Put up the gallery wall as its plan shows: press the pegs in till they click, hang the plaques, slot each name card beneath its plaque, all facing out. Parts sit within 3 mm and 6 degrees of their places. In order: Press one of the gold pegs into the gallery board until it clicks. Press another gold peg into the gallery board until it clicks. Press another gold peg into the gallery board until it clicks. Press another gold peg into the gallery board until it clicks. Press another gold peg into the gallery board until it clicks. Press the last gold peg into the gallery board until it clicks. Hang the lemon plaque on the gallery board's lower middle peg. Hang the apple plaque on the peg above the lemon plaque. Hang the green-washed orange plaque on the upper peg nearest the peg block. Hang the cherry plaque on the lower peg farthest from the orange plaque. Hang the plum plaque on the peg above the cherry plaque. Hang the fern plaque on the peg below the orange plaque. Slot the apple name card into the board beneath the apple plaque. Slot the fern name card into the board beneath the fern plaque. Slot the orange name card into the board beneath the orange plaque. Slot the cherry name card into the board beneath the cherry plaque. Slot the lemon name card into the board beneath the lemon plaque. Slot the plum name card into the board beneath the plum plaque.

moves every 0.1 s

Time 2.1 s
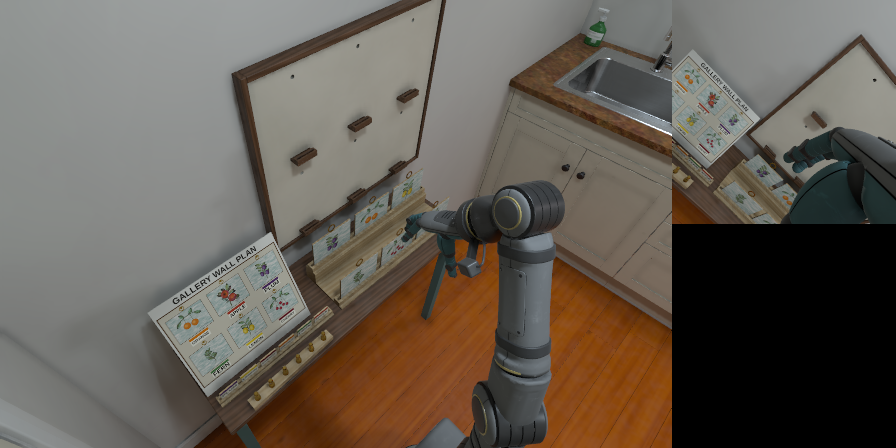C550 R537642354500600500435500576081t513490603i518589604m503590605e561663298

R500500501
B502498500
B506493500
B511486501
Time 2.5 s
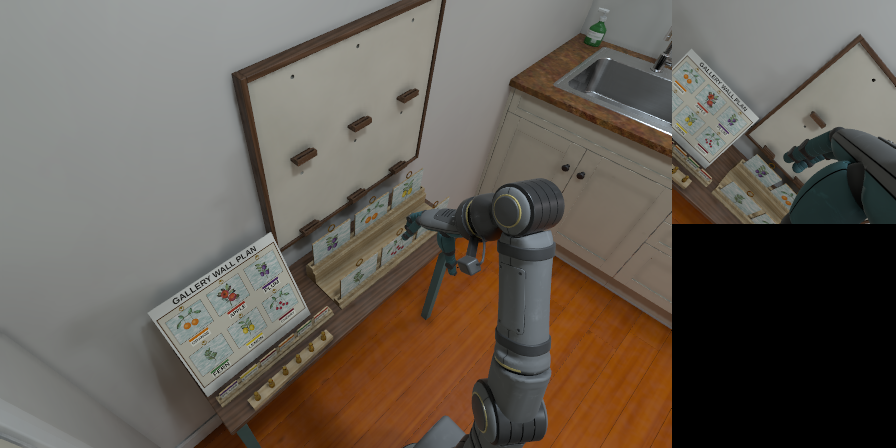C550 R537642356500600501435500576081t513490603i518589604m503590605e561663299

B517479502
B523472502
B528465502
B533460502
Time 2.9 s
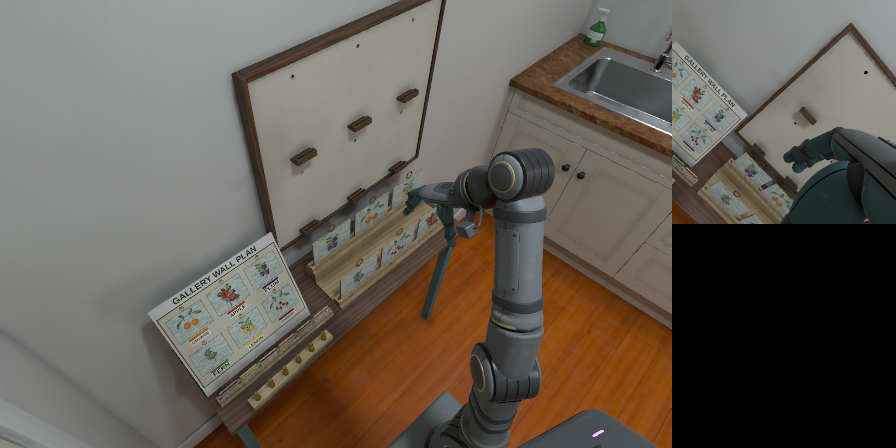C550 R540642373500600500434500576081t513490603i518589604m503590605e564663314

B536455502
B539452503
B542449503
B544446503
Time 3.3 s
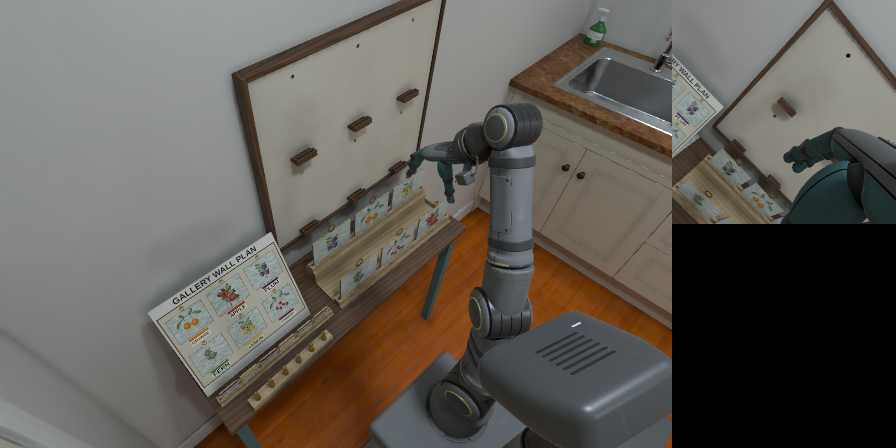C550 R544642399500600500434500575081t513490603i518589604m503590605e568663340

B545445503
B545445504
B544446504
B543448503
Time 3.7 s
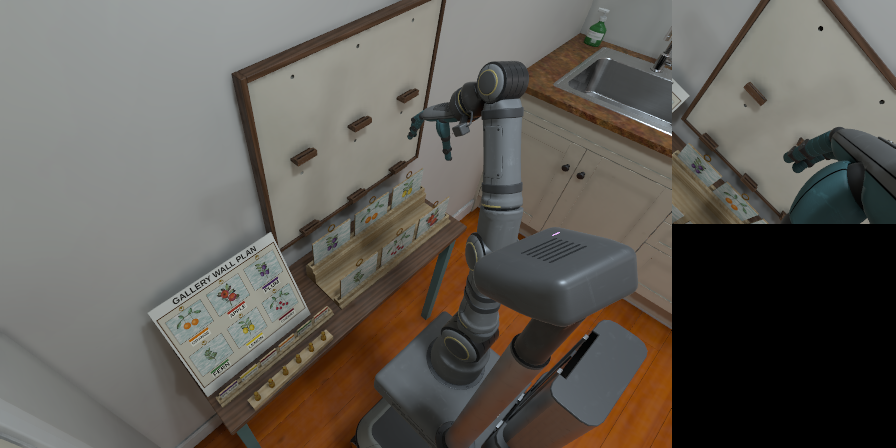C550 R548642429500600500433500574081t513490603i518589604m503590605e573663369

B540451503
B537454503
B533459502
B529464502
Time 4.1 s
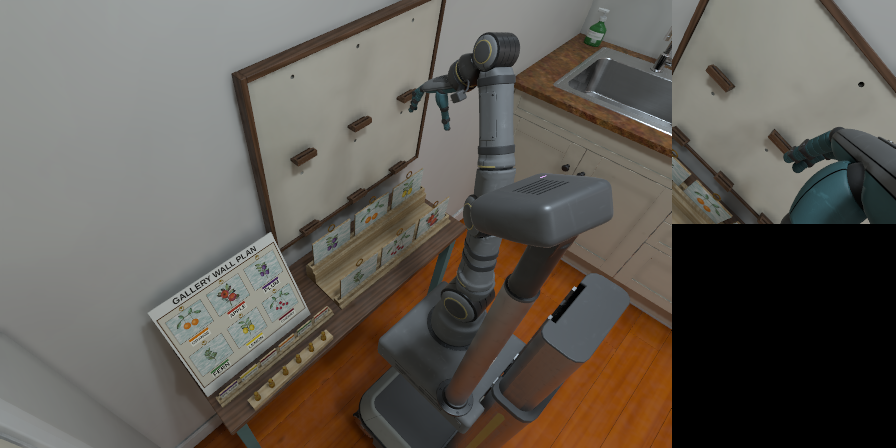C550 R551642453500600500433500574081t513490603i518589604m503590605e576663395

B525470502
B519477501
B513484501
B507491501
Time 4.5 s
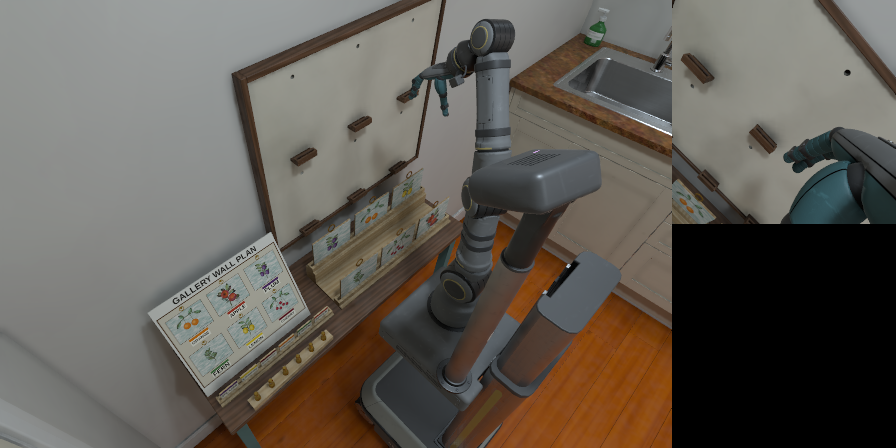C550 R552642464500600500432500573081t513490603i518589604m503590605e578663408

hold
hold
hold
hold
hold
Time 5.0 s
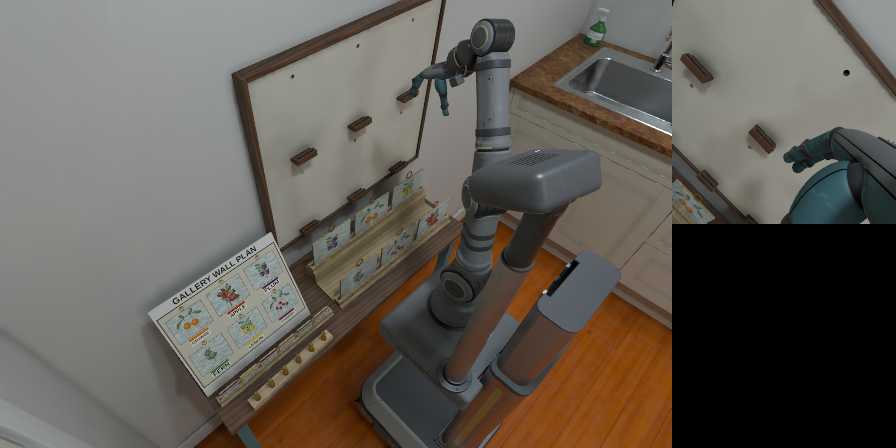C550 R552642464500600500432500573081t513490603i518589604m503590605e578663409

hold
hold
Ri501500500m501500500
Ri502500500m502500500
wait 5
R493505501498500498500
R485512501496501496500t500502501i500495501m500497500
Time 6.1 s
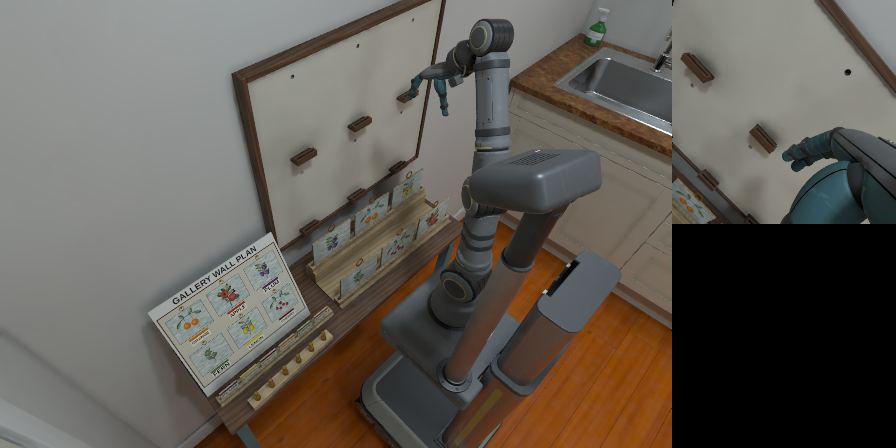C550 R552643464501600499432501574081t513490603i520589604m505590605e578663409

R470523500493501492500t500508501i500489501m500492500
R458534499491502488500t500512501i500486501m500488500
R448545496489503485500t500511501i500489500m500488500
R442553493489504485500t500509500i500489500m500488500
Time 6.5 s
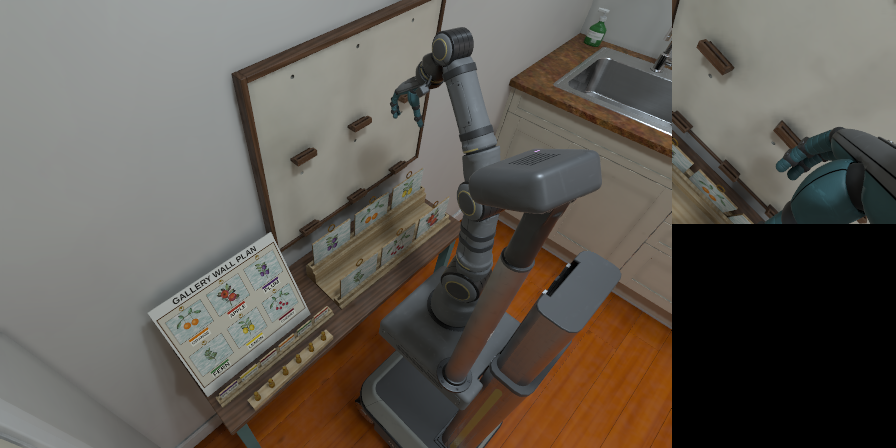C550 R539654463514598489435517574060t513502606i520573606m505576605e576663407

R441558488491506486500t500505499i500490500m500488500
R443561484493507487500t500503498i500489500m500488500
R447563479496508490500t500508500i500495500m500488500
R451564475498508492500t500511500i500494500m500495500
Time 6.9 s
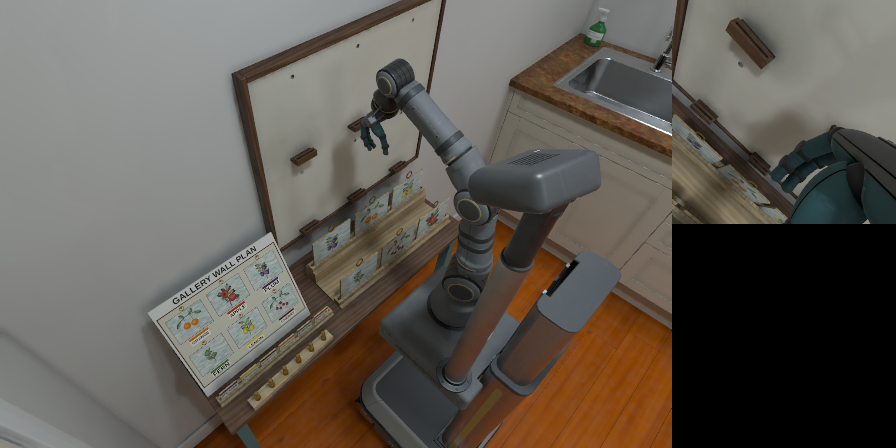C550 R521673458526594480445532577040t513509605i520562606m505561605e575663405

R455565471500508494500t500511500m500496500
R459566468502508496500t500502499i500497499m500497499
R462567466503509498500t501514497i499491498m500490497
R466567464504509500500t500504500i501500500m500499500
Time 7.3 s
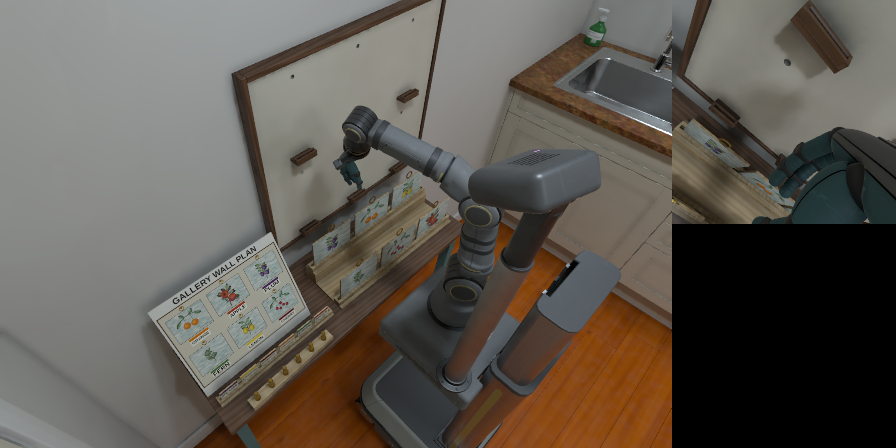C550 R508694447529593479454533583021t513521604i519555604m505555604e576662403

R469568462505508501500t500509499i500497500m500497500
R471568460506507502500t499498501i501504501m500504502
R474568458506506503500m500503501
R476568457506506504500
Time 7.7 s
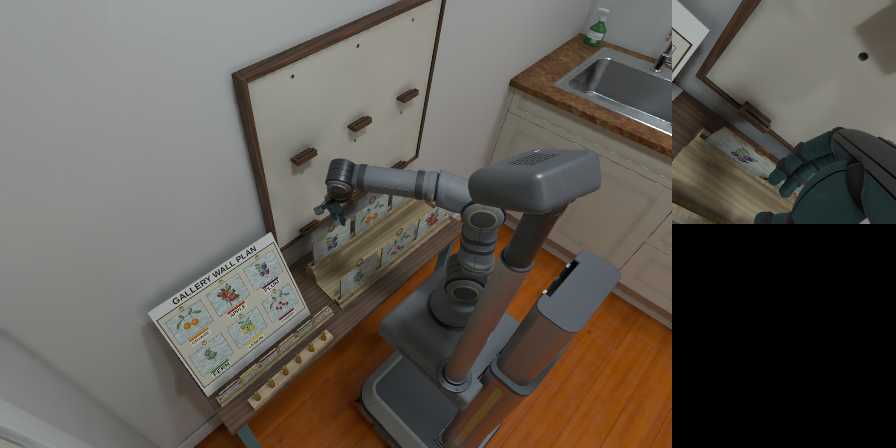C550 R499716435526595483461527588024t513521604i520558605m505558605e576662401

R479568456506505505500i500501500
R481569456507504506500t500499500
R484569455507502507500
R485569455506501507500
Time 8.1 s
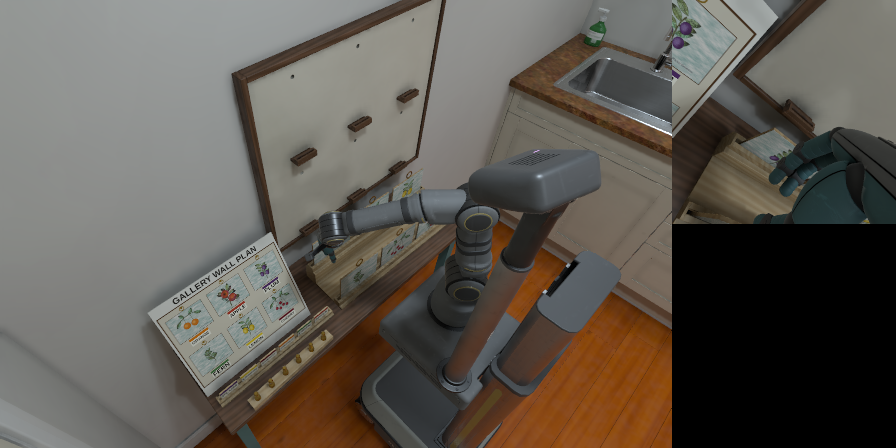C550 R492738421520598490463517591026t512520604i520559605m505559606e571663400

R488569454505500508500
R490570453505499509500
R492570453504497509500
R493569453504496510500
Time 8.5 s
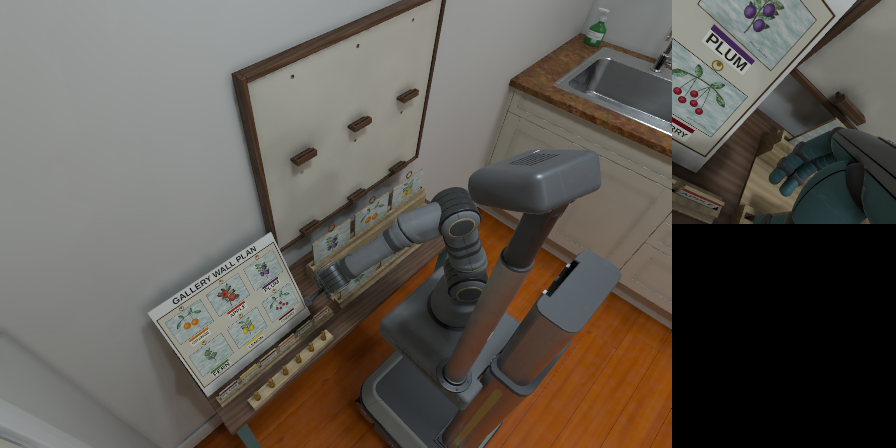C550 R488761406511599496460508591026t512520604i520559605m505559606e560665398

R495566456503495509500
R497560459503495509500e462521476
R498548468502495508500
R499535477
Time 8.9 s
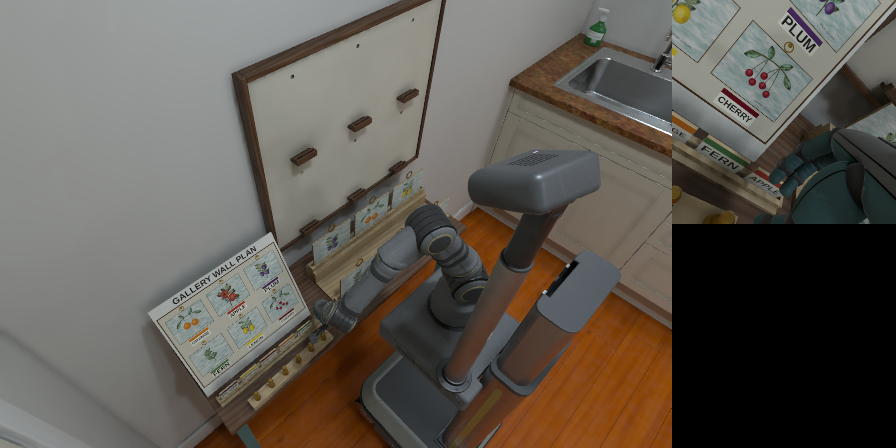C550 R487779393502600500455501589026t512520604i520559605m505559606e548671392

R500520487
R500509494500499502500
hold
hold
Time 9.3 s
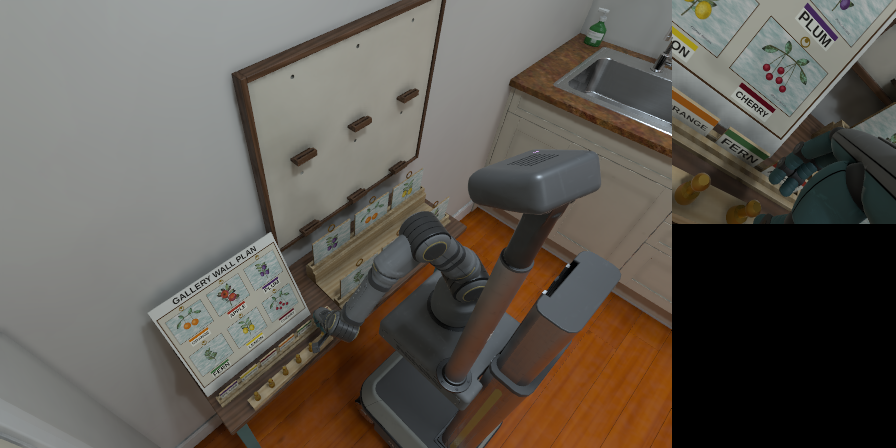C550 R487783391500600500454500589026t512520604i520559605m505559606e545674389

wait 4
R500499502
hold
hold
R500501501
R500504501
R500509500
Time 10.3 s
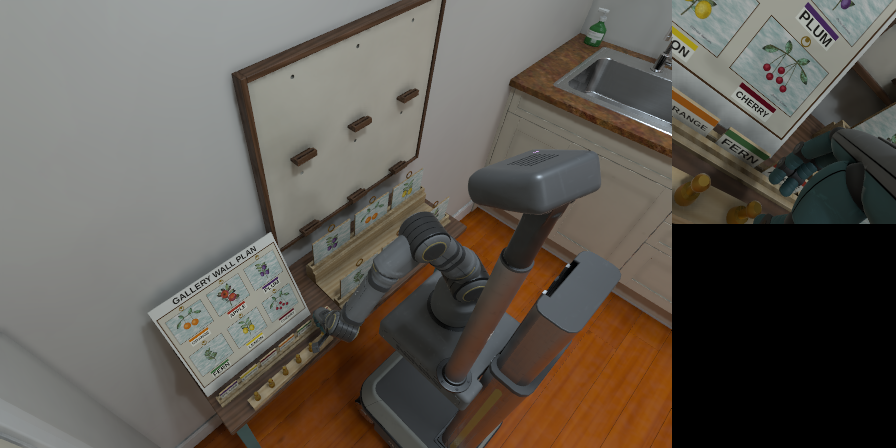C550 R486784391500600500454500589026t512520604i520559605m505559606e544674389

R500513500
R500517499
R500519500
R500519500
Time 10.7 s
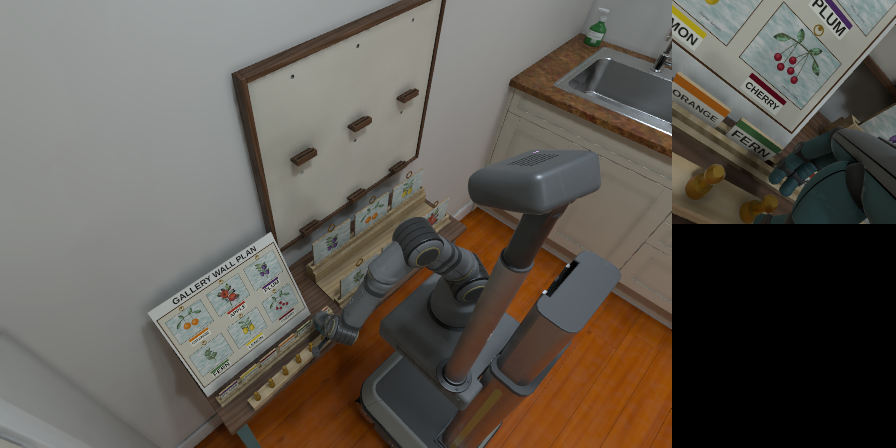C550 R486789391500600500454500589026t512520604i520559605m505559606e541677388

R501518501t500503500i500497500m500497500
R501514500t500505500i500495500m500494500
R501512501i500495500
R500508501t500504500i500494500m500494500
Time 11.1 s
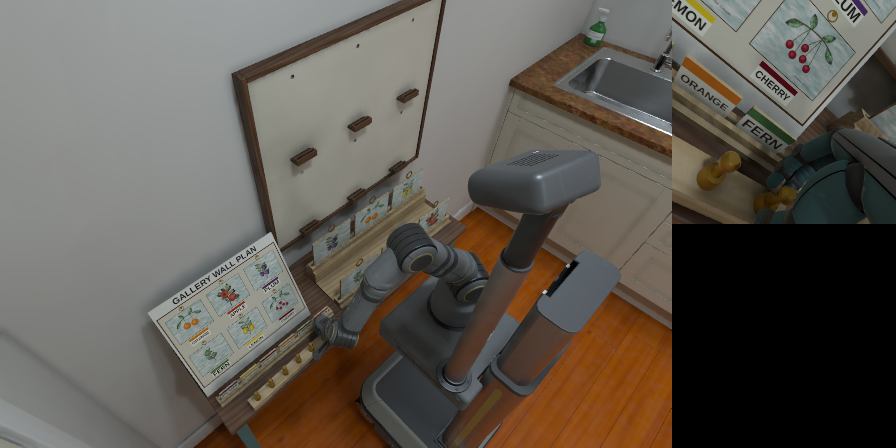C550 R487794390500600500454500589016t513525604i520554605m505553606e538680386

R500505501t500504500i500494500m500494500
Rt500504500i500494500m500494500
R500501501t500499500i500494500
Rt501504499i499497499m500497498
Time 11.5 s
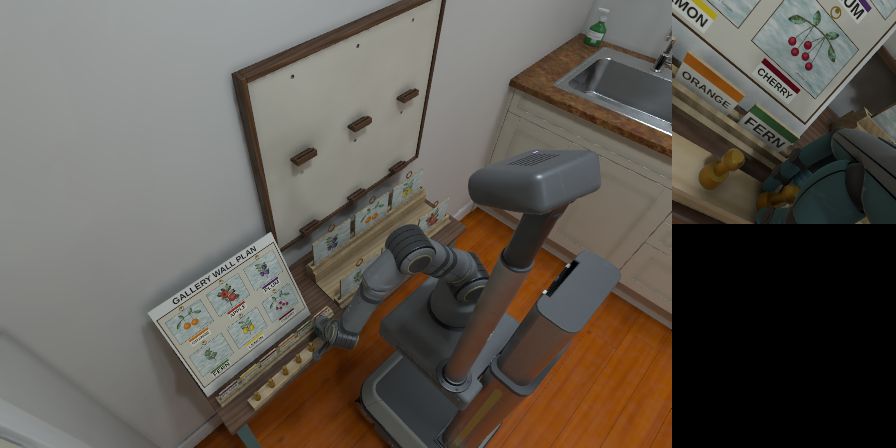C550 R486795391500600500454500589011t512525605i521548606m505548606e537680386

Rt501512496i498495498m500495497
Rt502520493i498493497m499493496
Rt502520493i498492497m499492496
Ri498491496m499491495
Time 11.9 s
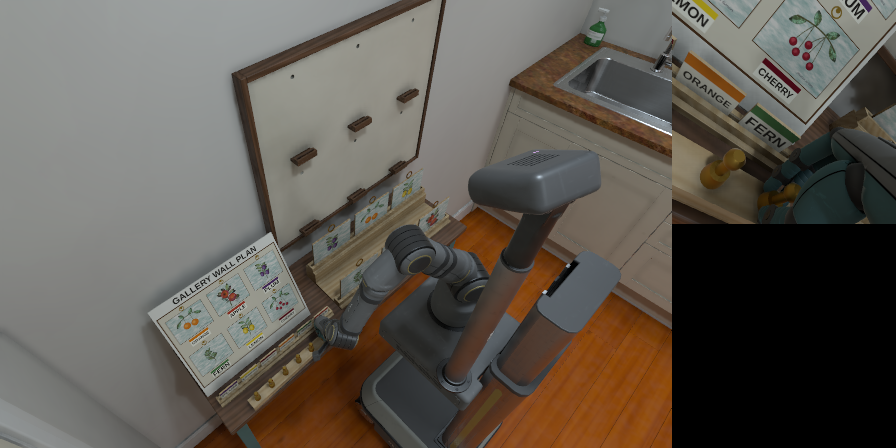C550 R486795390500600500454500589008t512528604i520548606m505549605e537680386

R501498501
R501496501
R501491501t502516494i499492497m501492496
R500486501t502513496i499493498m501493497
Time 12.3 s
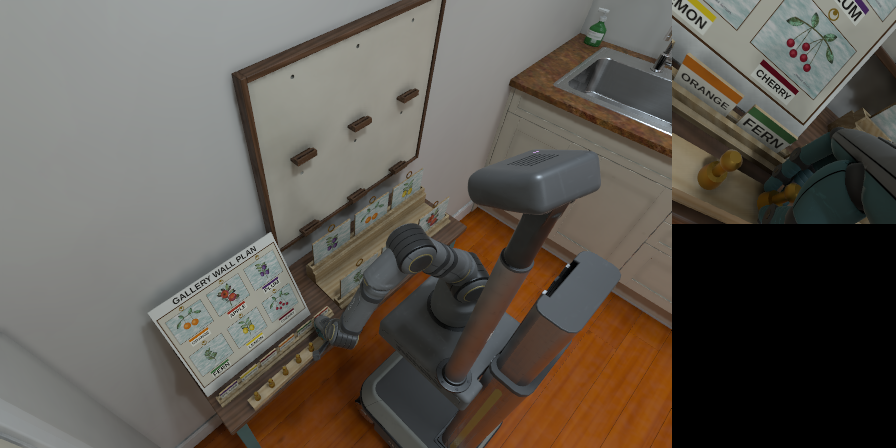C550 R487793390500600500454500589008t512528604i520549605m505549605e538680386

R500480502
R500474503500500501500
R499463507501502503500
R498452513502504506500t501515495i498492497m499492496
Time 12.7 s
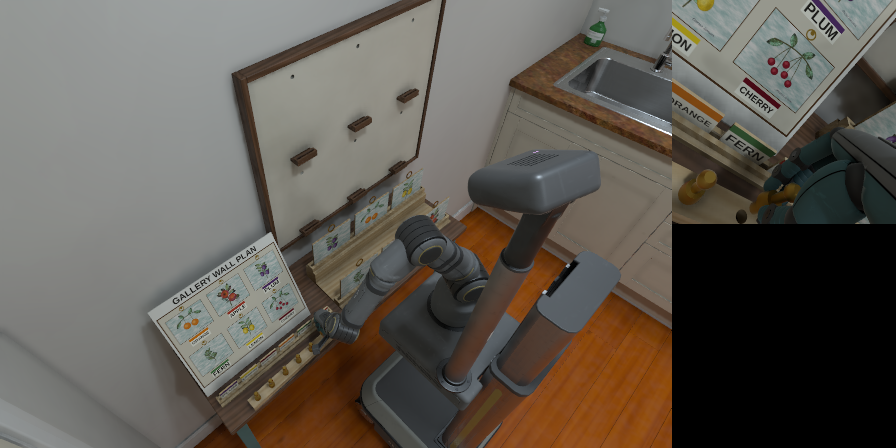C550 R486784392498600501455499589009t513528604i520549606m506549605e543675388

R496440521504507509500
R495433528505510512500
R494427533506511515500
R495425535507512516500t502517494i499491496m500491496
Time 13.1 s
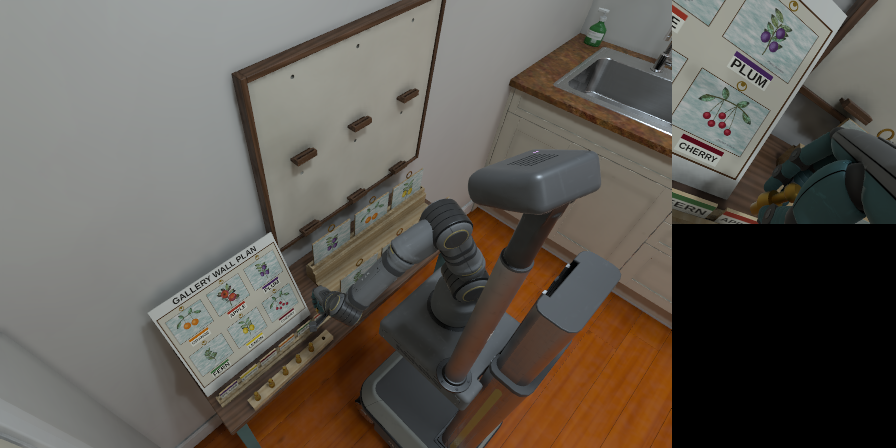C550 R484763400485599506465489593008t512528604i520549606m505549605e555668392

R495424536507512517500t502518493i498490496
R495424536508512518500
R495424535508512519500m499490495
R496423535508511520500
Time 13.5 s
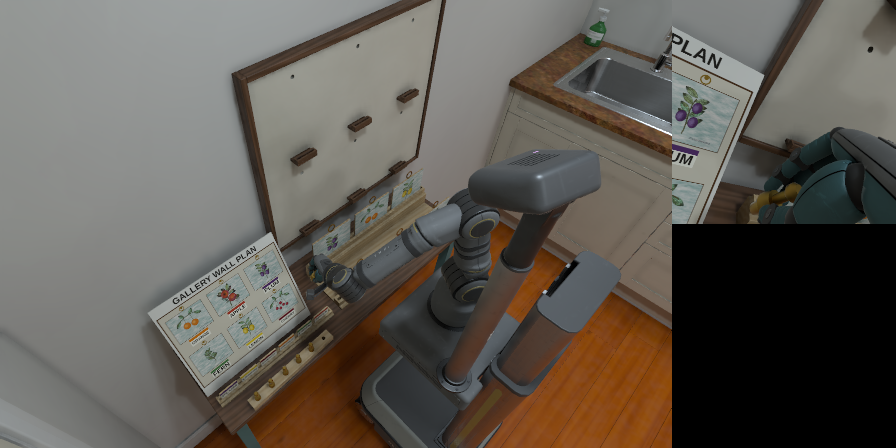C550 R482739411467593517481475595008t512528604i520549605m505549606e569663396

R497423535508511520500
R498423535509511521500
R499423535509511521500
R499424535509511522500
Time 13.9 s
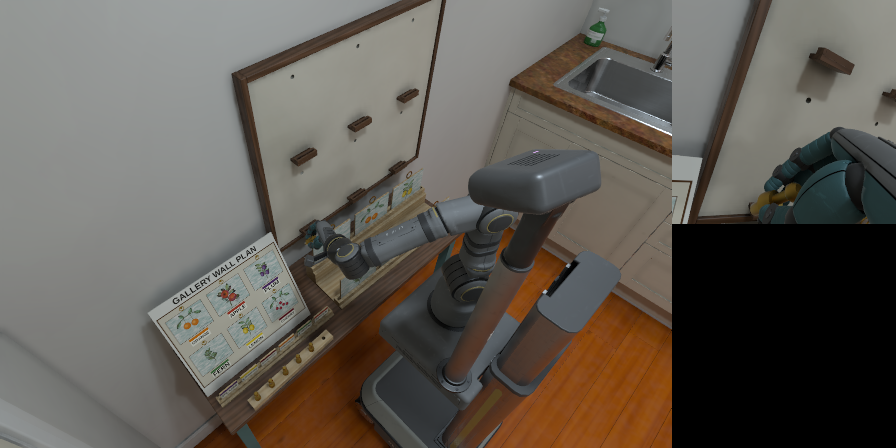C550 R480714423450581530499465594008t512528604i520549605m504549605e579662399

R499424535509510523500
R500424535509510524500
R500424534509510524500
R501424534508511525500
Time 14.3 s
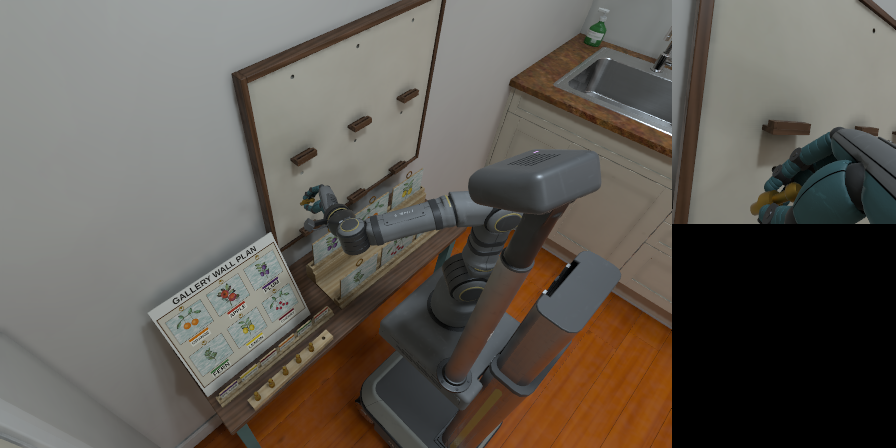C550 R479689434435563543519459589008t512528604i520549605m504549605e584662399

R501425535508511525500
R502425535508512525500
R502425535509512525500
R501425535509512526500
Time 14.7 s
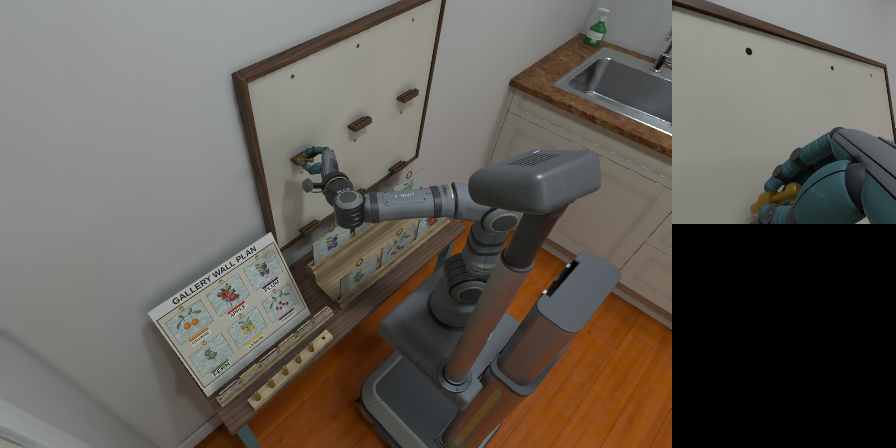C550 R479664445428540557542460582008t512528604i520549605m504549605e583662399

R501425535509512526500
R501426536509512526500
R501430534508512525500
R501436532508511523500
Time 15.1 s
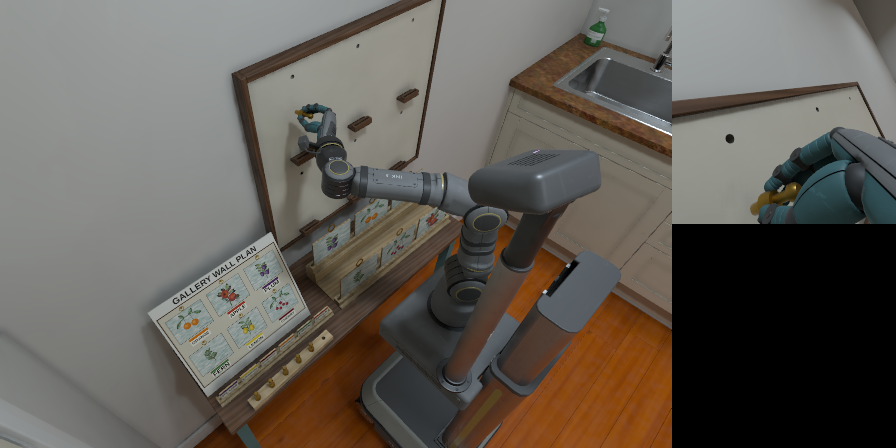C550 R480640456429514569562468571008t512528604i520549605m504549605e575662400

R501449525506509518500
R500463519505506513500
R500478511503503508500
hold
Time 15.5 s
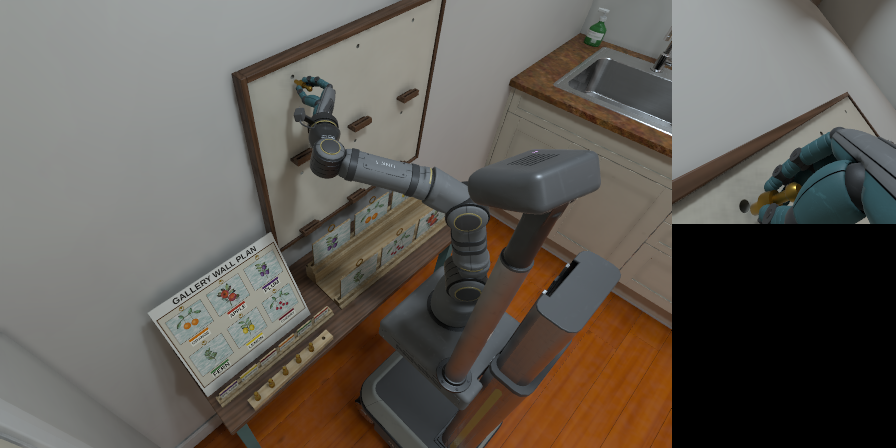C550 R480628462432501574571474565008t512528604i520549605m504549605e567664401

hold
hold
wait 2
R500499502500501500500
R499499502500502500500
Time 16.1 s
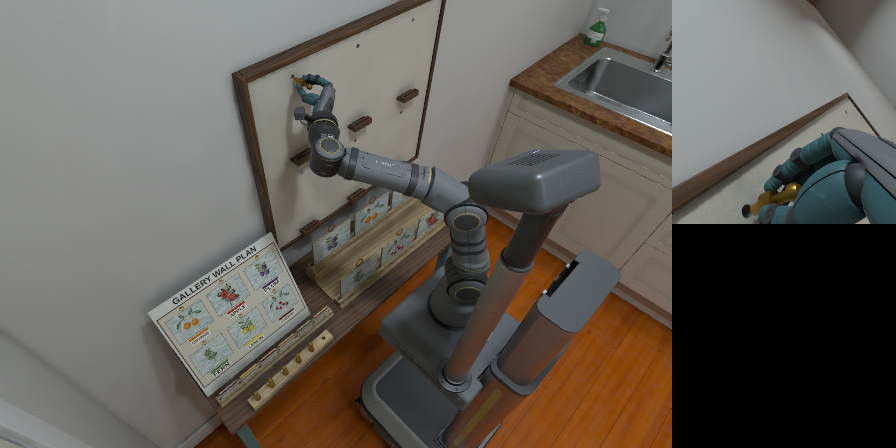C550 R480627462433500574571474565008t512528604i520549605m504549605e566664401

R498499502500503500500
R497499502500504500500
R497499502499504500500
R497499503499504499500
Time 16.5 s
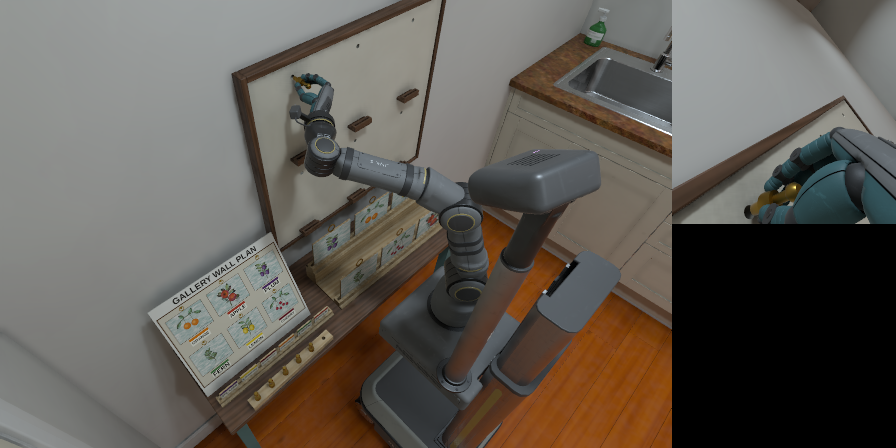C550 R479627462436500576574474562008t512528604i520549605m504549605e563665401

R497499503
R497499504
R497500505t501517494
R497500506
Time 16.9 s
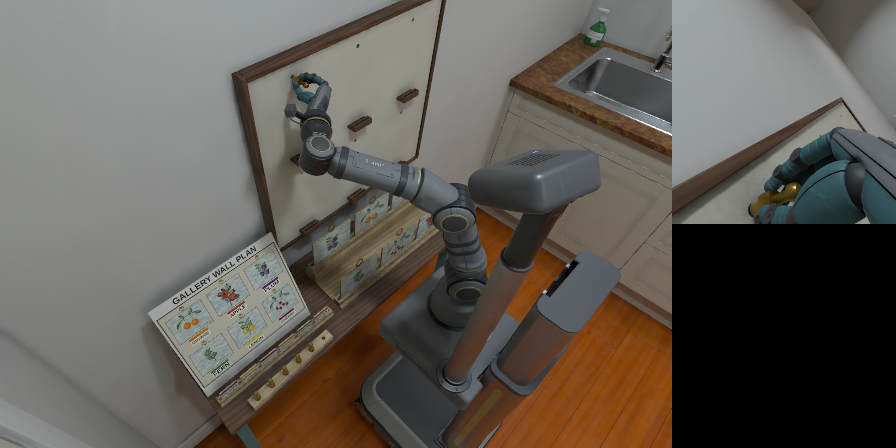C550 R478627463437501578575474561008t512528604i520549605m504549605e560665402

R497500505
R497499504
hold
hold
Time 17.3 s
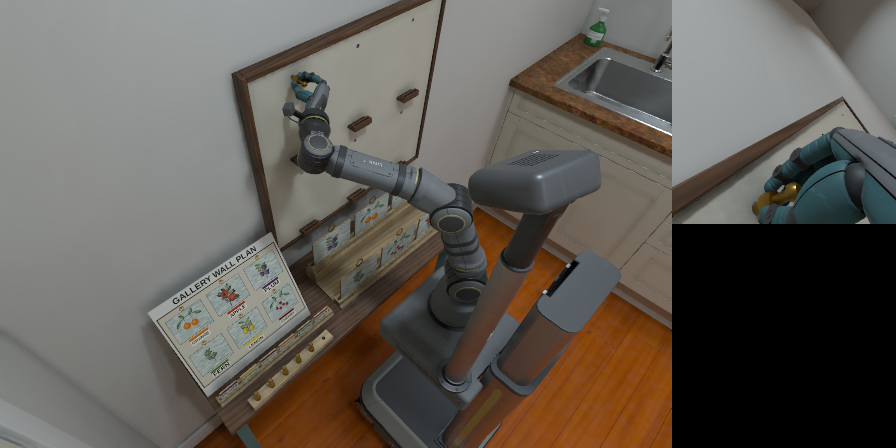C550 R477627464437501578575474561008t512528604i520549605m504549605e559666402

hold
hold
R499500503
R498500504501500501500
R496500506
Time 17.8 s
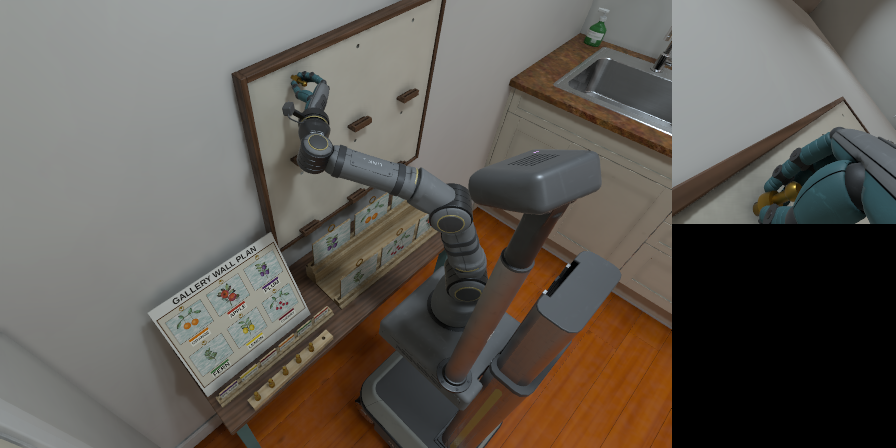C550 R477627464437501578575474561008t511528604i520548605m504549605e559666402

R495500507501500501500
R494500508501500501500
R493500509501500501500
R493500509
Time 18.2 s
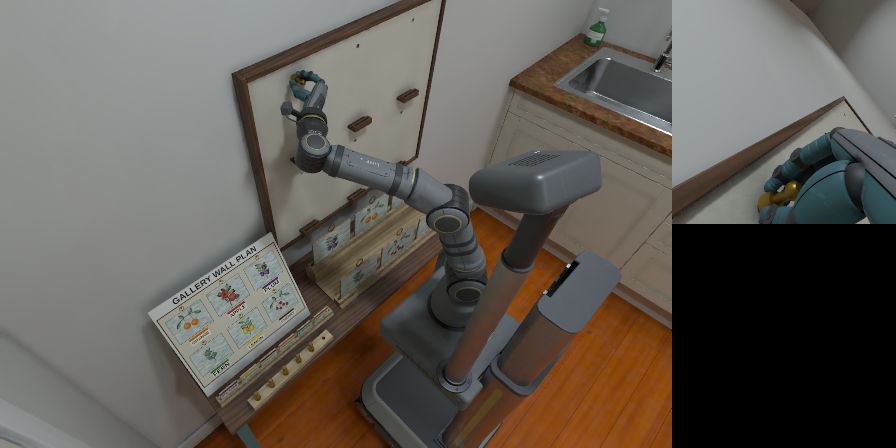C550 R476627465438499578576474560008t511528604i519548605m504549605e557667402

R492501510
R492501510
R492501511
Rt505517494
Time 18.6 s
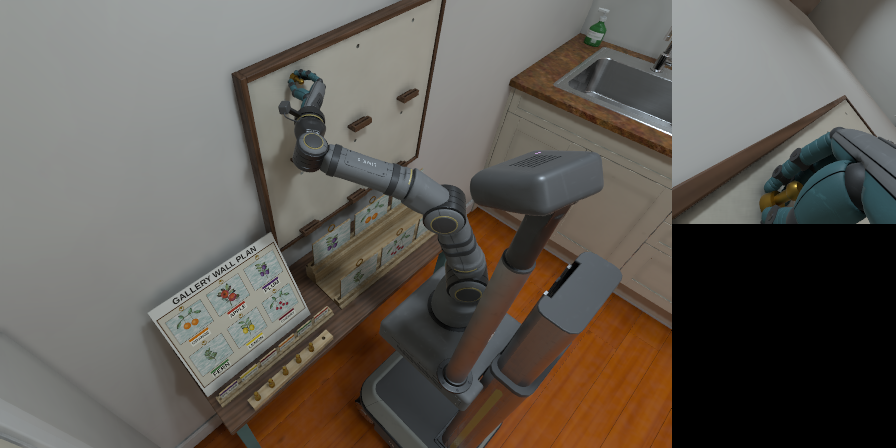C550 R475626466438499578576474560008t510528604i519548605m504549605e555667403

R495501508
R497501506
R499501504
R501501501
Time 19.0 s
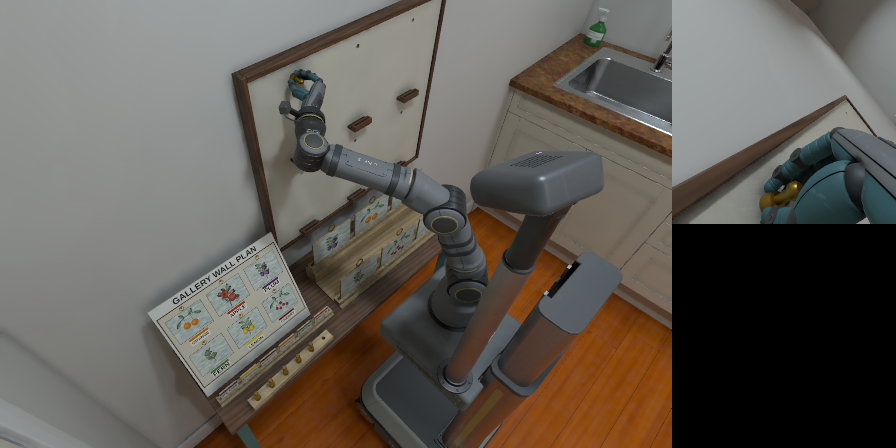C550 R475627466437499578575474560008t510528604i519548605m504549605e556667403

R502501500
R502500500
R502500500
Rt503515495i499492497m500491496
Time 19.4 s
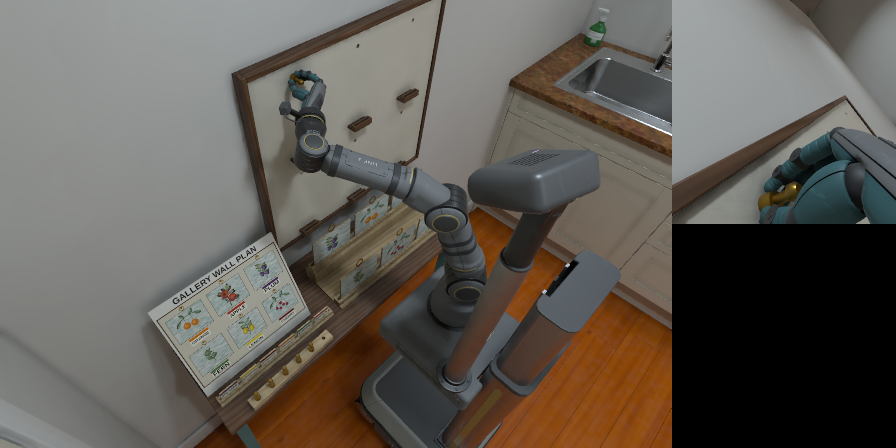C550 R475627466437499578576474560008t511528604i520548605m504549605e557667403

Rt502512496i499494498m500493497
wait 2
R501499501t501506499i499496499m500496499
R500499502t500500501i500499500m500499500
Rt500499500i500501500m500501500
R500500501t500499499i500502499m500502499
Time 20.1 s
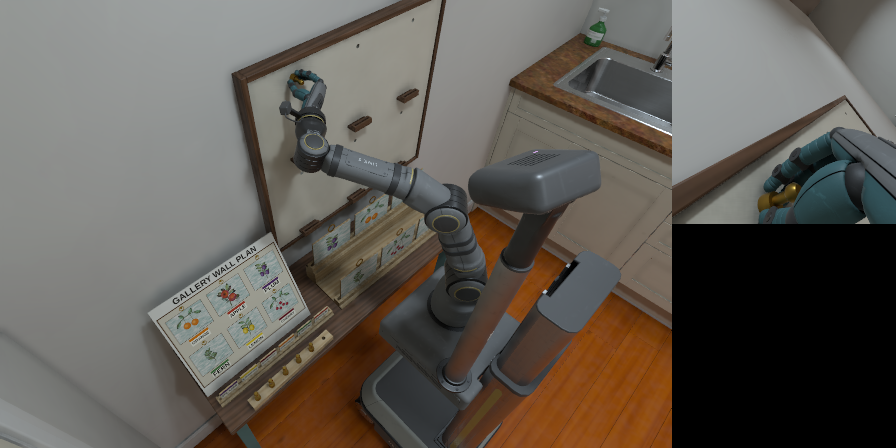C550 R475627466437499578576474560011t510526605i520550606m504550606e557667403

R502500499t500499499i500502499m500502499
R506500496t500498500i500503500m500503500
R511500490t501493500i500509500m500508500
R514501485t502495500i500507500
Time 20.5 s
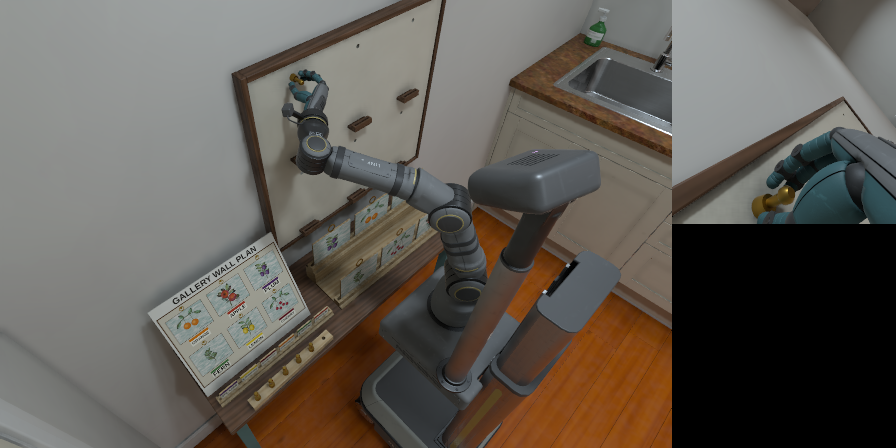C550 R477627464437499578576474560021t511522604i520556605m505556605e559666402

R516506480499499498500i500505500m501504500
R517513477498498495500
R514527473496495490500
R510541470494493485500
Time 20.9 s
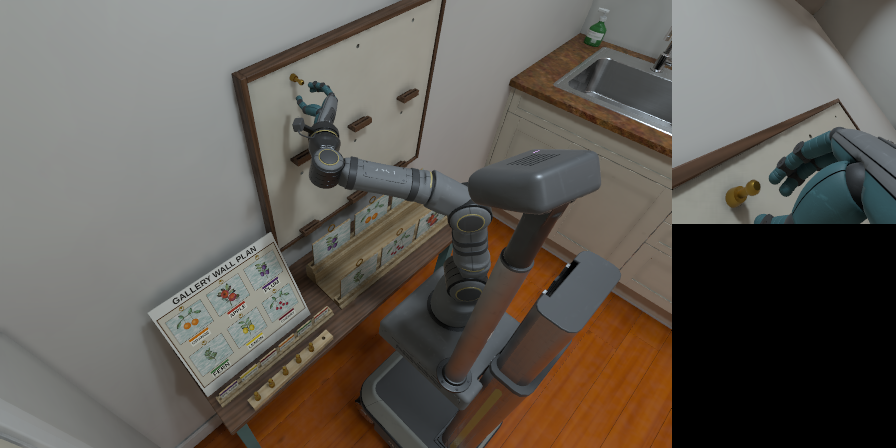C550 R482632456435504576572471563026t512520604i520559605m505558606e567663400

R505554468492491480500
R502563467490489477500
R500568466489488475500
R499570466488487474500
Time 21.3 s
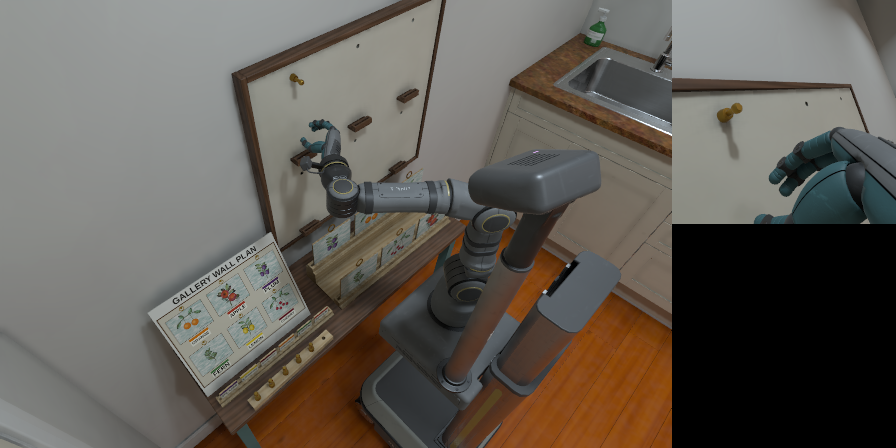C550 R482653445430528566555462574026t512520604i520559605m505558606e578662399

R498571466488487474500e518499503
R497571467488487474500
R496572467488486474500
R496572467488486475500
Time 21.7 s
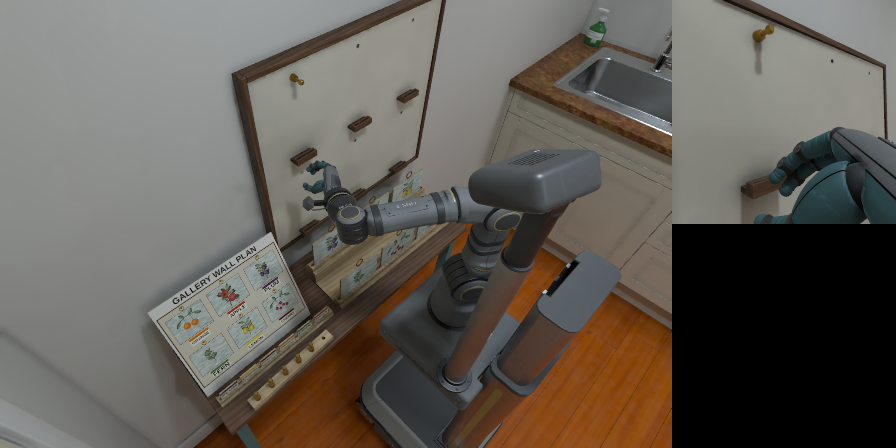C550 R481677433434555551532459586026t512520604i520559605m505558606e583662400

R495572467488485475500
R495572467489485476500
R494572468489484477500
R494572468489485478500
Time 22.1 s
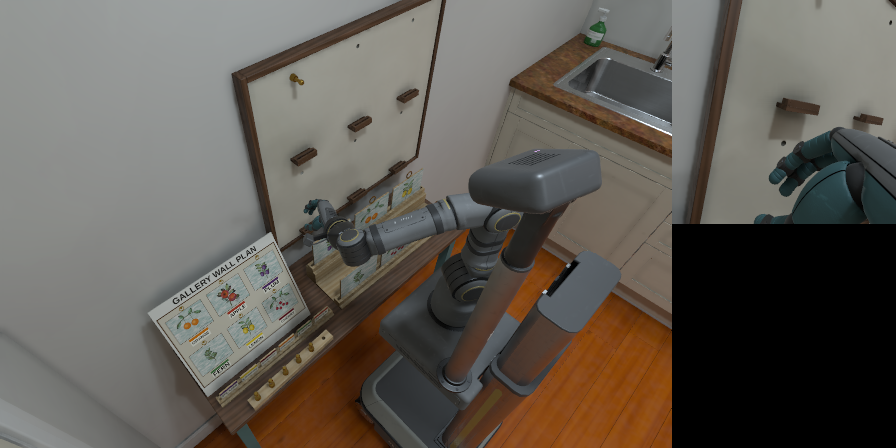C550 R480701422444576533507464593026t512520604i520559605m505558606e582662399

R494572467490485479500
R494573467491485479500
R494573467492486480500
R494573467492487481500
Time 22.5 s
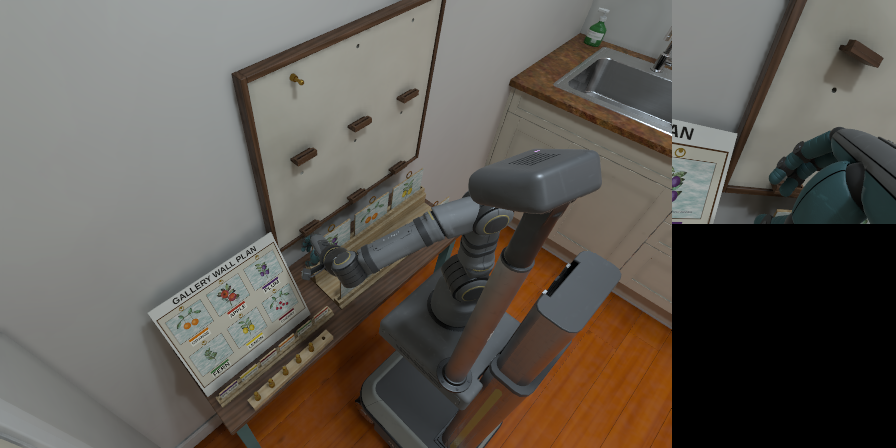C550 R478724411459589518485474595026t512520604i520559605m505558606e576662398

R495573467493488482500
R496573466493488482500
R497573466494489483500
R498574466495490484500
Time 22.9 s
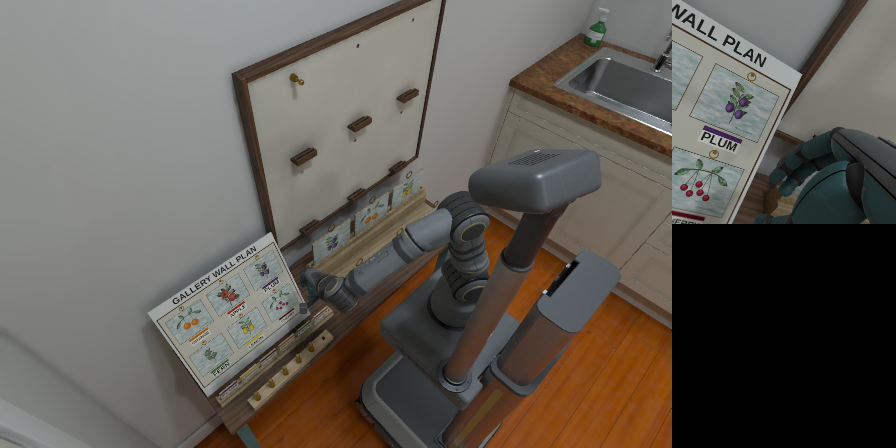C550 R477748399476597507468485594026t512520604i520559605m505558606e563664395

R498574466496491484500
R499573466496491485500e453525480
R499569468496492486500
R500563471497493487500
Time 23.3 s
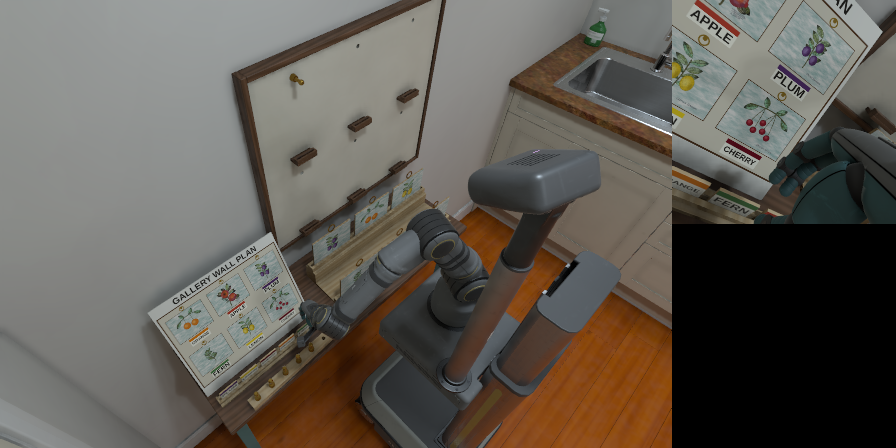C550 R477772388492600502458495591026t512520604i520559605m505558606e548672389

R500550477497495490500
R500536483498496493500
R500521490
hold
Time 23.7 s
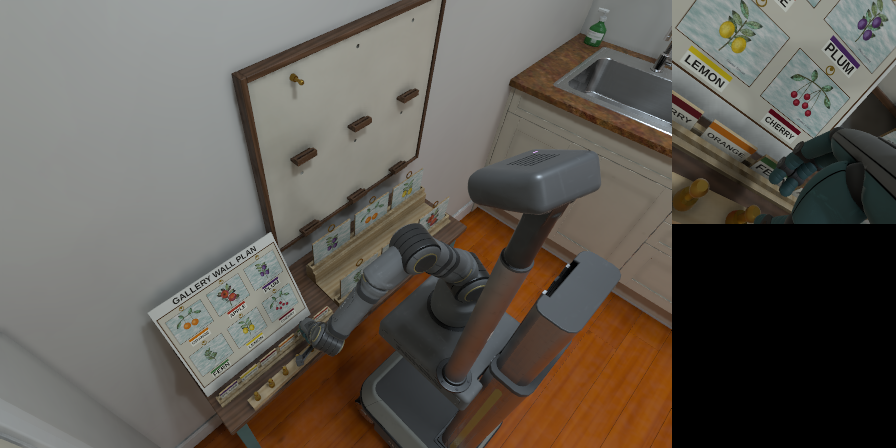C550 R477783382500600500454500589026t512520604i520559605m505558606e540679385

hold
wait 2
R501502501
R501506501
R502512500
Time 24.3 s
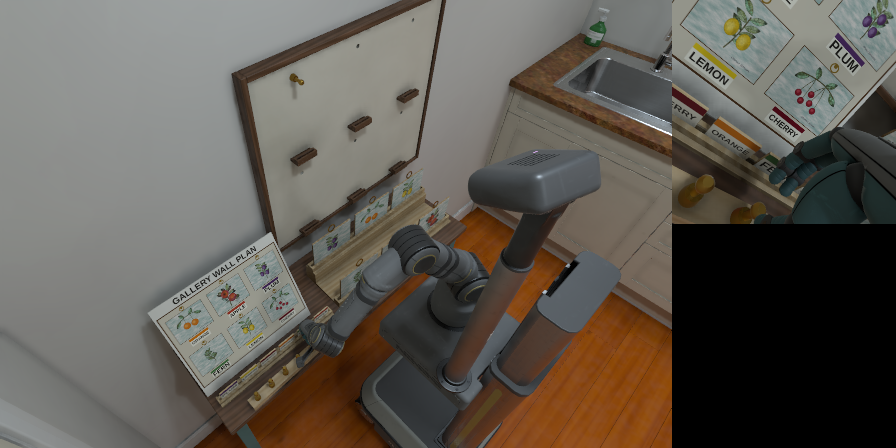C550 R477784382500600500454500589026t512520604i520559605m505558606e539679384

R502517500
R501519500
R501520500t500501501i500497500m500497500
R501518500t500504501i500495500m500494500
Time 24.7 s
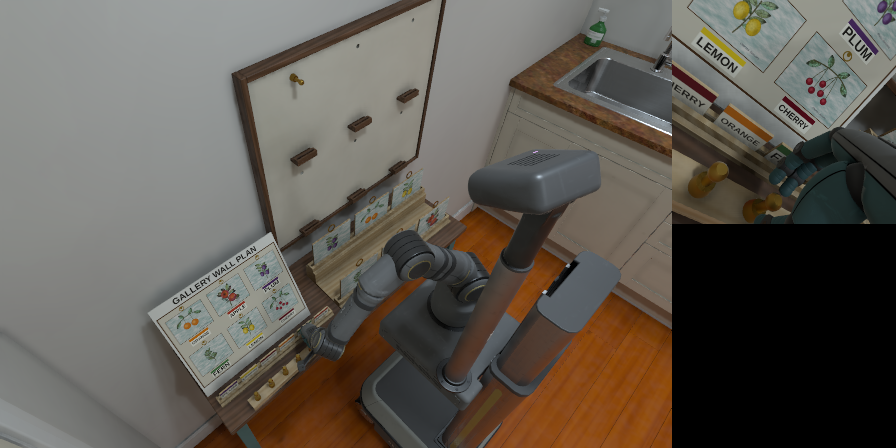C550 R477790382500600500454500589025t512520604i520558605m505558606e536682383

R501515501i500495500
R500511501t500505500i500495500m500494500
R500507501t500506500i500495500m500494500
R500504501t500506500i500495500m500494500
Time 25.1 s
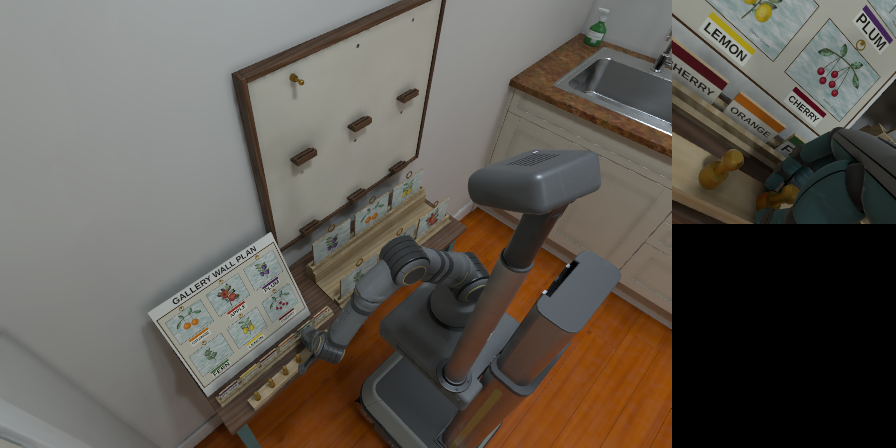C550 R477794382500600500454500589013t512526605i520552605m506550606e534685381

Rt500501500i500495500m500499500
Ri500494500m500500499
Rt501508498i499498499m500496498
Rt502516495i498496498m499492497
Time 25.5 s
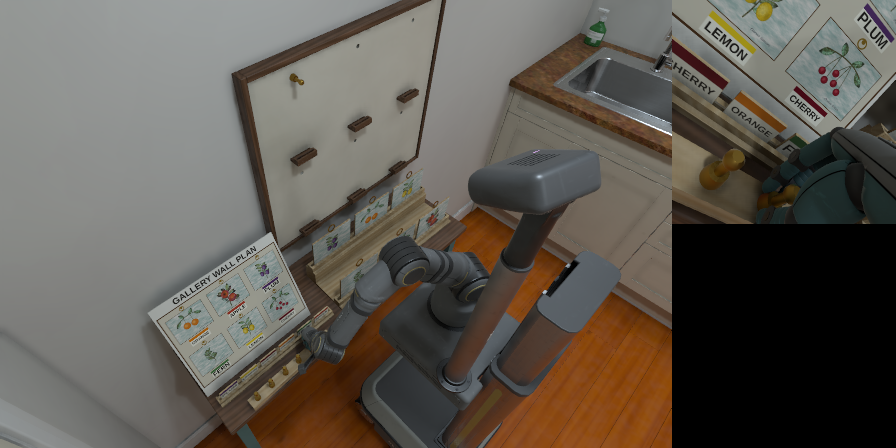C550 R477795382499600500454500589010t512526605i521548606m506549605e534685381

Rt503522492i498493496m499489495
Rt503522492i498491496
R501499501t502521492
R501496501m499488495
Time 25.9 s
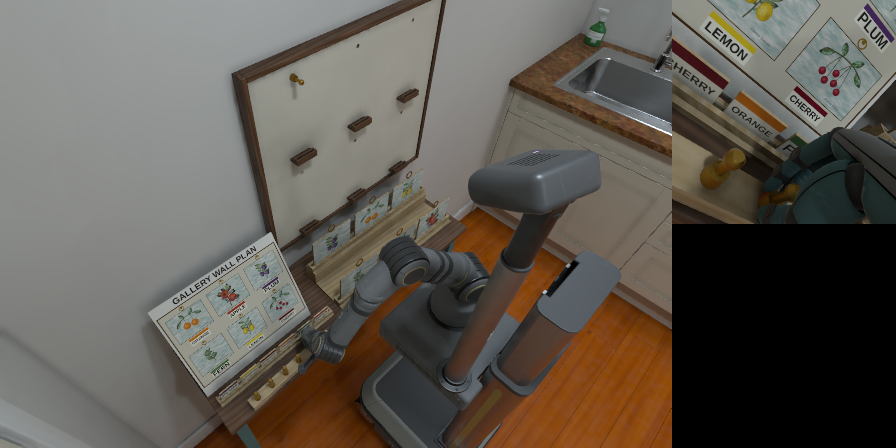C550 R477795382499600500454500589008t512528605i520548605m505549606e534685381

R501492501
R500488501t501515495i499494498m500491496
R500482501
R500477502500501500500
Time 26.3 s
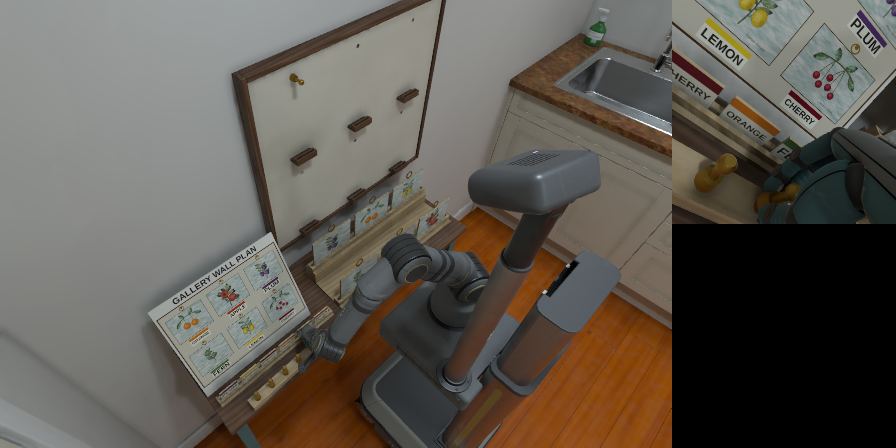C550 R478792382500600500454500589008t512528605i520549605m505549606e535683382

R501468508499503501500
R503460515499505503500t501516495i498493498
R505451525498509506500t501518494i498492497m499490495
R507445534498512508500t502519493i498491496
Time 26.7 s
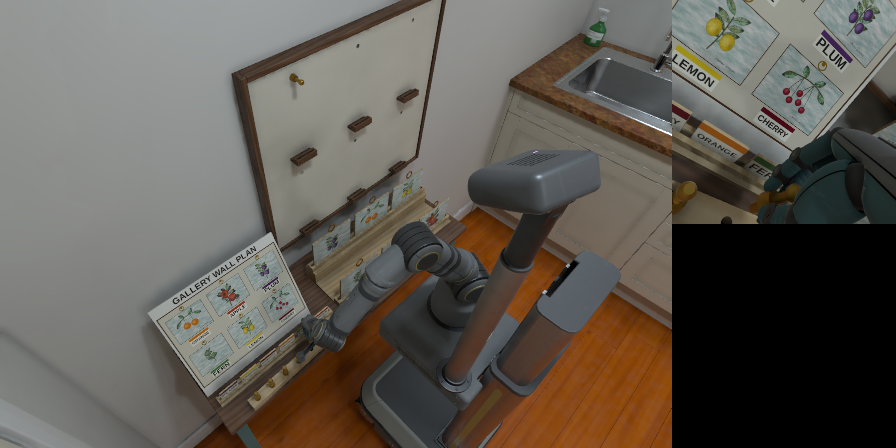C550 R478780385497600499458500591008t512528605i520549606m505549606e542676386

R509440543498515510500m499489495
R511438547497517511500t502520492m500489494
R512437549497518512500
R512436550497518513500
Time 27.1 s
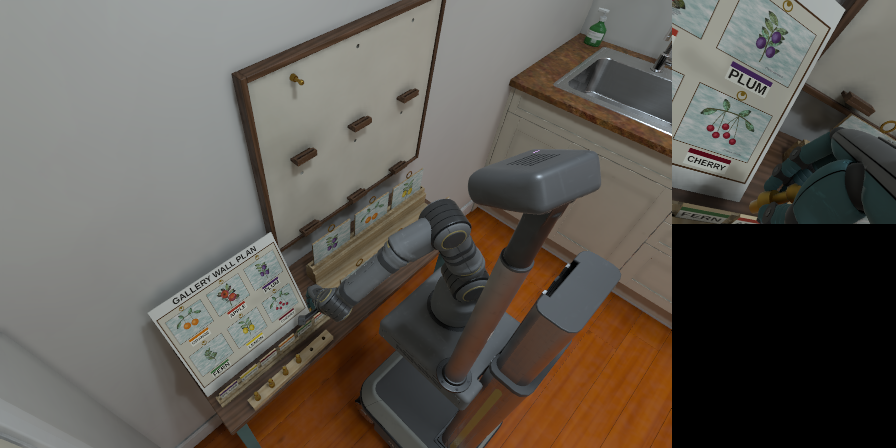C550 R480761399484599497475499597008t513528605i520549605m506549606e556667393

R512436550497518513500t501519493
R513436550497518514500
R514436550497518515500
R516437549498518516500
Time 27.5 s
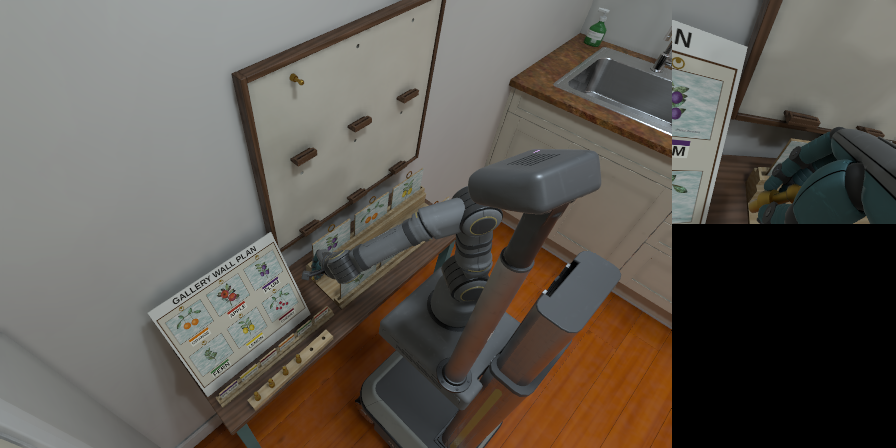C550 R484740415469595498494500600008t513528605i520549605m506549606e573663398

R517437549498518516500
R518438548498518517500
R518438548498518518500
R519438548498518519500
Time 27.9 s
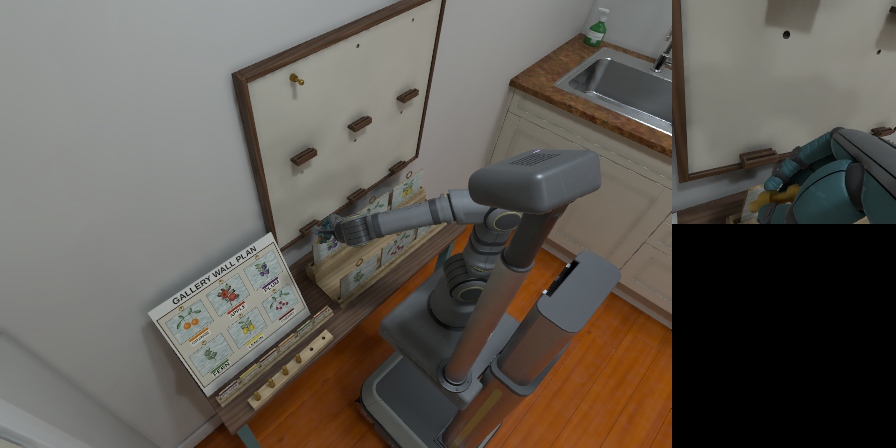C550 R488720430452588504514504599008t513528605i520549605m506549606e586662400

R520437548498518519500
R521438547499518520500
R522438546499519520500
R522438546500519521500e517504499
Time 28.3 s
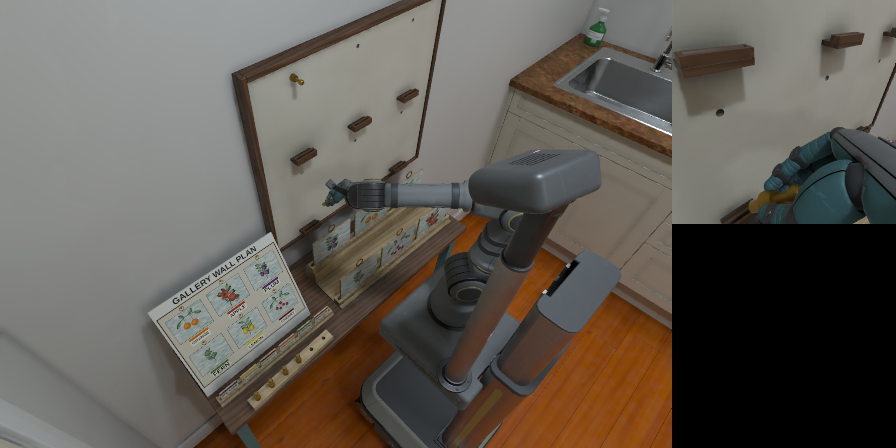C550 R494700445436575513532511594008t512528605i520549605m506549606e595664400

R522438546501519521500
R522439545502519522500
R522439545502519522500
R522439544503519522500
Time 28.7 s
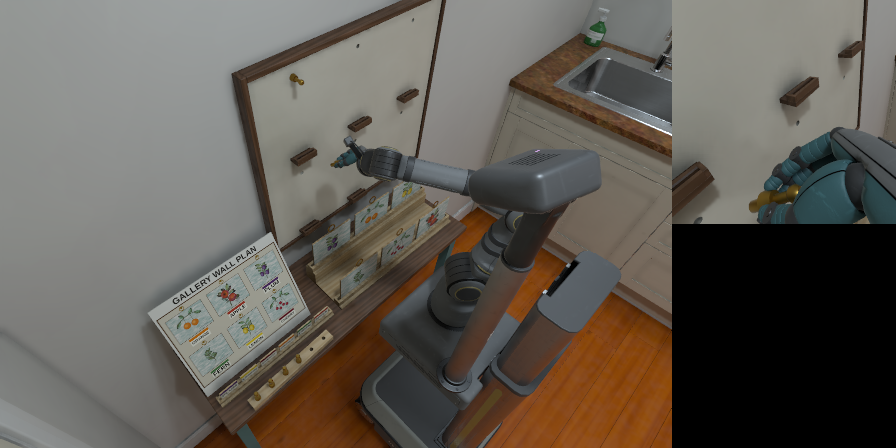C550 R501680460424558528547519586008t512528605i520549605m506549606e598665399

R522438544504520523500
R522438544504520523500
R522439544505520523500
R521439545505519523500
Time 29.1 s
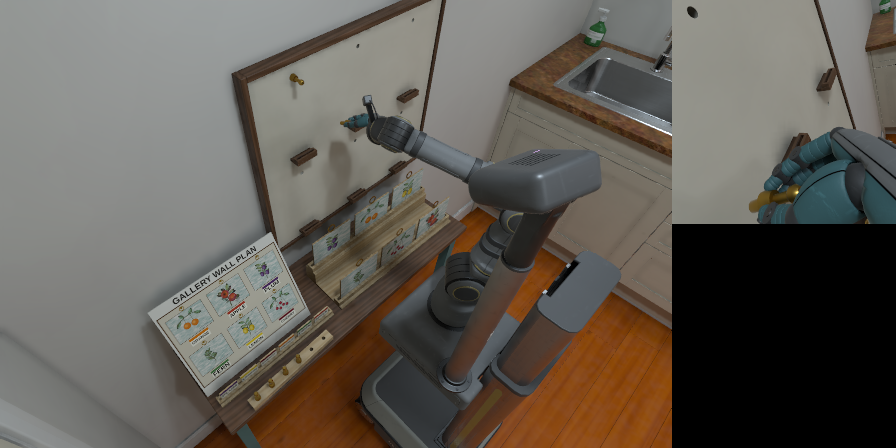C550 R508659474420537547559530575008t512528605i520549605m506549606e595664398

R521439544505519523500
R520439544505519523500
R519443541506518522500
R517448537506516521500
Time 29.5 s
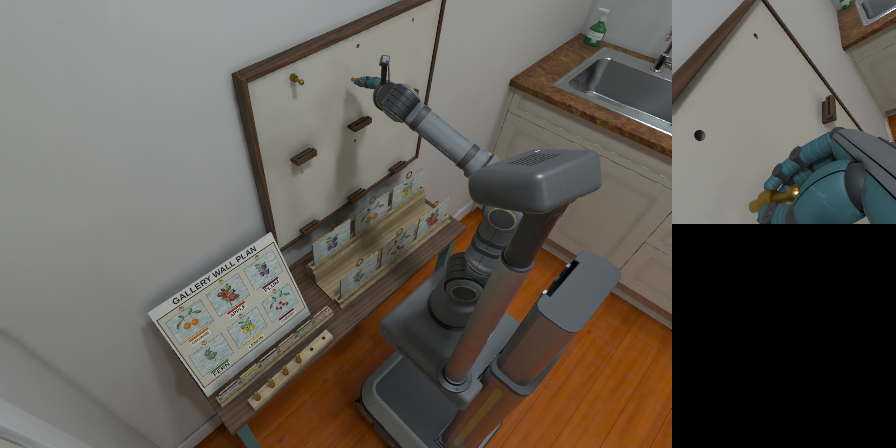C550 R514639489425515565564542564008t512528605i520549605m506549606e587662400

R513459529505512517500
R510470522504509512500i498491497m498487494
R505482513502505507500
hold
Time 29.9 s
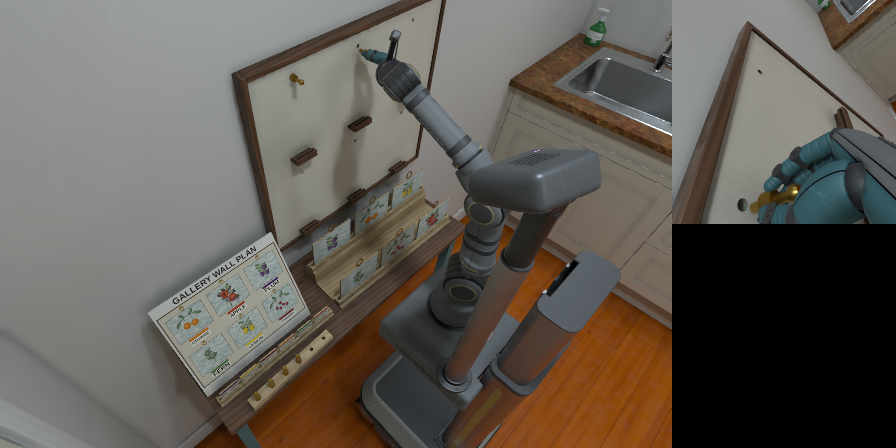C550 R518628497432501573564549559008t512528605i520549605m504549606e579662403

hold
hold
hold
R500500501
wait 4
R500501501
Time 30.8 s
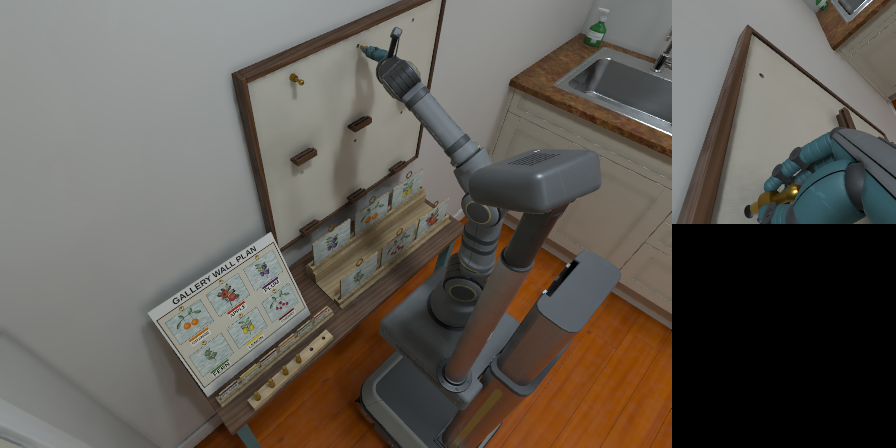C550 R518627497432500574564550559007t512528605i520549605m504548606e578662403

hold
hold
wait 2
R499499502499501499500
R499499503498501498500
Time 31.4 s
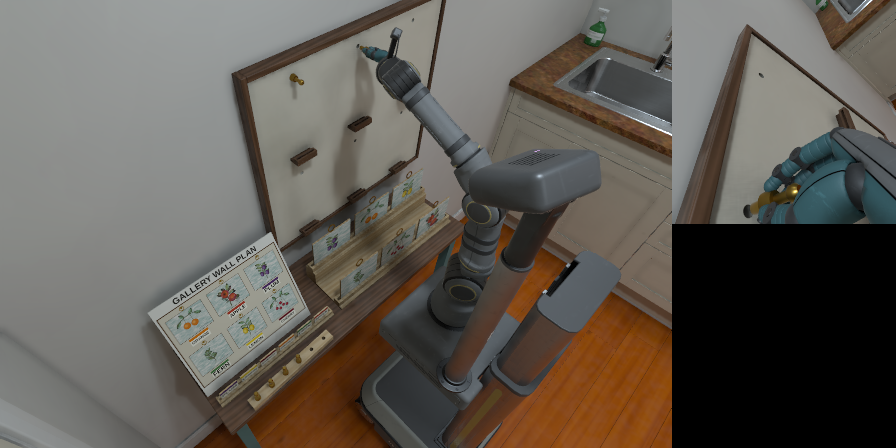C550 R518627497433500574564550558007t512528605i520549605m504548606e578662404

R498499504497501497500
R498499504496501497500t500519493
R497499504496501497500
R497500504
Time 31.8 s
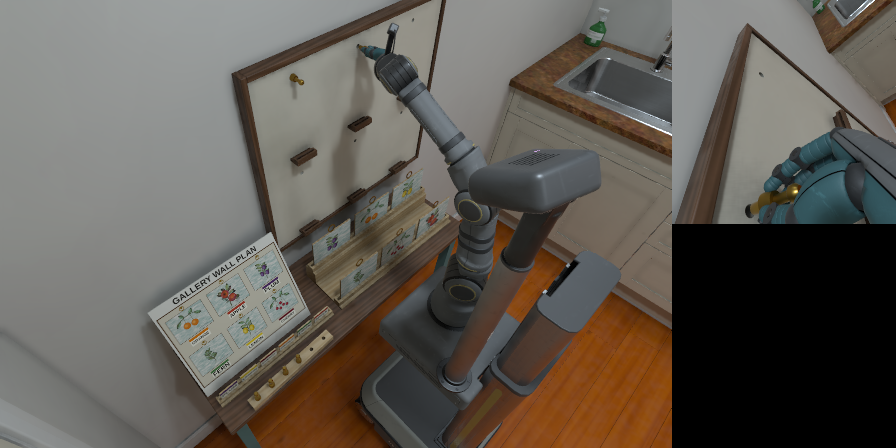C550 R517627498433505574566550556007t512529605i520548605m504548606e574663405

R497500505
R496500505
R497499505500500499500
R496500505
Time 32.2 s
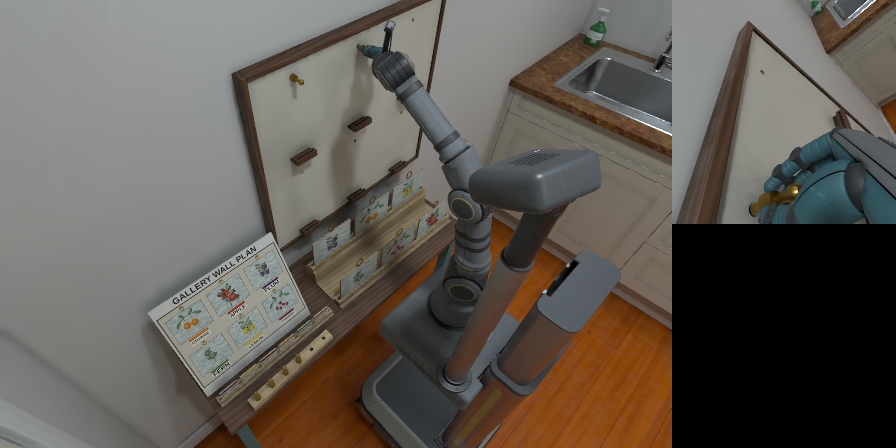C550 R516627499434507575567550555007t511529604i520548605m504548606e571663407

R497500504
hold
hold
hold
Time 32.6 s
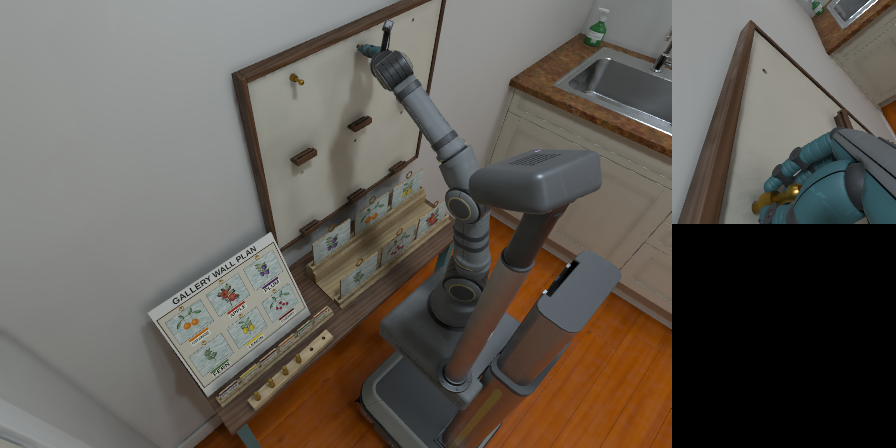C550 R516627500434507575568549555007t511529604i520548605m504548606e570663407

R498500503
R497500504
R496500506
R494500507
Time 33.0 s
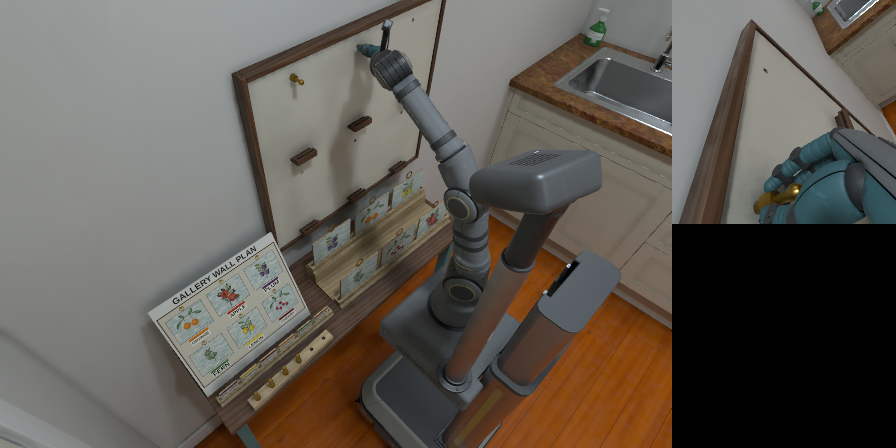C550 R515627500434507575568549555007t511529604i520548605m504549606e570664408

R493500508500501500500
R493500509
R493500509
R492501510
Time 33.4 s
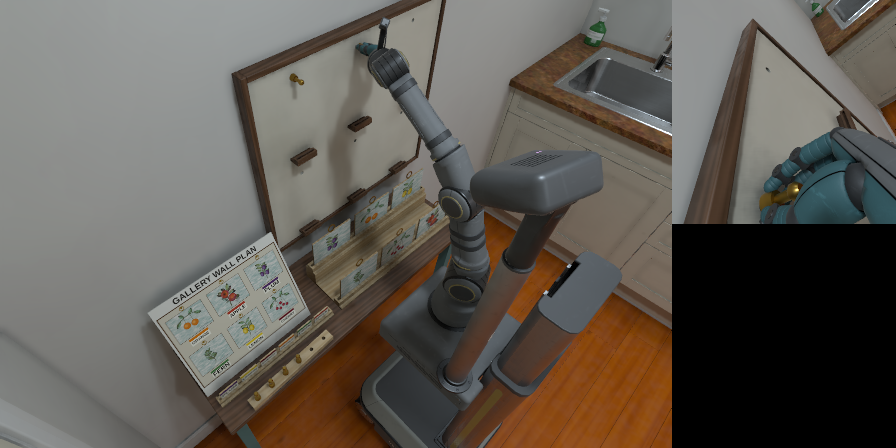C550 R514626502435507575568549554007t510529604i520548605m504549606e567664409

R491501510
R491501510
Rt505520493m501489495
R494502508
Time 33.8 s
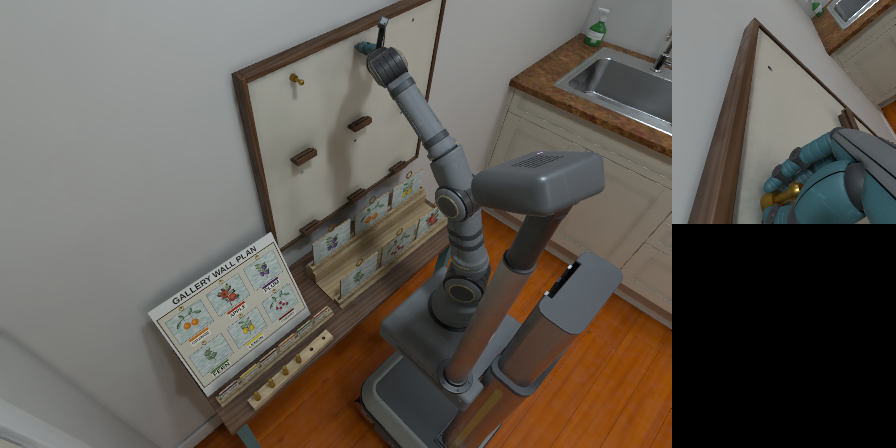C550 R514626502435507575568549554007t509530604i520548605m504550606e565665411

R496502506
R498502504
R500502502
R501502500
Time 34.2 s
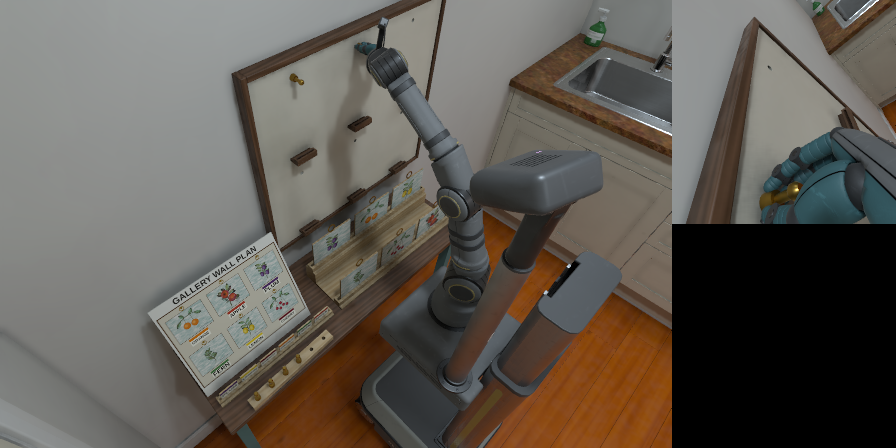C550 R514626502434507575568549555007t510529604i520548605m505550606e566665410

R502501500
hold
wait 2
R500500502499500500500t502515495i498494498m500491496
R499500502t501505499i499498500m500497499
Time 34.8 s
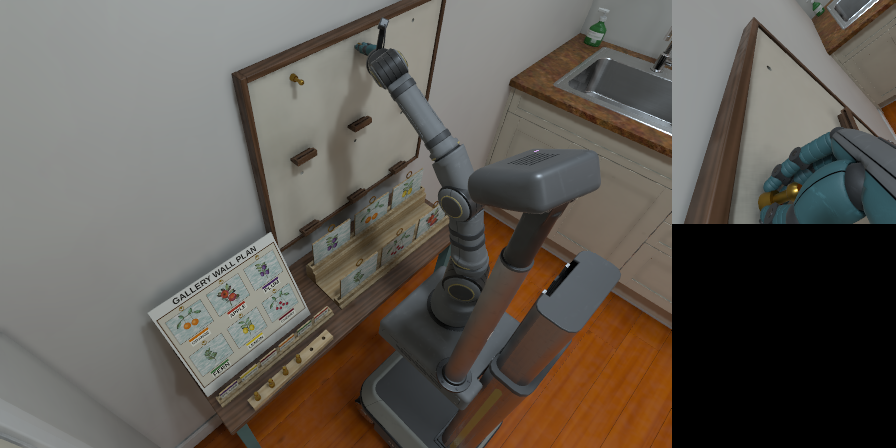C550 R514627502434507575568549554008t511529605i520548605m505550606e567664409

Rt500499500i500501500m500501500
R500500501t500499500m500501500
R502501499t500498500i500502500m500502500
R505501496t500498500i500502500m500502500
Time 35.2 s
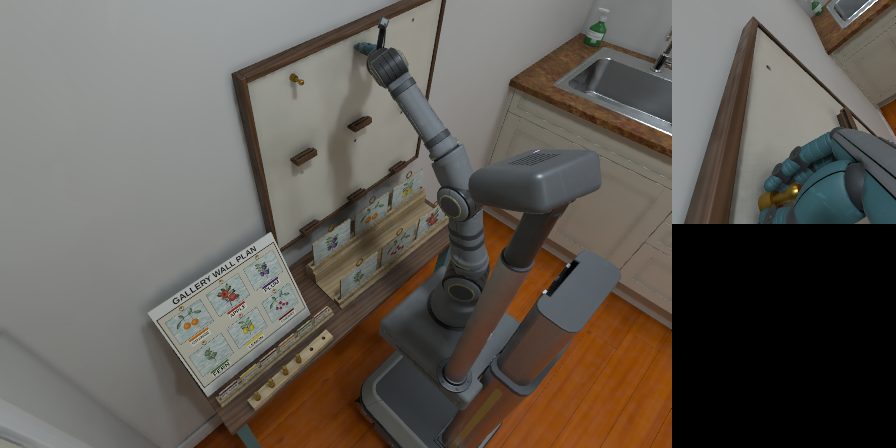C550 R514627502434508575568549554012t510526605i520550606m505552607e567664409

R510500490t501495499i500506499m500506499
R514500485t502493500i500508500m500507499
R515505479499498498500t502495500
R511513474498495495500
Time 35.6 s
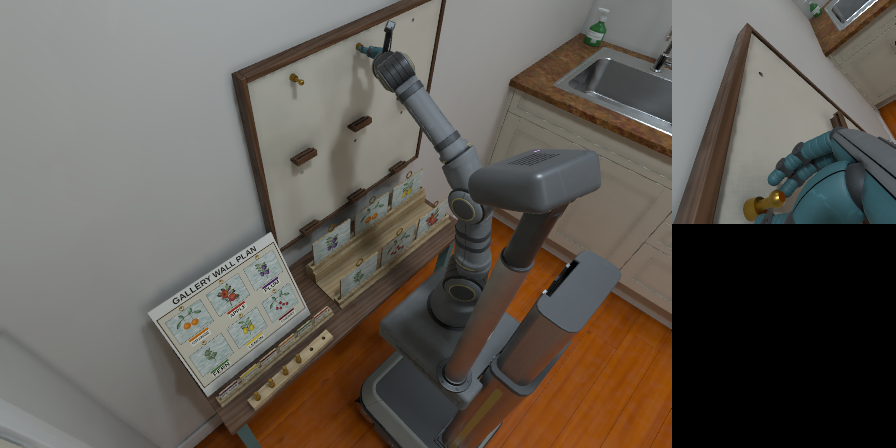C550 R518627498434508575568549554025t512521605i520558605m505558606e573663406

R503525468497491491500
R494537463495486487500e545500487
R485549460494482484500m500499500
R479556458493479482500
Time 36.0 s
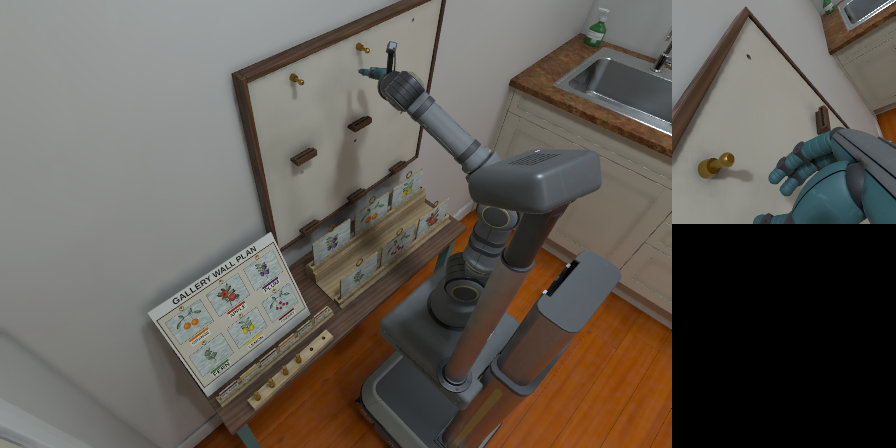C550 R517637486427519566566543561026t512520605i520559606m505559606e587662401

R476561457493477480500
R475562456493477479500
R475562455493477478500
R474562455494476478500
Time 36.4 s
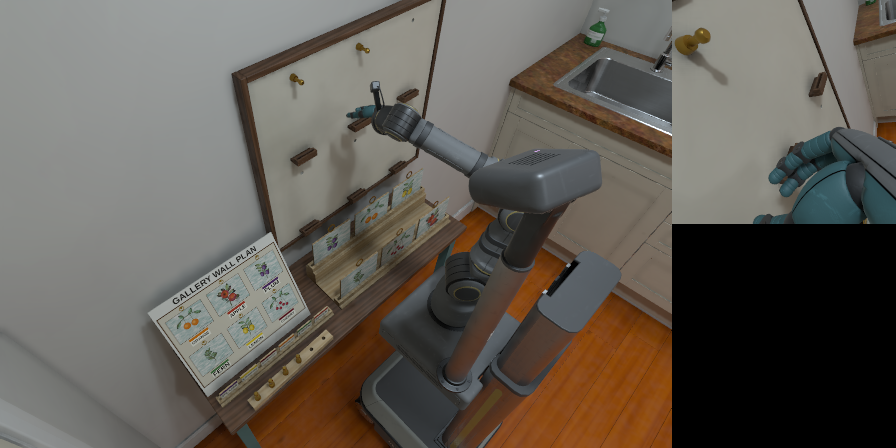C550 R509658471420540544558534574026t512520605i520559606m505558606e596664399

R474562456495476477500e510503505
R474562456495476477500e505502507
R474562455496477476500e498500508
R474562455497477476500
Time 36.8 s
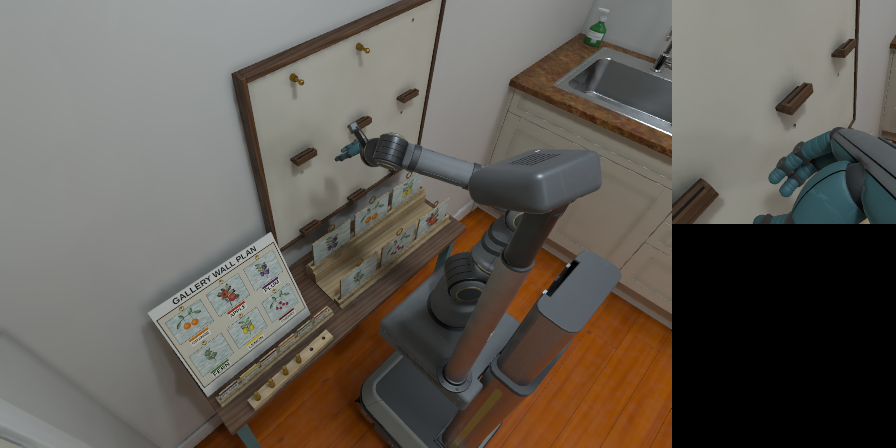C550 R501678456424562522545525586026t512520605i520559606m505558606e598665401

R475562454498477476500
R475563454498477475500
R476563453499478475500
R476563453500479476500
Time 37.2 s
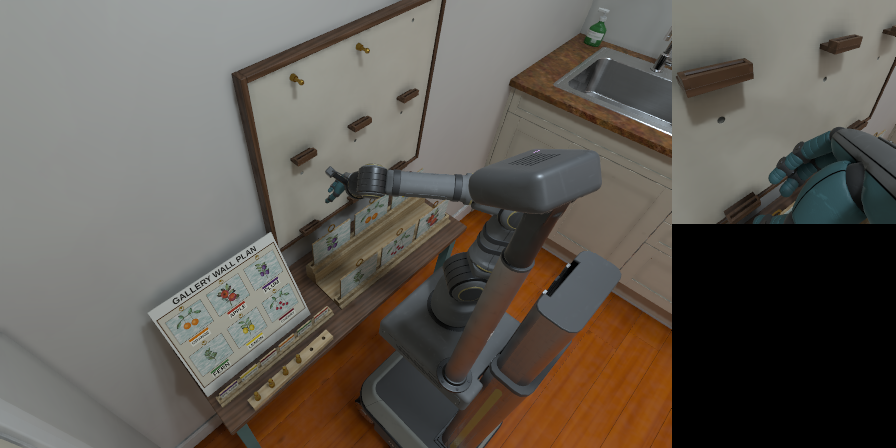C550 R493699440441580504528516595026t512520605i520559606m505558606e593663402

R476563452501479477500
R477563452501480478500
R478563451501480480500
R479564451502481481500
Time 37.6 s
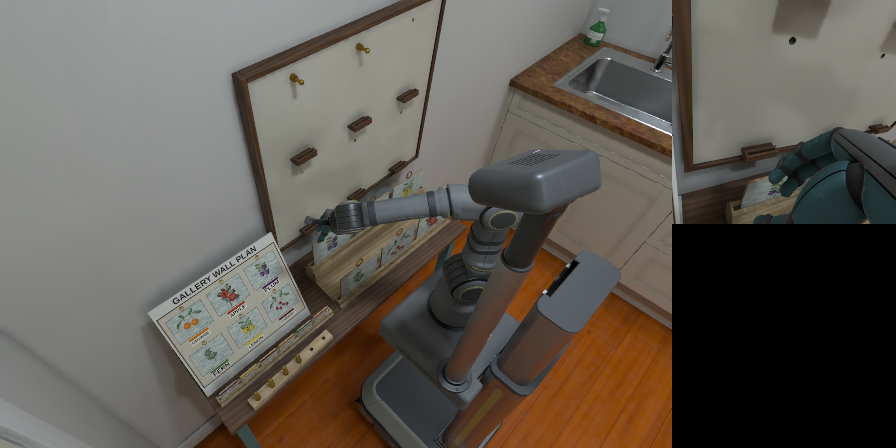C550 R486720424463593494509510599026t512520605i520559606m505558606e581662400

R480564450502481483500
R481564450503482485500
R481564449503482488500
R481564449503483489500
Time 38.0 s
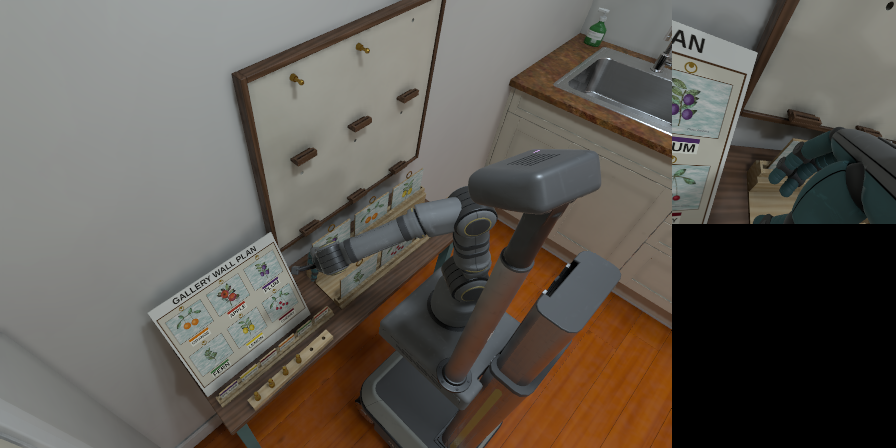C550 R480740408481598492490506599026t512520605i520559606m505558606e566664397

R481564449503483491500
R482563449503483492500e452522475
R483564449504483493500
R483563449505483494500
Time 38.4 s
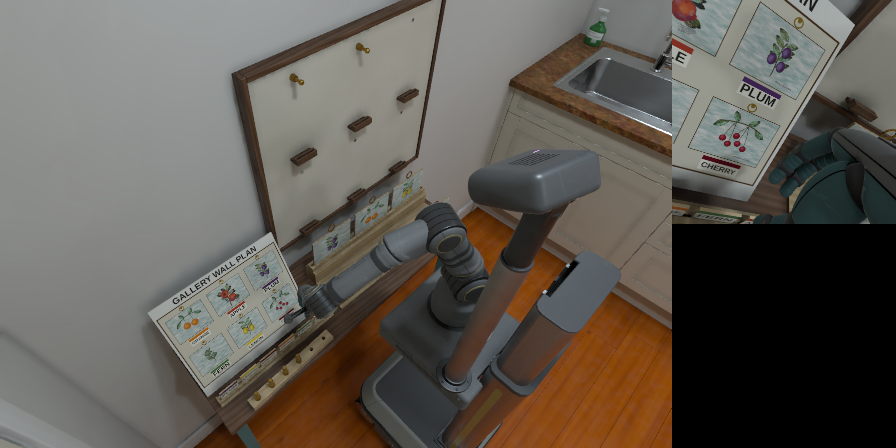C550 R474761391493600494472504596026t512520605i520559606m505558606e550670390

R484560451505484495500
R485555455504486496500
R488543464503489497500
R492531475502492498500
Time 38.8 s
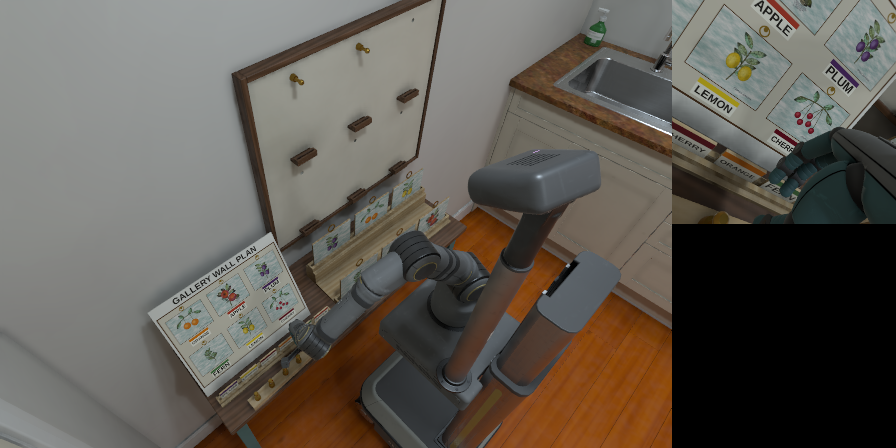C550 R470779377500600499458501591026t512520605i520559606m505558606e538681380

R495518486
hold
R499503498500499501500
hold
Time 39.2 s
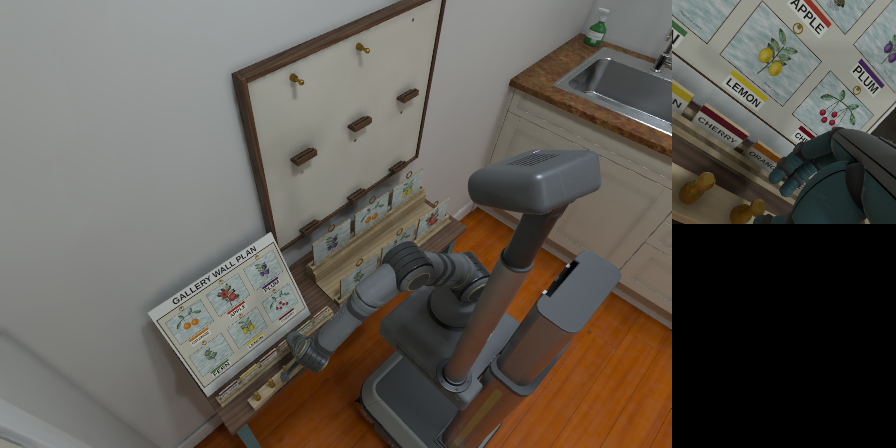C550 R469784373500600500454500589026t512520605i520559606m505558606e536685378

hold
R500499501500500500500
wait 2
R500502502
R501506502
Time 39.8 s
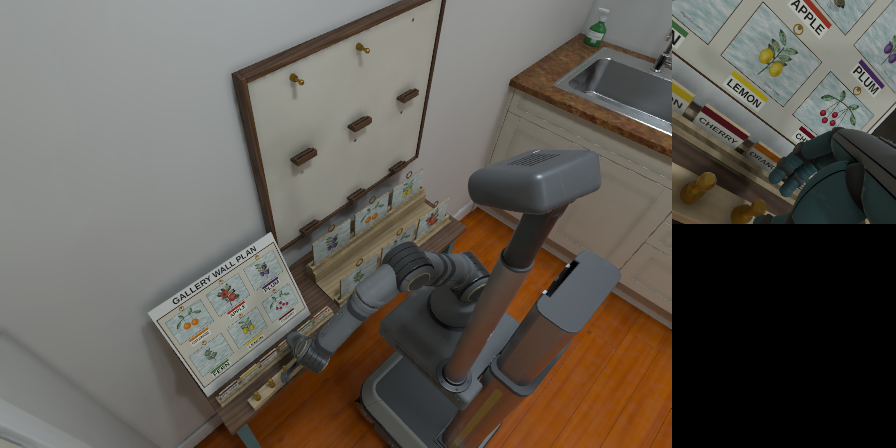C550 R468784373500600500454500589026t512520605i520559606m505558606e536685378

R501512502
R501517501
R500520500
R500520500t500503500i500496500m500496500
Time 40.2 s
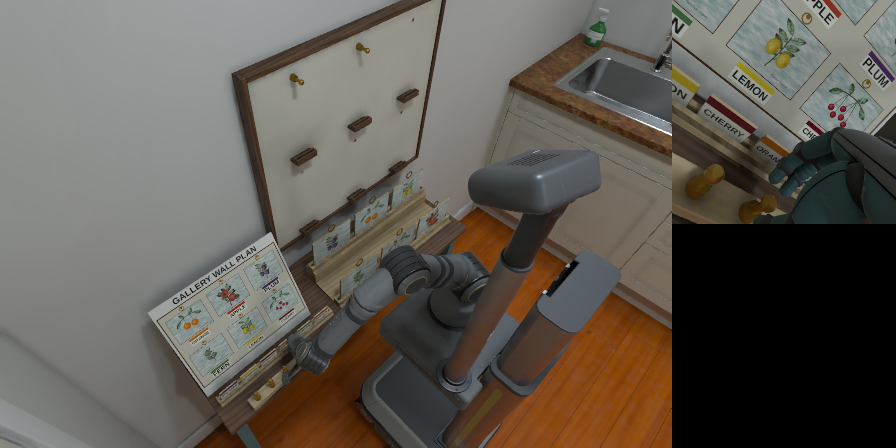C550 R469789373500600500454500589026t512520605i520559606m505558606e534687377

R501518501t500506500i500494500m500494500
R501515501i500494500m500494500
R500511501t500505500i500494500m500494500
R500507501t500505500i500494500m500494500
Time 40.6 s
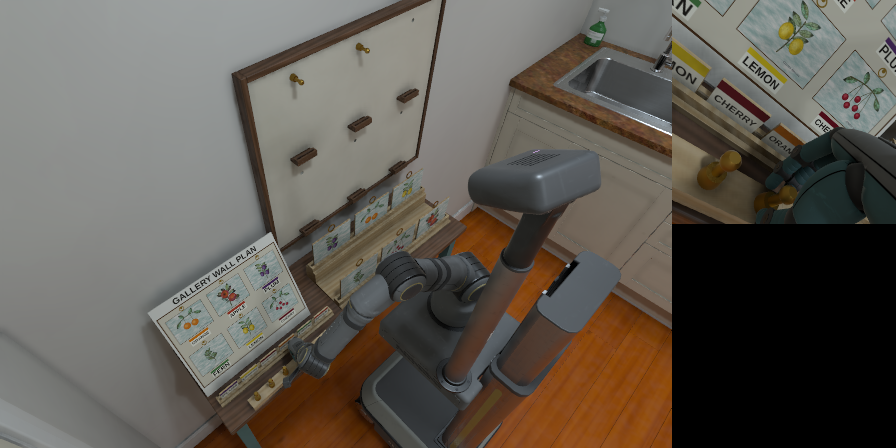C550 R469794373500600500454500589014t512525605i520552606m505552606e532690375

R500504501t500505500i500493500m501494500
Rt500501499i500496499m500498499
Rt501508497i499496498m500496497
Rt502516494i498494497m499493496
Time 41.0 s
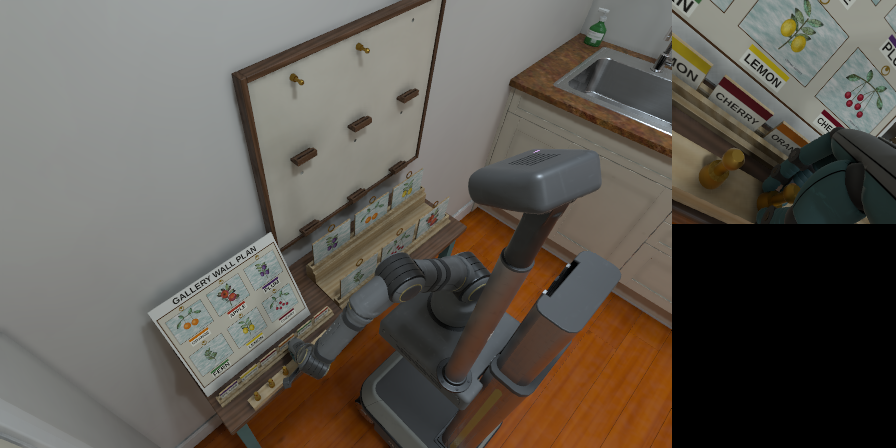C550 R469795373500600500454500589010t512526605i521548606m505549606e532691375

Rt503521492i497491496m499491495
Rt503520493
hold
R501499501
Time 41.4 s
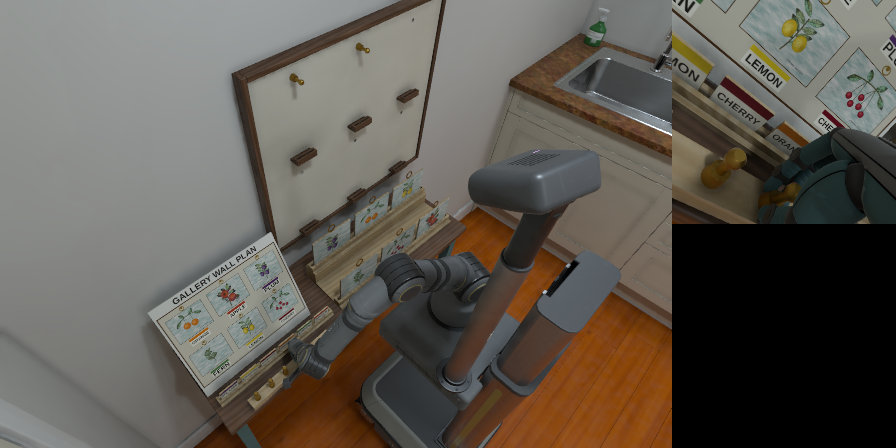C550 R469795373500600500454500589008t512528604i520548605m504549605e532691375

R501496501
R501492501
R500487501t502515495i499492497m501492497
R500482502t501512496i499493497m501493497
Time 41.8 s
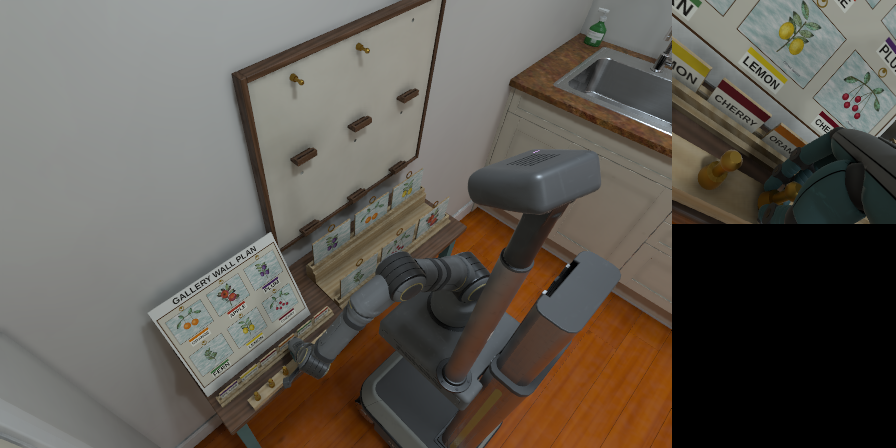C550 R469793373500600500454500589008t513528604i520549605m504549605e532690375

R501477504499501500500
R502469510496502500500
R504463520491504499500i498493498
R507456534485508498500t501513496i498492498
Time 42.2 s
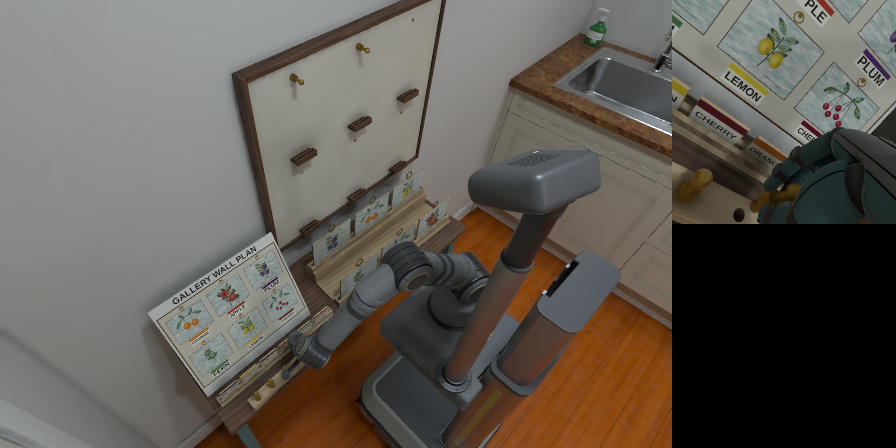C550 R469785375500600496455503589008t513528604i520549605m505549606e536684379

R509451546481511497500t501515495i498491497m499491496
R512447555479513497500t502517494i498490497
R514446560478515498500t502518493i498490496m500490495
R516445562479515499500
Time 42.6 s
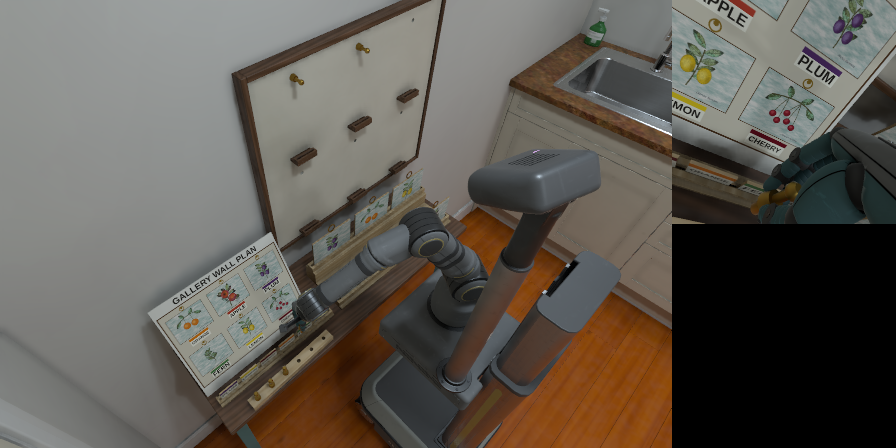C550 R472769390501597475468524592008t512528604i521549606m505549606e546672394

R518445562481516500500
R520444561484515501500
R522444560487515502500
R523444559491515503500
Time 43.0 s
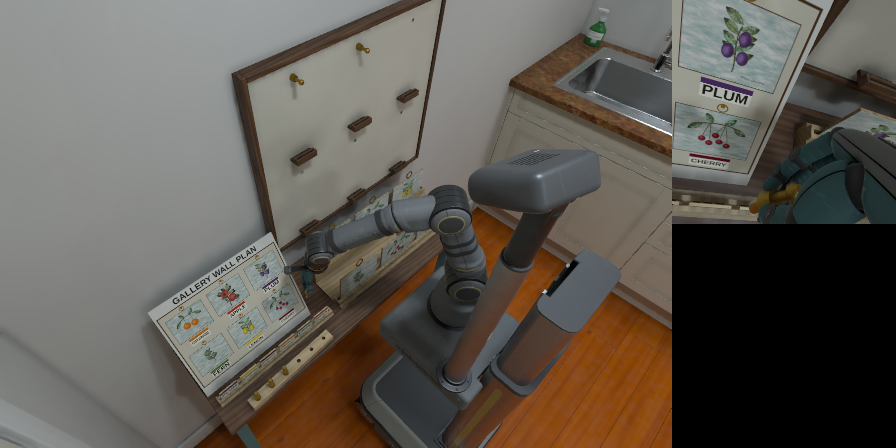C550 R478751409494590458483541590008t513528604i521549605m506549606e559666402

R524444558494515504500
R526444556496515505500
R527444555499515507500
R529444554501515508500
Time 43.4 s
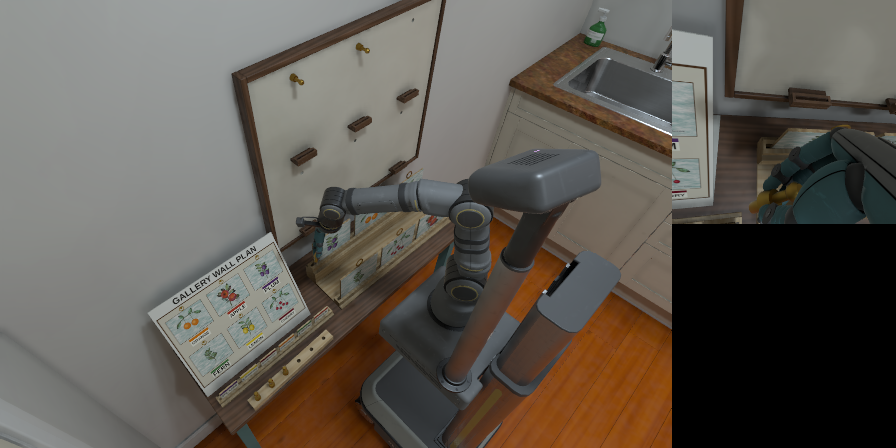C550 R485733427482587454495545589008t513528604i521549605m506549606e571663402

R530444554504515509500
R531444553506515510500
R532445552508515511500
R533445552509515512500
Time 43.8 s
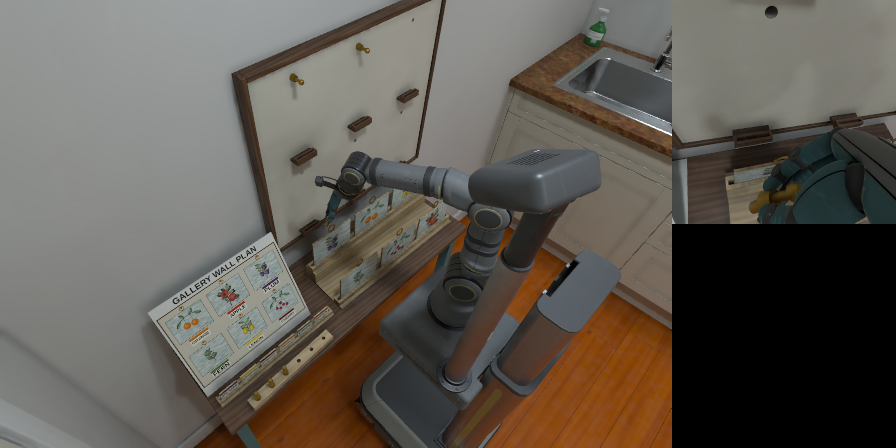C550 R494715444465586463506541591008t513528604i521549605m506549606e581662400

R534445551511515512500
R535445551512515513500
R536446550513515514500
R536446550514515515500
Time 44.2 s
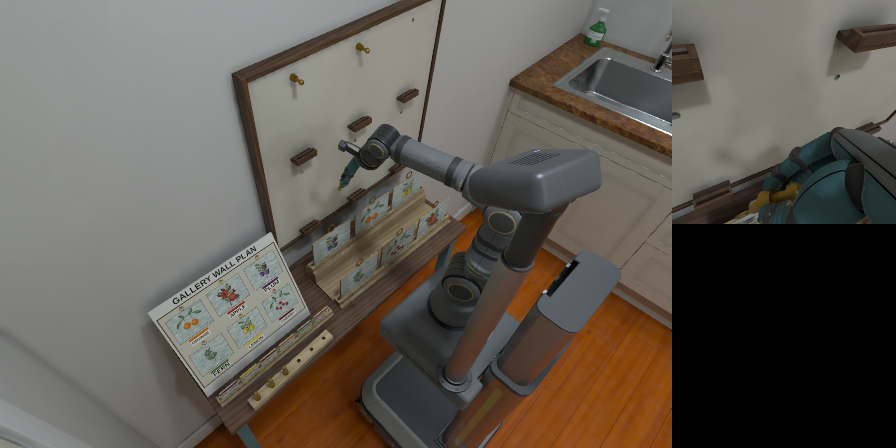C550 R504698461448583481516531594008t513528604i521549605m506549606e589663397

R537447550514516515500
R537448550515516515500
R537449549515516515500
R538449549516516516500
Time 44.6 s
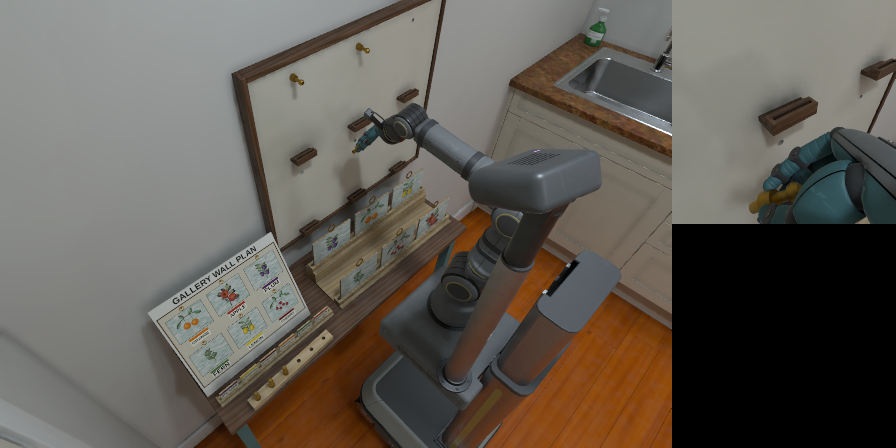C550 R516681477433574504528520594008t512528604i521549605m506549606e592663394

R538449549516517516500
R539450550517517516500
R538450550517517516500
R539451550517517517500
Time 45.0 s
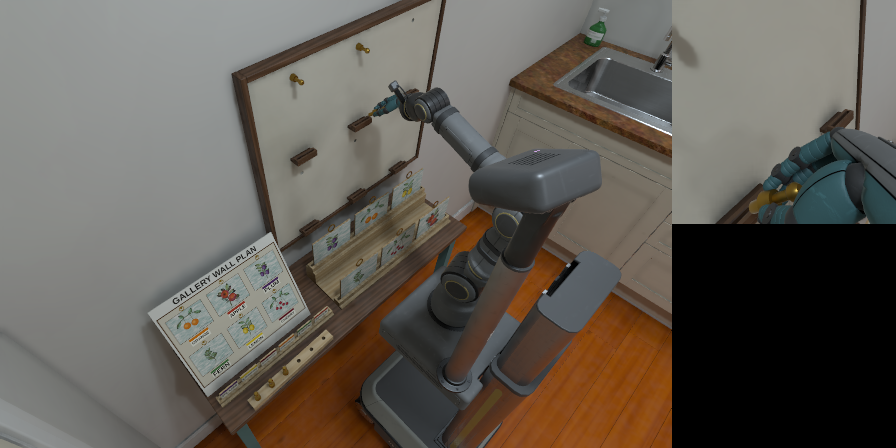C550 R527664494424559529542510590008t512528604i521548605m506549606e592663393

R539452550517517517500t503518494
R540452550518517517500
R539453550518516517500
R539453551518516517500
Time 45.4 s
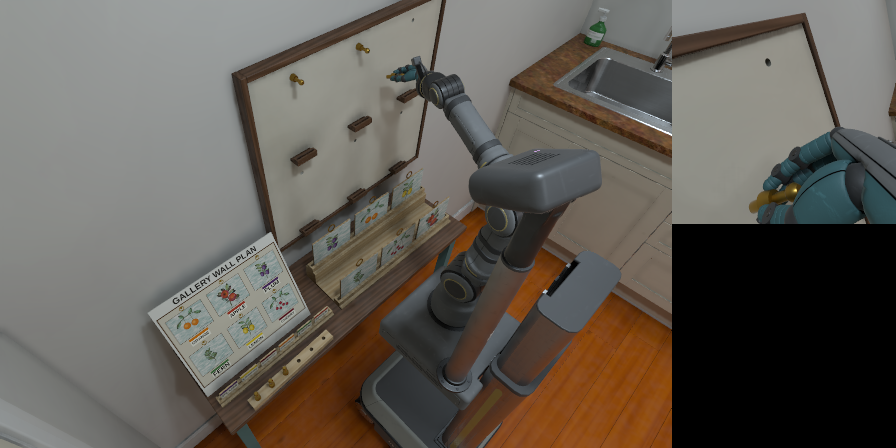C550 R540648510423537552557503582008t513528604i521548605m506549606e589663396

R539454551518516517500
R537457548517515517500
R533462544516513516500
R526470535513510513500
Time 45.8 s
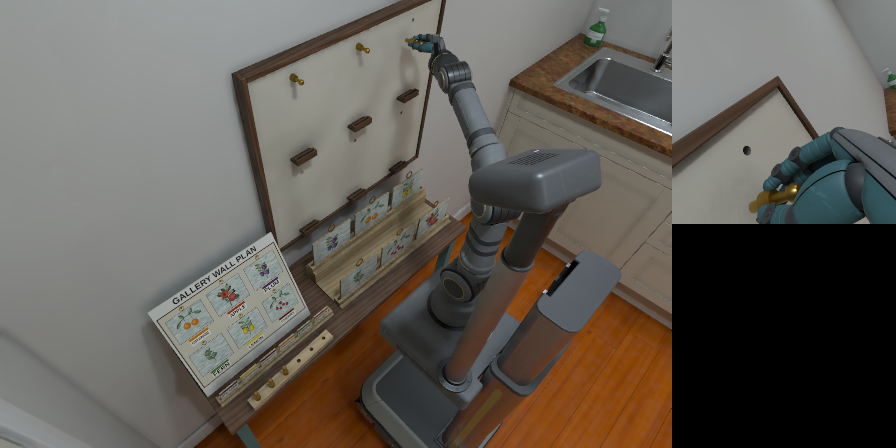C550 R552633526428512568569500572008t513528604i521548605m506549606e582662404

R519478527510508509500
R512487516
hold
hold
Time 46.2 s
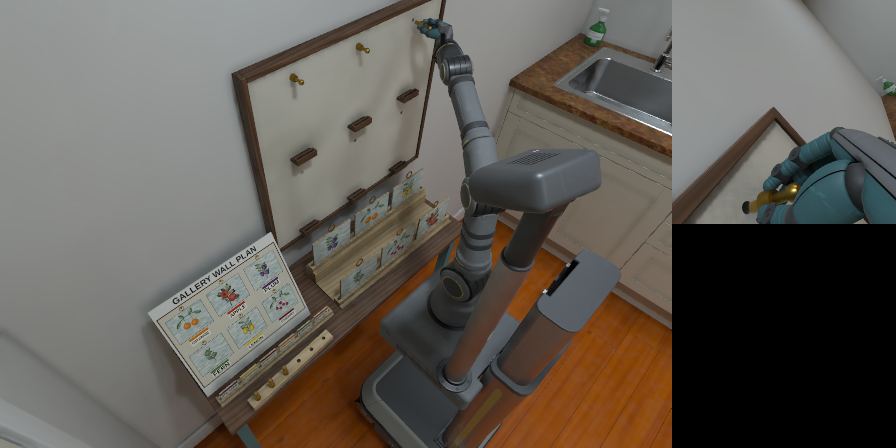C550 R557627532432501574574500568008t513528604i521548605m506549606e578663410

hold
hold
R499499501
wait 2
R499500501
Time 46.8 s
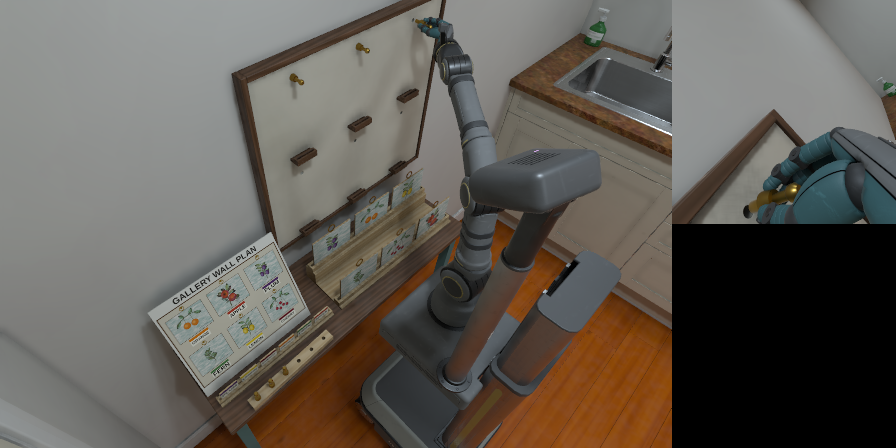C550 R557627533433500574574500567008t513528604i521548605m506549606e578663410

R499500502499501499500
R498500503498502498500
R497500503497502497500
R497500504496503497500
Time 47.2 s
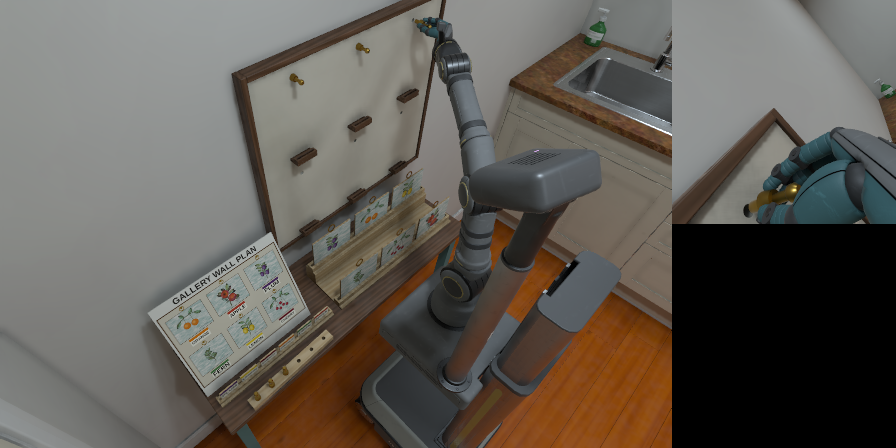C550 R556627533434503575575500566008t513528604i521548605m506549606e577663411

R497499504497502497500
R497500504497502498500
R497500504
R496500504
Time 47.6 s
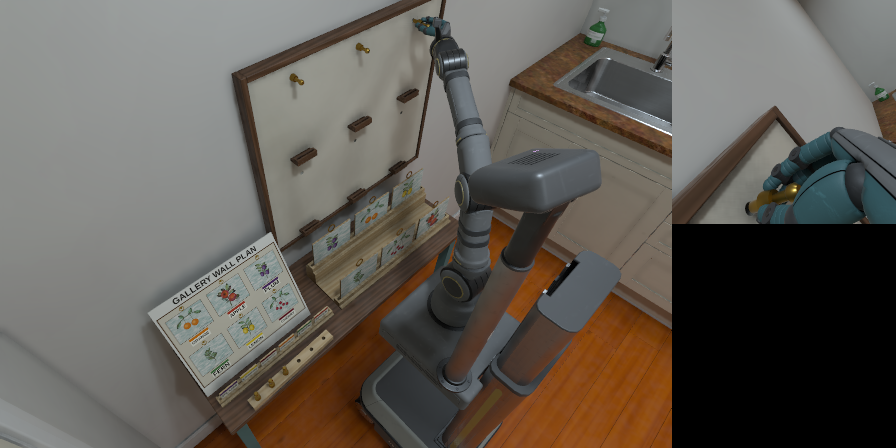C550 R556627534435507576576500565008t513528604i521548605m506549606e575664413

R496500505
R496500505
R497499504
hold
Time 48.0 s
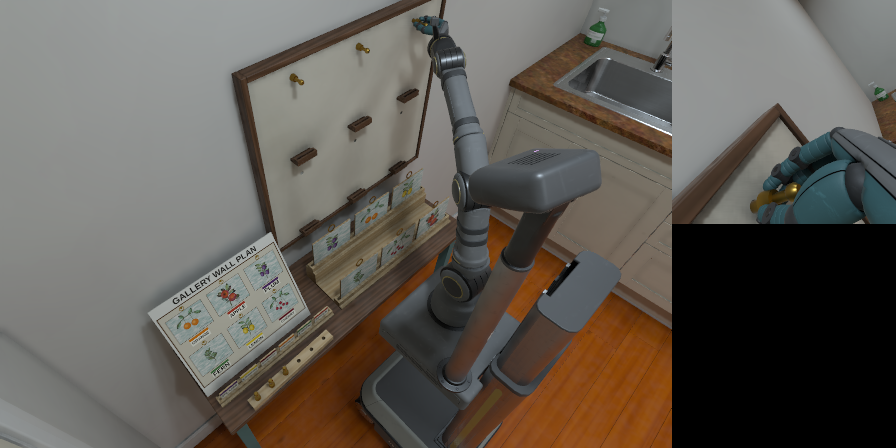C550 R554627535436507576576500565008t513528604i521548605m506549606e574664415

hold
hold
R498500503t504518493i498492497m498489494
R497500504
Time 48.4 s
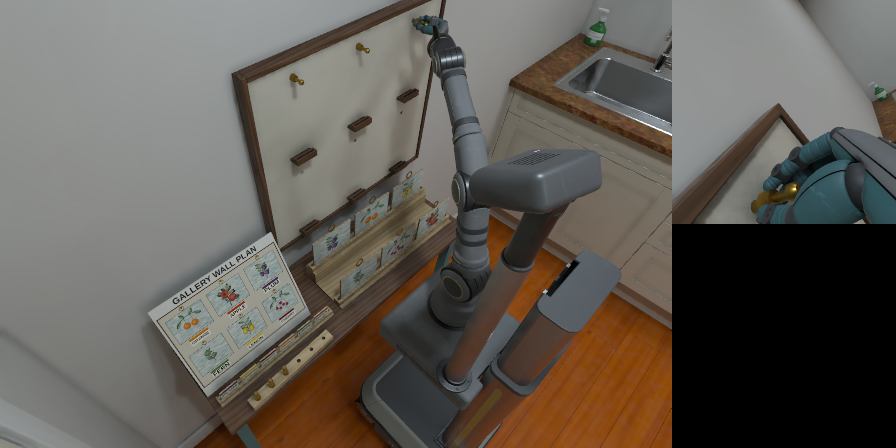C550 R554627536435507576576500565008t513528604i521548605m505549606e574664415

R496501505501501501500
R494501507t502518493i497490496m501492496
R493501508501501501500
R492501509501500501500
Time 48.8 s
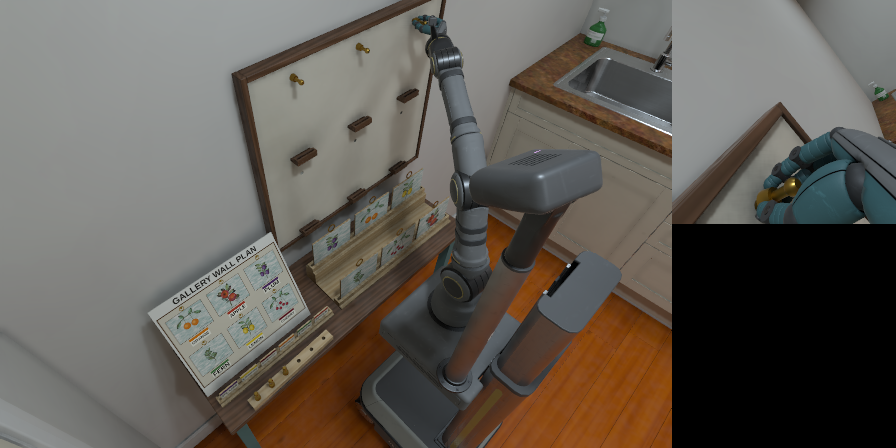C550 R553627537436506577577500564007t515529604i521550606m505547605e573665416

R492500508
R491500510t500517493
R490500510
R490500510
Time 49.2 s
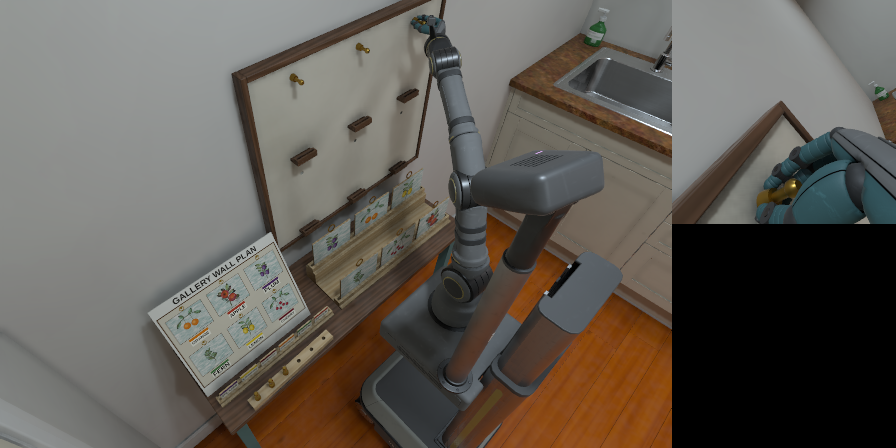C550 R553627537436505577577500564008t514527604i521549605m505547604e572665417

hold
R493500507
R495500505
R497500503
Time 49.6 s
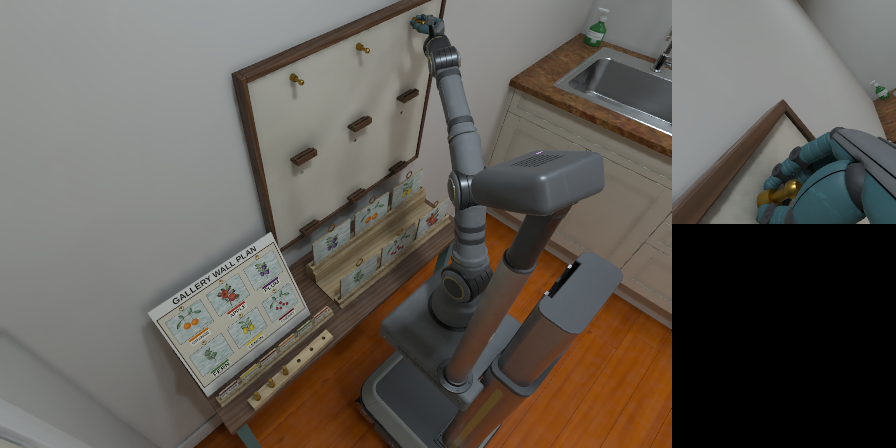C550 R552627538436505577577500564008t514528604i521549605m505547604e572665418

R499500500
R501500499
R501500499
hold
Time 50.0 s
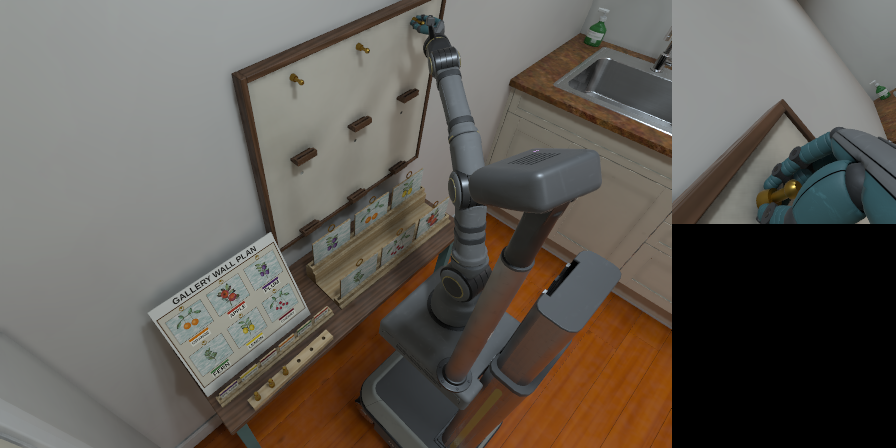C550 R552627538436505577577500564008t514528604i521549605m505548605e573665417

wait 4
R500499501t500509497i499495498m500496498
R499499501t500501500i500499500m500499500
Rt500499500i500501500m500501500
R500500500t500499500i500502500m500502500
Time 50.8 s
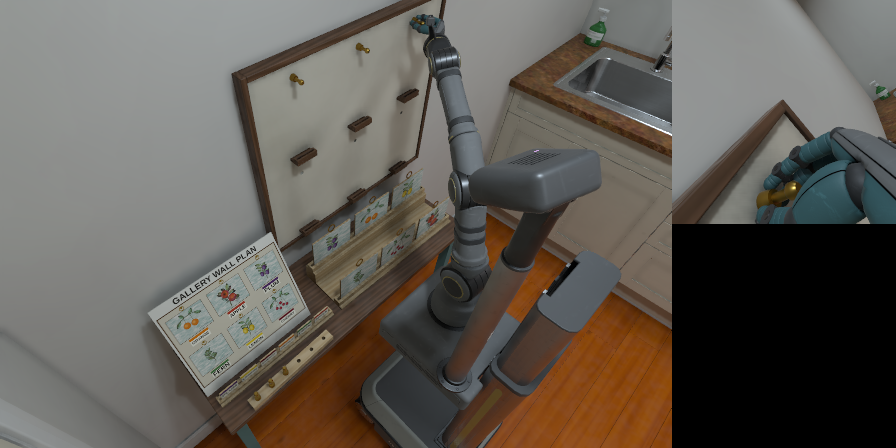C550 R552627538436505577577500564011t513526604i521551606m505549605e573665417

R502500498t500498500i500502500m500503500
R505500495t500498500i500503500m500503500
R509500491t500493500i499507500m500509500
R513500486t500495500
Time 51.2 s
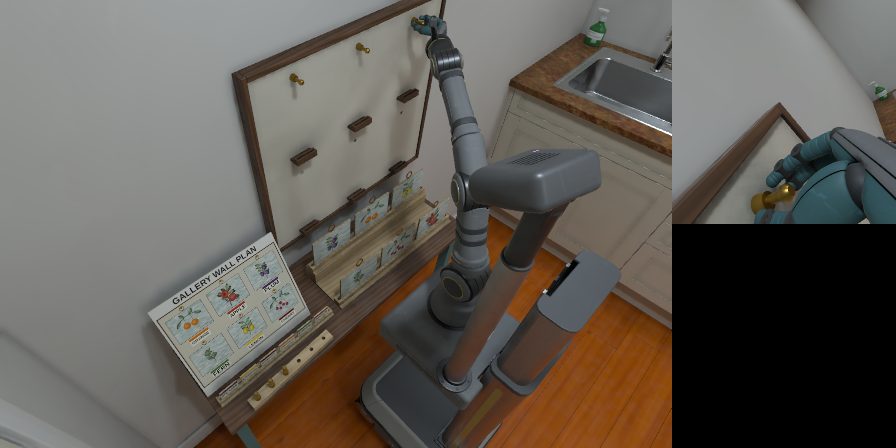C550 R554627536436505577577500564021t513522604i521556606m505555605e574664415

R513504480499499499500
R509509474497498497500
R499519468494495493500
R487528463490491489500
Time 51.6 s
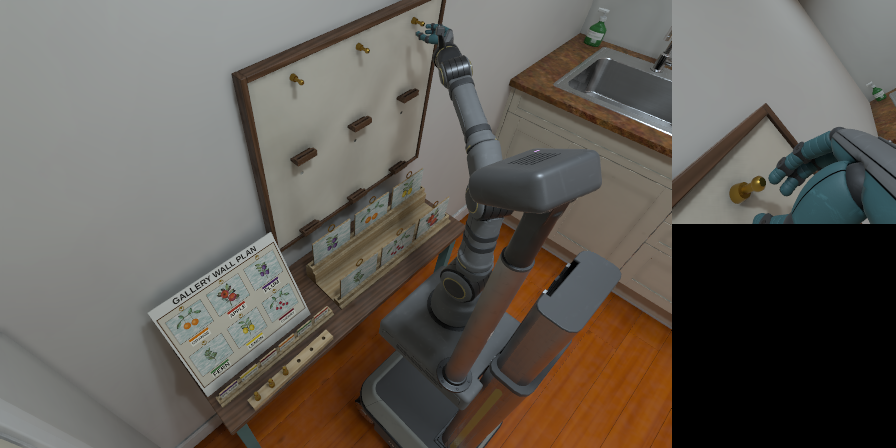C550 R556631527434510574575499566026t513520604i520559606m505559605e580662406

R476537459487488486500e533501470
R468543456485485484500
R463548455484484483500
R461550454483483482500
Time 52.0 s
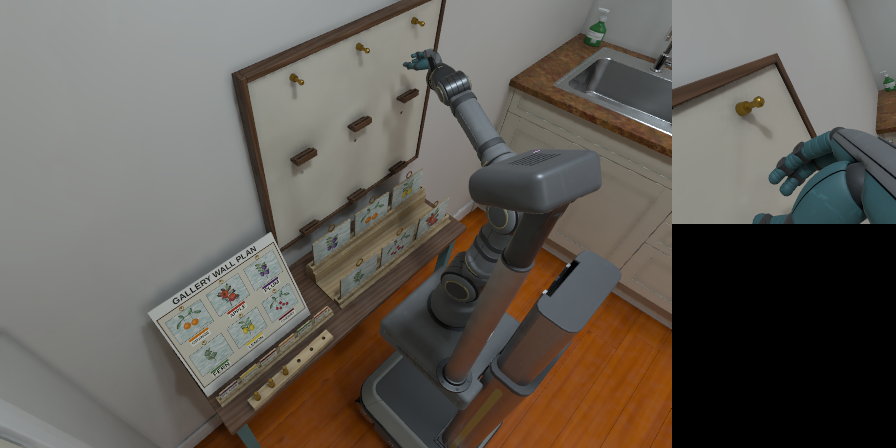C550 R546645513427532561564499577026t513520604i520559606m505559605e590663397

R460551454483483482500
R460550454484482482500
R460550454484482482500
R460550454484481482500
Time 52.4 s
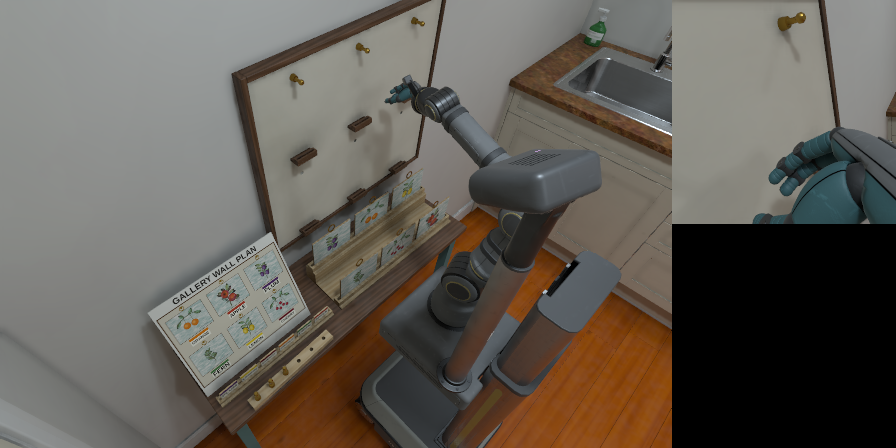C550 R534662497427556539548502588026t513520604i520559606m505559605e596664393

R460551454485481482500
R460551455485481482500
R460552455486481482500
R461552455486482482500e498498509
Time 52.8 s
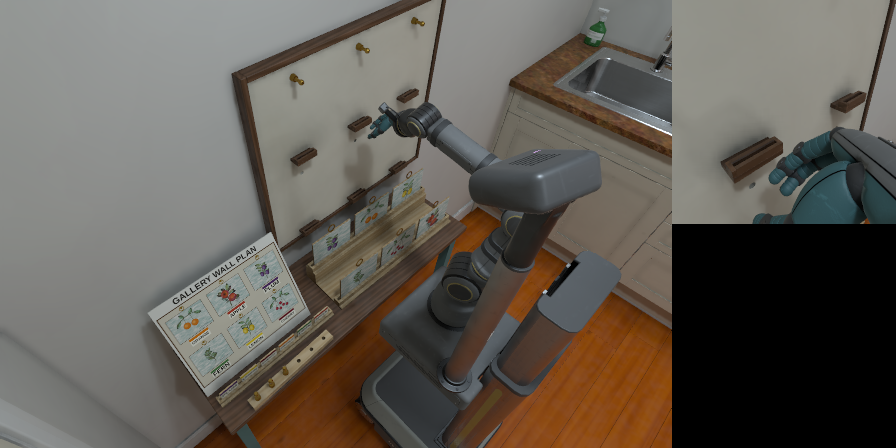C550 R521679482434574514530508595026t513520604i520559606m505559605e597665393

R460552454487481482500
R461552454488481482500
R461552454489481482500
R461552454490482482500
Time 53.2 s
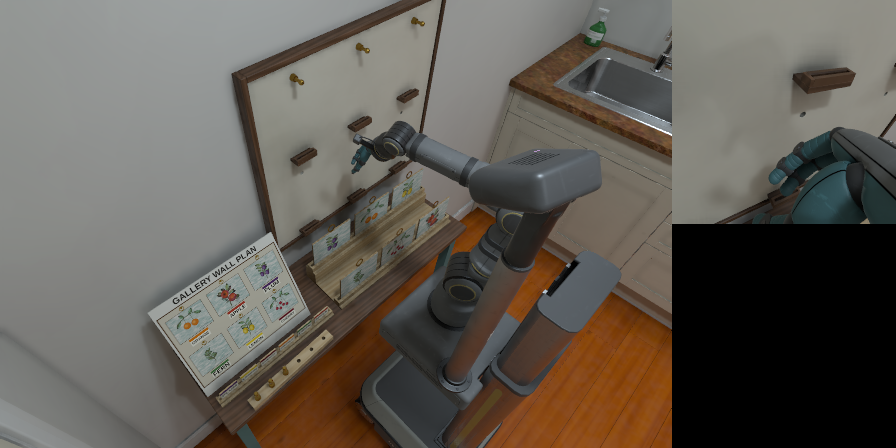C550 R509696466449586492513516598026t513520604i520559606m505559605e595664396

R462553453491483482500
R462553453492483482500
R463554452493483482500
R464554450495483482500
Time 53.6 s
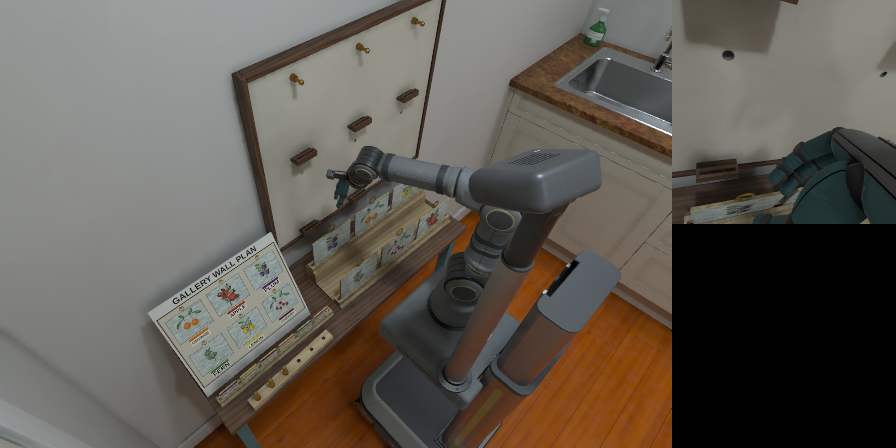C550 R498714450471593477498523597026t513520604i520559606m505559605e586662399

R465553449497484483500
R466552448498485484500
R467552446500486485500
R468552445501487487500
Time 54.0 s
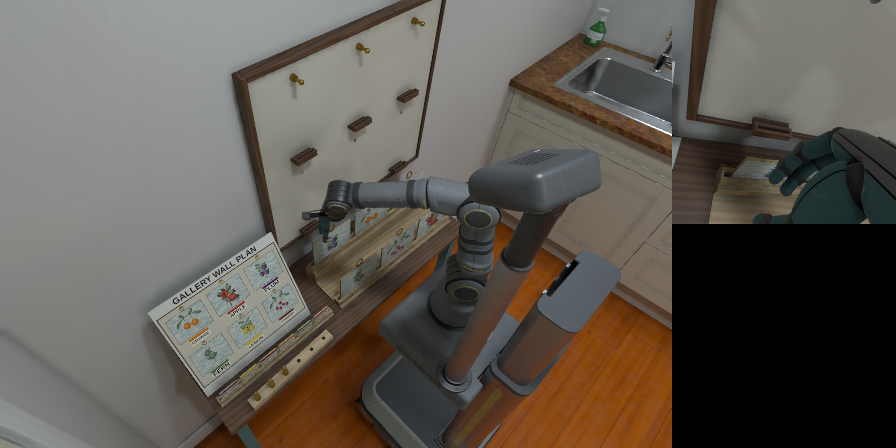C550 R487731433492596473487526596026t513520604i520559606m505559605e573662402

R470551443503488489500
R471550442504488491500
R473549441505489493500
R474549440506490496500
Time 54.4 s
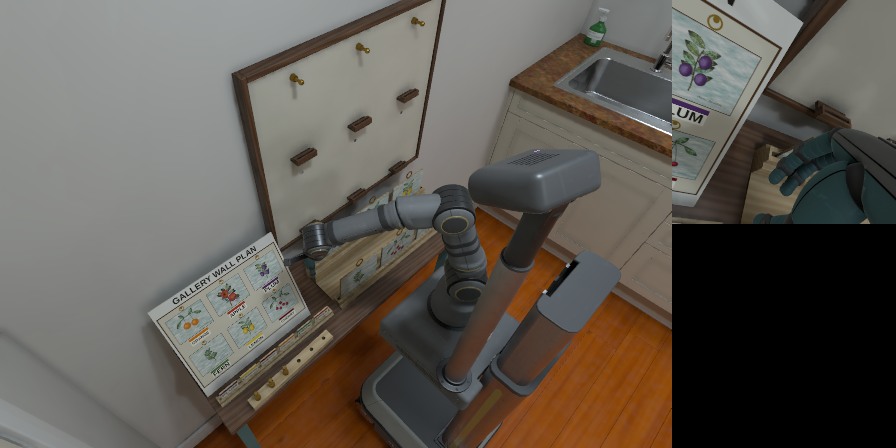C550 R478747414506597477477523595026t513520604i520559606m505559605e559665401

R475548439506490498500
R476548438507490500500
R476547436507490502500e462525472
R477546436507491504500e464528467
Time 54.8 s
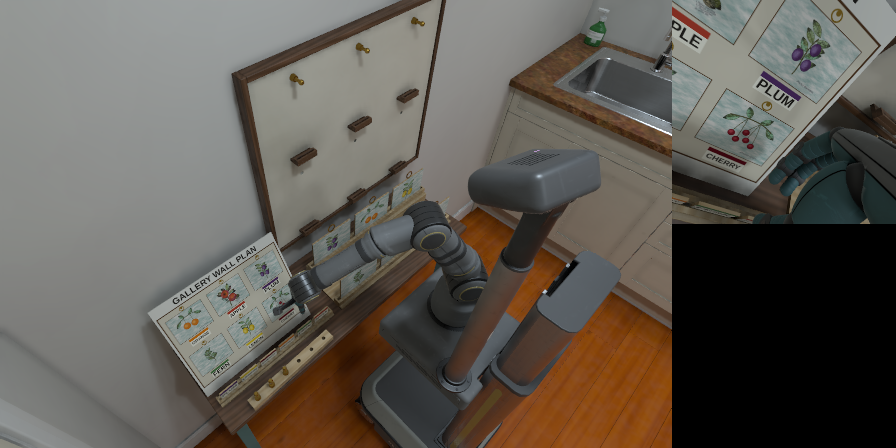C550 R471762395508599486467516593026t513520604i520559606m505559605e546672395

R477546436508491505500
R478545437508491506500
R479542440508492506500
R482538445507493506500
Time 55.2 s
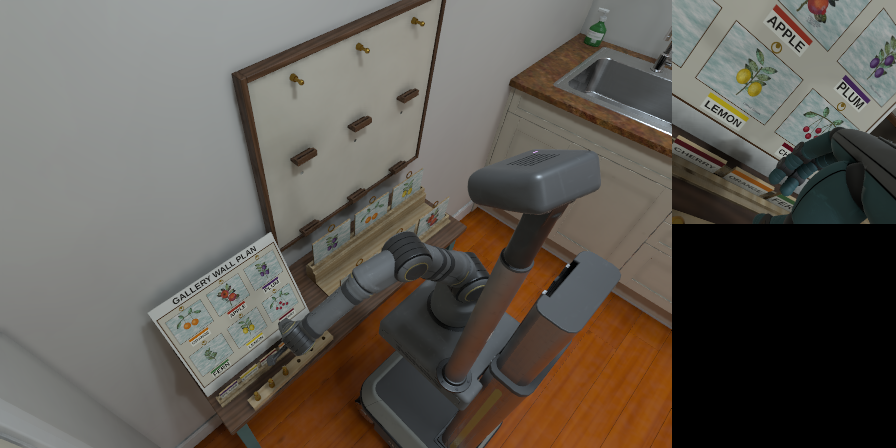C550 R463777375504600496458506591026t513520604i520559606m505559605e535683383

R485530457505494505500
R490522469504495504500
R494512483
R497506492
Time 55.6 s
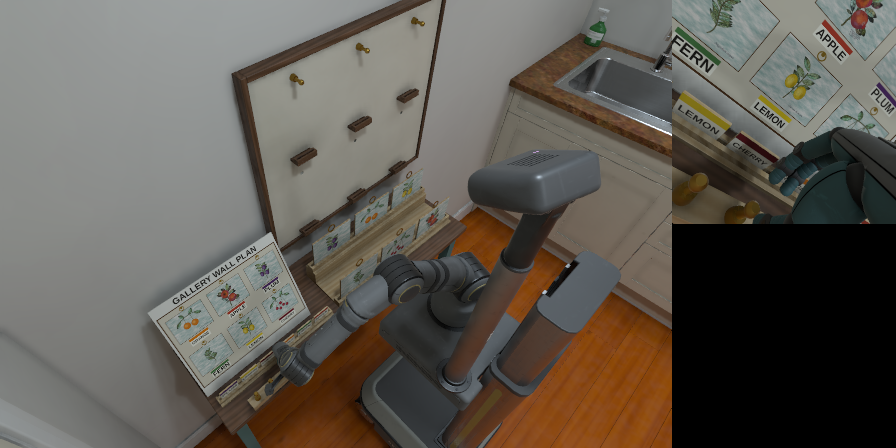C550 R460784365500600500454500589026t513520604i520559606m505559605e531692375

hold
hold
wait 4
R500498501
hold
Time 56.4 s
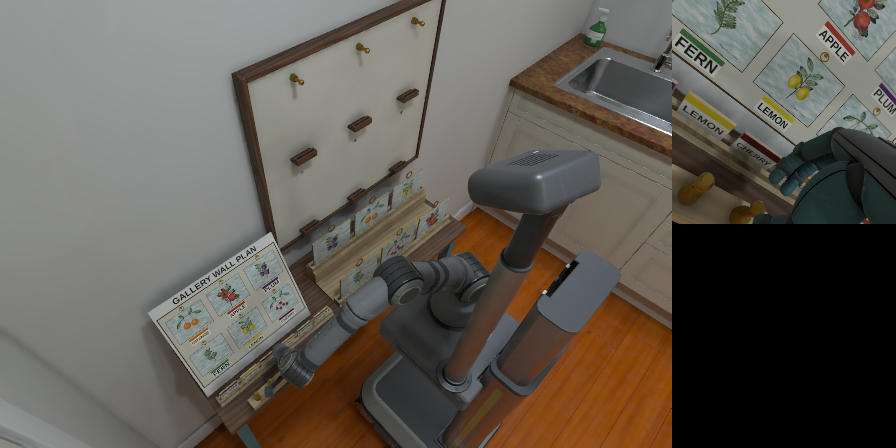C550 R460784364500600500453500589026t513520604i520559606m505559605e531693374

hold
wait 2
R501502500
R501506500
R501512500
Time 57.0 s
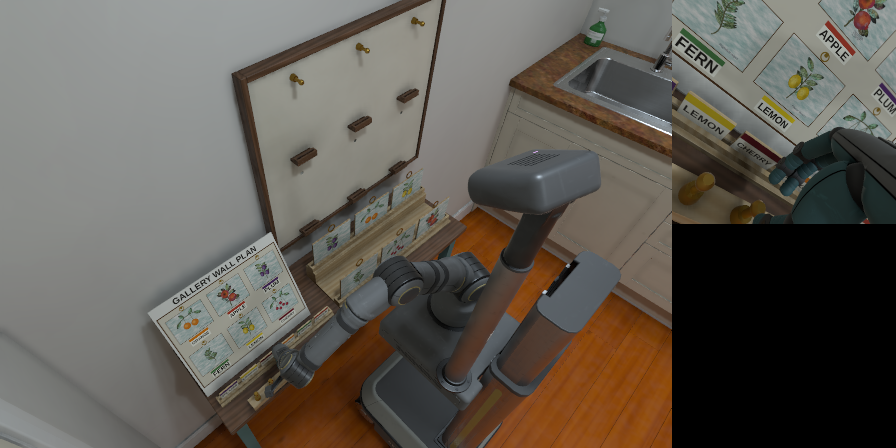C550 R460784364500600500454500589026t513520604i520559606m505559605e531693374

R501517501
R501520501
R501520501t499502501i500496500m500497500
R500518501t499504501i500494500m500495500
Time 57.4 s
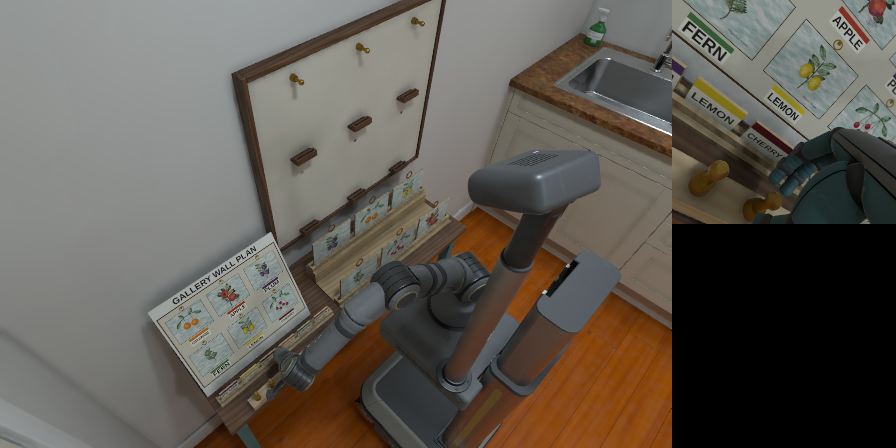C550 R460790364500600500454500589025t513520604i520558606m505558605e529696373

R500515501t500504500i500494500m500495500
R500511501t500506500i500493500m500495500
R500507501t500506500i500493500m500495500
Ri500493500m500495500
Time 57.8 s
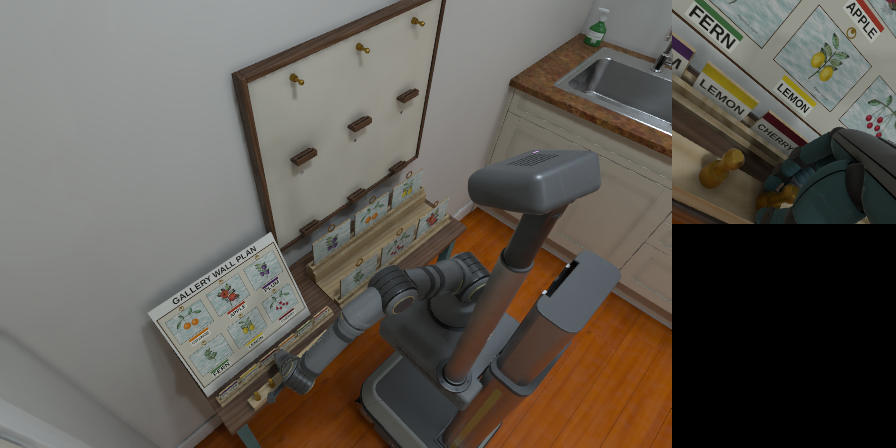C550 R460794364500600500454500589012t513526605i520550606m505552605e528699372

Rt500500499i500498499m500495500
Rt500503499i499496499m500499500
R501501501t501511497i498494498m500497498
Rt502518495i498491497m500494497
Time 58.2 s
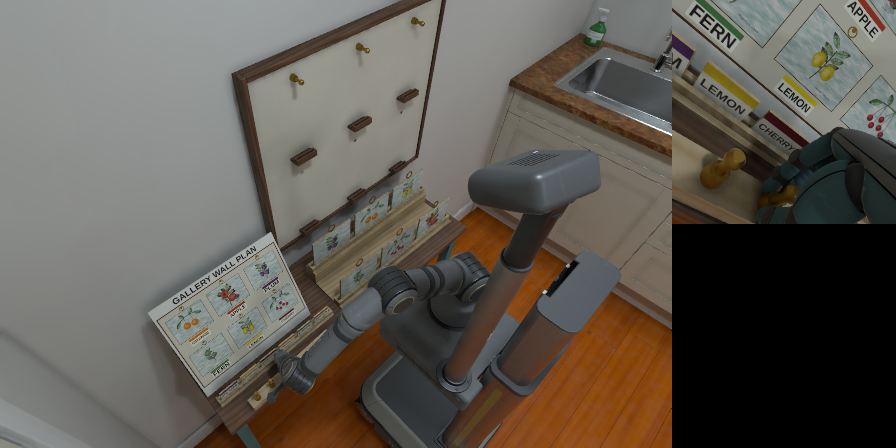C550 R460795364500600500454500589009t512527605i520548606m505549605e528699372

Rt502521492i498489495m499492495
Rm499492496
R500499501
R500497501t503519493i497491497m500491496
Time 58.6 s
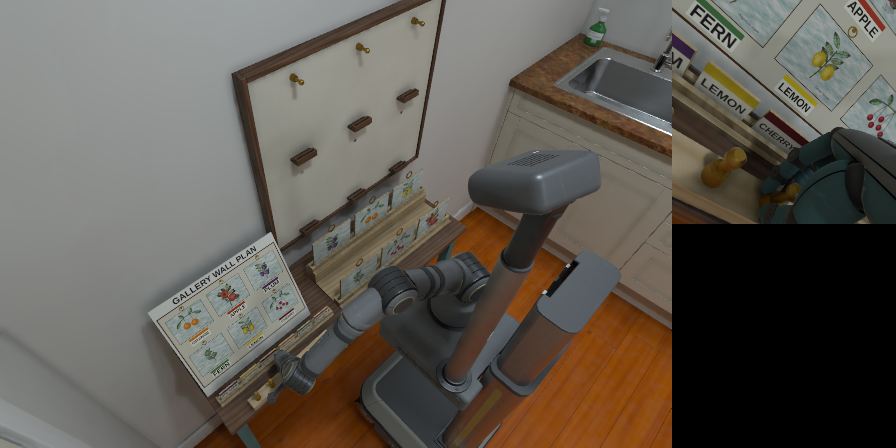C550 R460795364500600500453500589007t512529604i521546605m505550605e528699372

R500493502
R500488502
R501482502
R501477504499501500500
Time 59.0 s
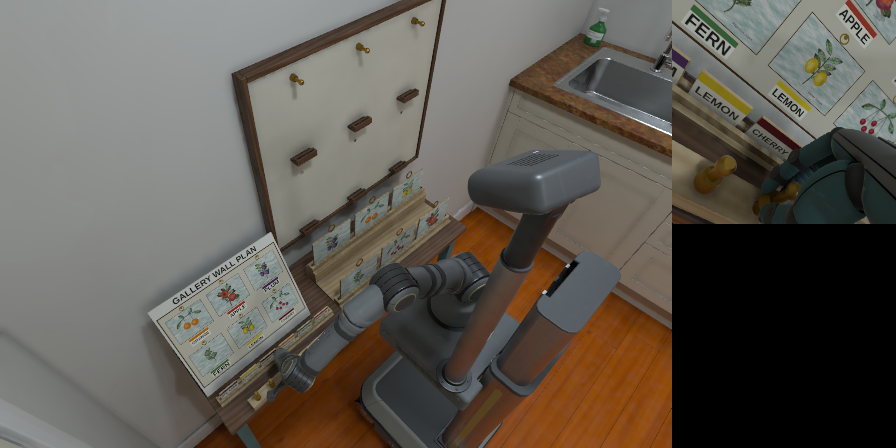C550 R460791364500600500454500589007t512529604i521547606m505551605e529697373

R502472512497502501500
R504467523493504502500i497490496m500489495
R507465539489508503500
R511464552485511504500
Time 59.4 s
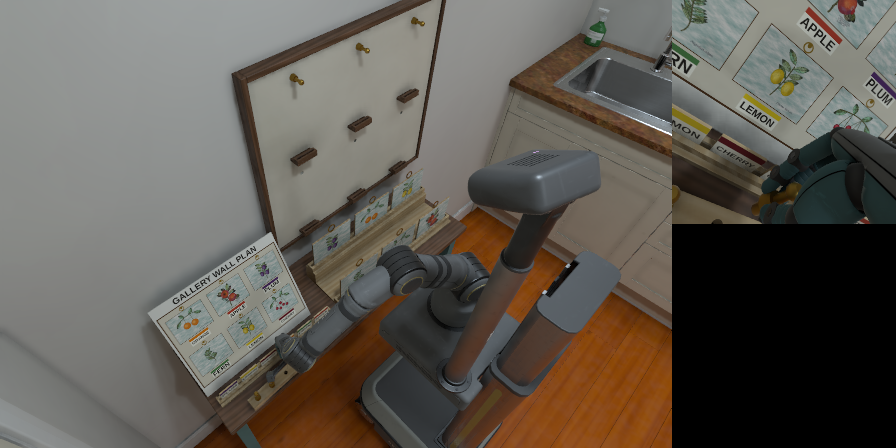C550 R461781372497600492458506591007t512529604i521547606m505551606e533688378

R514465564482514506500
R518465570481516507500
R522466573481518508500
R526466573481520508500
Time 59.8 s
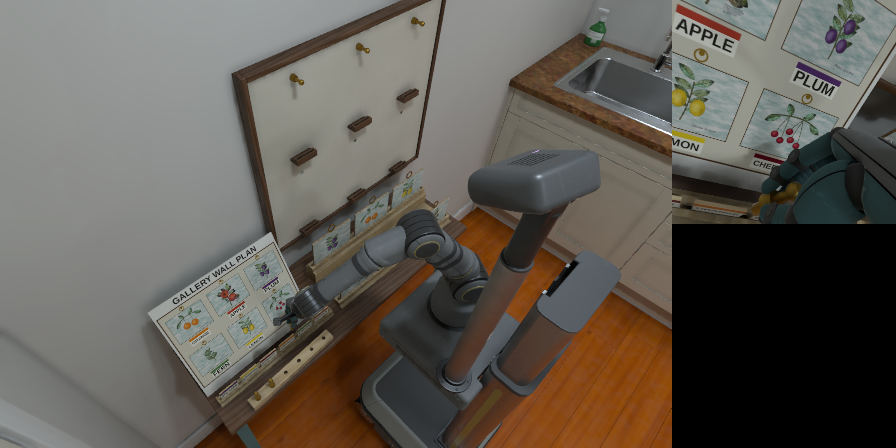C550 R466770393486595473473523594007t512529604i521546606m506551606e543675391

R529467572482521509500
R532468571483522509500
R535469570484523510500
R537469569485524511500t504518494m499489494
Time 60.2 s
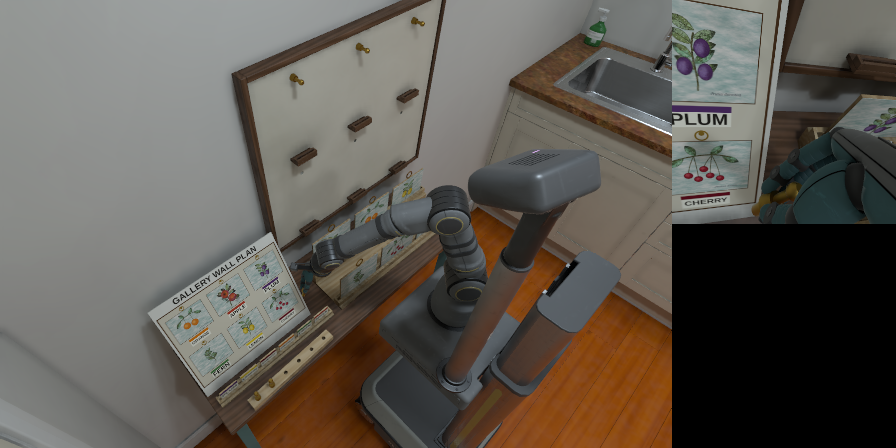C550 R475760415469587461493539592007t512529604i521546606m506551606e557666401

R539470568486525512500
R541470566487525512500
R543471565488525512500
R544471563489525512500
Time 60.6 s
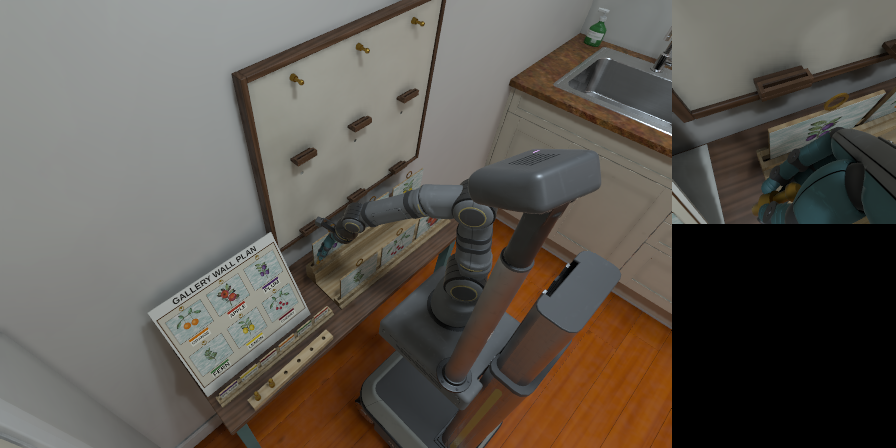C550 R488750436447575461511552584007t513529605i521546606m505550605e572663403

R544471563491526512500
R545471562492526512500
R545471561493527512500
R546471560494527512500
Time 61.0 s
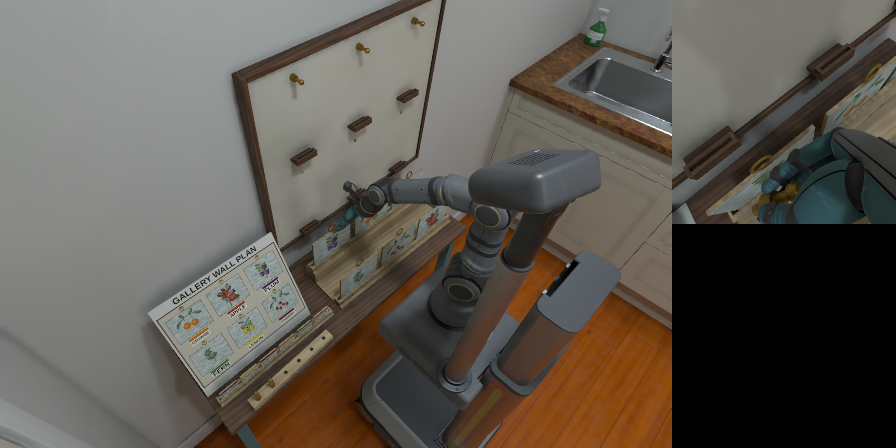C550 R501740456427563473527562574007t513529605i521546606m505550605e582662401

R546471560495527513500
R546471560496528513500
R545471559497528513500
R545471559499528513500
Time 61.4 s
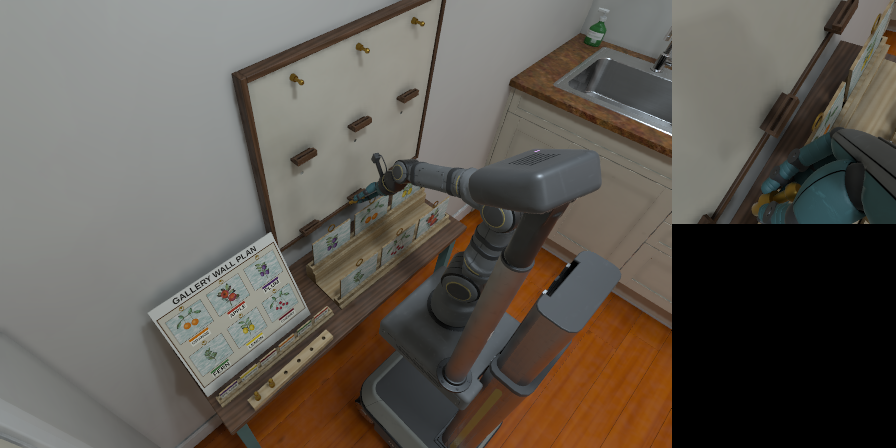C550 R515730476414551495538570560007t513529605i521546606m505550605e587662399

R545470559500528513500
R545470559501528514500
R545470558502528514500
R545470558503528515500
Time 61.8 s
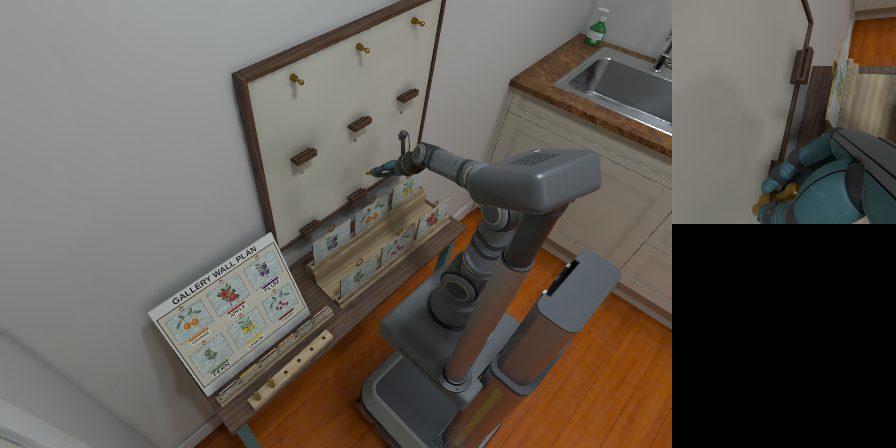C550 R529720495410537522543576549007t513529605i521546606m505550605e587662399

R544470558504528515500
R544470558505528516500
R543470557505528516500
R543470557506528516500
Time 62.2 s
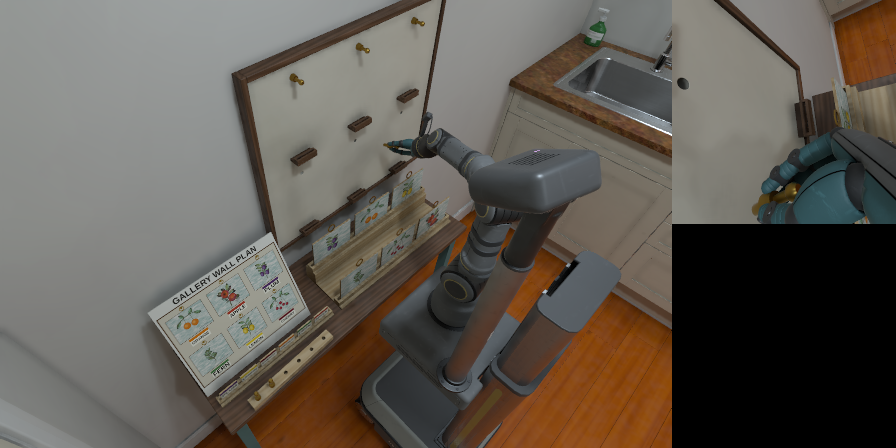C550 R543710514416520551543582539007t513529605i521546606m505550605e584662403

R540472554506526516500
R536475550507523515500
R528480539506518512500
R520485529505513509500
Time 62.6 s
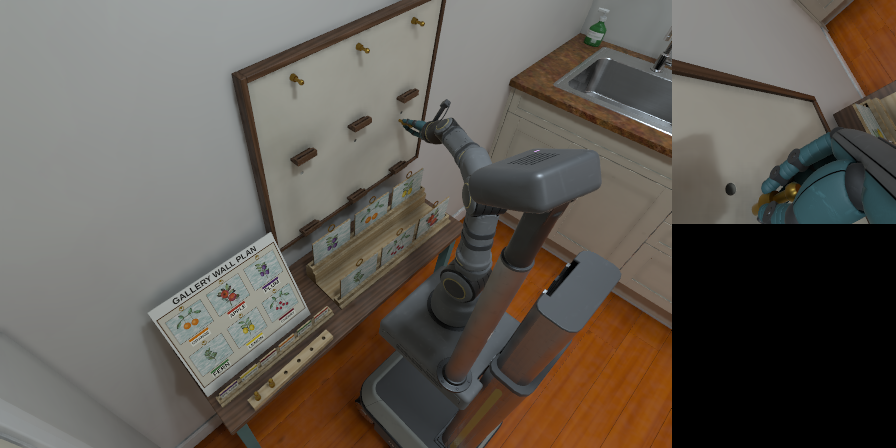C550 R554702530429504570538586534007t513529605i521546606m505550605e579663409

R512491517
R506496508501504503500
R502498503
hold
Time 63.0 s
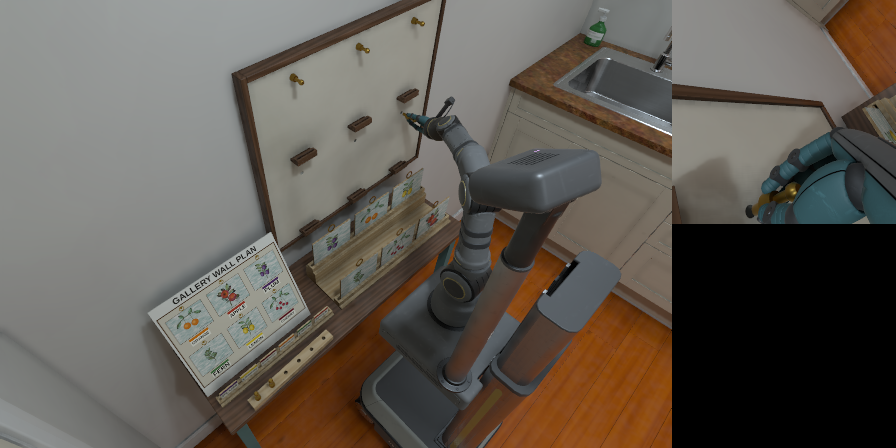C550 R557700533432500574537587534007t513529605i521546606m505550605e577663411

hold
hold
hold
hold
R499501500
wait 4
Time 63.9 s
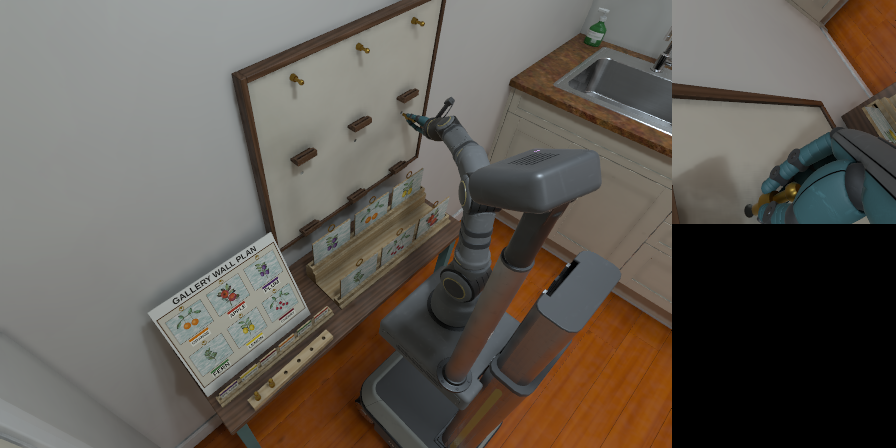C550 R557701533432500574537587534007t513529605i521546606m505550605e577663411

R499500502499501499500
R498499503499502499500
R497499503498503498500
R496500503
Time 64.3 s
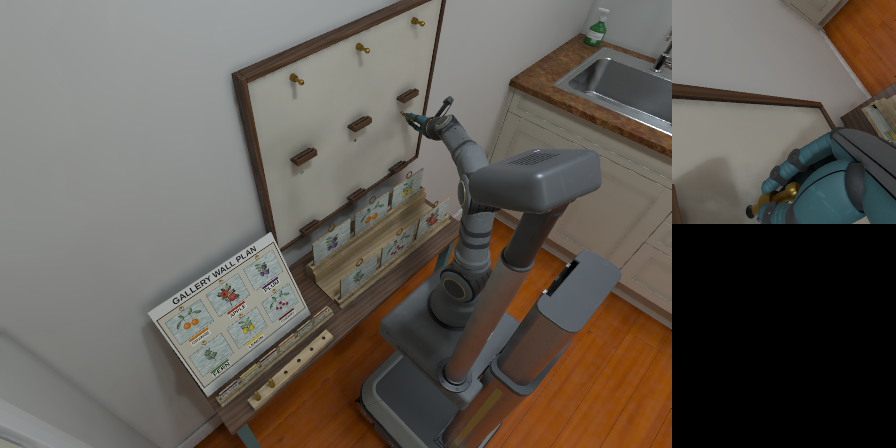C550 R556701534434501575538587532007t513529605i521546606m505550605e577663412

R496500504498502499500
R496500505
R496500505
R496500505
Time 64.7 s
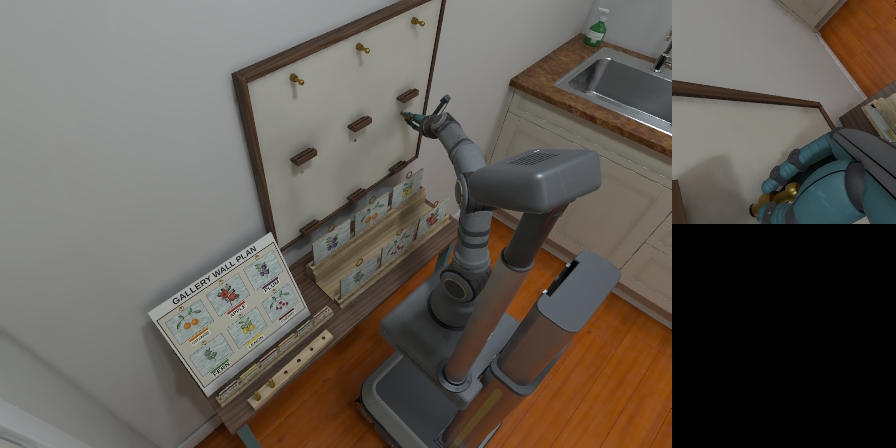C550 R555701535435503576539587530007t513529605i521546606m505550605e575664413

R497500504
hold
R498500502
hold
hold
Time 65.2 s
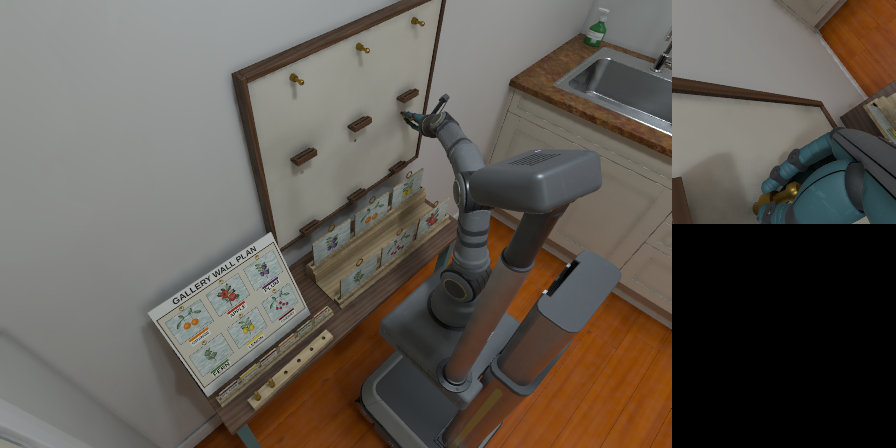C550 R554701535435503576539587530007t513529605i521546606m505550605e574664413

hold
R498500502
R497500503
R496500505499500499500
R494500507498499498500
R493500508
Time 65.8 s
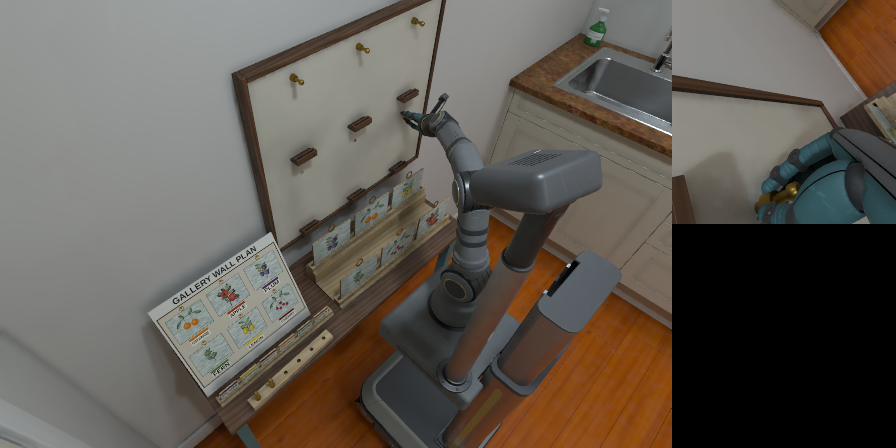C550 R554700536435504576540587530007t513529605i521546606m505550605e574664414

R493500508
R492500508
R491500509
R491501509
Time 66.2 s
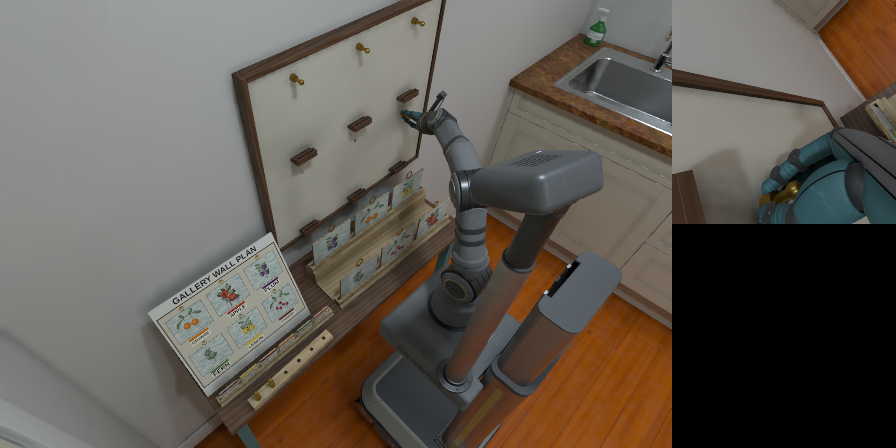C550 R553700537435506575541587529007t513529605i521546606m505550605e572665416

R491501509
Rt502519492m500491496
hold
R495501505
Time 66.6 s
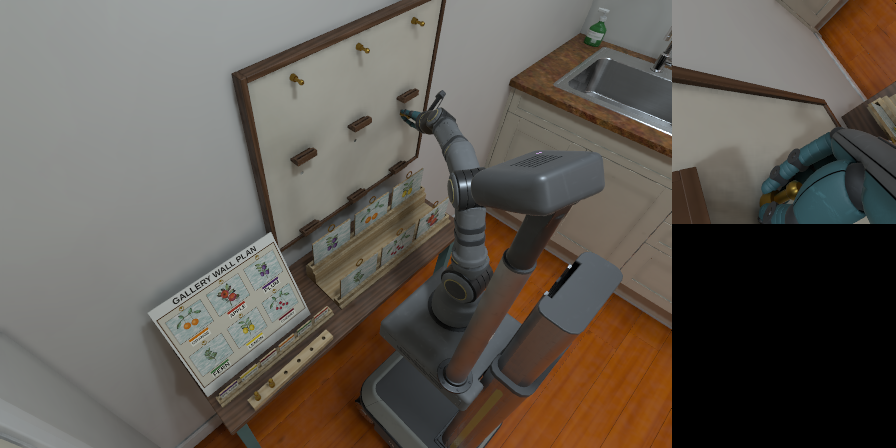C550 R553700538434505575541587529007t512529604i521546606m505551605e571665417

R497501502
R499501500
R501501498
hold
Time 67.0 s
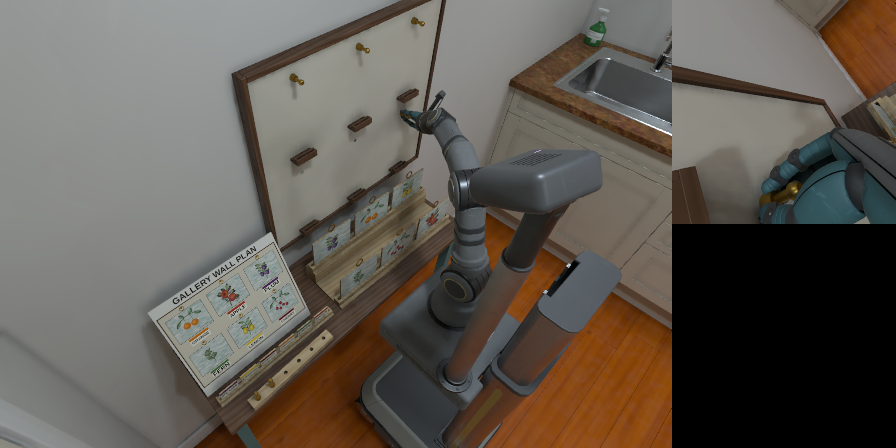C550 R553700538434505575541587529007t512529604i521546606m506551605e572665416

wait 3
R500501500t501509497i498495498m499495498
R499501501t500501500i500499500m500499500
Rt500499500i500501500m500501500
R500501500t500499500i500502500m500502500
R502500498t500499500i500502500m500503500
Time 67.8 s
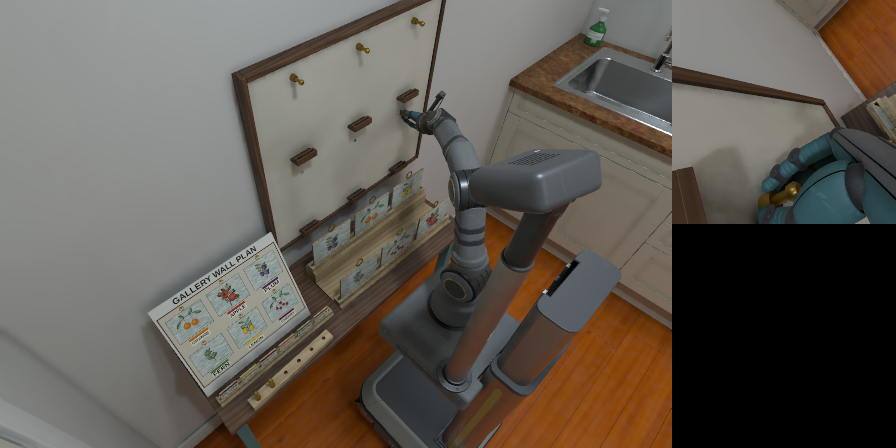C550 R553701538434506575541587529011t512527604i522548606m506552605e572665416

R505500495t500498500i500503500m500503500
R509500490t500492500i500511499m500507500
R513500485i499509499m500505500
R512503479498498498500t501496500
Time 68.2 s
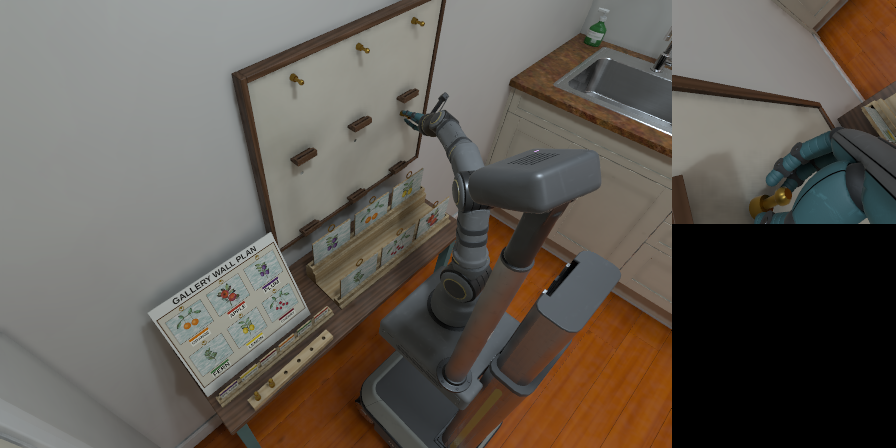C550 R555701535434506575541587529024t512521605i521557605m506558605e575664413

R508506473497495497500i499502500
R496513467494490493500
R484519461492484490500
R471526455490479487500
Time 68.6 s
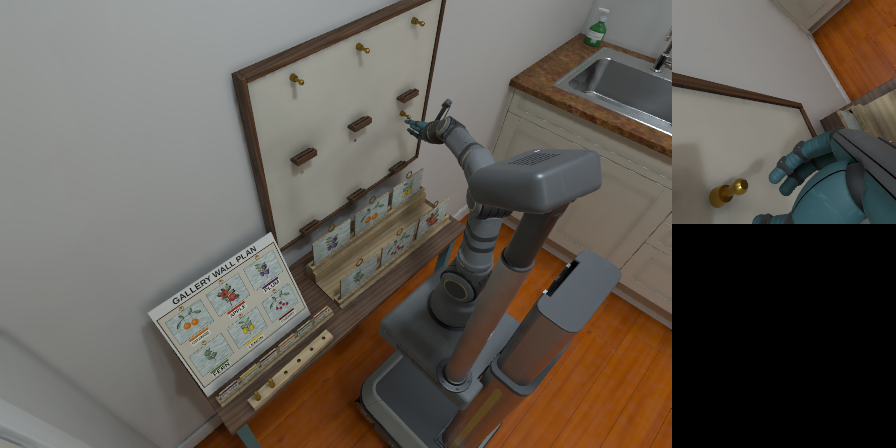C550 R555704525429513569543585529027t513520605i520559605m506559606e581662406

R462531452488475486500
R457533449488473485500
R454534449488472484500
R453533448489471483500
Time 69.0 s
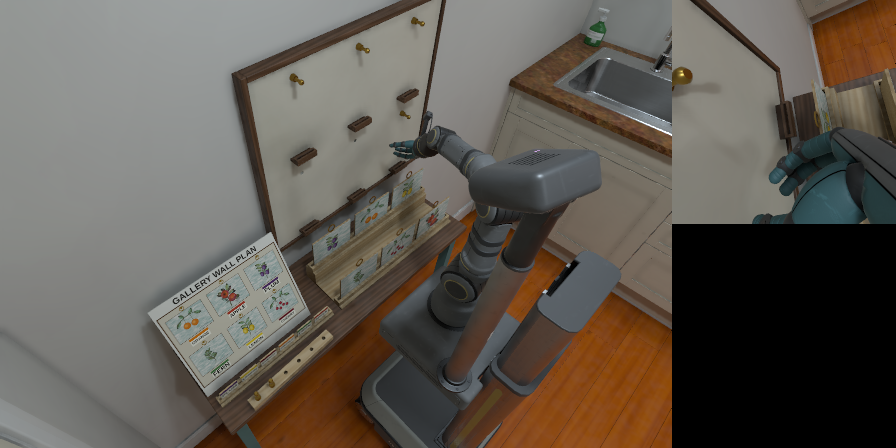C550 R542715508416533544549582531027t513520605i520559605m506559606e585662403

R453532447490471483500
R453531447491471484500
R452530446492471484500
R452530445494471483500
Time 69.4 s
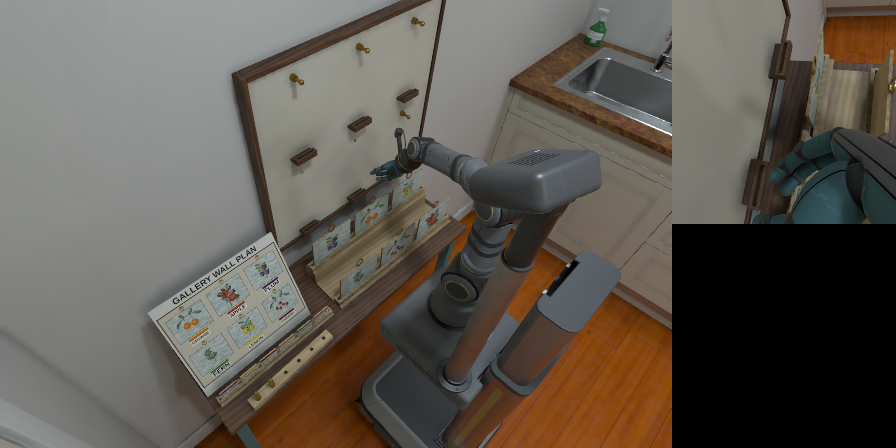C550 R527726490415551513552576540027t513520605i520559605m506559606e584662402

R451528444495471483500
R451527443497472482500
R451526443498472482500
R451525441500472482500
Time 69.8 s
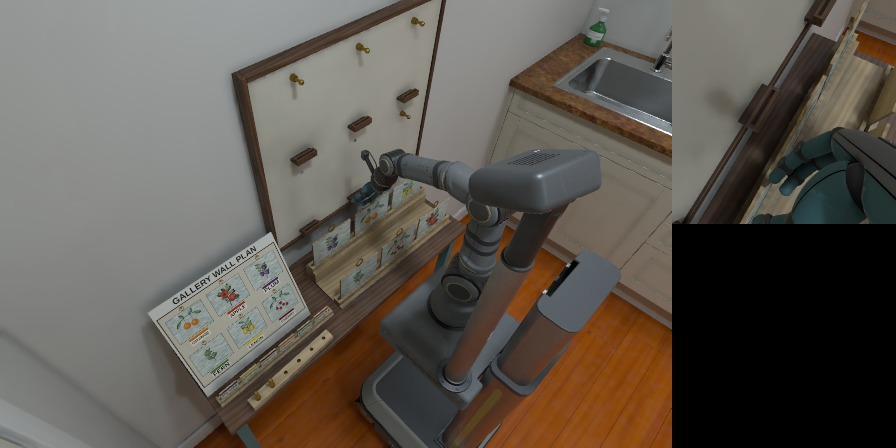C550 R511735471427567486552567553027t513520605i520559605m506559606e580662403

R452524440501472483500
R452523439502473483500
R453522438503473484500
R455523437504474485500
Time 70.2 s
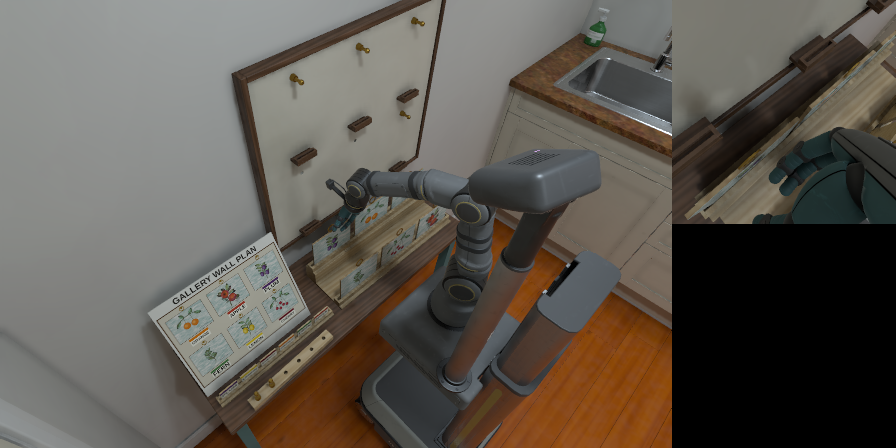C550 R497743451449580468545556569027t513520605i520559605m506559606e571663405

R456523435505474486500e464507495
R457523434506474487500
R458524433507474489500
R461525432508475491500
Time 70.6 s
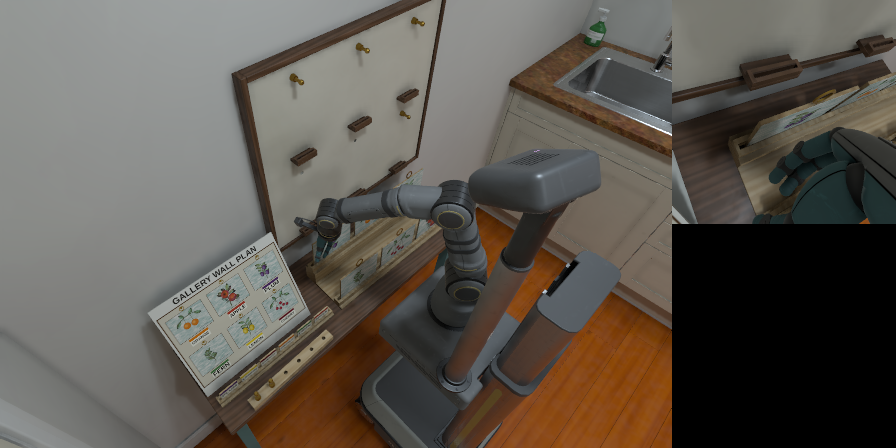C550 R483751430472588462531545584027t513520605i520559605m506559606e559666403

R462526432508475493500
R464527431509476494500
R466527430509476495500
R467528429510476497500
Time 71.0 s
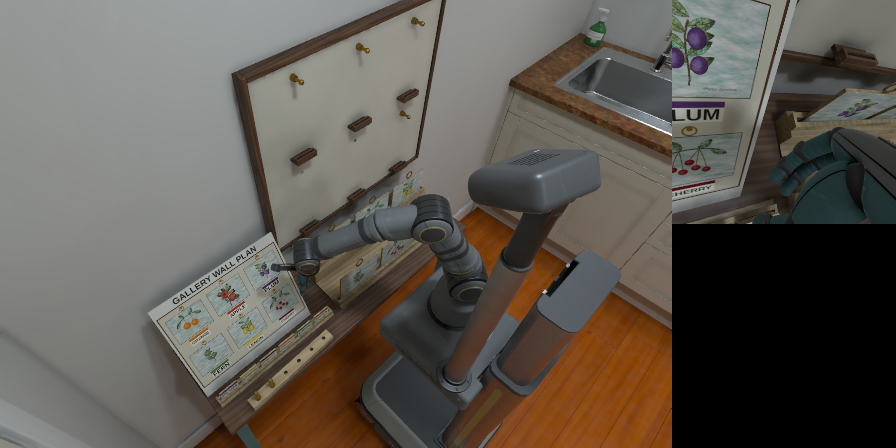C550 R472760408490594466510535593027t513520605i520559605m506559606e547671398

R469529429510476499500
R470530429511476500500
R471531429512476501500
R472532429514477502500
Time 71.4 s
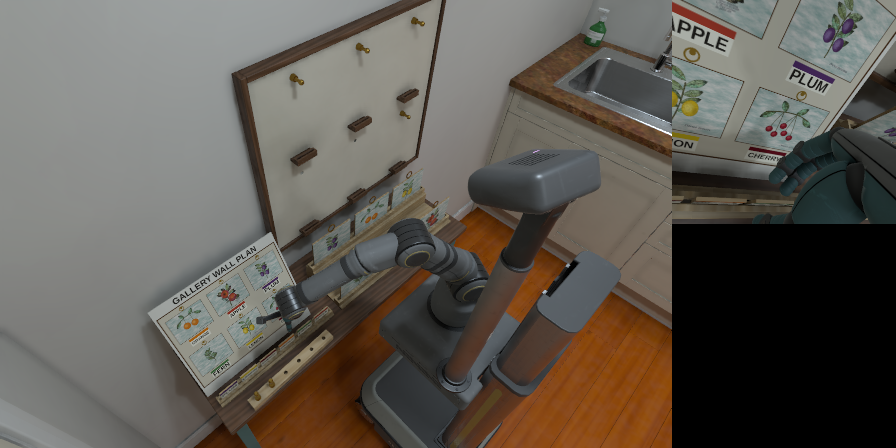C550 R462769385499597477485523596027t513520605i520559605m506559606e537680387

R473532430514478502500
R475531433514479503500
R478528440514481503500
R483522452511485503500
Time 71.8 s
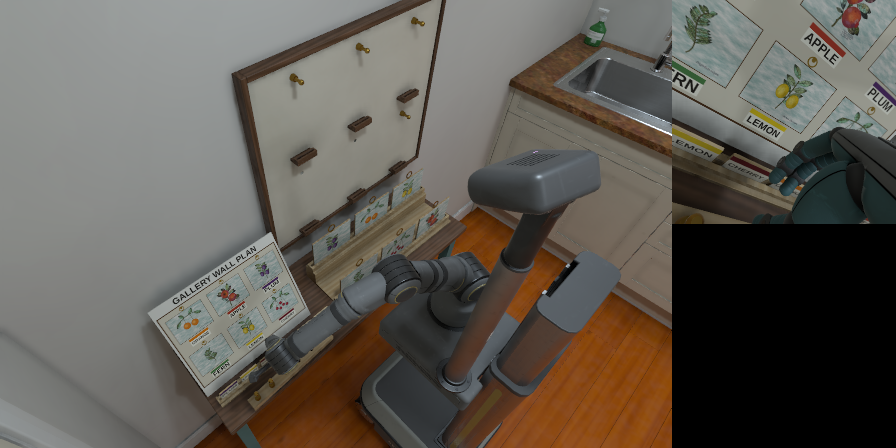C550 R454780364501600492462508592027t513520605i520559605m506559606e530695374

R488516466508489502500
R493509481505494501500
hold
R499501498
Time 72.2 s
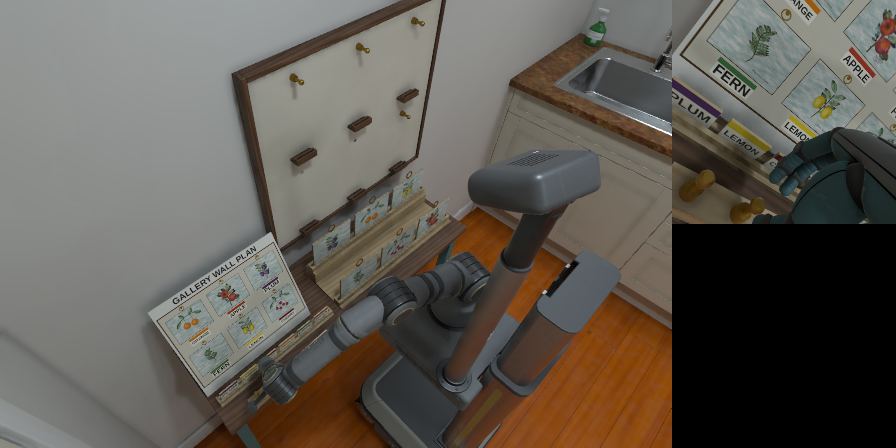C550 R451784355501600500454500589027t513520605i520559605m506559606e528704368

hold
hold
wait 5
R500501502
R500505502
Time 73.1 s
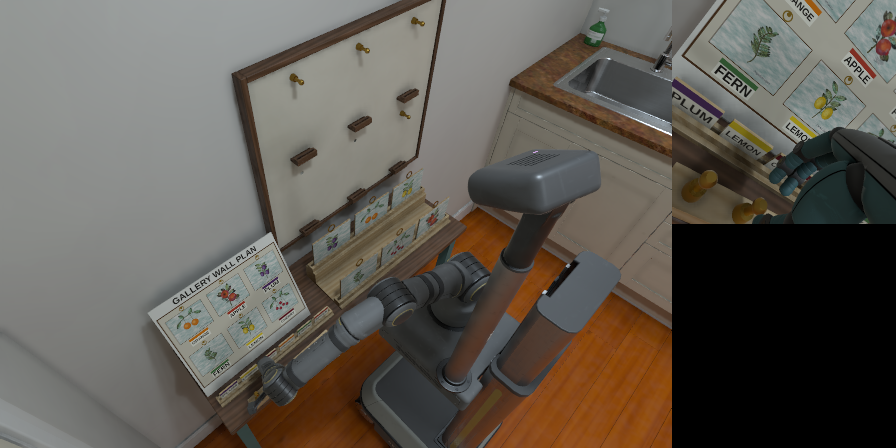C550 R451784355500600500454500589027t513520605i520559605m506559606e528704368

R500511502
R500516502
R500520502
R500520502t500503500i500497500m500497500
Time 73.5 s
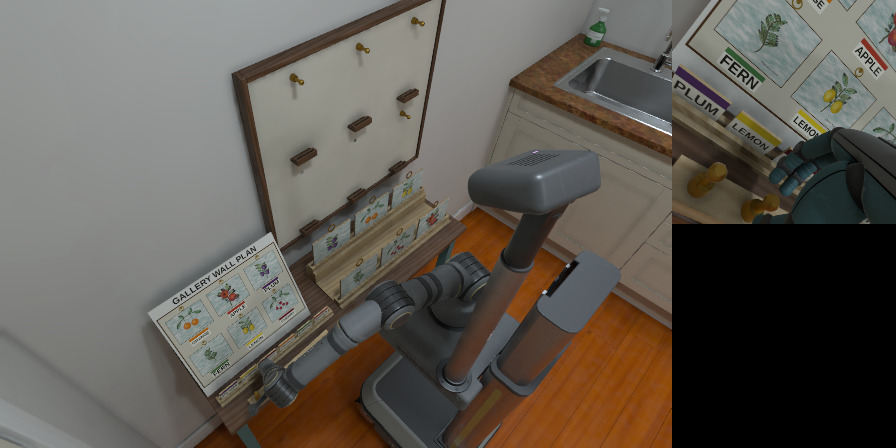C550 R451789355500600500454500589026t513520605i520559605m506559606e527707367

R500518501t500506500i500495500m500494500
R501515501
R501511501t500505500i500495500m500494500
R501507501t500504500i500495500m500494500
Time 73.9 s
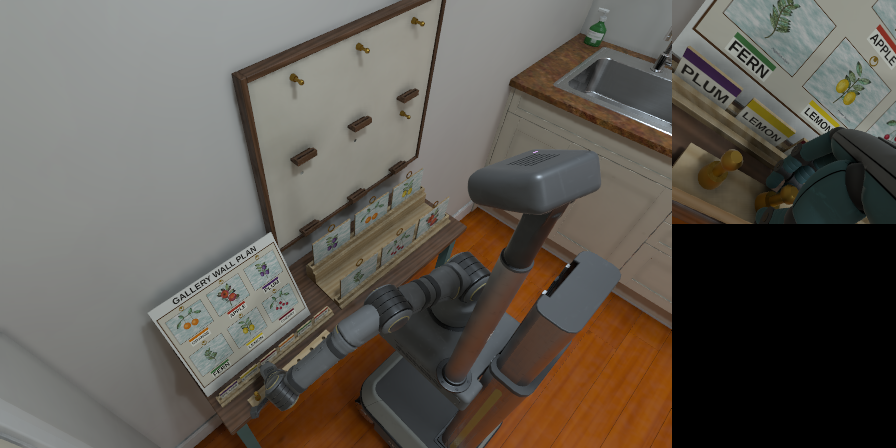C550 R451794355500600500454500589014t513526605i521553605m506552606e526710367

Rt500504500i499495500m500494500
R500502501t500499500i499495500m500498500
Rt500501500i500498500m500498499
Rt500509498i499497499m499495498
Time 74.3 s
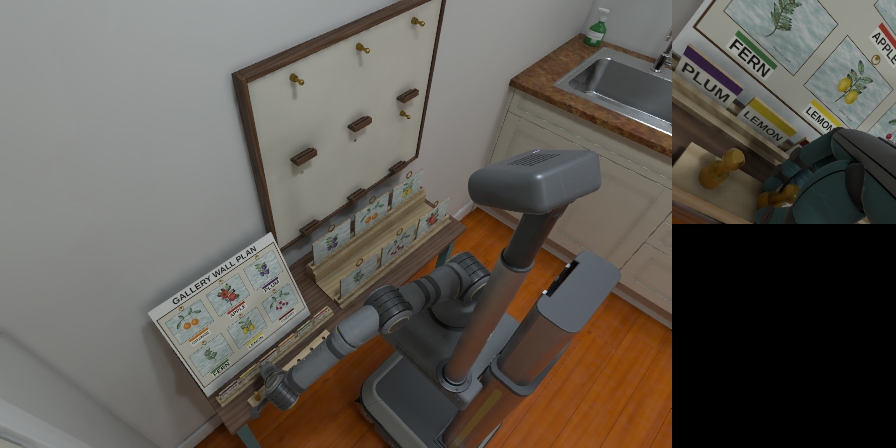C550 R451795356500600500454500589011t513526605i520549606m506549606e526711367

Rt501517494i499495497m499492496
Rt502521492i498492497m499490496
Rm500490495
R501499501i499491497
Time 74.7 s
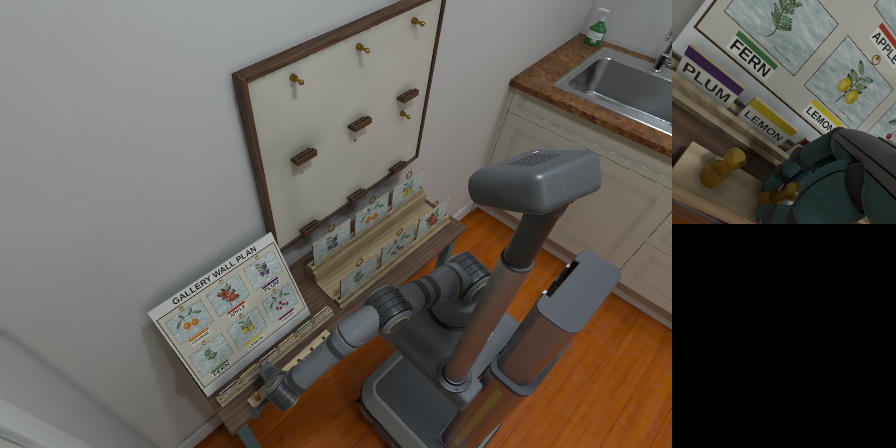C550 R451795355500600500454500589008t513528604i520550605m505549606e526711367

R500497501m500489495
R500492501
R500487501
R500481501
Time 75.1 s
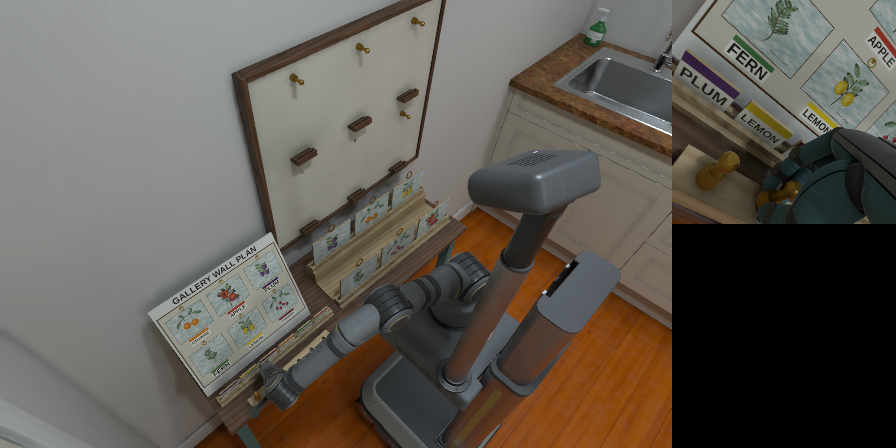C550 R451792355500600500454500589008t513529604i521549605m506550606e526709367

R500477503498500501500
R499473509495502502500
R498470517490504504500
R497469529483507506500
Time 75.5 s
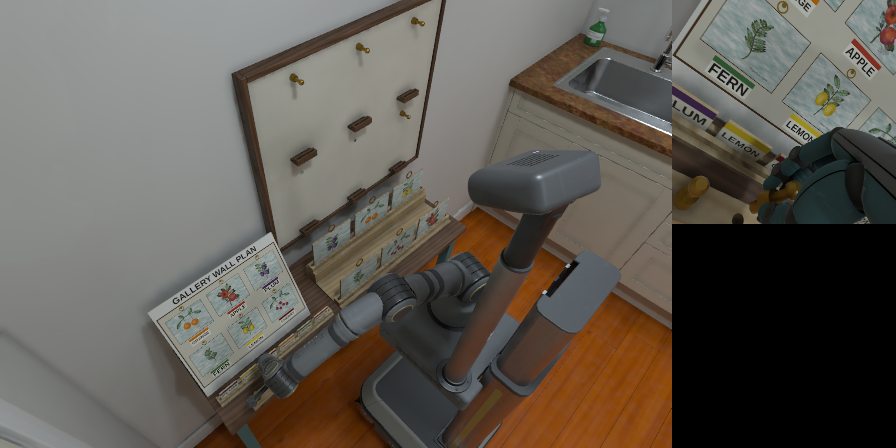C550 R450784358497600494456504590008t513529604i521549605m506549606e528702369

R496469540477510507500
R497470548473513508500
R498471553470515509500
R500472555470517509500
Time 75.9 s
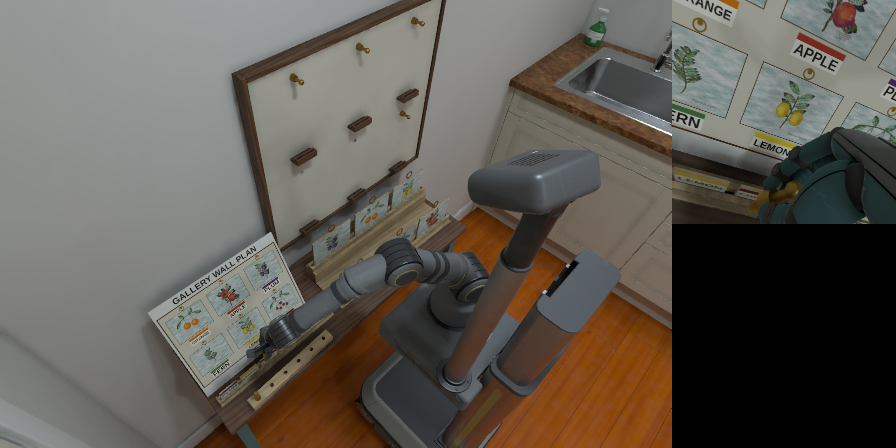C550 R449775372486593466467528590008t513529604i521549605m506549606e531687382

R503472557470519508500
R507472558471521507500
R512472558472523507500
R517472559473524507500
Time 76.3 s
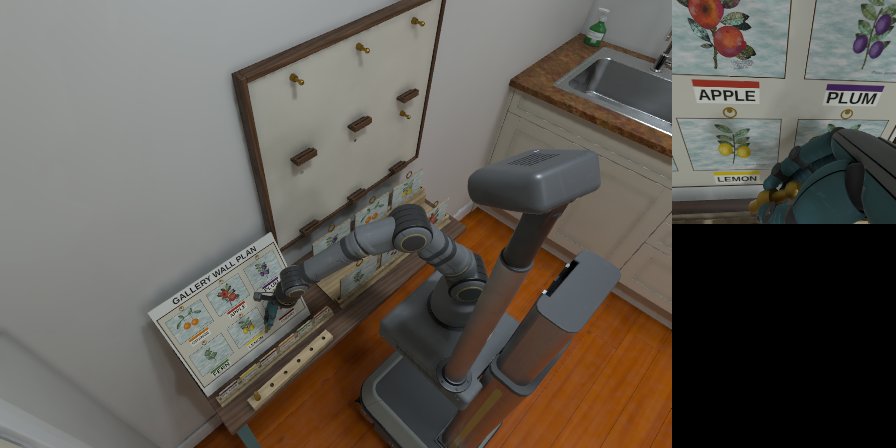C550 R450766389468576444484554583008t513529604i521549605m506549606e538678398

R521472559474526507500
R526472560476527507500
R530471559478528507500
R534471559480529507500
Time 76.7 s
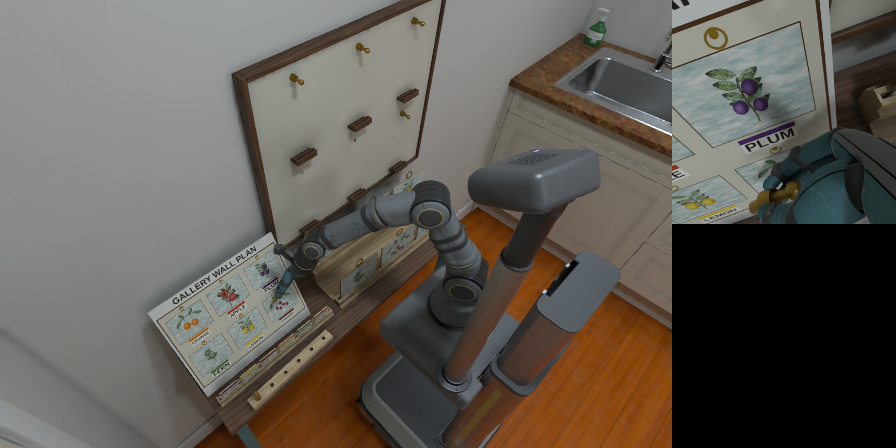C550 R458756408445557439501574568008t513529604i521549605m506549606e550670409

R537470559482531507500
R540469559483532507500
R542468558485532508500
R543468558486533508500t503518493i497491496m498488494
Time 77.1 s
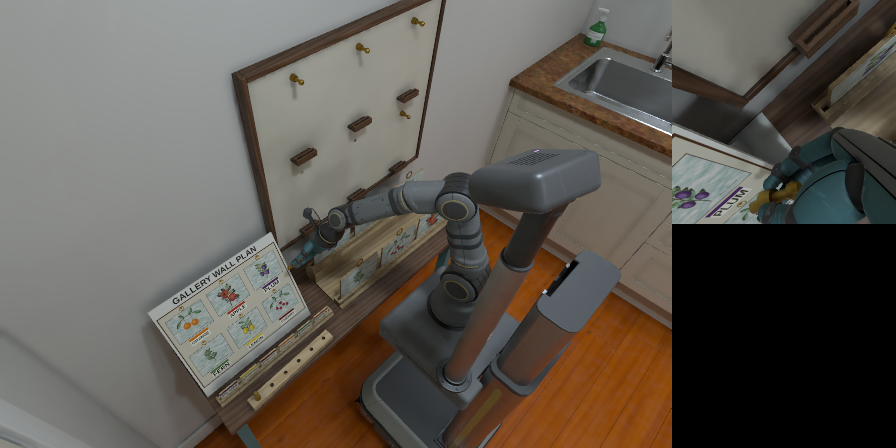C550 R469746427421541454516585550008t513529604i521549605m506549606e564665409

R544467558487534508500
R544466558489534508500
R544465557490534509500
R543464556491534509500
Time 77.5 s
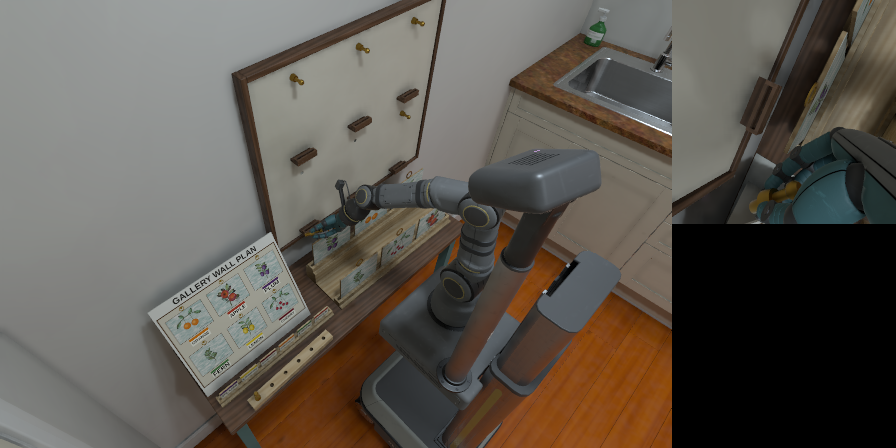C550 R483735446406529482522592531007t515529604i520550605m504547605e576662402

R543463556492535509500t500517493i498489496m501491495
R542463556493535510500
R542462556494535510500
R541462556494535511500
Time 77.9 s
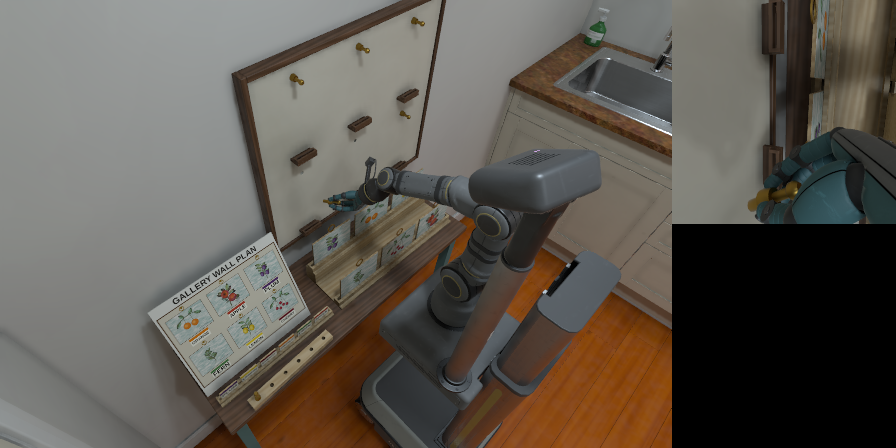C550 R496723465403518518521597515007t515529604i521550605m506548605e583662395

R540461556495535511500
R539461556496535512500t499517494
R538461556497534513500
R536463553497532513500
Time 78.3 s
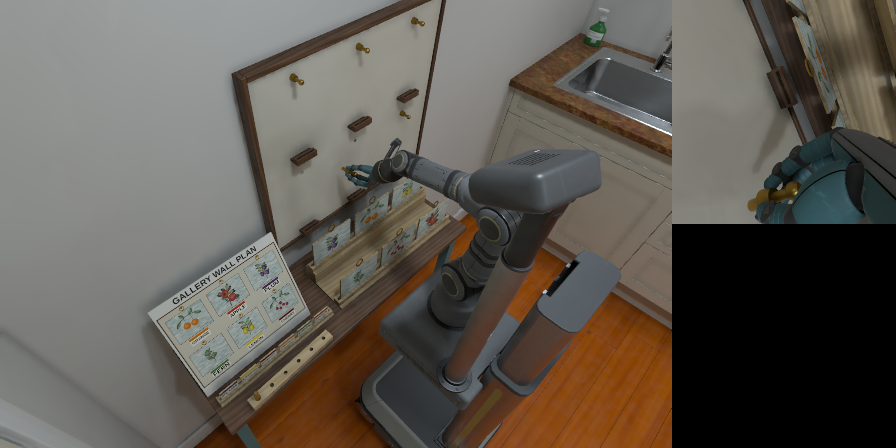C550 R509710484415508552511599504008t515529604i521550605m506548605e584663391

R533467548498529512500
R526474539498524510500
R519481528499517507500
R511488517500510504500
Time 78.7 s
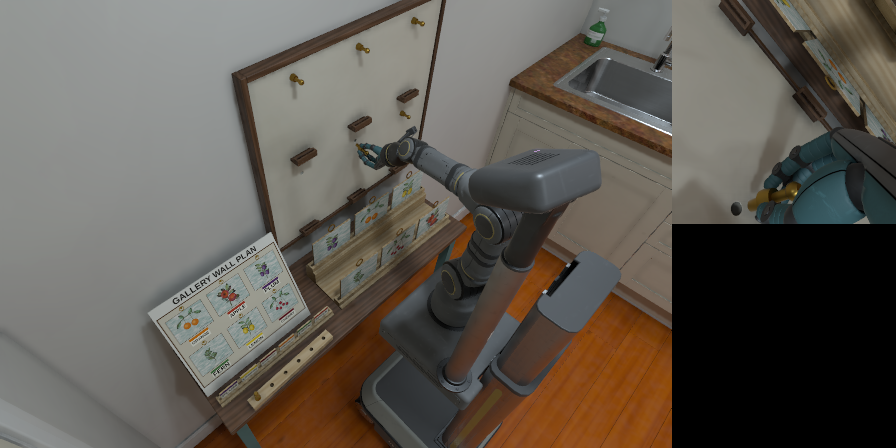C550 R517701496430501572501600500008t515528604i521550605m506548605e582662392

R505494509500505502500
hold
Rt498518493
hold
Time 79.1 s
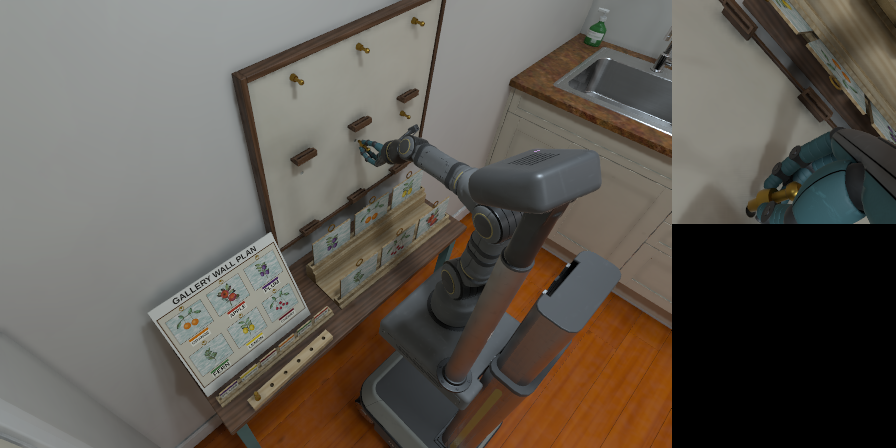C550 R518700498432500573500600500008t514529604i521550605m506548606e582662392

hold
hold
hold
R500500500
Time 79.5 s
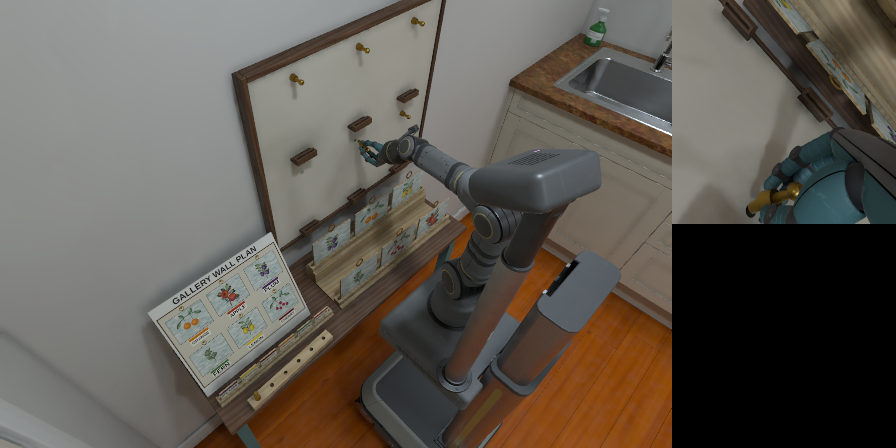C550 R518700498432500574500600500008t511529604i521549605m506549606e582662392

Rt502517494i497491497
hold
hold
R500500501499499499500
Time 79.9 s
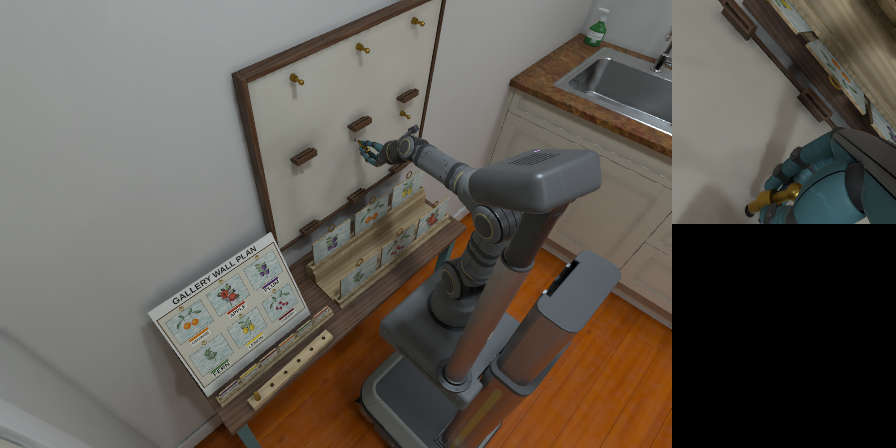C550 R518701498432500573500600500008t511529604i520549605m506549606e582662392

R500500502498497499500
R499500503497495497500
R499499503496494497500t503518494i498490496
R498499503496493496500
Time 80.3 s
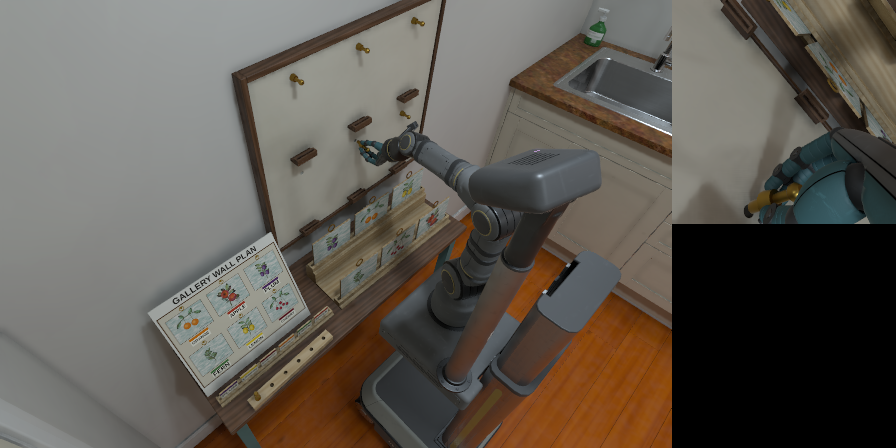C550 R518701498429504570503600497008t512528604i520549605m506549606e581662393

R498498503496493496500
R498499503496494496500
R498499504497495497500
R497500505
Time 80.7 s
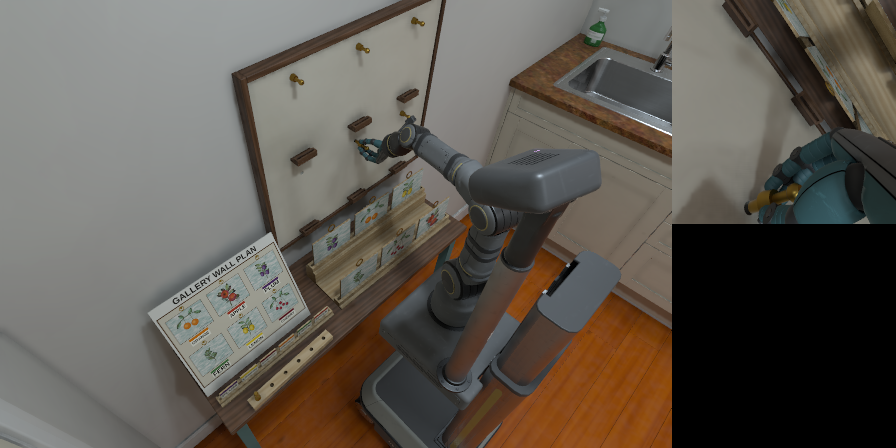C550 R517700499424510565507600493008t512528604i520549605m506549606e580662396

R496500505
R496500505
R496500504
hold
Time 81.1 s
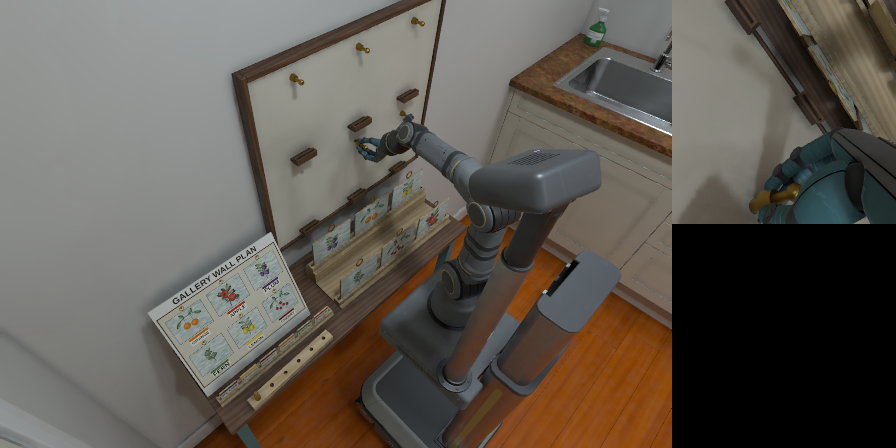C550 R516700500424510564508599493008t512528604i520549605m506549606e580662399

Rt504518493
R499500502
hold
hold
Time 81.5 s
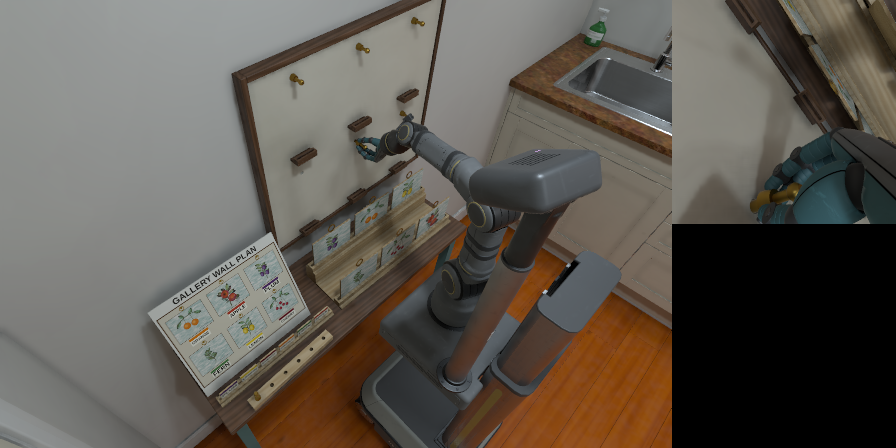C550 R516700500424510564508599493008t513528604i520549605m506549606e580662399

R498500503
hold
R496500505500499500500
R495500507500498500500
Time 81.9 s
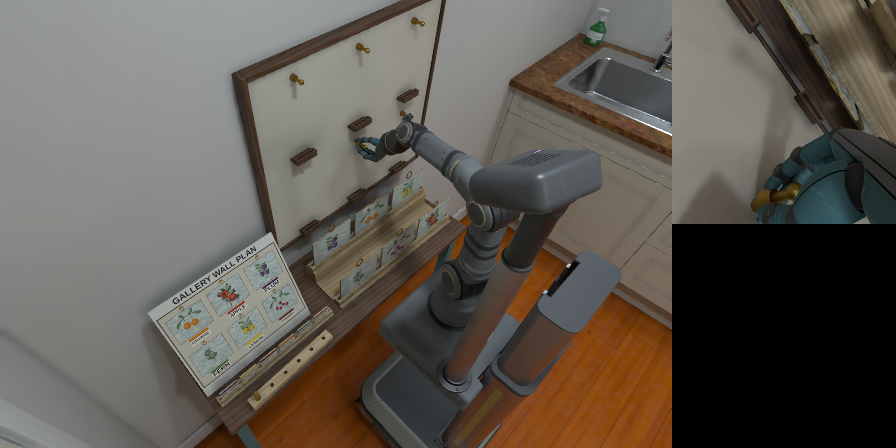C550 R515700500424510564508599493008t513528604i520550605m506549606e579662399

R494500508
R493500508500498500500
R493500508
R492500509
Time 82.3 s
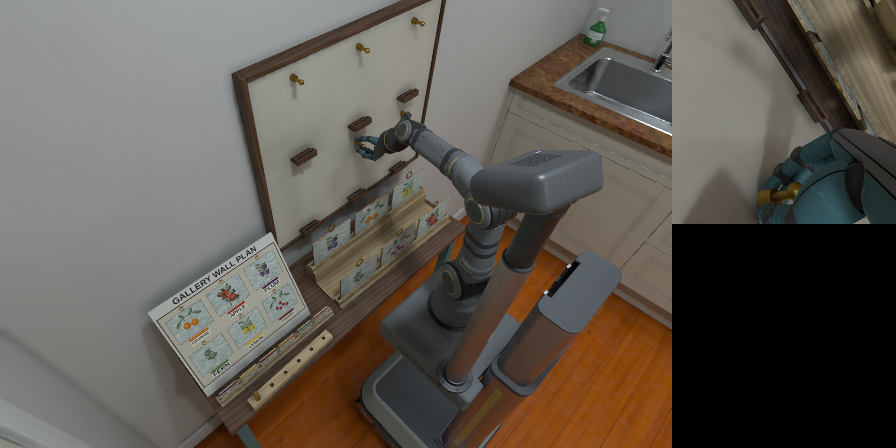C550 R514700501422511562508599493008t513529604i520550605m506549605e579662401

R492500510
R492501509
R493501508t502518493i498490496
hold
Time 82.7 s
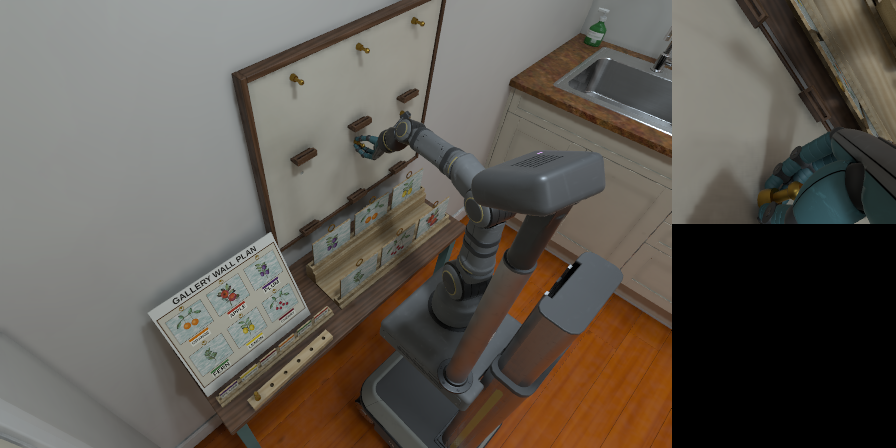C550 R514700502422510562508599493008t513529604i520550605m506549605e578662403

R495501505
R498501503
R500501501
R501501499
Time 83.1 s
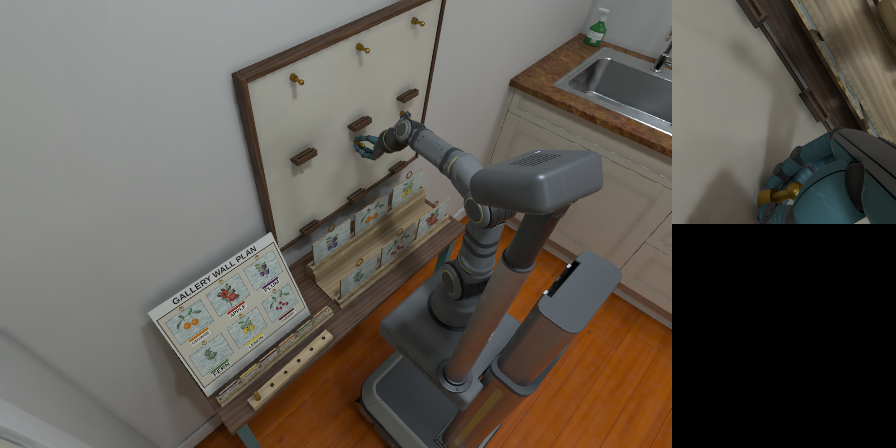C550 R514700502422510562508599494008t513529604i520550605m506549605e579662402

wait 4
R500500501t501510497i499495499m499495498
R499500501t500501500i500500501m499500500
Rt500499500i500501500m500501500
R500500500t500499500i500502500m501502500
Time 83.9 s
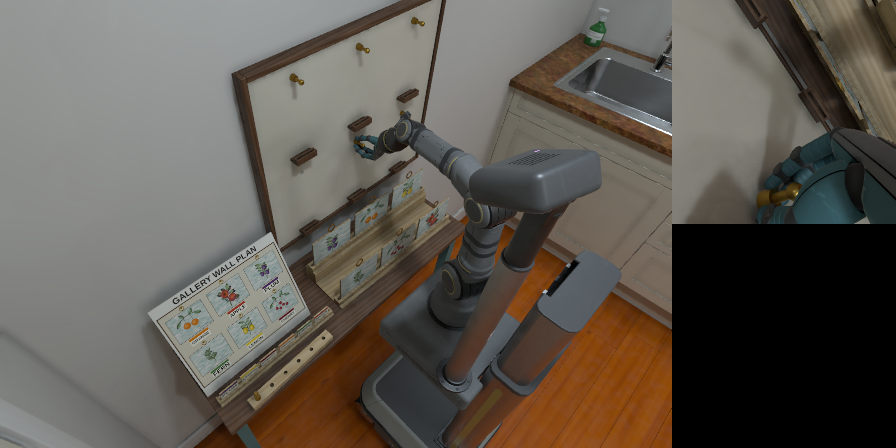C550 R514700502422510562508599493011t513527604i520552606m505550606e579662402

R502500498t500498499i500502499m501502499
R505500496t500498500i500503500m500503500
R509500491t500493500i500506500m500508500
R513500486t500494500
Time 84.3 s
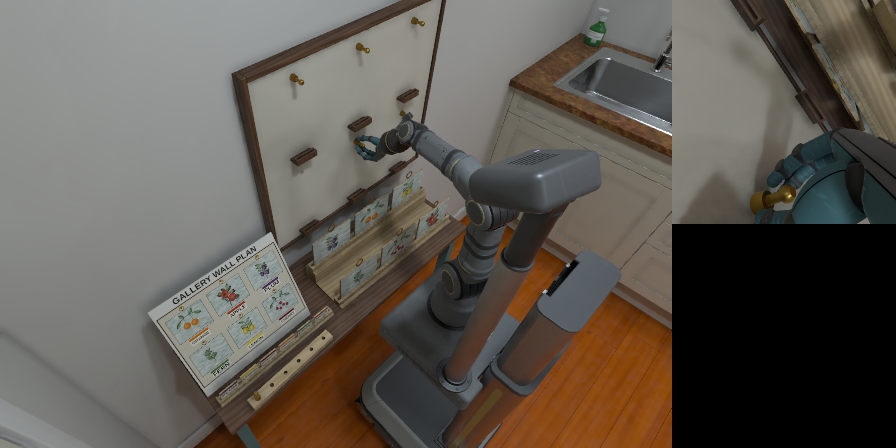C550 R516701500422510562508599493021t513522604i520556606m506556606e579662400

R513502480500498499500t500496500
R510504474500494497500m499502500
R501509468501488494500
R490514462502481492500
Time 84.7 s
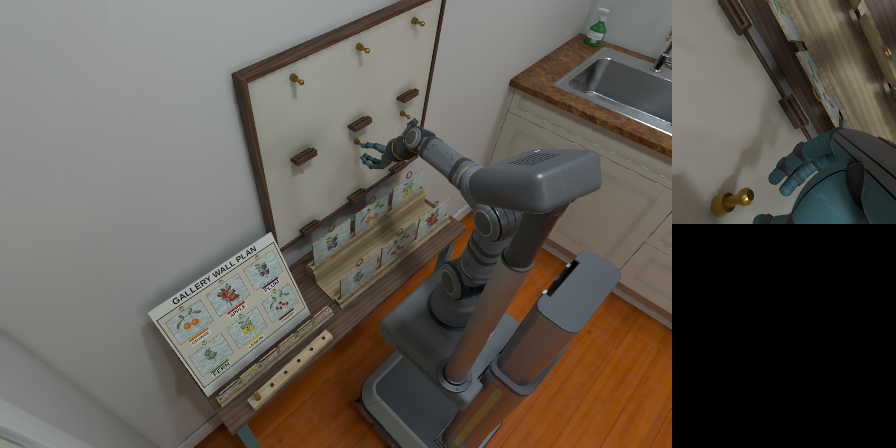C550 R518702491418513556512599495026t513520604i520558606m505559606e582662393

R479519457503475490500
R471523453503470489500
R467525451503467488500
R465526451504466488500
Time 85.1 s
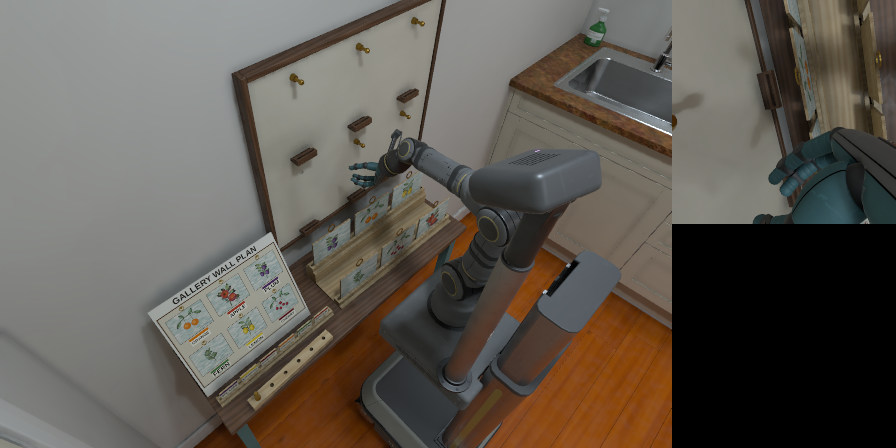C550 R509710475407522529524597504026t513520604i520558606m505559606e584663390

R463526451505465489500
R462527450505465490500
R462527450505465490500
R461527450505465491500
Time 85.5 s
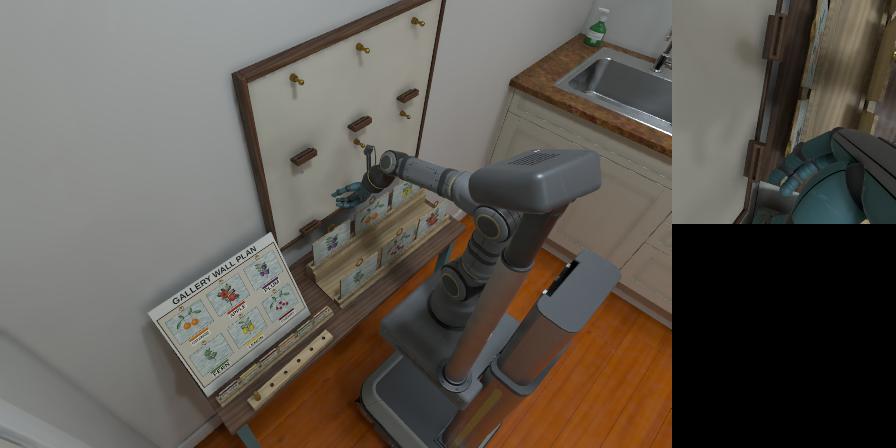C550 R497719458406532494530593521026t513520604i520558606m505559606e583662393

R461528450505465492500
R460529449506465492500
R459529449507465493500
R458529449507465494500
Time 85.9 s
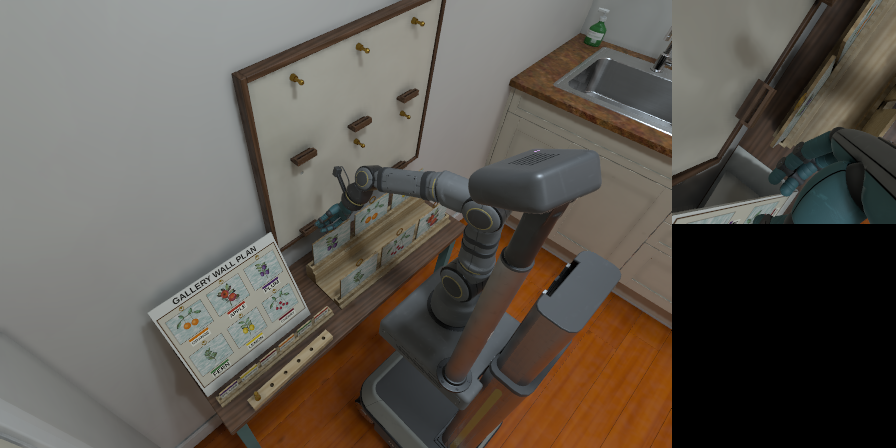C550 R484728440418542462527588539026t513520604i520558606m505559606e578662400

R457531449508465495500
R456532449509465495500
R456533448510465495500
R455533447511466496500
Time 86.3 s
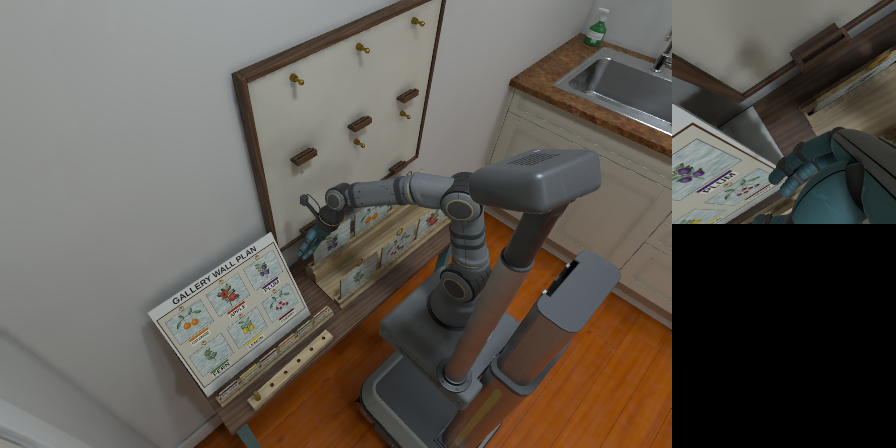C550 R471739423441552438514582555026t513520604i520558606m505559606e567664409

R455534447512466496500
R455535447514467496500
R455537447517469496500
R456538446519470496500
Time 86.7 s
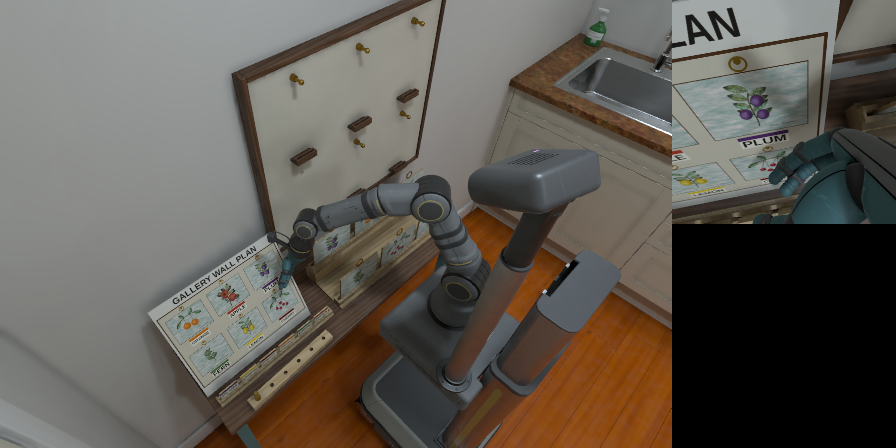C550 R457751405468565431495572569026t513520604i520558606m505559606e551671414

R459538445521472497500e446534486
R462538445523473497500
R467537445525475498500
R471537443527476498500
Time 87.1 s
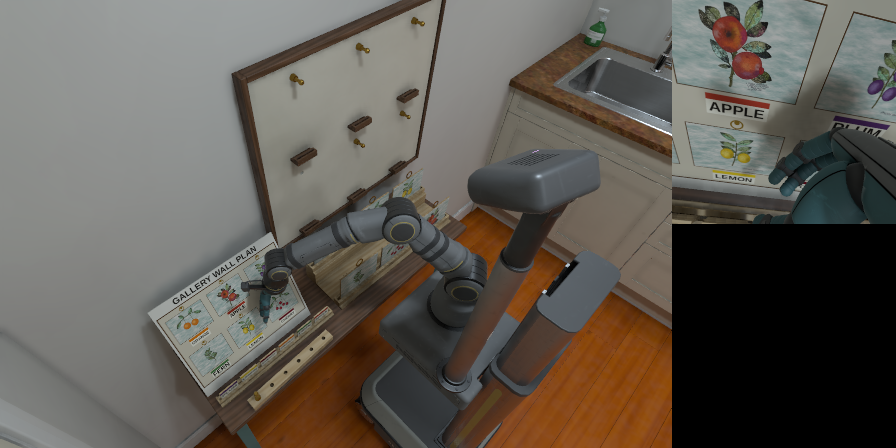C550 R446764388491582443474554580026t513520604i520558606m505559606e534682408

R478535441528477500500
R484534437529477501500
R490531433529477503500
R495529431528478504500
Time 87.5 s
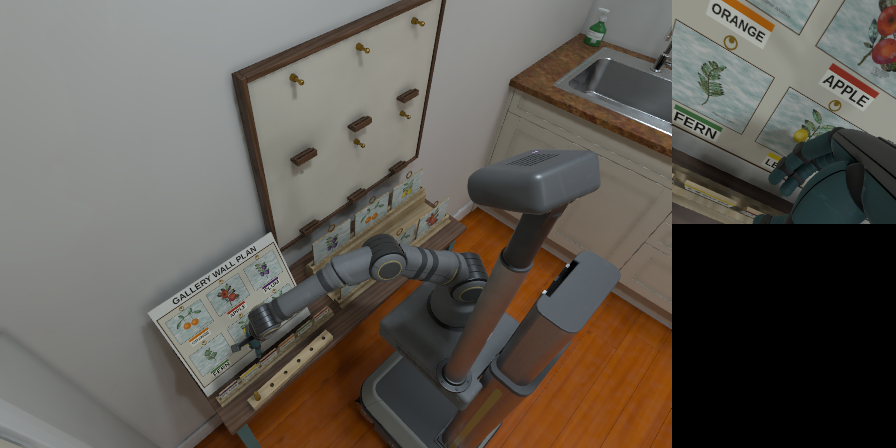C550 R441775369503595470452528583026t513520604i520558606m505559606e524695391

R500526432526479505500
R503523437524481505500
R504517449519485505500
R504512463514489504500
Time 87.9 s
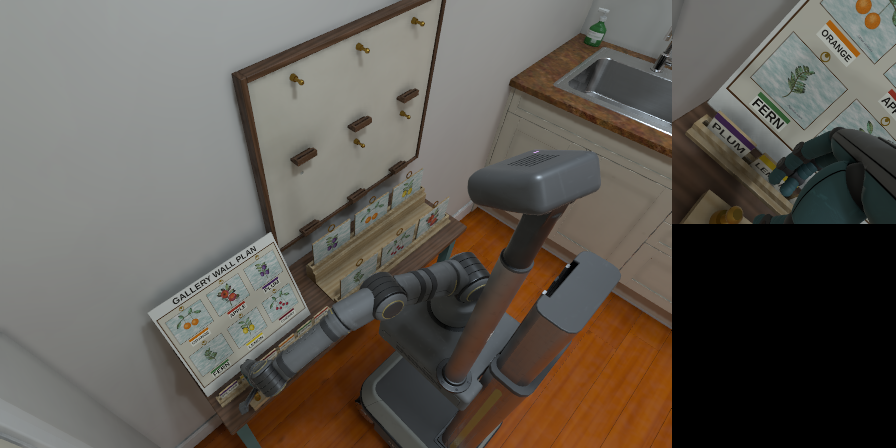C550 R442783350502600495436505576026t513520604i520558606m505559606e524707373

R502506479508493503500
R502503490
hold
hold
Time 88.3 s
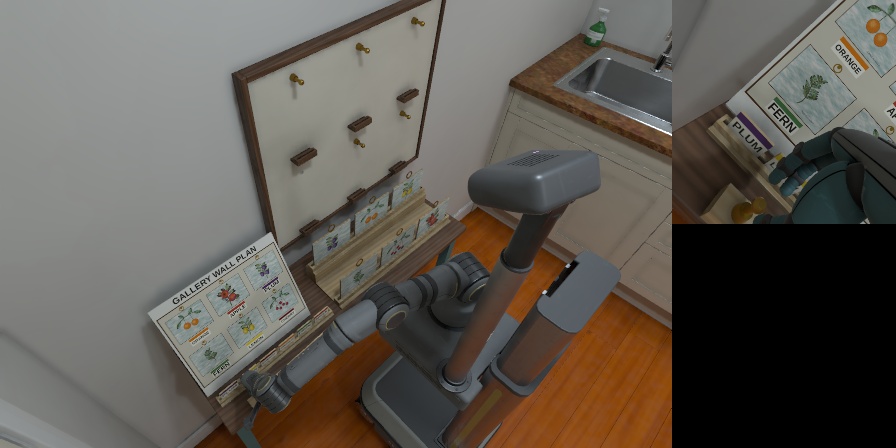C550 R442784346500600500432500573026t513520604i520558606m505559606e525711369

hold
hold
hold
R500499501
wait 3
R500502502
R500505502
R500511502
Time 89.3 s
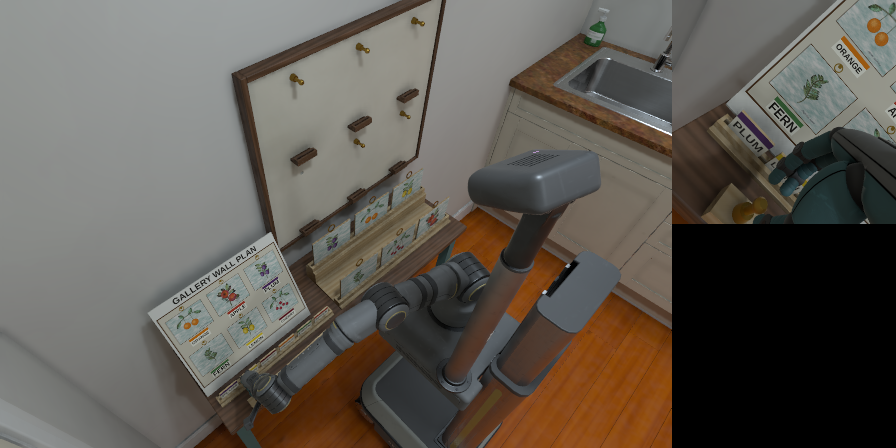C550 R442785346500600500432500573026t513520604i520558606m505559606e525711369

R500516502
R500519501
R500520501t500502501i500496500m500497500
R500518501t500505501i500494500m500494500
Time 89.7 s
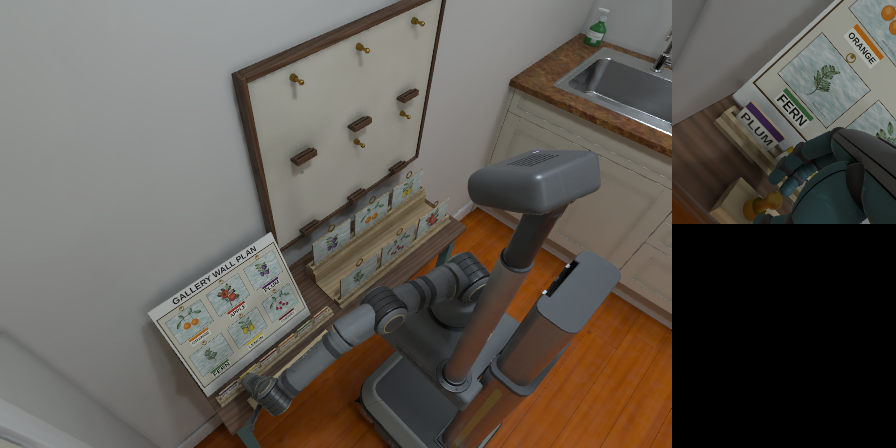C550 R442790346500600500432500573025t513520604i520558606m505558606e524715368

R500515501t500505500i500494500
R500511501t500507500i500494500m500494500
R501508501t500506500i500494500m500494500
Rt500506500i500494500m500494500
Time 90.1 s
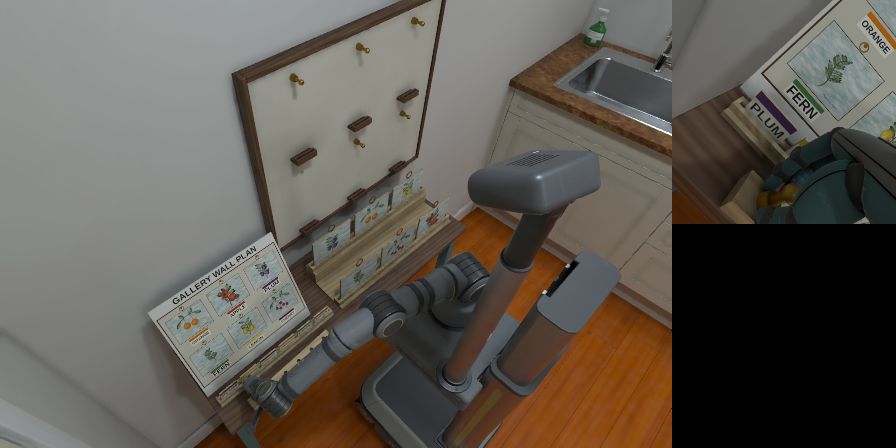C550 R442795347500600500432500573011t513526605i520550606m505551606e524718368

Rt500500499i500499499
Rt501509497i499495498m500497498
Rt501516494i498492497m500494496
Rt502522492i497490496m500492495
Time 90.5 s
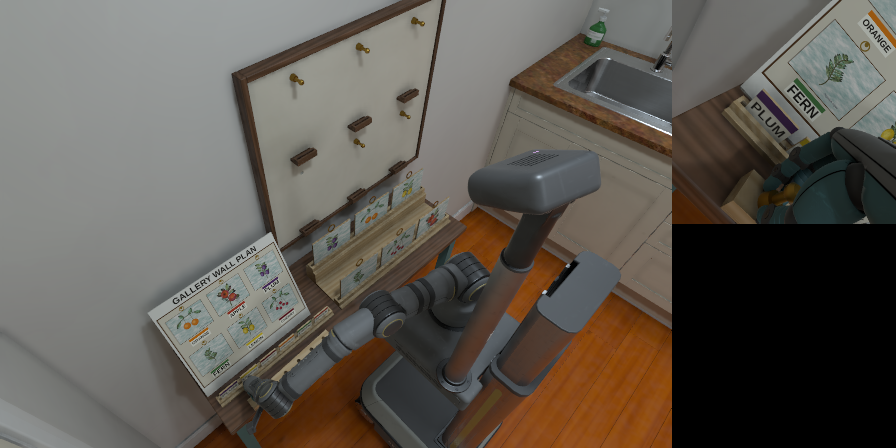C550 R442795347500600500432500573009t513528605i521549605m505550606e524718368

Rt502520492
R500500501m499490495
R500498501t502519493
R500496501
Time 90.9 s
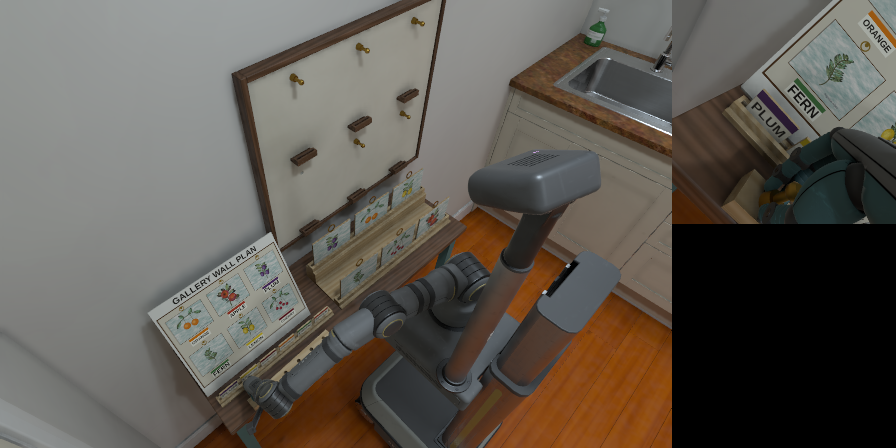C550 R442795346500600500432500573008t513529604i520549605m505550605e524718368

R500492501
R500487501
R501482501
R501477503500499499500
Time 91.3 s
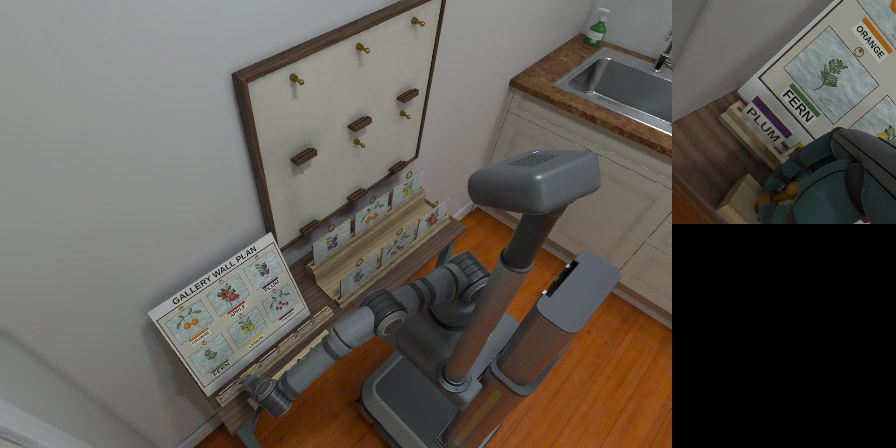C550 R442792346500600500432500573008t513529604i520549605m504550605e524716368

R502470509502496497500
R504463517504492494500
R507457529508486490500
R509454540511481487500
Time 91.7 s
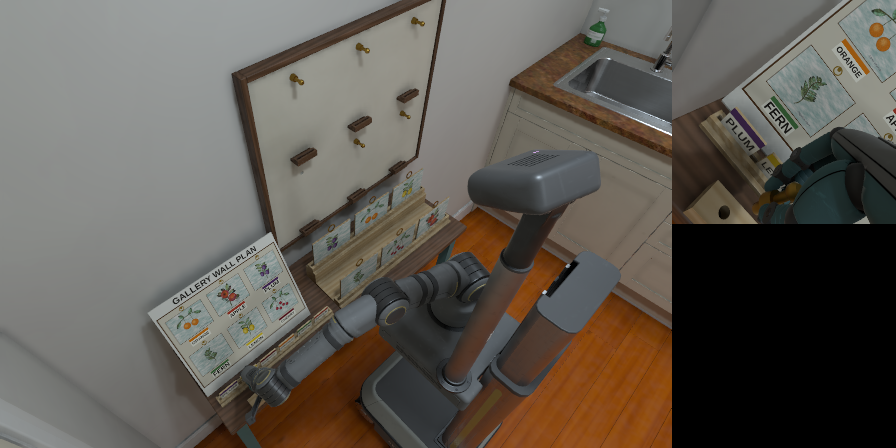C550 R443781351505600504427501568008t513529604i520549605m504550605e525707371

R511452548513476484500
R513452552514474483500
R515452554515472482500
R517452554515472482500e516462534
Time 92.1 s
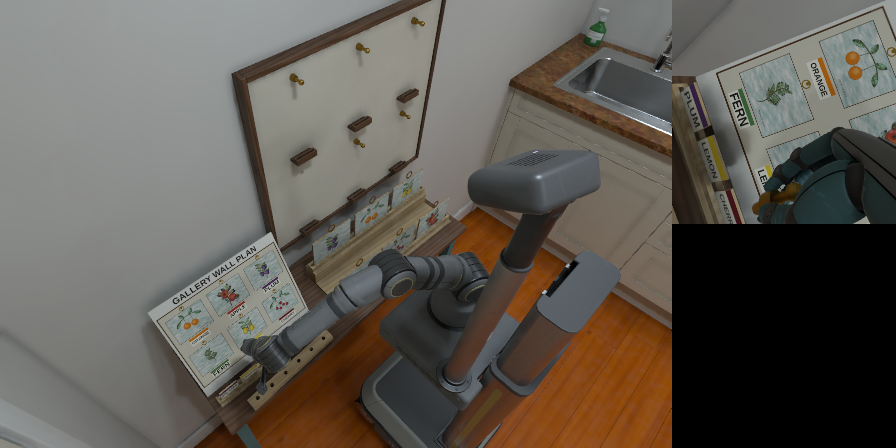C550 R447766367518596522412506546008t513529604i520549605m504550605e529692381

R518453555515472482500
R519453555516472482500
R521455555516471482500
R522455555516471482500
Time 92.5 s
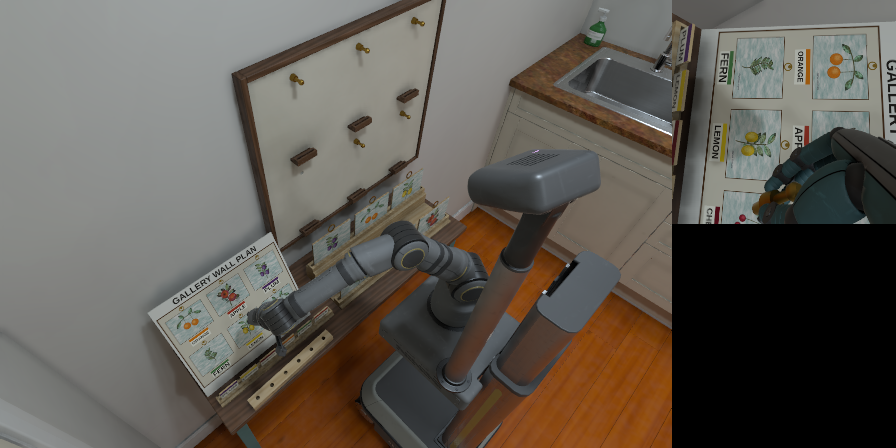C550 R453751385525586545404519519008t513529604i520549605m504550605e536681391

R524457555516471482500
R525458554517472483500t501518493
R526460553517472483500
R526461552517472483500
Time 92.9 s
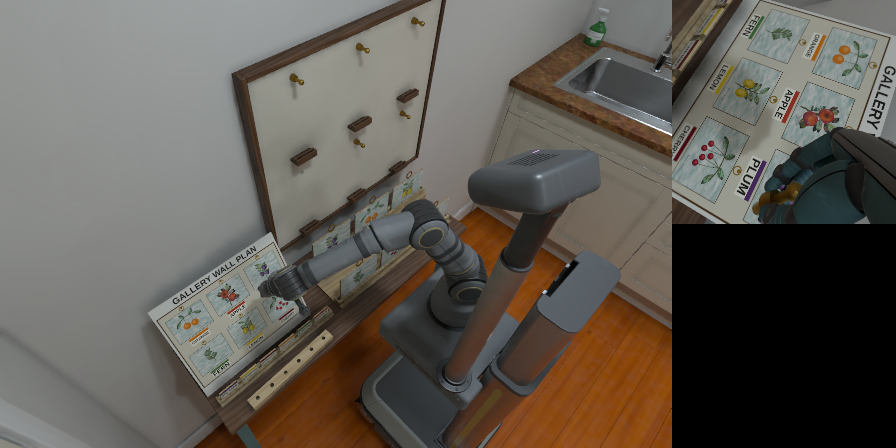C550 R460738403522571567407535493008t512529604i520549605m504550605e546672397

R526463552517472483500
R526465551518472483500
R525467549518472484500
R525469548519472484500
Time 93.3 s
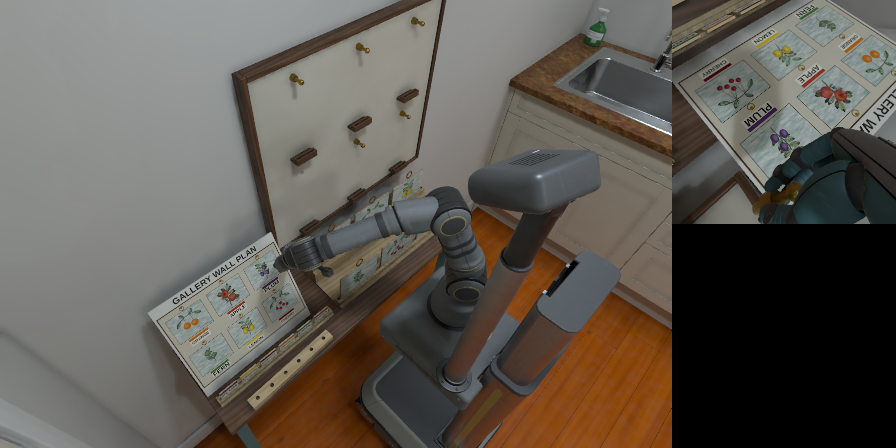C550 R468726419509553584420554474008t512529604i520549605m504550605e558666400

R523471546519473484500
R522473545520473484500
R520475543520474484500
R518476542520474484500
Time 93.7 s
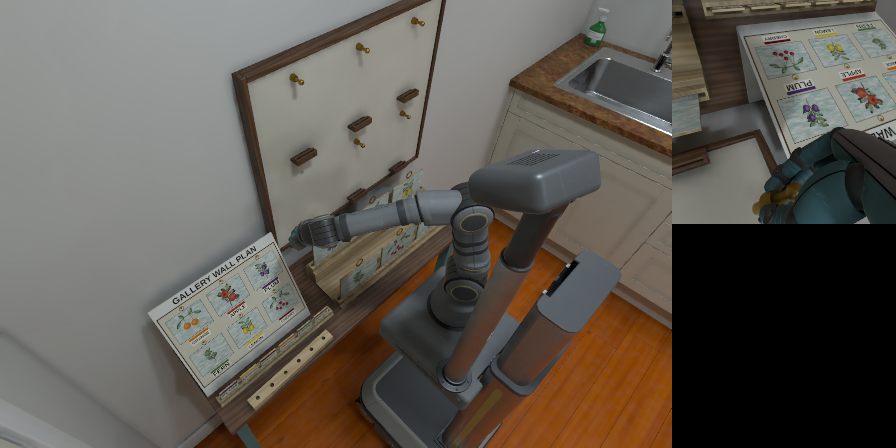C550 R474716434490534593440573467008t512529604i520549605m504550605e569663400

R515478540520474483500
R513479539521474483500
R511481537521474483500
R510482536521475484500
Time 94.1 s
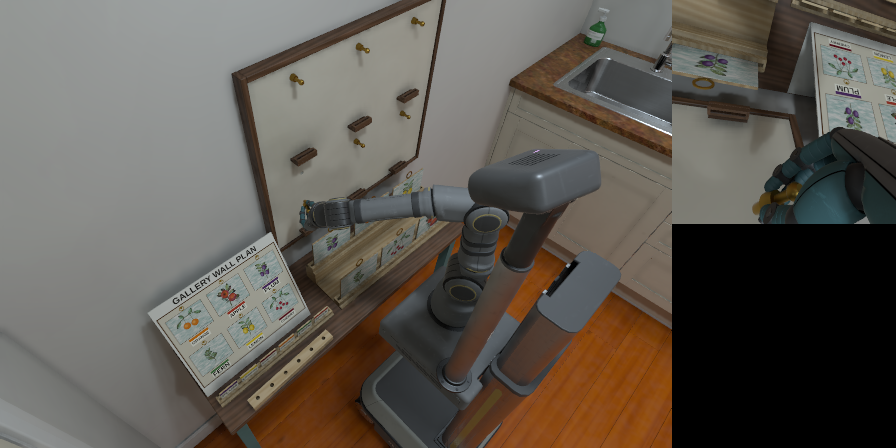C550 R478709446467517593464589471008t512529604i520549605m504550605e576662399

R508484534521475483500
R506484533521476483500
R505486531520477484500
R504487528519480486500
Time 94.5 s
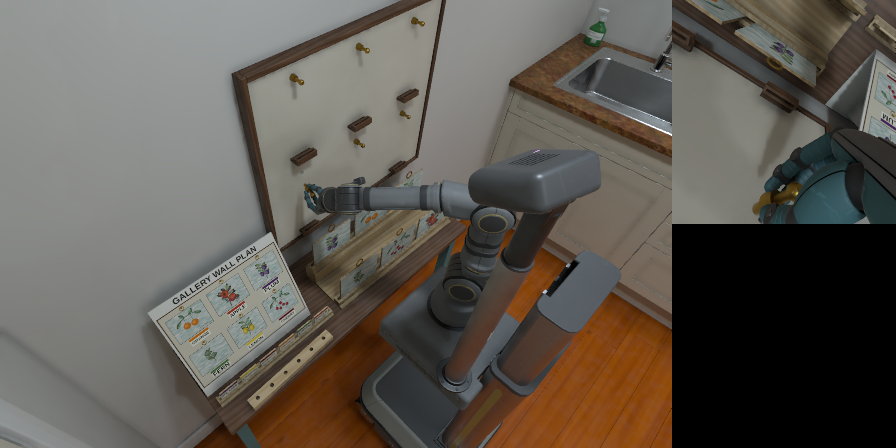C550 R479704456445505583487598486008t512529604i520549605m504550605e580662398

R503490522515484489500
R502493515511489492500
R501496509506493495500
hold
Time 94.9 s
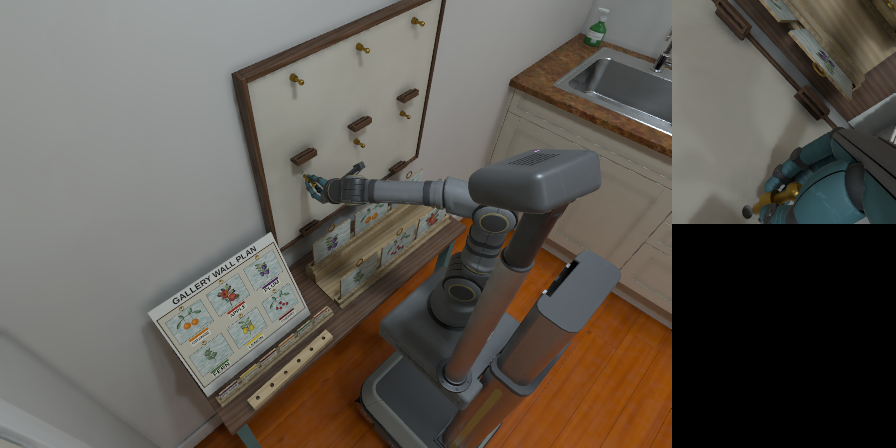C550 R479701462433500574499600499008t512529604i520549605m504550605e581662398

hold
hold
hold
hold
R500499502499500499500
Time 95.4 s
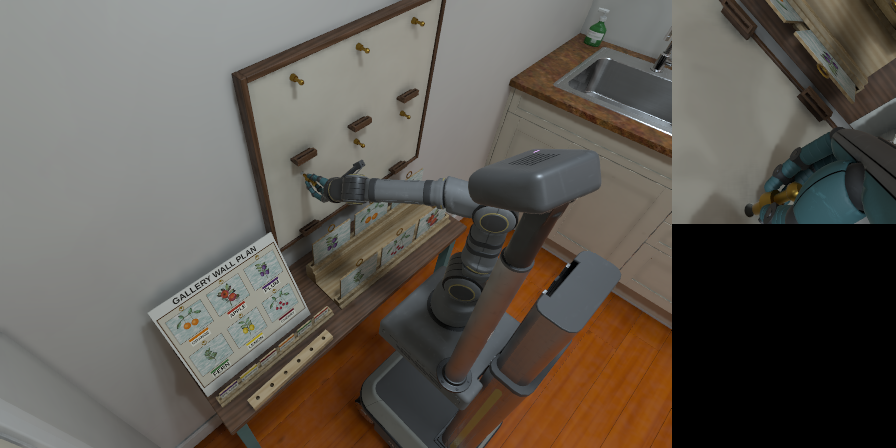C550 R479701462432500573500600500008t512529604i520549605m504550605e581662399

R500499503
R499499504498499498500
R498499504497499497500
R497499504497499497500
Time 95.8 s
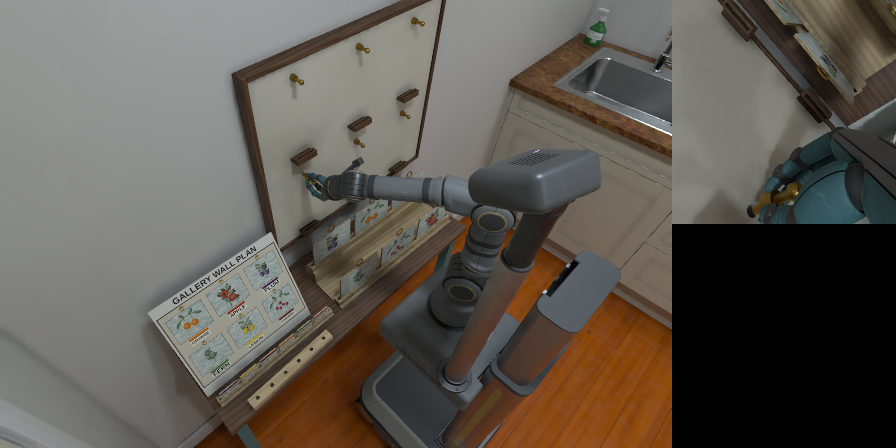C550 R479700463432503573502600498008t512529604i520549605m504550605e581662399

R497499505
R497499505
R497499505499500500500t503517494m500489494
R496500505
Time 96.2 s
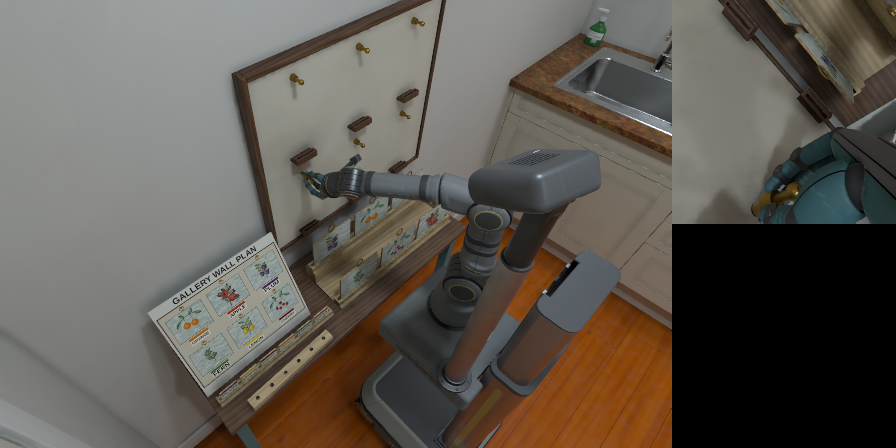C550 R478700464432505573503600496008t512529604i520549605m504550605e579662400

R497500505
hold
hold
hold
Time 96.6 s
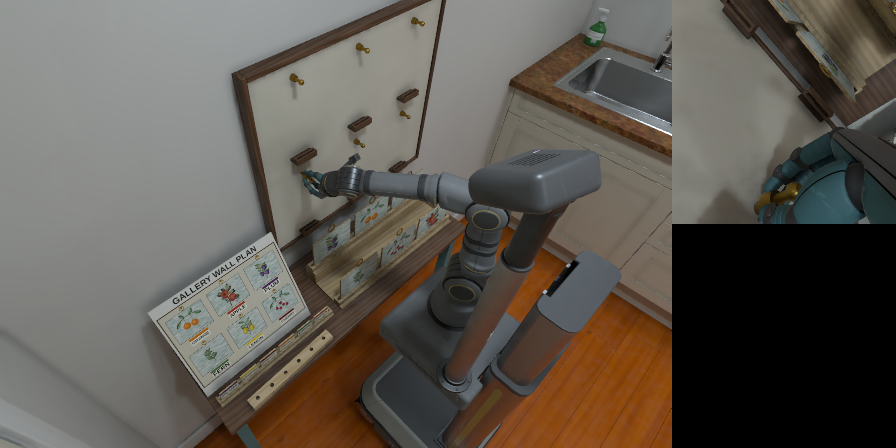C550 R477700465432505573503600496008t512529604i520549605m504550605e578662400

R498500503
R497500504
R496500505
R495500507
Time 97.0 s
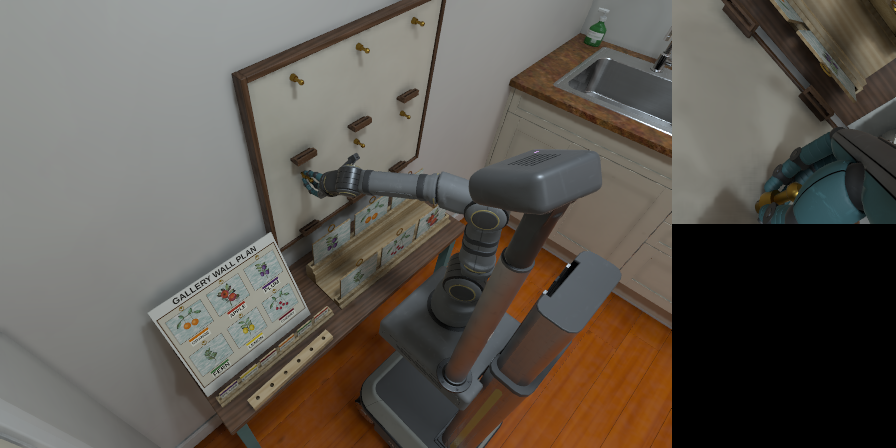C550 R477700465432505573503600496008t512529604i519549605m504550605e578662401

R494500508501500501500
R493500509
R494499509
R493499510
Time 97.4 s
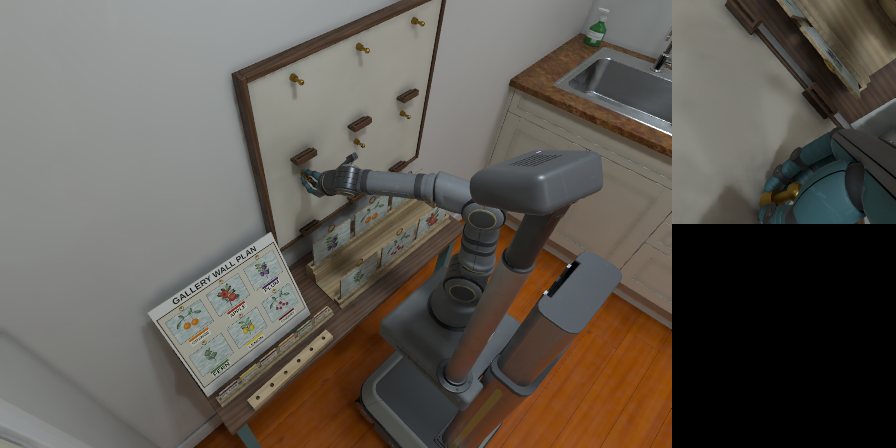C550 R476700466432504573503600497008t512529604i520549605m504550605e576662401

R492499510
R492500510
Rt502519493m501490496
R494500508
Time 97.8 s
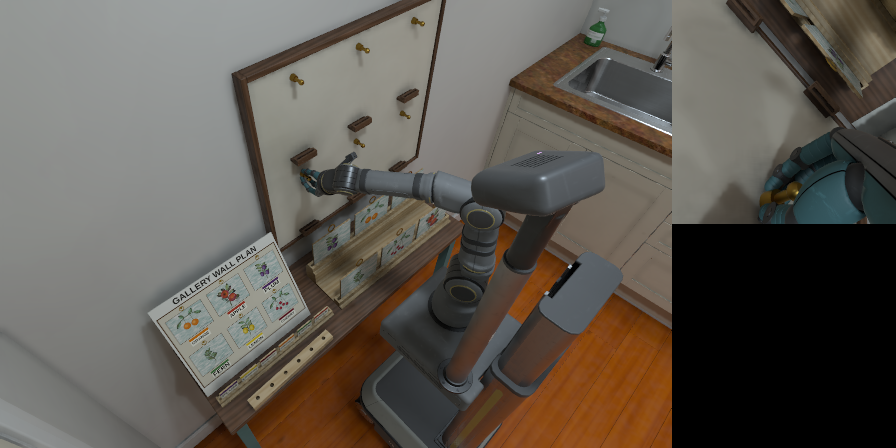C550 R475700467432504573503600497008t513529604i520549605m505551605e575662402

R496500506
R499500504
R501500502
R502500500
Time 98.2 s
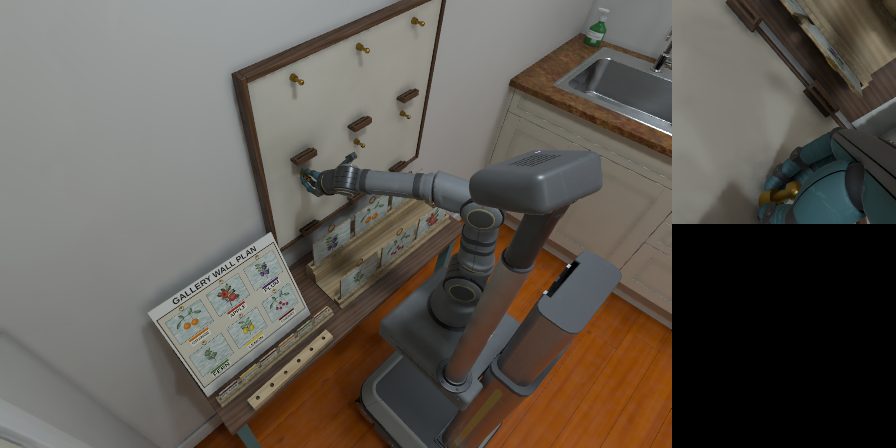C550 R475700467431504573502600497008t513529604i520550605m506551605e576662401

R503500500
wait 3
R501500502t502514495i499492497m499492496
R500500502t501505499i500497499m500497499
Rt500499500i500501500m500501500
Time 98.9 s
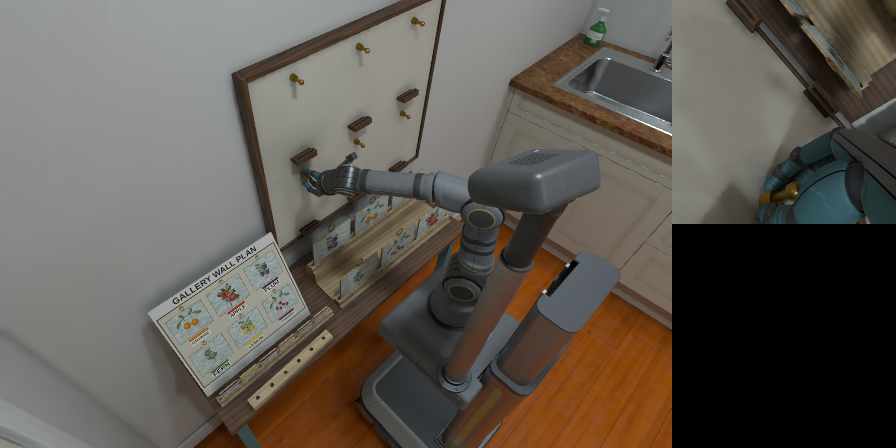C550 R475700467431504573502600497009t512528604i520549605m506551606e576662401

R501499501t500499500i499502500m500502500
R503499499t500499500i499502500m500502500
R505500496t500498500i500502500m500502500
R509500491t500495500i500506500m500505500
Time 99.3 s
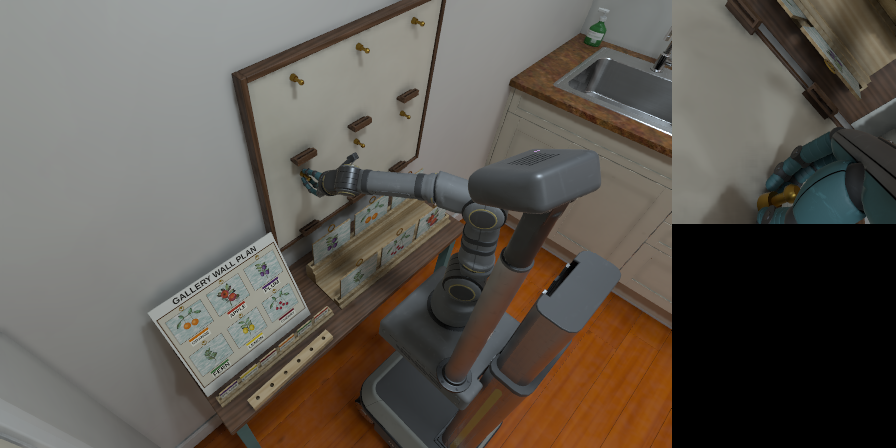C550 R476700466432504573502600497015t512526605i520552605m506554606e577662401

R513500487t500494500i500507500m500506500
R515500484
R516499483
R514499486
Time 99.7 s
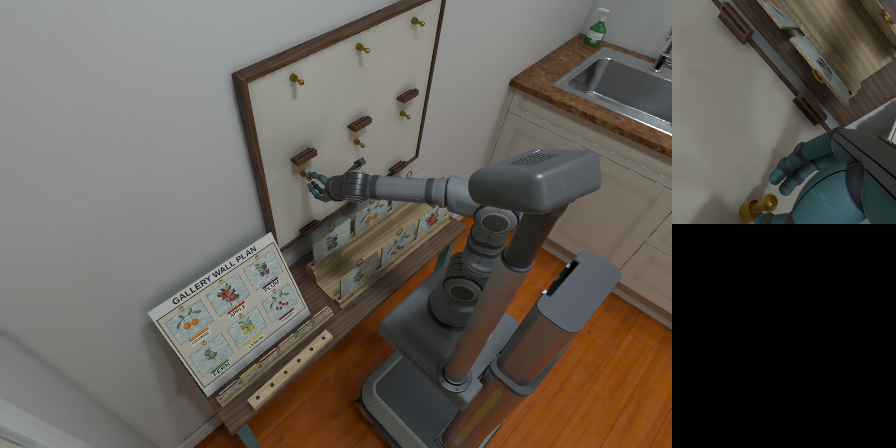C550 R481700461431504573502600497025t512521605i520559606m506559606e582662398

R511500490t501499500m500500499
hold
hold
hold
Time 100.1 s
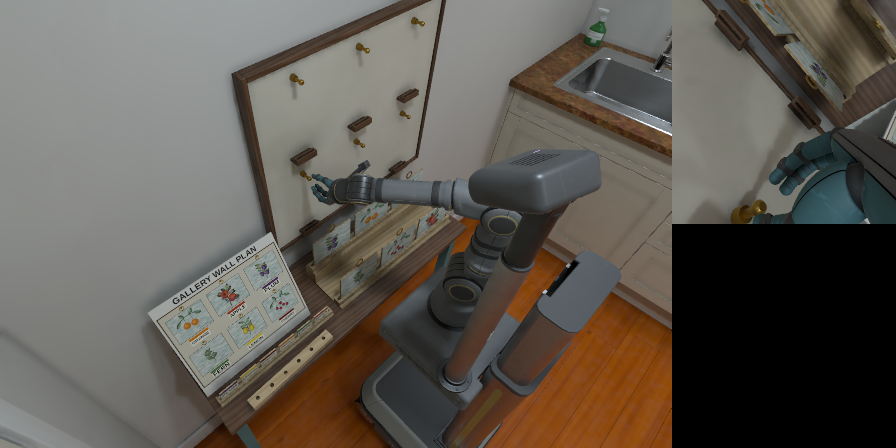C550 R483700458432504573502600497026t513520605i520559606m506559605e585662397

R500500500
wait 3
Rt500497501i500504501m500501501
Rt500487502i500514502m499509502
Rt500477500i499522500m499520501
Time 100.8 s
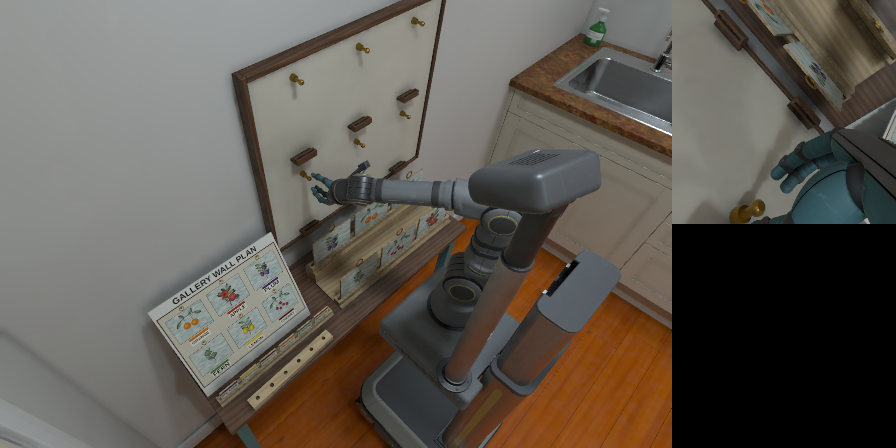C550 R483700458432504573502600497042t513512606i520568607m505565607e585662397

Rt500475498i498522498m498524500
Rt500481497i498517497m498521498
Ri499509498
hold
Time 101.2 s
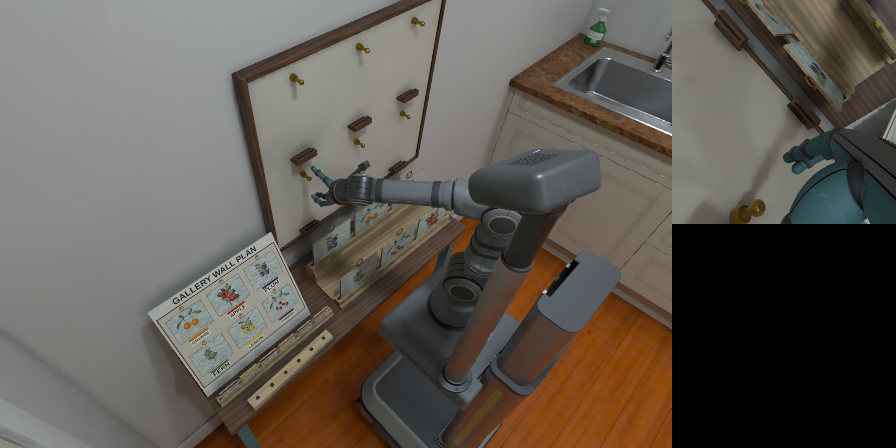C550 R483700458432504573502600497081t513490603i518589604m503588605e585662397

Rm500502500
B500499500
B500490500
B499475500
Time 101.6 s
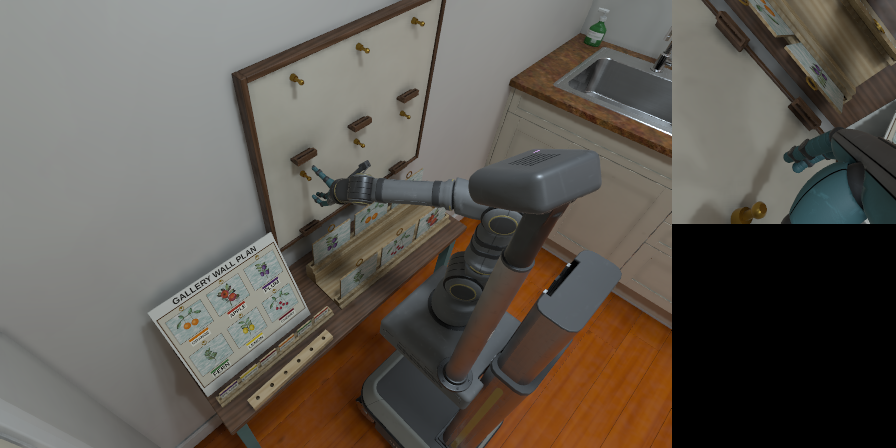C550 R484701459432504573503600497081t513489603i518589604m503590605e586662398

B499462501
B498456501
B498460500
B499472500
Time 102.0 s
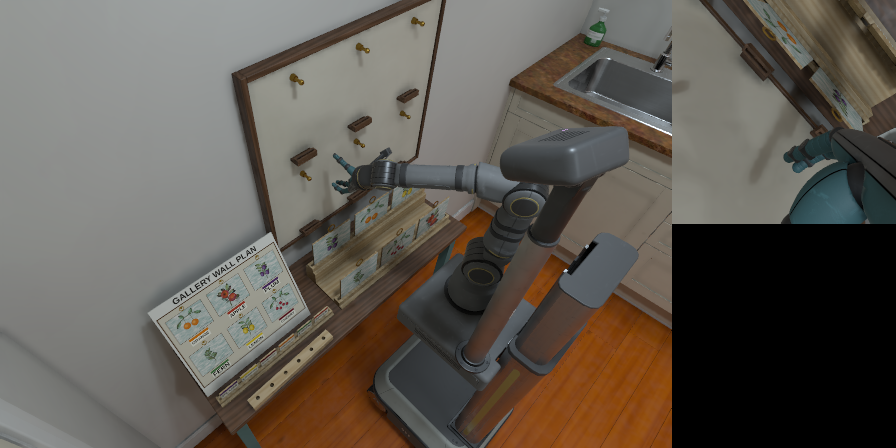C550 R499700472431504573502600497081t513489603i518589604m503590605e599662409

hold
hold
hold
hold
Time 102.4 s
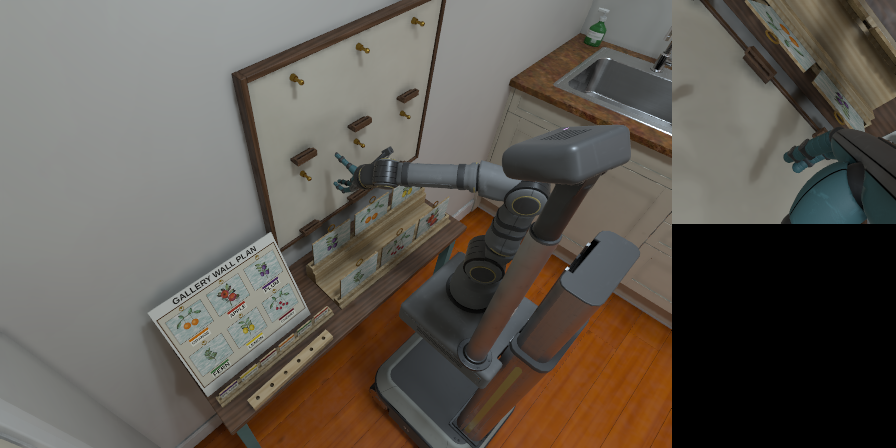C550 R499700472431504573503600497081t513489603i518589604m503590605e601662411

hold
hold
hold
R501501502498503500500
R503504504496507500500t500503501i500497501m500497500
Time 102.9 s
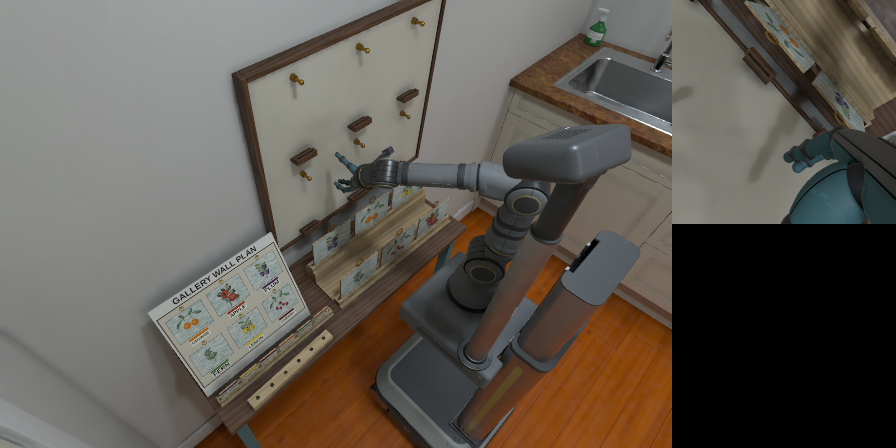C550 R499701472432504574502600496081t513489603i518589604m503590605e601662411

R505507507492514501500t500508501i500492501m500492500
R507511510488520502500t500511501i500489501m500488500
R509513514485526503500t500512500i500488500m500488500
R511516516483530504500t500511500i500489500m500488500
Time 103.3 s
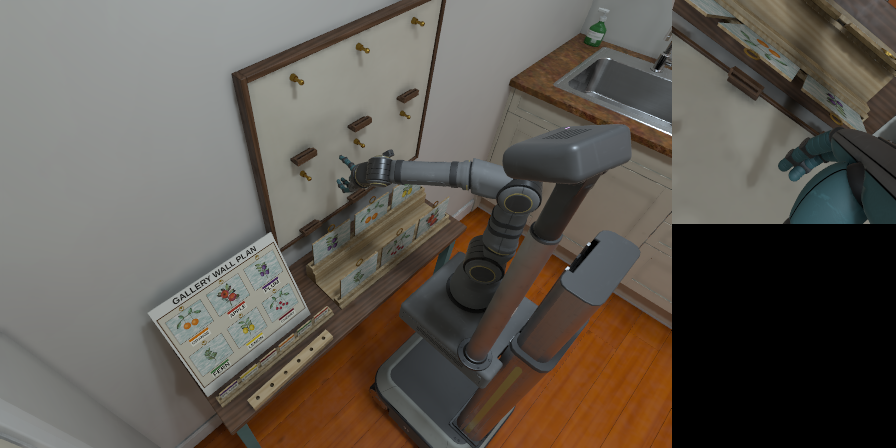C550 R502704476450513585498599483061t513502605i518575605m504576605e597662412

R513517519482532505500t500512500i500489500m500488500
R515518520482533506500t500513500i500489500m500488500
R517517522483533508500t500512500i500489500m500488500
R520517524483532509500t500502500i500498500m500499500
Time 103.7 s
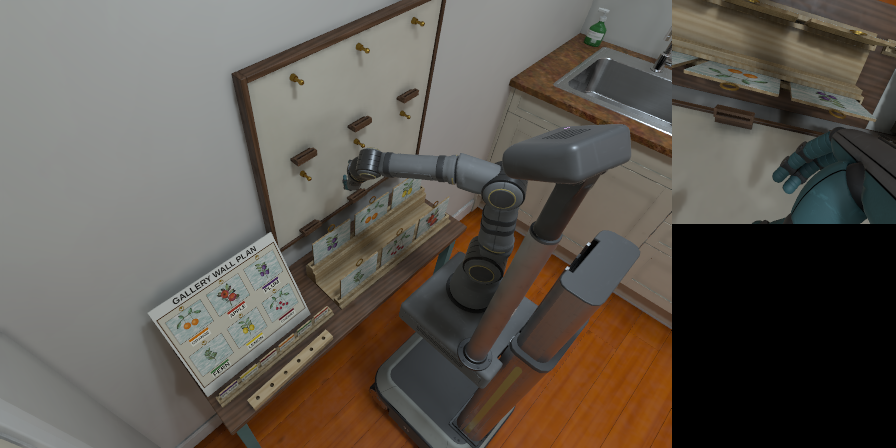C550 R508710482481529594482593468033t513516605i518562606m504562605e590662416

R522517525483532510500t501508499i500494499m500497499
R524517527483532511500t500502500i500497500m500497500
R526517528483531512500t499500500i500499500m500499500
R528517530483531513500t500506499i500495499m500497500
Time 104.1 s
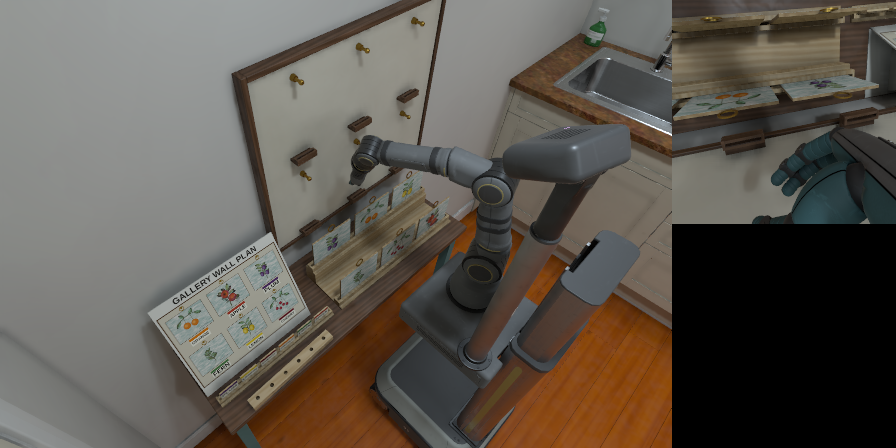C550 R516717490509546588459582461029t513519604i518559605m504560605e587663419

R529517531482530514500t500501500i500499500m500498500
R530517531482530515500t500505499i500496499
R532517532482530515500t500498500i500502500
R533516532482529516500
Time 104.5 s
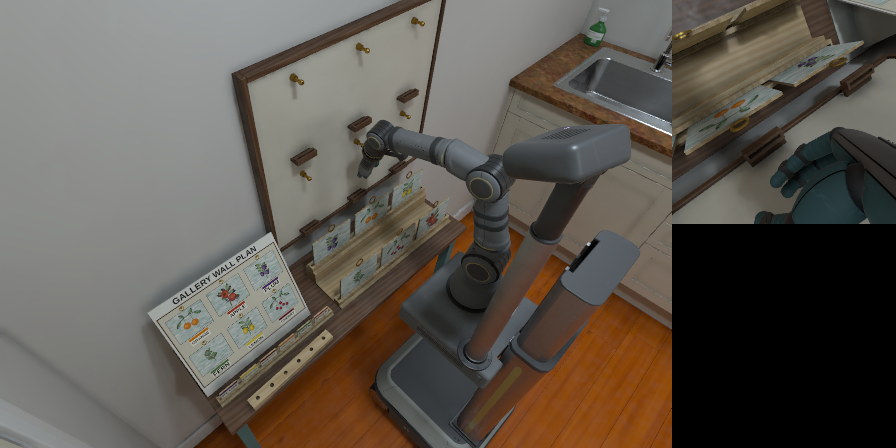C550 R526723499527565571434566465024t513522604i518557605m504558605e585664423

R534516533482529516500t500498501i500502501
R534516533482528517500
R535516533481528517500
R536516532481527518500
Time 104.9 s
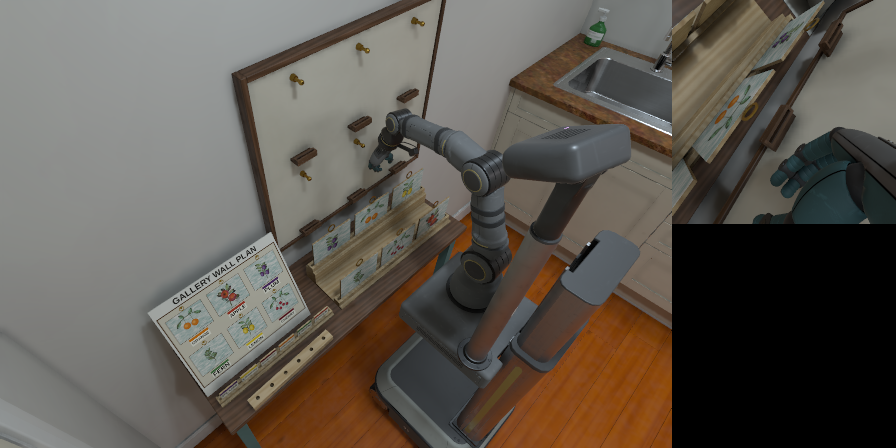C550 R537729509532583546414546477026t513520605i518558606m504558605e584665429

R536516531481527518500
R536516531481527518500
R535516530480526518500
R535517530480526519500
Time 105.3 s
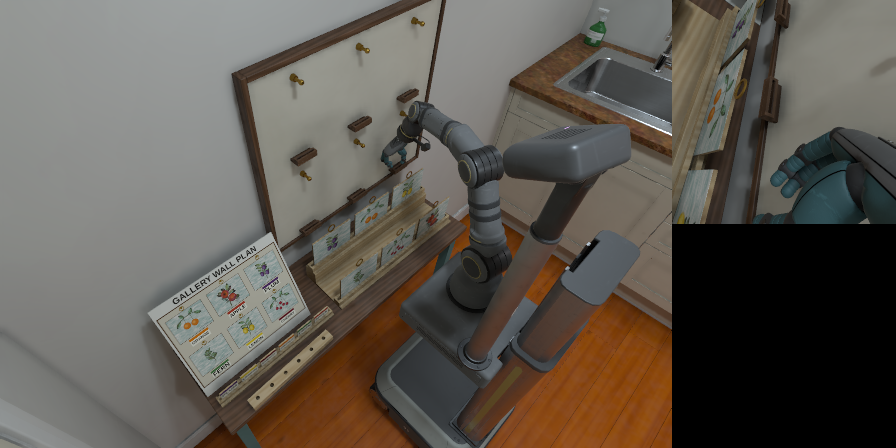C550 R548734518524595518403525497025t513520605i518558606m504558605e584668438

R535517529479525519500
R535517528479525519500
R534517527479525519500
R533517525478525519500
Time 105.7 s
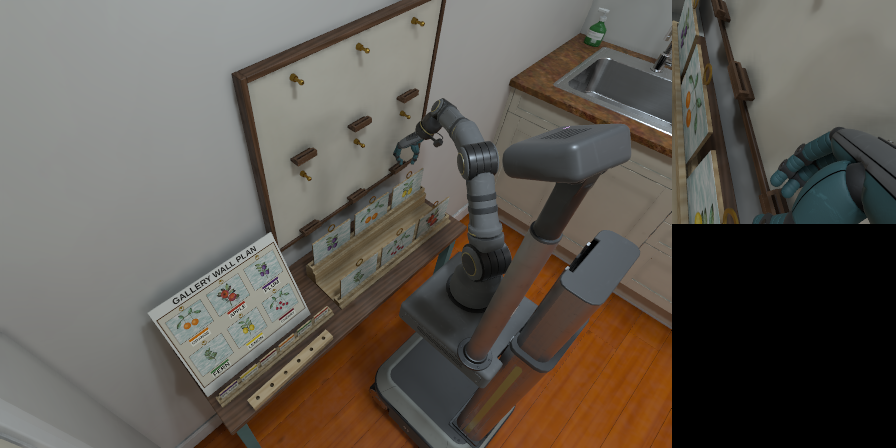C550 R559740525505599490402507521025t513520605i518558606m504558605e586674450

R533517524477524519500
R532517523477523519500
R531518522477523518500
R531518521476522518500
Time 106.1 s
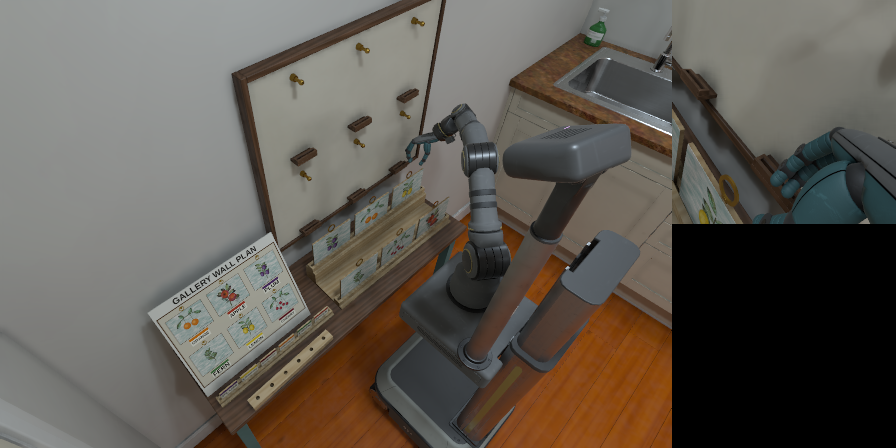C550 R568745532479592467411496545025t513520605i518558606m504558605e592684462

R530519520475522518500
R529519519475522518500
R527518517476520516500
R525516515478518515500
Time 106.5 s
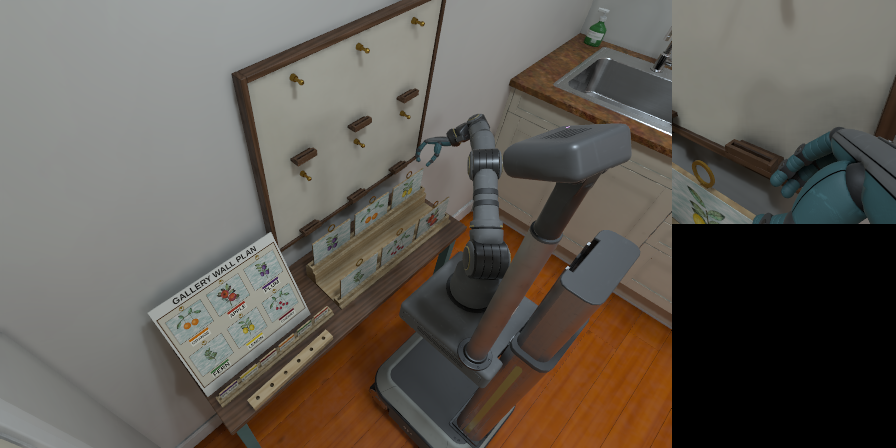C550 R576750538454574452425496566025t513520605i518558606m504558605e601696471

R520513512482515512500
R514510509487511509500
R508506505492506505500
R503503502496503502500
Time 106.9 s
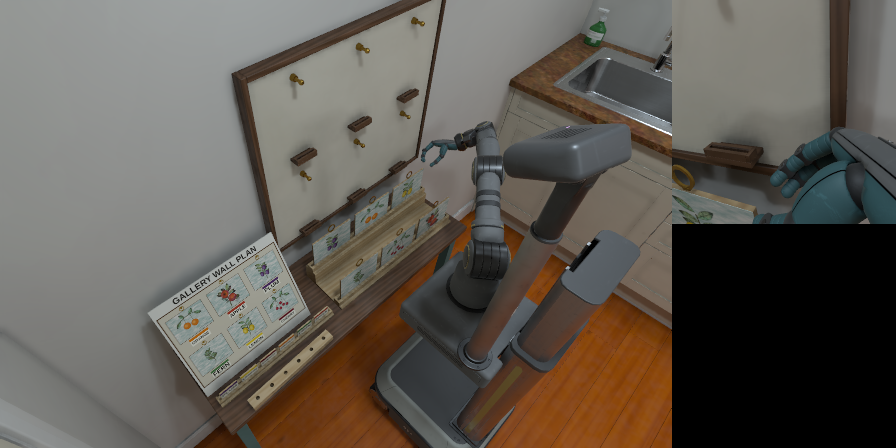C550 R580753540442562448433499574025t513520605i518558606m504558605e606705474

R501501500
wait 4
R499500500
hold
hold
R497501498
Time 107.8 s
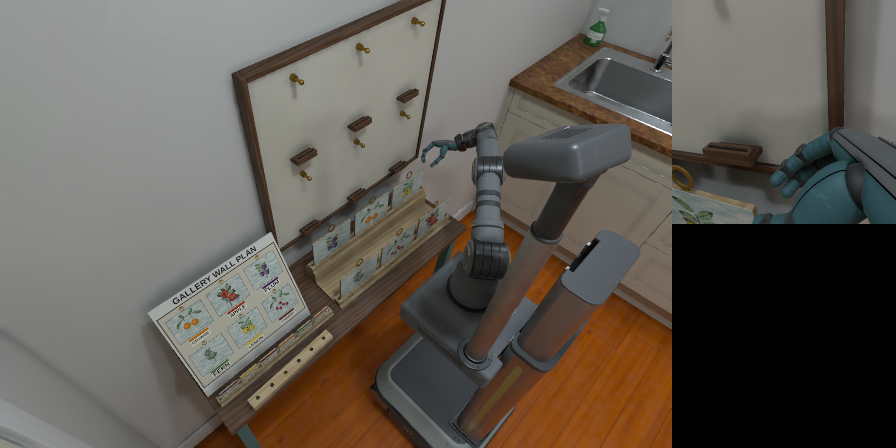C550 R580753540441562448433500575025t513520605i518558606m504558605e606705474

R496503496
R492507494
R490510492t500504500i500496500m500497500
R488512490t500504499i500497499m500499500
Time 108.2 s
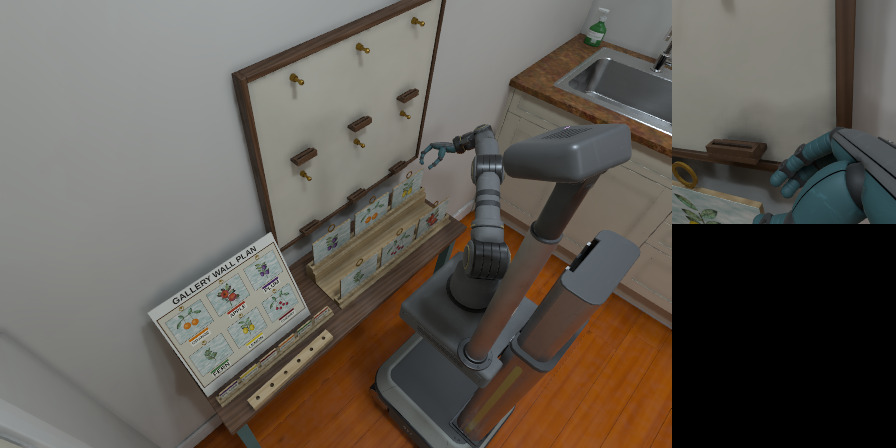C550 R578755539441562448433500575024t513521605i518557606m504558605e605703474

R487513489t501510497i500494498m500497499
R488512489t500501500i500499500m500499500
R489510491499500500500t500506499i500496500m500498500
R492507493t501511497i500492498m500496499
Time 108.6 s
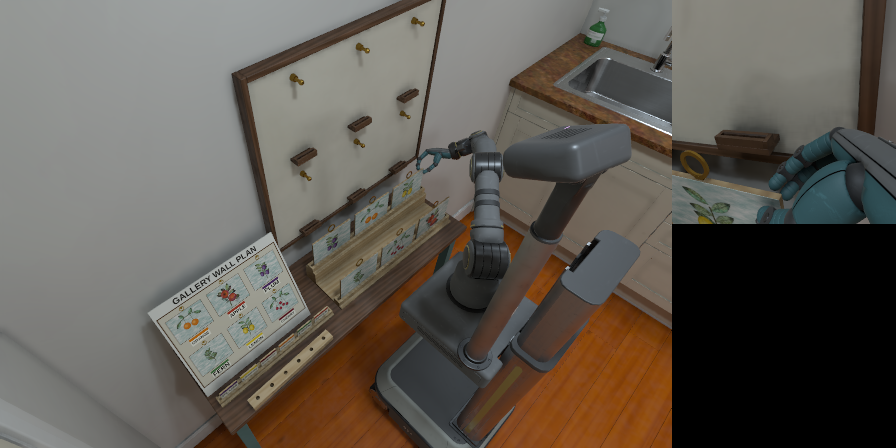C550 R575759535441562448433500575015t513527604i518553605m504555605e603700472

R495505496t500498500i500500501m500499500
R497502498t499494502i500503501m500500501
Rt499492502i500505501
Rt500497501i500502500
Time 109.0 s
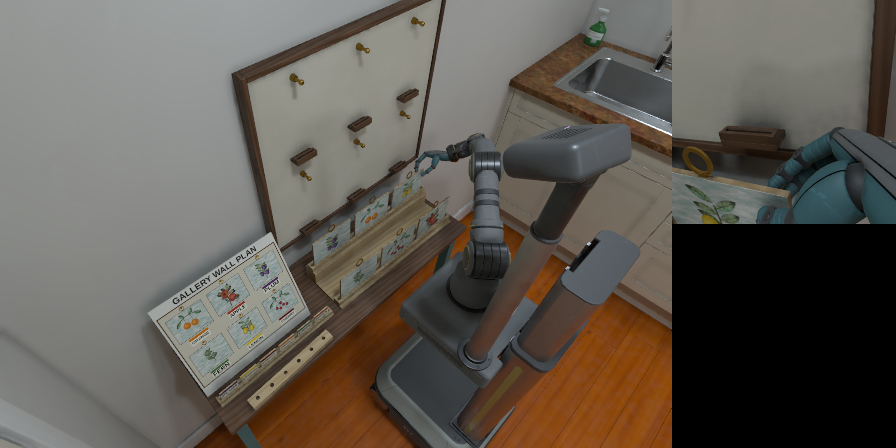C550 R573760534441561447433500575015t513526604i518553605m504554606e603700472

Rt500502500i500497500m500497500
Rt500505500i500495500m500494499
R500500500i500495500m500494500
Rt500504500i500495500m500495500
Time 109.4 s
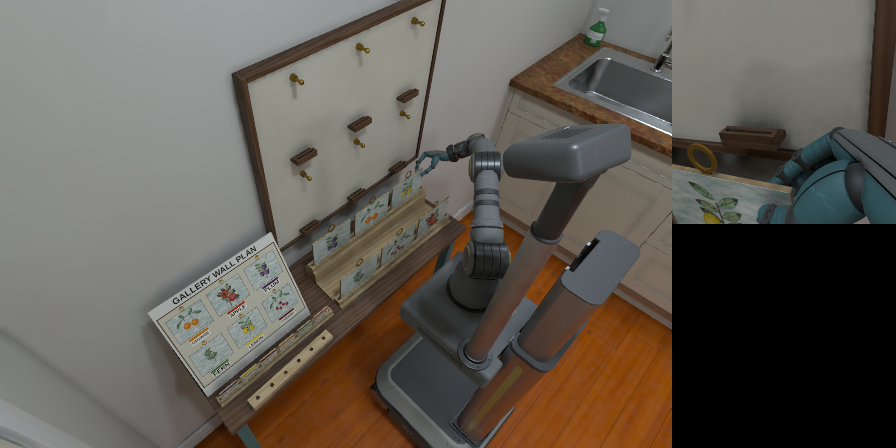C550 R573760534441561447433500575008t513529604i518549605m504549605e603700472

Rt500504500i500495500m500495500
Rt500504500i500495500m500494500
Rt500501500m500499500
Rt501509497i499495498m500498498
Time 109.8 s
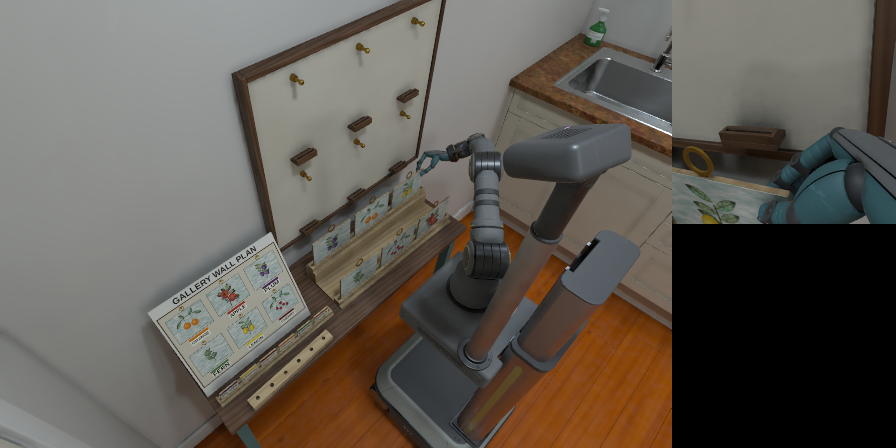C550 R573760534441561447433500575003t513530605i518545606m504546606e603700472

Rt502517493i499491495m500496496
Rt502521491i499488494m500494496
Rt502519492
Rt502519492i499487494m501492497
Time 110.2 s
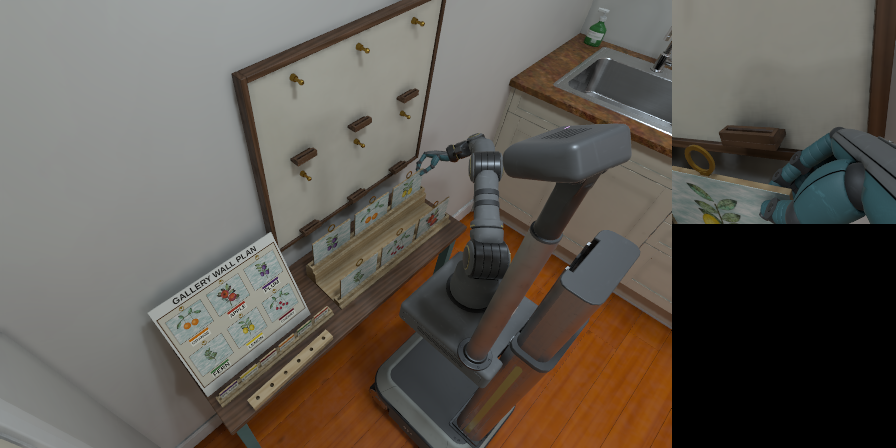C550 R573760534441561447433500575001t513532604i518545605m503546605e603700472

hold
hold
R500498500
R500495500
R500492500499500501500
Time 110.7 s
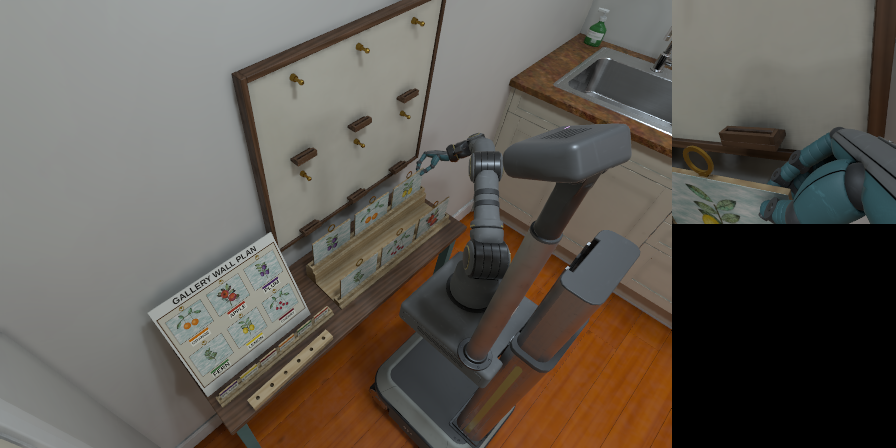C550 R573760534441561447433500575001t513532604i519545605m504545605e603700472

R500488500
R500484500499500502500
R500480500498500502500e497495498
R500477500498500502500
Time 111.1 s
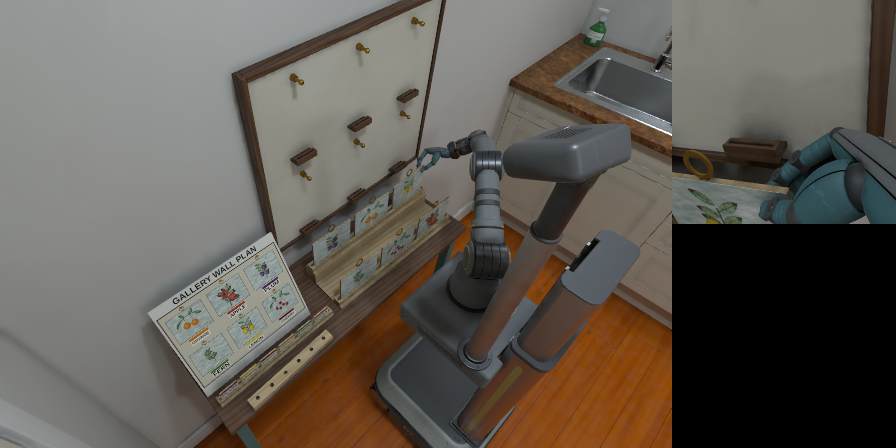C550 R573756534440560447434500575001t513532604i519545605m504545605e603698472

R500474500498500502500
R500471500498500502500
R500470499498500502500
R503469496
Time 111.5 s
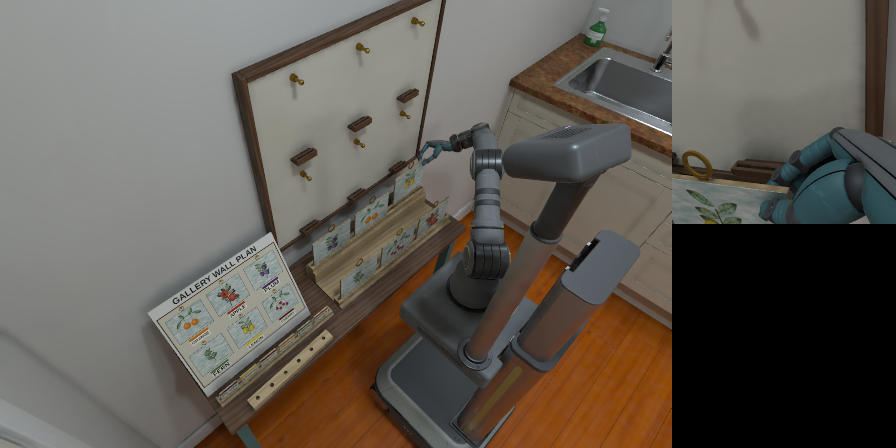C550 R574747534439557445434500575001t513532604i519545605m504545605e602696470

R506469492
R512471487
R516472482500500500500
R519474479501500499500
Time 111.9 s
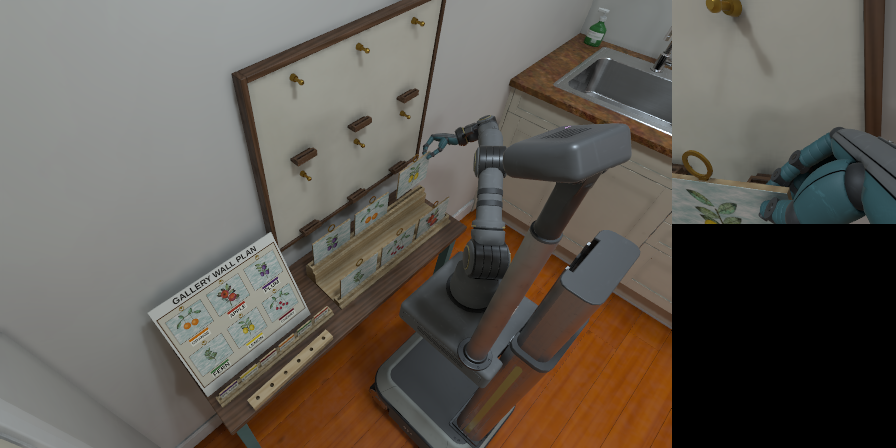C550 R577738531439557445434500575001t513532604i519545605m504545605e603690466

R519477479
R515482483
R511487488501499499500
R506492493
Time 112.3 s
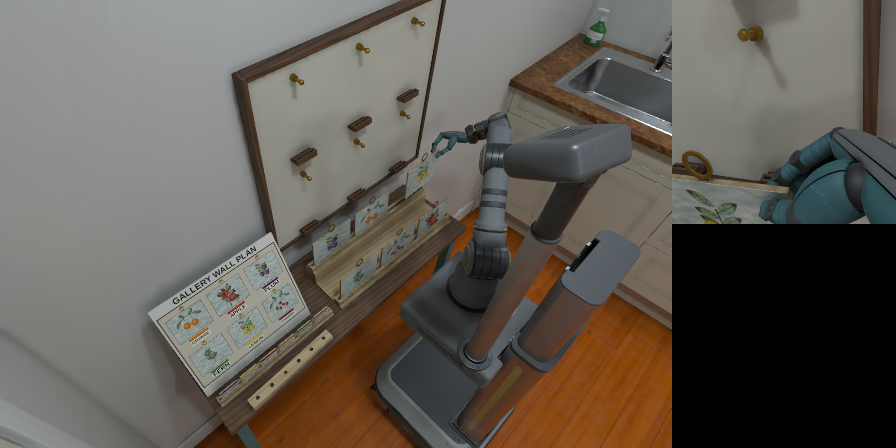C550 R582731525439558446434500575001t513532604i519545605m504545605e604684461

hold
hold
hold
hold
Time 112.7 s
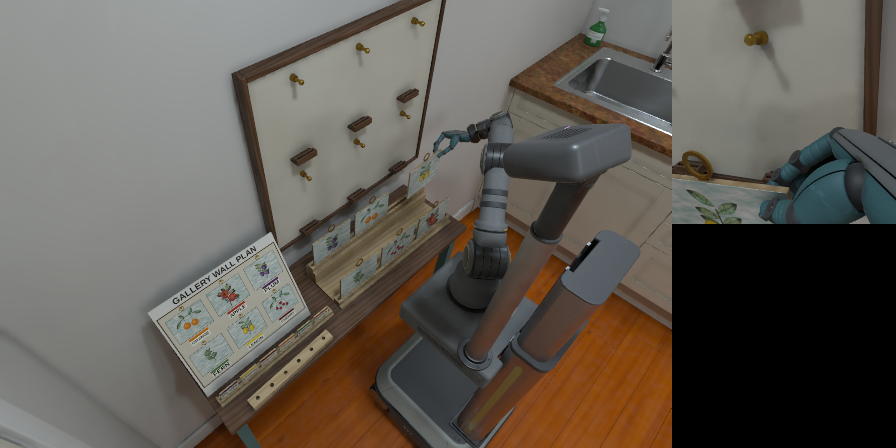C550 R583730524440559446433500575001t513532604i519545605m504545605e604683461

B500504500
Rt503520491 B500517500
B501531499
B501537499
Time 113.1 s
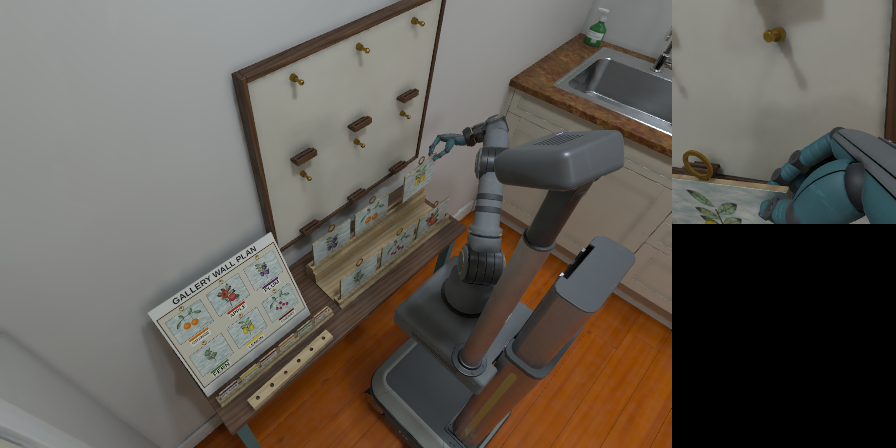C550 R576730518440559446433500575001t514532604i519545605m504545605e599683456

B500533499
B500519499
hold
hold
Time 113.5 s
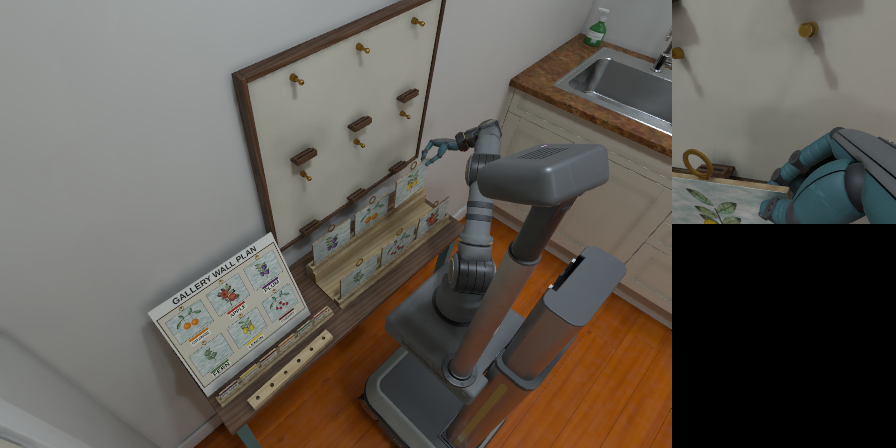C550 R571730514440559446434500575001t514532604i519545605m504545605e593683450

hold
hold
hold
hold
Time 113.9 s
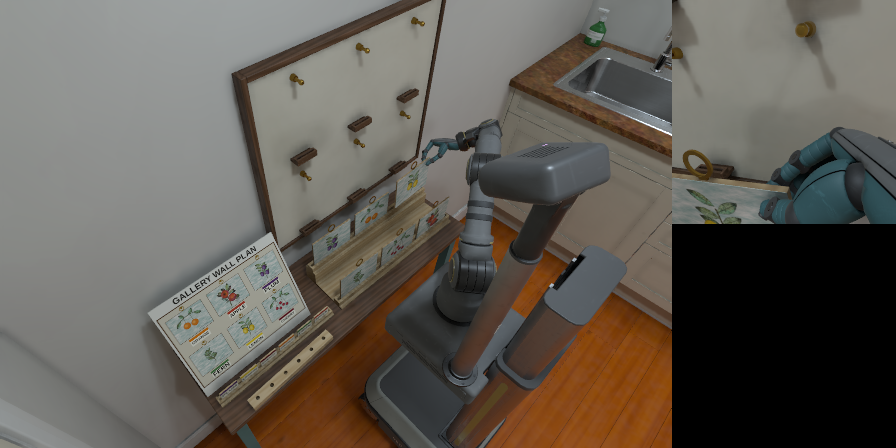C550 R571730514440559446434500575001t514532604i519545605m504545605e593683450

R494495498500501500500
R485489495499502499500
R472479490499504498500
R459470486498505497500
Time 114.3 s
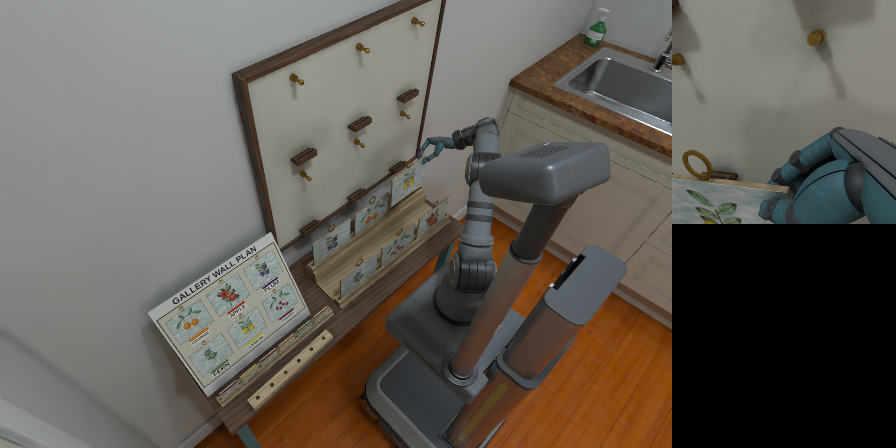C550 R566727512439559447436501577000t514532604i519545605m504545605e591680448

R448462482497508496500
R441457479496510495500
R440457479496511494500
R443461481497511495500
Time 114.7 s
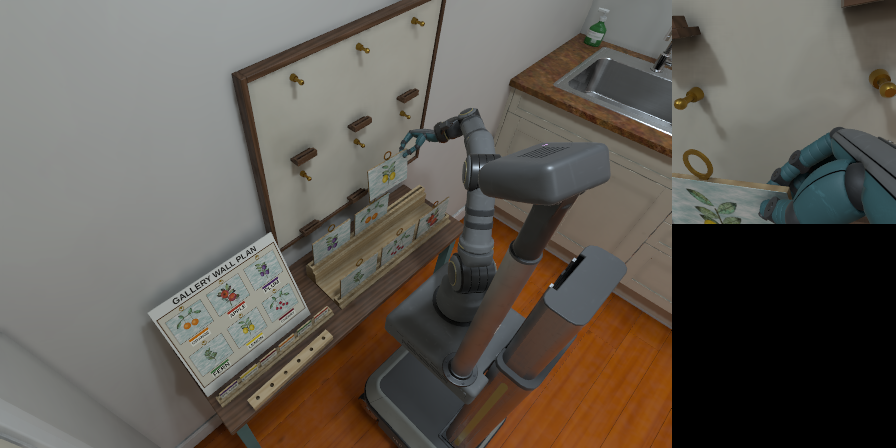C550 R548714506437561452444508583000t514532604i519545605m504545605e585670434

R454469485499509496500
R466478489500507497500
R480487494
hold
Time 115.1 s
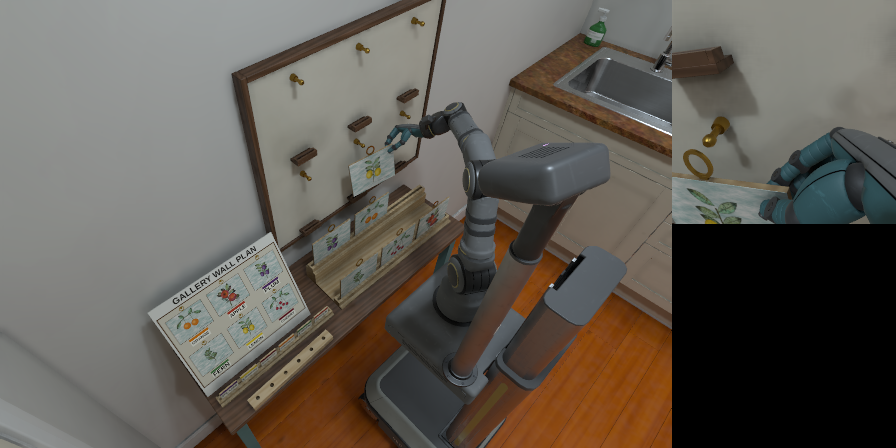C550 R537707503436563456451510586000t514532604i519545605m504545605e582666424

R497498500500501500500
R499499500
hold
hold
R498499503
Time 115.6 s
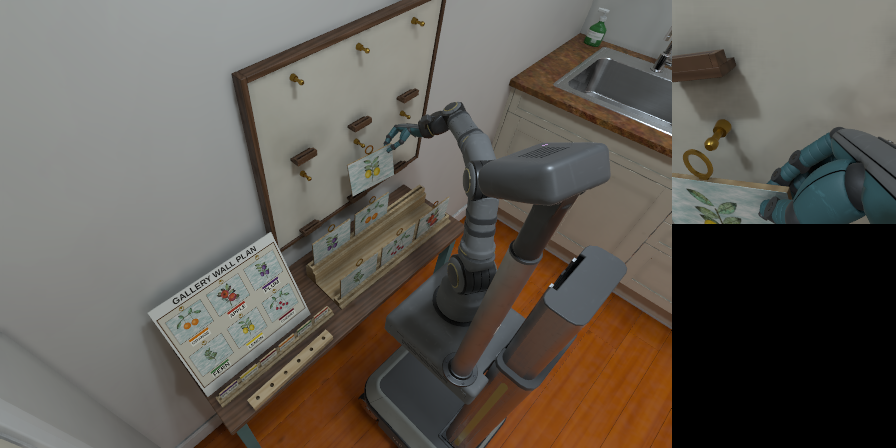C550 R537707502436563457451510587000t514532604i519545605m504545605e582665423

R496499505501500499500
R492498509
R490498512502499498500
R488498513502499499500
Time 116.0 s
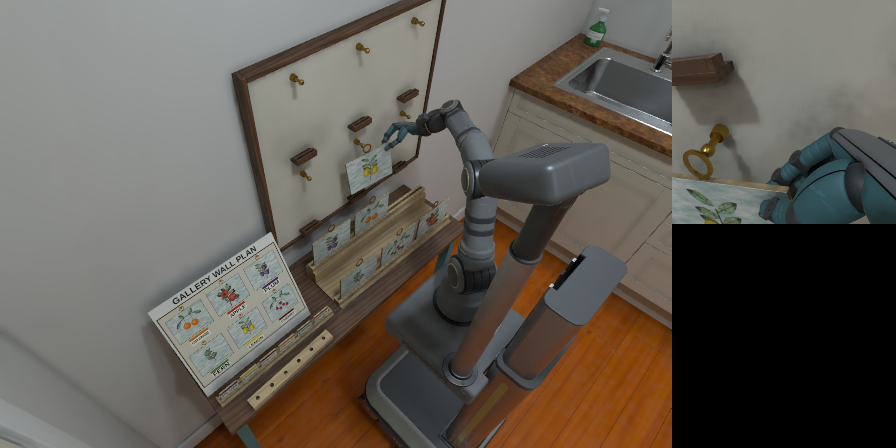C550 R535706505437564457451510587000t514532604i519545605m504545605e582666425

R488499513502500499500
R489501512
R491502510
R494503507
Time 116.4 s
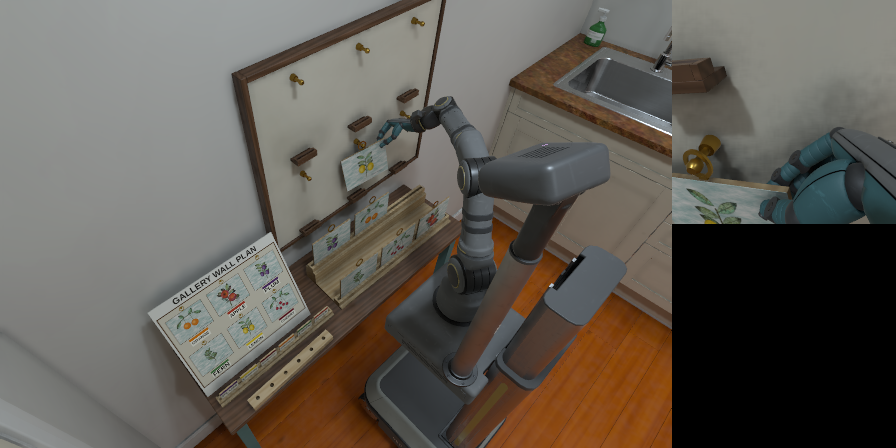C550 R532706508437566458451509587000t514532604i519545605m504545605e580667429

R496504504
R498503502
R499503501
hold
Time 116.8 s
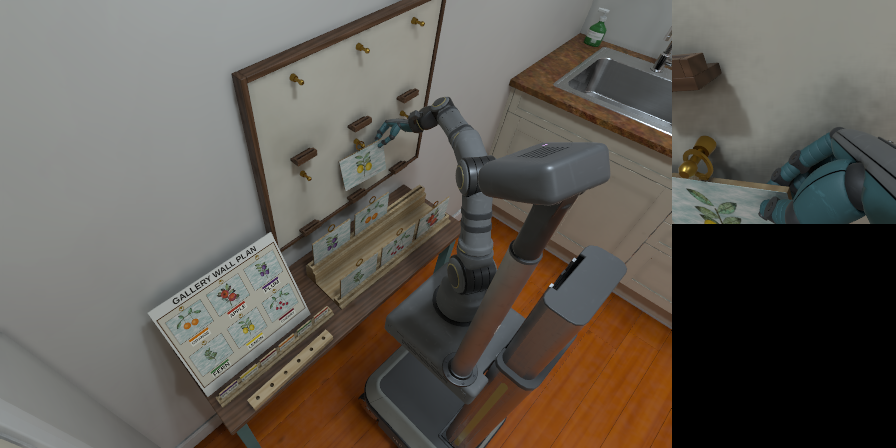C550 R531708509437566458451509587000t514532604i519545605m504545605e580668430

hold
hold
hold
R500498500
hold
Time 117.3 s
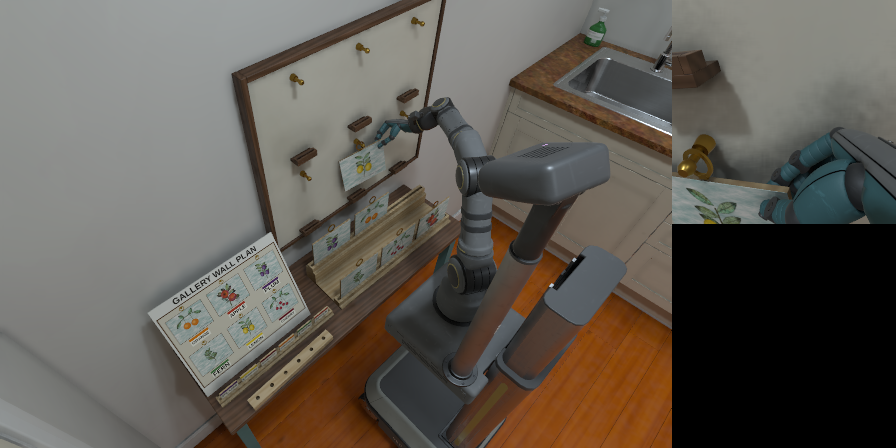C550 R531708509437566458451509587000t514532604i519545605m504545605e580668430

R500499499501500499500
R499502499501500498500
R498505499502499497500
R498507499502499496500t502515494i498490496m500494497
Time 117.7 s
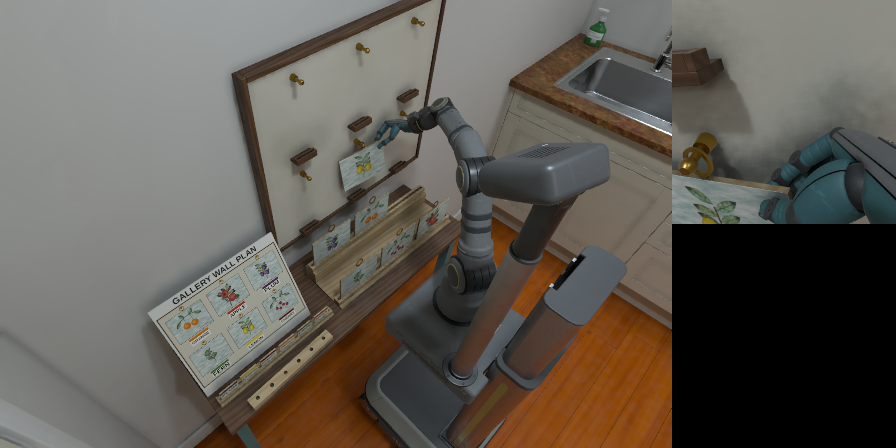C550 R530708509438567459451508587000t514532604i519545605m504545605e580668429

Rt501505498i499497499m500498499
R499503499t500499500i500501500m500501500
Rt500499500i500501500m500501500
Rt500499500i500502500m500502500
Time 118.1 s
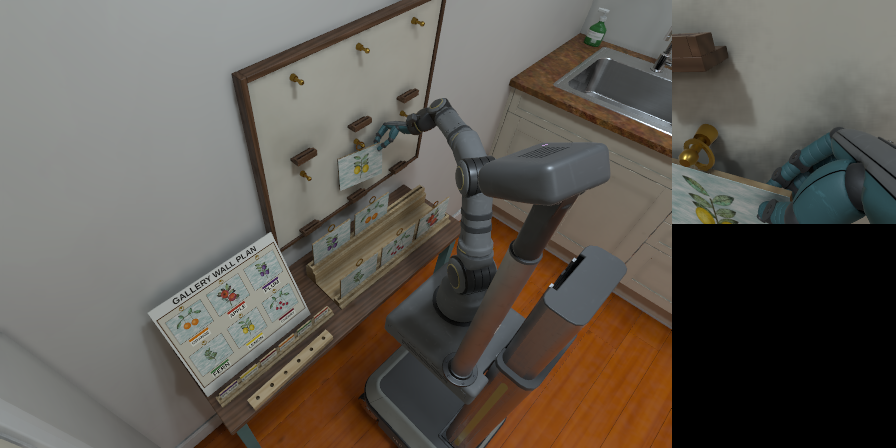C550 R530710509440569459451509587004t514530604i519546605m504547606e580668429

Rt500498500i500502500m500502500
Rt500495500i500507500m500506500
Rt499495500m500506500
Rt499497500i499505500
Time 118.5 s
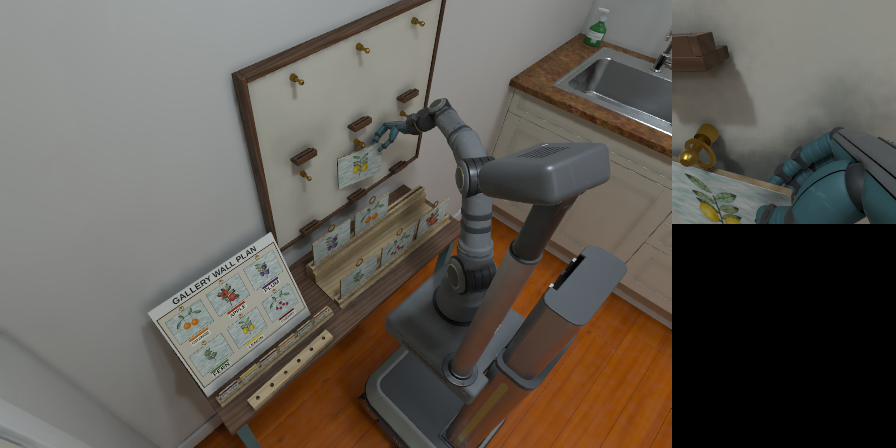C550 R530710509441569459451509587014t513526604i519552605m504552606e580667429

hold
R500500501501501501500m499502500
R500499501506504504500
R500499501511508507500
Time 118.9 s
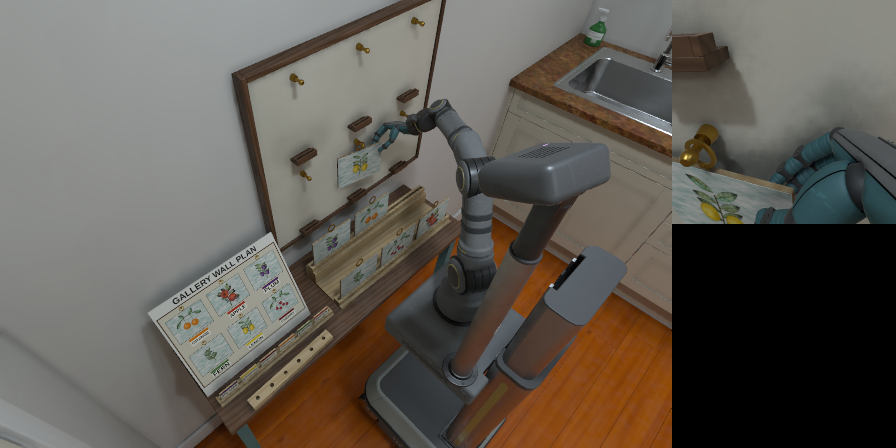C550 R530710509439569461452506587016t513525604i518554605m503553605e580667428

R499500501516511510500m500502500
R498500502519514512500m500502500
R498501502521515514500
R498501502521516514500m500502500
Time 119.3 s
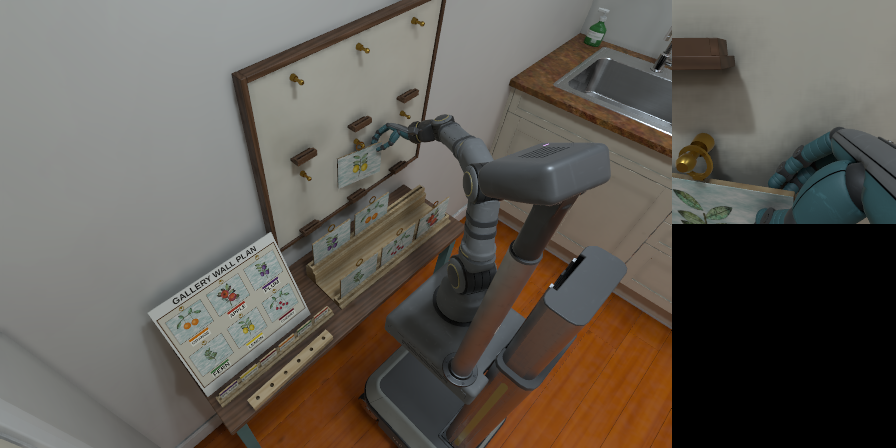C550 R529709510426566483464483592017t513525604i518554605m503554605e582664420

R498502501522516514500m500501500
R499502501522517514500m500499500
R499503501521516514500
R499503502519515512500
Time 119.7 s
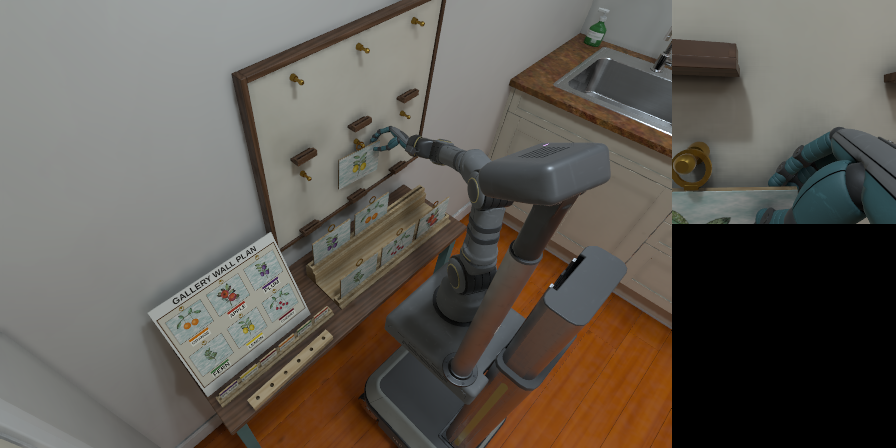C550 R528709511416553511485457589017t513525604i518554605m503555605e583663414

R500502503513511508500
R501500503
R503497503503503502500
R504495504
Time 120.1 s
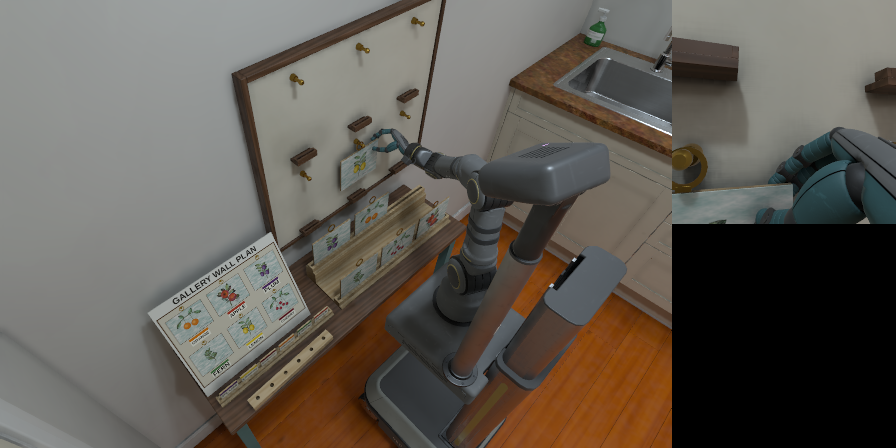C550 R528709512414545525497447585017t513525604i518554605m503554605e583663414

R506493505
R508493504
R512492500
R516492495
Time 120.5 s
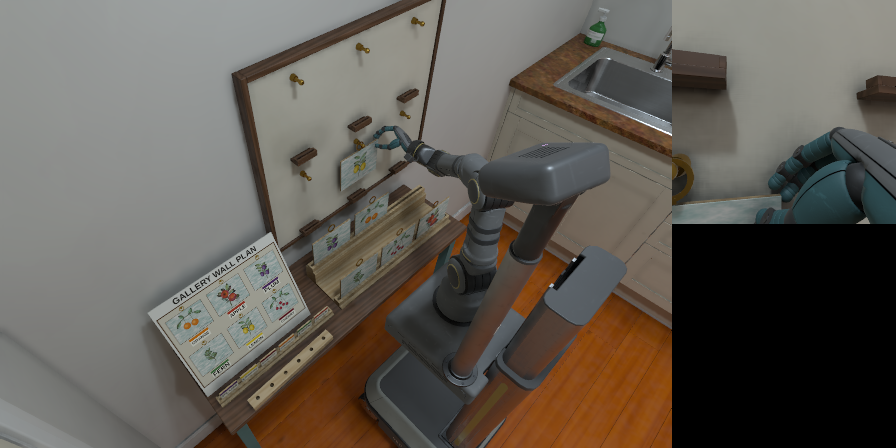C550 R530707513414545525497447585017t513525604i518554605m503554605e583663413

R521492488
R524494482
R523495481
R520497483
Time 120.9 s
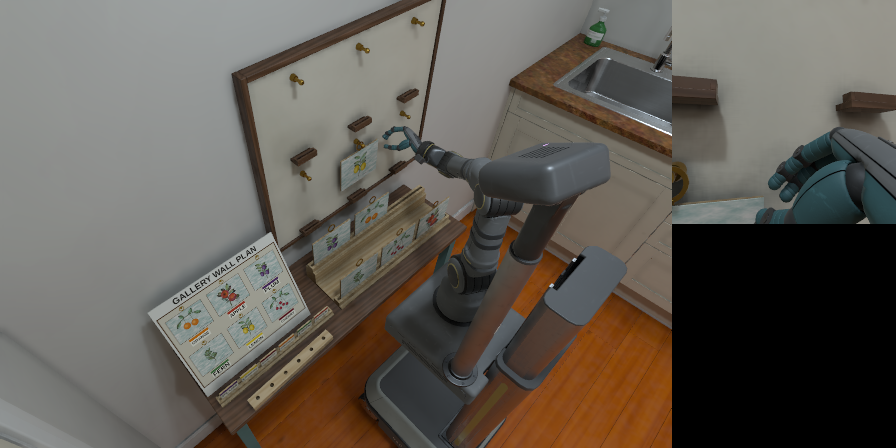C550 R537705508414545526497447584017t513525604i518554605m503554605e585662407

R513498489
R507499494
hold
hold
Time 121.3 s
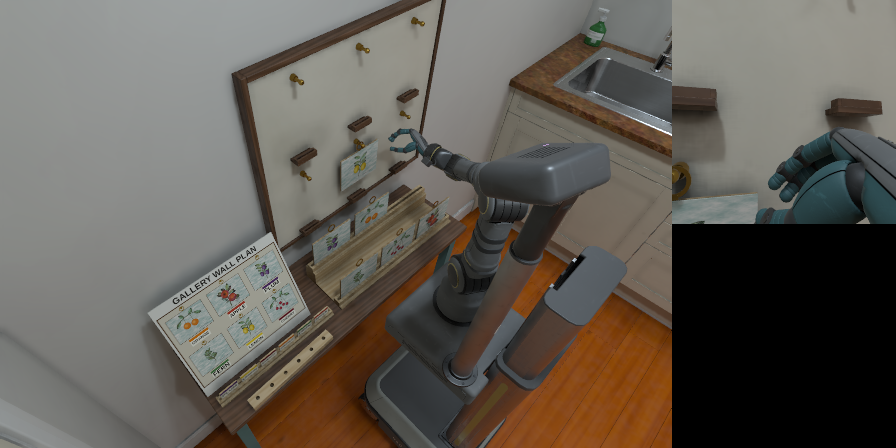C550 R541704505414545526497447584017t513525604i518554605m503554605e586662404

hold
R504505502498500498500
R510511504496499496500t500497500i500503500m500503500
R520522508491498493500t500495500i500504500m500504500
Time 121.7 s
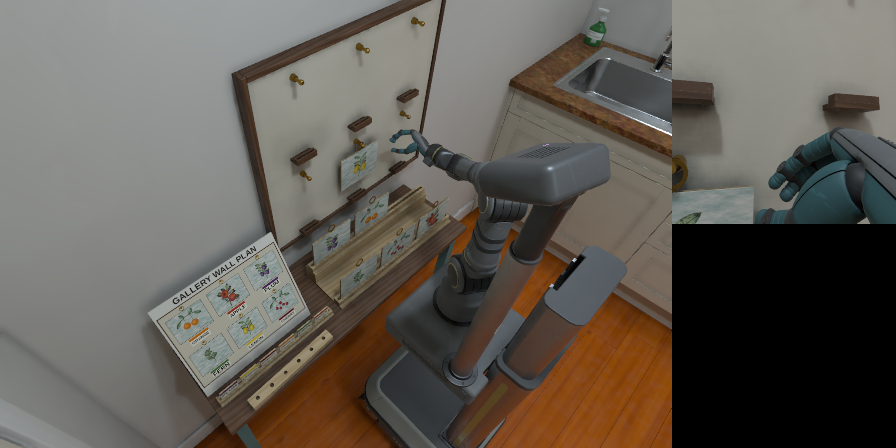C550 R542706505415548524495449586020t513523604i518556605m503556605e586662404

R528532511487497490500t500496500m500504500
R538541515483495486500
R544548517480493484500
R549552519478489484500
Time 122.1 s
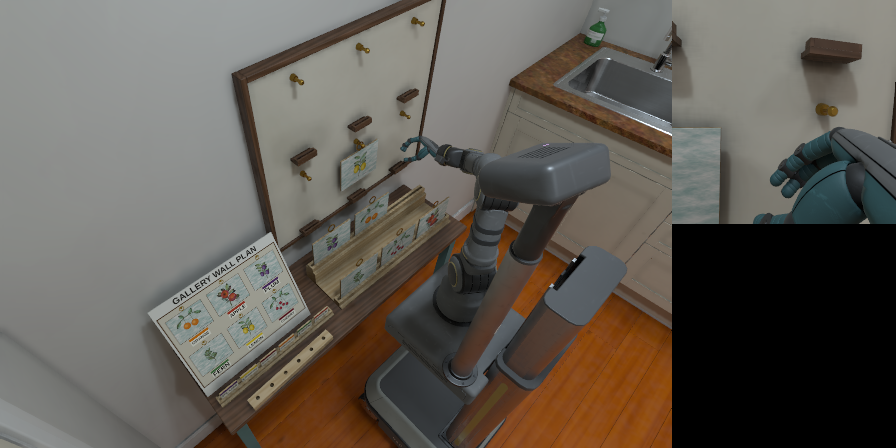C550 R554720509422562509484466593025t513520604i518558605m503559605e586663413

R552554520478486485500
R553554519478482487500
R554554518480480490500
R555554515482479494500
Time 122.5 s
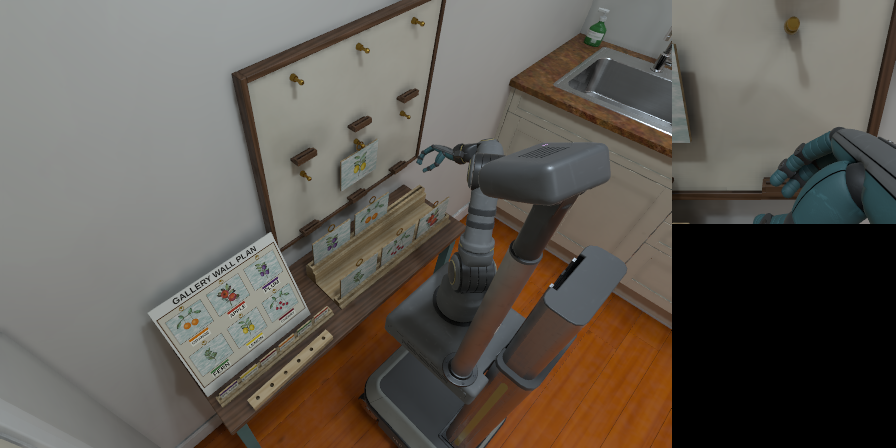C550 R571737515433571479463491592025t513520604i518558605m503559605e587670434

R556555512485479497500
R556555507489480501500
R556554503492481503500
R552550500495484505500
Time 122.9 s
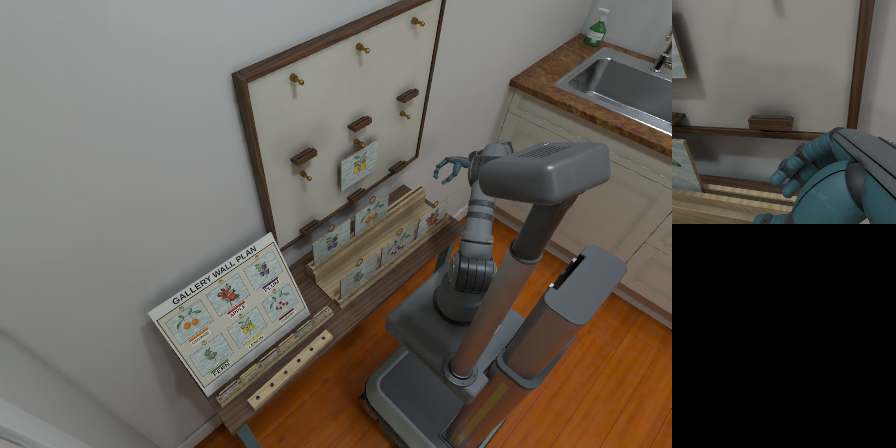C550 R590754517440567456443502582025t513520604i518558605m503559605e597689454

R546545498497487506500
R535535497498491506500
R524525498499494505500
R514514498
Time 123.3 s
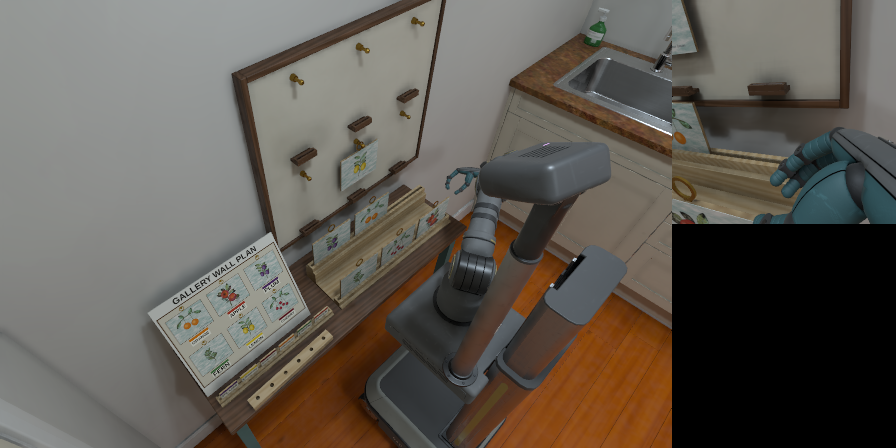C550 R601765516441562448434501576025t513520604i518558605m503559605e607707461

hold
hold
hold
hold
R498502500
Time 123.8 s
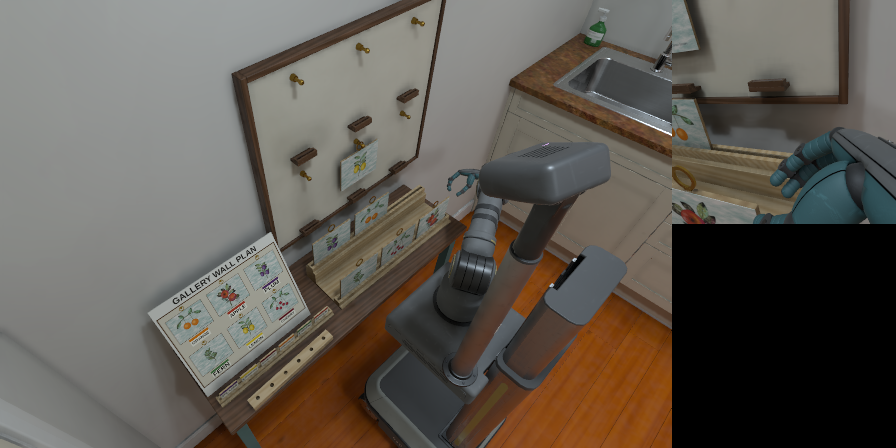C550 R602766515441561448434500575025t513520604i518558605m503559605e609709461

R495504498
R492507495
R489510493500499500500t500503500i500497500m500497500
R487512491i499498500m500499500
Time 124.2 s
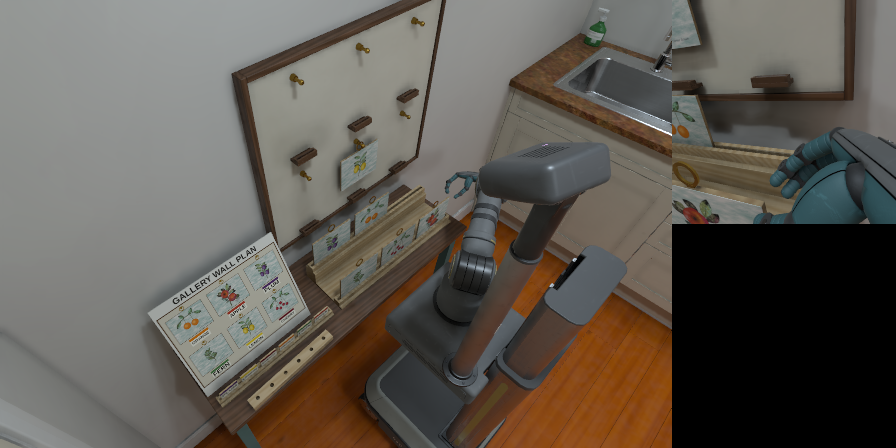C550 R600768514441561448434500575023t513522604i518557605m503557605e608708461

R486513490t501509498i499494499m500497499
R487512490t500501500i500499500m500499500
R490510491t500506499i500495499m500497500
R492508493t499498501i500500501m500499501
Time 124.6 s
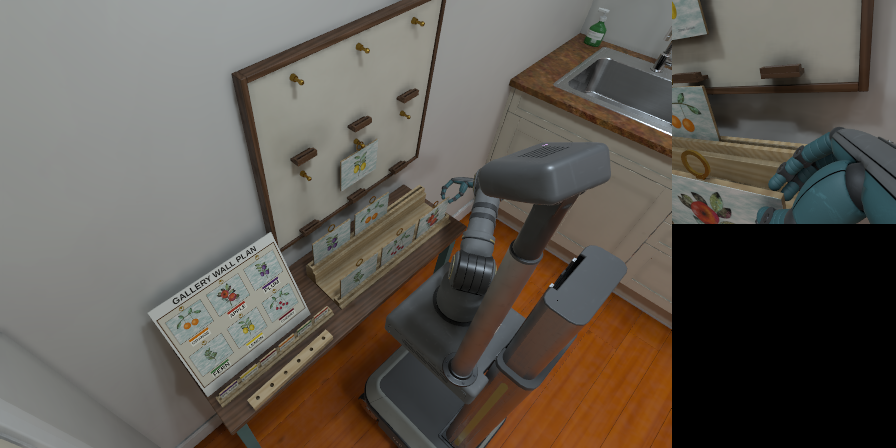C550 R596772511441561447433500575014t513527604i518553605m503555605e605706461

R495505496t500503500i500498500m500499500
R497502498t500498501i500501500m500499500
hold
hold
Rt500503500i500498500m500497500
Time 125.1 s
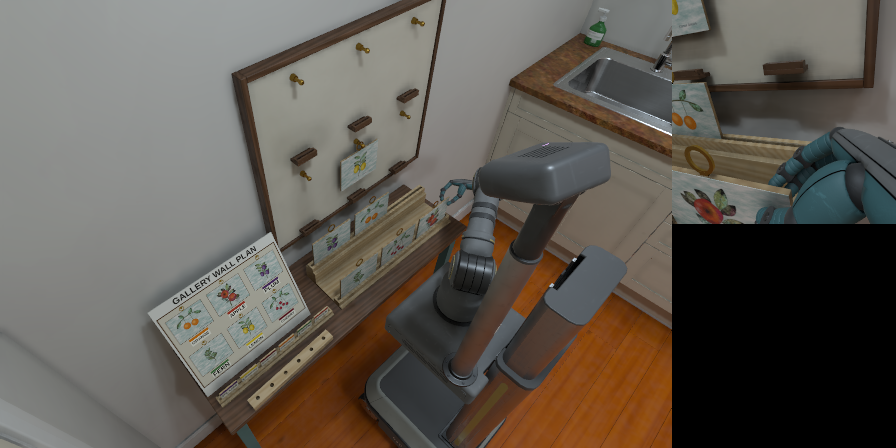C550 R595773510441561447433500575015t513526605i518553605m503554605e605705461

Rt500506500i500496500m500495500
Rm500495500
Rt500505500i500496500m500495500
Rt500505500i500496500m500495500
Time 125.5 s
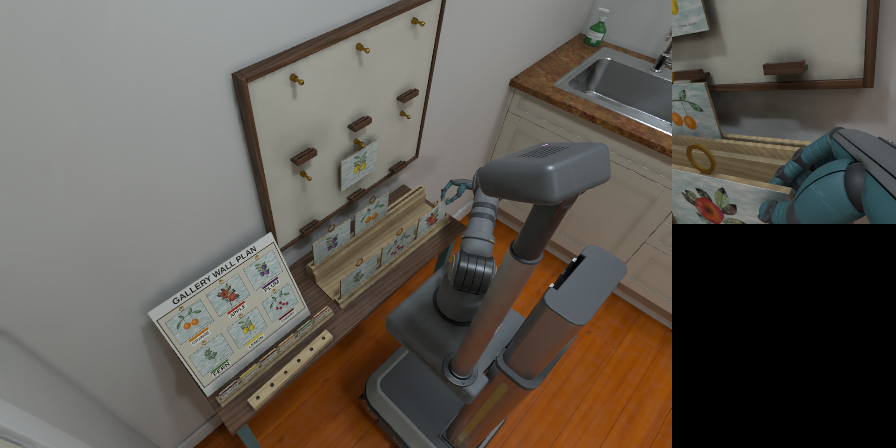C550 R595773510441561447433500575005t513531605i518549605m503549606e605705461

Rt500505500i500496500m500494500
Rt500502499i500498500m500498499
Rt501510496i500496498m501497498
Rt502518492i499492496m501495496
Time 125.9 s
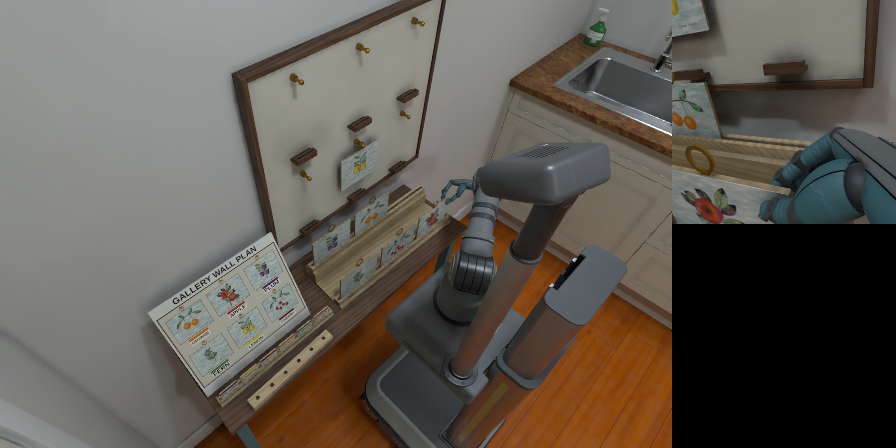C550 R595773510441561447433500575002t513533605i518547605m504547606e605705461

Rt502522490i499488494m501493496
Rt502520491i499488495m500492496
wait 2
R499498500
R499496500
R500492500499500501500
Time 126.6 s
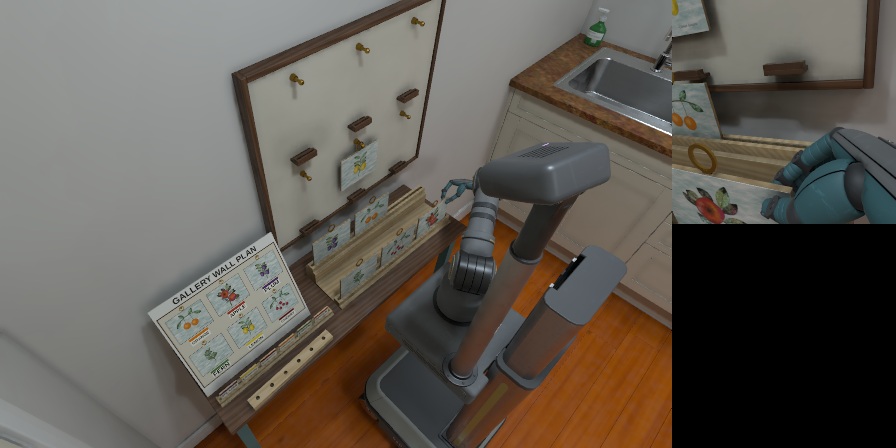C550 R595773510441561447433500575001t513534604i517547605m503547605e605705461

R500488500
R500484500498500502500
R500481500
R500477500498500502500
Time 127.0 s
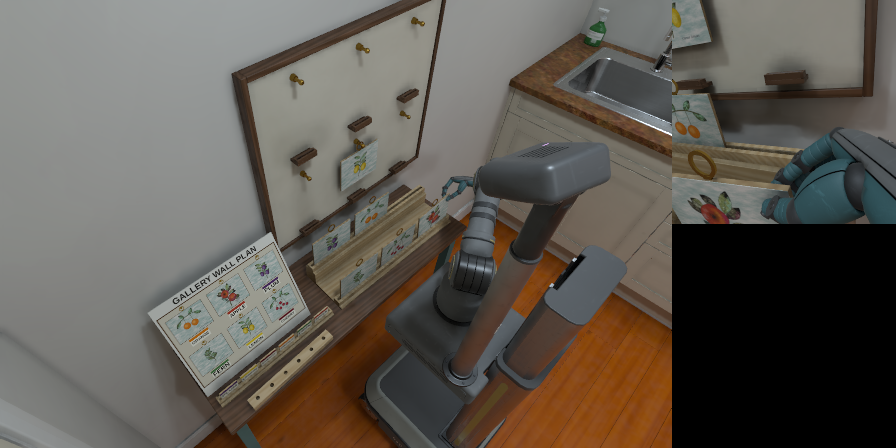C550 R595768510440560447433500575001t513534604i517547605m503547605e605703460

R500474500498500502500
R500471500498500502500
R500470500498500502500
R503469497
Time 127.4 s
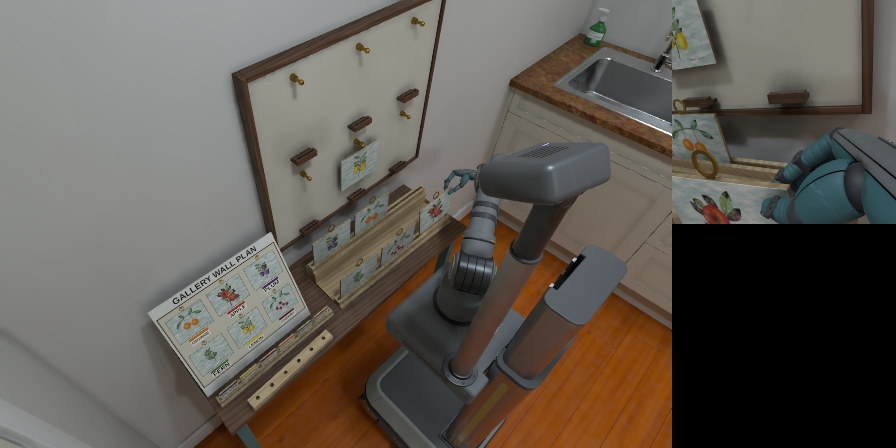C550 R595760510439557445433500575000t513534604i517547605m503546605e605700459

R506469493
R512470486e498482490
R516472482500500499500
R518474479501500499500
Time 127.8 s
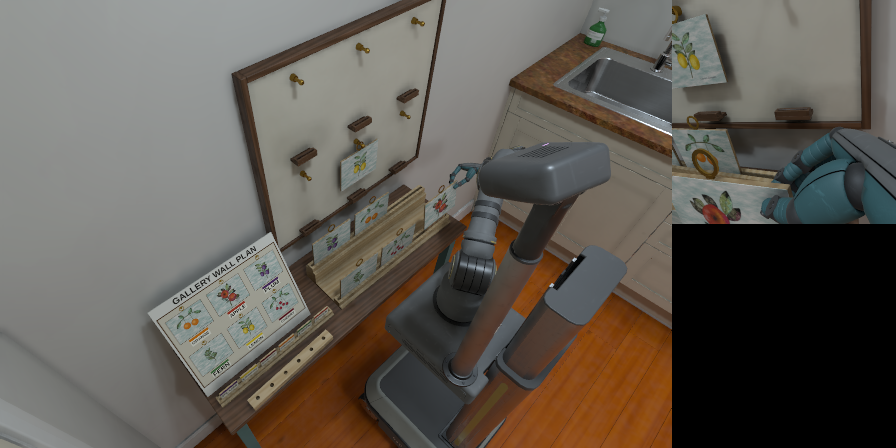C550 R598750507439557445434500575000t513534604i517547605m503546605e604694456

R518477480501500499500
R515482483
R511487487
R506492492500500499500
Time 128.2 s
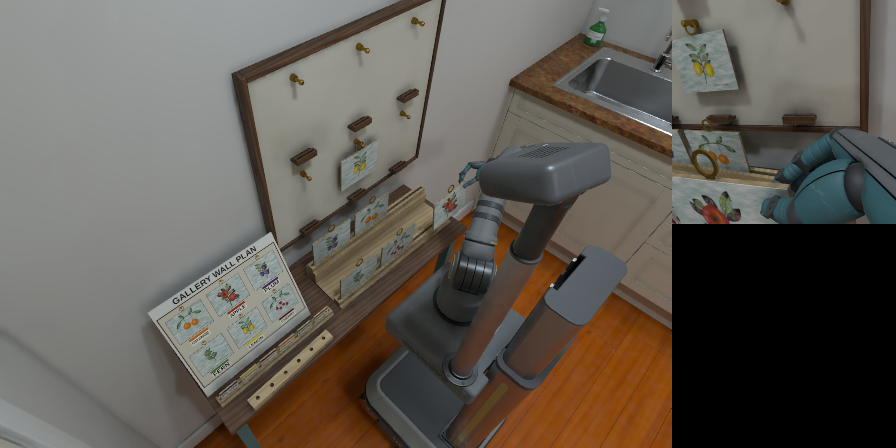C550 R604744501439558446434500575000t513534604i517547605m503546605e605689452

hold
hold
hold
hold
R499497500
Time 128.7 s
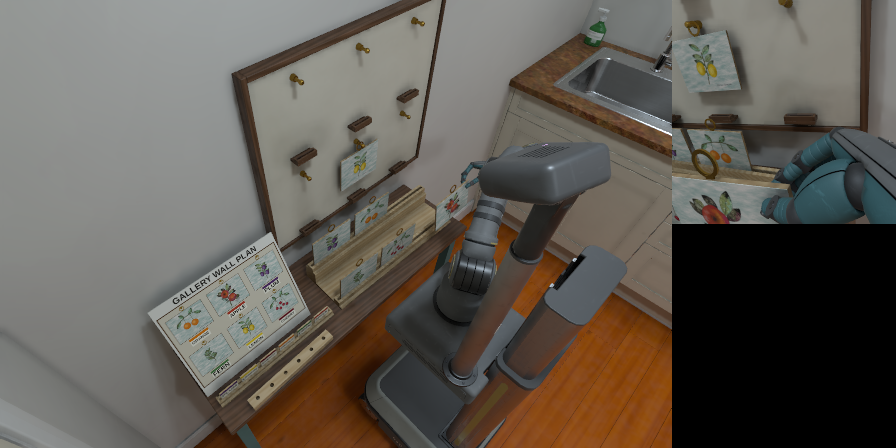C550 R604743500440559446434500575000t513534604i517547605m503546605e605688451

R499491500t501519492i500487494m501493497e500493501
R499482500e500484501
R500473501e500476500
R500468501e500472500
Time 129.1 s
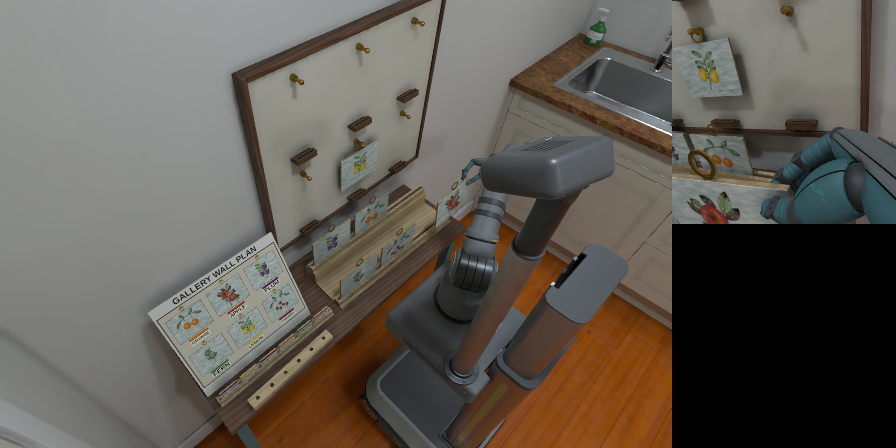C550 R604738500440559446434500575001t513533604i518547605m504547605e605684451

R500468500e500471500
R499469500e500471500
R499471500e501472500
R499474500e501473501
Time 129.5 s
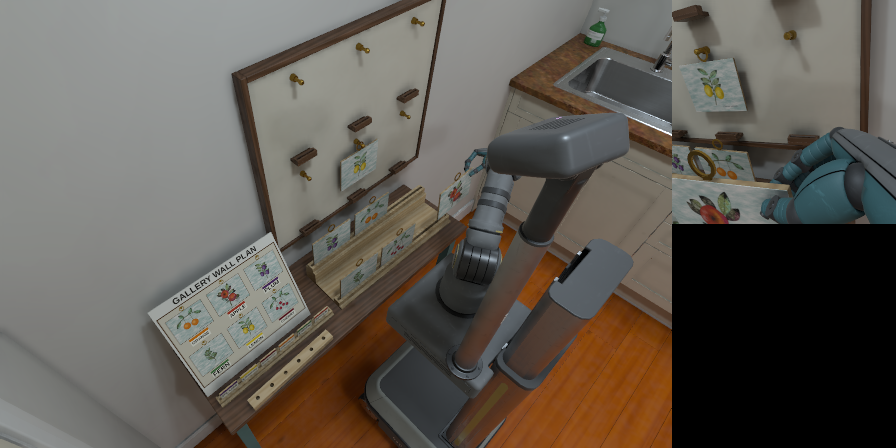C550 R604729500440559446434500575001t513533604i518547605m504547605e604675451

R500480500e501477502
Re501485502
hold
hold
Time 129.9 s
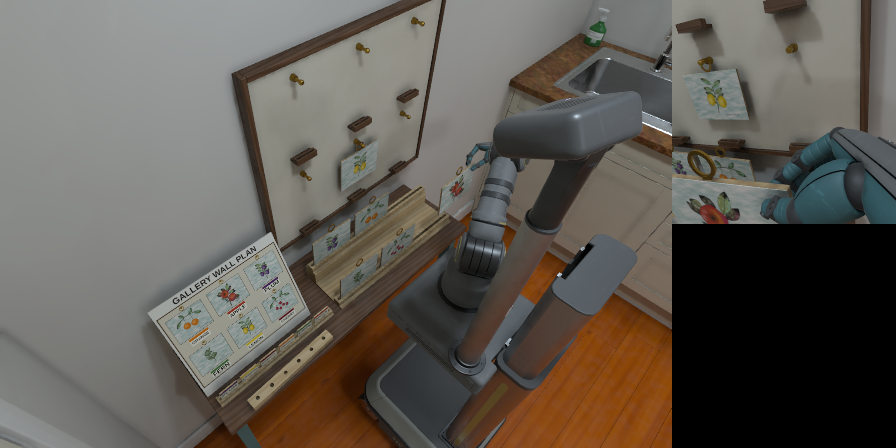C550 R605724500440559446434500575001t513533604i518547605m504547605e605669452

hold
hold
B500498500
B500488500
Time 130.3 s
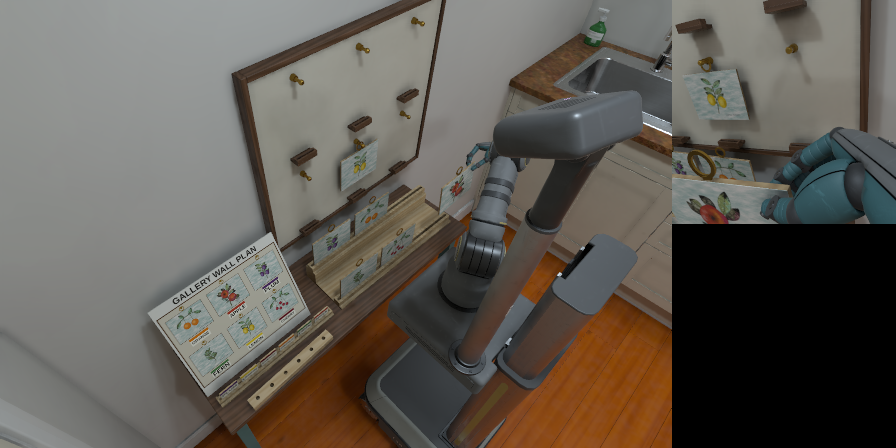C550 R605724500440559446434500575001t513533604i518547605m504547605e605669452

B500472500
B500457500
B501448500
B501445500
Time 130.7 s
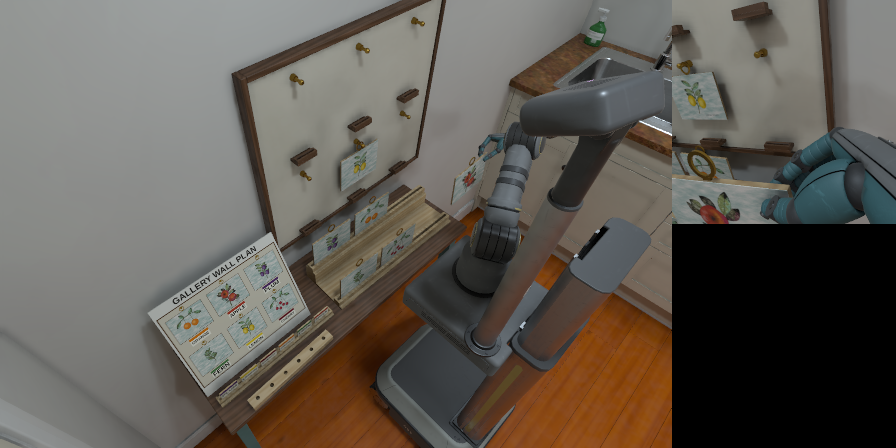C550 R619724513440559446434500575001t513533604i518547605m504547605e617669463

B500446500
B500453500
B500466500
B500482501
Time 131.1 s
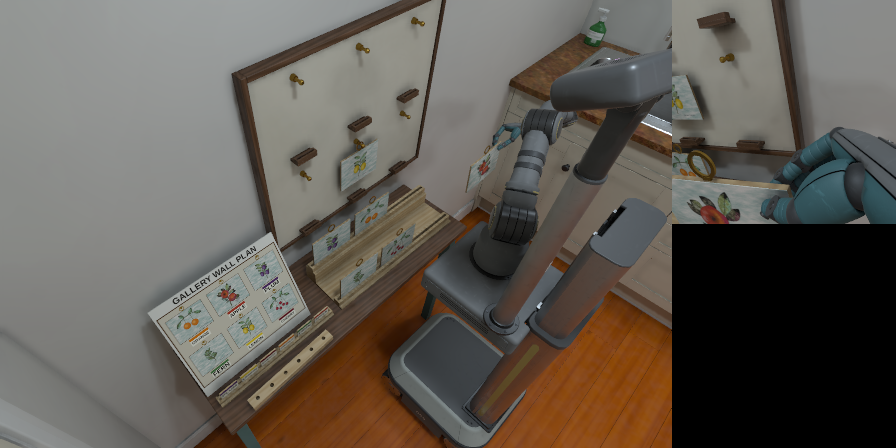C550 R632724526439559446434500575001t513533604i518547605m504547605e631669476

R496498498
hold
hold
hold
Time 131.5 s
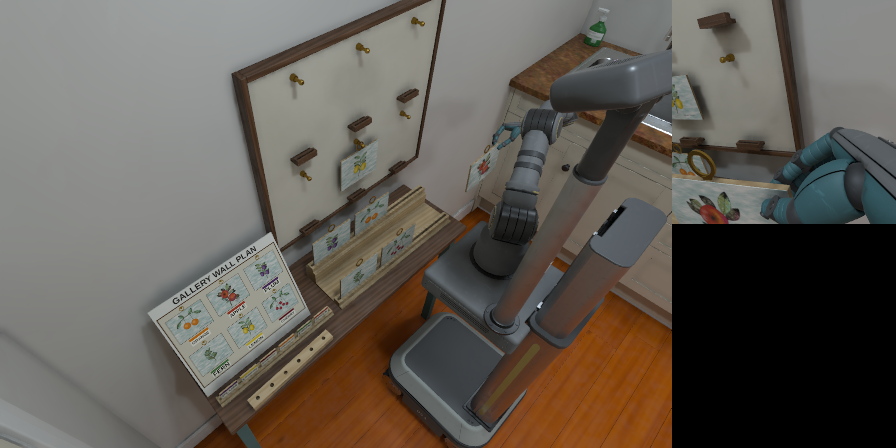C550 R632724525440559446434500575001t513533604i518547605m504547605e632669477

R494494500
R486487498
R474476497
R464466495
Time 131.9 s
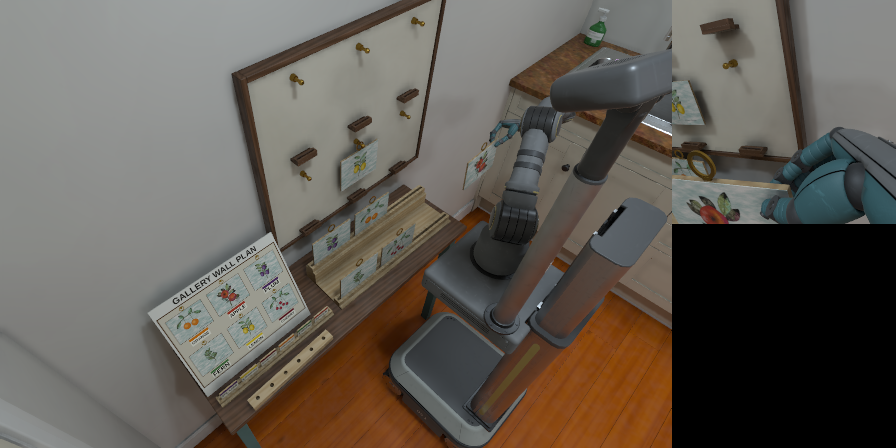C550 R627719525440559446434501575001t513533604i518547605m504547605e630666475

R454456494499500501500
R447449493
R443445492499501501500
R442444491
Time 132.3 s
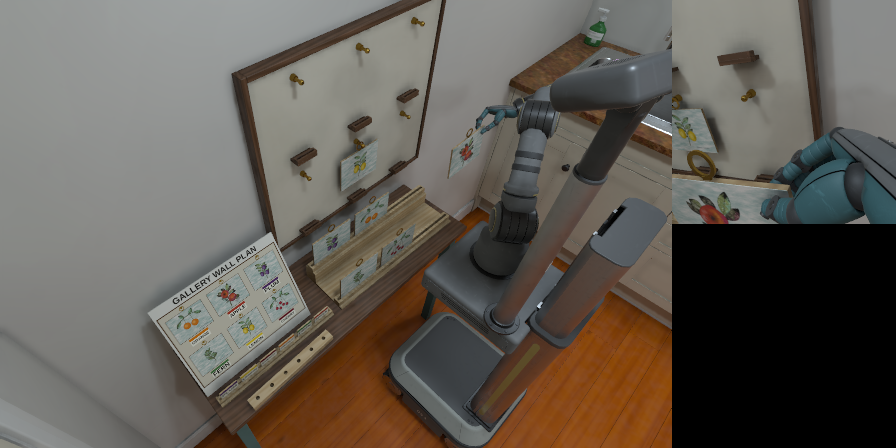C550 R610703523439558446434501575001t513533604i518547605m504547605e622655466

R442443489499501501500
R442443488
R442443487
R442443487499501501500
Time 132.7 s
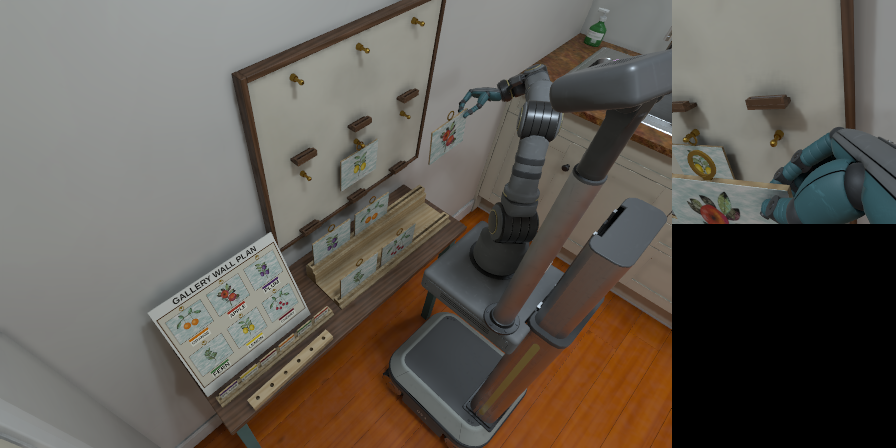C550 R592685519439558446435501576001t513533604i518547605m504547605e616648454

R443444486t502520491i499488495
R443444485499502501500
R443444484498502501500
R442444483498503501500
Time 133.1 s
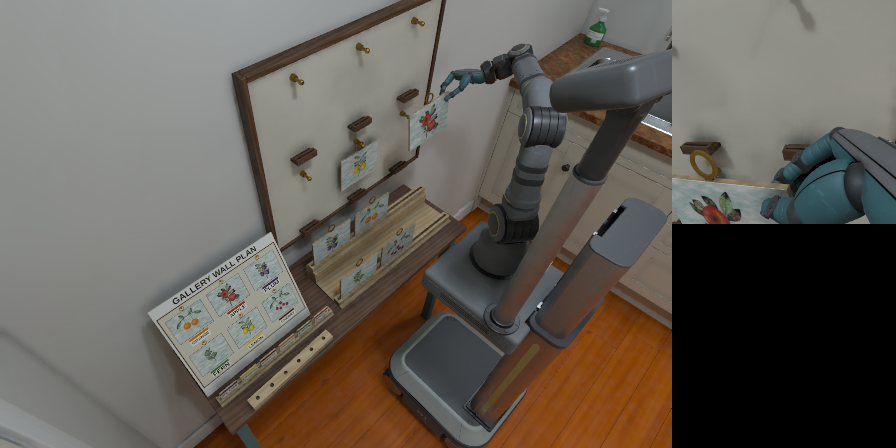C550 R574668514438557447436502577000t513534604i517547605m504547605e613644443

R442445482498504502500
R442446482498505503500
R442447481498506504500
R442448481497506504500
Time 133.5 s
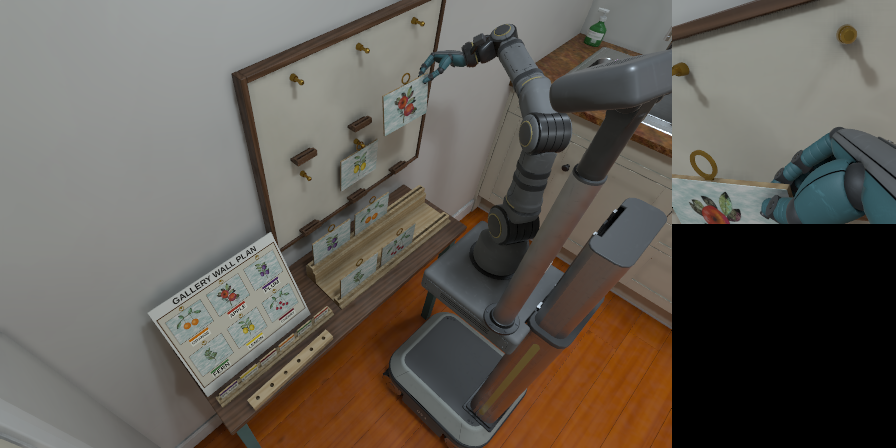C550 R555651508434554449440502580000t513534604i517547605m504547605e612643437

R445451482497506504500
R450456483497506504500
R460465487
R471474491498504503500
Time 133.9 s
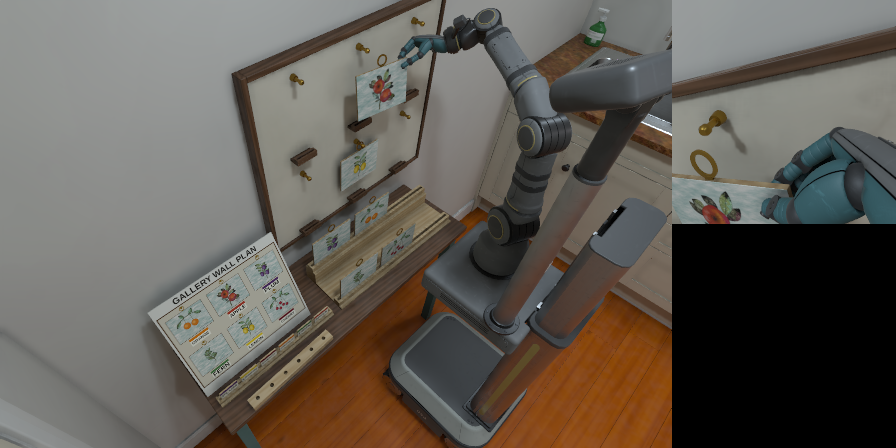C550 R540637503429551451445503583000t513534604i517547605m504547605e611643435

R483485495
hold
R497497500
hold
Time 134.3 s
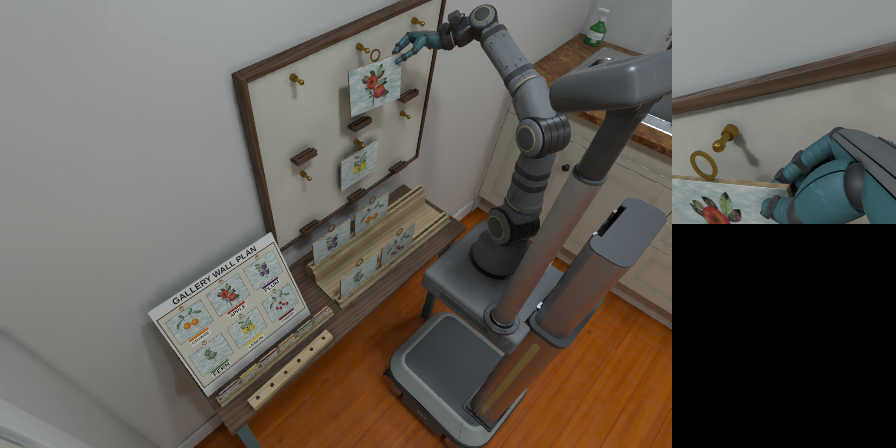C550 R537634502428549452446503584000t513534604i517547605m504547605e610643435

hold
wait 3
R501500502
hold
hold
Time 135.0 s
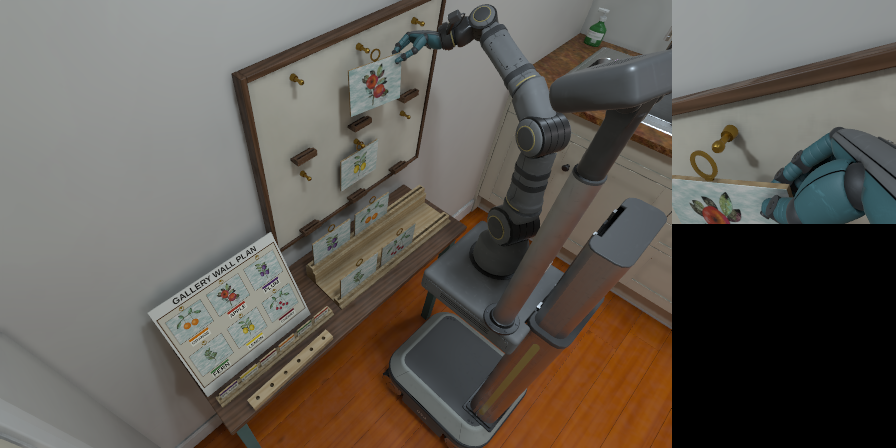C550 R537634502428549452446503584000t513534604i517547605m504547605e610643435

hold
hold
R498500503500500499500
R496499505500500498500
R493498509500500497500
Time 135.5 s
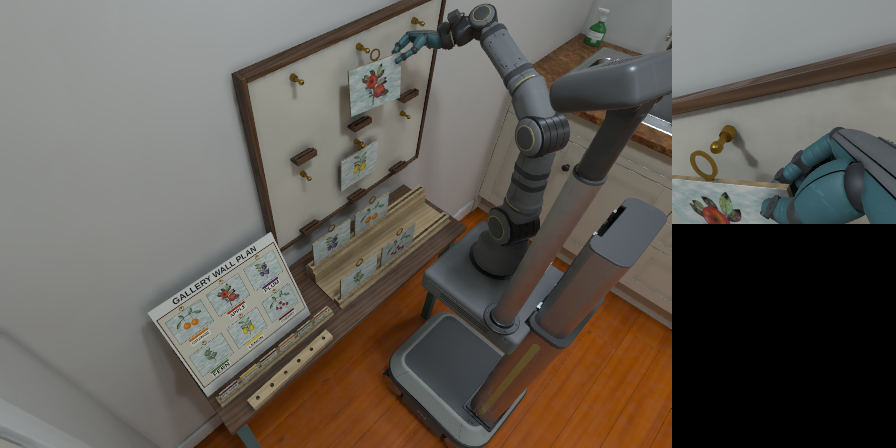C550 R536634503428550452446503584000t513534604i517547605m504547605e610643436

R490498511499500497500
R489498513
R488499513
R490500512500500499500
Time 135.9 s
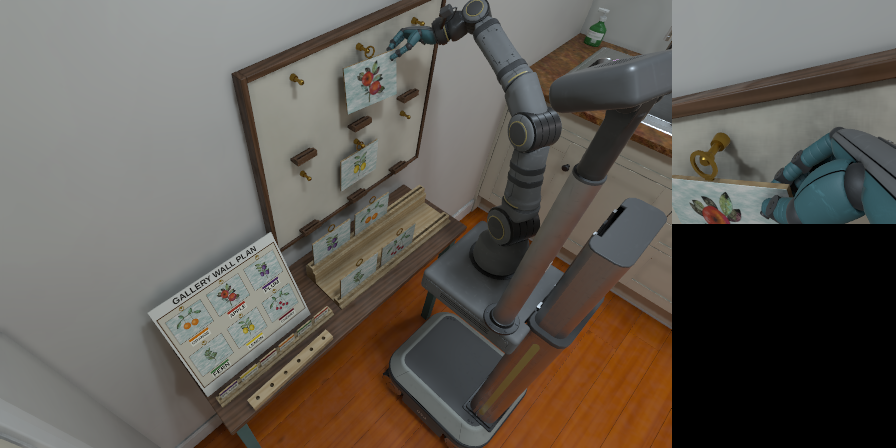C550 R533634506430552452446505584000t513534604i517547605m504547605e607644442

R491502510
R494503507t502519492i500487494m500494497
R496504504
hold
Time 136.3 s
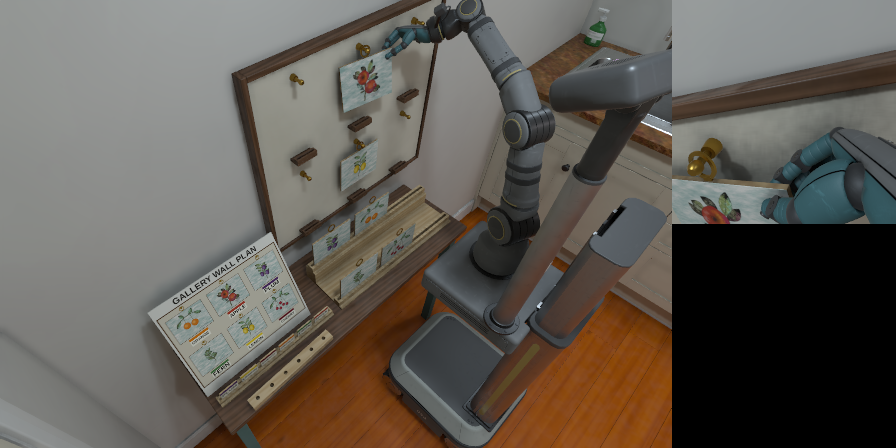C550 R531635509430553452446505584001t513534604i518547605m504547605e606645445

R499503501
hold
R500501501
hold
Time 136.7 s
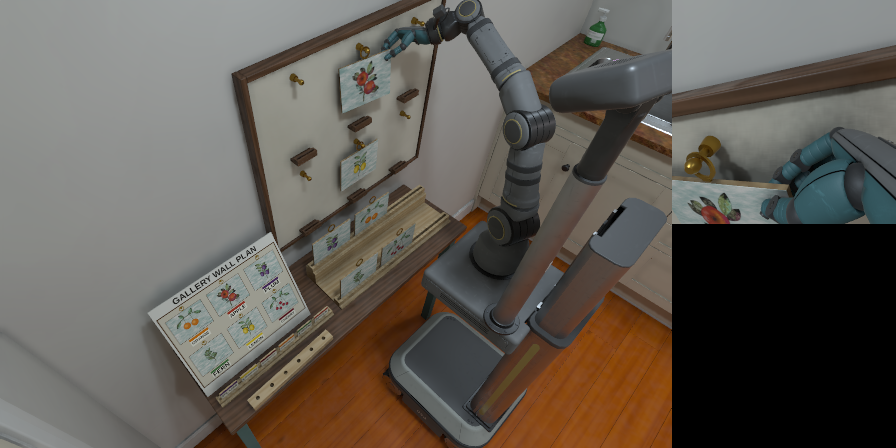C550 R530636509430552452446505584001t513534604i518547605m504547605e606645444

hold
R499498502
R498497503
R498498503500501498500
R499500501500501495500
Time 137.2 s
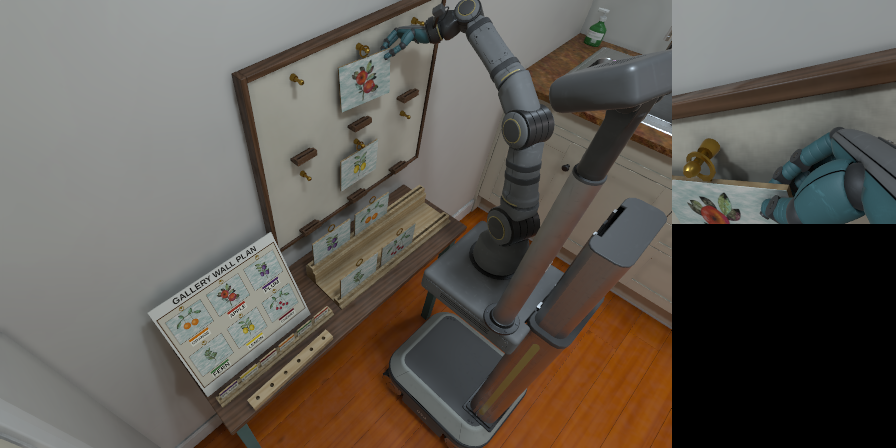C550 R530635509430553452446506584001t513534604i518546605m504547605e605645445

R500501499499501493500
R501502498499501493500t502515494i499491496m500495498
R501501499499501495500t501505498i500497499m500498499
R501501500500501497500t500499500i500501500m500501500
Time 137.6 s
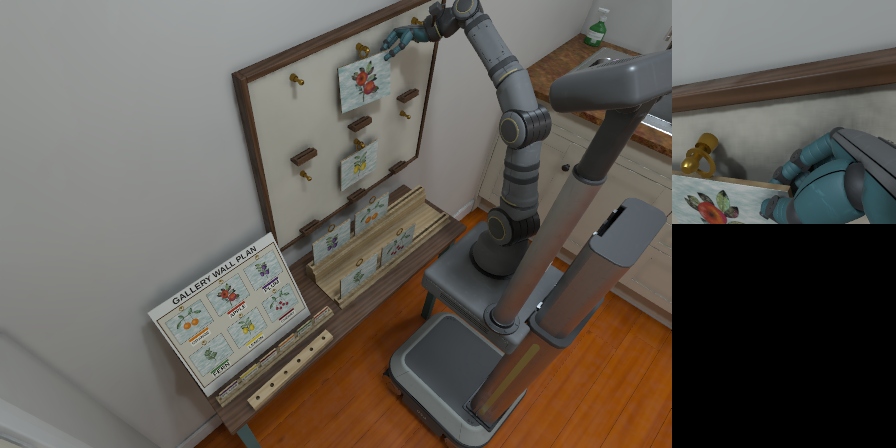C550 R530636509433557452448510585001t513533604i519547605m503547605e604646446

Rt500499500i500501500m500501500
Rt500499500i500502500m500502500
R500500501t500498500i500502500m500502500
Rt500494500i500506500m500505500
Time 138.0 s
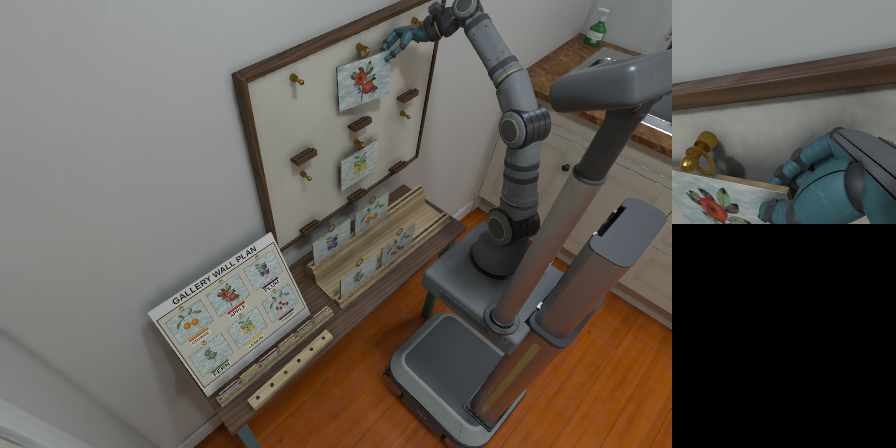C550 R530636509434558453448510585006t513531605i519549605m503550605e604646446

Rt500494500m500505500
Ri499503500
hold
R500500501501501501500
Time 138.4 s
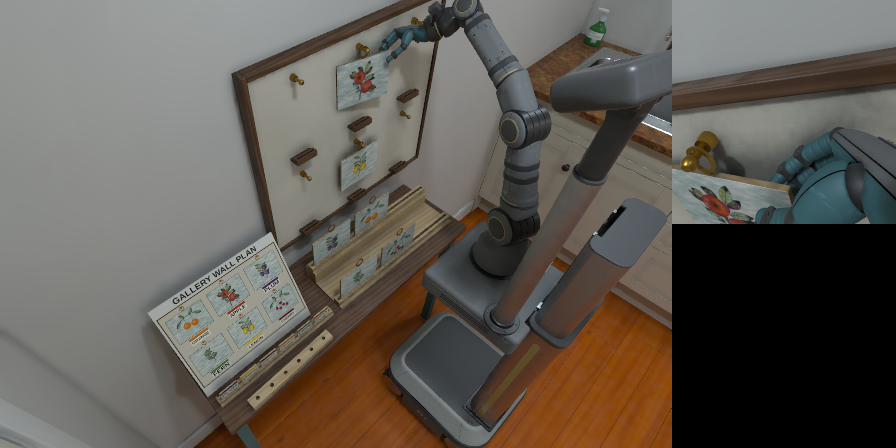C550 R530636509434558453448510585016t513525605i518554605m503553605e604646446

R499499501505505503500
R499499501509509506500m500502500
R499499501514514509500
R498500502517517511500
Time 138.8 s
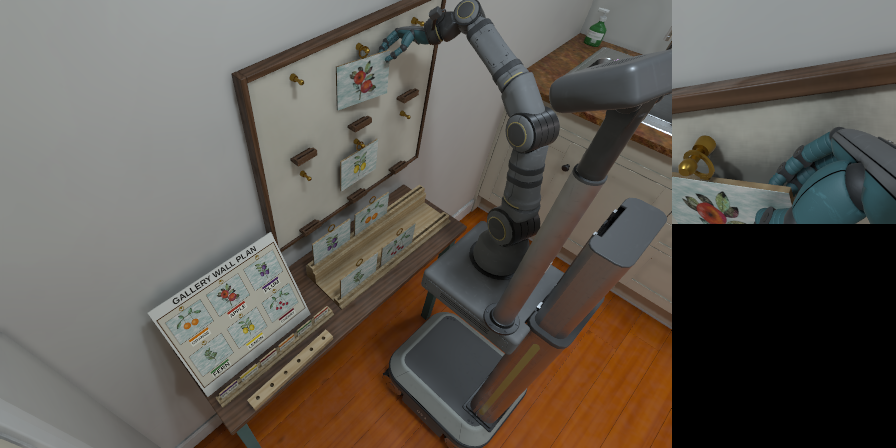C550 R530636509427558463455501589016t513525605i518554605m503553605e607644440

R498501502519519512500m500502500
R498501502520520512500
R498501502520521513500
R498501502520521513500m500499500
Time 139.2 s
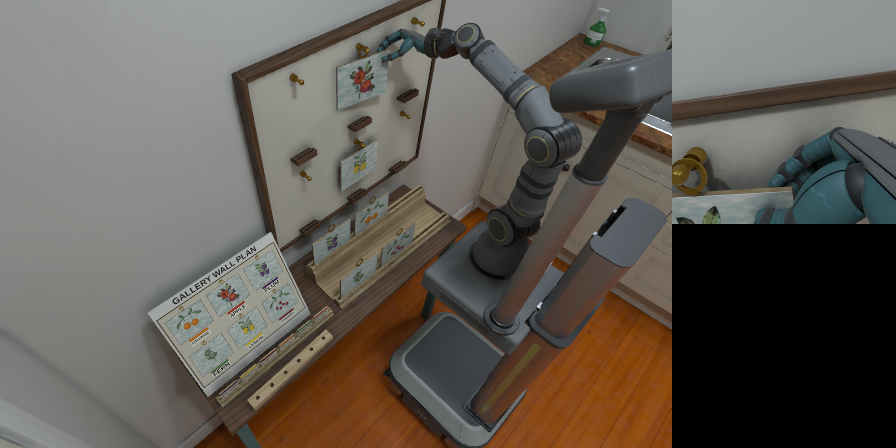C550 R529636510415551491476477594017t513525605i518554605m503555605e613643426

R498501501519520512500
R499502502517518511500
R500502502511513507500
R502501503506508504500
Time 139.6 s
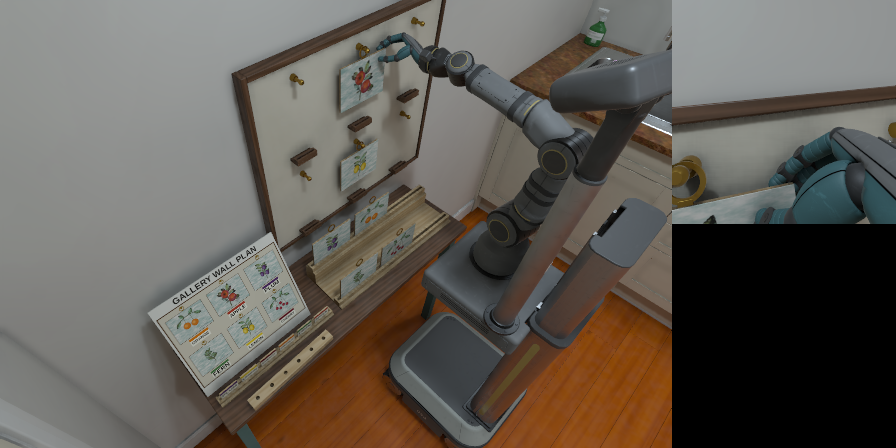C550 R528635511410539517498457590017t513525605i518554605m503554605e618643419

R503498505
R504496506
R506495506
R509494505
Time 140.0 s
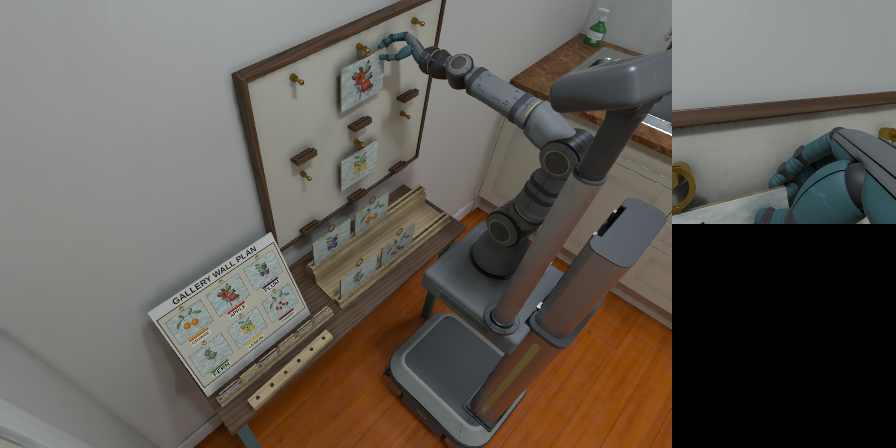C550 R529634513410538521502455589017t513525605i518554605m503554605e619643419

R513494501
R517493496
R522494489
R525495484
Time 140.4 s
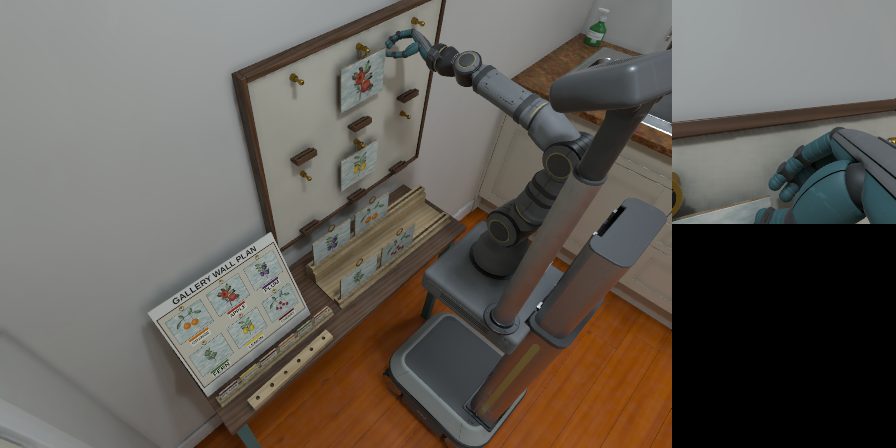C550 R534633512410538521502455589017t513525605i518554605m503554605e620644416

R524496482
R521497483
R514498489
hold
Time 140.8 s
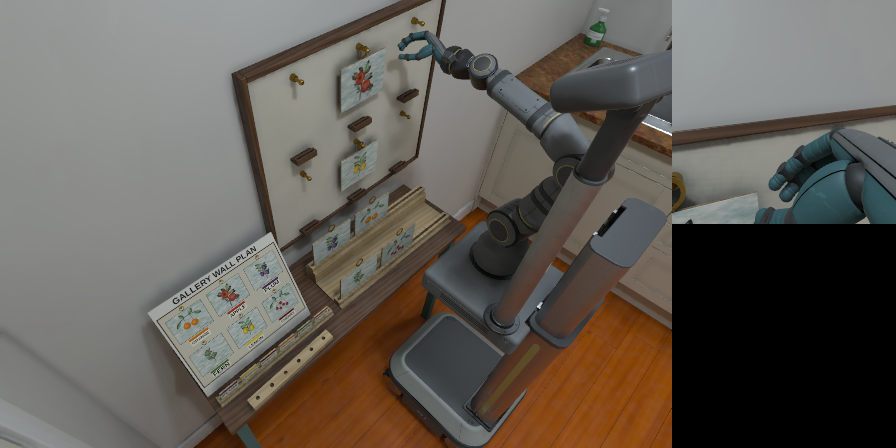C550 R541631506410537521502455589017t513525605i518554605m503554605e624646409

hold
hold
hold
R500503504498499498500
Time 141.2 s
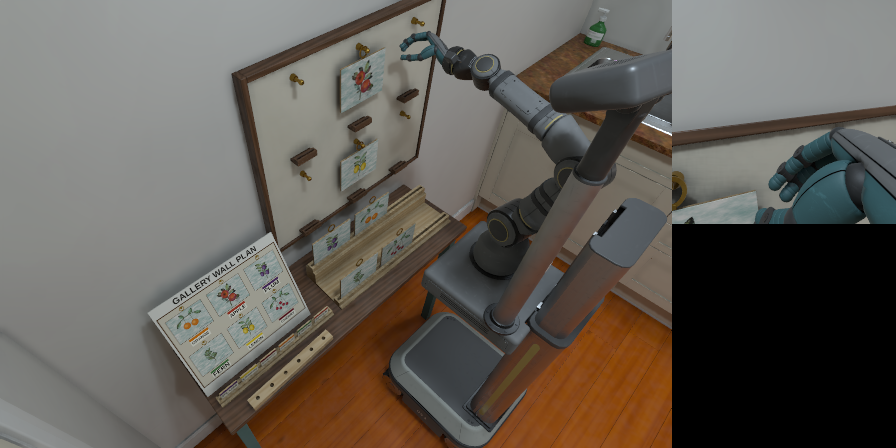C550 R541631505410538521502455589017t513525605i518554605m503554605e624647409

R501507509495497496500t500497500i500503500m500503500
R503514516490494493500t500495500i500505500m500505500
R505521522485491490500m500504500
R508531528480487487500
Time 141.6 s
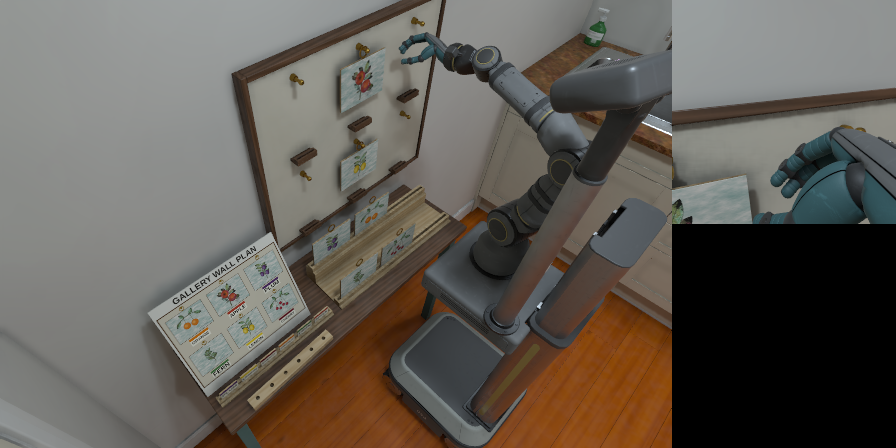C550 R542636510412547510492466594025t513520605i518558605m503558605e621645412

R510540531478484485500
R514550529479481485500
R518558524481479487500
R520564515486479491500
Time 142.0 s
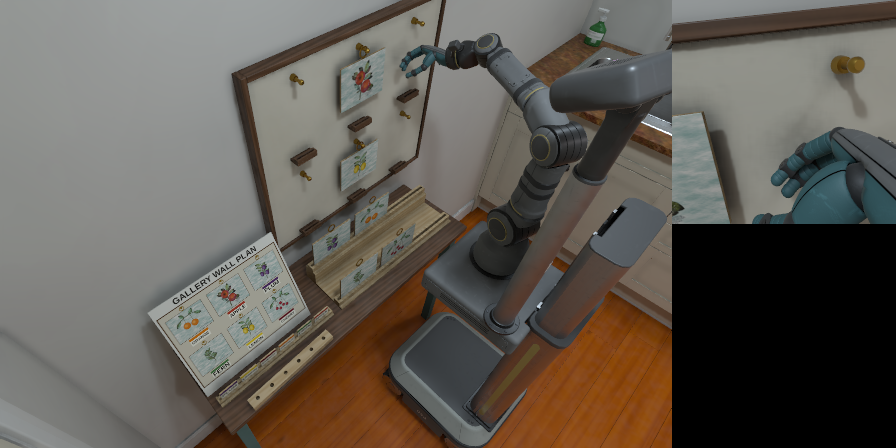C550 R547653517422559481469490595026t513520605i518559605m503559605e615643426

R521568507492479494500
R520570498497480498500
R519570491501482502500
R516571487504484504500
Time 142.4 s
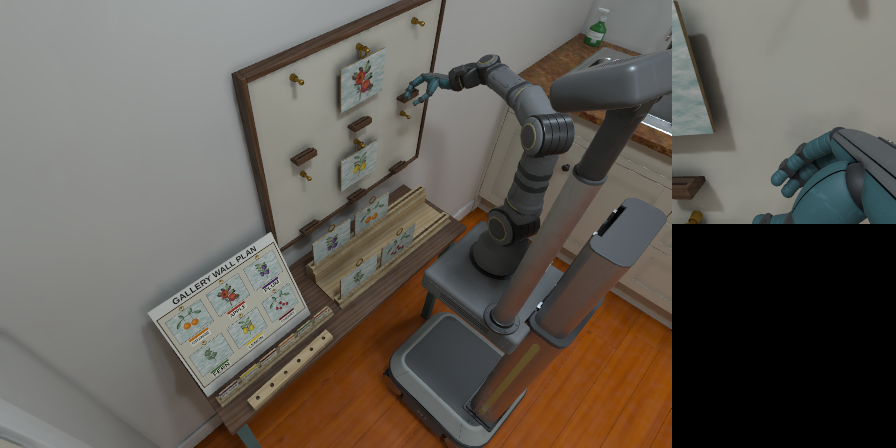C550 R554675516429560462450494586026t513520605i518559605m503559605e612643435

R514572485505486505500
R509575484505488505500
R505576486504490504500
R501578488502492503500
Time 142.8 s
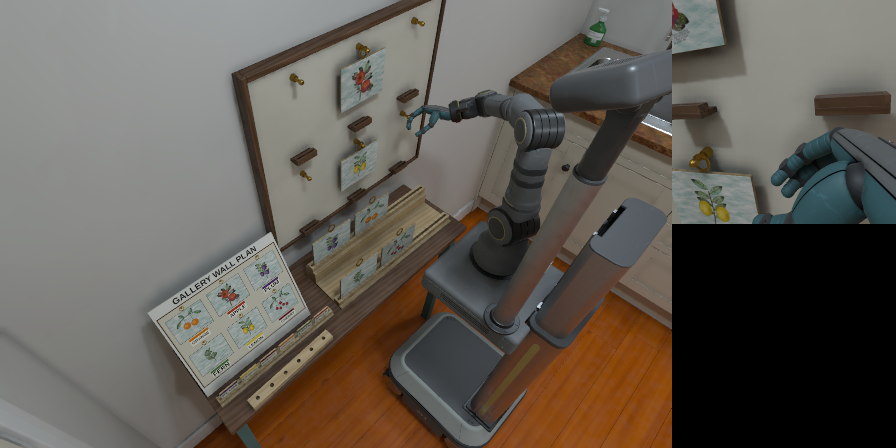C550 R557699511431558456439487578026t513520605i518559605m503559605e610644441

R497579491501493502500
R493580494498495501500
R489580497496496500500
R486579500493497499500
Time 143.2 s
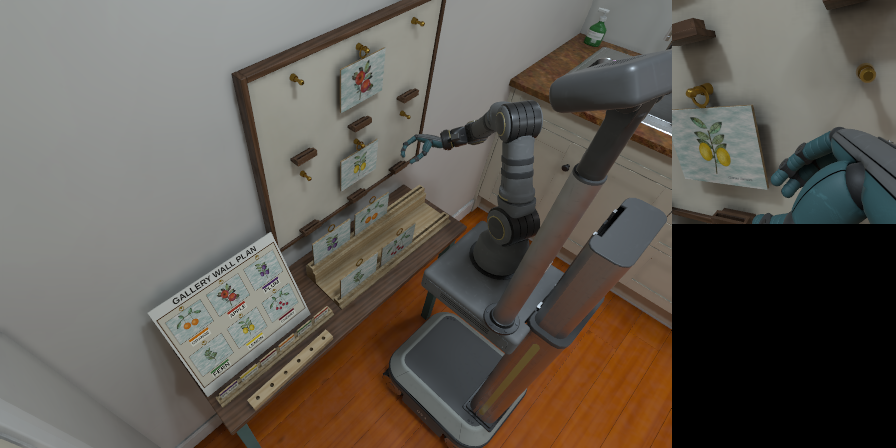C550 R554724509433555451435488575026t513520605i518559605m503559605e605649455

R484578502492498498500
R484574504491499498500
R485567504491500498500
R487553504493501498500
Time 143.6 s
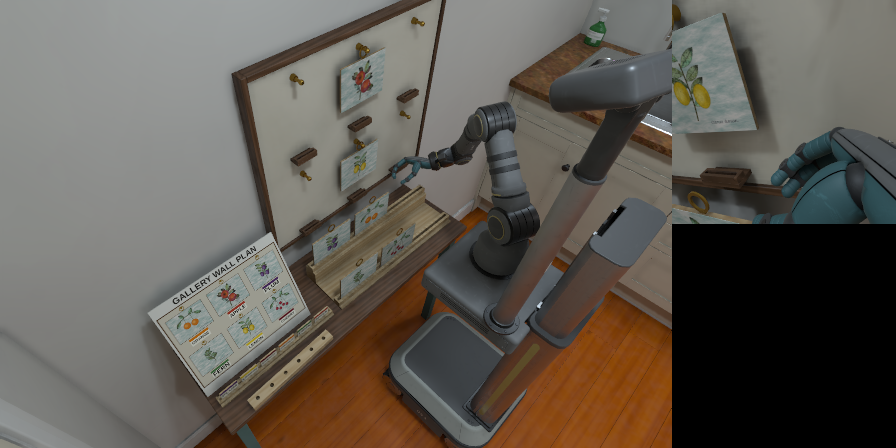C550 R549747510435551444433496574026t513520605i518559605m503559605e598661471

R490538503495501498500
R494522502497500499500
hold
hold
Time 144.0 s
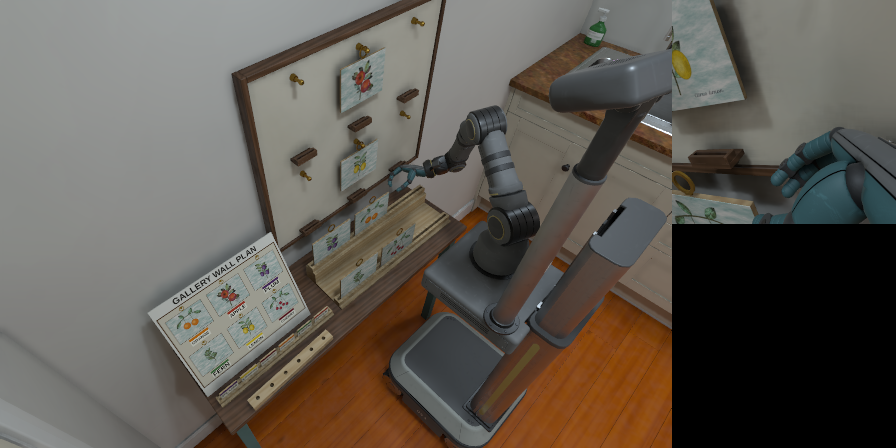C550 R547755510435550442433500575026t513520605i518559605m503559605e596668477

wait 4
R500499500
hold
hold
R498500499
R497502498
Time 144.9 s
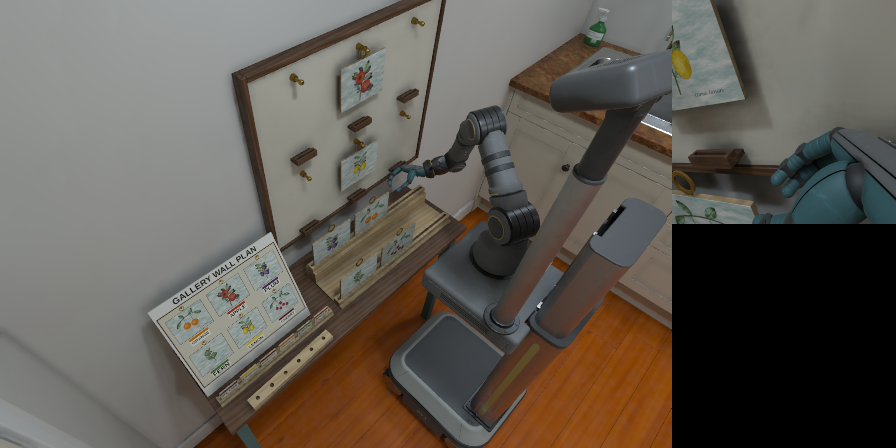C550 R547755510435550442433500575026t513520605i518559605m503559605e596668477

R494504496
R492506494
R489508492
R487509490t500504500i500498500m500498500
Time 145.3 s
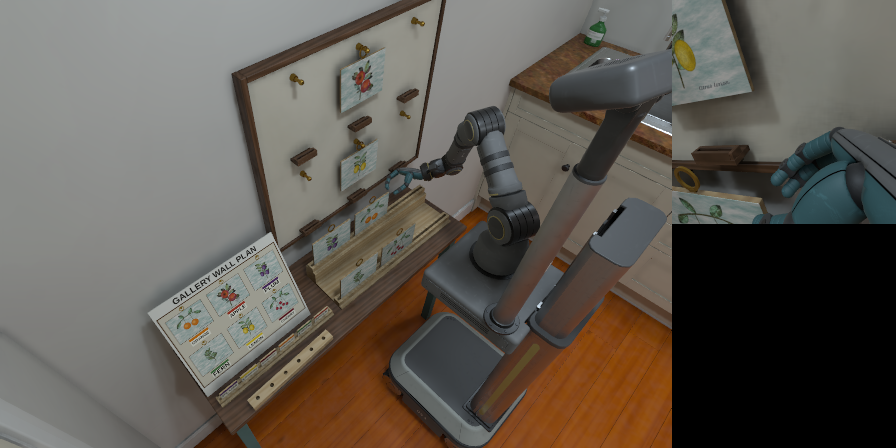C550 R544757508436550442433500575026t513520605i518559605m503559605e595668477

R487509490t500505500i500496500m500495500
R488508490
R490507491t500501499i500501500m500501500
R492506493t500506498i500498499m500499499
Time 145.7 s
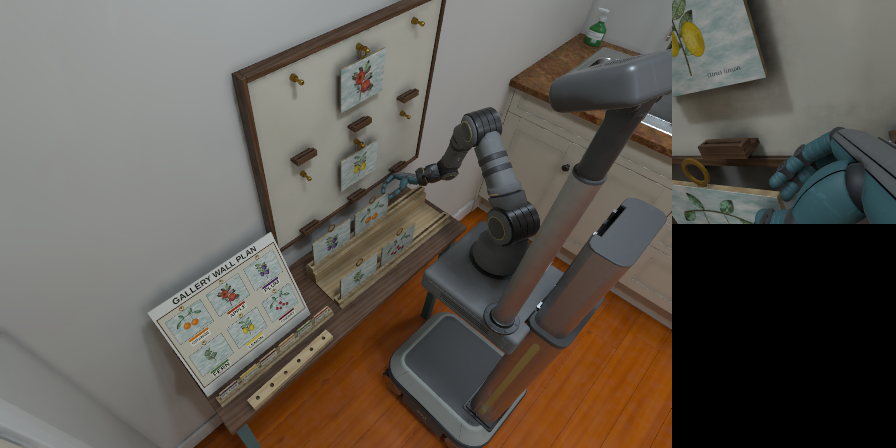C550 R541759505435550442433500575019t513525604i518556605m503556605e593669477

R494505495t500501500i500499500m500499500
R496503497t500502500m500499500
Rt501508498i500495499m500497499
Rt501516494i499489497m500494498
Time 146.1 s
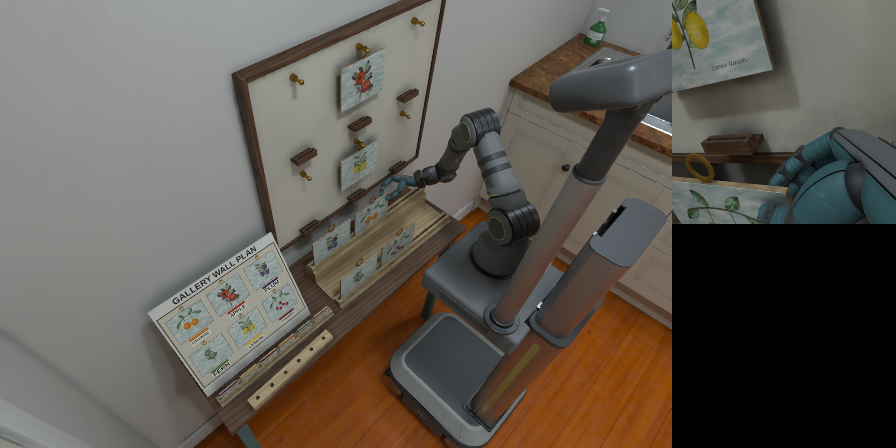C550 R539760504435550442433500575009t514531603i518552604m503553604e592670478

Rt501514495
Rt499492503i500505502m500498502
Rt499494502i501503501m500503501
Rt500503499i500497499m500501500
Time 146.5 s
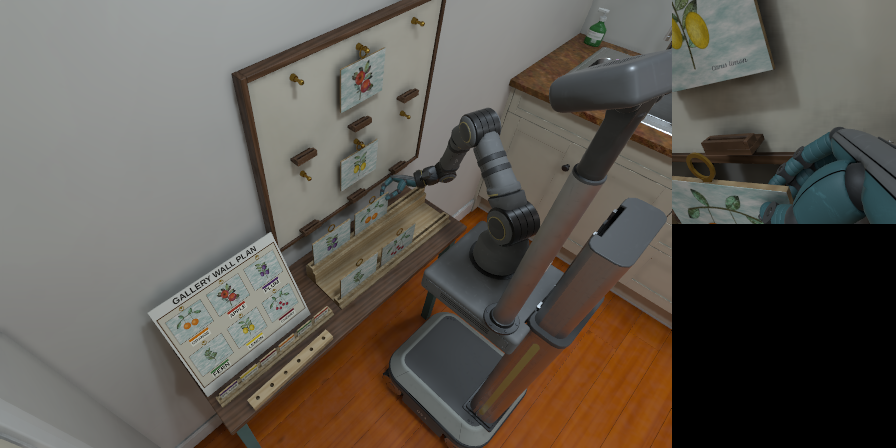C550 R539760504435550442433500575009t513530603i518552605m503551605e592670478

Rt502515495i500489497m500495498
Rt502517494i499488496m500493498
Rt499493502i500505501m500501501
Rt499500500i500499500m500501500
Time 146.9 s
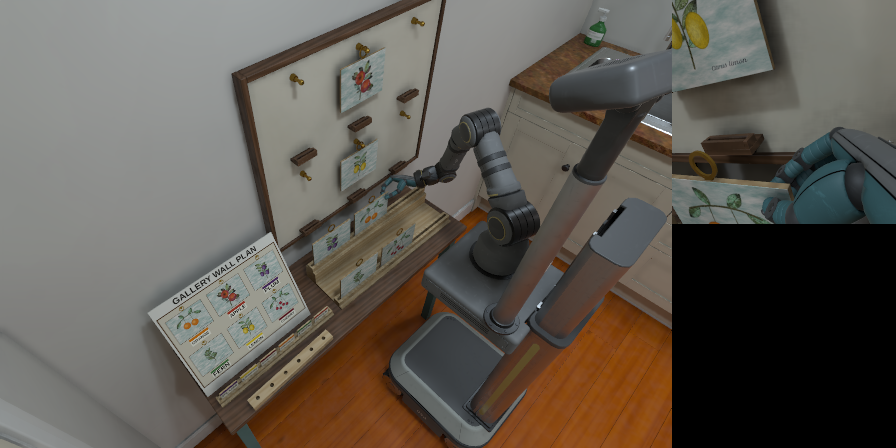C550 R539760504435550442433500575005t513533603i517550604m503550605e592670478

Rt501508497i500494498m501498499
Rt502516494i500489496m501495498
hold
Ri500490496m500495498
Ri499490496
hold
Rt502514494
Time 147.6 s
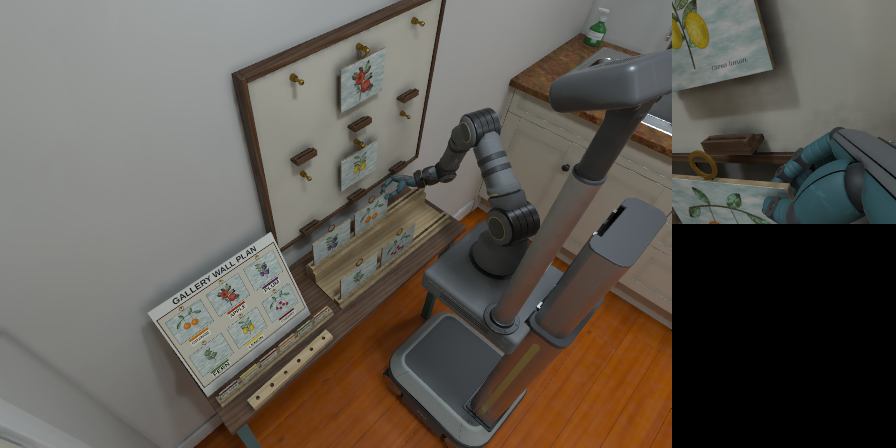C550 R539760504435550442433500575001t513535603i517548604m504549604e592670478

hold
hold
R500498500
R500496500499500500500
R500492500499500501500
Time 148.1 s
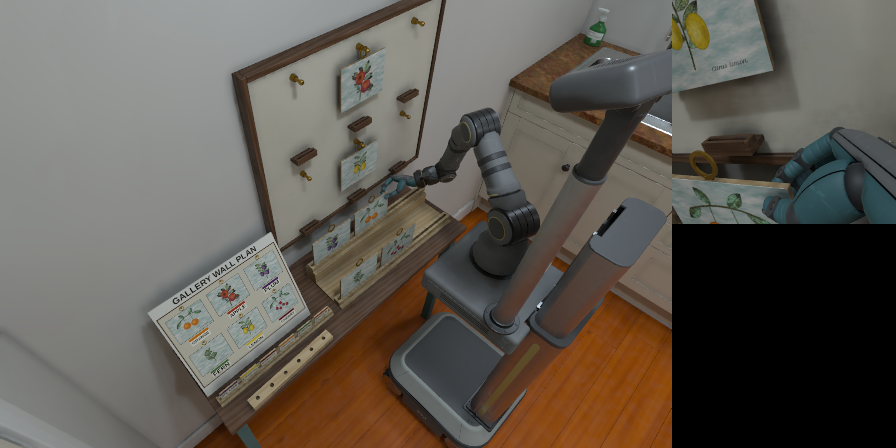C550 R539760504435550442433500575001t513535603i517548604m504549604e592669477

R501488500498500501500
R501484501498500502500
R501480501498500502500
R500477501498500502500
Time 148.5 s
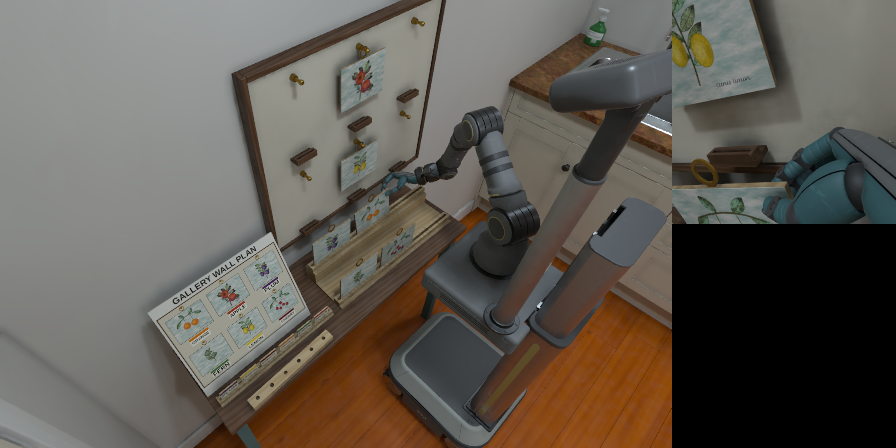C550 R539756504435548442434500575001t513535603i517548604m504549604e593667476

R500474500498500502500
R500472500498500502500
R501470499498500502500
R504469497499500502500
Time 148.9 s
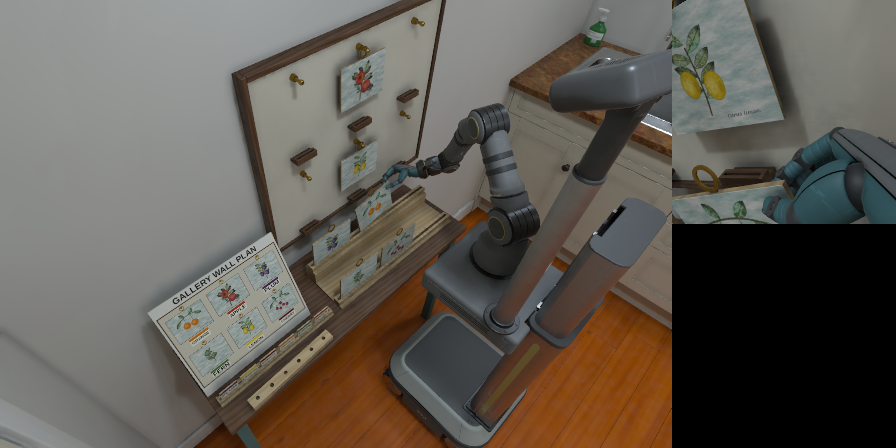C550 R539747504434546441434500575001t513535603i517548604m504549604e595662472

R507470493
R512470487
R517472482500499500500
R519474479501499499500
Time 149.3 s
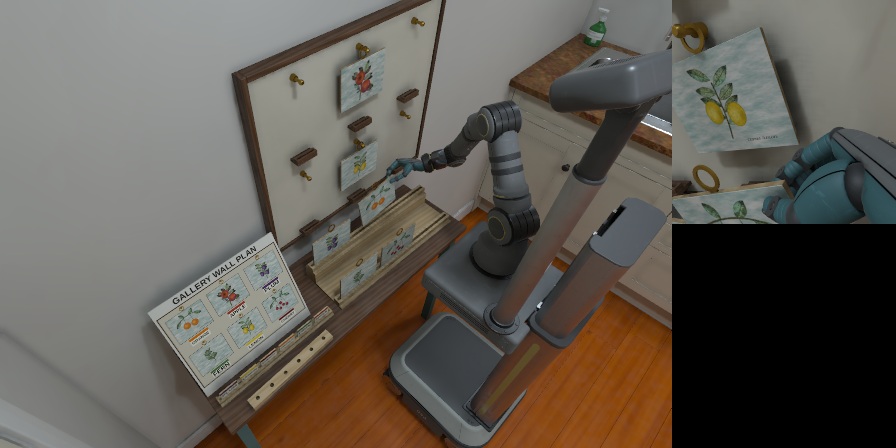C550 R543738500433545441434500575001t513535603i517548604m504549604e599655465

R519477480
R515482483501500499500
R511487488
R507492493
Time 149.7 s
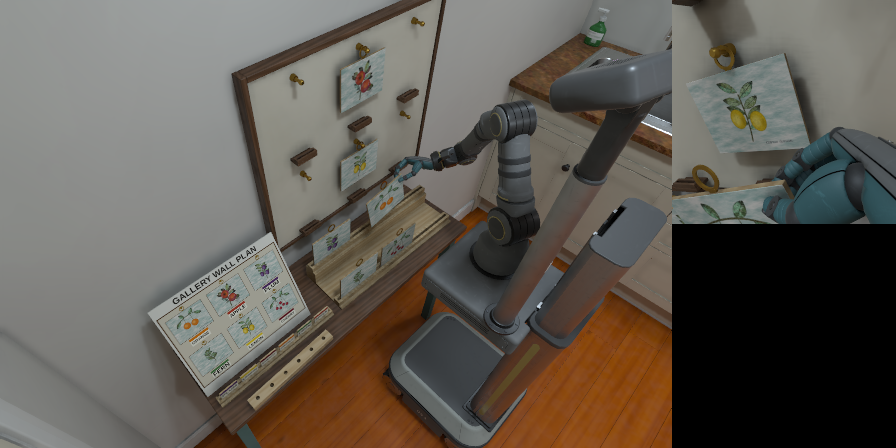C550 R548731495434547442434500575001t513535603i517548604m504549604e603650457

hold
hold
hold
hold
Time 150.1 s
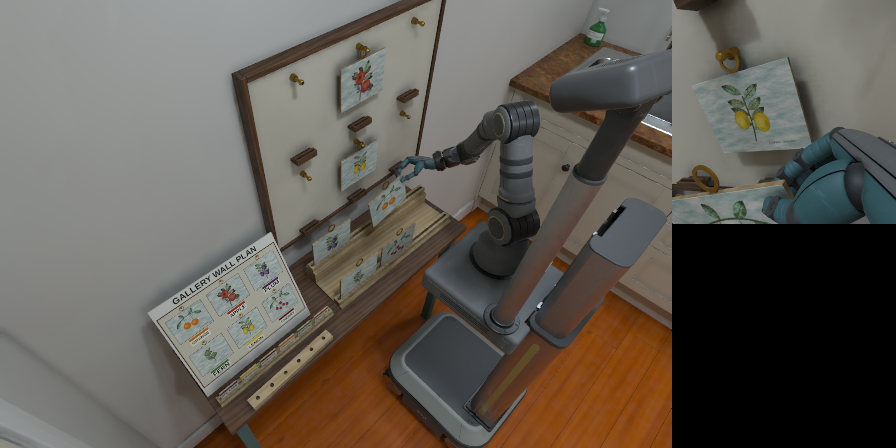C550 R549730494434547441434500575001t513535603i517548604m504549604e603649455

R496493499
R492485498500500499500
R485472495t501514494
R478460492499500498500
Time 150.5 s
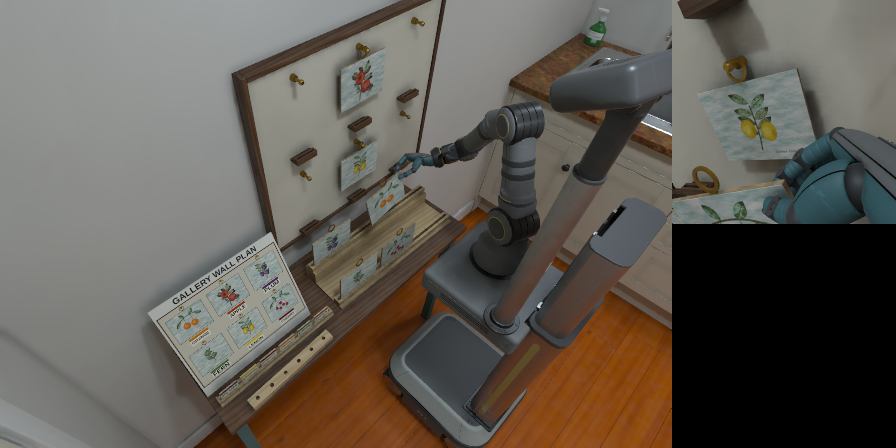C550 R546725493434547441434501575001t513535603i517548604m504549604e604648452

R472448489499501498500
R467439487499501498500
R465434486499502498500
R464432485
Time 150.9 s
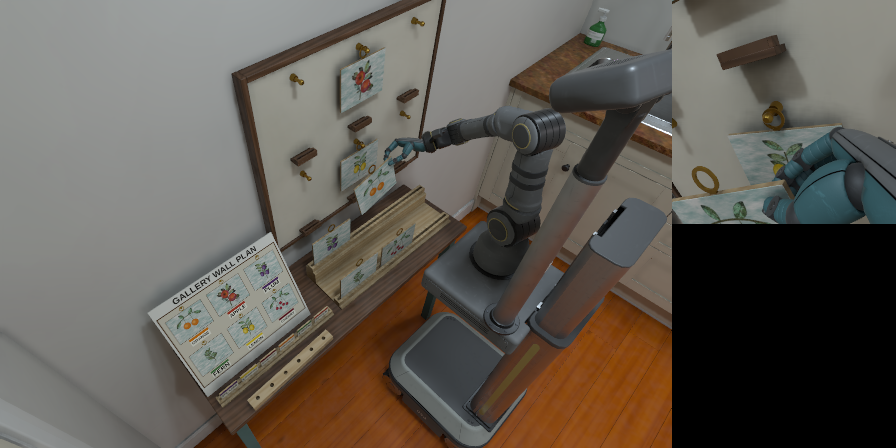C550 R536706489435549442434503575001t513535603i517548604m504549604e608643438

R464431484499502499500
R464431484499502499500
R464430484499503499500
R465431483499503499500
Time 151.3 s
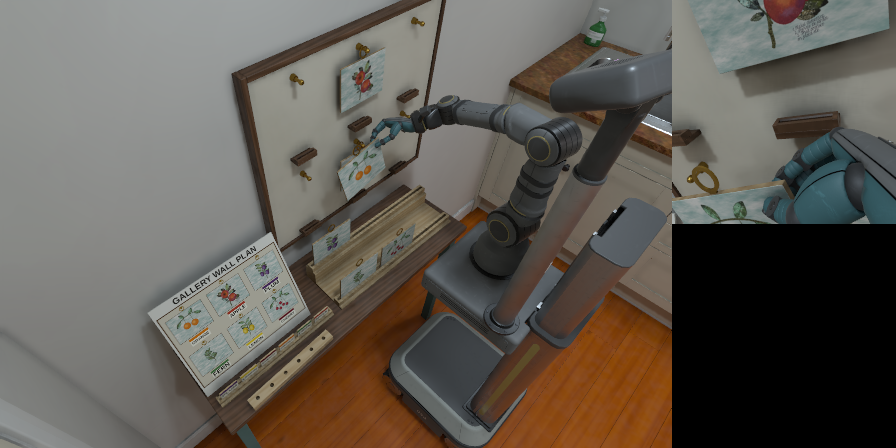C550 R524685483435549443436505577001t513535603i517548604m504549604e613643428

R465430482499503500500
R466431481500504501500
R467431480500505501500
R468431479500506502500
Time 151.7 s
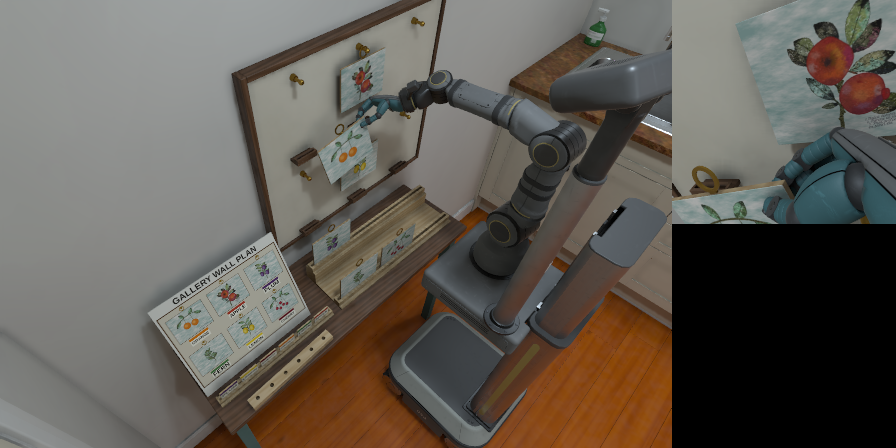C550 R513663477433550445440505579001t513535603i517548604m504549604e614643425

R469430479501506503500
R469431478501506504500
R472435479502506504500
R475442481501506504500
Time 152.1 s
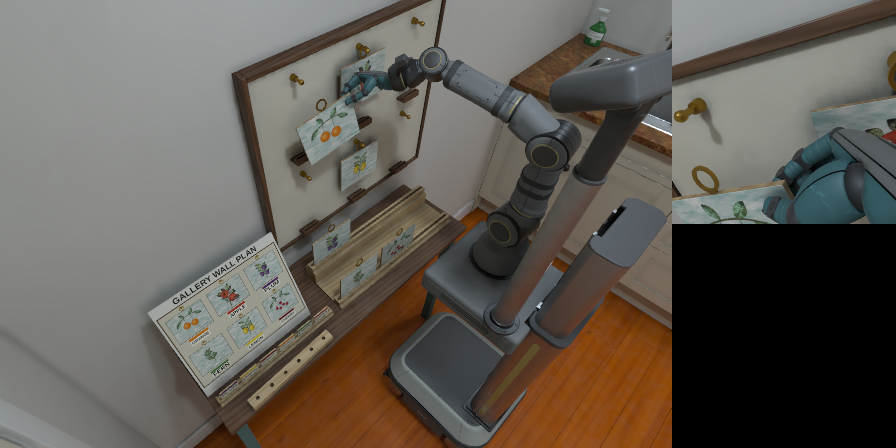C550 R503642470428549451445502583001t513535603i517548604m504549604e612643425

R481454486501505504500
R486466490500504503500
R492480495
hold
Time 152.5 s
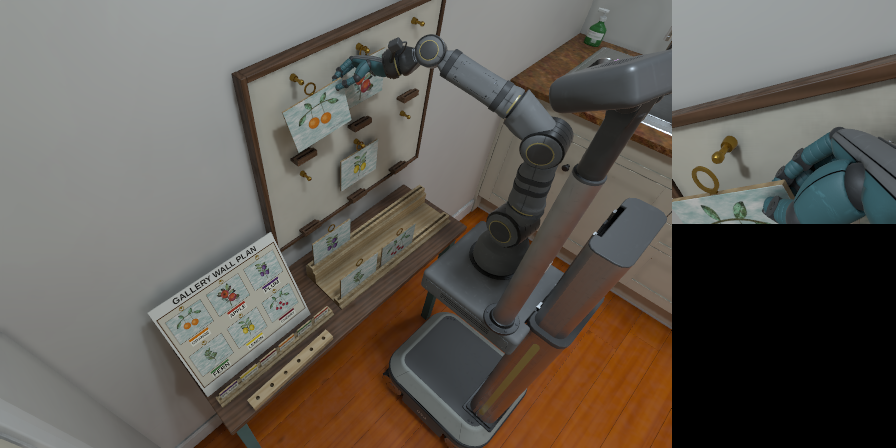C550 R499631467425547454448500585001t513535603i517548604m504549604e609643428

hold
R500498501500500501500
hold
hold
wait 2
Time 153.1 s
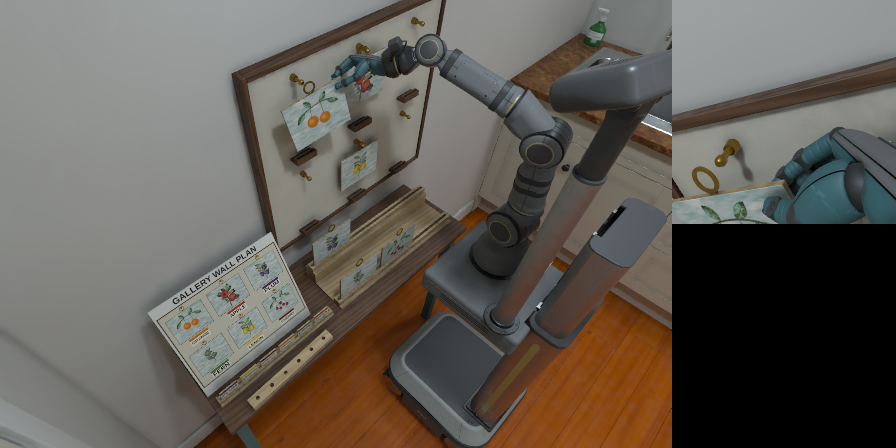C550 R499631467424547454448500585001t513535603i517548604m504549604e609643428

hold
R501501502
hold
hold
R500499501500500500500
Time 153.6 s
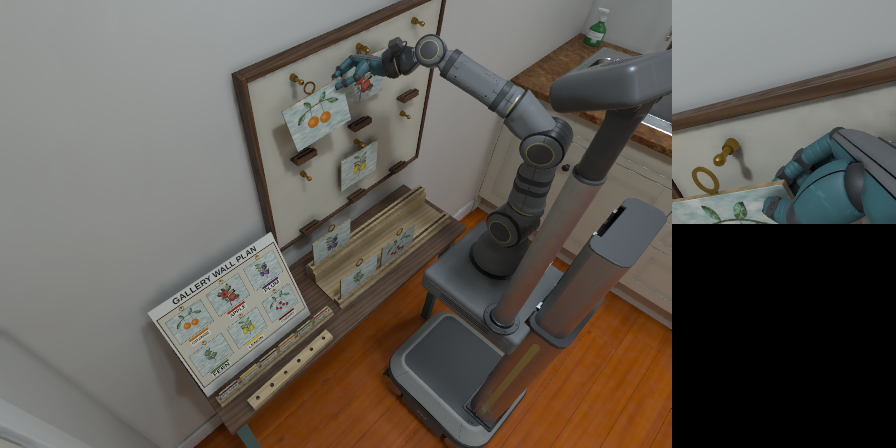C550 R499631467424547454448500586001t513535603i517548604m504549604e609643428

R500499501
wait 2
R499499503
R497499505500500499500
R494498508501500498500
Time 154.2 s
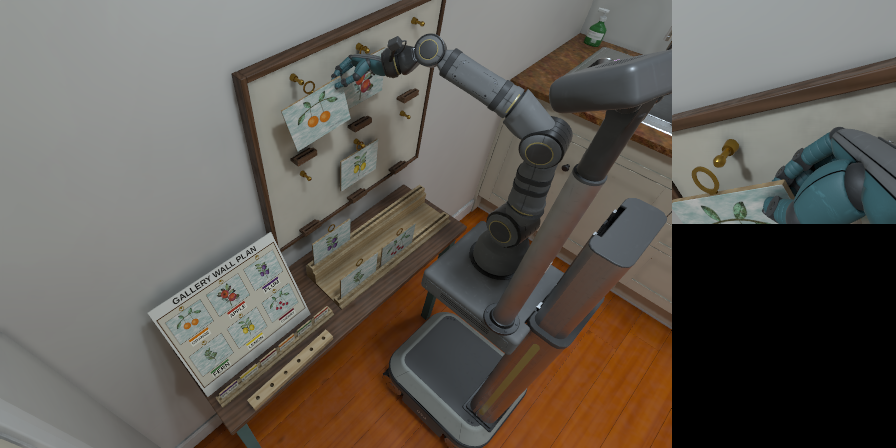C550 R498631467425547454448500585001t513535603i517548604m504549604e609643428

R491498511501501498500
R490498513501501498500
R489498513
R490499512500500499500
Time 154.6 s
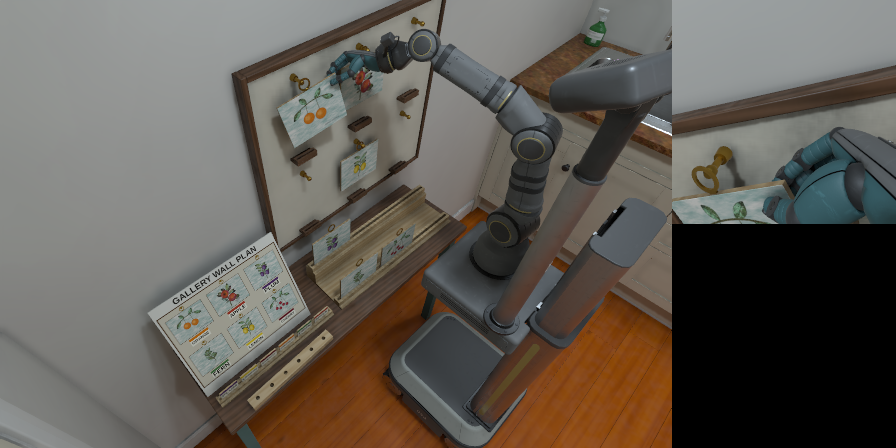C550 R495630471426550455449500586001t513535603i517548604m504549604e605643433

R491500511
R493502509
R495503507
R496504505501500498500
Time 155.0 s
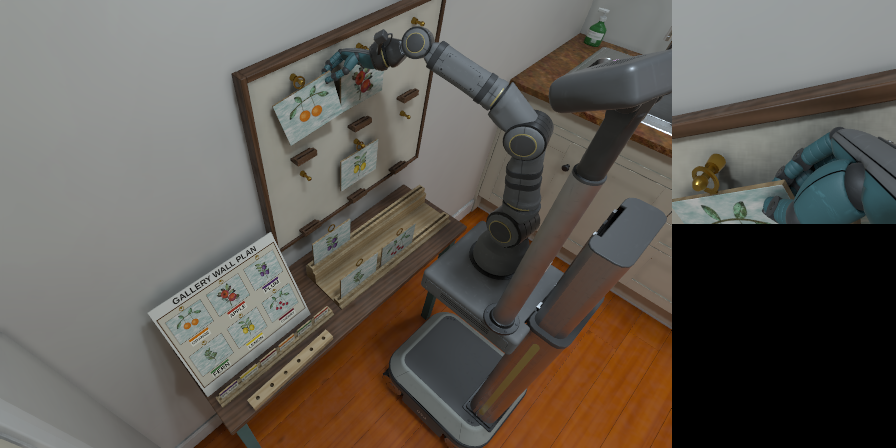C550 R493631473426550455449501586001t513535603i517548604m504549604e603644436

R498504503503500495500
R498504501504500492500
R498504500505499490500
R498503500505499490500
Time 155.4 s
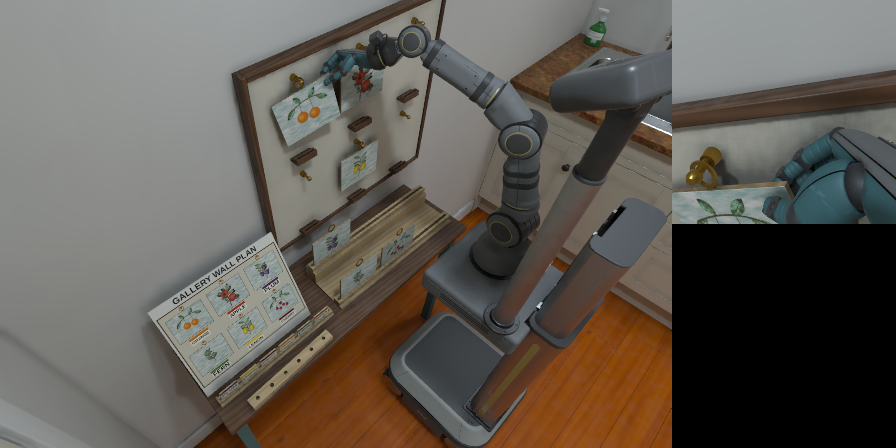C550 R492632474430557457448501586001t513535603i517548604m504549604e600644438

R499502500504499491500
R500501500503500494500
hold
hold
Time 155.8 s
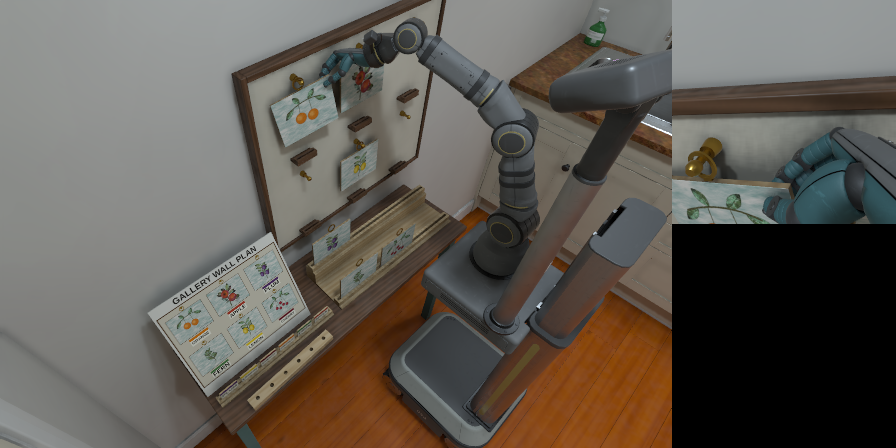C550 R492633473435564459448502585001t513535603i517548604m504549604e597645440

hold
hold
R501498502
hold
R500500502501500498500
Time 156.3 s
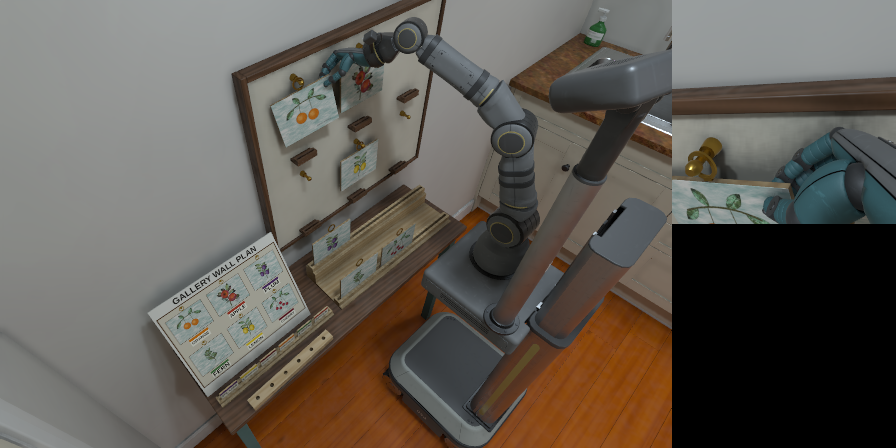C550 R492633474435564459448502585001t513535603i517548604m504549604e597645440

R499504500502500497500
R498507499502500495500
R498508498502500495500t501511496i500492498m500496499
R499506499502500496500t500504499i500497500m500499500
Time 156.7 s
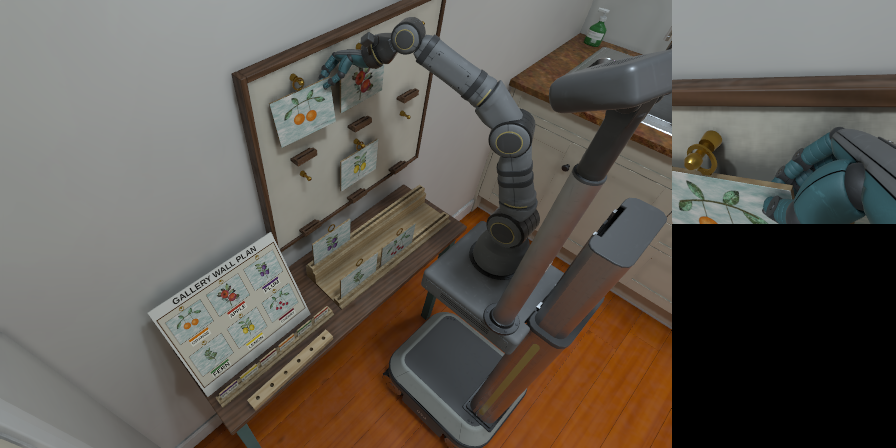C550 R491635473438568461448502586001t513535603i517548604m504549605e596646441

Rt500499500i500501500m500501500
R500501501i500501499
Rt500499499i500502499m500502499
Rt500498500i500502500m500503500
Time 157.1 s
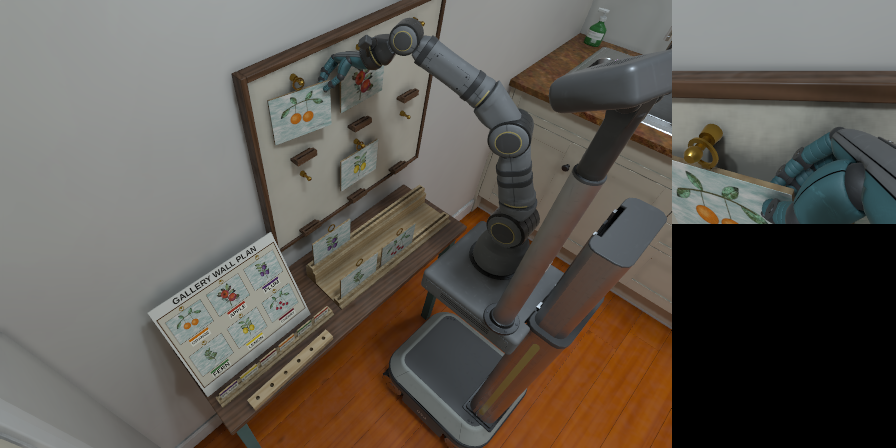C550 R491636473439569462448502586005t513533603i517550604m504550604e595646441

Rt500498500i500502500m500503500
Ri500501500
R500500502501501500500i500499500m500503500
R500500502505504503500
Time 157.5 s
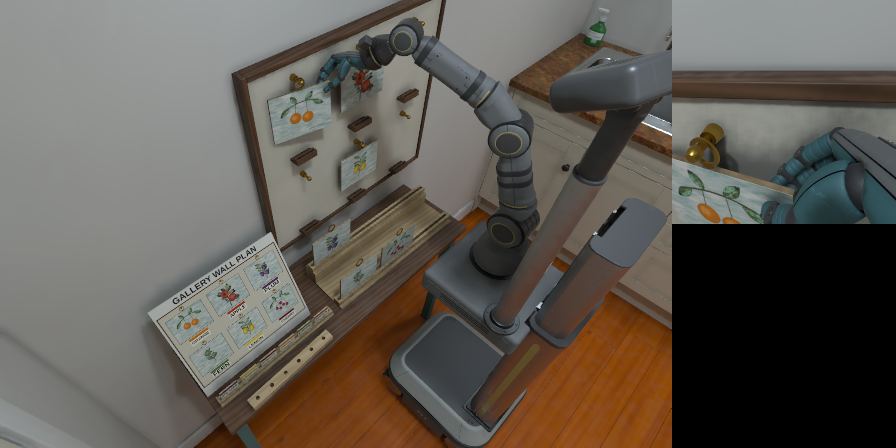C550 R491636473439569462449502586008t512531603i517552604m504551604e595646441

R500500502509508507500
R500499503514512510500
R499499503517515512500m500504501
R498500503519516513500
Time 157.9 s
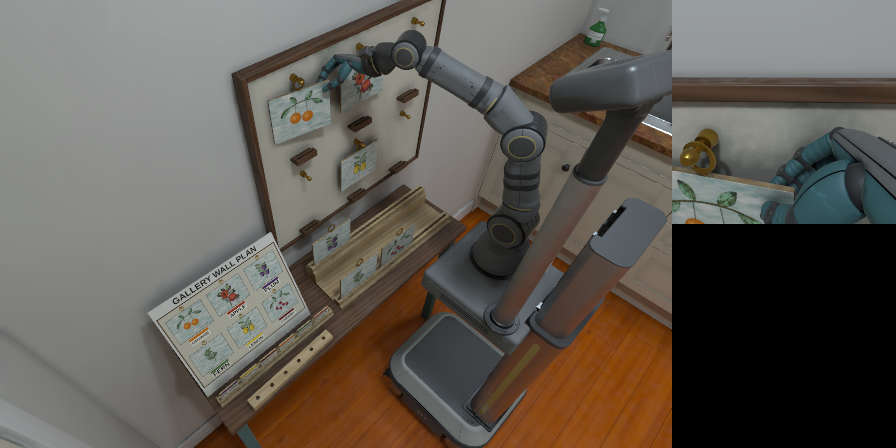C550 R491636474429567478459487590008t512531603i517551604m504553604e601644434

R498500503520516514500
R498501502520516514500
R498501501520516514500m501500500
R497501500519515513500
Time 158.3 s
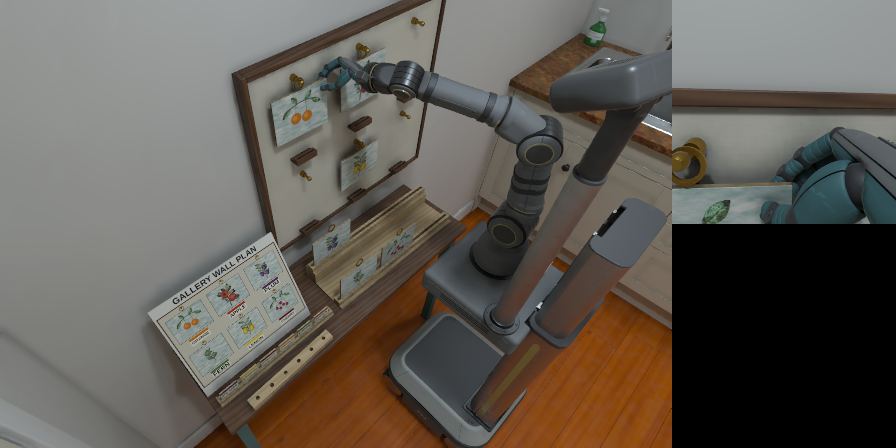C550 R490636476419558506480463591009t513531603i517551604m504554604e607643429

R497500500518514513500m500499500
R498499500513509510500i500499500
R500497501m500499500
R502495503m500498500
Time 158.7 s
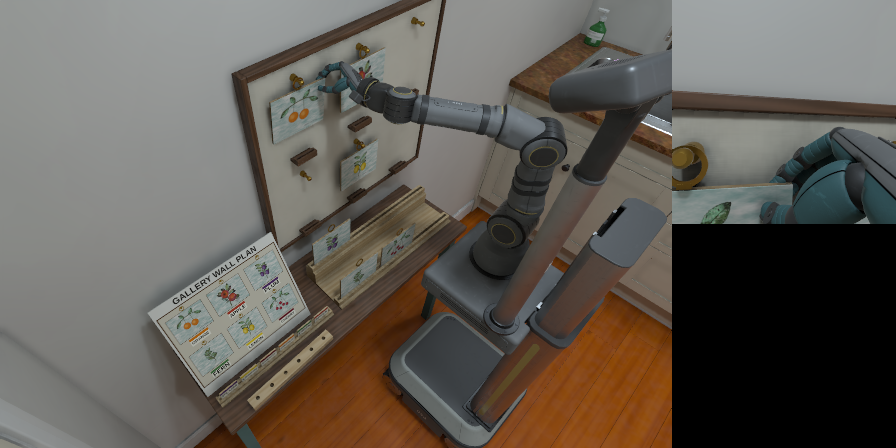C550 R489636476415546524496447585009t512530603i517551605m504554605e607643427

R504494504501501501500
R506493505
R508492504t501502499
R512491501
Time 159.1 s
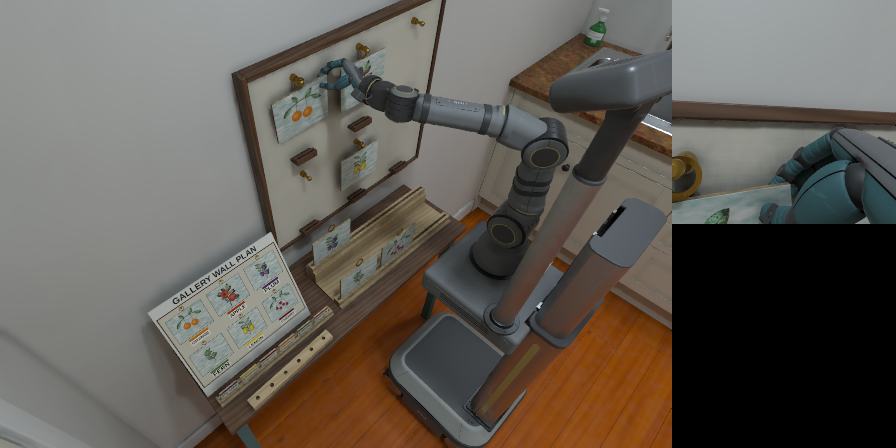C550 R490634477414545525497446584010t512529603i517551605m504552605e608643427

R517491497i499498499
R522492490
R525494484t501503500
R525496481i500498499e522503477
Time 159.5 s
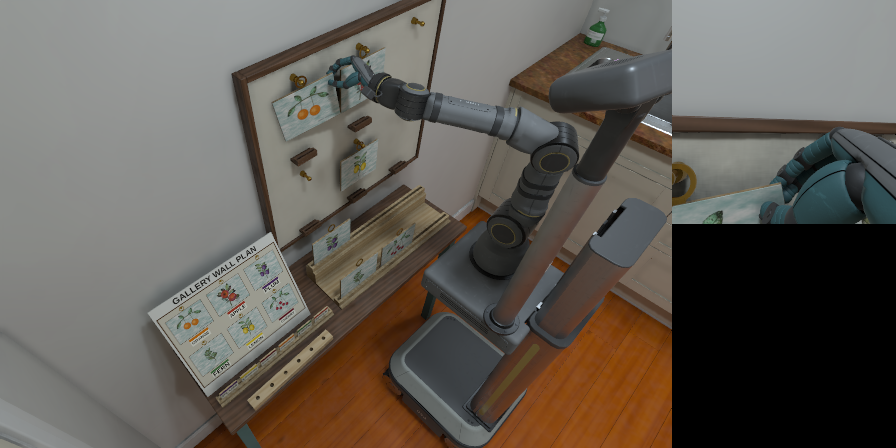C550 R496631474414545525497446584008t513530603i516551604m504552605e613643422

R522497483
R514498489t500502499
hold
Rt499496501i501502501m500501500
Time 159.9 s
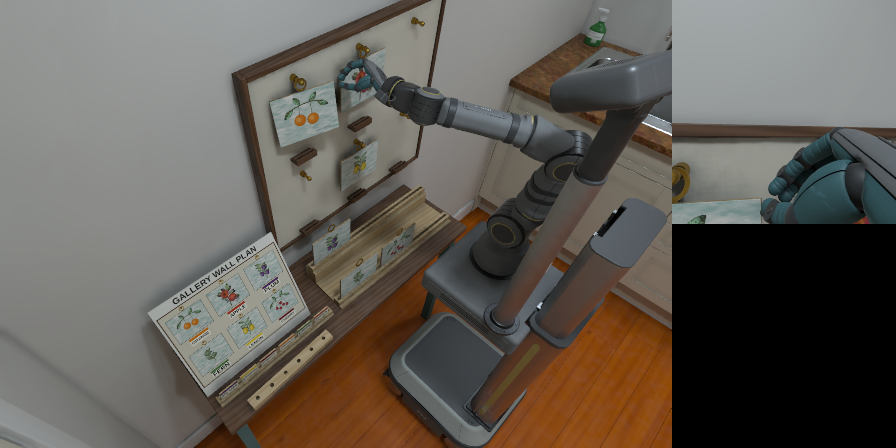C550 R502630469414545525497446584005t514533602i517549603m504552605e618644417

R501500501t499494501i501504501
Rt499494502i501504502m499502501
Rt500495501
hold
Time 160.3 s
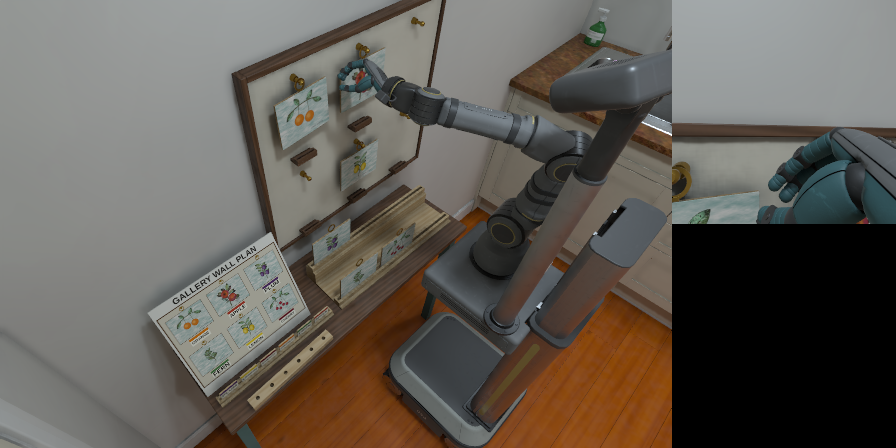C550 R502630469414545525497446584015t513526604i518553605m503554605e618644417

hold
Rt500499500
Ri500501500
hold
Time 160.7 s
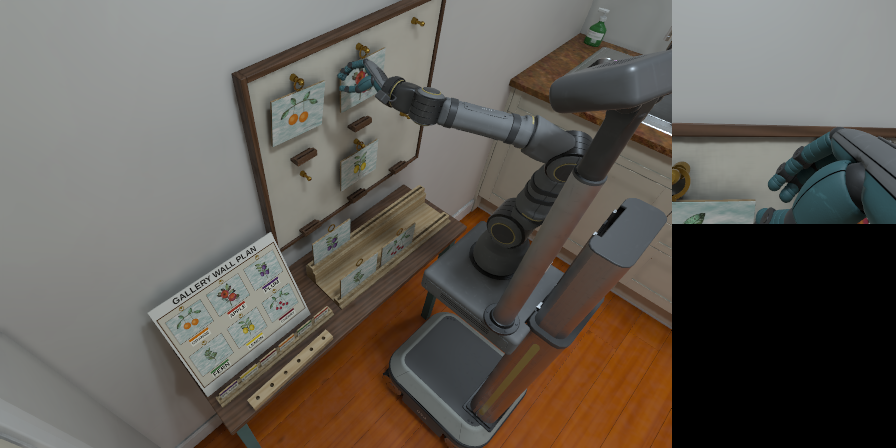C550 R502630469414545525497446584016t513525604i518554606m503554606e618644417

hold
hold
hold
hold
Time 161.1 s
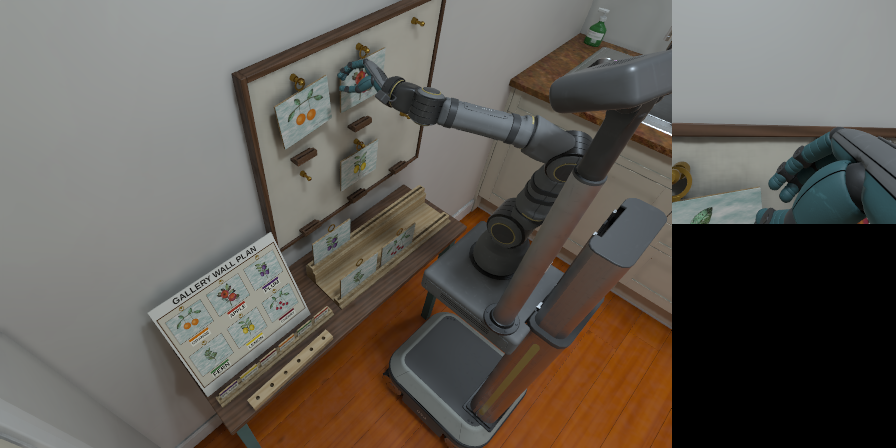C550 R502630469414545525497446584017t513525604i518554606m503554606e618644417

hold
hold
hold
hold
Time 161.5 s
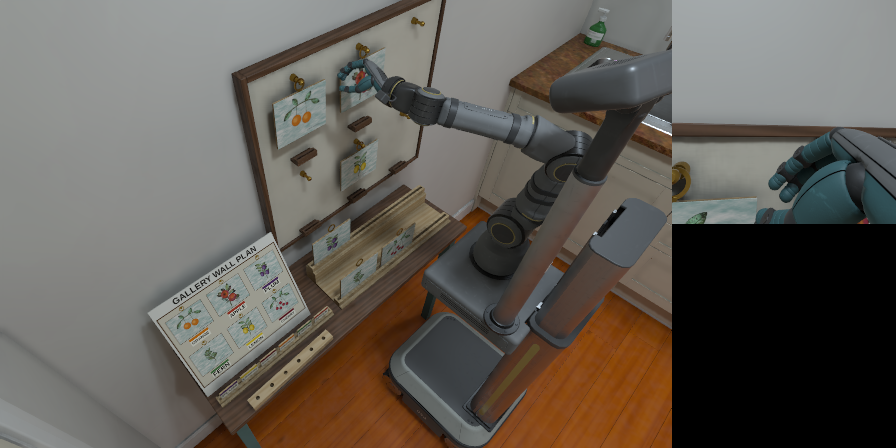C550 R502630469414545525497446584017t513525604i518554606m503554606e618644417

hold
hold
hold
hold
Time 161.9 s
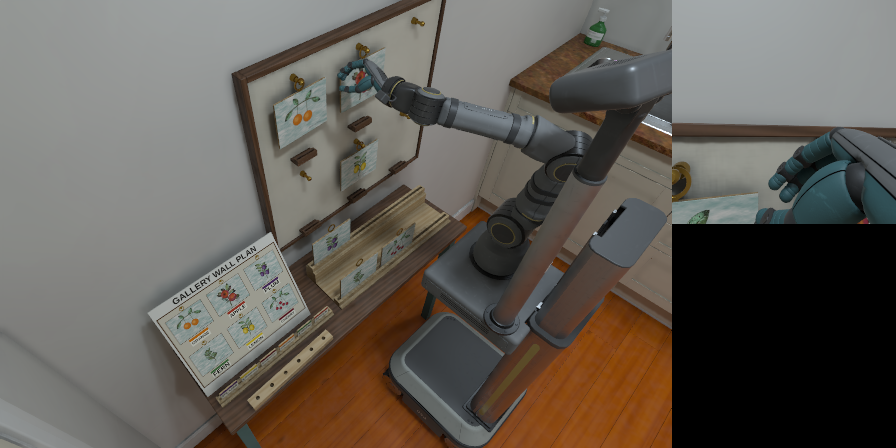C550 R502630469414545525497446584017t513525604i518554606m503554606e618644417

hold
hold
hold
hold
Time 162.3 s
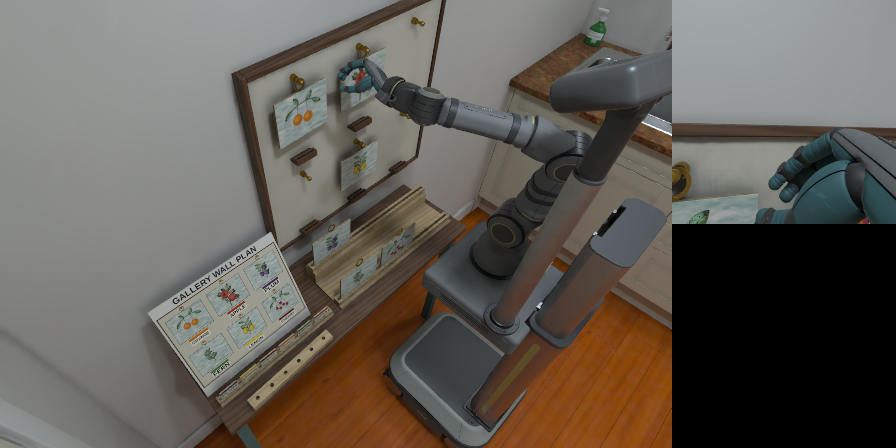C550 R502630469414545525497446584017t513525604i518554606m503554606e618644417

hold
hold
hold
R500501501499500501500
hold
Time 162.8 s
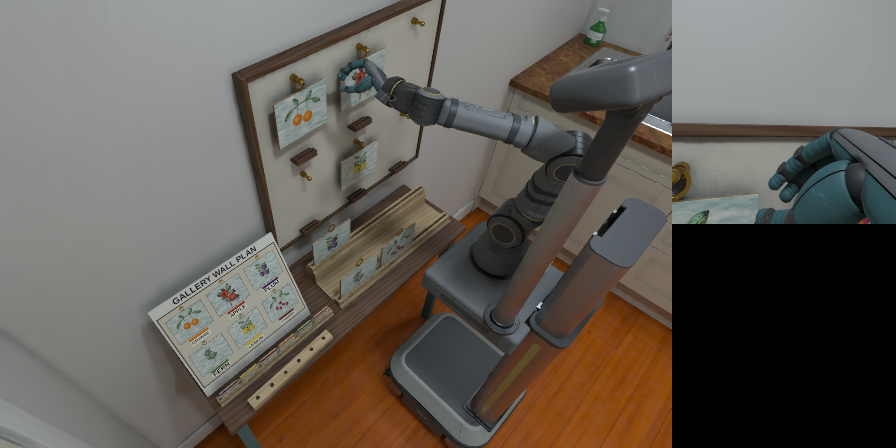C550 R502631469414545525497447585017t513525604i518554606m503554606e618644417

R500502501498500502500
R500501501499500501500
hold
hold
R494501507
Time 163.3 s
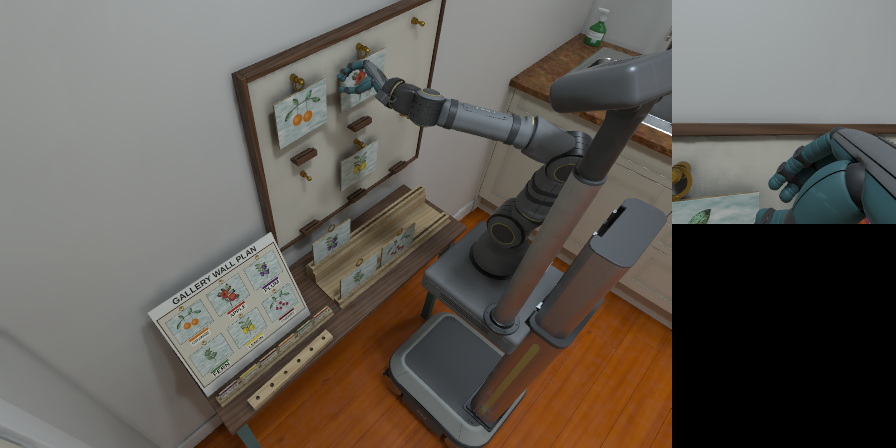C550 R502631469414544525498448585017t513525604i518554606m503554606e618644417

R488501512
R481503519
R478503522
R479504519
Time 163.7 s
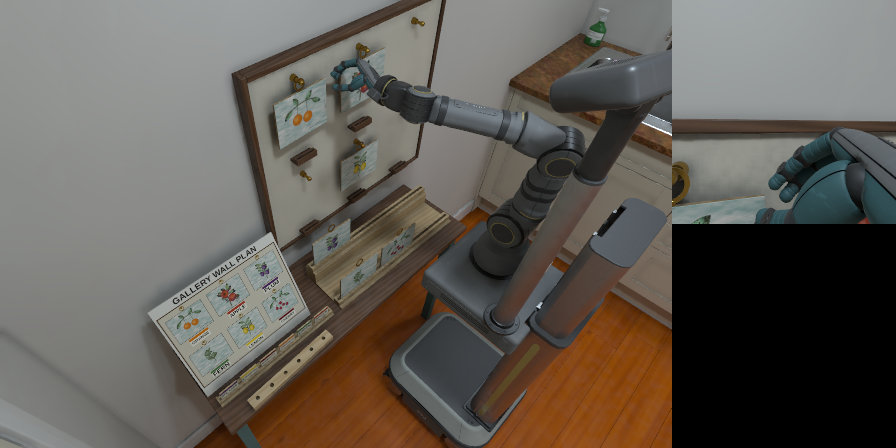C550 R497632473414544525498448585017t513525604i518554606m503554606e614643421

R483504513
R487504509
R490503506
R491505504
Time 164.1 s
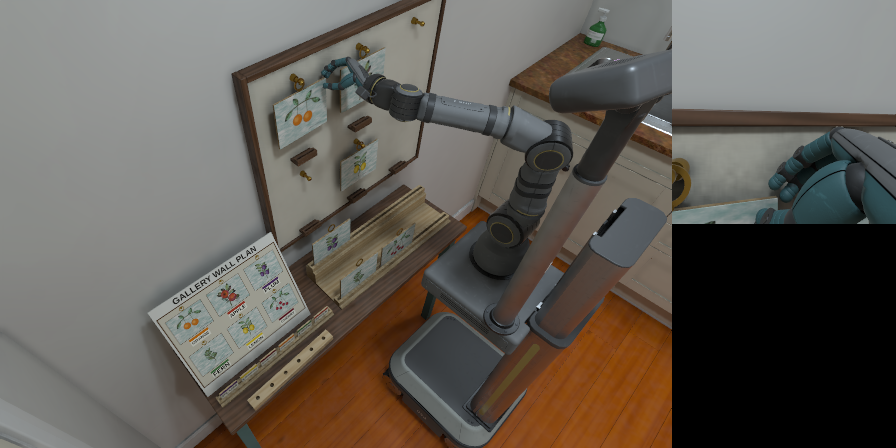C550 R492633477414544525498448585017t513525604i518554606m503554606e609643425

R491506502
R492507499
R494506497
R496505497
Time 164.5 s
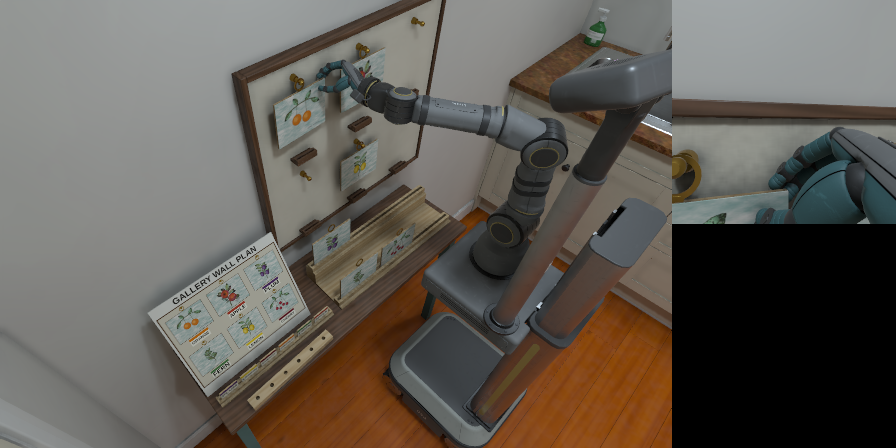C550 R489635476414544525498448585017t513525604i518554606m503554606e607643427

R498503499499499499500
R500502500494496496500
R501500501488492493500
R503499501483488489500
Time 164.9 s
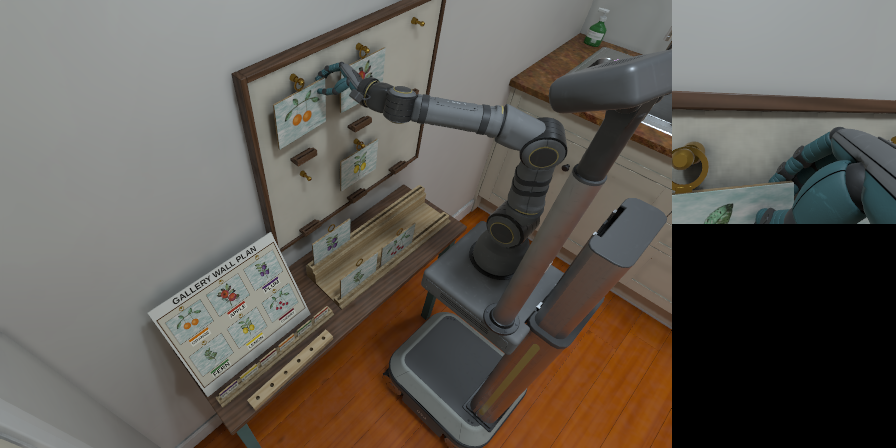C550 R489636476415548520493452588017t513525604i518554606m503554606e607643427

R503497500480484487500
R503497499479482486500
R502497498478481486500
R501498497478481486500
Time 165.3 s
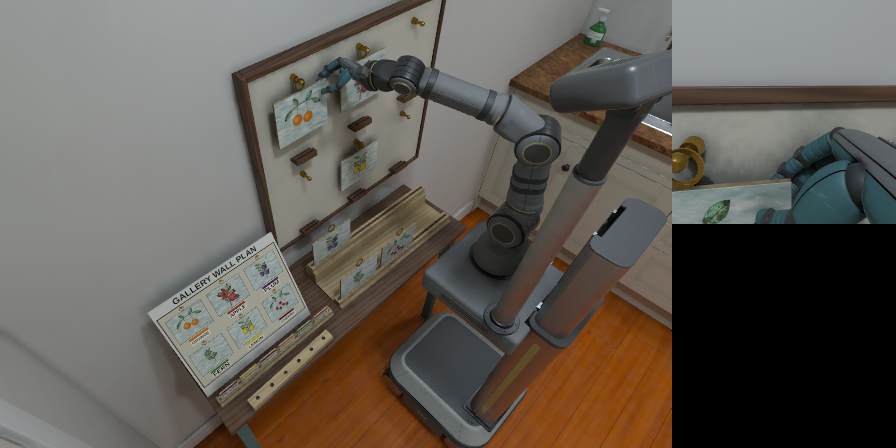C550 R490636475422562494473475593017t513525604i518554606m503554606e605643430

R501498496478481486500
R501499497480482487500
R502499498482484489500t500502500i500496500m500496500
R502499499487489492500t500504500i500494500m500494500
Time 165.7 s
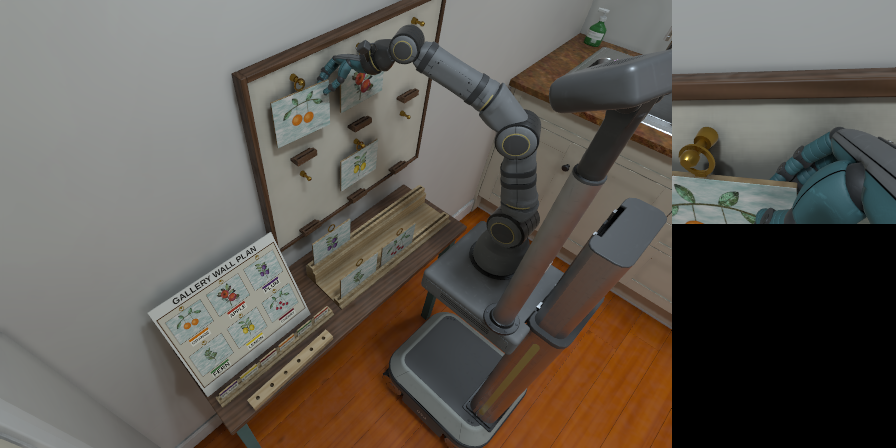C550 R491636473435568465454501589016t513525604i518554606m503553606e597645439

Rt500504500i500494499
R501500500t500504500i500493499m500494499
Rt500504500m500494500
Rt500504500i500496500m500495500
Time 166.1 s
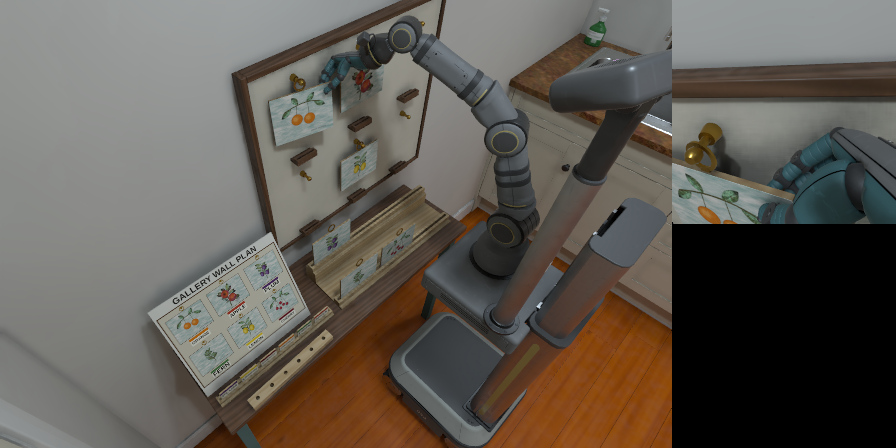C550 R491636472440568458449509586004t513529605i518546605m503546606e594647442

Rt500499500m501500500
Rt500507497i500496498m501498498
Rt501515494i499492496m501495497
Rt502521492i499489495m500493497
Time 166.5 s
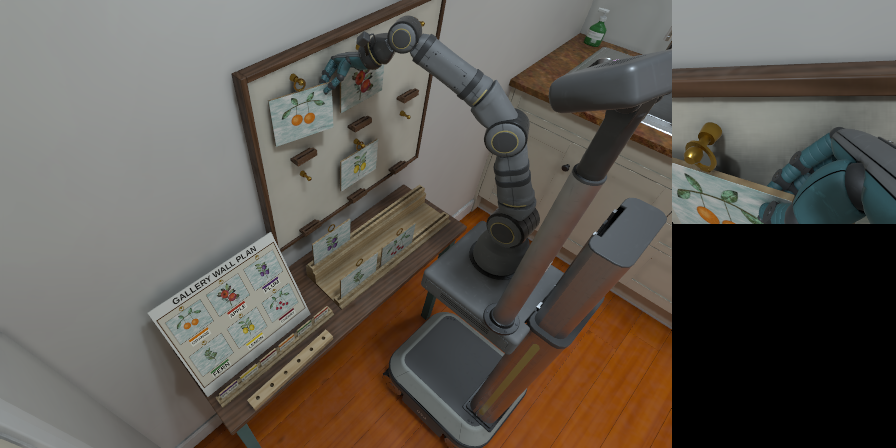C550 R491636472440568458449509586002t513530604i518544605m504545605e594647442

hold
Ri499489495m500493496
Rt502518493
hold
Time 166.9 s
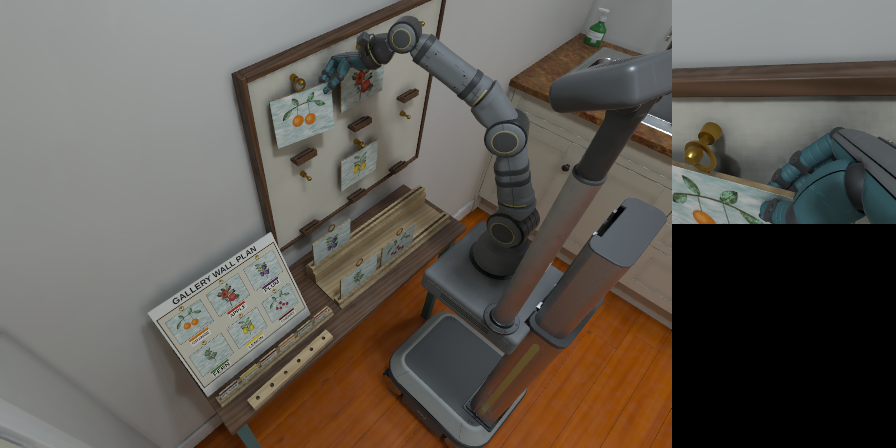C550 R491636472440568458450509586001t513531604i519544605m503545605e594647442

hold
R499499503
R499499504
R500496505501501501500
R502492504503502501500
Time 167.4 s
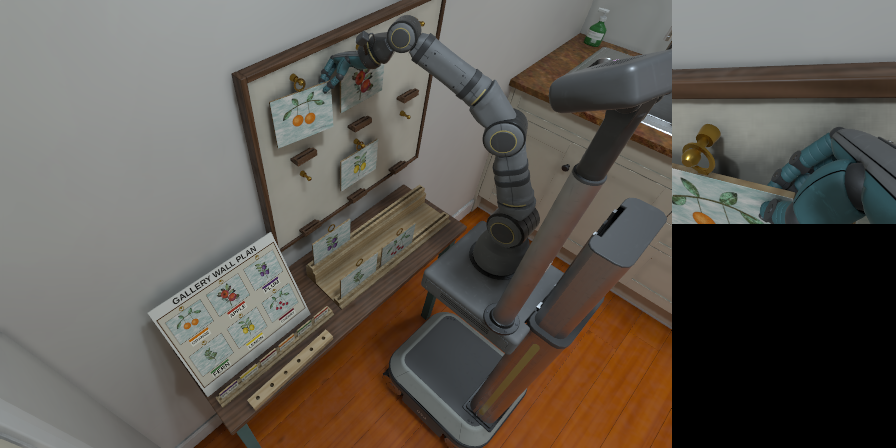C550 R491636473440568458450509586001t513531604i518544605m503545605e593647443

R504489504504502502500
R504488503505502502500
hold
R502494502
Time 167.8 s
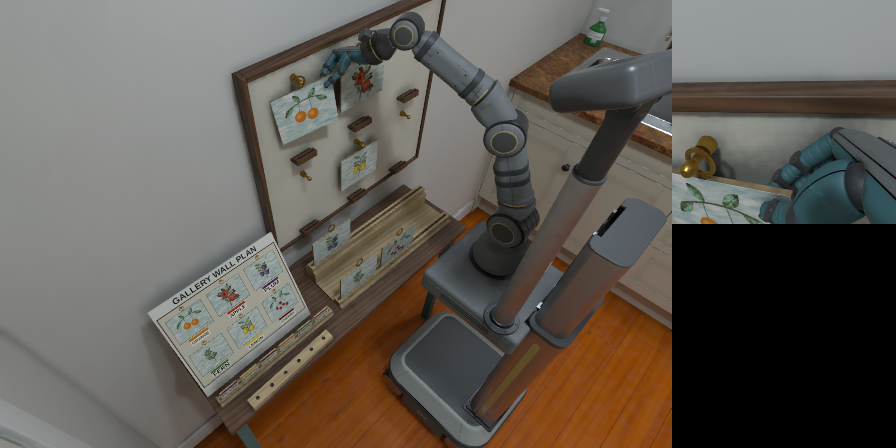C550 R492633474438569462451504587001t513531604i518544605m503545605e593647442

hold
hold
hold
R499501499
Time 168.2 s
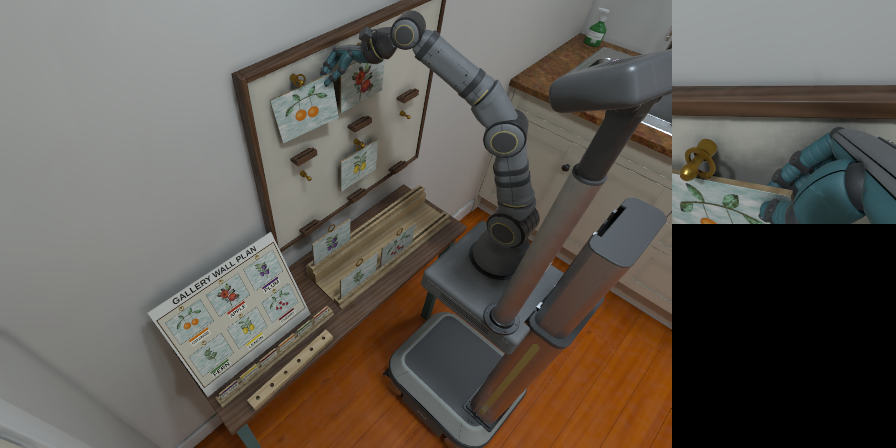C550 R492632474438569463452503587001t513531604i518544605m503545605e593647442

R498503498
R498505498499500499500
R498507498498500499500
R499507499497500498500
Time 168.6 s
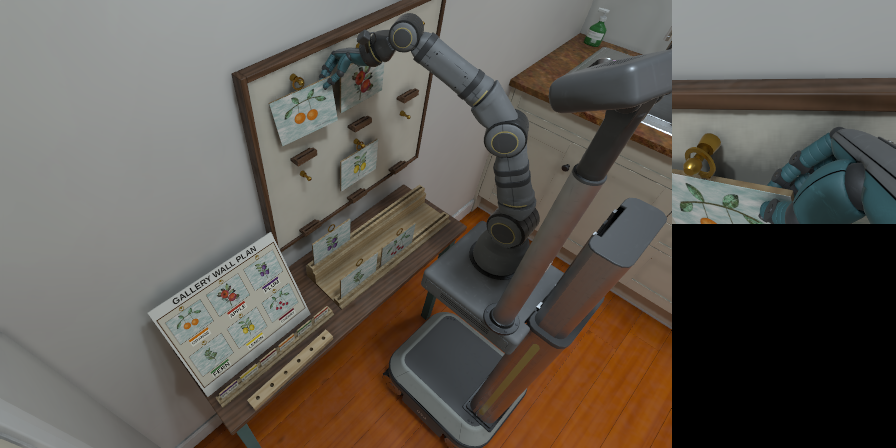C550 R491634473438569462452505587001t513531604i518544605m503545605e593647442

R499507499497499498500t502514494i498491496m501495498
R499505500497499498500t501505499i499497499m500498500
Rt500499500i501500500m500501500
Rt500499500i501501500
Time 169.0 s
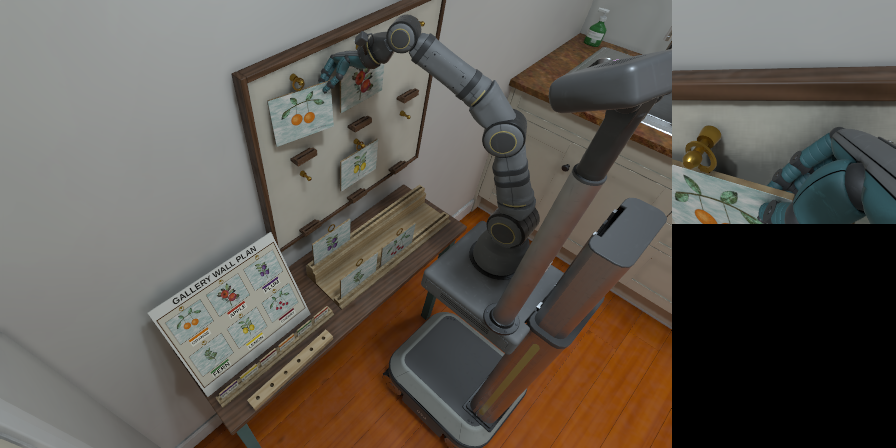C550 R491636473440569460451508587004t513529604i518545605m503546605e593647442

R501500501500500500500t500499500i501502500m500502499
Rt500498500i500503500m500502500
Rt500495500i500507500m500507500
hold
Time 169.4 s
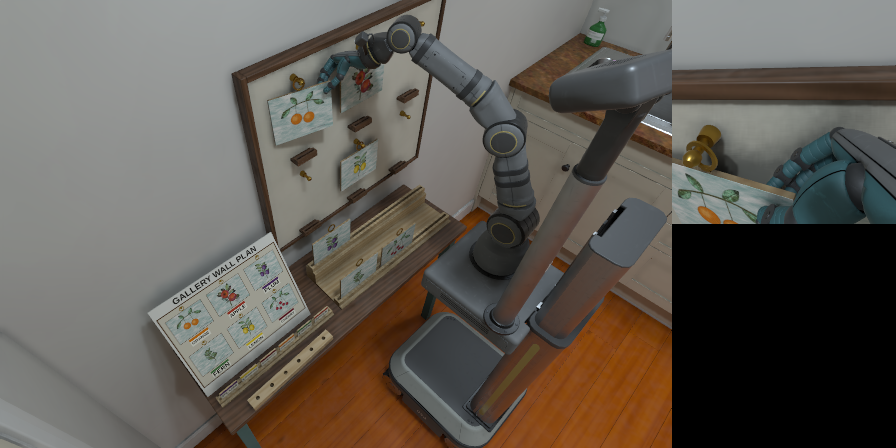C550 R491636473440569460451508587012t513526604i519550605m503550605e593647442

Rt500498500i499505500m500505500
hold
R500499501501501500500m500502500
R500499501505504503500
R500499501511508507500m500503501
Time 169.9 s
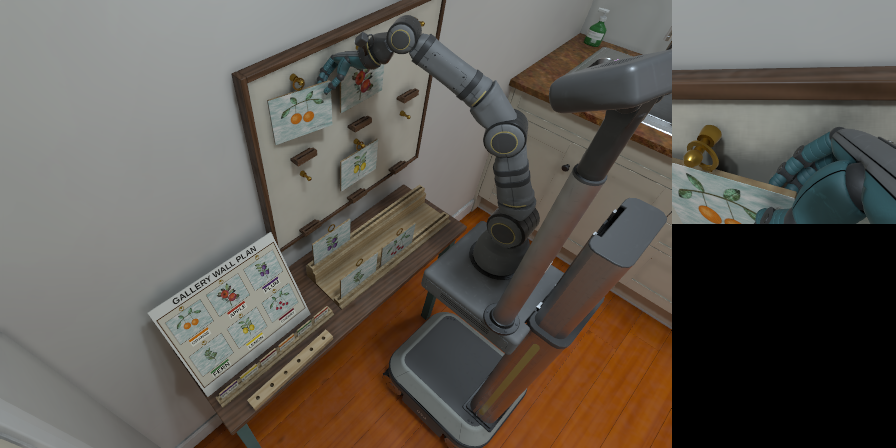C550 R491636473439569462452506588016t513525604i518554605m503553605e594647442

R500500502516511511500
R499500503519514513500m501503501
R499501503521515514500
R499501503522516514500m500501500
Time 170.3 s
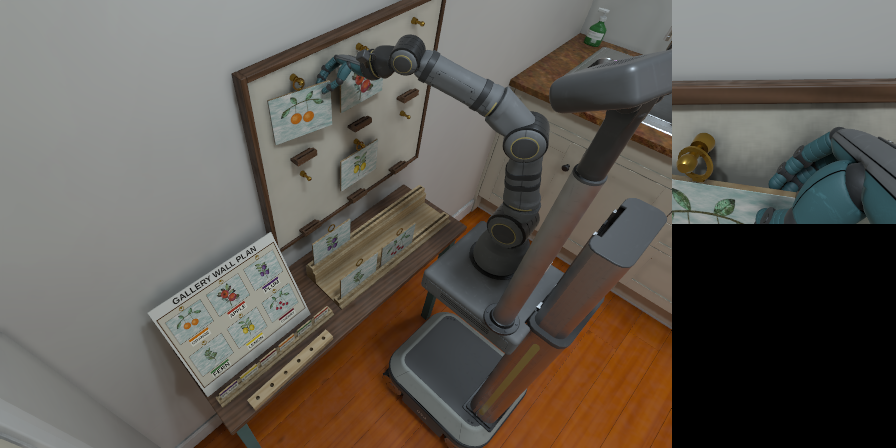C550 R490636474426566484466484593017t513525604i518554605m504555606e602643433

R498501502522516514500m499500500
R498501500522515514500m500499500
R497501500521514514500m500499500
R497500500520512513500
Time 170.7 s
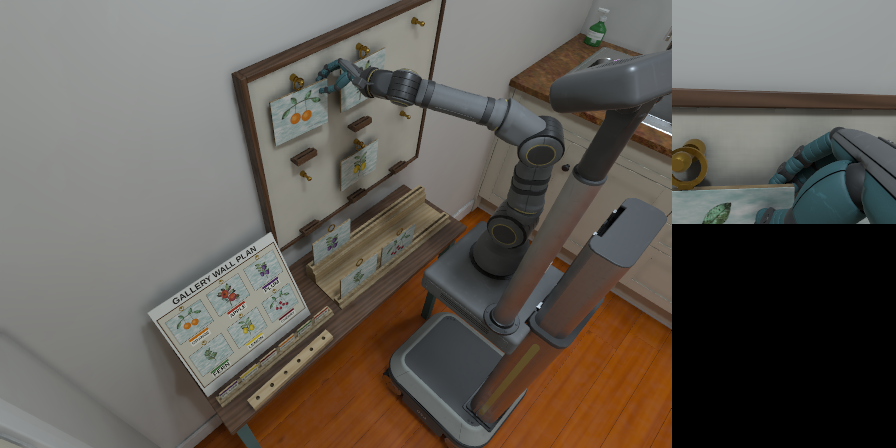C550 R489636476417555513486458590017t513525604i518554605m504555606e607643428

R498499500514508510500
R499497501
R502495502
R504494505501501501500
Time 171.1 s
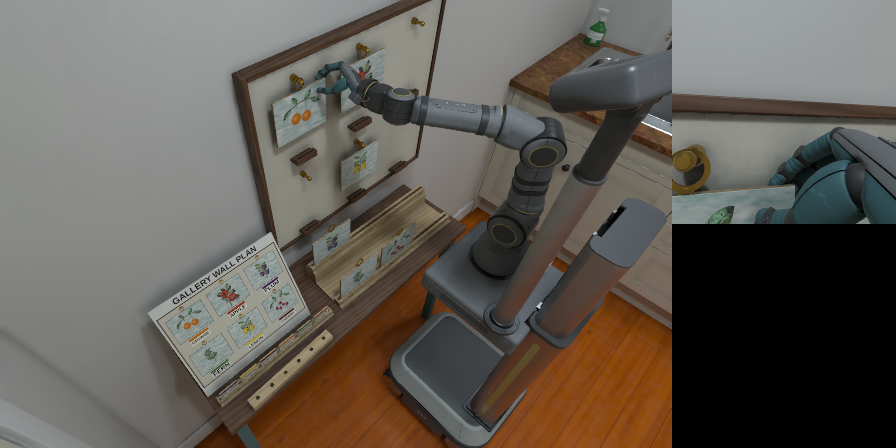C550 R489635476414545525496447585017t513525604i518554605m503554605e607643427

R506493505
R508492504
R512491501
R517491496
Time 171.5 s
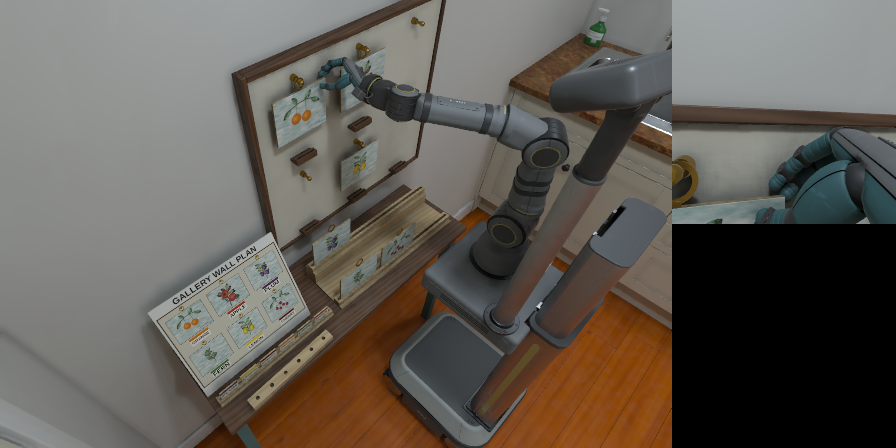C550 R491633477414545525497447585017t513525604i518554605m503554605e608643426

R522493489
R525494483
R524496482
R521497484
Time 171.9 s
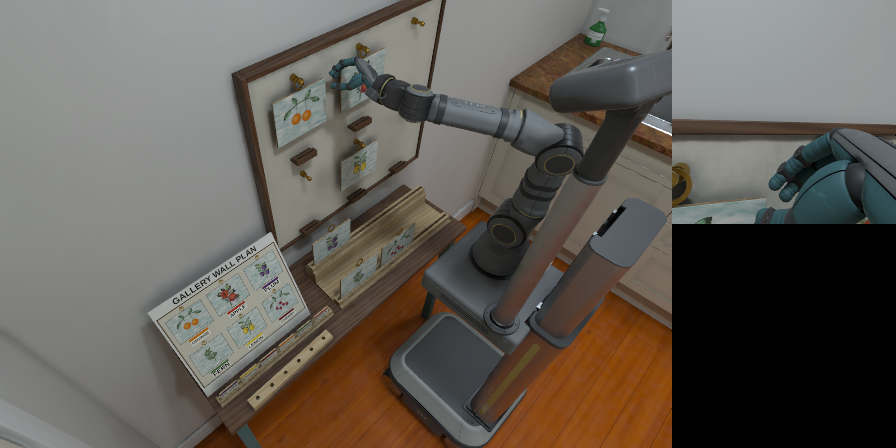C550 R498631472414545525497447585017t513525604i518554605m503554605e615643421

R514498489
hold
hold
hold
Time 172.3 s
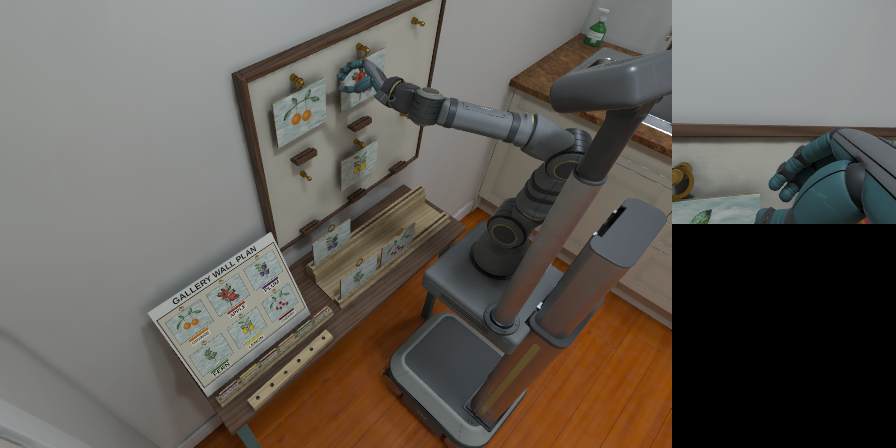C550 R502630469414545525497447585017t513525604i518554605m503554605e618643419

hold
B497497500
B490490500
B479479500
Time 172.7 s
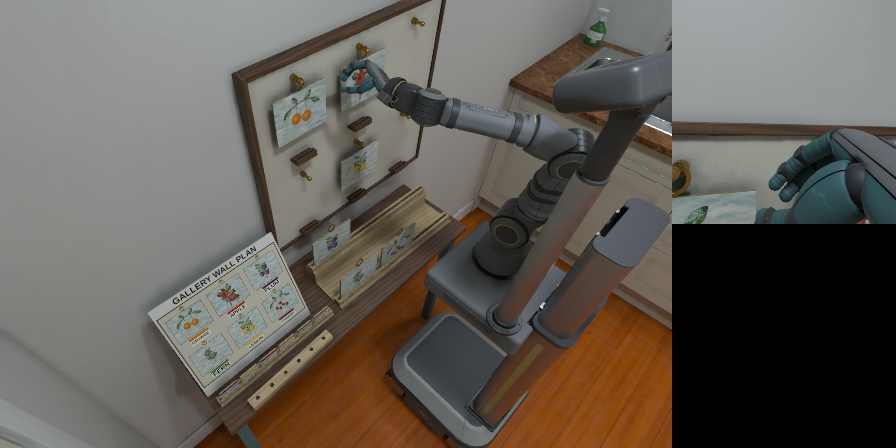C550 R505631469414545525497447585017t513525604i518554605m503554605e621643419

B469470500
B462463500
B459460500
B459459500
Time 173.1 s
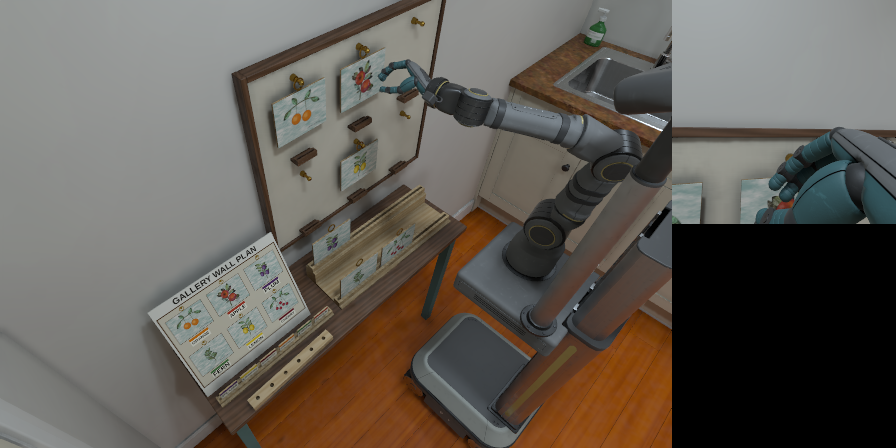C550 R529630468414545525497447585017t513525604i518554605m503554605e642644417

B463463500
B469470500
B479479500
B490490500
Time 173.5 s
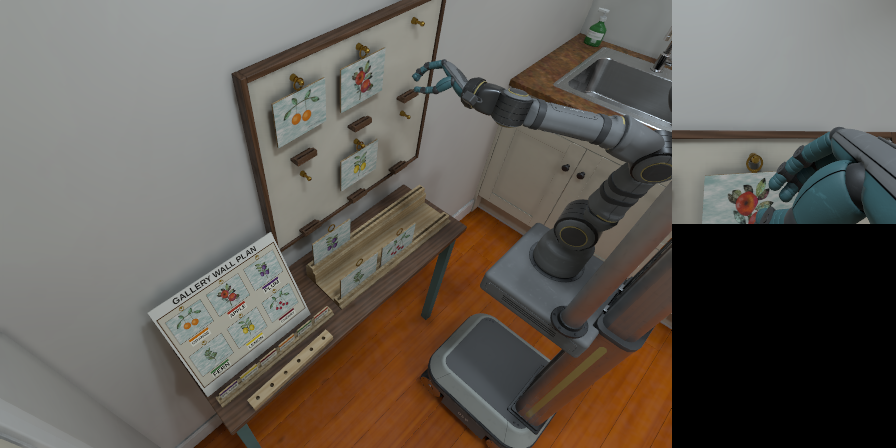C550 R546630467414545525497447585017t513525604i518554605m503554605e660643417

hold
hold
hold
hold
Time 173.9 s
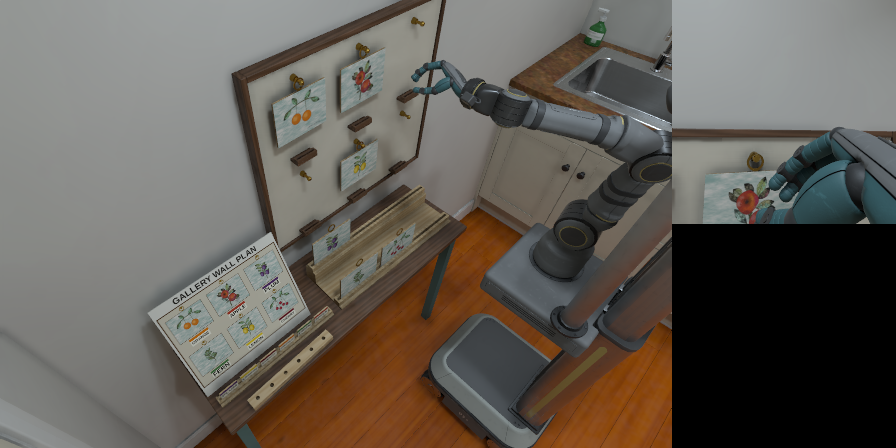C550 R545630467414545525497447585017t513525604i518554605m503554605e661643417

hold
hold
R500505504498500498500
R500511506496499495500t500497500i500503500m500503500
R499523511493498490500t500495500i500505500m500504500
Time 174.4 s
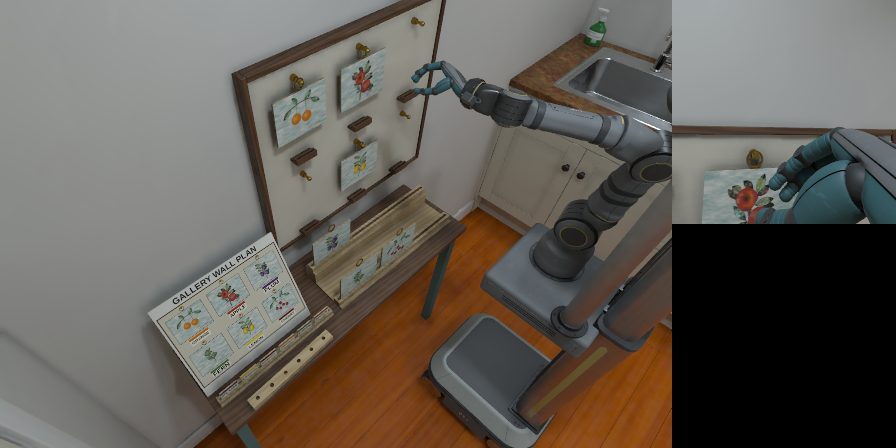C550 R545632467415547524496448585018t513524604i518554605m503555605e661643417

R498533516490497485500m500504500
R497545520486495481500
R498553524483494479500
R499558526481493480500
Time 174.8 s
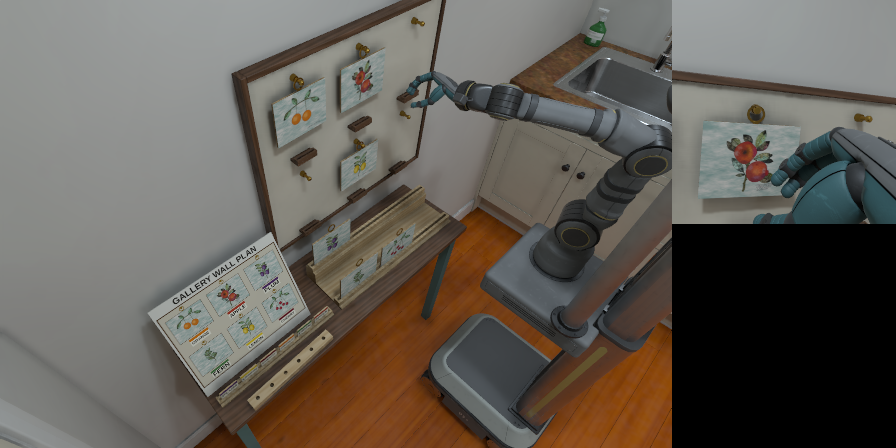C550 R544645472424564514484462591026t513520604i518559605m503559605e659643421

R500560527481492481500
R502560527481490484500
R503559527482489487500
R504557525483489490500
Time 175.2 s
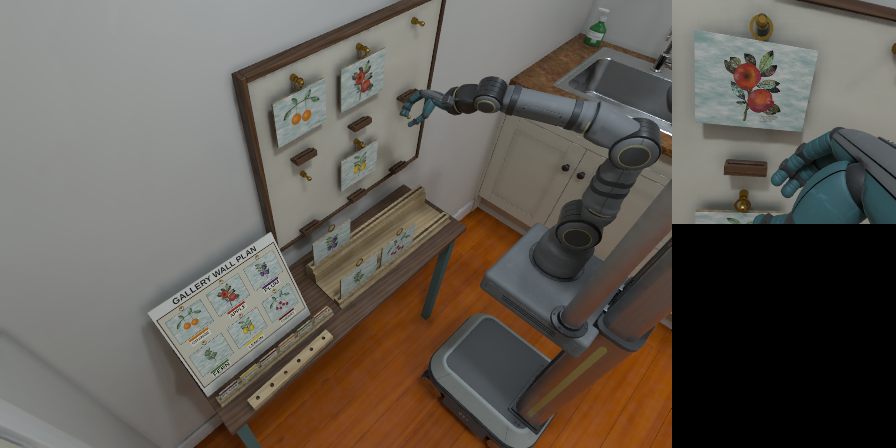C550 R545665480438578492470485594026t513520604i518559605m503559605e654643426

R506555524484489492500
R507553522486489495500
R508552520487489497500
R509551519488490499500
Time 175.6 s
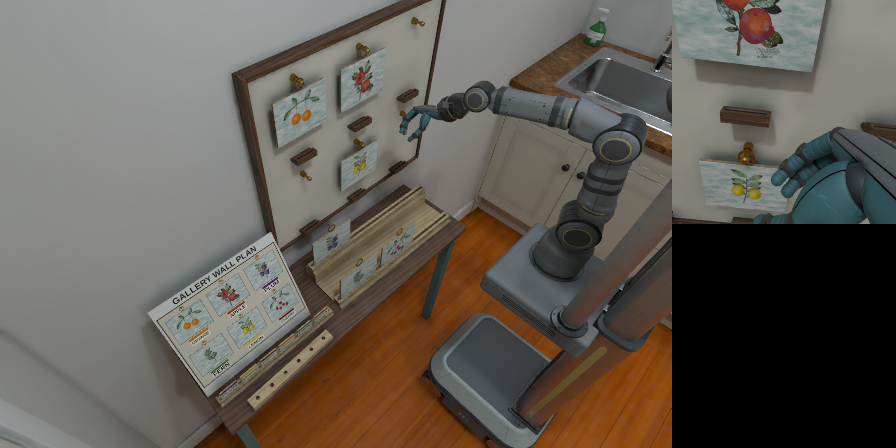C550 R547682486446579472458503591026t513520604i518559605m503559605e649643431

R509551517488490500500
R510552516489490501500
R511554514490490502500
R513556513491490503500
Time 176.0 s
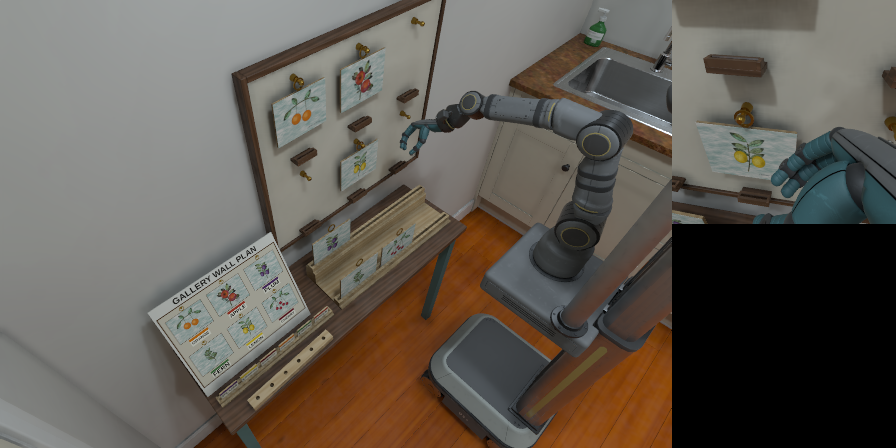C550 R550699491450575456448514584026t513520604i518559605m503559605e643644436

R514558510492491505500
R515560508493492506500
R516561505494493507500
R517562502495494508500
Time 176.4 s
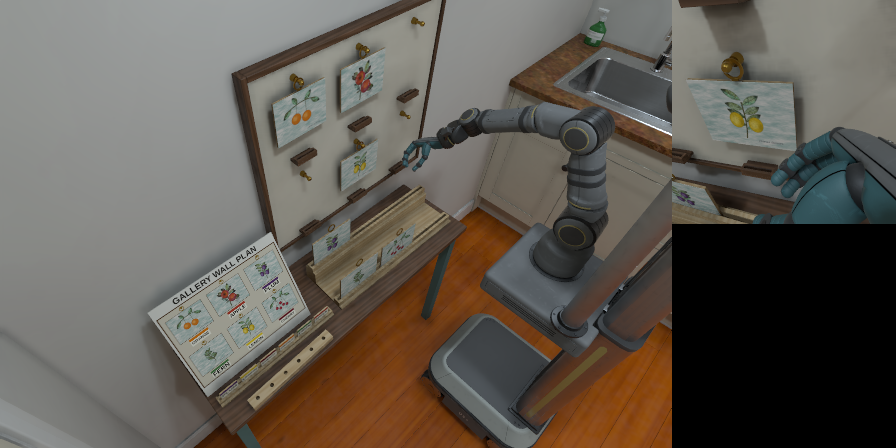C550 R555718493451568445439518577026t513520604i518559605m503559605e638647444

R517562500496495509500
R518562496498497510500
R519563494499498511500
R519564491500499512500
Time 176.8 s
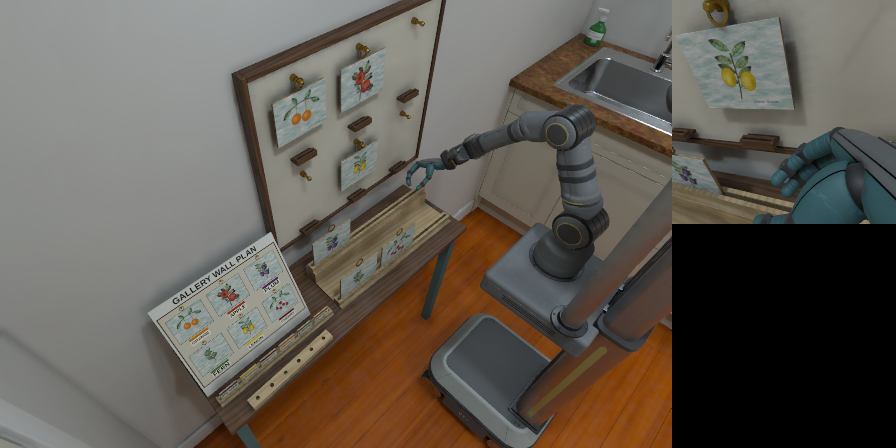C550 R560738492447560441434515574026t513520604i518559605m503559605e634653455

R520565489501500512500
R520564488501501512500
R519560488502502511500e485541538
R516549489502502510500
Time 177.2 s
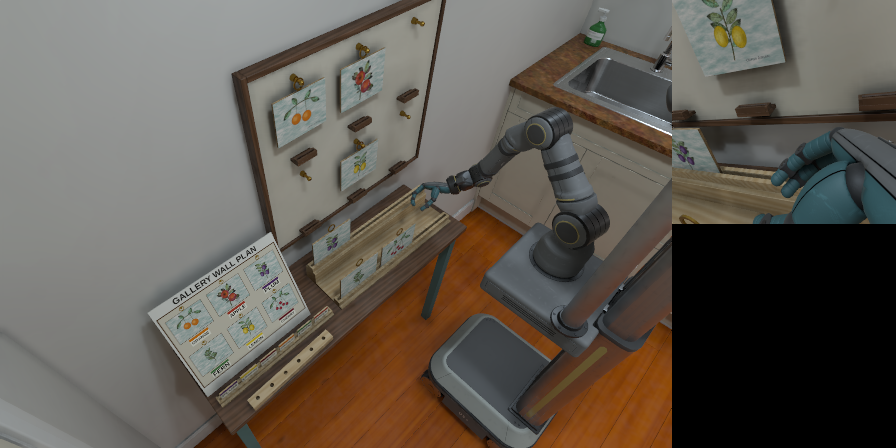C550 R566758488439553441433506574026t513520604i518559605m503559605e630664468

R512537492502502507500
R507522495501501504500
hold
R501504499
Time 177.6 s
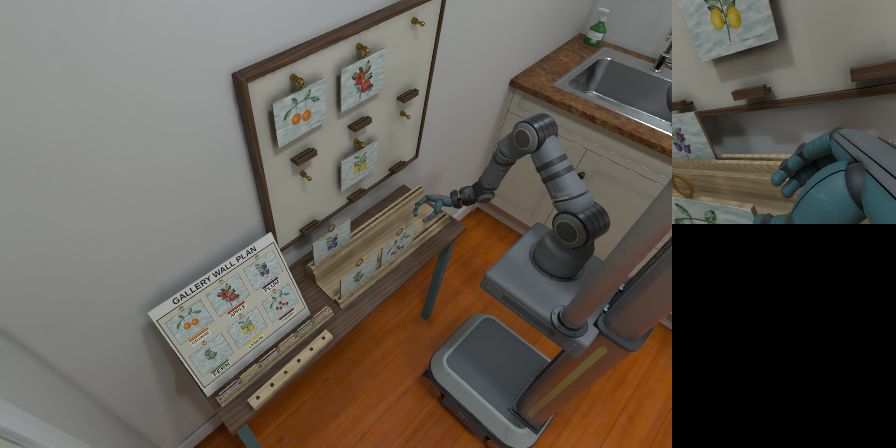C550 R569767486435550443434500575026t513520604i518559605m503559605e627672473

hold
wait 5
R500499499
hold
hold
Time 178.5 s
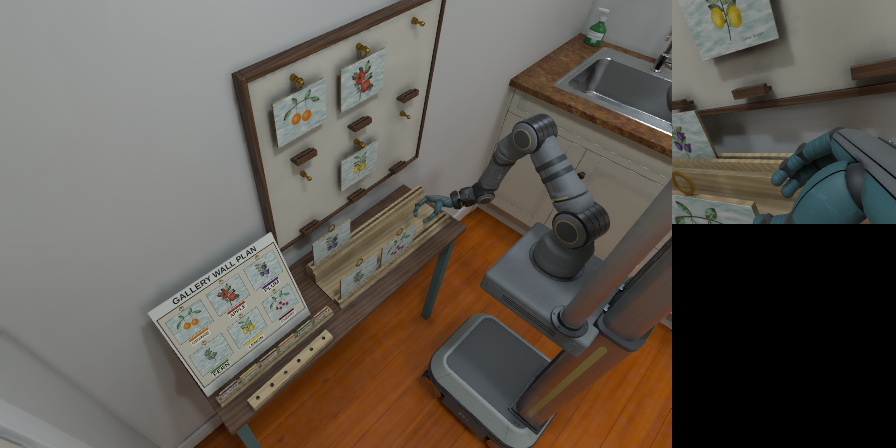C550 R569767486435550443434500575026t513520604i518559605m503559605e627672474

hold
hold
R499501499
R496503498
R492506495
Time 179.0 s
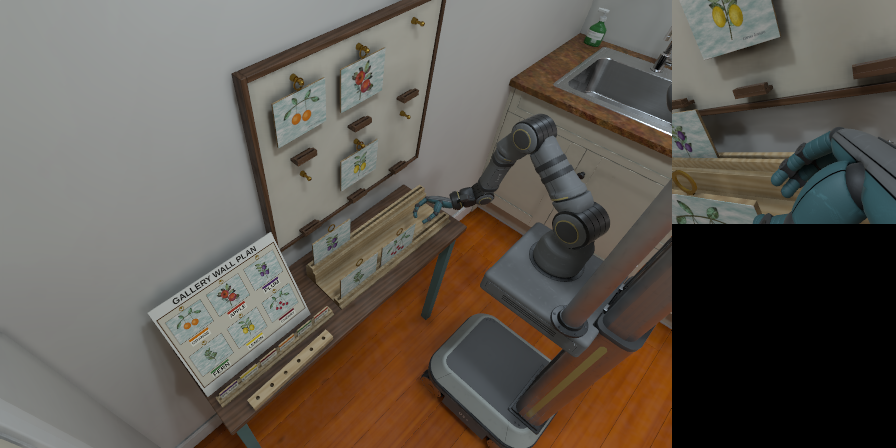C550 R568768485435550443434500575026t513520604i518559605m503559605e627672474

R489508492t500503500i500498500m500497500
R487510490t500505500i500496500m500495500
R486510489
R487510489t500501500i500501500m500499500
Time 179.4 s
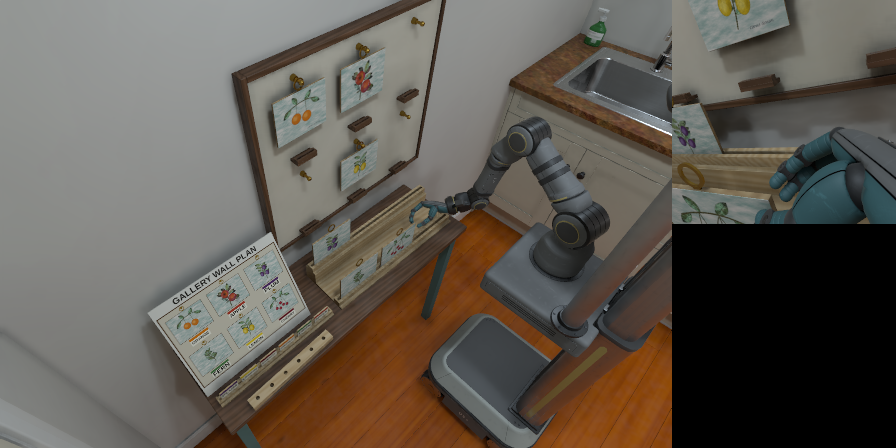C550 R564771482435550442434500575018t513524604i518555605m503554605e625675474

R489508491t500506498i500497499m500498499
R492506493t500501500i500499500m500499500
R495504496t500503499i500498500m500498499
Rt501509498i500495499m500496499
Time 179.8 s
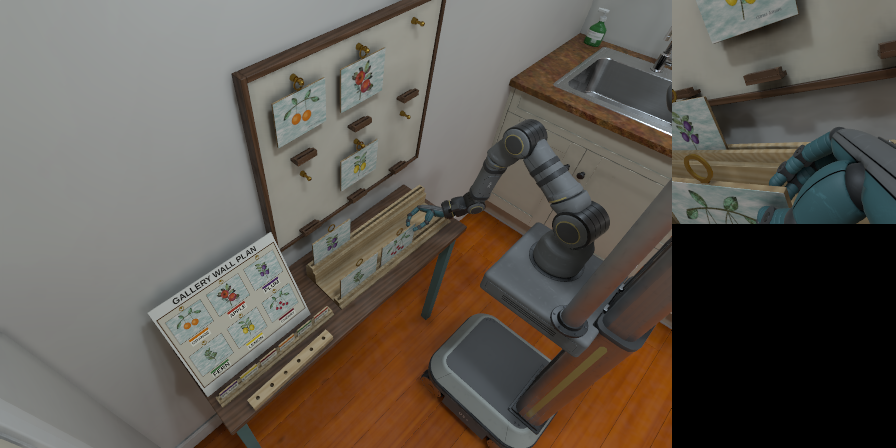C550 R561773480435550443434500575013t513527604i518554605m503553605e623676474

R499500499t502515495i500491497m500495498
Rt500496501i500501501m500502501
Ri500505501m500502501
Rt500499500i499500500m500499500
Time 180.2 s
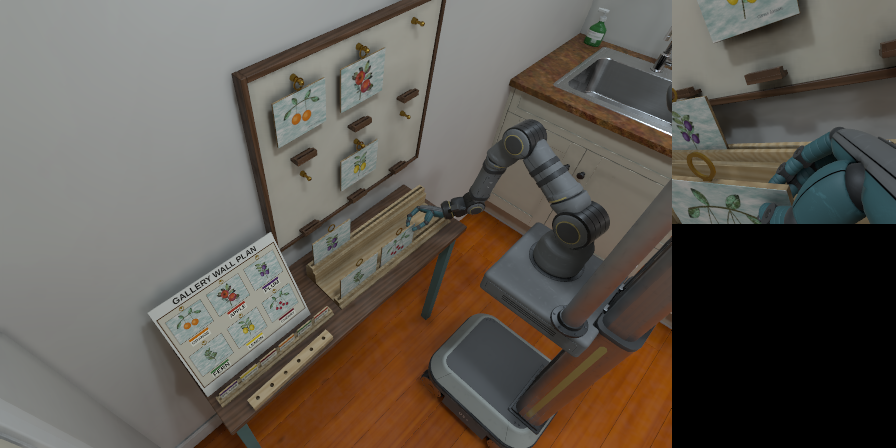C550 R561773480435550443434500575012t513528604i518553605m503552605e623677474

Rt501511497i500493498m500495499
Rt499499501i500500501m500499500
Rt499499502i500499501m500497501
Rt499500500i500501500m500499500
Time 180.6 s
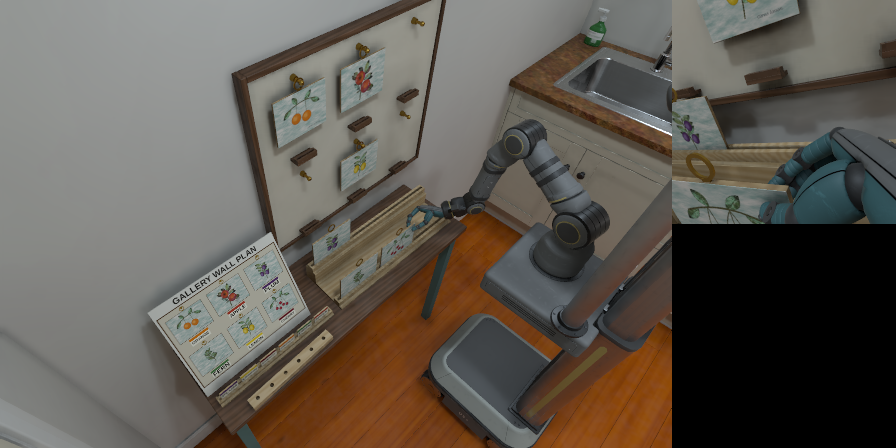C550 R561773480435550443434500575007t513530604i517551605m503549605e623677474

Rt501511496i500493497m500495498
Rt502519492i500488495m500493497
Rt502516493
Rt502515494i499491497
hold
hold
Rm501493497
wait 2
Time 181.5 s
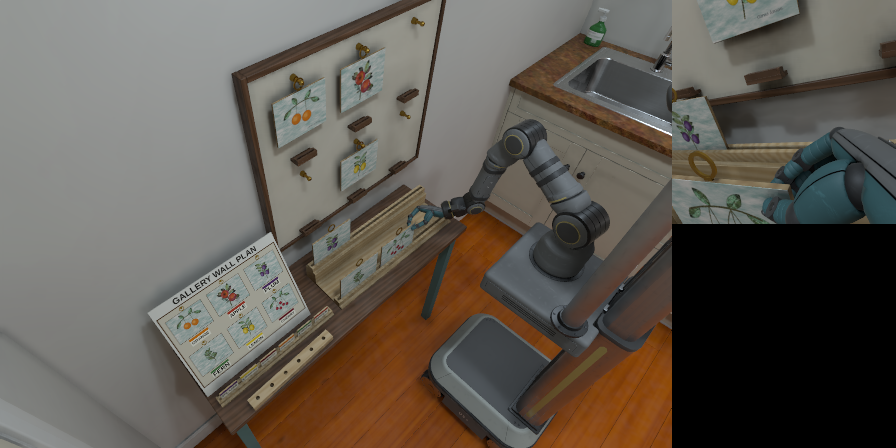C550 R561773480435550443434500575001t513534603i517548604m503548605e623677474

R500498500
R500496500
R500492500499499501500
R501488500
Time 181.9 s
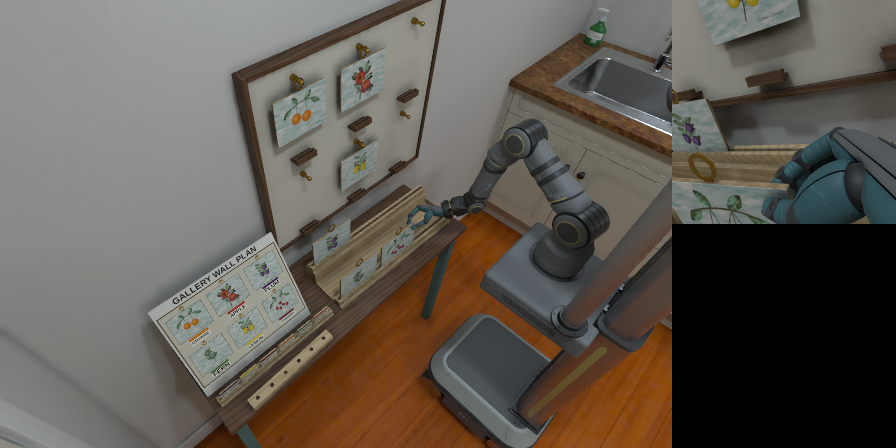C550 R561772480435550442434500575001t513534603i517548604m504547605e623676473

R501484501498500502500
R501481501498500502500
R500477501498500502500
R500474500498500502500
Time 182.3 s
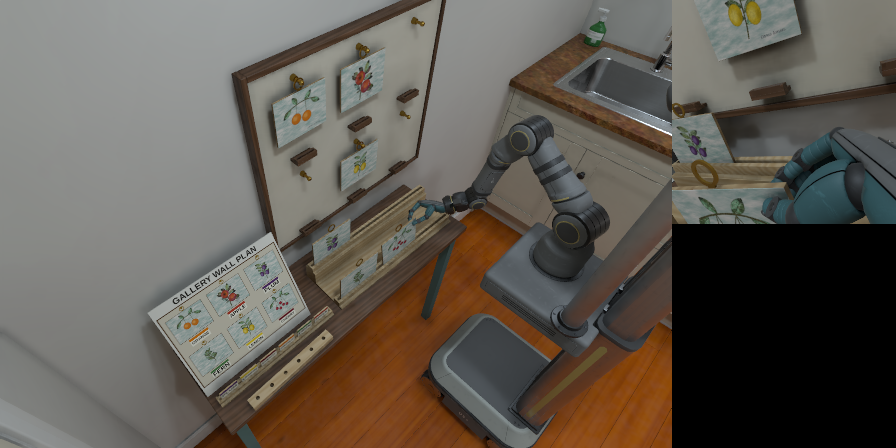C550 R561766480434547441434500575001t513534603i517548604m504547605e625672472

R501471500498500502500
R501470499498500502500
R504469496
R507470493
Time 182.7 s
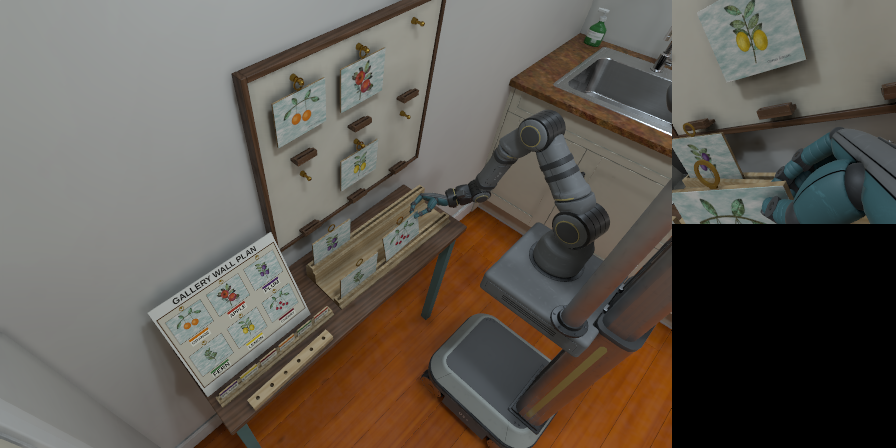C550 R562756479433545441434500575001t513534603i517548604m504547605e628665468

R513470487
R517472483500499500500
R519474480
R519477480501500499500
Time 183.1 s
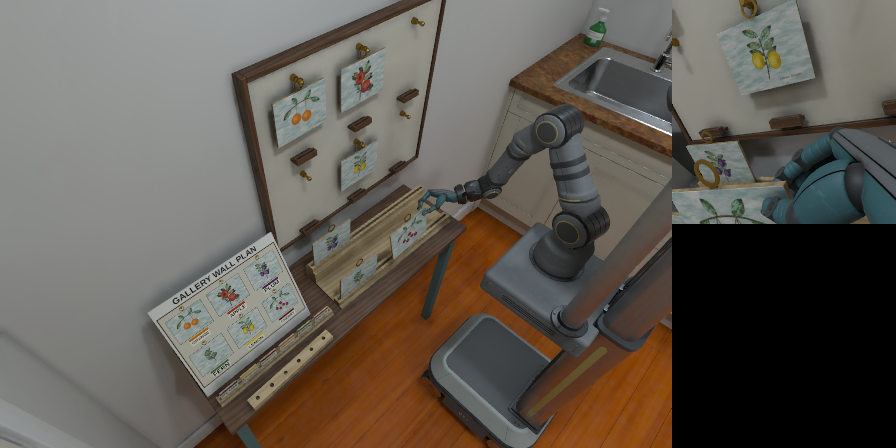C550 R567747474434546441434500575001t513534603i517548604m504547605e633657461

R515482483501500499500
R512487487
hold
Rt500515494i500490496
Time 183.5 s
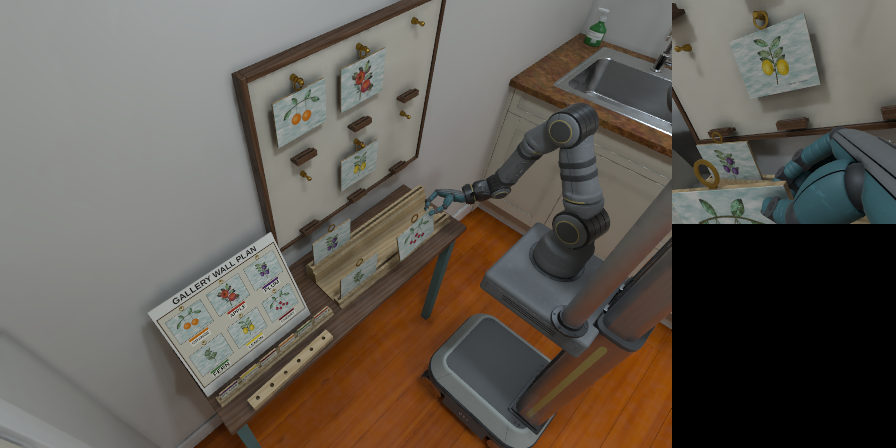C550 R570743470434547441434500575001t513534603i517548604m504547605e637652455

hold
hold
R500495500
R500489500
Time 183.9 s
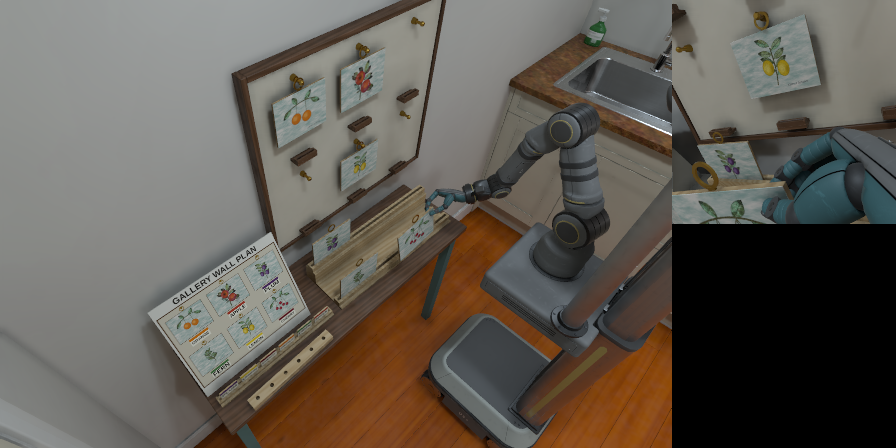C550 R570743470434547441434500575001t513534603i518547604m504547605e637652455

R500480500
R500471501
R500462501
R501455501
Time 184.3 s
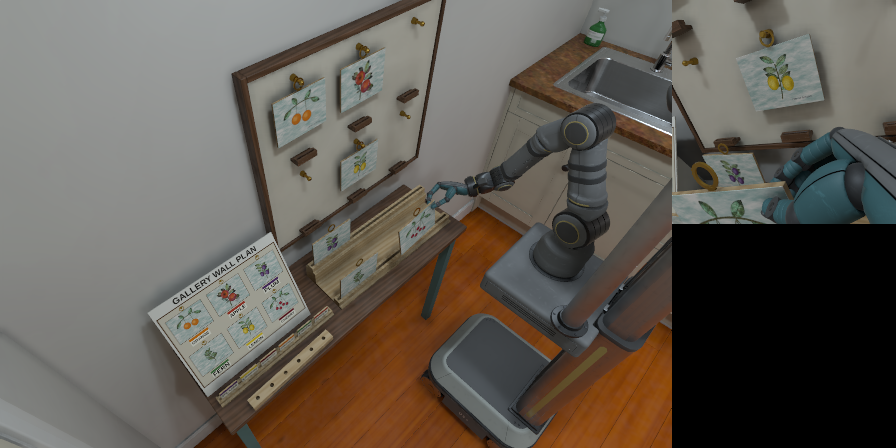C550 R570734470434547441434500575001t513534603i518547604m504547605e641647448

R501451500
R501451500
R500454501
R500459501
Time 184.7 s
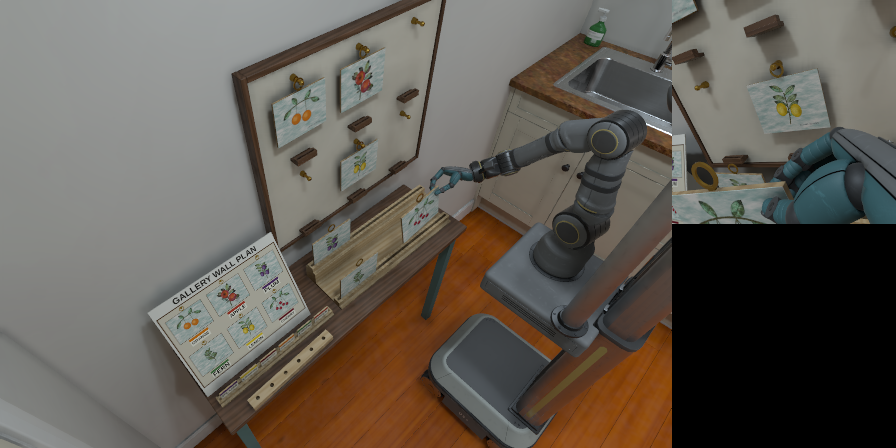C550 R570718469434547441434500575001t513534603i518547604m504547605e650643435

R500467501
R500476501
R500486501
R500493501
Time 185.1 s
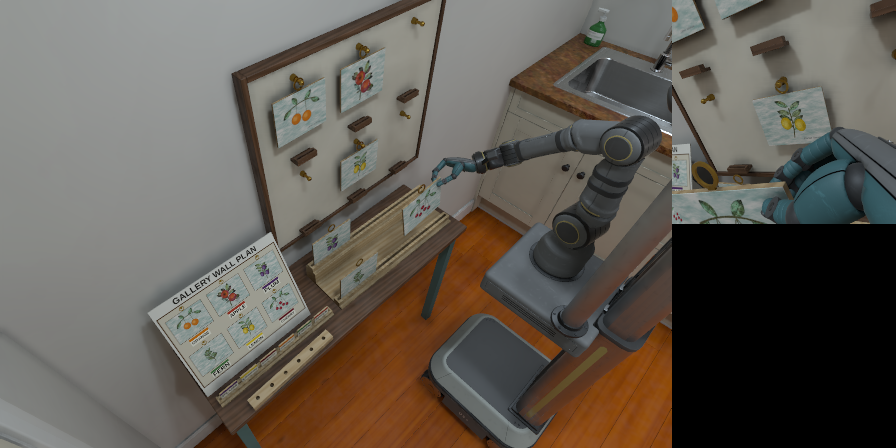C550 R570711469434547441434500575001t513534603i518547604m504547605e654642428

hold
hold
hold
B501501500
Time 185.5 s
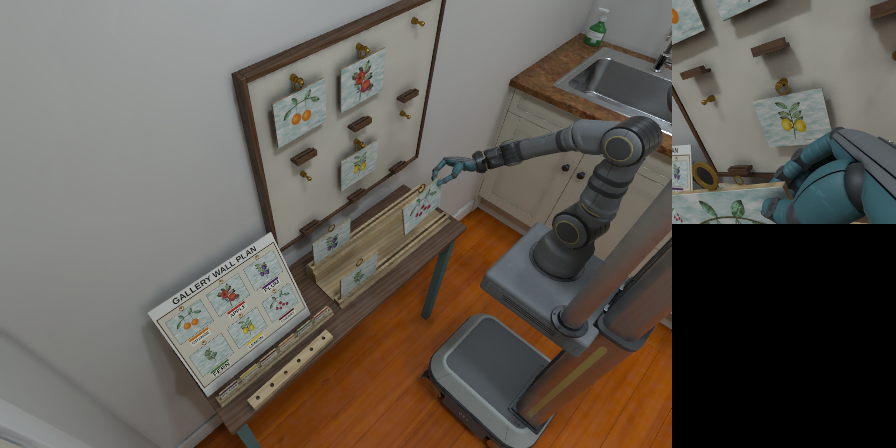C550 R570711469434547441434500575001t513534603i518547604m504547605e654642428

B506508500
B514520499
B521530498
B523533497
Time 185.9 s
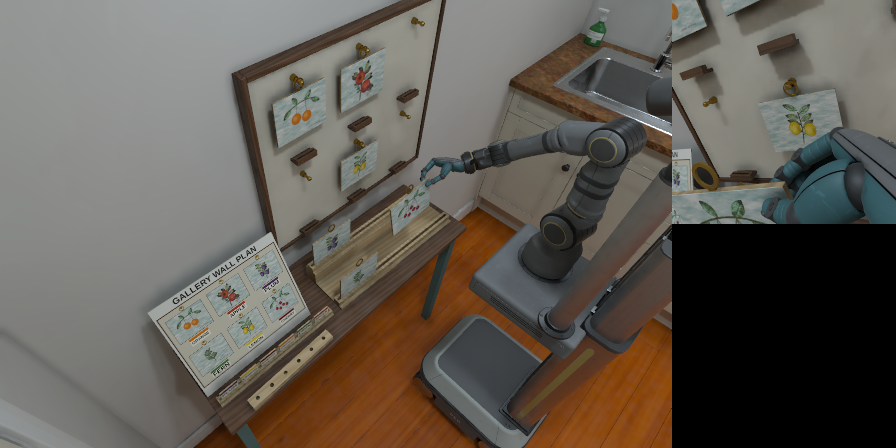C550 R559711468434547441434500575001t513534603i518547604m504547605e645642427

B519527498
B510514499
hold
hold
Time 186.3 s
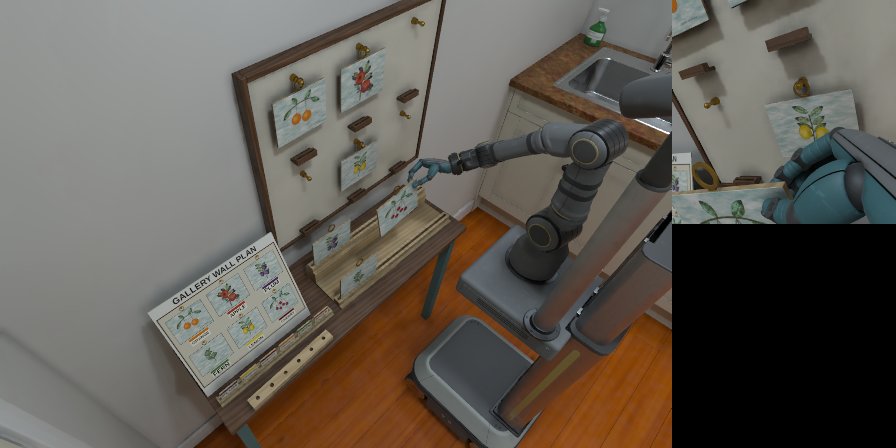C550 R553711468434547442434500575001t513534603i518547604m504547605e636642426

hold
hold
hold
hold
hold
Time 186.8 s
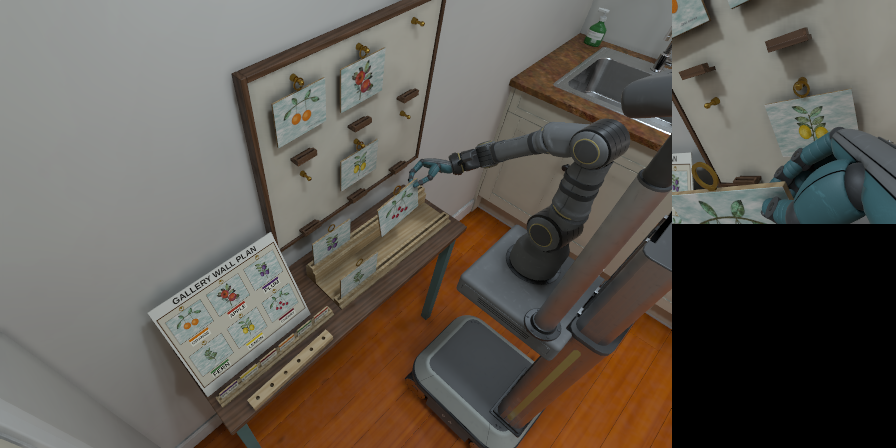C550 R553711468434547442434500575001t513534603i518547604m504547605e636642426

R500504501e500504500
R500511501e500511500
R500521501e499520501
R500528501e499526502
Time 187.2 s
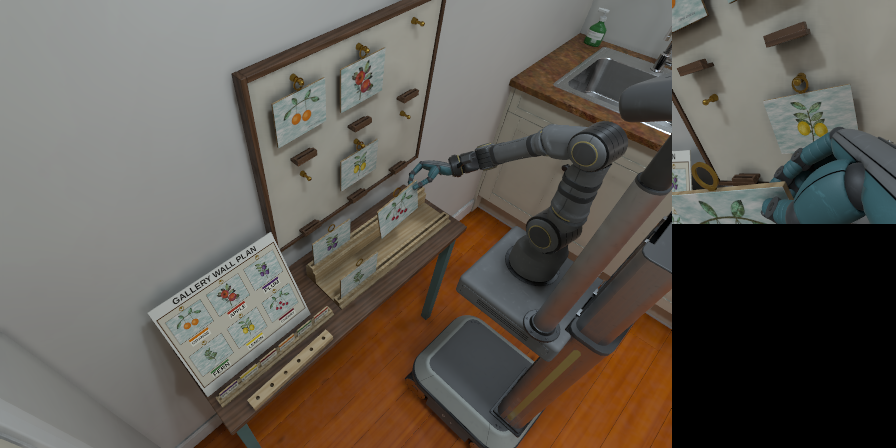C550 R553714468434547442434500575001t513534603i518547604m504547605e636645426

R500532501e498529503
R500531500e499529502
R500526501e501528498
R500517500e502522496
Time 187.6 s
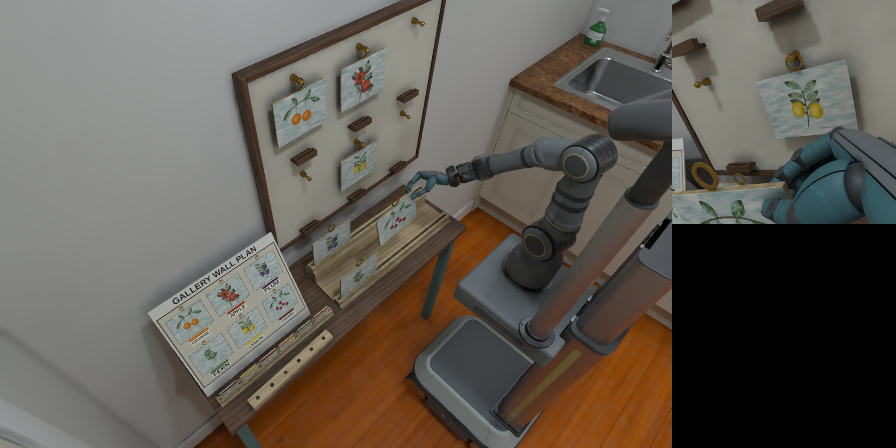C550 R553724468434547442434500575001t513534603i518547604m504547605e636654427

R500508501t502515494i499490496m500495498
hold
hold
hold
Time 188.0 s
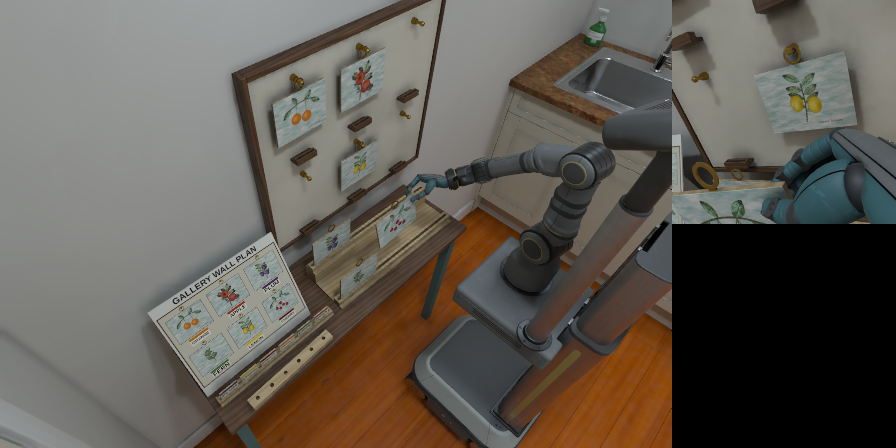C550 R553726468434547442434500575001t513534603i518547604m503547605e636657426

R504497506500501501500
R508494514500501503500
R515488527501502506500
R520484539501503508500
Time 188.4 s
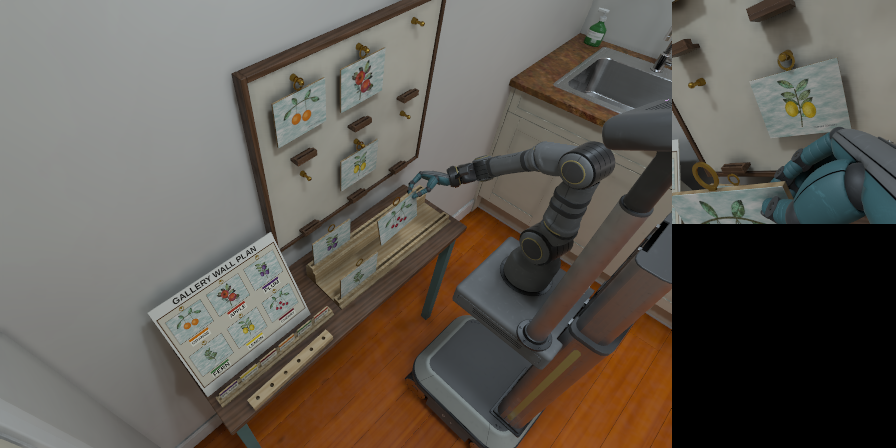C550 R555724471432545442435498576001t513534603i517547604m503547605e636657427

R525480552501504509500
R527479561501504510500
R527480568502503509500
R526482572502503508500
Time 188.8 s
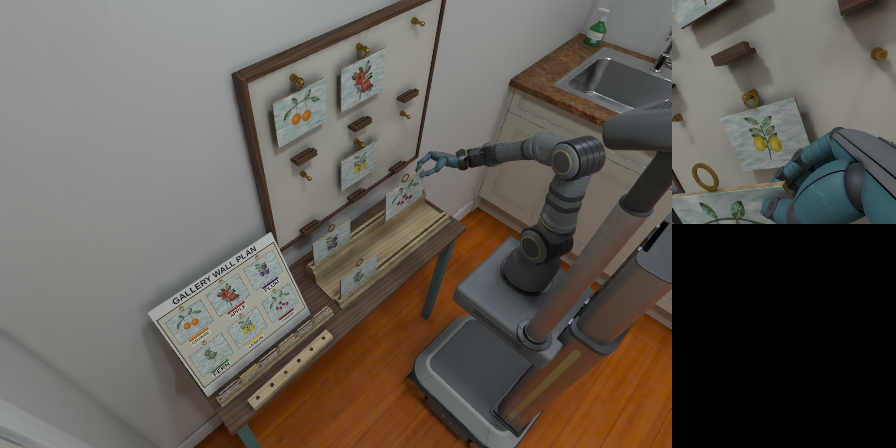C550 R563717489425539446438491578001t513534603i517547604m503547605e634658435

R524484574502502506500
R522485575502502503500
R520485575502503499500
R518484573502504495500
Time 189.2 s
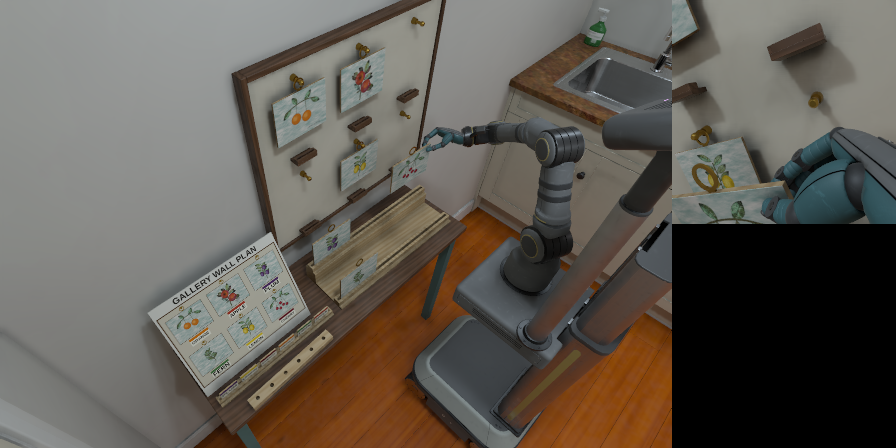C550 R570712513423537448440486579001t513534603i517547604m503547605e631663450

R516482568502506491500
R515481560502508488500
R512482547502508488500
R509485533502507490500
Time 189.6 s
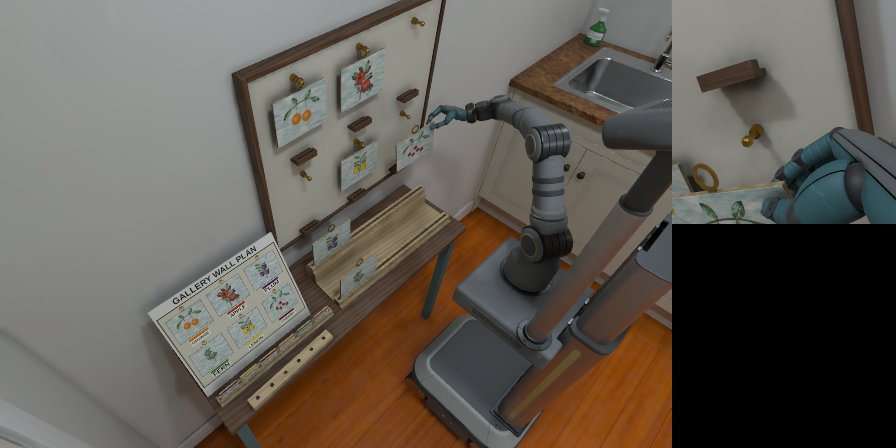C550 R575707533425547454444491582001t513534603i517547604m503547605e630668459

R505490520
hold
hold
hold
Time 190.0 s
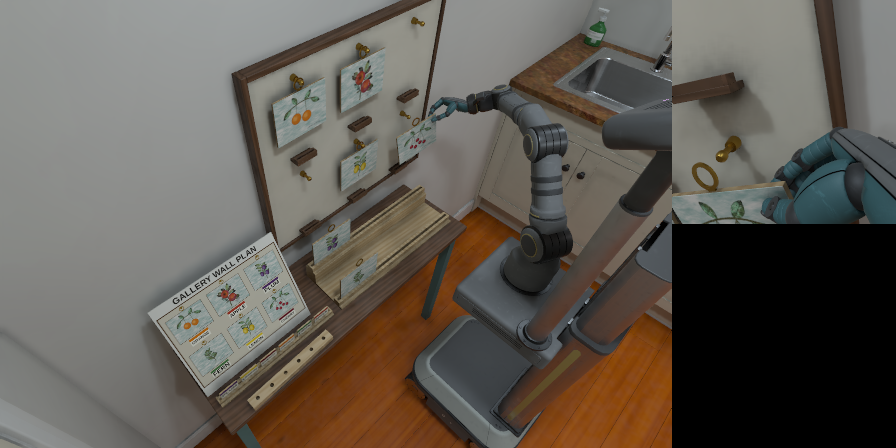C550 R576705538426551457447493584001t513534603i517547604m503547605e629669461

hold
R498499502500501499500
R496498504t501514494i499489495
R494498507500501498500
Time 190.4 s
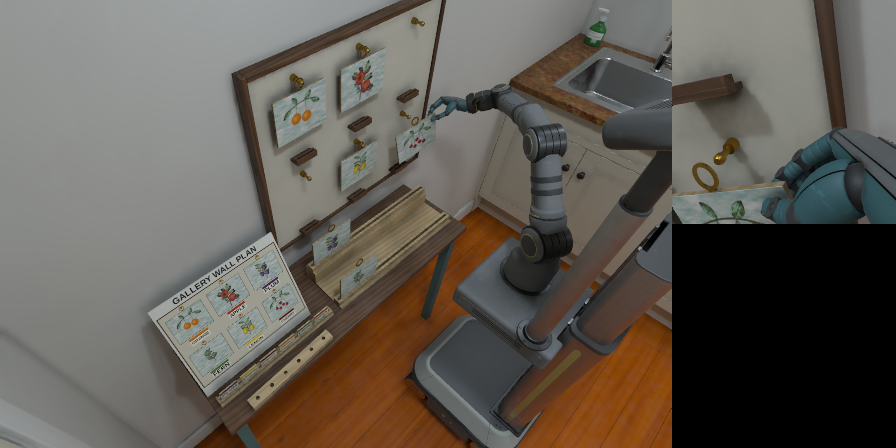C550 R575704539426552458447493585001t513534603i517547604m503547605e629669461

R491497510500501498500
R490497512500501498500
R489498512500501498500
R490499512
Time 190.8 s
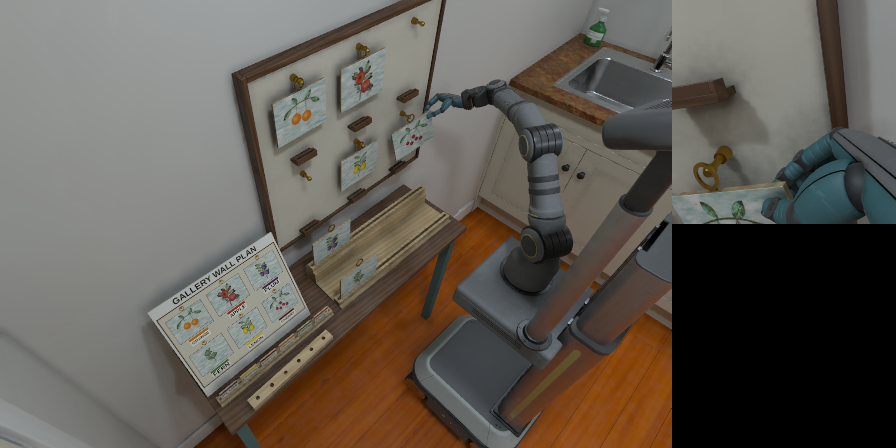C550 R572704542427554458448495585001t513534603i516547604m503547605e628671463

R491501510
R492502508500501500500
R494503506
R495503504502501498500
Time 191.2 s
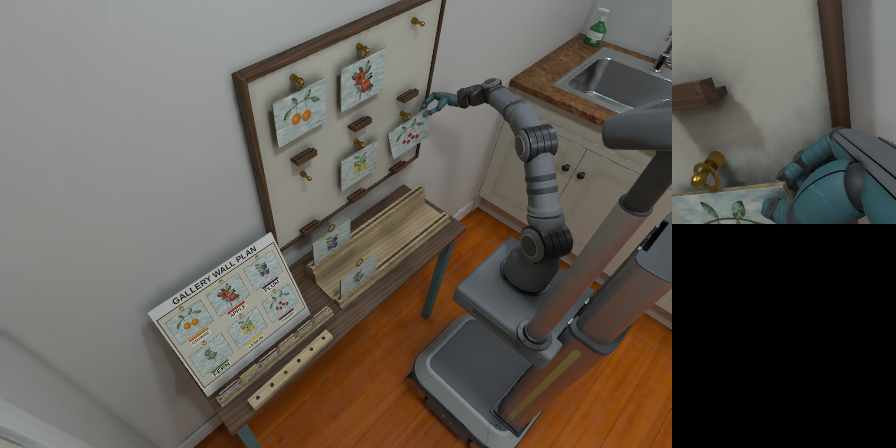C550 R570705545427554459448495586001t513534603i516547604m503547605e626673465

R497504502503501495500
R498504500504501491500
R498504498505501489500
R498503498505500489500
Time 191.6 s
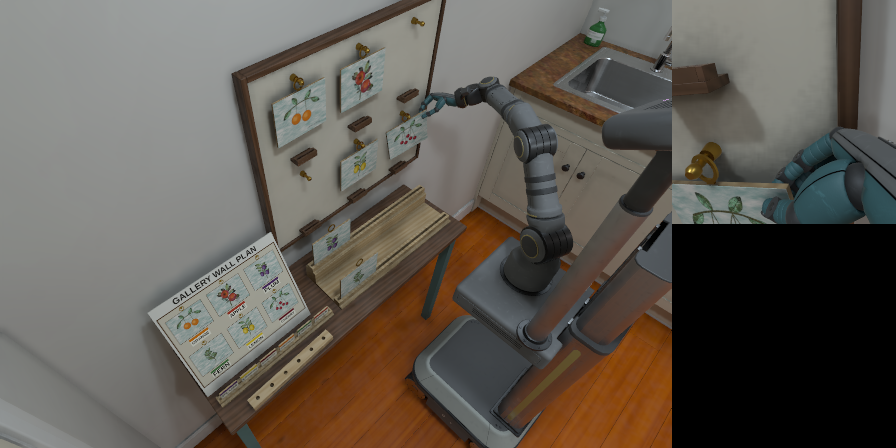C550 R569706545432562462449496586001t513534603i516547604m503547605e625672464

R499502498504500491500
hold
Rt500514494
R500500500
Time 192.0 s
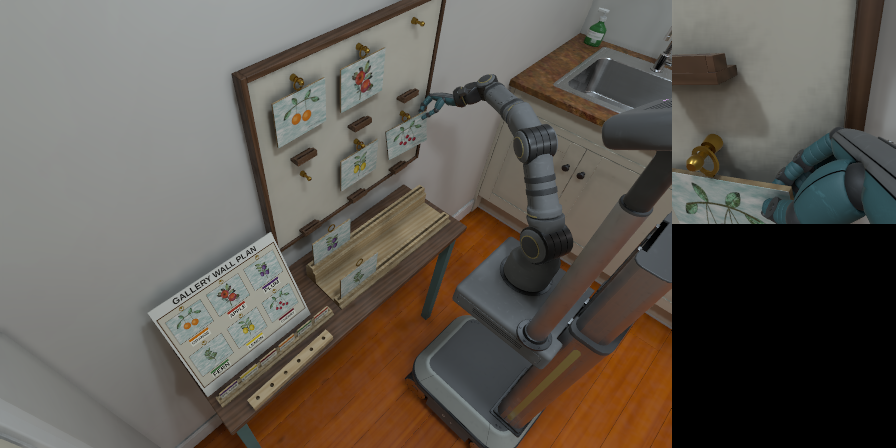C550 R569707545436568464449497586001t512534603i516547604m503547605e625672463

R500500500500500499500
hold
hold
R500498500
hold
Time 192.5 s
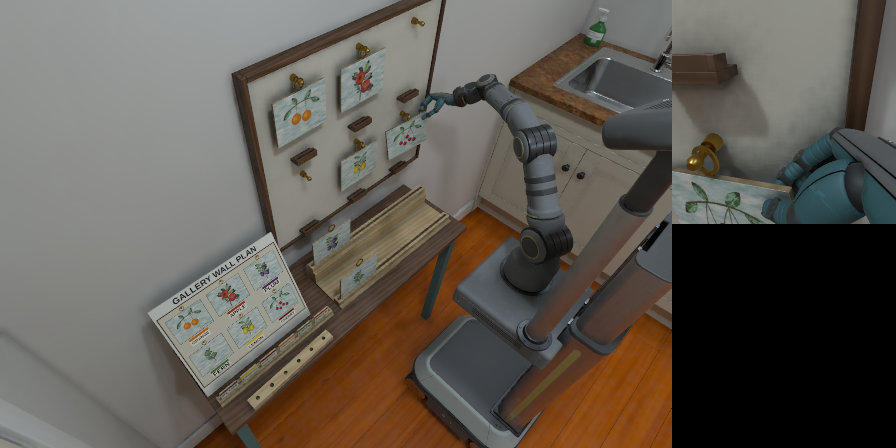C550 R569707545436568464449497586001t512534603i516547604m503547605e624672463

R499500499499500499500
R498504499499499498500
R497507498498498497500
R497509498498498497500t500511496i500492497m500496498
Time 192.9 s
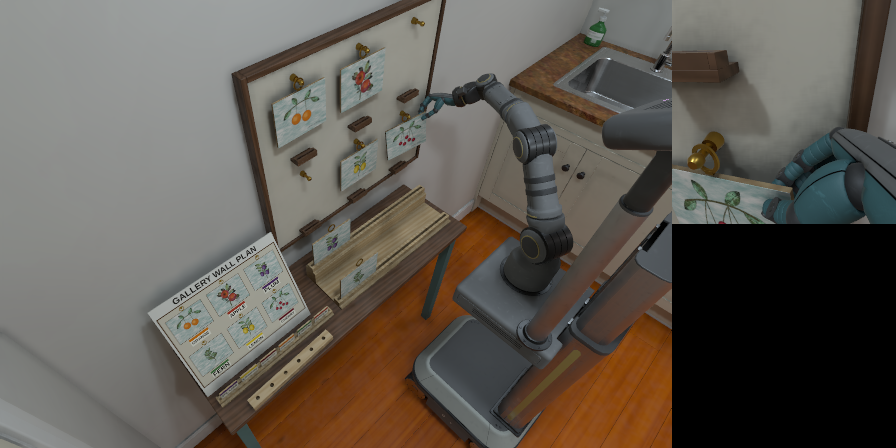C550 R569708544437569463448499585001t512533603i516547604m503547605e624672463

R498507499t500504499i500497499m500499499
Rt500499500i500501500m500501500
Rt500499500
Rt500499500i500502500m500502500
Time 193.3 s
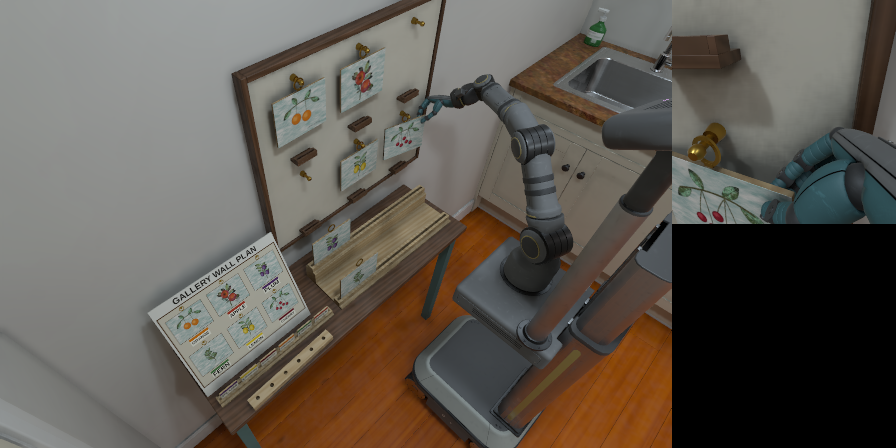C550 R568709544439569461447501585004t512531604i516548604m503548605e624673464

Rt500498500i500502500m500503500
Rt500497500i500504500m500504500
Rt500496500
Rt500496500i501503501m500503500
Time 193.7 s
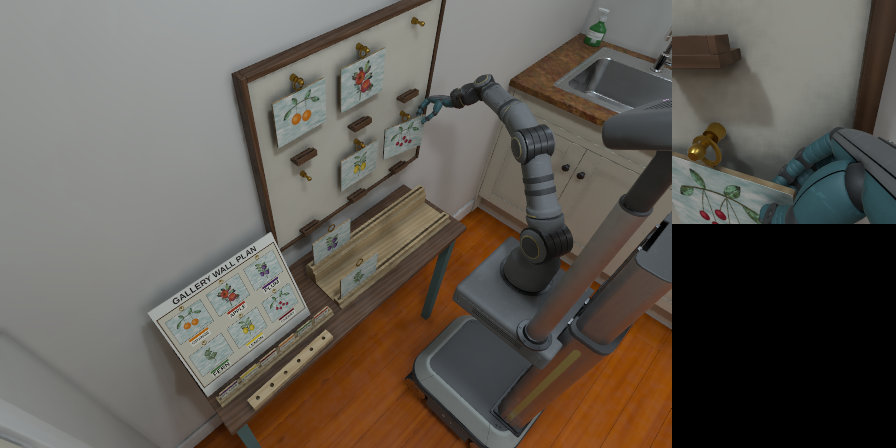C550 R568709544439569461447501585011t512529604i516552604m503552605e624673464

Rt501497500i501501501
R500499500501501500500
R500499500505504503500m500502500
R499499500509508507500
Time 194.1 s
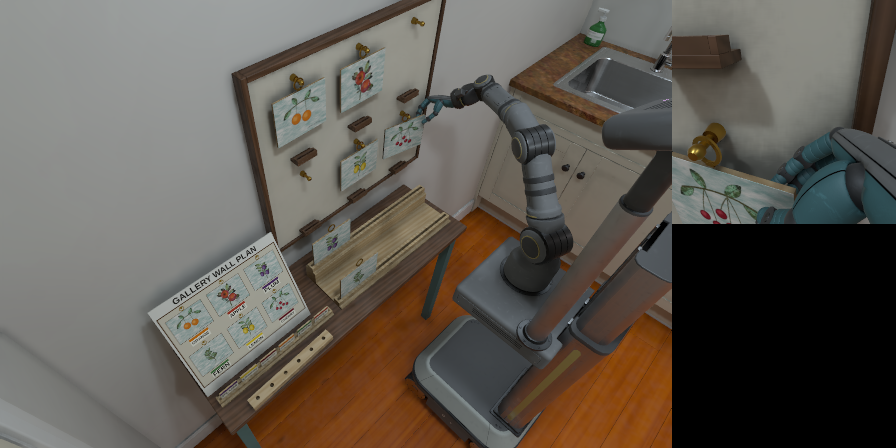C550 R568709544438569463448499585015t513526604i517553605m503553605e624672463

R499500501514512510500
R498500502516515512500
R498501502518517513500m501502500
R498501502519518513500
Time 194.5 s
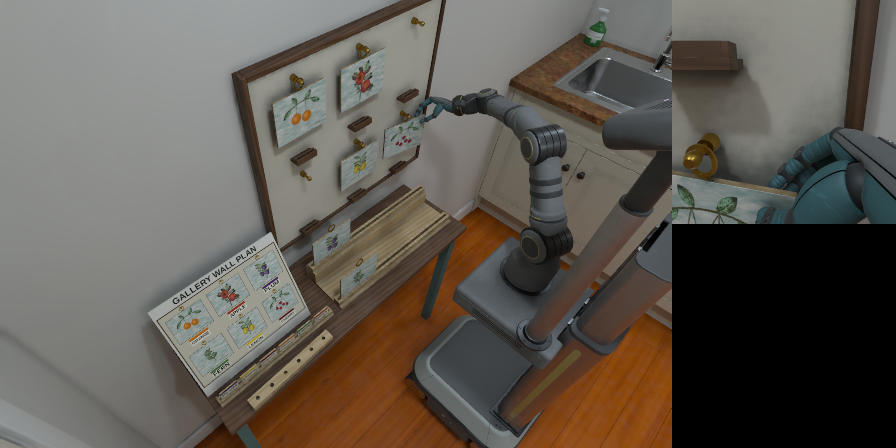C550 R567709545426565484462479590015t513526604i517553605m503554605e626666455

R498502501519518513500m500500501
R498503501519518513500t500499500m500499500
R498503501518517513500i500501500
R499503502516516512500
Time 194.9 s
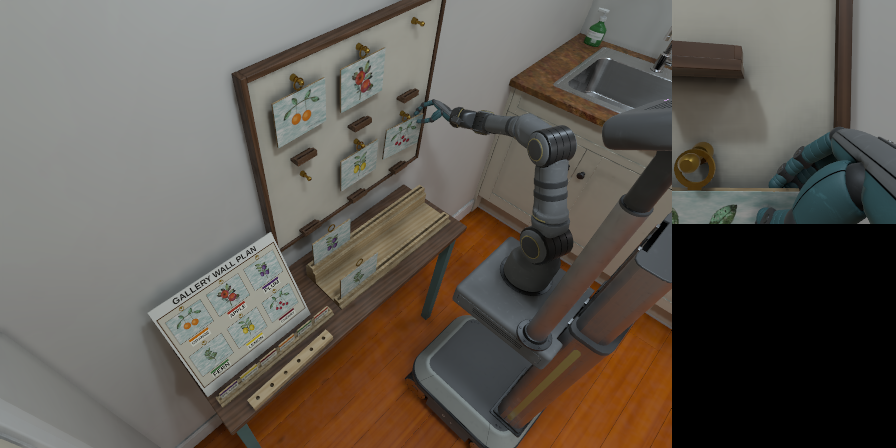C550 R566709546416553512484456588016t513525604i517553605m504554605e628664451

R500501502511512508500
R502500503
R503497503
R504495504
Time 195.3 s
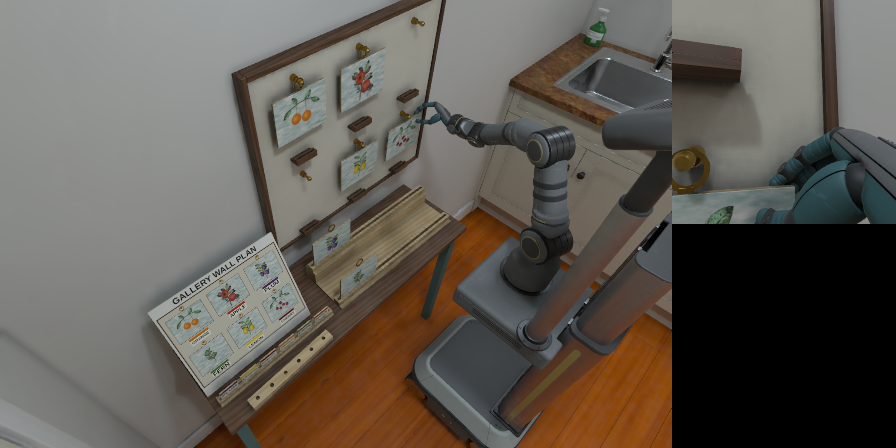C550 R566709547415546525496447585017t513525604i517554605m504554605e627664450

R506493504
R508492503
R512492500
R516492495
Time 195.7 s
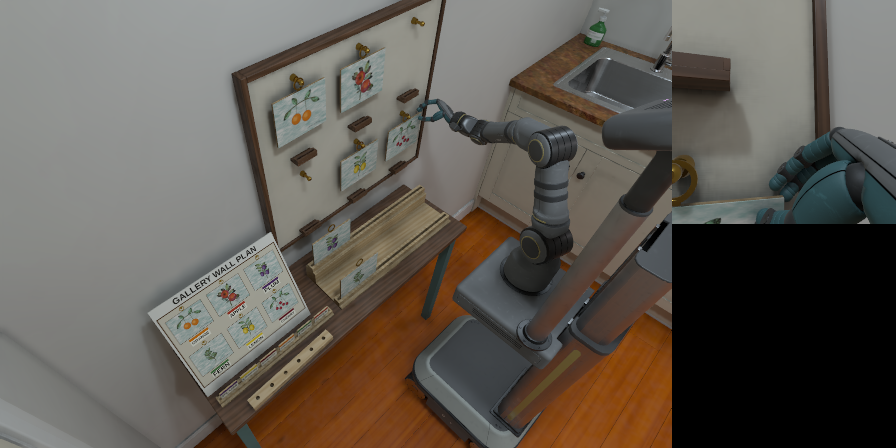C550 R568707548415545525497447585017t513525604i517554605m504554605e628663449

R521493488
R525493483
R524495481
R521497483
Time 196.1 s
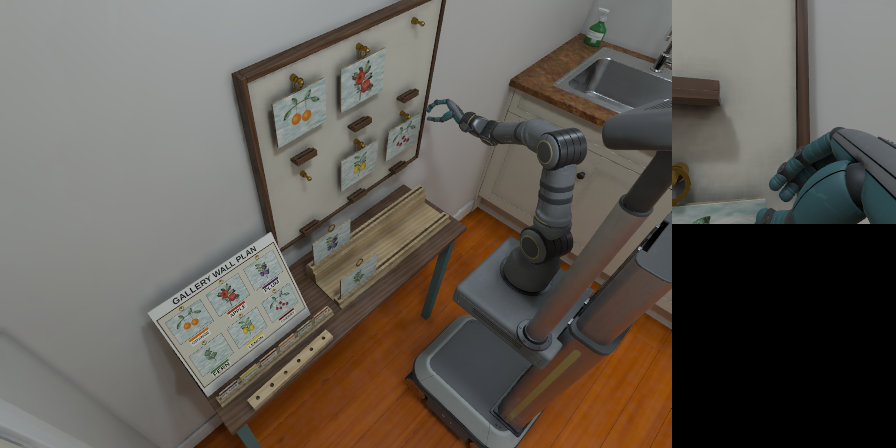C550 R576704543415545526497447585017t513525604i517554605m504554605e631661444

R513498488
hold
hold
hold
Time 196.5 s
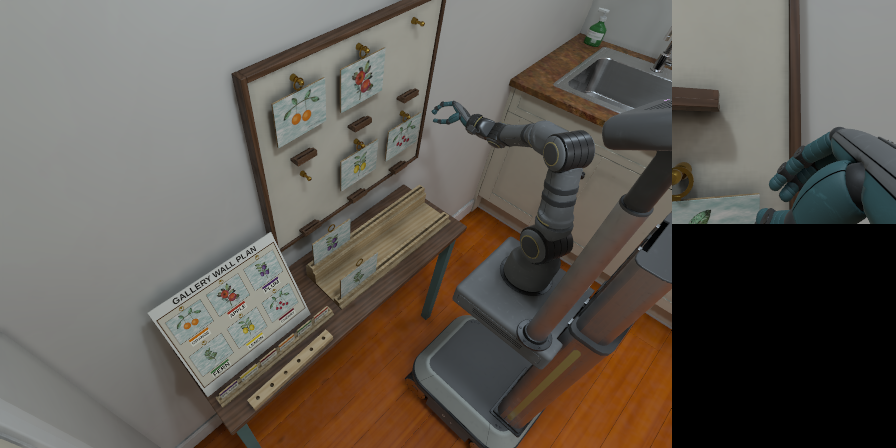C550 R579704540414545525497447585017t513525604i517554605m504554605e633660441

hold
R496503496500498499500
R490507490498496499500t500496500i501504500m500504500
R479514481496492497500t500495500
R470520472494489496500i500504500
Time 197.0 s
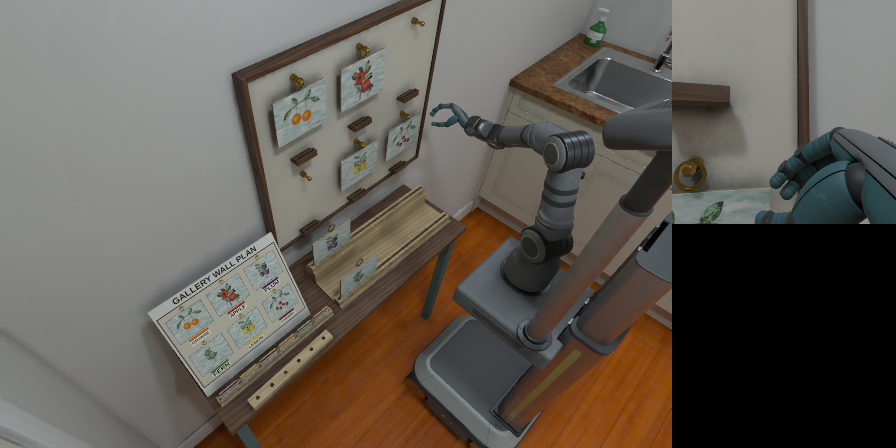C550 R576706537414547521493448585022t513522604i518557605m504557605e633660441

R461526462491486494500
R456529455489484493500m500501500
R453531451488483492500
R453532449487482491500
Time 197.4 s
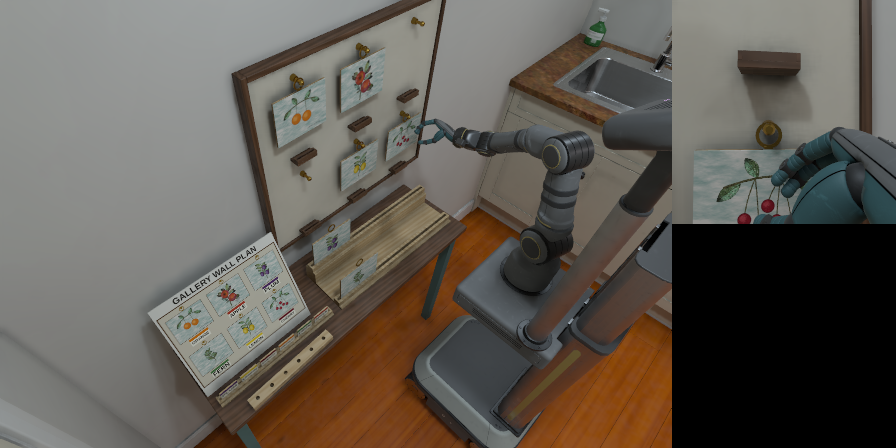C550 R563715524416554502476458588026t512520604i517559605m504558605e631659439

R452533449486483491500
R452534450485484490500
R451535452486486491500
R450537454487487491500
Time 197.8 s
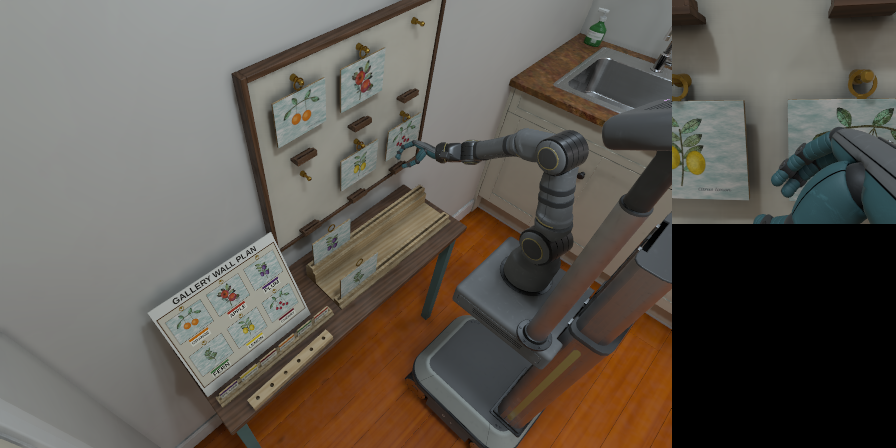C550 R548726507423561479457476587026t512520604i517559605m504559605e628660440

R448538456488488493500
R446540458489488494500
R445541461491489495500
R445541463492489495500
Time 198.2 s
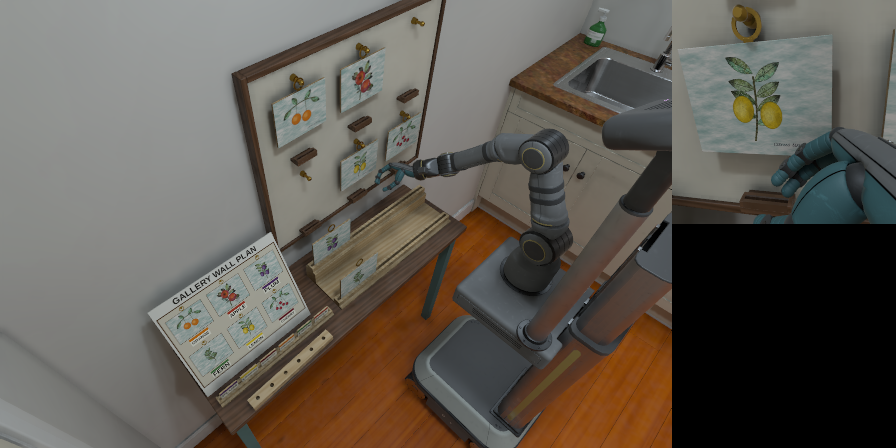C550 R531739492432562461444490582026t513520604i517559605m504559605e620664446

R448539467493490496500
R452535470494491497500
R462528477496493497500
R473520483497495498500
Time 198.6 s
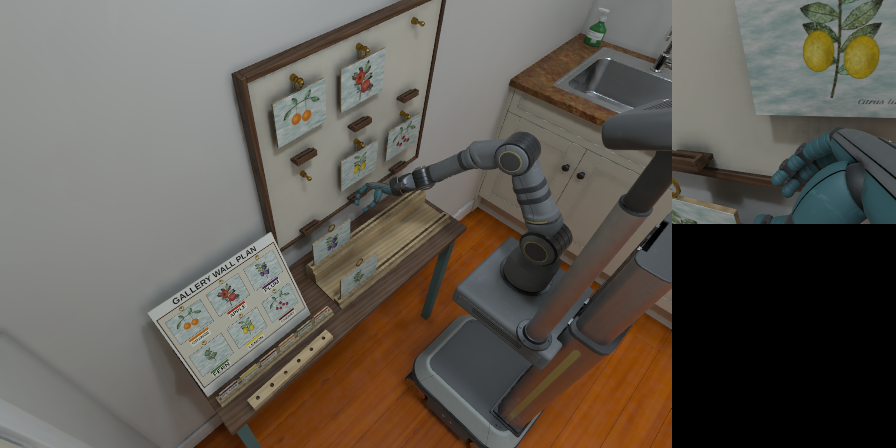C550 R516750482439562450435498576026t513520604i517559605m504559605e609671452

R485512491
R493505496
hold
hold
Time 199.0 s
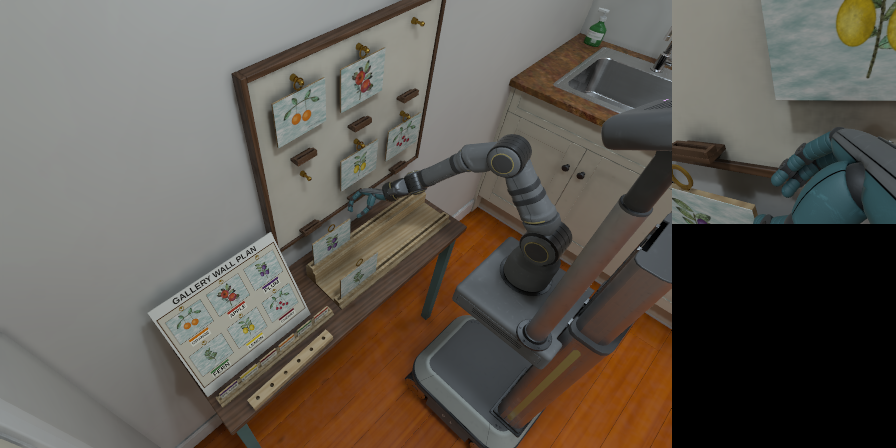C550 R512753479441562448434500575026t513520604i517559605m504559605e606674454

hold
hold
R499501499
R497503497
R494507494
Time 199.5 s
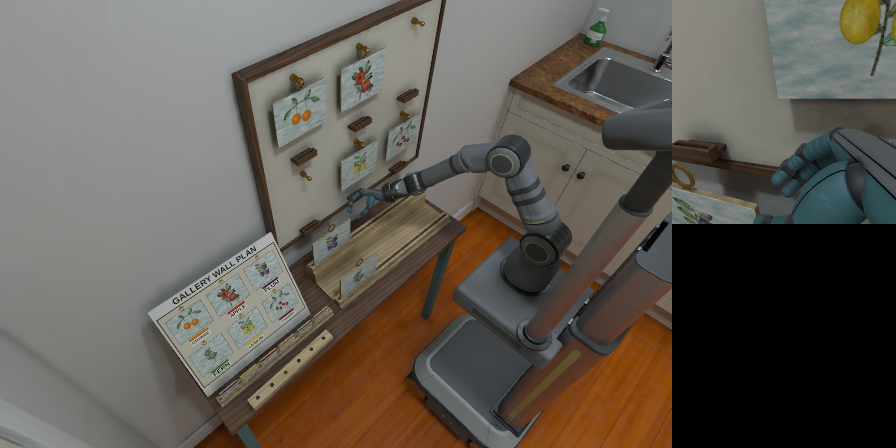C550 R511754479441562448434500575026t513520604i517559605m504559605e606674454

R491510492t500502500i500498500m500498500
R488512490t500504500i500496500m500496500
R488513490m500496500
R488512490t500503500i500497500m500497500
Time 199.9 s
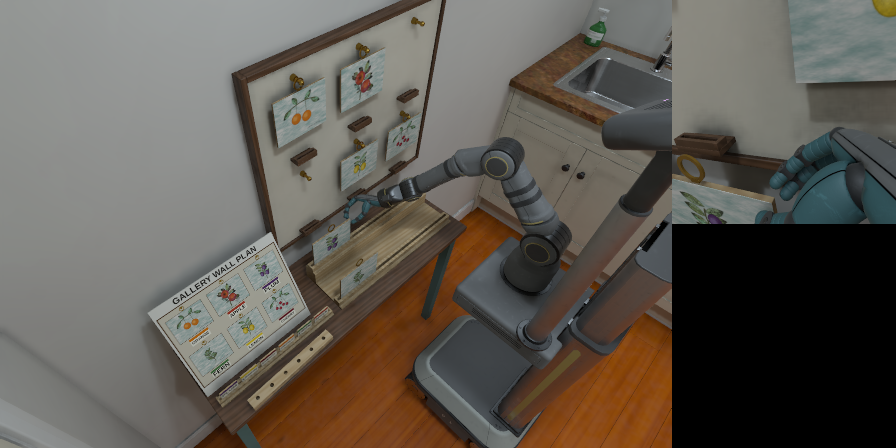C550 R508758475441562448433500575019t513523604i517555605m504555605e603676454

R491510492m500499500
R493507494t501508498i500495498m500498499
R496504496t500499500i500501500m500501500
R498502498t500505499i500497499m500498499
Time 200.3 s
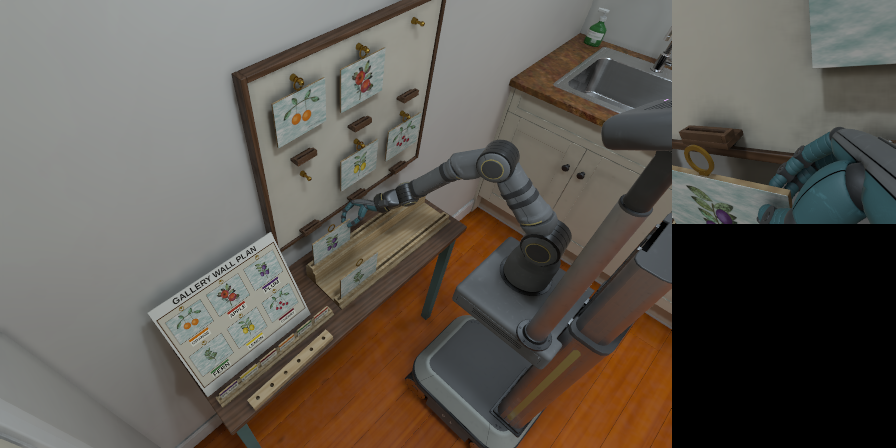C550 R505760473441562448434500575014t513527603i517553604m504554605e600678454

Rt499497501i500502501m500500501
R500500500t500502500i500499500m500499500
Rt501508498i500495499m500497499
Rt500502501i500498501m500496501
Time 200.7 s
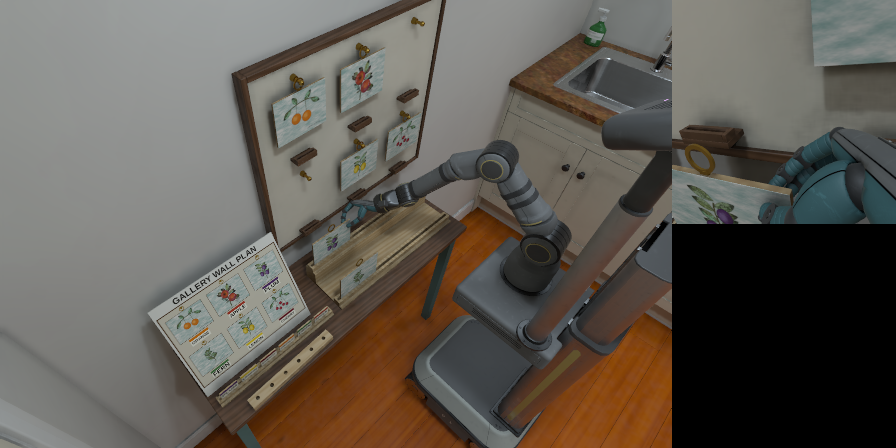C550 R505760473441562448434500575007t513531603i517550604m504552604e600678454

Rt500501501i500498501m500497501
Rt499499502i500498501m500496501
Rt500503501i500495500m500495500
Rt500504500i500495500m500494500
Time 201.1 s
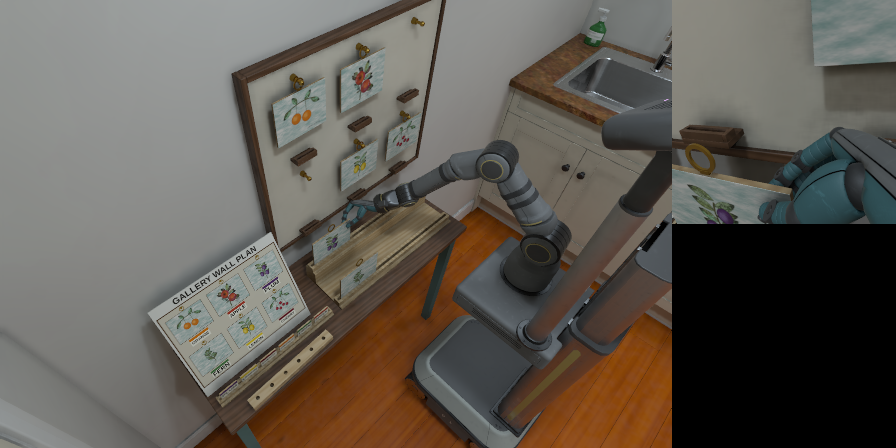C550 R505760473441562448434500575004t513531605i517547606m504547606e600678454

Rt500503500i500494500m500496500
Rt500506498i500497499m500498499
Rt501514495i500493496m500496497
Rt502521491i499489494m500494496
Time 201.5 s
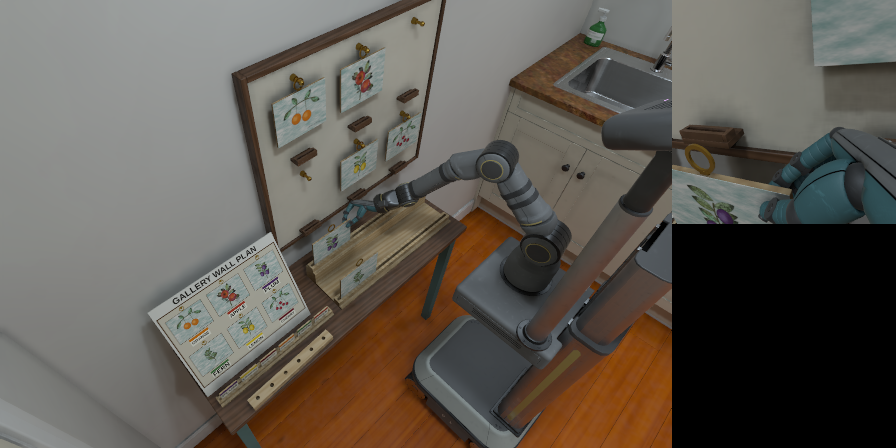C550 R505760473441562448434500575001t513532605i518546605m503546606e600678454

Rt502522491i499488494m500493496
hold
Rt502520491
Ri499487494
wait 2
R501498501499500500500
R501496501
R501492501499500501500
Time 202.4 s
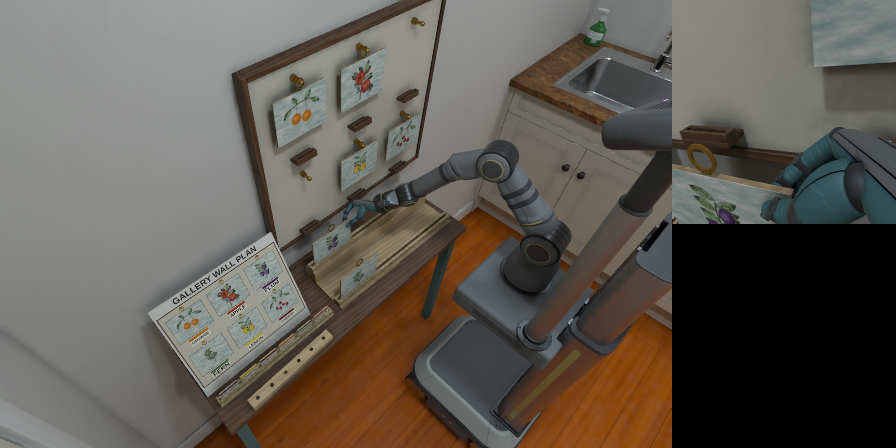C550 R505760473441562448434500575001t512533604i516546605m503546605e600678454

R500488501499500502500
R501484501498500502500
R501480501498500502500
R501476500498500502500
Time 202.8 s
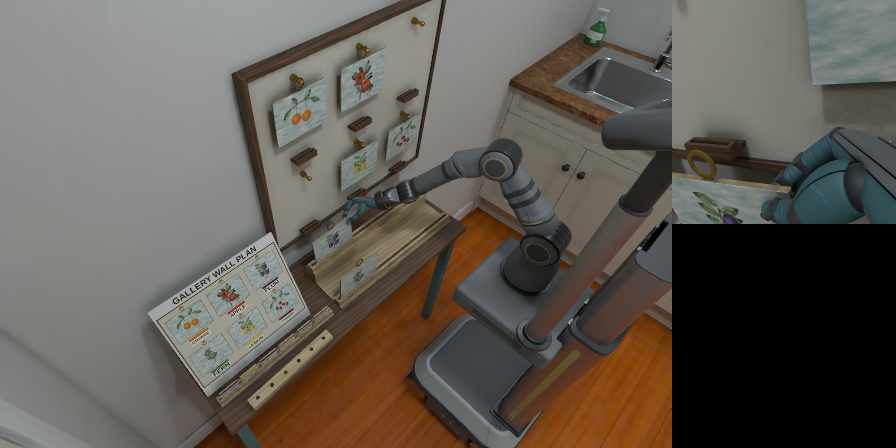C550 R505756473440560447434500575001t512533604i516546605m503546605e602676453

R501473500498500502500
R501471500498500502500
R501470500498500502500
R504469497
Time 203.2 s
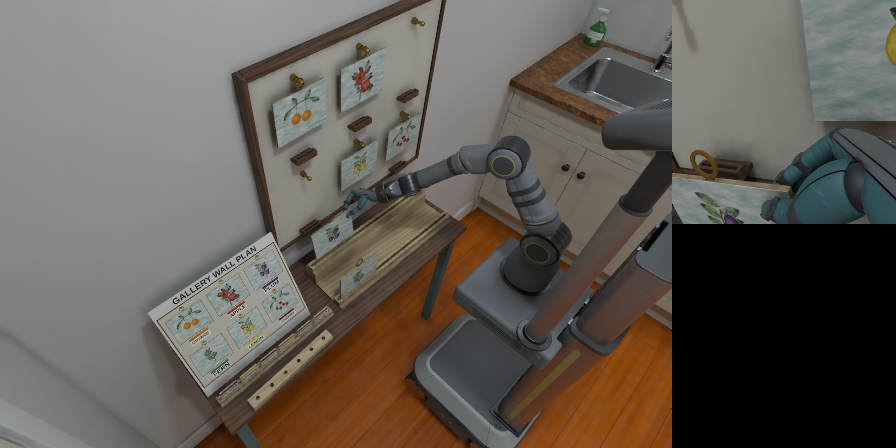C550 R505747473439558446434500575000t512533604i516546605m503546605e606673451

R507469493
R513470487
R517472482500500500500
R519474480501499499500
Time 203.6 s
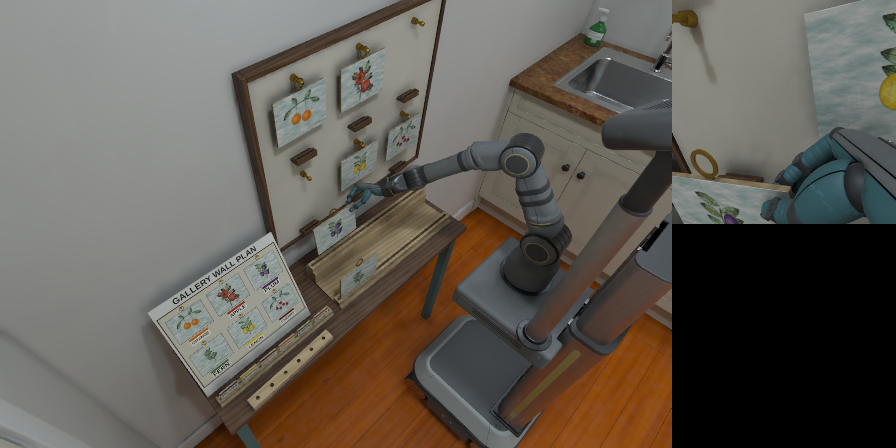C550 R508738470438557446434500575000t512533604i516546605m503546605e611667446

R519477480
R516482484501500499500
R512487488501500499500
R507492493
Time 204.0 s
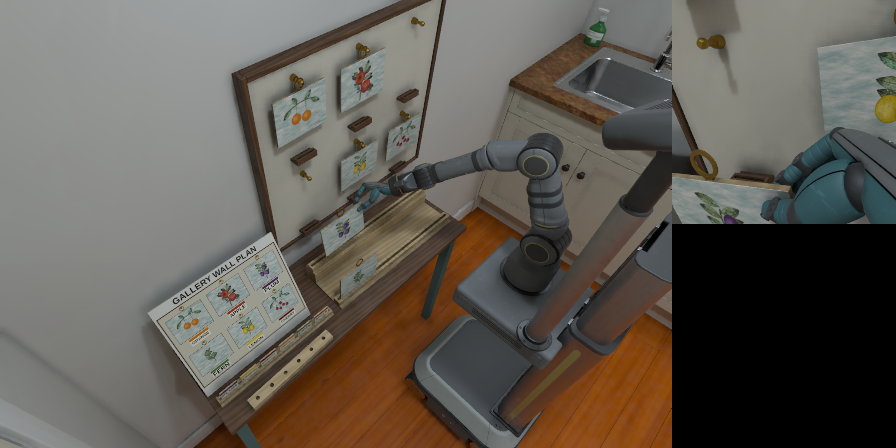C550 R514731464439558446434500575000t512533604i516546605m503546605e618662440

hold
hold
hold
hold
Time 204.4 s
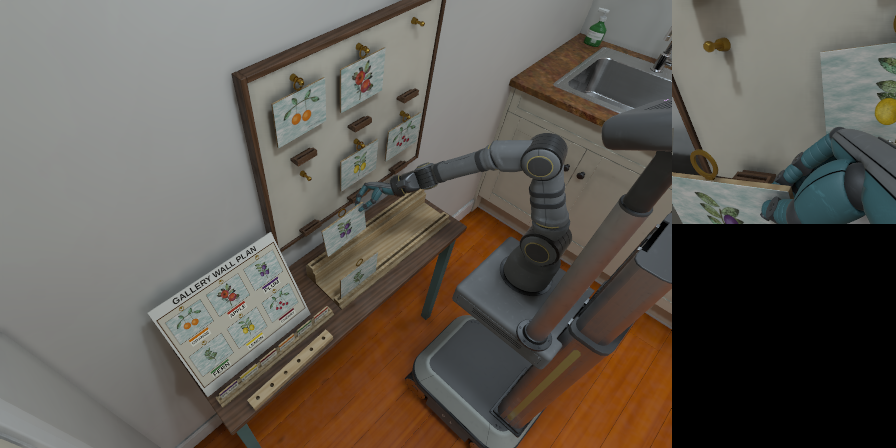C550 R514730463439559447434500575000t512533604i516546605m503546605e619662439

R504500497
R508500493
R513500487
R516499483
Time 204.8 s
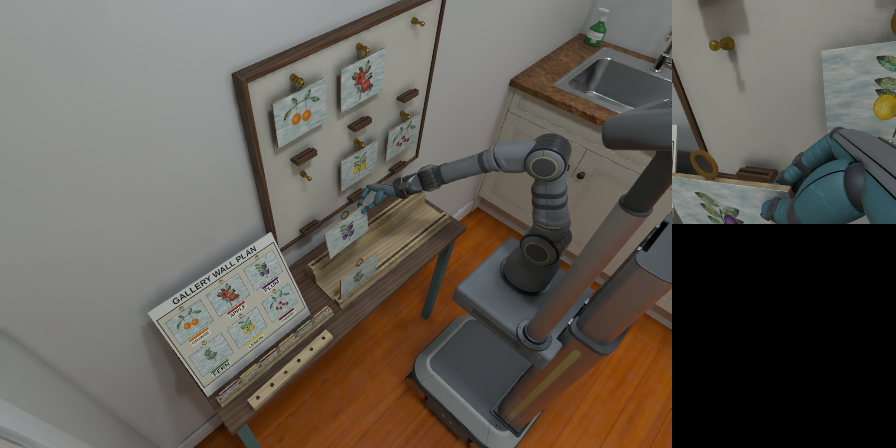C550 R517730461439559447434500575000t512533604i516546605m503546605e620661437

R516499483
R514499485
R509500491
R505500496
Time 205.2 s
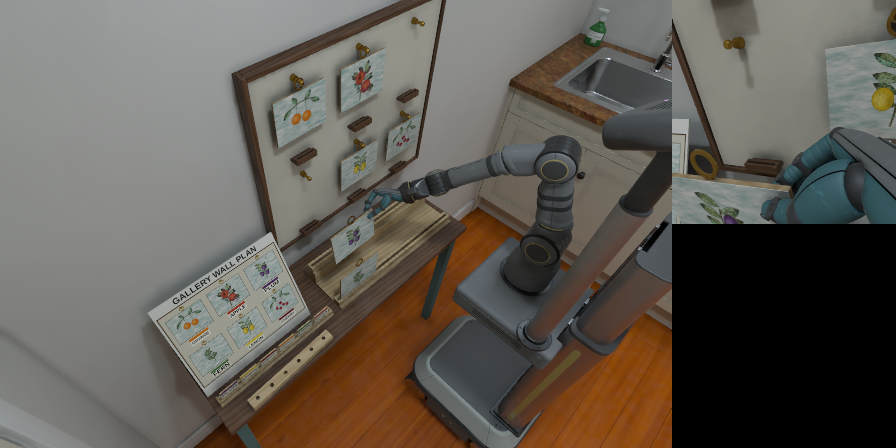C550 R521730456439559447434500575000t512533604i516546605m503546605e624659434

hold
hold
hold
R501497501
R501491501e500491500
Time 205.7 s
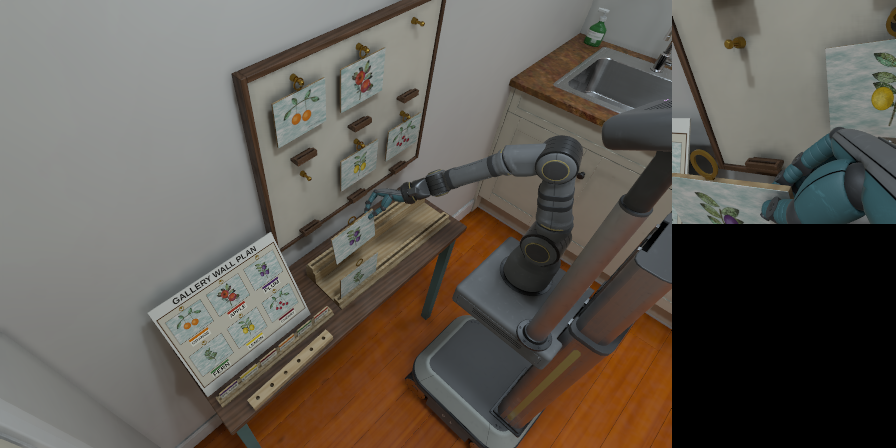C550 R521730456439559446434500575000t512533604i516546605m503546605e625659433

R500481501e500482500
R500473501e500474499
R500468501e501471498
R500467501e502471498
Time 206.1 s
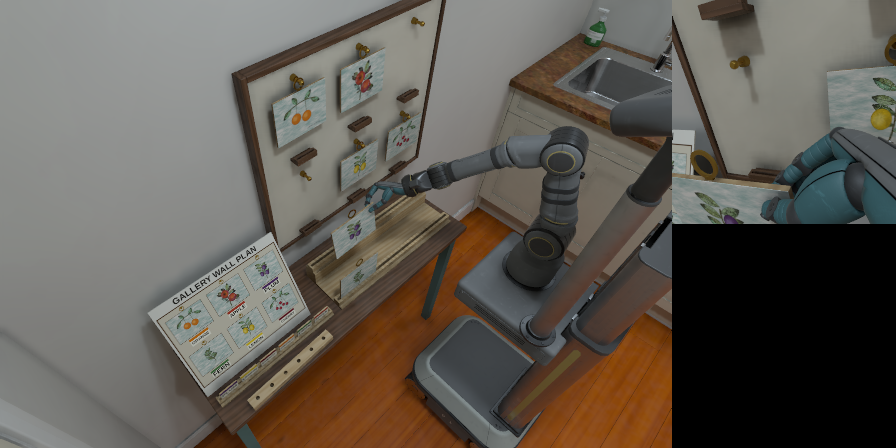C550 R521722456439559447434500575000t512533604i516546605m503546605e625653433

R500471501t501519492e501472500
R501479501e498476502
hold
hold
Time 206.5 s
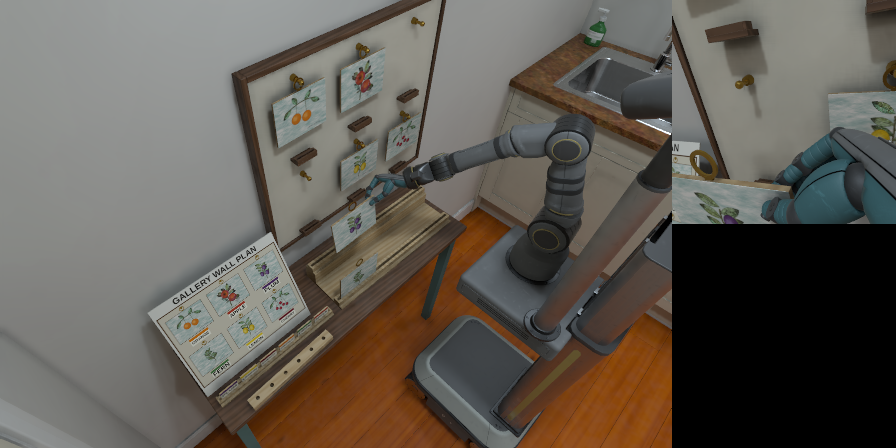C550 R521715456439559446434500575000t512533604i516546605m503546605e625645433

R500499500
R500499500
hold
hold
B500499500
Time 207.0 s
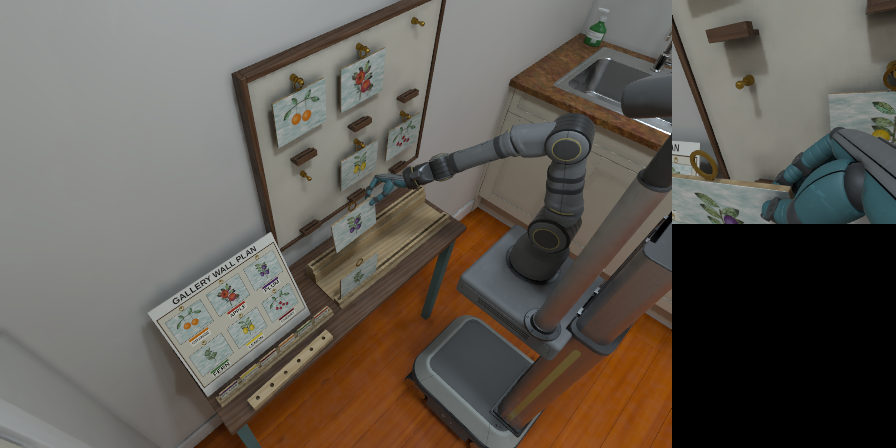C550 R521715456439559446434500575000t512533604i516546605m503546605e625644433

B503493500
B509481500
B515468500
B520457500
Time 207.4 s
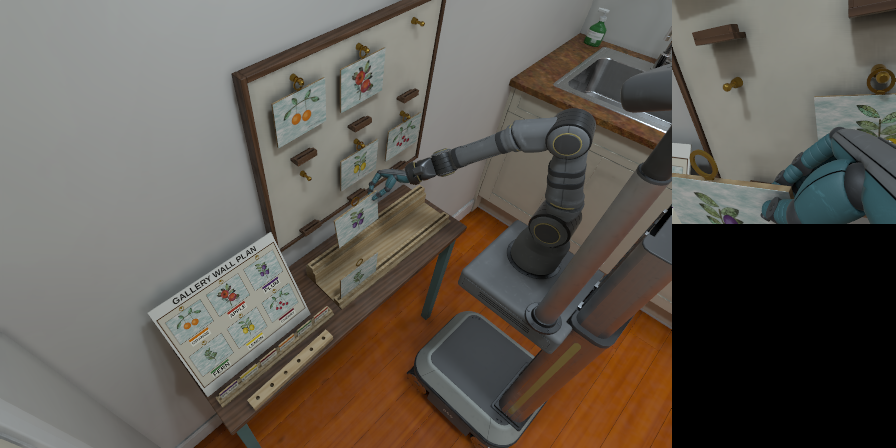C550 R524715463439559447434499575000t512533604i516546605m503546605e628644441

B523450501
B525446501
B525445501
B523448500
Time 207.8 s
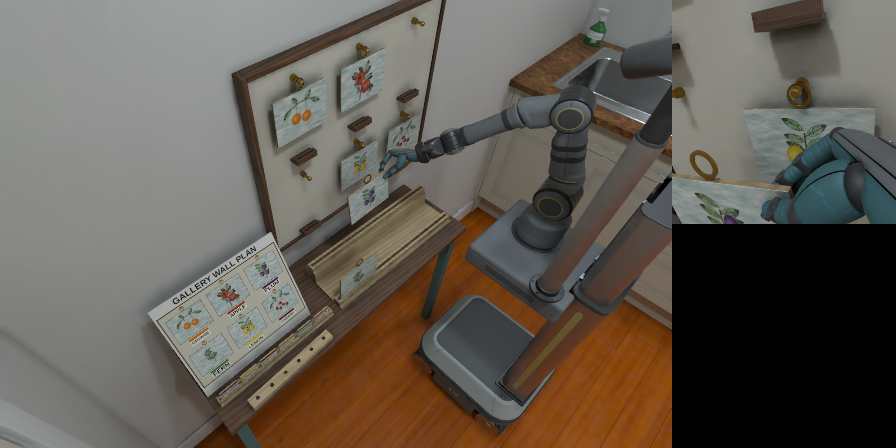C550 R534715486440559446433500575000t512533604i516546605m503546605e637644463

B520455500
B515466500
B510479501
B504491500
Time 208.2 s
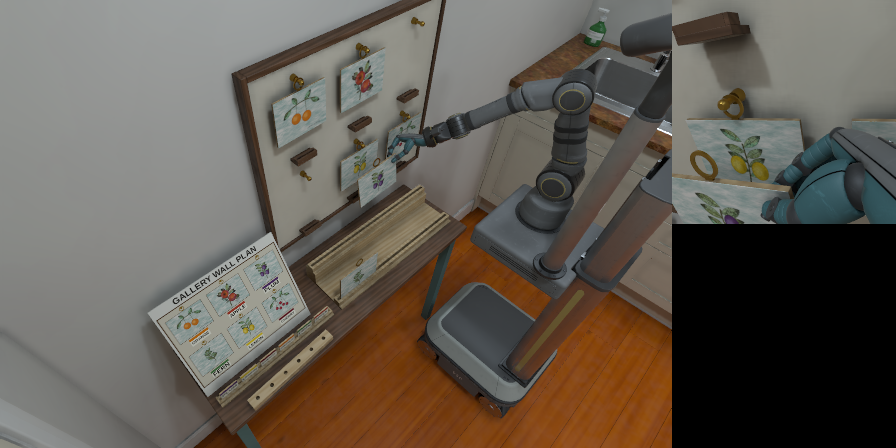C550 R541715501440559446433500575000t512533604i516546605m503546605e644644478

hold
hold
hold
hold
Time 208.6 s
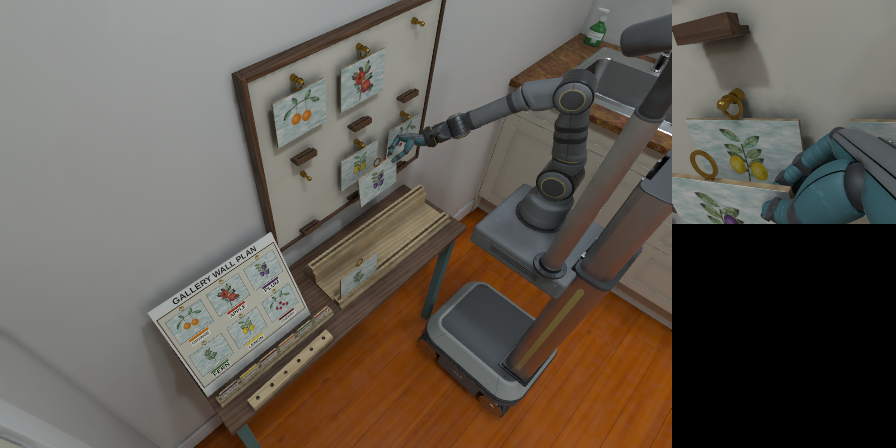C550 R541715501440559446433500575000t512533604i516546605m503546605e644644479

R504493504
R508485507499501501500
R516471513499501503500
R522458519499502504500
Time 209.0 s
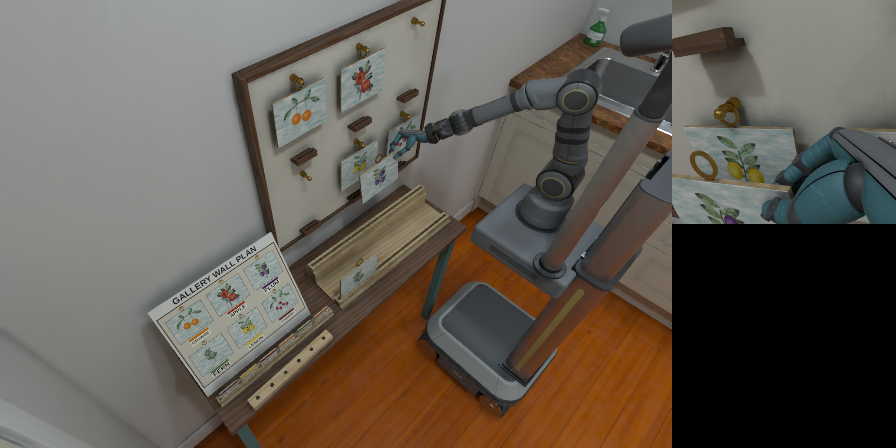C550 R543712503439558446434499575000t512533604i516546605m503546605e647644477

R528446524499502504500
R532438528499502503500
R534433530498502502500i501486494m501494498
R534431530498502501500
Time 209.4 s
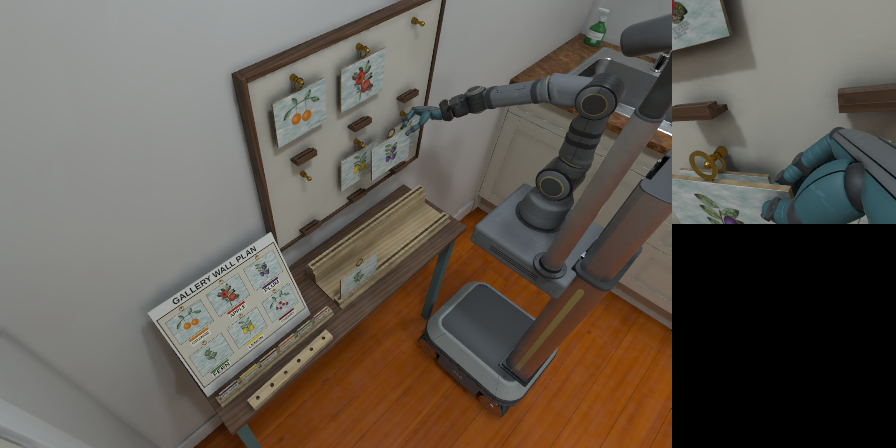C550 R552693511435555447436497576001t512533604i517546605m503546605e656642470

R533430530498503500500
R532429530498503499500i498488495
R530429531498503499500i498489495m500492496
R529429531498504499500
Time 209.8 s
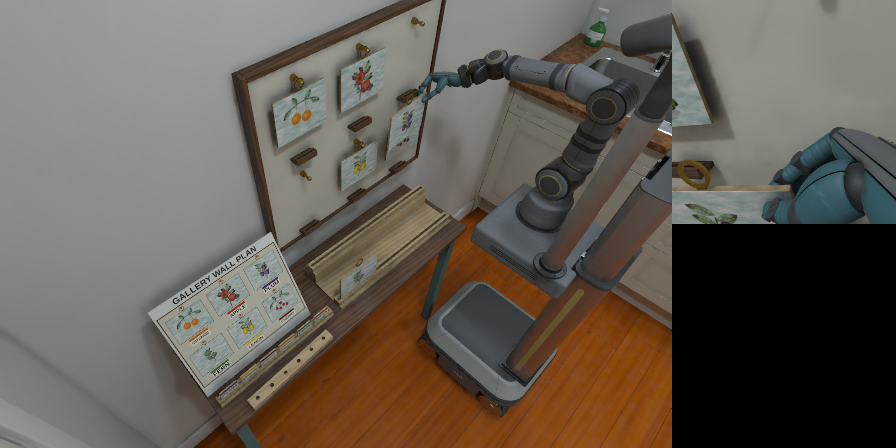C550 R562670520434554448438499578001t511533604i517545605m503547606e661643465

R528429532498505499500
R527429532497506500500
R525433531497507500500
R523440529496508501500t504519492
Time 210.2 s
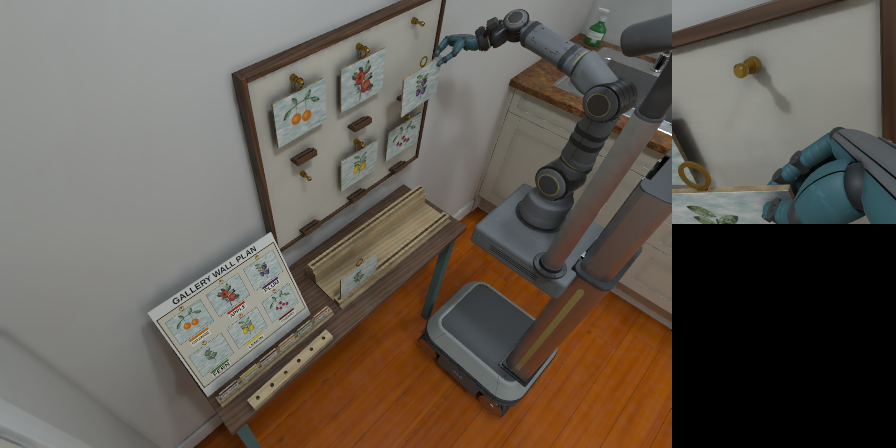C550 R570648530431553451443501582001t511533604i518545605m503547606e659642468

R518453523497507502500
R513465518497505502500
R507480511
R503490506499502501500
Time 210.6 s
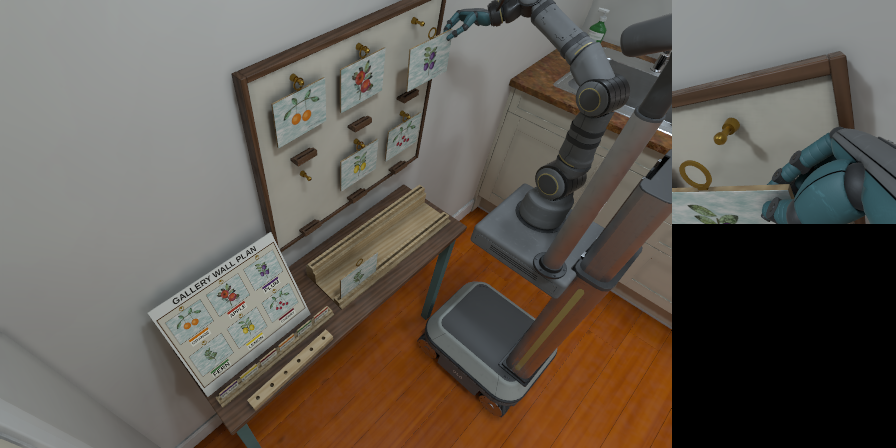C550 R575635537428551454448503585001t511533604i518545605m503547606e657642472

hold
hold
hold
hold
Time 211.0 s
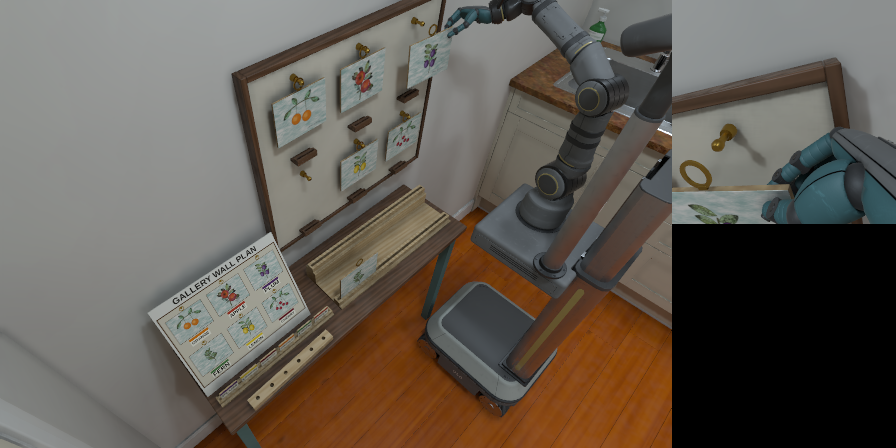C550 R575634537427551455449503586001t511533604i518545605m503547606e657642472

hold
R499499503
R497498505499501499500
R494497508498503497500
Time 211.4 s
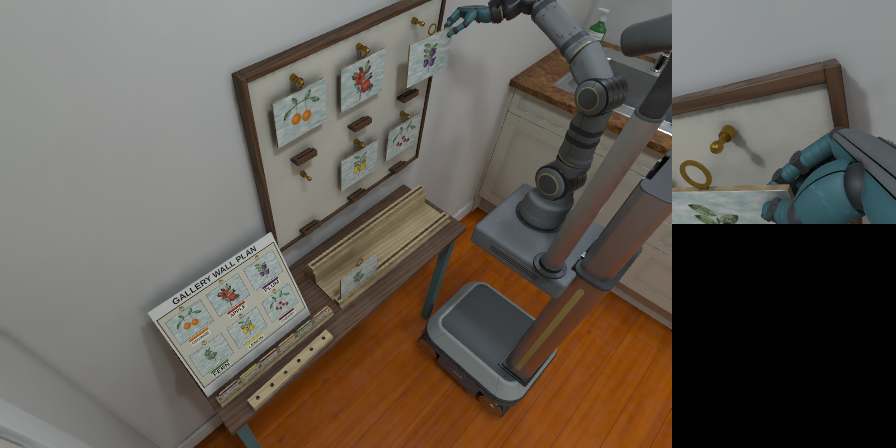C550 R575634538427551455449504586001t511533604i518545605m503547606e656642473

R491496511498505496500
R490497514498505496500t505520492i498487494
R489497514498505496500
R489499513
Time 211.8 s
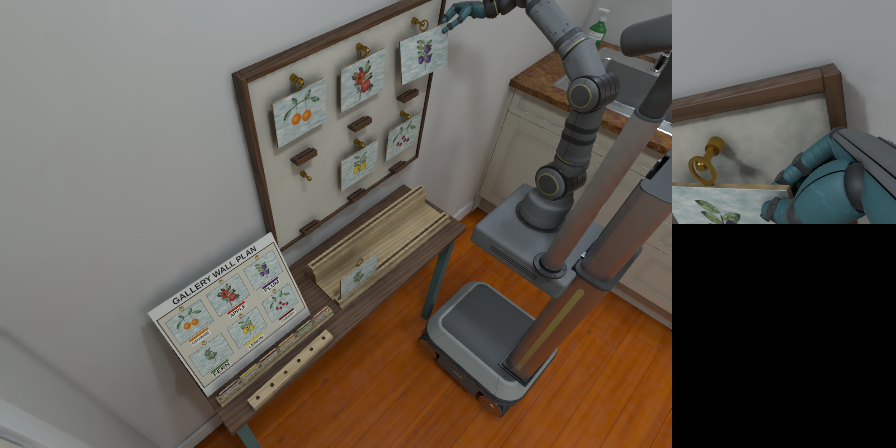C550 R572633542427553457454508589000t512532605i516546605m503545605e654643477

R490500512
R492501510
R494502508
R495504506
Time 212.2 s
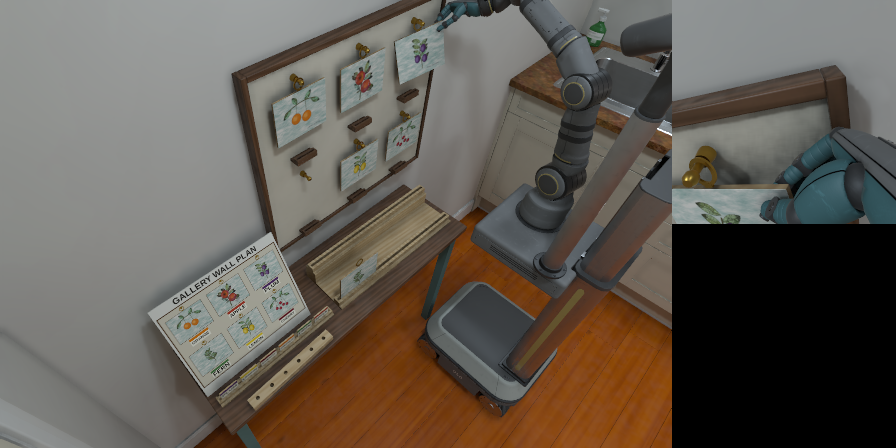C550 R569634544427554458455509589000t512532605i515546605m503545605e651644481

R497504504
hold
R500502502
hold
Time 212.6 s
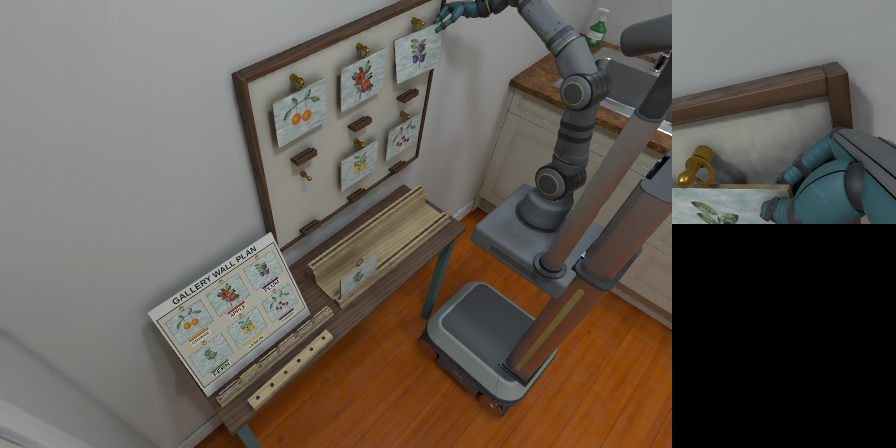C550 R568635545427554458455509589001t512532605i515545605m503546605e651644481

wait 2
Rt503520491m501494497
R500499501
R500497501
R500495501
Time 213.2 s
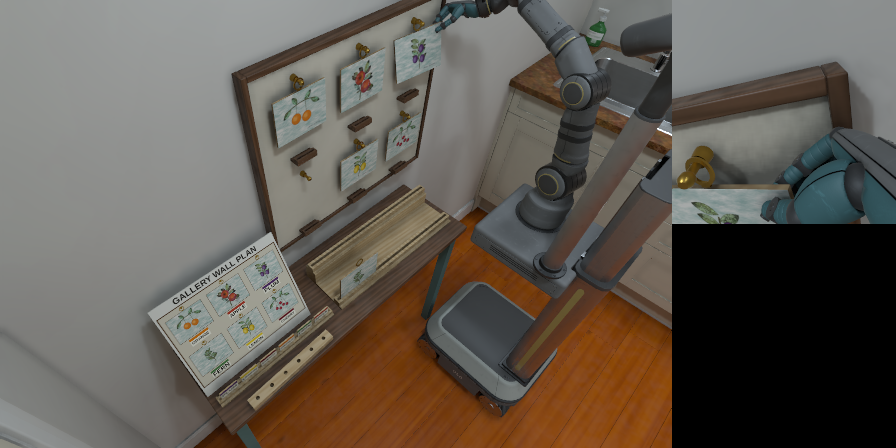C550 R568634545427554458455509589000t512533604i515546605m503546605e651644481

R500494501
R500494501
R500495501
R500496501
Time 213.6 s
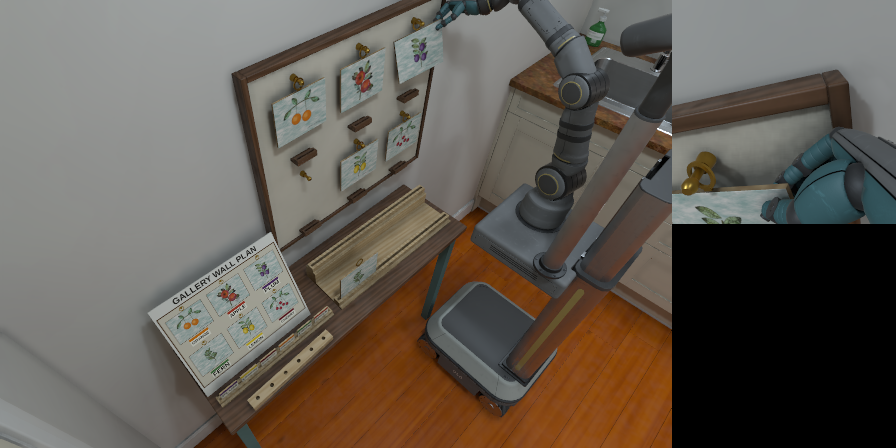C550 R568633545427554458455509589000t512533604i515546605m503546605e650644482

hold
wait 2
R501499500
R501499501502499501500
R502499501504498502500
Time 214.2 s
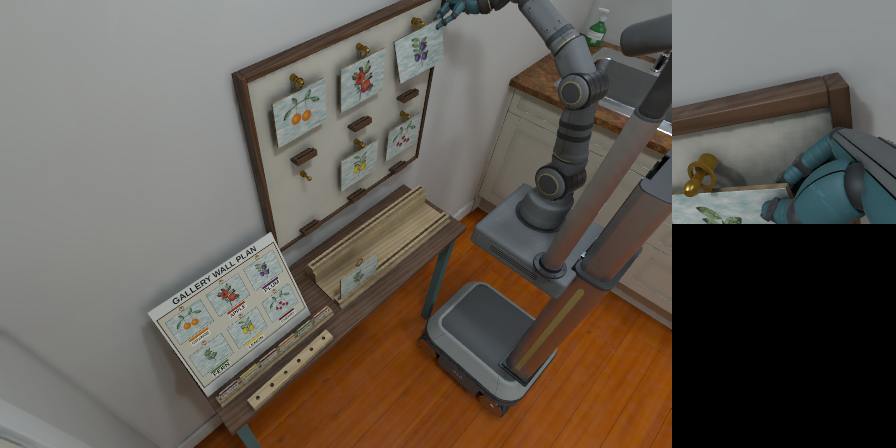C550 R568632545427554458455508589000t512533604i515546605m503546605e650644482

R502499501506497504500
R502499501506497504500
R502499501506498504500
R501500501504498503500
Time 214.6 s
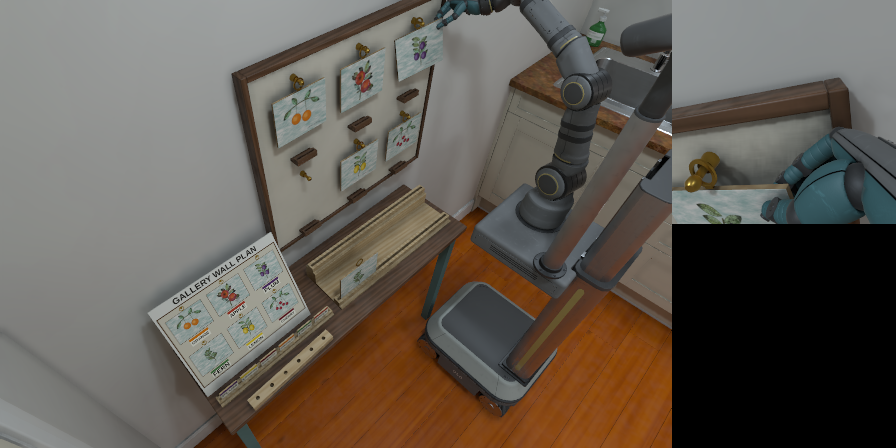C550 R569632545426554459452501588000t512533604i515546605m503546605e651644481

R501501501503499502500
R500502501503499499500
R500503500505500496500
R500502500507500493500t502520492
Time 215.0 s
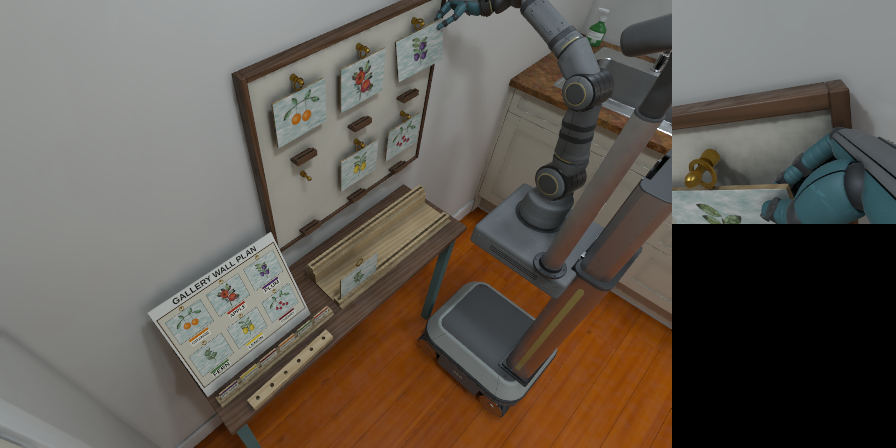C550 R569633545427556461451497587000t512533604i515546605m503546605e652643480

R499501499508501491500
R499500500508501492500
R499500500506501493500
R500499500504500495500
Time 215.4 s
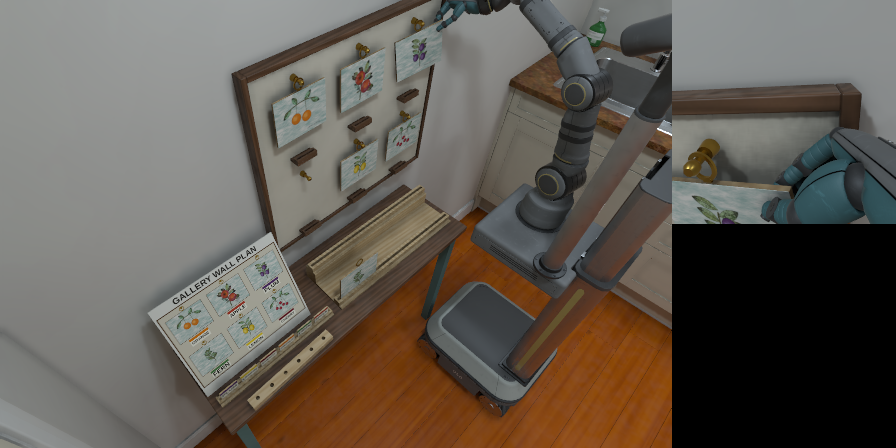C550 R569633545432565467452494587001t512533605i515546605m503546605e651643480

R500499500502500497500
hold
R500500501
hold
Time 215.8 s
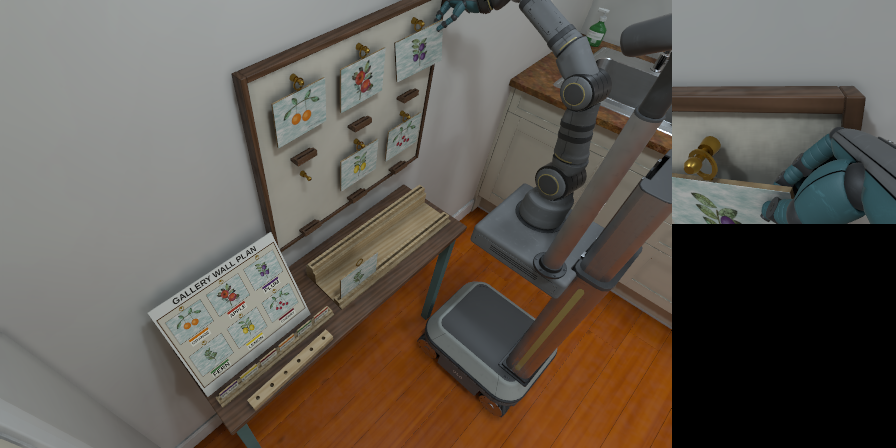C550 R569633545433567468451494587001t512533605i515546605m503546605e651644480

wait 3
R500500501
hold
hold
R500498501
hold
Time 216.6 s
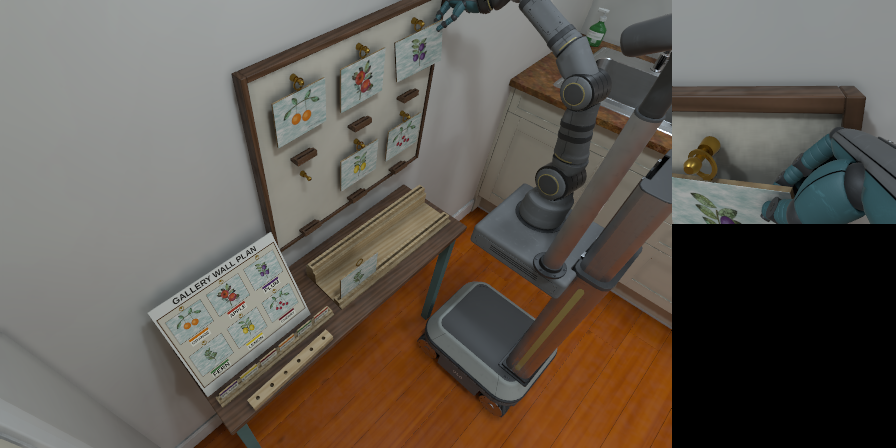C550 R569633545433567468451494587001t512533605i515546605m503546605e651644480

R499500500499499498500
R498504499498499497500
R497507499497498496500
R497508499497498496500t501515494i501488495m501495498
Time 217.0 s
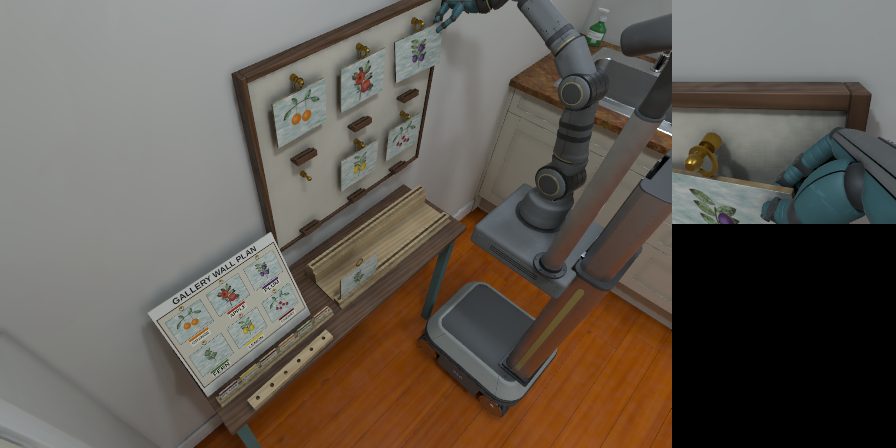C550 R569634545436568466450497587001t512533605i515546605m503546605e650644482

R498507500498498496500t500505498i501496498m500498499
Rt500499500i500501500m500501500
Rt500499500i500502500
Rt500499500i499502500m500502500
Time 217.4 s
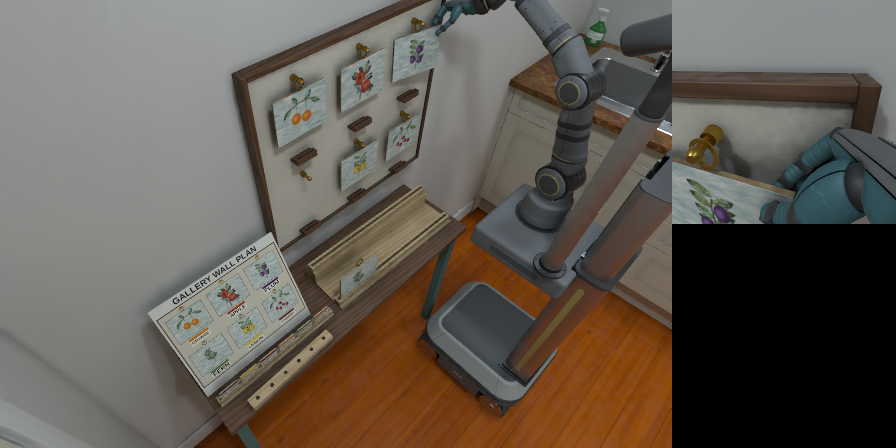C550 R568636544438570464449499586005t511530605i515548605m503547606e649644483

Rt500498500i499502500m500503500
Rt500495500i500505500m500506500
Rt501494499i501506500m500506499
Rt501496500i502504501
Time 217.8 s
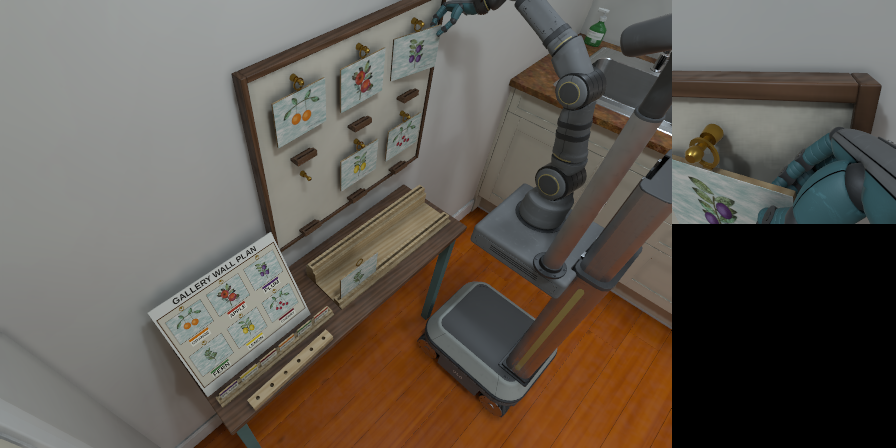C550 R568636544438570464449500586014t512526604i515553605m503552605e649644483

Ri502502500m500503500
R500500502500501501500
R500499502504504504500i501500500m501503501
R500499501509508507500
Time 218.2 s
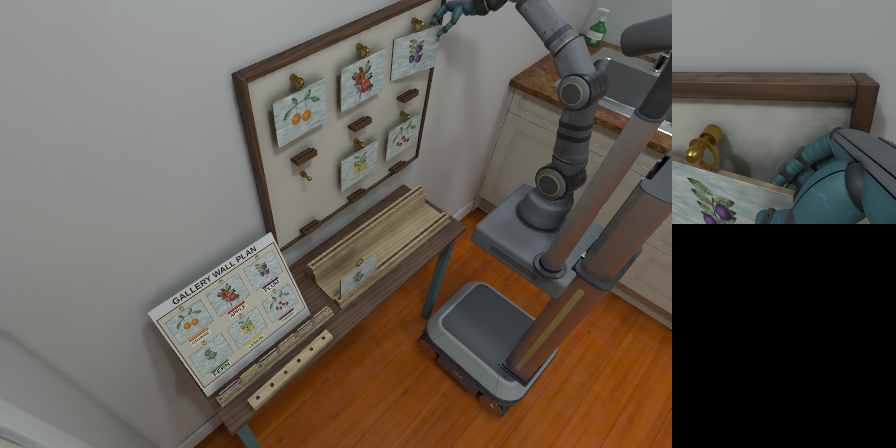C550 R568636544436569466451497587016t512524605i517554605m503553605e650644482

R500499501514512510500m501504501
R499500502517514511500
R498501503518516512500
R498501502519516513500m499500500
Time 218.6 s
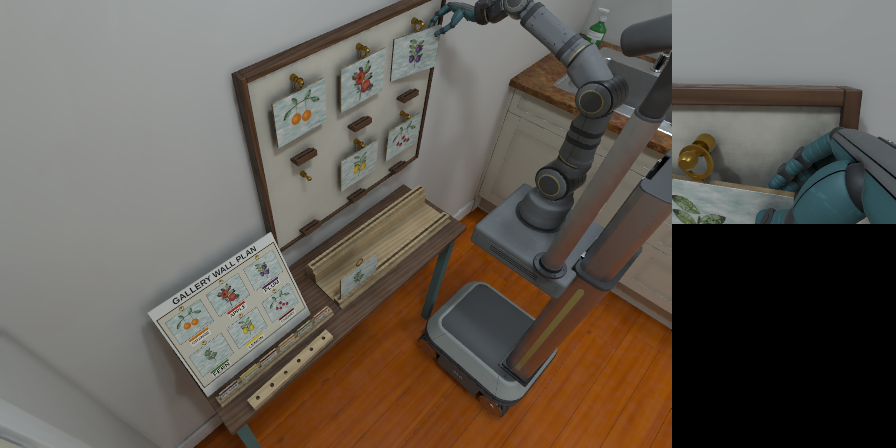C550 R567635546424564489466476591018t512524605i517554606m504556606e656642471

R498501501520517514500m499498500
R498501501520517514500
R498501502519516513500
R498501502517514512500
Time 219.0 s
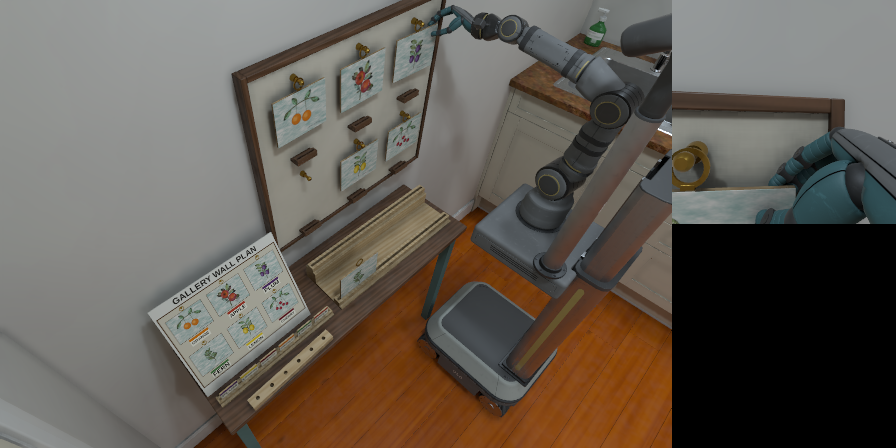C550 R566635547416552516488453588017t512524605i517554606m503554606e662643462

R499500502512510508500
hold
R502497503
R504495504
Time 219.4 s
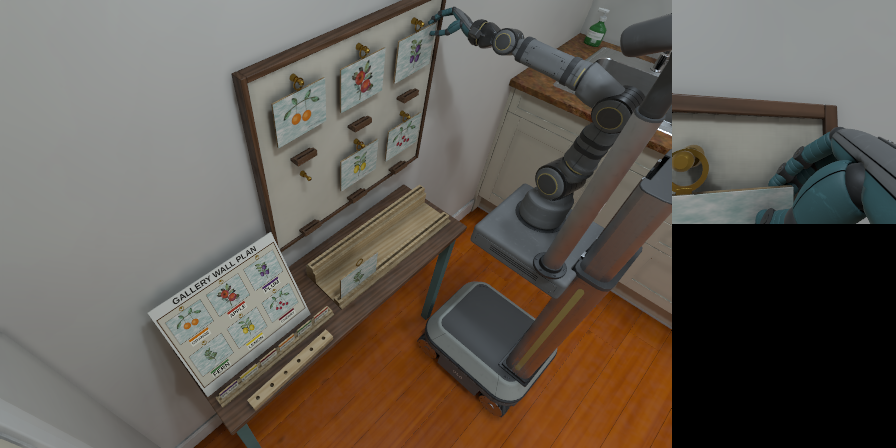C550 R566635547415545526497446584017t512524605i517554606m503554606e661643458

R506493505
R508493504
R511492500
R516492496
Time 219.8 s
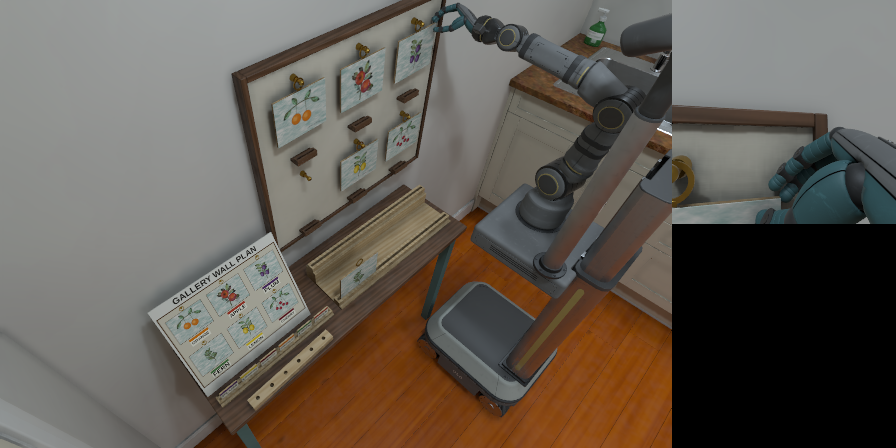C550 R569632548415545526497446584017t512524605i517554606m503554606e662644459

R521492489
R525494483
R524495482
R521497483
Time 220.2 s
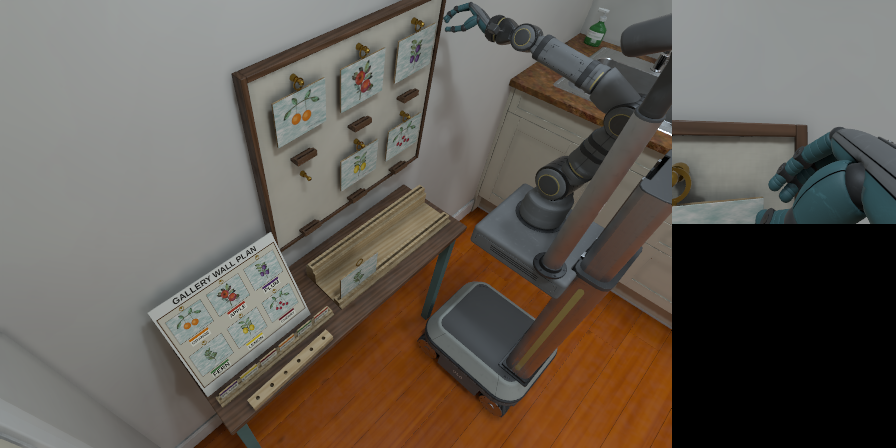C550 R577630543415545526497446584017t512524605i517554606m503554606e667645453

R514499489
hold
hold
hold
hold
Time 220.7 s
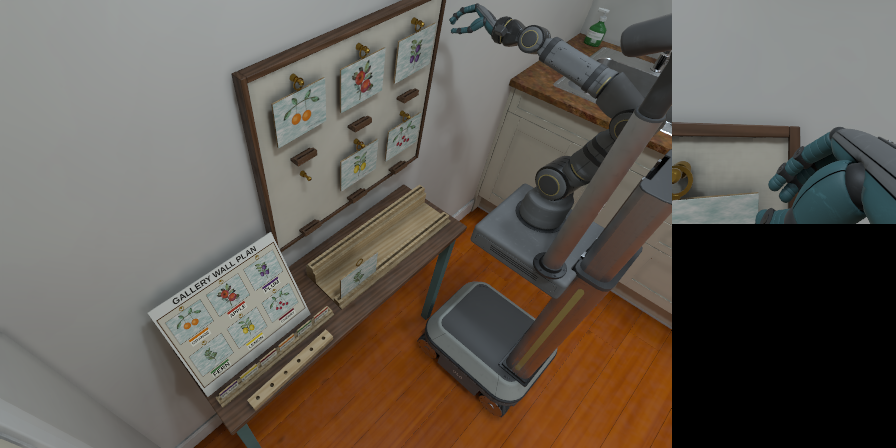C550 R579630540415545526497446584017t512524605i517554606m503554606e670647450

B496502500
B484506500
B470512501
B460517501
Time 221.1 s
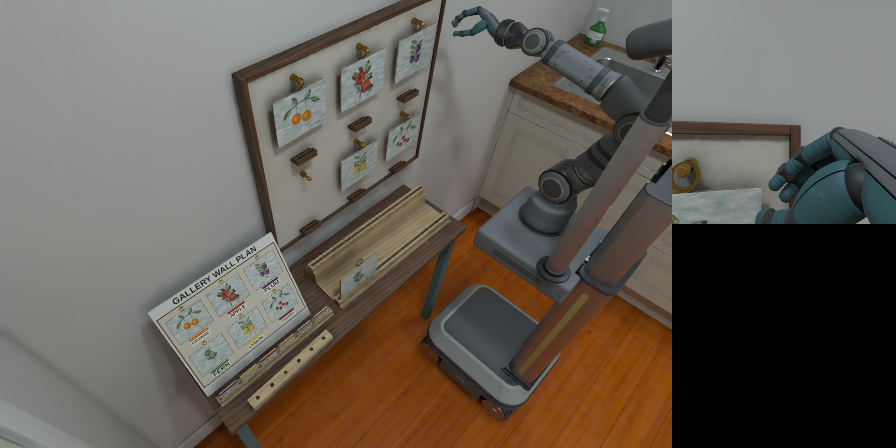C550 R581631535415546526496446584017t512524605i517554606m503554606e672647444

B459518501
B466514500
B481508500
hold
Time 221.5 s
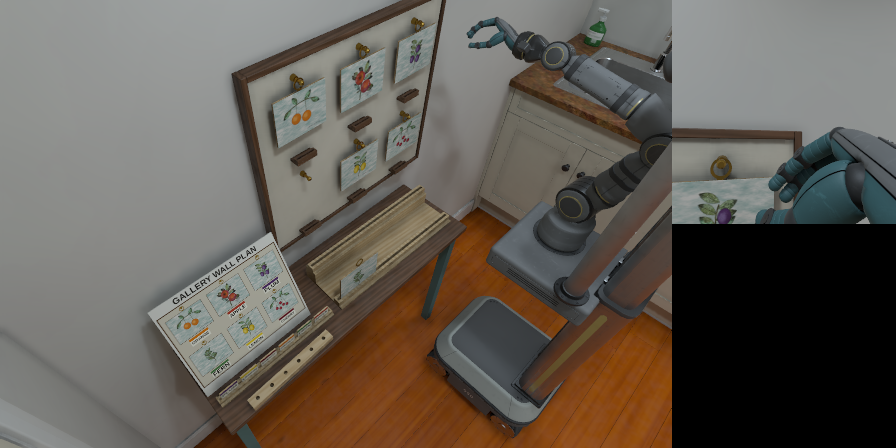C550 R587630518415545526497446584017t512524605i517554606m503554606e677647429

hold
hold
hold
hold
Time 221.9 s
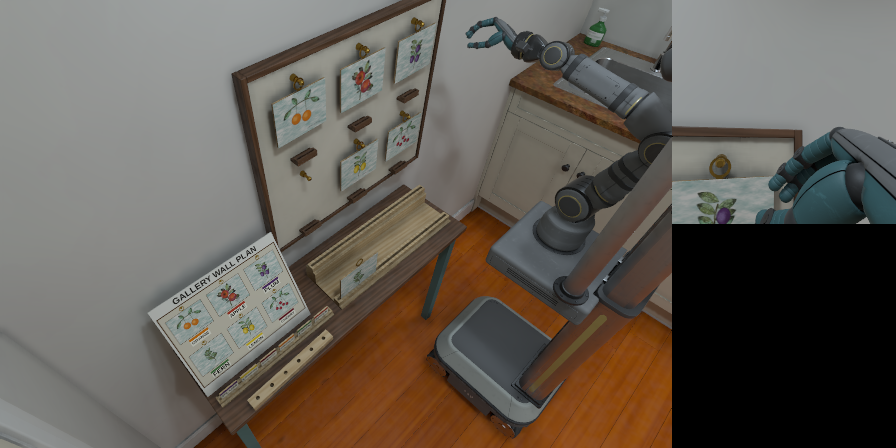C550 R586630519415545526496446584017t512524605i517554606m503554606e677647429

hold
R499501502
R495506501500499500500
R488512500500498500500t500498500i500502500m500502500
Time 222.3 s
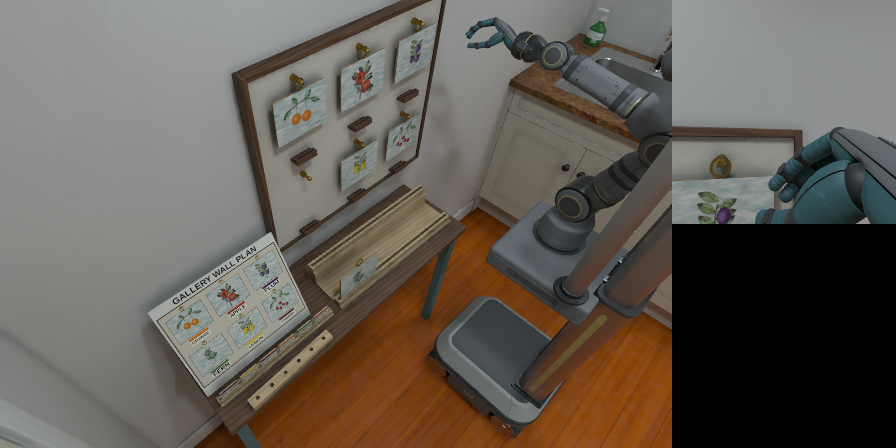C550 R586631519415545526496446584017t512524605i517554606m503554606e677647430

R477524500501496499500t500496500i500505500m500505500
R467535500502495499500
R458546499502493499500
R452552498502492499500
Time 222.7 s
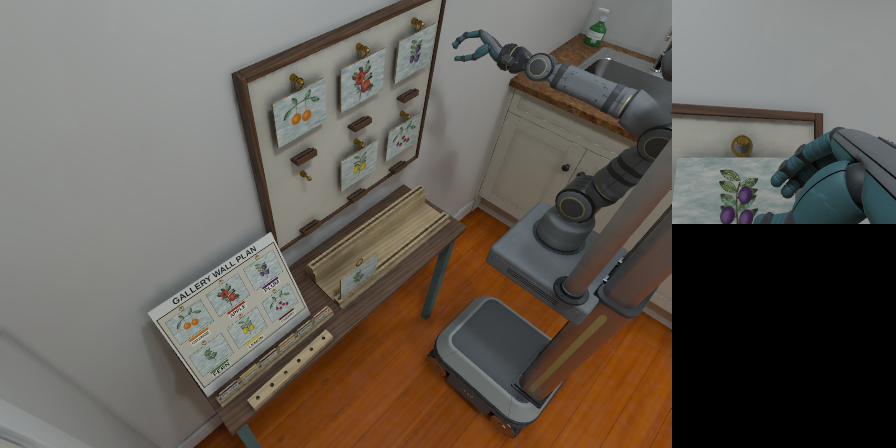C550 R577640519414546522492445583025t512521605i517558606m503559606e678645435

R448556497502492498500
R446558496502492498500
R445560494503492497500
R445560492503491498500
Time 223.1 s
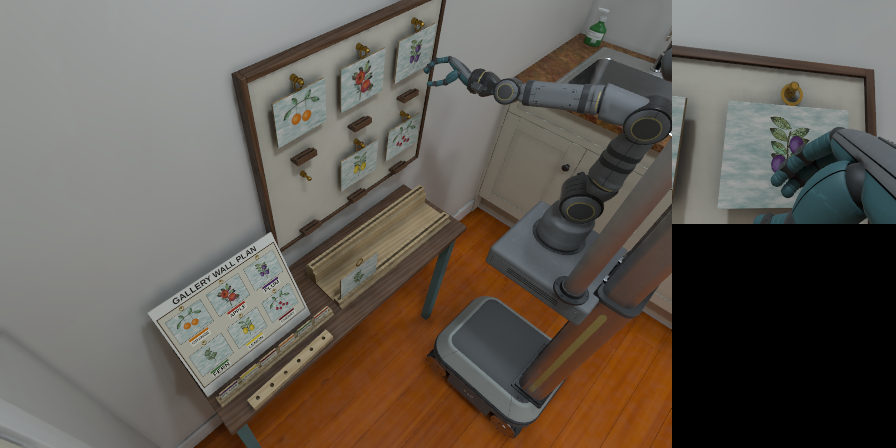C550 R561658518413547516483443581026t512520605i517559606m503559606e672643449

R446560489503491498500
R448560487502491498500
R450560483501492497500
R454560479501493497500
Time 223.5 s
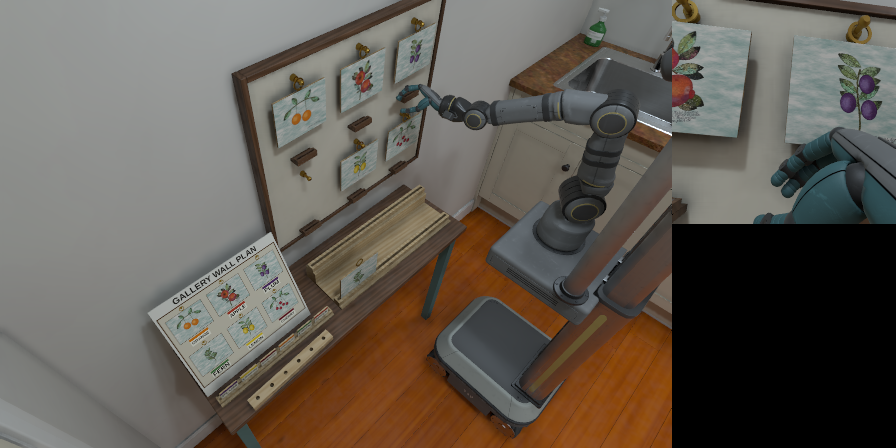C550 R543677513413549509474441577026t512520605i517559606m503559606e655643454

R462559470499494498500
R472556462498495498500
R486550452495496498500
R500544444493497498500
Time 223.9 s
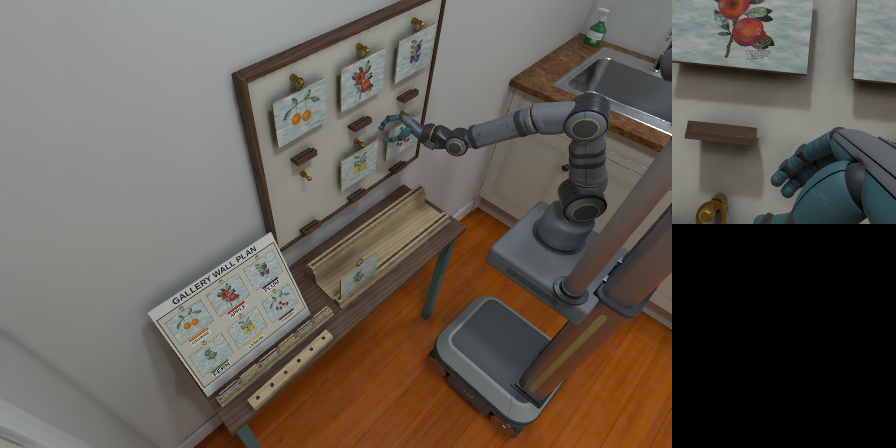C550 R533696502414552502468443576026t512520605i517559606m503559606e643647455

R513540439490498498500
R521538438488498498500
R523542441486496496500
R521547446484495495500
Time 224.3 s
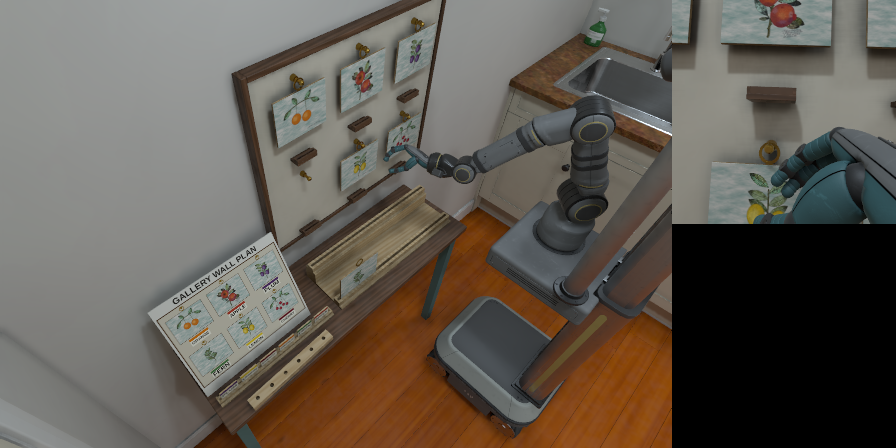C550 R538709482416553494465454581026t512520605i517559606m503559606e644646451

R515555452484493493500
R508562459484491492500
R500568465485489490500
R493572471485488490500
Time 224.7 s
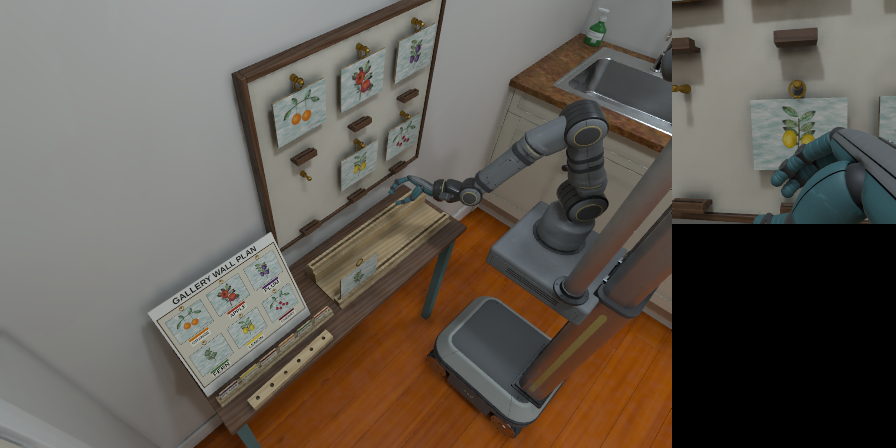C550 R541728467421557477455471584026t512520605i517559606m503559606e638648450

R488574476486487490500
R485574479487487490500
R484570483488488490500e453539512
R484564486490489491500
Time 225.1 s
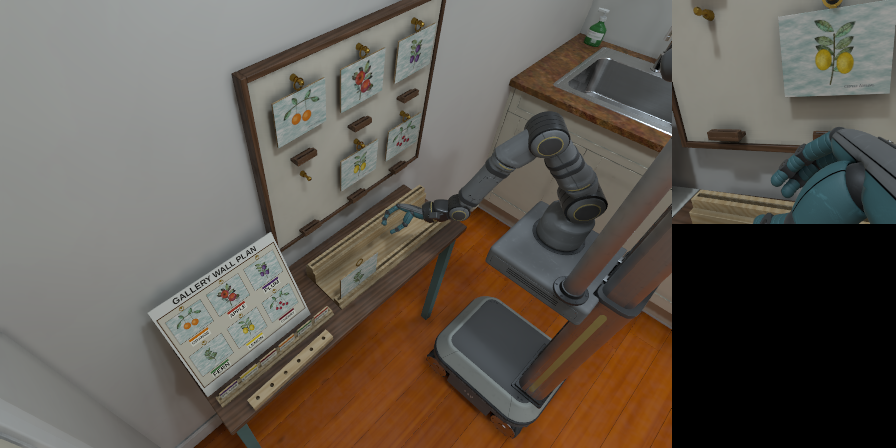C550 R537751459432561459441489580026t512520605i517559606m503559606e622659454

R487551490492491493500
R491537493494493495500
R495521497
hold
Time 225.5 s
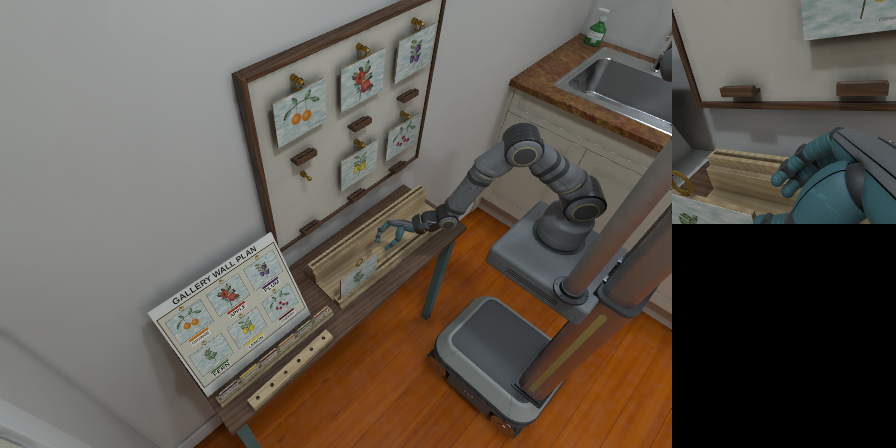C550 R534765455440562448434499575026t512520605i517559606m503559606e613668457

hold
hold
hold
R499501500
R497503498
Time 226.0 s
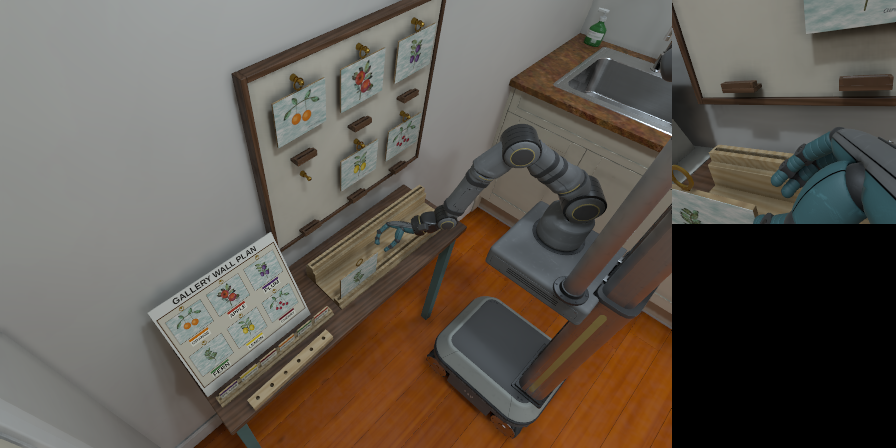C550 R533766455441561448434500575026t512520605i517559606m503559606e613669457

R494507495
R491509492t501505500i500496500m500496500
R489511490t501505499i500497499m500498499
R488513489t501511497i500494498m500496498
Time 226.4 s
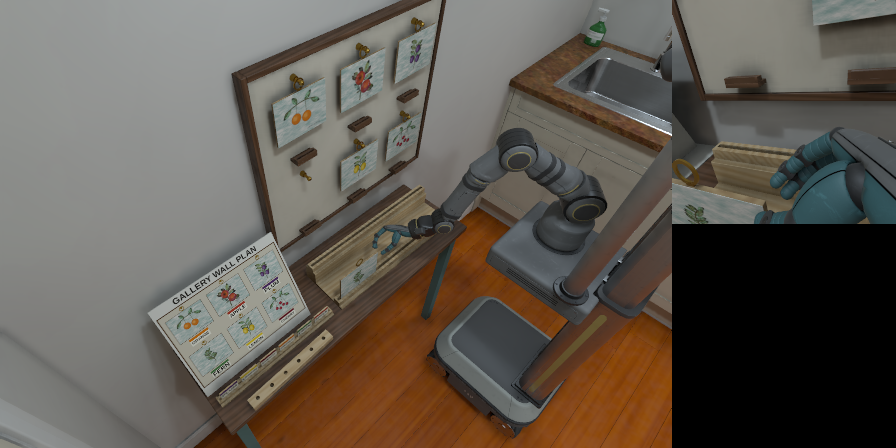C550 R531769453441561448434500575020t513524605i517556605m503557605e611672456

R489512490t500502500i500498500m500499500
R490510492t500507498i500495499m500497499
R493507495t501512496i500492498m500495499
R495504497t500497501i500501501m500499501
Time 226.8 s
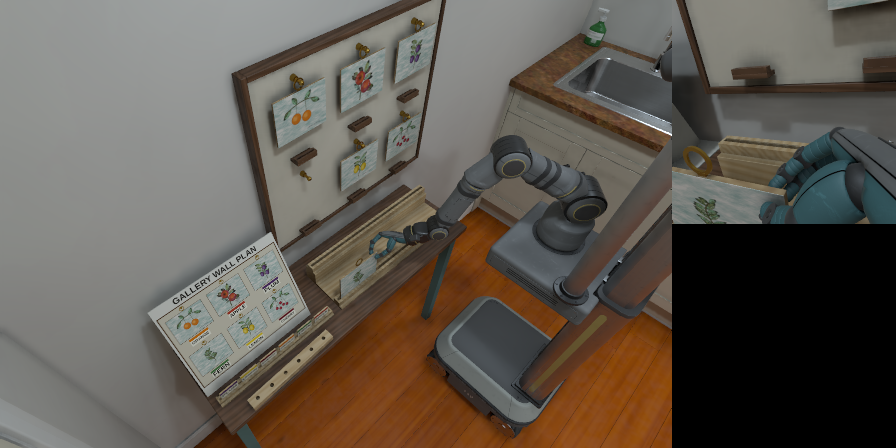C550 R527773450441561448434499575006t513533602i517550604m503553604e608676455

Rt500498501i500501501m500501501
Rt499490503i500504502
Rt500495501i500502500
Rt500500501i500498500m500497500
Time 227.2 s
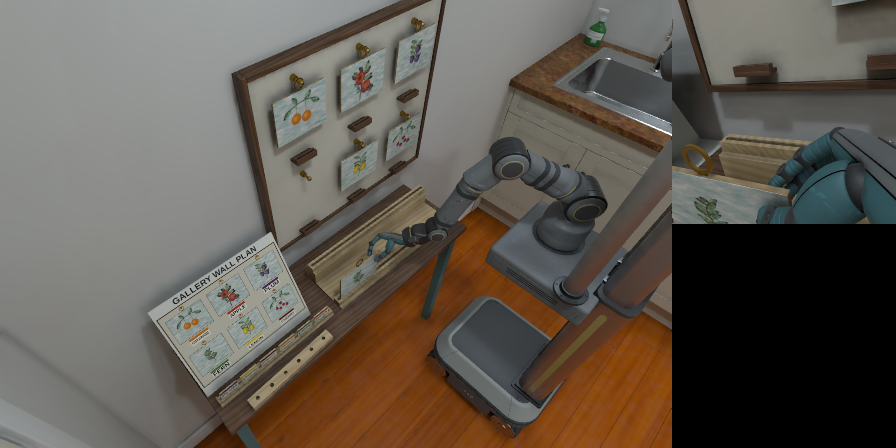C550 R527773449441562448434500575015t513526604i517553606m503554605e607677455

Rt500505500i500494500m500495500
Ri500495500
Rt500505500i500494500m500495500
Rt500505500i500494500m500495500
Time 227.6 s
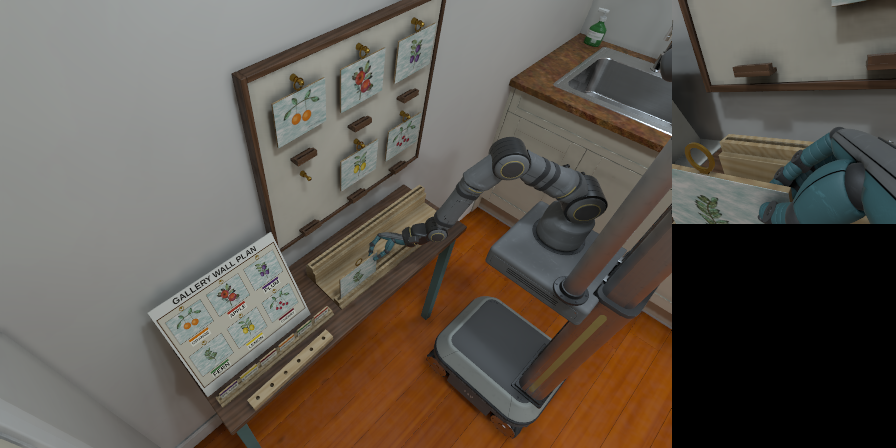C550 R527773449441561448434499575005t513531605i517548606m503549605e607677455

Rt500501500m500495500
Rt500502499i500497499m500499500
R501500500t501510496i500493497m500498498
Rt502519493i499490495m501497497
Rt502523491i499486494m501494497
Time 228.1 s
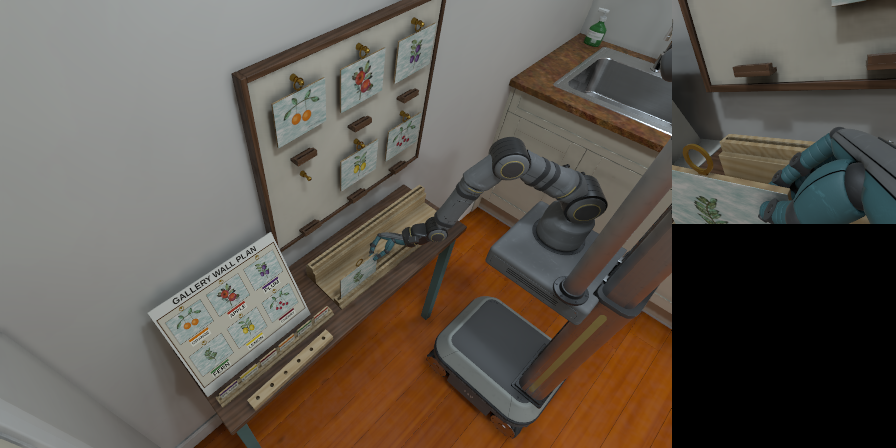C550 R527773449441561448434499575002t513531604i518545606m503546605e607677454

Rt502521491
hold
Ri496486493
hold
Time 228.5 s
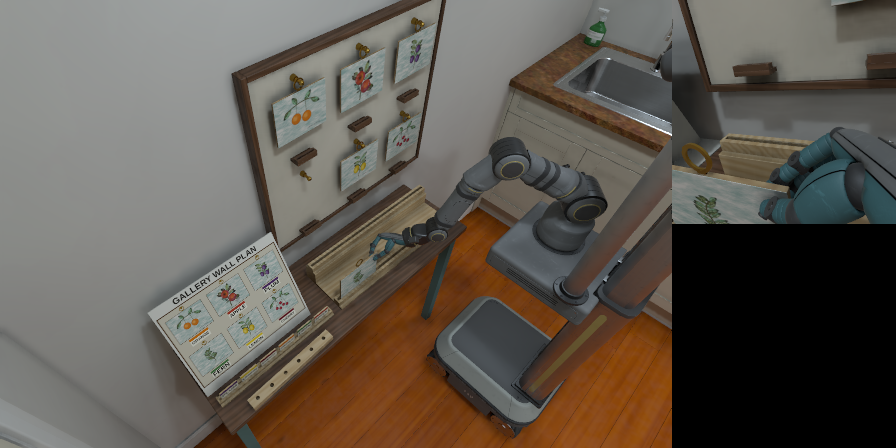C550 R527773449441562448434500575001t513532604i519545606m504546605e607677454

hold
hold
R501498501
R501496501499500500500
R500492501
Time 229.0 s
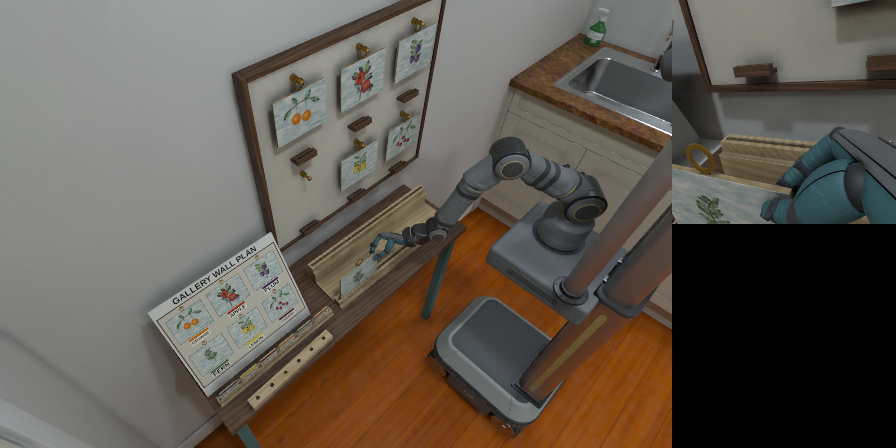C550 R527773449441561448434500575001t512533604i514545605m504546605e608676454

R500488501498500501500
R501483501498500502500
R501479501
R501476501498500502500
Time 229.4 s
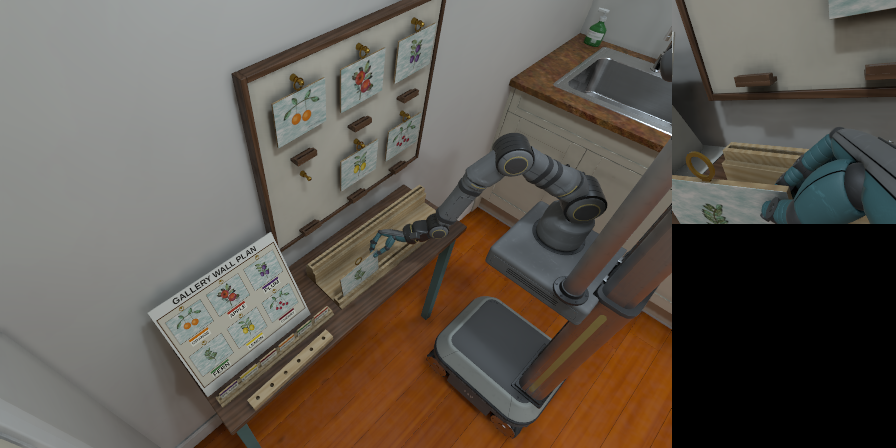C550 R527769449440560447434500575001t512533604i514545605m504546605e609673455

R501473501498500502500
R501471501498500502500
R502469500498500502500
R504469497
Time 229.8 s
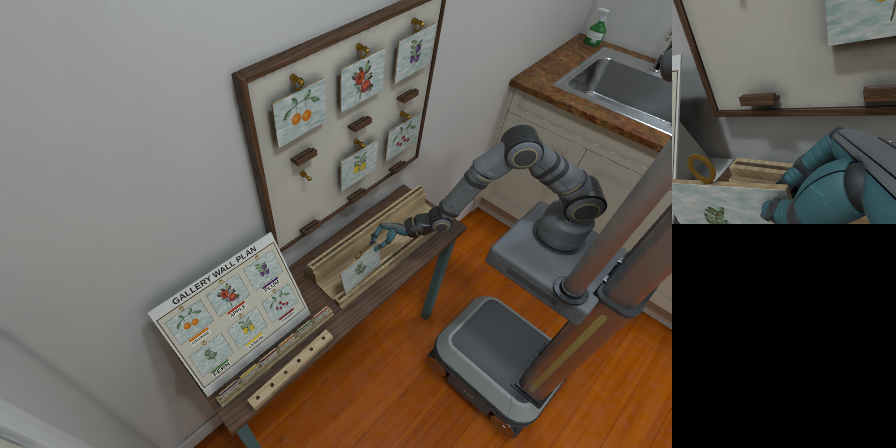C550 R527760449439558446434500575000t512533604i514545605m504546605e614668456

R507469493
R512470487e521477488
R517471482500499500500
R519474480501499499500
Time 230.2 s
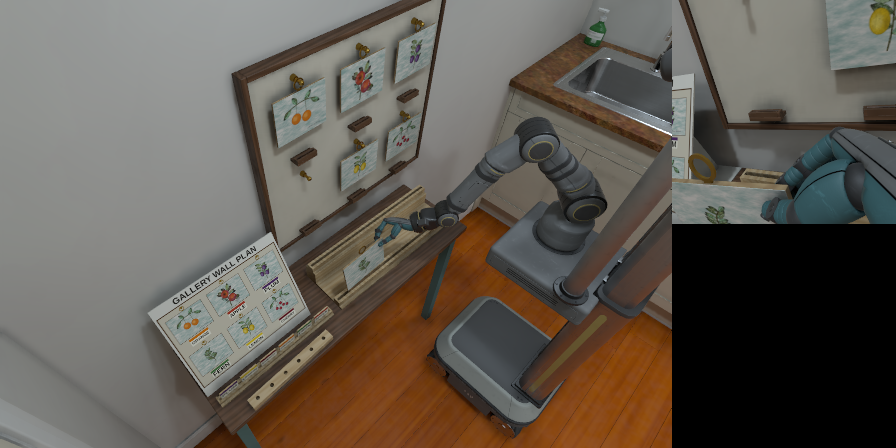C550 R530750446439557445434500575000t512533604i514546605m504546605e620660453

R519477481i502484494m500494497
R516482484501500499500
R512487488i500486494
R508492493i495492496
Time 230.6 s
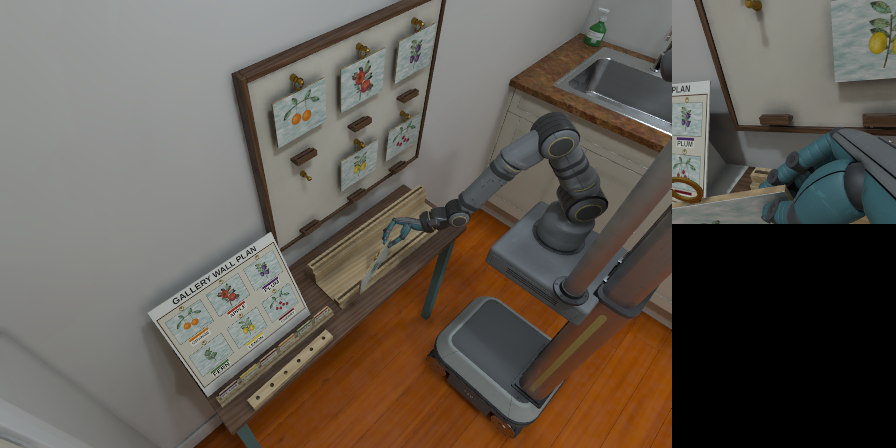C550 R535744440439558446433500575000t510532604i522542605m504547605e627655450

Rt506521492i495494497m500491496
Ri497491496
Rt507519492i498487494
R500499501500500500500
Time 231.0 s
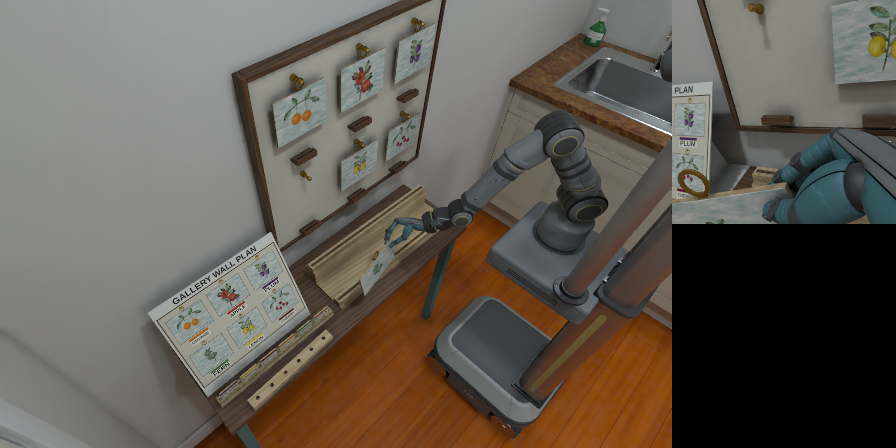C550 R536743439439558446434500575001t511533604i518546606m503547605e628654449

hold
hold
R496495506499500500500i500486494m500494497
R490489511498499500500
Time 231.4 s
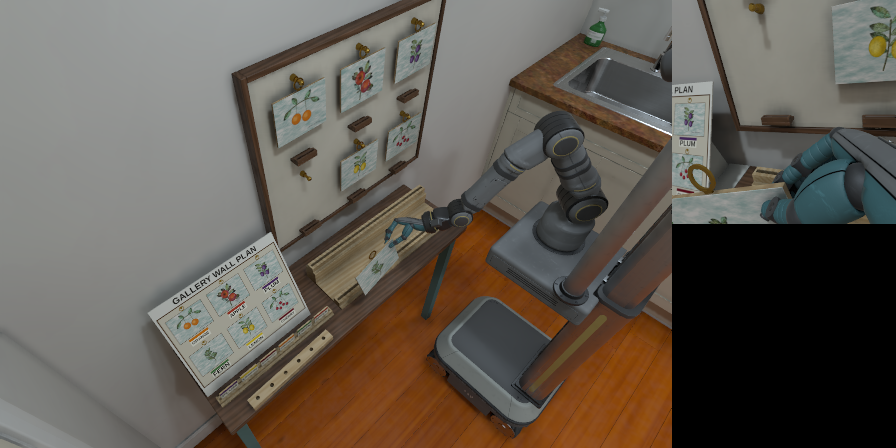C550 R536743439440559446434500575000t512533604i516546606m503546605e628654449

R480480520496498501500
R470472527495498500500
R461463533495498499500
R455457537497499497500
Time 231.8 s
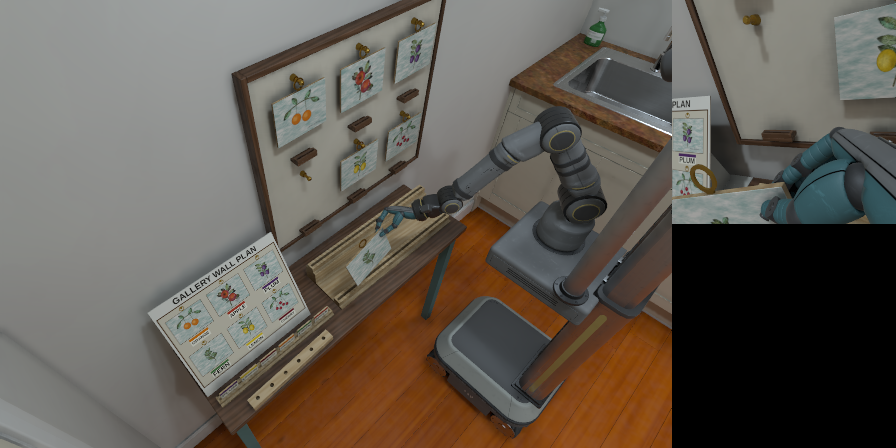C550 R527736446441556442432504573000t512533604i516546606m503545605e628654454

R451451537501502495500
R450449536505505494500
R452448533508509494500
R456448531508513496500
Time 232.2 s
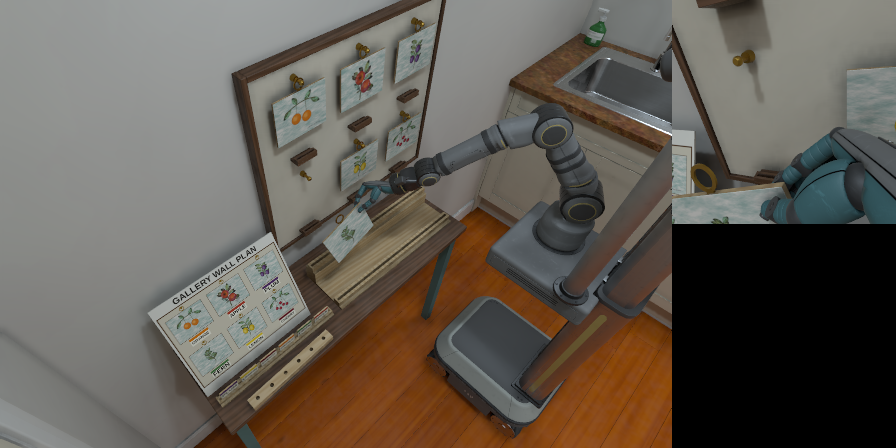C550 R511721457443562446435505576000t513533604i516546606m503545605e626656460

R463451528507516499500
R470455525506517503500
R479464520504515505500
R487473514503512506500
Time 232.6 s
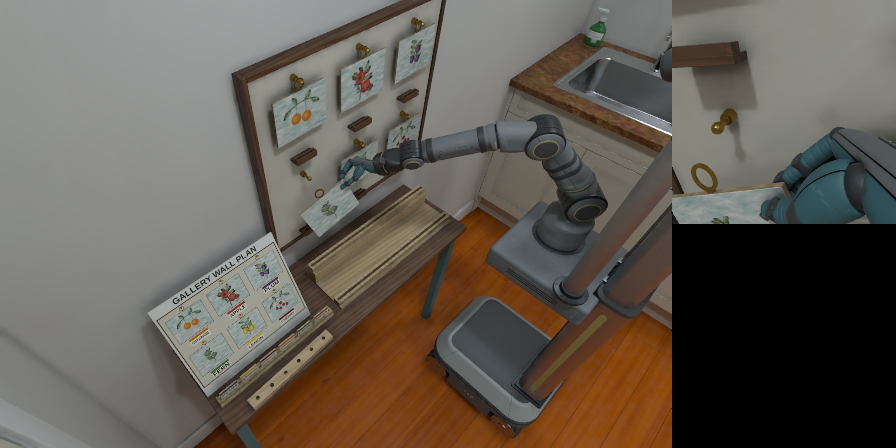C550 R500707466435565461449500586000t513533604i516546606m503545605e621659452

R494484509
R498492504500504503500
hold
R500499502500501501500
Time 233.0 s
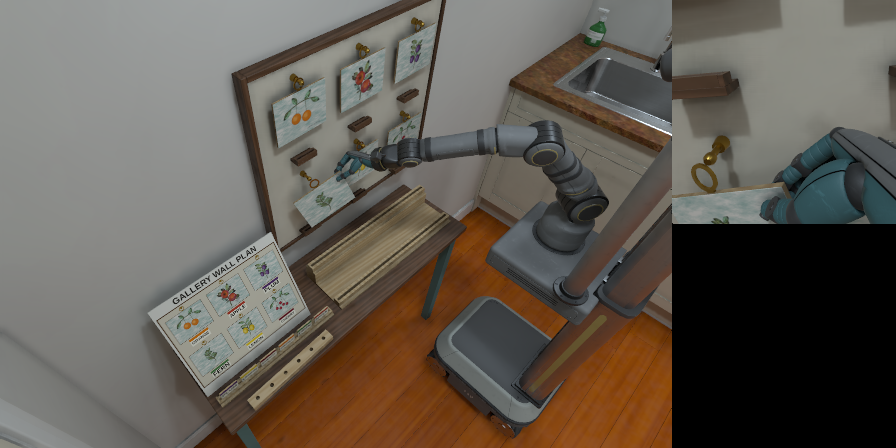C550 R499703468430563466454498589000t513533604i516546606m503545605e620660448

R500499501t504520491i500485493m501496498
hold
hold
Rt503520491i502483493
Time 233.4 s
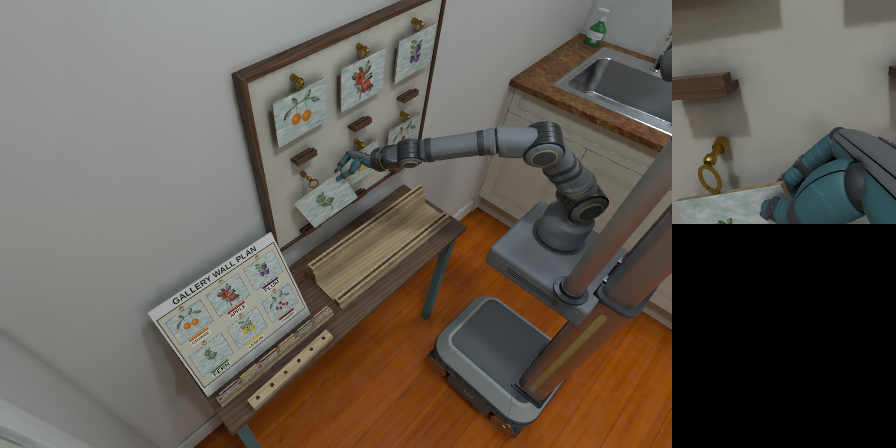C550 R498703468430563466455497589000t513533604i514546605m503545604e620660448

hold
R501499501
R501498501i498487494m500494497
hold
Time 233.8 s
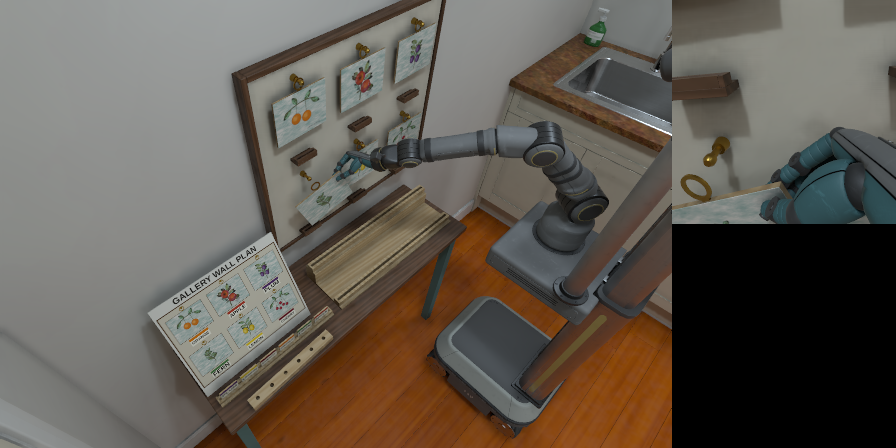C550 R498703468430563466455497589001t513533604i518545606m503547605e620660448

hold
R501499501i501485493
hold
hold
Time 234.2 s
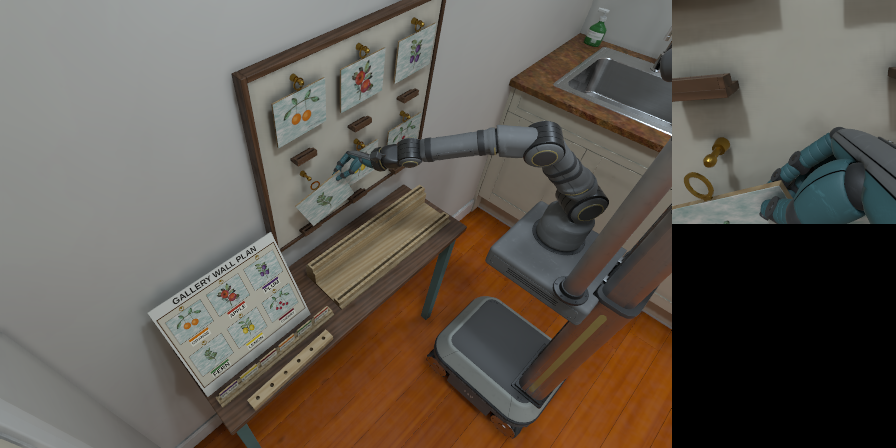C550 R498703468430563466455497589001t513532604i521545605m503547605e620660448

R500498502501499500500i496490495
R498496504502498500500i495492496
R495493507504497501500t504520491i496490496
R493491509506496501500i498487495
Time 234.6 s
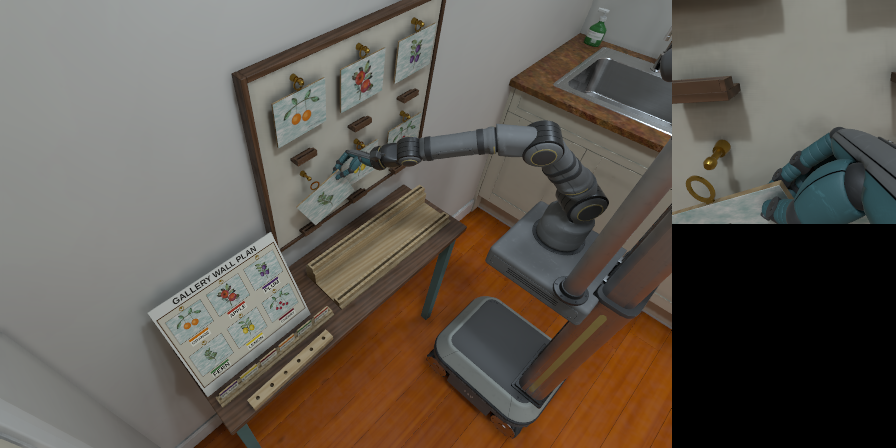C550 R498702469430563466453495588001t512533604i518546606m503547605e620660449

R491491511506496501500t504519492i498485494
R490492512505497501500
R491495512
R492498512502499501500i502483492m501495498
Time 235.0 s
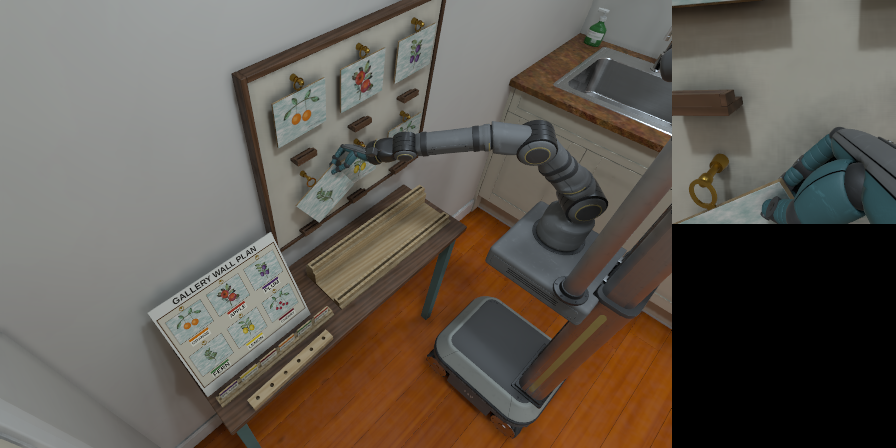C550 R495700472431565468450490586000t512533604i514546606m503546605e618662452

R494500510
R495503508
R497505505500500500500i499487495m500493497
R499507502499500499500
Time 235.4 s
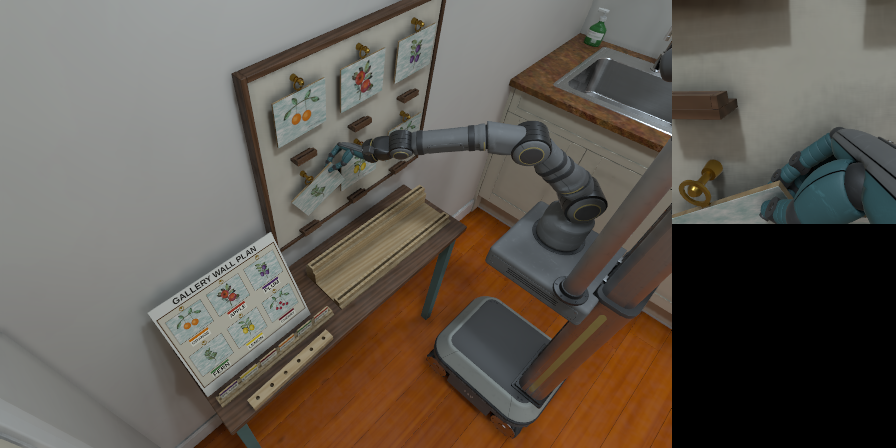C550 R493701475431565468450489586001t513532604i519545605m503547605e616664454

R500509501498500497500
R500511500498500496500
R499512499498500496500
R499512499498500496500e496506507
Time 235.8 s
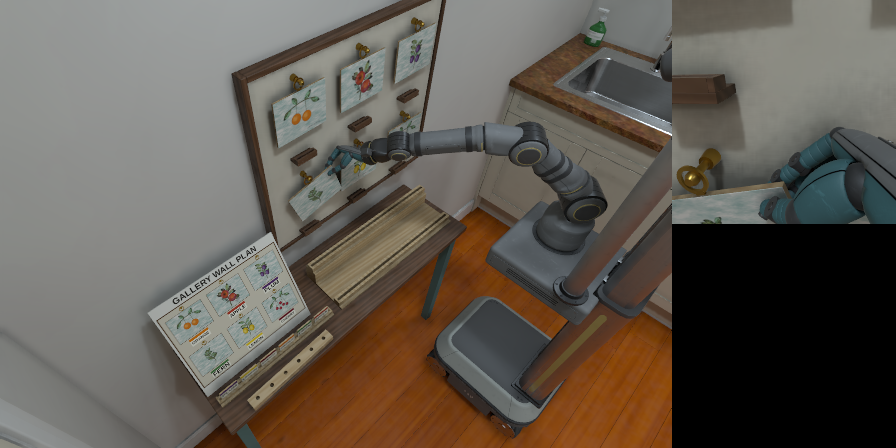C550 R492704474433566467449492586001t514532604i519545606m503547606e615666455

R499509499498500496500
R499507500
R500504500499500498500
hold
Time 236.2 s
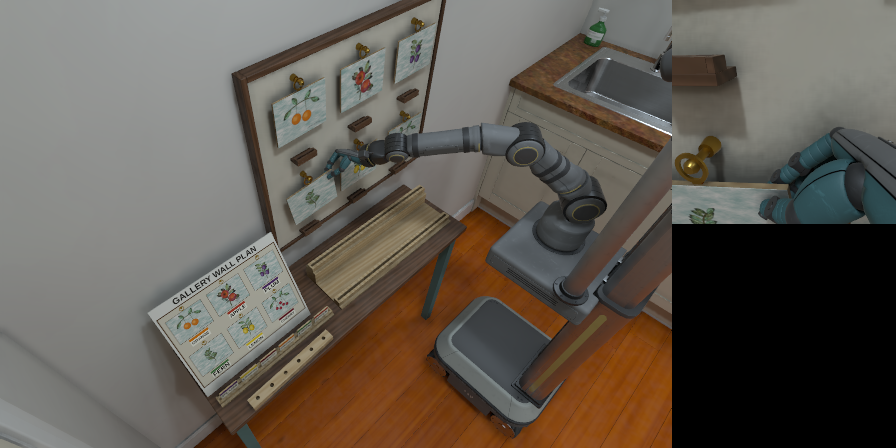C550 R492707474435568466449495586001t514532604i519545606m503547606e614667457

R501500501
hold
hold
R501498501
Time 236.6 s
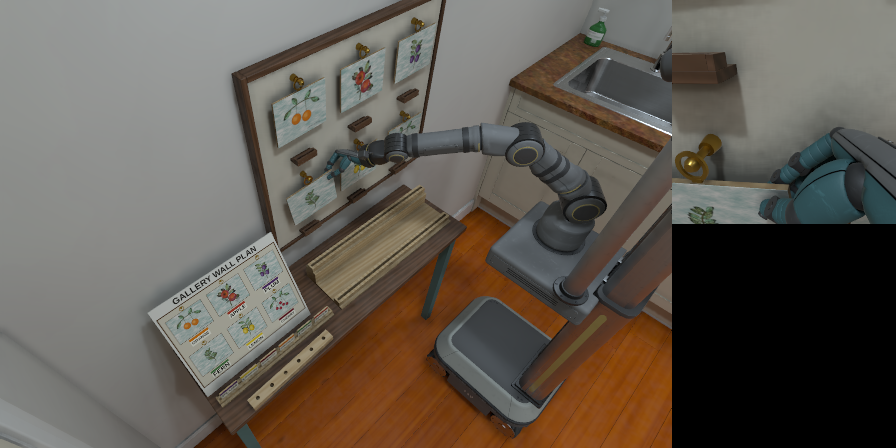C550 R492707474436568465449496586001t514532604i519545606m503547606e614667457

R501497501
R501494500
R501491500
R502488499
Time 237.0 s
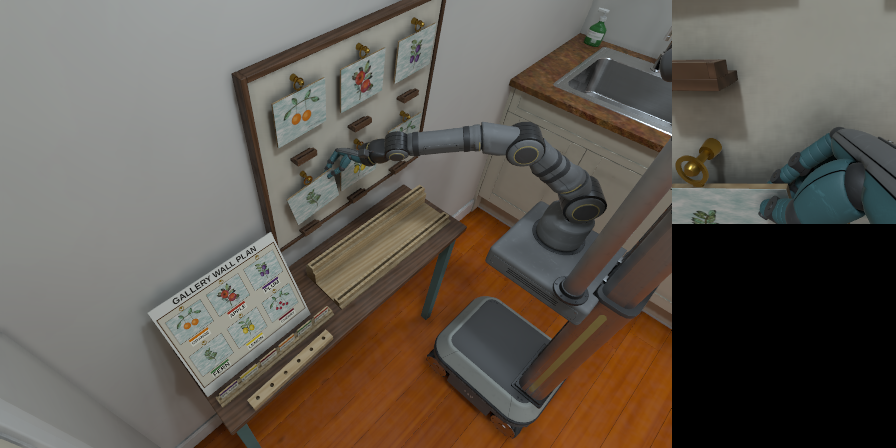C550 R492705474436568465449496586001t514532604i519545606m503547606e614667457

R502486499
R504487497
R506489495
R509492492
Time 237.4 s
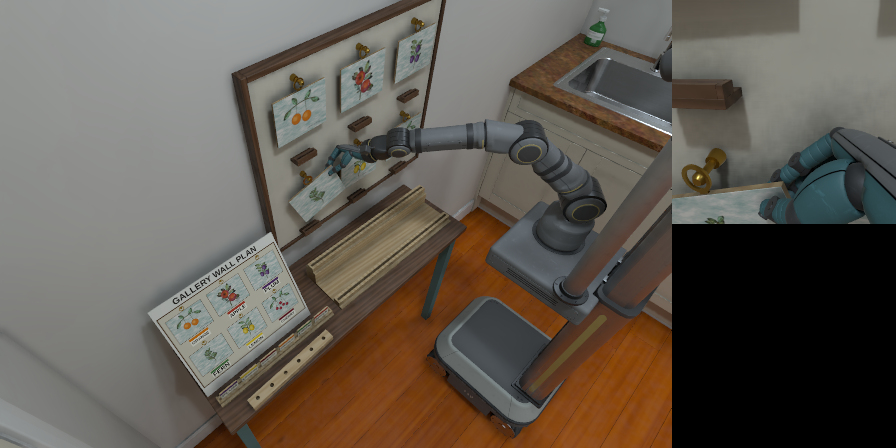C550 R493702472436568466449496586001t514532604i519545606m503546605e615666457

R511495490
R512496489
R512498490i497486493m501493496
R510498491
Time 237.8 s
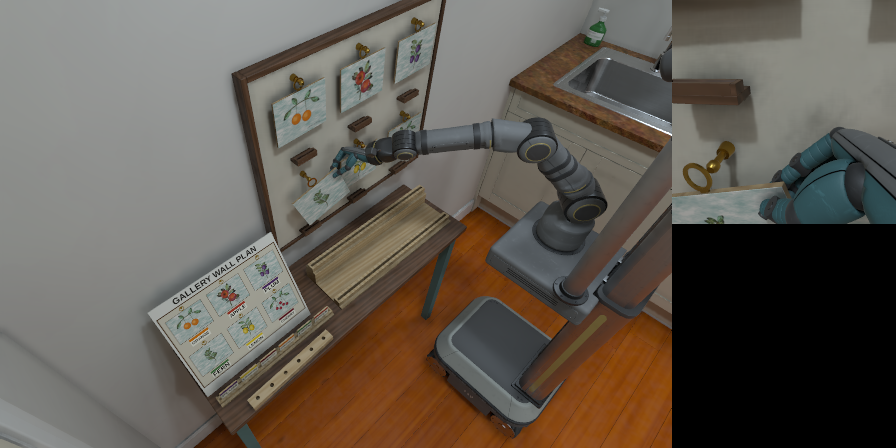C550 R496701469436568465449496586000t514532604i516546606m503545604e619662454

R507499494
Rt502519492i501484493m501496498
R503499499
hold
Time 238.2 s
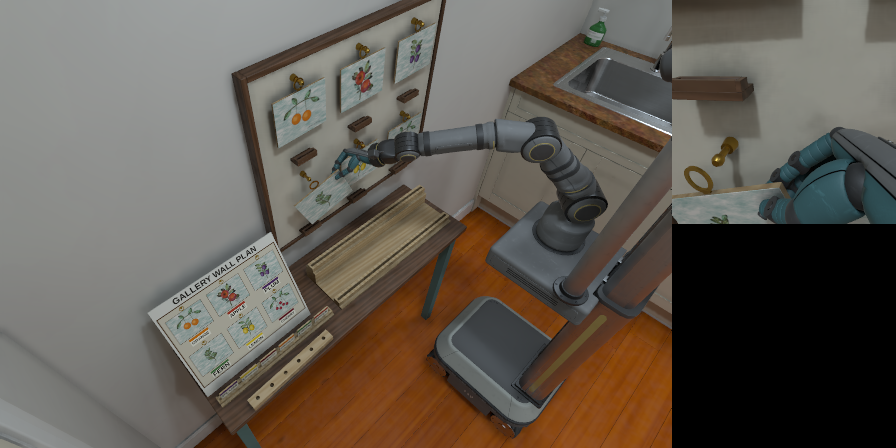C550 R498701467436568465449496586001t514532605i521544605m504546605e620660453

Rt501520491i497487494m500494497
hold
hold
R499499503499502499500
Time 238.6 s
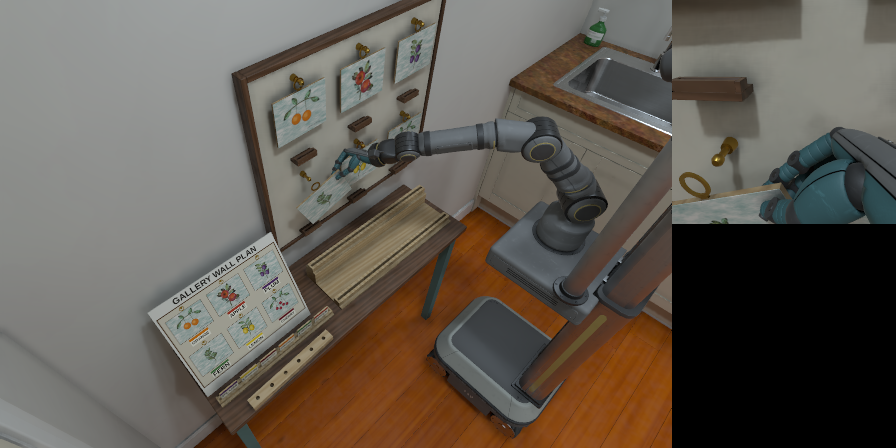C550 R498701467436569466449496586001t513532604i521544605m503546605e620660453

R498498506498504498500
R496497509497506496500
R495497512496507495500
R493497514496507495500
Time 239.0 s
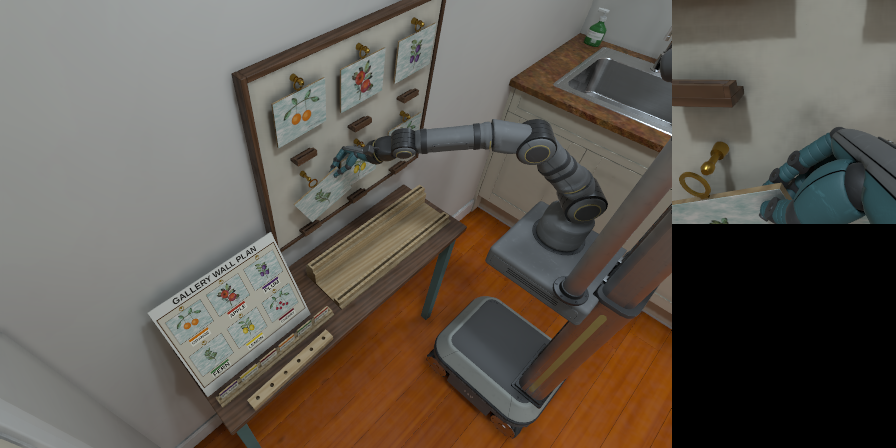C550 R496700470437570467455501589001t513532604i521544605m503546605e618662453

R492497514497506496500
R492499513
R493501511499502499500t503520492
R494503509
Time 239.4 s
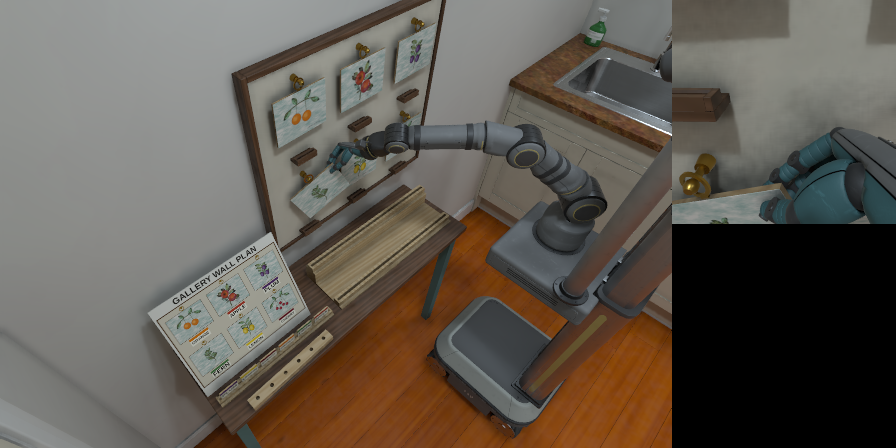C550 R494700474438572469459504591001t513532604i521544605m503546605e614667455

R495503507
R497505504499500500500
R498506502498500501500t504521491i496487494
R499510501497500501500
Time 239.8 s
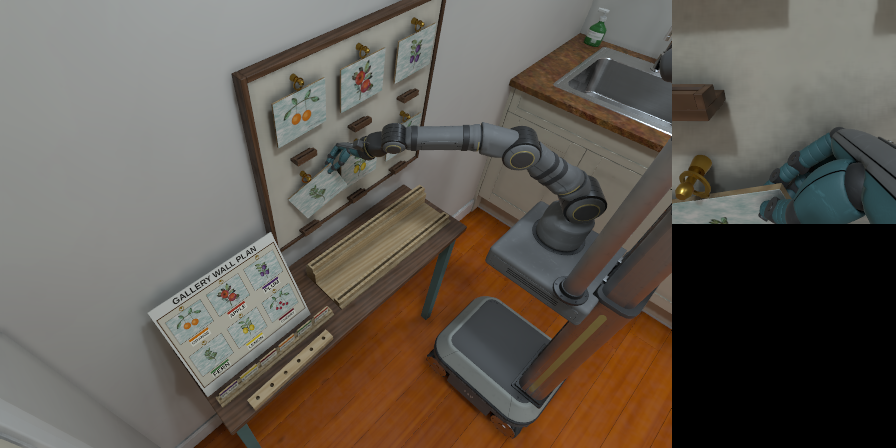C550 R492702475437571468459505591001t513532605i520544605m503546605e612669456

R499511501495499500500
R500512500495499500500
R499511500495499500500
R500510500496499500500
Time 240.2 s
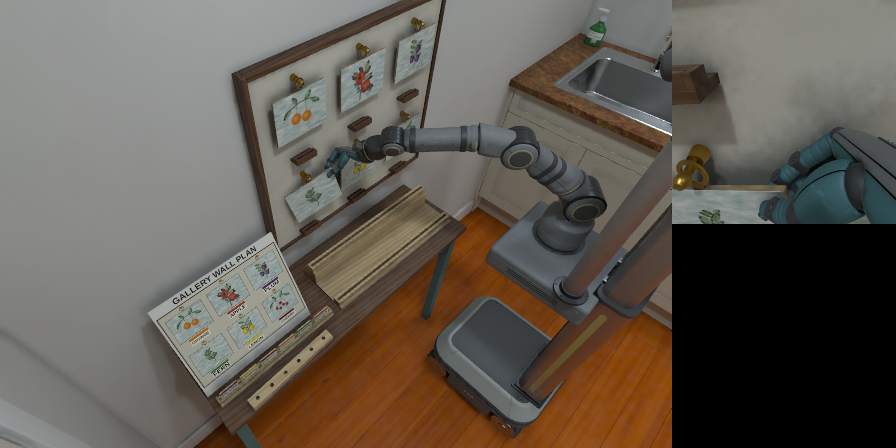C550 R492706474438569464458509590001t514532605i520544605m503546605e612670457

R500507500
hold
R501502501499500500500
hold
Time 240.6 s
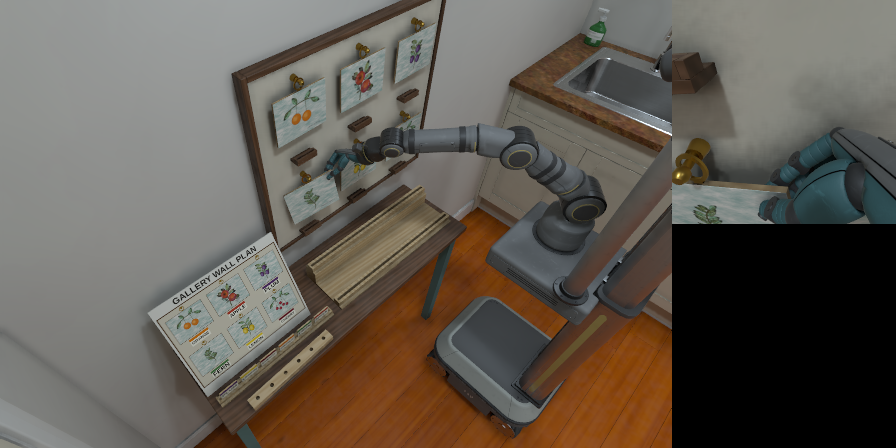C550 R492707474438568462457511590001t514532605i520544605m503546605e612671458

hold
hold
R501497501
R502497500
R501499500500499499500
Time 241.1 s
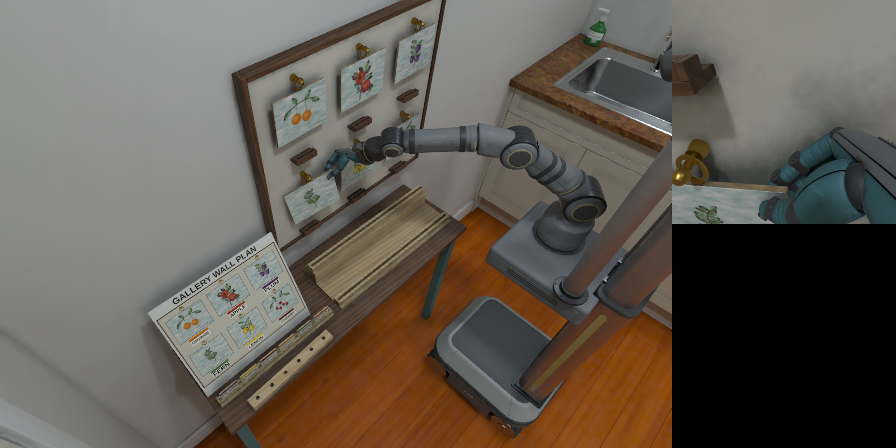C550 R492707474438568462457511590001t514532605i520544605m503546605e612670458

R500503499
R499506500500498499500
R498508500501498499500t503516494i497489496m501495498
R499506500t501506498i499496498m500498499
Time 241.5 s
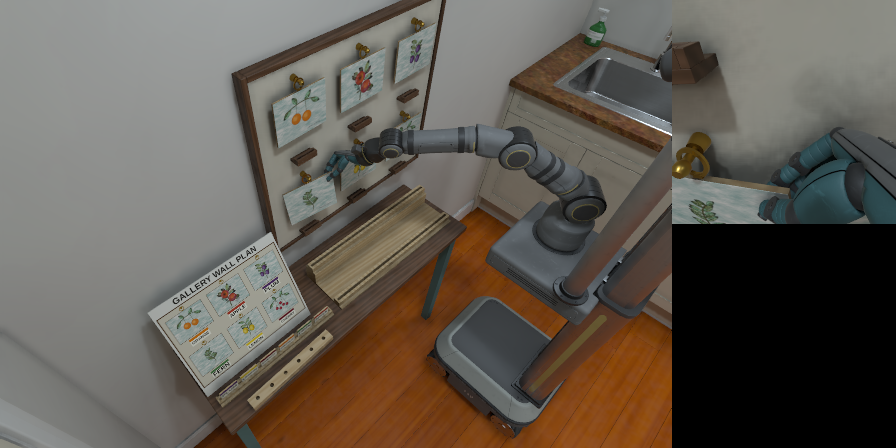C550 R491709474439569461456511589001t514532605i519545606m504547605e611671458

Rt500499500i501500500m500501500
Rt500499500i501501500
Rt500499500i500502500m500502500
Rt500498500i500502500m500503500
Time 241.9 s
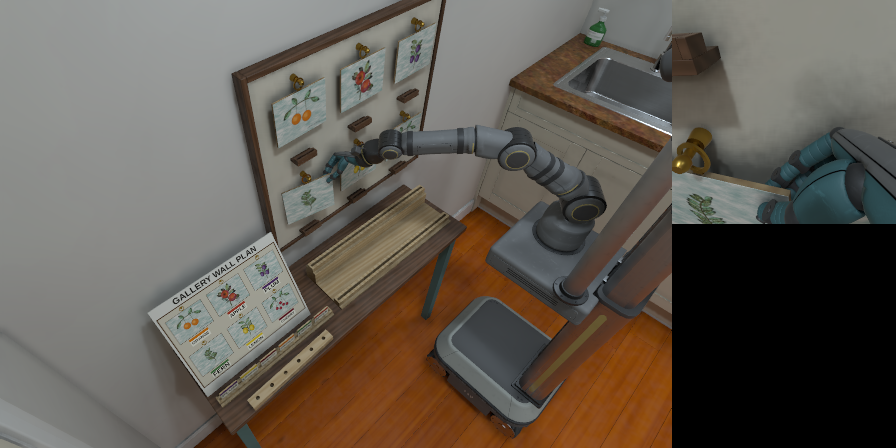C550 R491710474440569461456511589006t514529605i520547606m503548605e611672458

Rt500495500i500507500m500506500
Rt499495500i499508500
Ri499506499
Rm500503500
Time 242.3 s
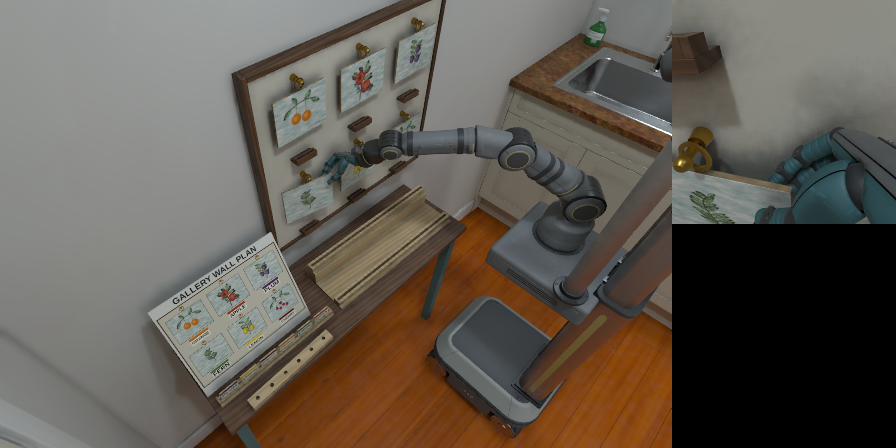C550 R491710473440569461456511589016t513525605i519554605m503552605e611672458

Ri499501500
hold
R501499502501501500500m500503501
R501499502506503503500
R501500502511507507500m501504501
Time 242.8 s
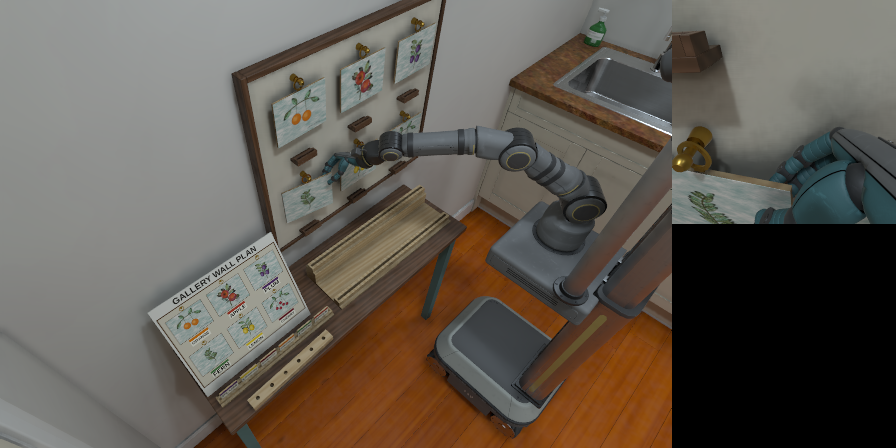C550 R491710474438570464457508590017t513524605i518555605m503553605e611671457

R500500502517510510500
R499500503520512512500
R499499503522513514500
R499498503524513515500
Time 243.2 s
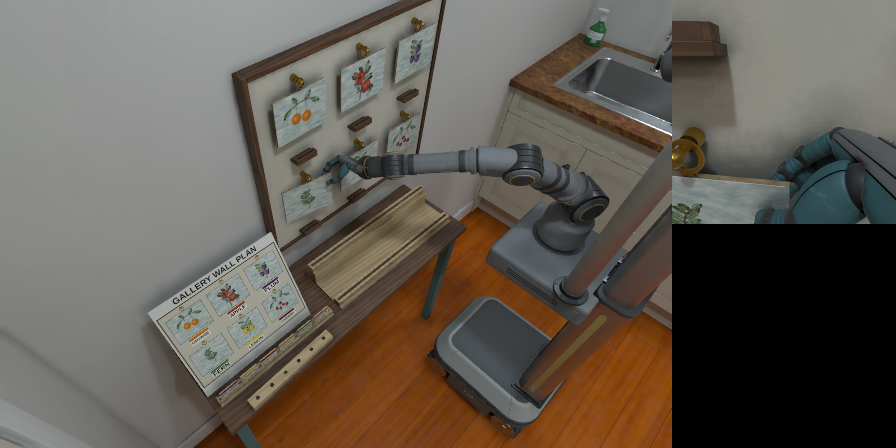C550 R491711475426566488470484594018t513524605i518555605m504555605e611672443

R499496502525514516500
R498494500525514516500m499501501
R498494499524513516500m499502501
R497495499521512514500
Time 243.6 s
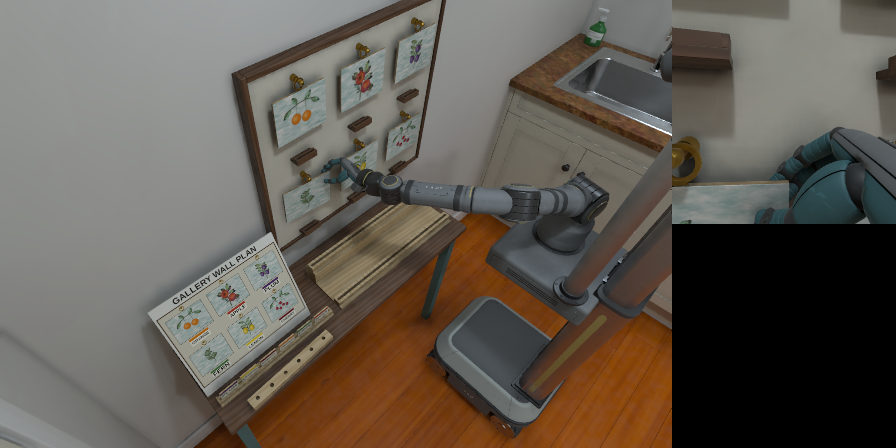C550 R490710476417553516488456589018t513524605i518555605m503555606e608686425

R498497499515508510500
R500498501
R503497503504502503500m500501500
R505495505m500499500
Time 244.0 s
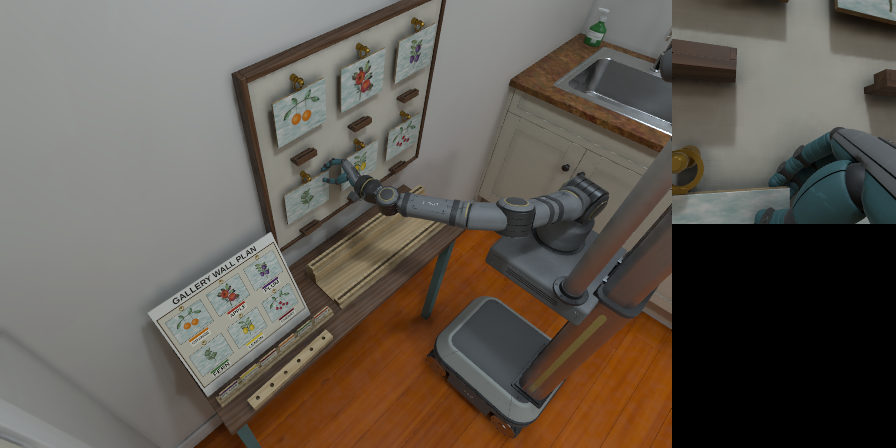C550 R490709476414545525496447584019t513524605i518555605m503556606e607695421

R506494505
R508493504
R512492500
R517491496
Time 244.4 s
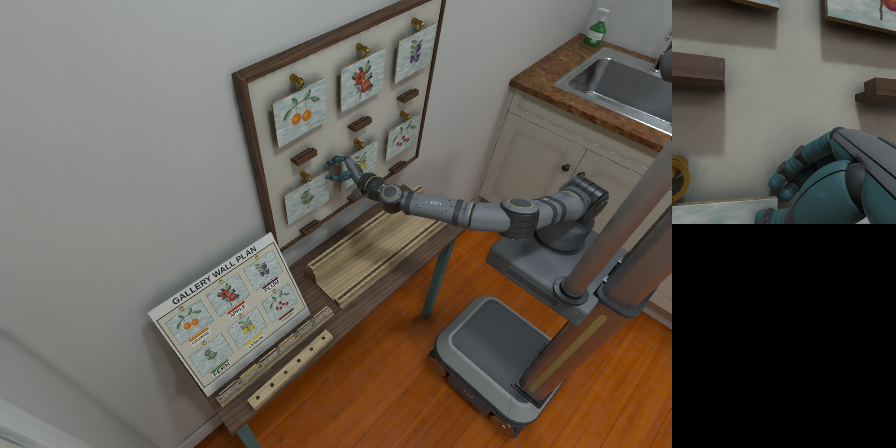C550 R492707477414545525497446584018t513524605i518555605m503555606e608694419

R522492488
R526493484
R525495482
R521496484
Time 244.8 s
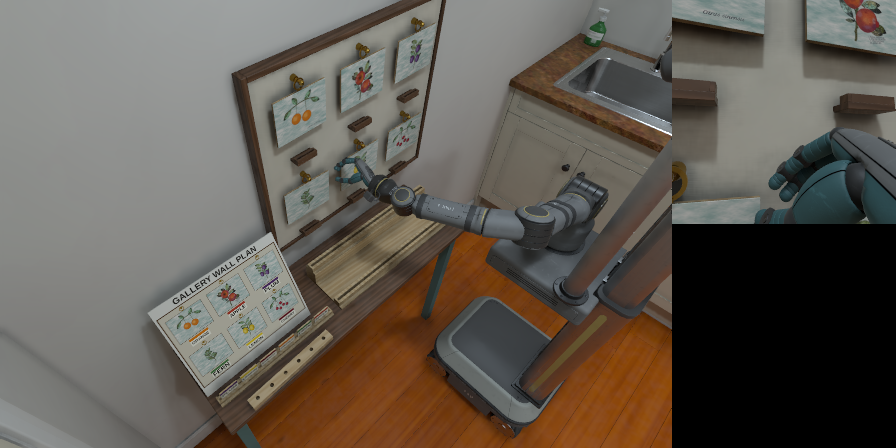C550 R500705472414545525496446584018t513524605i518555605m503555606e614692411

R514498489
hold
hold
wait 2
Rt500499500i500501501
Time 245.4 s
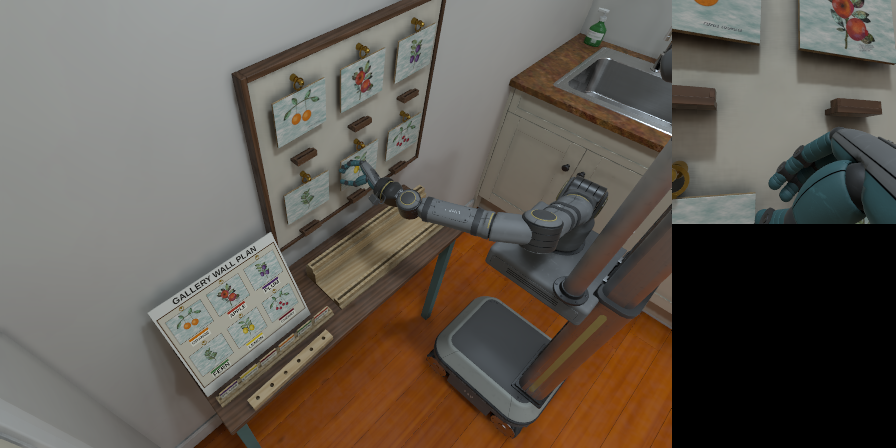C550 R502704470414545525497446584018t513524605i518555605m503555606e617692407

Rt500492501i500510502m500505501
Rt500480501i501522501m501517501
Rt500471499i502528498m502527500
Rt500474497i502522497m502528498
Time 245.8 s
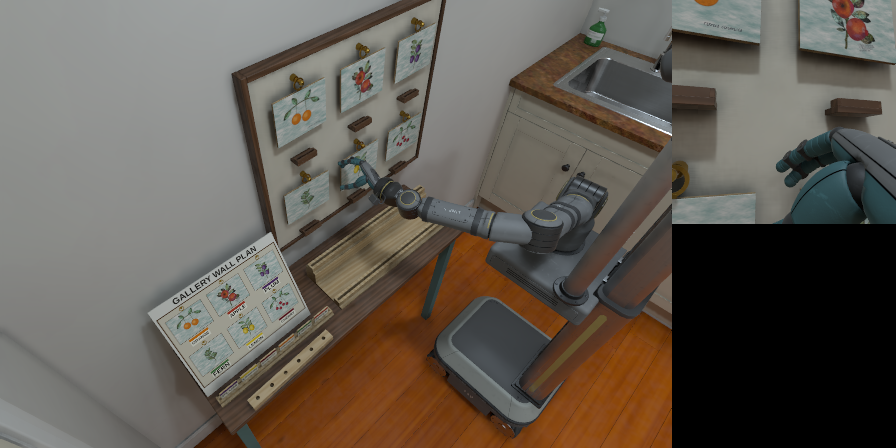C550 R502704470414545525497446584064t513501606i519580606m504576607e617692407

Rt500483497i501514497
hold
hold
hold
Rm500501500
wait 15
R504499498
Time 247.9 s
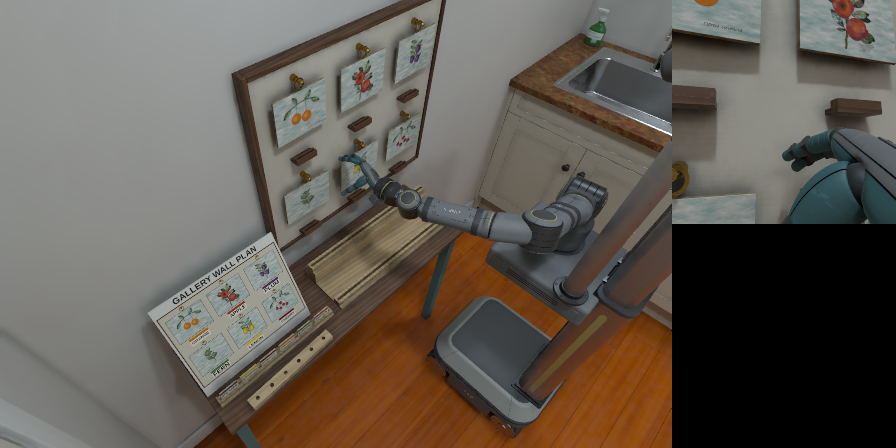C550 R502704470414545525497446584081t513489603i520589604m505590605e617692407

R508499493
R513499487
R517500483
R517499484e516504483
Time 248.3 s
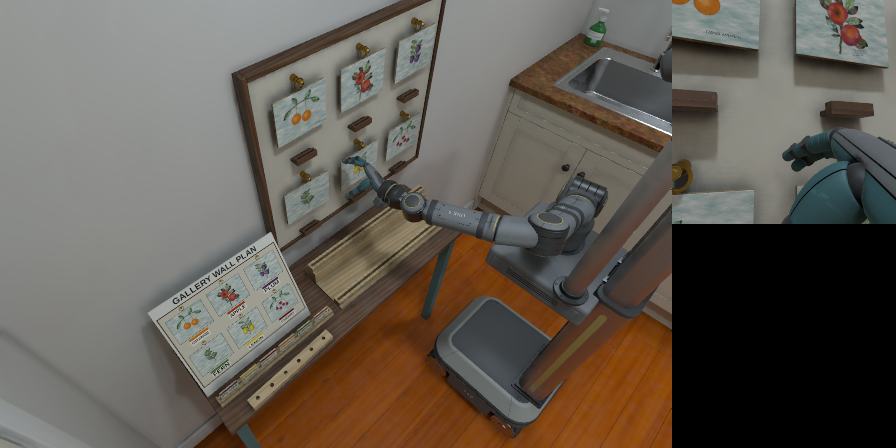C550 R506704466414545525497446584081t513489603i520589604m505590605e620691404

R514499487
R509500492
hold
R502500499
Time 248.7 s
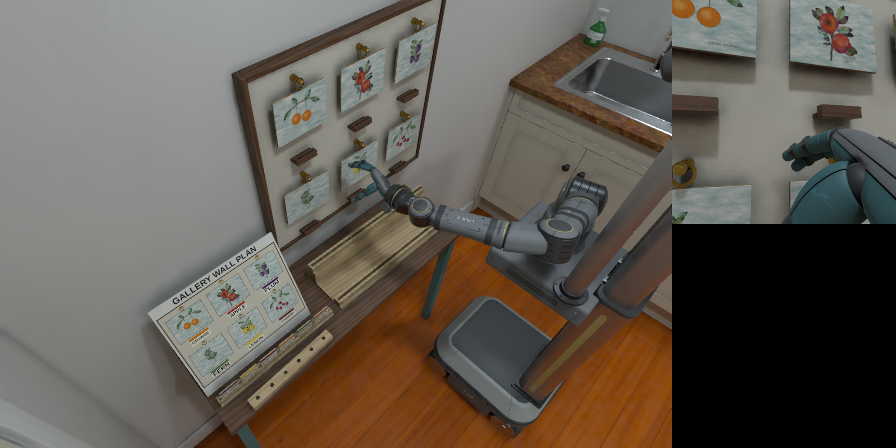C550 R509704462414545525497446584081t513489603i520589604m505590605e624692400

hold
hold
hold
B500502500
B499508500
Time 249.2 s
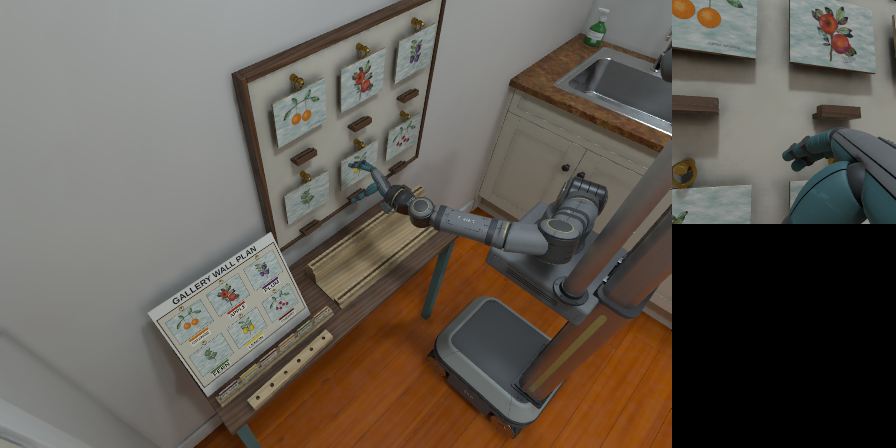C550 R509704462414545525497446584081t513489603i520589604m505590605e624692400

B499516500
B498524500
B497532500
B497539501
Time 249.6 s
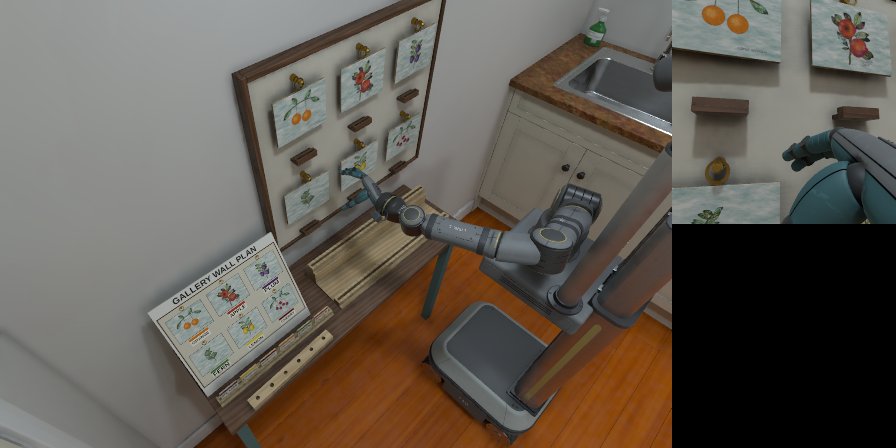C550 R501704453414545525497446584081t513489603i520589604m505590605e617692393

B496546501
B496552500
B495557500
B495562501
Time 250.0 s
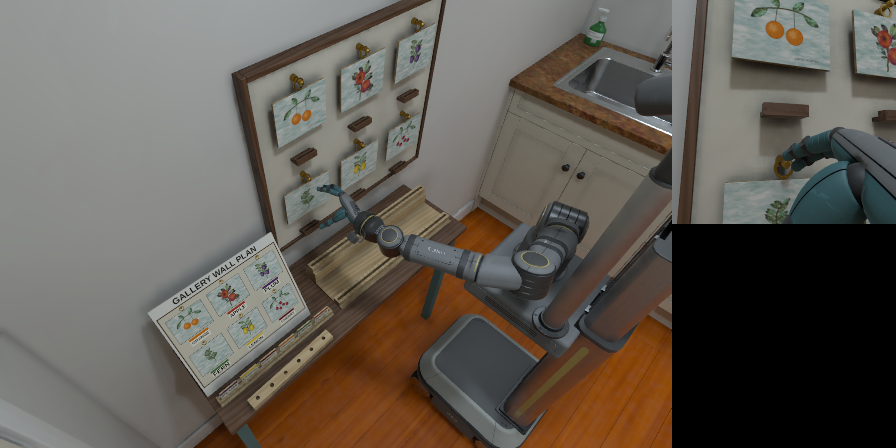C550 R486704436414545525496446584081t513489603i520589604m505590605e603692377

B495566501
B495569501
B494571501
B494572500
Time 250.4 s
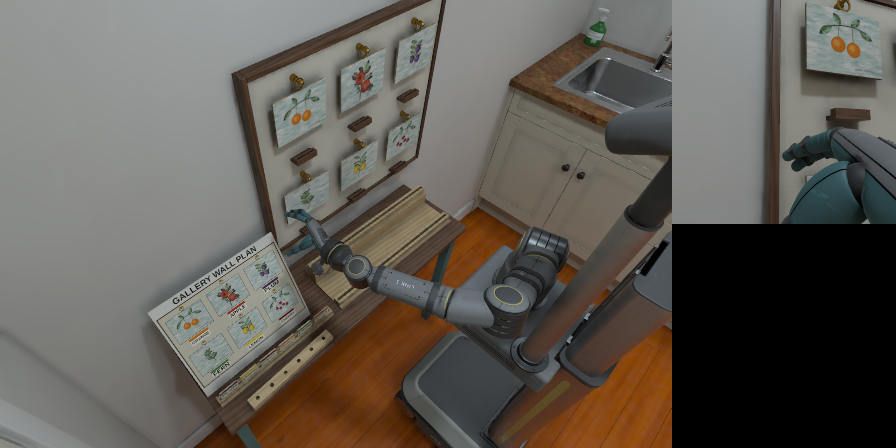C550 R465704414414545525496446584081t513489603i520589604m505590605e583692355

B494572500
B495571501
B495569501
B495566501
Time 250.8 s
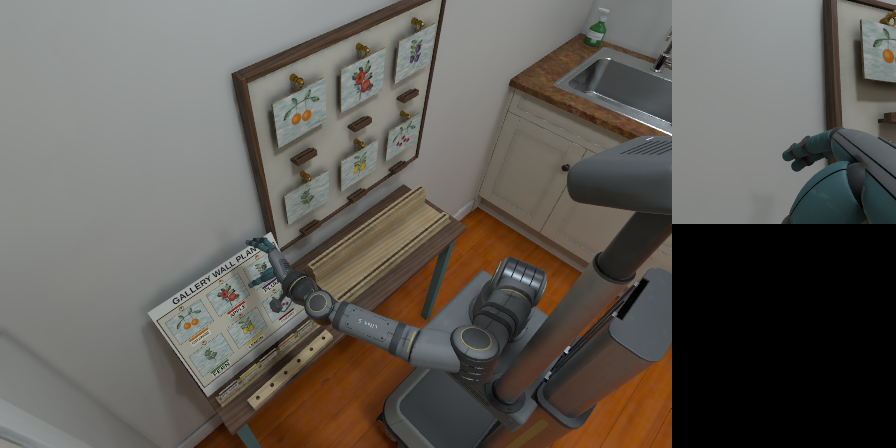C550 R444704391414545525496446584081t513489603i520589604m505590605e562692333

B494563500
B495559500
B496553501
B496547501
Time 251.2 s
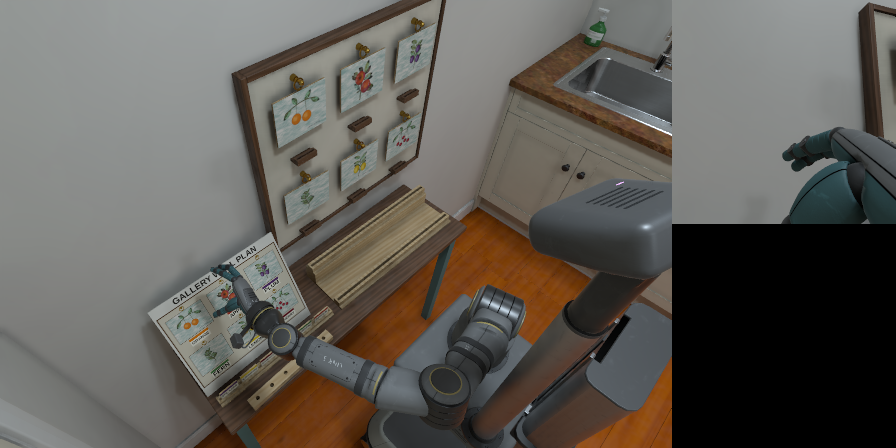C550 R428704373414545525496446584081t513489603i520589604m505590605e545692314

B497541500
B497534500
B498526500
B499518500
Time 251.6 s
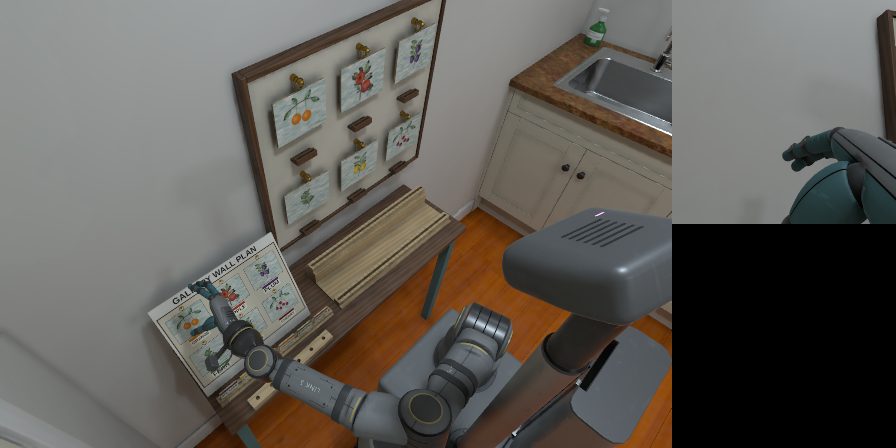C550 R419704363414545525496446584081t513489603i520589604m505590605e535692303

B499510500
hold
hold
hold
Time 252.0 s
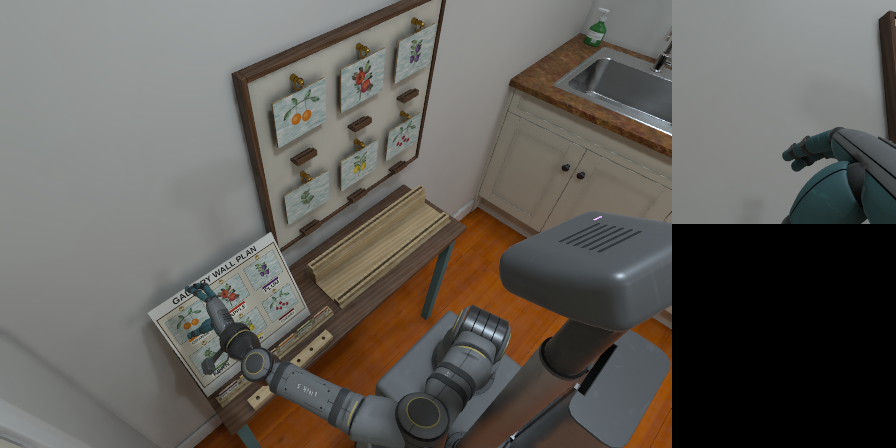C550 R418704362414545525496446584081t513489603i520589604m505590605e533692301

hold
hold
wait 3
R500503501e500504500
R500510501e500511500
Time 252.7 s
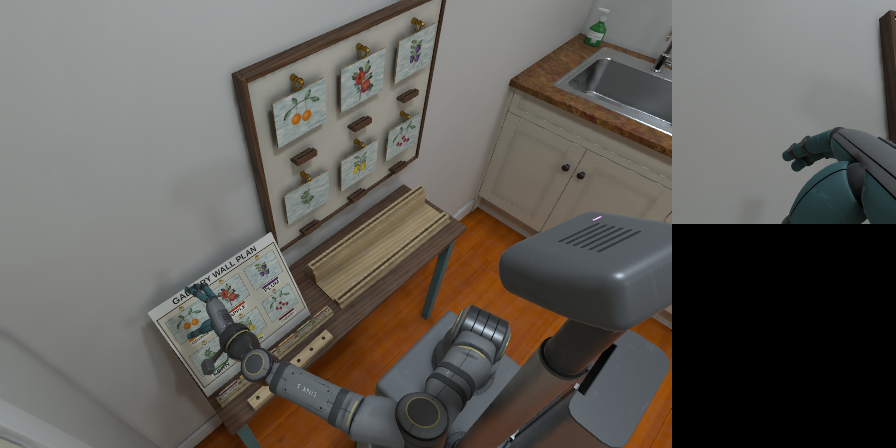C550 R418705362414545525496446584081t513489603i520589604m505590605e533693301

R500519501e500519500
R501527501e500527500
R501533502e500532499
R501533501e500533499
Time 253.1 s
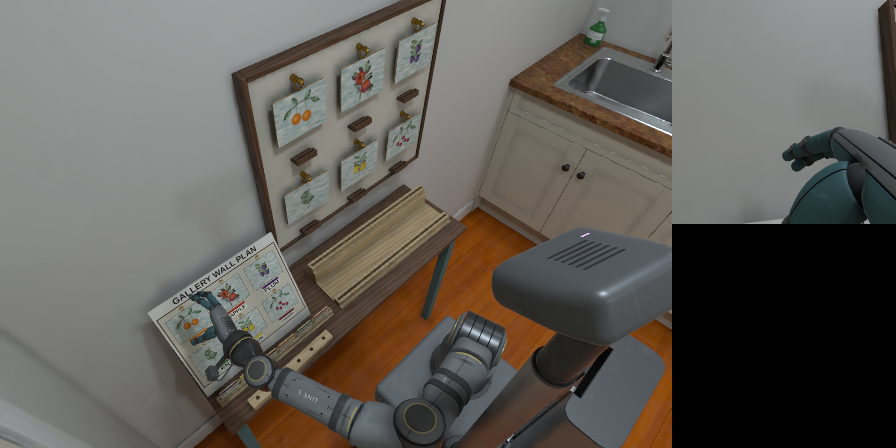C550 R418714362414545525496446584081t513489603i520589604m505590605e533700300

R500532501e499532500
R500530501e500530500
R500529501e500529500
R500527502e500528500
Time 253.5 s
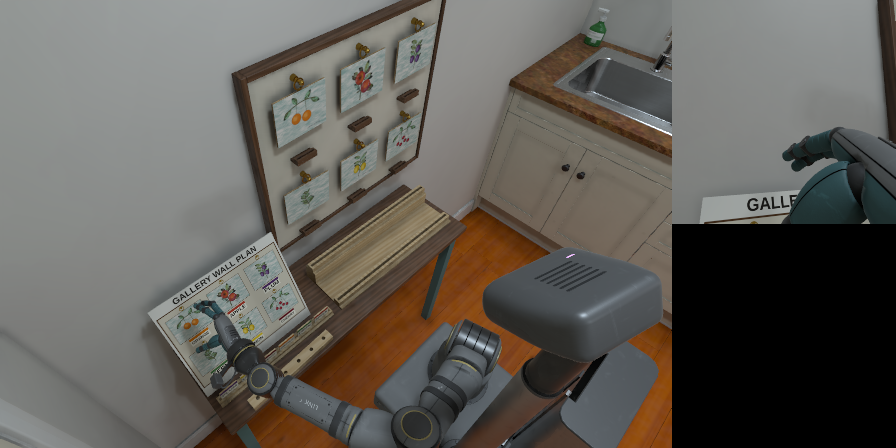C550 R418723362414545525496446584081t513489603i520589604m505590605e533710300

R500526502e500527500
R501525501e500526500
R501525501e500525500
R501521501e501522501
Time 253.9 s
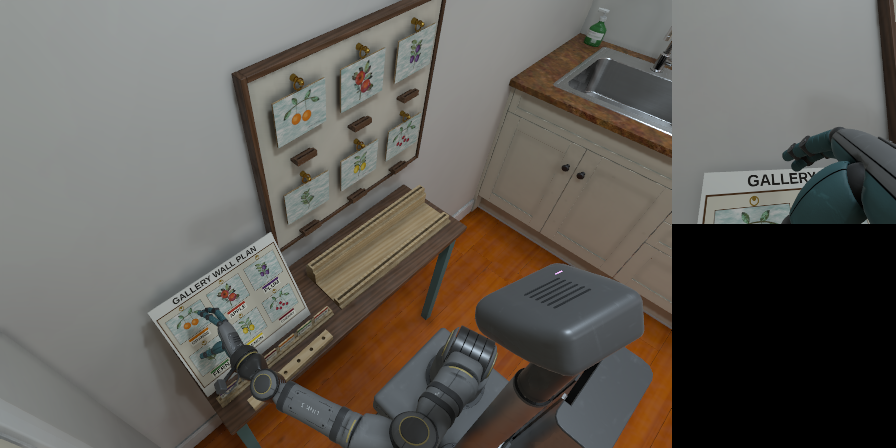C550 R418732362414545525496446584081t513489603i520589604m505590605e533719300

R500514501e500515502
hold
hold
hold
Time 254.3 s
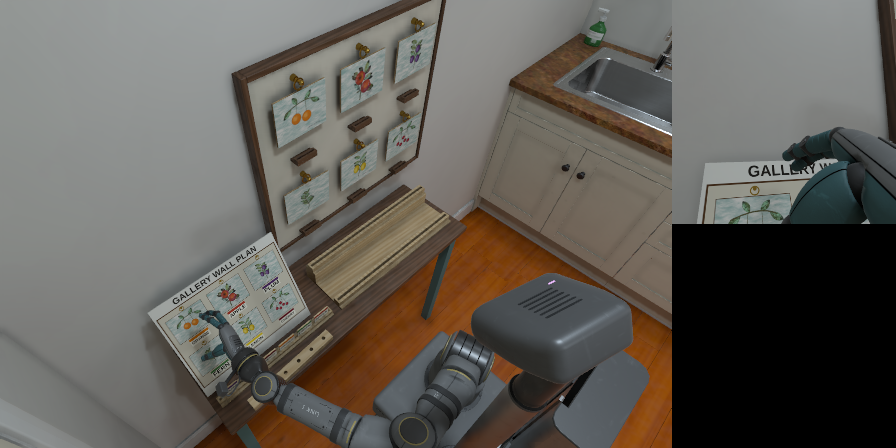C550 R418734362414545525496446584081t513489603i520589604m505590605e533722301

hold
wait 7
R503501504499498498500
R507502508498496496500t500507501i500493501m500497500
R514505514495491493500t500510501i500491501m500491500
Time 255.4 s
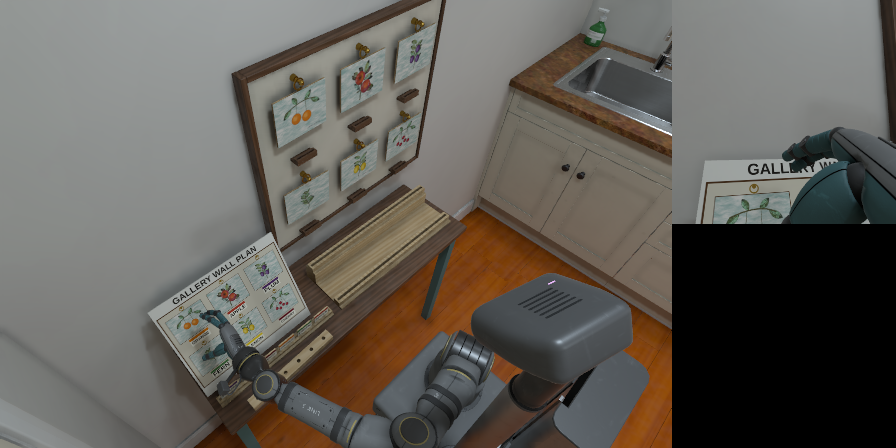C550 R419735362415547523494447584081t513491604i520587604m505589605e534721301

R520508519493487490500i500492501m500487500
R526512524491483487500t500506500i500494500m500494500
R531515529490481485500t500505500i500495500m500495500
R534517532489479485500t500507500e501464519
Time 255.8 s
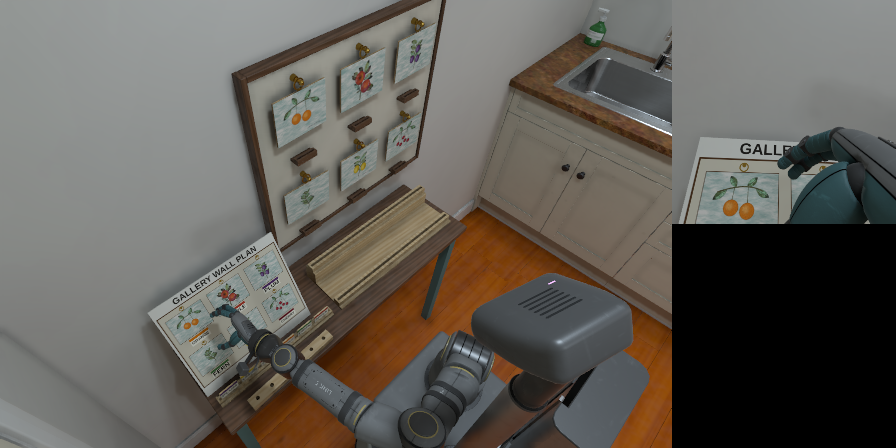C550 R426738368419558505474456586064t513501604i520577605m505578605e536714302

R535519533489477485500t500502500i500499500e495465526
R536519534488476487500e489470532
R535520534488476490500
R534519535488478497500
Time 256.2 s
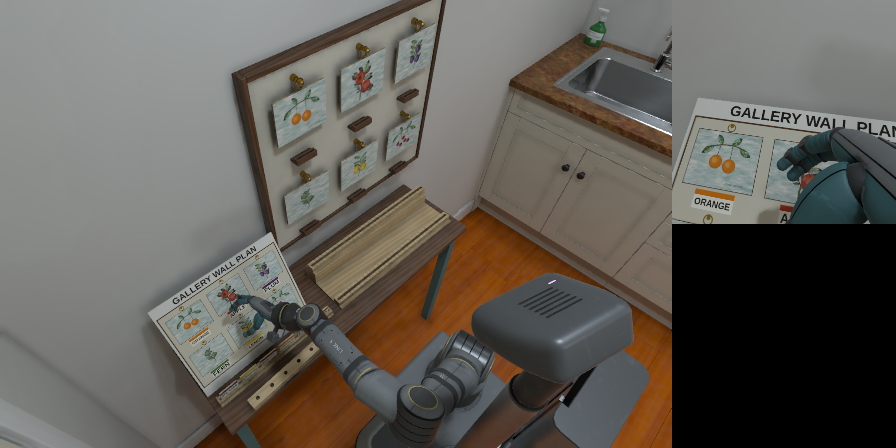C550 R437745378430569479447471580060t513503604i520576605m505576605e534704311

R532519534488480504500
R529518533488483512500e470500544
R526517530488488520500e469507544
R522516526488494526500e471513540
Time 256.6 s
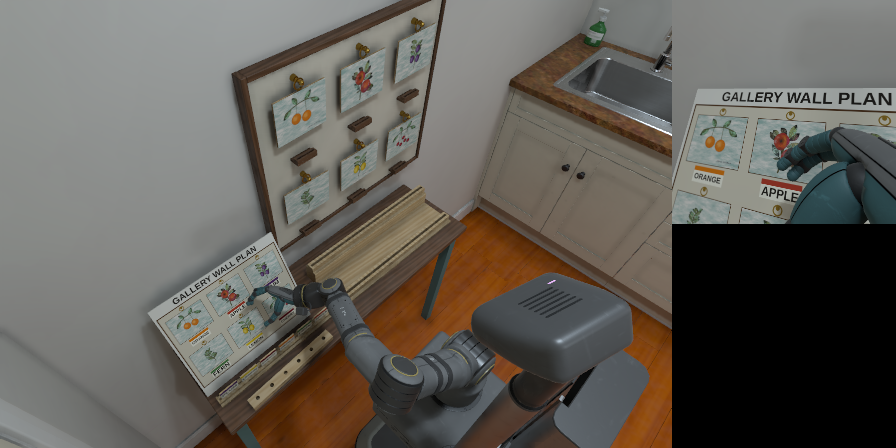C550 R446751387431558457434476572060t513503604i520576605m505576605e525703324

R520516522487501530500e475517536
R518516518487507531500e479518528
R518518515487512530500e483518522
R520519511487518527500e488515514
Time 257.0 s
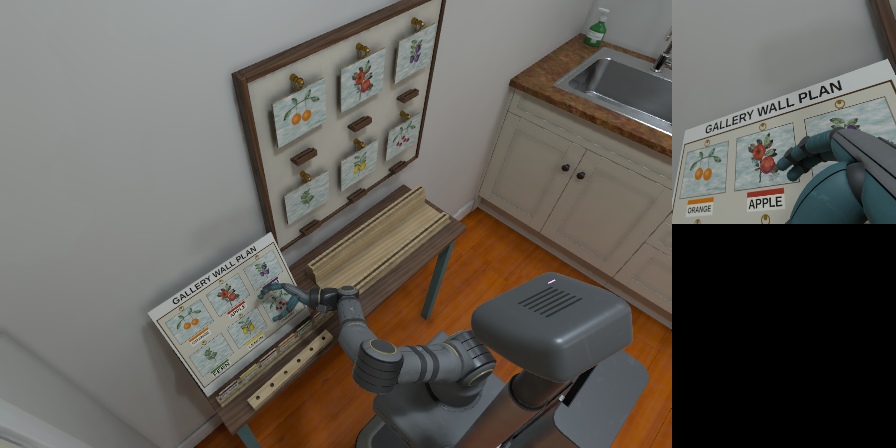C550 R451755393415526454447467578060t513503604i520576605m505576605e518708334

R522522509486522524500e491513509
R525524507486526520500e495509503
R528526506486528516500e497506499
R531527506486531511500e500502496
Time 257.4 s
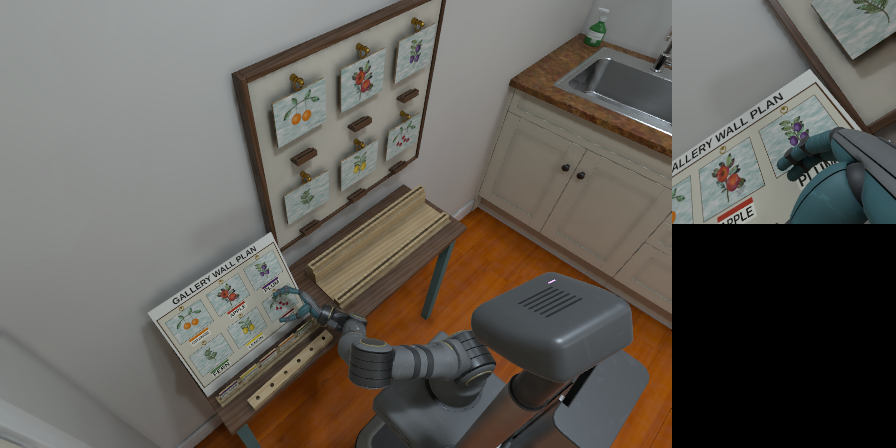C550 R458761397403499476477471593060t513503604i520576605m505576605e515712336

R533527505486532507500
R535528504486533503500
R536528504486534500500
R536528503486534498500
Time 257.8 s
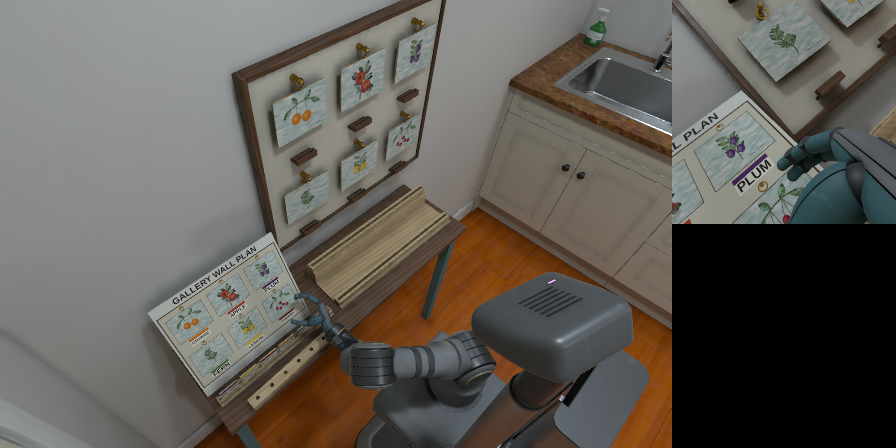C550 R469770399401492512513485598060t513503604i520576605m505576605e516711335

R536528503487534496500
R535528504487534495500
R535528504488534494500
R533526504489532494500
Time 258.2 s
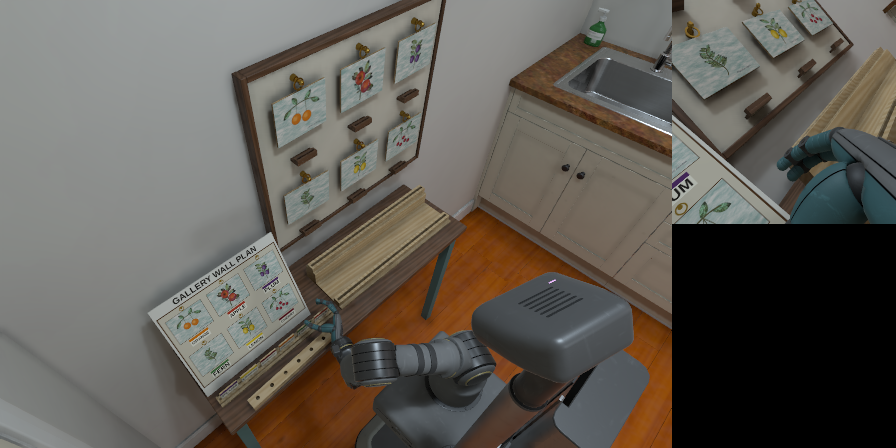C550 R481779402412500548548496588060t513503604i520576605m505576605e517708335

R529524503490529494500
R523519503492523495500
R516514502494517496500
R510508502496510498500
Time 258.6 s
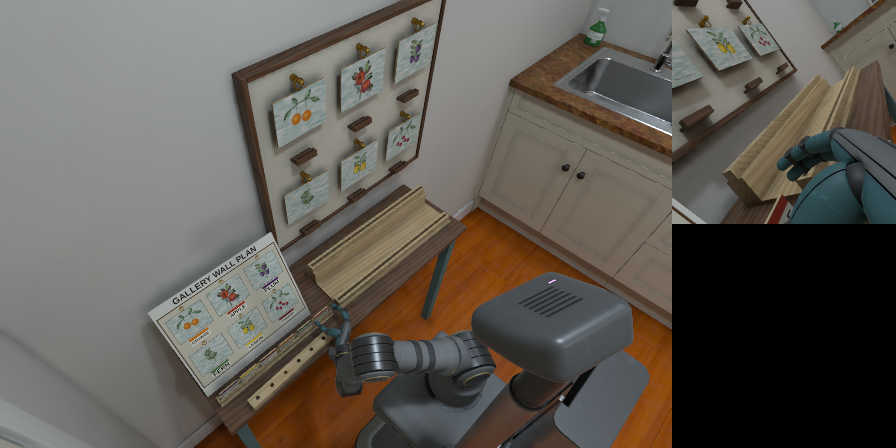C550 R490786403429510570570499571060t513503604i520576605m505576605e516709338

R505504502498505499500
hold
hold
hold
R498500503
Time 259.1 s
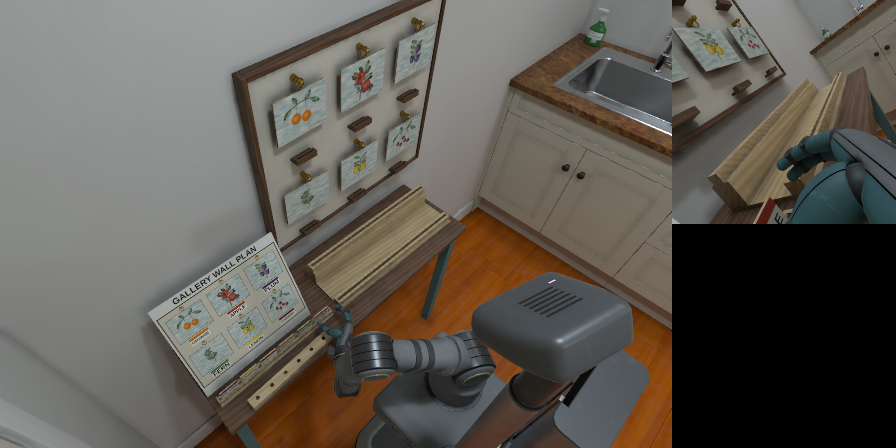C550 R491787403432512573573500568060t513503604i520576605m505576605e516709339

R495500506e499502499
R491501511
R488502513
R488503514500501500500
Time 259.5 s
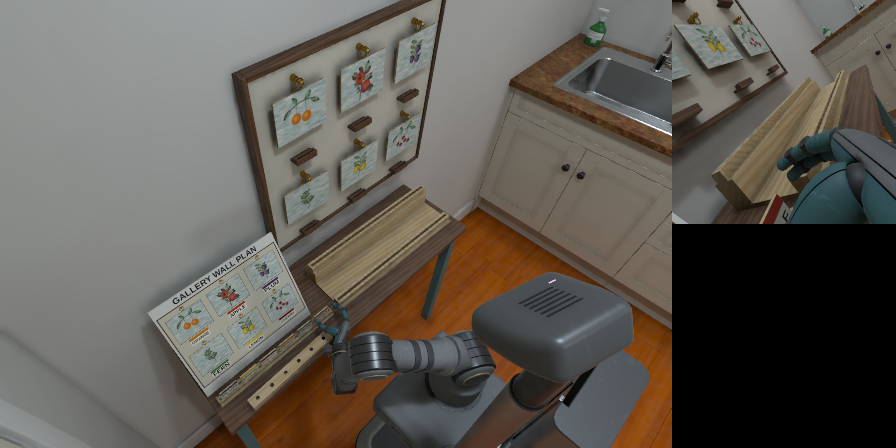C550 R489788406432512573573500568060t513503604i520576605m505576605e515710339

R491505512
R495506509
R498508506
R500510504
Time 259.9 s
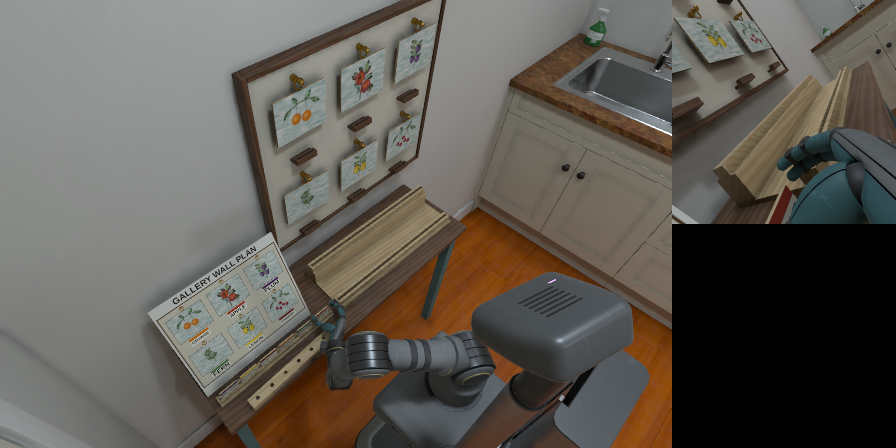C550 R486790409433512573574500567061t513503604i520576605m505576605e514712341

R501511502t500501500i500497500m500497500
R501510501i500494500m500495500
R501508501m500495500
R501505501t500503500i500499500m500499500
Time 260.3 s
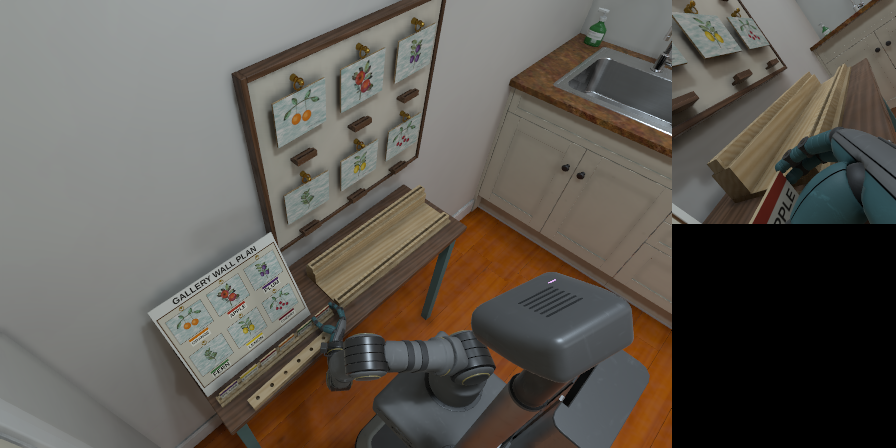C550 R486793409433512573574500567056t513503604i520571605m505572605e513715341

Rt500508500i500498500m500499500
R500501500m500499500
Ri500497500m500498500
Ri500496500m500497500
hold
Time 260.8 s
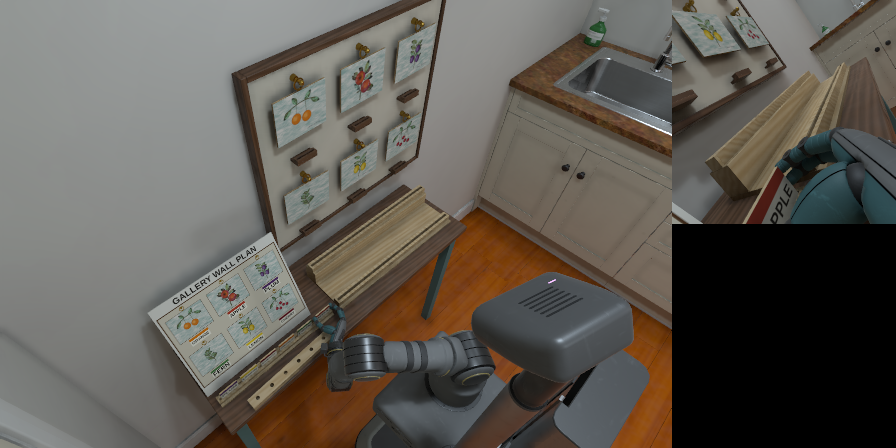C550 R486794409433512573574500568052t513507604i520571605m505572605e513716341

hold
hold
hold
R500500501
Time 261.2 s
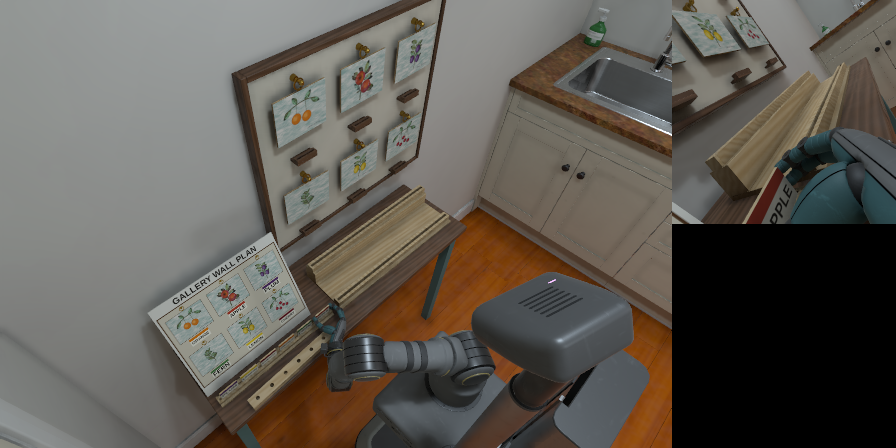C550 R486794409433512573574500568051t513507604i520571605m505571605e513716341

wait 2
Rt500502500i500499500m500499500
Rt500499500i500501500m500501500
hold
Rt500498500i500502500m500502500
Rt500497500i500503500m500503500
Rt500497500i500503500m500503500
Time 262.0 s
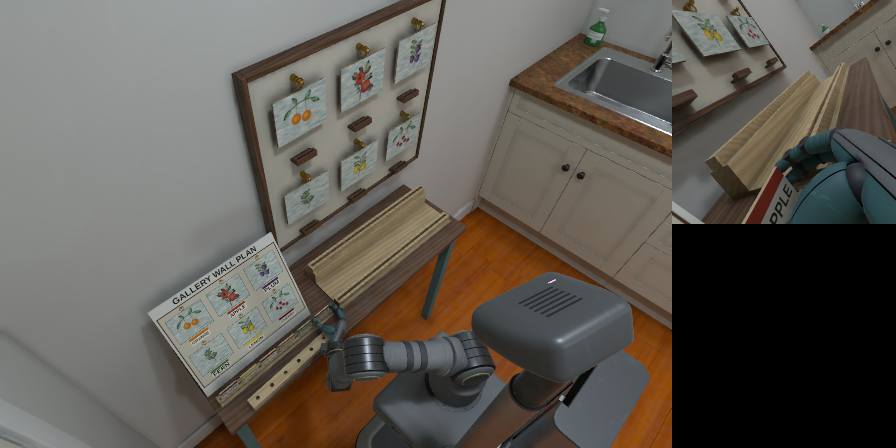C550 R486794409433512573574500568056t513505604i520573605m505573605e513716341

Rt500497500i500504500m500504500
hold
Ri500501500
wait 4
R500498500
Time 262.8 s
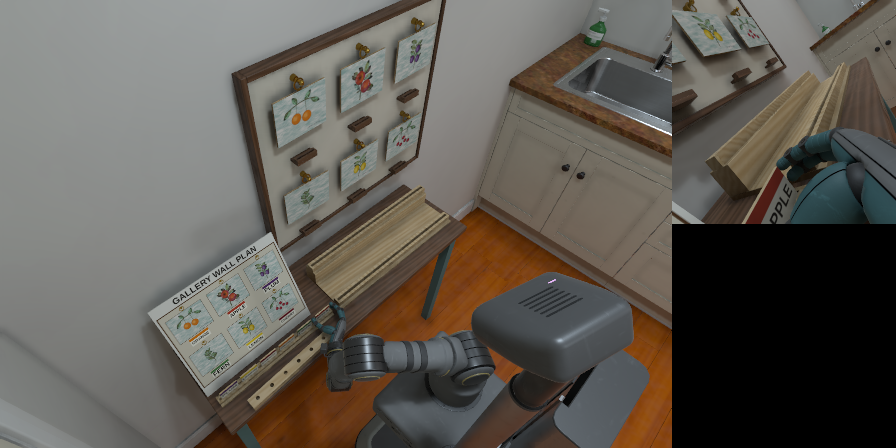C550 R486794409433512573574500568061t513502604i520576605m505576605e513716341

R500496500
R500493500
R501491500
R502489500
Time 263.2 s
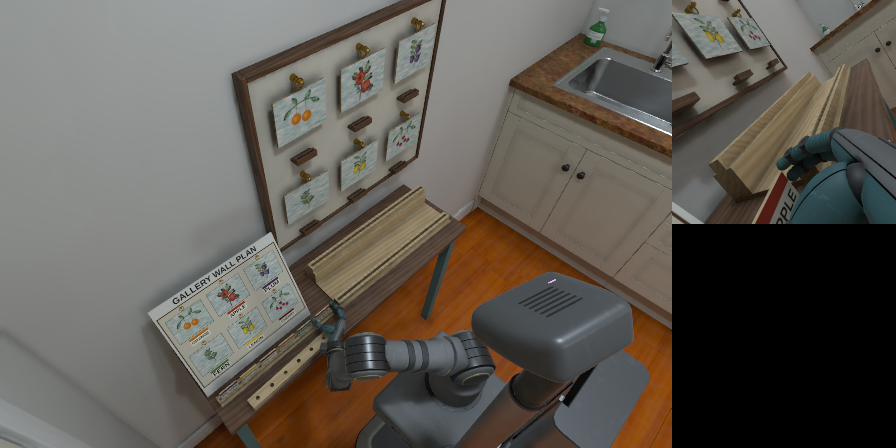C550 R486792409433512573574500568061t513502604i520576605m505576605e513714341

R504489497
R506489494
R509491491
R511493488
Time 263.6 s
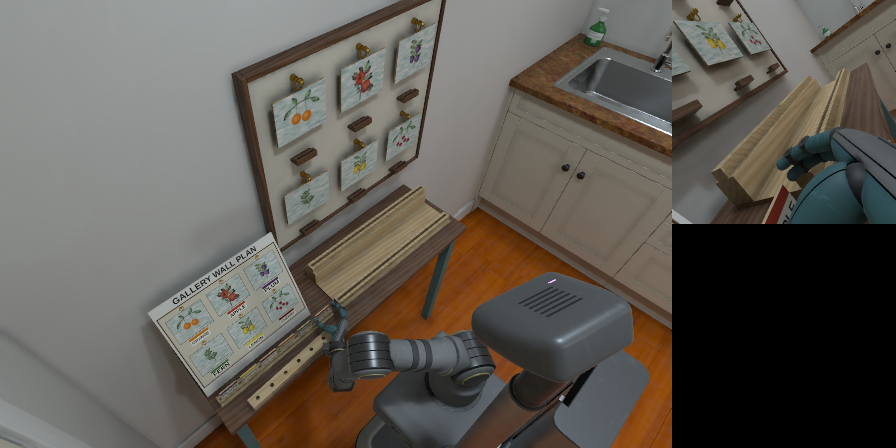C550 R488789407433512573574500568061t513502604i520576605m505576605e515711340

R510495488
R508496490
R506498494
hold
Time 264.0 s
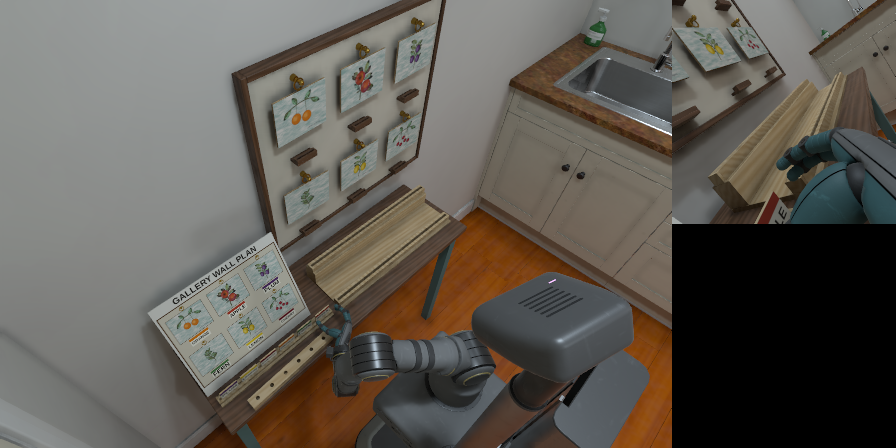C550 R491787403433512573574500568061t513502604i520576605m505576605e516709338

hold
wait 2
R499500504500499500500
R497500508
R494501513
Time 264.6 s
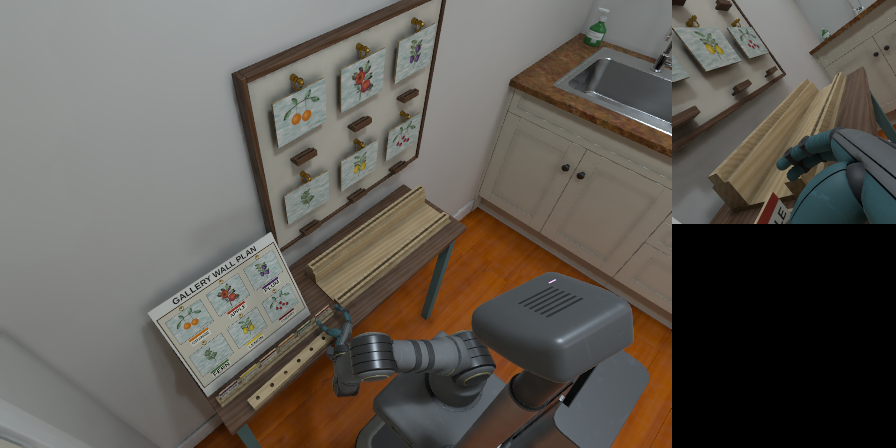C550 R490788404433512573573500568061t513502604i520576605m505576605e516709339

R492502516
R491503516
R492505513
R495506509
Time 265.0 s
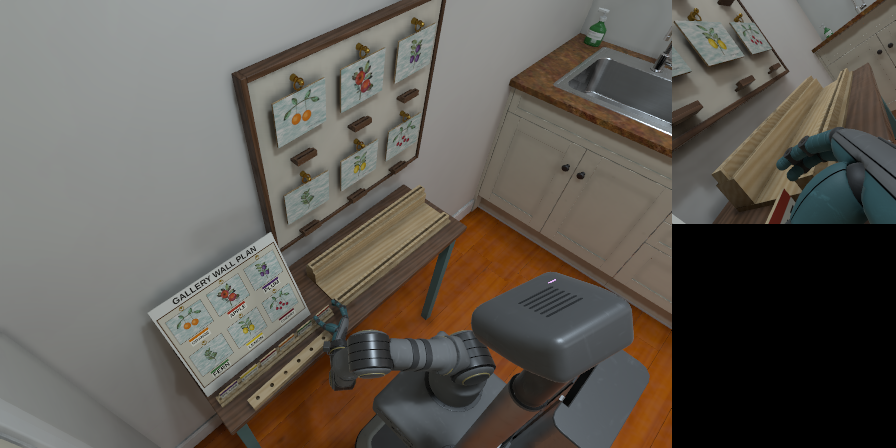C550 R488789409432512573573500568061t513502604i520576605m505576605e515711341

R498508506
R501510504
R501511503t500504500i500497500m500497500
R502511502t499502500i500495500m500495500
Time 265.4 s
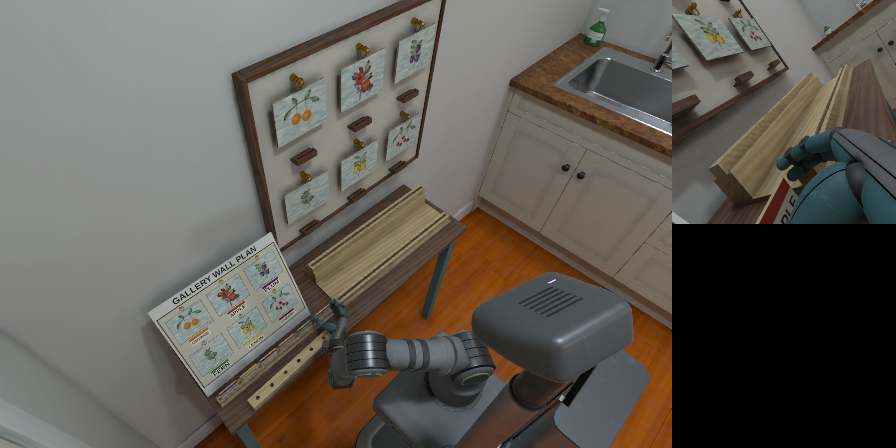C550 R487792410432512573573500568060t513503604i520575605m505576605e513714341

R501509501i500495500m500495500
Rt499503500i500499500m501500500
Rt500507500i500499500m500499500
hold
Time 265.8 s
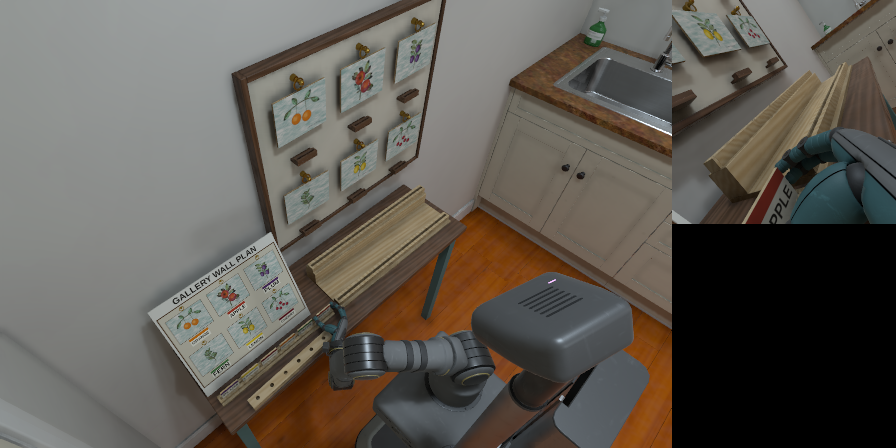C550 R487794410432512573573500568055t513505604i520572605m506572605e512716341

Rt500507500i500498500m500498500
Ri500497500m500497500
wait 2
R501498501i499497500
R501497501
R501493501
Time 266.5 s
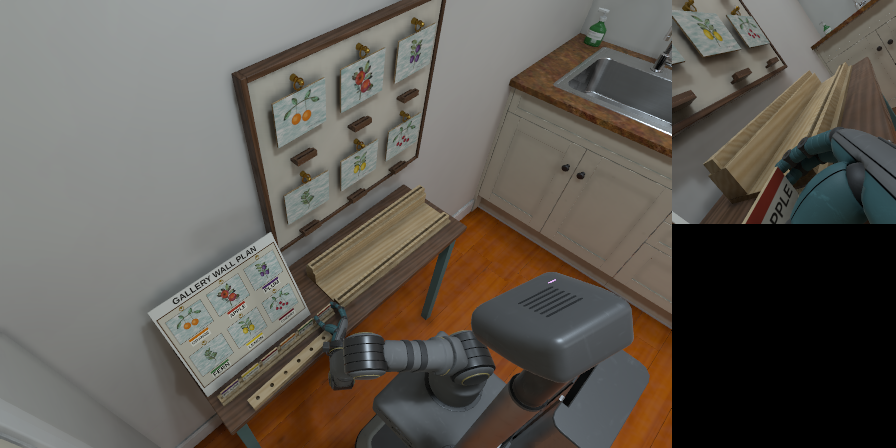C550 R487793410432512573573500568053t513506604i520571605m505572605e513715342

R501489501
R502483500
R502478501499502500500
R502471508497505501500
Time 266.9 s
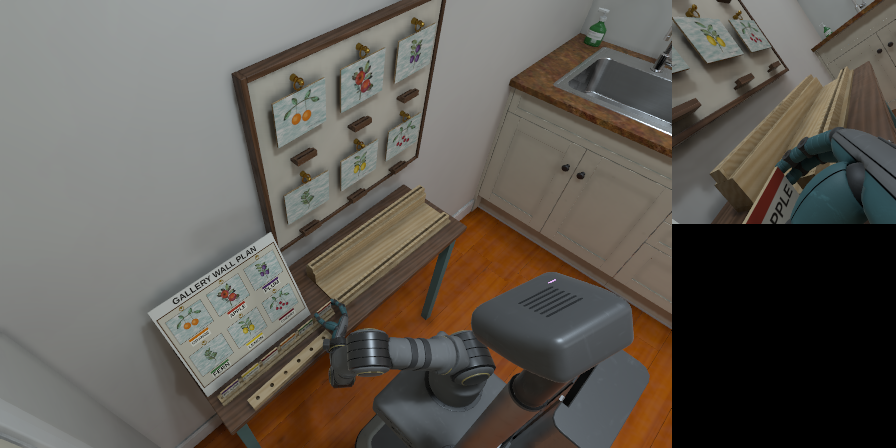C550 R488788410433513573574500568053t513506604i520571605m505572605e514711342

R500465518494510501500
R499460534490515502500
R498455546487520502500
R500450554485522502500
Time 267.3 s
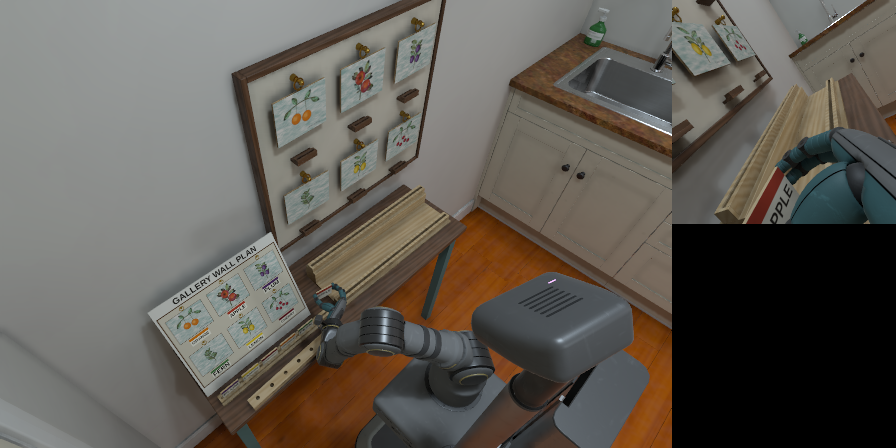C550 R488776421446520582584508554053t513506604i520571605m505572605e521699348

R503446557485522501500
R509442556486519500500
R514439553487516499500
R520437549488512498500
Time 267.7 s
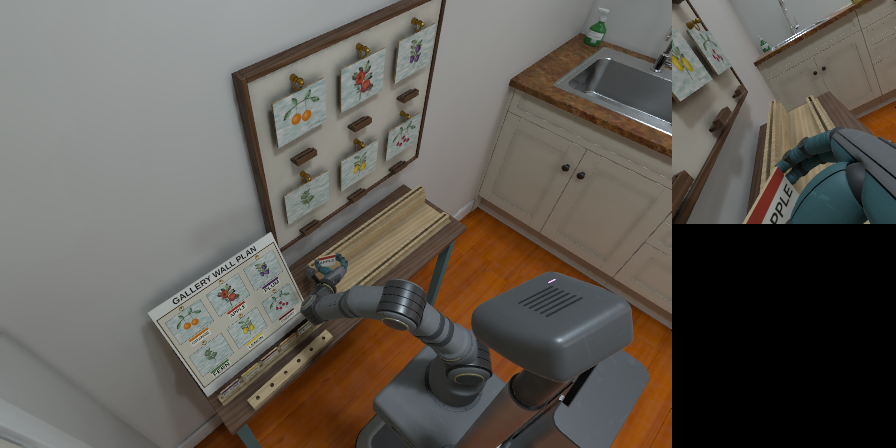C550 R491758438464533587593515533053t513506604i520571605m505572605e531689357

R523436546490509498500
R526435544493506497500
R528434542495504497500
R529434541497501497500
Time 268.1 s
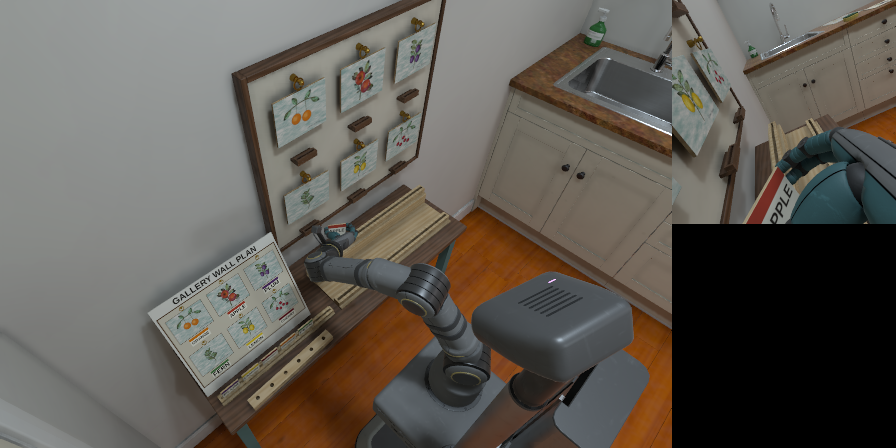C550 R499738452471542586596514525053t513506604i520571605m505572605e541682361

R529433540499498497500
R529434540501495498500
R528434540503493498500
R527434541506491499500
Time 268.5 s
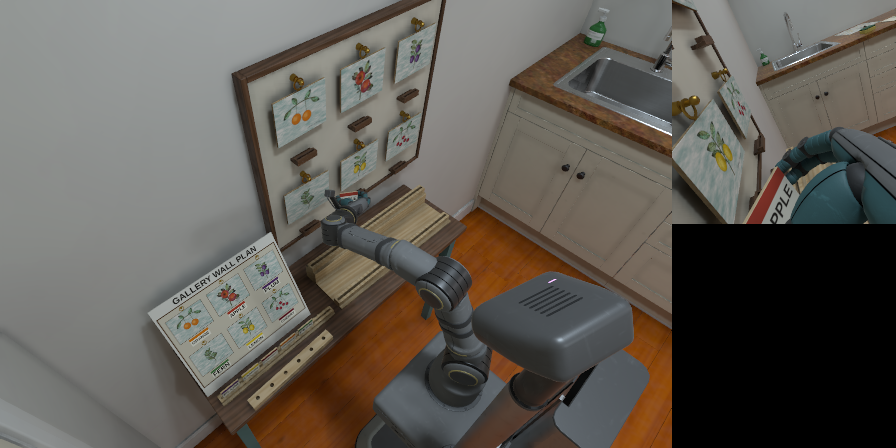C550 R508717465468542585595512530053t513506604i520571605m505572605e551678362

R525434542508489500500
R523434544510486500500
R522434545512484501500
R520435545513482502500
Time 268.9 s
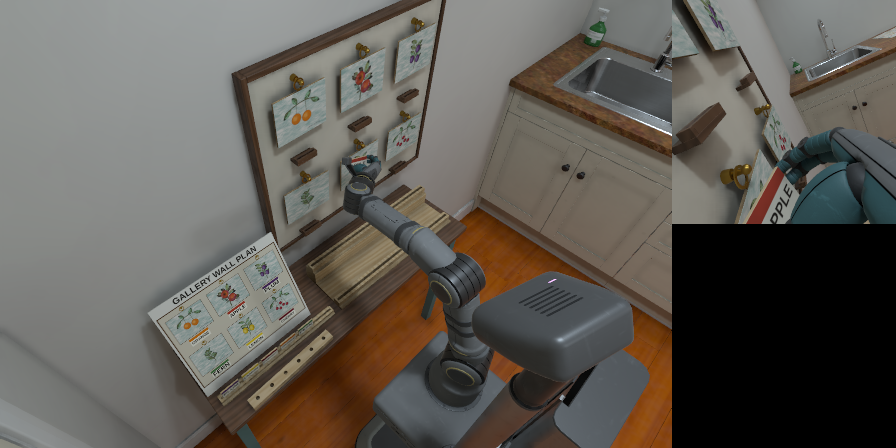C550 R514695479455533583589508545053t513506604i520571605m505572605e557676363

R518437545514481502500
R515441543515481503500
R513447540514483503500
R510458532512486502500
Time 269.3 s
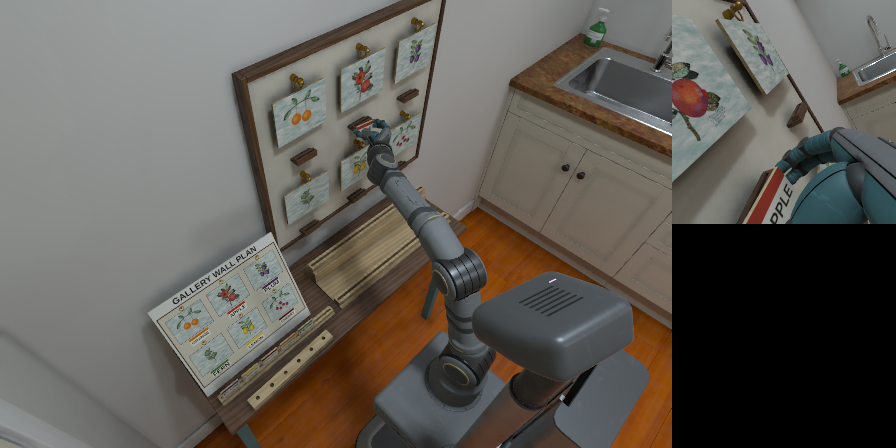C550 R519677492439520576578503562053t513506604i520571605m505572605e559676367

R507470524509490502500
R503482514
R501491507503497501500
hold
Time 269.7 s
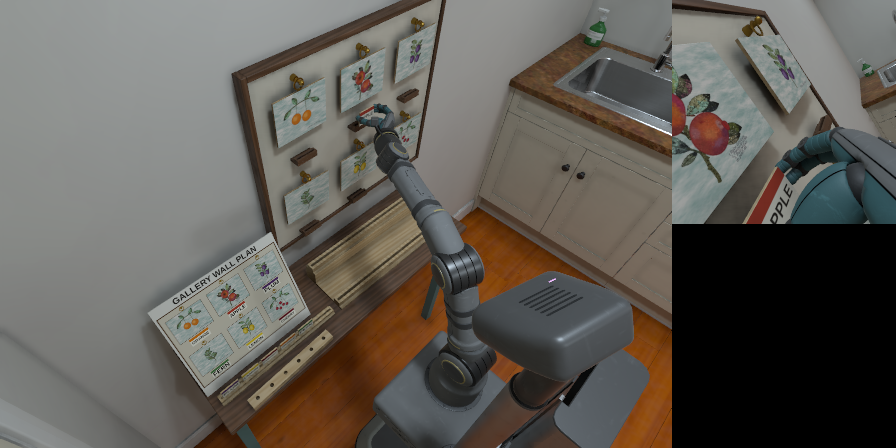C550 R520671496433515573574500567053t513506604i520571605m505572605e559678371

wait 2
R500500501
hold
R499500502501500499500
R497501503502500498500
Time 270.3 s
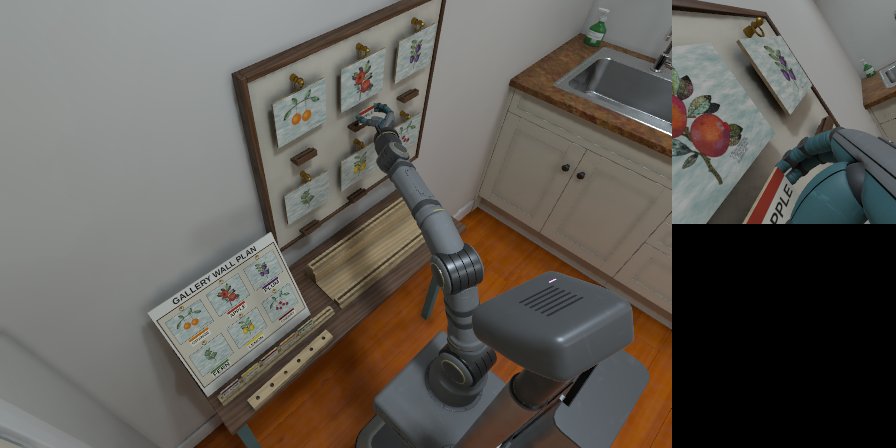C550 R520670497433514573574499568053t513506604i520571605m505572605e559678372

R495501505503500496500
R493501507504500495500e488506504
R493501507504501495500
R493502506504501495500
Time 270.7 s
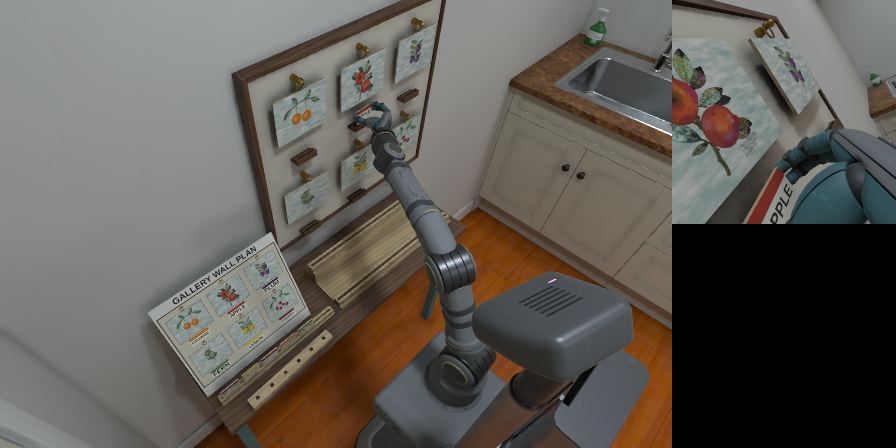C550 R518671498434515574574492567053t513506604i520571605m505572605e556679373

R496503504
R498503503502500498500
R498504501
R499504500
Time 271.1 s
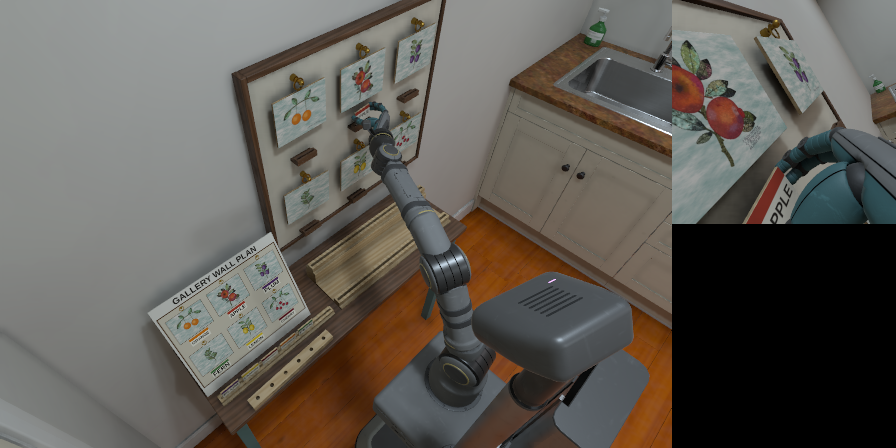C550 R517672499435515574574489567053t513506604i520571605m505572605e554680373

R499503499499500501500
R499502499498500502500
R500502501496500504500
R501503502495500506500
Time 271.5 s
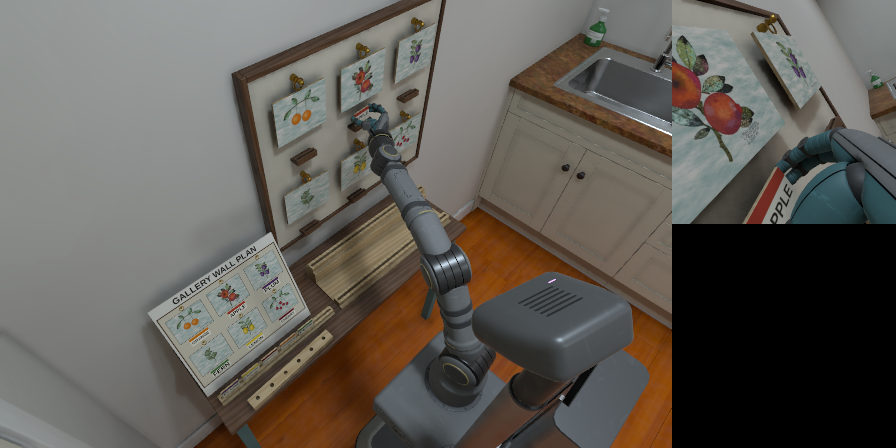C550 R516673499434515574574493567053t513506604i520571605m505572605e554680373

R502504502495500506500
R502504501496500505500
R501504501
R501504501
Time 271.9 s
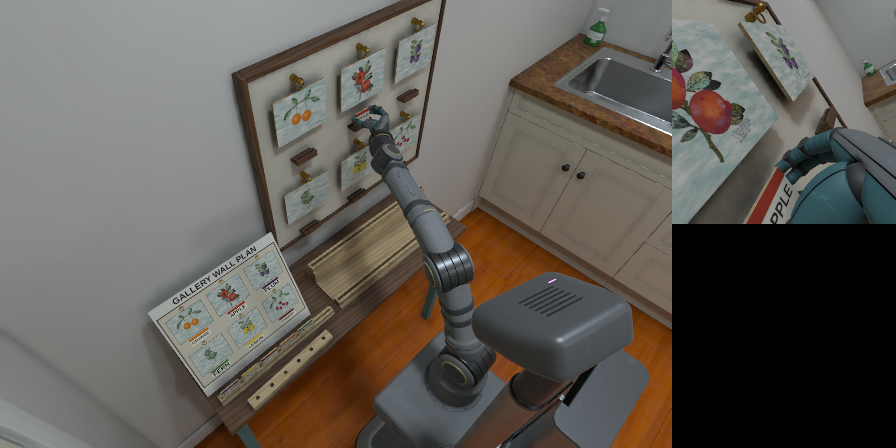C550 R517674499434514573574499567053t513506604i520571605m505572605e555680374

hold
hold
R500501500t499506500i501497500
hold
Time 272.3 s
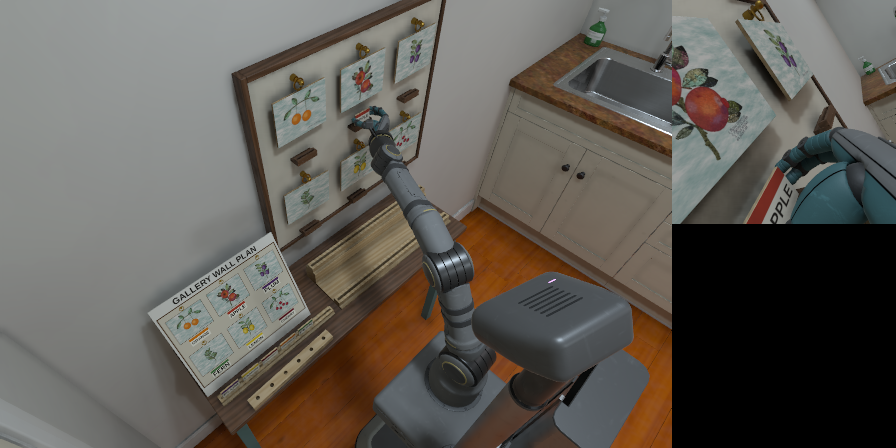C550 R517675499434514573574500567053t512506604i520571605m505572605e555680374

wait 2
Rt500504500i500498500m500498499
R500501501t500501500i500499500m500499500
Rt500499500i500501500m500501500
R500500501t500499500i500502500
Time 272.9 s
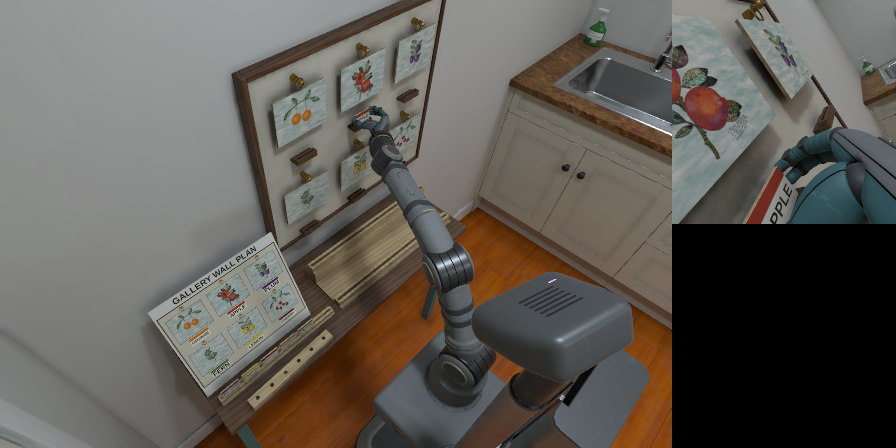C550 R517675499434514573574500567054t512505604i521572605m506572605e555680374

R501499499t500498500i500502500m500502500
R503498497t500497500i500503500m500503500
R507498493t500496500i500504500m500504500
R509499489499500500500
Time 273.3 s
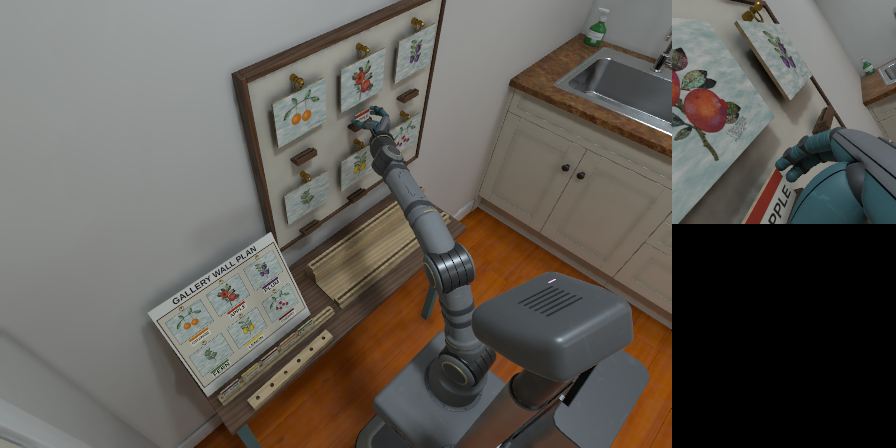C550 R518675499434515573574499567060t512503604i521575605m506575605e556679373

R509503481498500500500t500499500i499502500
R505509473497501499500
R497520465495501498500
R488531458494502497500
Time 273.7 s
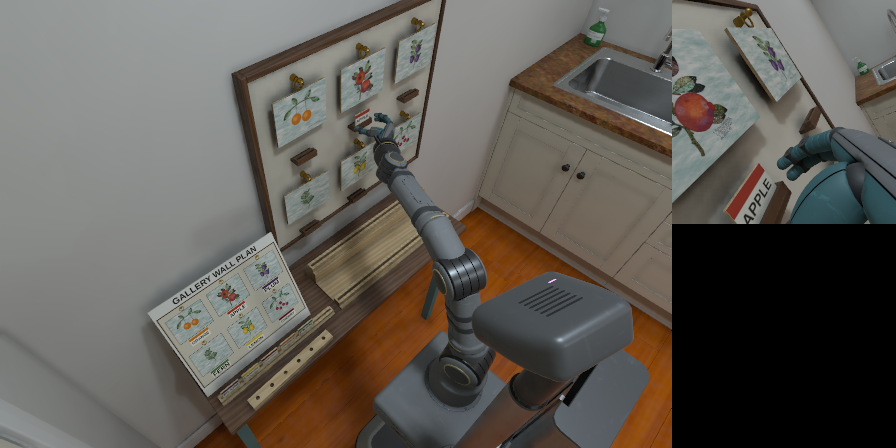C550 R519677491434517573575501567063t512501604i520577605m506577605e560676366

R480542454492502496500
R474548451492502496500t501502500i500499500
R471552449492502496500t501501500m500499500
R470554448493502496500
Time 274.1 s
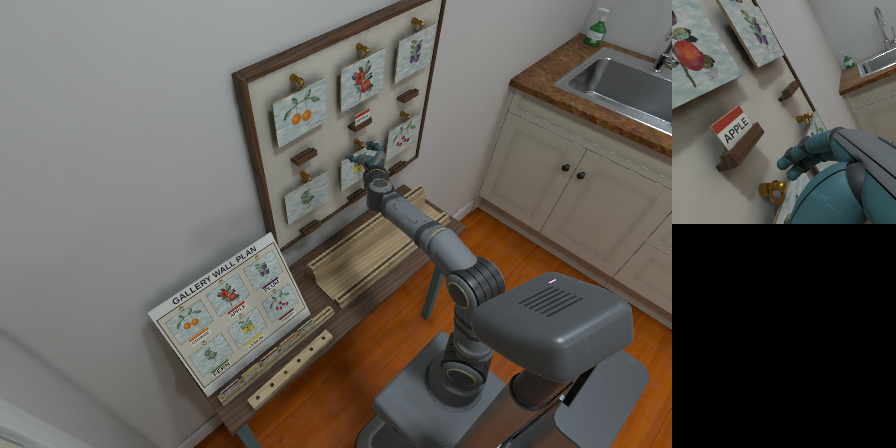C550 R513691476437525573576503565062t513502604i520577605m506577605e565674359

R471555448494502497500
R472556448
R474557449497501498500
R475558449
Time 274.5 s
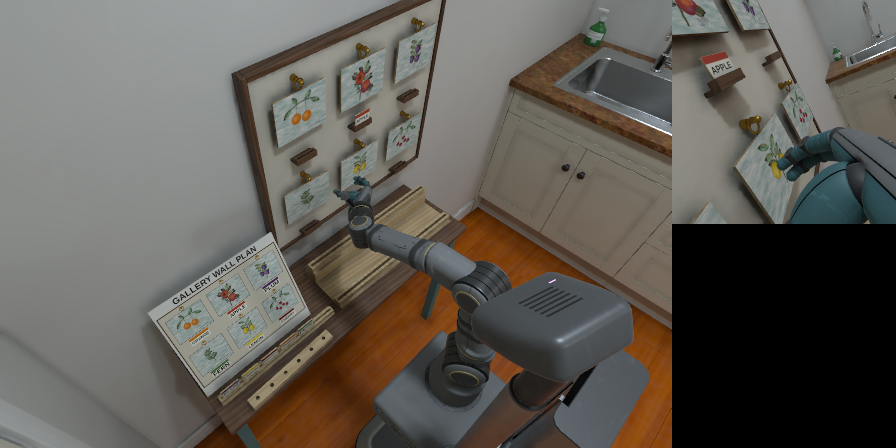C550 R504709459439530573577504563061t513502604i520577605m506576605e567673356

R477559449499501499500
R478559449500501499500
R479559450501500499500
R479560450502500499500
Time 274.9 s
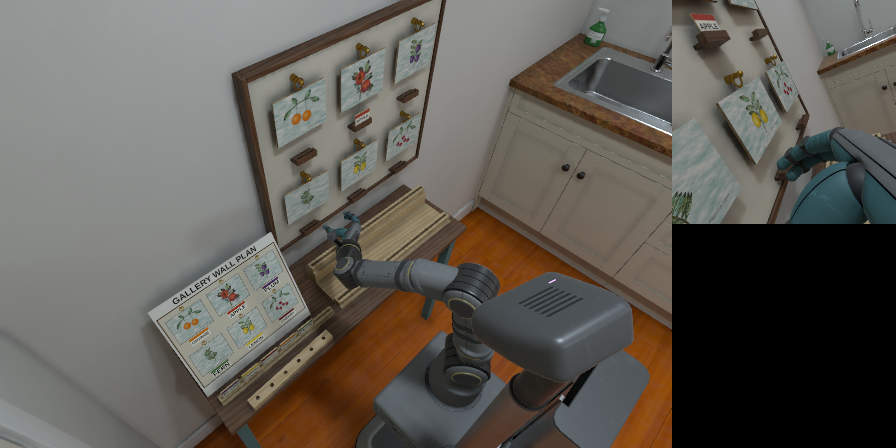C550 R496728443440531573578504562061t513502604i520577605m506576605e561674356

R480560450502499500500
R481560450502499500500e455515493
R482560450502499500500
R482560449502499500500
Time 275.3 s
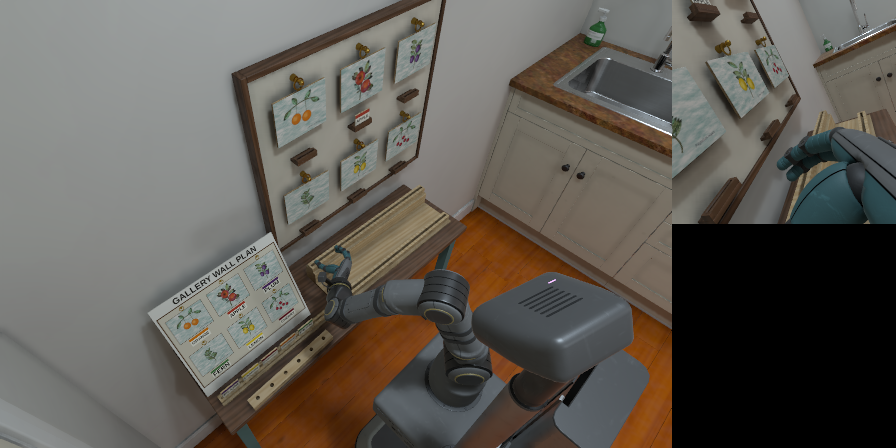C550 R490747426439529574577502563061t513502604i520577605m506576605e547678354

R483560449502498500500
R483560449502498500500
R483560449501497500500
R483559450501497500500
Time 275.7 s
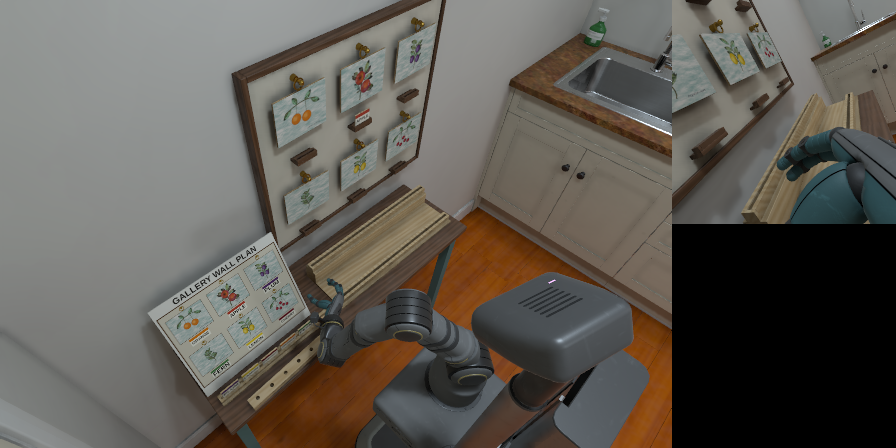C550 R484766410438527573576500565061t513502604i520577605m506576605e531688349

R485555453500497500500
R486550457
R489540466499498499500
R493529475499498499500
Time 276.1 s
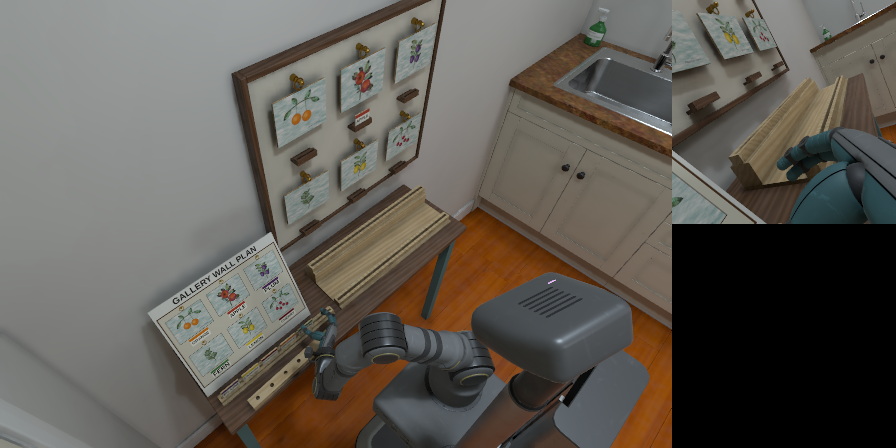C550 R479783396436527572574500567061t513502604i520577605m506576605e520701344

R496517486
hold
hold
hold
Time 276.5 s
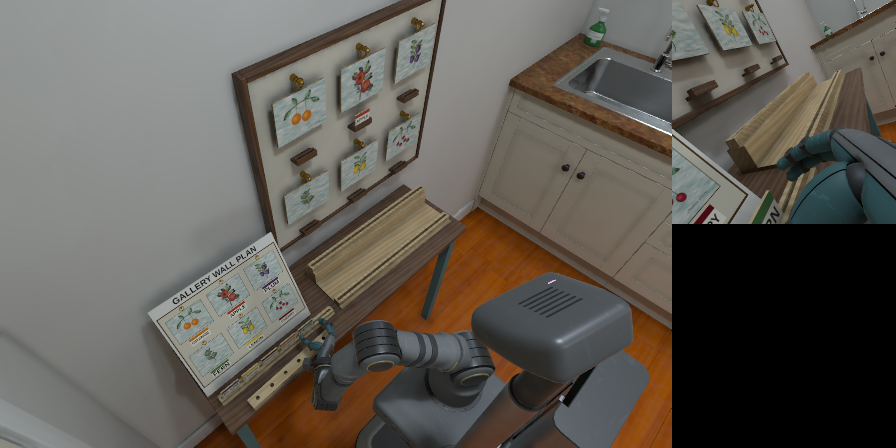C550 R478787392435528571574500568061t513502604i520577605m506576605e518704342

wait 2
R499500504
R496500507
R493501512
R491502515
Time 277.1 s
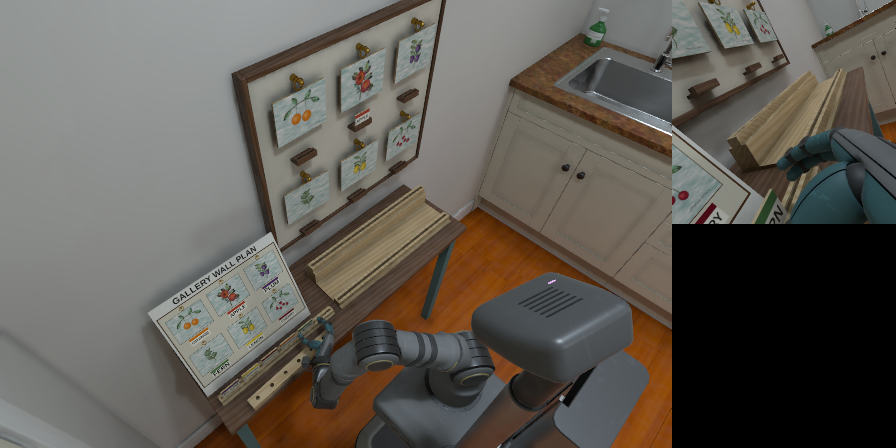C550 R477787393435528571573500568061t513502604i520577605m506576605e518705343

R492504515
R493505513
R496507509
R498508506
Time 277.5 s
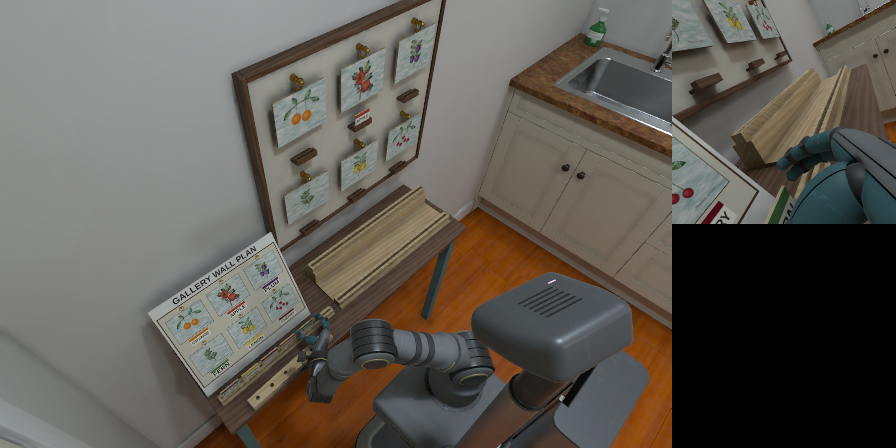C550 R475789397435528571574500568061t513502604i520577605m506576605e516707344

R500510504
R501511503t500504500i500497500m500497500
R501510502t500506500i500495500m500495500
R501508501t500506500i500495500m500495500
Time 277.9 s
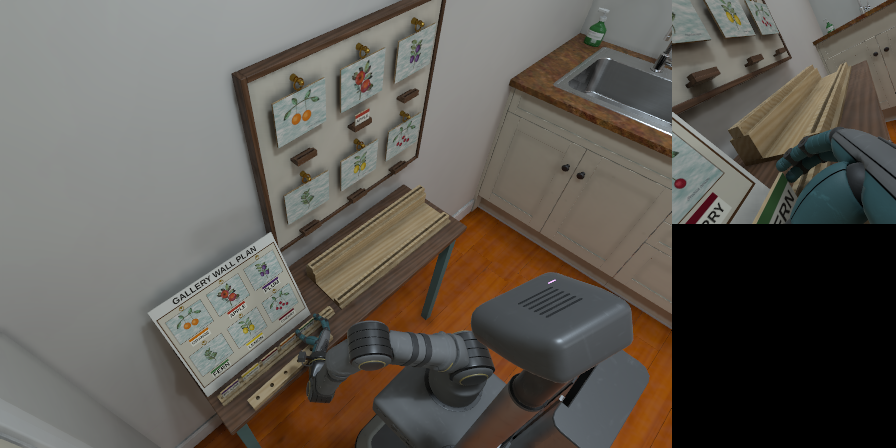C550 R474792398435528571574500568056t513505604i520574605m506573605e515710345

R501506501t500502500i500499500m500499500
Rt500505500i500499500m500498499
hold
Rt500506500i500497500m500497500
Rt499505500
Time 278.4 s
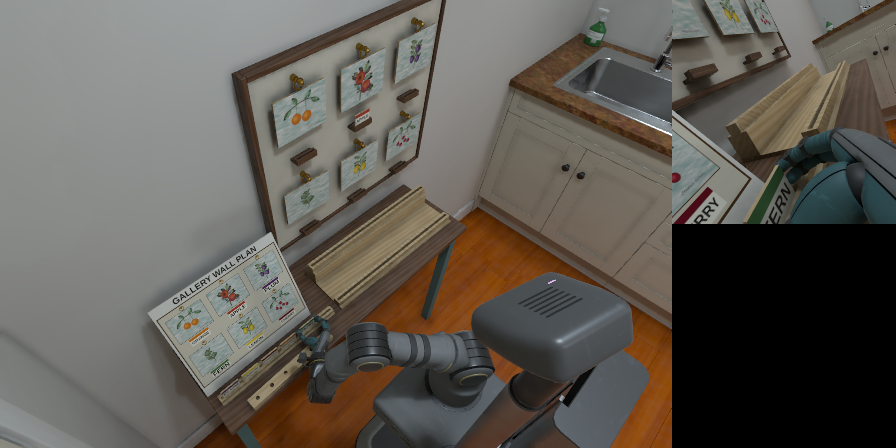C550 R475794398435528571574500568052t513507604i520572605m506572605e514711345

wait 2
R500498501
R500496501
R501492500
R501488500
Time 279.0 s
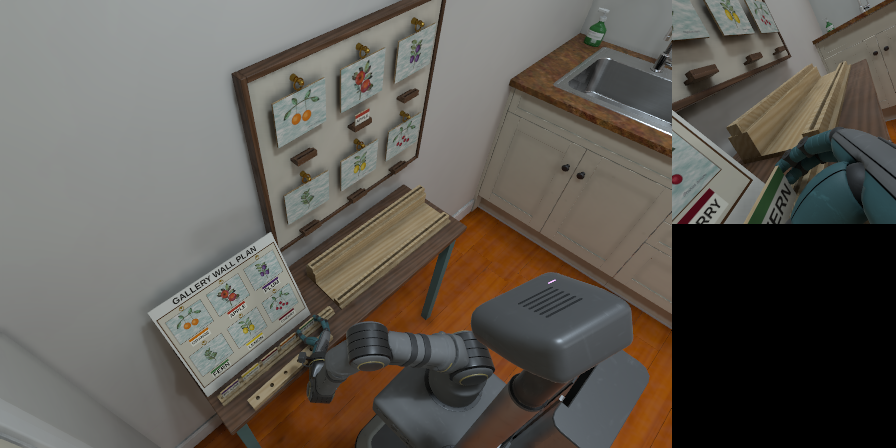C550 R475793398435528571573500568052t513507604i520572605m506572605e515710345

R503483500
R504477502
R505470511t501506500
R506465522
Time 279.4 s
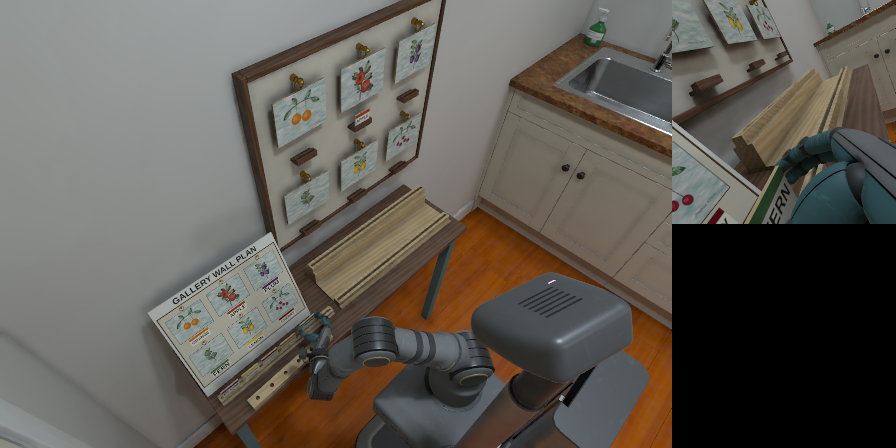C550 R475786399435528571573500568052t513507604i520572605m506572605e518704345

R505460539500501500500
R505458553
R505456563
R505456568
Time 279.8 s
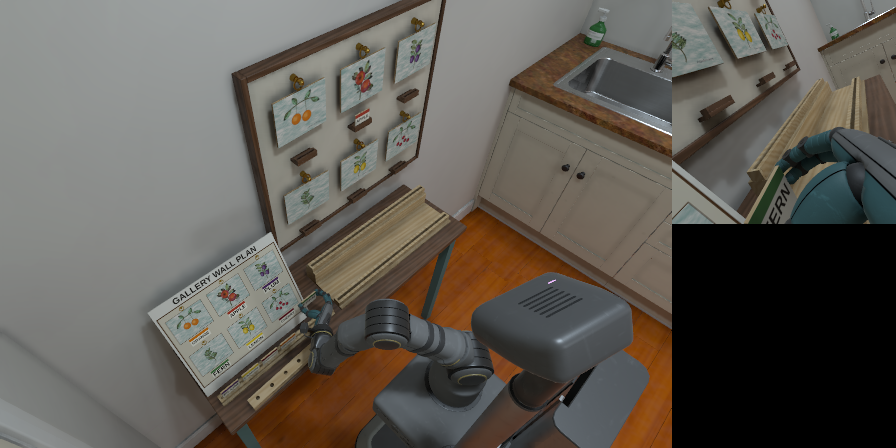C550 R477774413435528571574500567052t513507604i520572605m506572605e524695351

R506455570500501499500
R507455571
R508455572
R508456571e518488517
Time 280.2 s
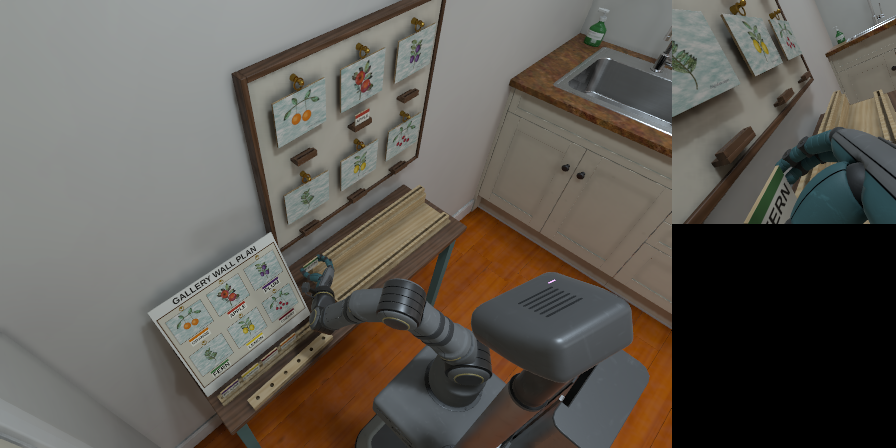C550 R478760435436529572575499567052t513507604i520572605m506572605e531689358

R508458567e514492515
R507462561
R506470549
R505478536
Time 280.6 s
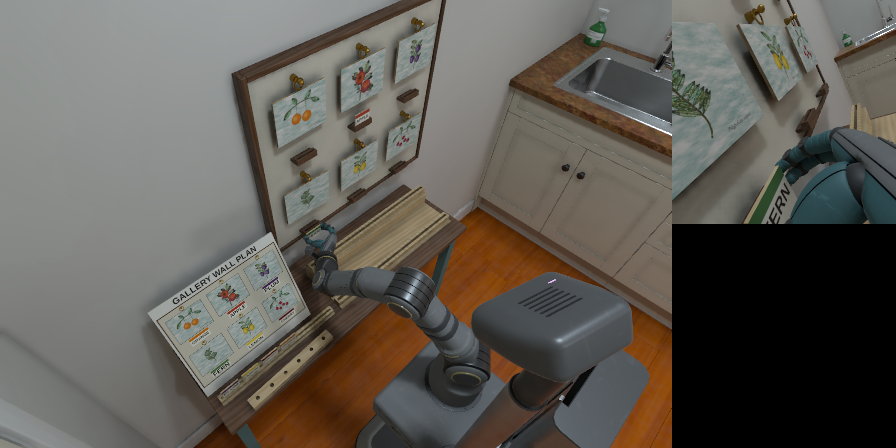C550 R480747455436529572575499567052t513507604i520572605m506572605e535687363

R503487521500499500500
hold
hold
hold
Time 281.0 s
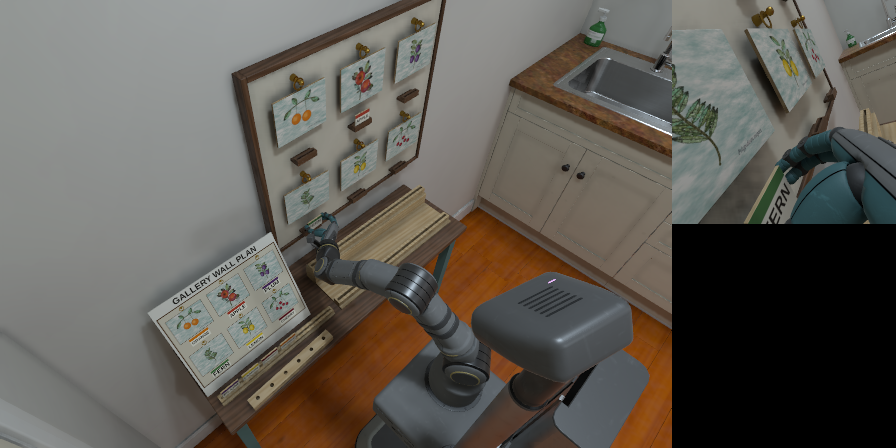C550 R481744460436529571574499567052t513507604i520572605m506572605e536687365

hold
R498500502500500499500
R497500504501500497500
R495501505502500495500
R494501506502500494500
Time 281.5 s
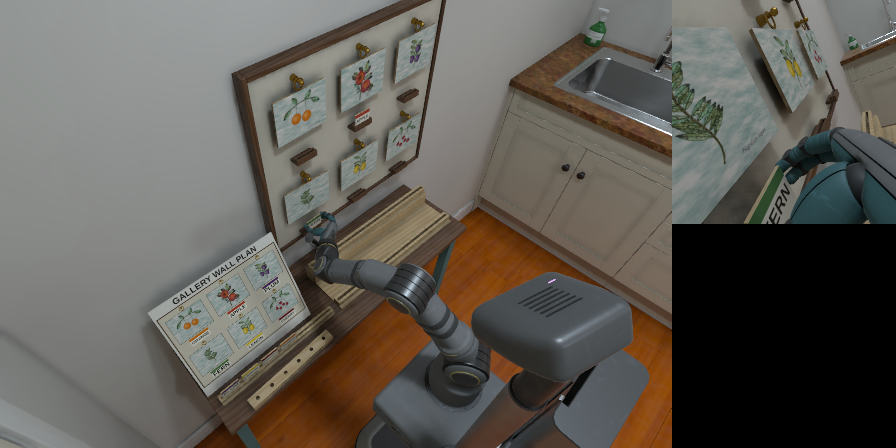C550 R480744461437530571574497567052t513507604i520572605m506572605e535687365

R494501507502500494500
R494501507502500494500t502506500i499497500
R496503505
R498504503
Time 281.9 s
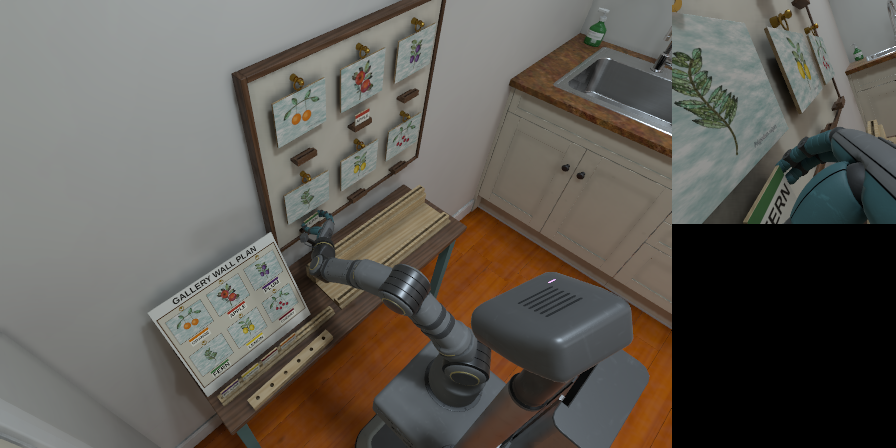C550 R478745463439532572574490567053t514507604i520572605m506572605e533689366

R499504501
R500504500
R499502499500500501500
R499502499499500502500t499506500
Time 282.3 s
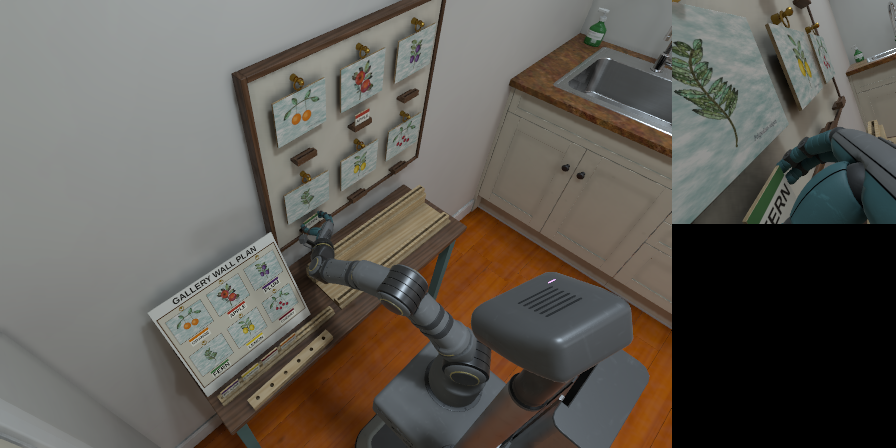C550 R478746463439532572574490567053t514507604i519572605m506572605e532690366

R500502500496500504500
R502502502494500506500
R502503502494500506500
R502504502
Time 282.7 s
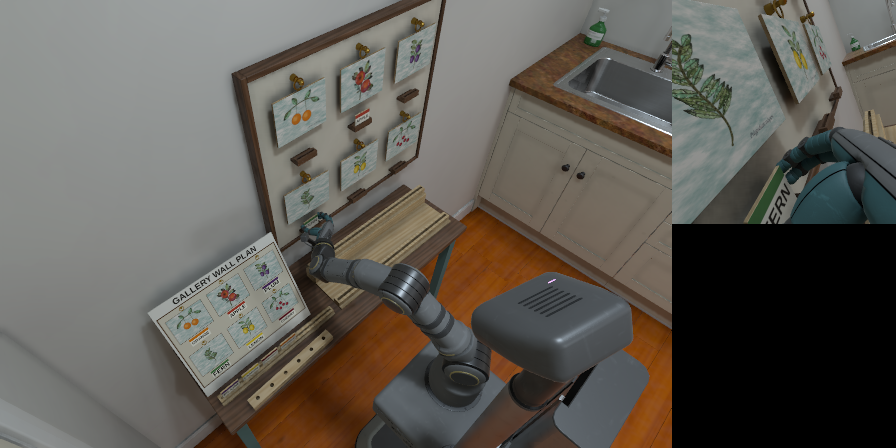C550 R478747463437532571574497567052t513507604i519572605m506572605e533690367

R502505501498500502500
R501504501
R501503501
hold
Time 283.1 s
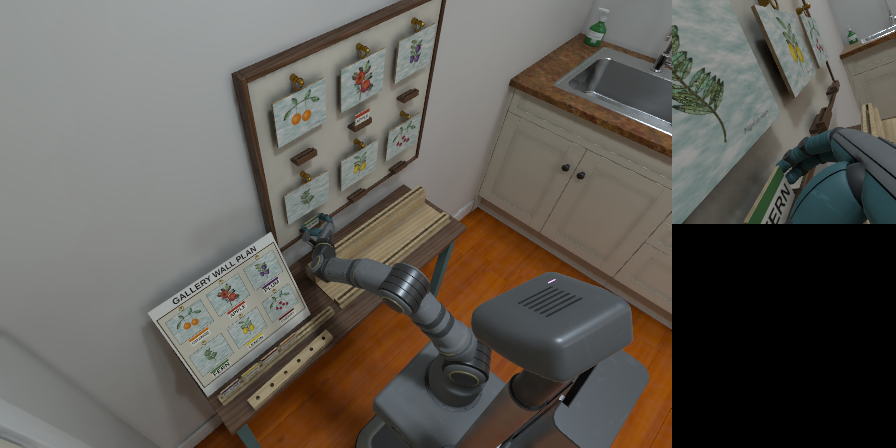C550 R478748463437533570574499567052t513507604i519572605m506572605e533690367

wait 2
Rt500504500i500498500
Rt500501500i500499500m500499500
R500501501t500499500i500501500m500501500
Rt500499500i500502500m500502500
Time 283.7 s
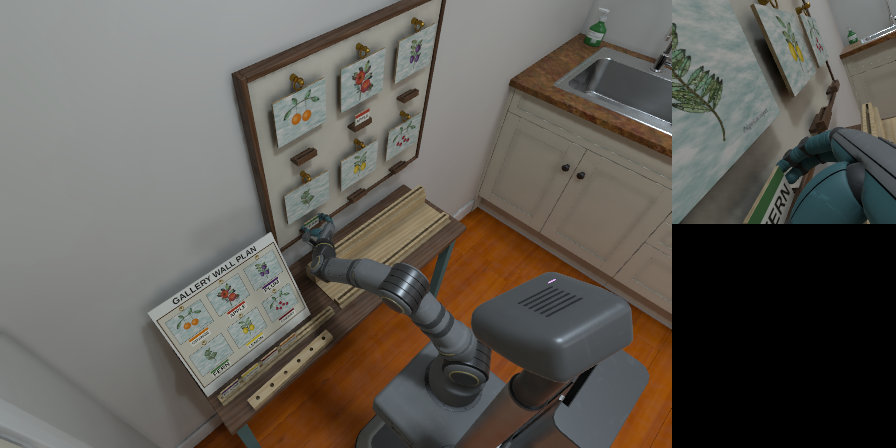C550 R478749464437533570574499567055t513506604i520573605m506573605e533690367

Rt500498500i500502500m500502500
Rt500498500i500503500m500503500
Rt500496500i500503500m500503500
R501499500
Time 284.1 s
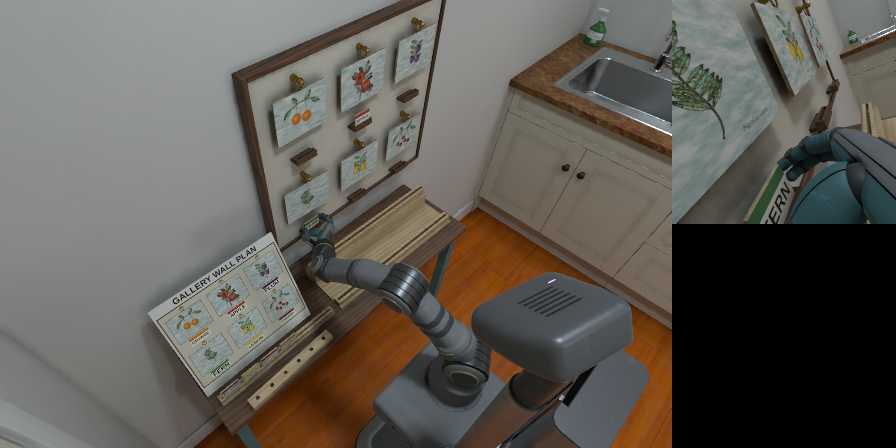C550 R478749464437533570574499567061t513503605i520576605m506576605e533690367

hold
Rt499499500
hold
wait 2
R501499499
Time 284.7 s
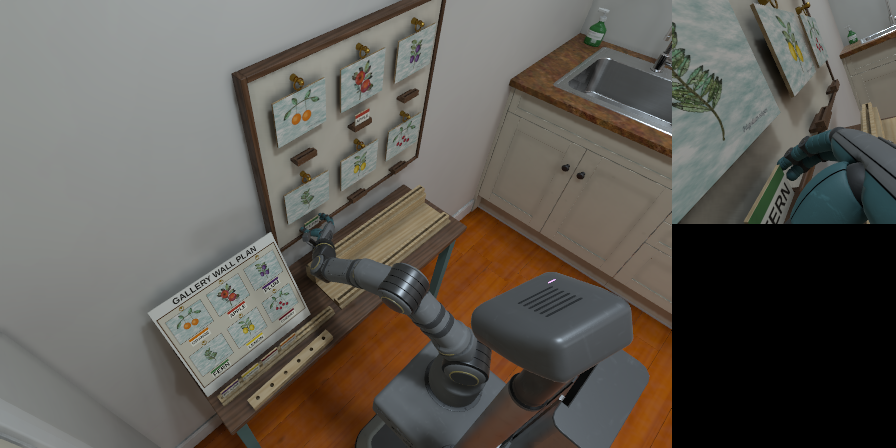C550 R478749463437533570574499567063t513501604i520577605m506577605e533690367

R503498497
R507496493
R510496487
R510499476
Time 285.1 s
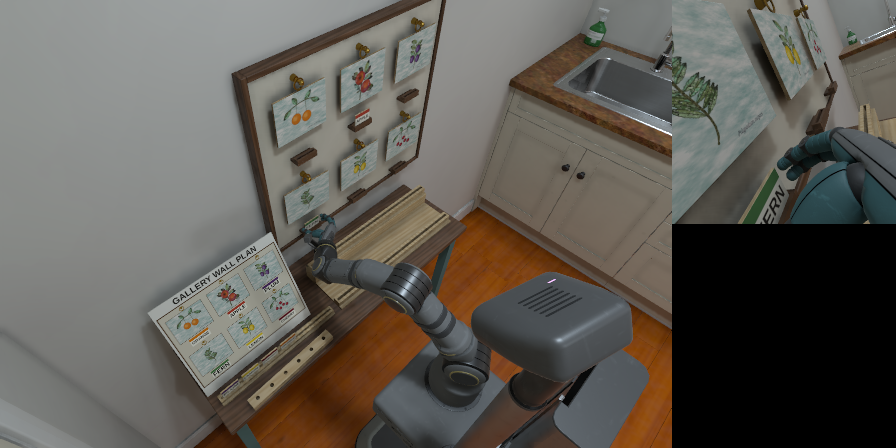C550 R480748461437532570574499567063t513501604i520577605m506577605e534688366

R507505465
R500515453500501501500
R493525443
R488533435
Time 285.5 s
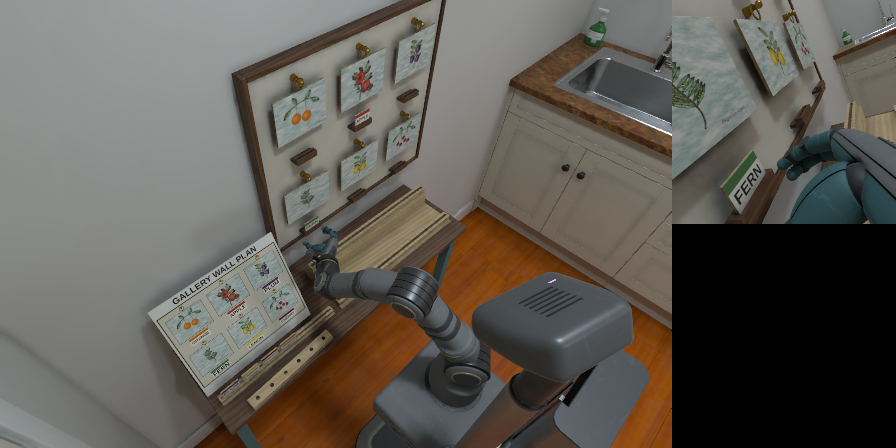C550 R481751448437532570574500567063t513501604i520577605m506577605e536686361

R485537430501500501500t500501500i500499500
R484539428
R484540427501500501500
R486540426501500501500
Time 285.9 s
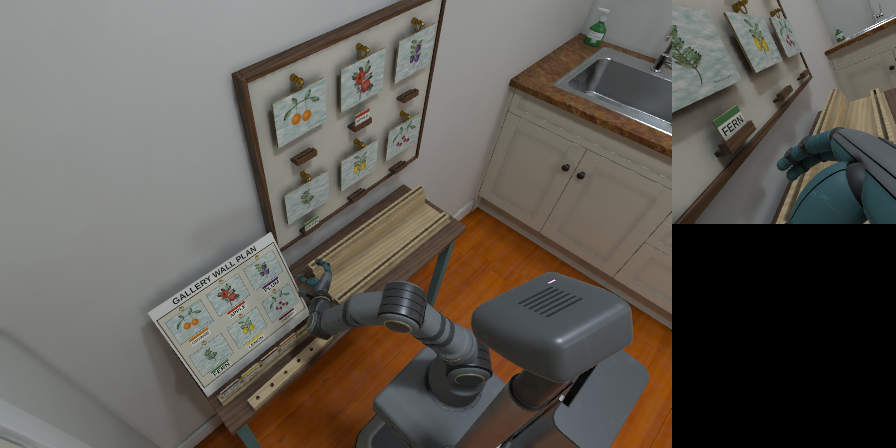C550 R475763425436531571574500567062t513502604i520576605m506577605e530690355

R487540426501499501500
R487540426501499501500e475528470
R486539427501499501500
R486538430
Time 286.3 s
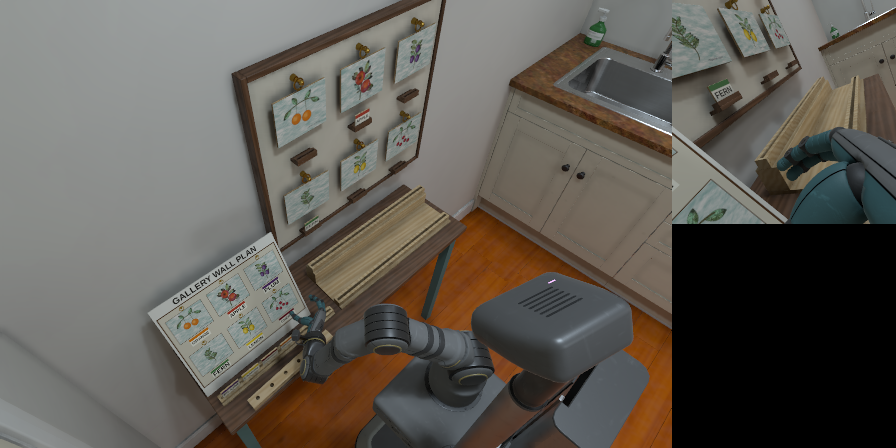C550 R471776401435529570574500568062t513502604i520576605m506577605e522698346

R488534437501500501500
R490528449
R493520463
R496512479
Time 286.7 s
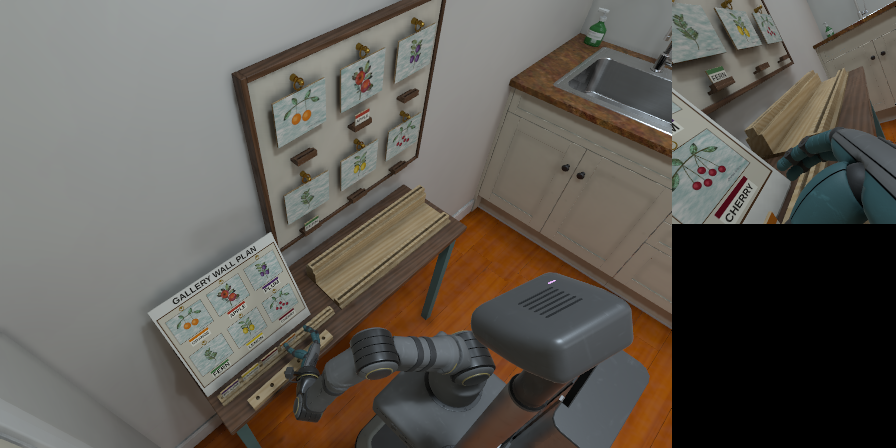C550 R467786383435528571574500568062t513502604i520576605m506577605e517708339

hold
hold
hold
hold
R498500503
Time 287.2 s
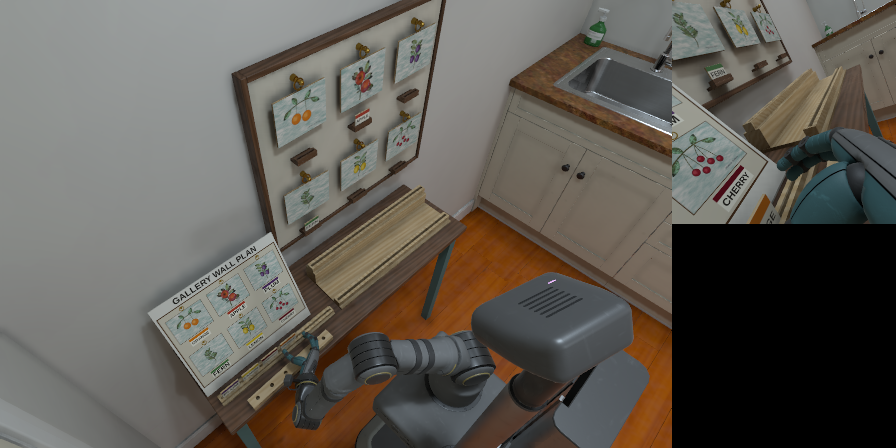C550 R467787381435528571574500568062t513502604i520576605m506577605e516709338

R495500506
R491501511
R488502514
R489504514
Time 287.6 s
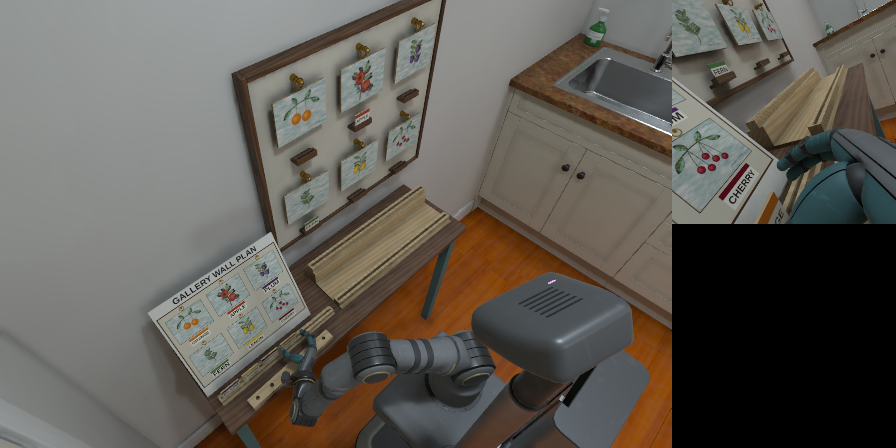C550 R464788383435528571574500568062t513502604i520576605m506577605e515710339

R491505512
R495506509
R498508506
R500510504
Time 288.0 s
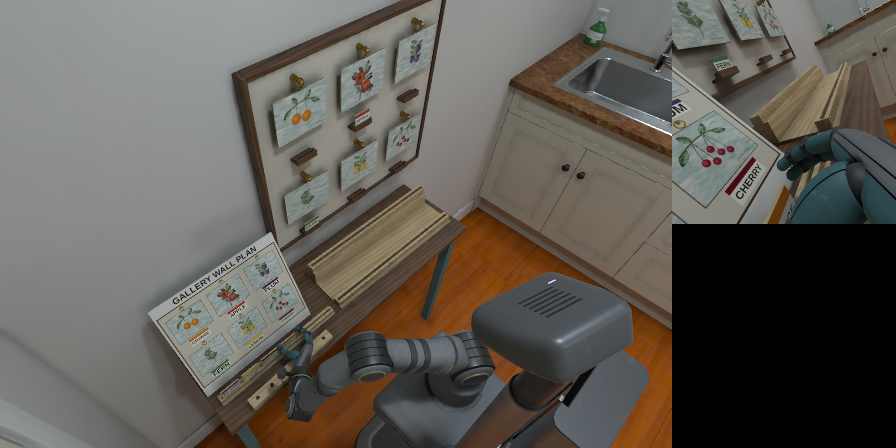C550 R462790386435528571574500568062t513502604i520576605m506577605e514713340

R501511502t500503500i500497500m500497500
R501510502t500505500i500495500m500495500
R500508501t500505500i500495500
R500505501t500502500i500499500m500499500
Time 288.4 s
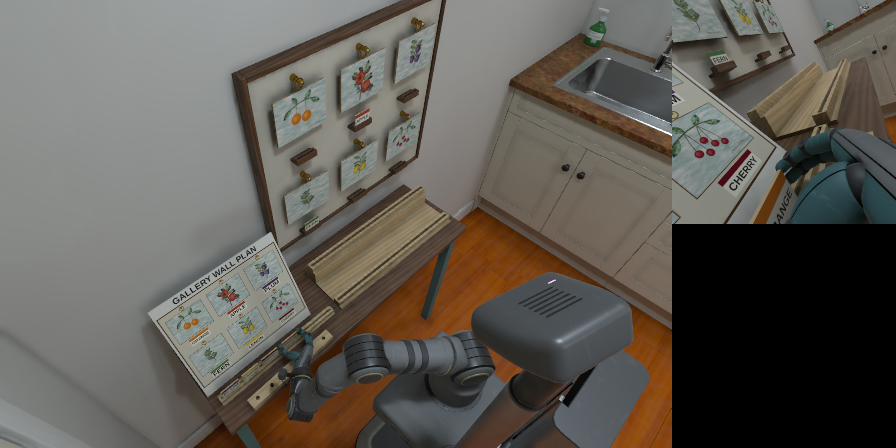C550 R462793387435528571574500568054t513505604i520572605m506573605e513715340

Rt500504500i500498500m500499499
Rt500505500
Rt500505500i500497500m500497500
Rt500505500i500496500
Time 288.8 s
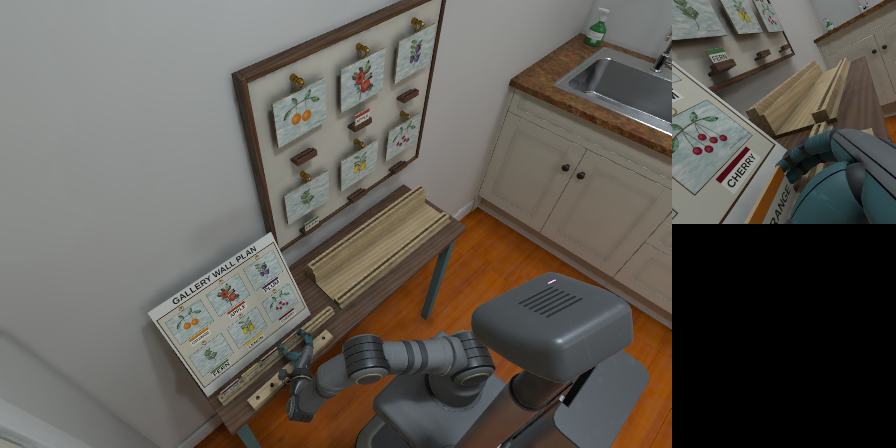C550 R462794387435528571574500568053t513507604i520572605m506572605e513716340

hold
hold
R501499501
R501497501
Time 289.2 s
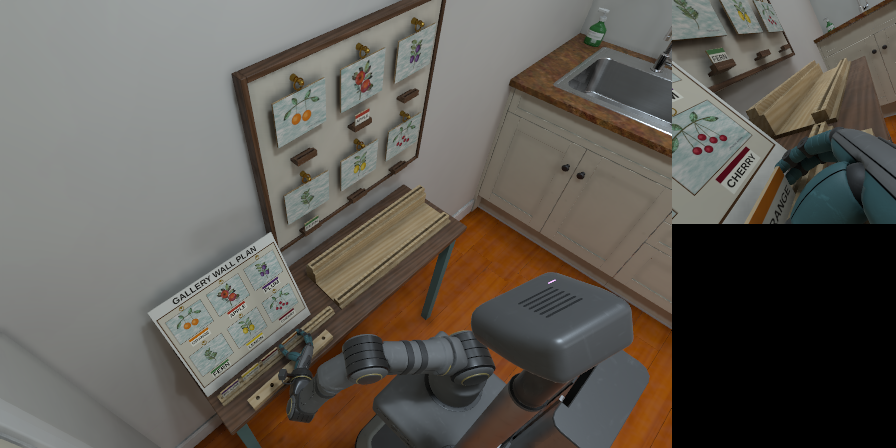C550 R462794387435528571574500568052t513507604i520571605m506572605e513716340

R501493500
R501489500
R502483499
R503476500
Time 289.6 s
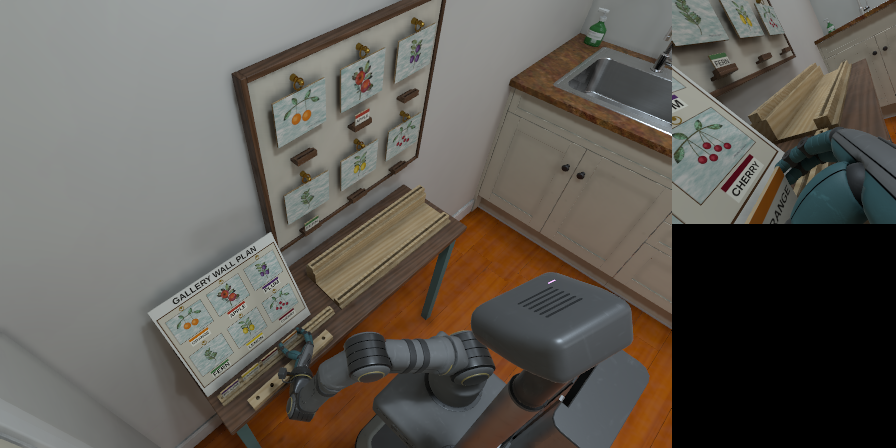C550 R463790387435528571574500568053t513506604i520571605m506572605e514713340

R503466505499501500500
R503457511
R502447522498502500500
R501440531497503500500
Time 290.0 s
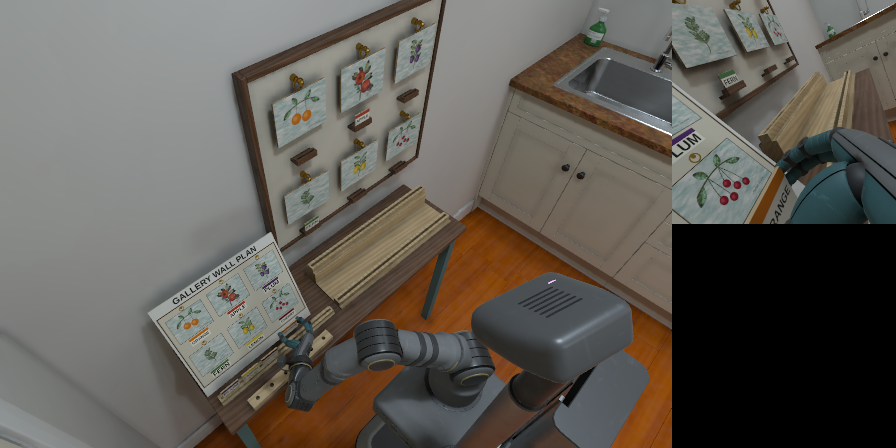C550 R463776390436529571574501567053t513506604i520571605m506572605e519703342

R501435539497503500500
R502432542497503500500
R504431544498503500500
R506430544498503499500
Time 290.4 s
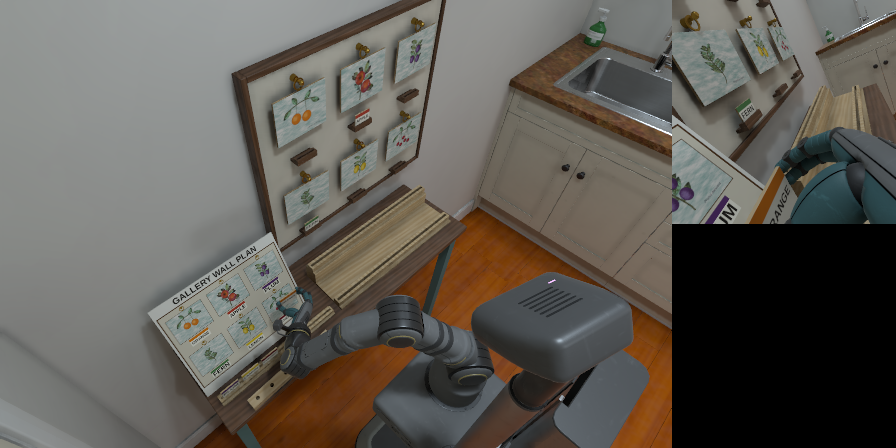C550 R464755403438532572576503564053t513506604i520571605m506572605e529690349

R509430543
R512430543499502499500
R514431543500501499500
R516431544
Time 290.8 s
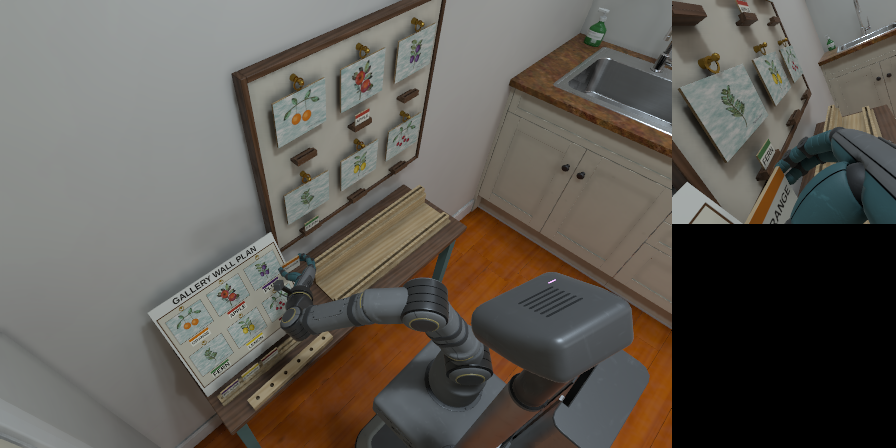C550 R467733417440533573578503563053t513506604i520571605m506572605e541681353

R517432544501500500500
R518433545502499500500
R517433545
R516433546502499500500
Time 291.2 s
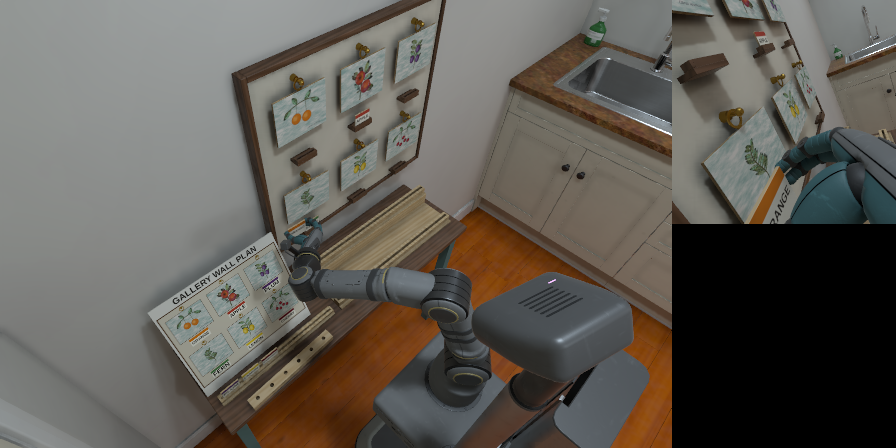C550 R472712431440533573577502564053t513506604i520571605m506572605e551677355

R516433546502499500500
R516434547502498500500
R515434548502498501500
R515435548503498501500
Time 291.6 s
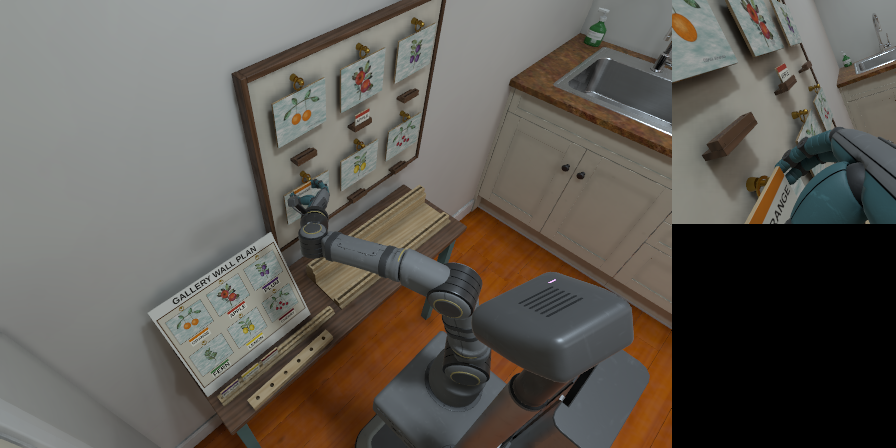C550 R477690446438532572576501565053t513506604i520571605m506572605e555676357

R513438545503498501500
R512444541502498501500
R509456532502498501500
R507468524
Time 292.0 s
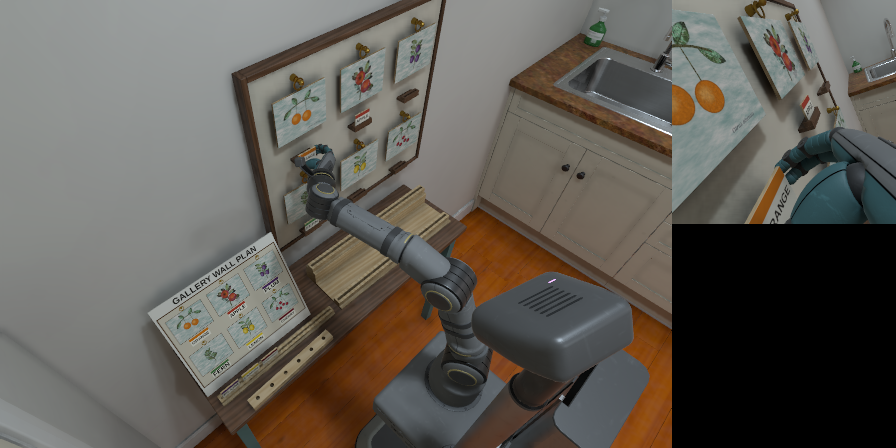C550 R480674458437530572575500566053t513506604i520571605m506572605e553677361

R504481514
hold
hold
hold
hold
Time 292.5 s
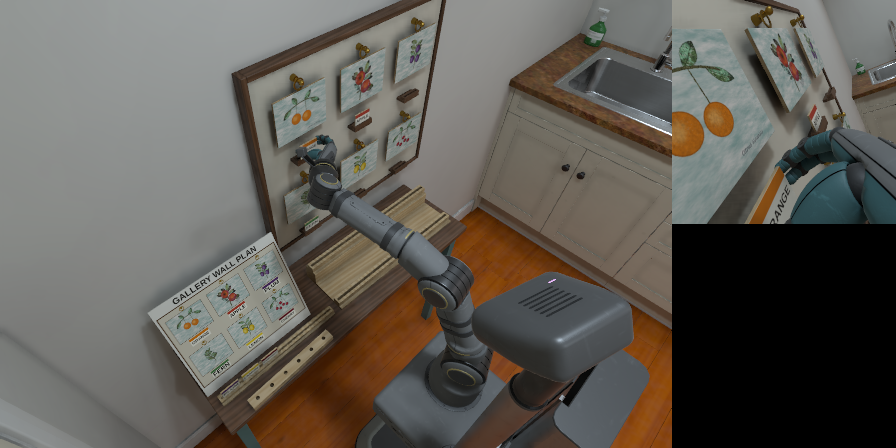C550 R481670461436529572575500567053t513506604i520571605m506572605e552678363

R499500502501500499500
R497500504502500498500
R495501506503500496500
R494501507503500495500
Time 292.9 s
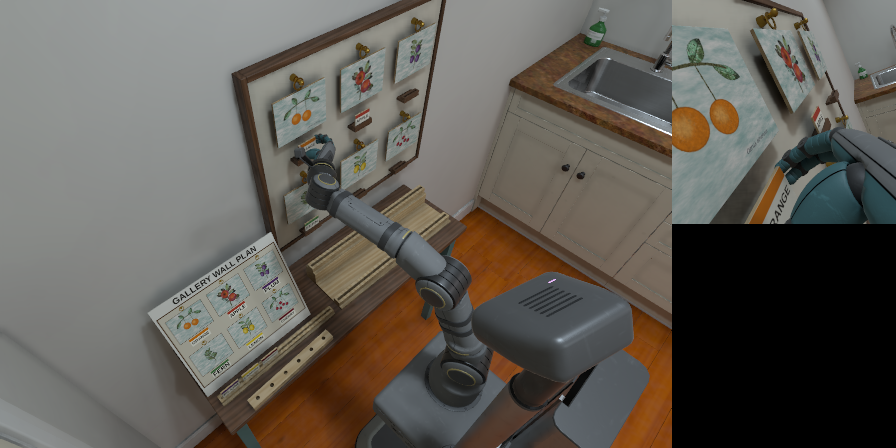C550 R480670462437529572575496567053t513506604i520571605m506572605e551678363

R494501507503500494500
R495502506503500494500
R497503505
R498504503
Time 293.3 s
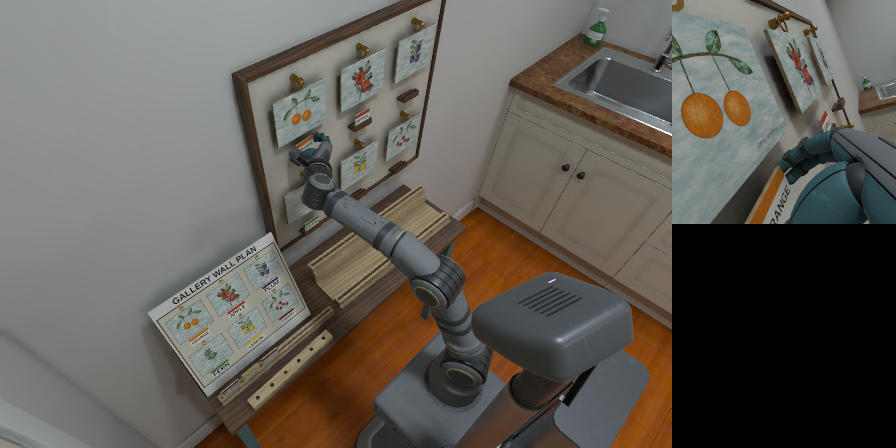C550 R478671463439531573574490566053t513506604i520571605m506572605e549679365

R499504501
R499504500
R499503499499500501500
R499502500498500502500
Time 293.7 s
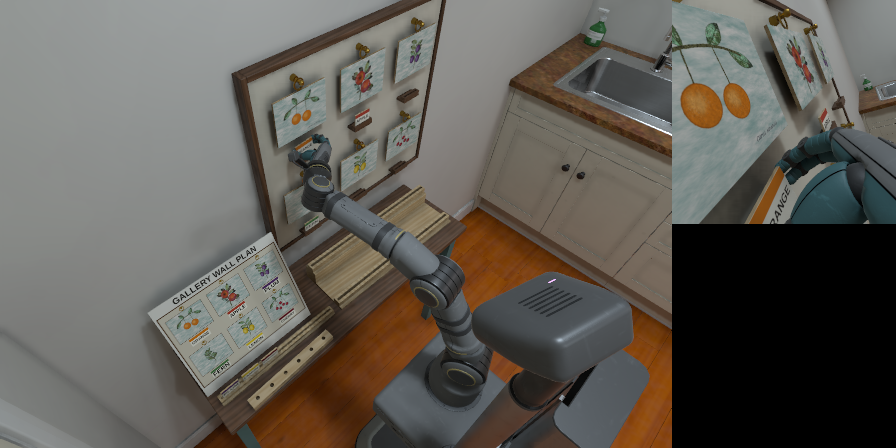C550 R478672463439531573574490566053t513506604i520571605m506572605e548679365

R500502501496500504500
R502502502495500506500
R502504502495500506500
R502504502496500505500
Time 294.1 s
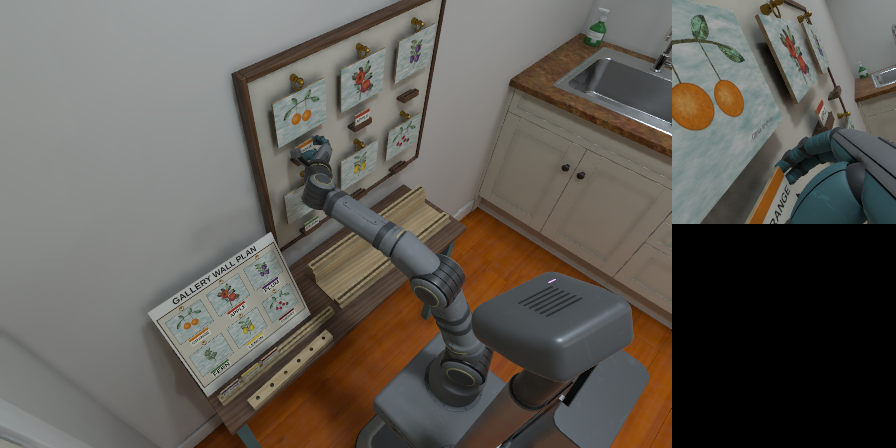C550 R478673464437531571575498567053t513506604i520571605m506572605e549679365

R502505501
R502504501
R501503501
hold
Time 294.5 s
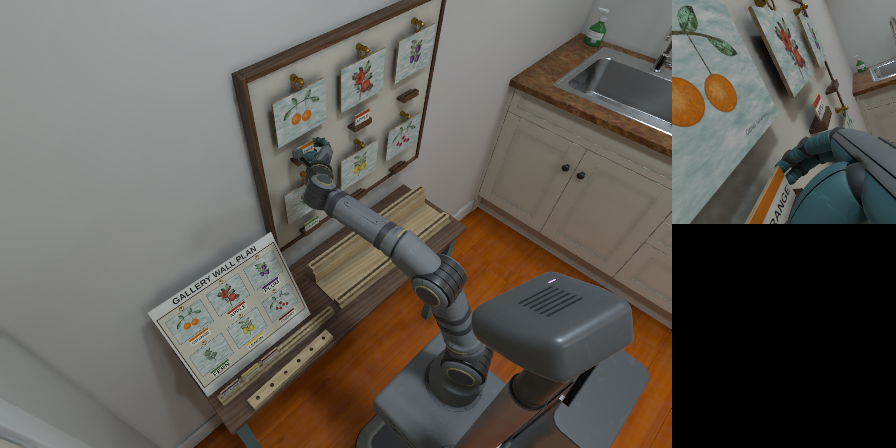C550 R478674464437531571575500567053t513506604i520571605m506572605e549679365

hold
hold
Rt501504500i499498500
R501501501t500501500i500499500m500499500
R501500501t500499500i500501500m500501500e498500497
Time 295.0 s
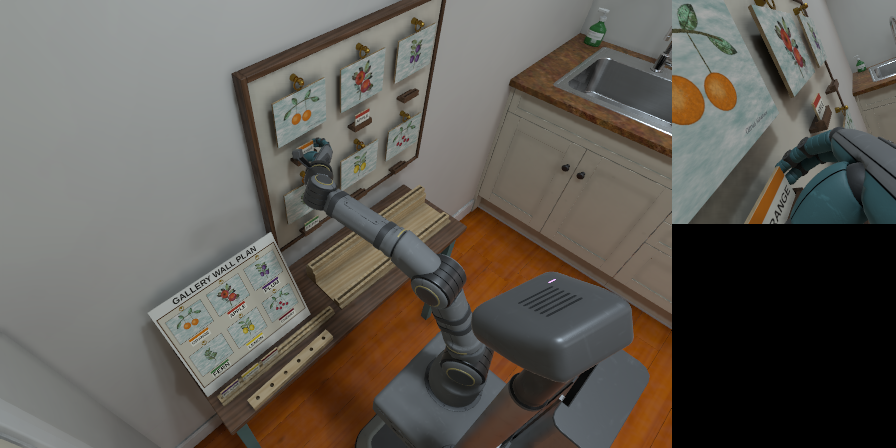C550 R478675464437531571575500567054t513505604i520571605m506572605e549679365

Rt500499500i500501500m500502500
R501499499t500498500i500502500m500503500
R503498498t500498500i500503500m500503500
R506497494t500496500i500504500m500504500
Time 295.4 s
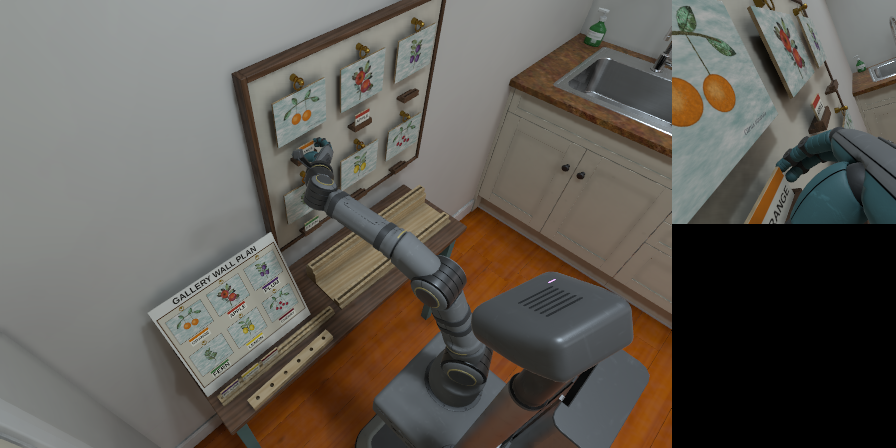C550 R479674463437531571575500567059t513503604i520574605m506575605e549679364

R509497489t500498500
R509501481i500502500
R507509474
R500523467499500500500
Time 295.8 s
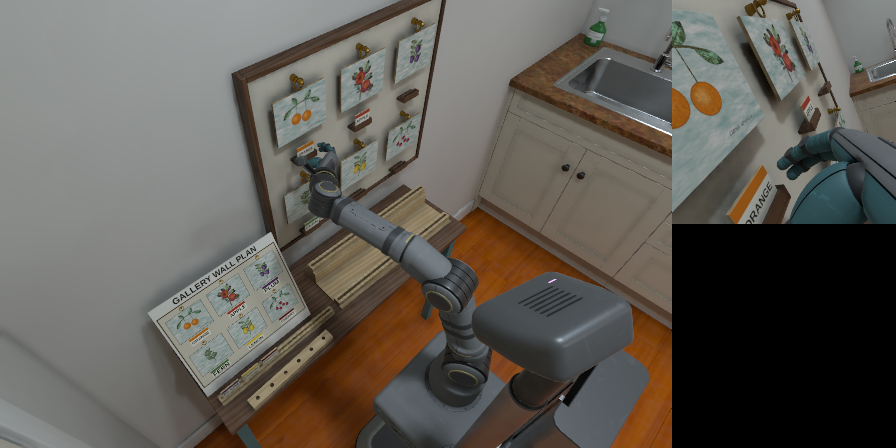C550 R481676457437530571575500567063t513502604i520577605m506577605e553677361

R492536462
R484549458499501500500
R480556455t500501500i500499500
R478560454m499499500
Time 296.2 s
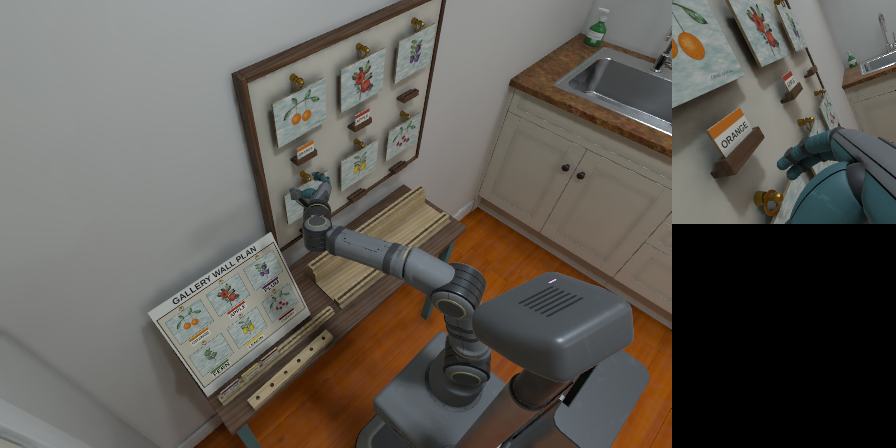C550 R476691443437531571575501566062t513502604i520576605m506577605e556675357

R478561453499501500500
R478562452
R479563452
R481563451
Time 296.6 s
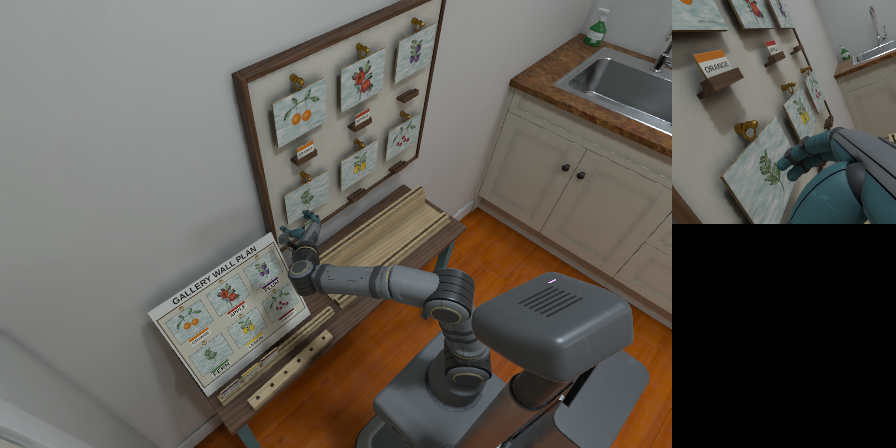C550 R469711428437531571575501566061t513503604i520576605m505577605e552676355

R482563451
R484562451
R485562451
R486563451
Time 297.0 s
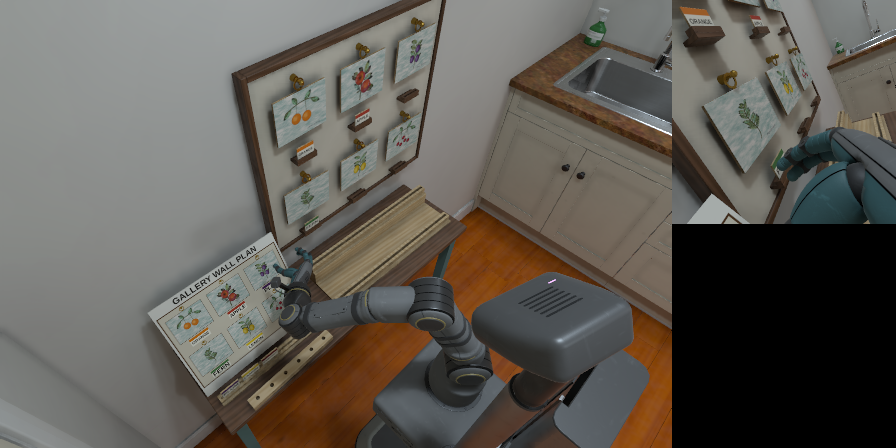C550 R464731412437531571575501566061t513503604i520576605m505577605e543680352

R487563451e464523484
R488564451500499500500
R489564451
R490564451501499500500
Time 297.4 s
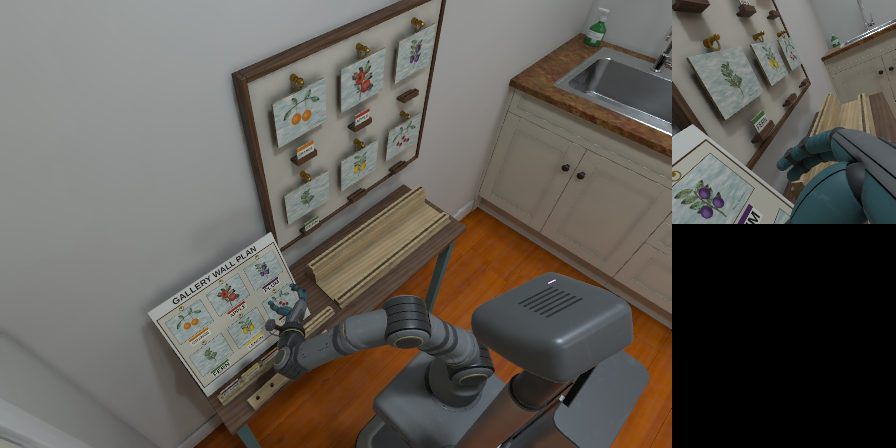C550 R460751396437531571575501566061t513503604i520576605m505577605e532688347

R490565452501499500500
R490565452501499501500
R491564453501498501500
R492561456501498501500
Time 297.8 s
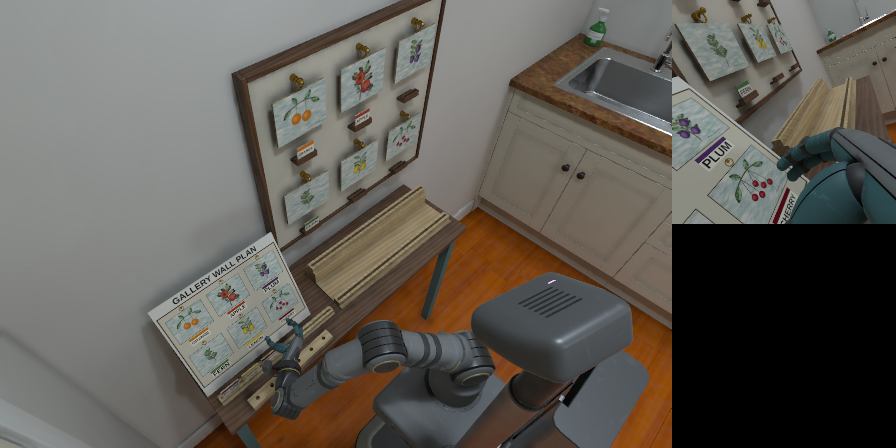C550 R456772380436529571574500567061t513503604i520576605m505577605e520701340

R493556460
R495544468501499501500
R497532477
R498519487
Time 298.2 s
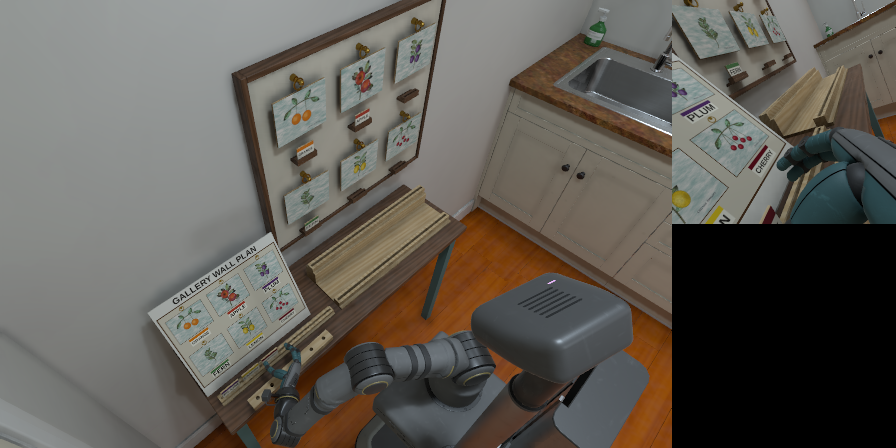C550 R455786370435528571574500567061t513503604i520576605m505577605e514715335

hold
hold
hold
hold
R498500504
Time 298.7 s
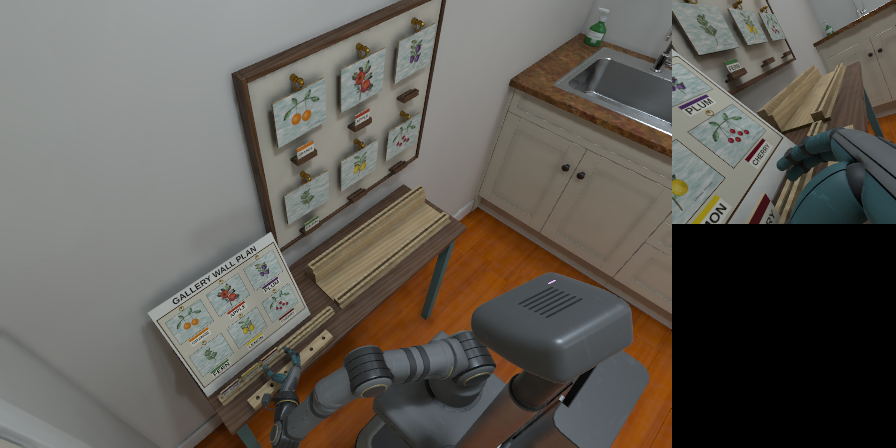C550 R454787369435528571574500568061t513503604i520576605m505577605e514717334

R495500507
R491501511
R489502513
R489504514
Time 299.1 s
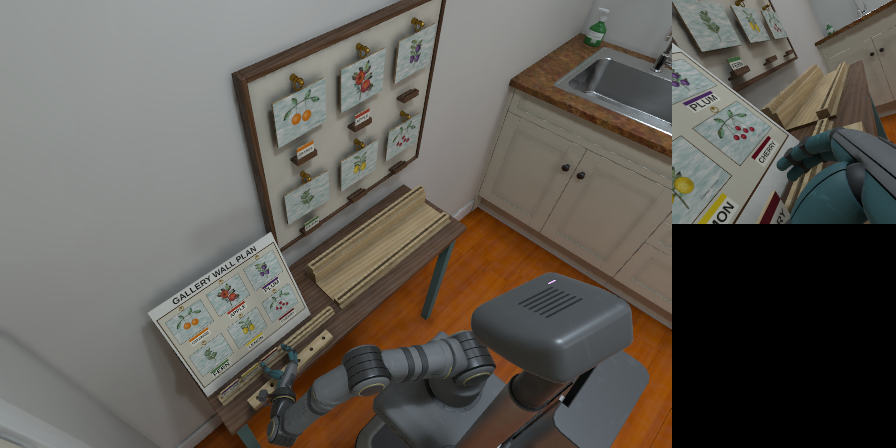C550 R452788372435528571574500568061t513503604i520576605m505577605e513719335

R490505512
R494507510
R497507506
R500509504
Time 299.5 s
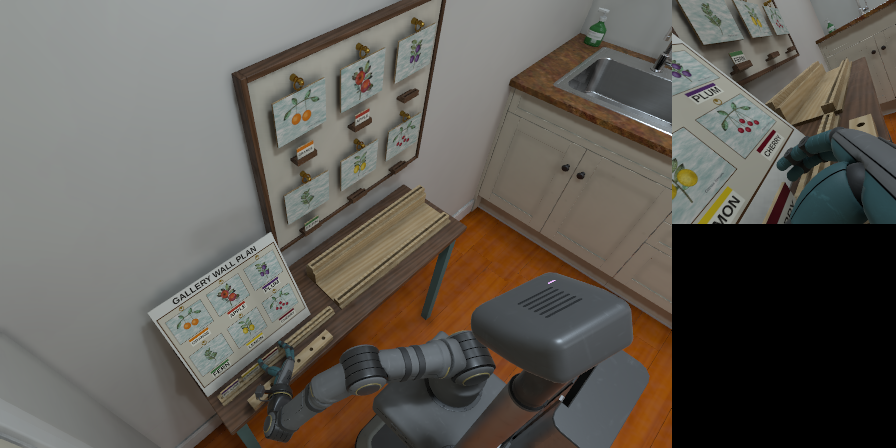C550 R449790375435528571574500568061t513503604i520576605m505577605e512721336

R501511502t500503500i500497500m500497500
R501510502t500505500i500495500m500495500
R501509501t500505500i500495500m500495500
Rt500502500i500499500m500499500
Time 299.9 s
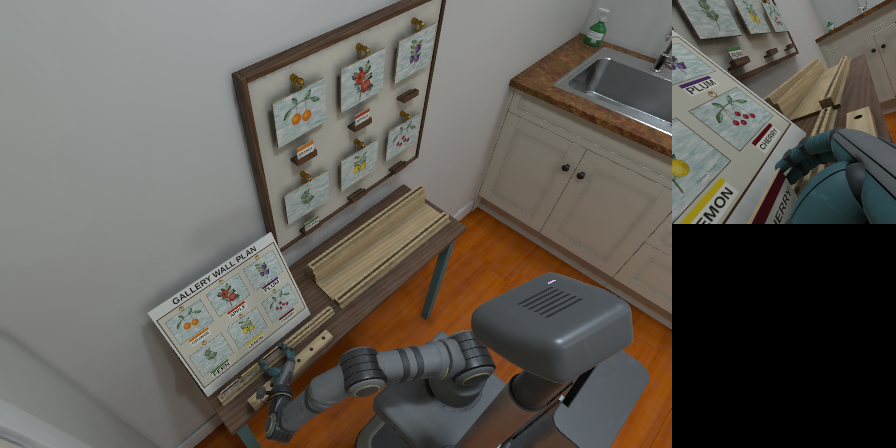C550 R450793375435528571574500568054t513506604i520572605m505572605e511724336

Rt500505500i500498500m500499499
hold
Rt500506500i500497500m500497500
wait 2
R500498501
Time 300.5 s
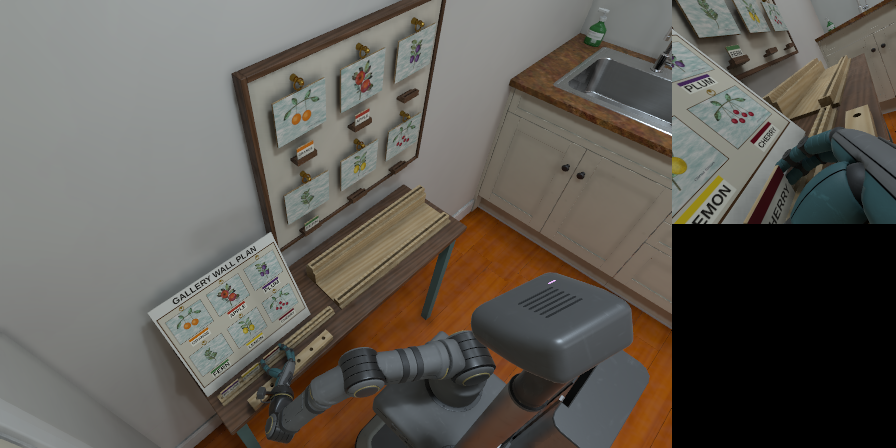C550 R450794375435528571574500568053t513507604i520572605m505572605e511724336

R500496501
R500493501
R501489500
R504483500
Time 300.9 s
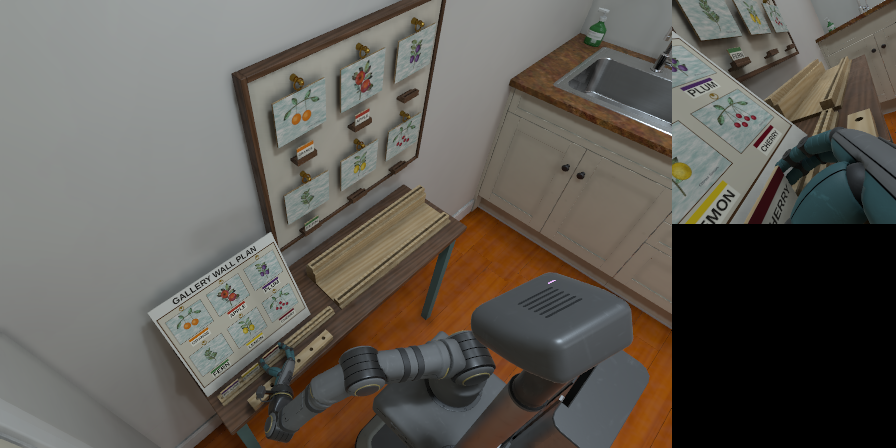C550 R450791375435528571574500568053t513507604i520572605m505572605e511723336

R507478502
R514475511
R521476523e511467506
R529478539499501500500
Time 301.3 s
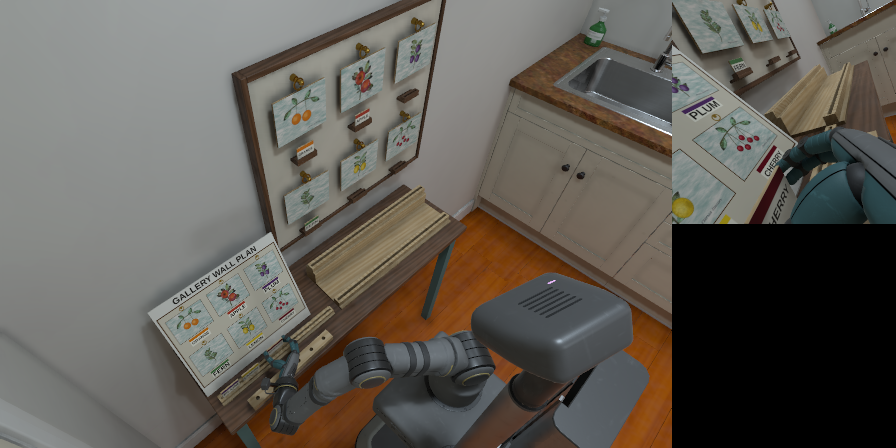C550 R454784379434528570573500568053t513507604i520572605m505572605e514715338

R536481553499502499500
R541483563498502499500
R544485567498502499500
R546485569498502499500
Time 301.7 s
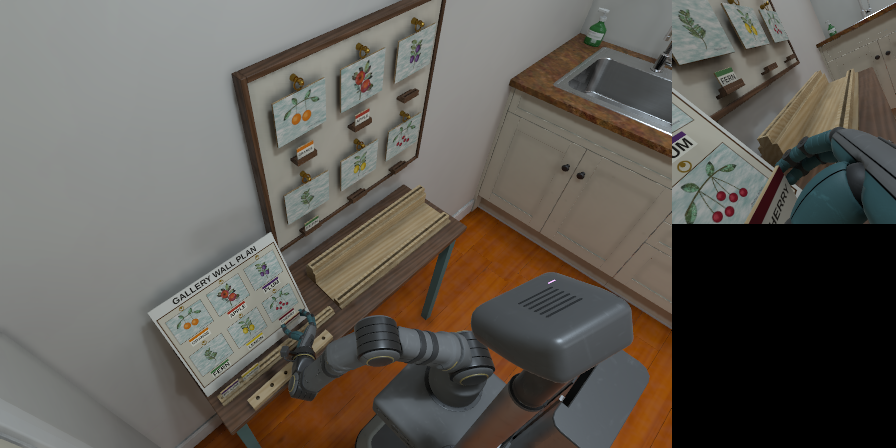C550 R467779398436529571574501567053t513507604i520572605m505572605e519703344

R547485569498502499500
R548484568498502498500
R548484568
R549483567499502498500
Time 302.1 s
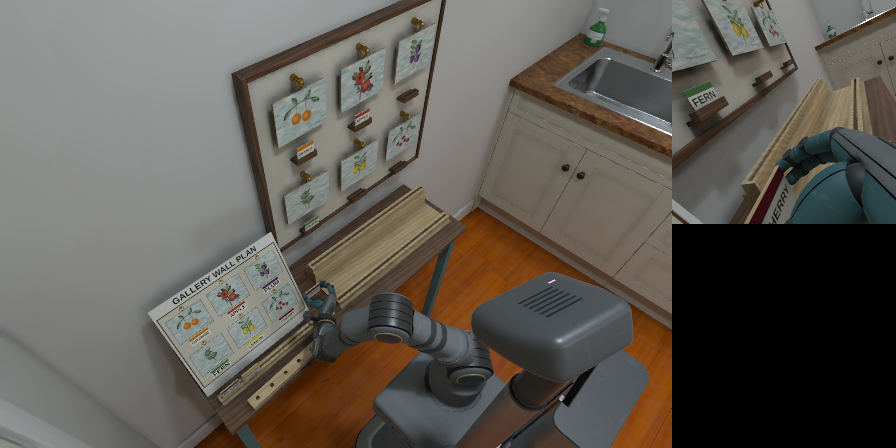C550 R481774420437532571575501566053t513507604i520572605m505572605e525694353

R550483567499502499500
R550482566499502499500
R550482566499502499500
R550481565
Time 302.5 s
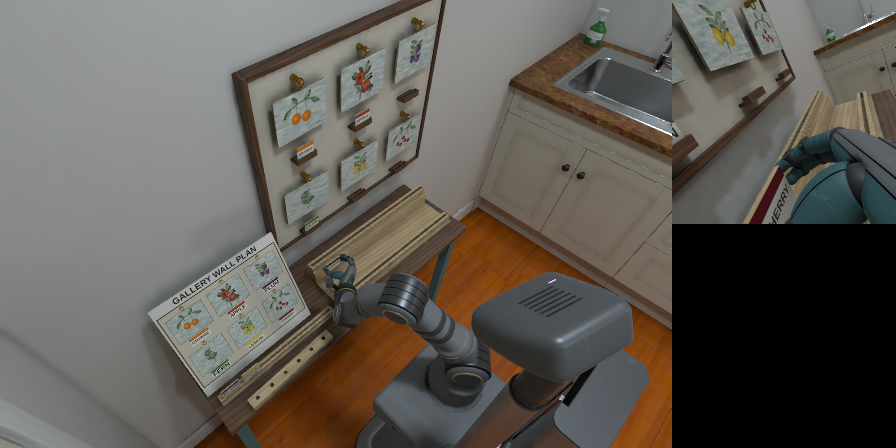C550 R497768442439533572576501564053t513507604i520572605m505572605e532689360

R550481565499501499500
R550481566e517494521
R550481566500500499500
R549481566
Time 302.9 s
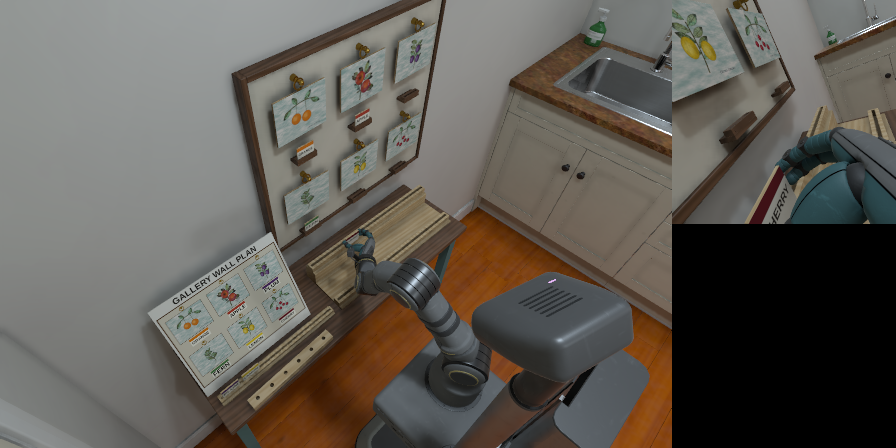C550 R512762463440534572577500564053t513507604i520572605m505572605e538686368

R549481566
R548481567
R548481568501500500500
R548481568501499500500
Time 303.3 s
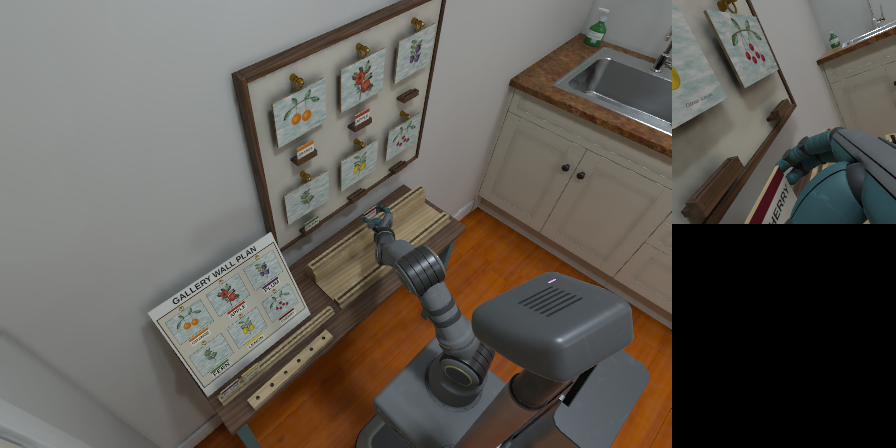C550 R527757484440534572577500564053t513507604i520572605m505572605e542687377

R547481568501499501500
R546482568501499501500
R546482569502499502500
R545482569502498502500
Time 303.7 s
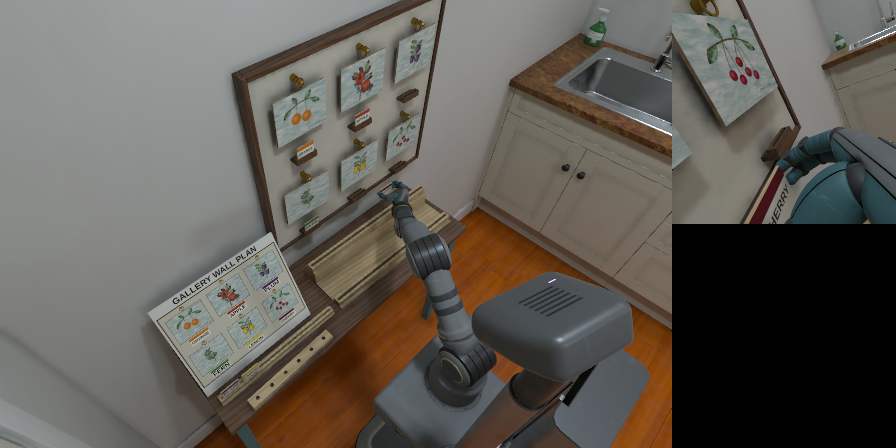C550 R542751506438532572576500565053t513507604i520572605m505572605e549692389

R544482568
R540483563501498502500
R536485556
R529488544502499502500
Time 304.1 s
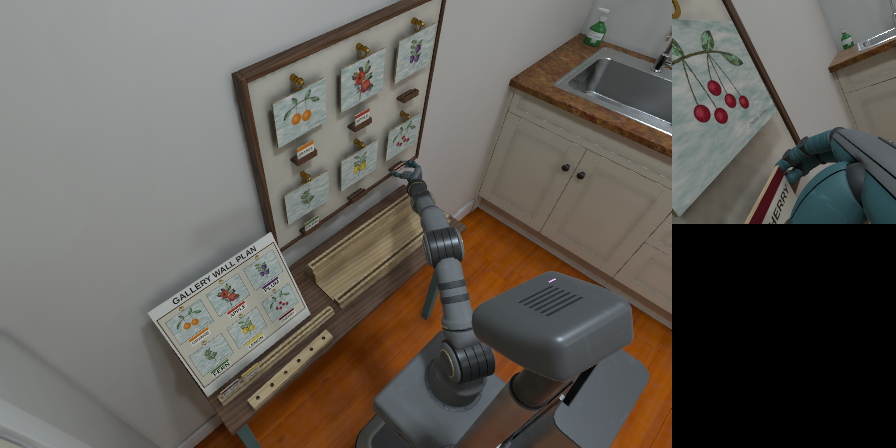C550 R554746526436531571574500567053t513507604i520572605m505572605e561700402

R521491531
R512494518
hold
hold
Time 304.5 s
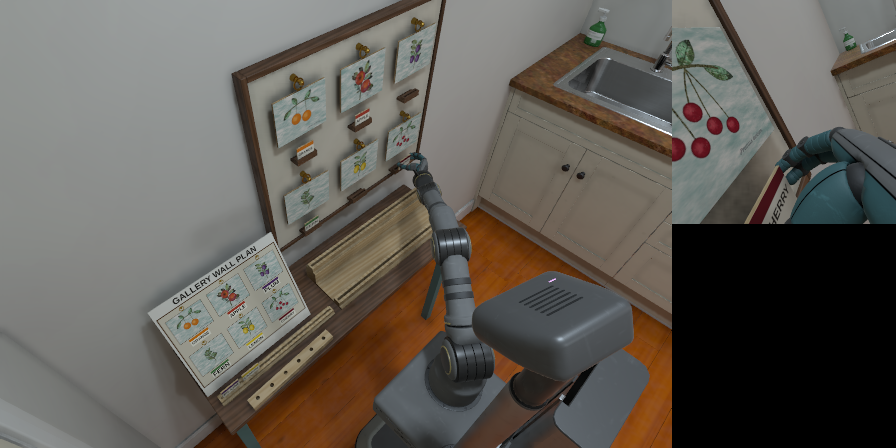C550 R558744532436529571574500567053t513507604i520572605m505572605e568706407

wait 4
R499499500
hold
hold
R498499501500500498500
R496500503501500497500
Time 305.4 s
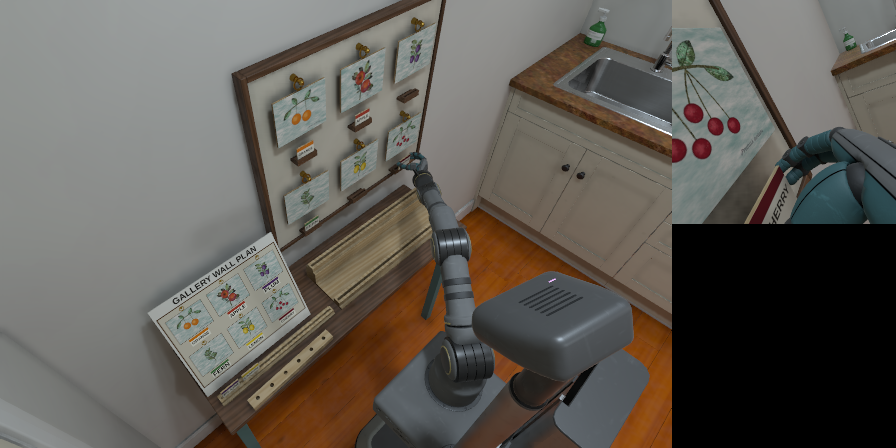C550 R558744532436529571574500567053t513507604i520572605m505572605e567706407

R494501505502501495500
R493501506502501494500
R492500506502501493500
R493501506502500494500
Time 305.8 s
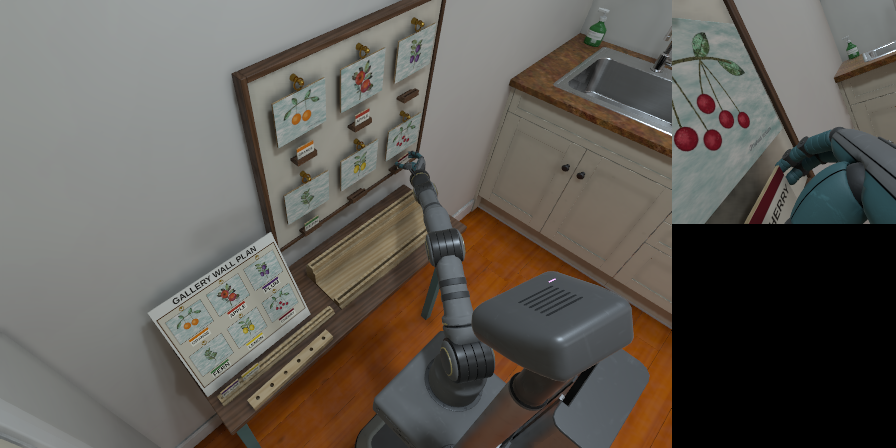C550 R556745533438532572574494567053t513507604i520572605m505572605e564708408

R495502504502500495500
R497503502
R498504500
R499503499
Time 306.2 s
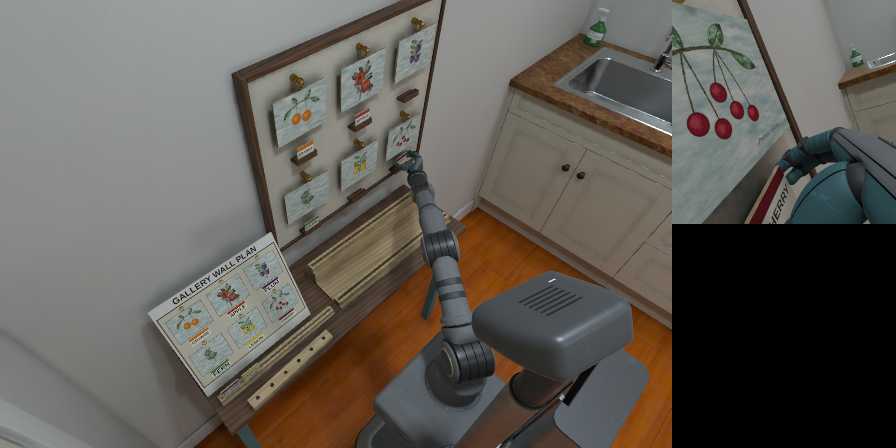C550 R555745534439533572574490566053t513507604i520572605m505572605e562710408

R498503499499500501500
R498502499498500502500
R499503500496500505500
R501502501495500506500
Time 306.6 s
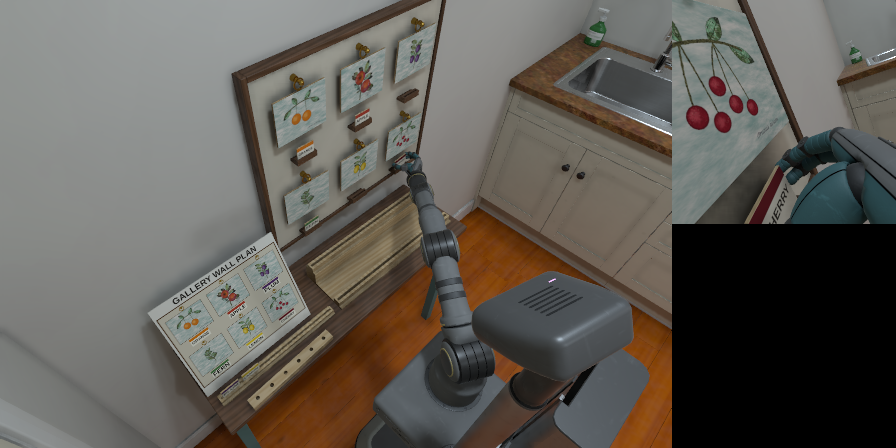C550 R554746534439533572574493567053t513507604i520572605m505572605e562710408

R502503501495500506500
R502503501496500504500
R501504501
R501504501
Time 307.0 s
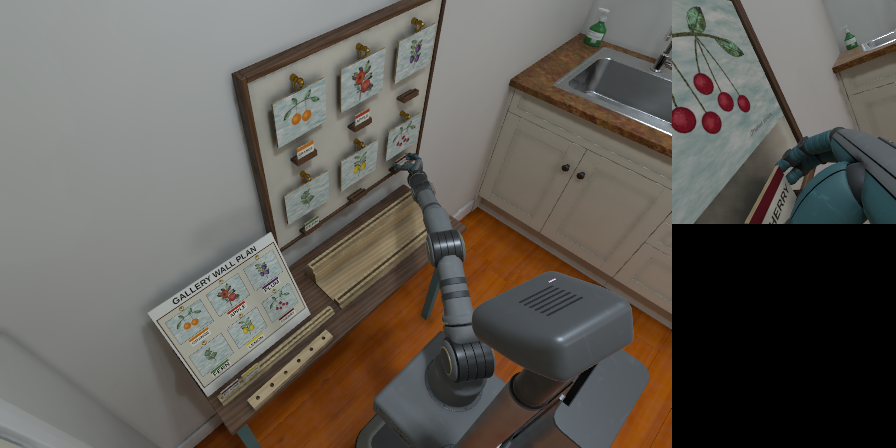C550 R555748535437533570574500567053t513507604i520572605m505572605e566711409

Rt501505500i499496500m501497500
hold
hold
hold
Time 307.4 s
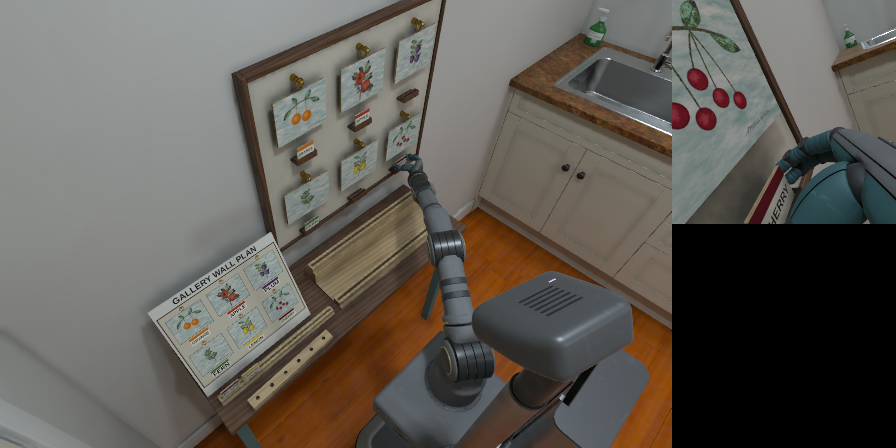C550 R555748535437533570574500567052t514507604i520572605m506572606e566711409

R499500500t500502500i500498500m500499500
Rt499500500i501500500m499500500
R499501500t500499500i500501500m500501500
Rt500499500i500502500m500502500
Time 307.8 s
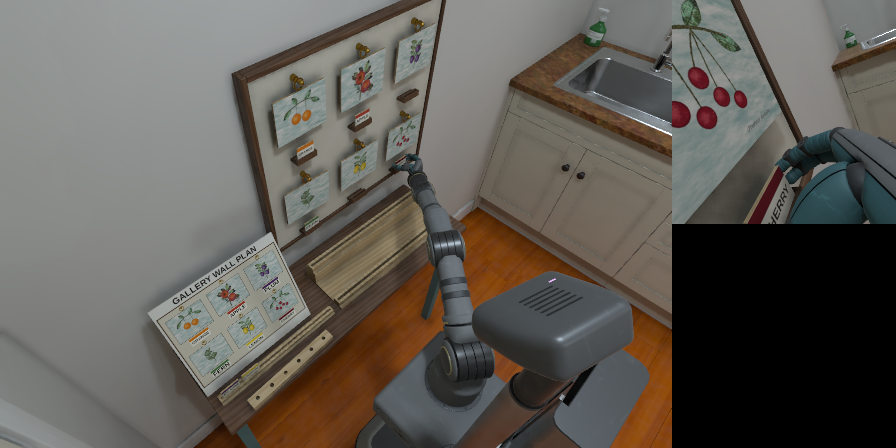C550 R555749535437533570574500567055t513505604i520573605m506573606e566711409

Rt500498500i499503500m500503500
Rt500497500i500503500m500503500
Rt500496500i500503500m500503500
hold
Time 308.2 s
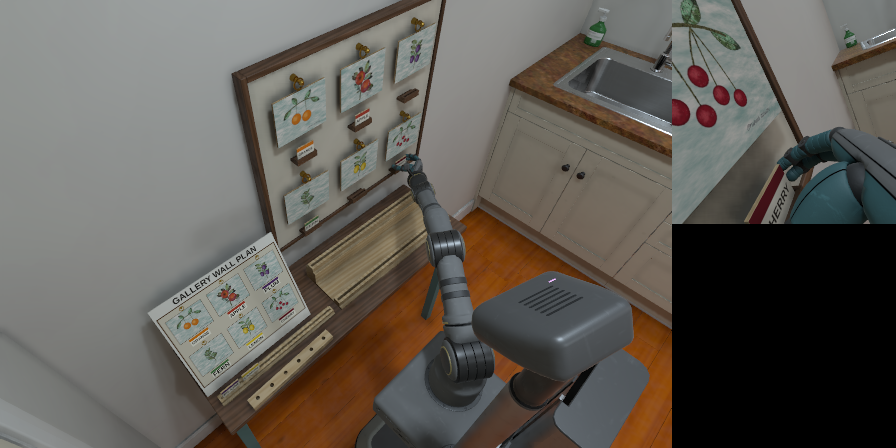C550 R555749535437533570574500567062t513502605i520576605m506576606e566711409

hold
Rt499500500
R500499500
hold
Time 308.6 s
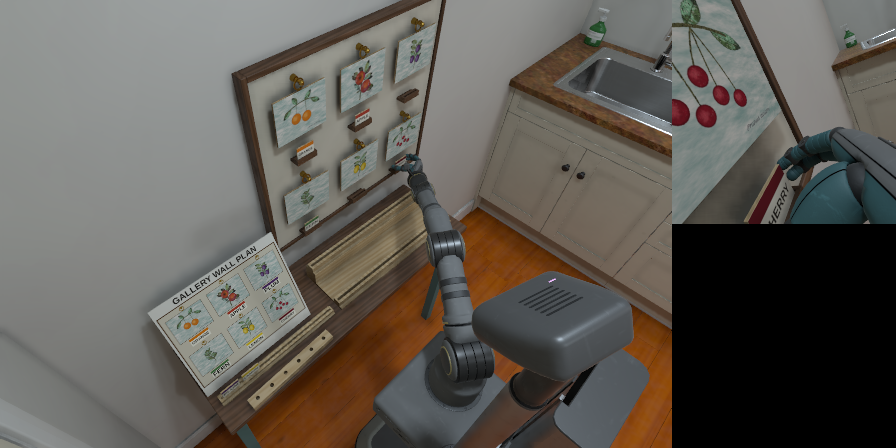C550 R555749535437533570574500567063t513502604i520577605m506577606e566711409

R501498499
R502498498
R504497495
R507495491
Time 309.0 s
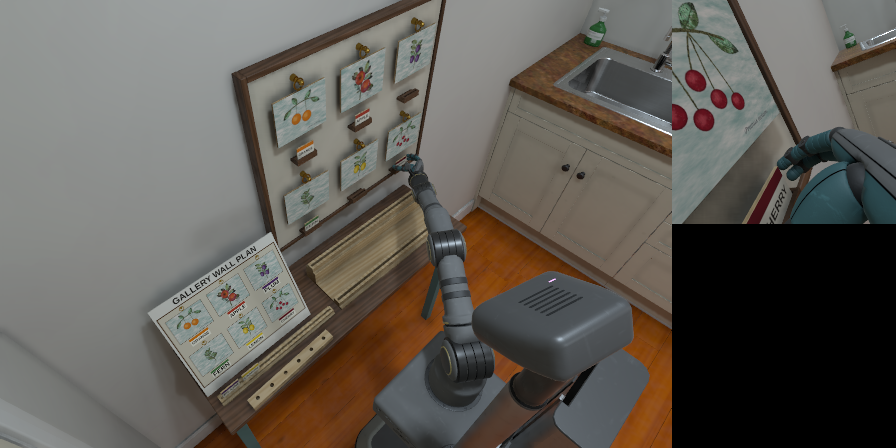C550 R556748534437533570574500567063t513502604i520577605m506577606e566710409

R506495484e497481490
R503497475e491475485
R492501466
R479506457
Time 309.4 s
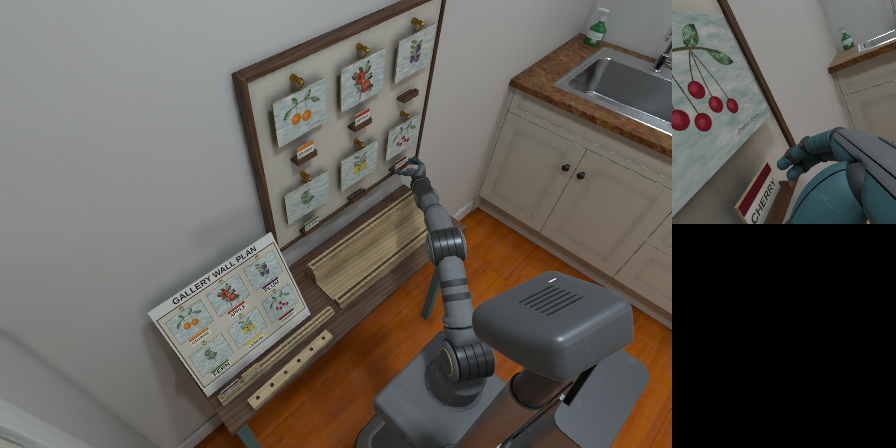C550 R556748526437533570574500567063t513502604i520577605m506577606e564703405

R466512450500501500500
R456516444
R451518441t500501500i500499500m500499500
R449518440500501500500e460485463
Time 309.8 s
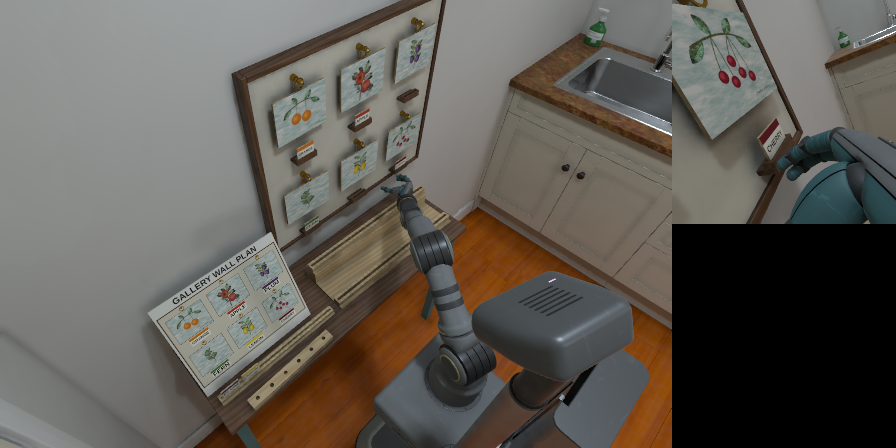C550 R542752508437533571575500566062t513502604i520576605m506577606e552695395

R448519440e462489463
R447518439500501500500e465491463
R447518439e470493463
R448517438501501499500e474494464
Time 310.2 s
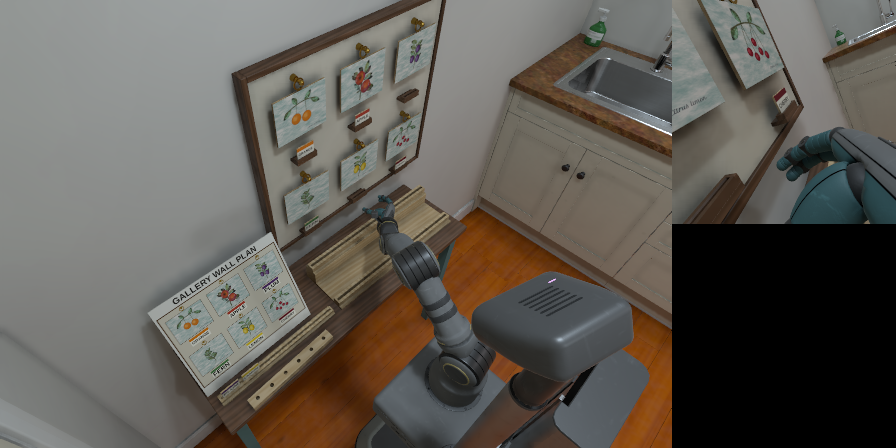C550 R526758489438533571575500566061t513502604i520576605m506576606e541692383

R448517438
R448516437
R448516437500501500500
R449516436
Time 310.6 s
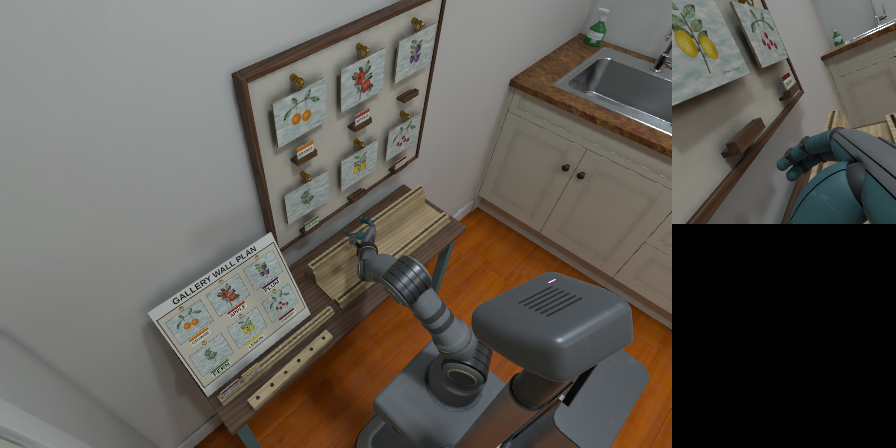C550 R510763469439532572576499565061t513502604i520576605m506576606e535690372

R449515436500501500500
R450515435
R451514435
R452514434501501500500
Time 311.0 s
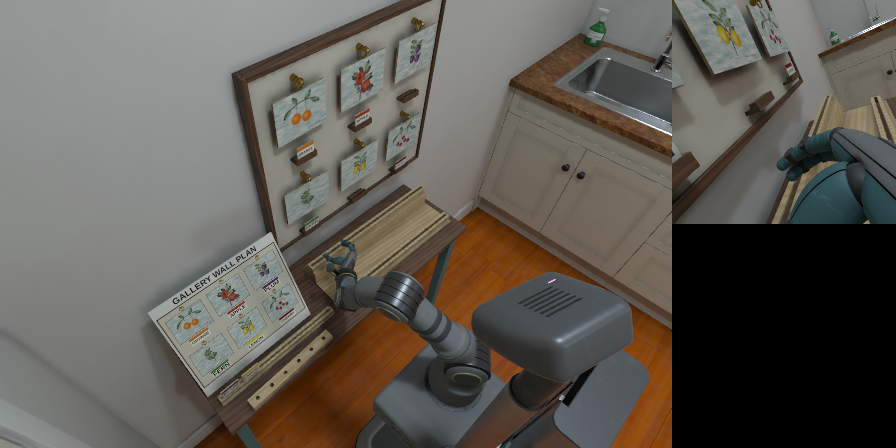C550 R494768448439532573576499564061t513502604i520576605m506576606e530691363

R453514434
R454514433e483512472
R456514433500500501500e484514472
R456514432500499501500
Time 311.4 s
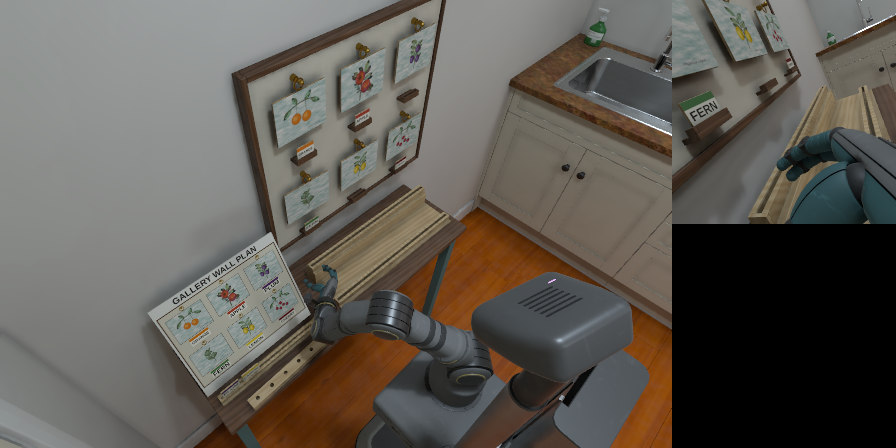C550 R479772427440531573577499564061t513502604i520576605m506576606e525695354

R457514432
R458514431500499501500
R459514431
R460515430501499501500
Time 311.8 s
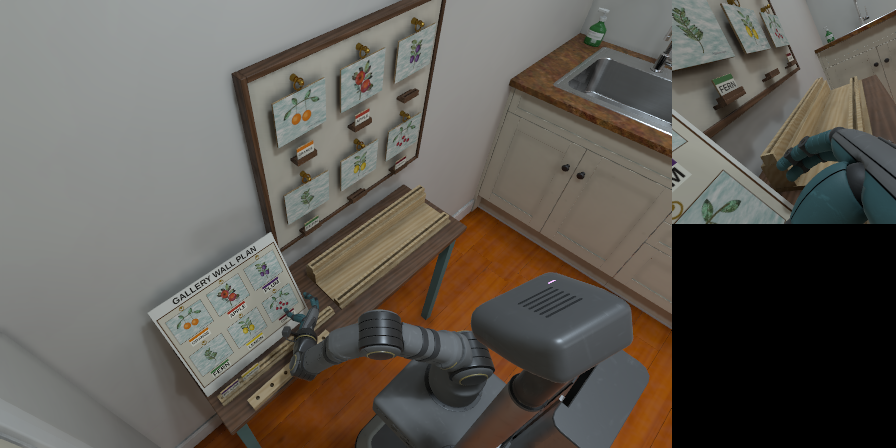C550 R465776405439530573576499565061t513502604i520576605m506576606e520701347

R462515430501498501500
R463516430
R464516430500498501500
R464516430500498501500
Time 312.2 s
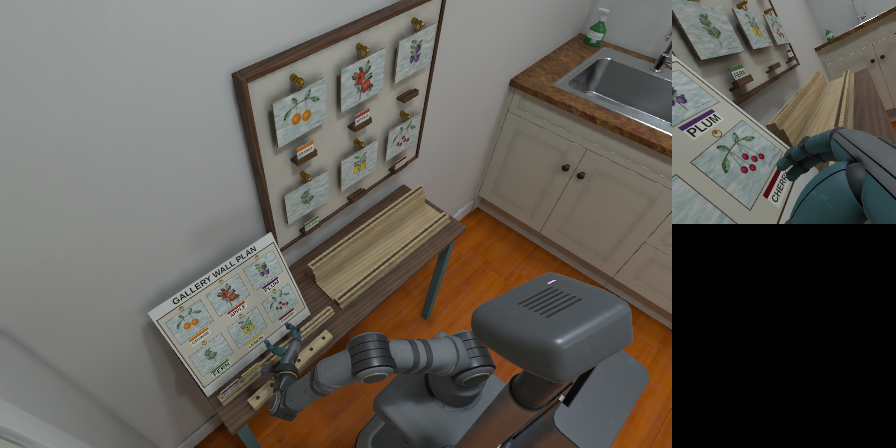C550 R453781382437529572575499566061t513502604i520576605m506576606e515711339

R467515433500498502500
R470514438
R476512448500498501500
R482509461
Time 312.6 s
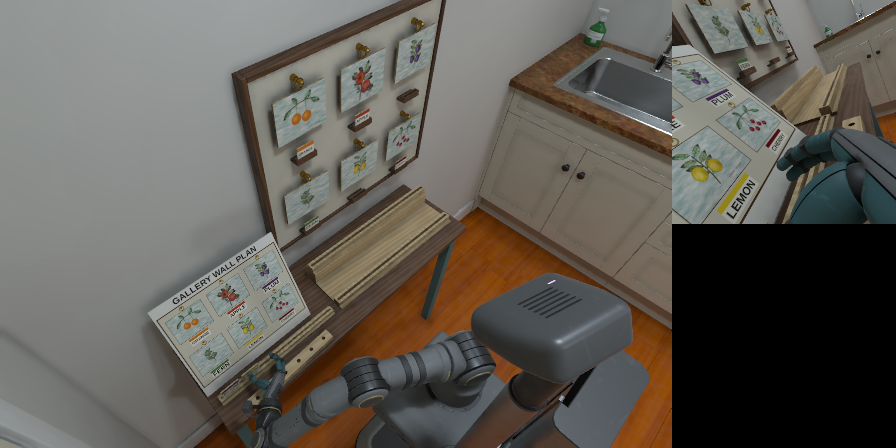C550 R444786363436528572574500567061t513502604i520576605m506576606e512725331

R488506475
hold
R498501495500499501500
hold
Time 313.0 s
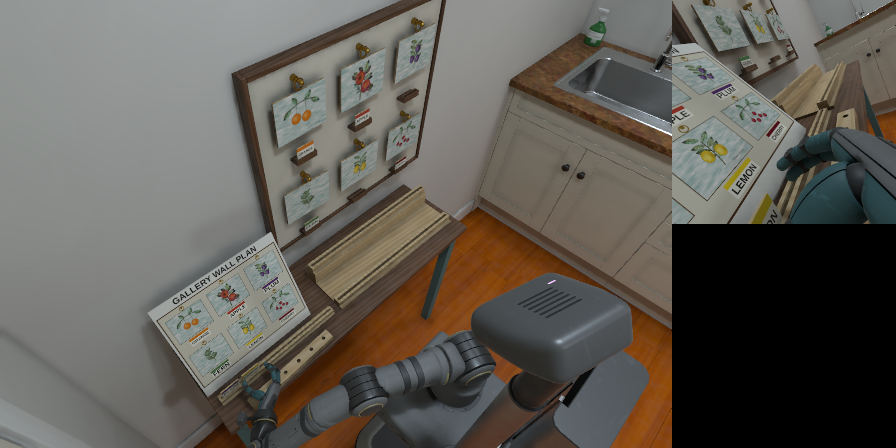C550 R441787358435528571574500567061t513502604i520576605m506576606e512731329

hold
R500499501
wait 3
R501499502
hold
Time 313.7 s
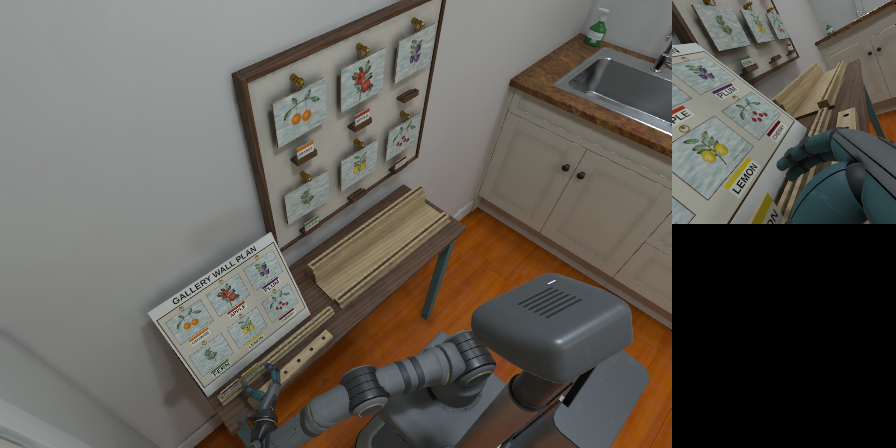C550 R441787358435528571574500568061t513502604i520576605m506576606e512731329

hold
hold
R498500504
R495500507
R492502511
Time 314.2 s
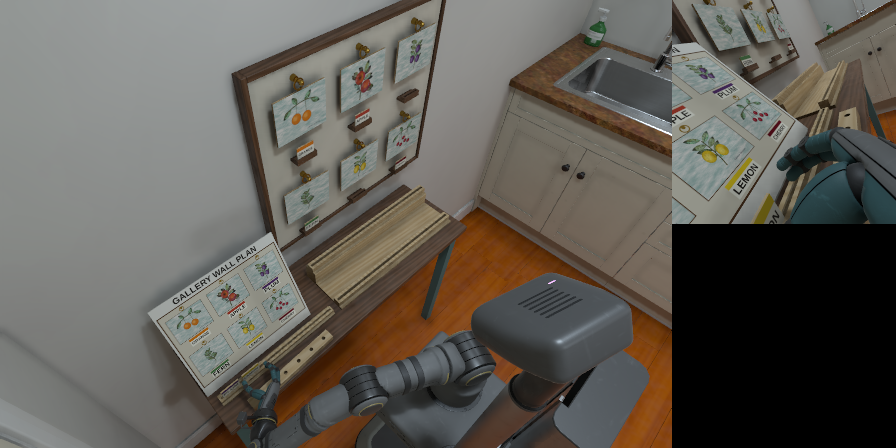C550 R441787359435528571574500568061t513502604i520576605m506576606e512731329

R489503513
R489504513
R491505511
R495506509
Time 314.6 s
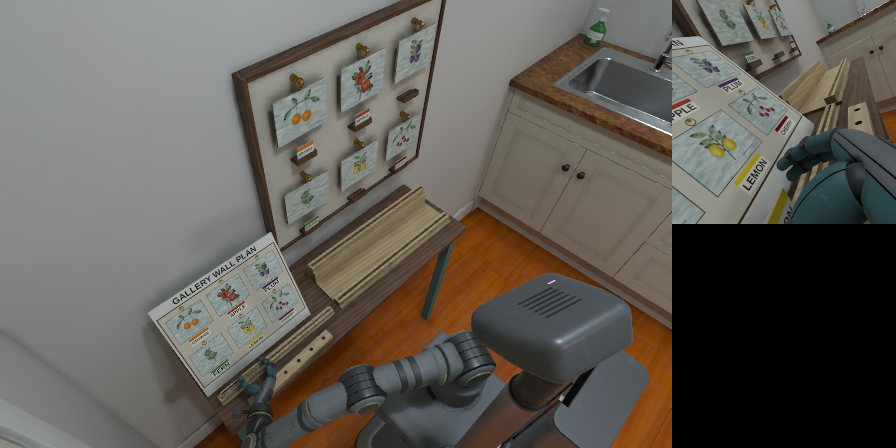C550 R437788362435528571574500567061t513502604i520576605m506576606e511735331

R498507506
R500509504
R501511502t500503500i500497500m500497500
R501511502t500505500i500495500m500495500
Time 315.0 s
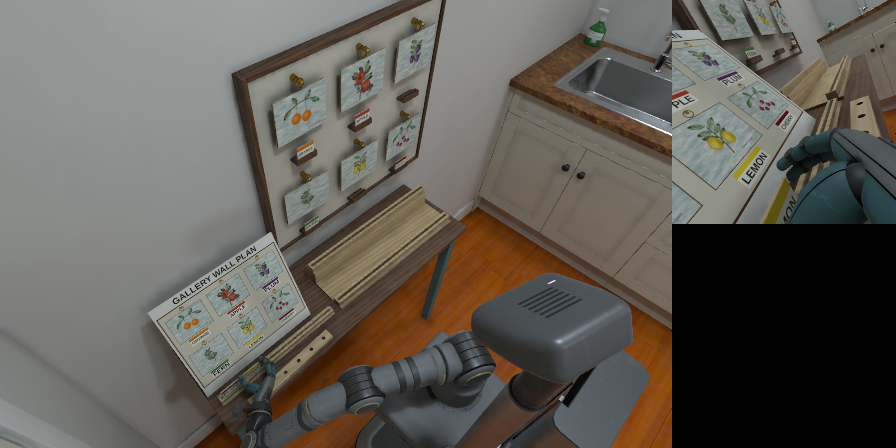C550 R437791364435528571574500568060t513503604i520575605m506575606e511737331

R501509501t500505500i500495500m500495500
Rt500501500i500499500m500499499
Rt500505500i500498500m500498499
hold
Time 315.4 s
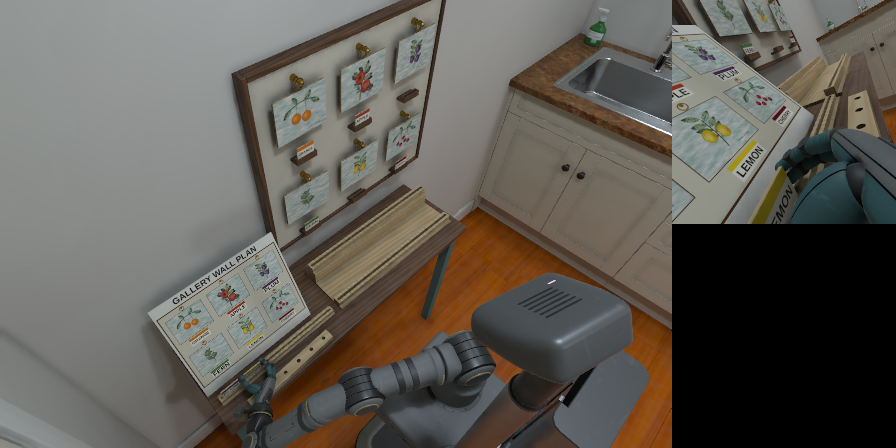C550 R437793364435528571574500568054t513506604i520572605m506572605e511740331

Ri500497500
Rt500505500m500497500
R501500501
hold
R501499501
R501497501
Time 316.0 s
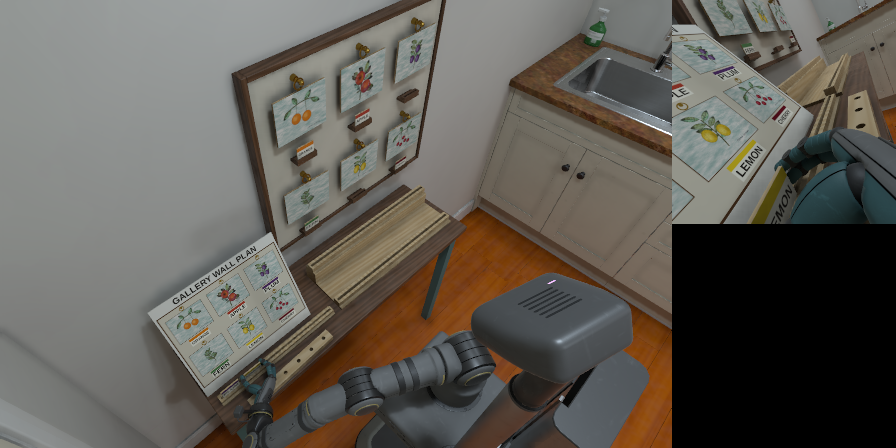C550 R437793364435528571574500568053t513506604i520571605m506572605e511739331

R501493501
R501489500
R502483500
R505479501
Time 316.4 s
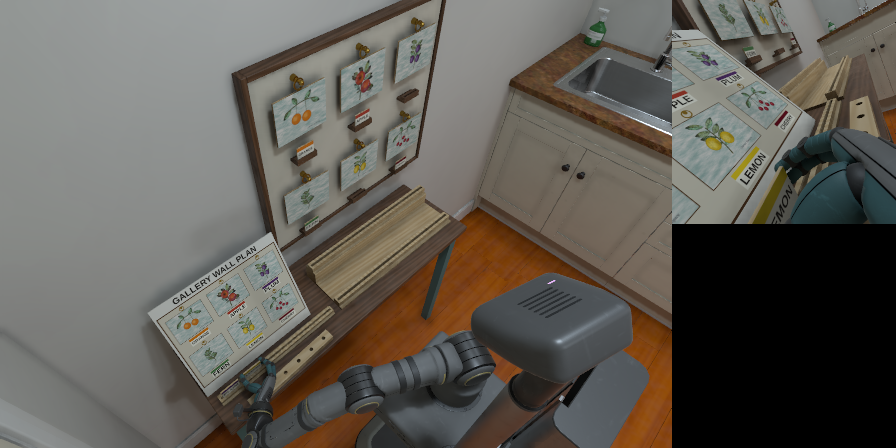C550 R437790364435528571574500568052t513506604i520571605m506572605e511736331

R509474508500501499500e504466501
R515472519499501498500e504458504
R521472535499502497500
R526473549498503497500
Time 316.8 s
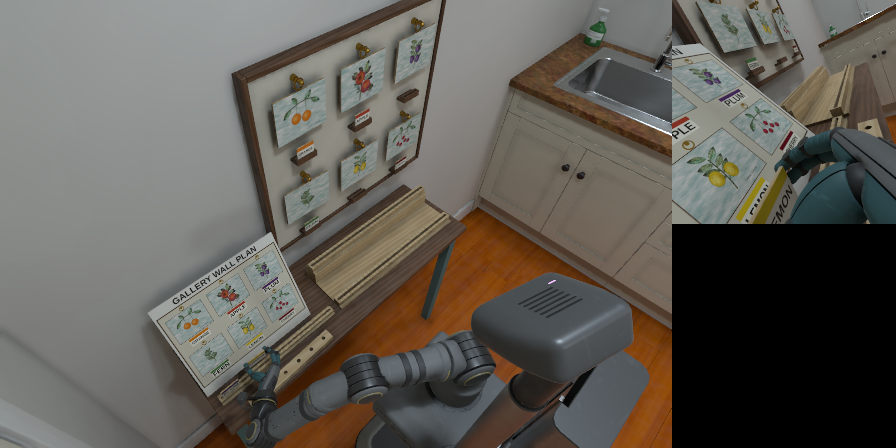C550 R442782370436529571574499567052t513506604i520571605m506572605e512724333

R530474560498503497500
R533474566498504497500
R536475568498503496500
R538476569498503496500
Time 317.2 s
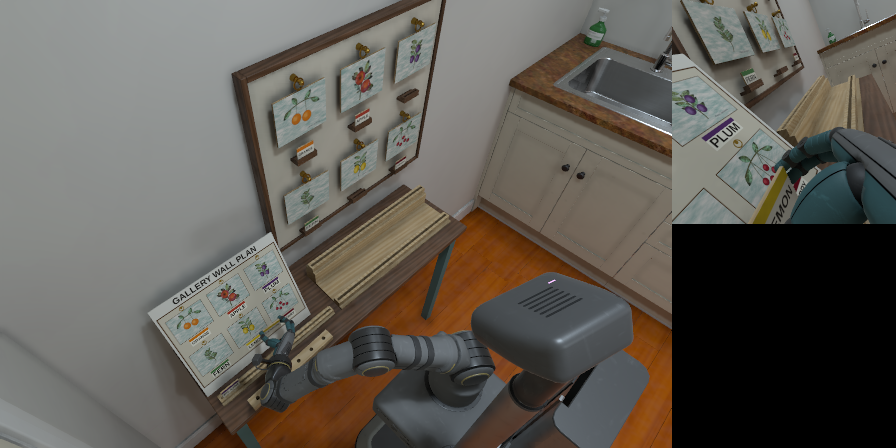C550 R452774391439533572576498565052t513506604i520571605m506572605e516708341

R539476568498502497500
R540476568498502497500
R542477567498501498500
R543477567498500498500e527470520
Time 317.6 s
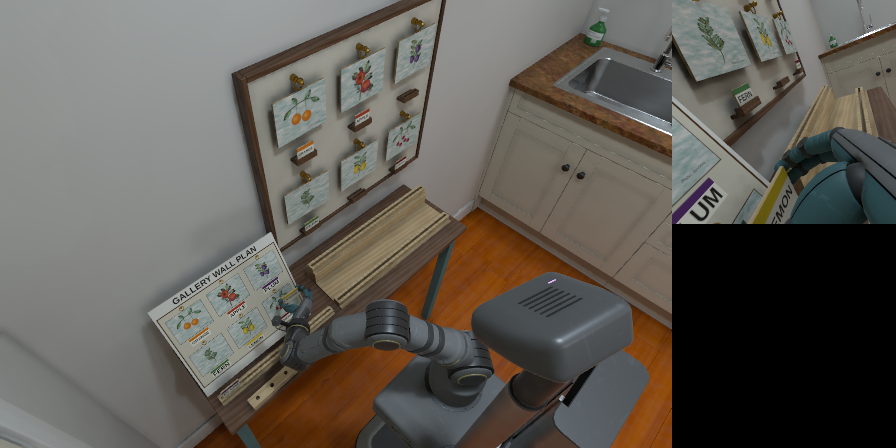C550 R465766412441536572577497564052t513506604i520571605m506572605e523696350

R544478566
R544479566
R545479566499499500500
R545480566
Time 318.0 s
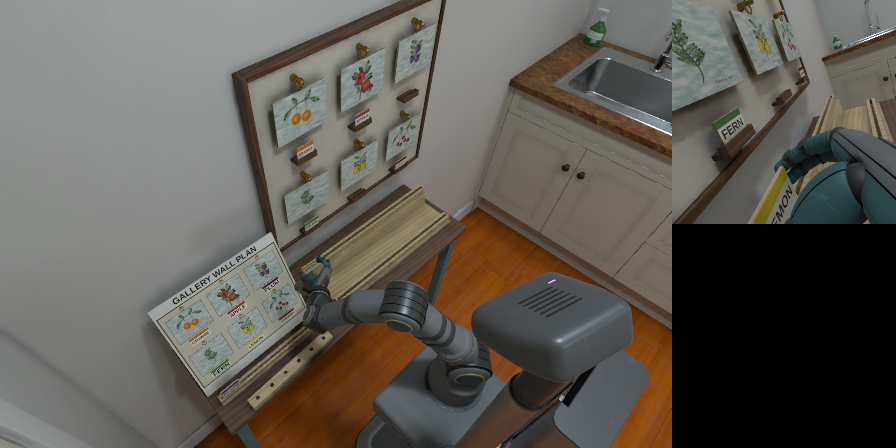C550 R478759433441537571576497565052t513506604i520571605m506572605e532688356

R545480566499499501500
R545481566
R545482566500499501500
R545482566500499502500
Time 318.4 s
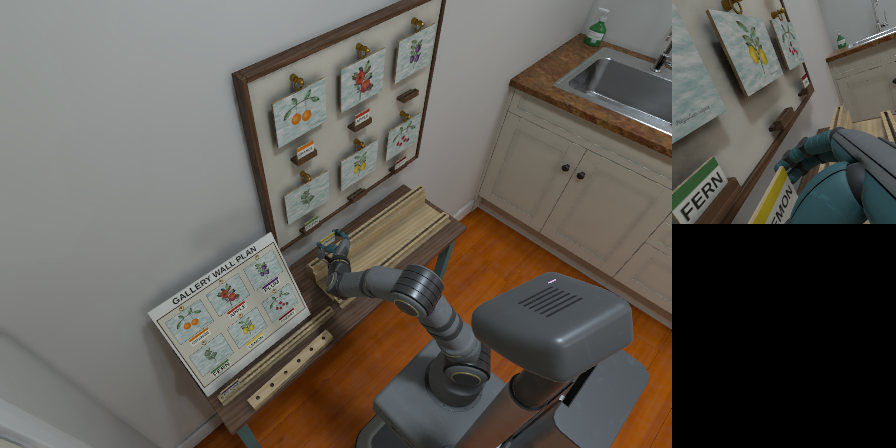C550 R492754455439537570575498566052t513506604i520571605m506572605e538684362

R545483567501498502500
R545483567
R545484567501498502500
R544485566
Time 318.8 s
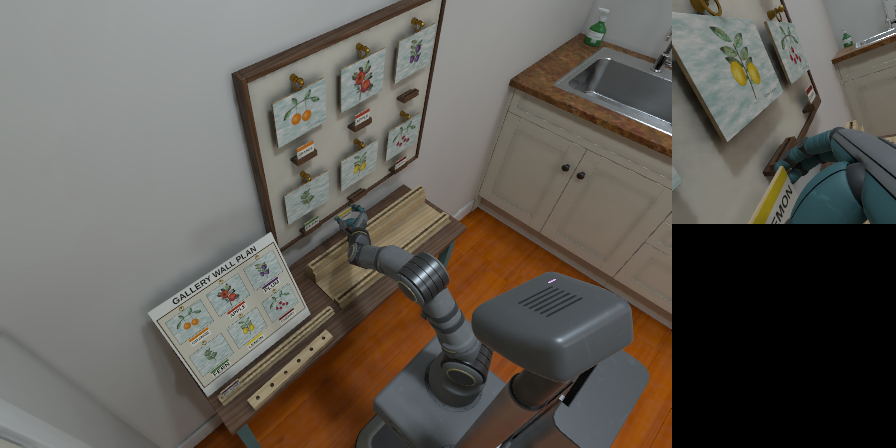C550 R506748476437535569574499567052t513506604i520571605m506572605e542684370

R542486563501499502500
R537487557501499502500
R529490545
R521492533
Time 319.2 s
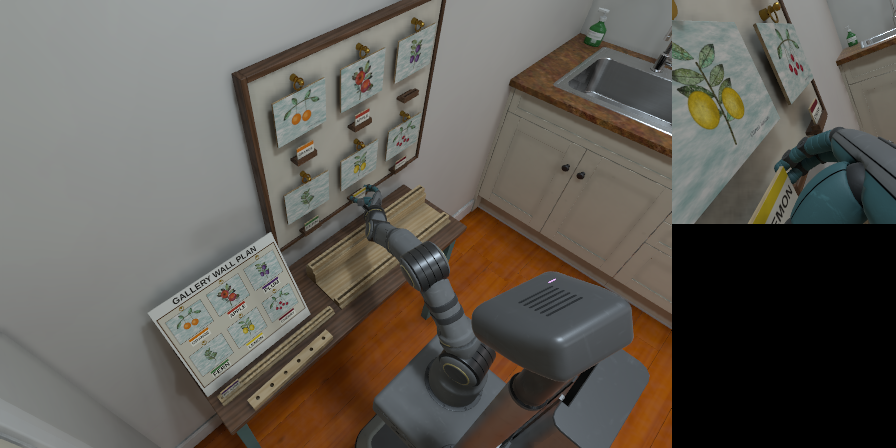C550 R517745493436534569573500568052t513506604i520571605m506572605e545687379

R512495519
R506497510
hold
hold
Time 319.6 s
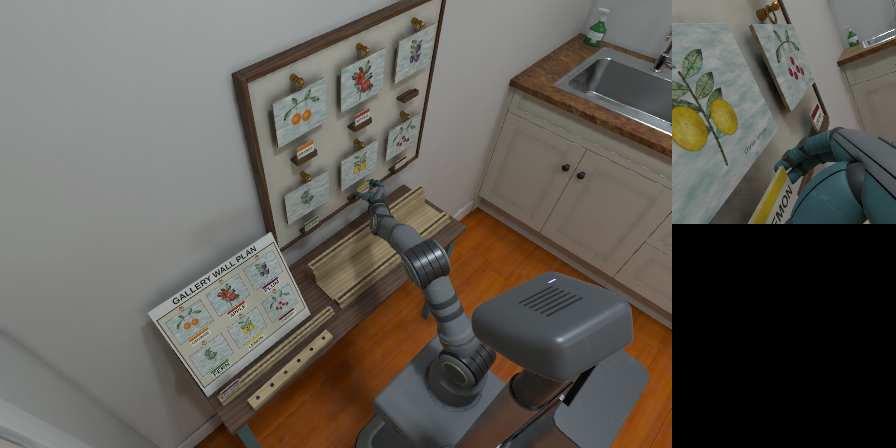C550 R519744497436533569573500568052t513506604i520571605m506572605e546688382

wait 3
R500500500
R500500499
hold
hold
R500500500
hold
hold
R498500502501499499500
R497500503501499497500
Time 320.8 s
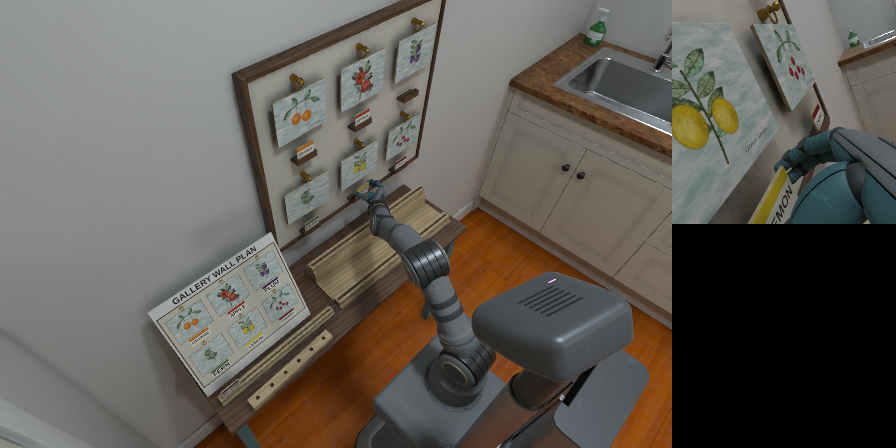C550 R519744497436533569573499568052t513506604i520571605m506572605e546688382

R495500505502499495500
R493500506502499494500
R493501507502499493500
R494501506502500494500
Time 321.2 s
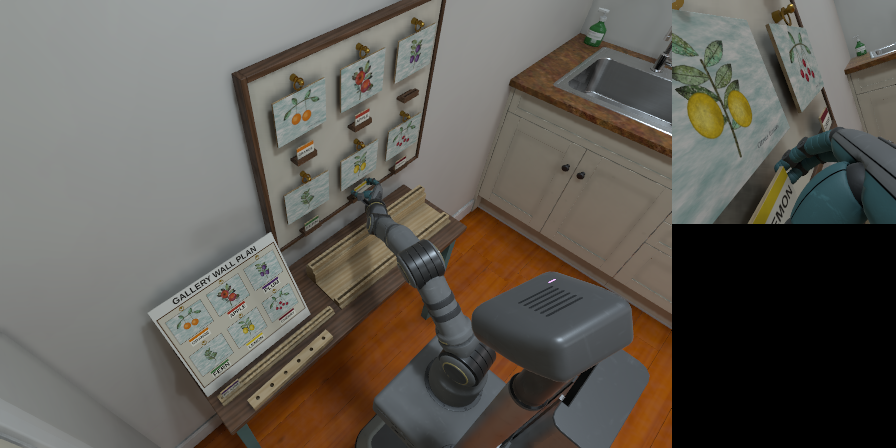C550 R517744498437536569572493569052t513506604i520571605m506572605e544690383

R496503505501500495500
R497504503
R499504501
R499504500
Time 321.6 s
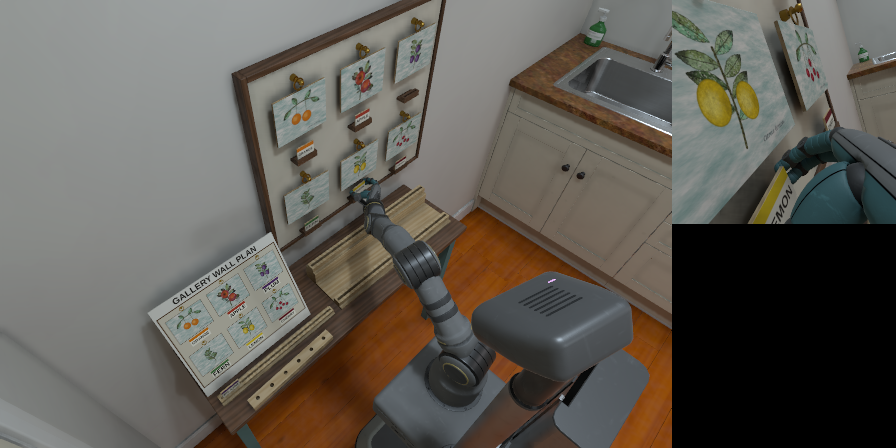C550 R516745499439538569572490569052t513506604i520571605m506572605e542691383

R499503499500500501500
R499502499499500502500
R500502500496500504500
R502502501495500506500
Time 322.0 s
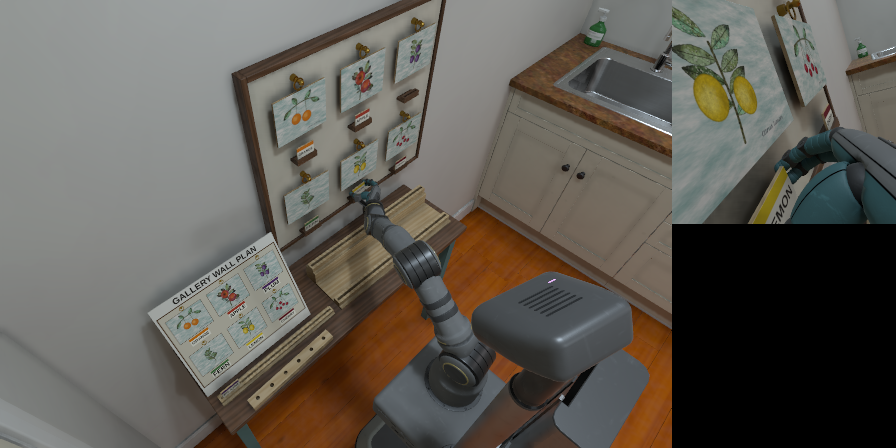C550 R516746499438538569572493569052t513506604i520571605m506572605e542692384

R502503502495500506500
R502504502496500505500
R501505501497500503500
R501504501
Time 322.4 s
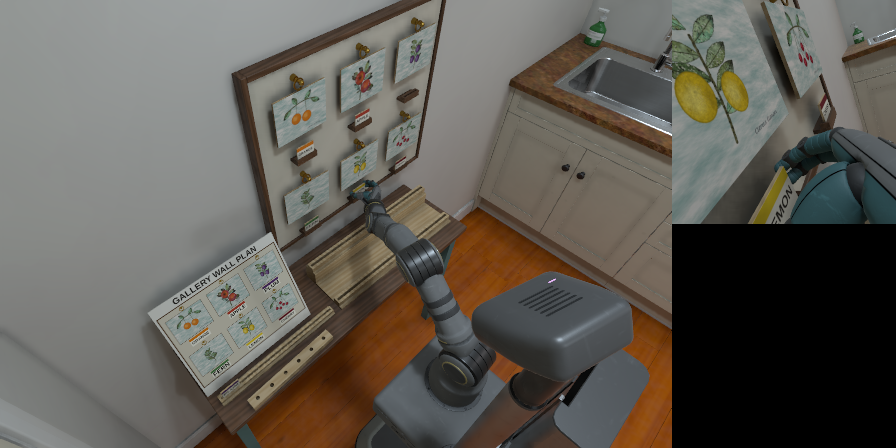C550 R516747499436537567572500569052t513506604i520571605m506572605e544691385

hold
hold
hold
R500500500t499504500i500499500m500498500
R500501500t500501500m500499500
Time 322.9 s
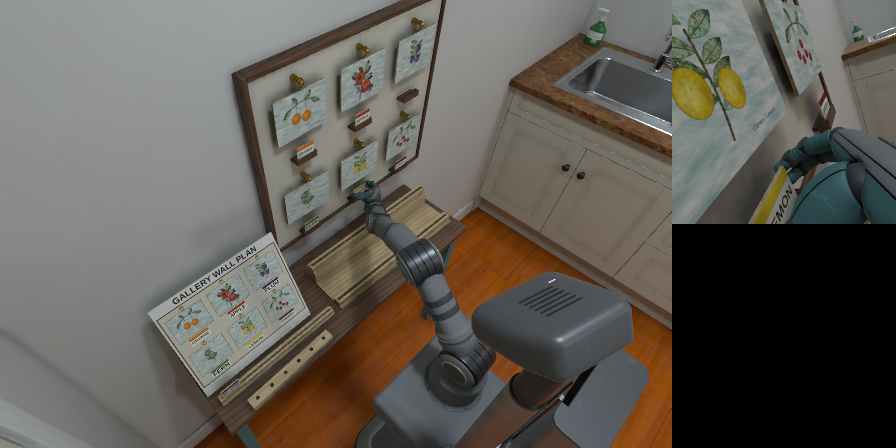C550 R516748500436537567572501569053t513506604i520571605m506572605e544691385

Rt500499500i500501500m500501500
Rt500499500i500502500
Rt500498500i500502500m500502500
Rt500497500i500503500m500503500
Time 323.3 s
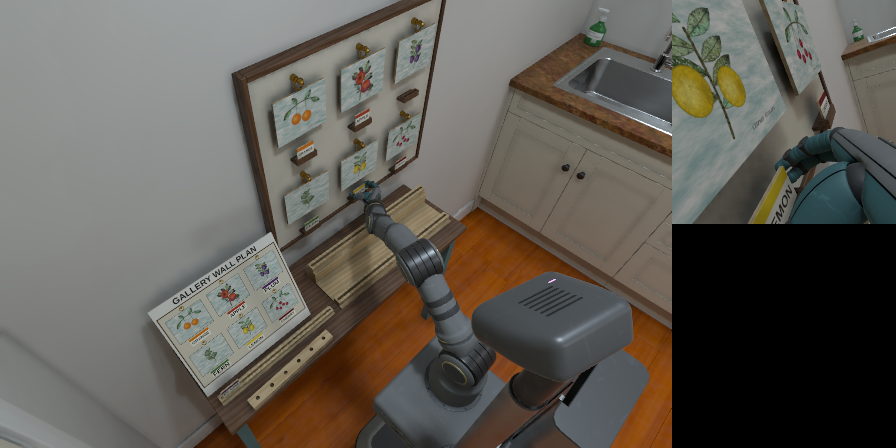C550 R516748500436537567572501569056t513504604i520573605m506574605e544691385

Rt500496500i500504500m500504500
Ri500504500
Rt500499500
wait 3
R501499500
R501498499
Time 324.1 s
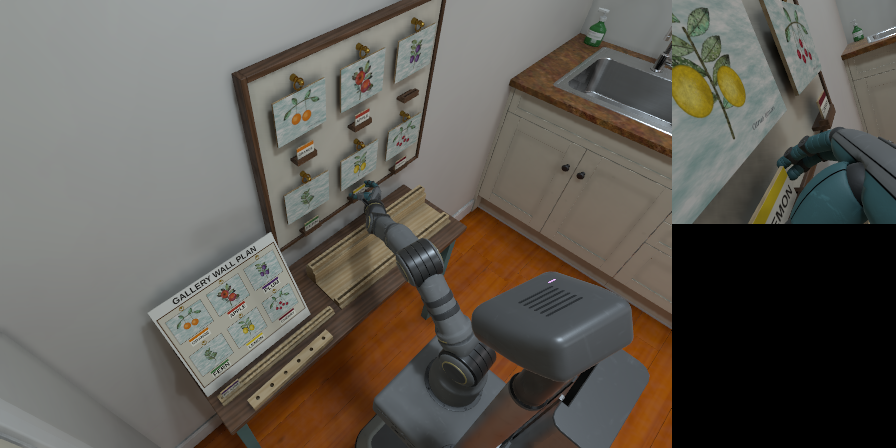C550 R516748499436537567572501569063t513502604i520577605m506577605e544691385

R503498498
R506496494
R510495490
R516492483
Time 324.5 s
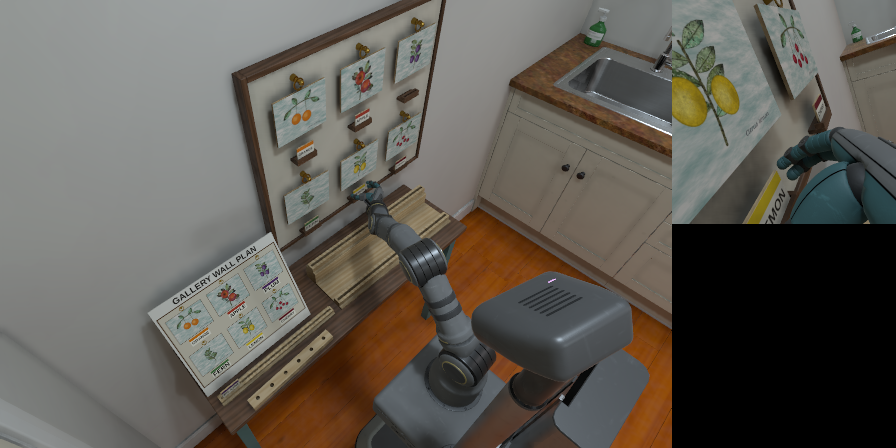C550 R518747497436537567572501569063t513502604i520577605m506577605e545690384

R523490476
R530489468
R536489461
R541489456
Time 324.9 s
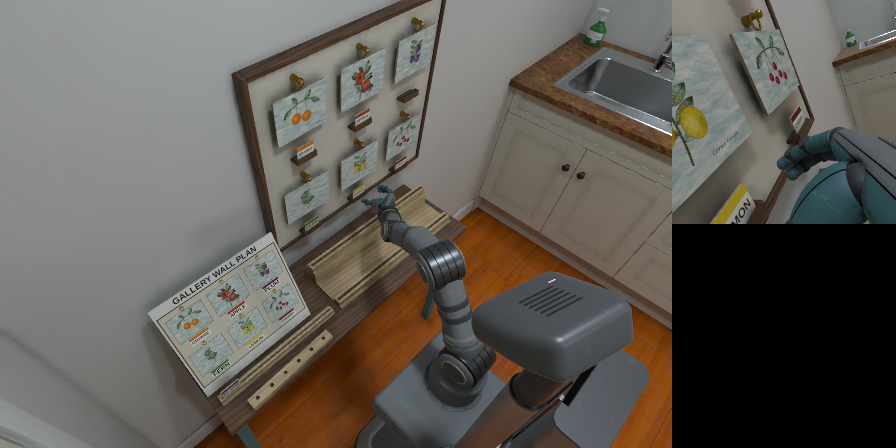C550 R528744487436537567572500569063t513502604i520577605m506577605e552683377

R544490453
R542491454
R538492457
R530494466
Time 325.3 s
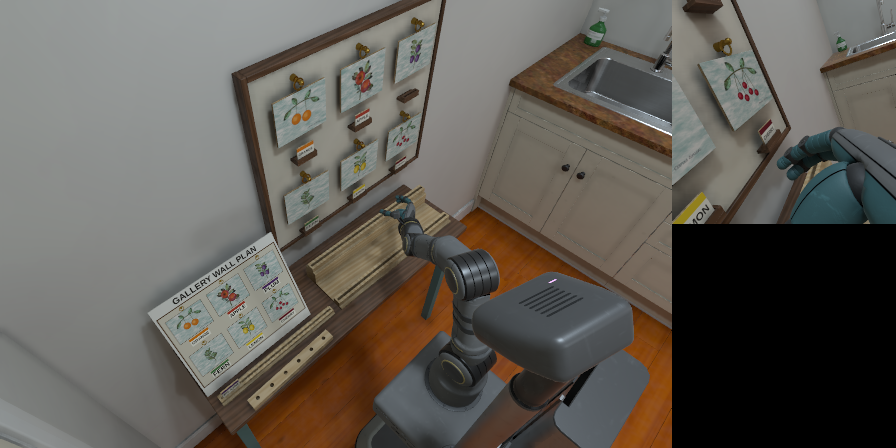C550 R541741473436537567572501569063t513502604i520577605m506577605e565675366

R522496476
R513498486
hold
hold
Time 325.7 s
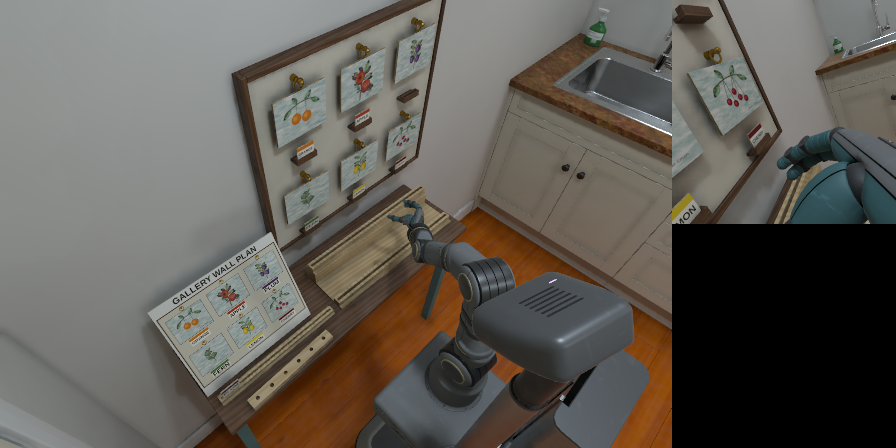C550 R545740468436537567572501569063t513502604i520577605m506577605e570674360

hold
hold
B501500500
B509503499
B523506499
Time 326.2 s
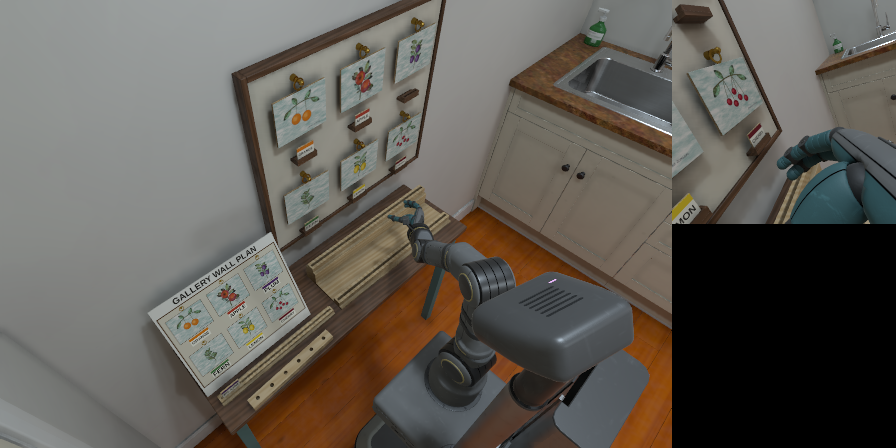C550 R545740468436537567572501569063t513502604i520577605m506577605e569673361

B538510498
B548513497
R499500501 B551514497
B547512497
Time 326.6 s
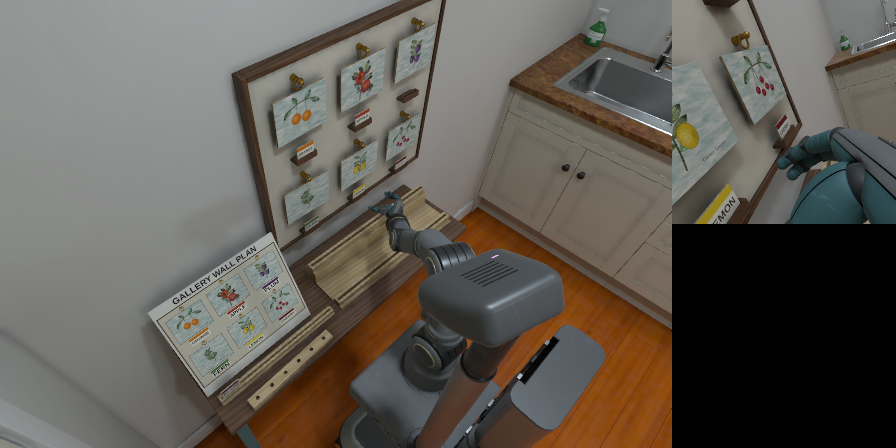C550 R529740479436537567573501569063t513502604i520577605m506577605e553674371

B537510498
B522506499
hold
hold
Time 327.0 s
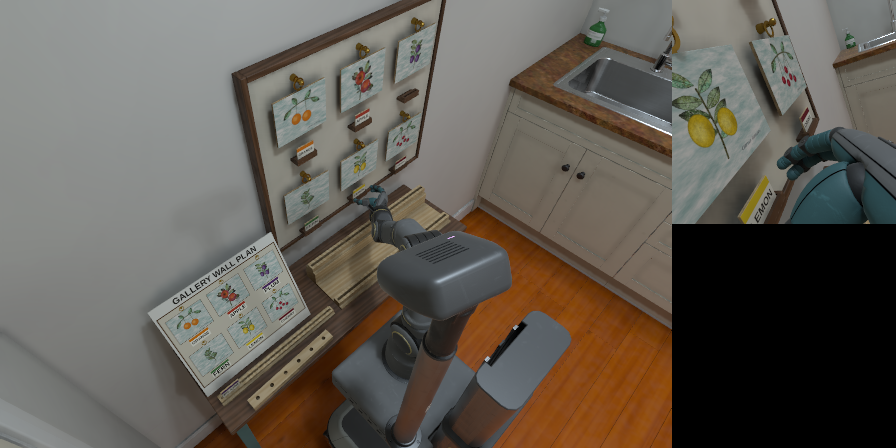C550 R520740485436538567573501568063t513502604i520577605m506577605e544673377

hold
hold
hold
hold
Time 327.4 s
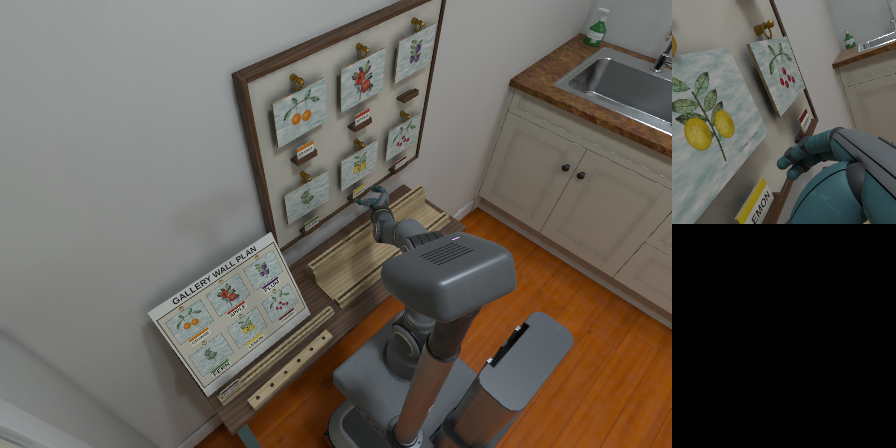C550 R521740485436537568573501568063t513502604i520577605m506577605e544673377

R494502497
R486504492500499499500t500501500
R472508484501499498500i500499500m500499500
R460511476501499497500
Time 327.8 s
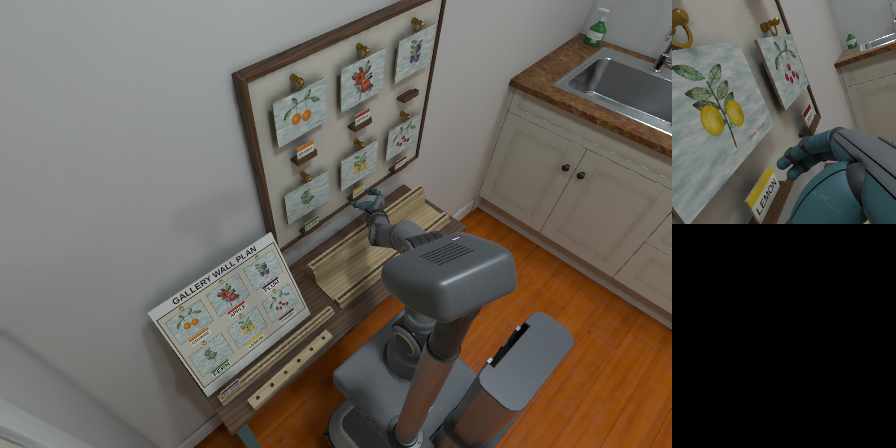C550 R515741482436538567572499569062t513502604i520577605m506577605e544673377

R449515468500499496500
R444517461499500496500
R444518455497501496500
R446518452496502495500
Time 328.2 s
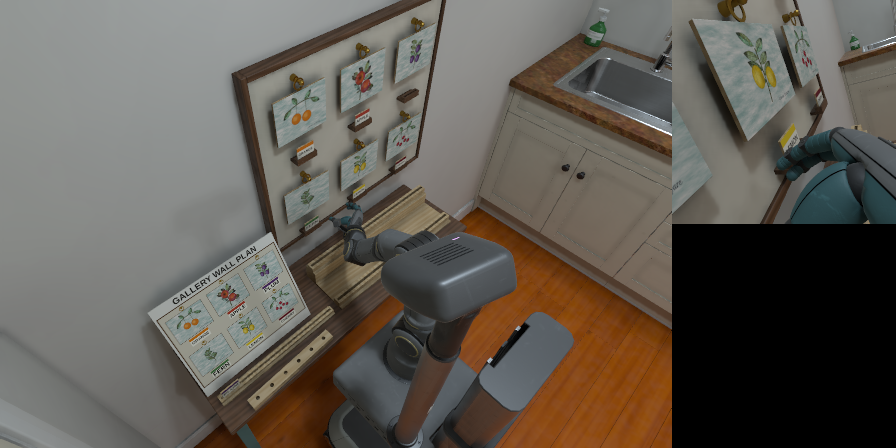C550 R498746469438541567572497569061t513502604i520576605m506576605e540674376

R450518449494504495500
R454517446493505495500
R456516443492506496500
R459516439491507496500
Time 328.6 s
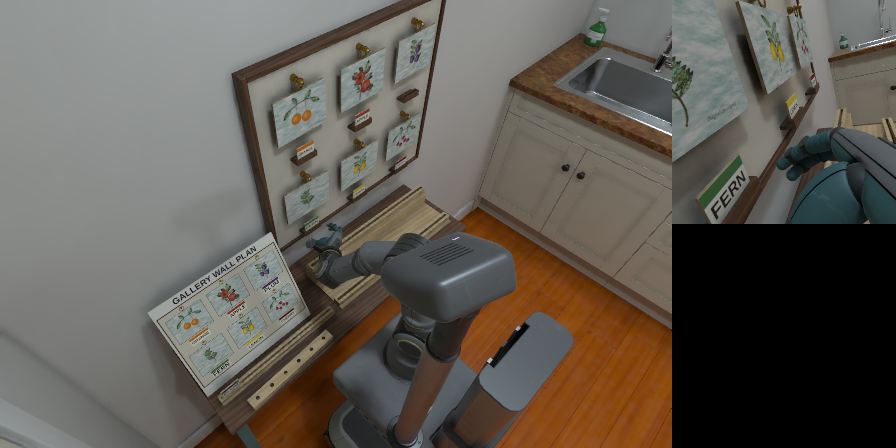C550 R483752452444548567576498565061t513502604i520576605m506576605e535674374

R461516436490508497500
R463516432489508497500
R464516430489508497500
R466517429490508498500
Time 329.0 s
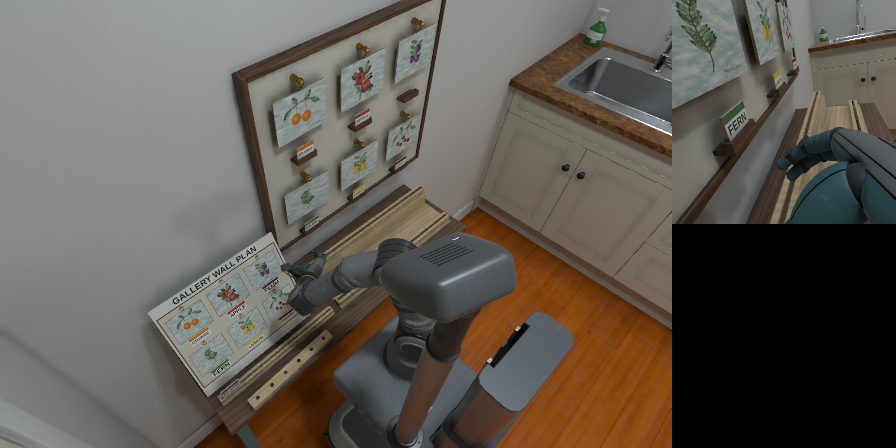C550 R472757430452557566581502558061t513502604i520576605m506576605e528676373

R467518429491508499500
R467518428493507499500
R468519428494506500500
R468519428496505501500
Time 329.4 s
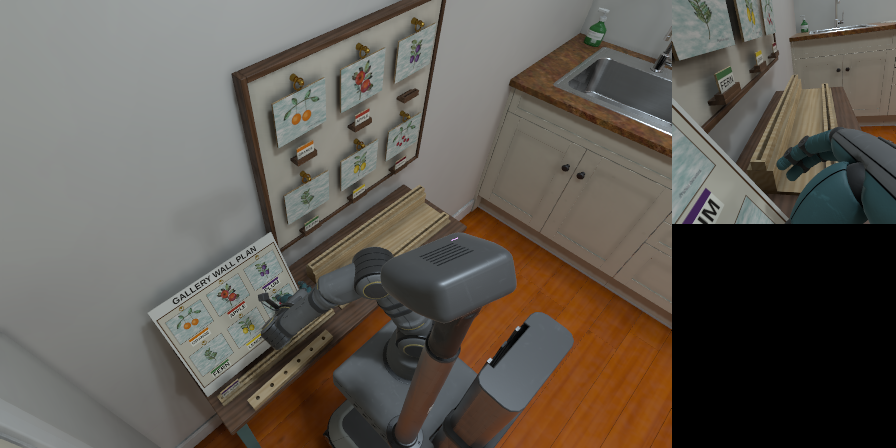C550 R462763407457563565586505551061t513502604i520576605m506576605e517680370

R469521429498503502500
R468522430501501503500
R468524431504499504500
R467525432507497505500
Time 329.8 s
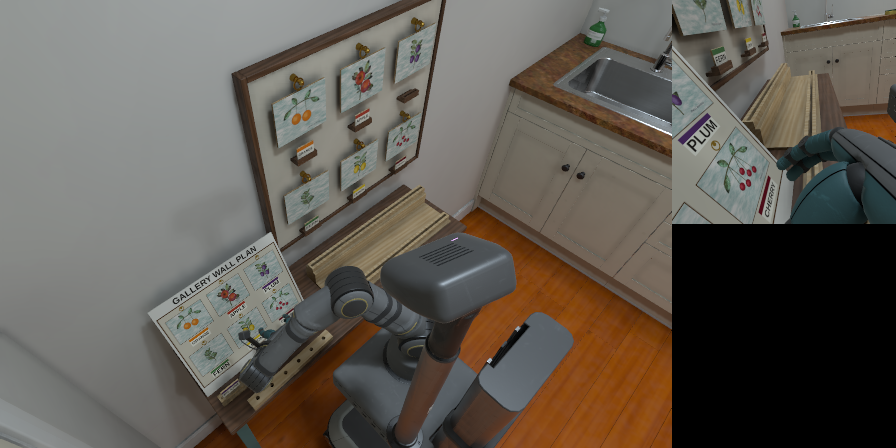C550 R451770384457561567586506550061t513502604i520576605m506576605e504689365

R466527433510495506500
R465528434513493507500
R465529436515491508500
R465529439517489509500
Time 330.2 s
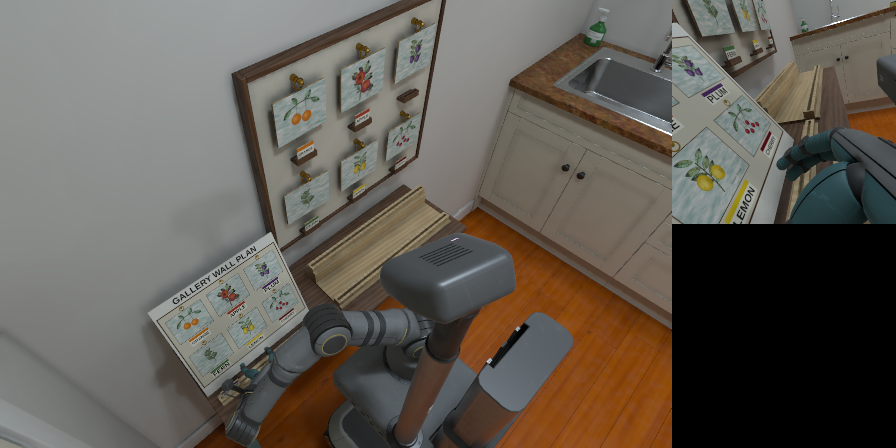C550 R440779363448548571582505557061t513502604i520576605m506576605e492705352

R467528446517489509500
R471525454516489508500
R478519466513491507500
R485512477509493505500
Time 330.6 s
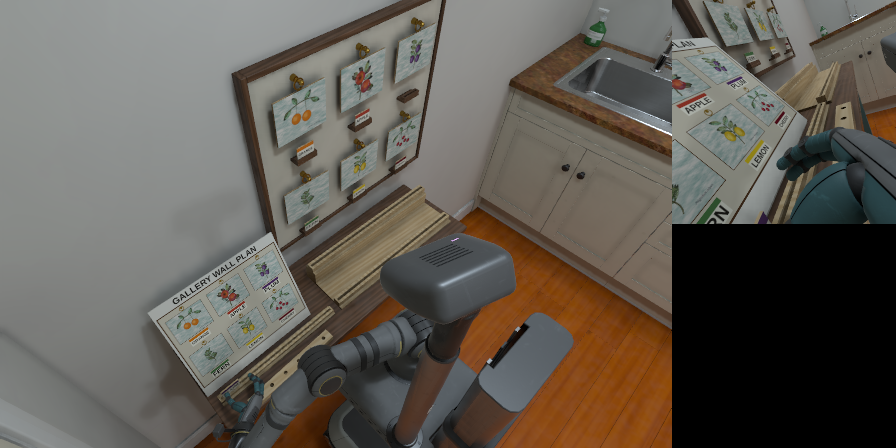C550 R431786349438531572576501565061t513502604i520576605m506576605e489726338

R491506488
hold
hold
hold
hold
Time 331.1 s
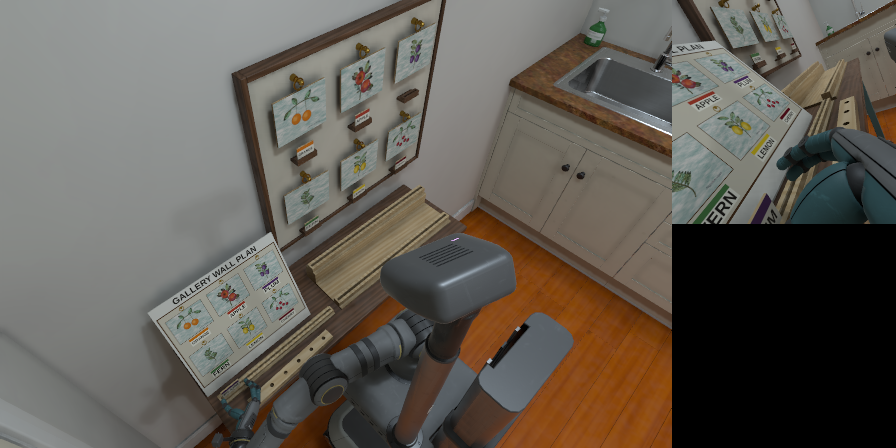C550 R429787346435528571574500567061t513502604i520576605m506576605e490732335

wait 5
R498500504
R495500507
R491501511
R488502513
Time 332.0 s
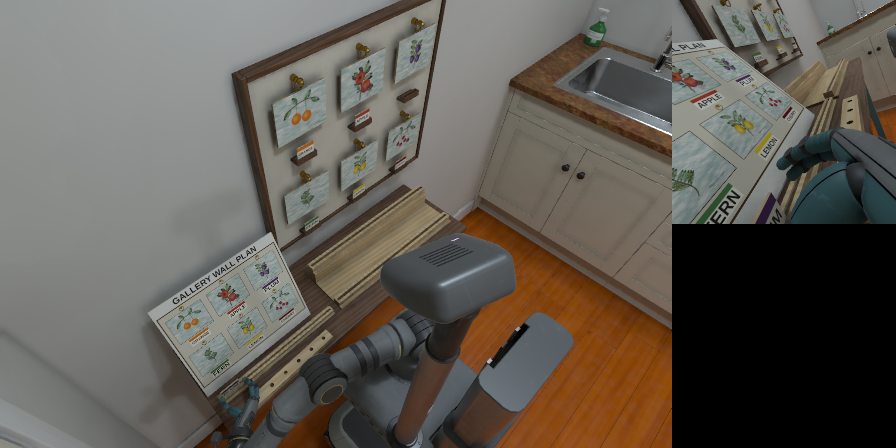C550 R428787348435528571574500568061t513502604i520576605m506576605e490732336

R489504513
R491506512
R495507508
R498508506
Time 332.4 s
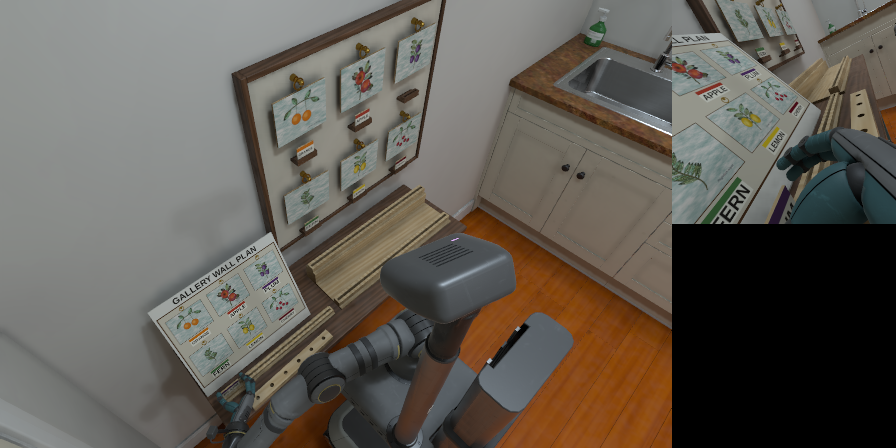C550 R424789351435528571574500567061t513502604i520576605m506576605e489735337

R500509504
R501510503t500503500i500497500m500497500
R501510502t500505500i500495500m500495500
R501508501t500505500i500495500m500495500
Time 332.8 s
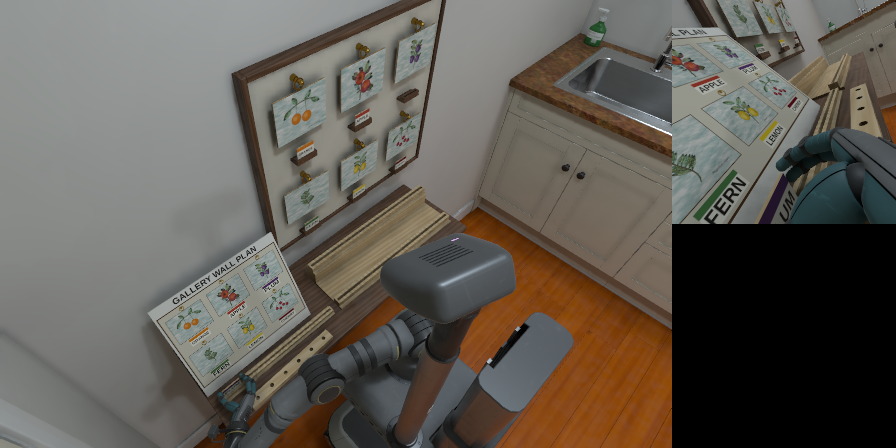C550 R424792352435528571574500567056t513505604i520574605m506574605e489737337

R500506501t500501500i500499500m500499500
R500503501t500505500i500498500m499498500
hold
Rt500505500i500497500m500497500
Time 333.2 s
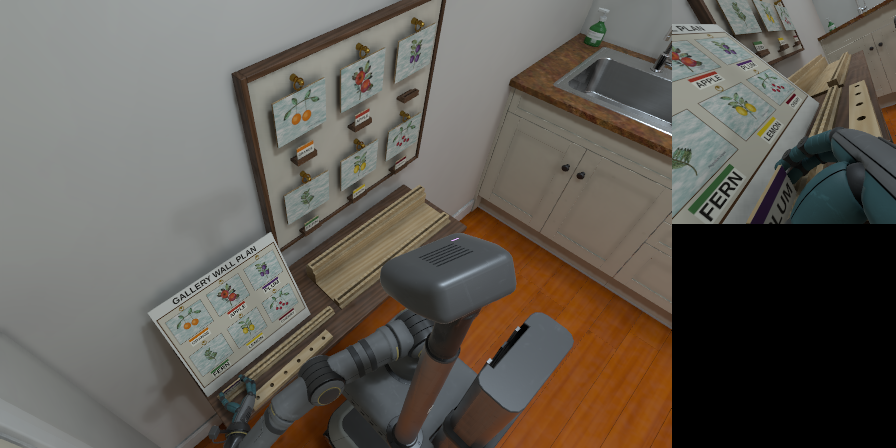C550 R424794352435528571574500568053t513507604i520572605m505572605e489739337

Rt500505500
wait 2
R501498501i499498500
R501497501
R500494501
R500491501
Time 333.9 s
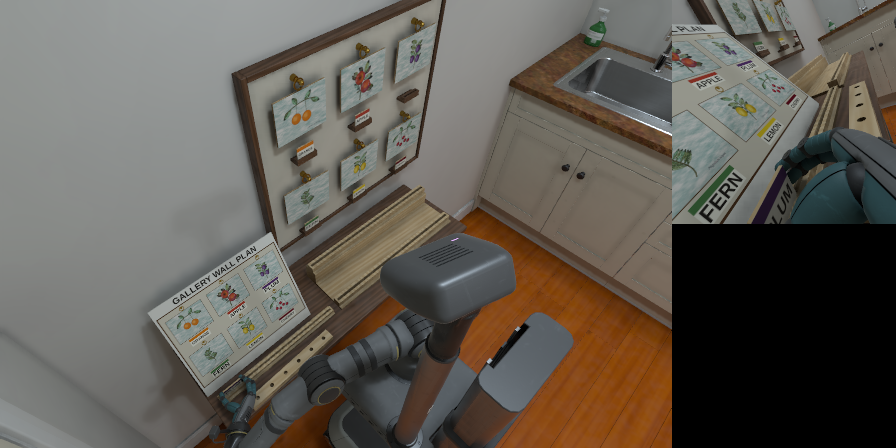C550 R424793352435528571574500568053t513507604i520571605m506572605e489738337

R501487500
R503483498
R504481497e503483495
R504481497e503483497
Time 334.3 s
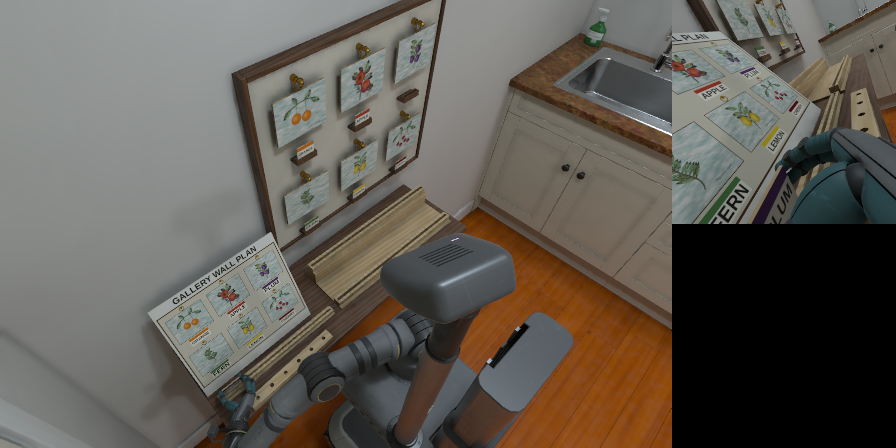C550 R425789351435528571574500568053t513507604i520571605m506572605e489733337

R504483497
R503486498
R503491499501500500500
hold
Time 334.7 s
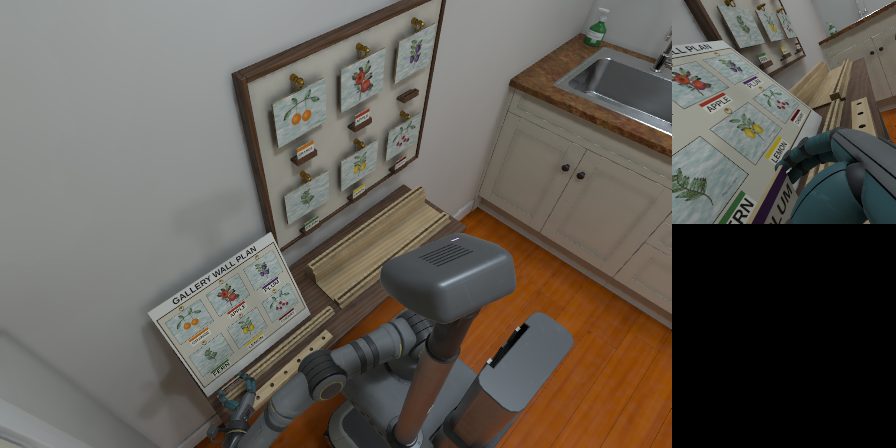C550 R426784350435528571574500568053t513507604i520571605m506572605e490729337

R501498500
hold
hold
R500499501t499505500i500498500
R500495501e501495500
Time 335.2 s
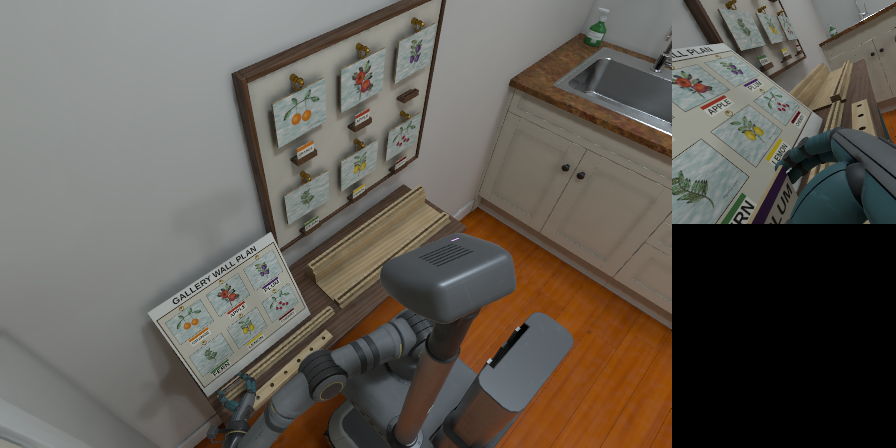C550 R426784350435527571574500568053t513507604i520571605m506572605e490729337

R500486501e500487500
R500477501e500477500
R501470501e500470500
R501467501e500467500
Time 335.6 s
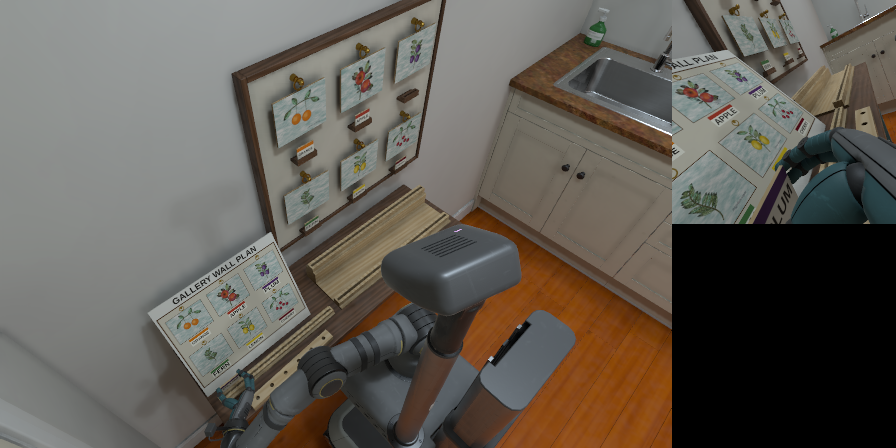C550 R426778350435527571574500568053t512507604i520571605m506572605e490723337

R500468501e500468500
R500474501e501475499
R500484501e501484500
hold
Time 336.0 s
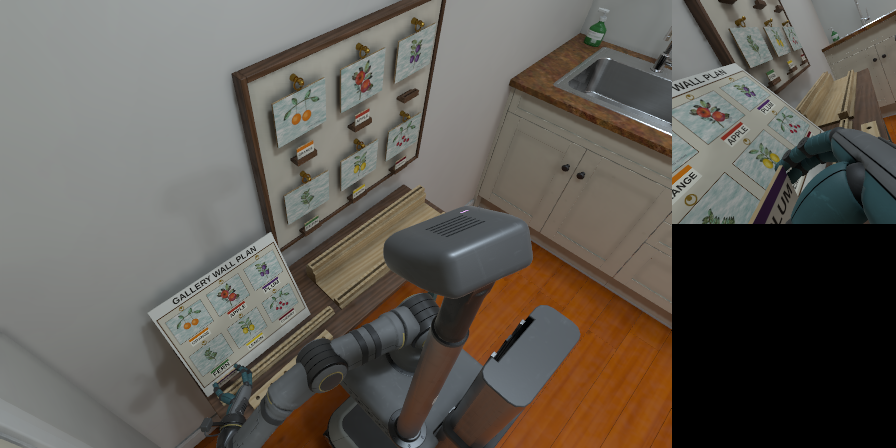C550 R426769350435527571574500568053t512507604i520571605m506572605e490715336

hold
hold
hold
R502497507499500501500
R503495515498500501500
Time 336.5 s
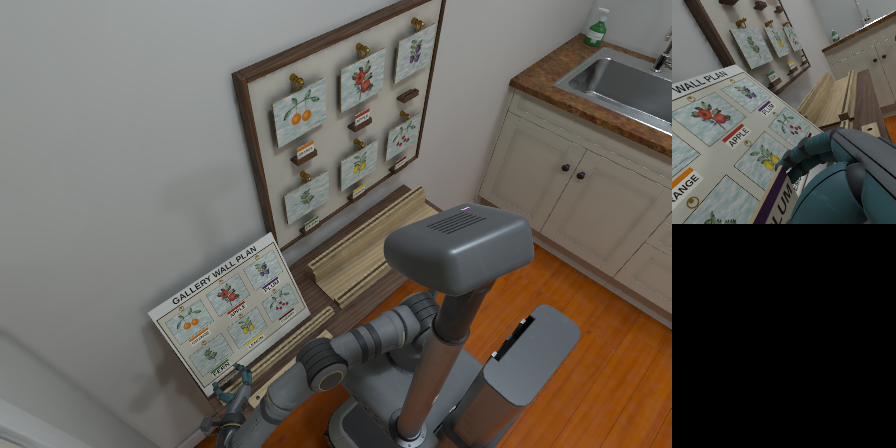C550 R426768350435527571574500568053t512507604i520571605m506572605e490714337

R506492529497499502500
R509488542496499504500
R514484557494499505500
R519481567493499505500
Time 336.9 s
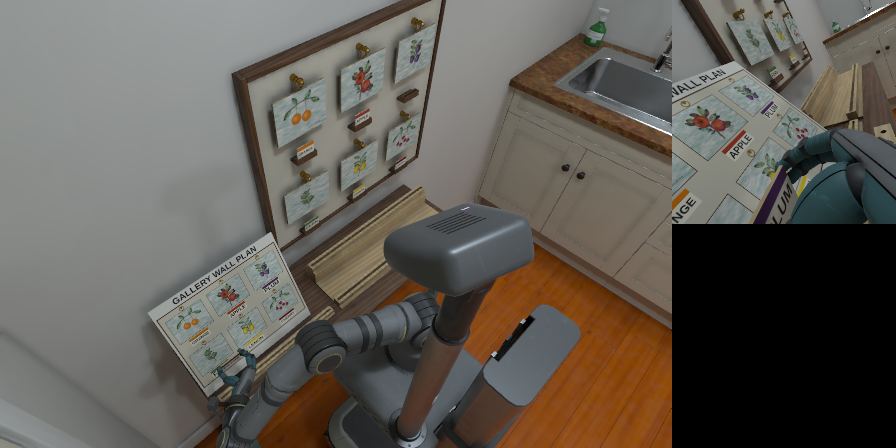C550 R428765362433528569572505569053t512507604i520571605m506572605e490702343

R523479574493500504500
R527478577493500503500
R531478577493501502500t501505500m499497499
R535477576494501501500
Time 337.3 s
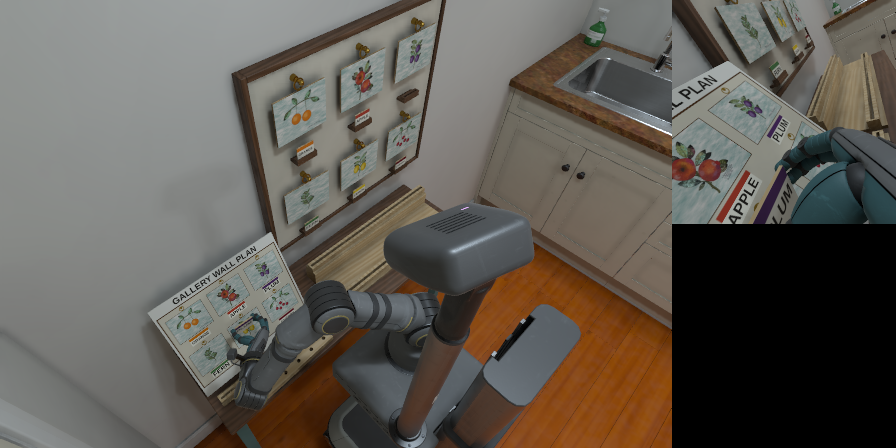C550 R436759385431530566571513569052t512507604i520571605m505572605e495684356

R539477574494502499500
R542476572495502497500
R546476569496503496500
R549476567497503495500
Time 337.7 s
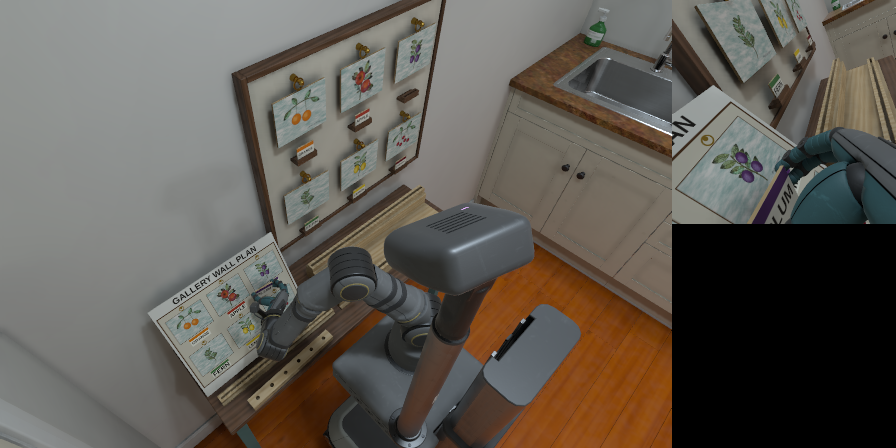C550 R448752408432535565573516567052t513507604i520571605m505572605e507671366

R552476564497504494500
R554475562497504493500
R556475560498504492500
R557474559499504491500
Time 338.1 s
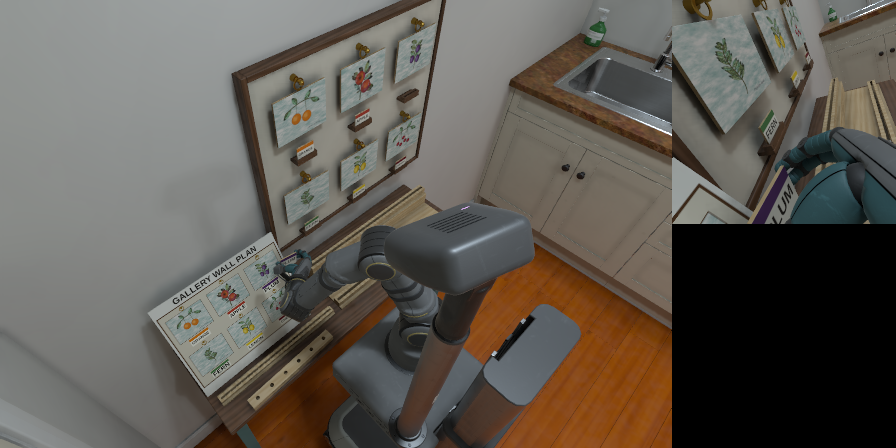C550 R465744429438541566576513564052t513507604i520571605m505572605e522662371

R558474557499504491500
R559473556500504491500
R560472554500504491500
R560471553501503491500
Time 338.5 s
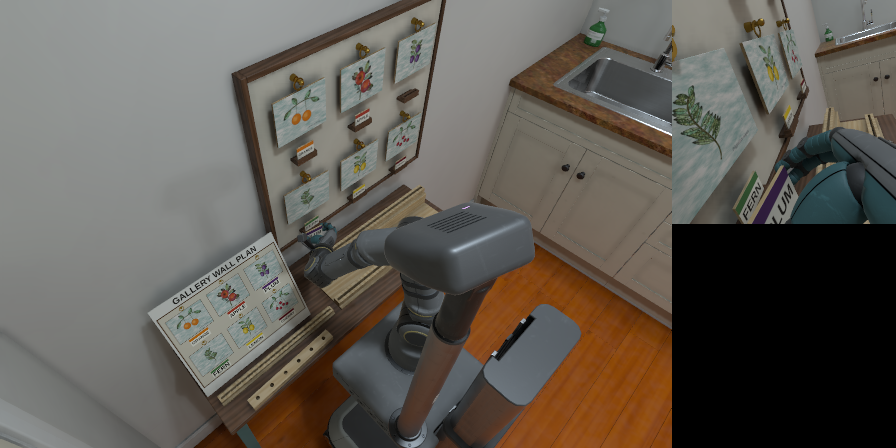C550 R483736447445548568579505561052t513507604i520571605m505572605e537658372

R560470553501503491500
R560470552501503492500
R559468552501503493500
R558467552502502493500
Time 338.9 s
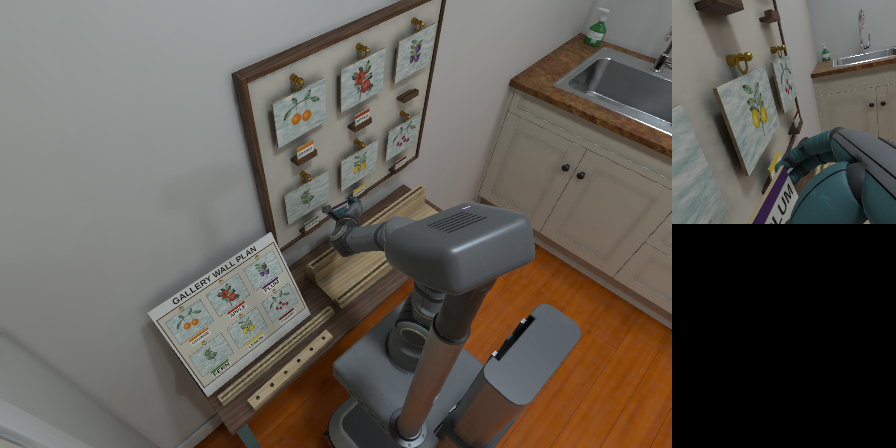C550 R502726463451552570581498558052t513507604i520571605m505572605e548657370

R558465552503502494500
R557464553503501495500t499505500m501497500
R556462553503501497500
R554460554503500498500
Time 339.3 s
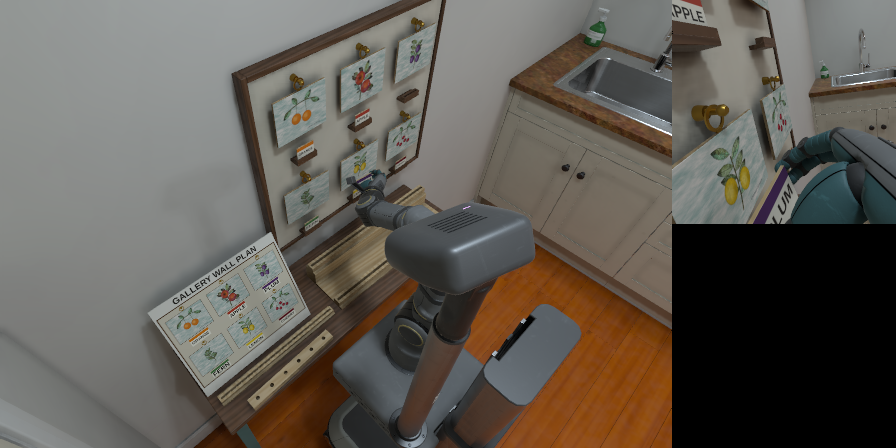C550 R520715480455553572582492557052t512507604i520571605m505572605e551657369

R552458554503499499500
R550456555504498501500
R547454555504497503500
R543452556504496505500
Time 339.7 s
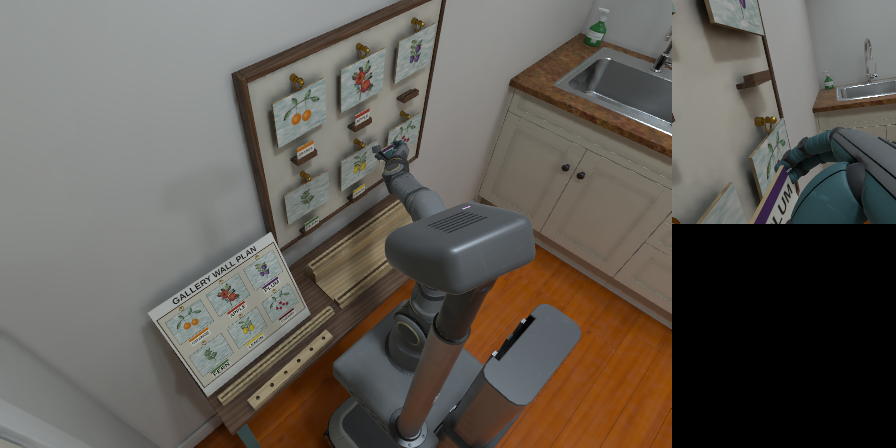C550 R537702498453550573581490558052t512507604i520571605m506572605e547658374

R540451556504495506500
R537450556505495508500
R533450555505494509500
R529451553504494510500
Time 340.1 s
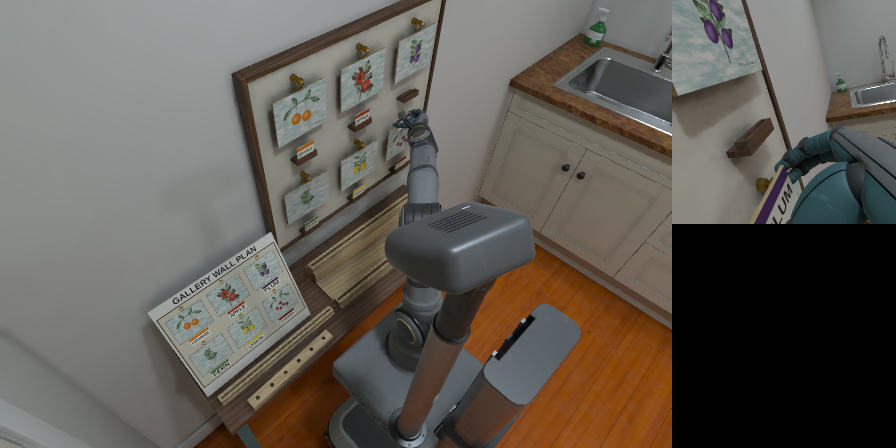C550 R550686515446543572578494562052t512507604i520571605m506572605e540661388

R524456548504494510500
R520463542503495509500
R514473532503496507500
R509482523502497506500
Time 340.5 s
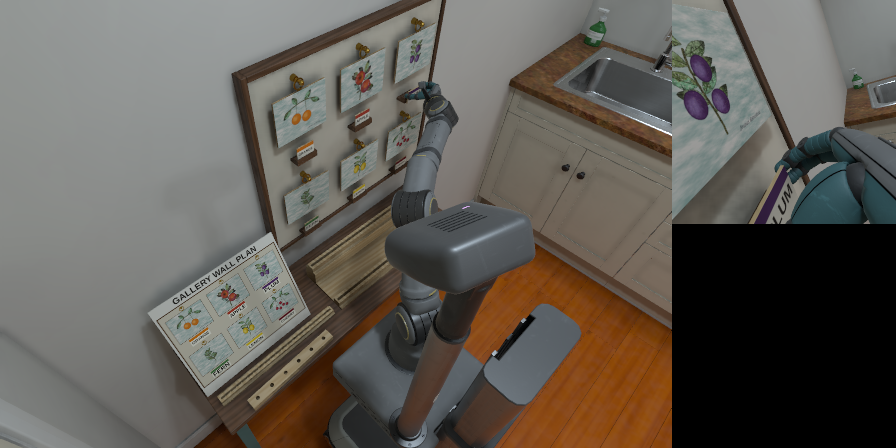C550 R557673529438536570575498567052t512507604i520571605m506572605e541670405

R504490513
Rt501505500
hold
hold
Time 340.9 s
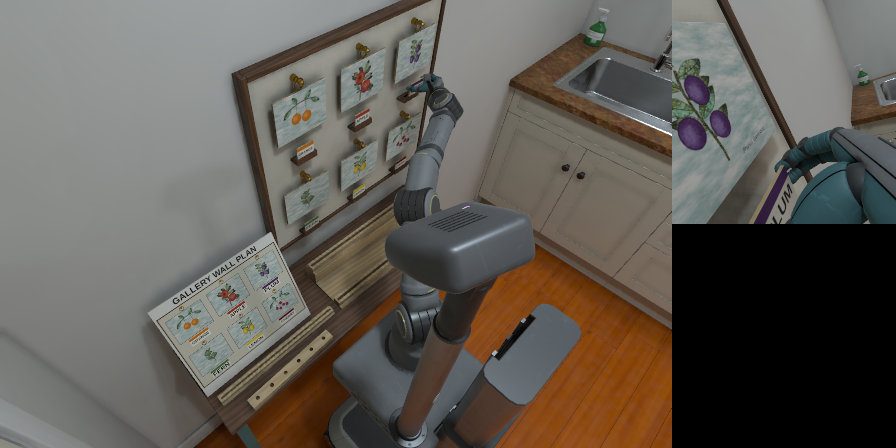C550 R558670532436533569573500568052t512507604i520571605m506572605e543673409

hold
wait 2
R499501500
hold
hold
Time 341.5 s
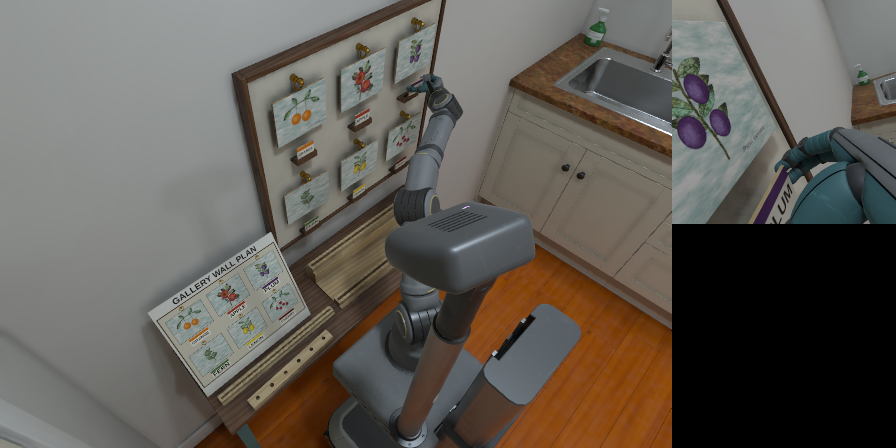C550 R558671532436533569574500568052t512507604i520571605m506572605e542673409

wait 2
R498500501500499498500
R496499503500499496500
R494500505500499493500
R492500507500499491500
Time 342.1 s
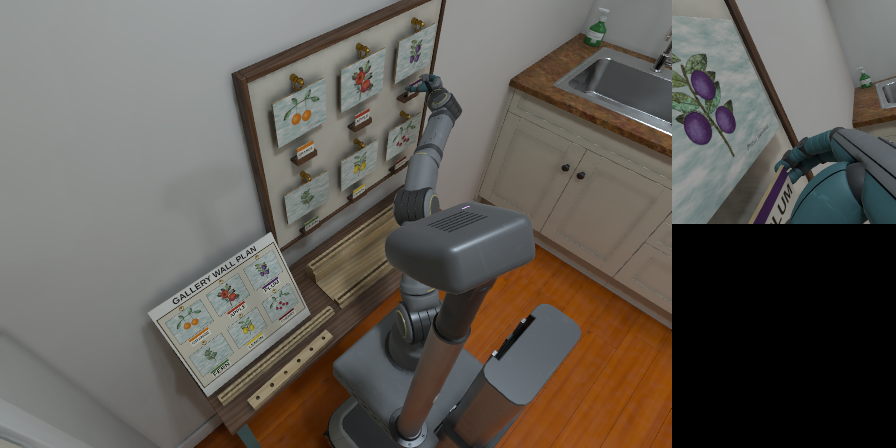C550 R557671533437535569573498568052t513507604i520571605m506572605e542673410

R491500507500499491500
R492500506500500492500
R494502505
R497503503500500497500
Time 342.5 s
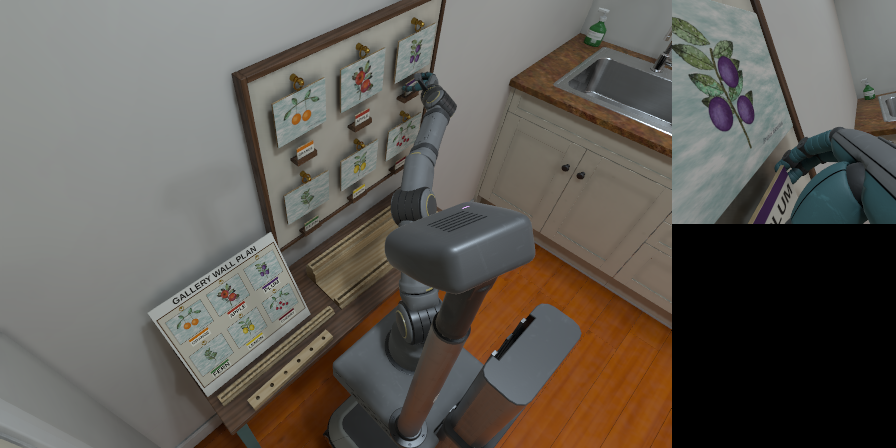C550 R555671535440541569572491569052t513507604i520571605m506572605e541675411

R499504501
R499504499
hold
R498502499499500502500
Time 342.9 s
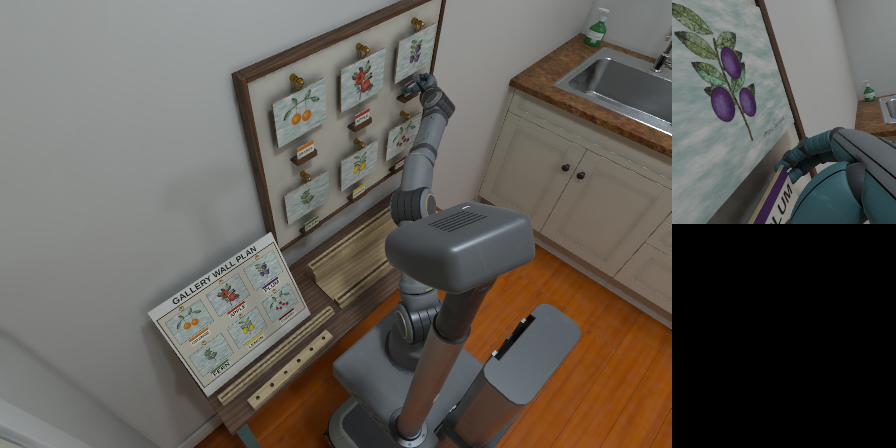C550 R554672535440541568572490569052t513507604i520571605m506572605e541675411

R500501500496500504500
R501502501494500506500
R502503502494500506500
R502505502
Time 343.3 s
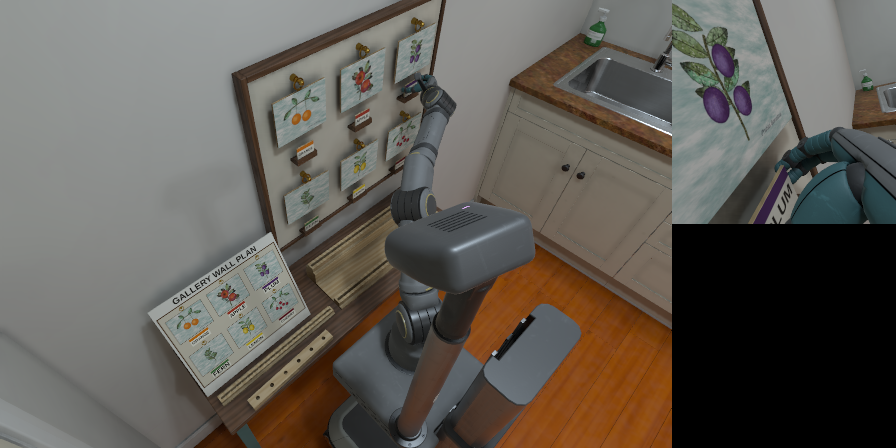C550 R555673535438541566572497569052t513507604i520571605m506572605e542676413

R501505501
R500505501499500501500
R500503500
hold
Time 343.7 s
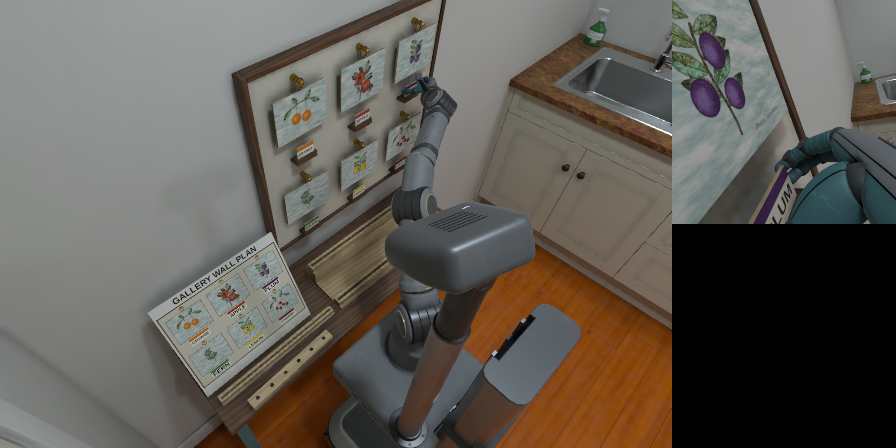C550 R555675535437541566572500569052t513507604i520571605m506572605e542677413

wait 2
Rt500504500m500498500
Rt500501500i500499500m500499500
R500501500t500499500i500501500m500501500
Rt500499500i500502500m500501500
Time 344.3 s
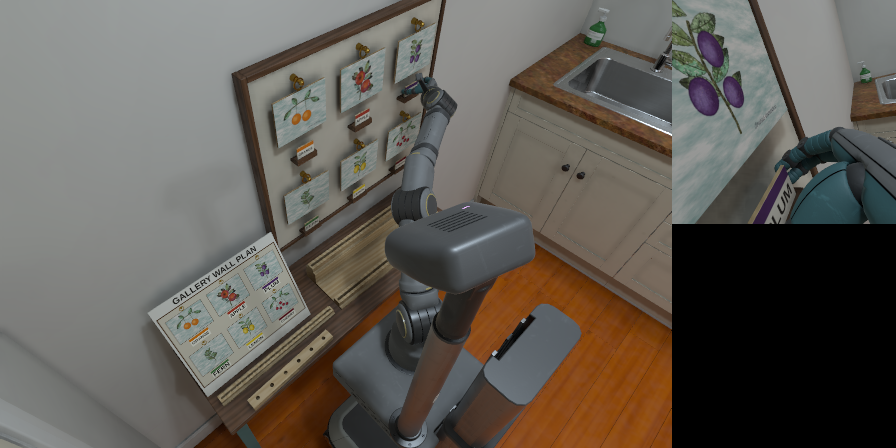C550 R555675535437541566572500569054t513506604i520571605m506573605e542677413

Rt500498500i500503500m500502500
Rt500497500i500503500m500503500
Rt500496500i500504500m500504500
hold
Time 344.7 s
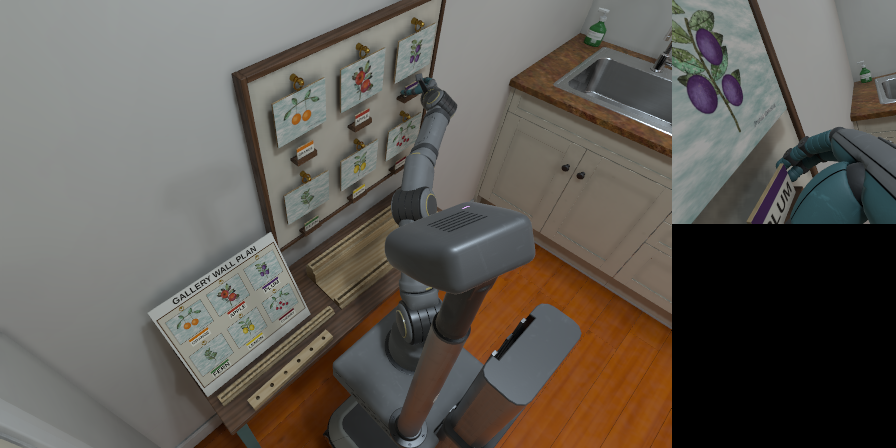C550 R555675535437541566572500569060t513503604i520575605m506576605e542677413

hold
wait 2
R499499501
hold
R501498499
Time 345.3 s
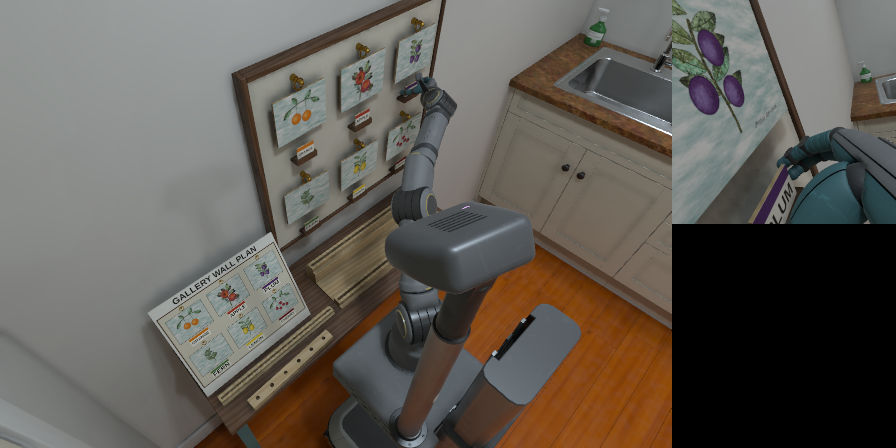C550 R555675535437541566572500569063t513501604i520577605m506577605e542677413

R503497497
R506495493
R510494489
R517493481
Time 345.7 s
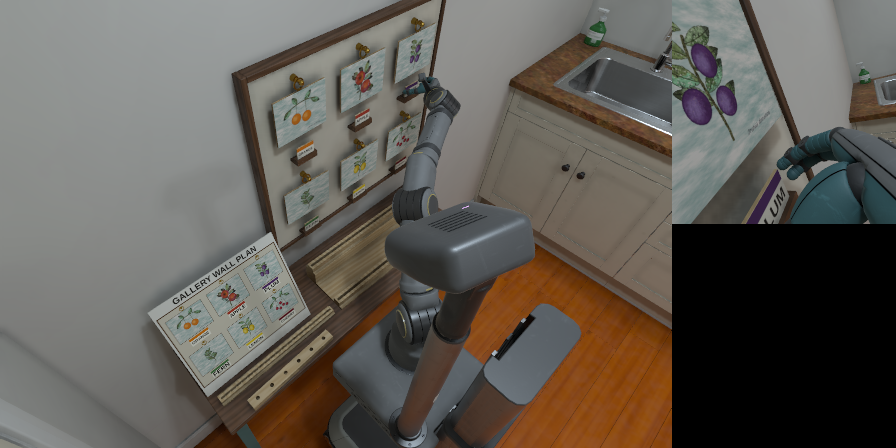C550 R557674533437541566572500569063t513501604i520577605m506577605e542675412

R526494473t500497500i500503500m500502500
R536496463t500493500i500507500m500506500
R542500455t500494500
R544504451
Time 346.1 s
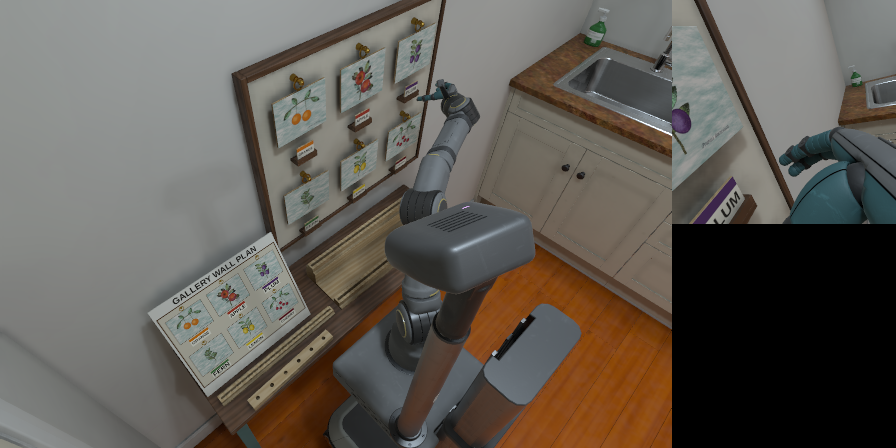C550 R568672521437541566572500569075t513495604i520583605m506583605e545668404

R541507452
R534507460
R524505471
R514503483
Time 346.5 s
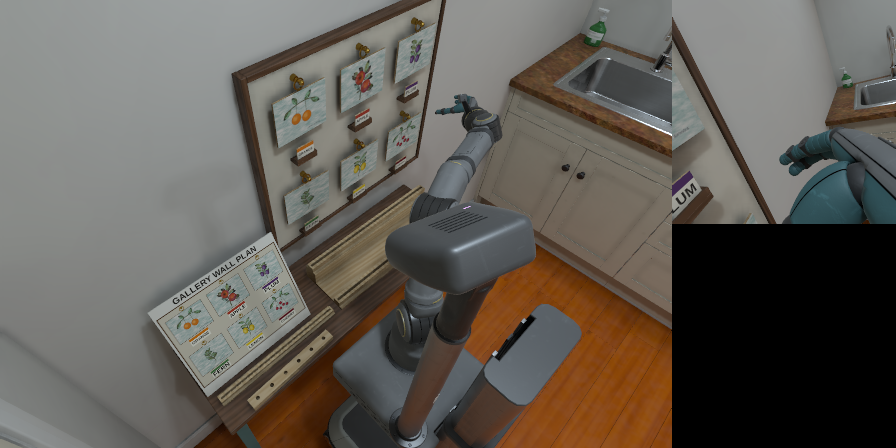C550 R579674509437541566572500569076t513495604i520584605m506583605e548663394

hold
hold
hold
hold
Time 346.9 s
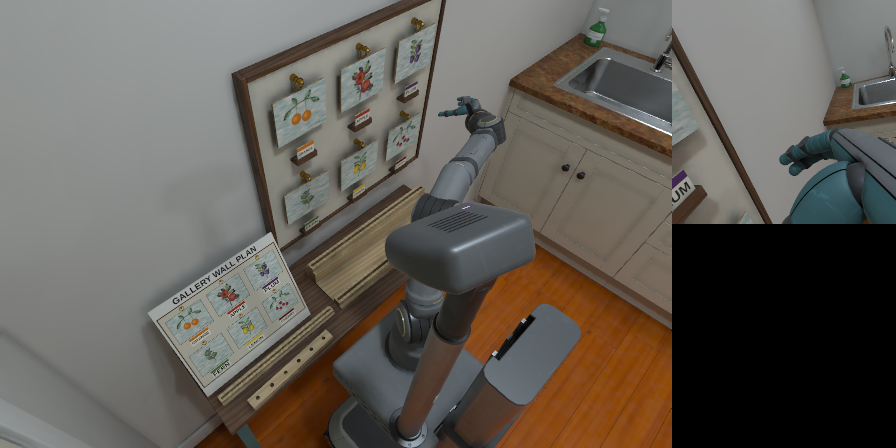C550 R580675508437541566572500569076t513495604i520584605m506583605e549662392

hold
hold
hold
hold
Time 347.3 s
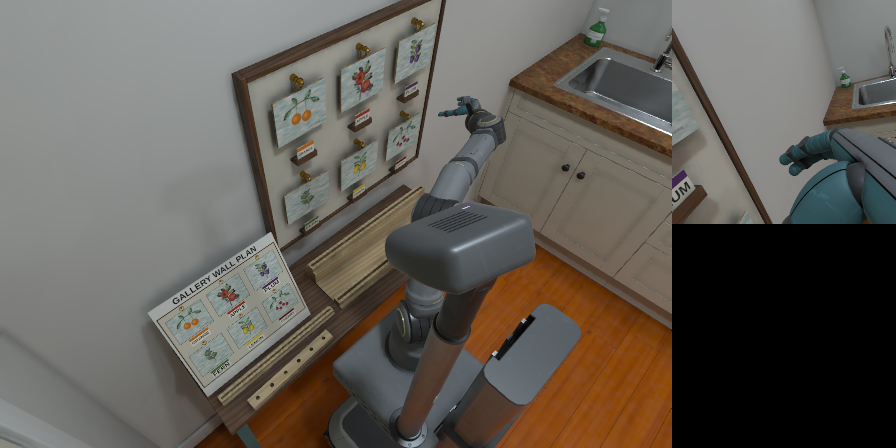C550 R580675508437541566572500569076t513495604i520584605m506583605e549662392

hold
hold
hold
hold
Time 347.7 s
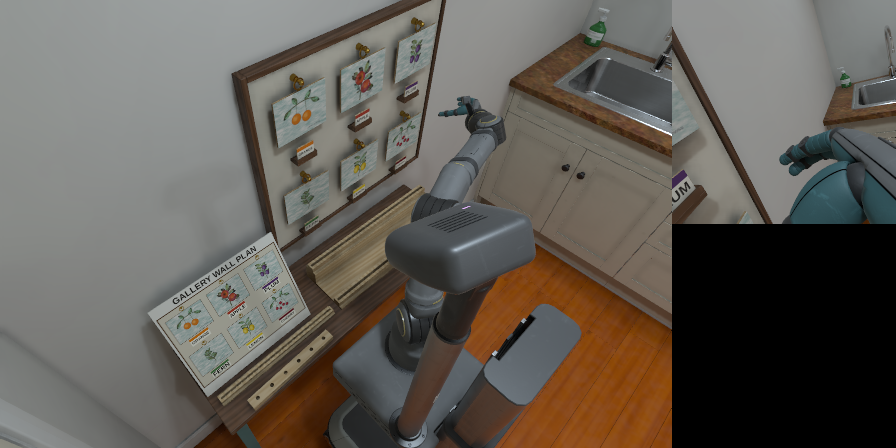C550 R580675508437541566572500569076t513495604i520584605m506583605e549662392

done
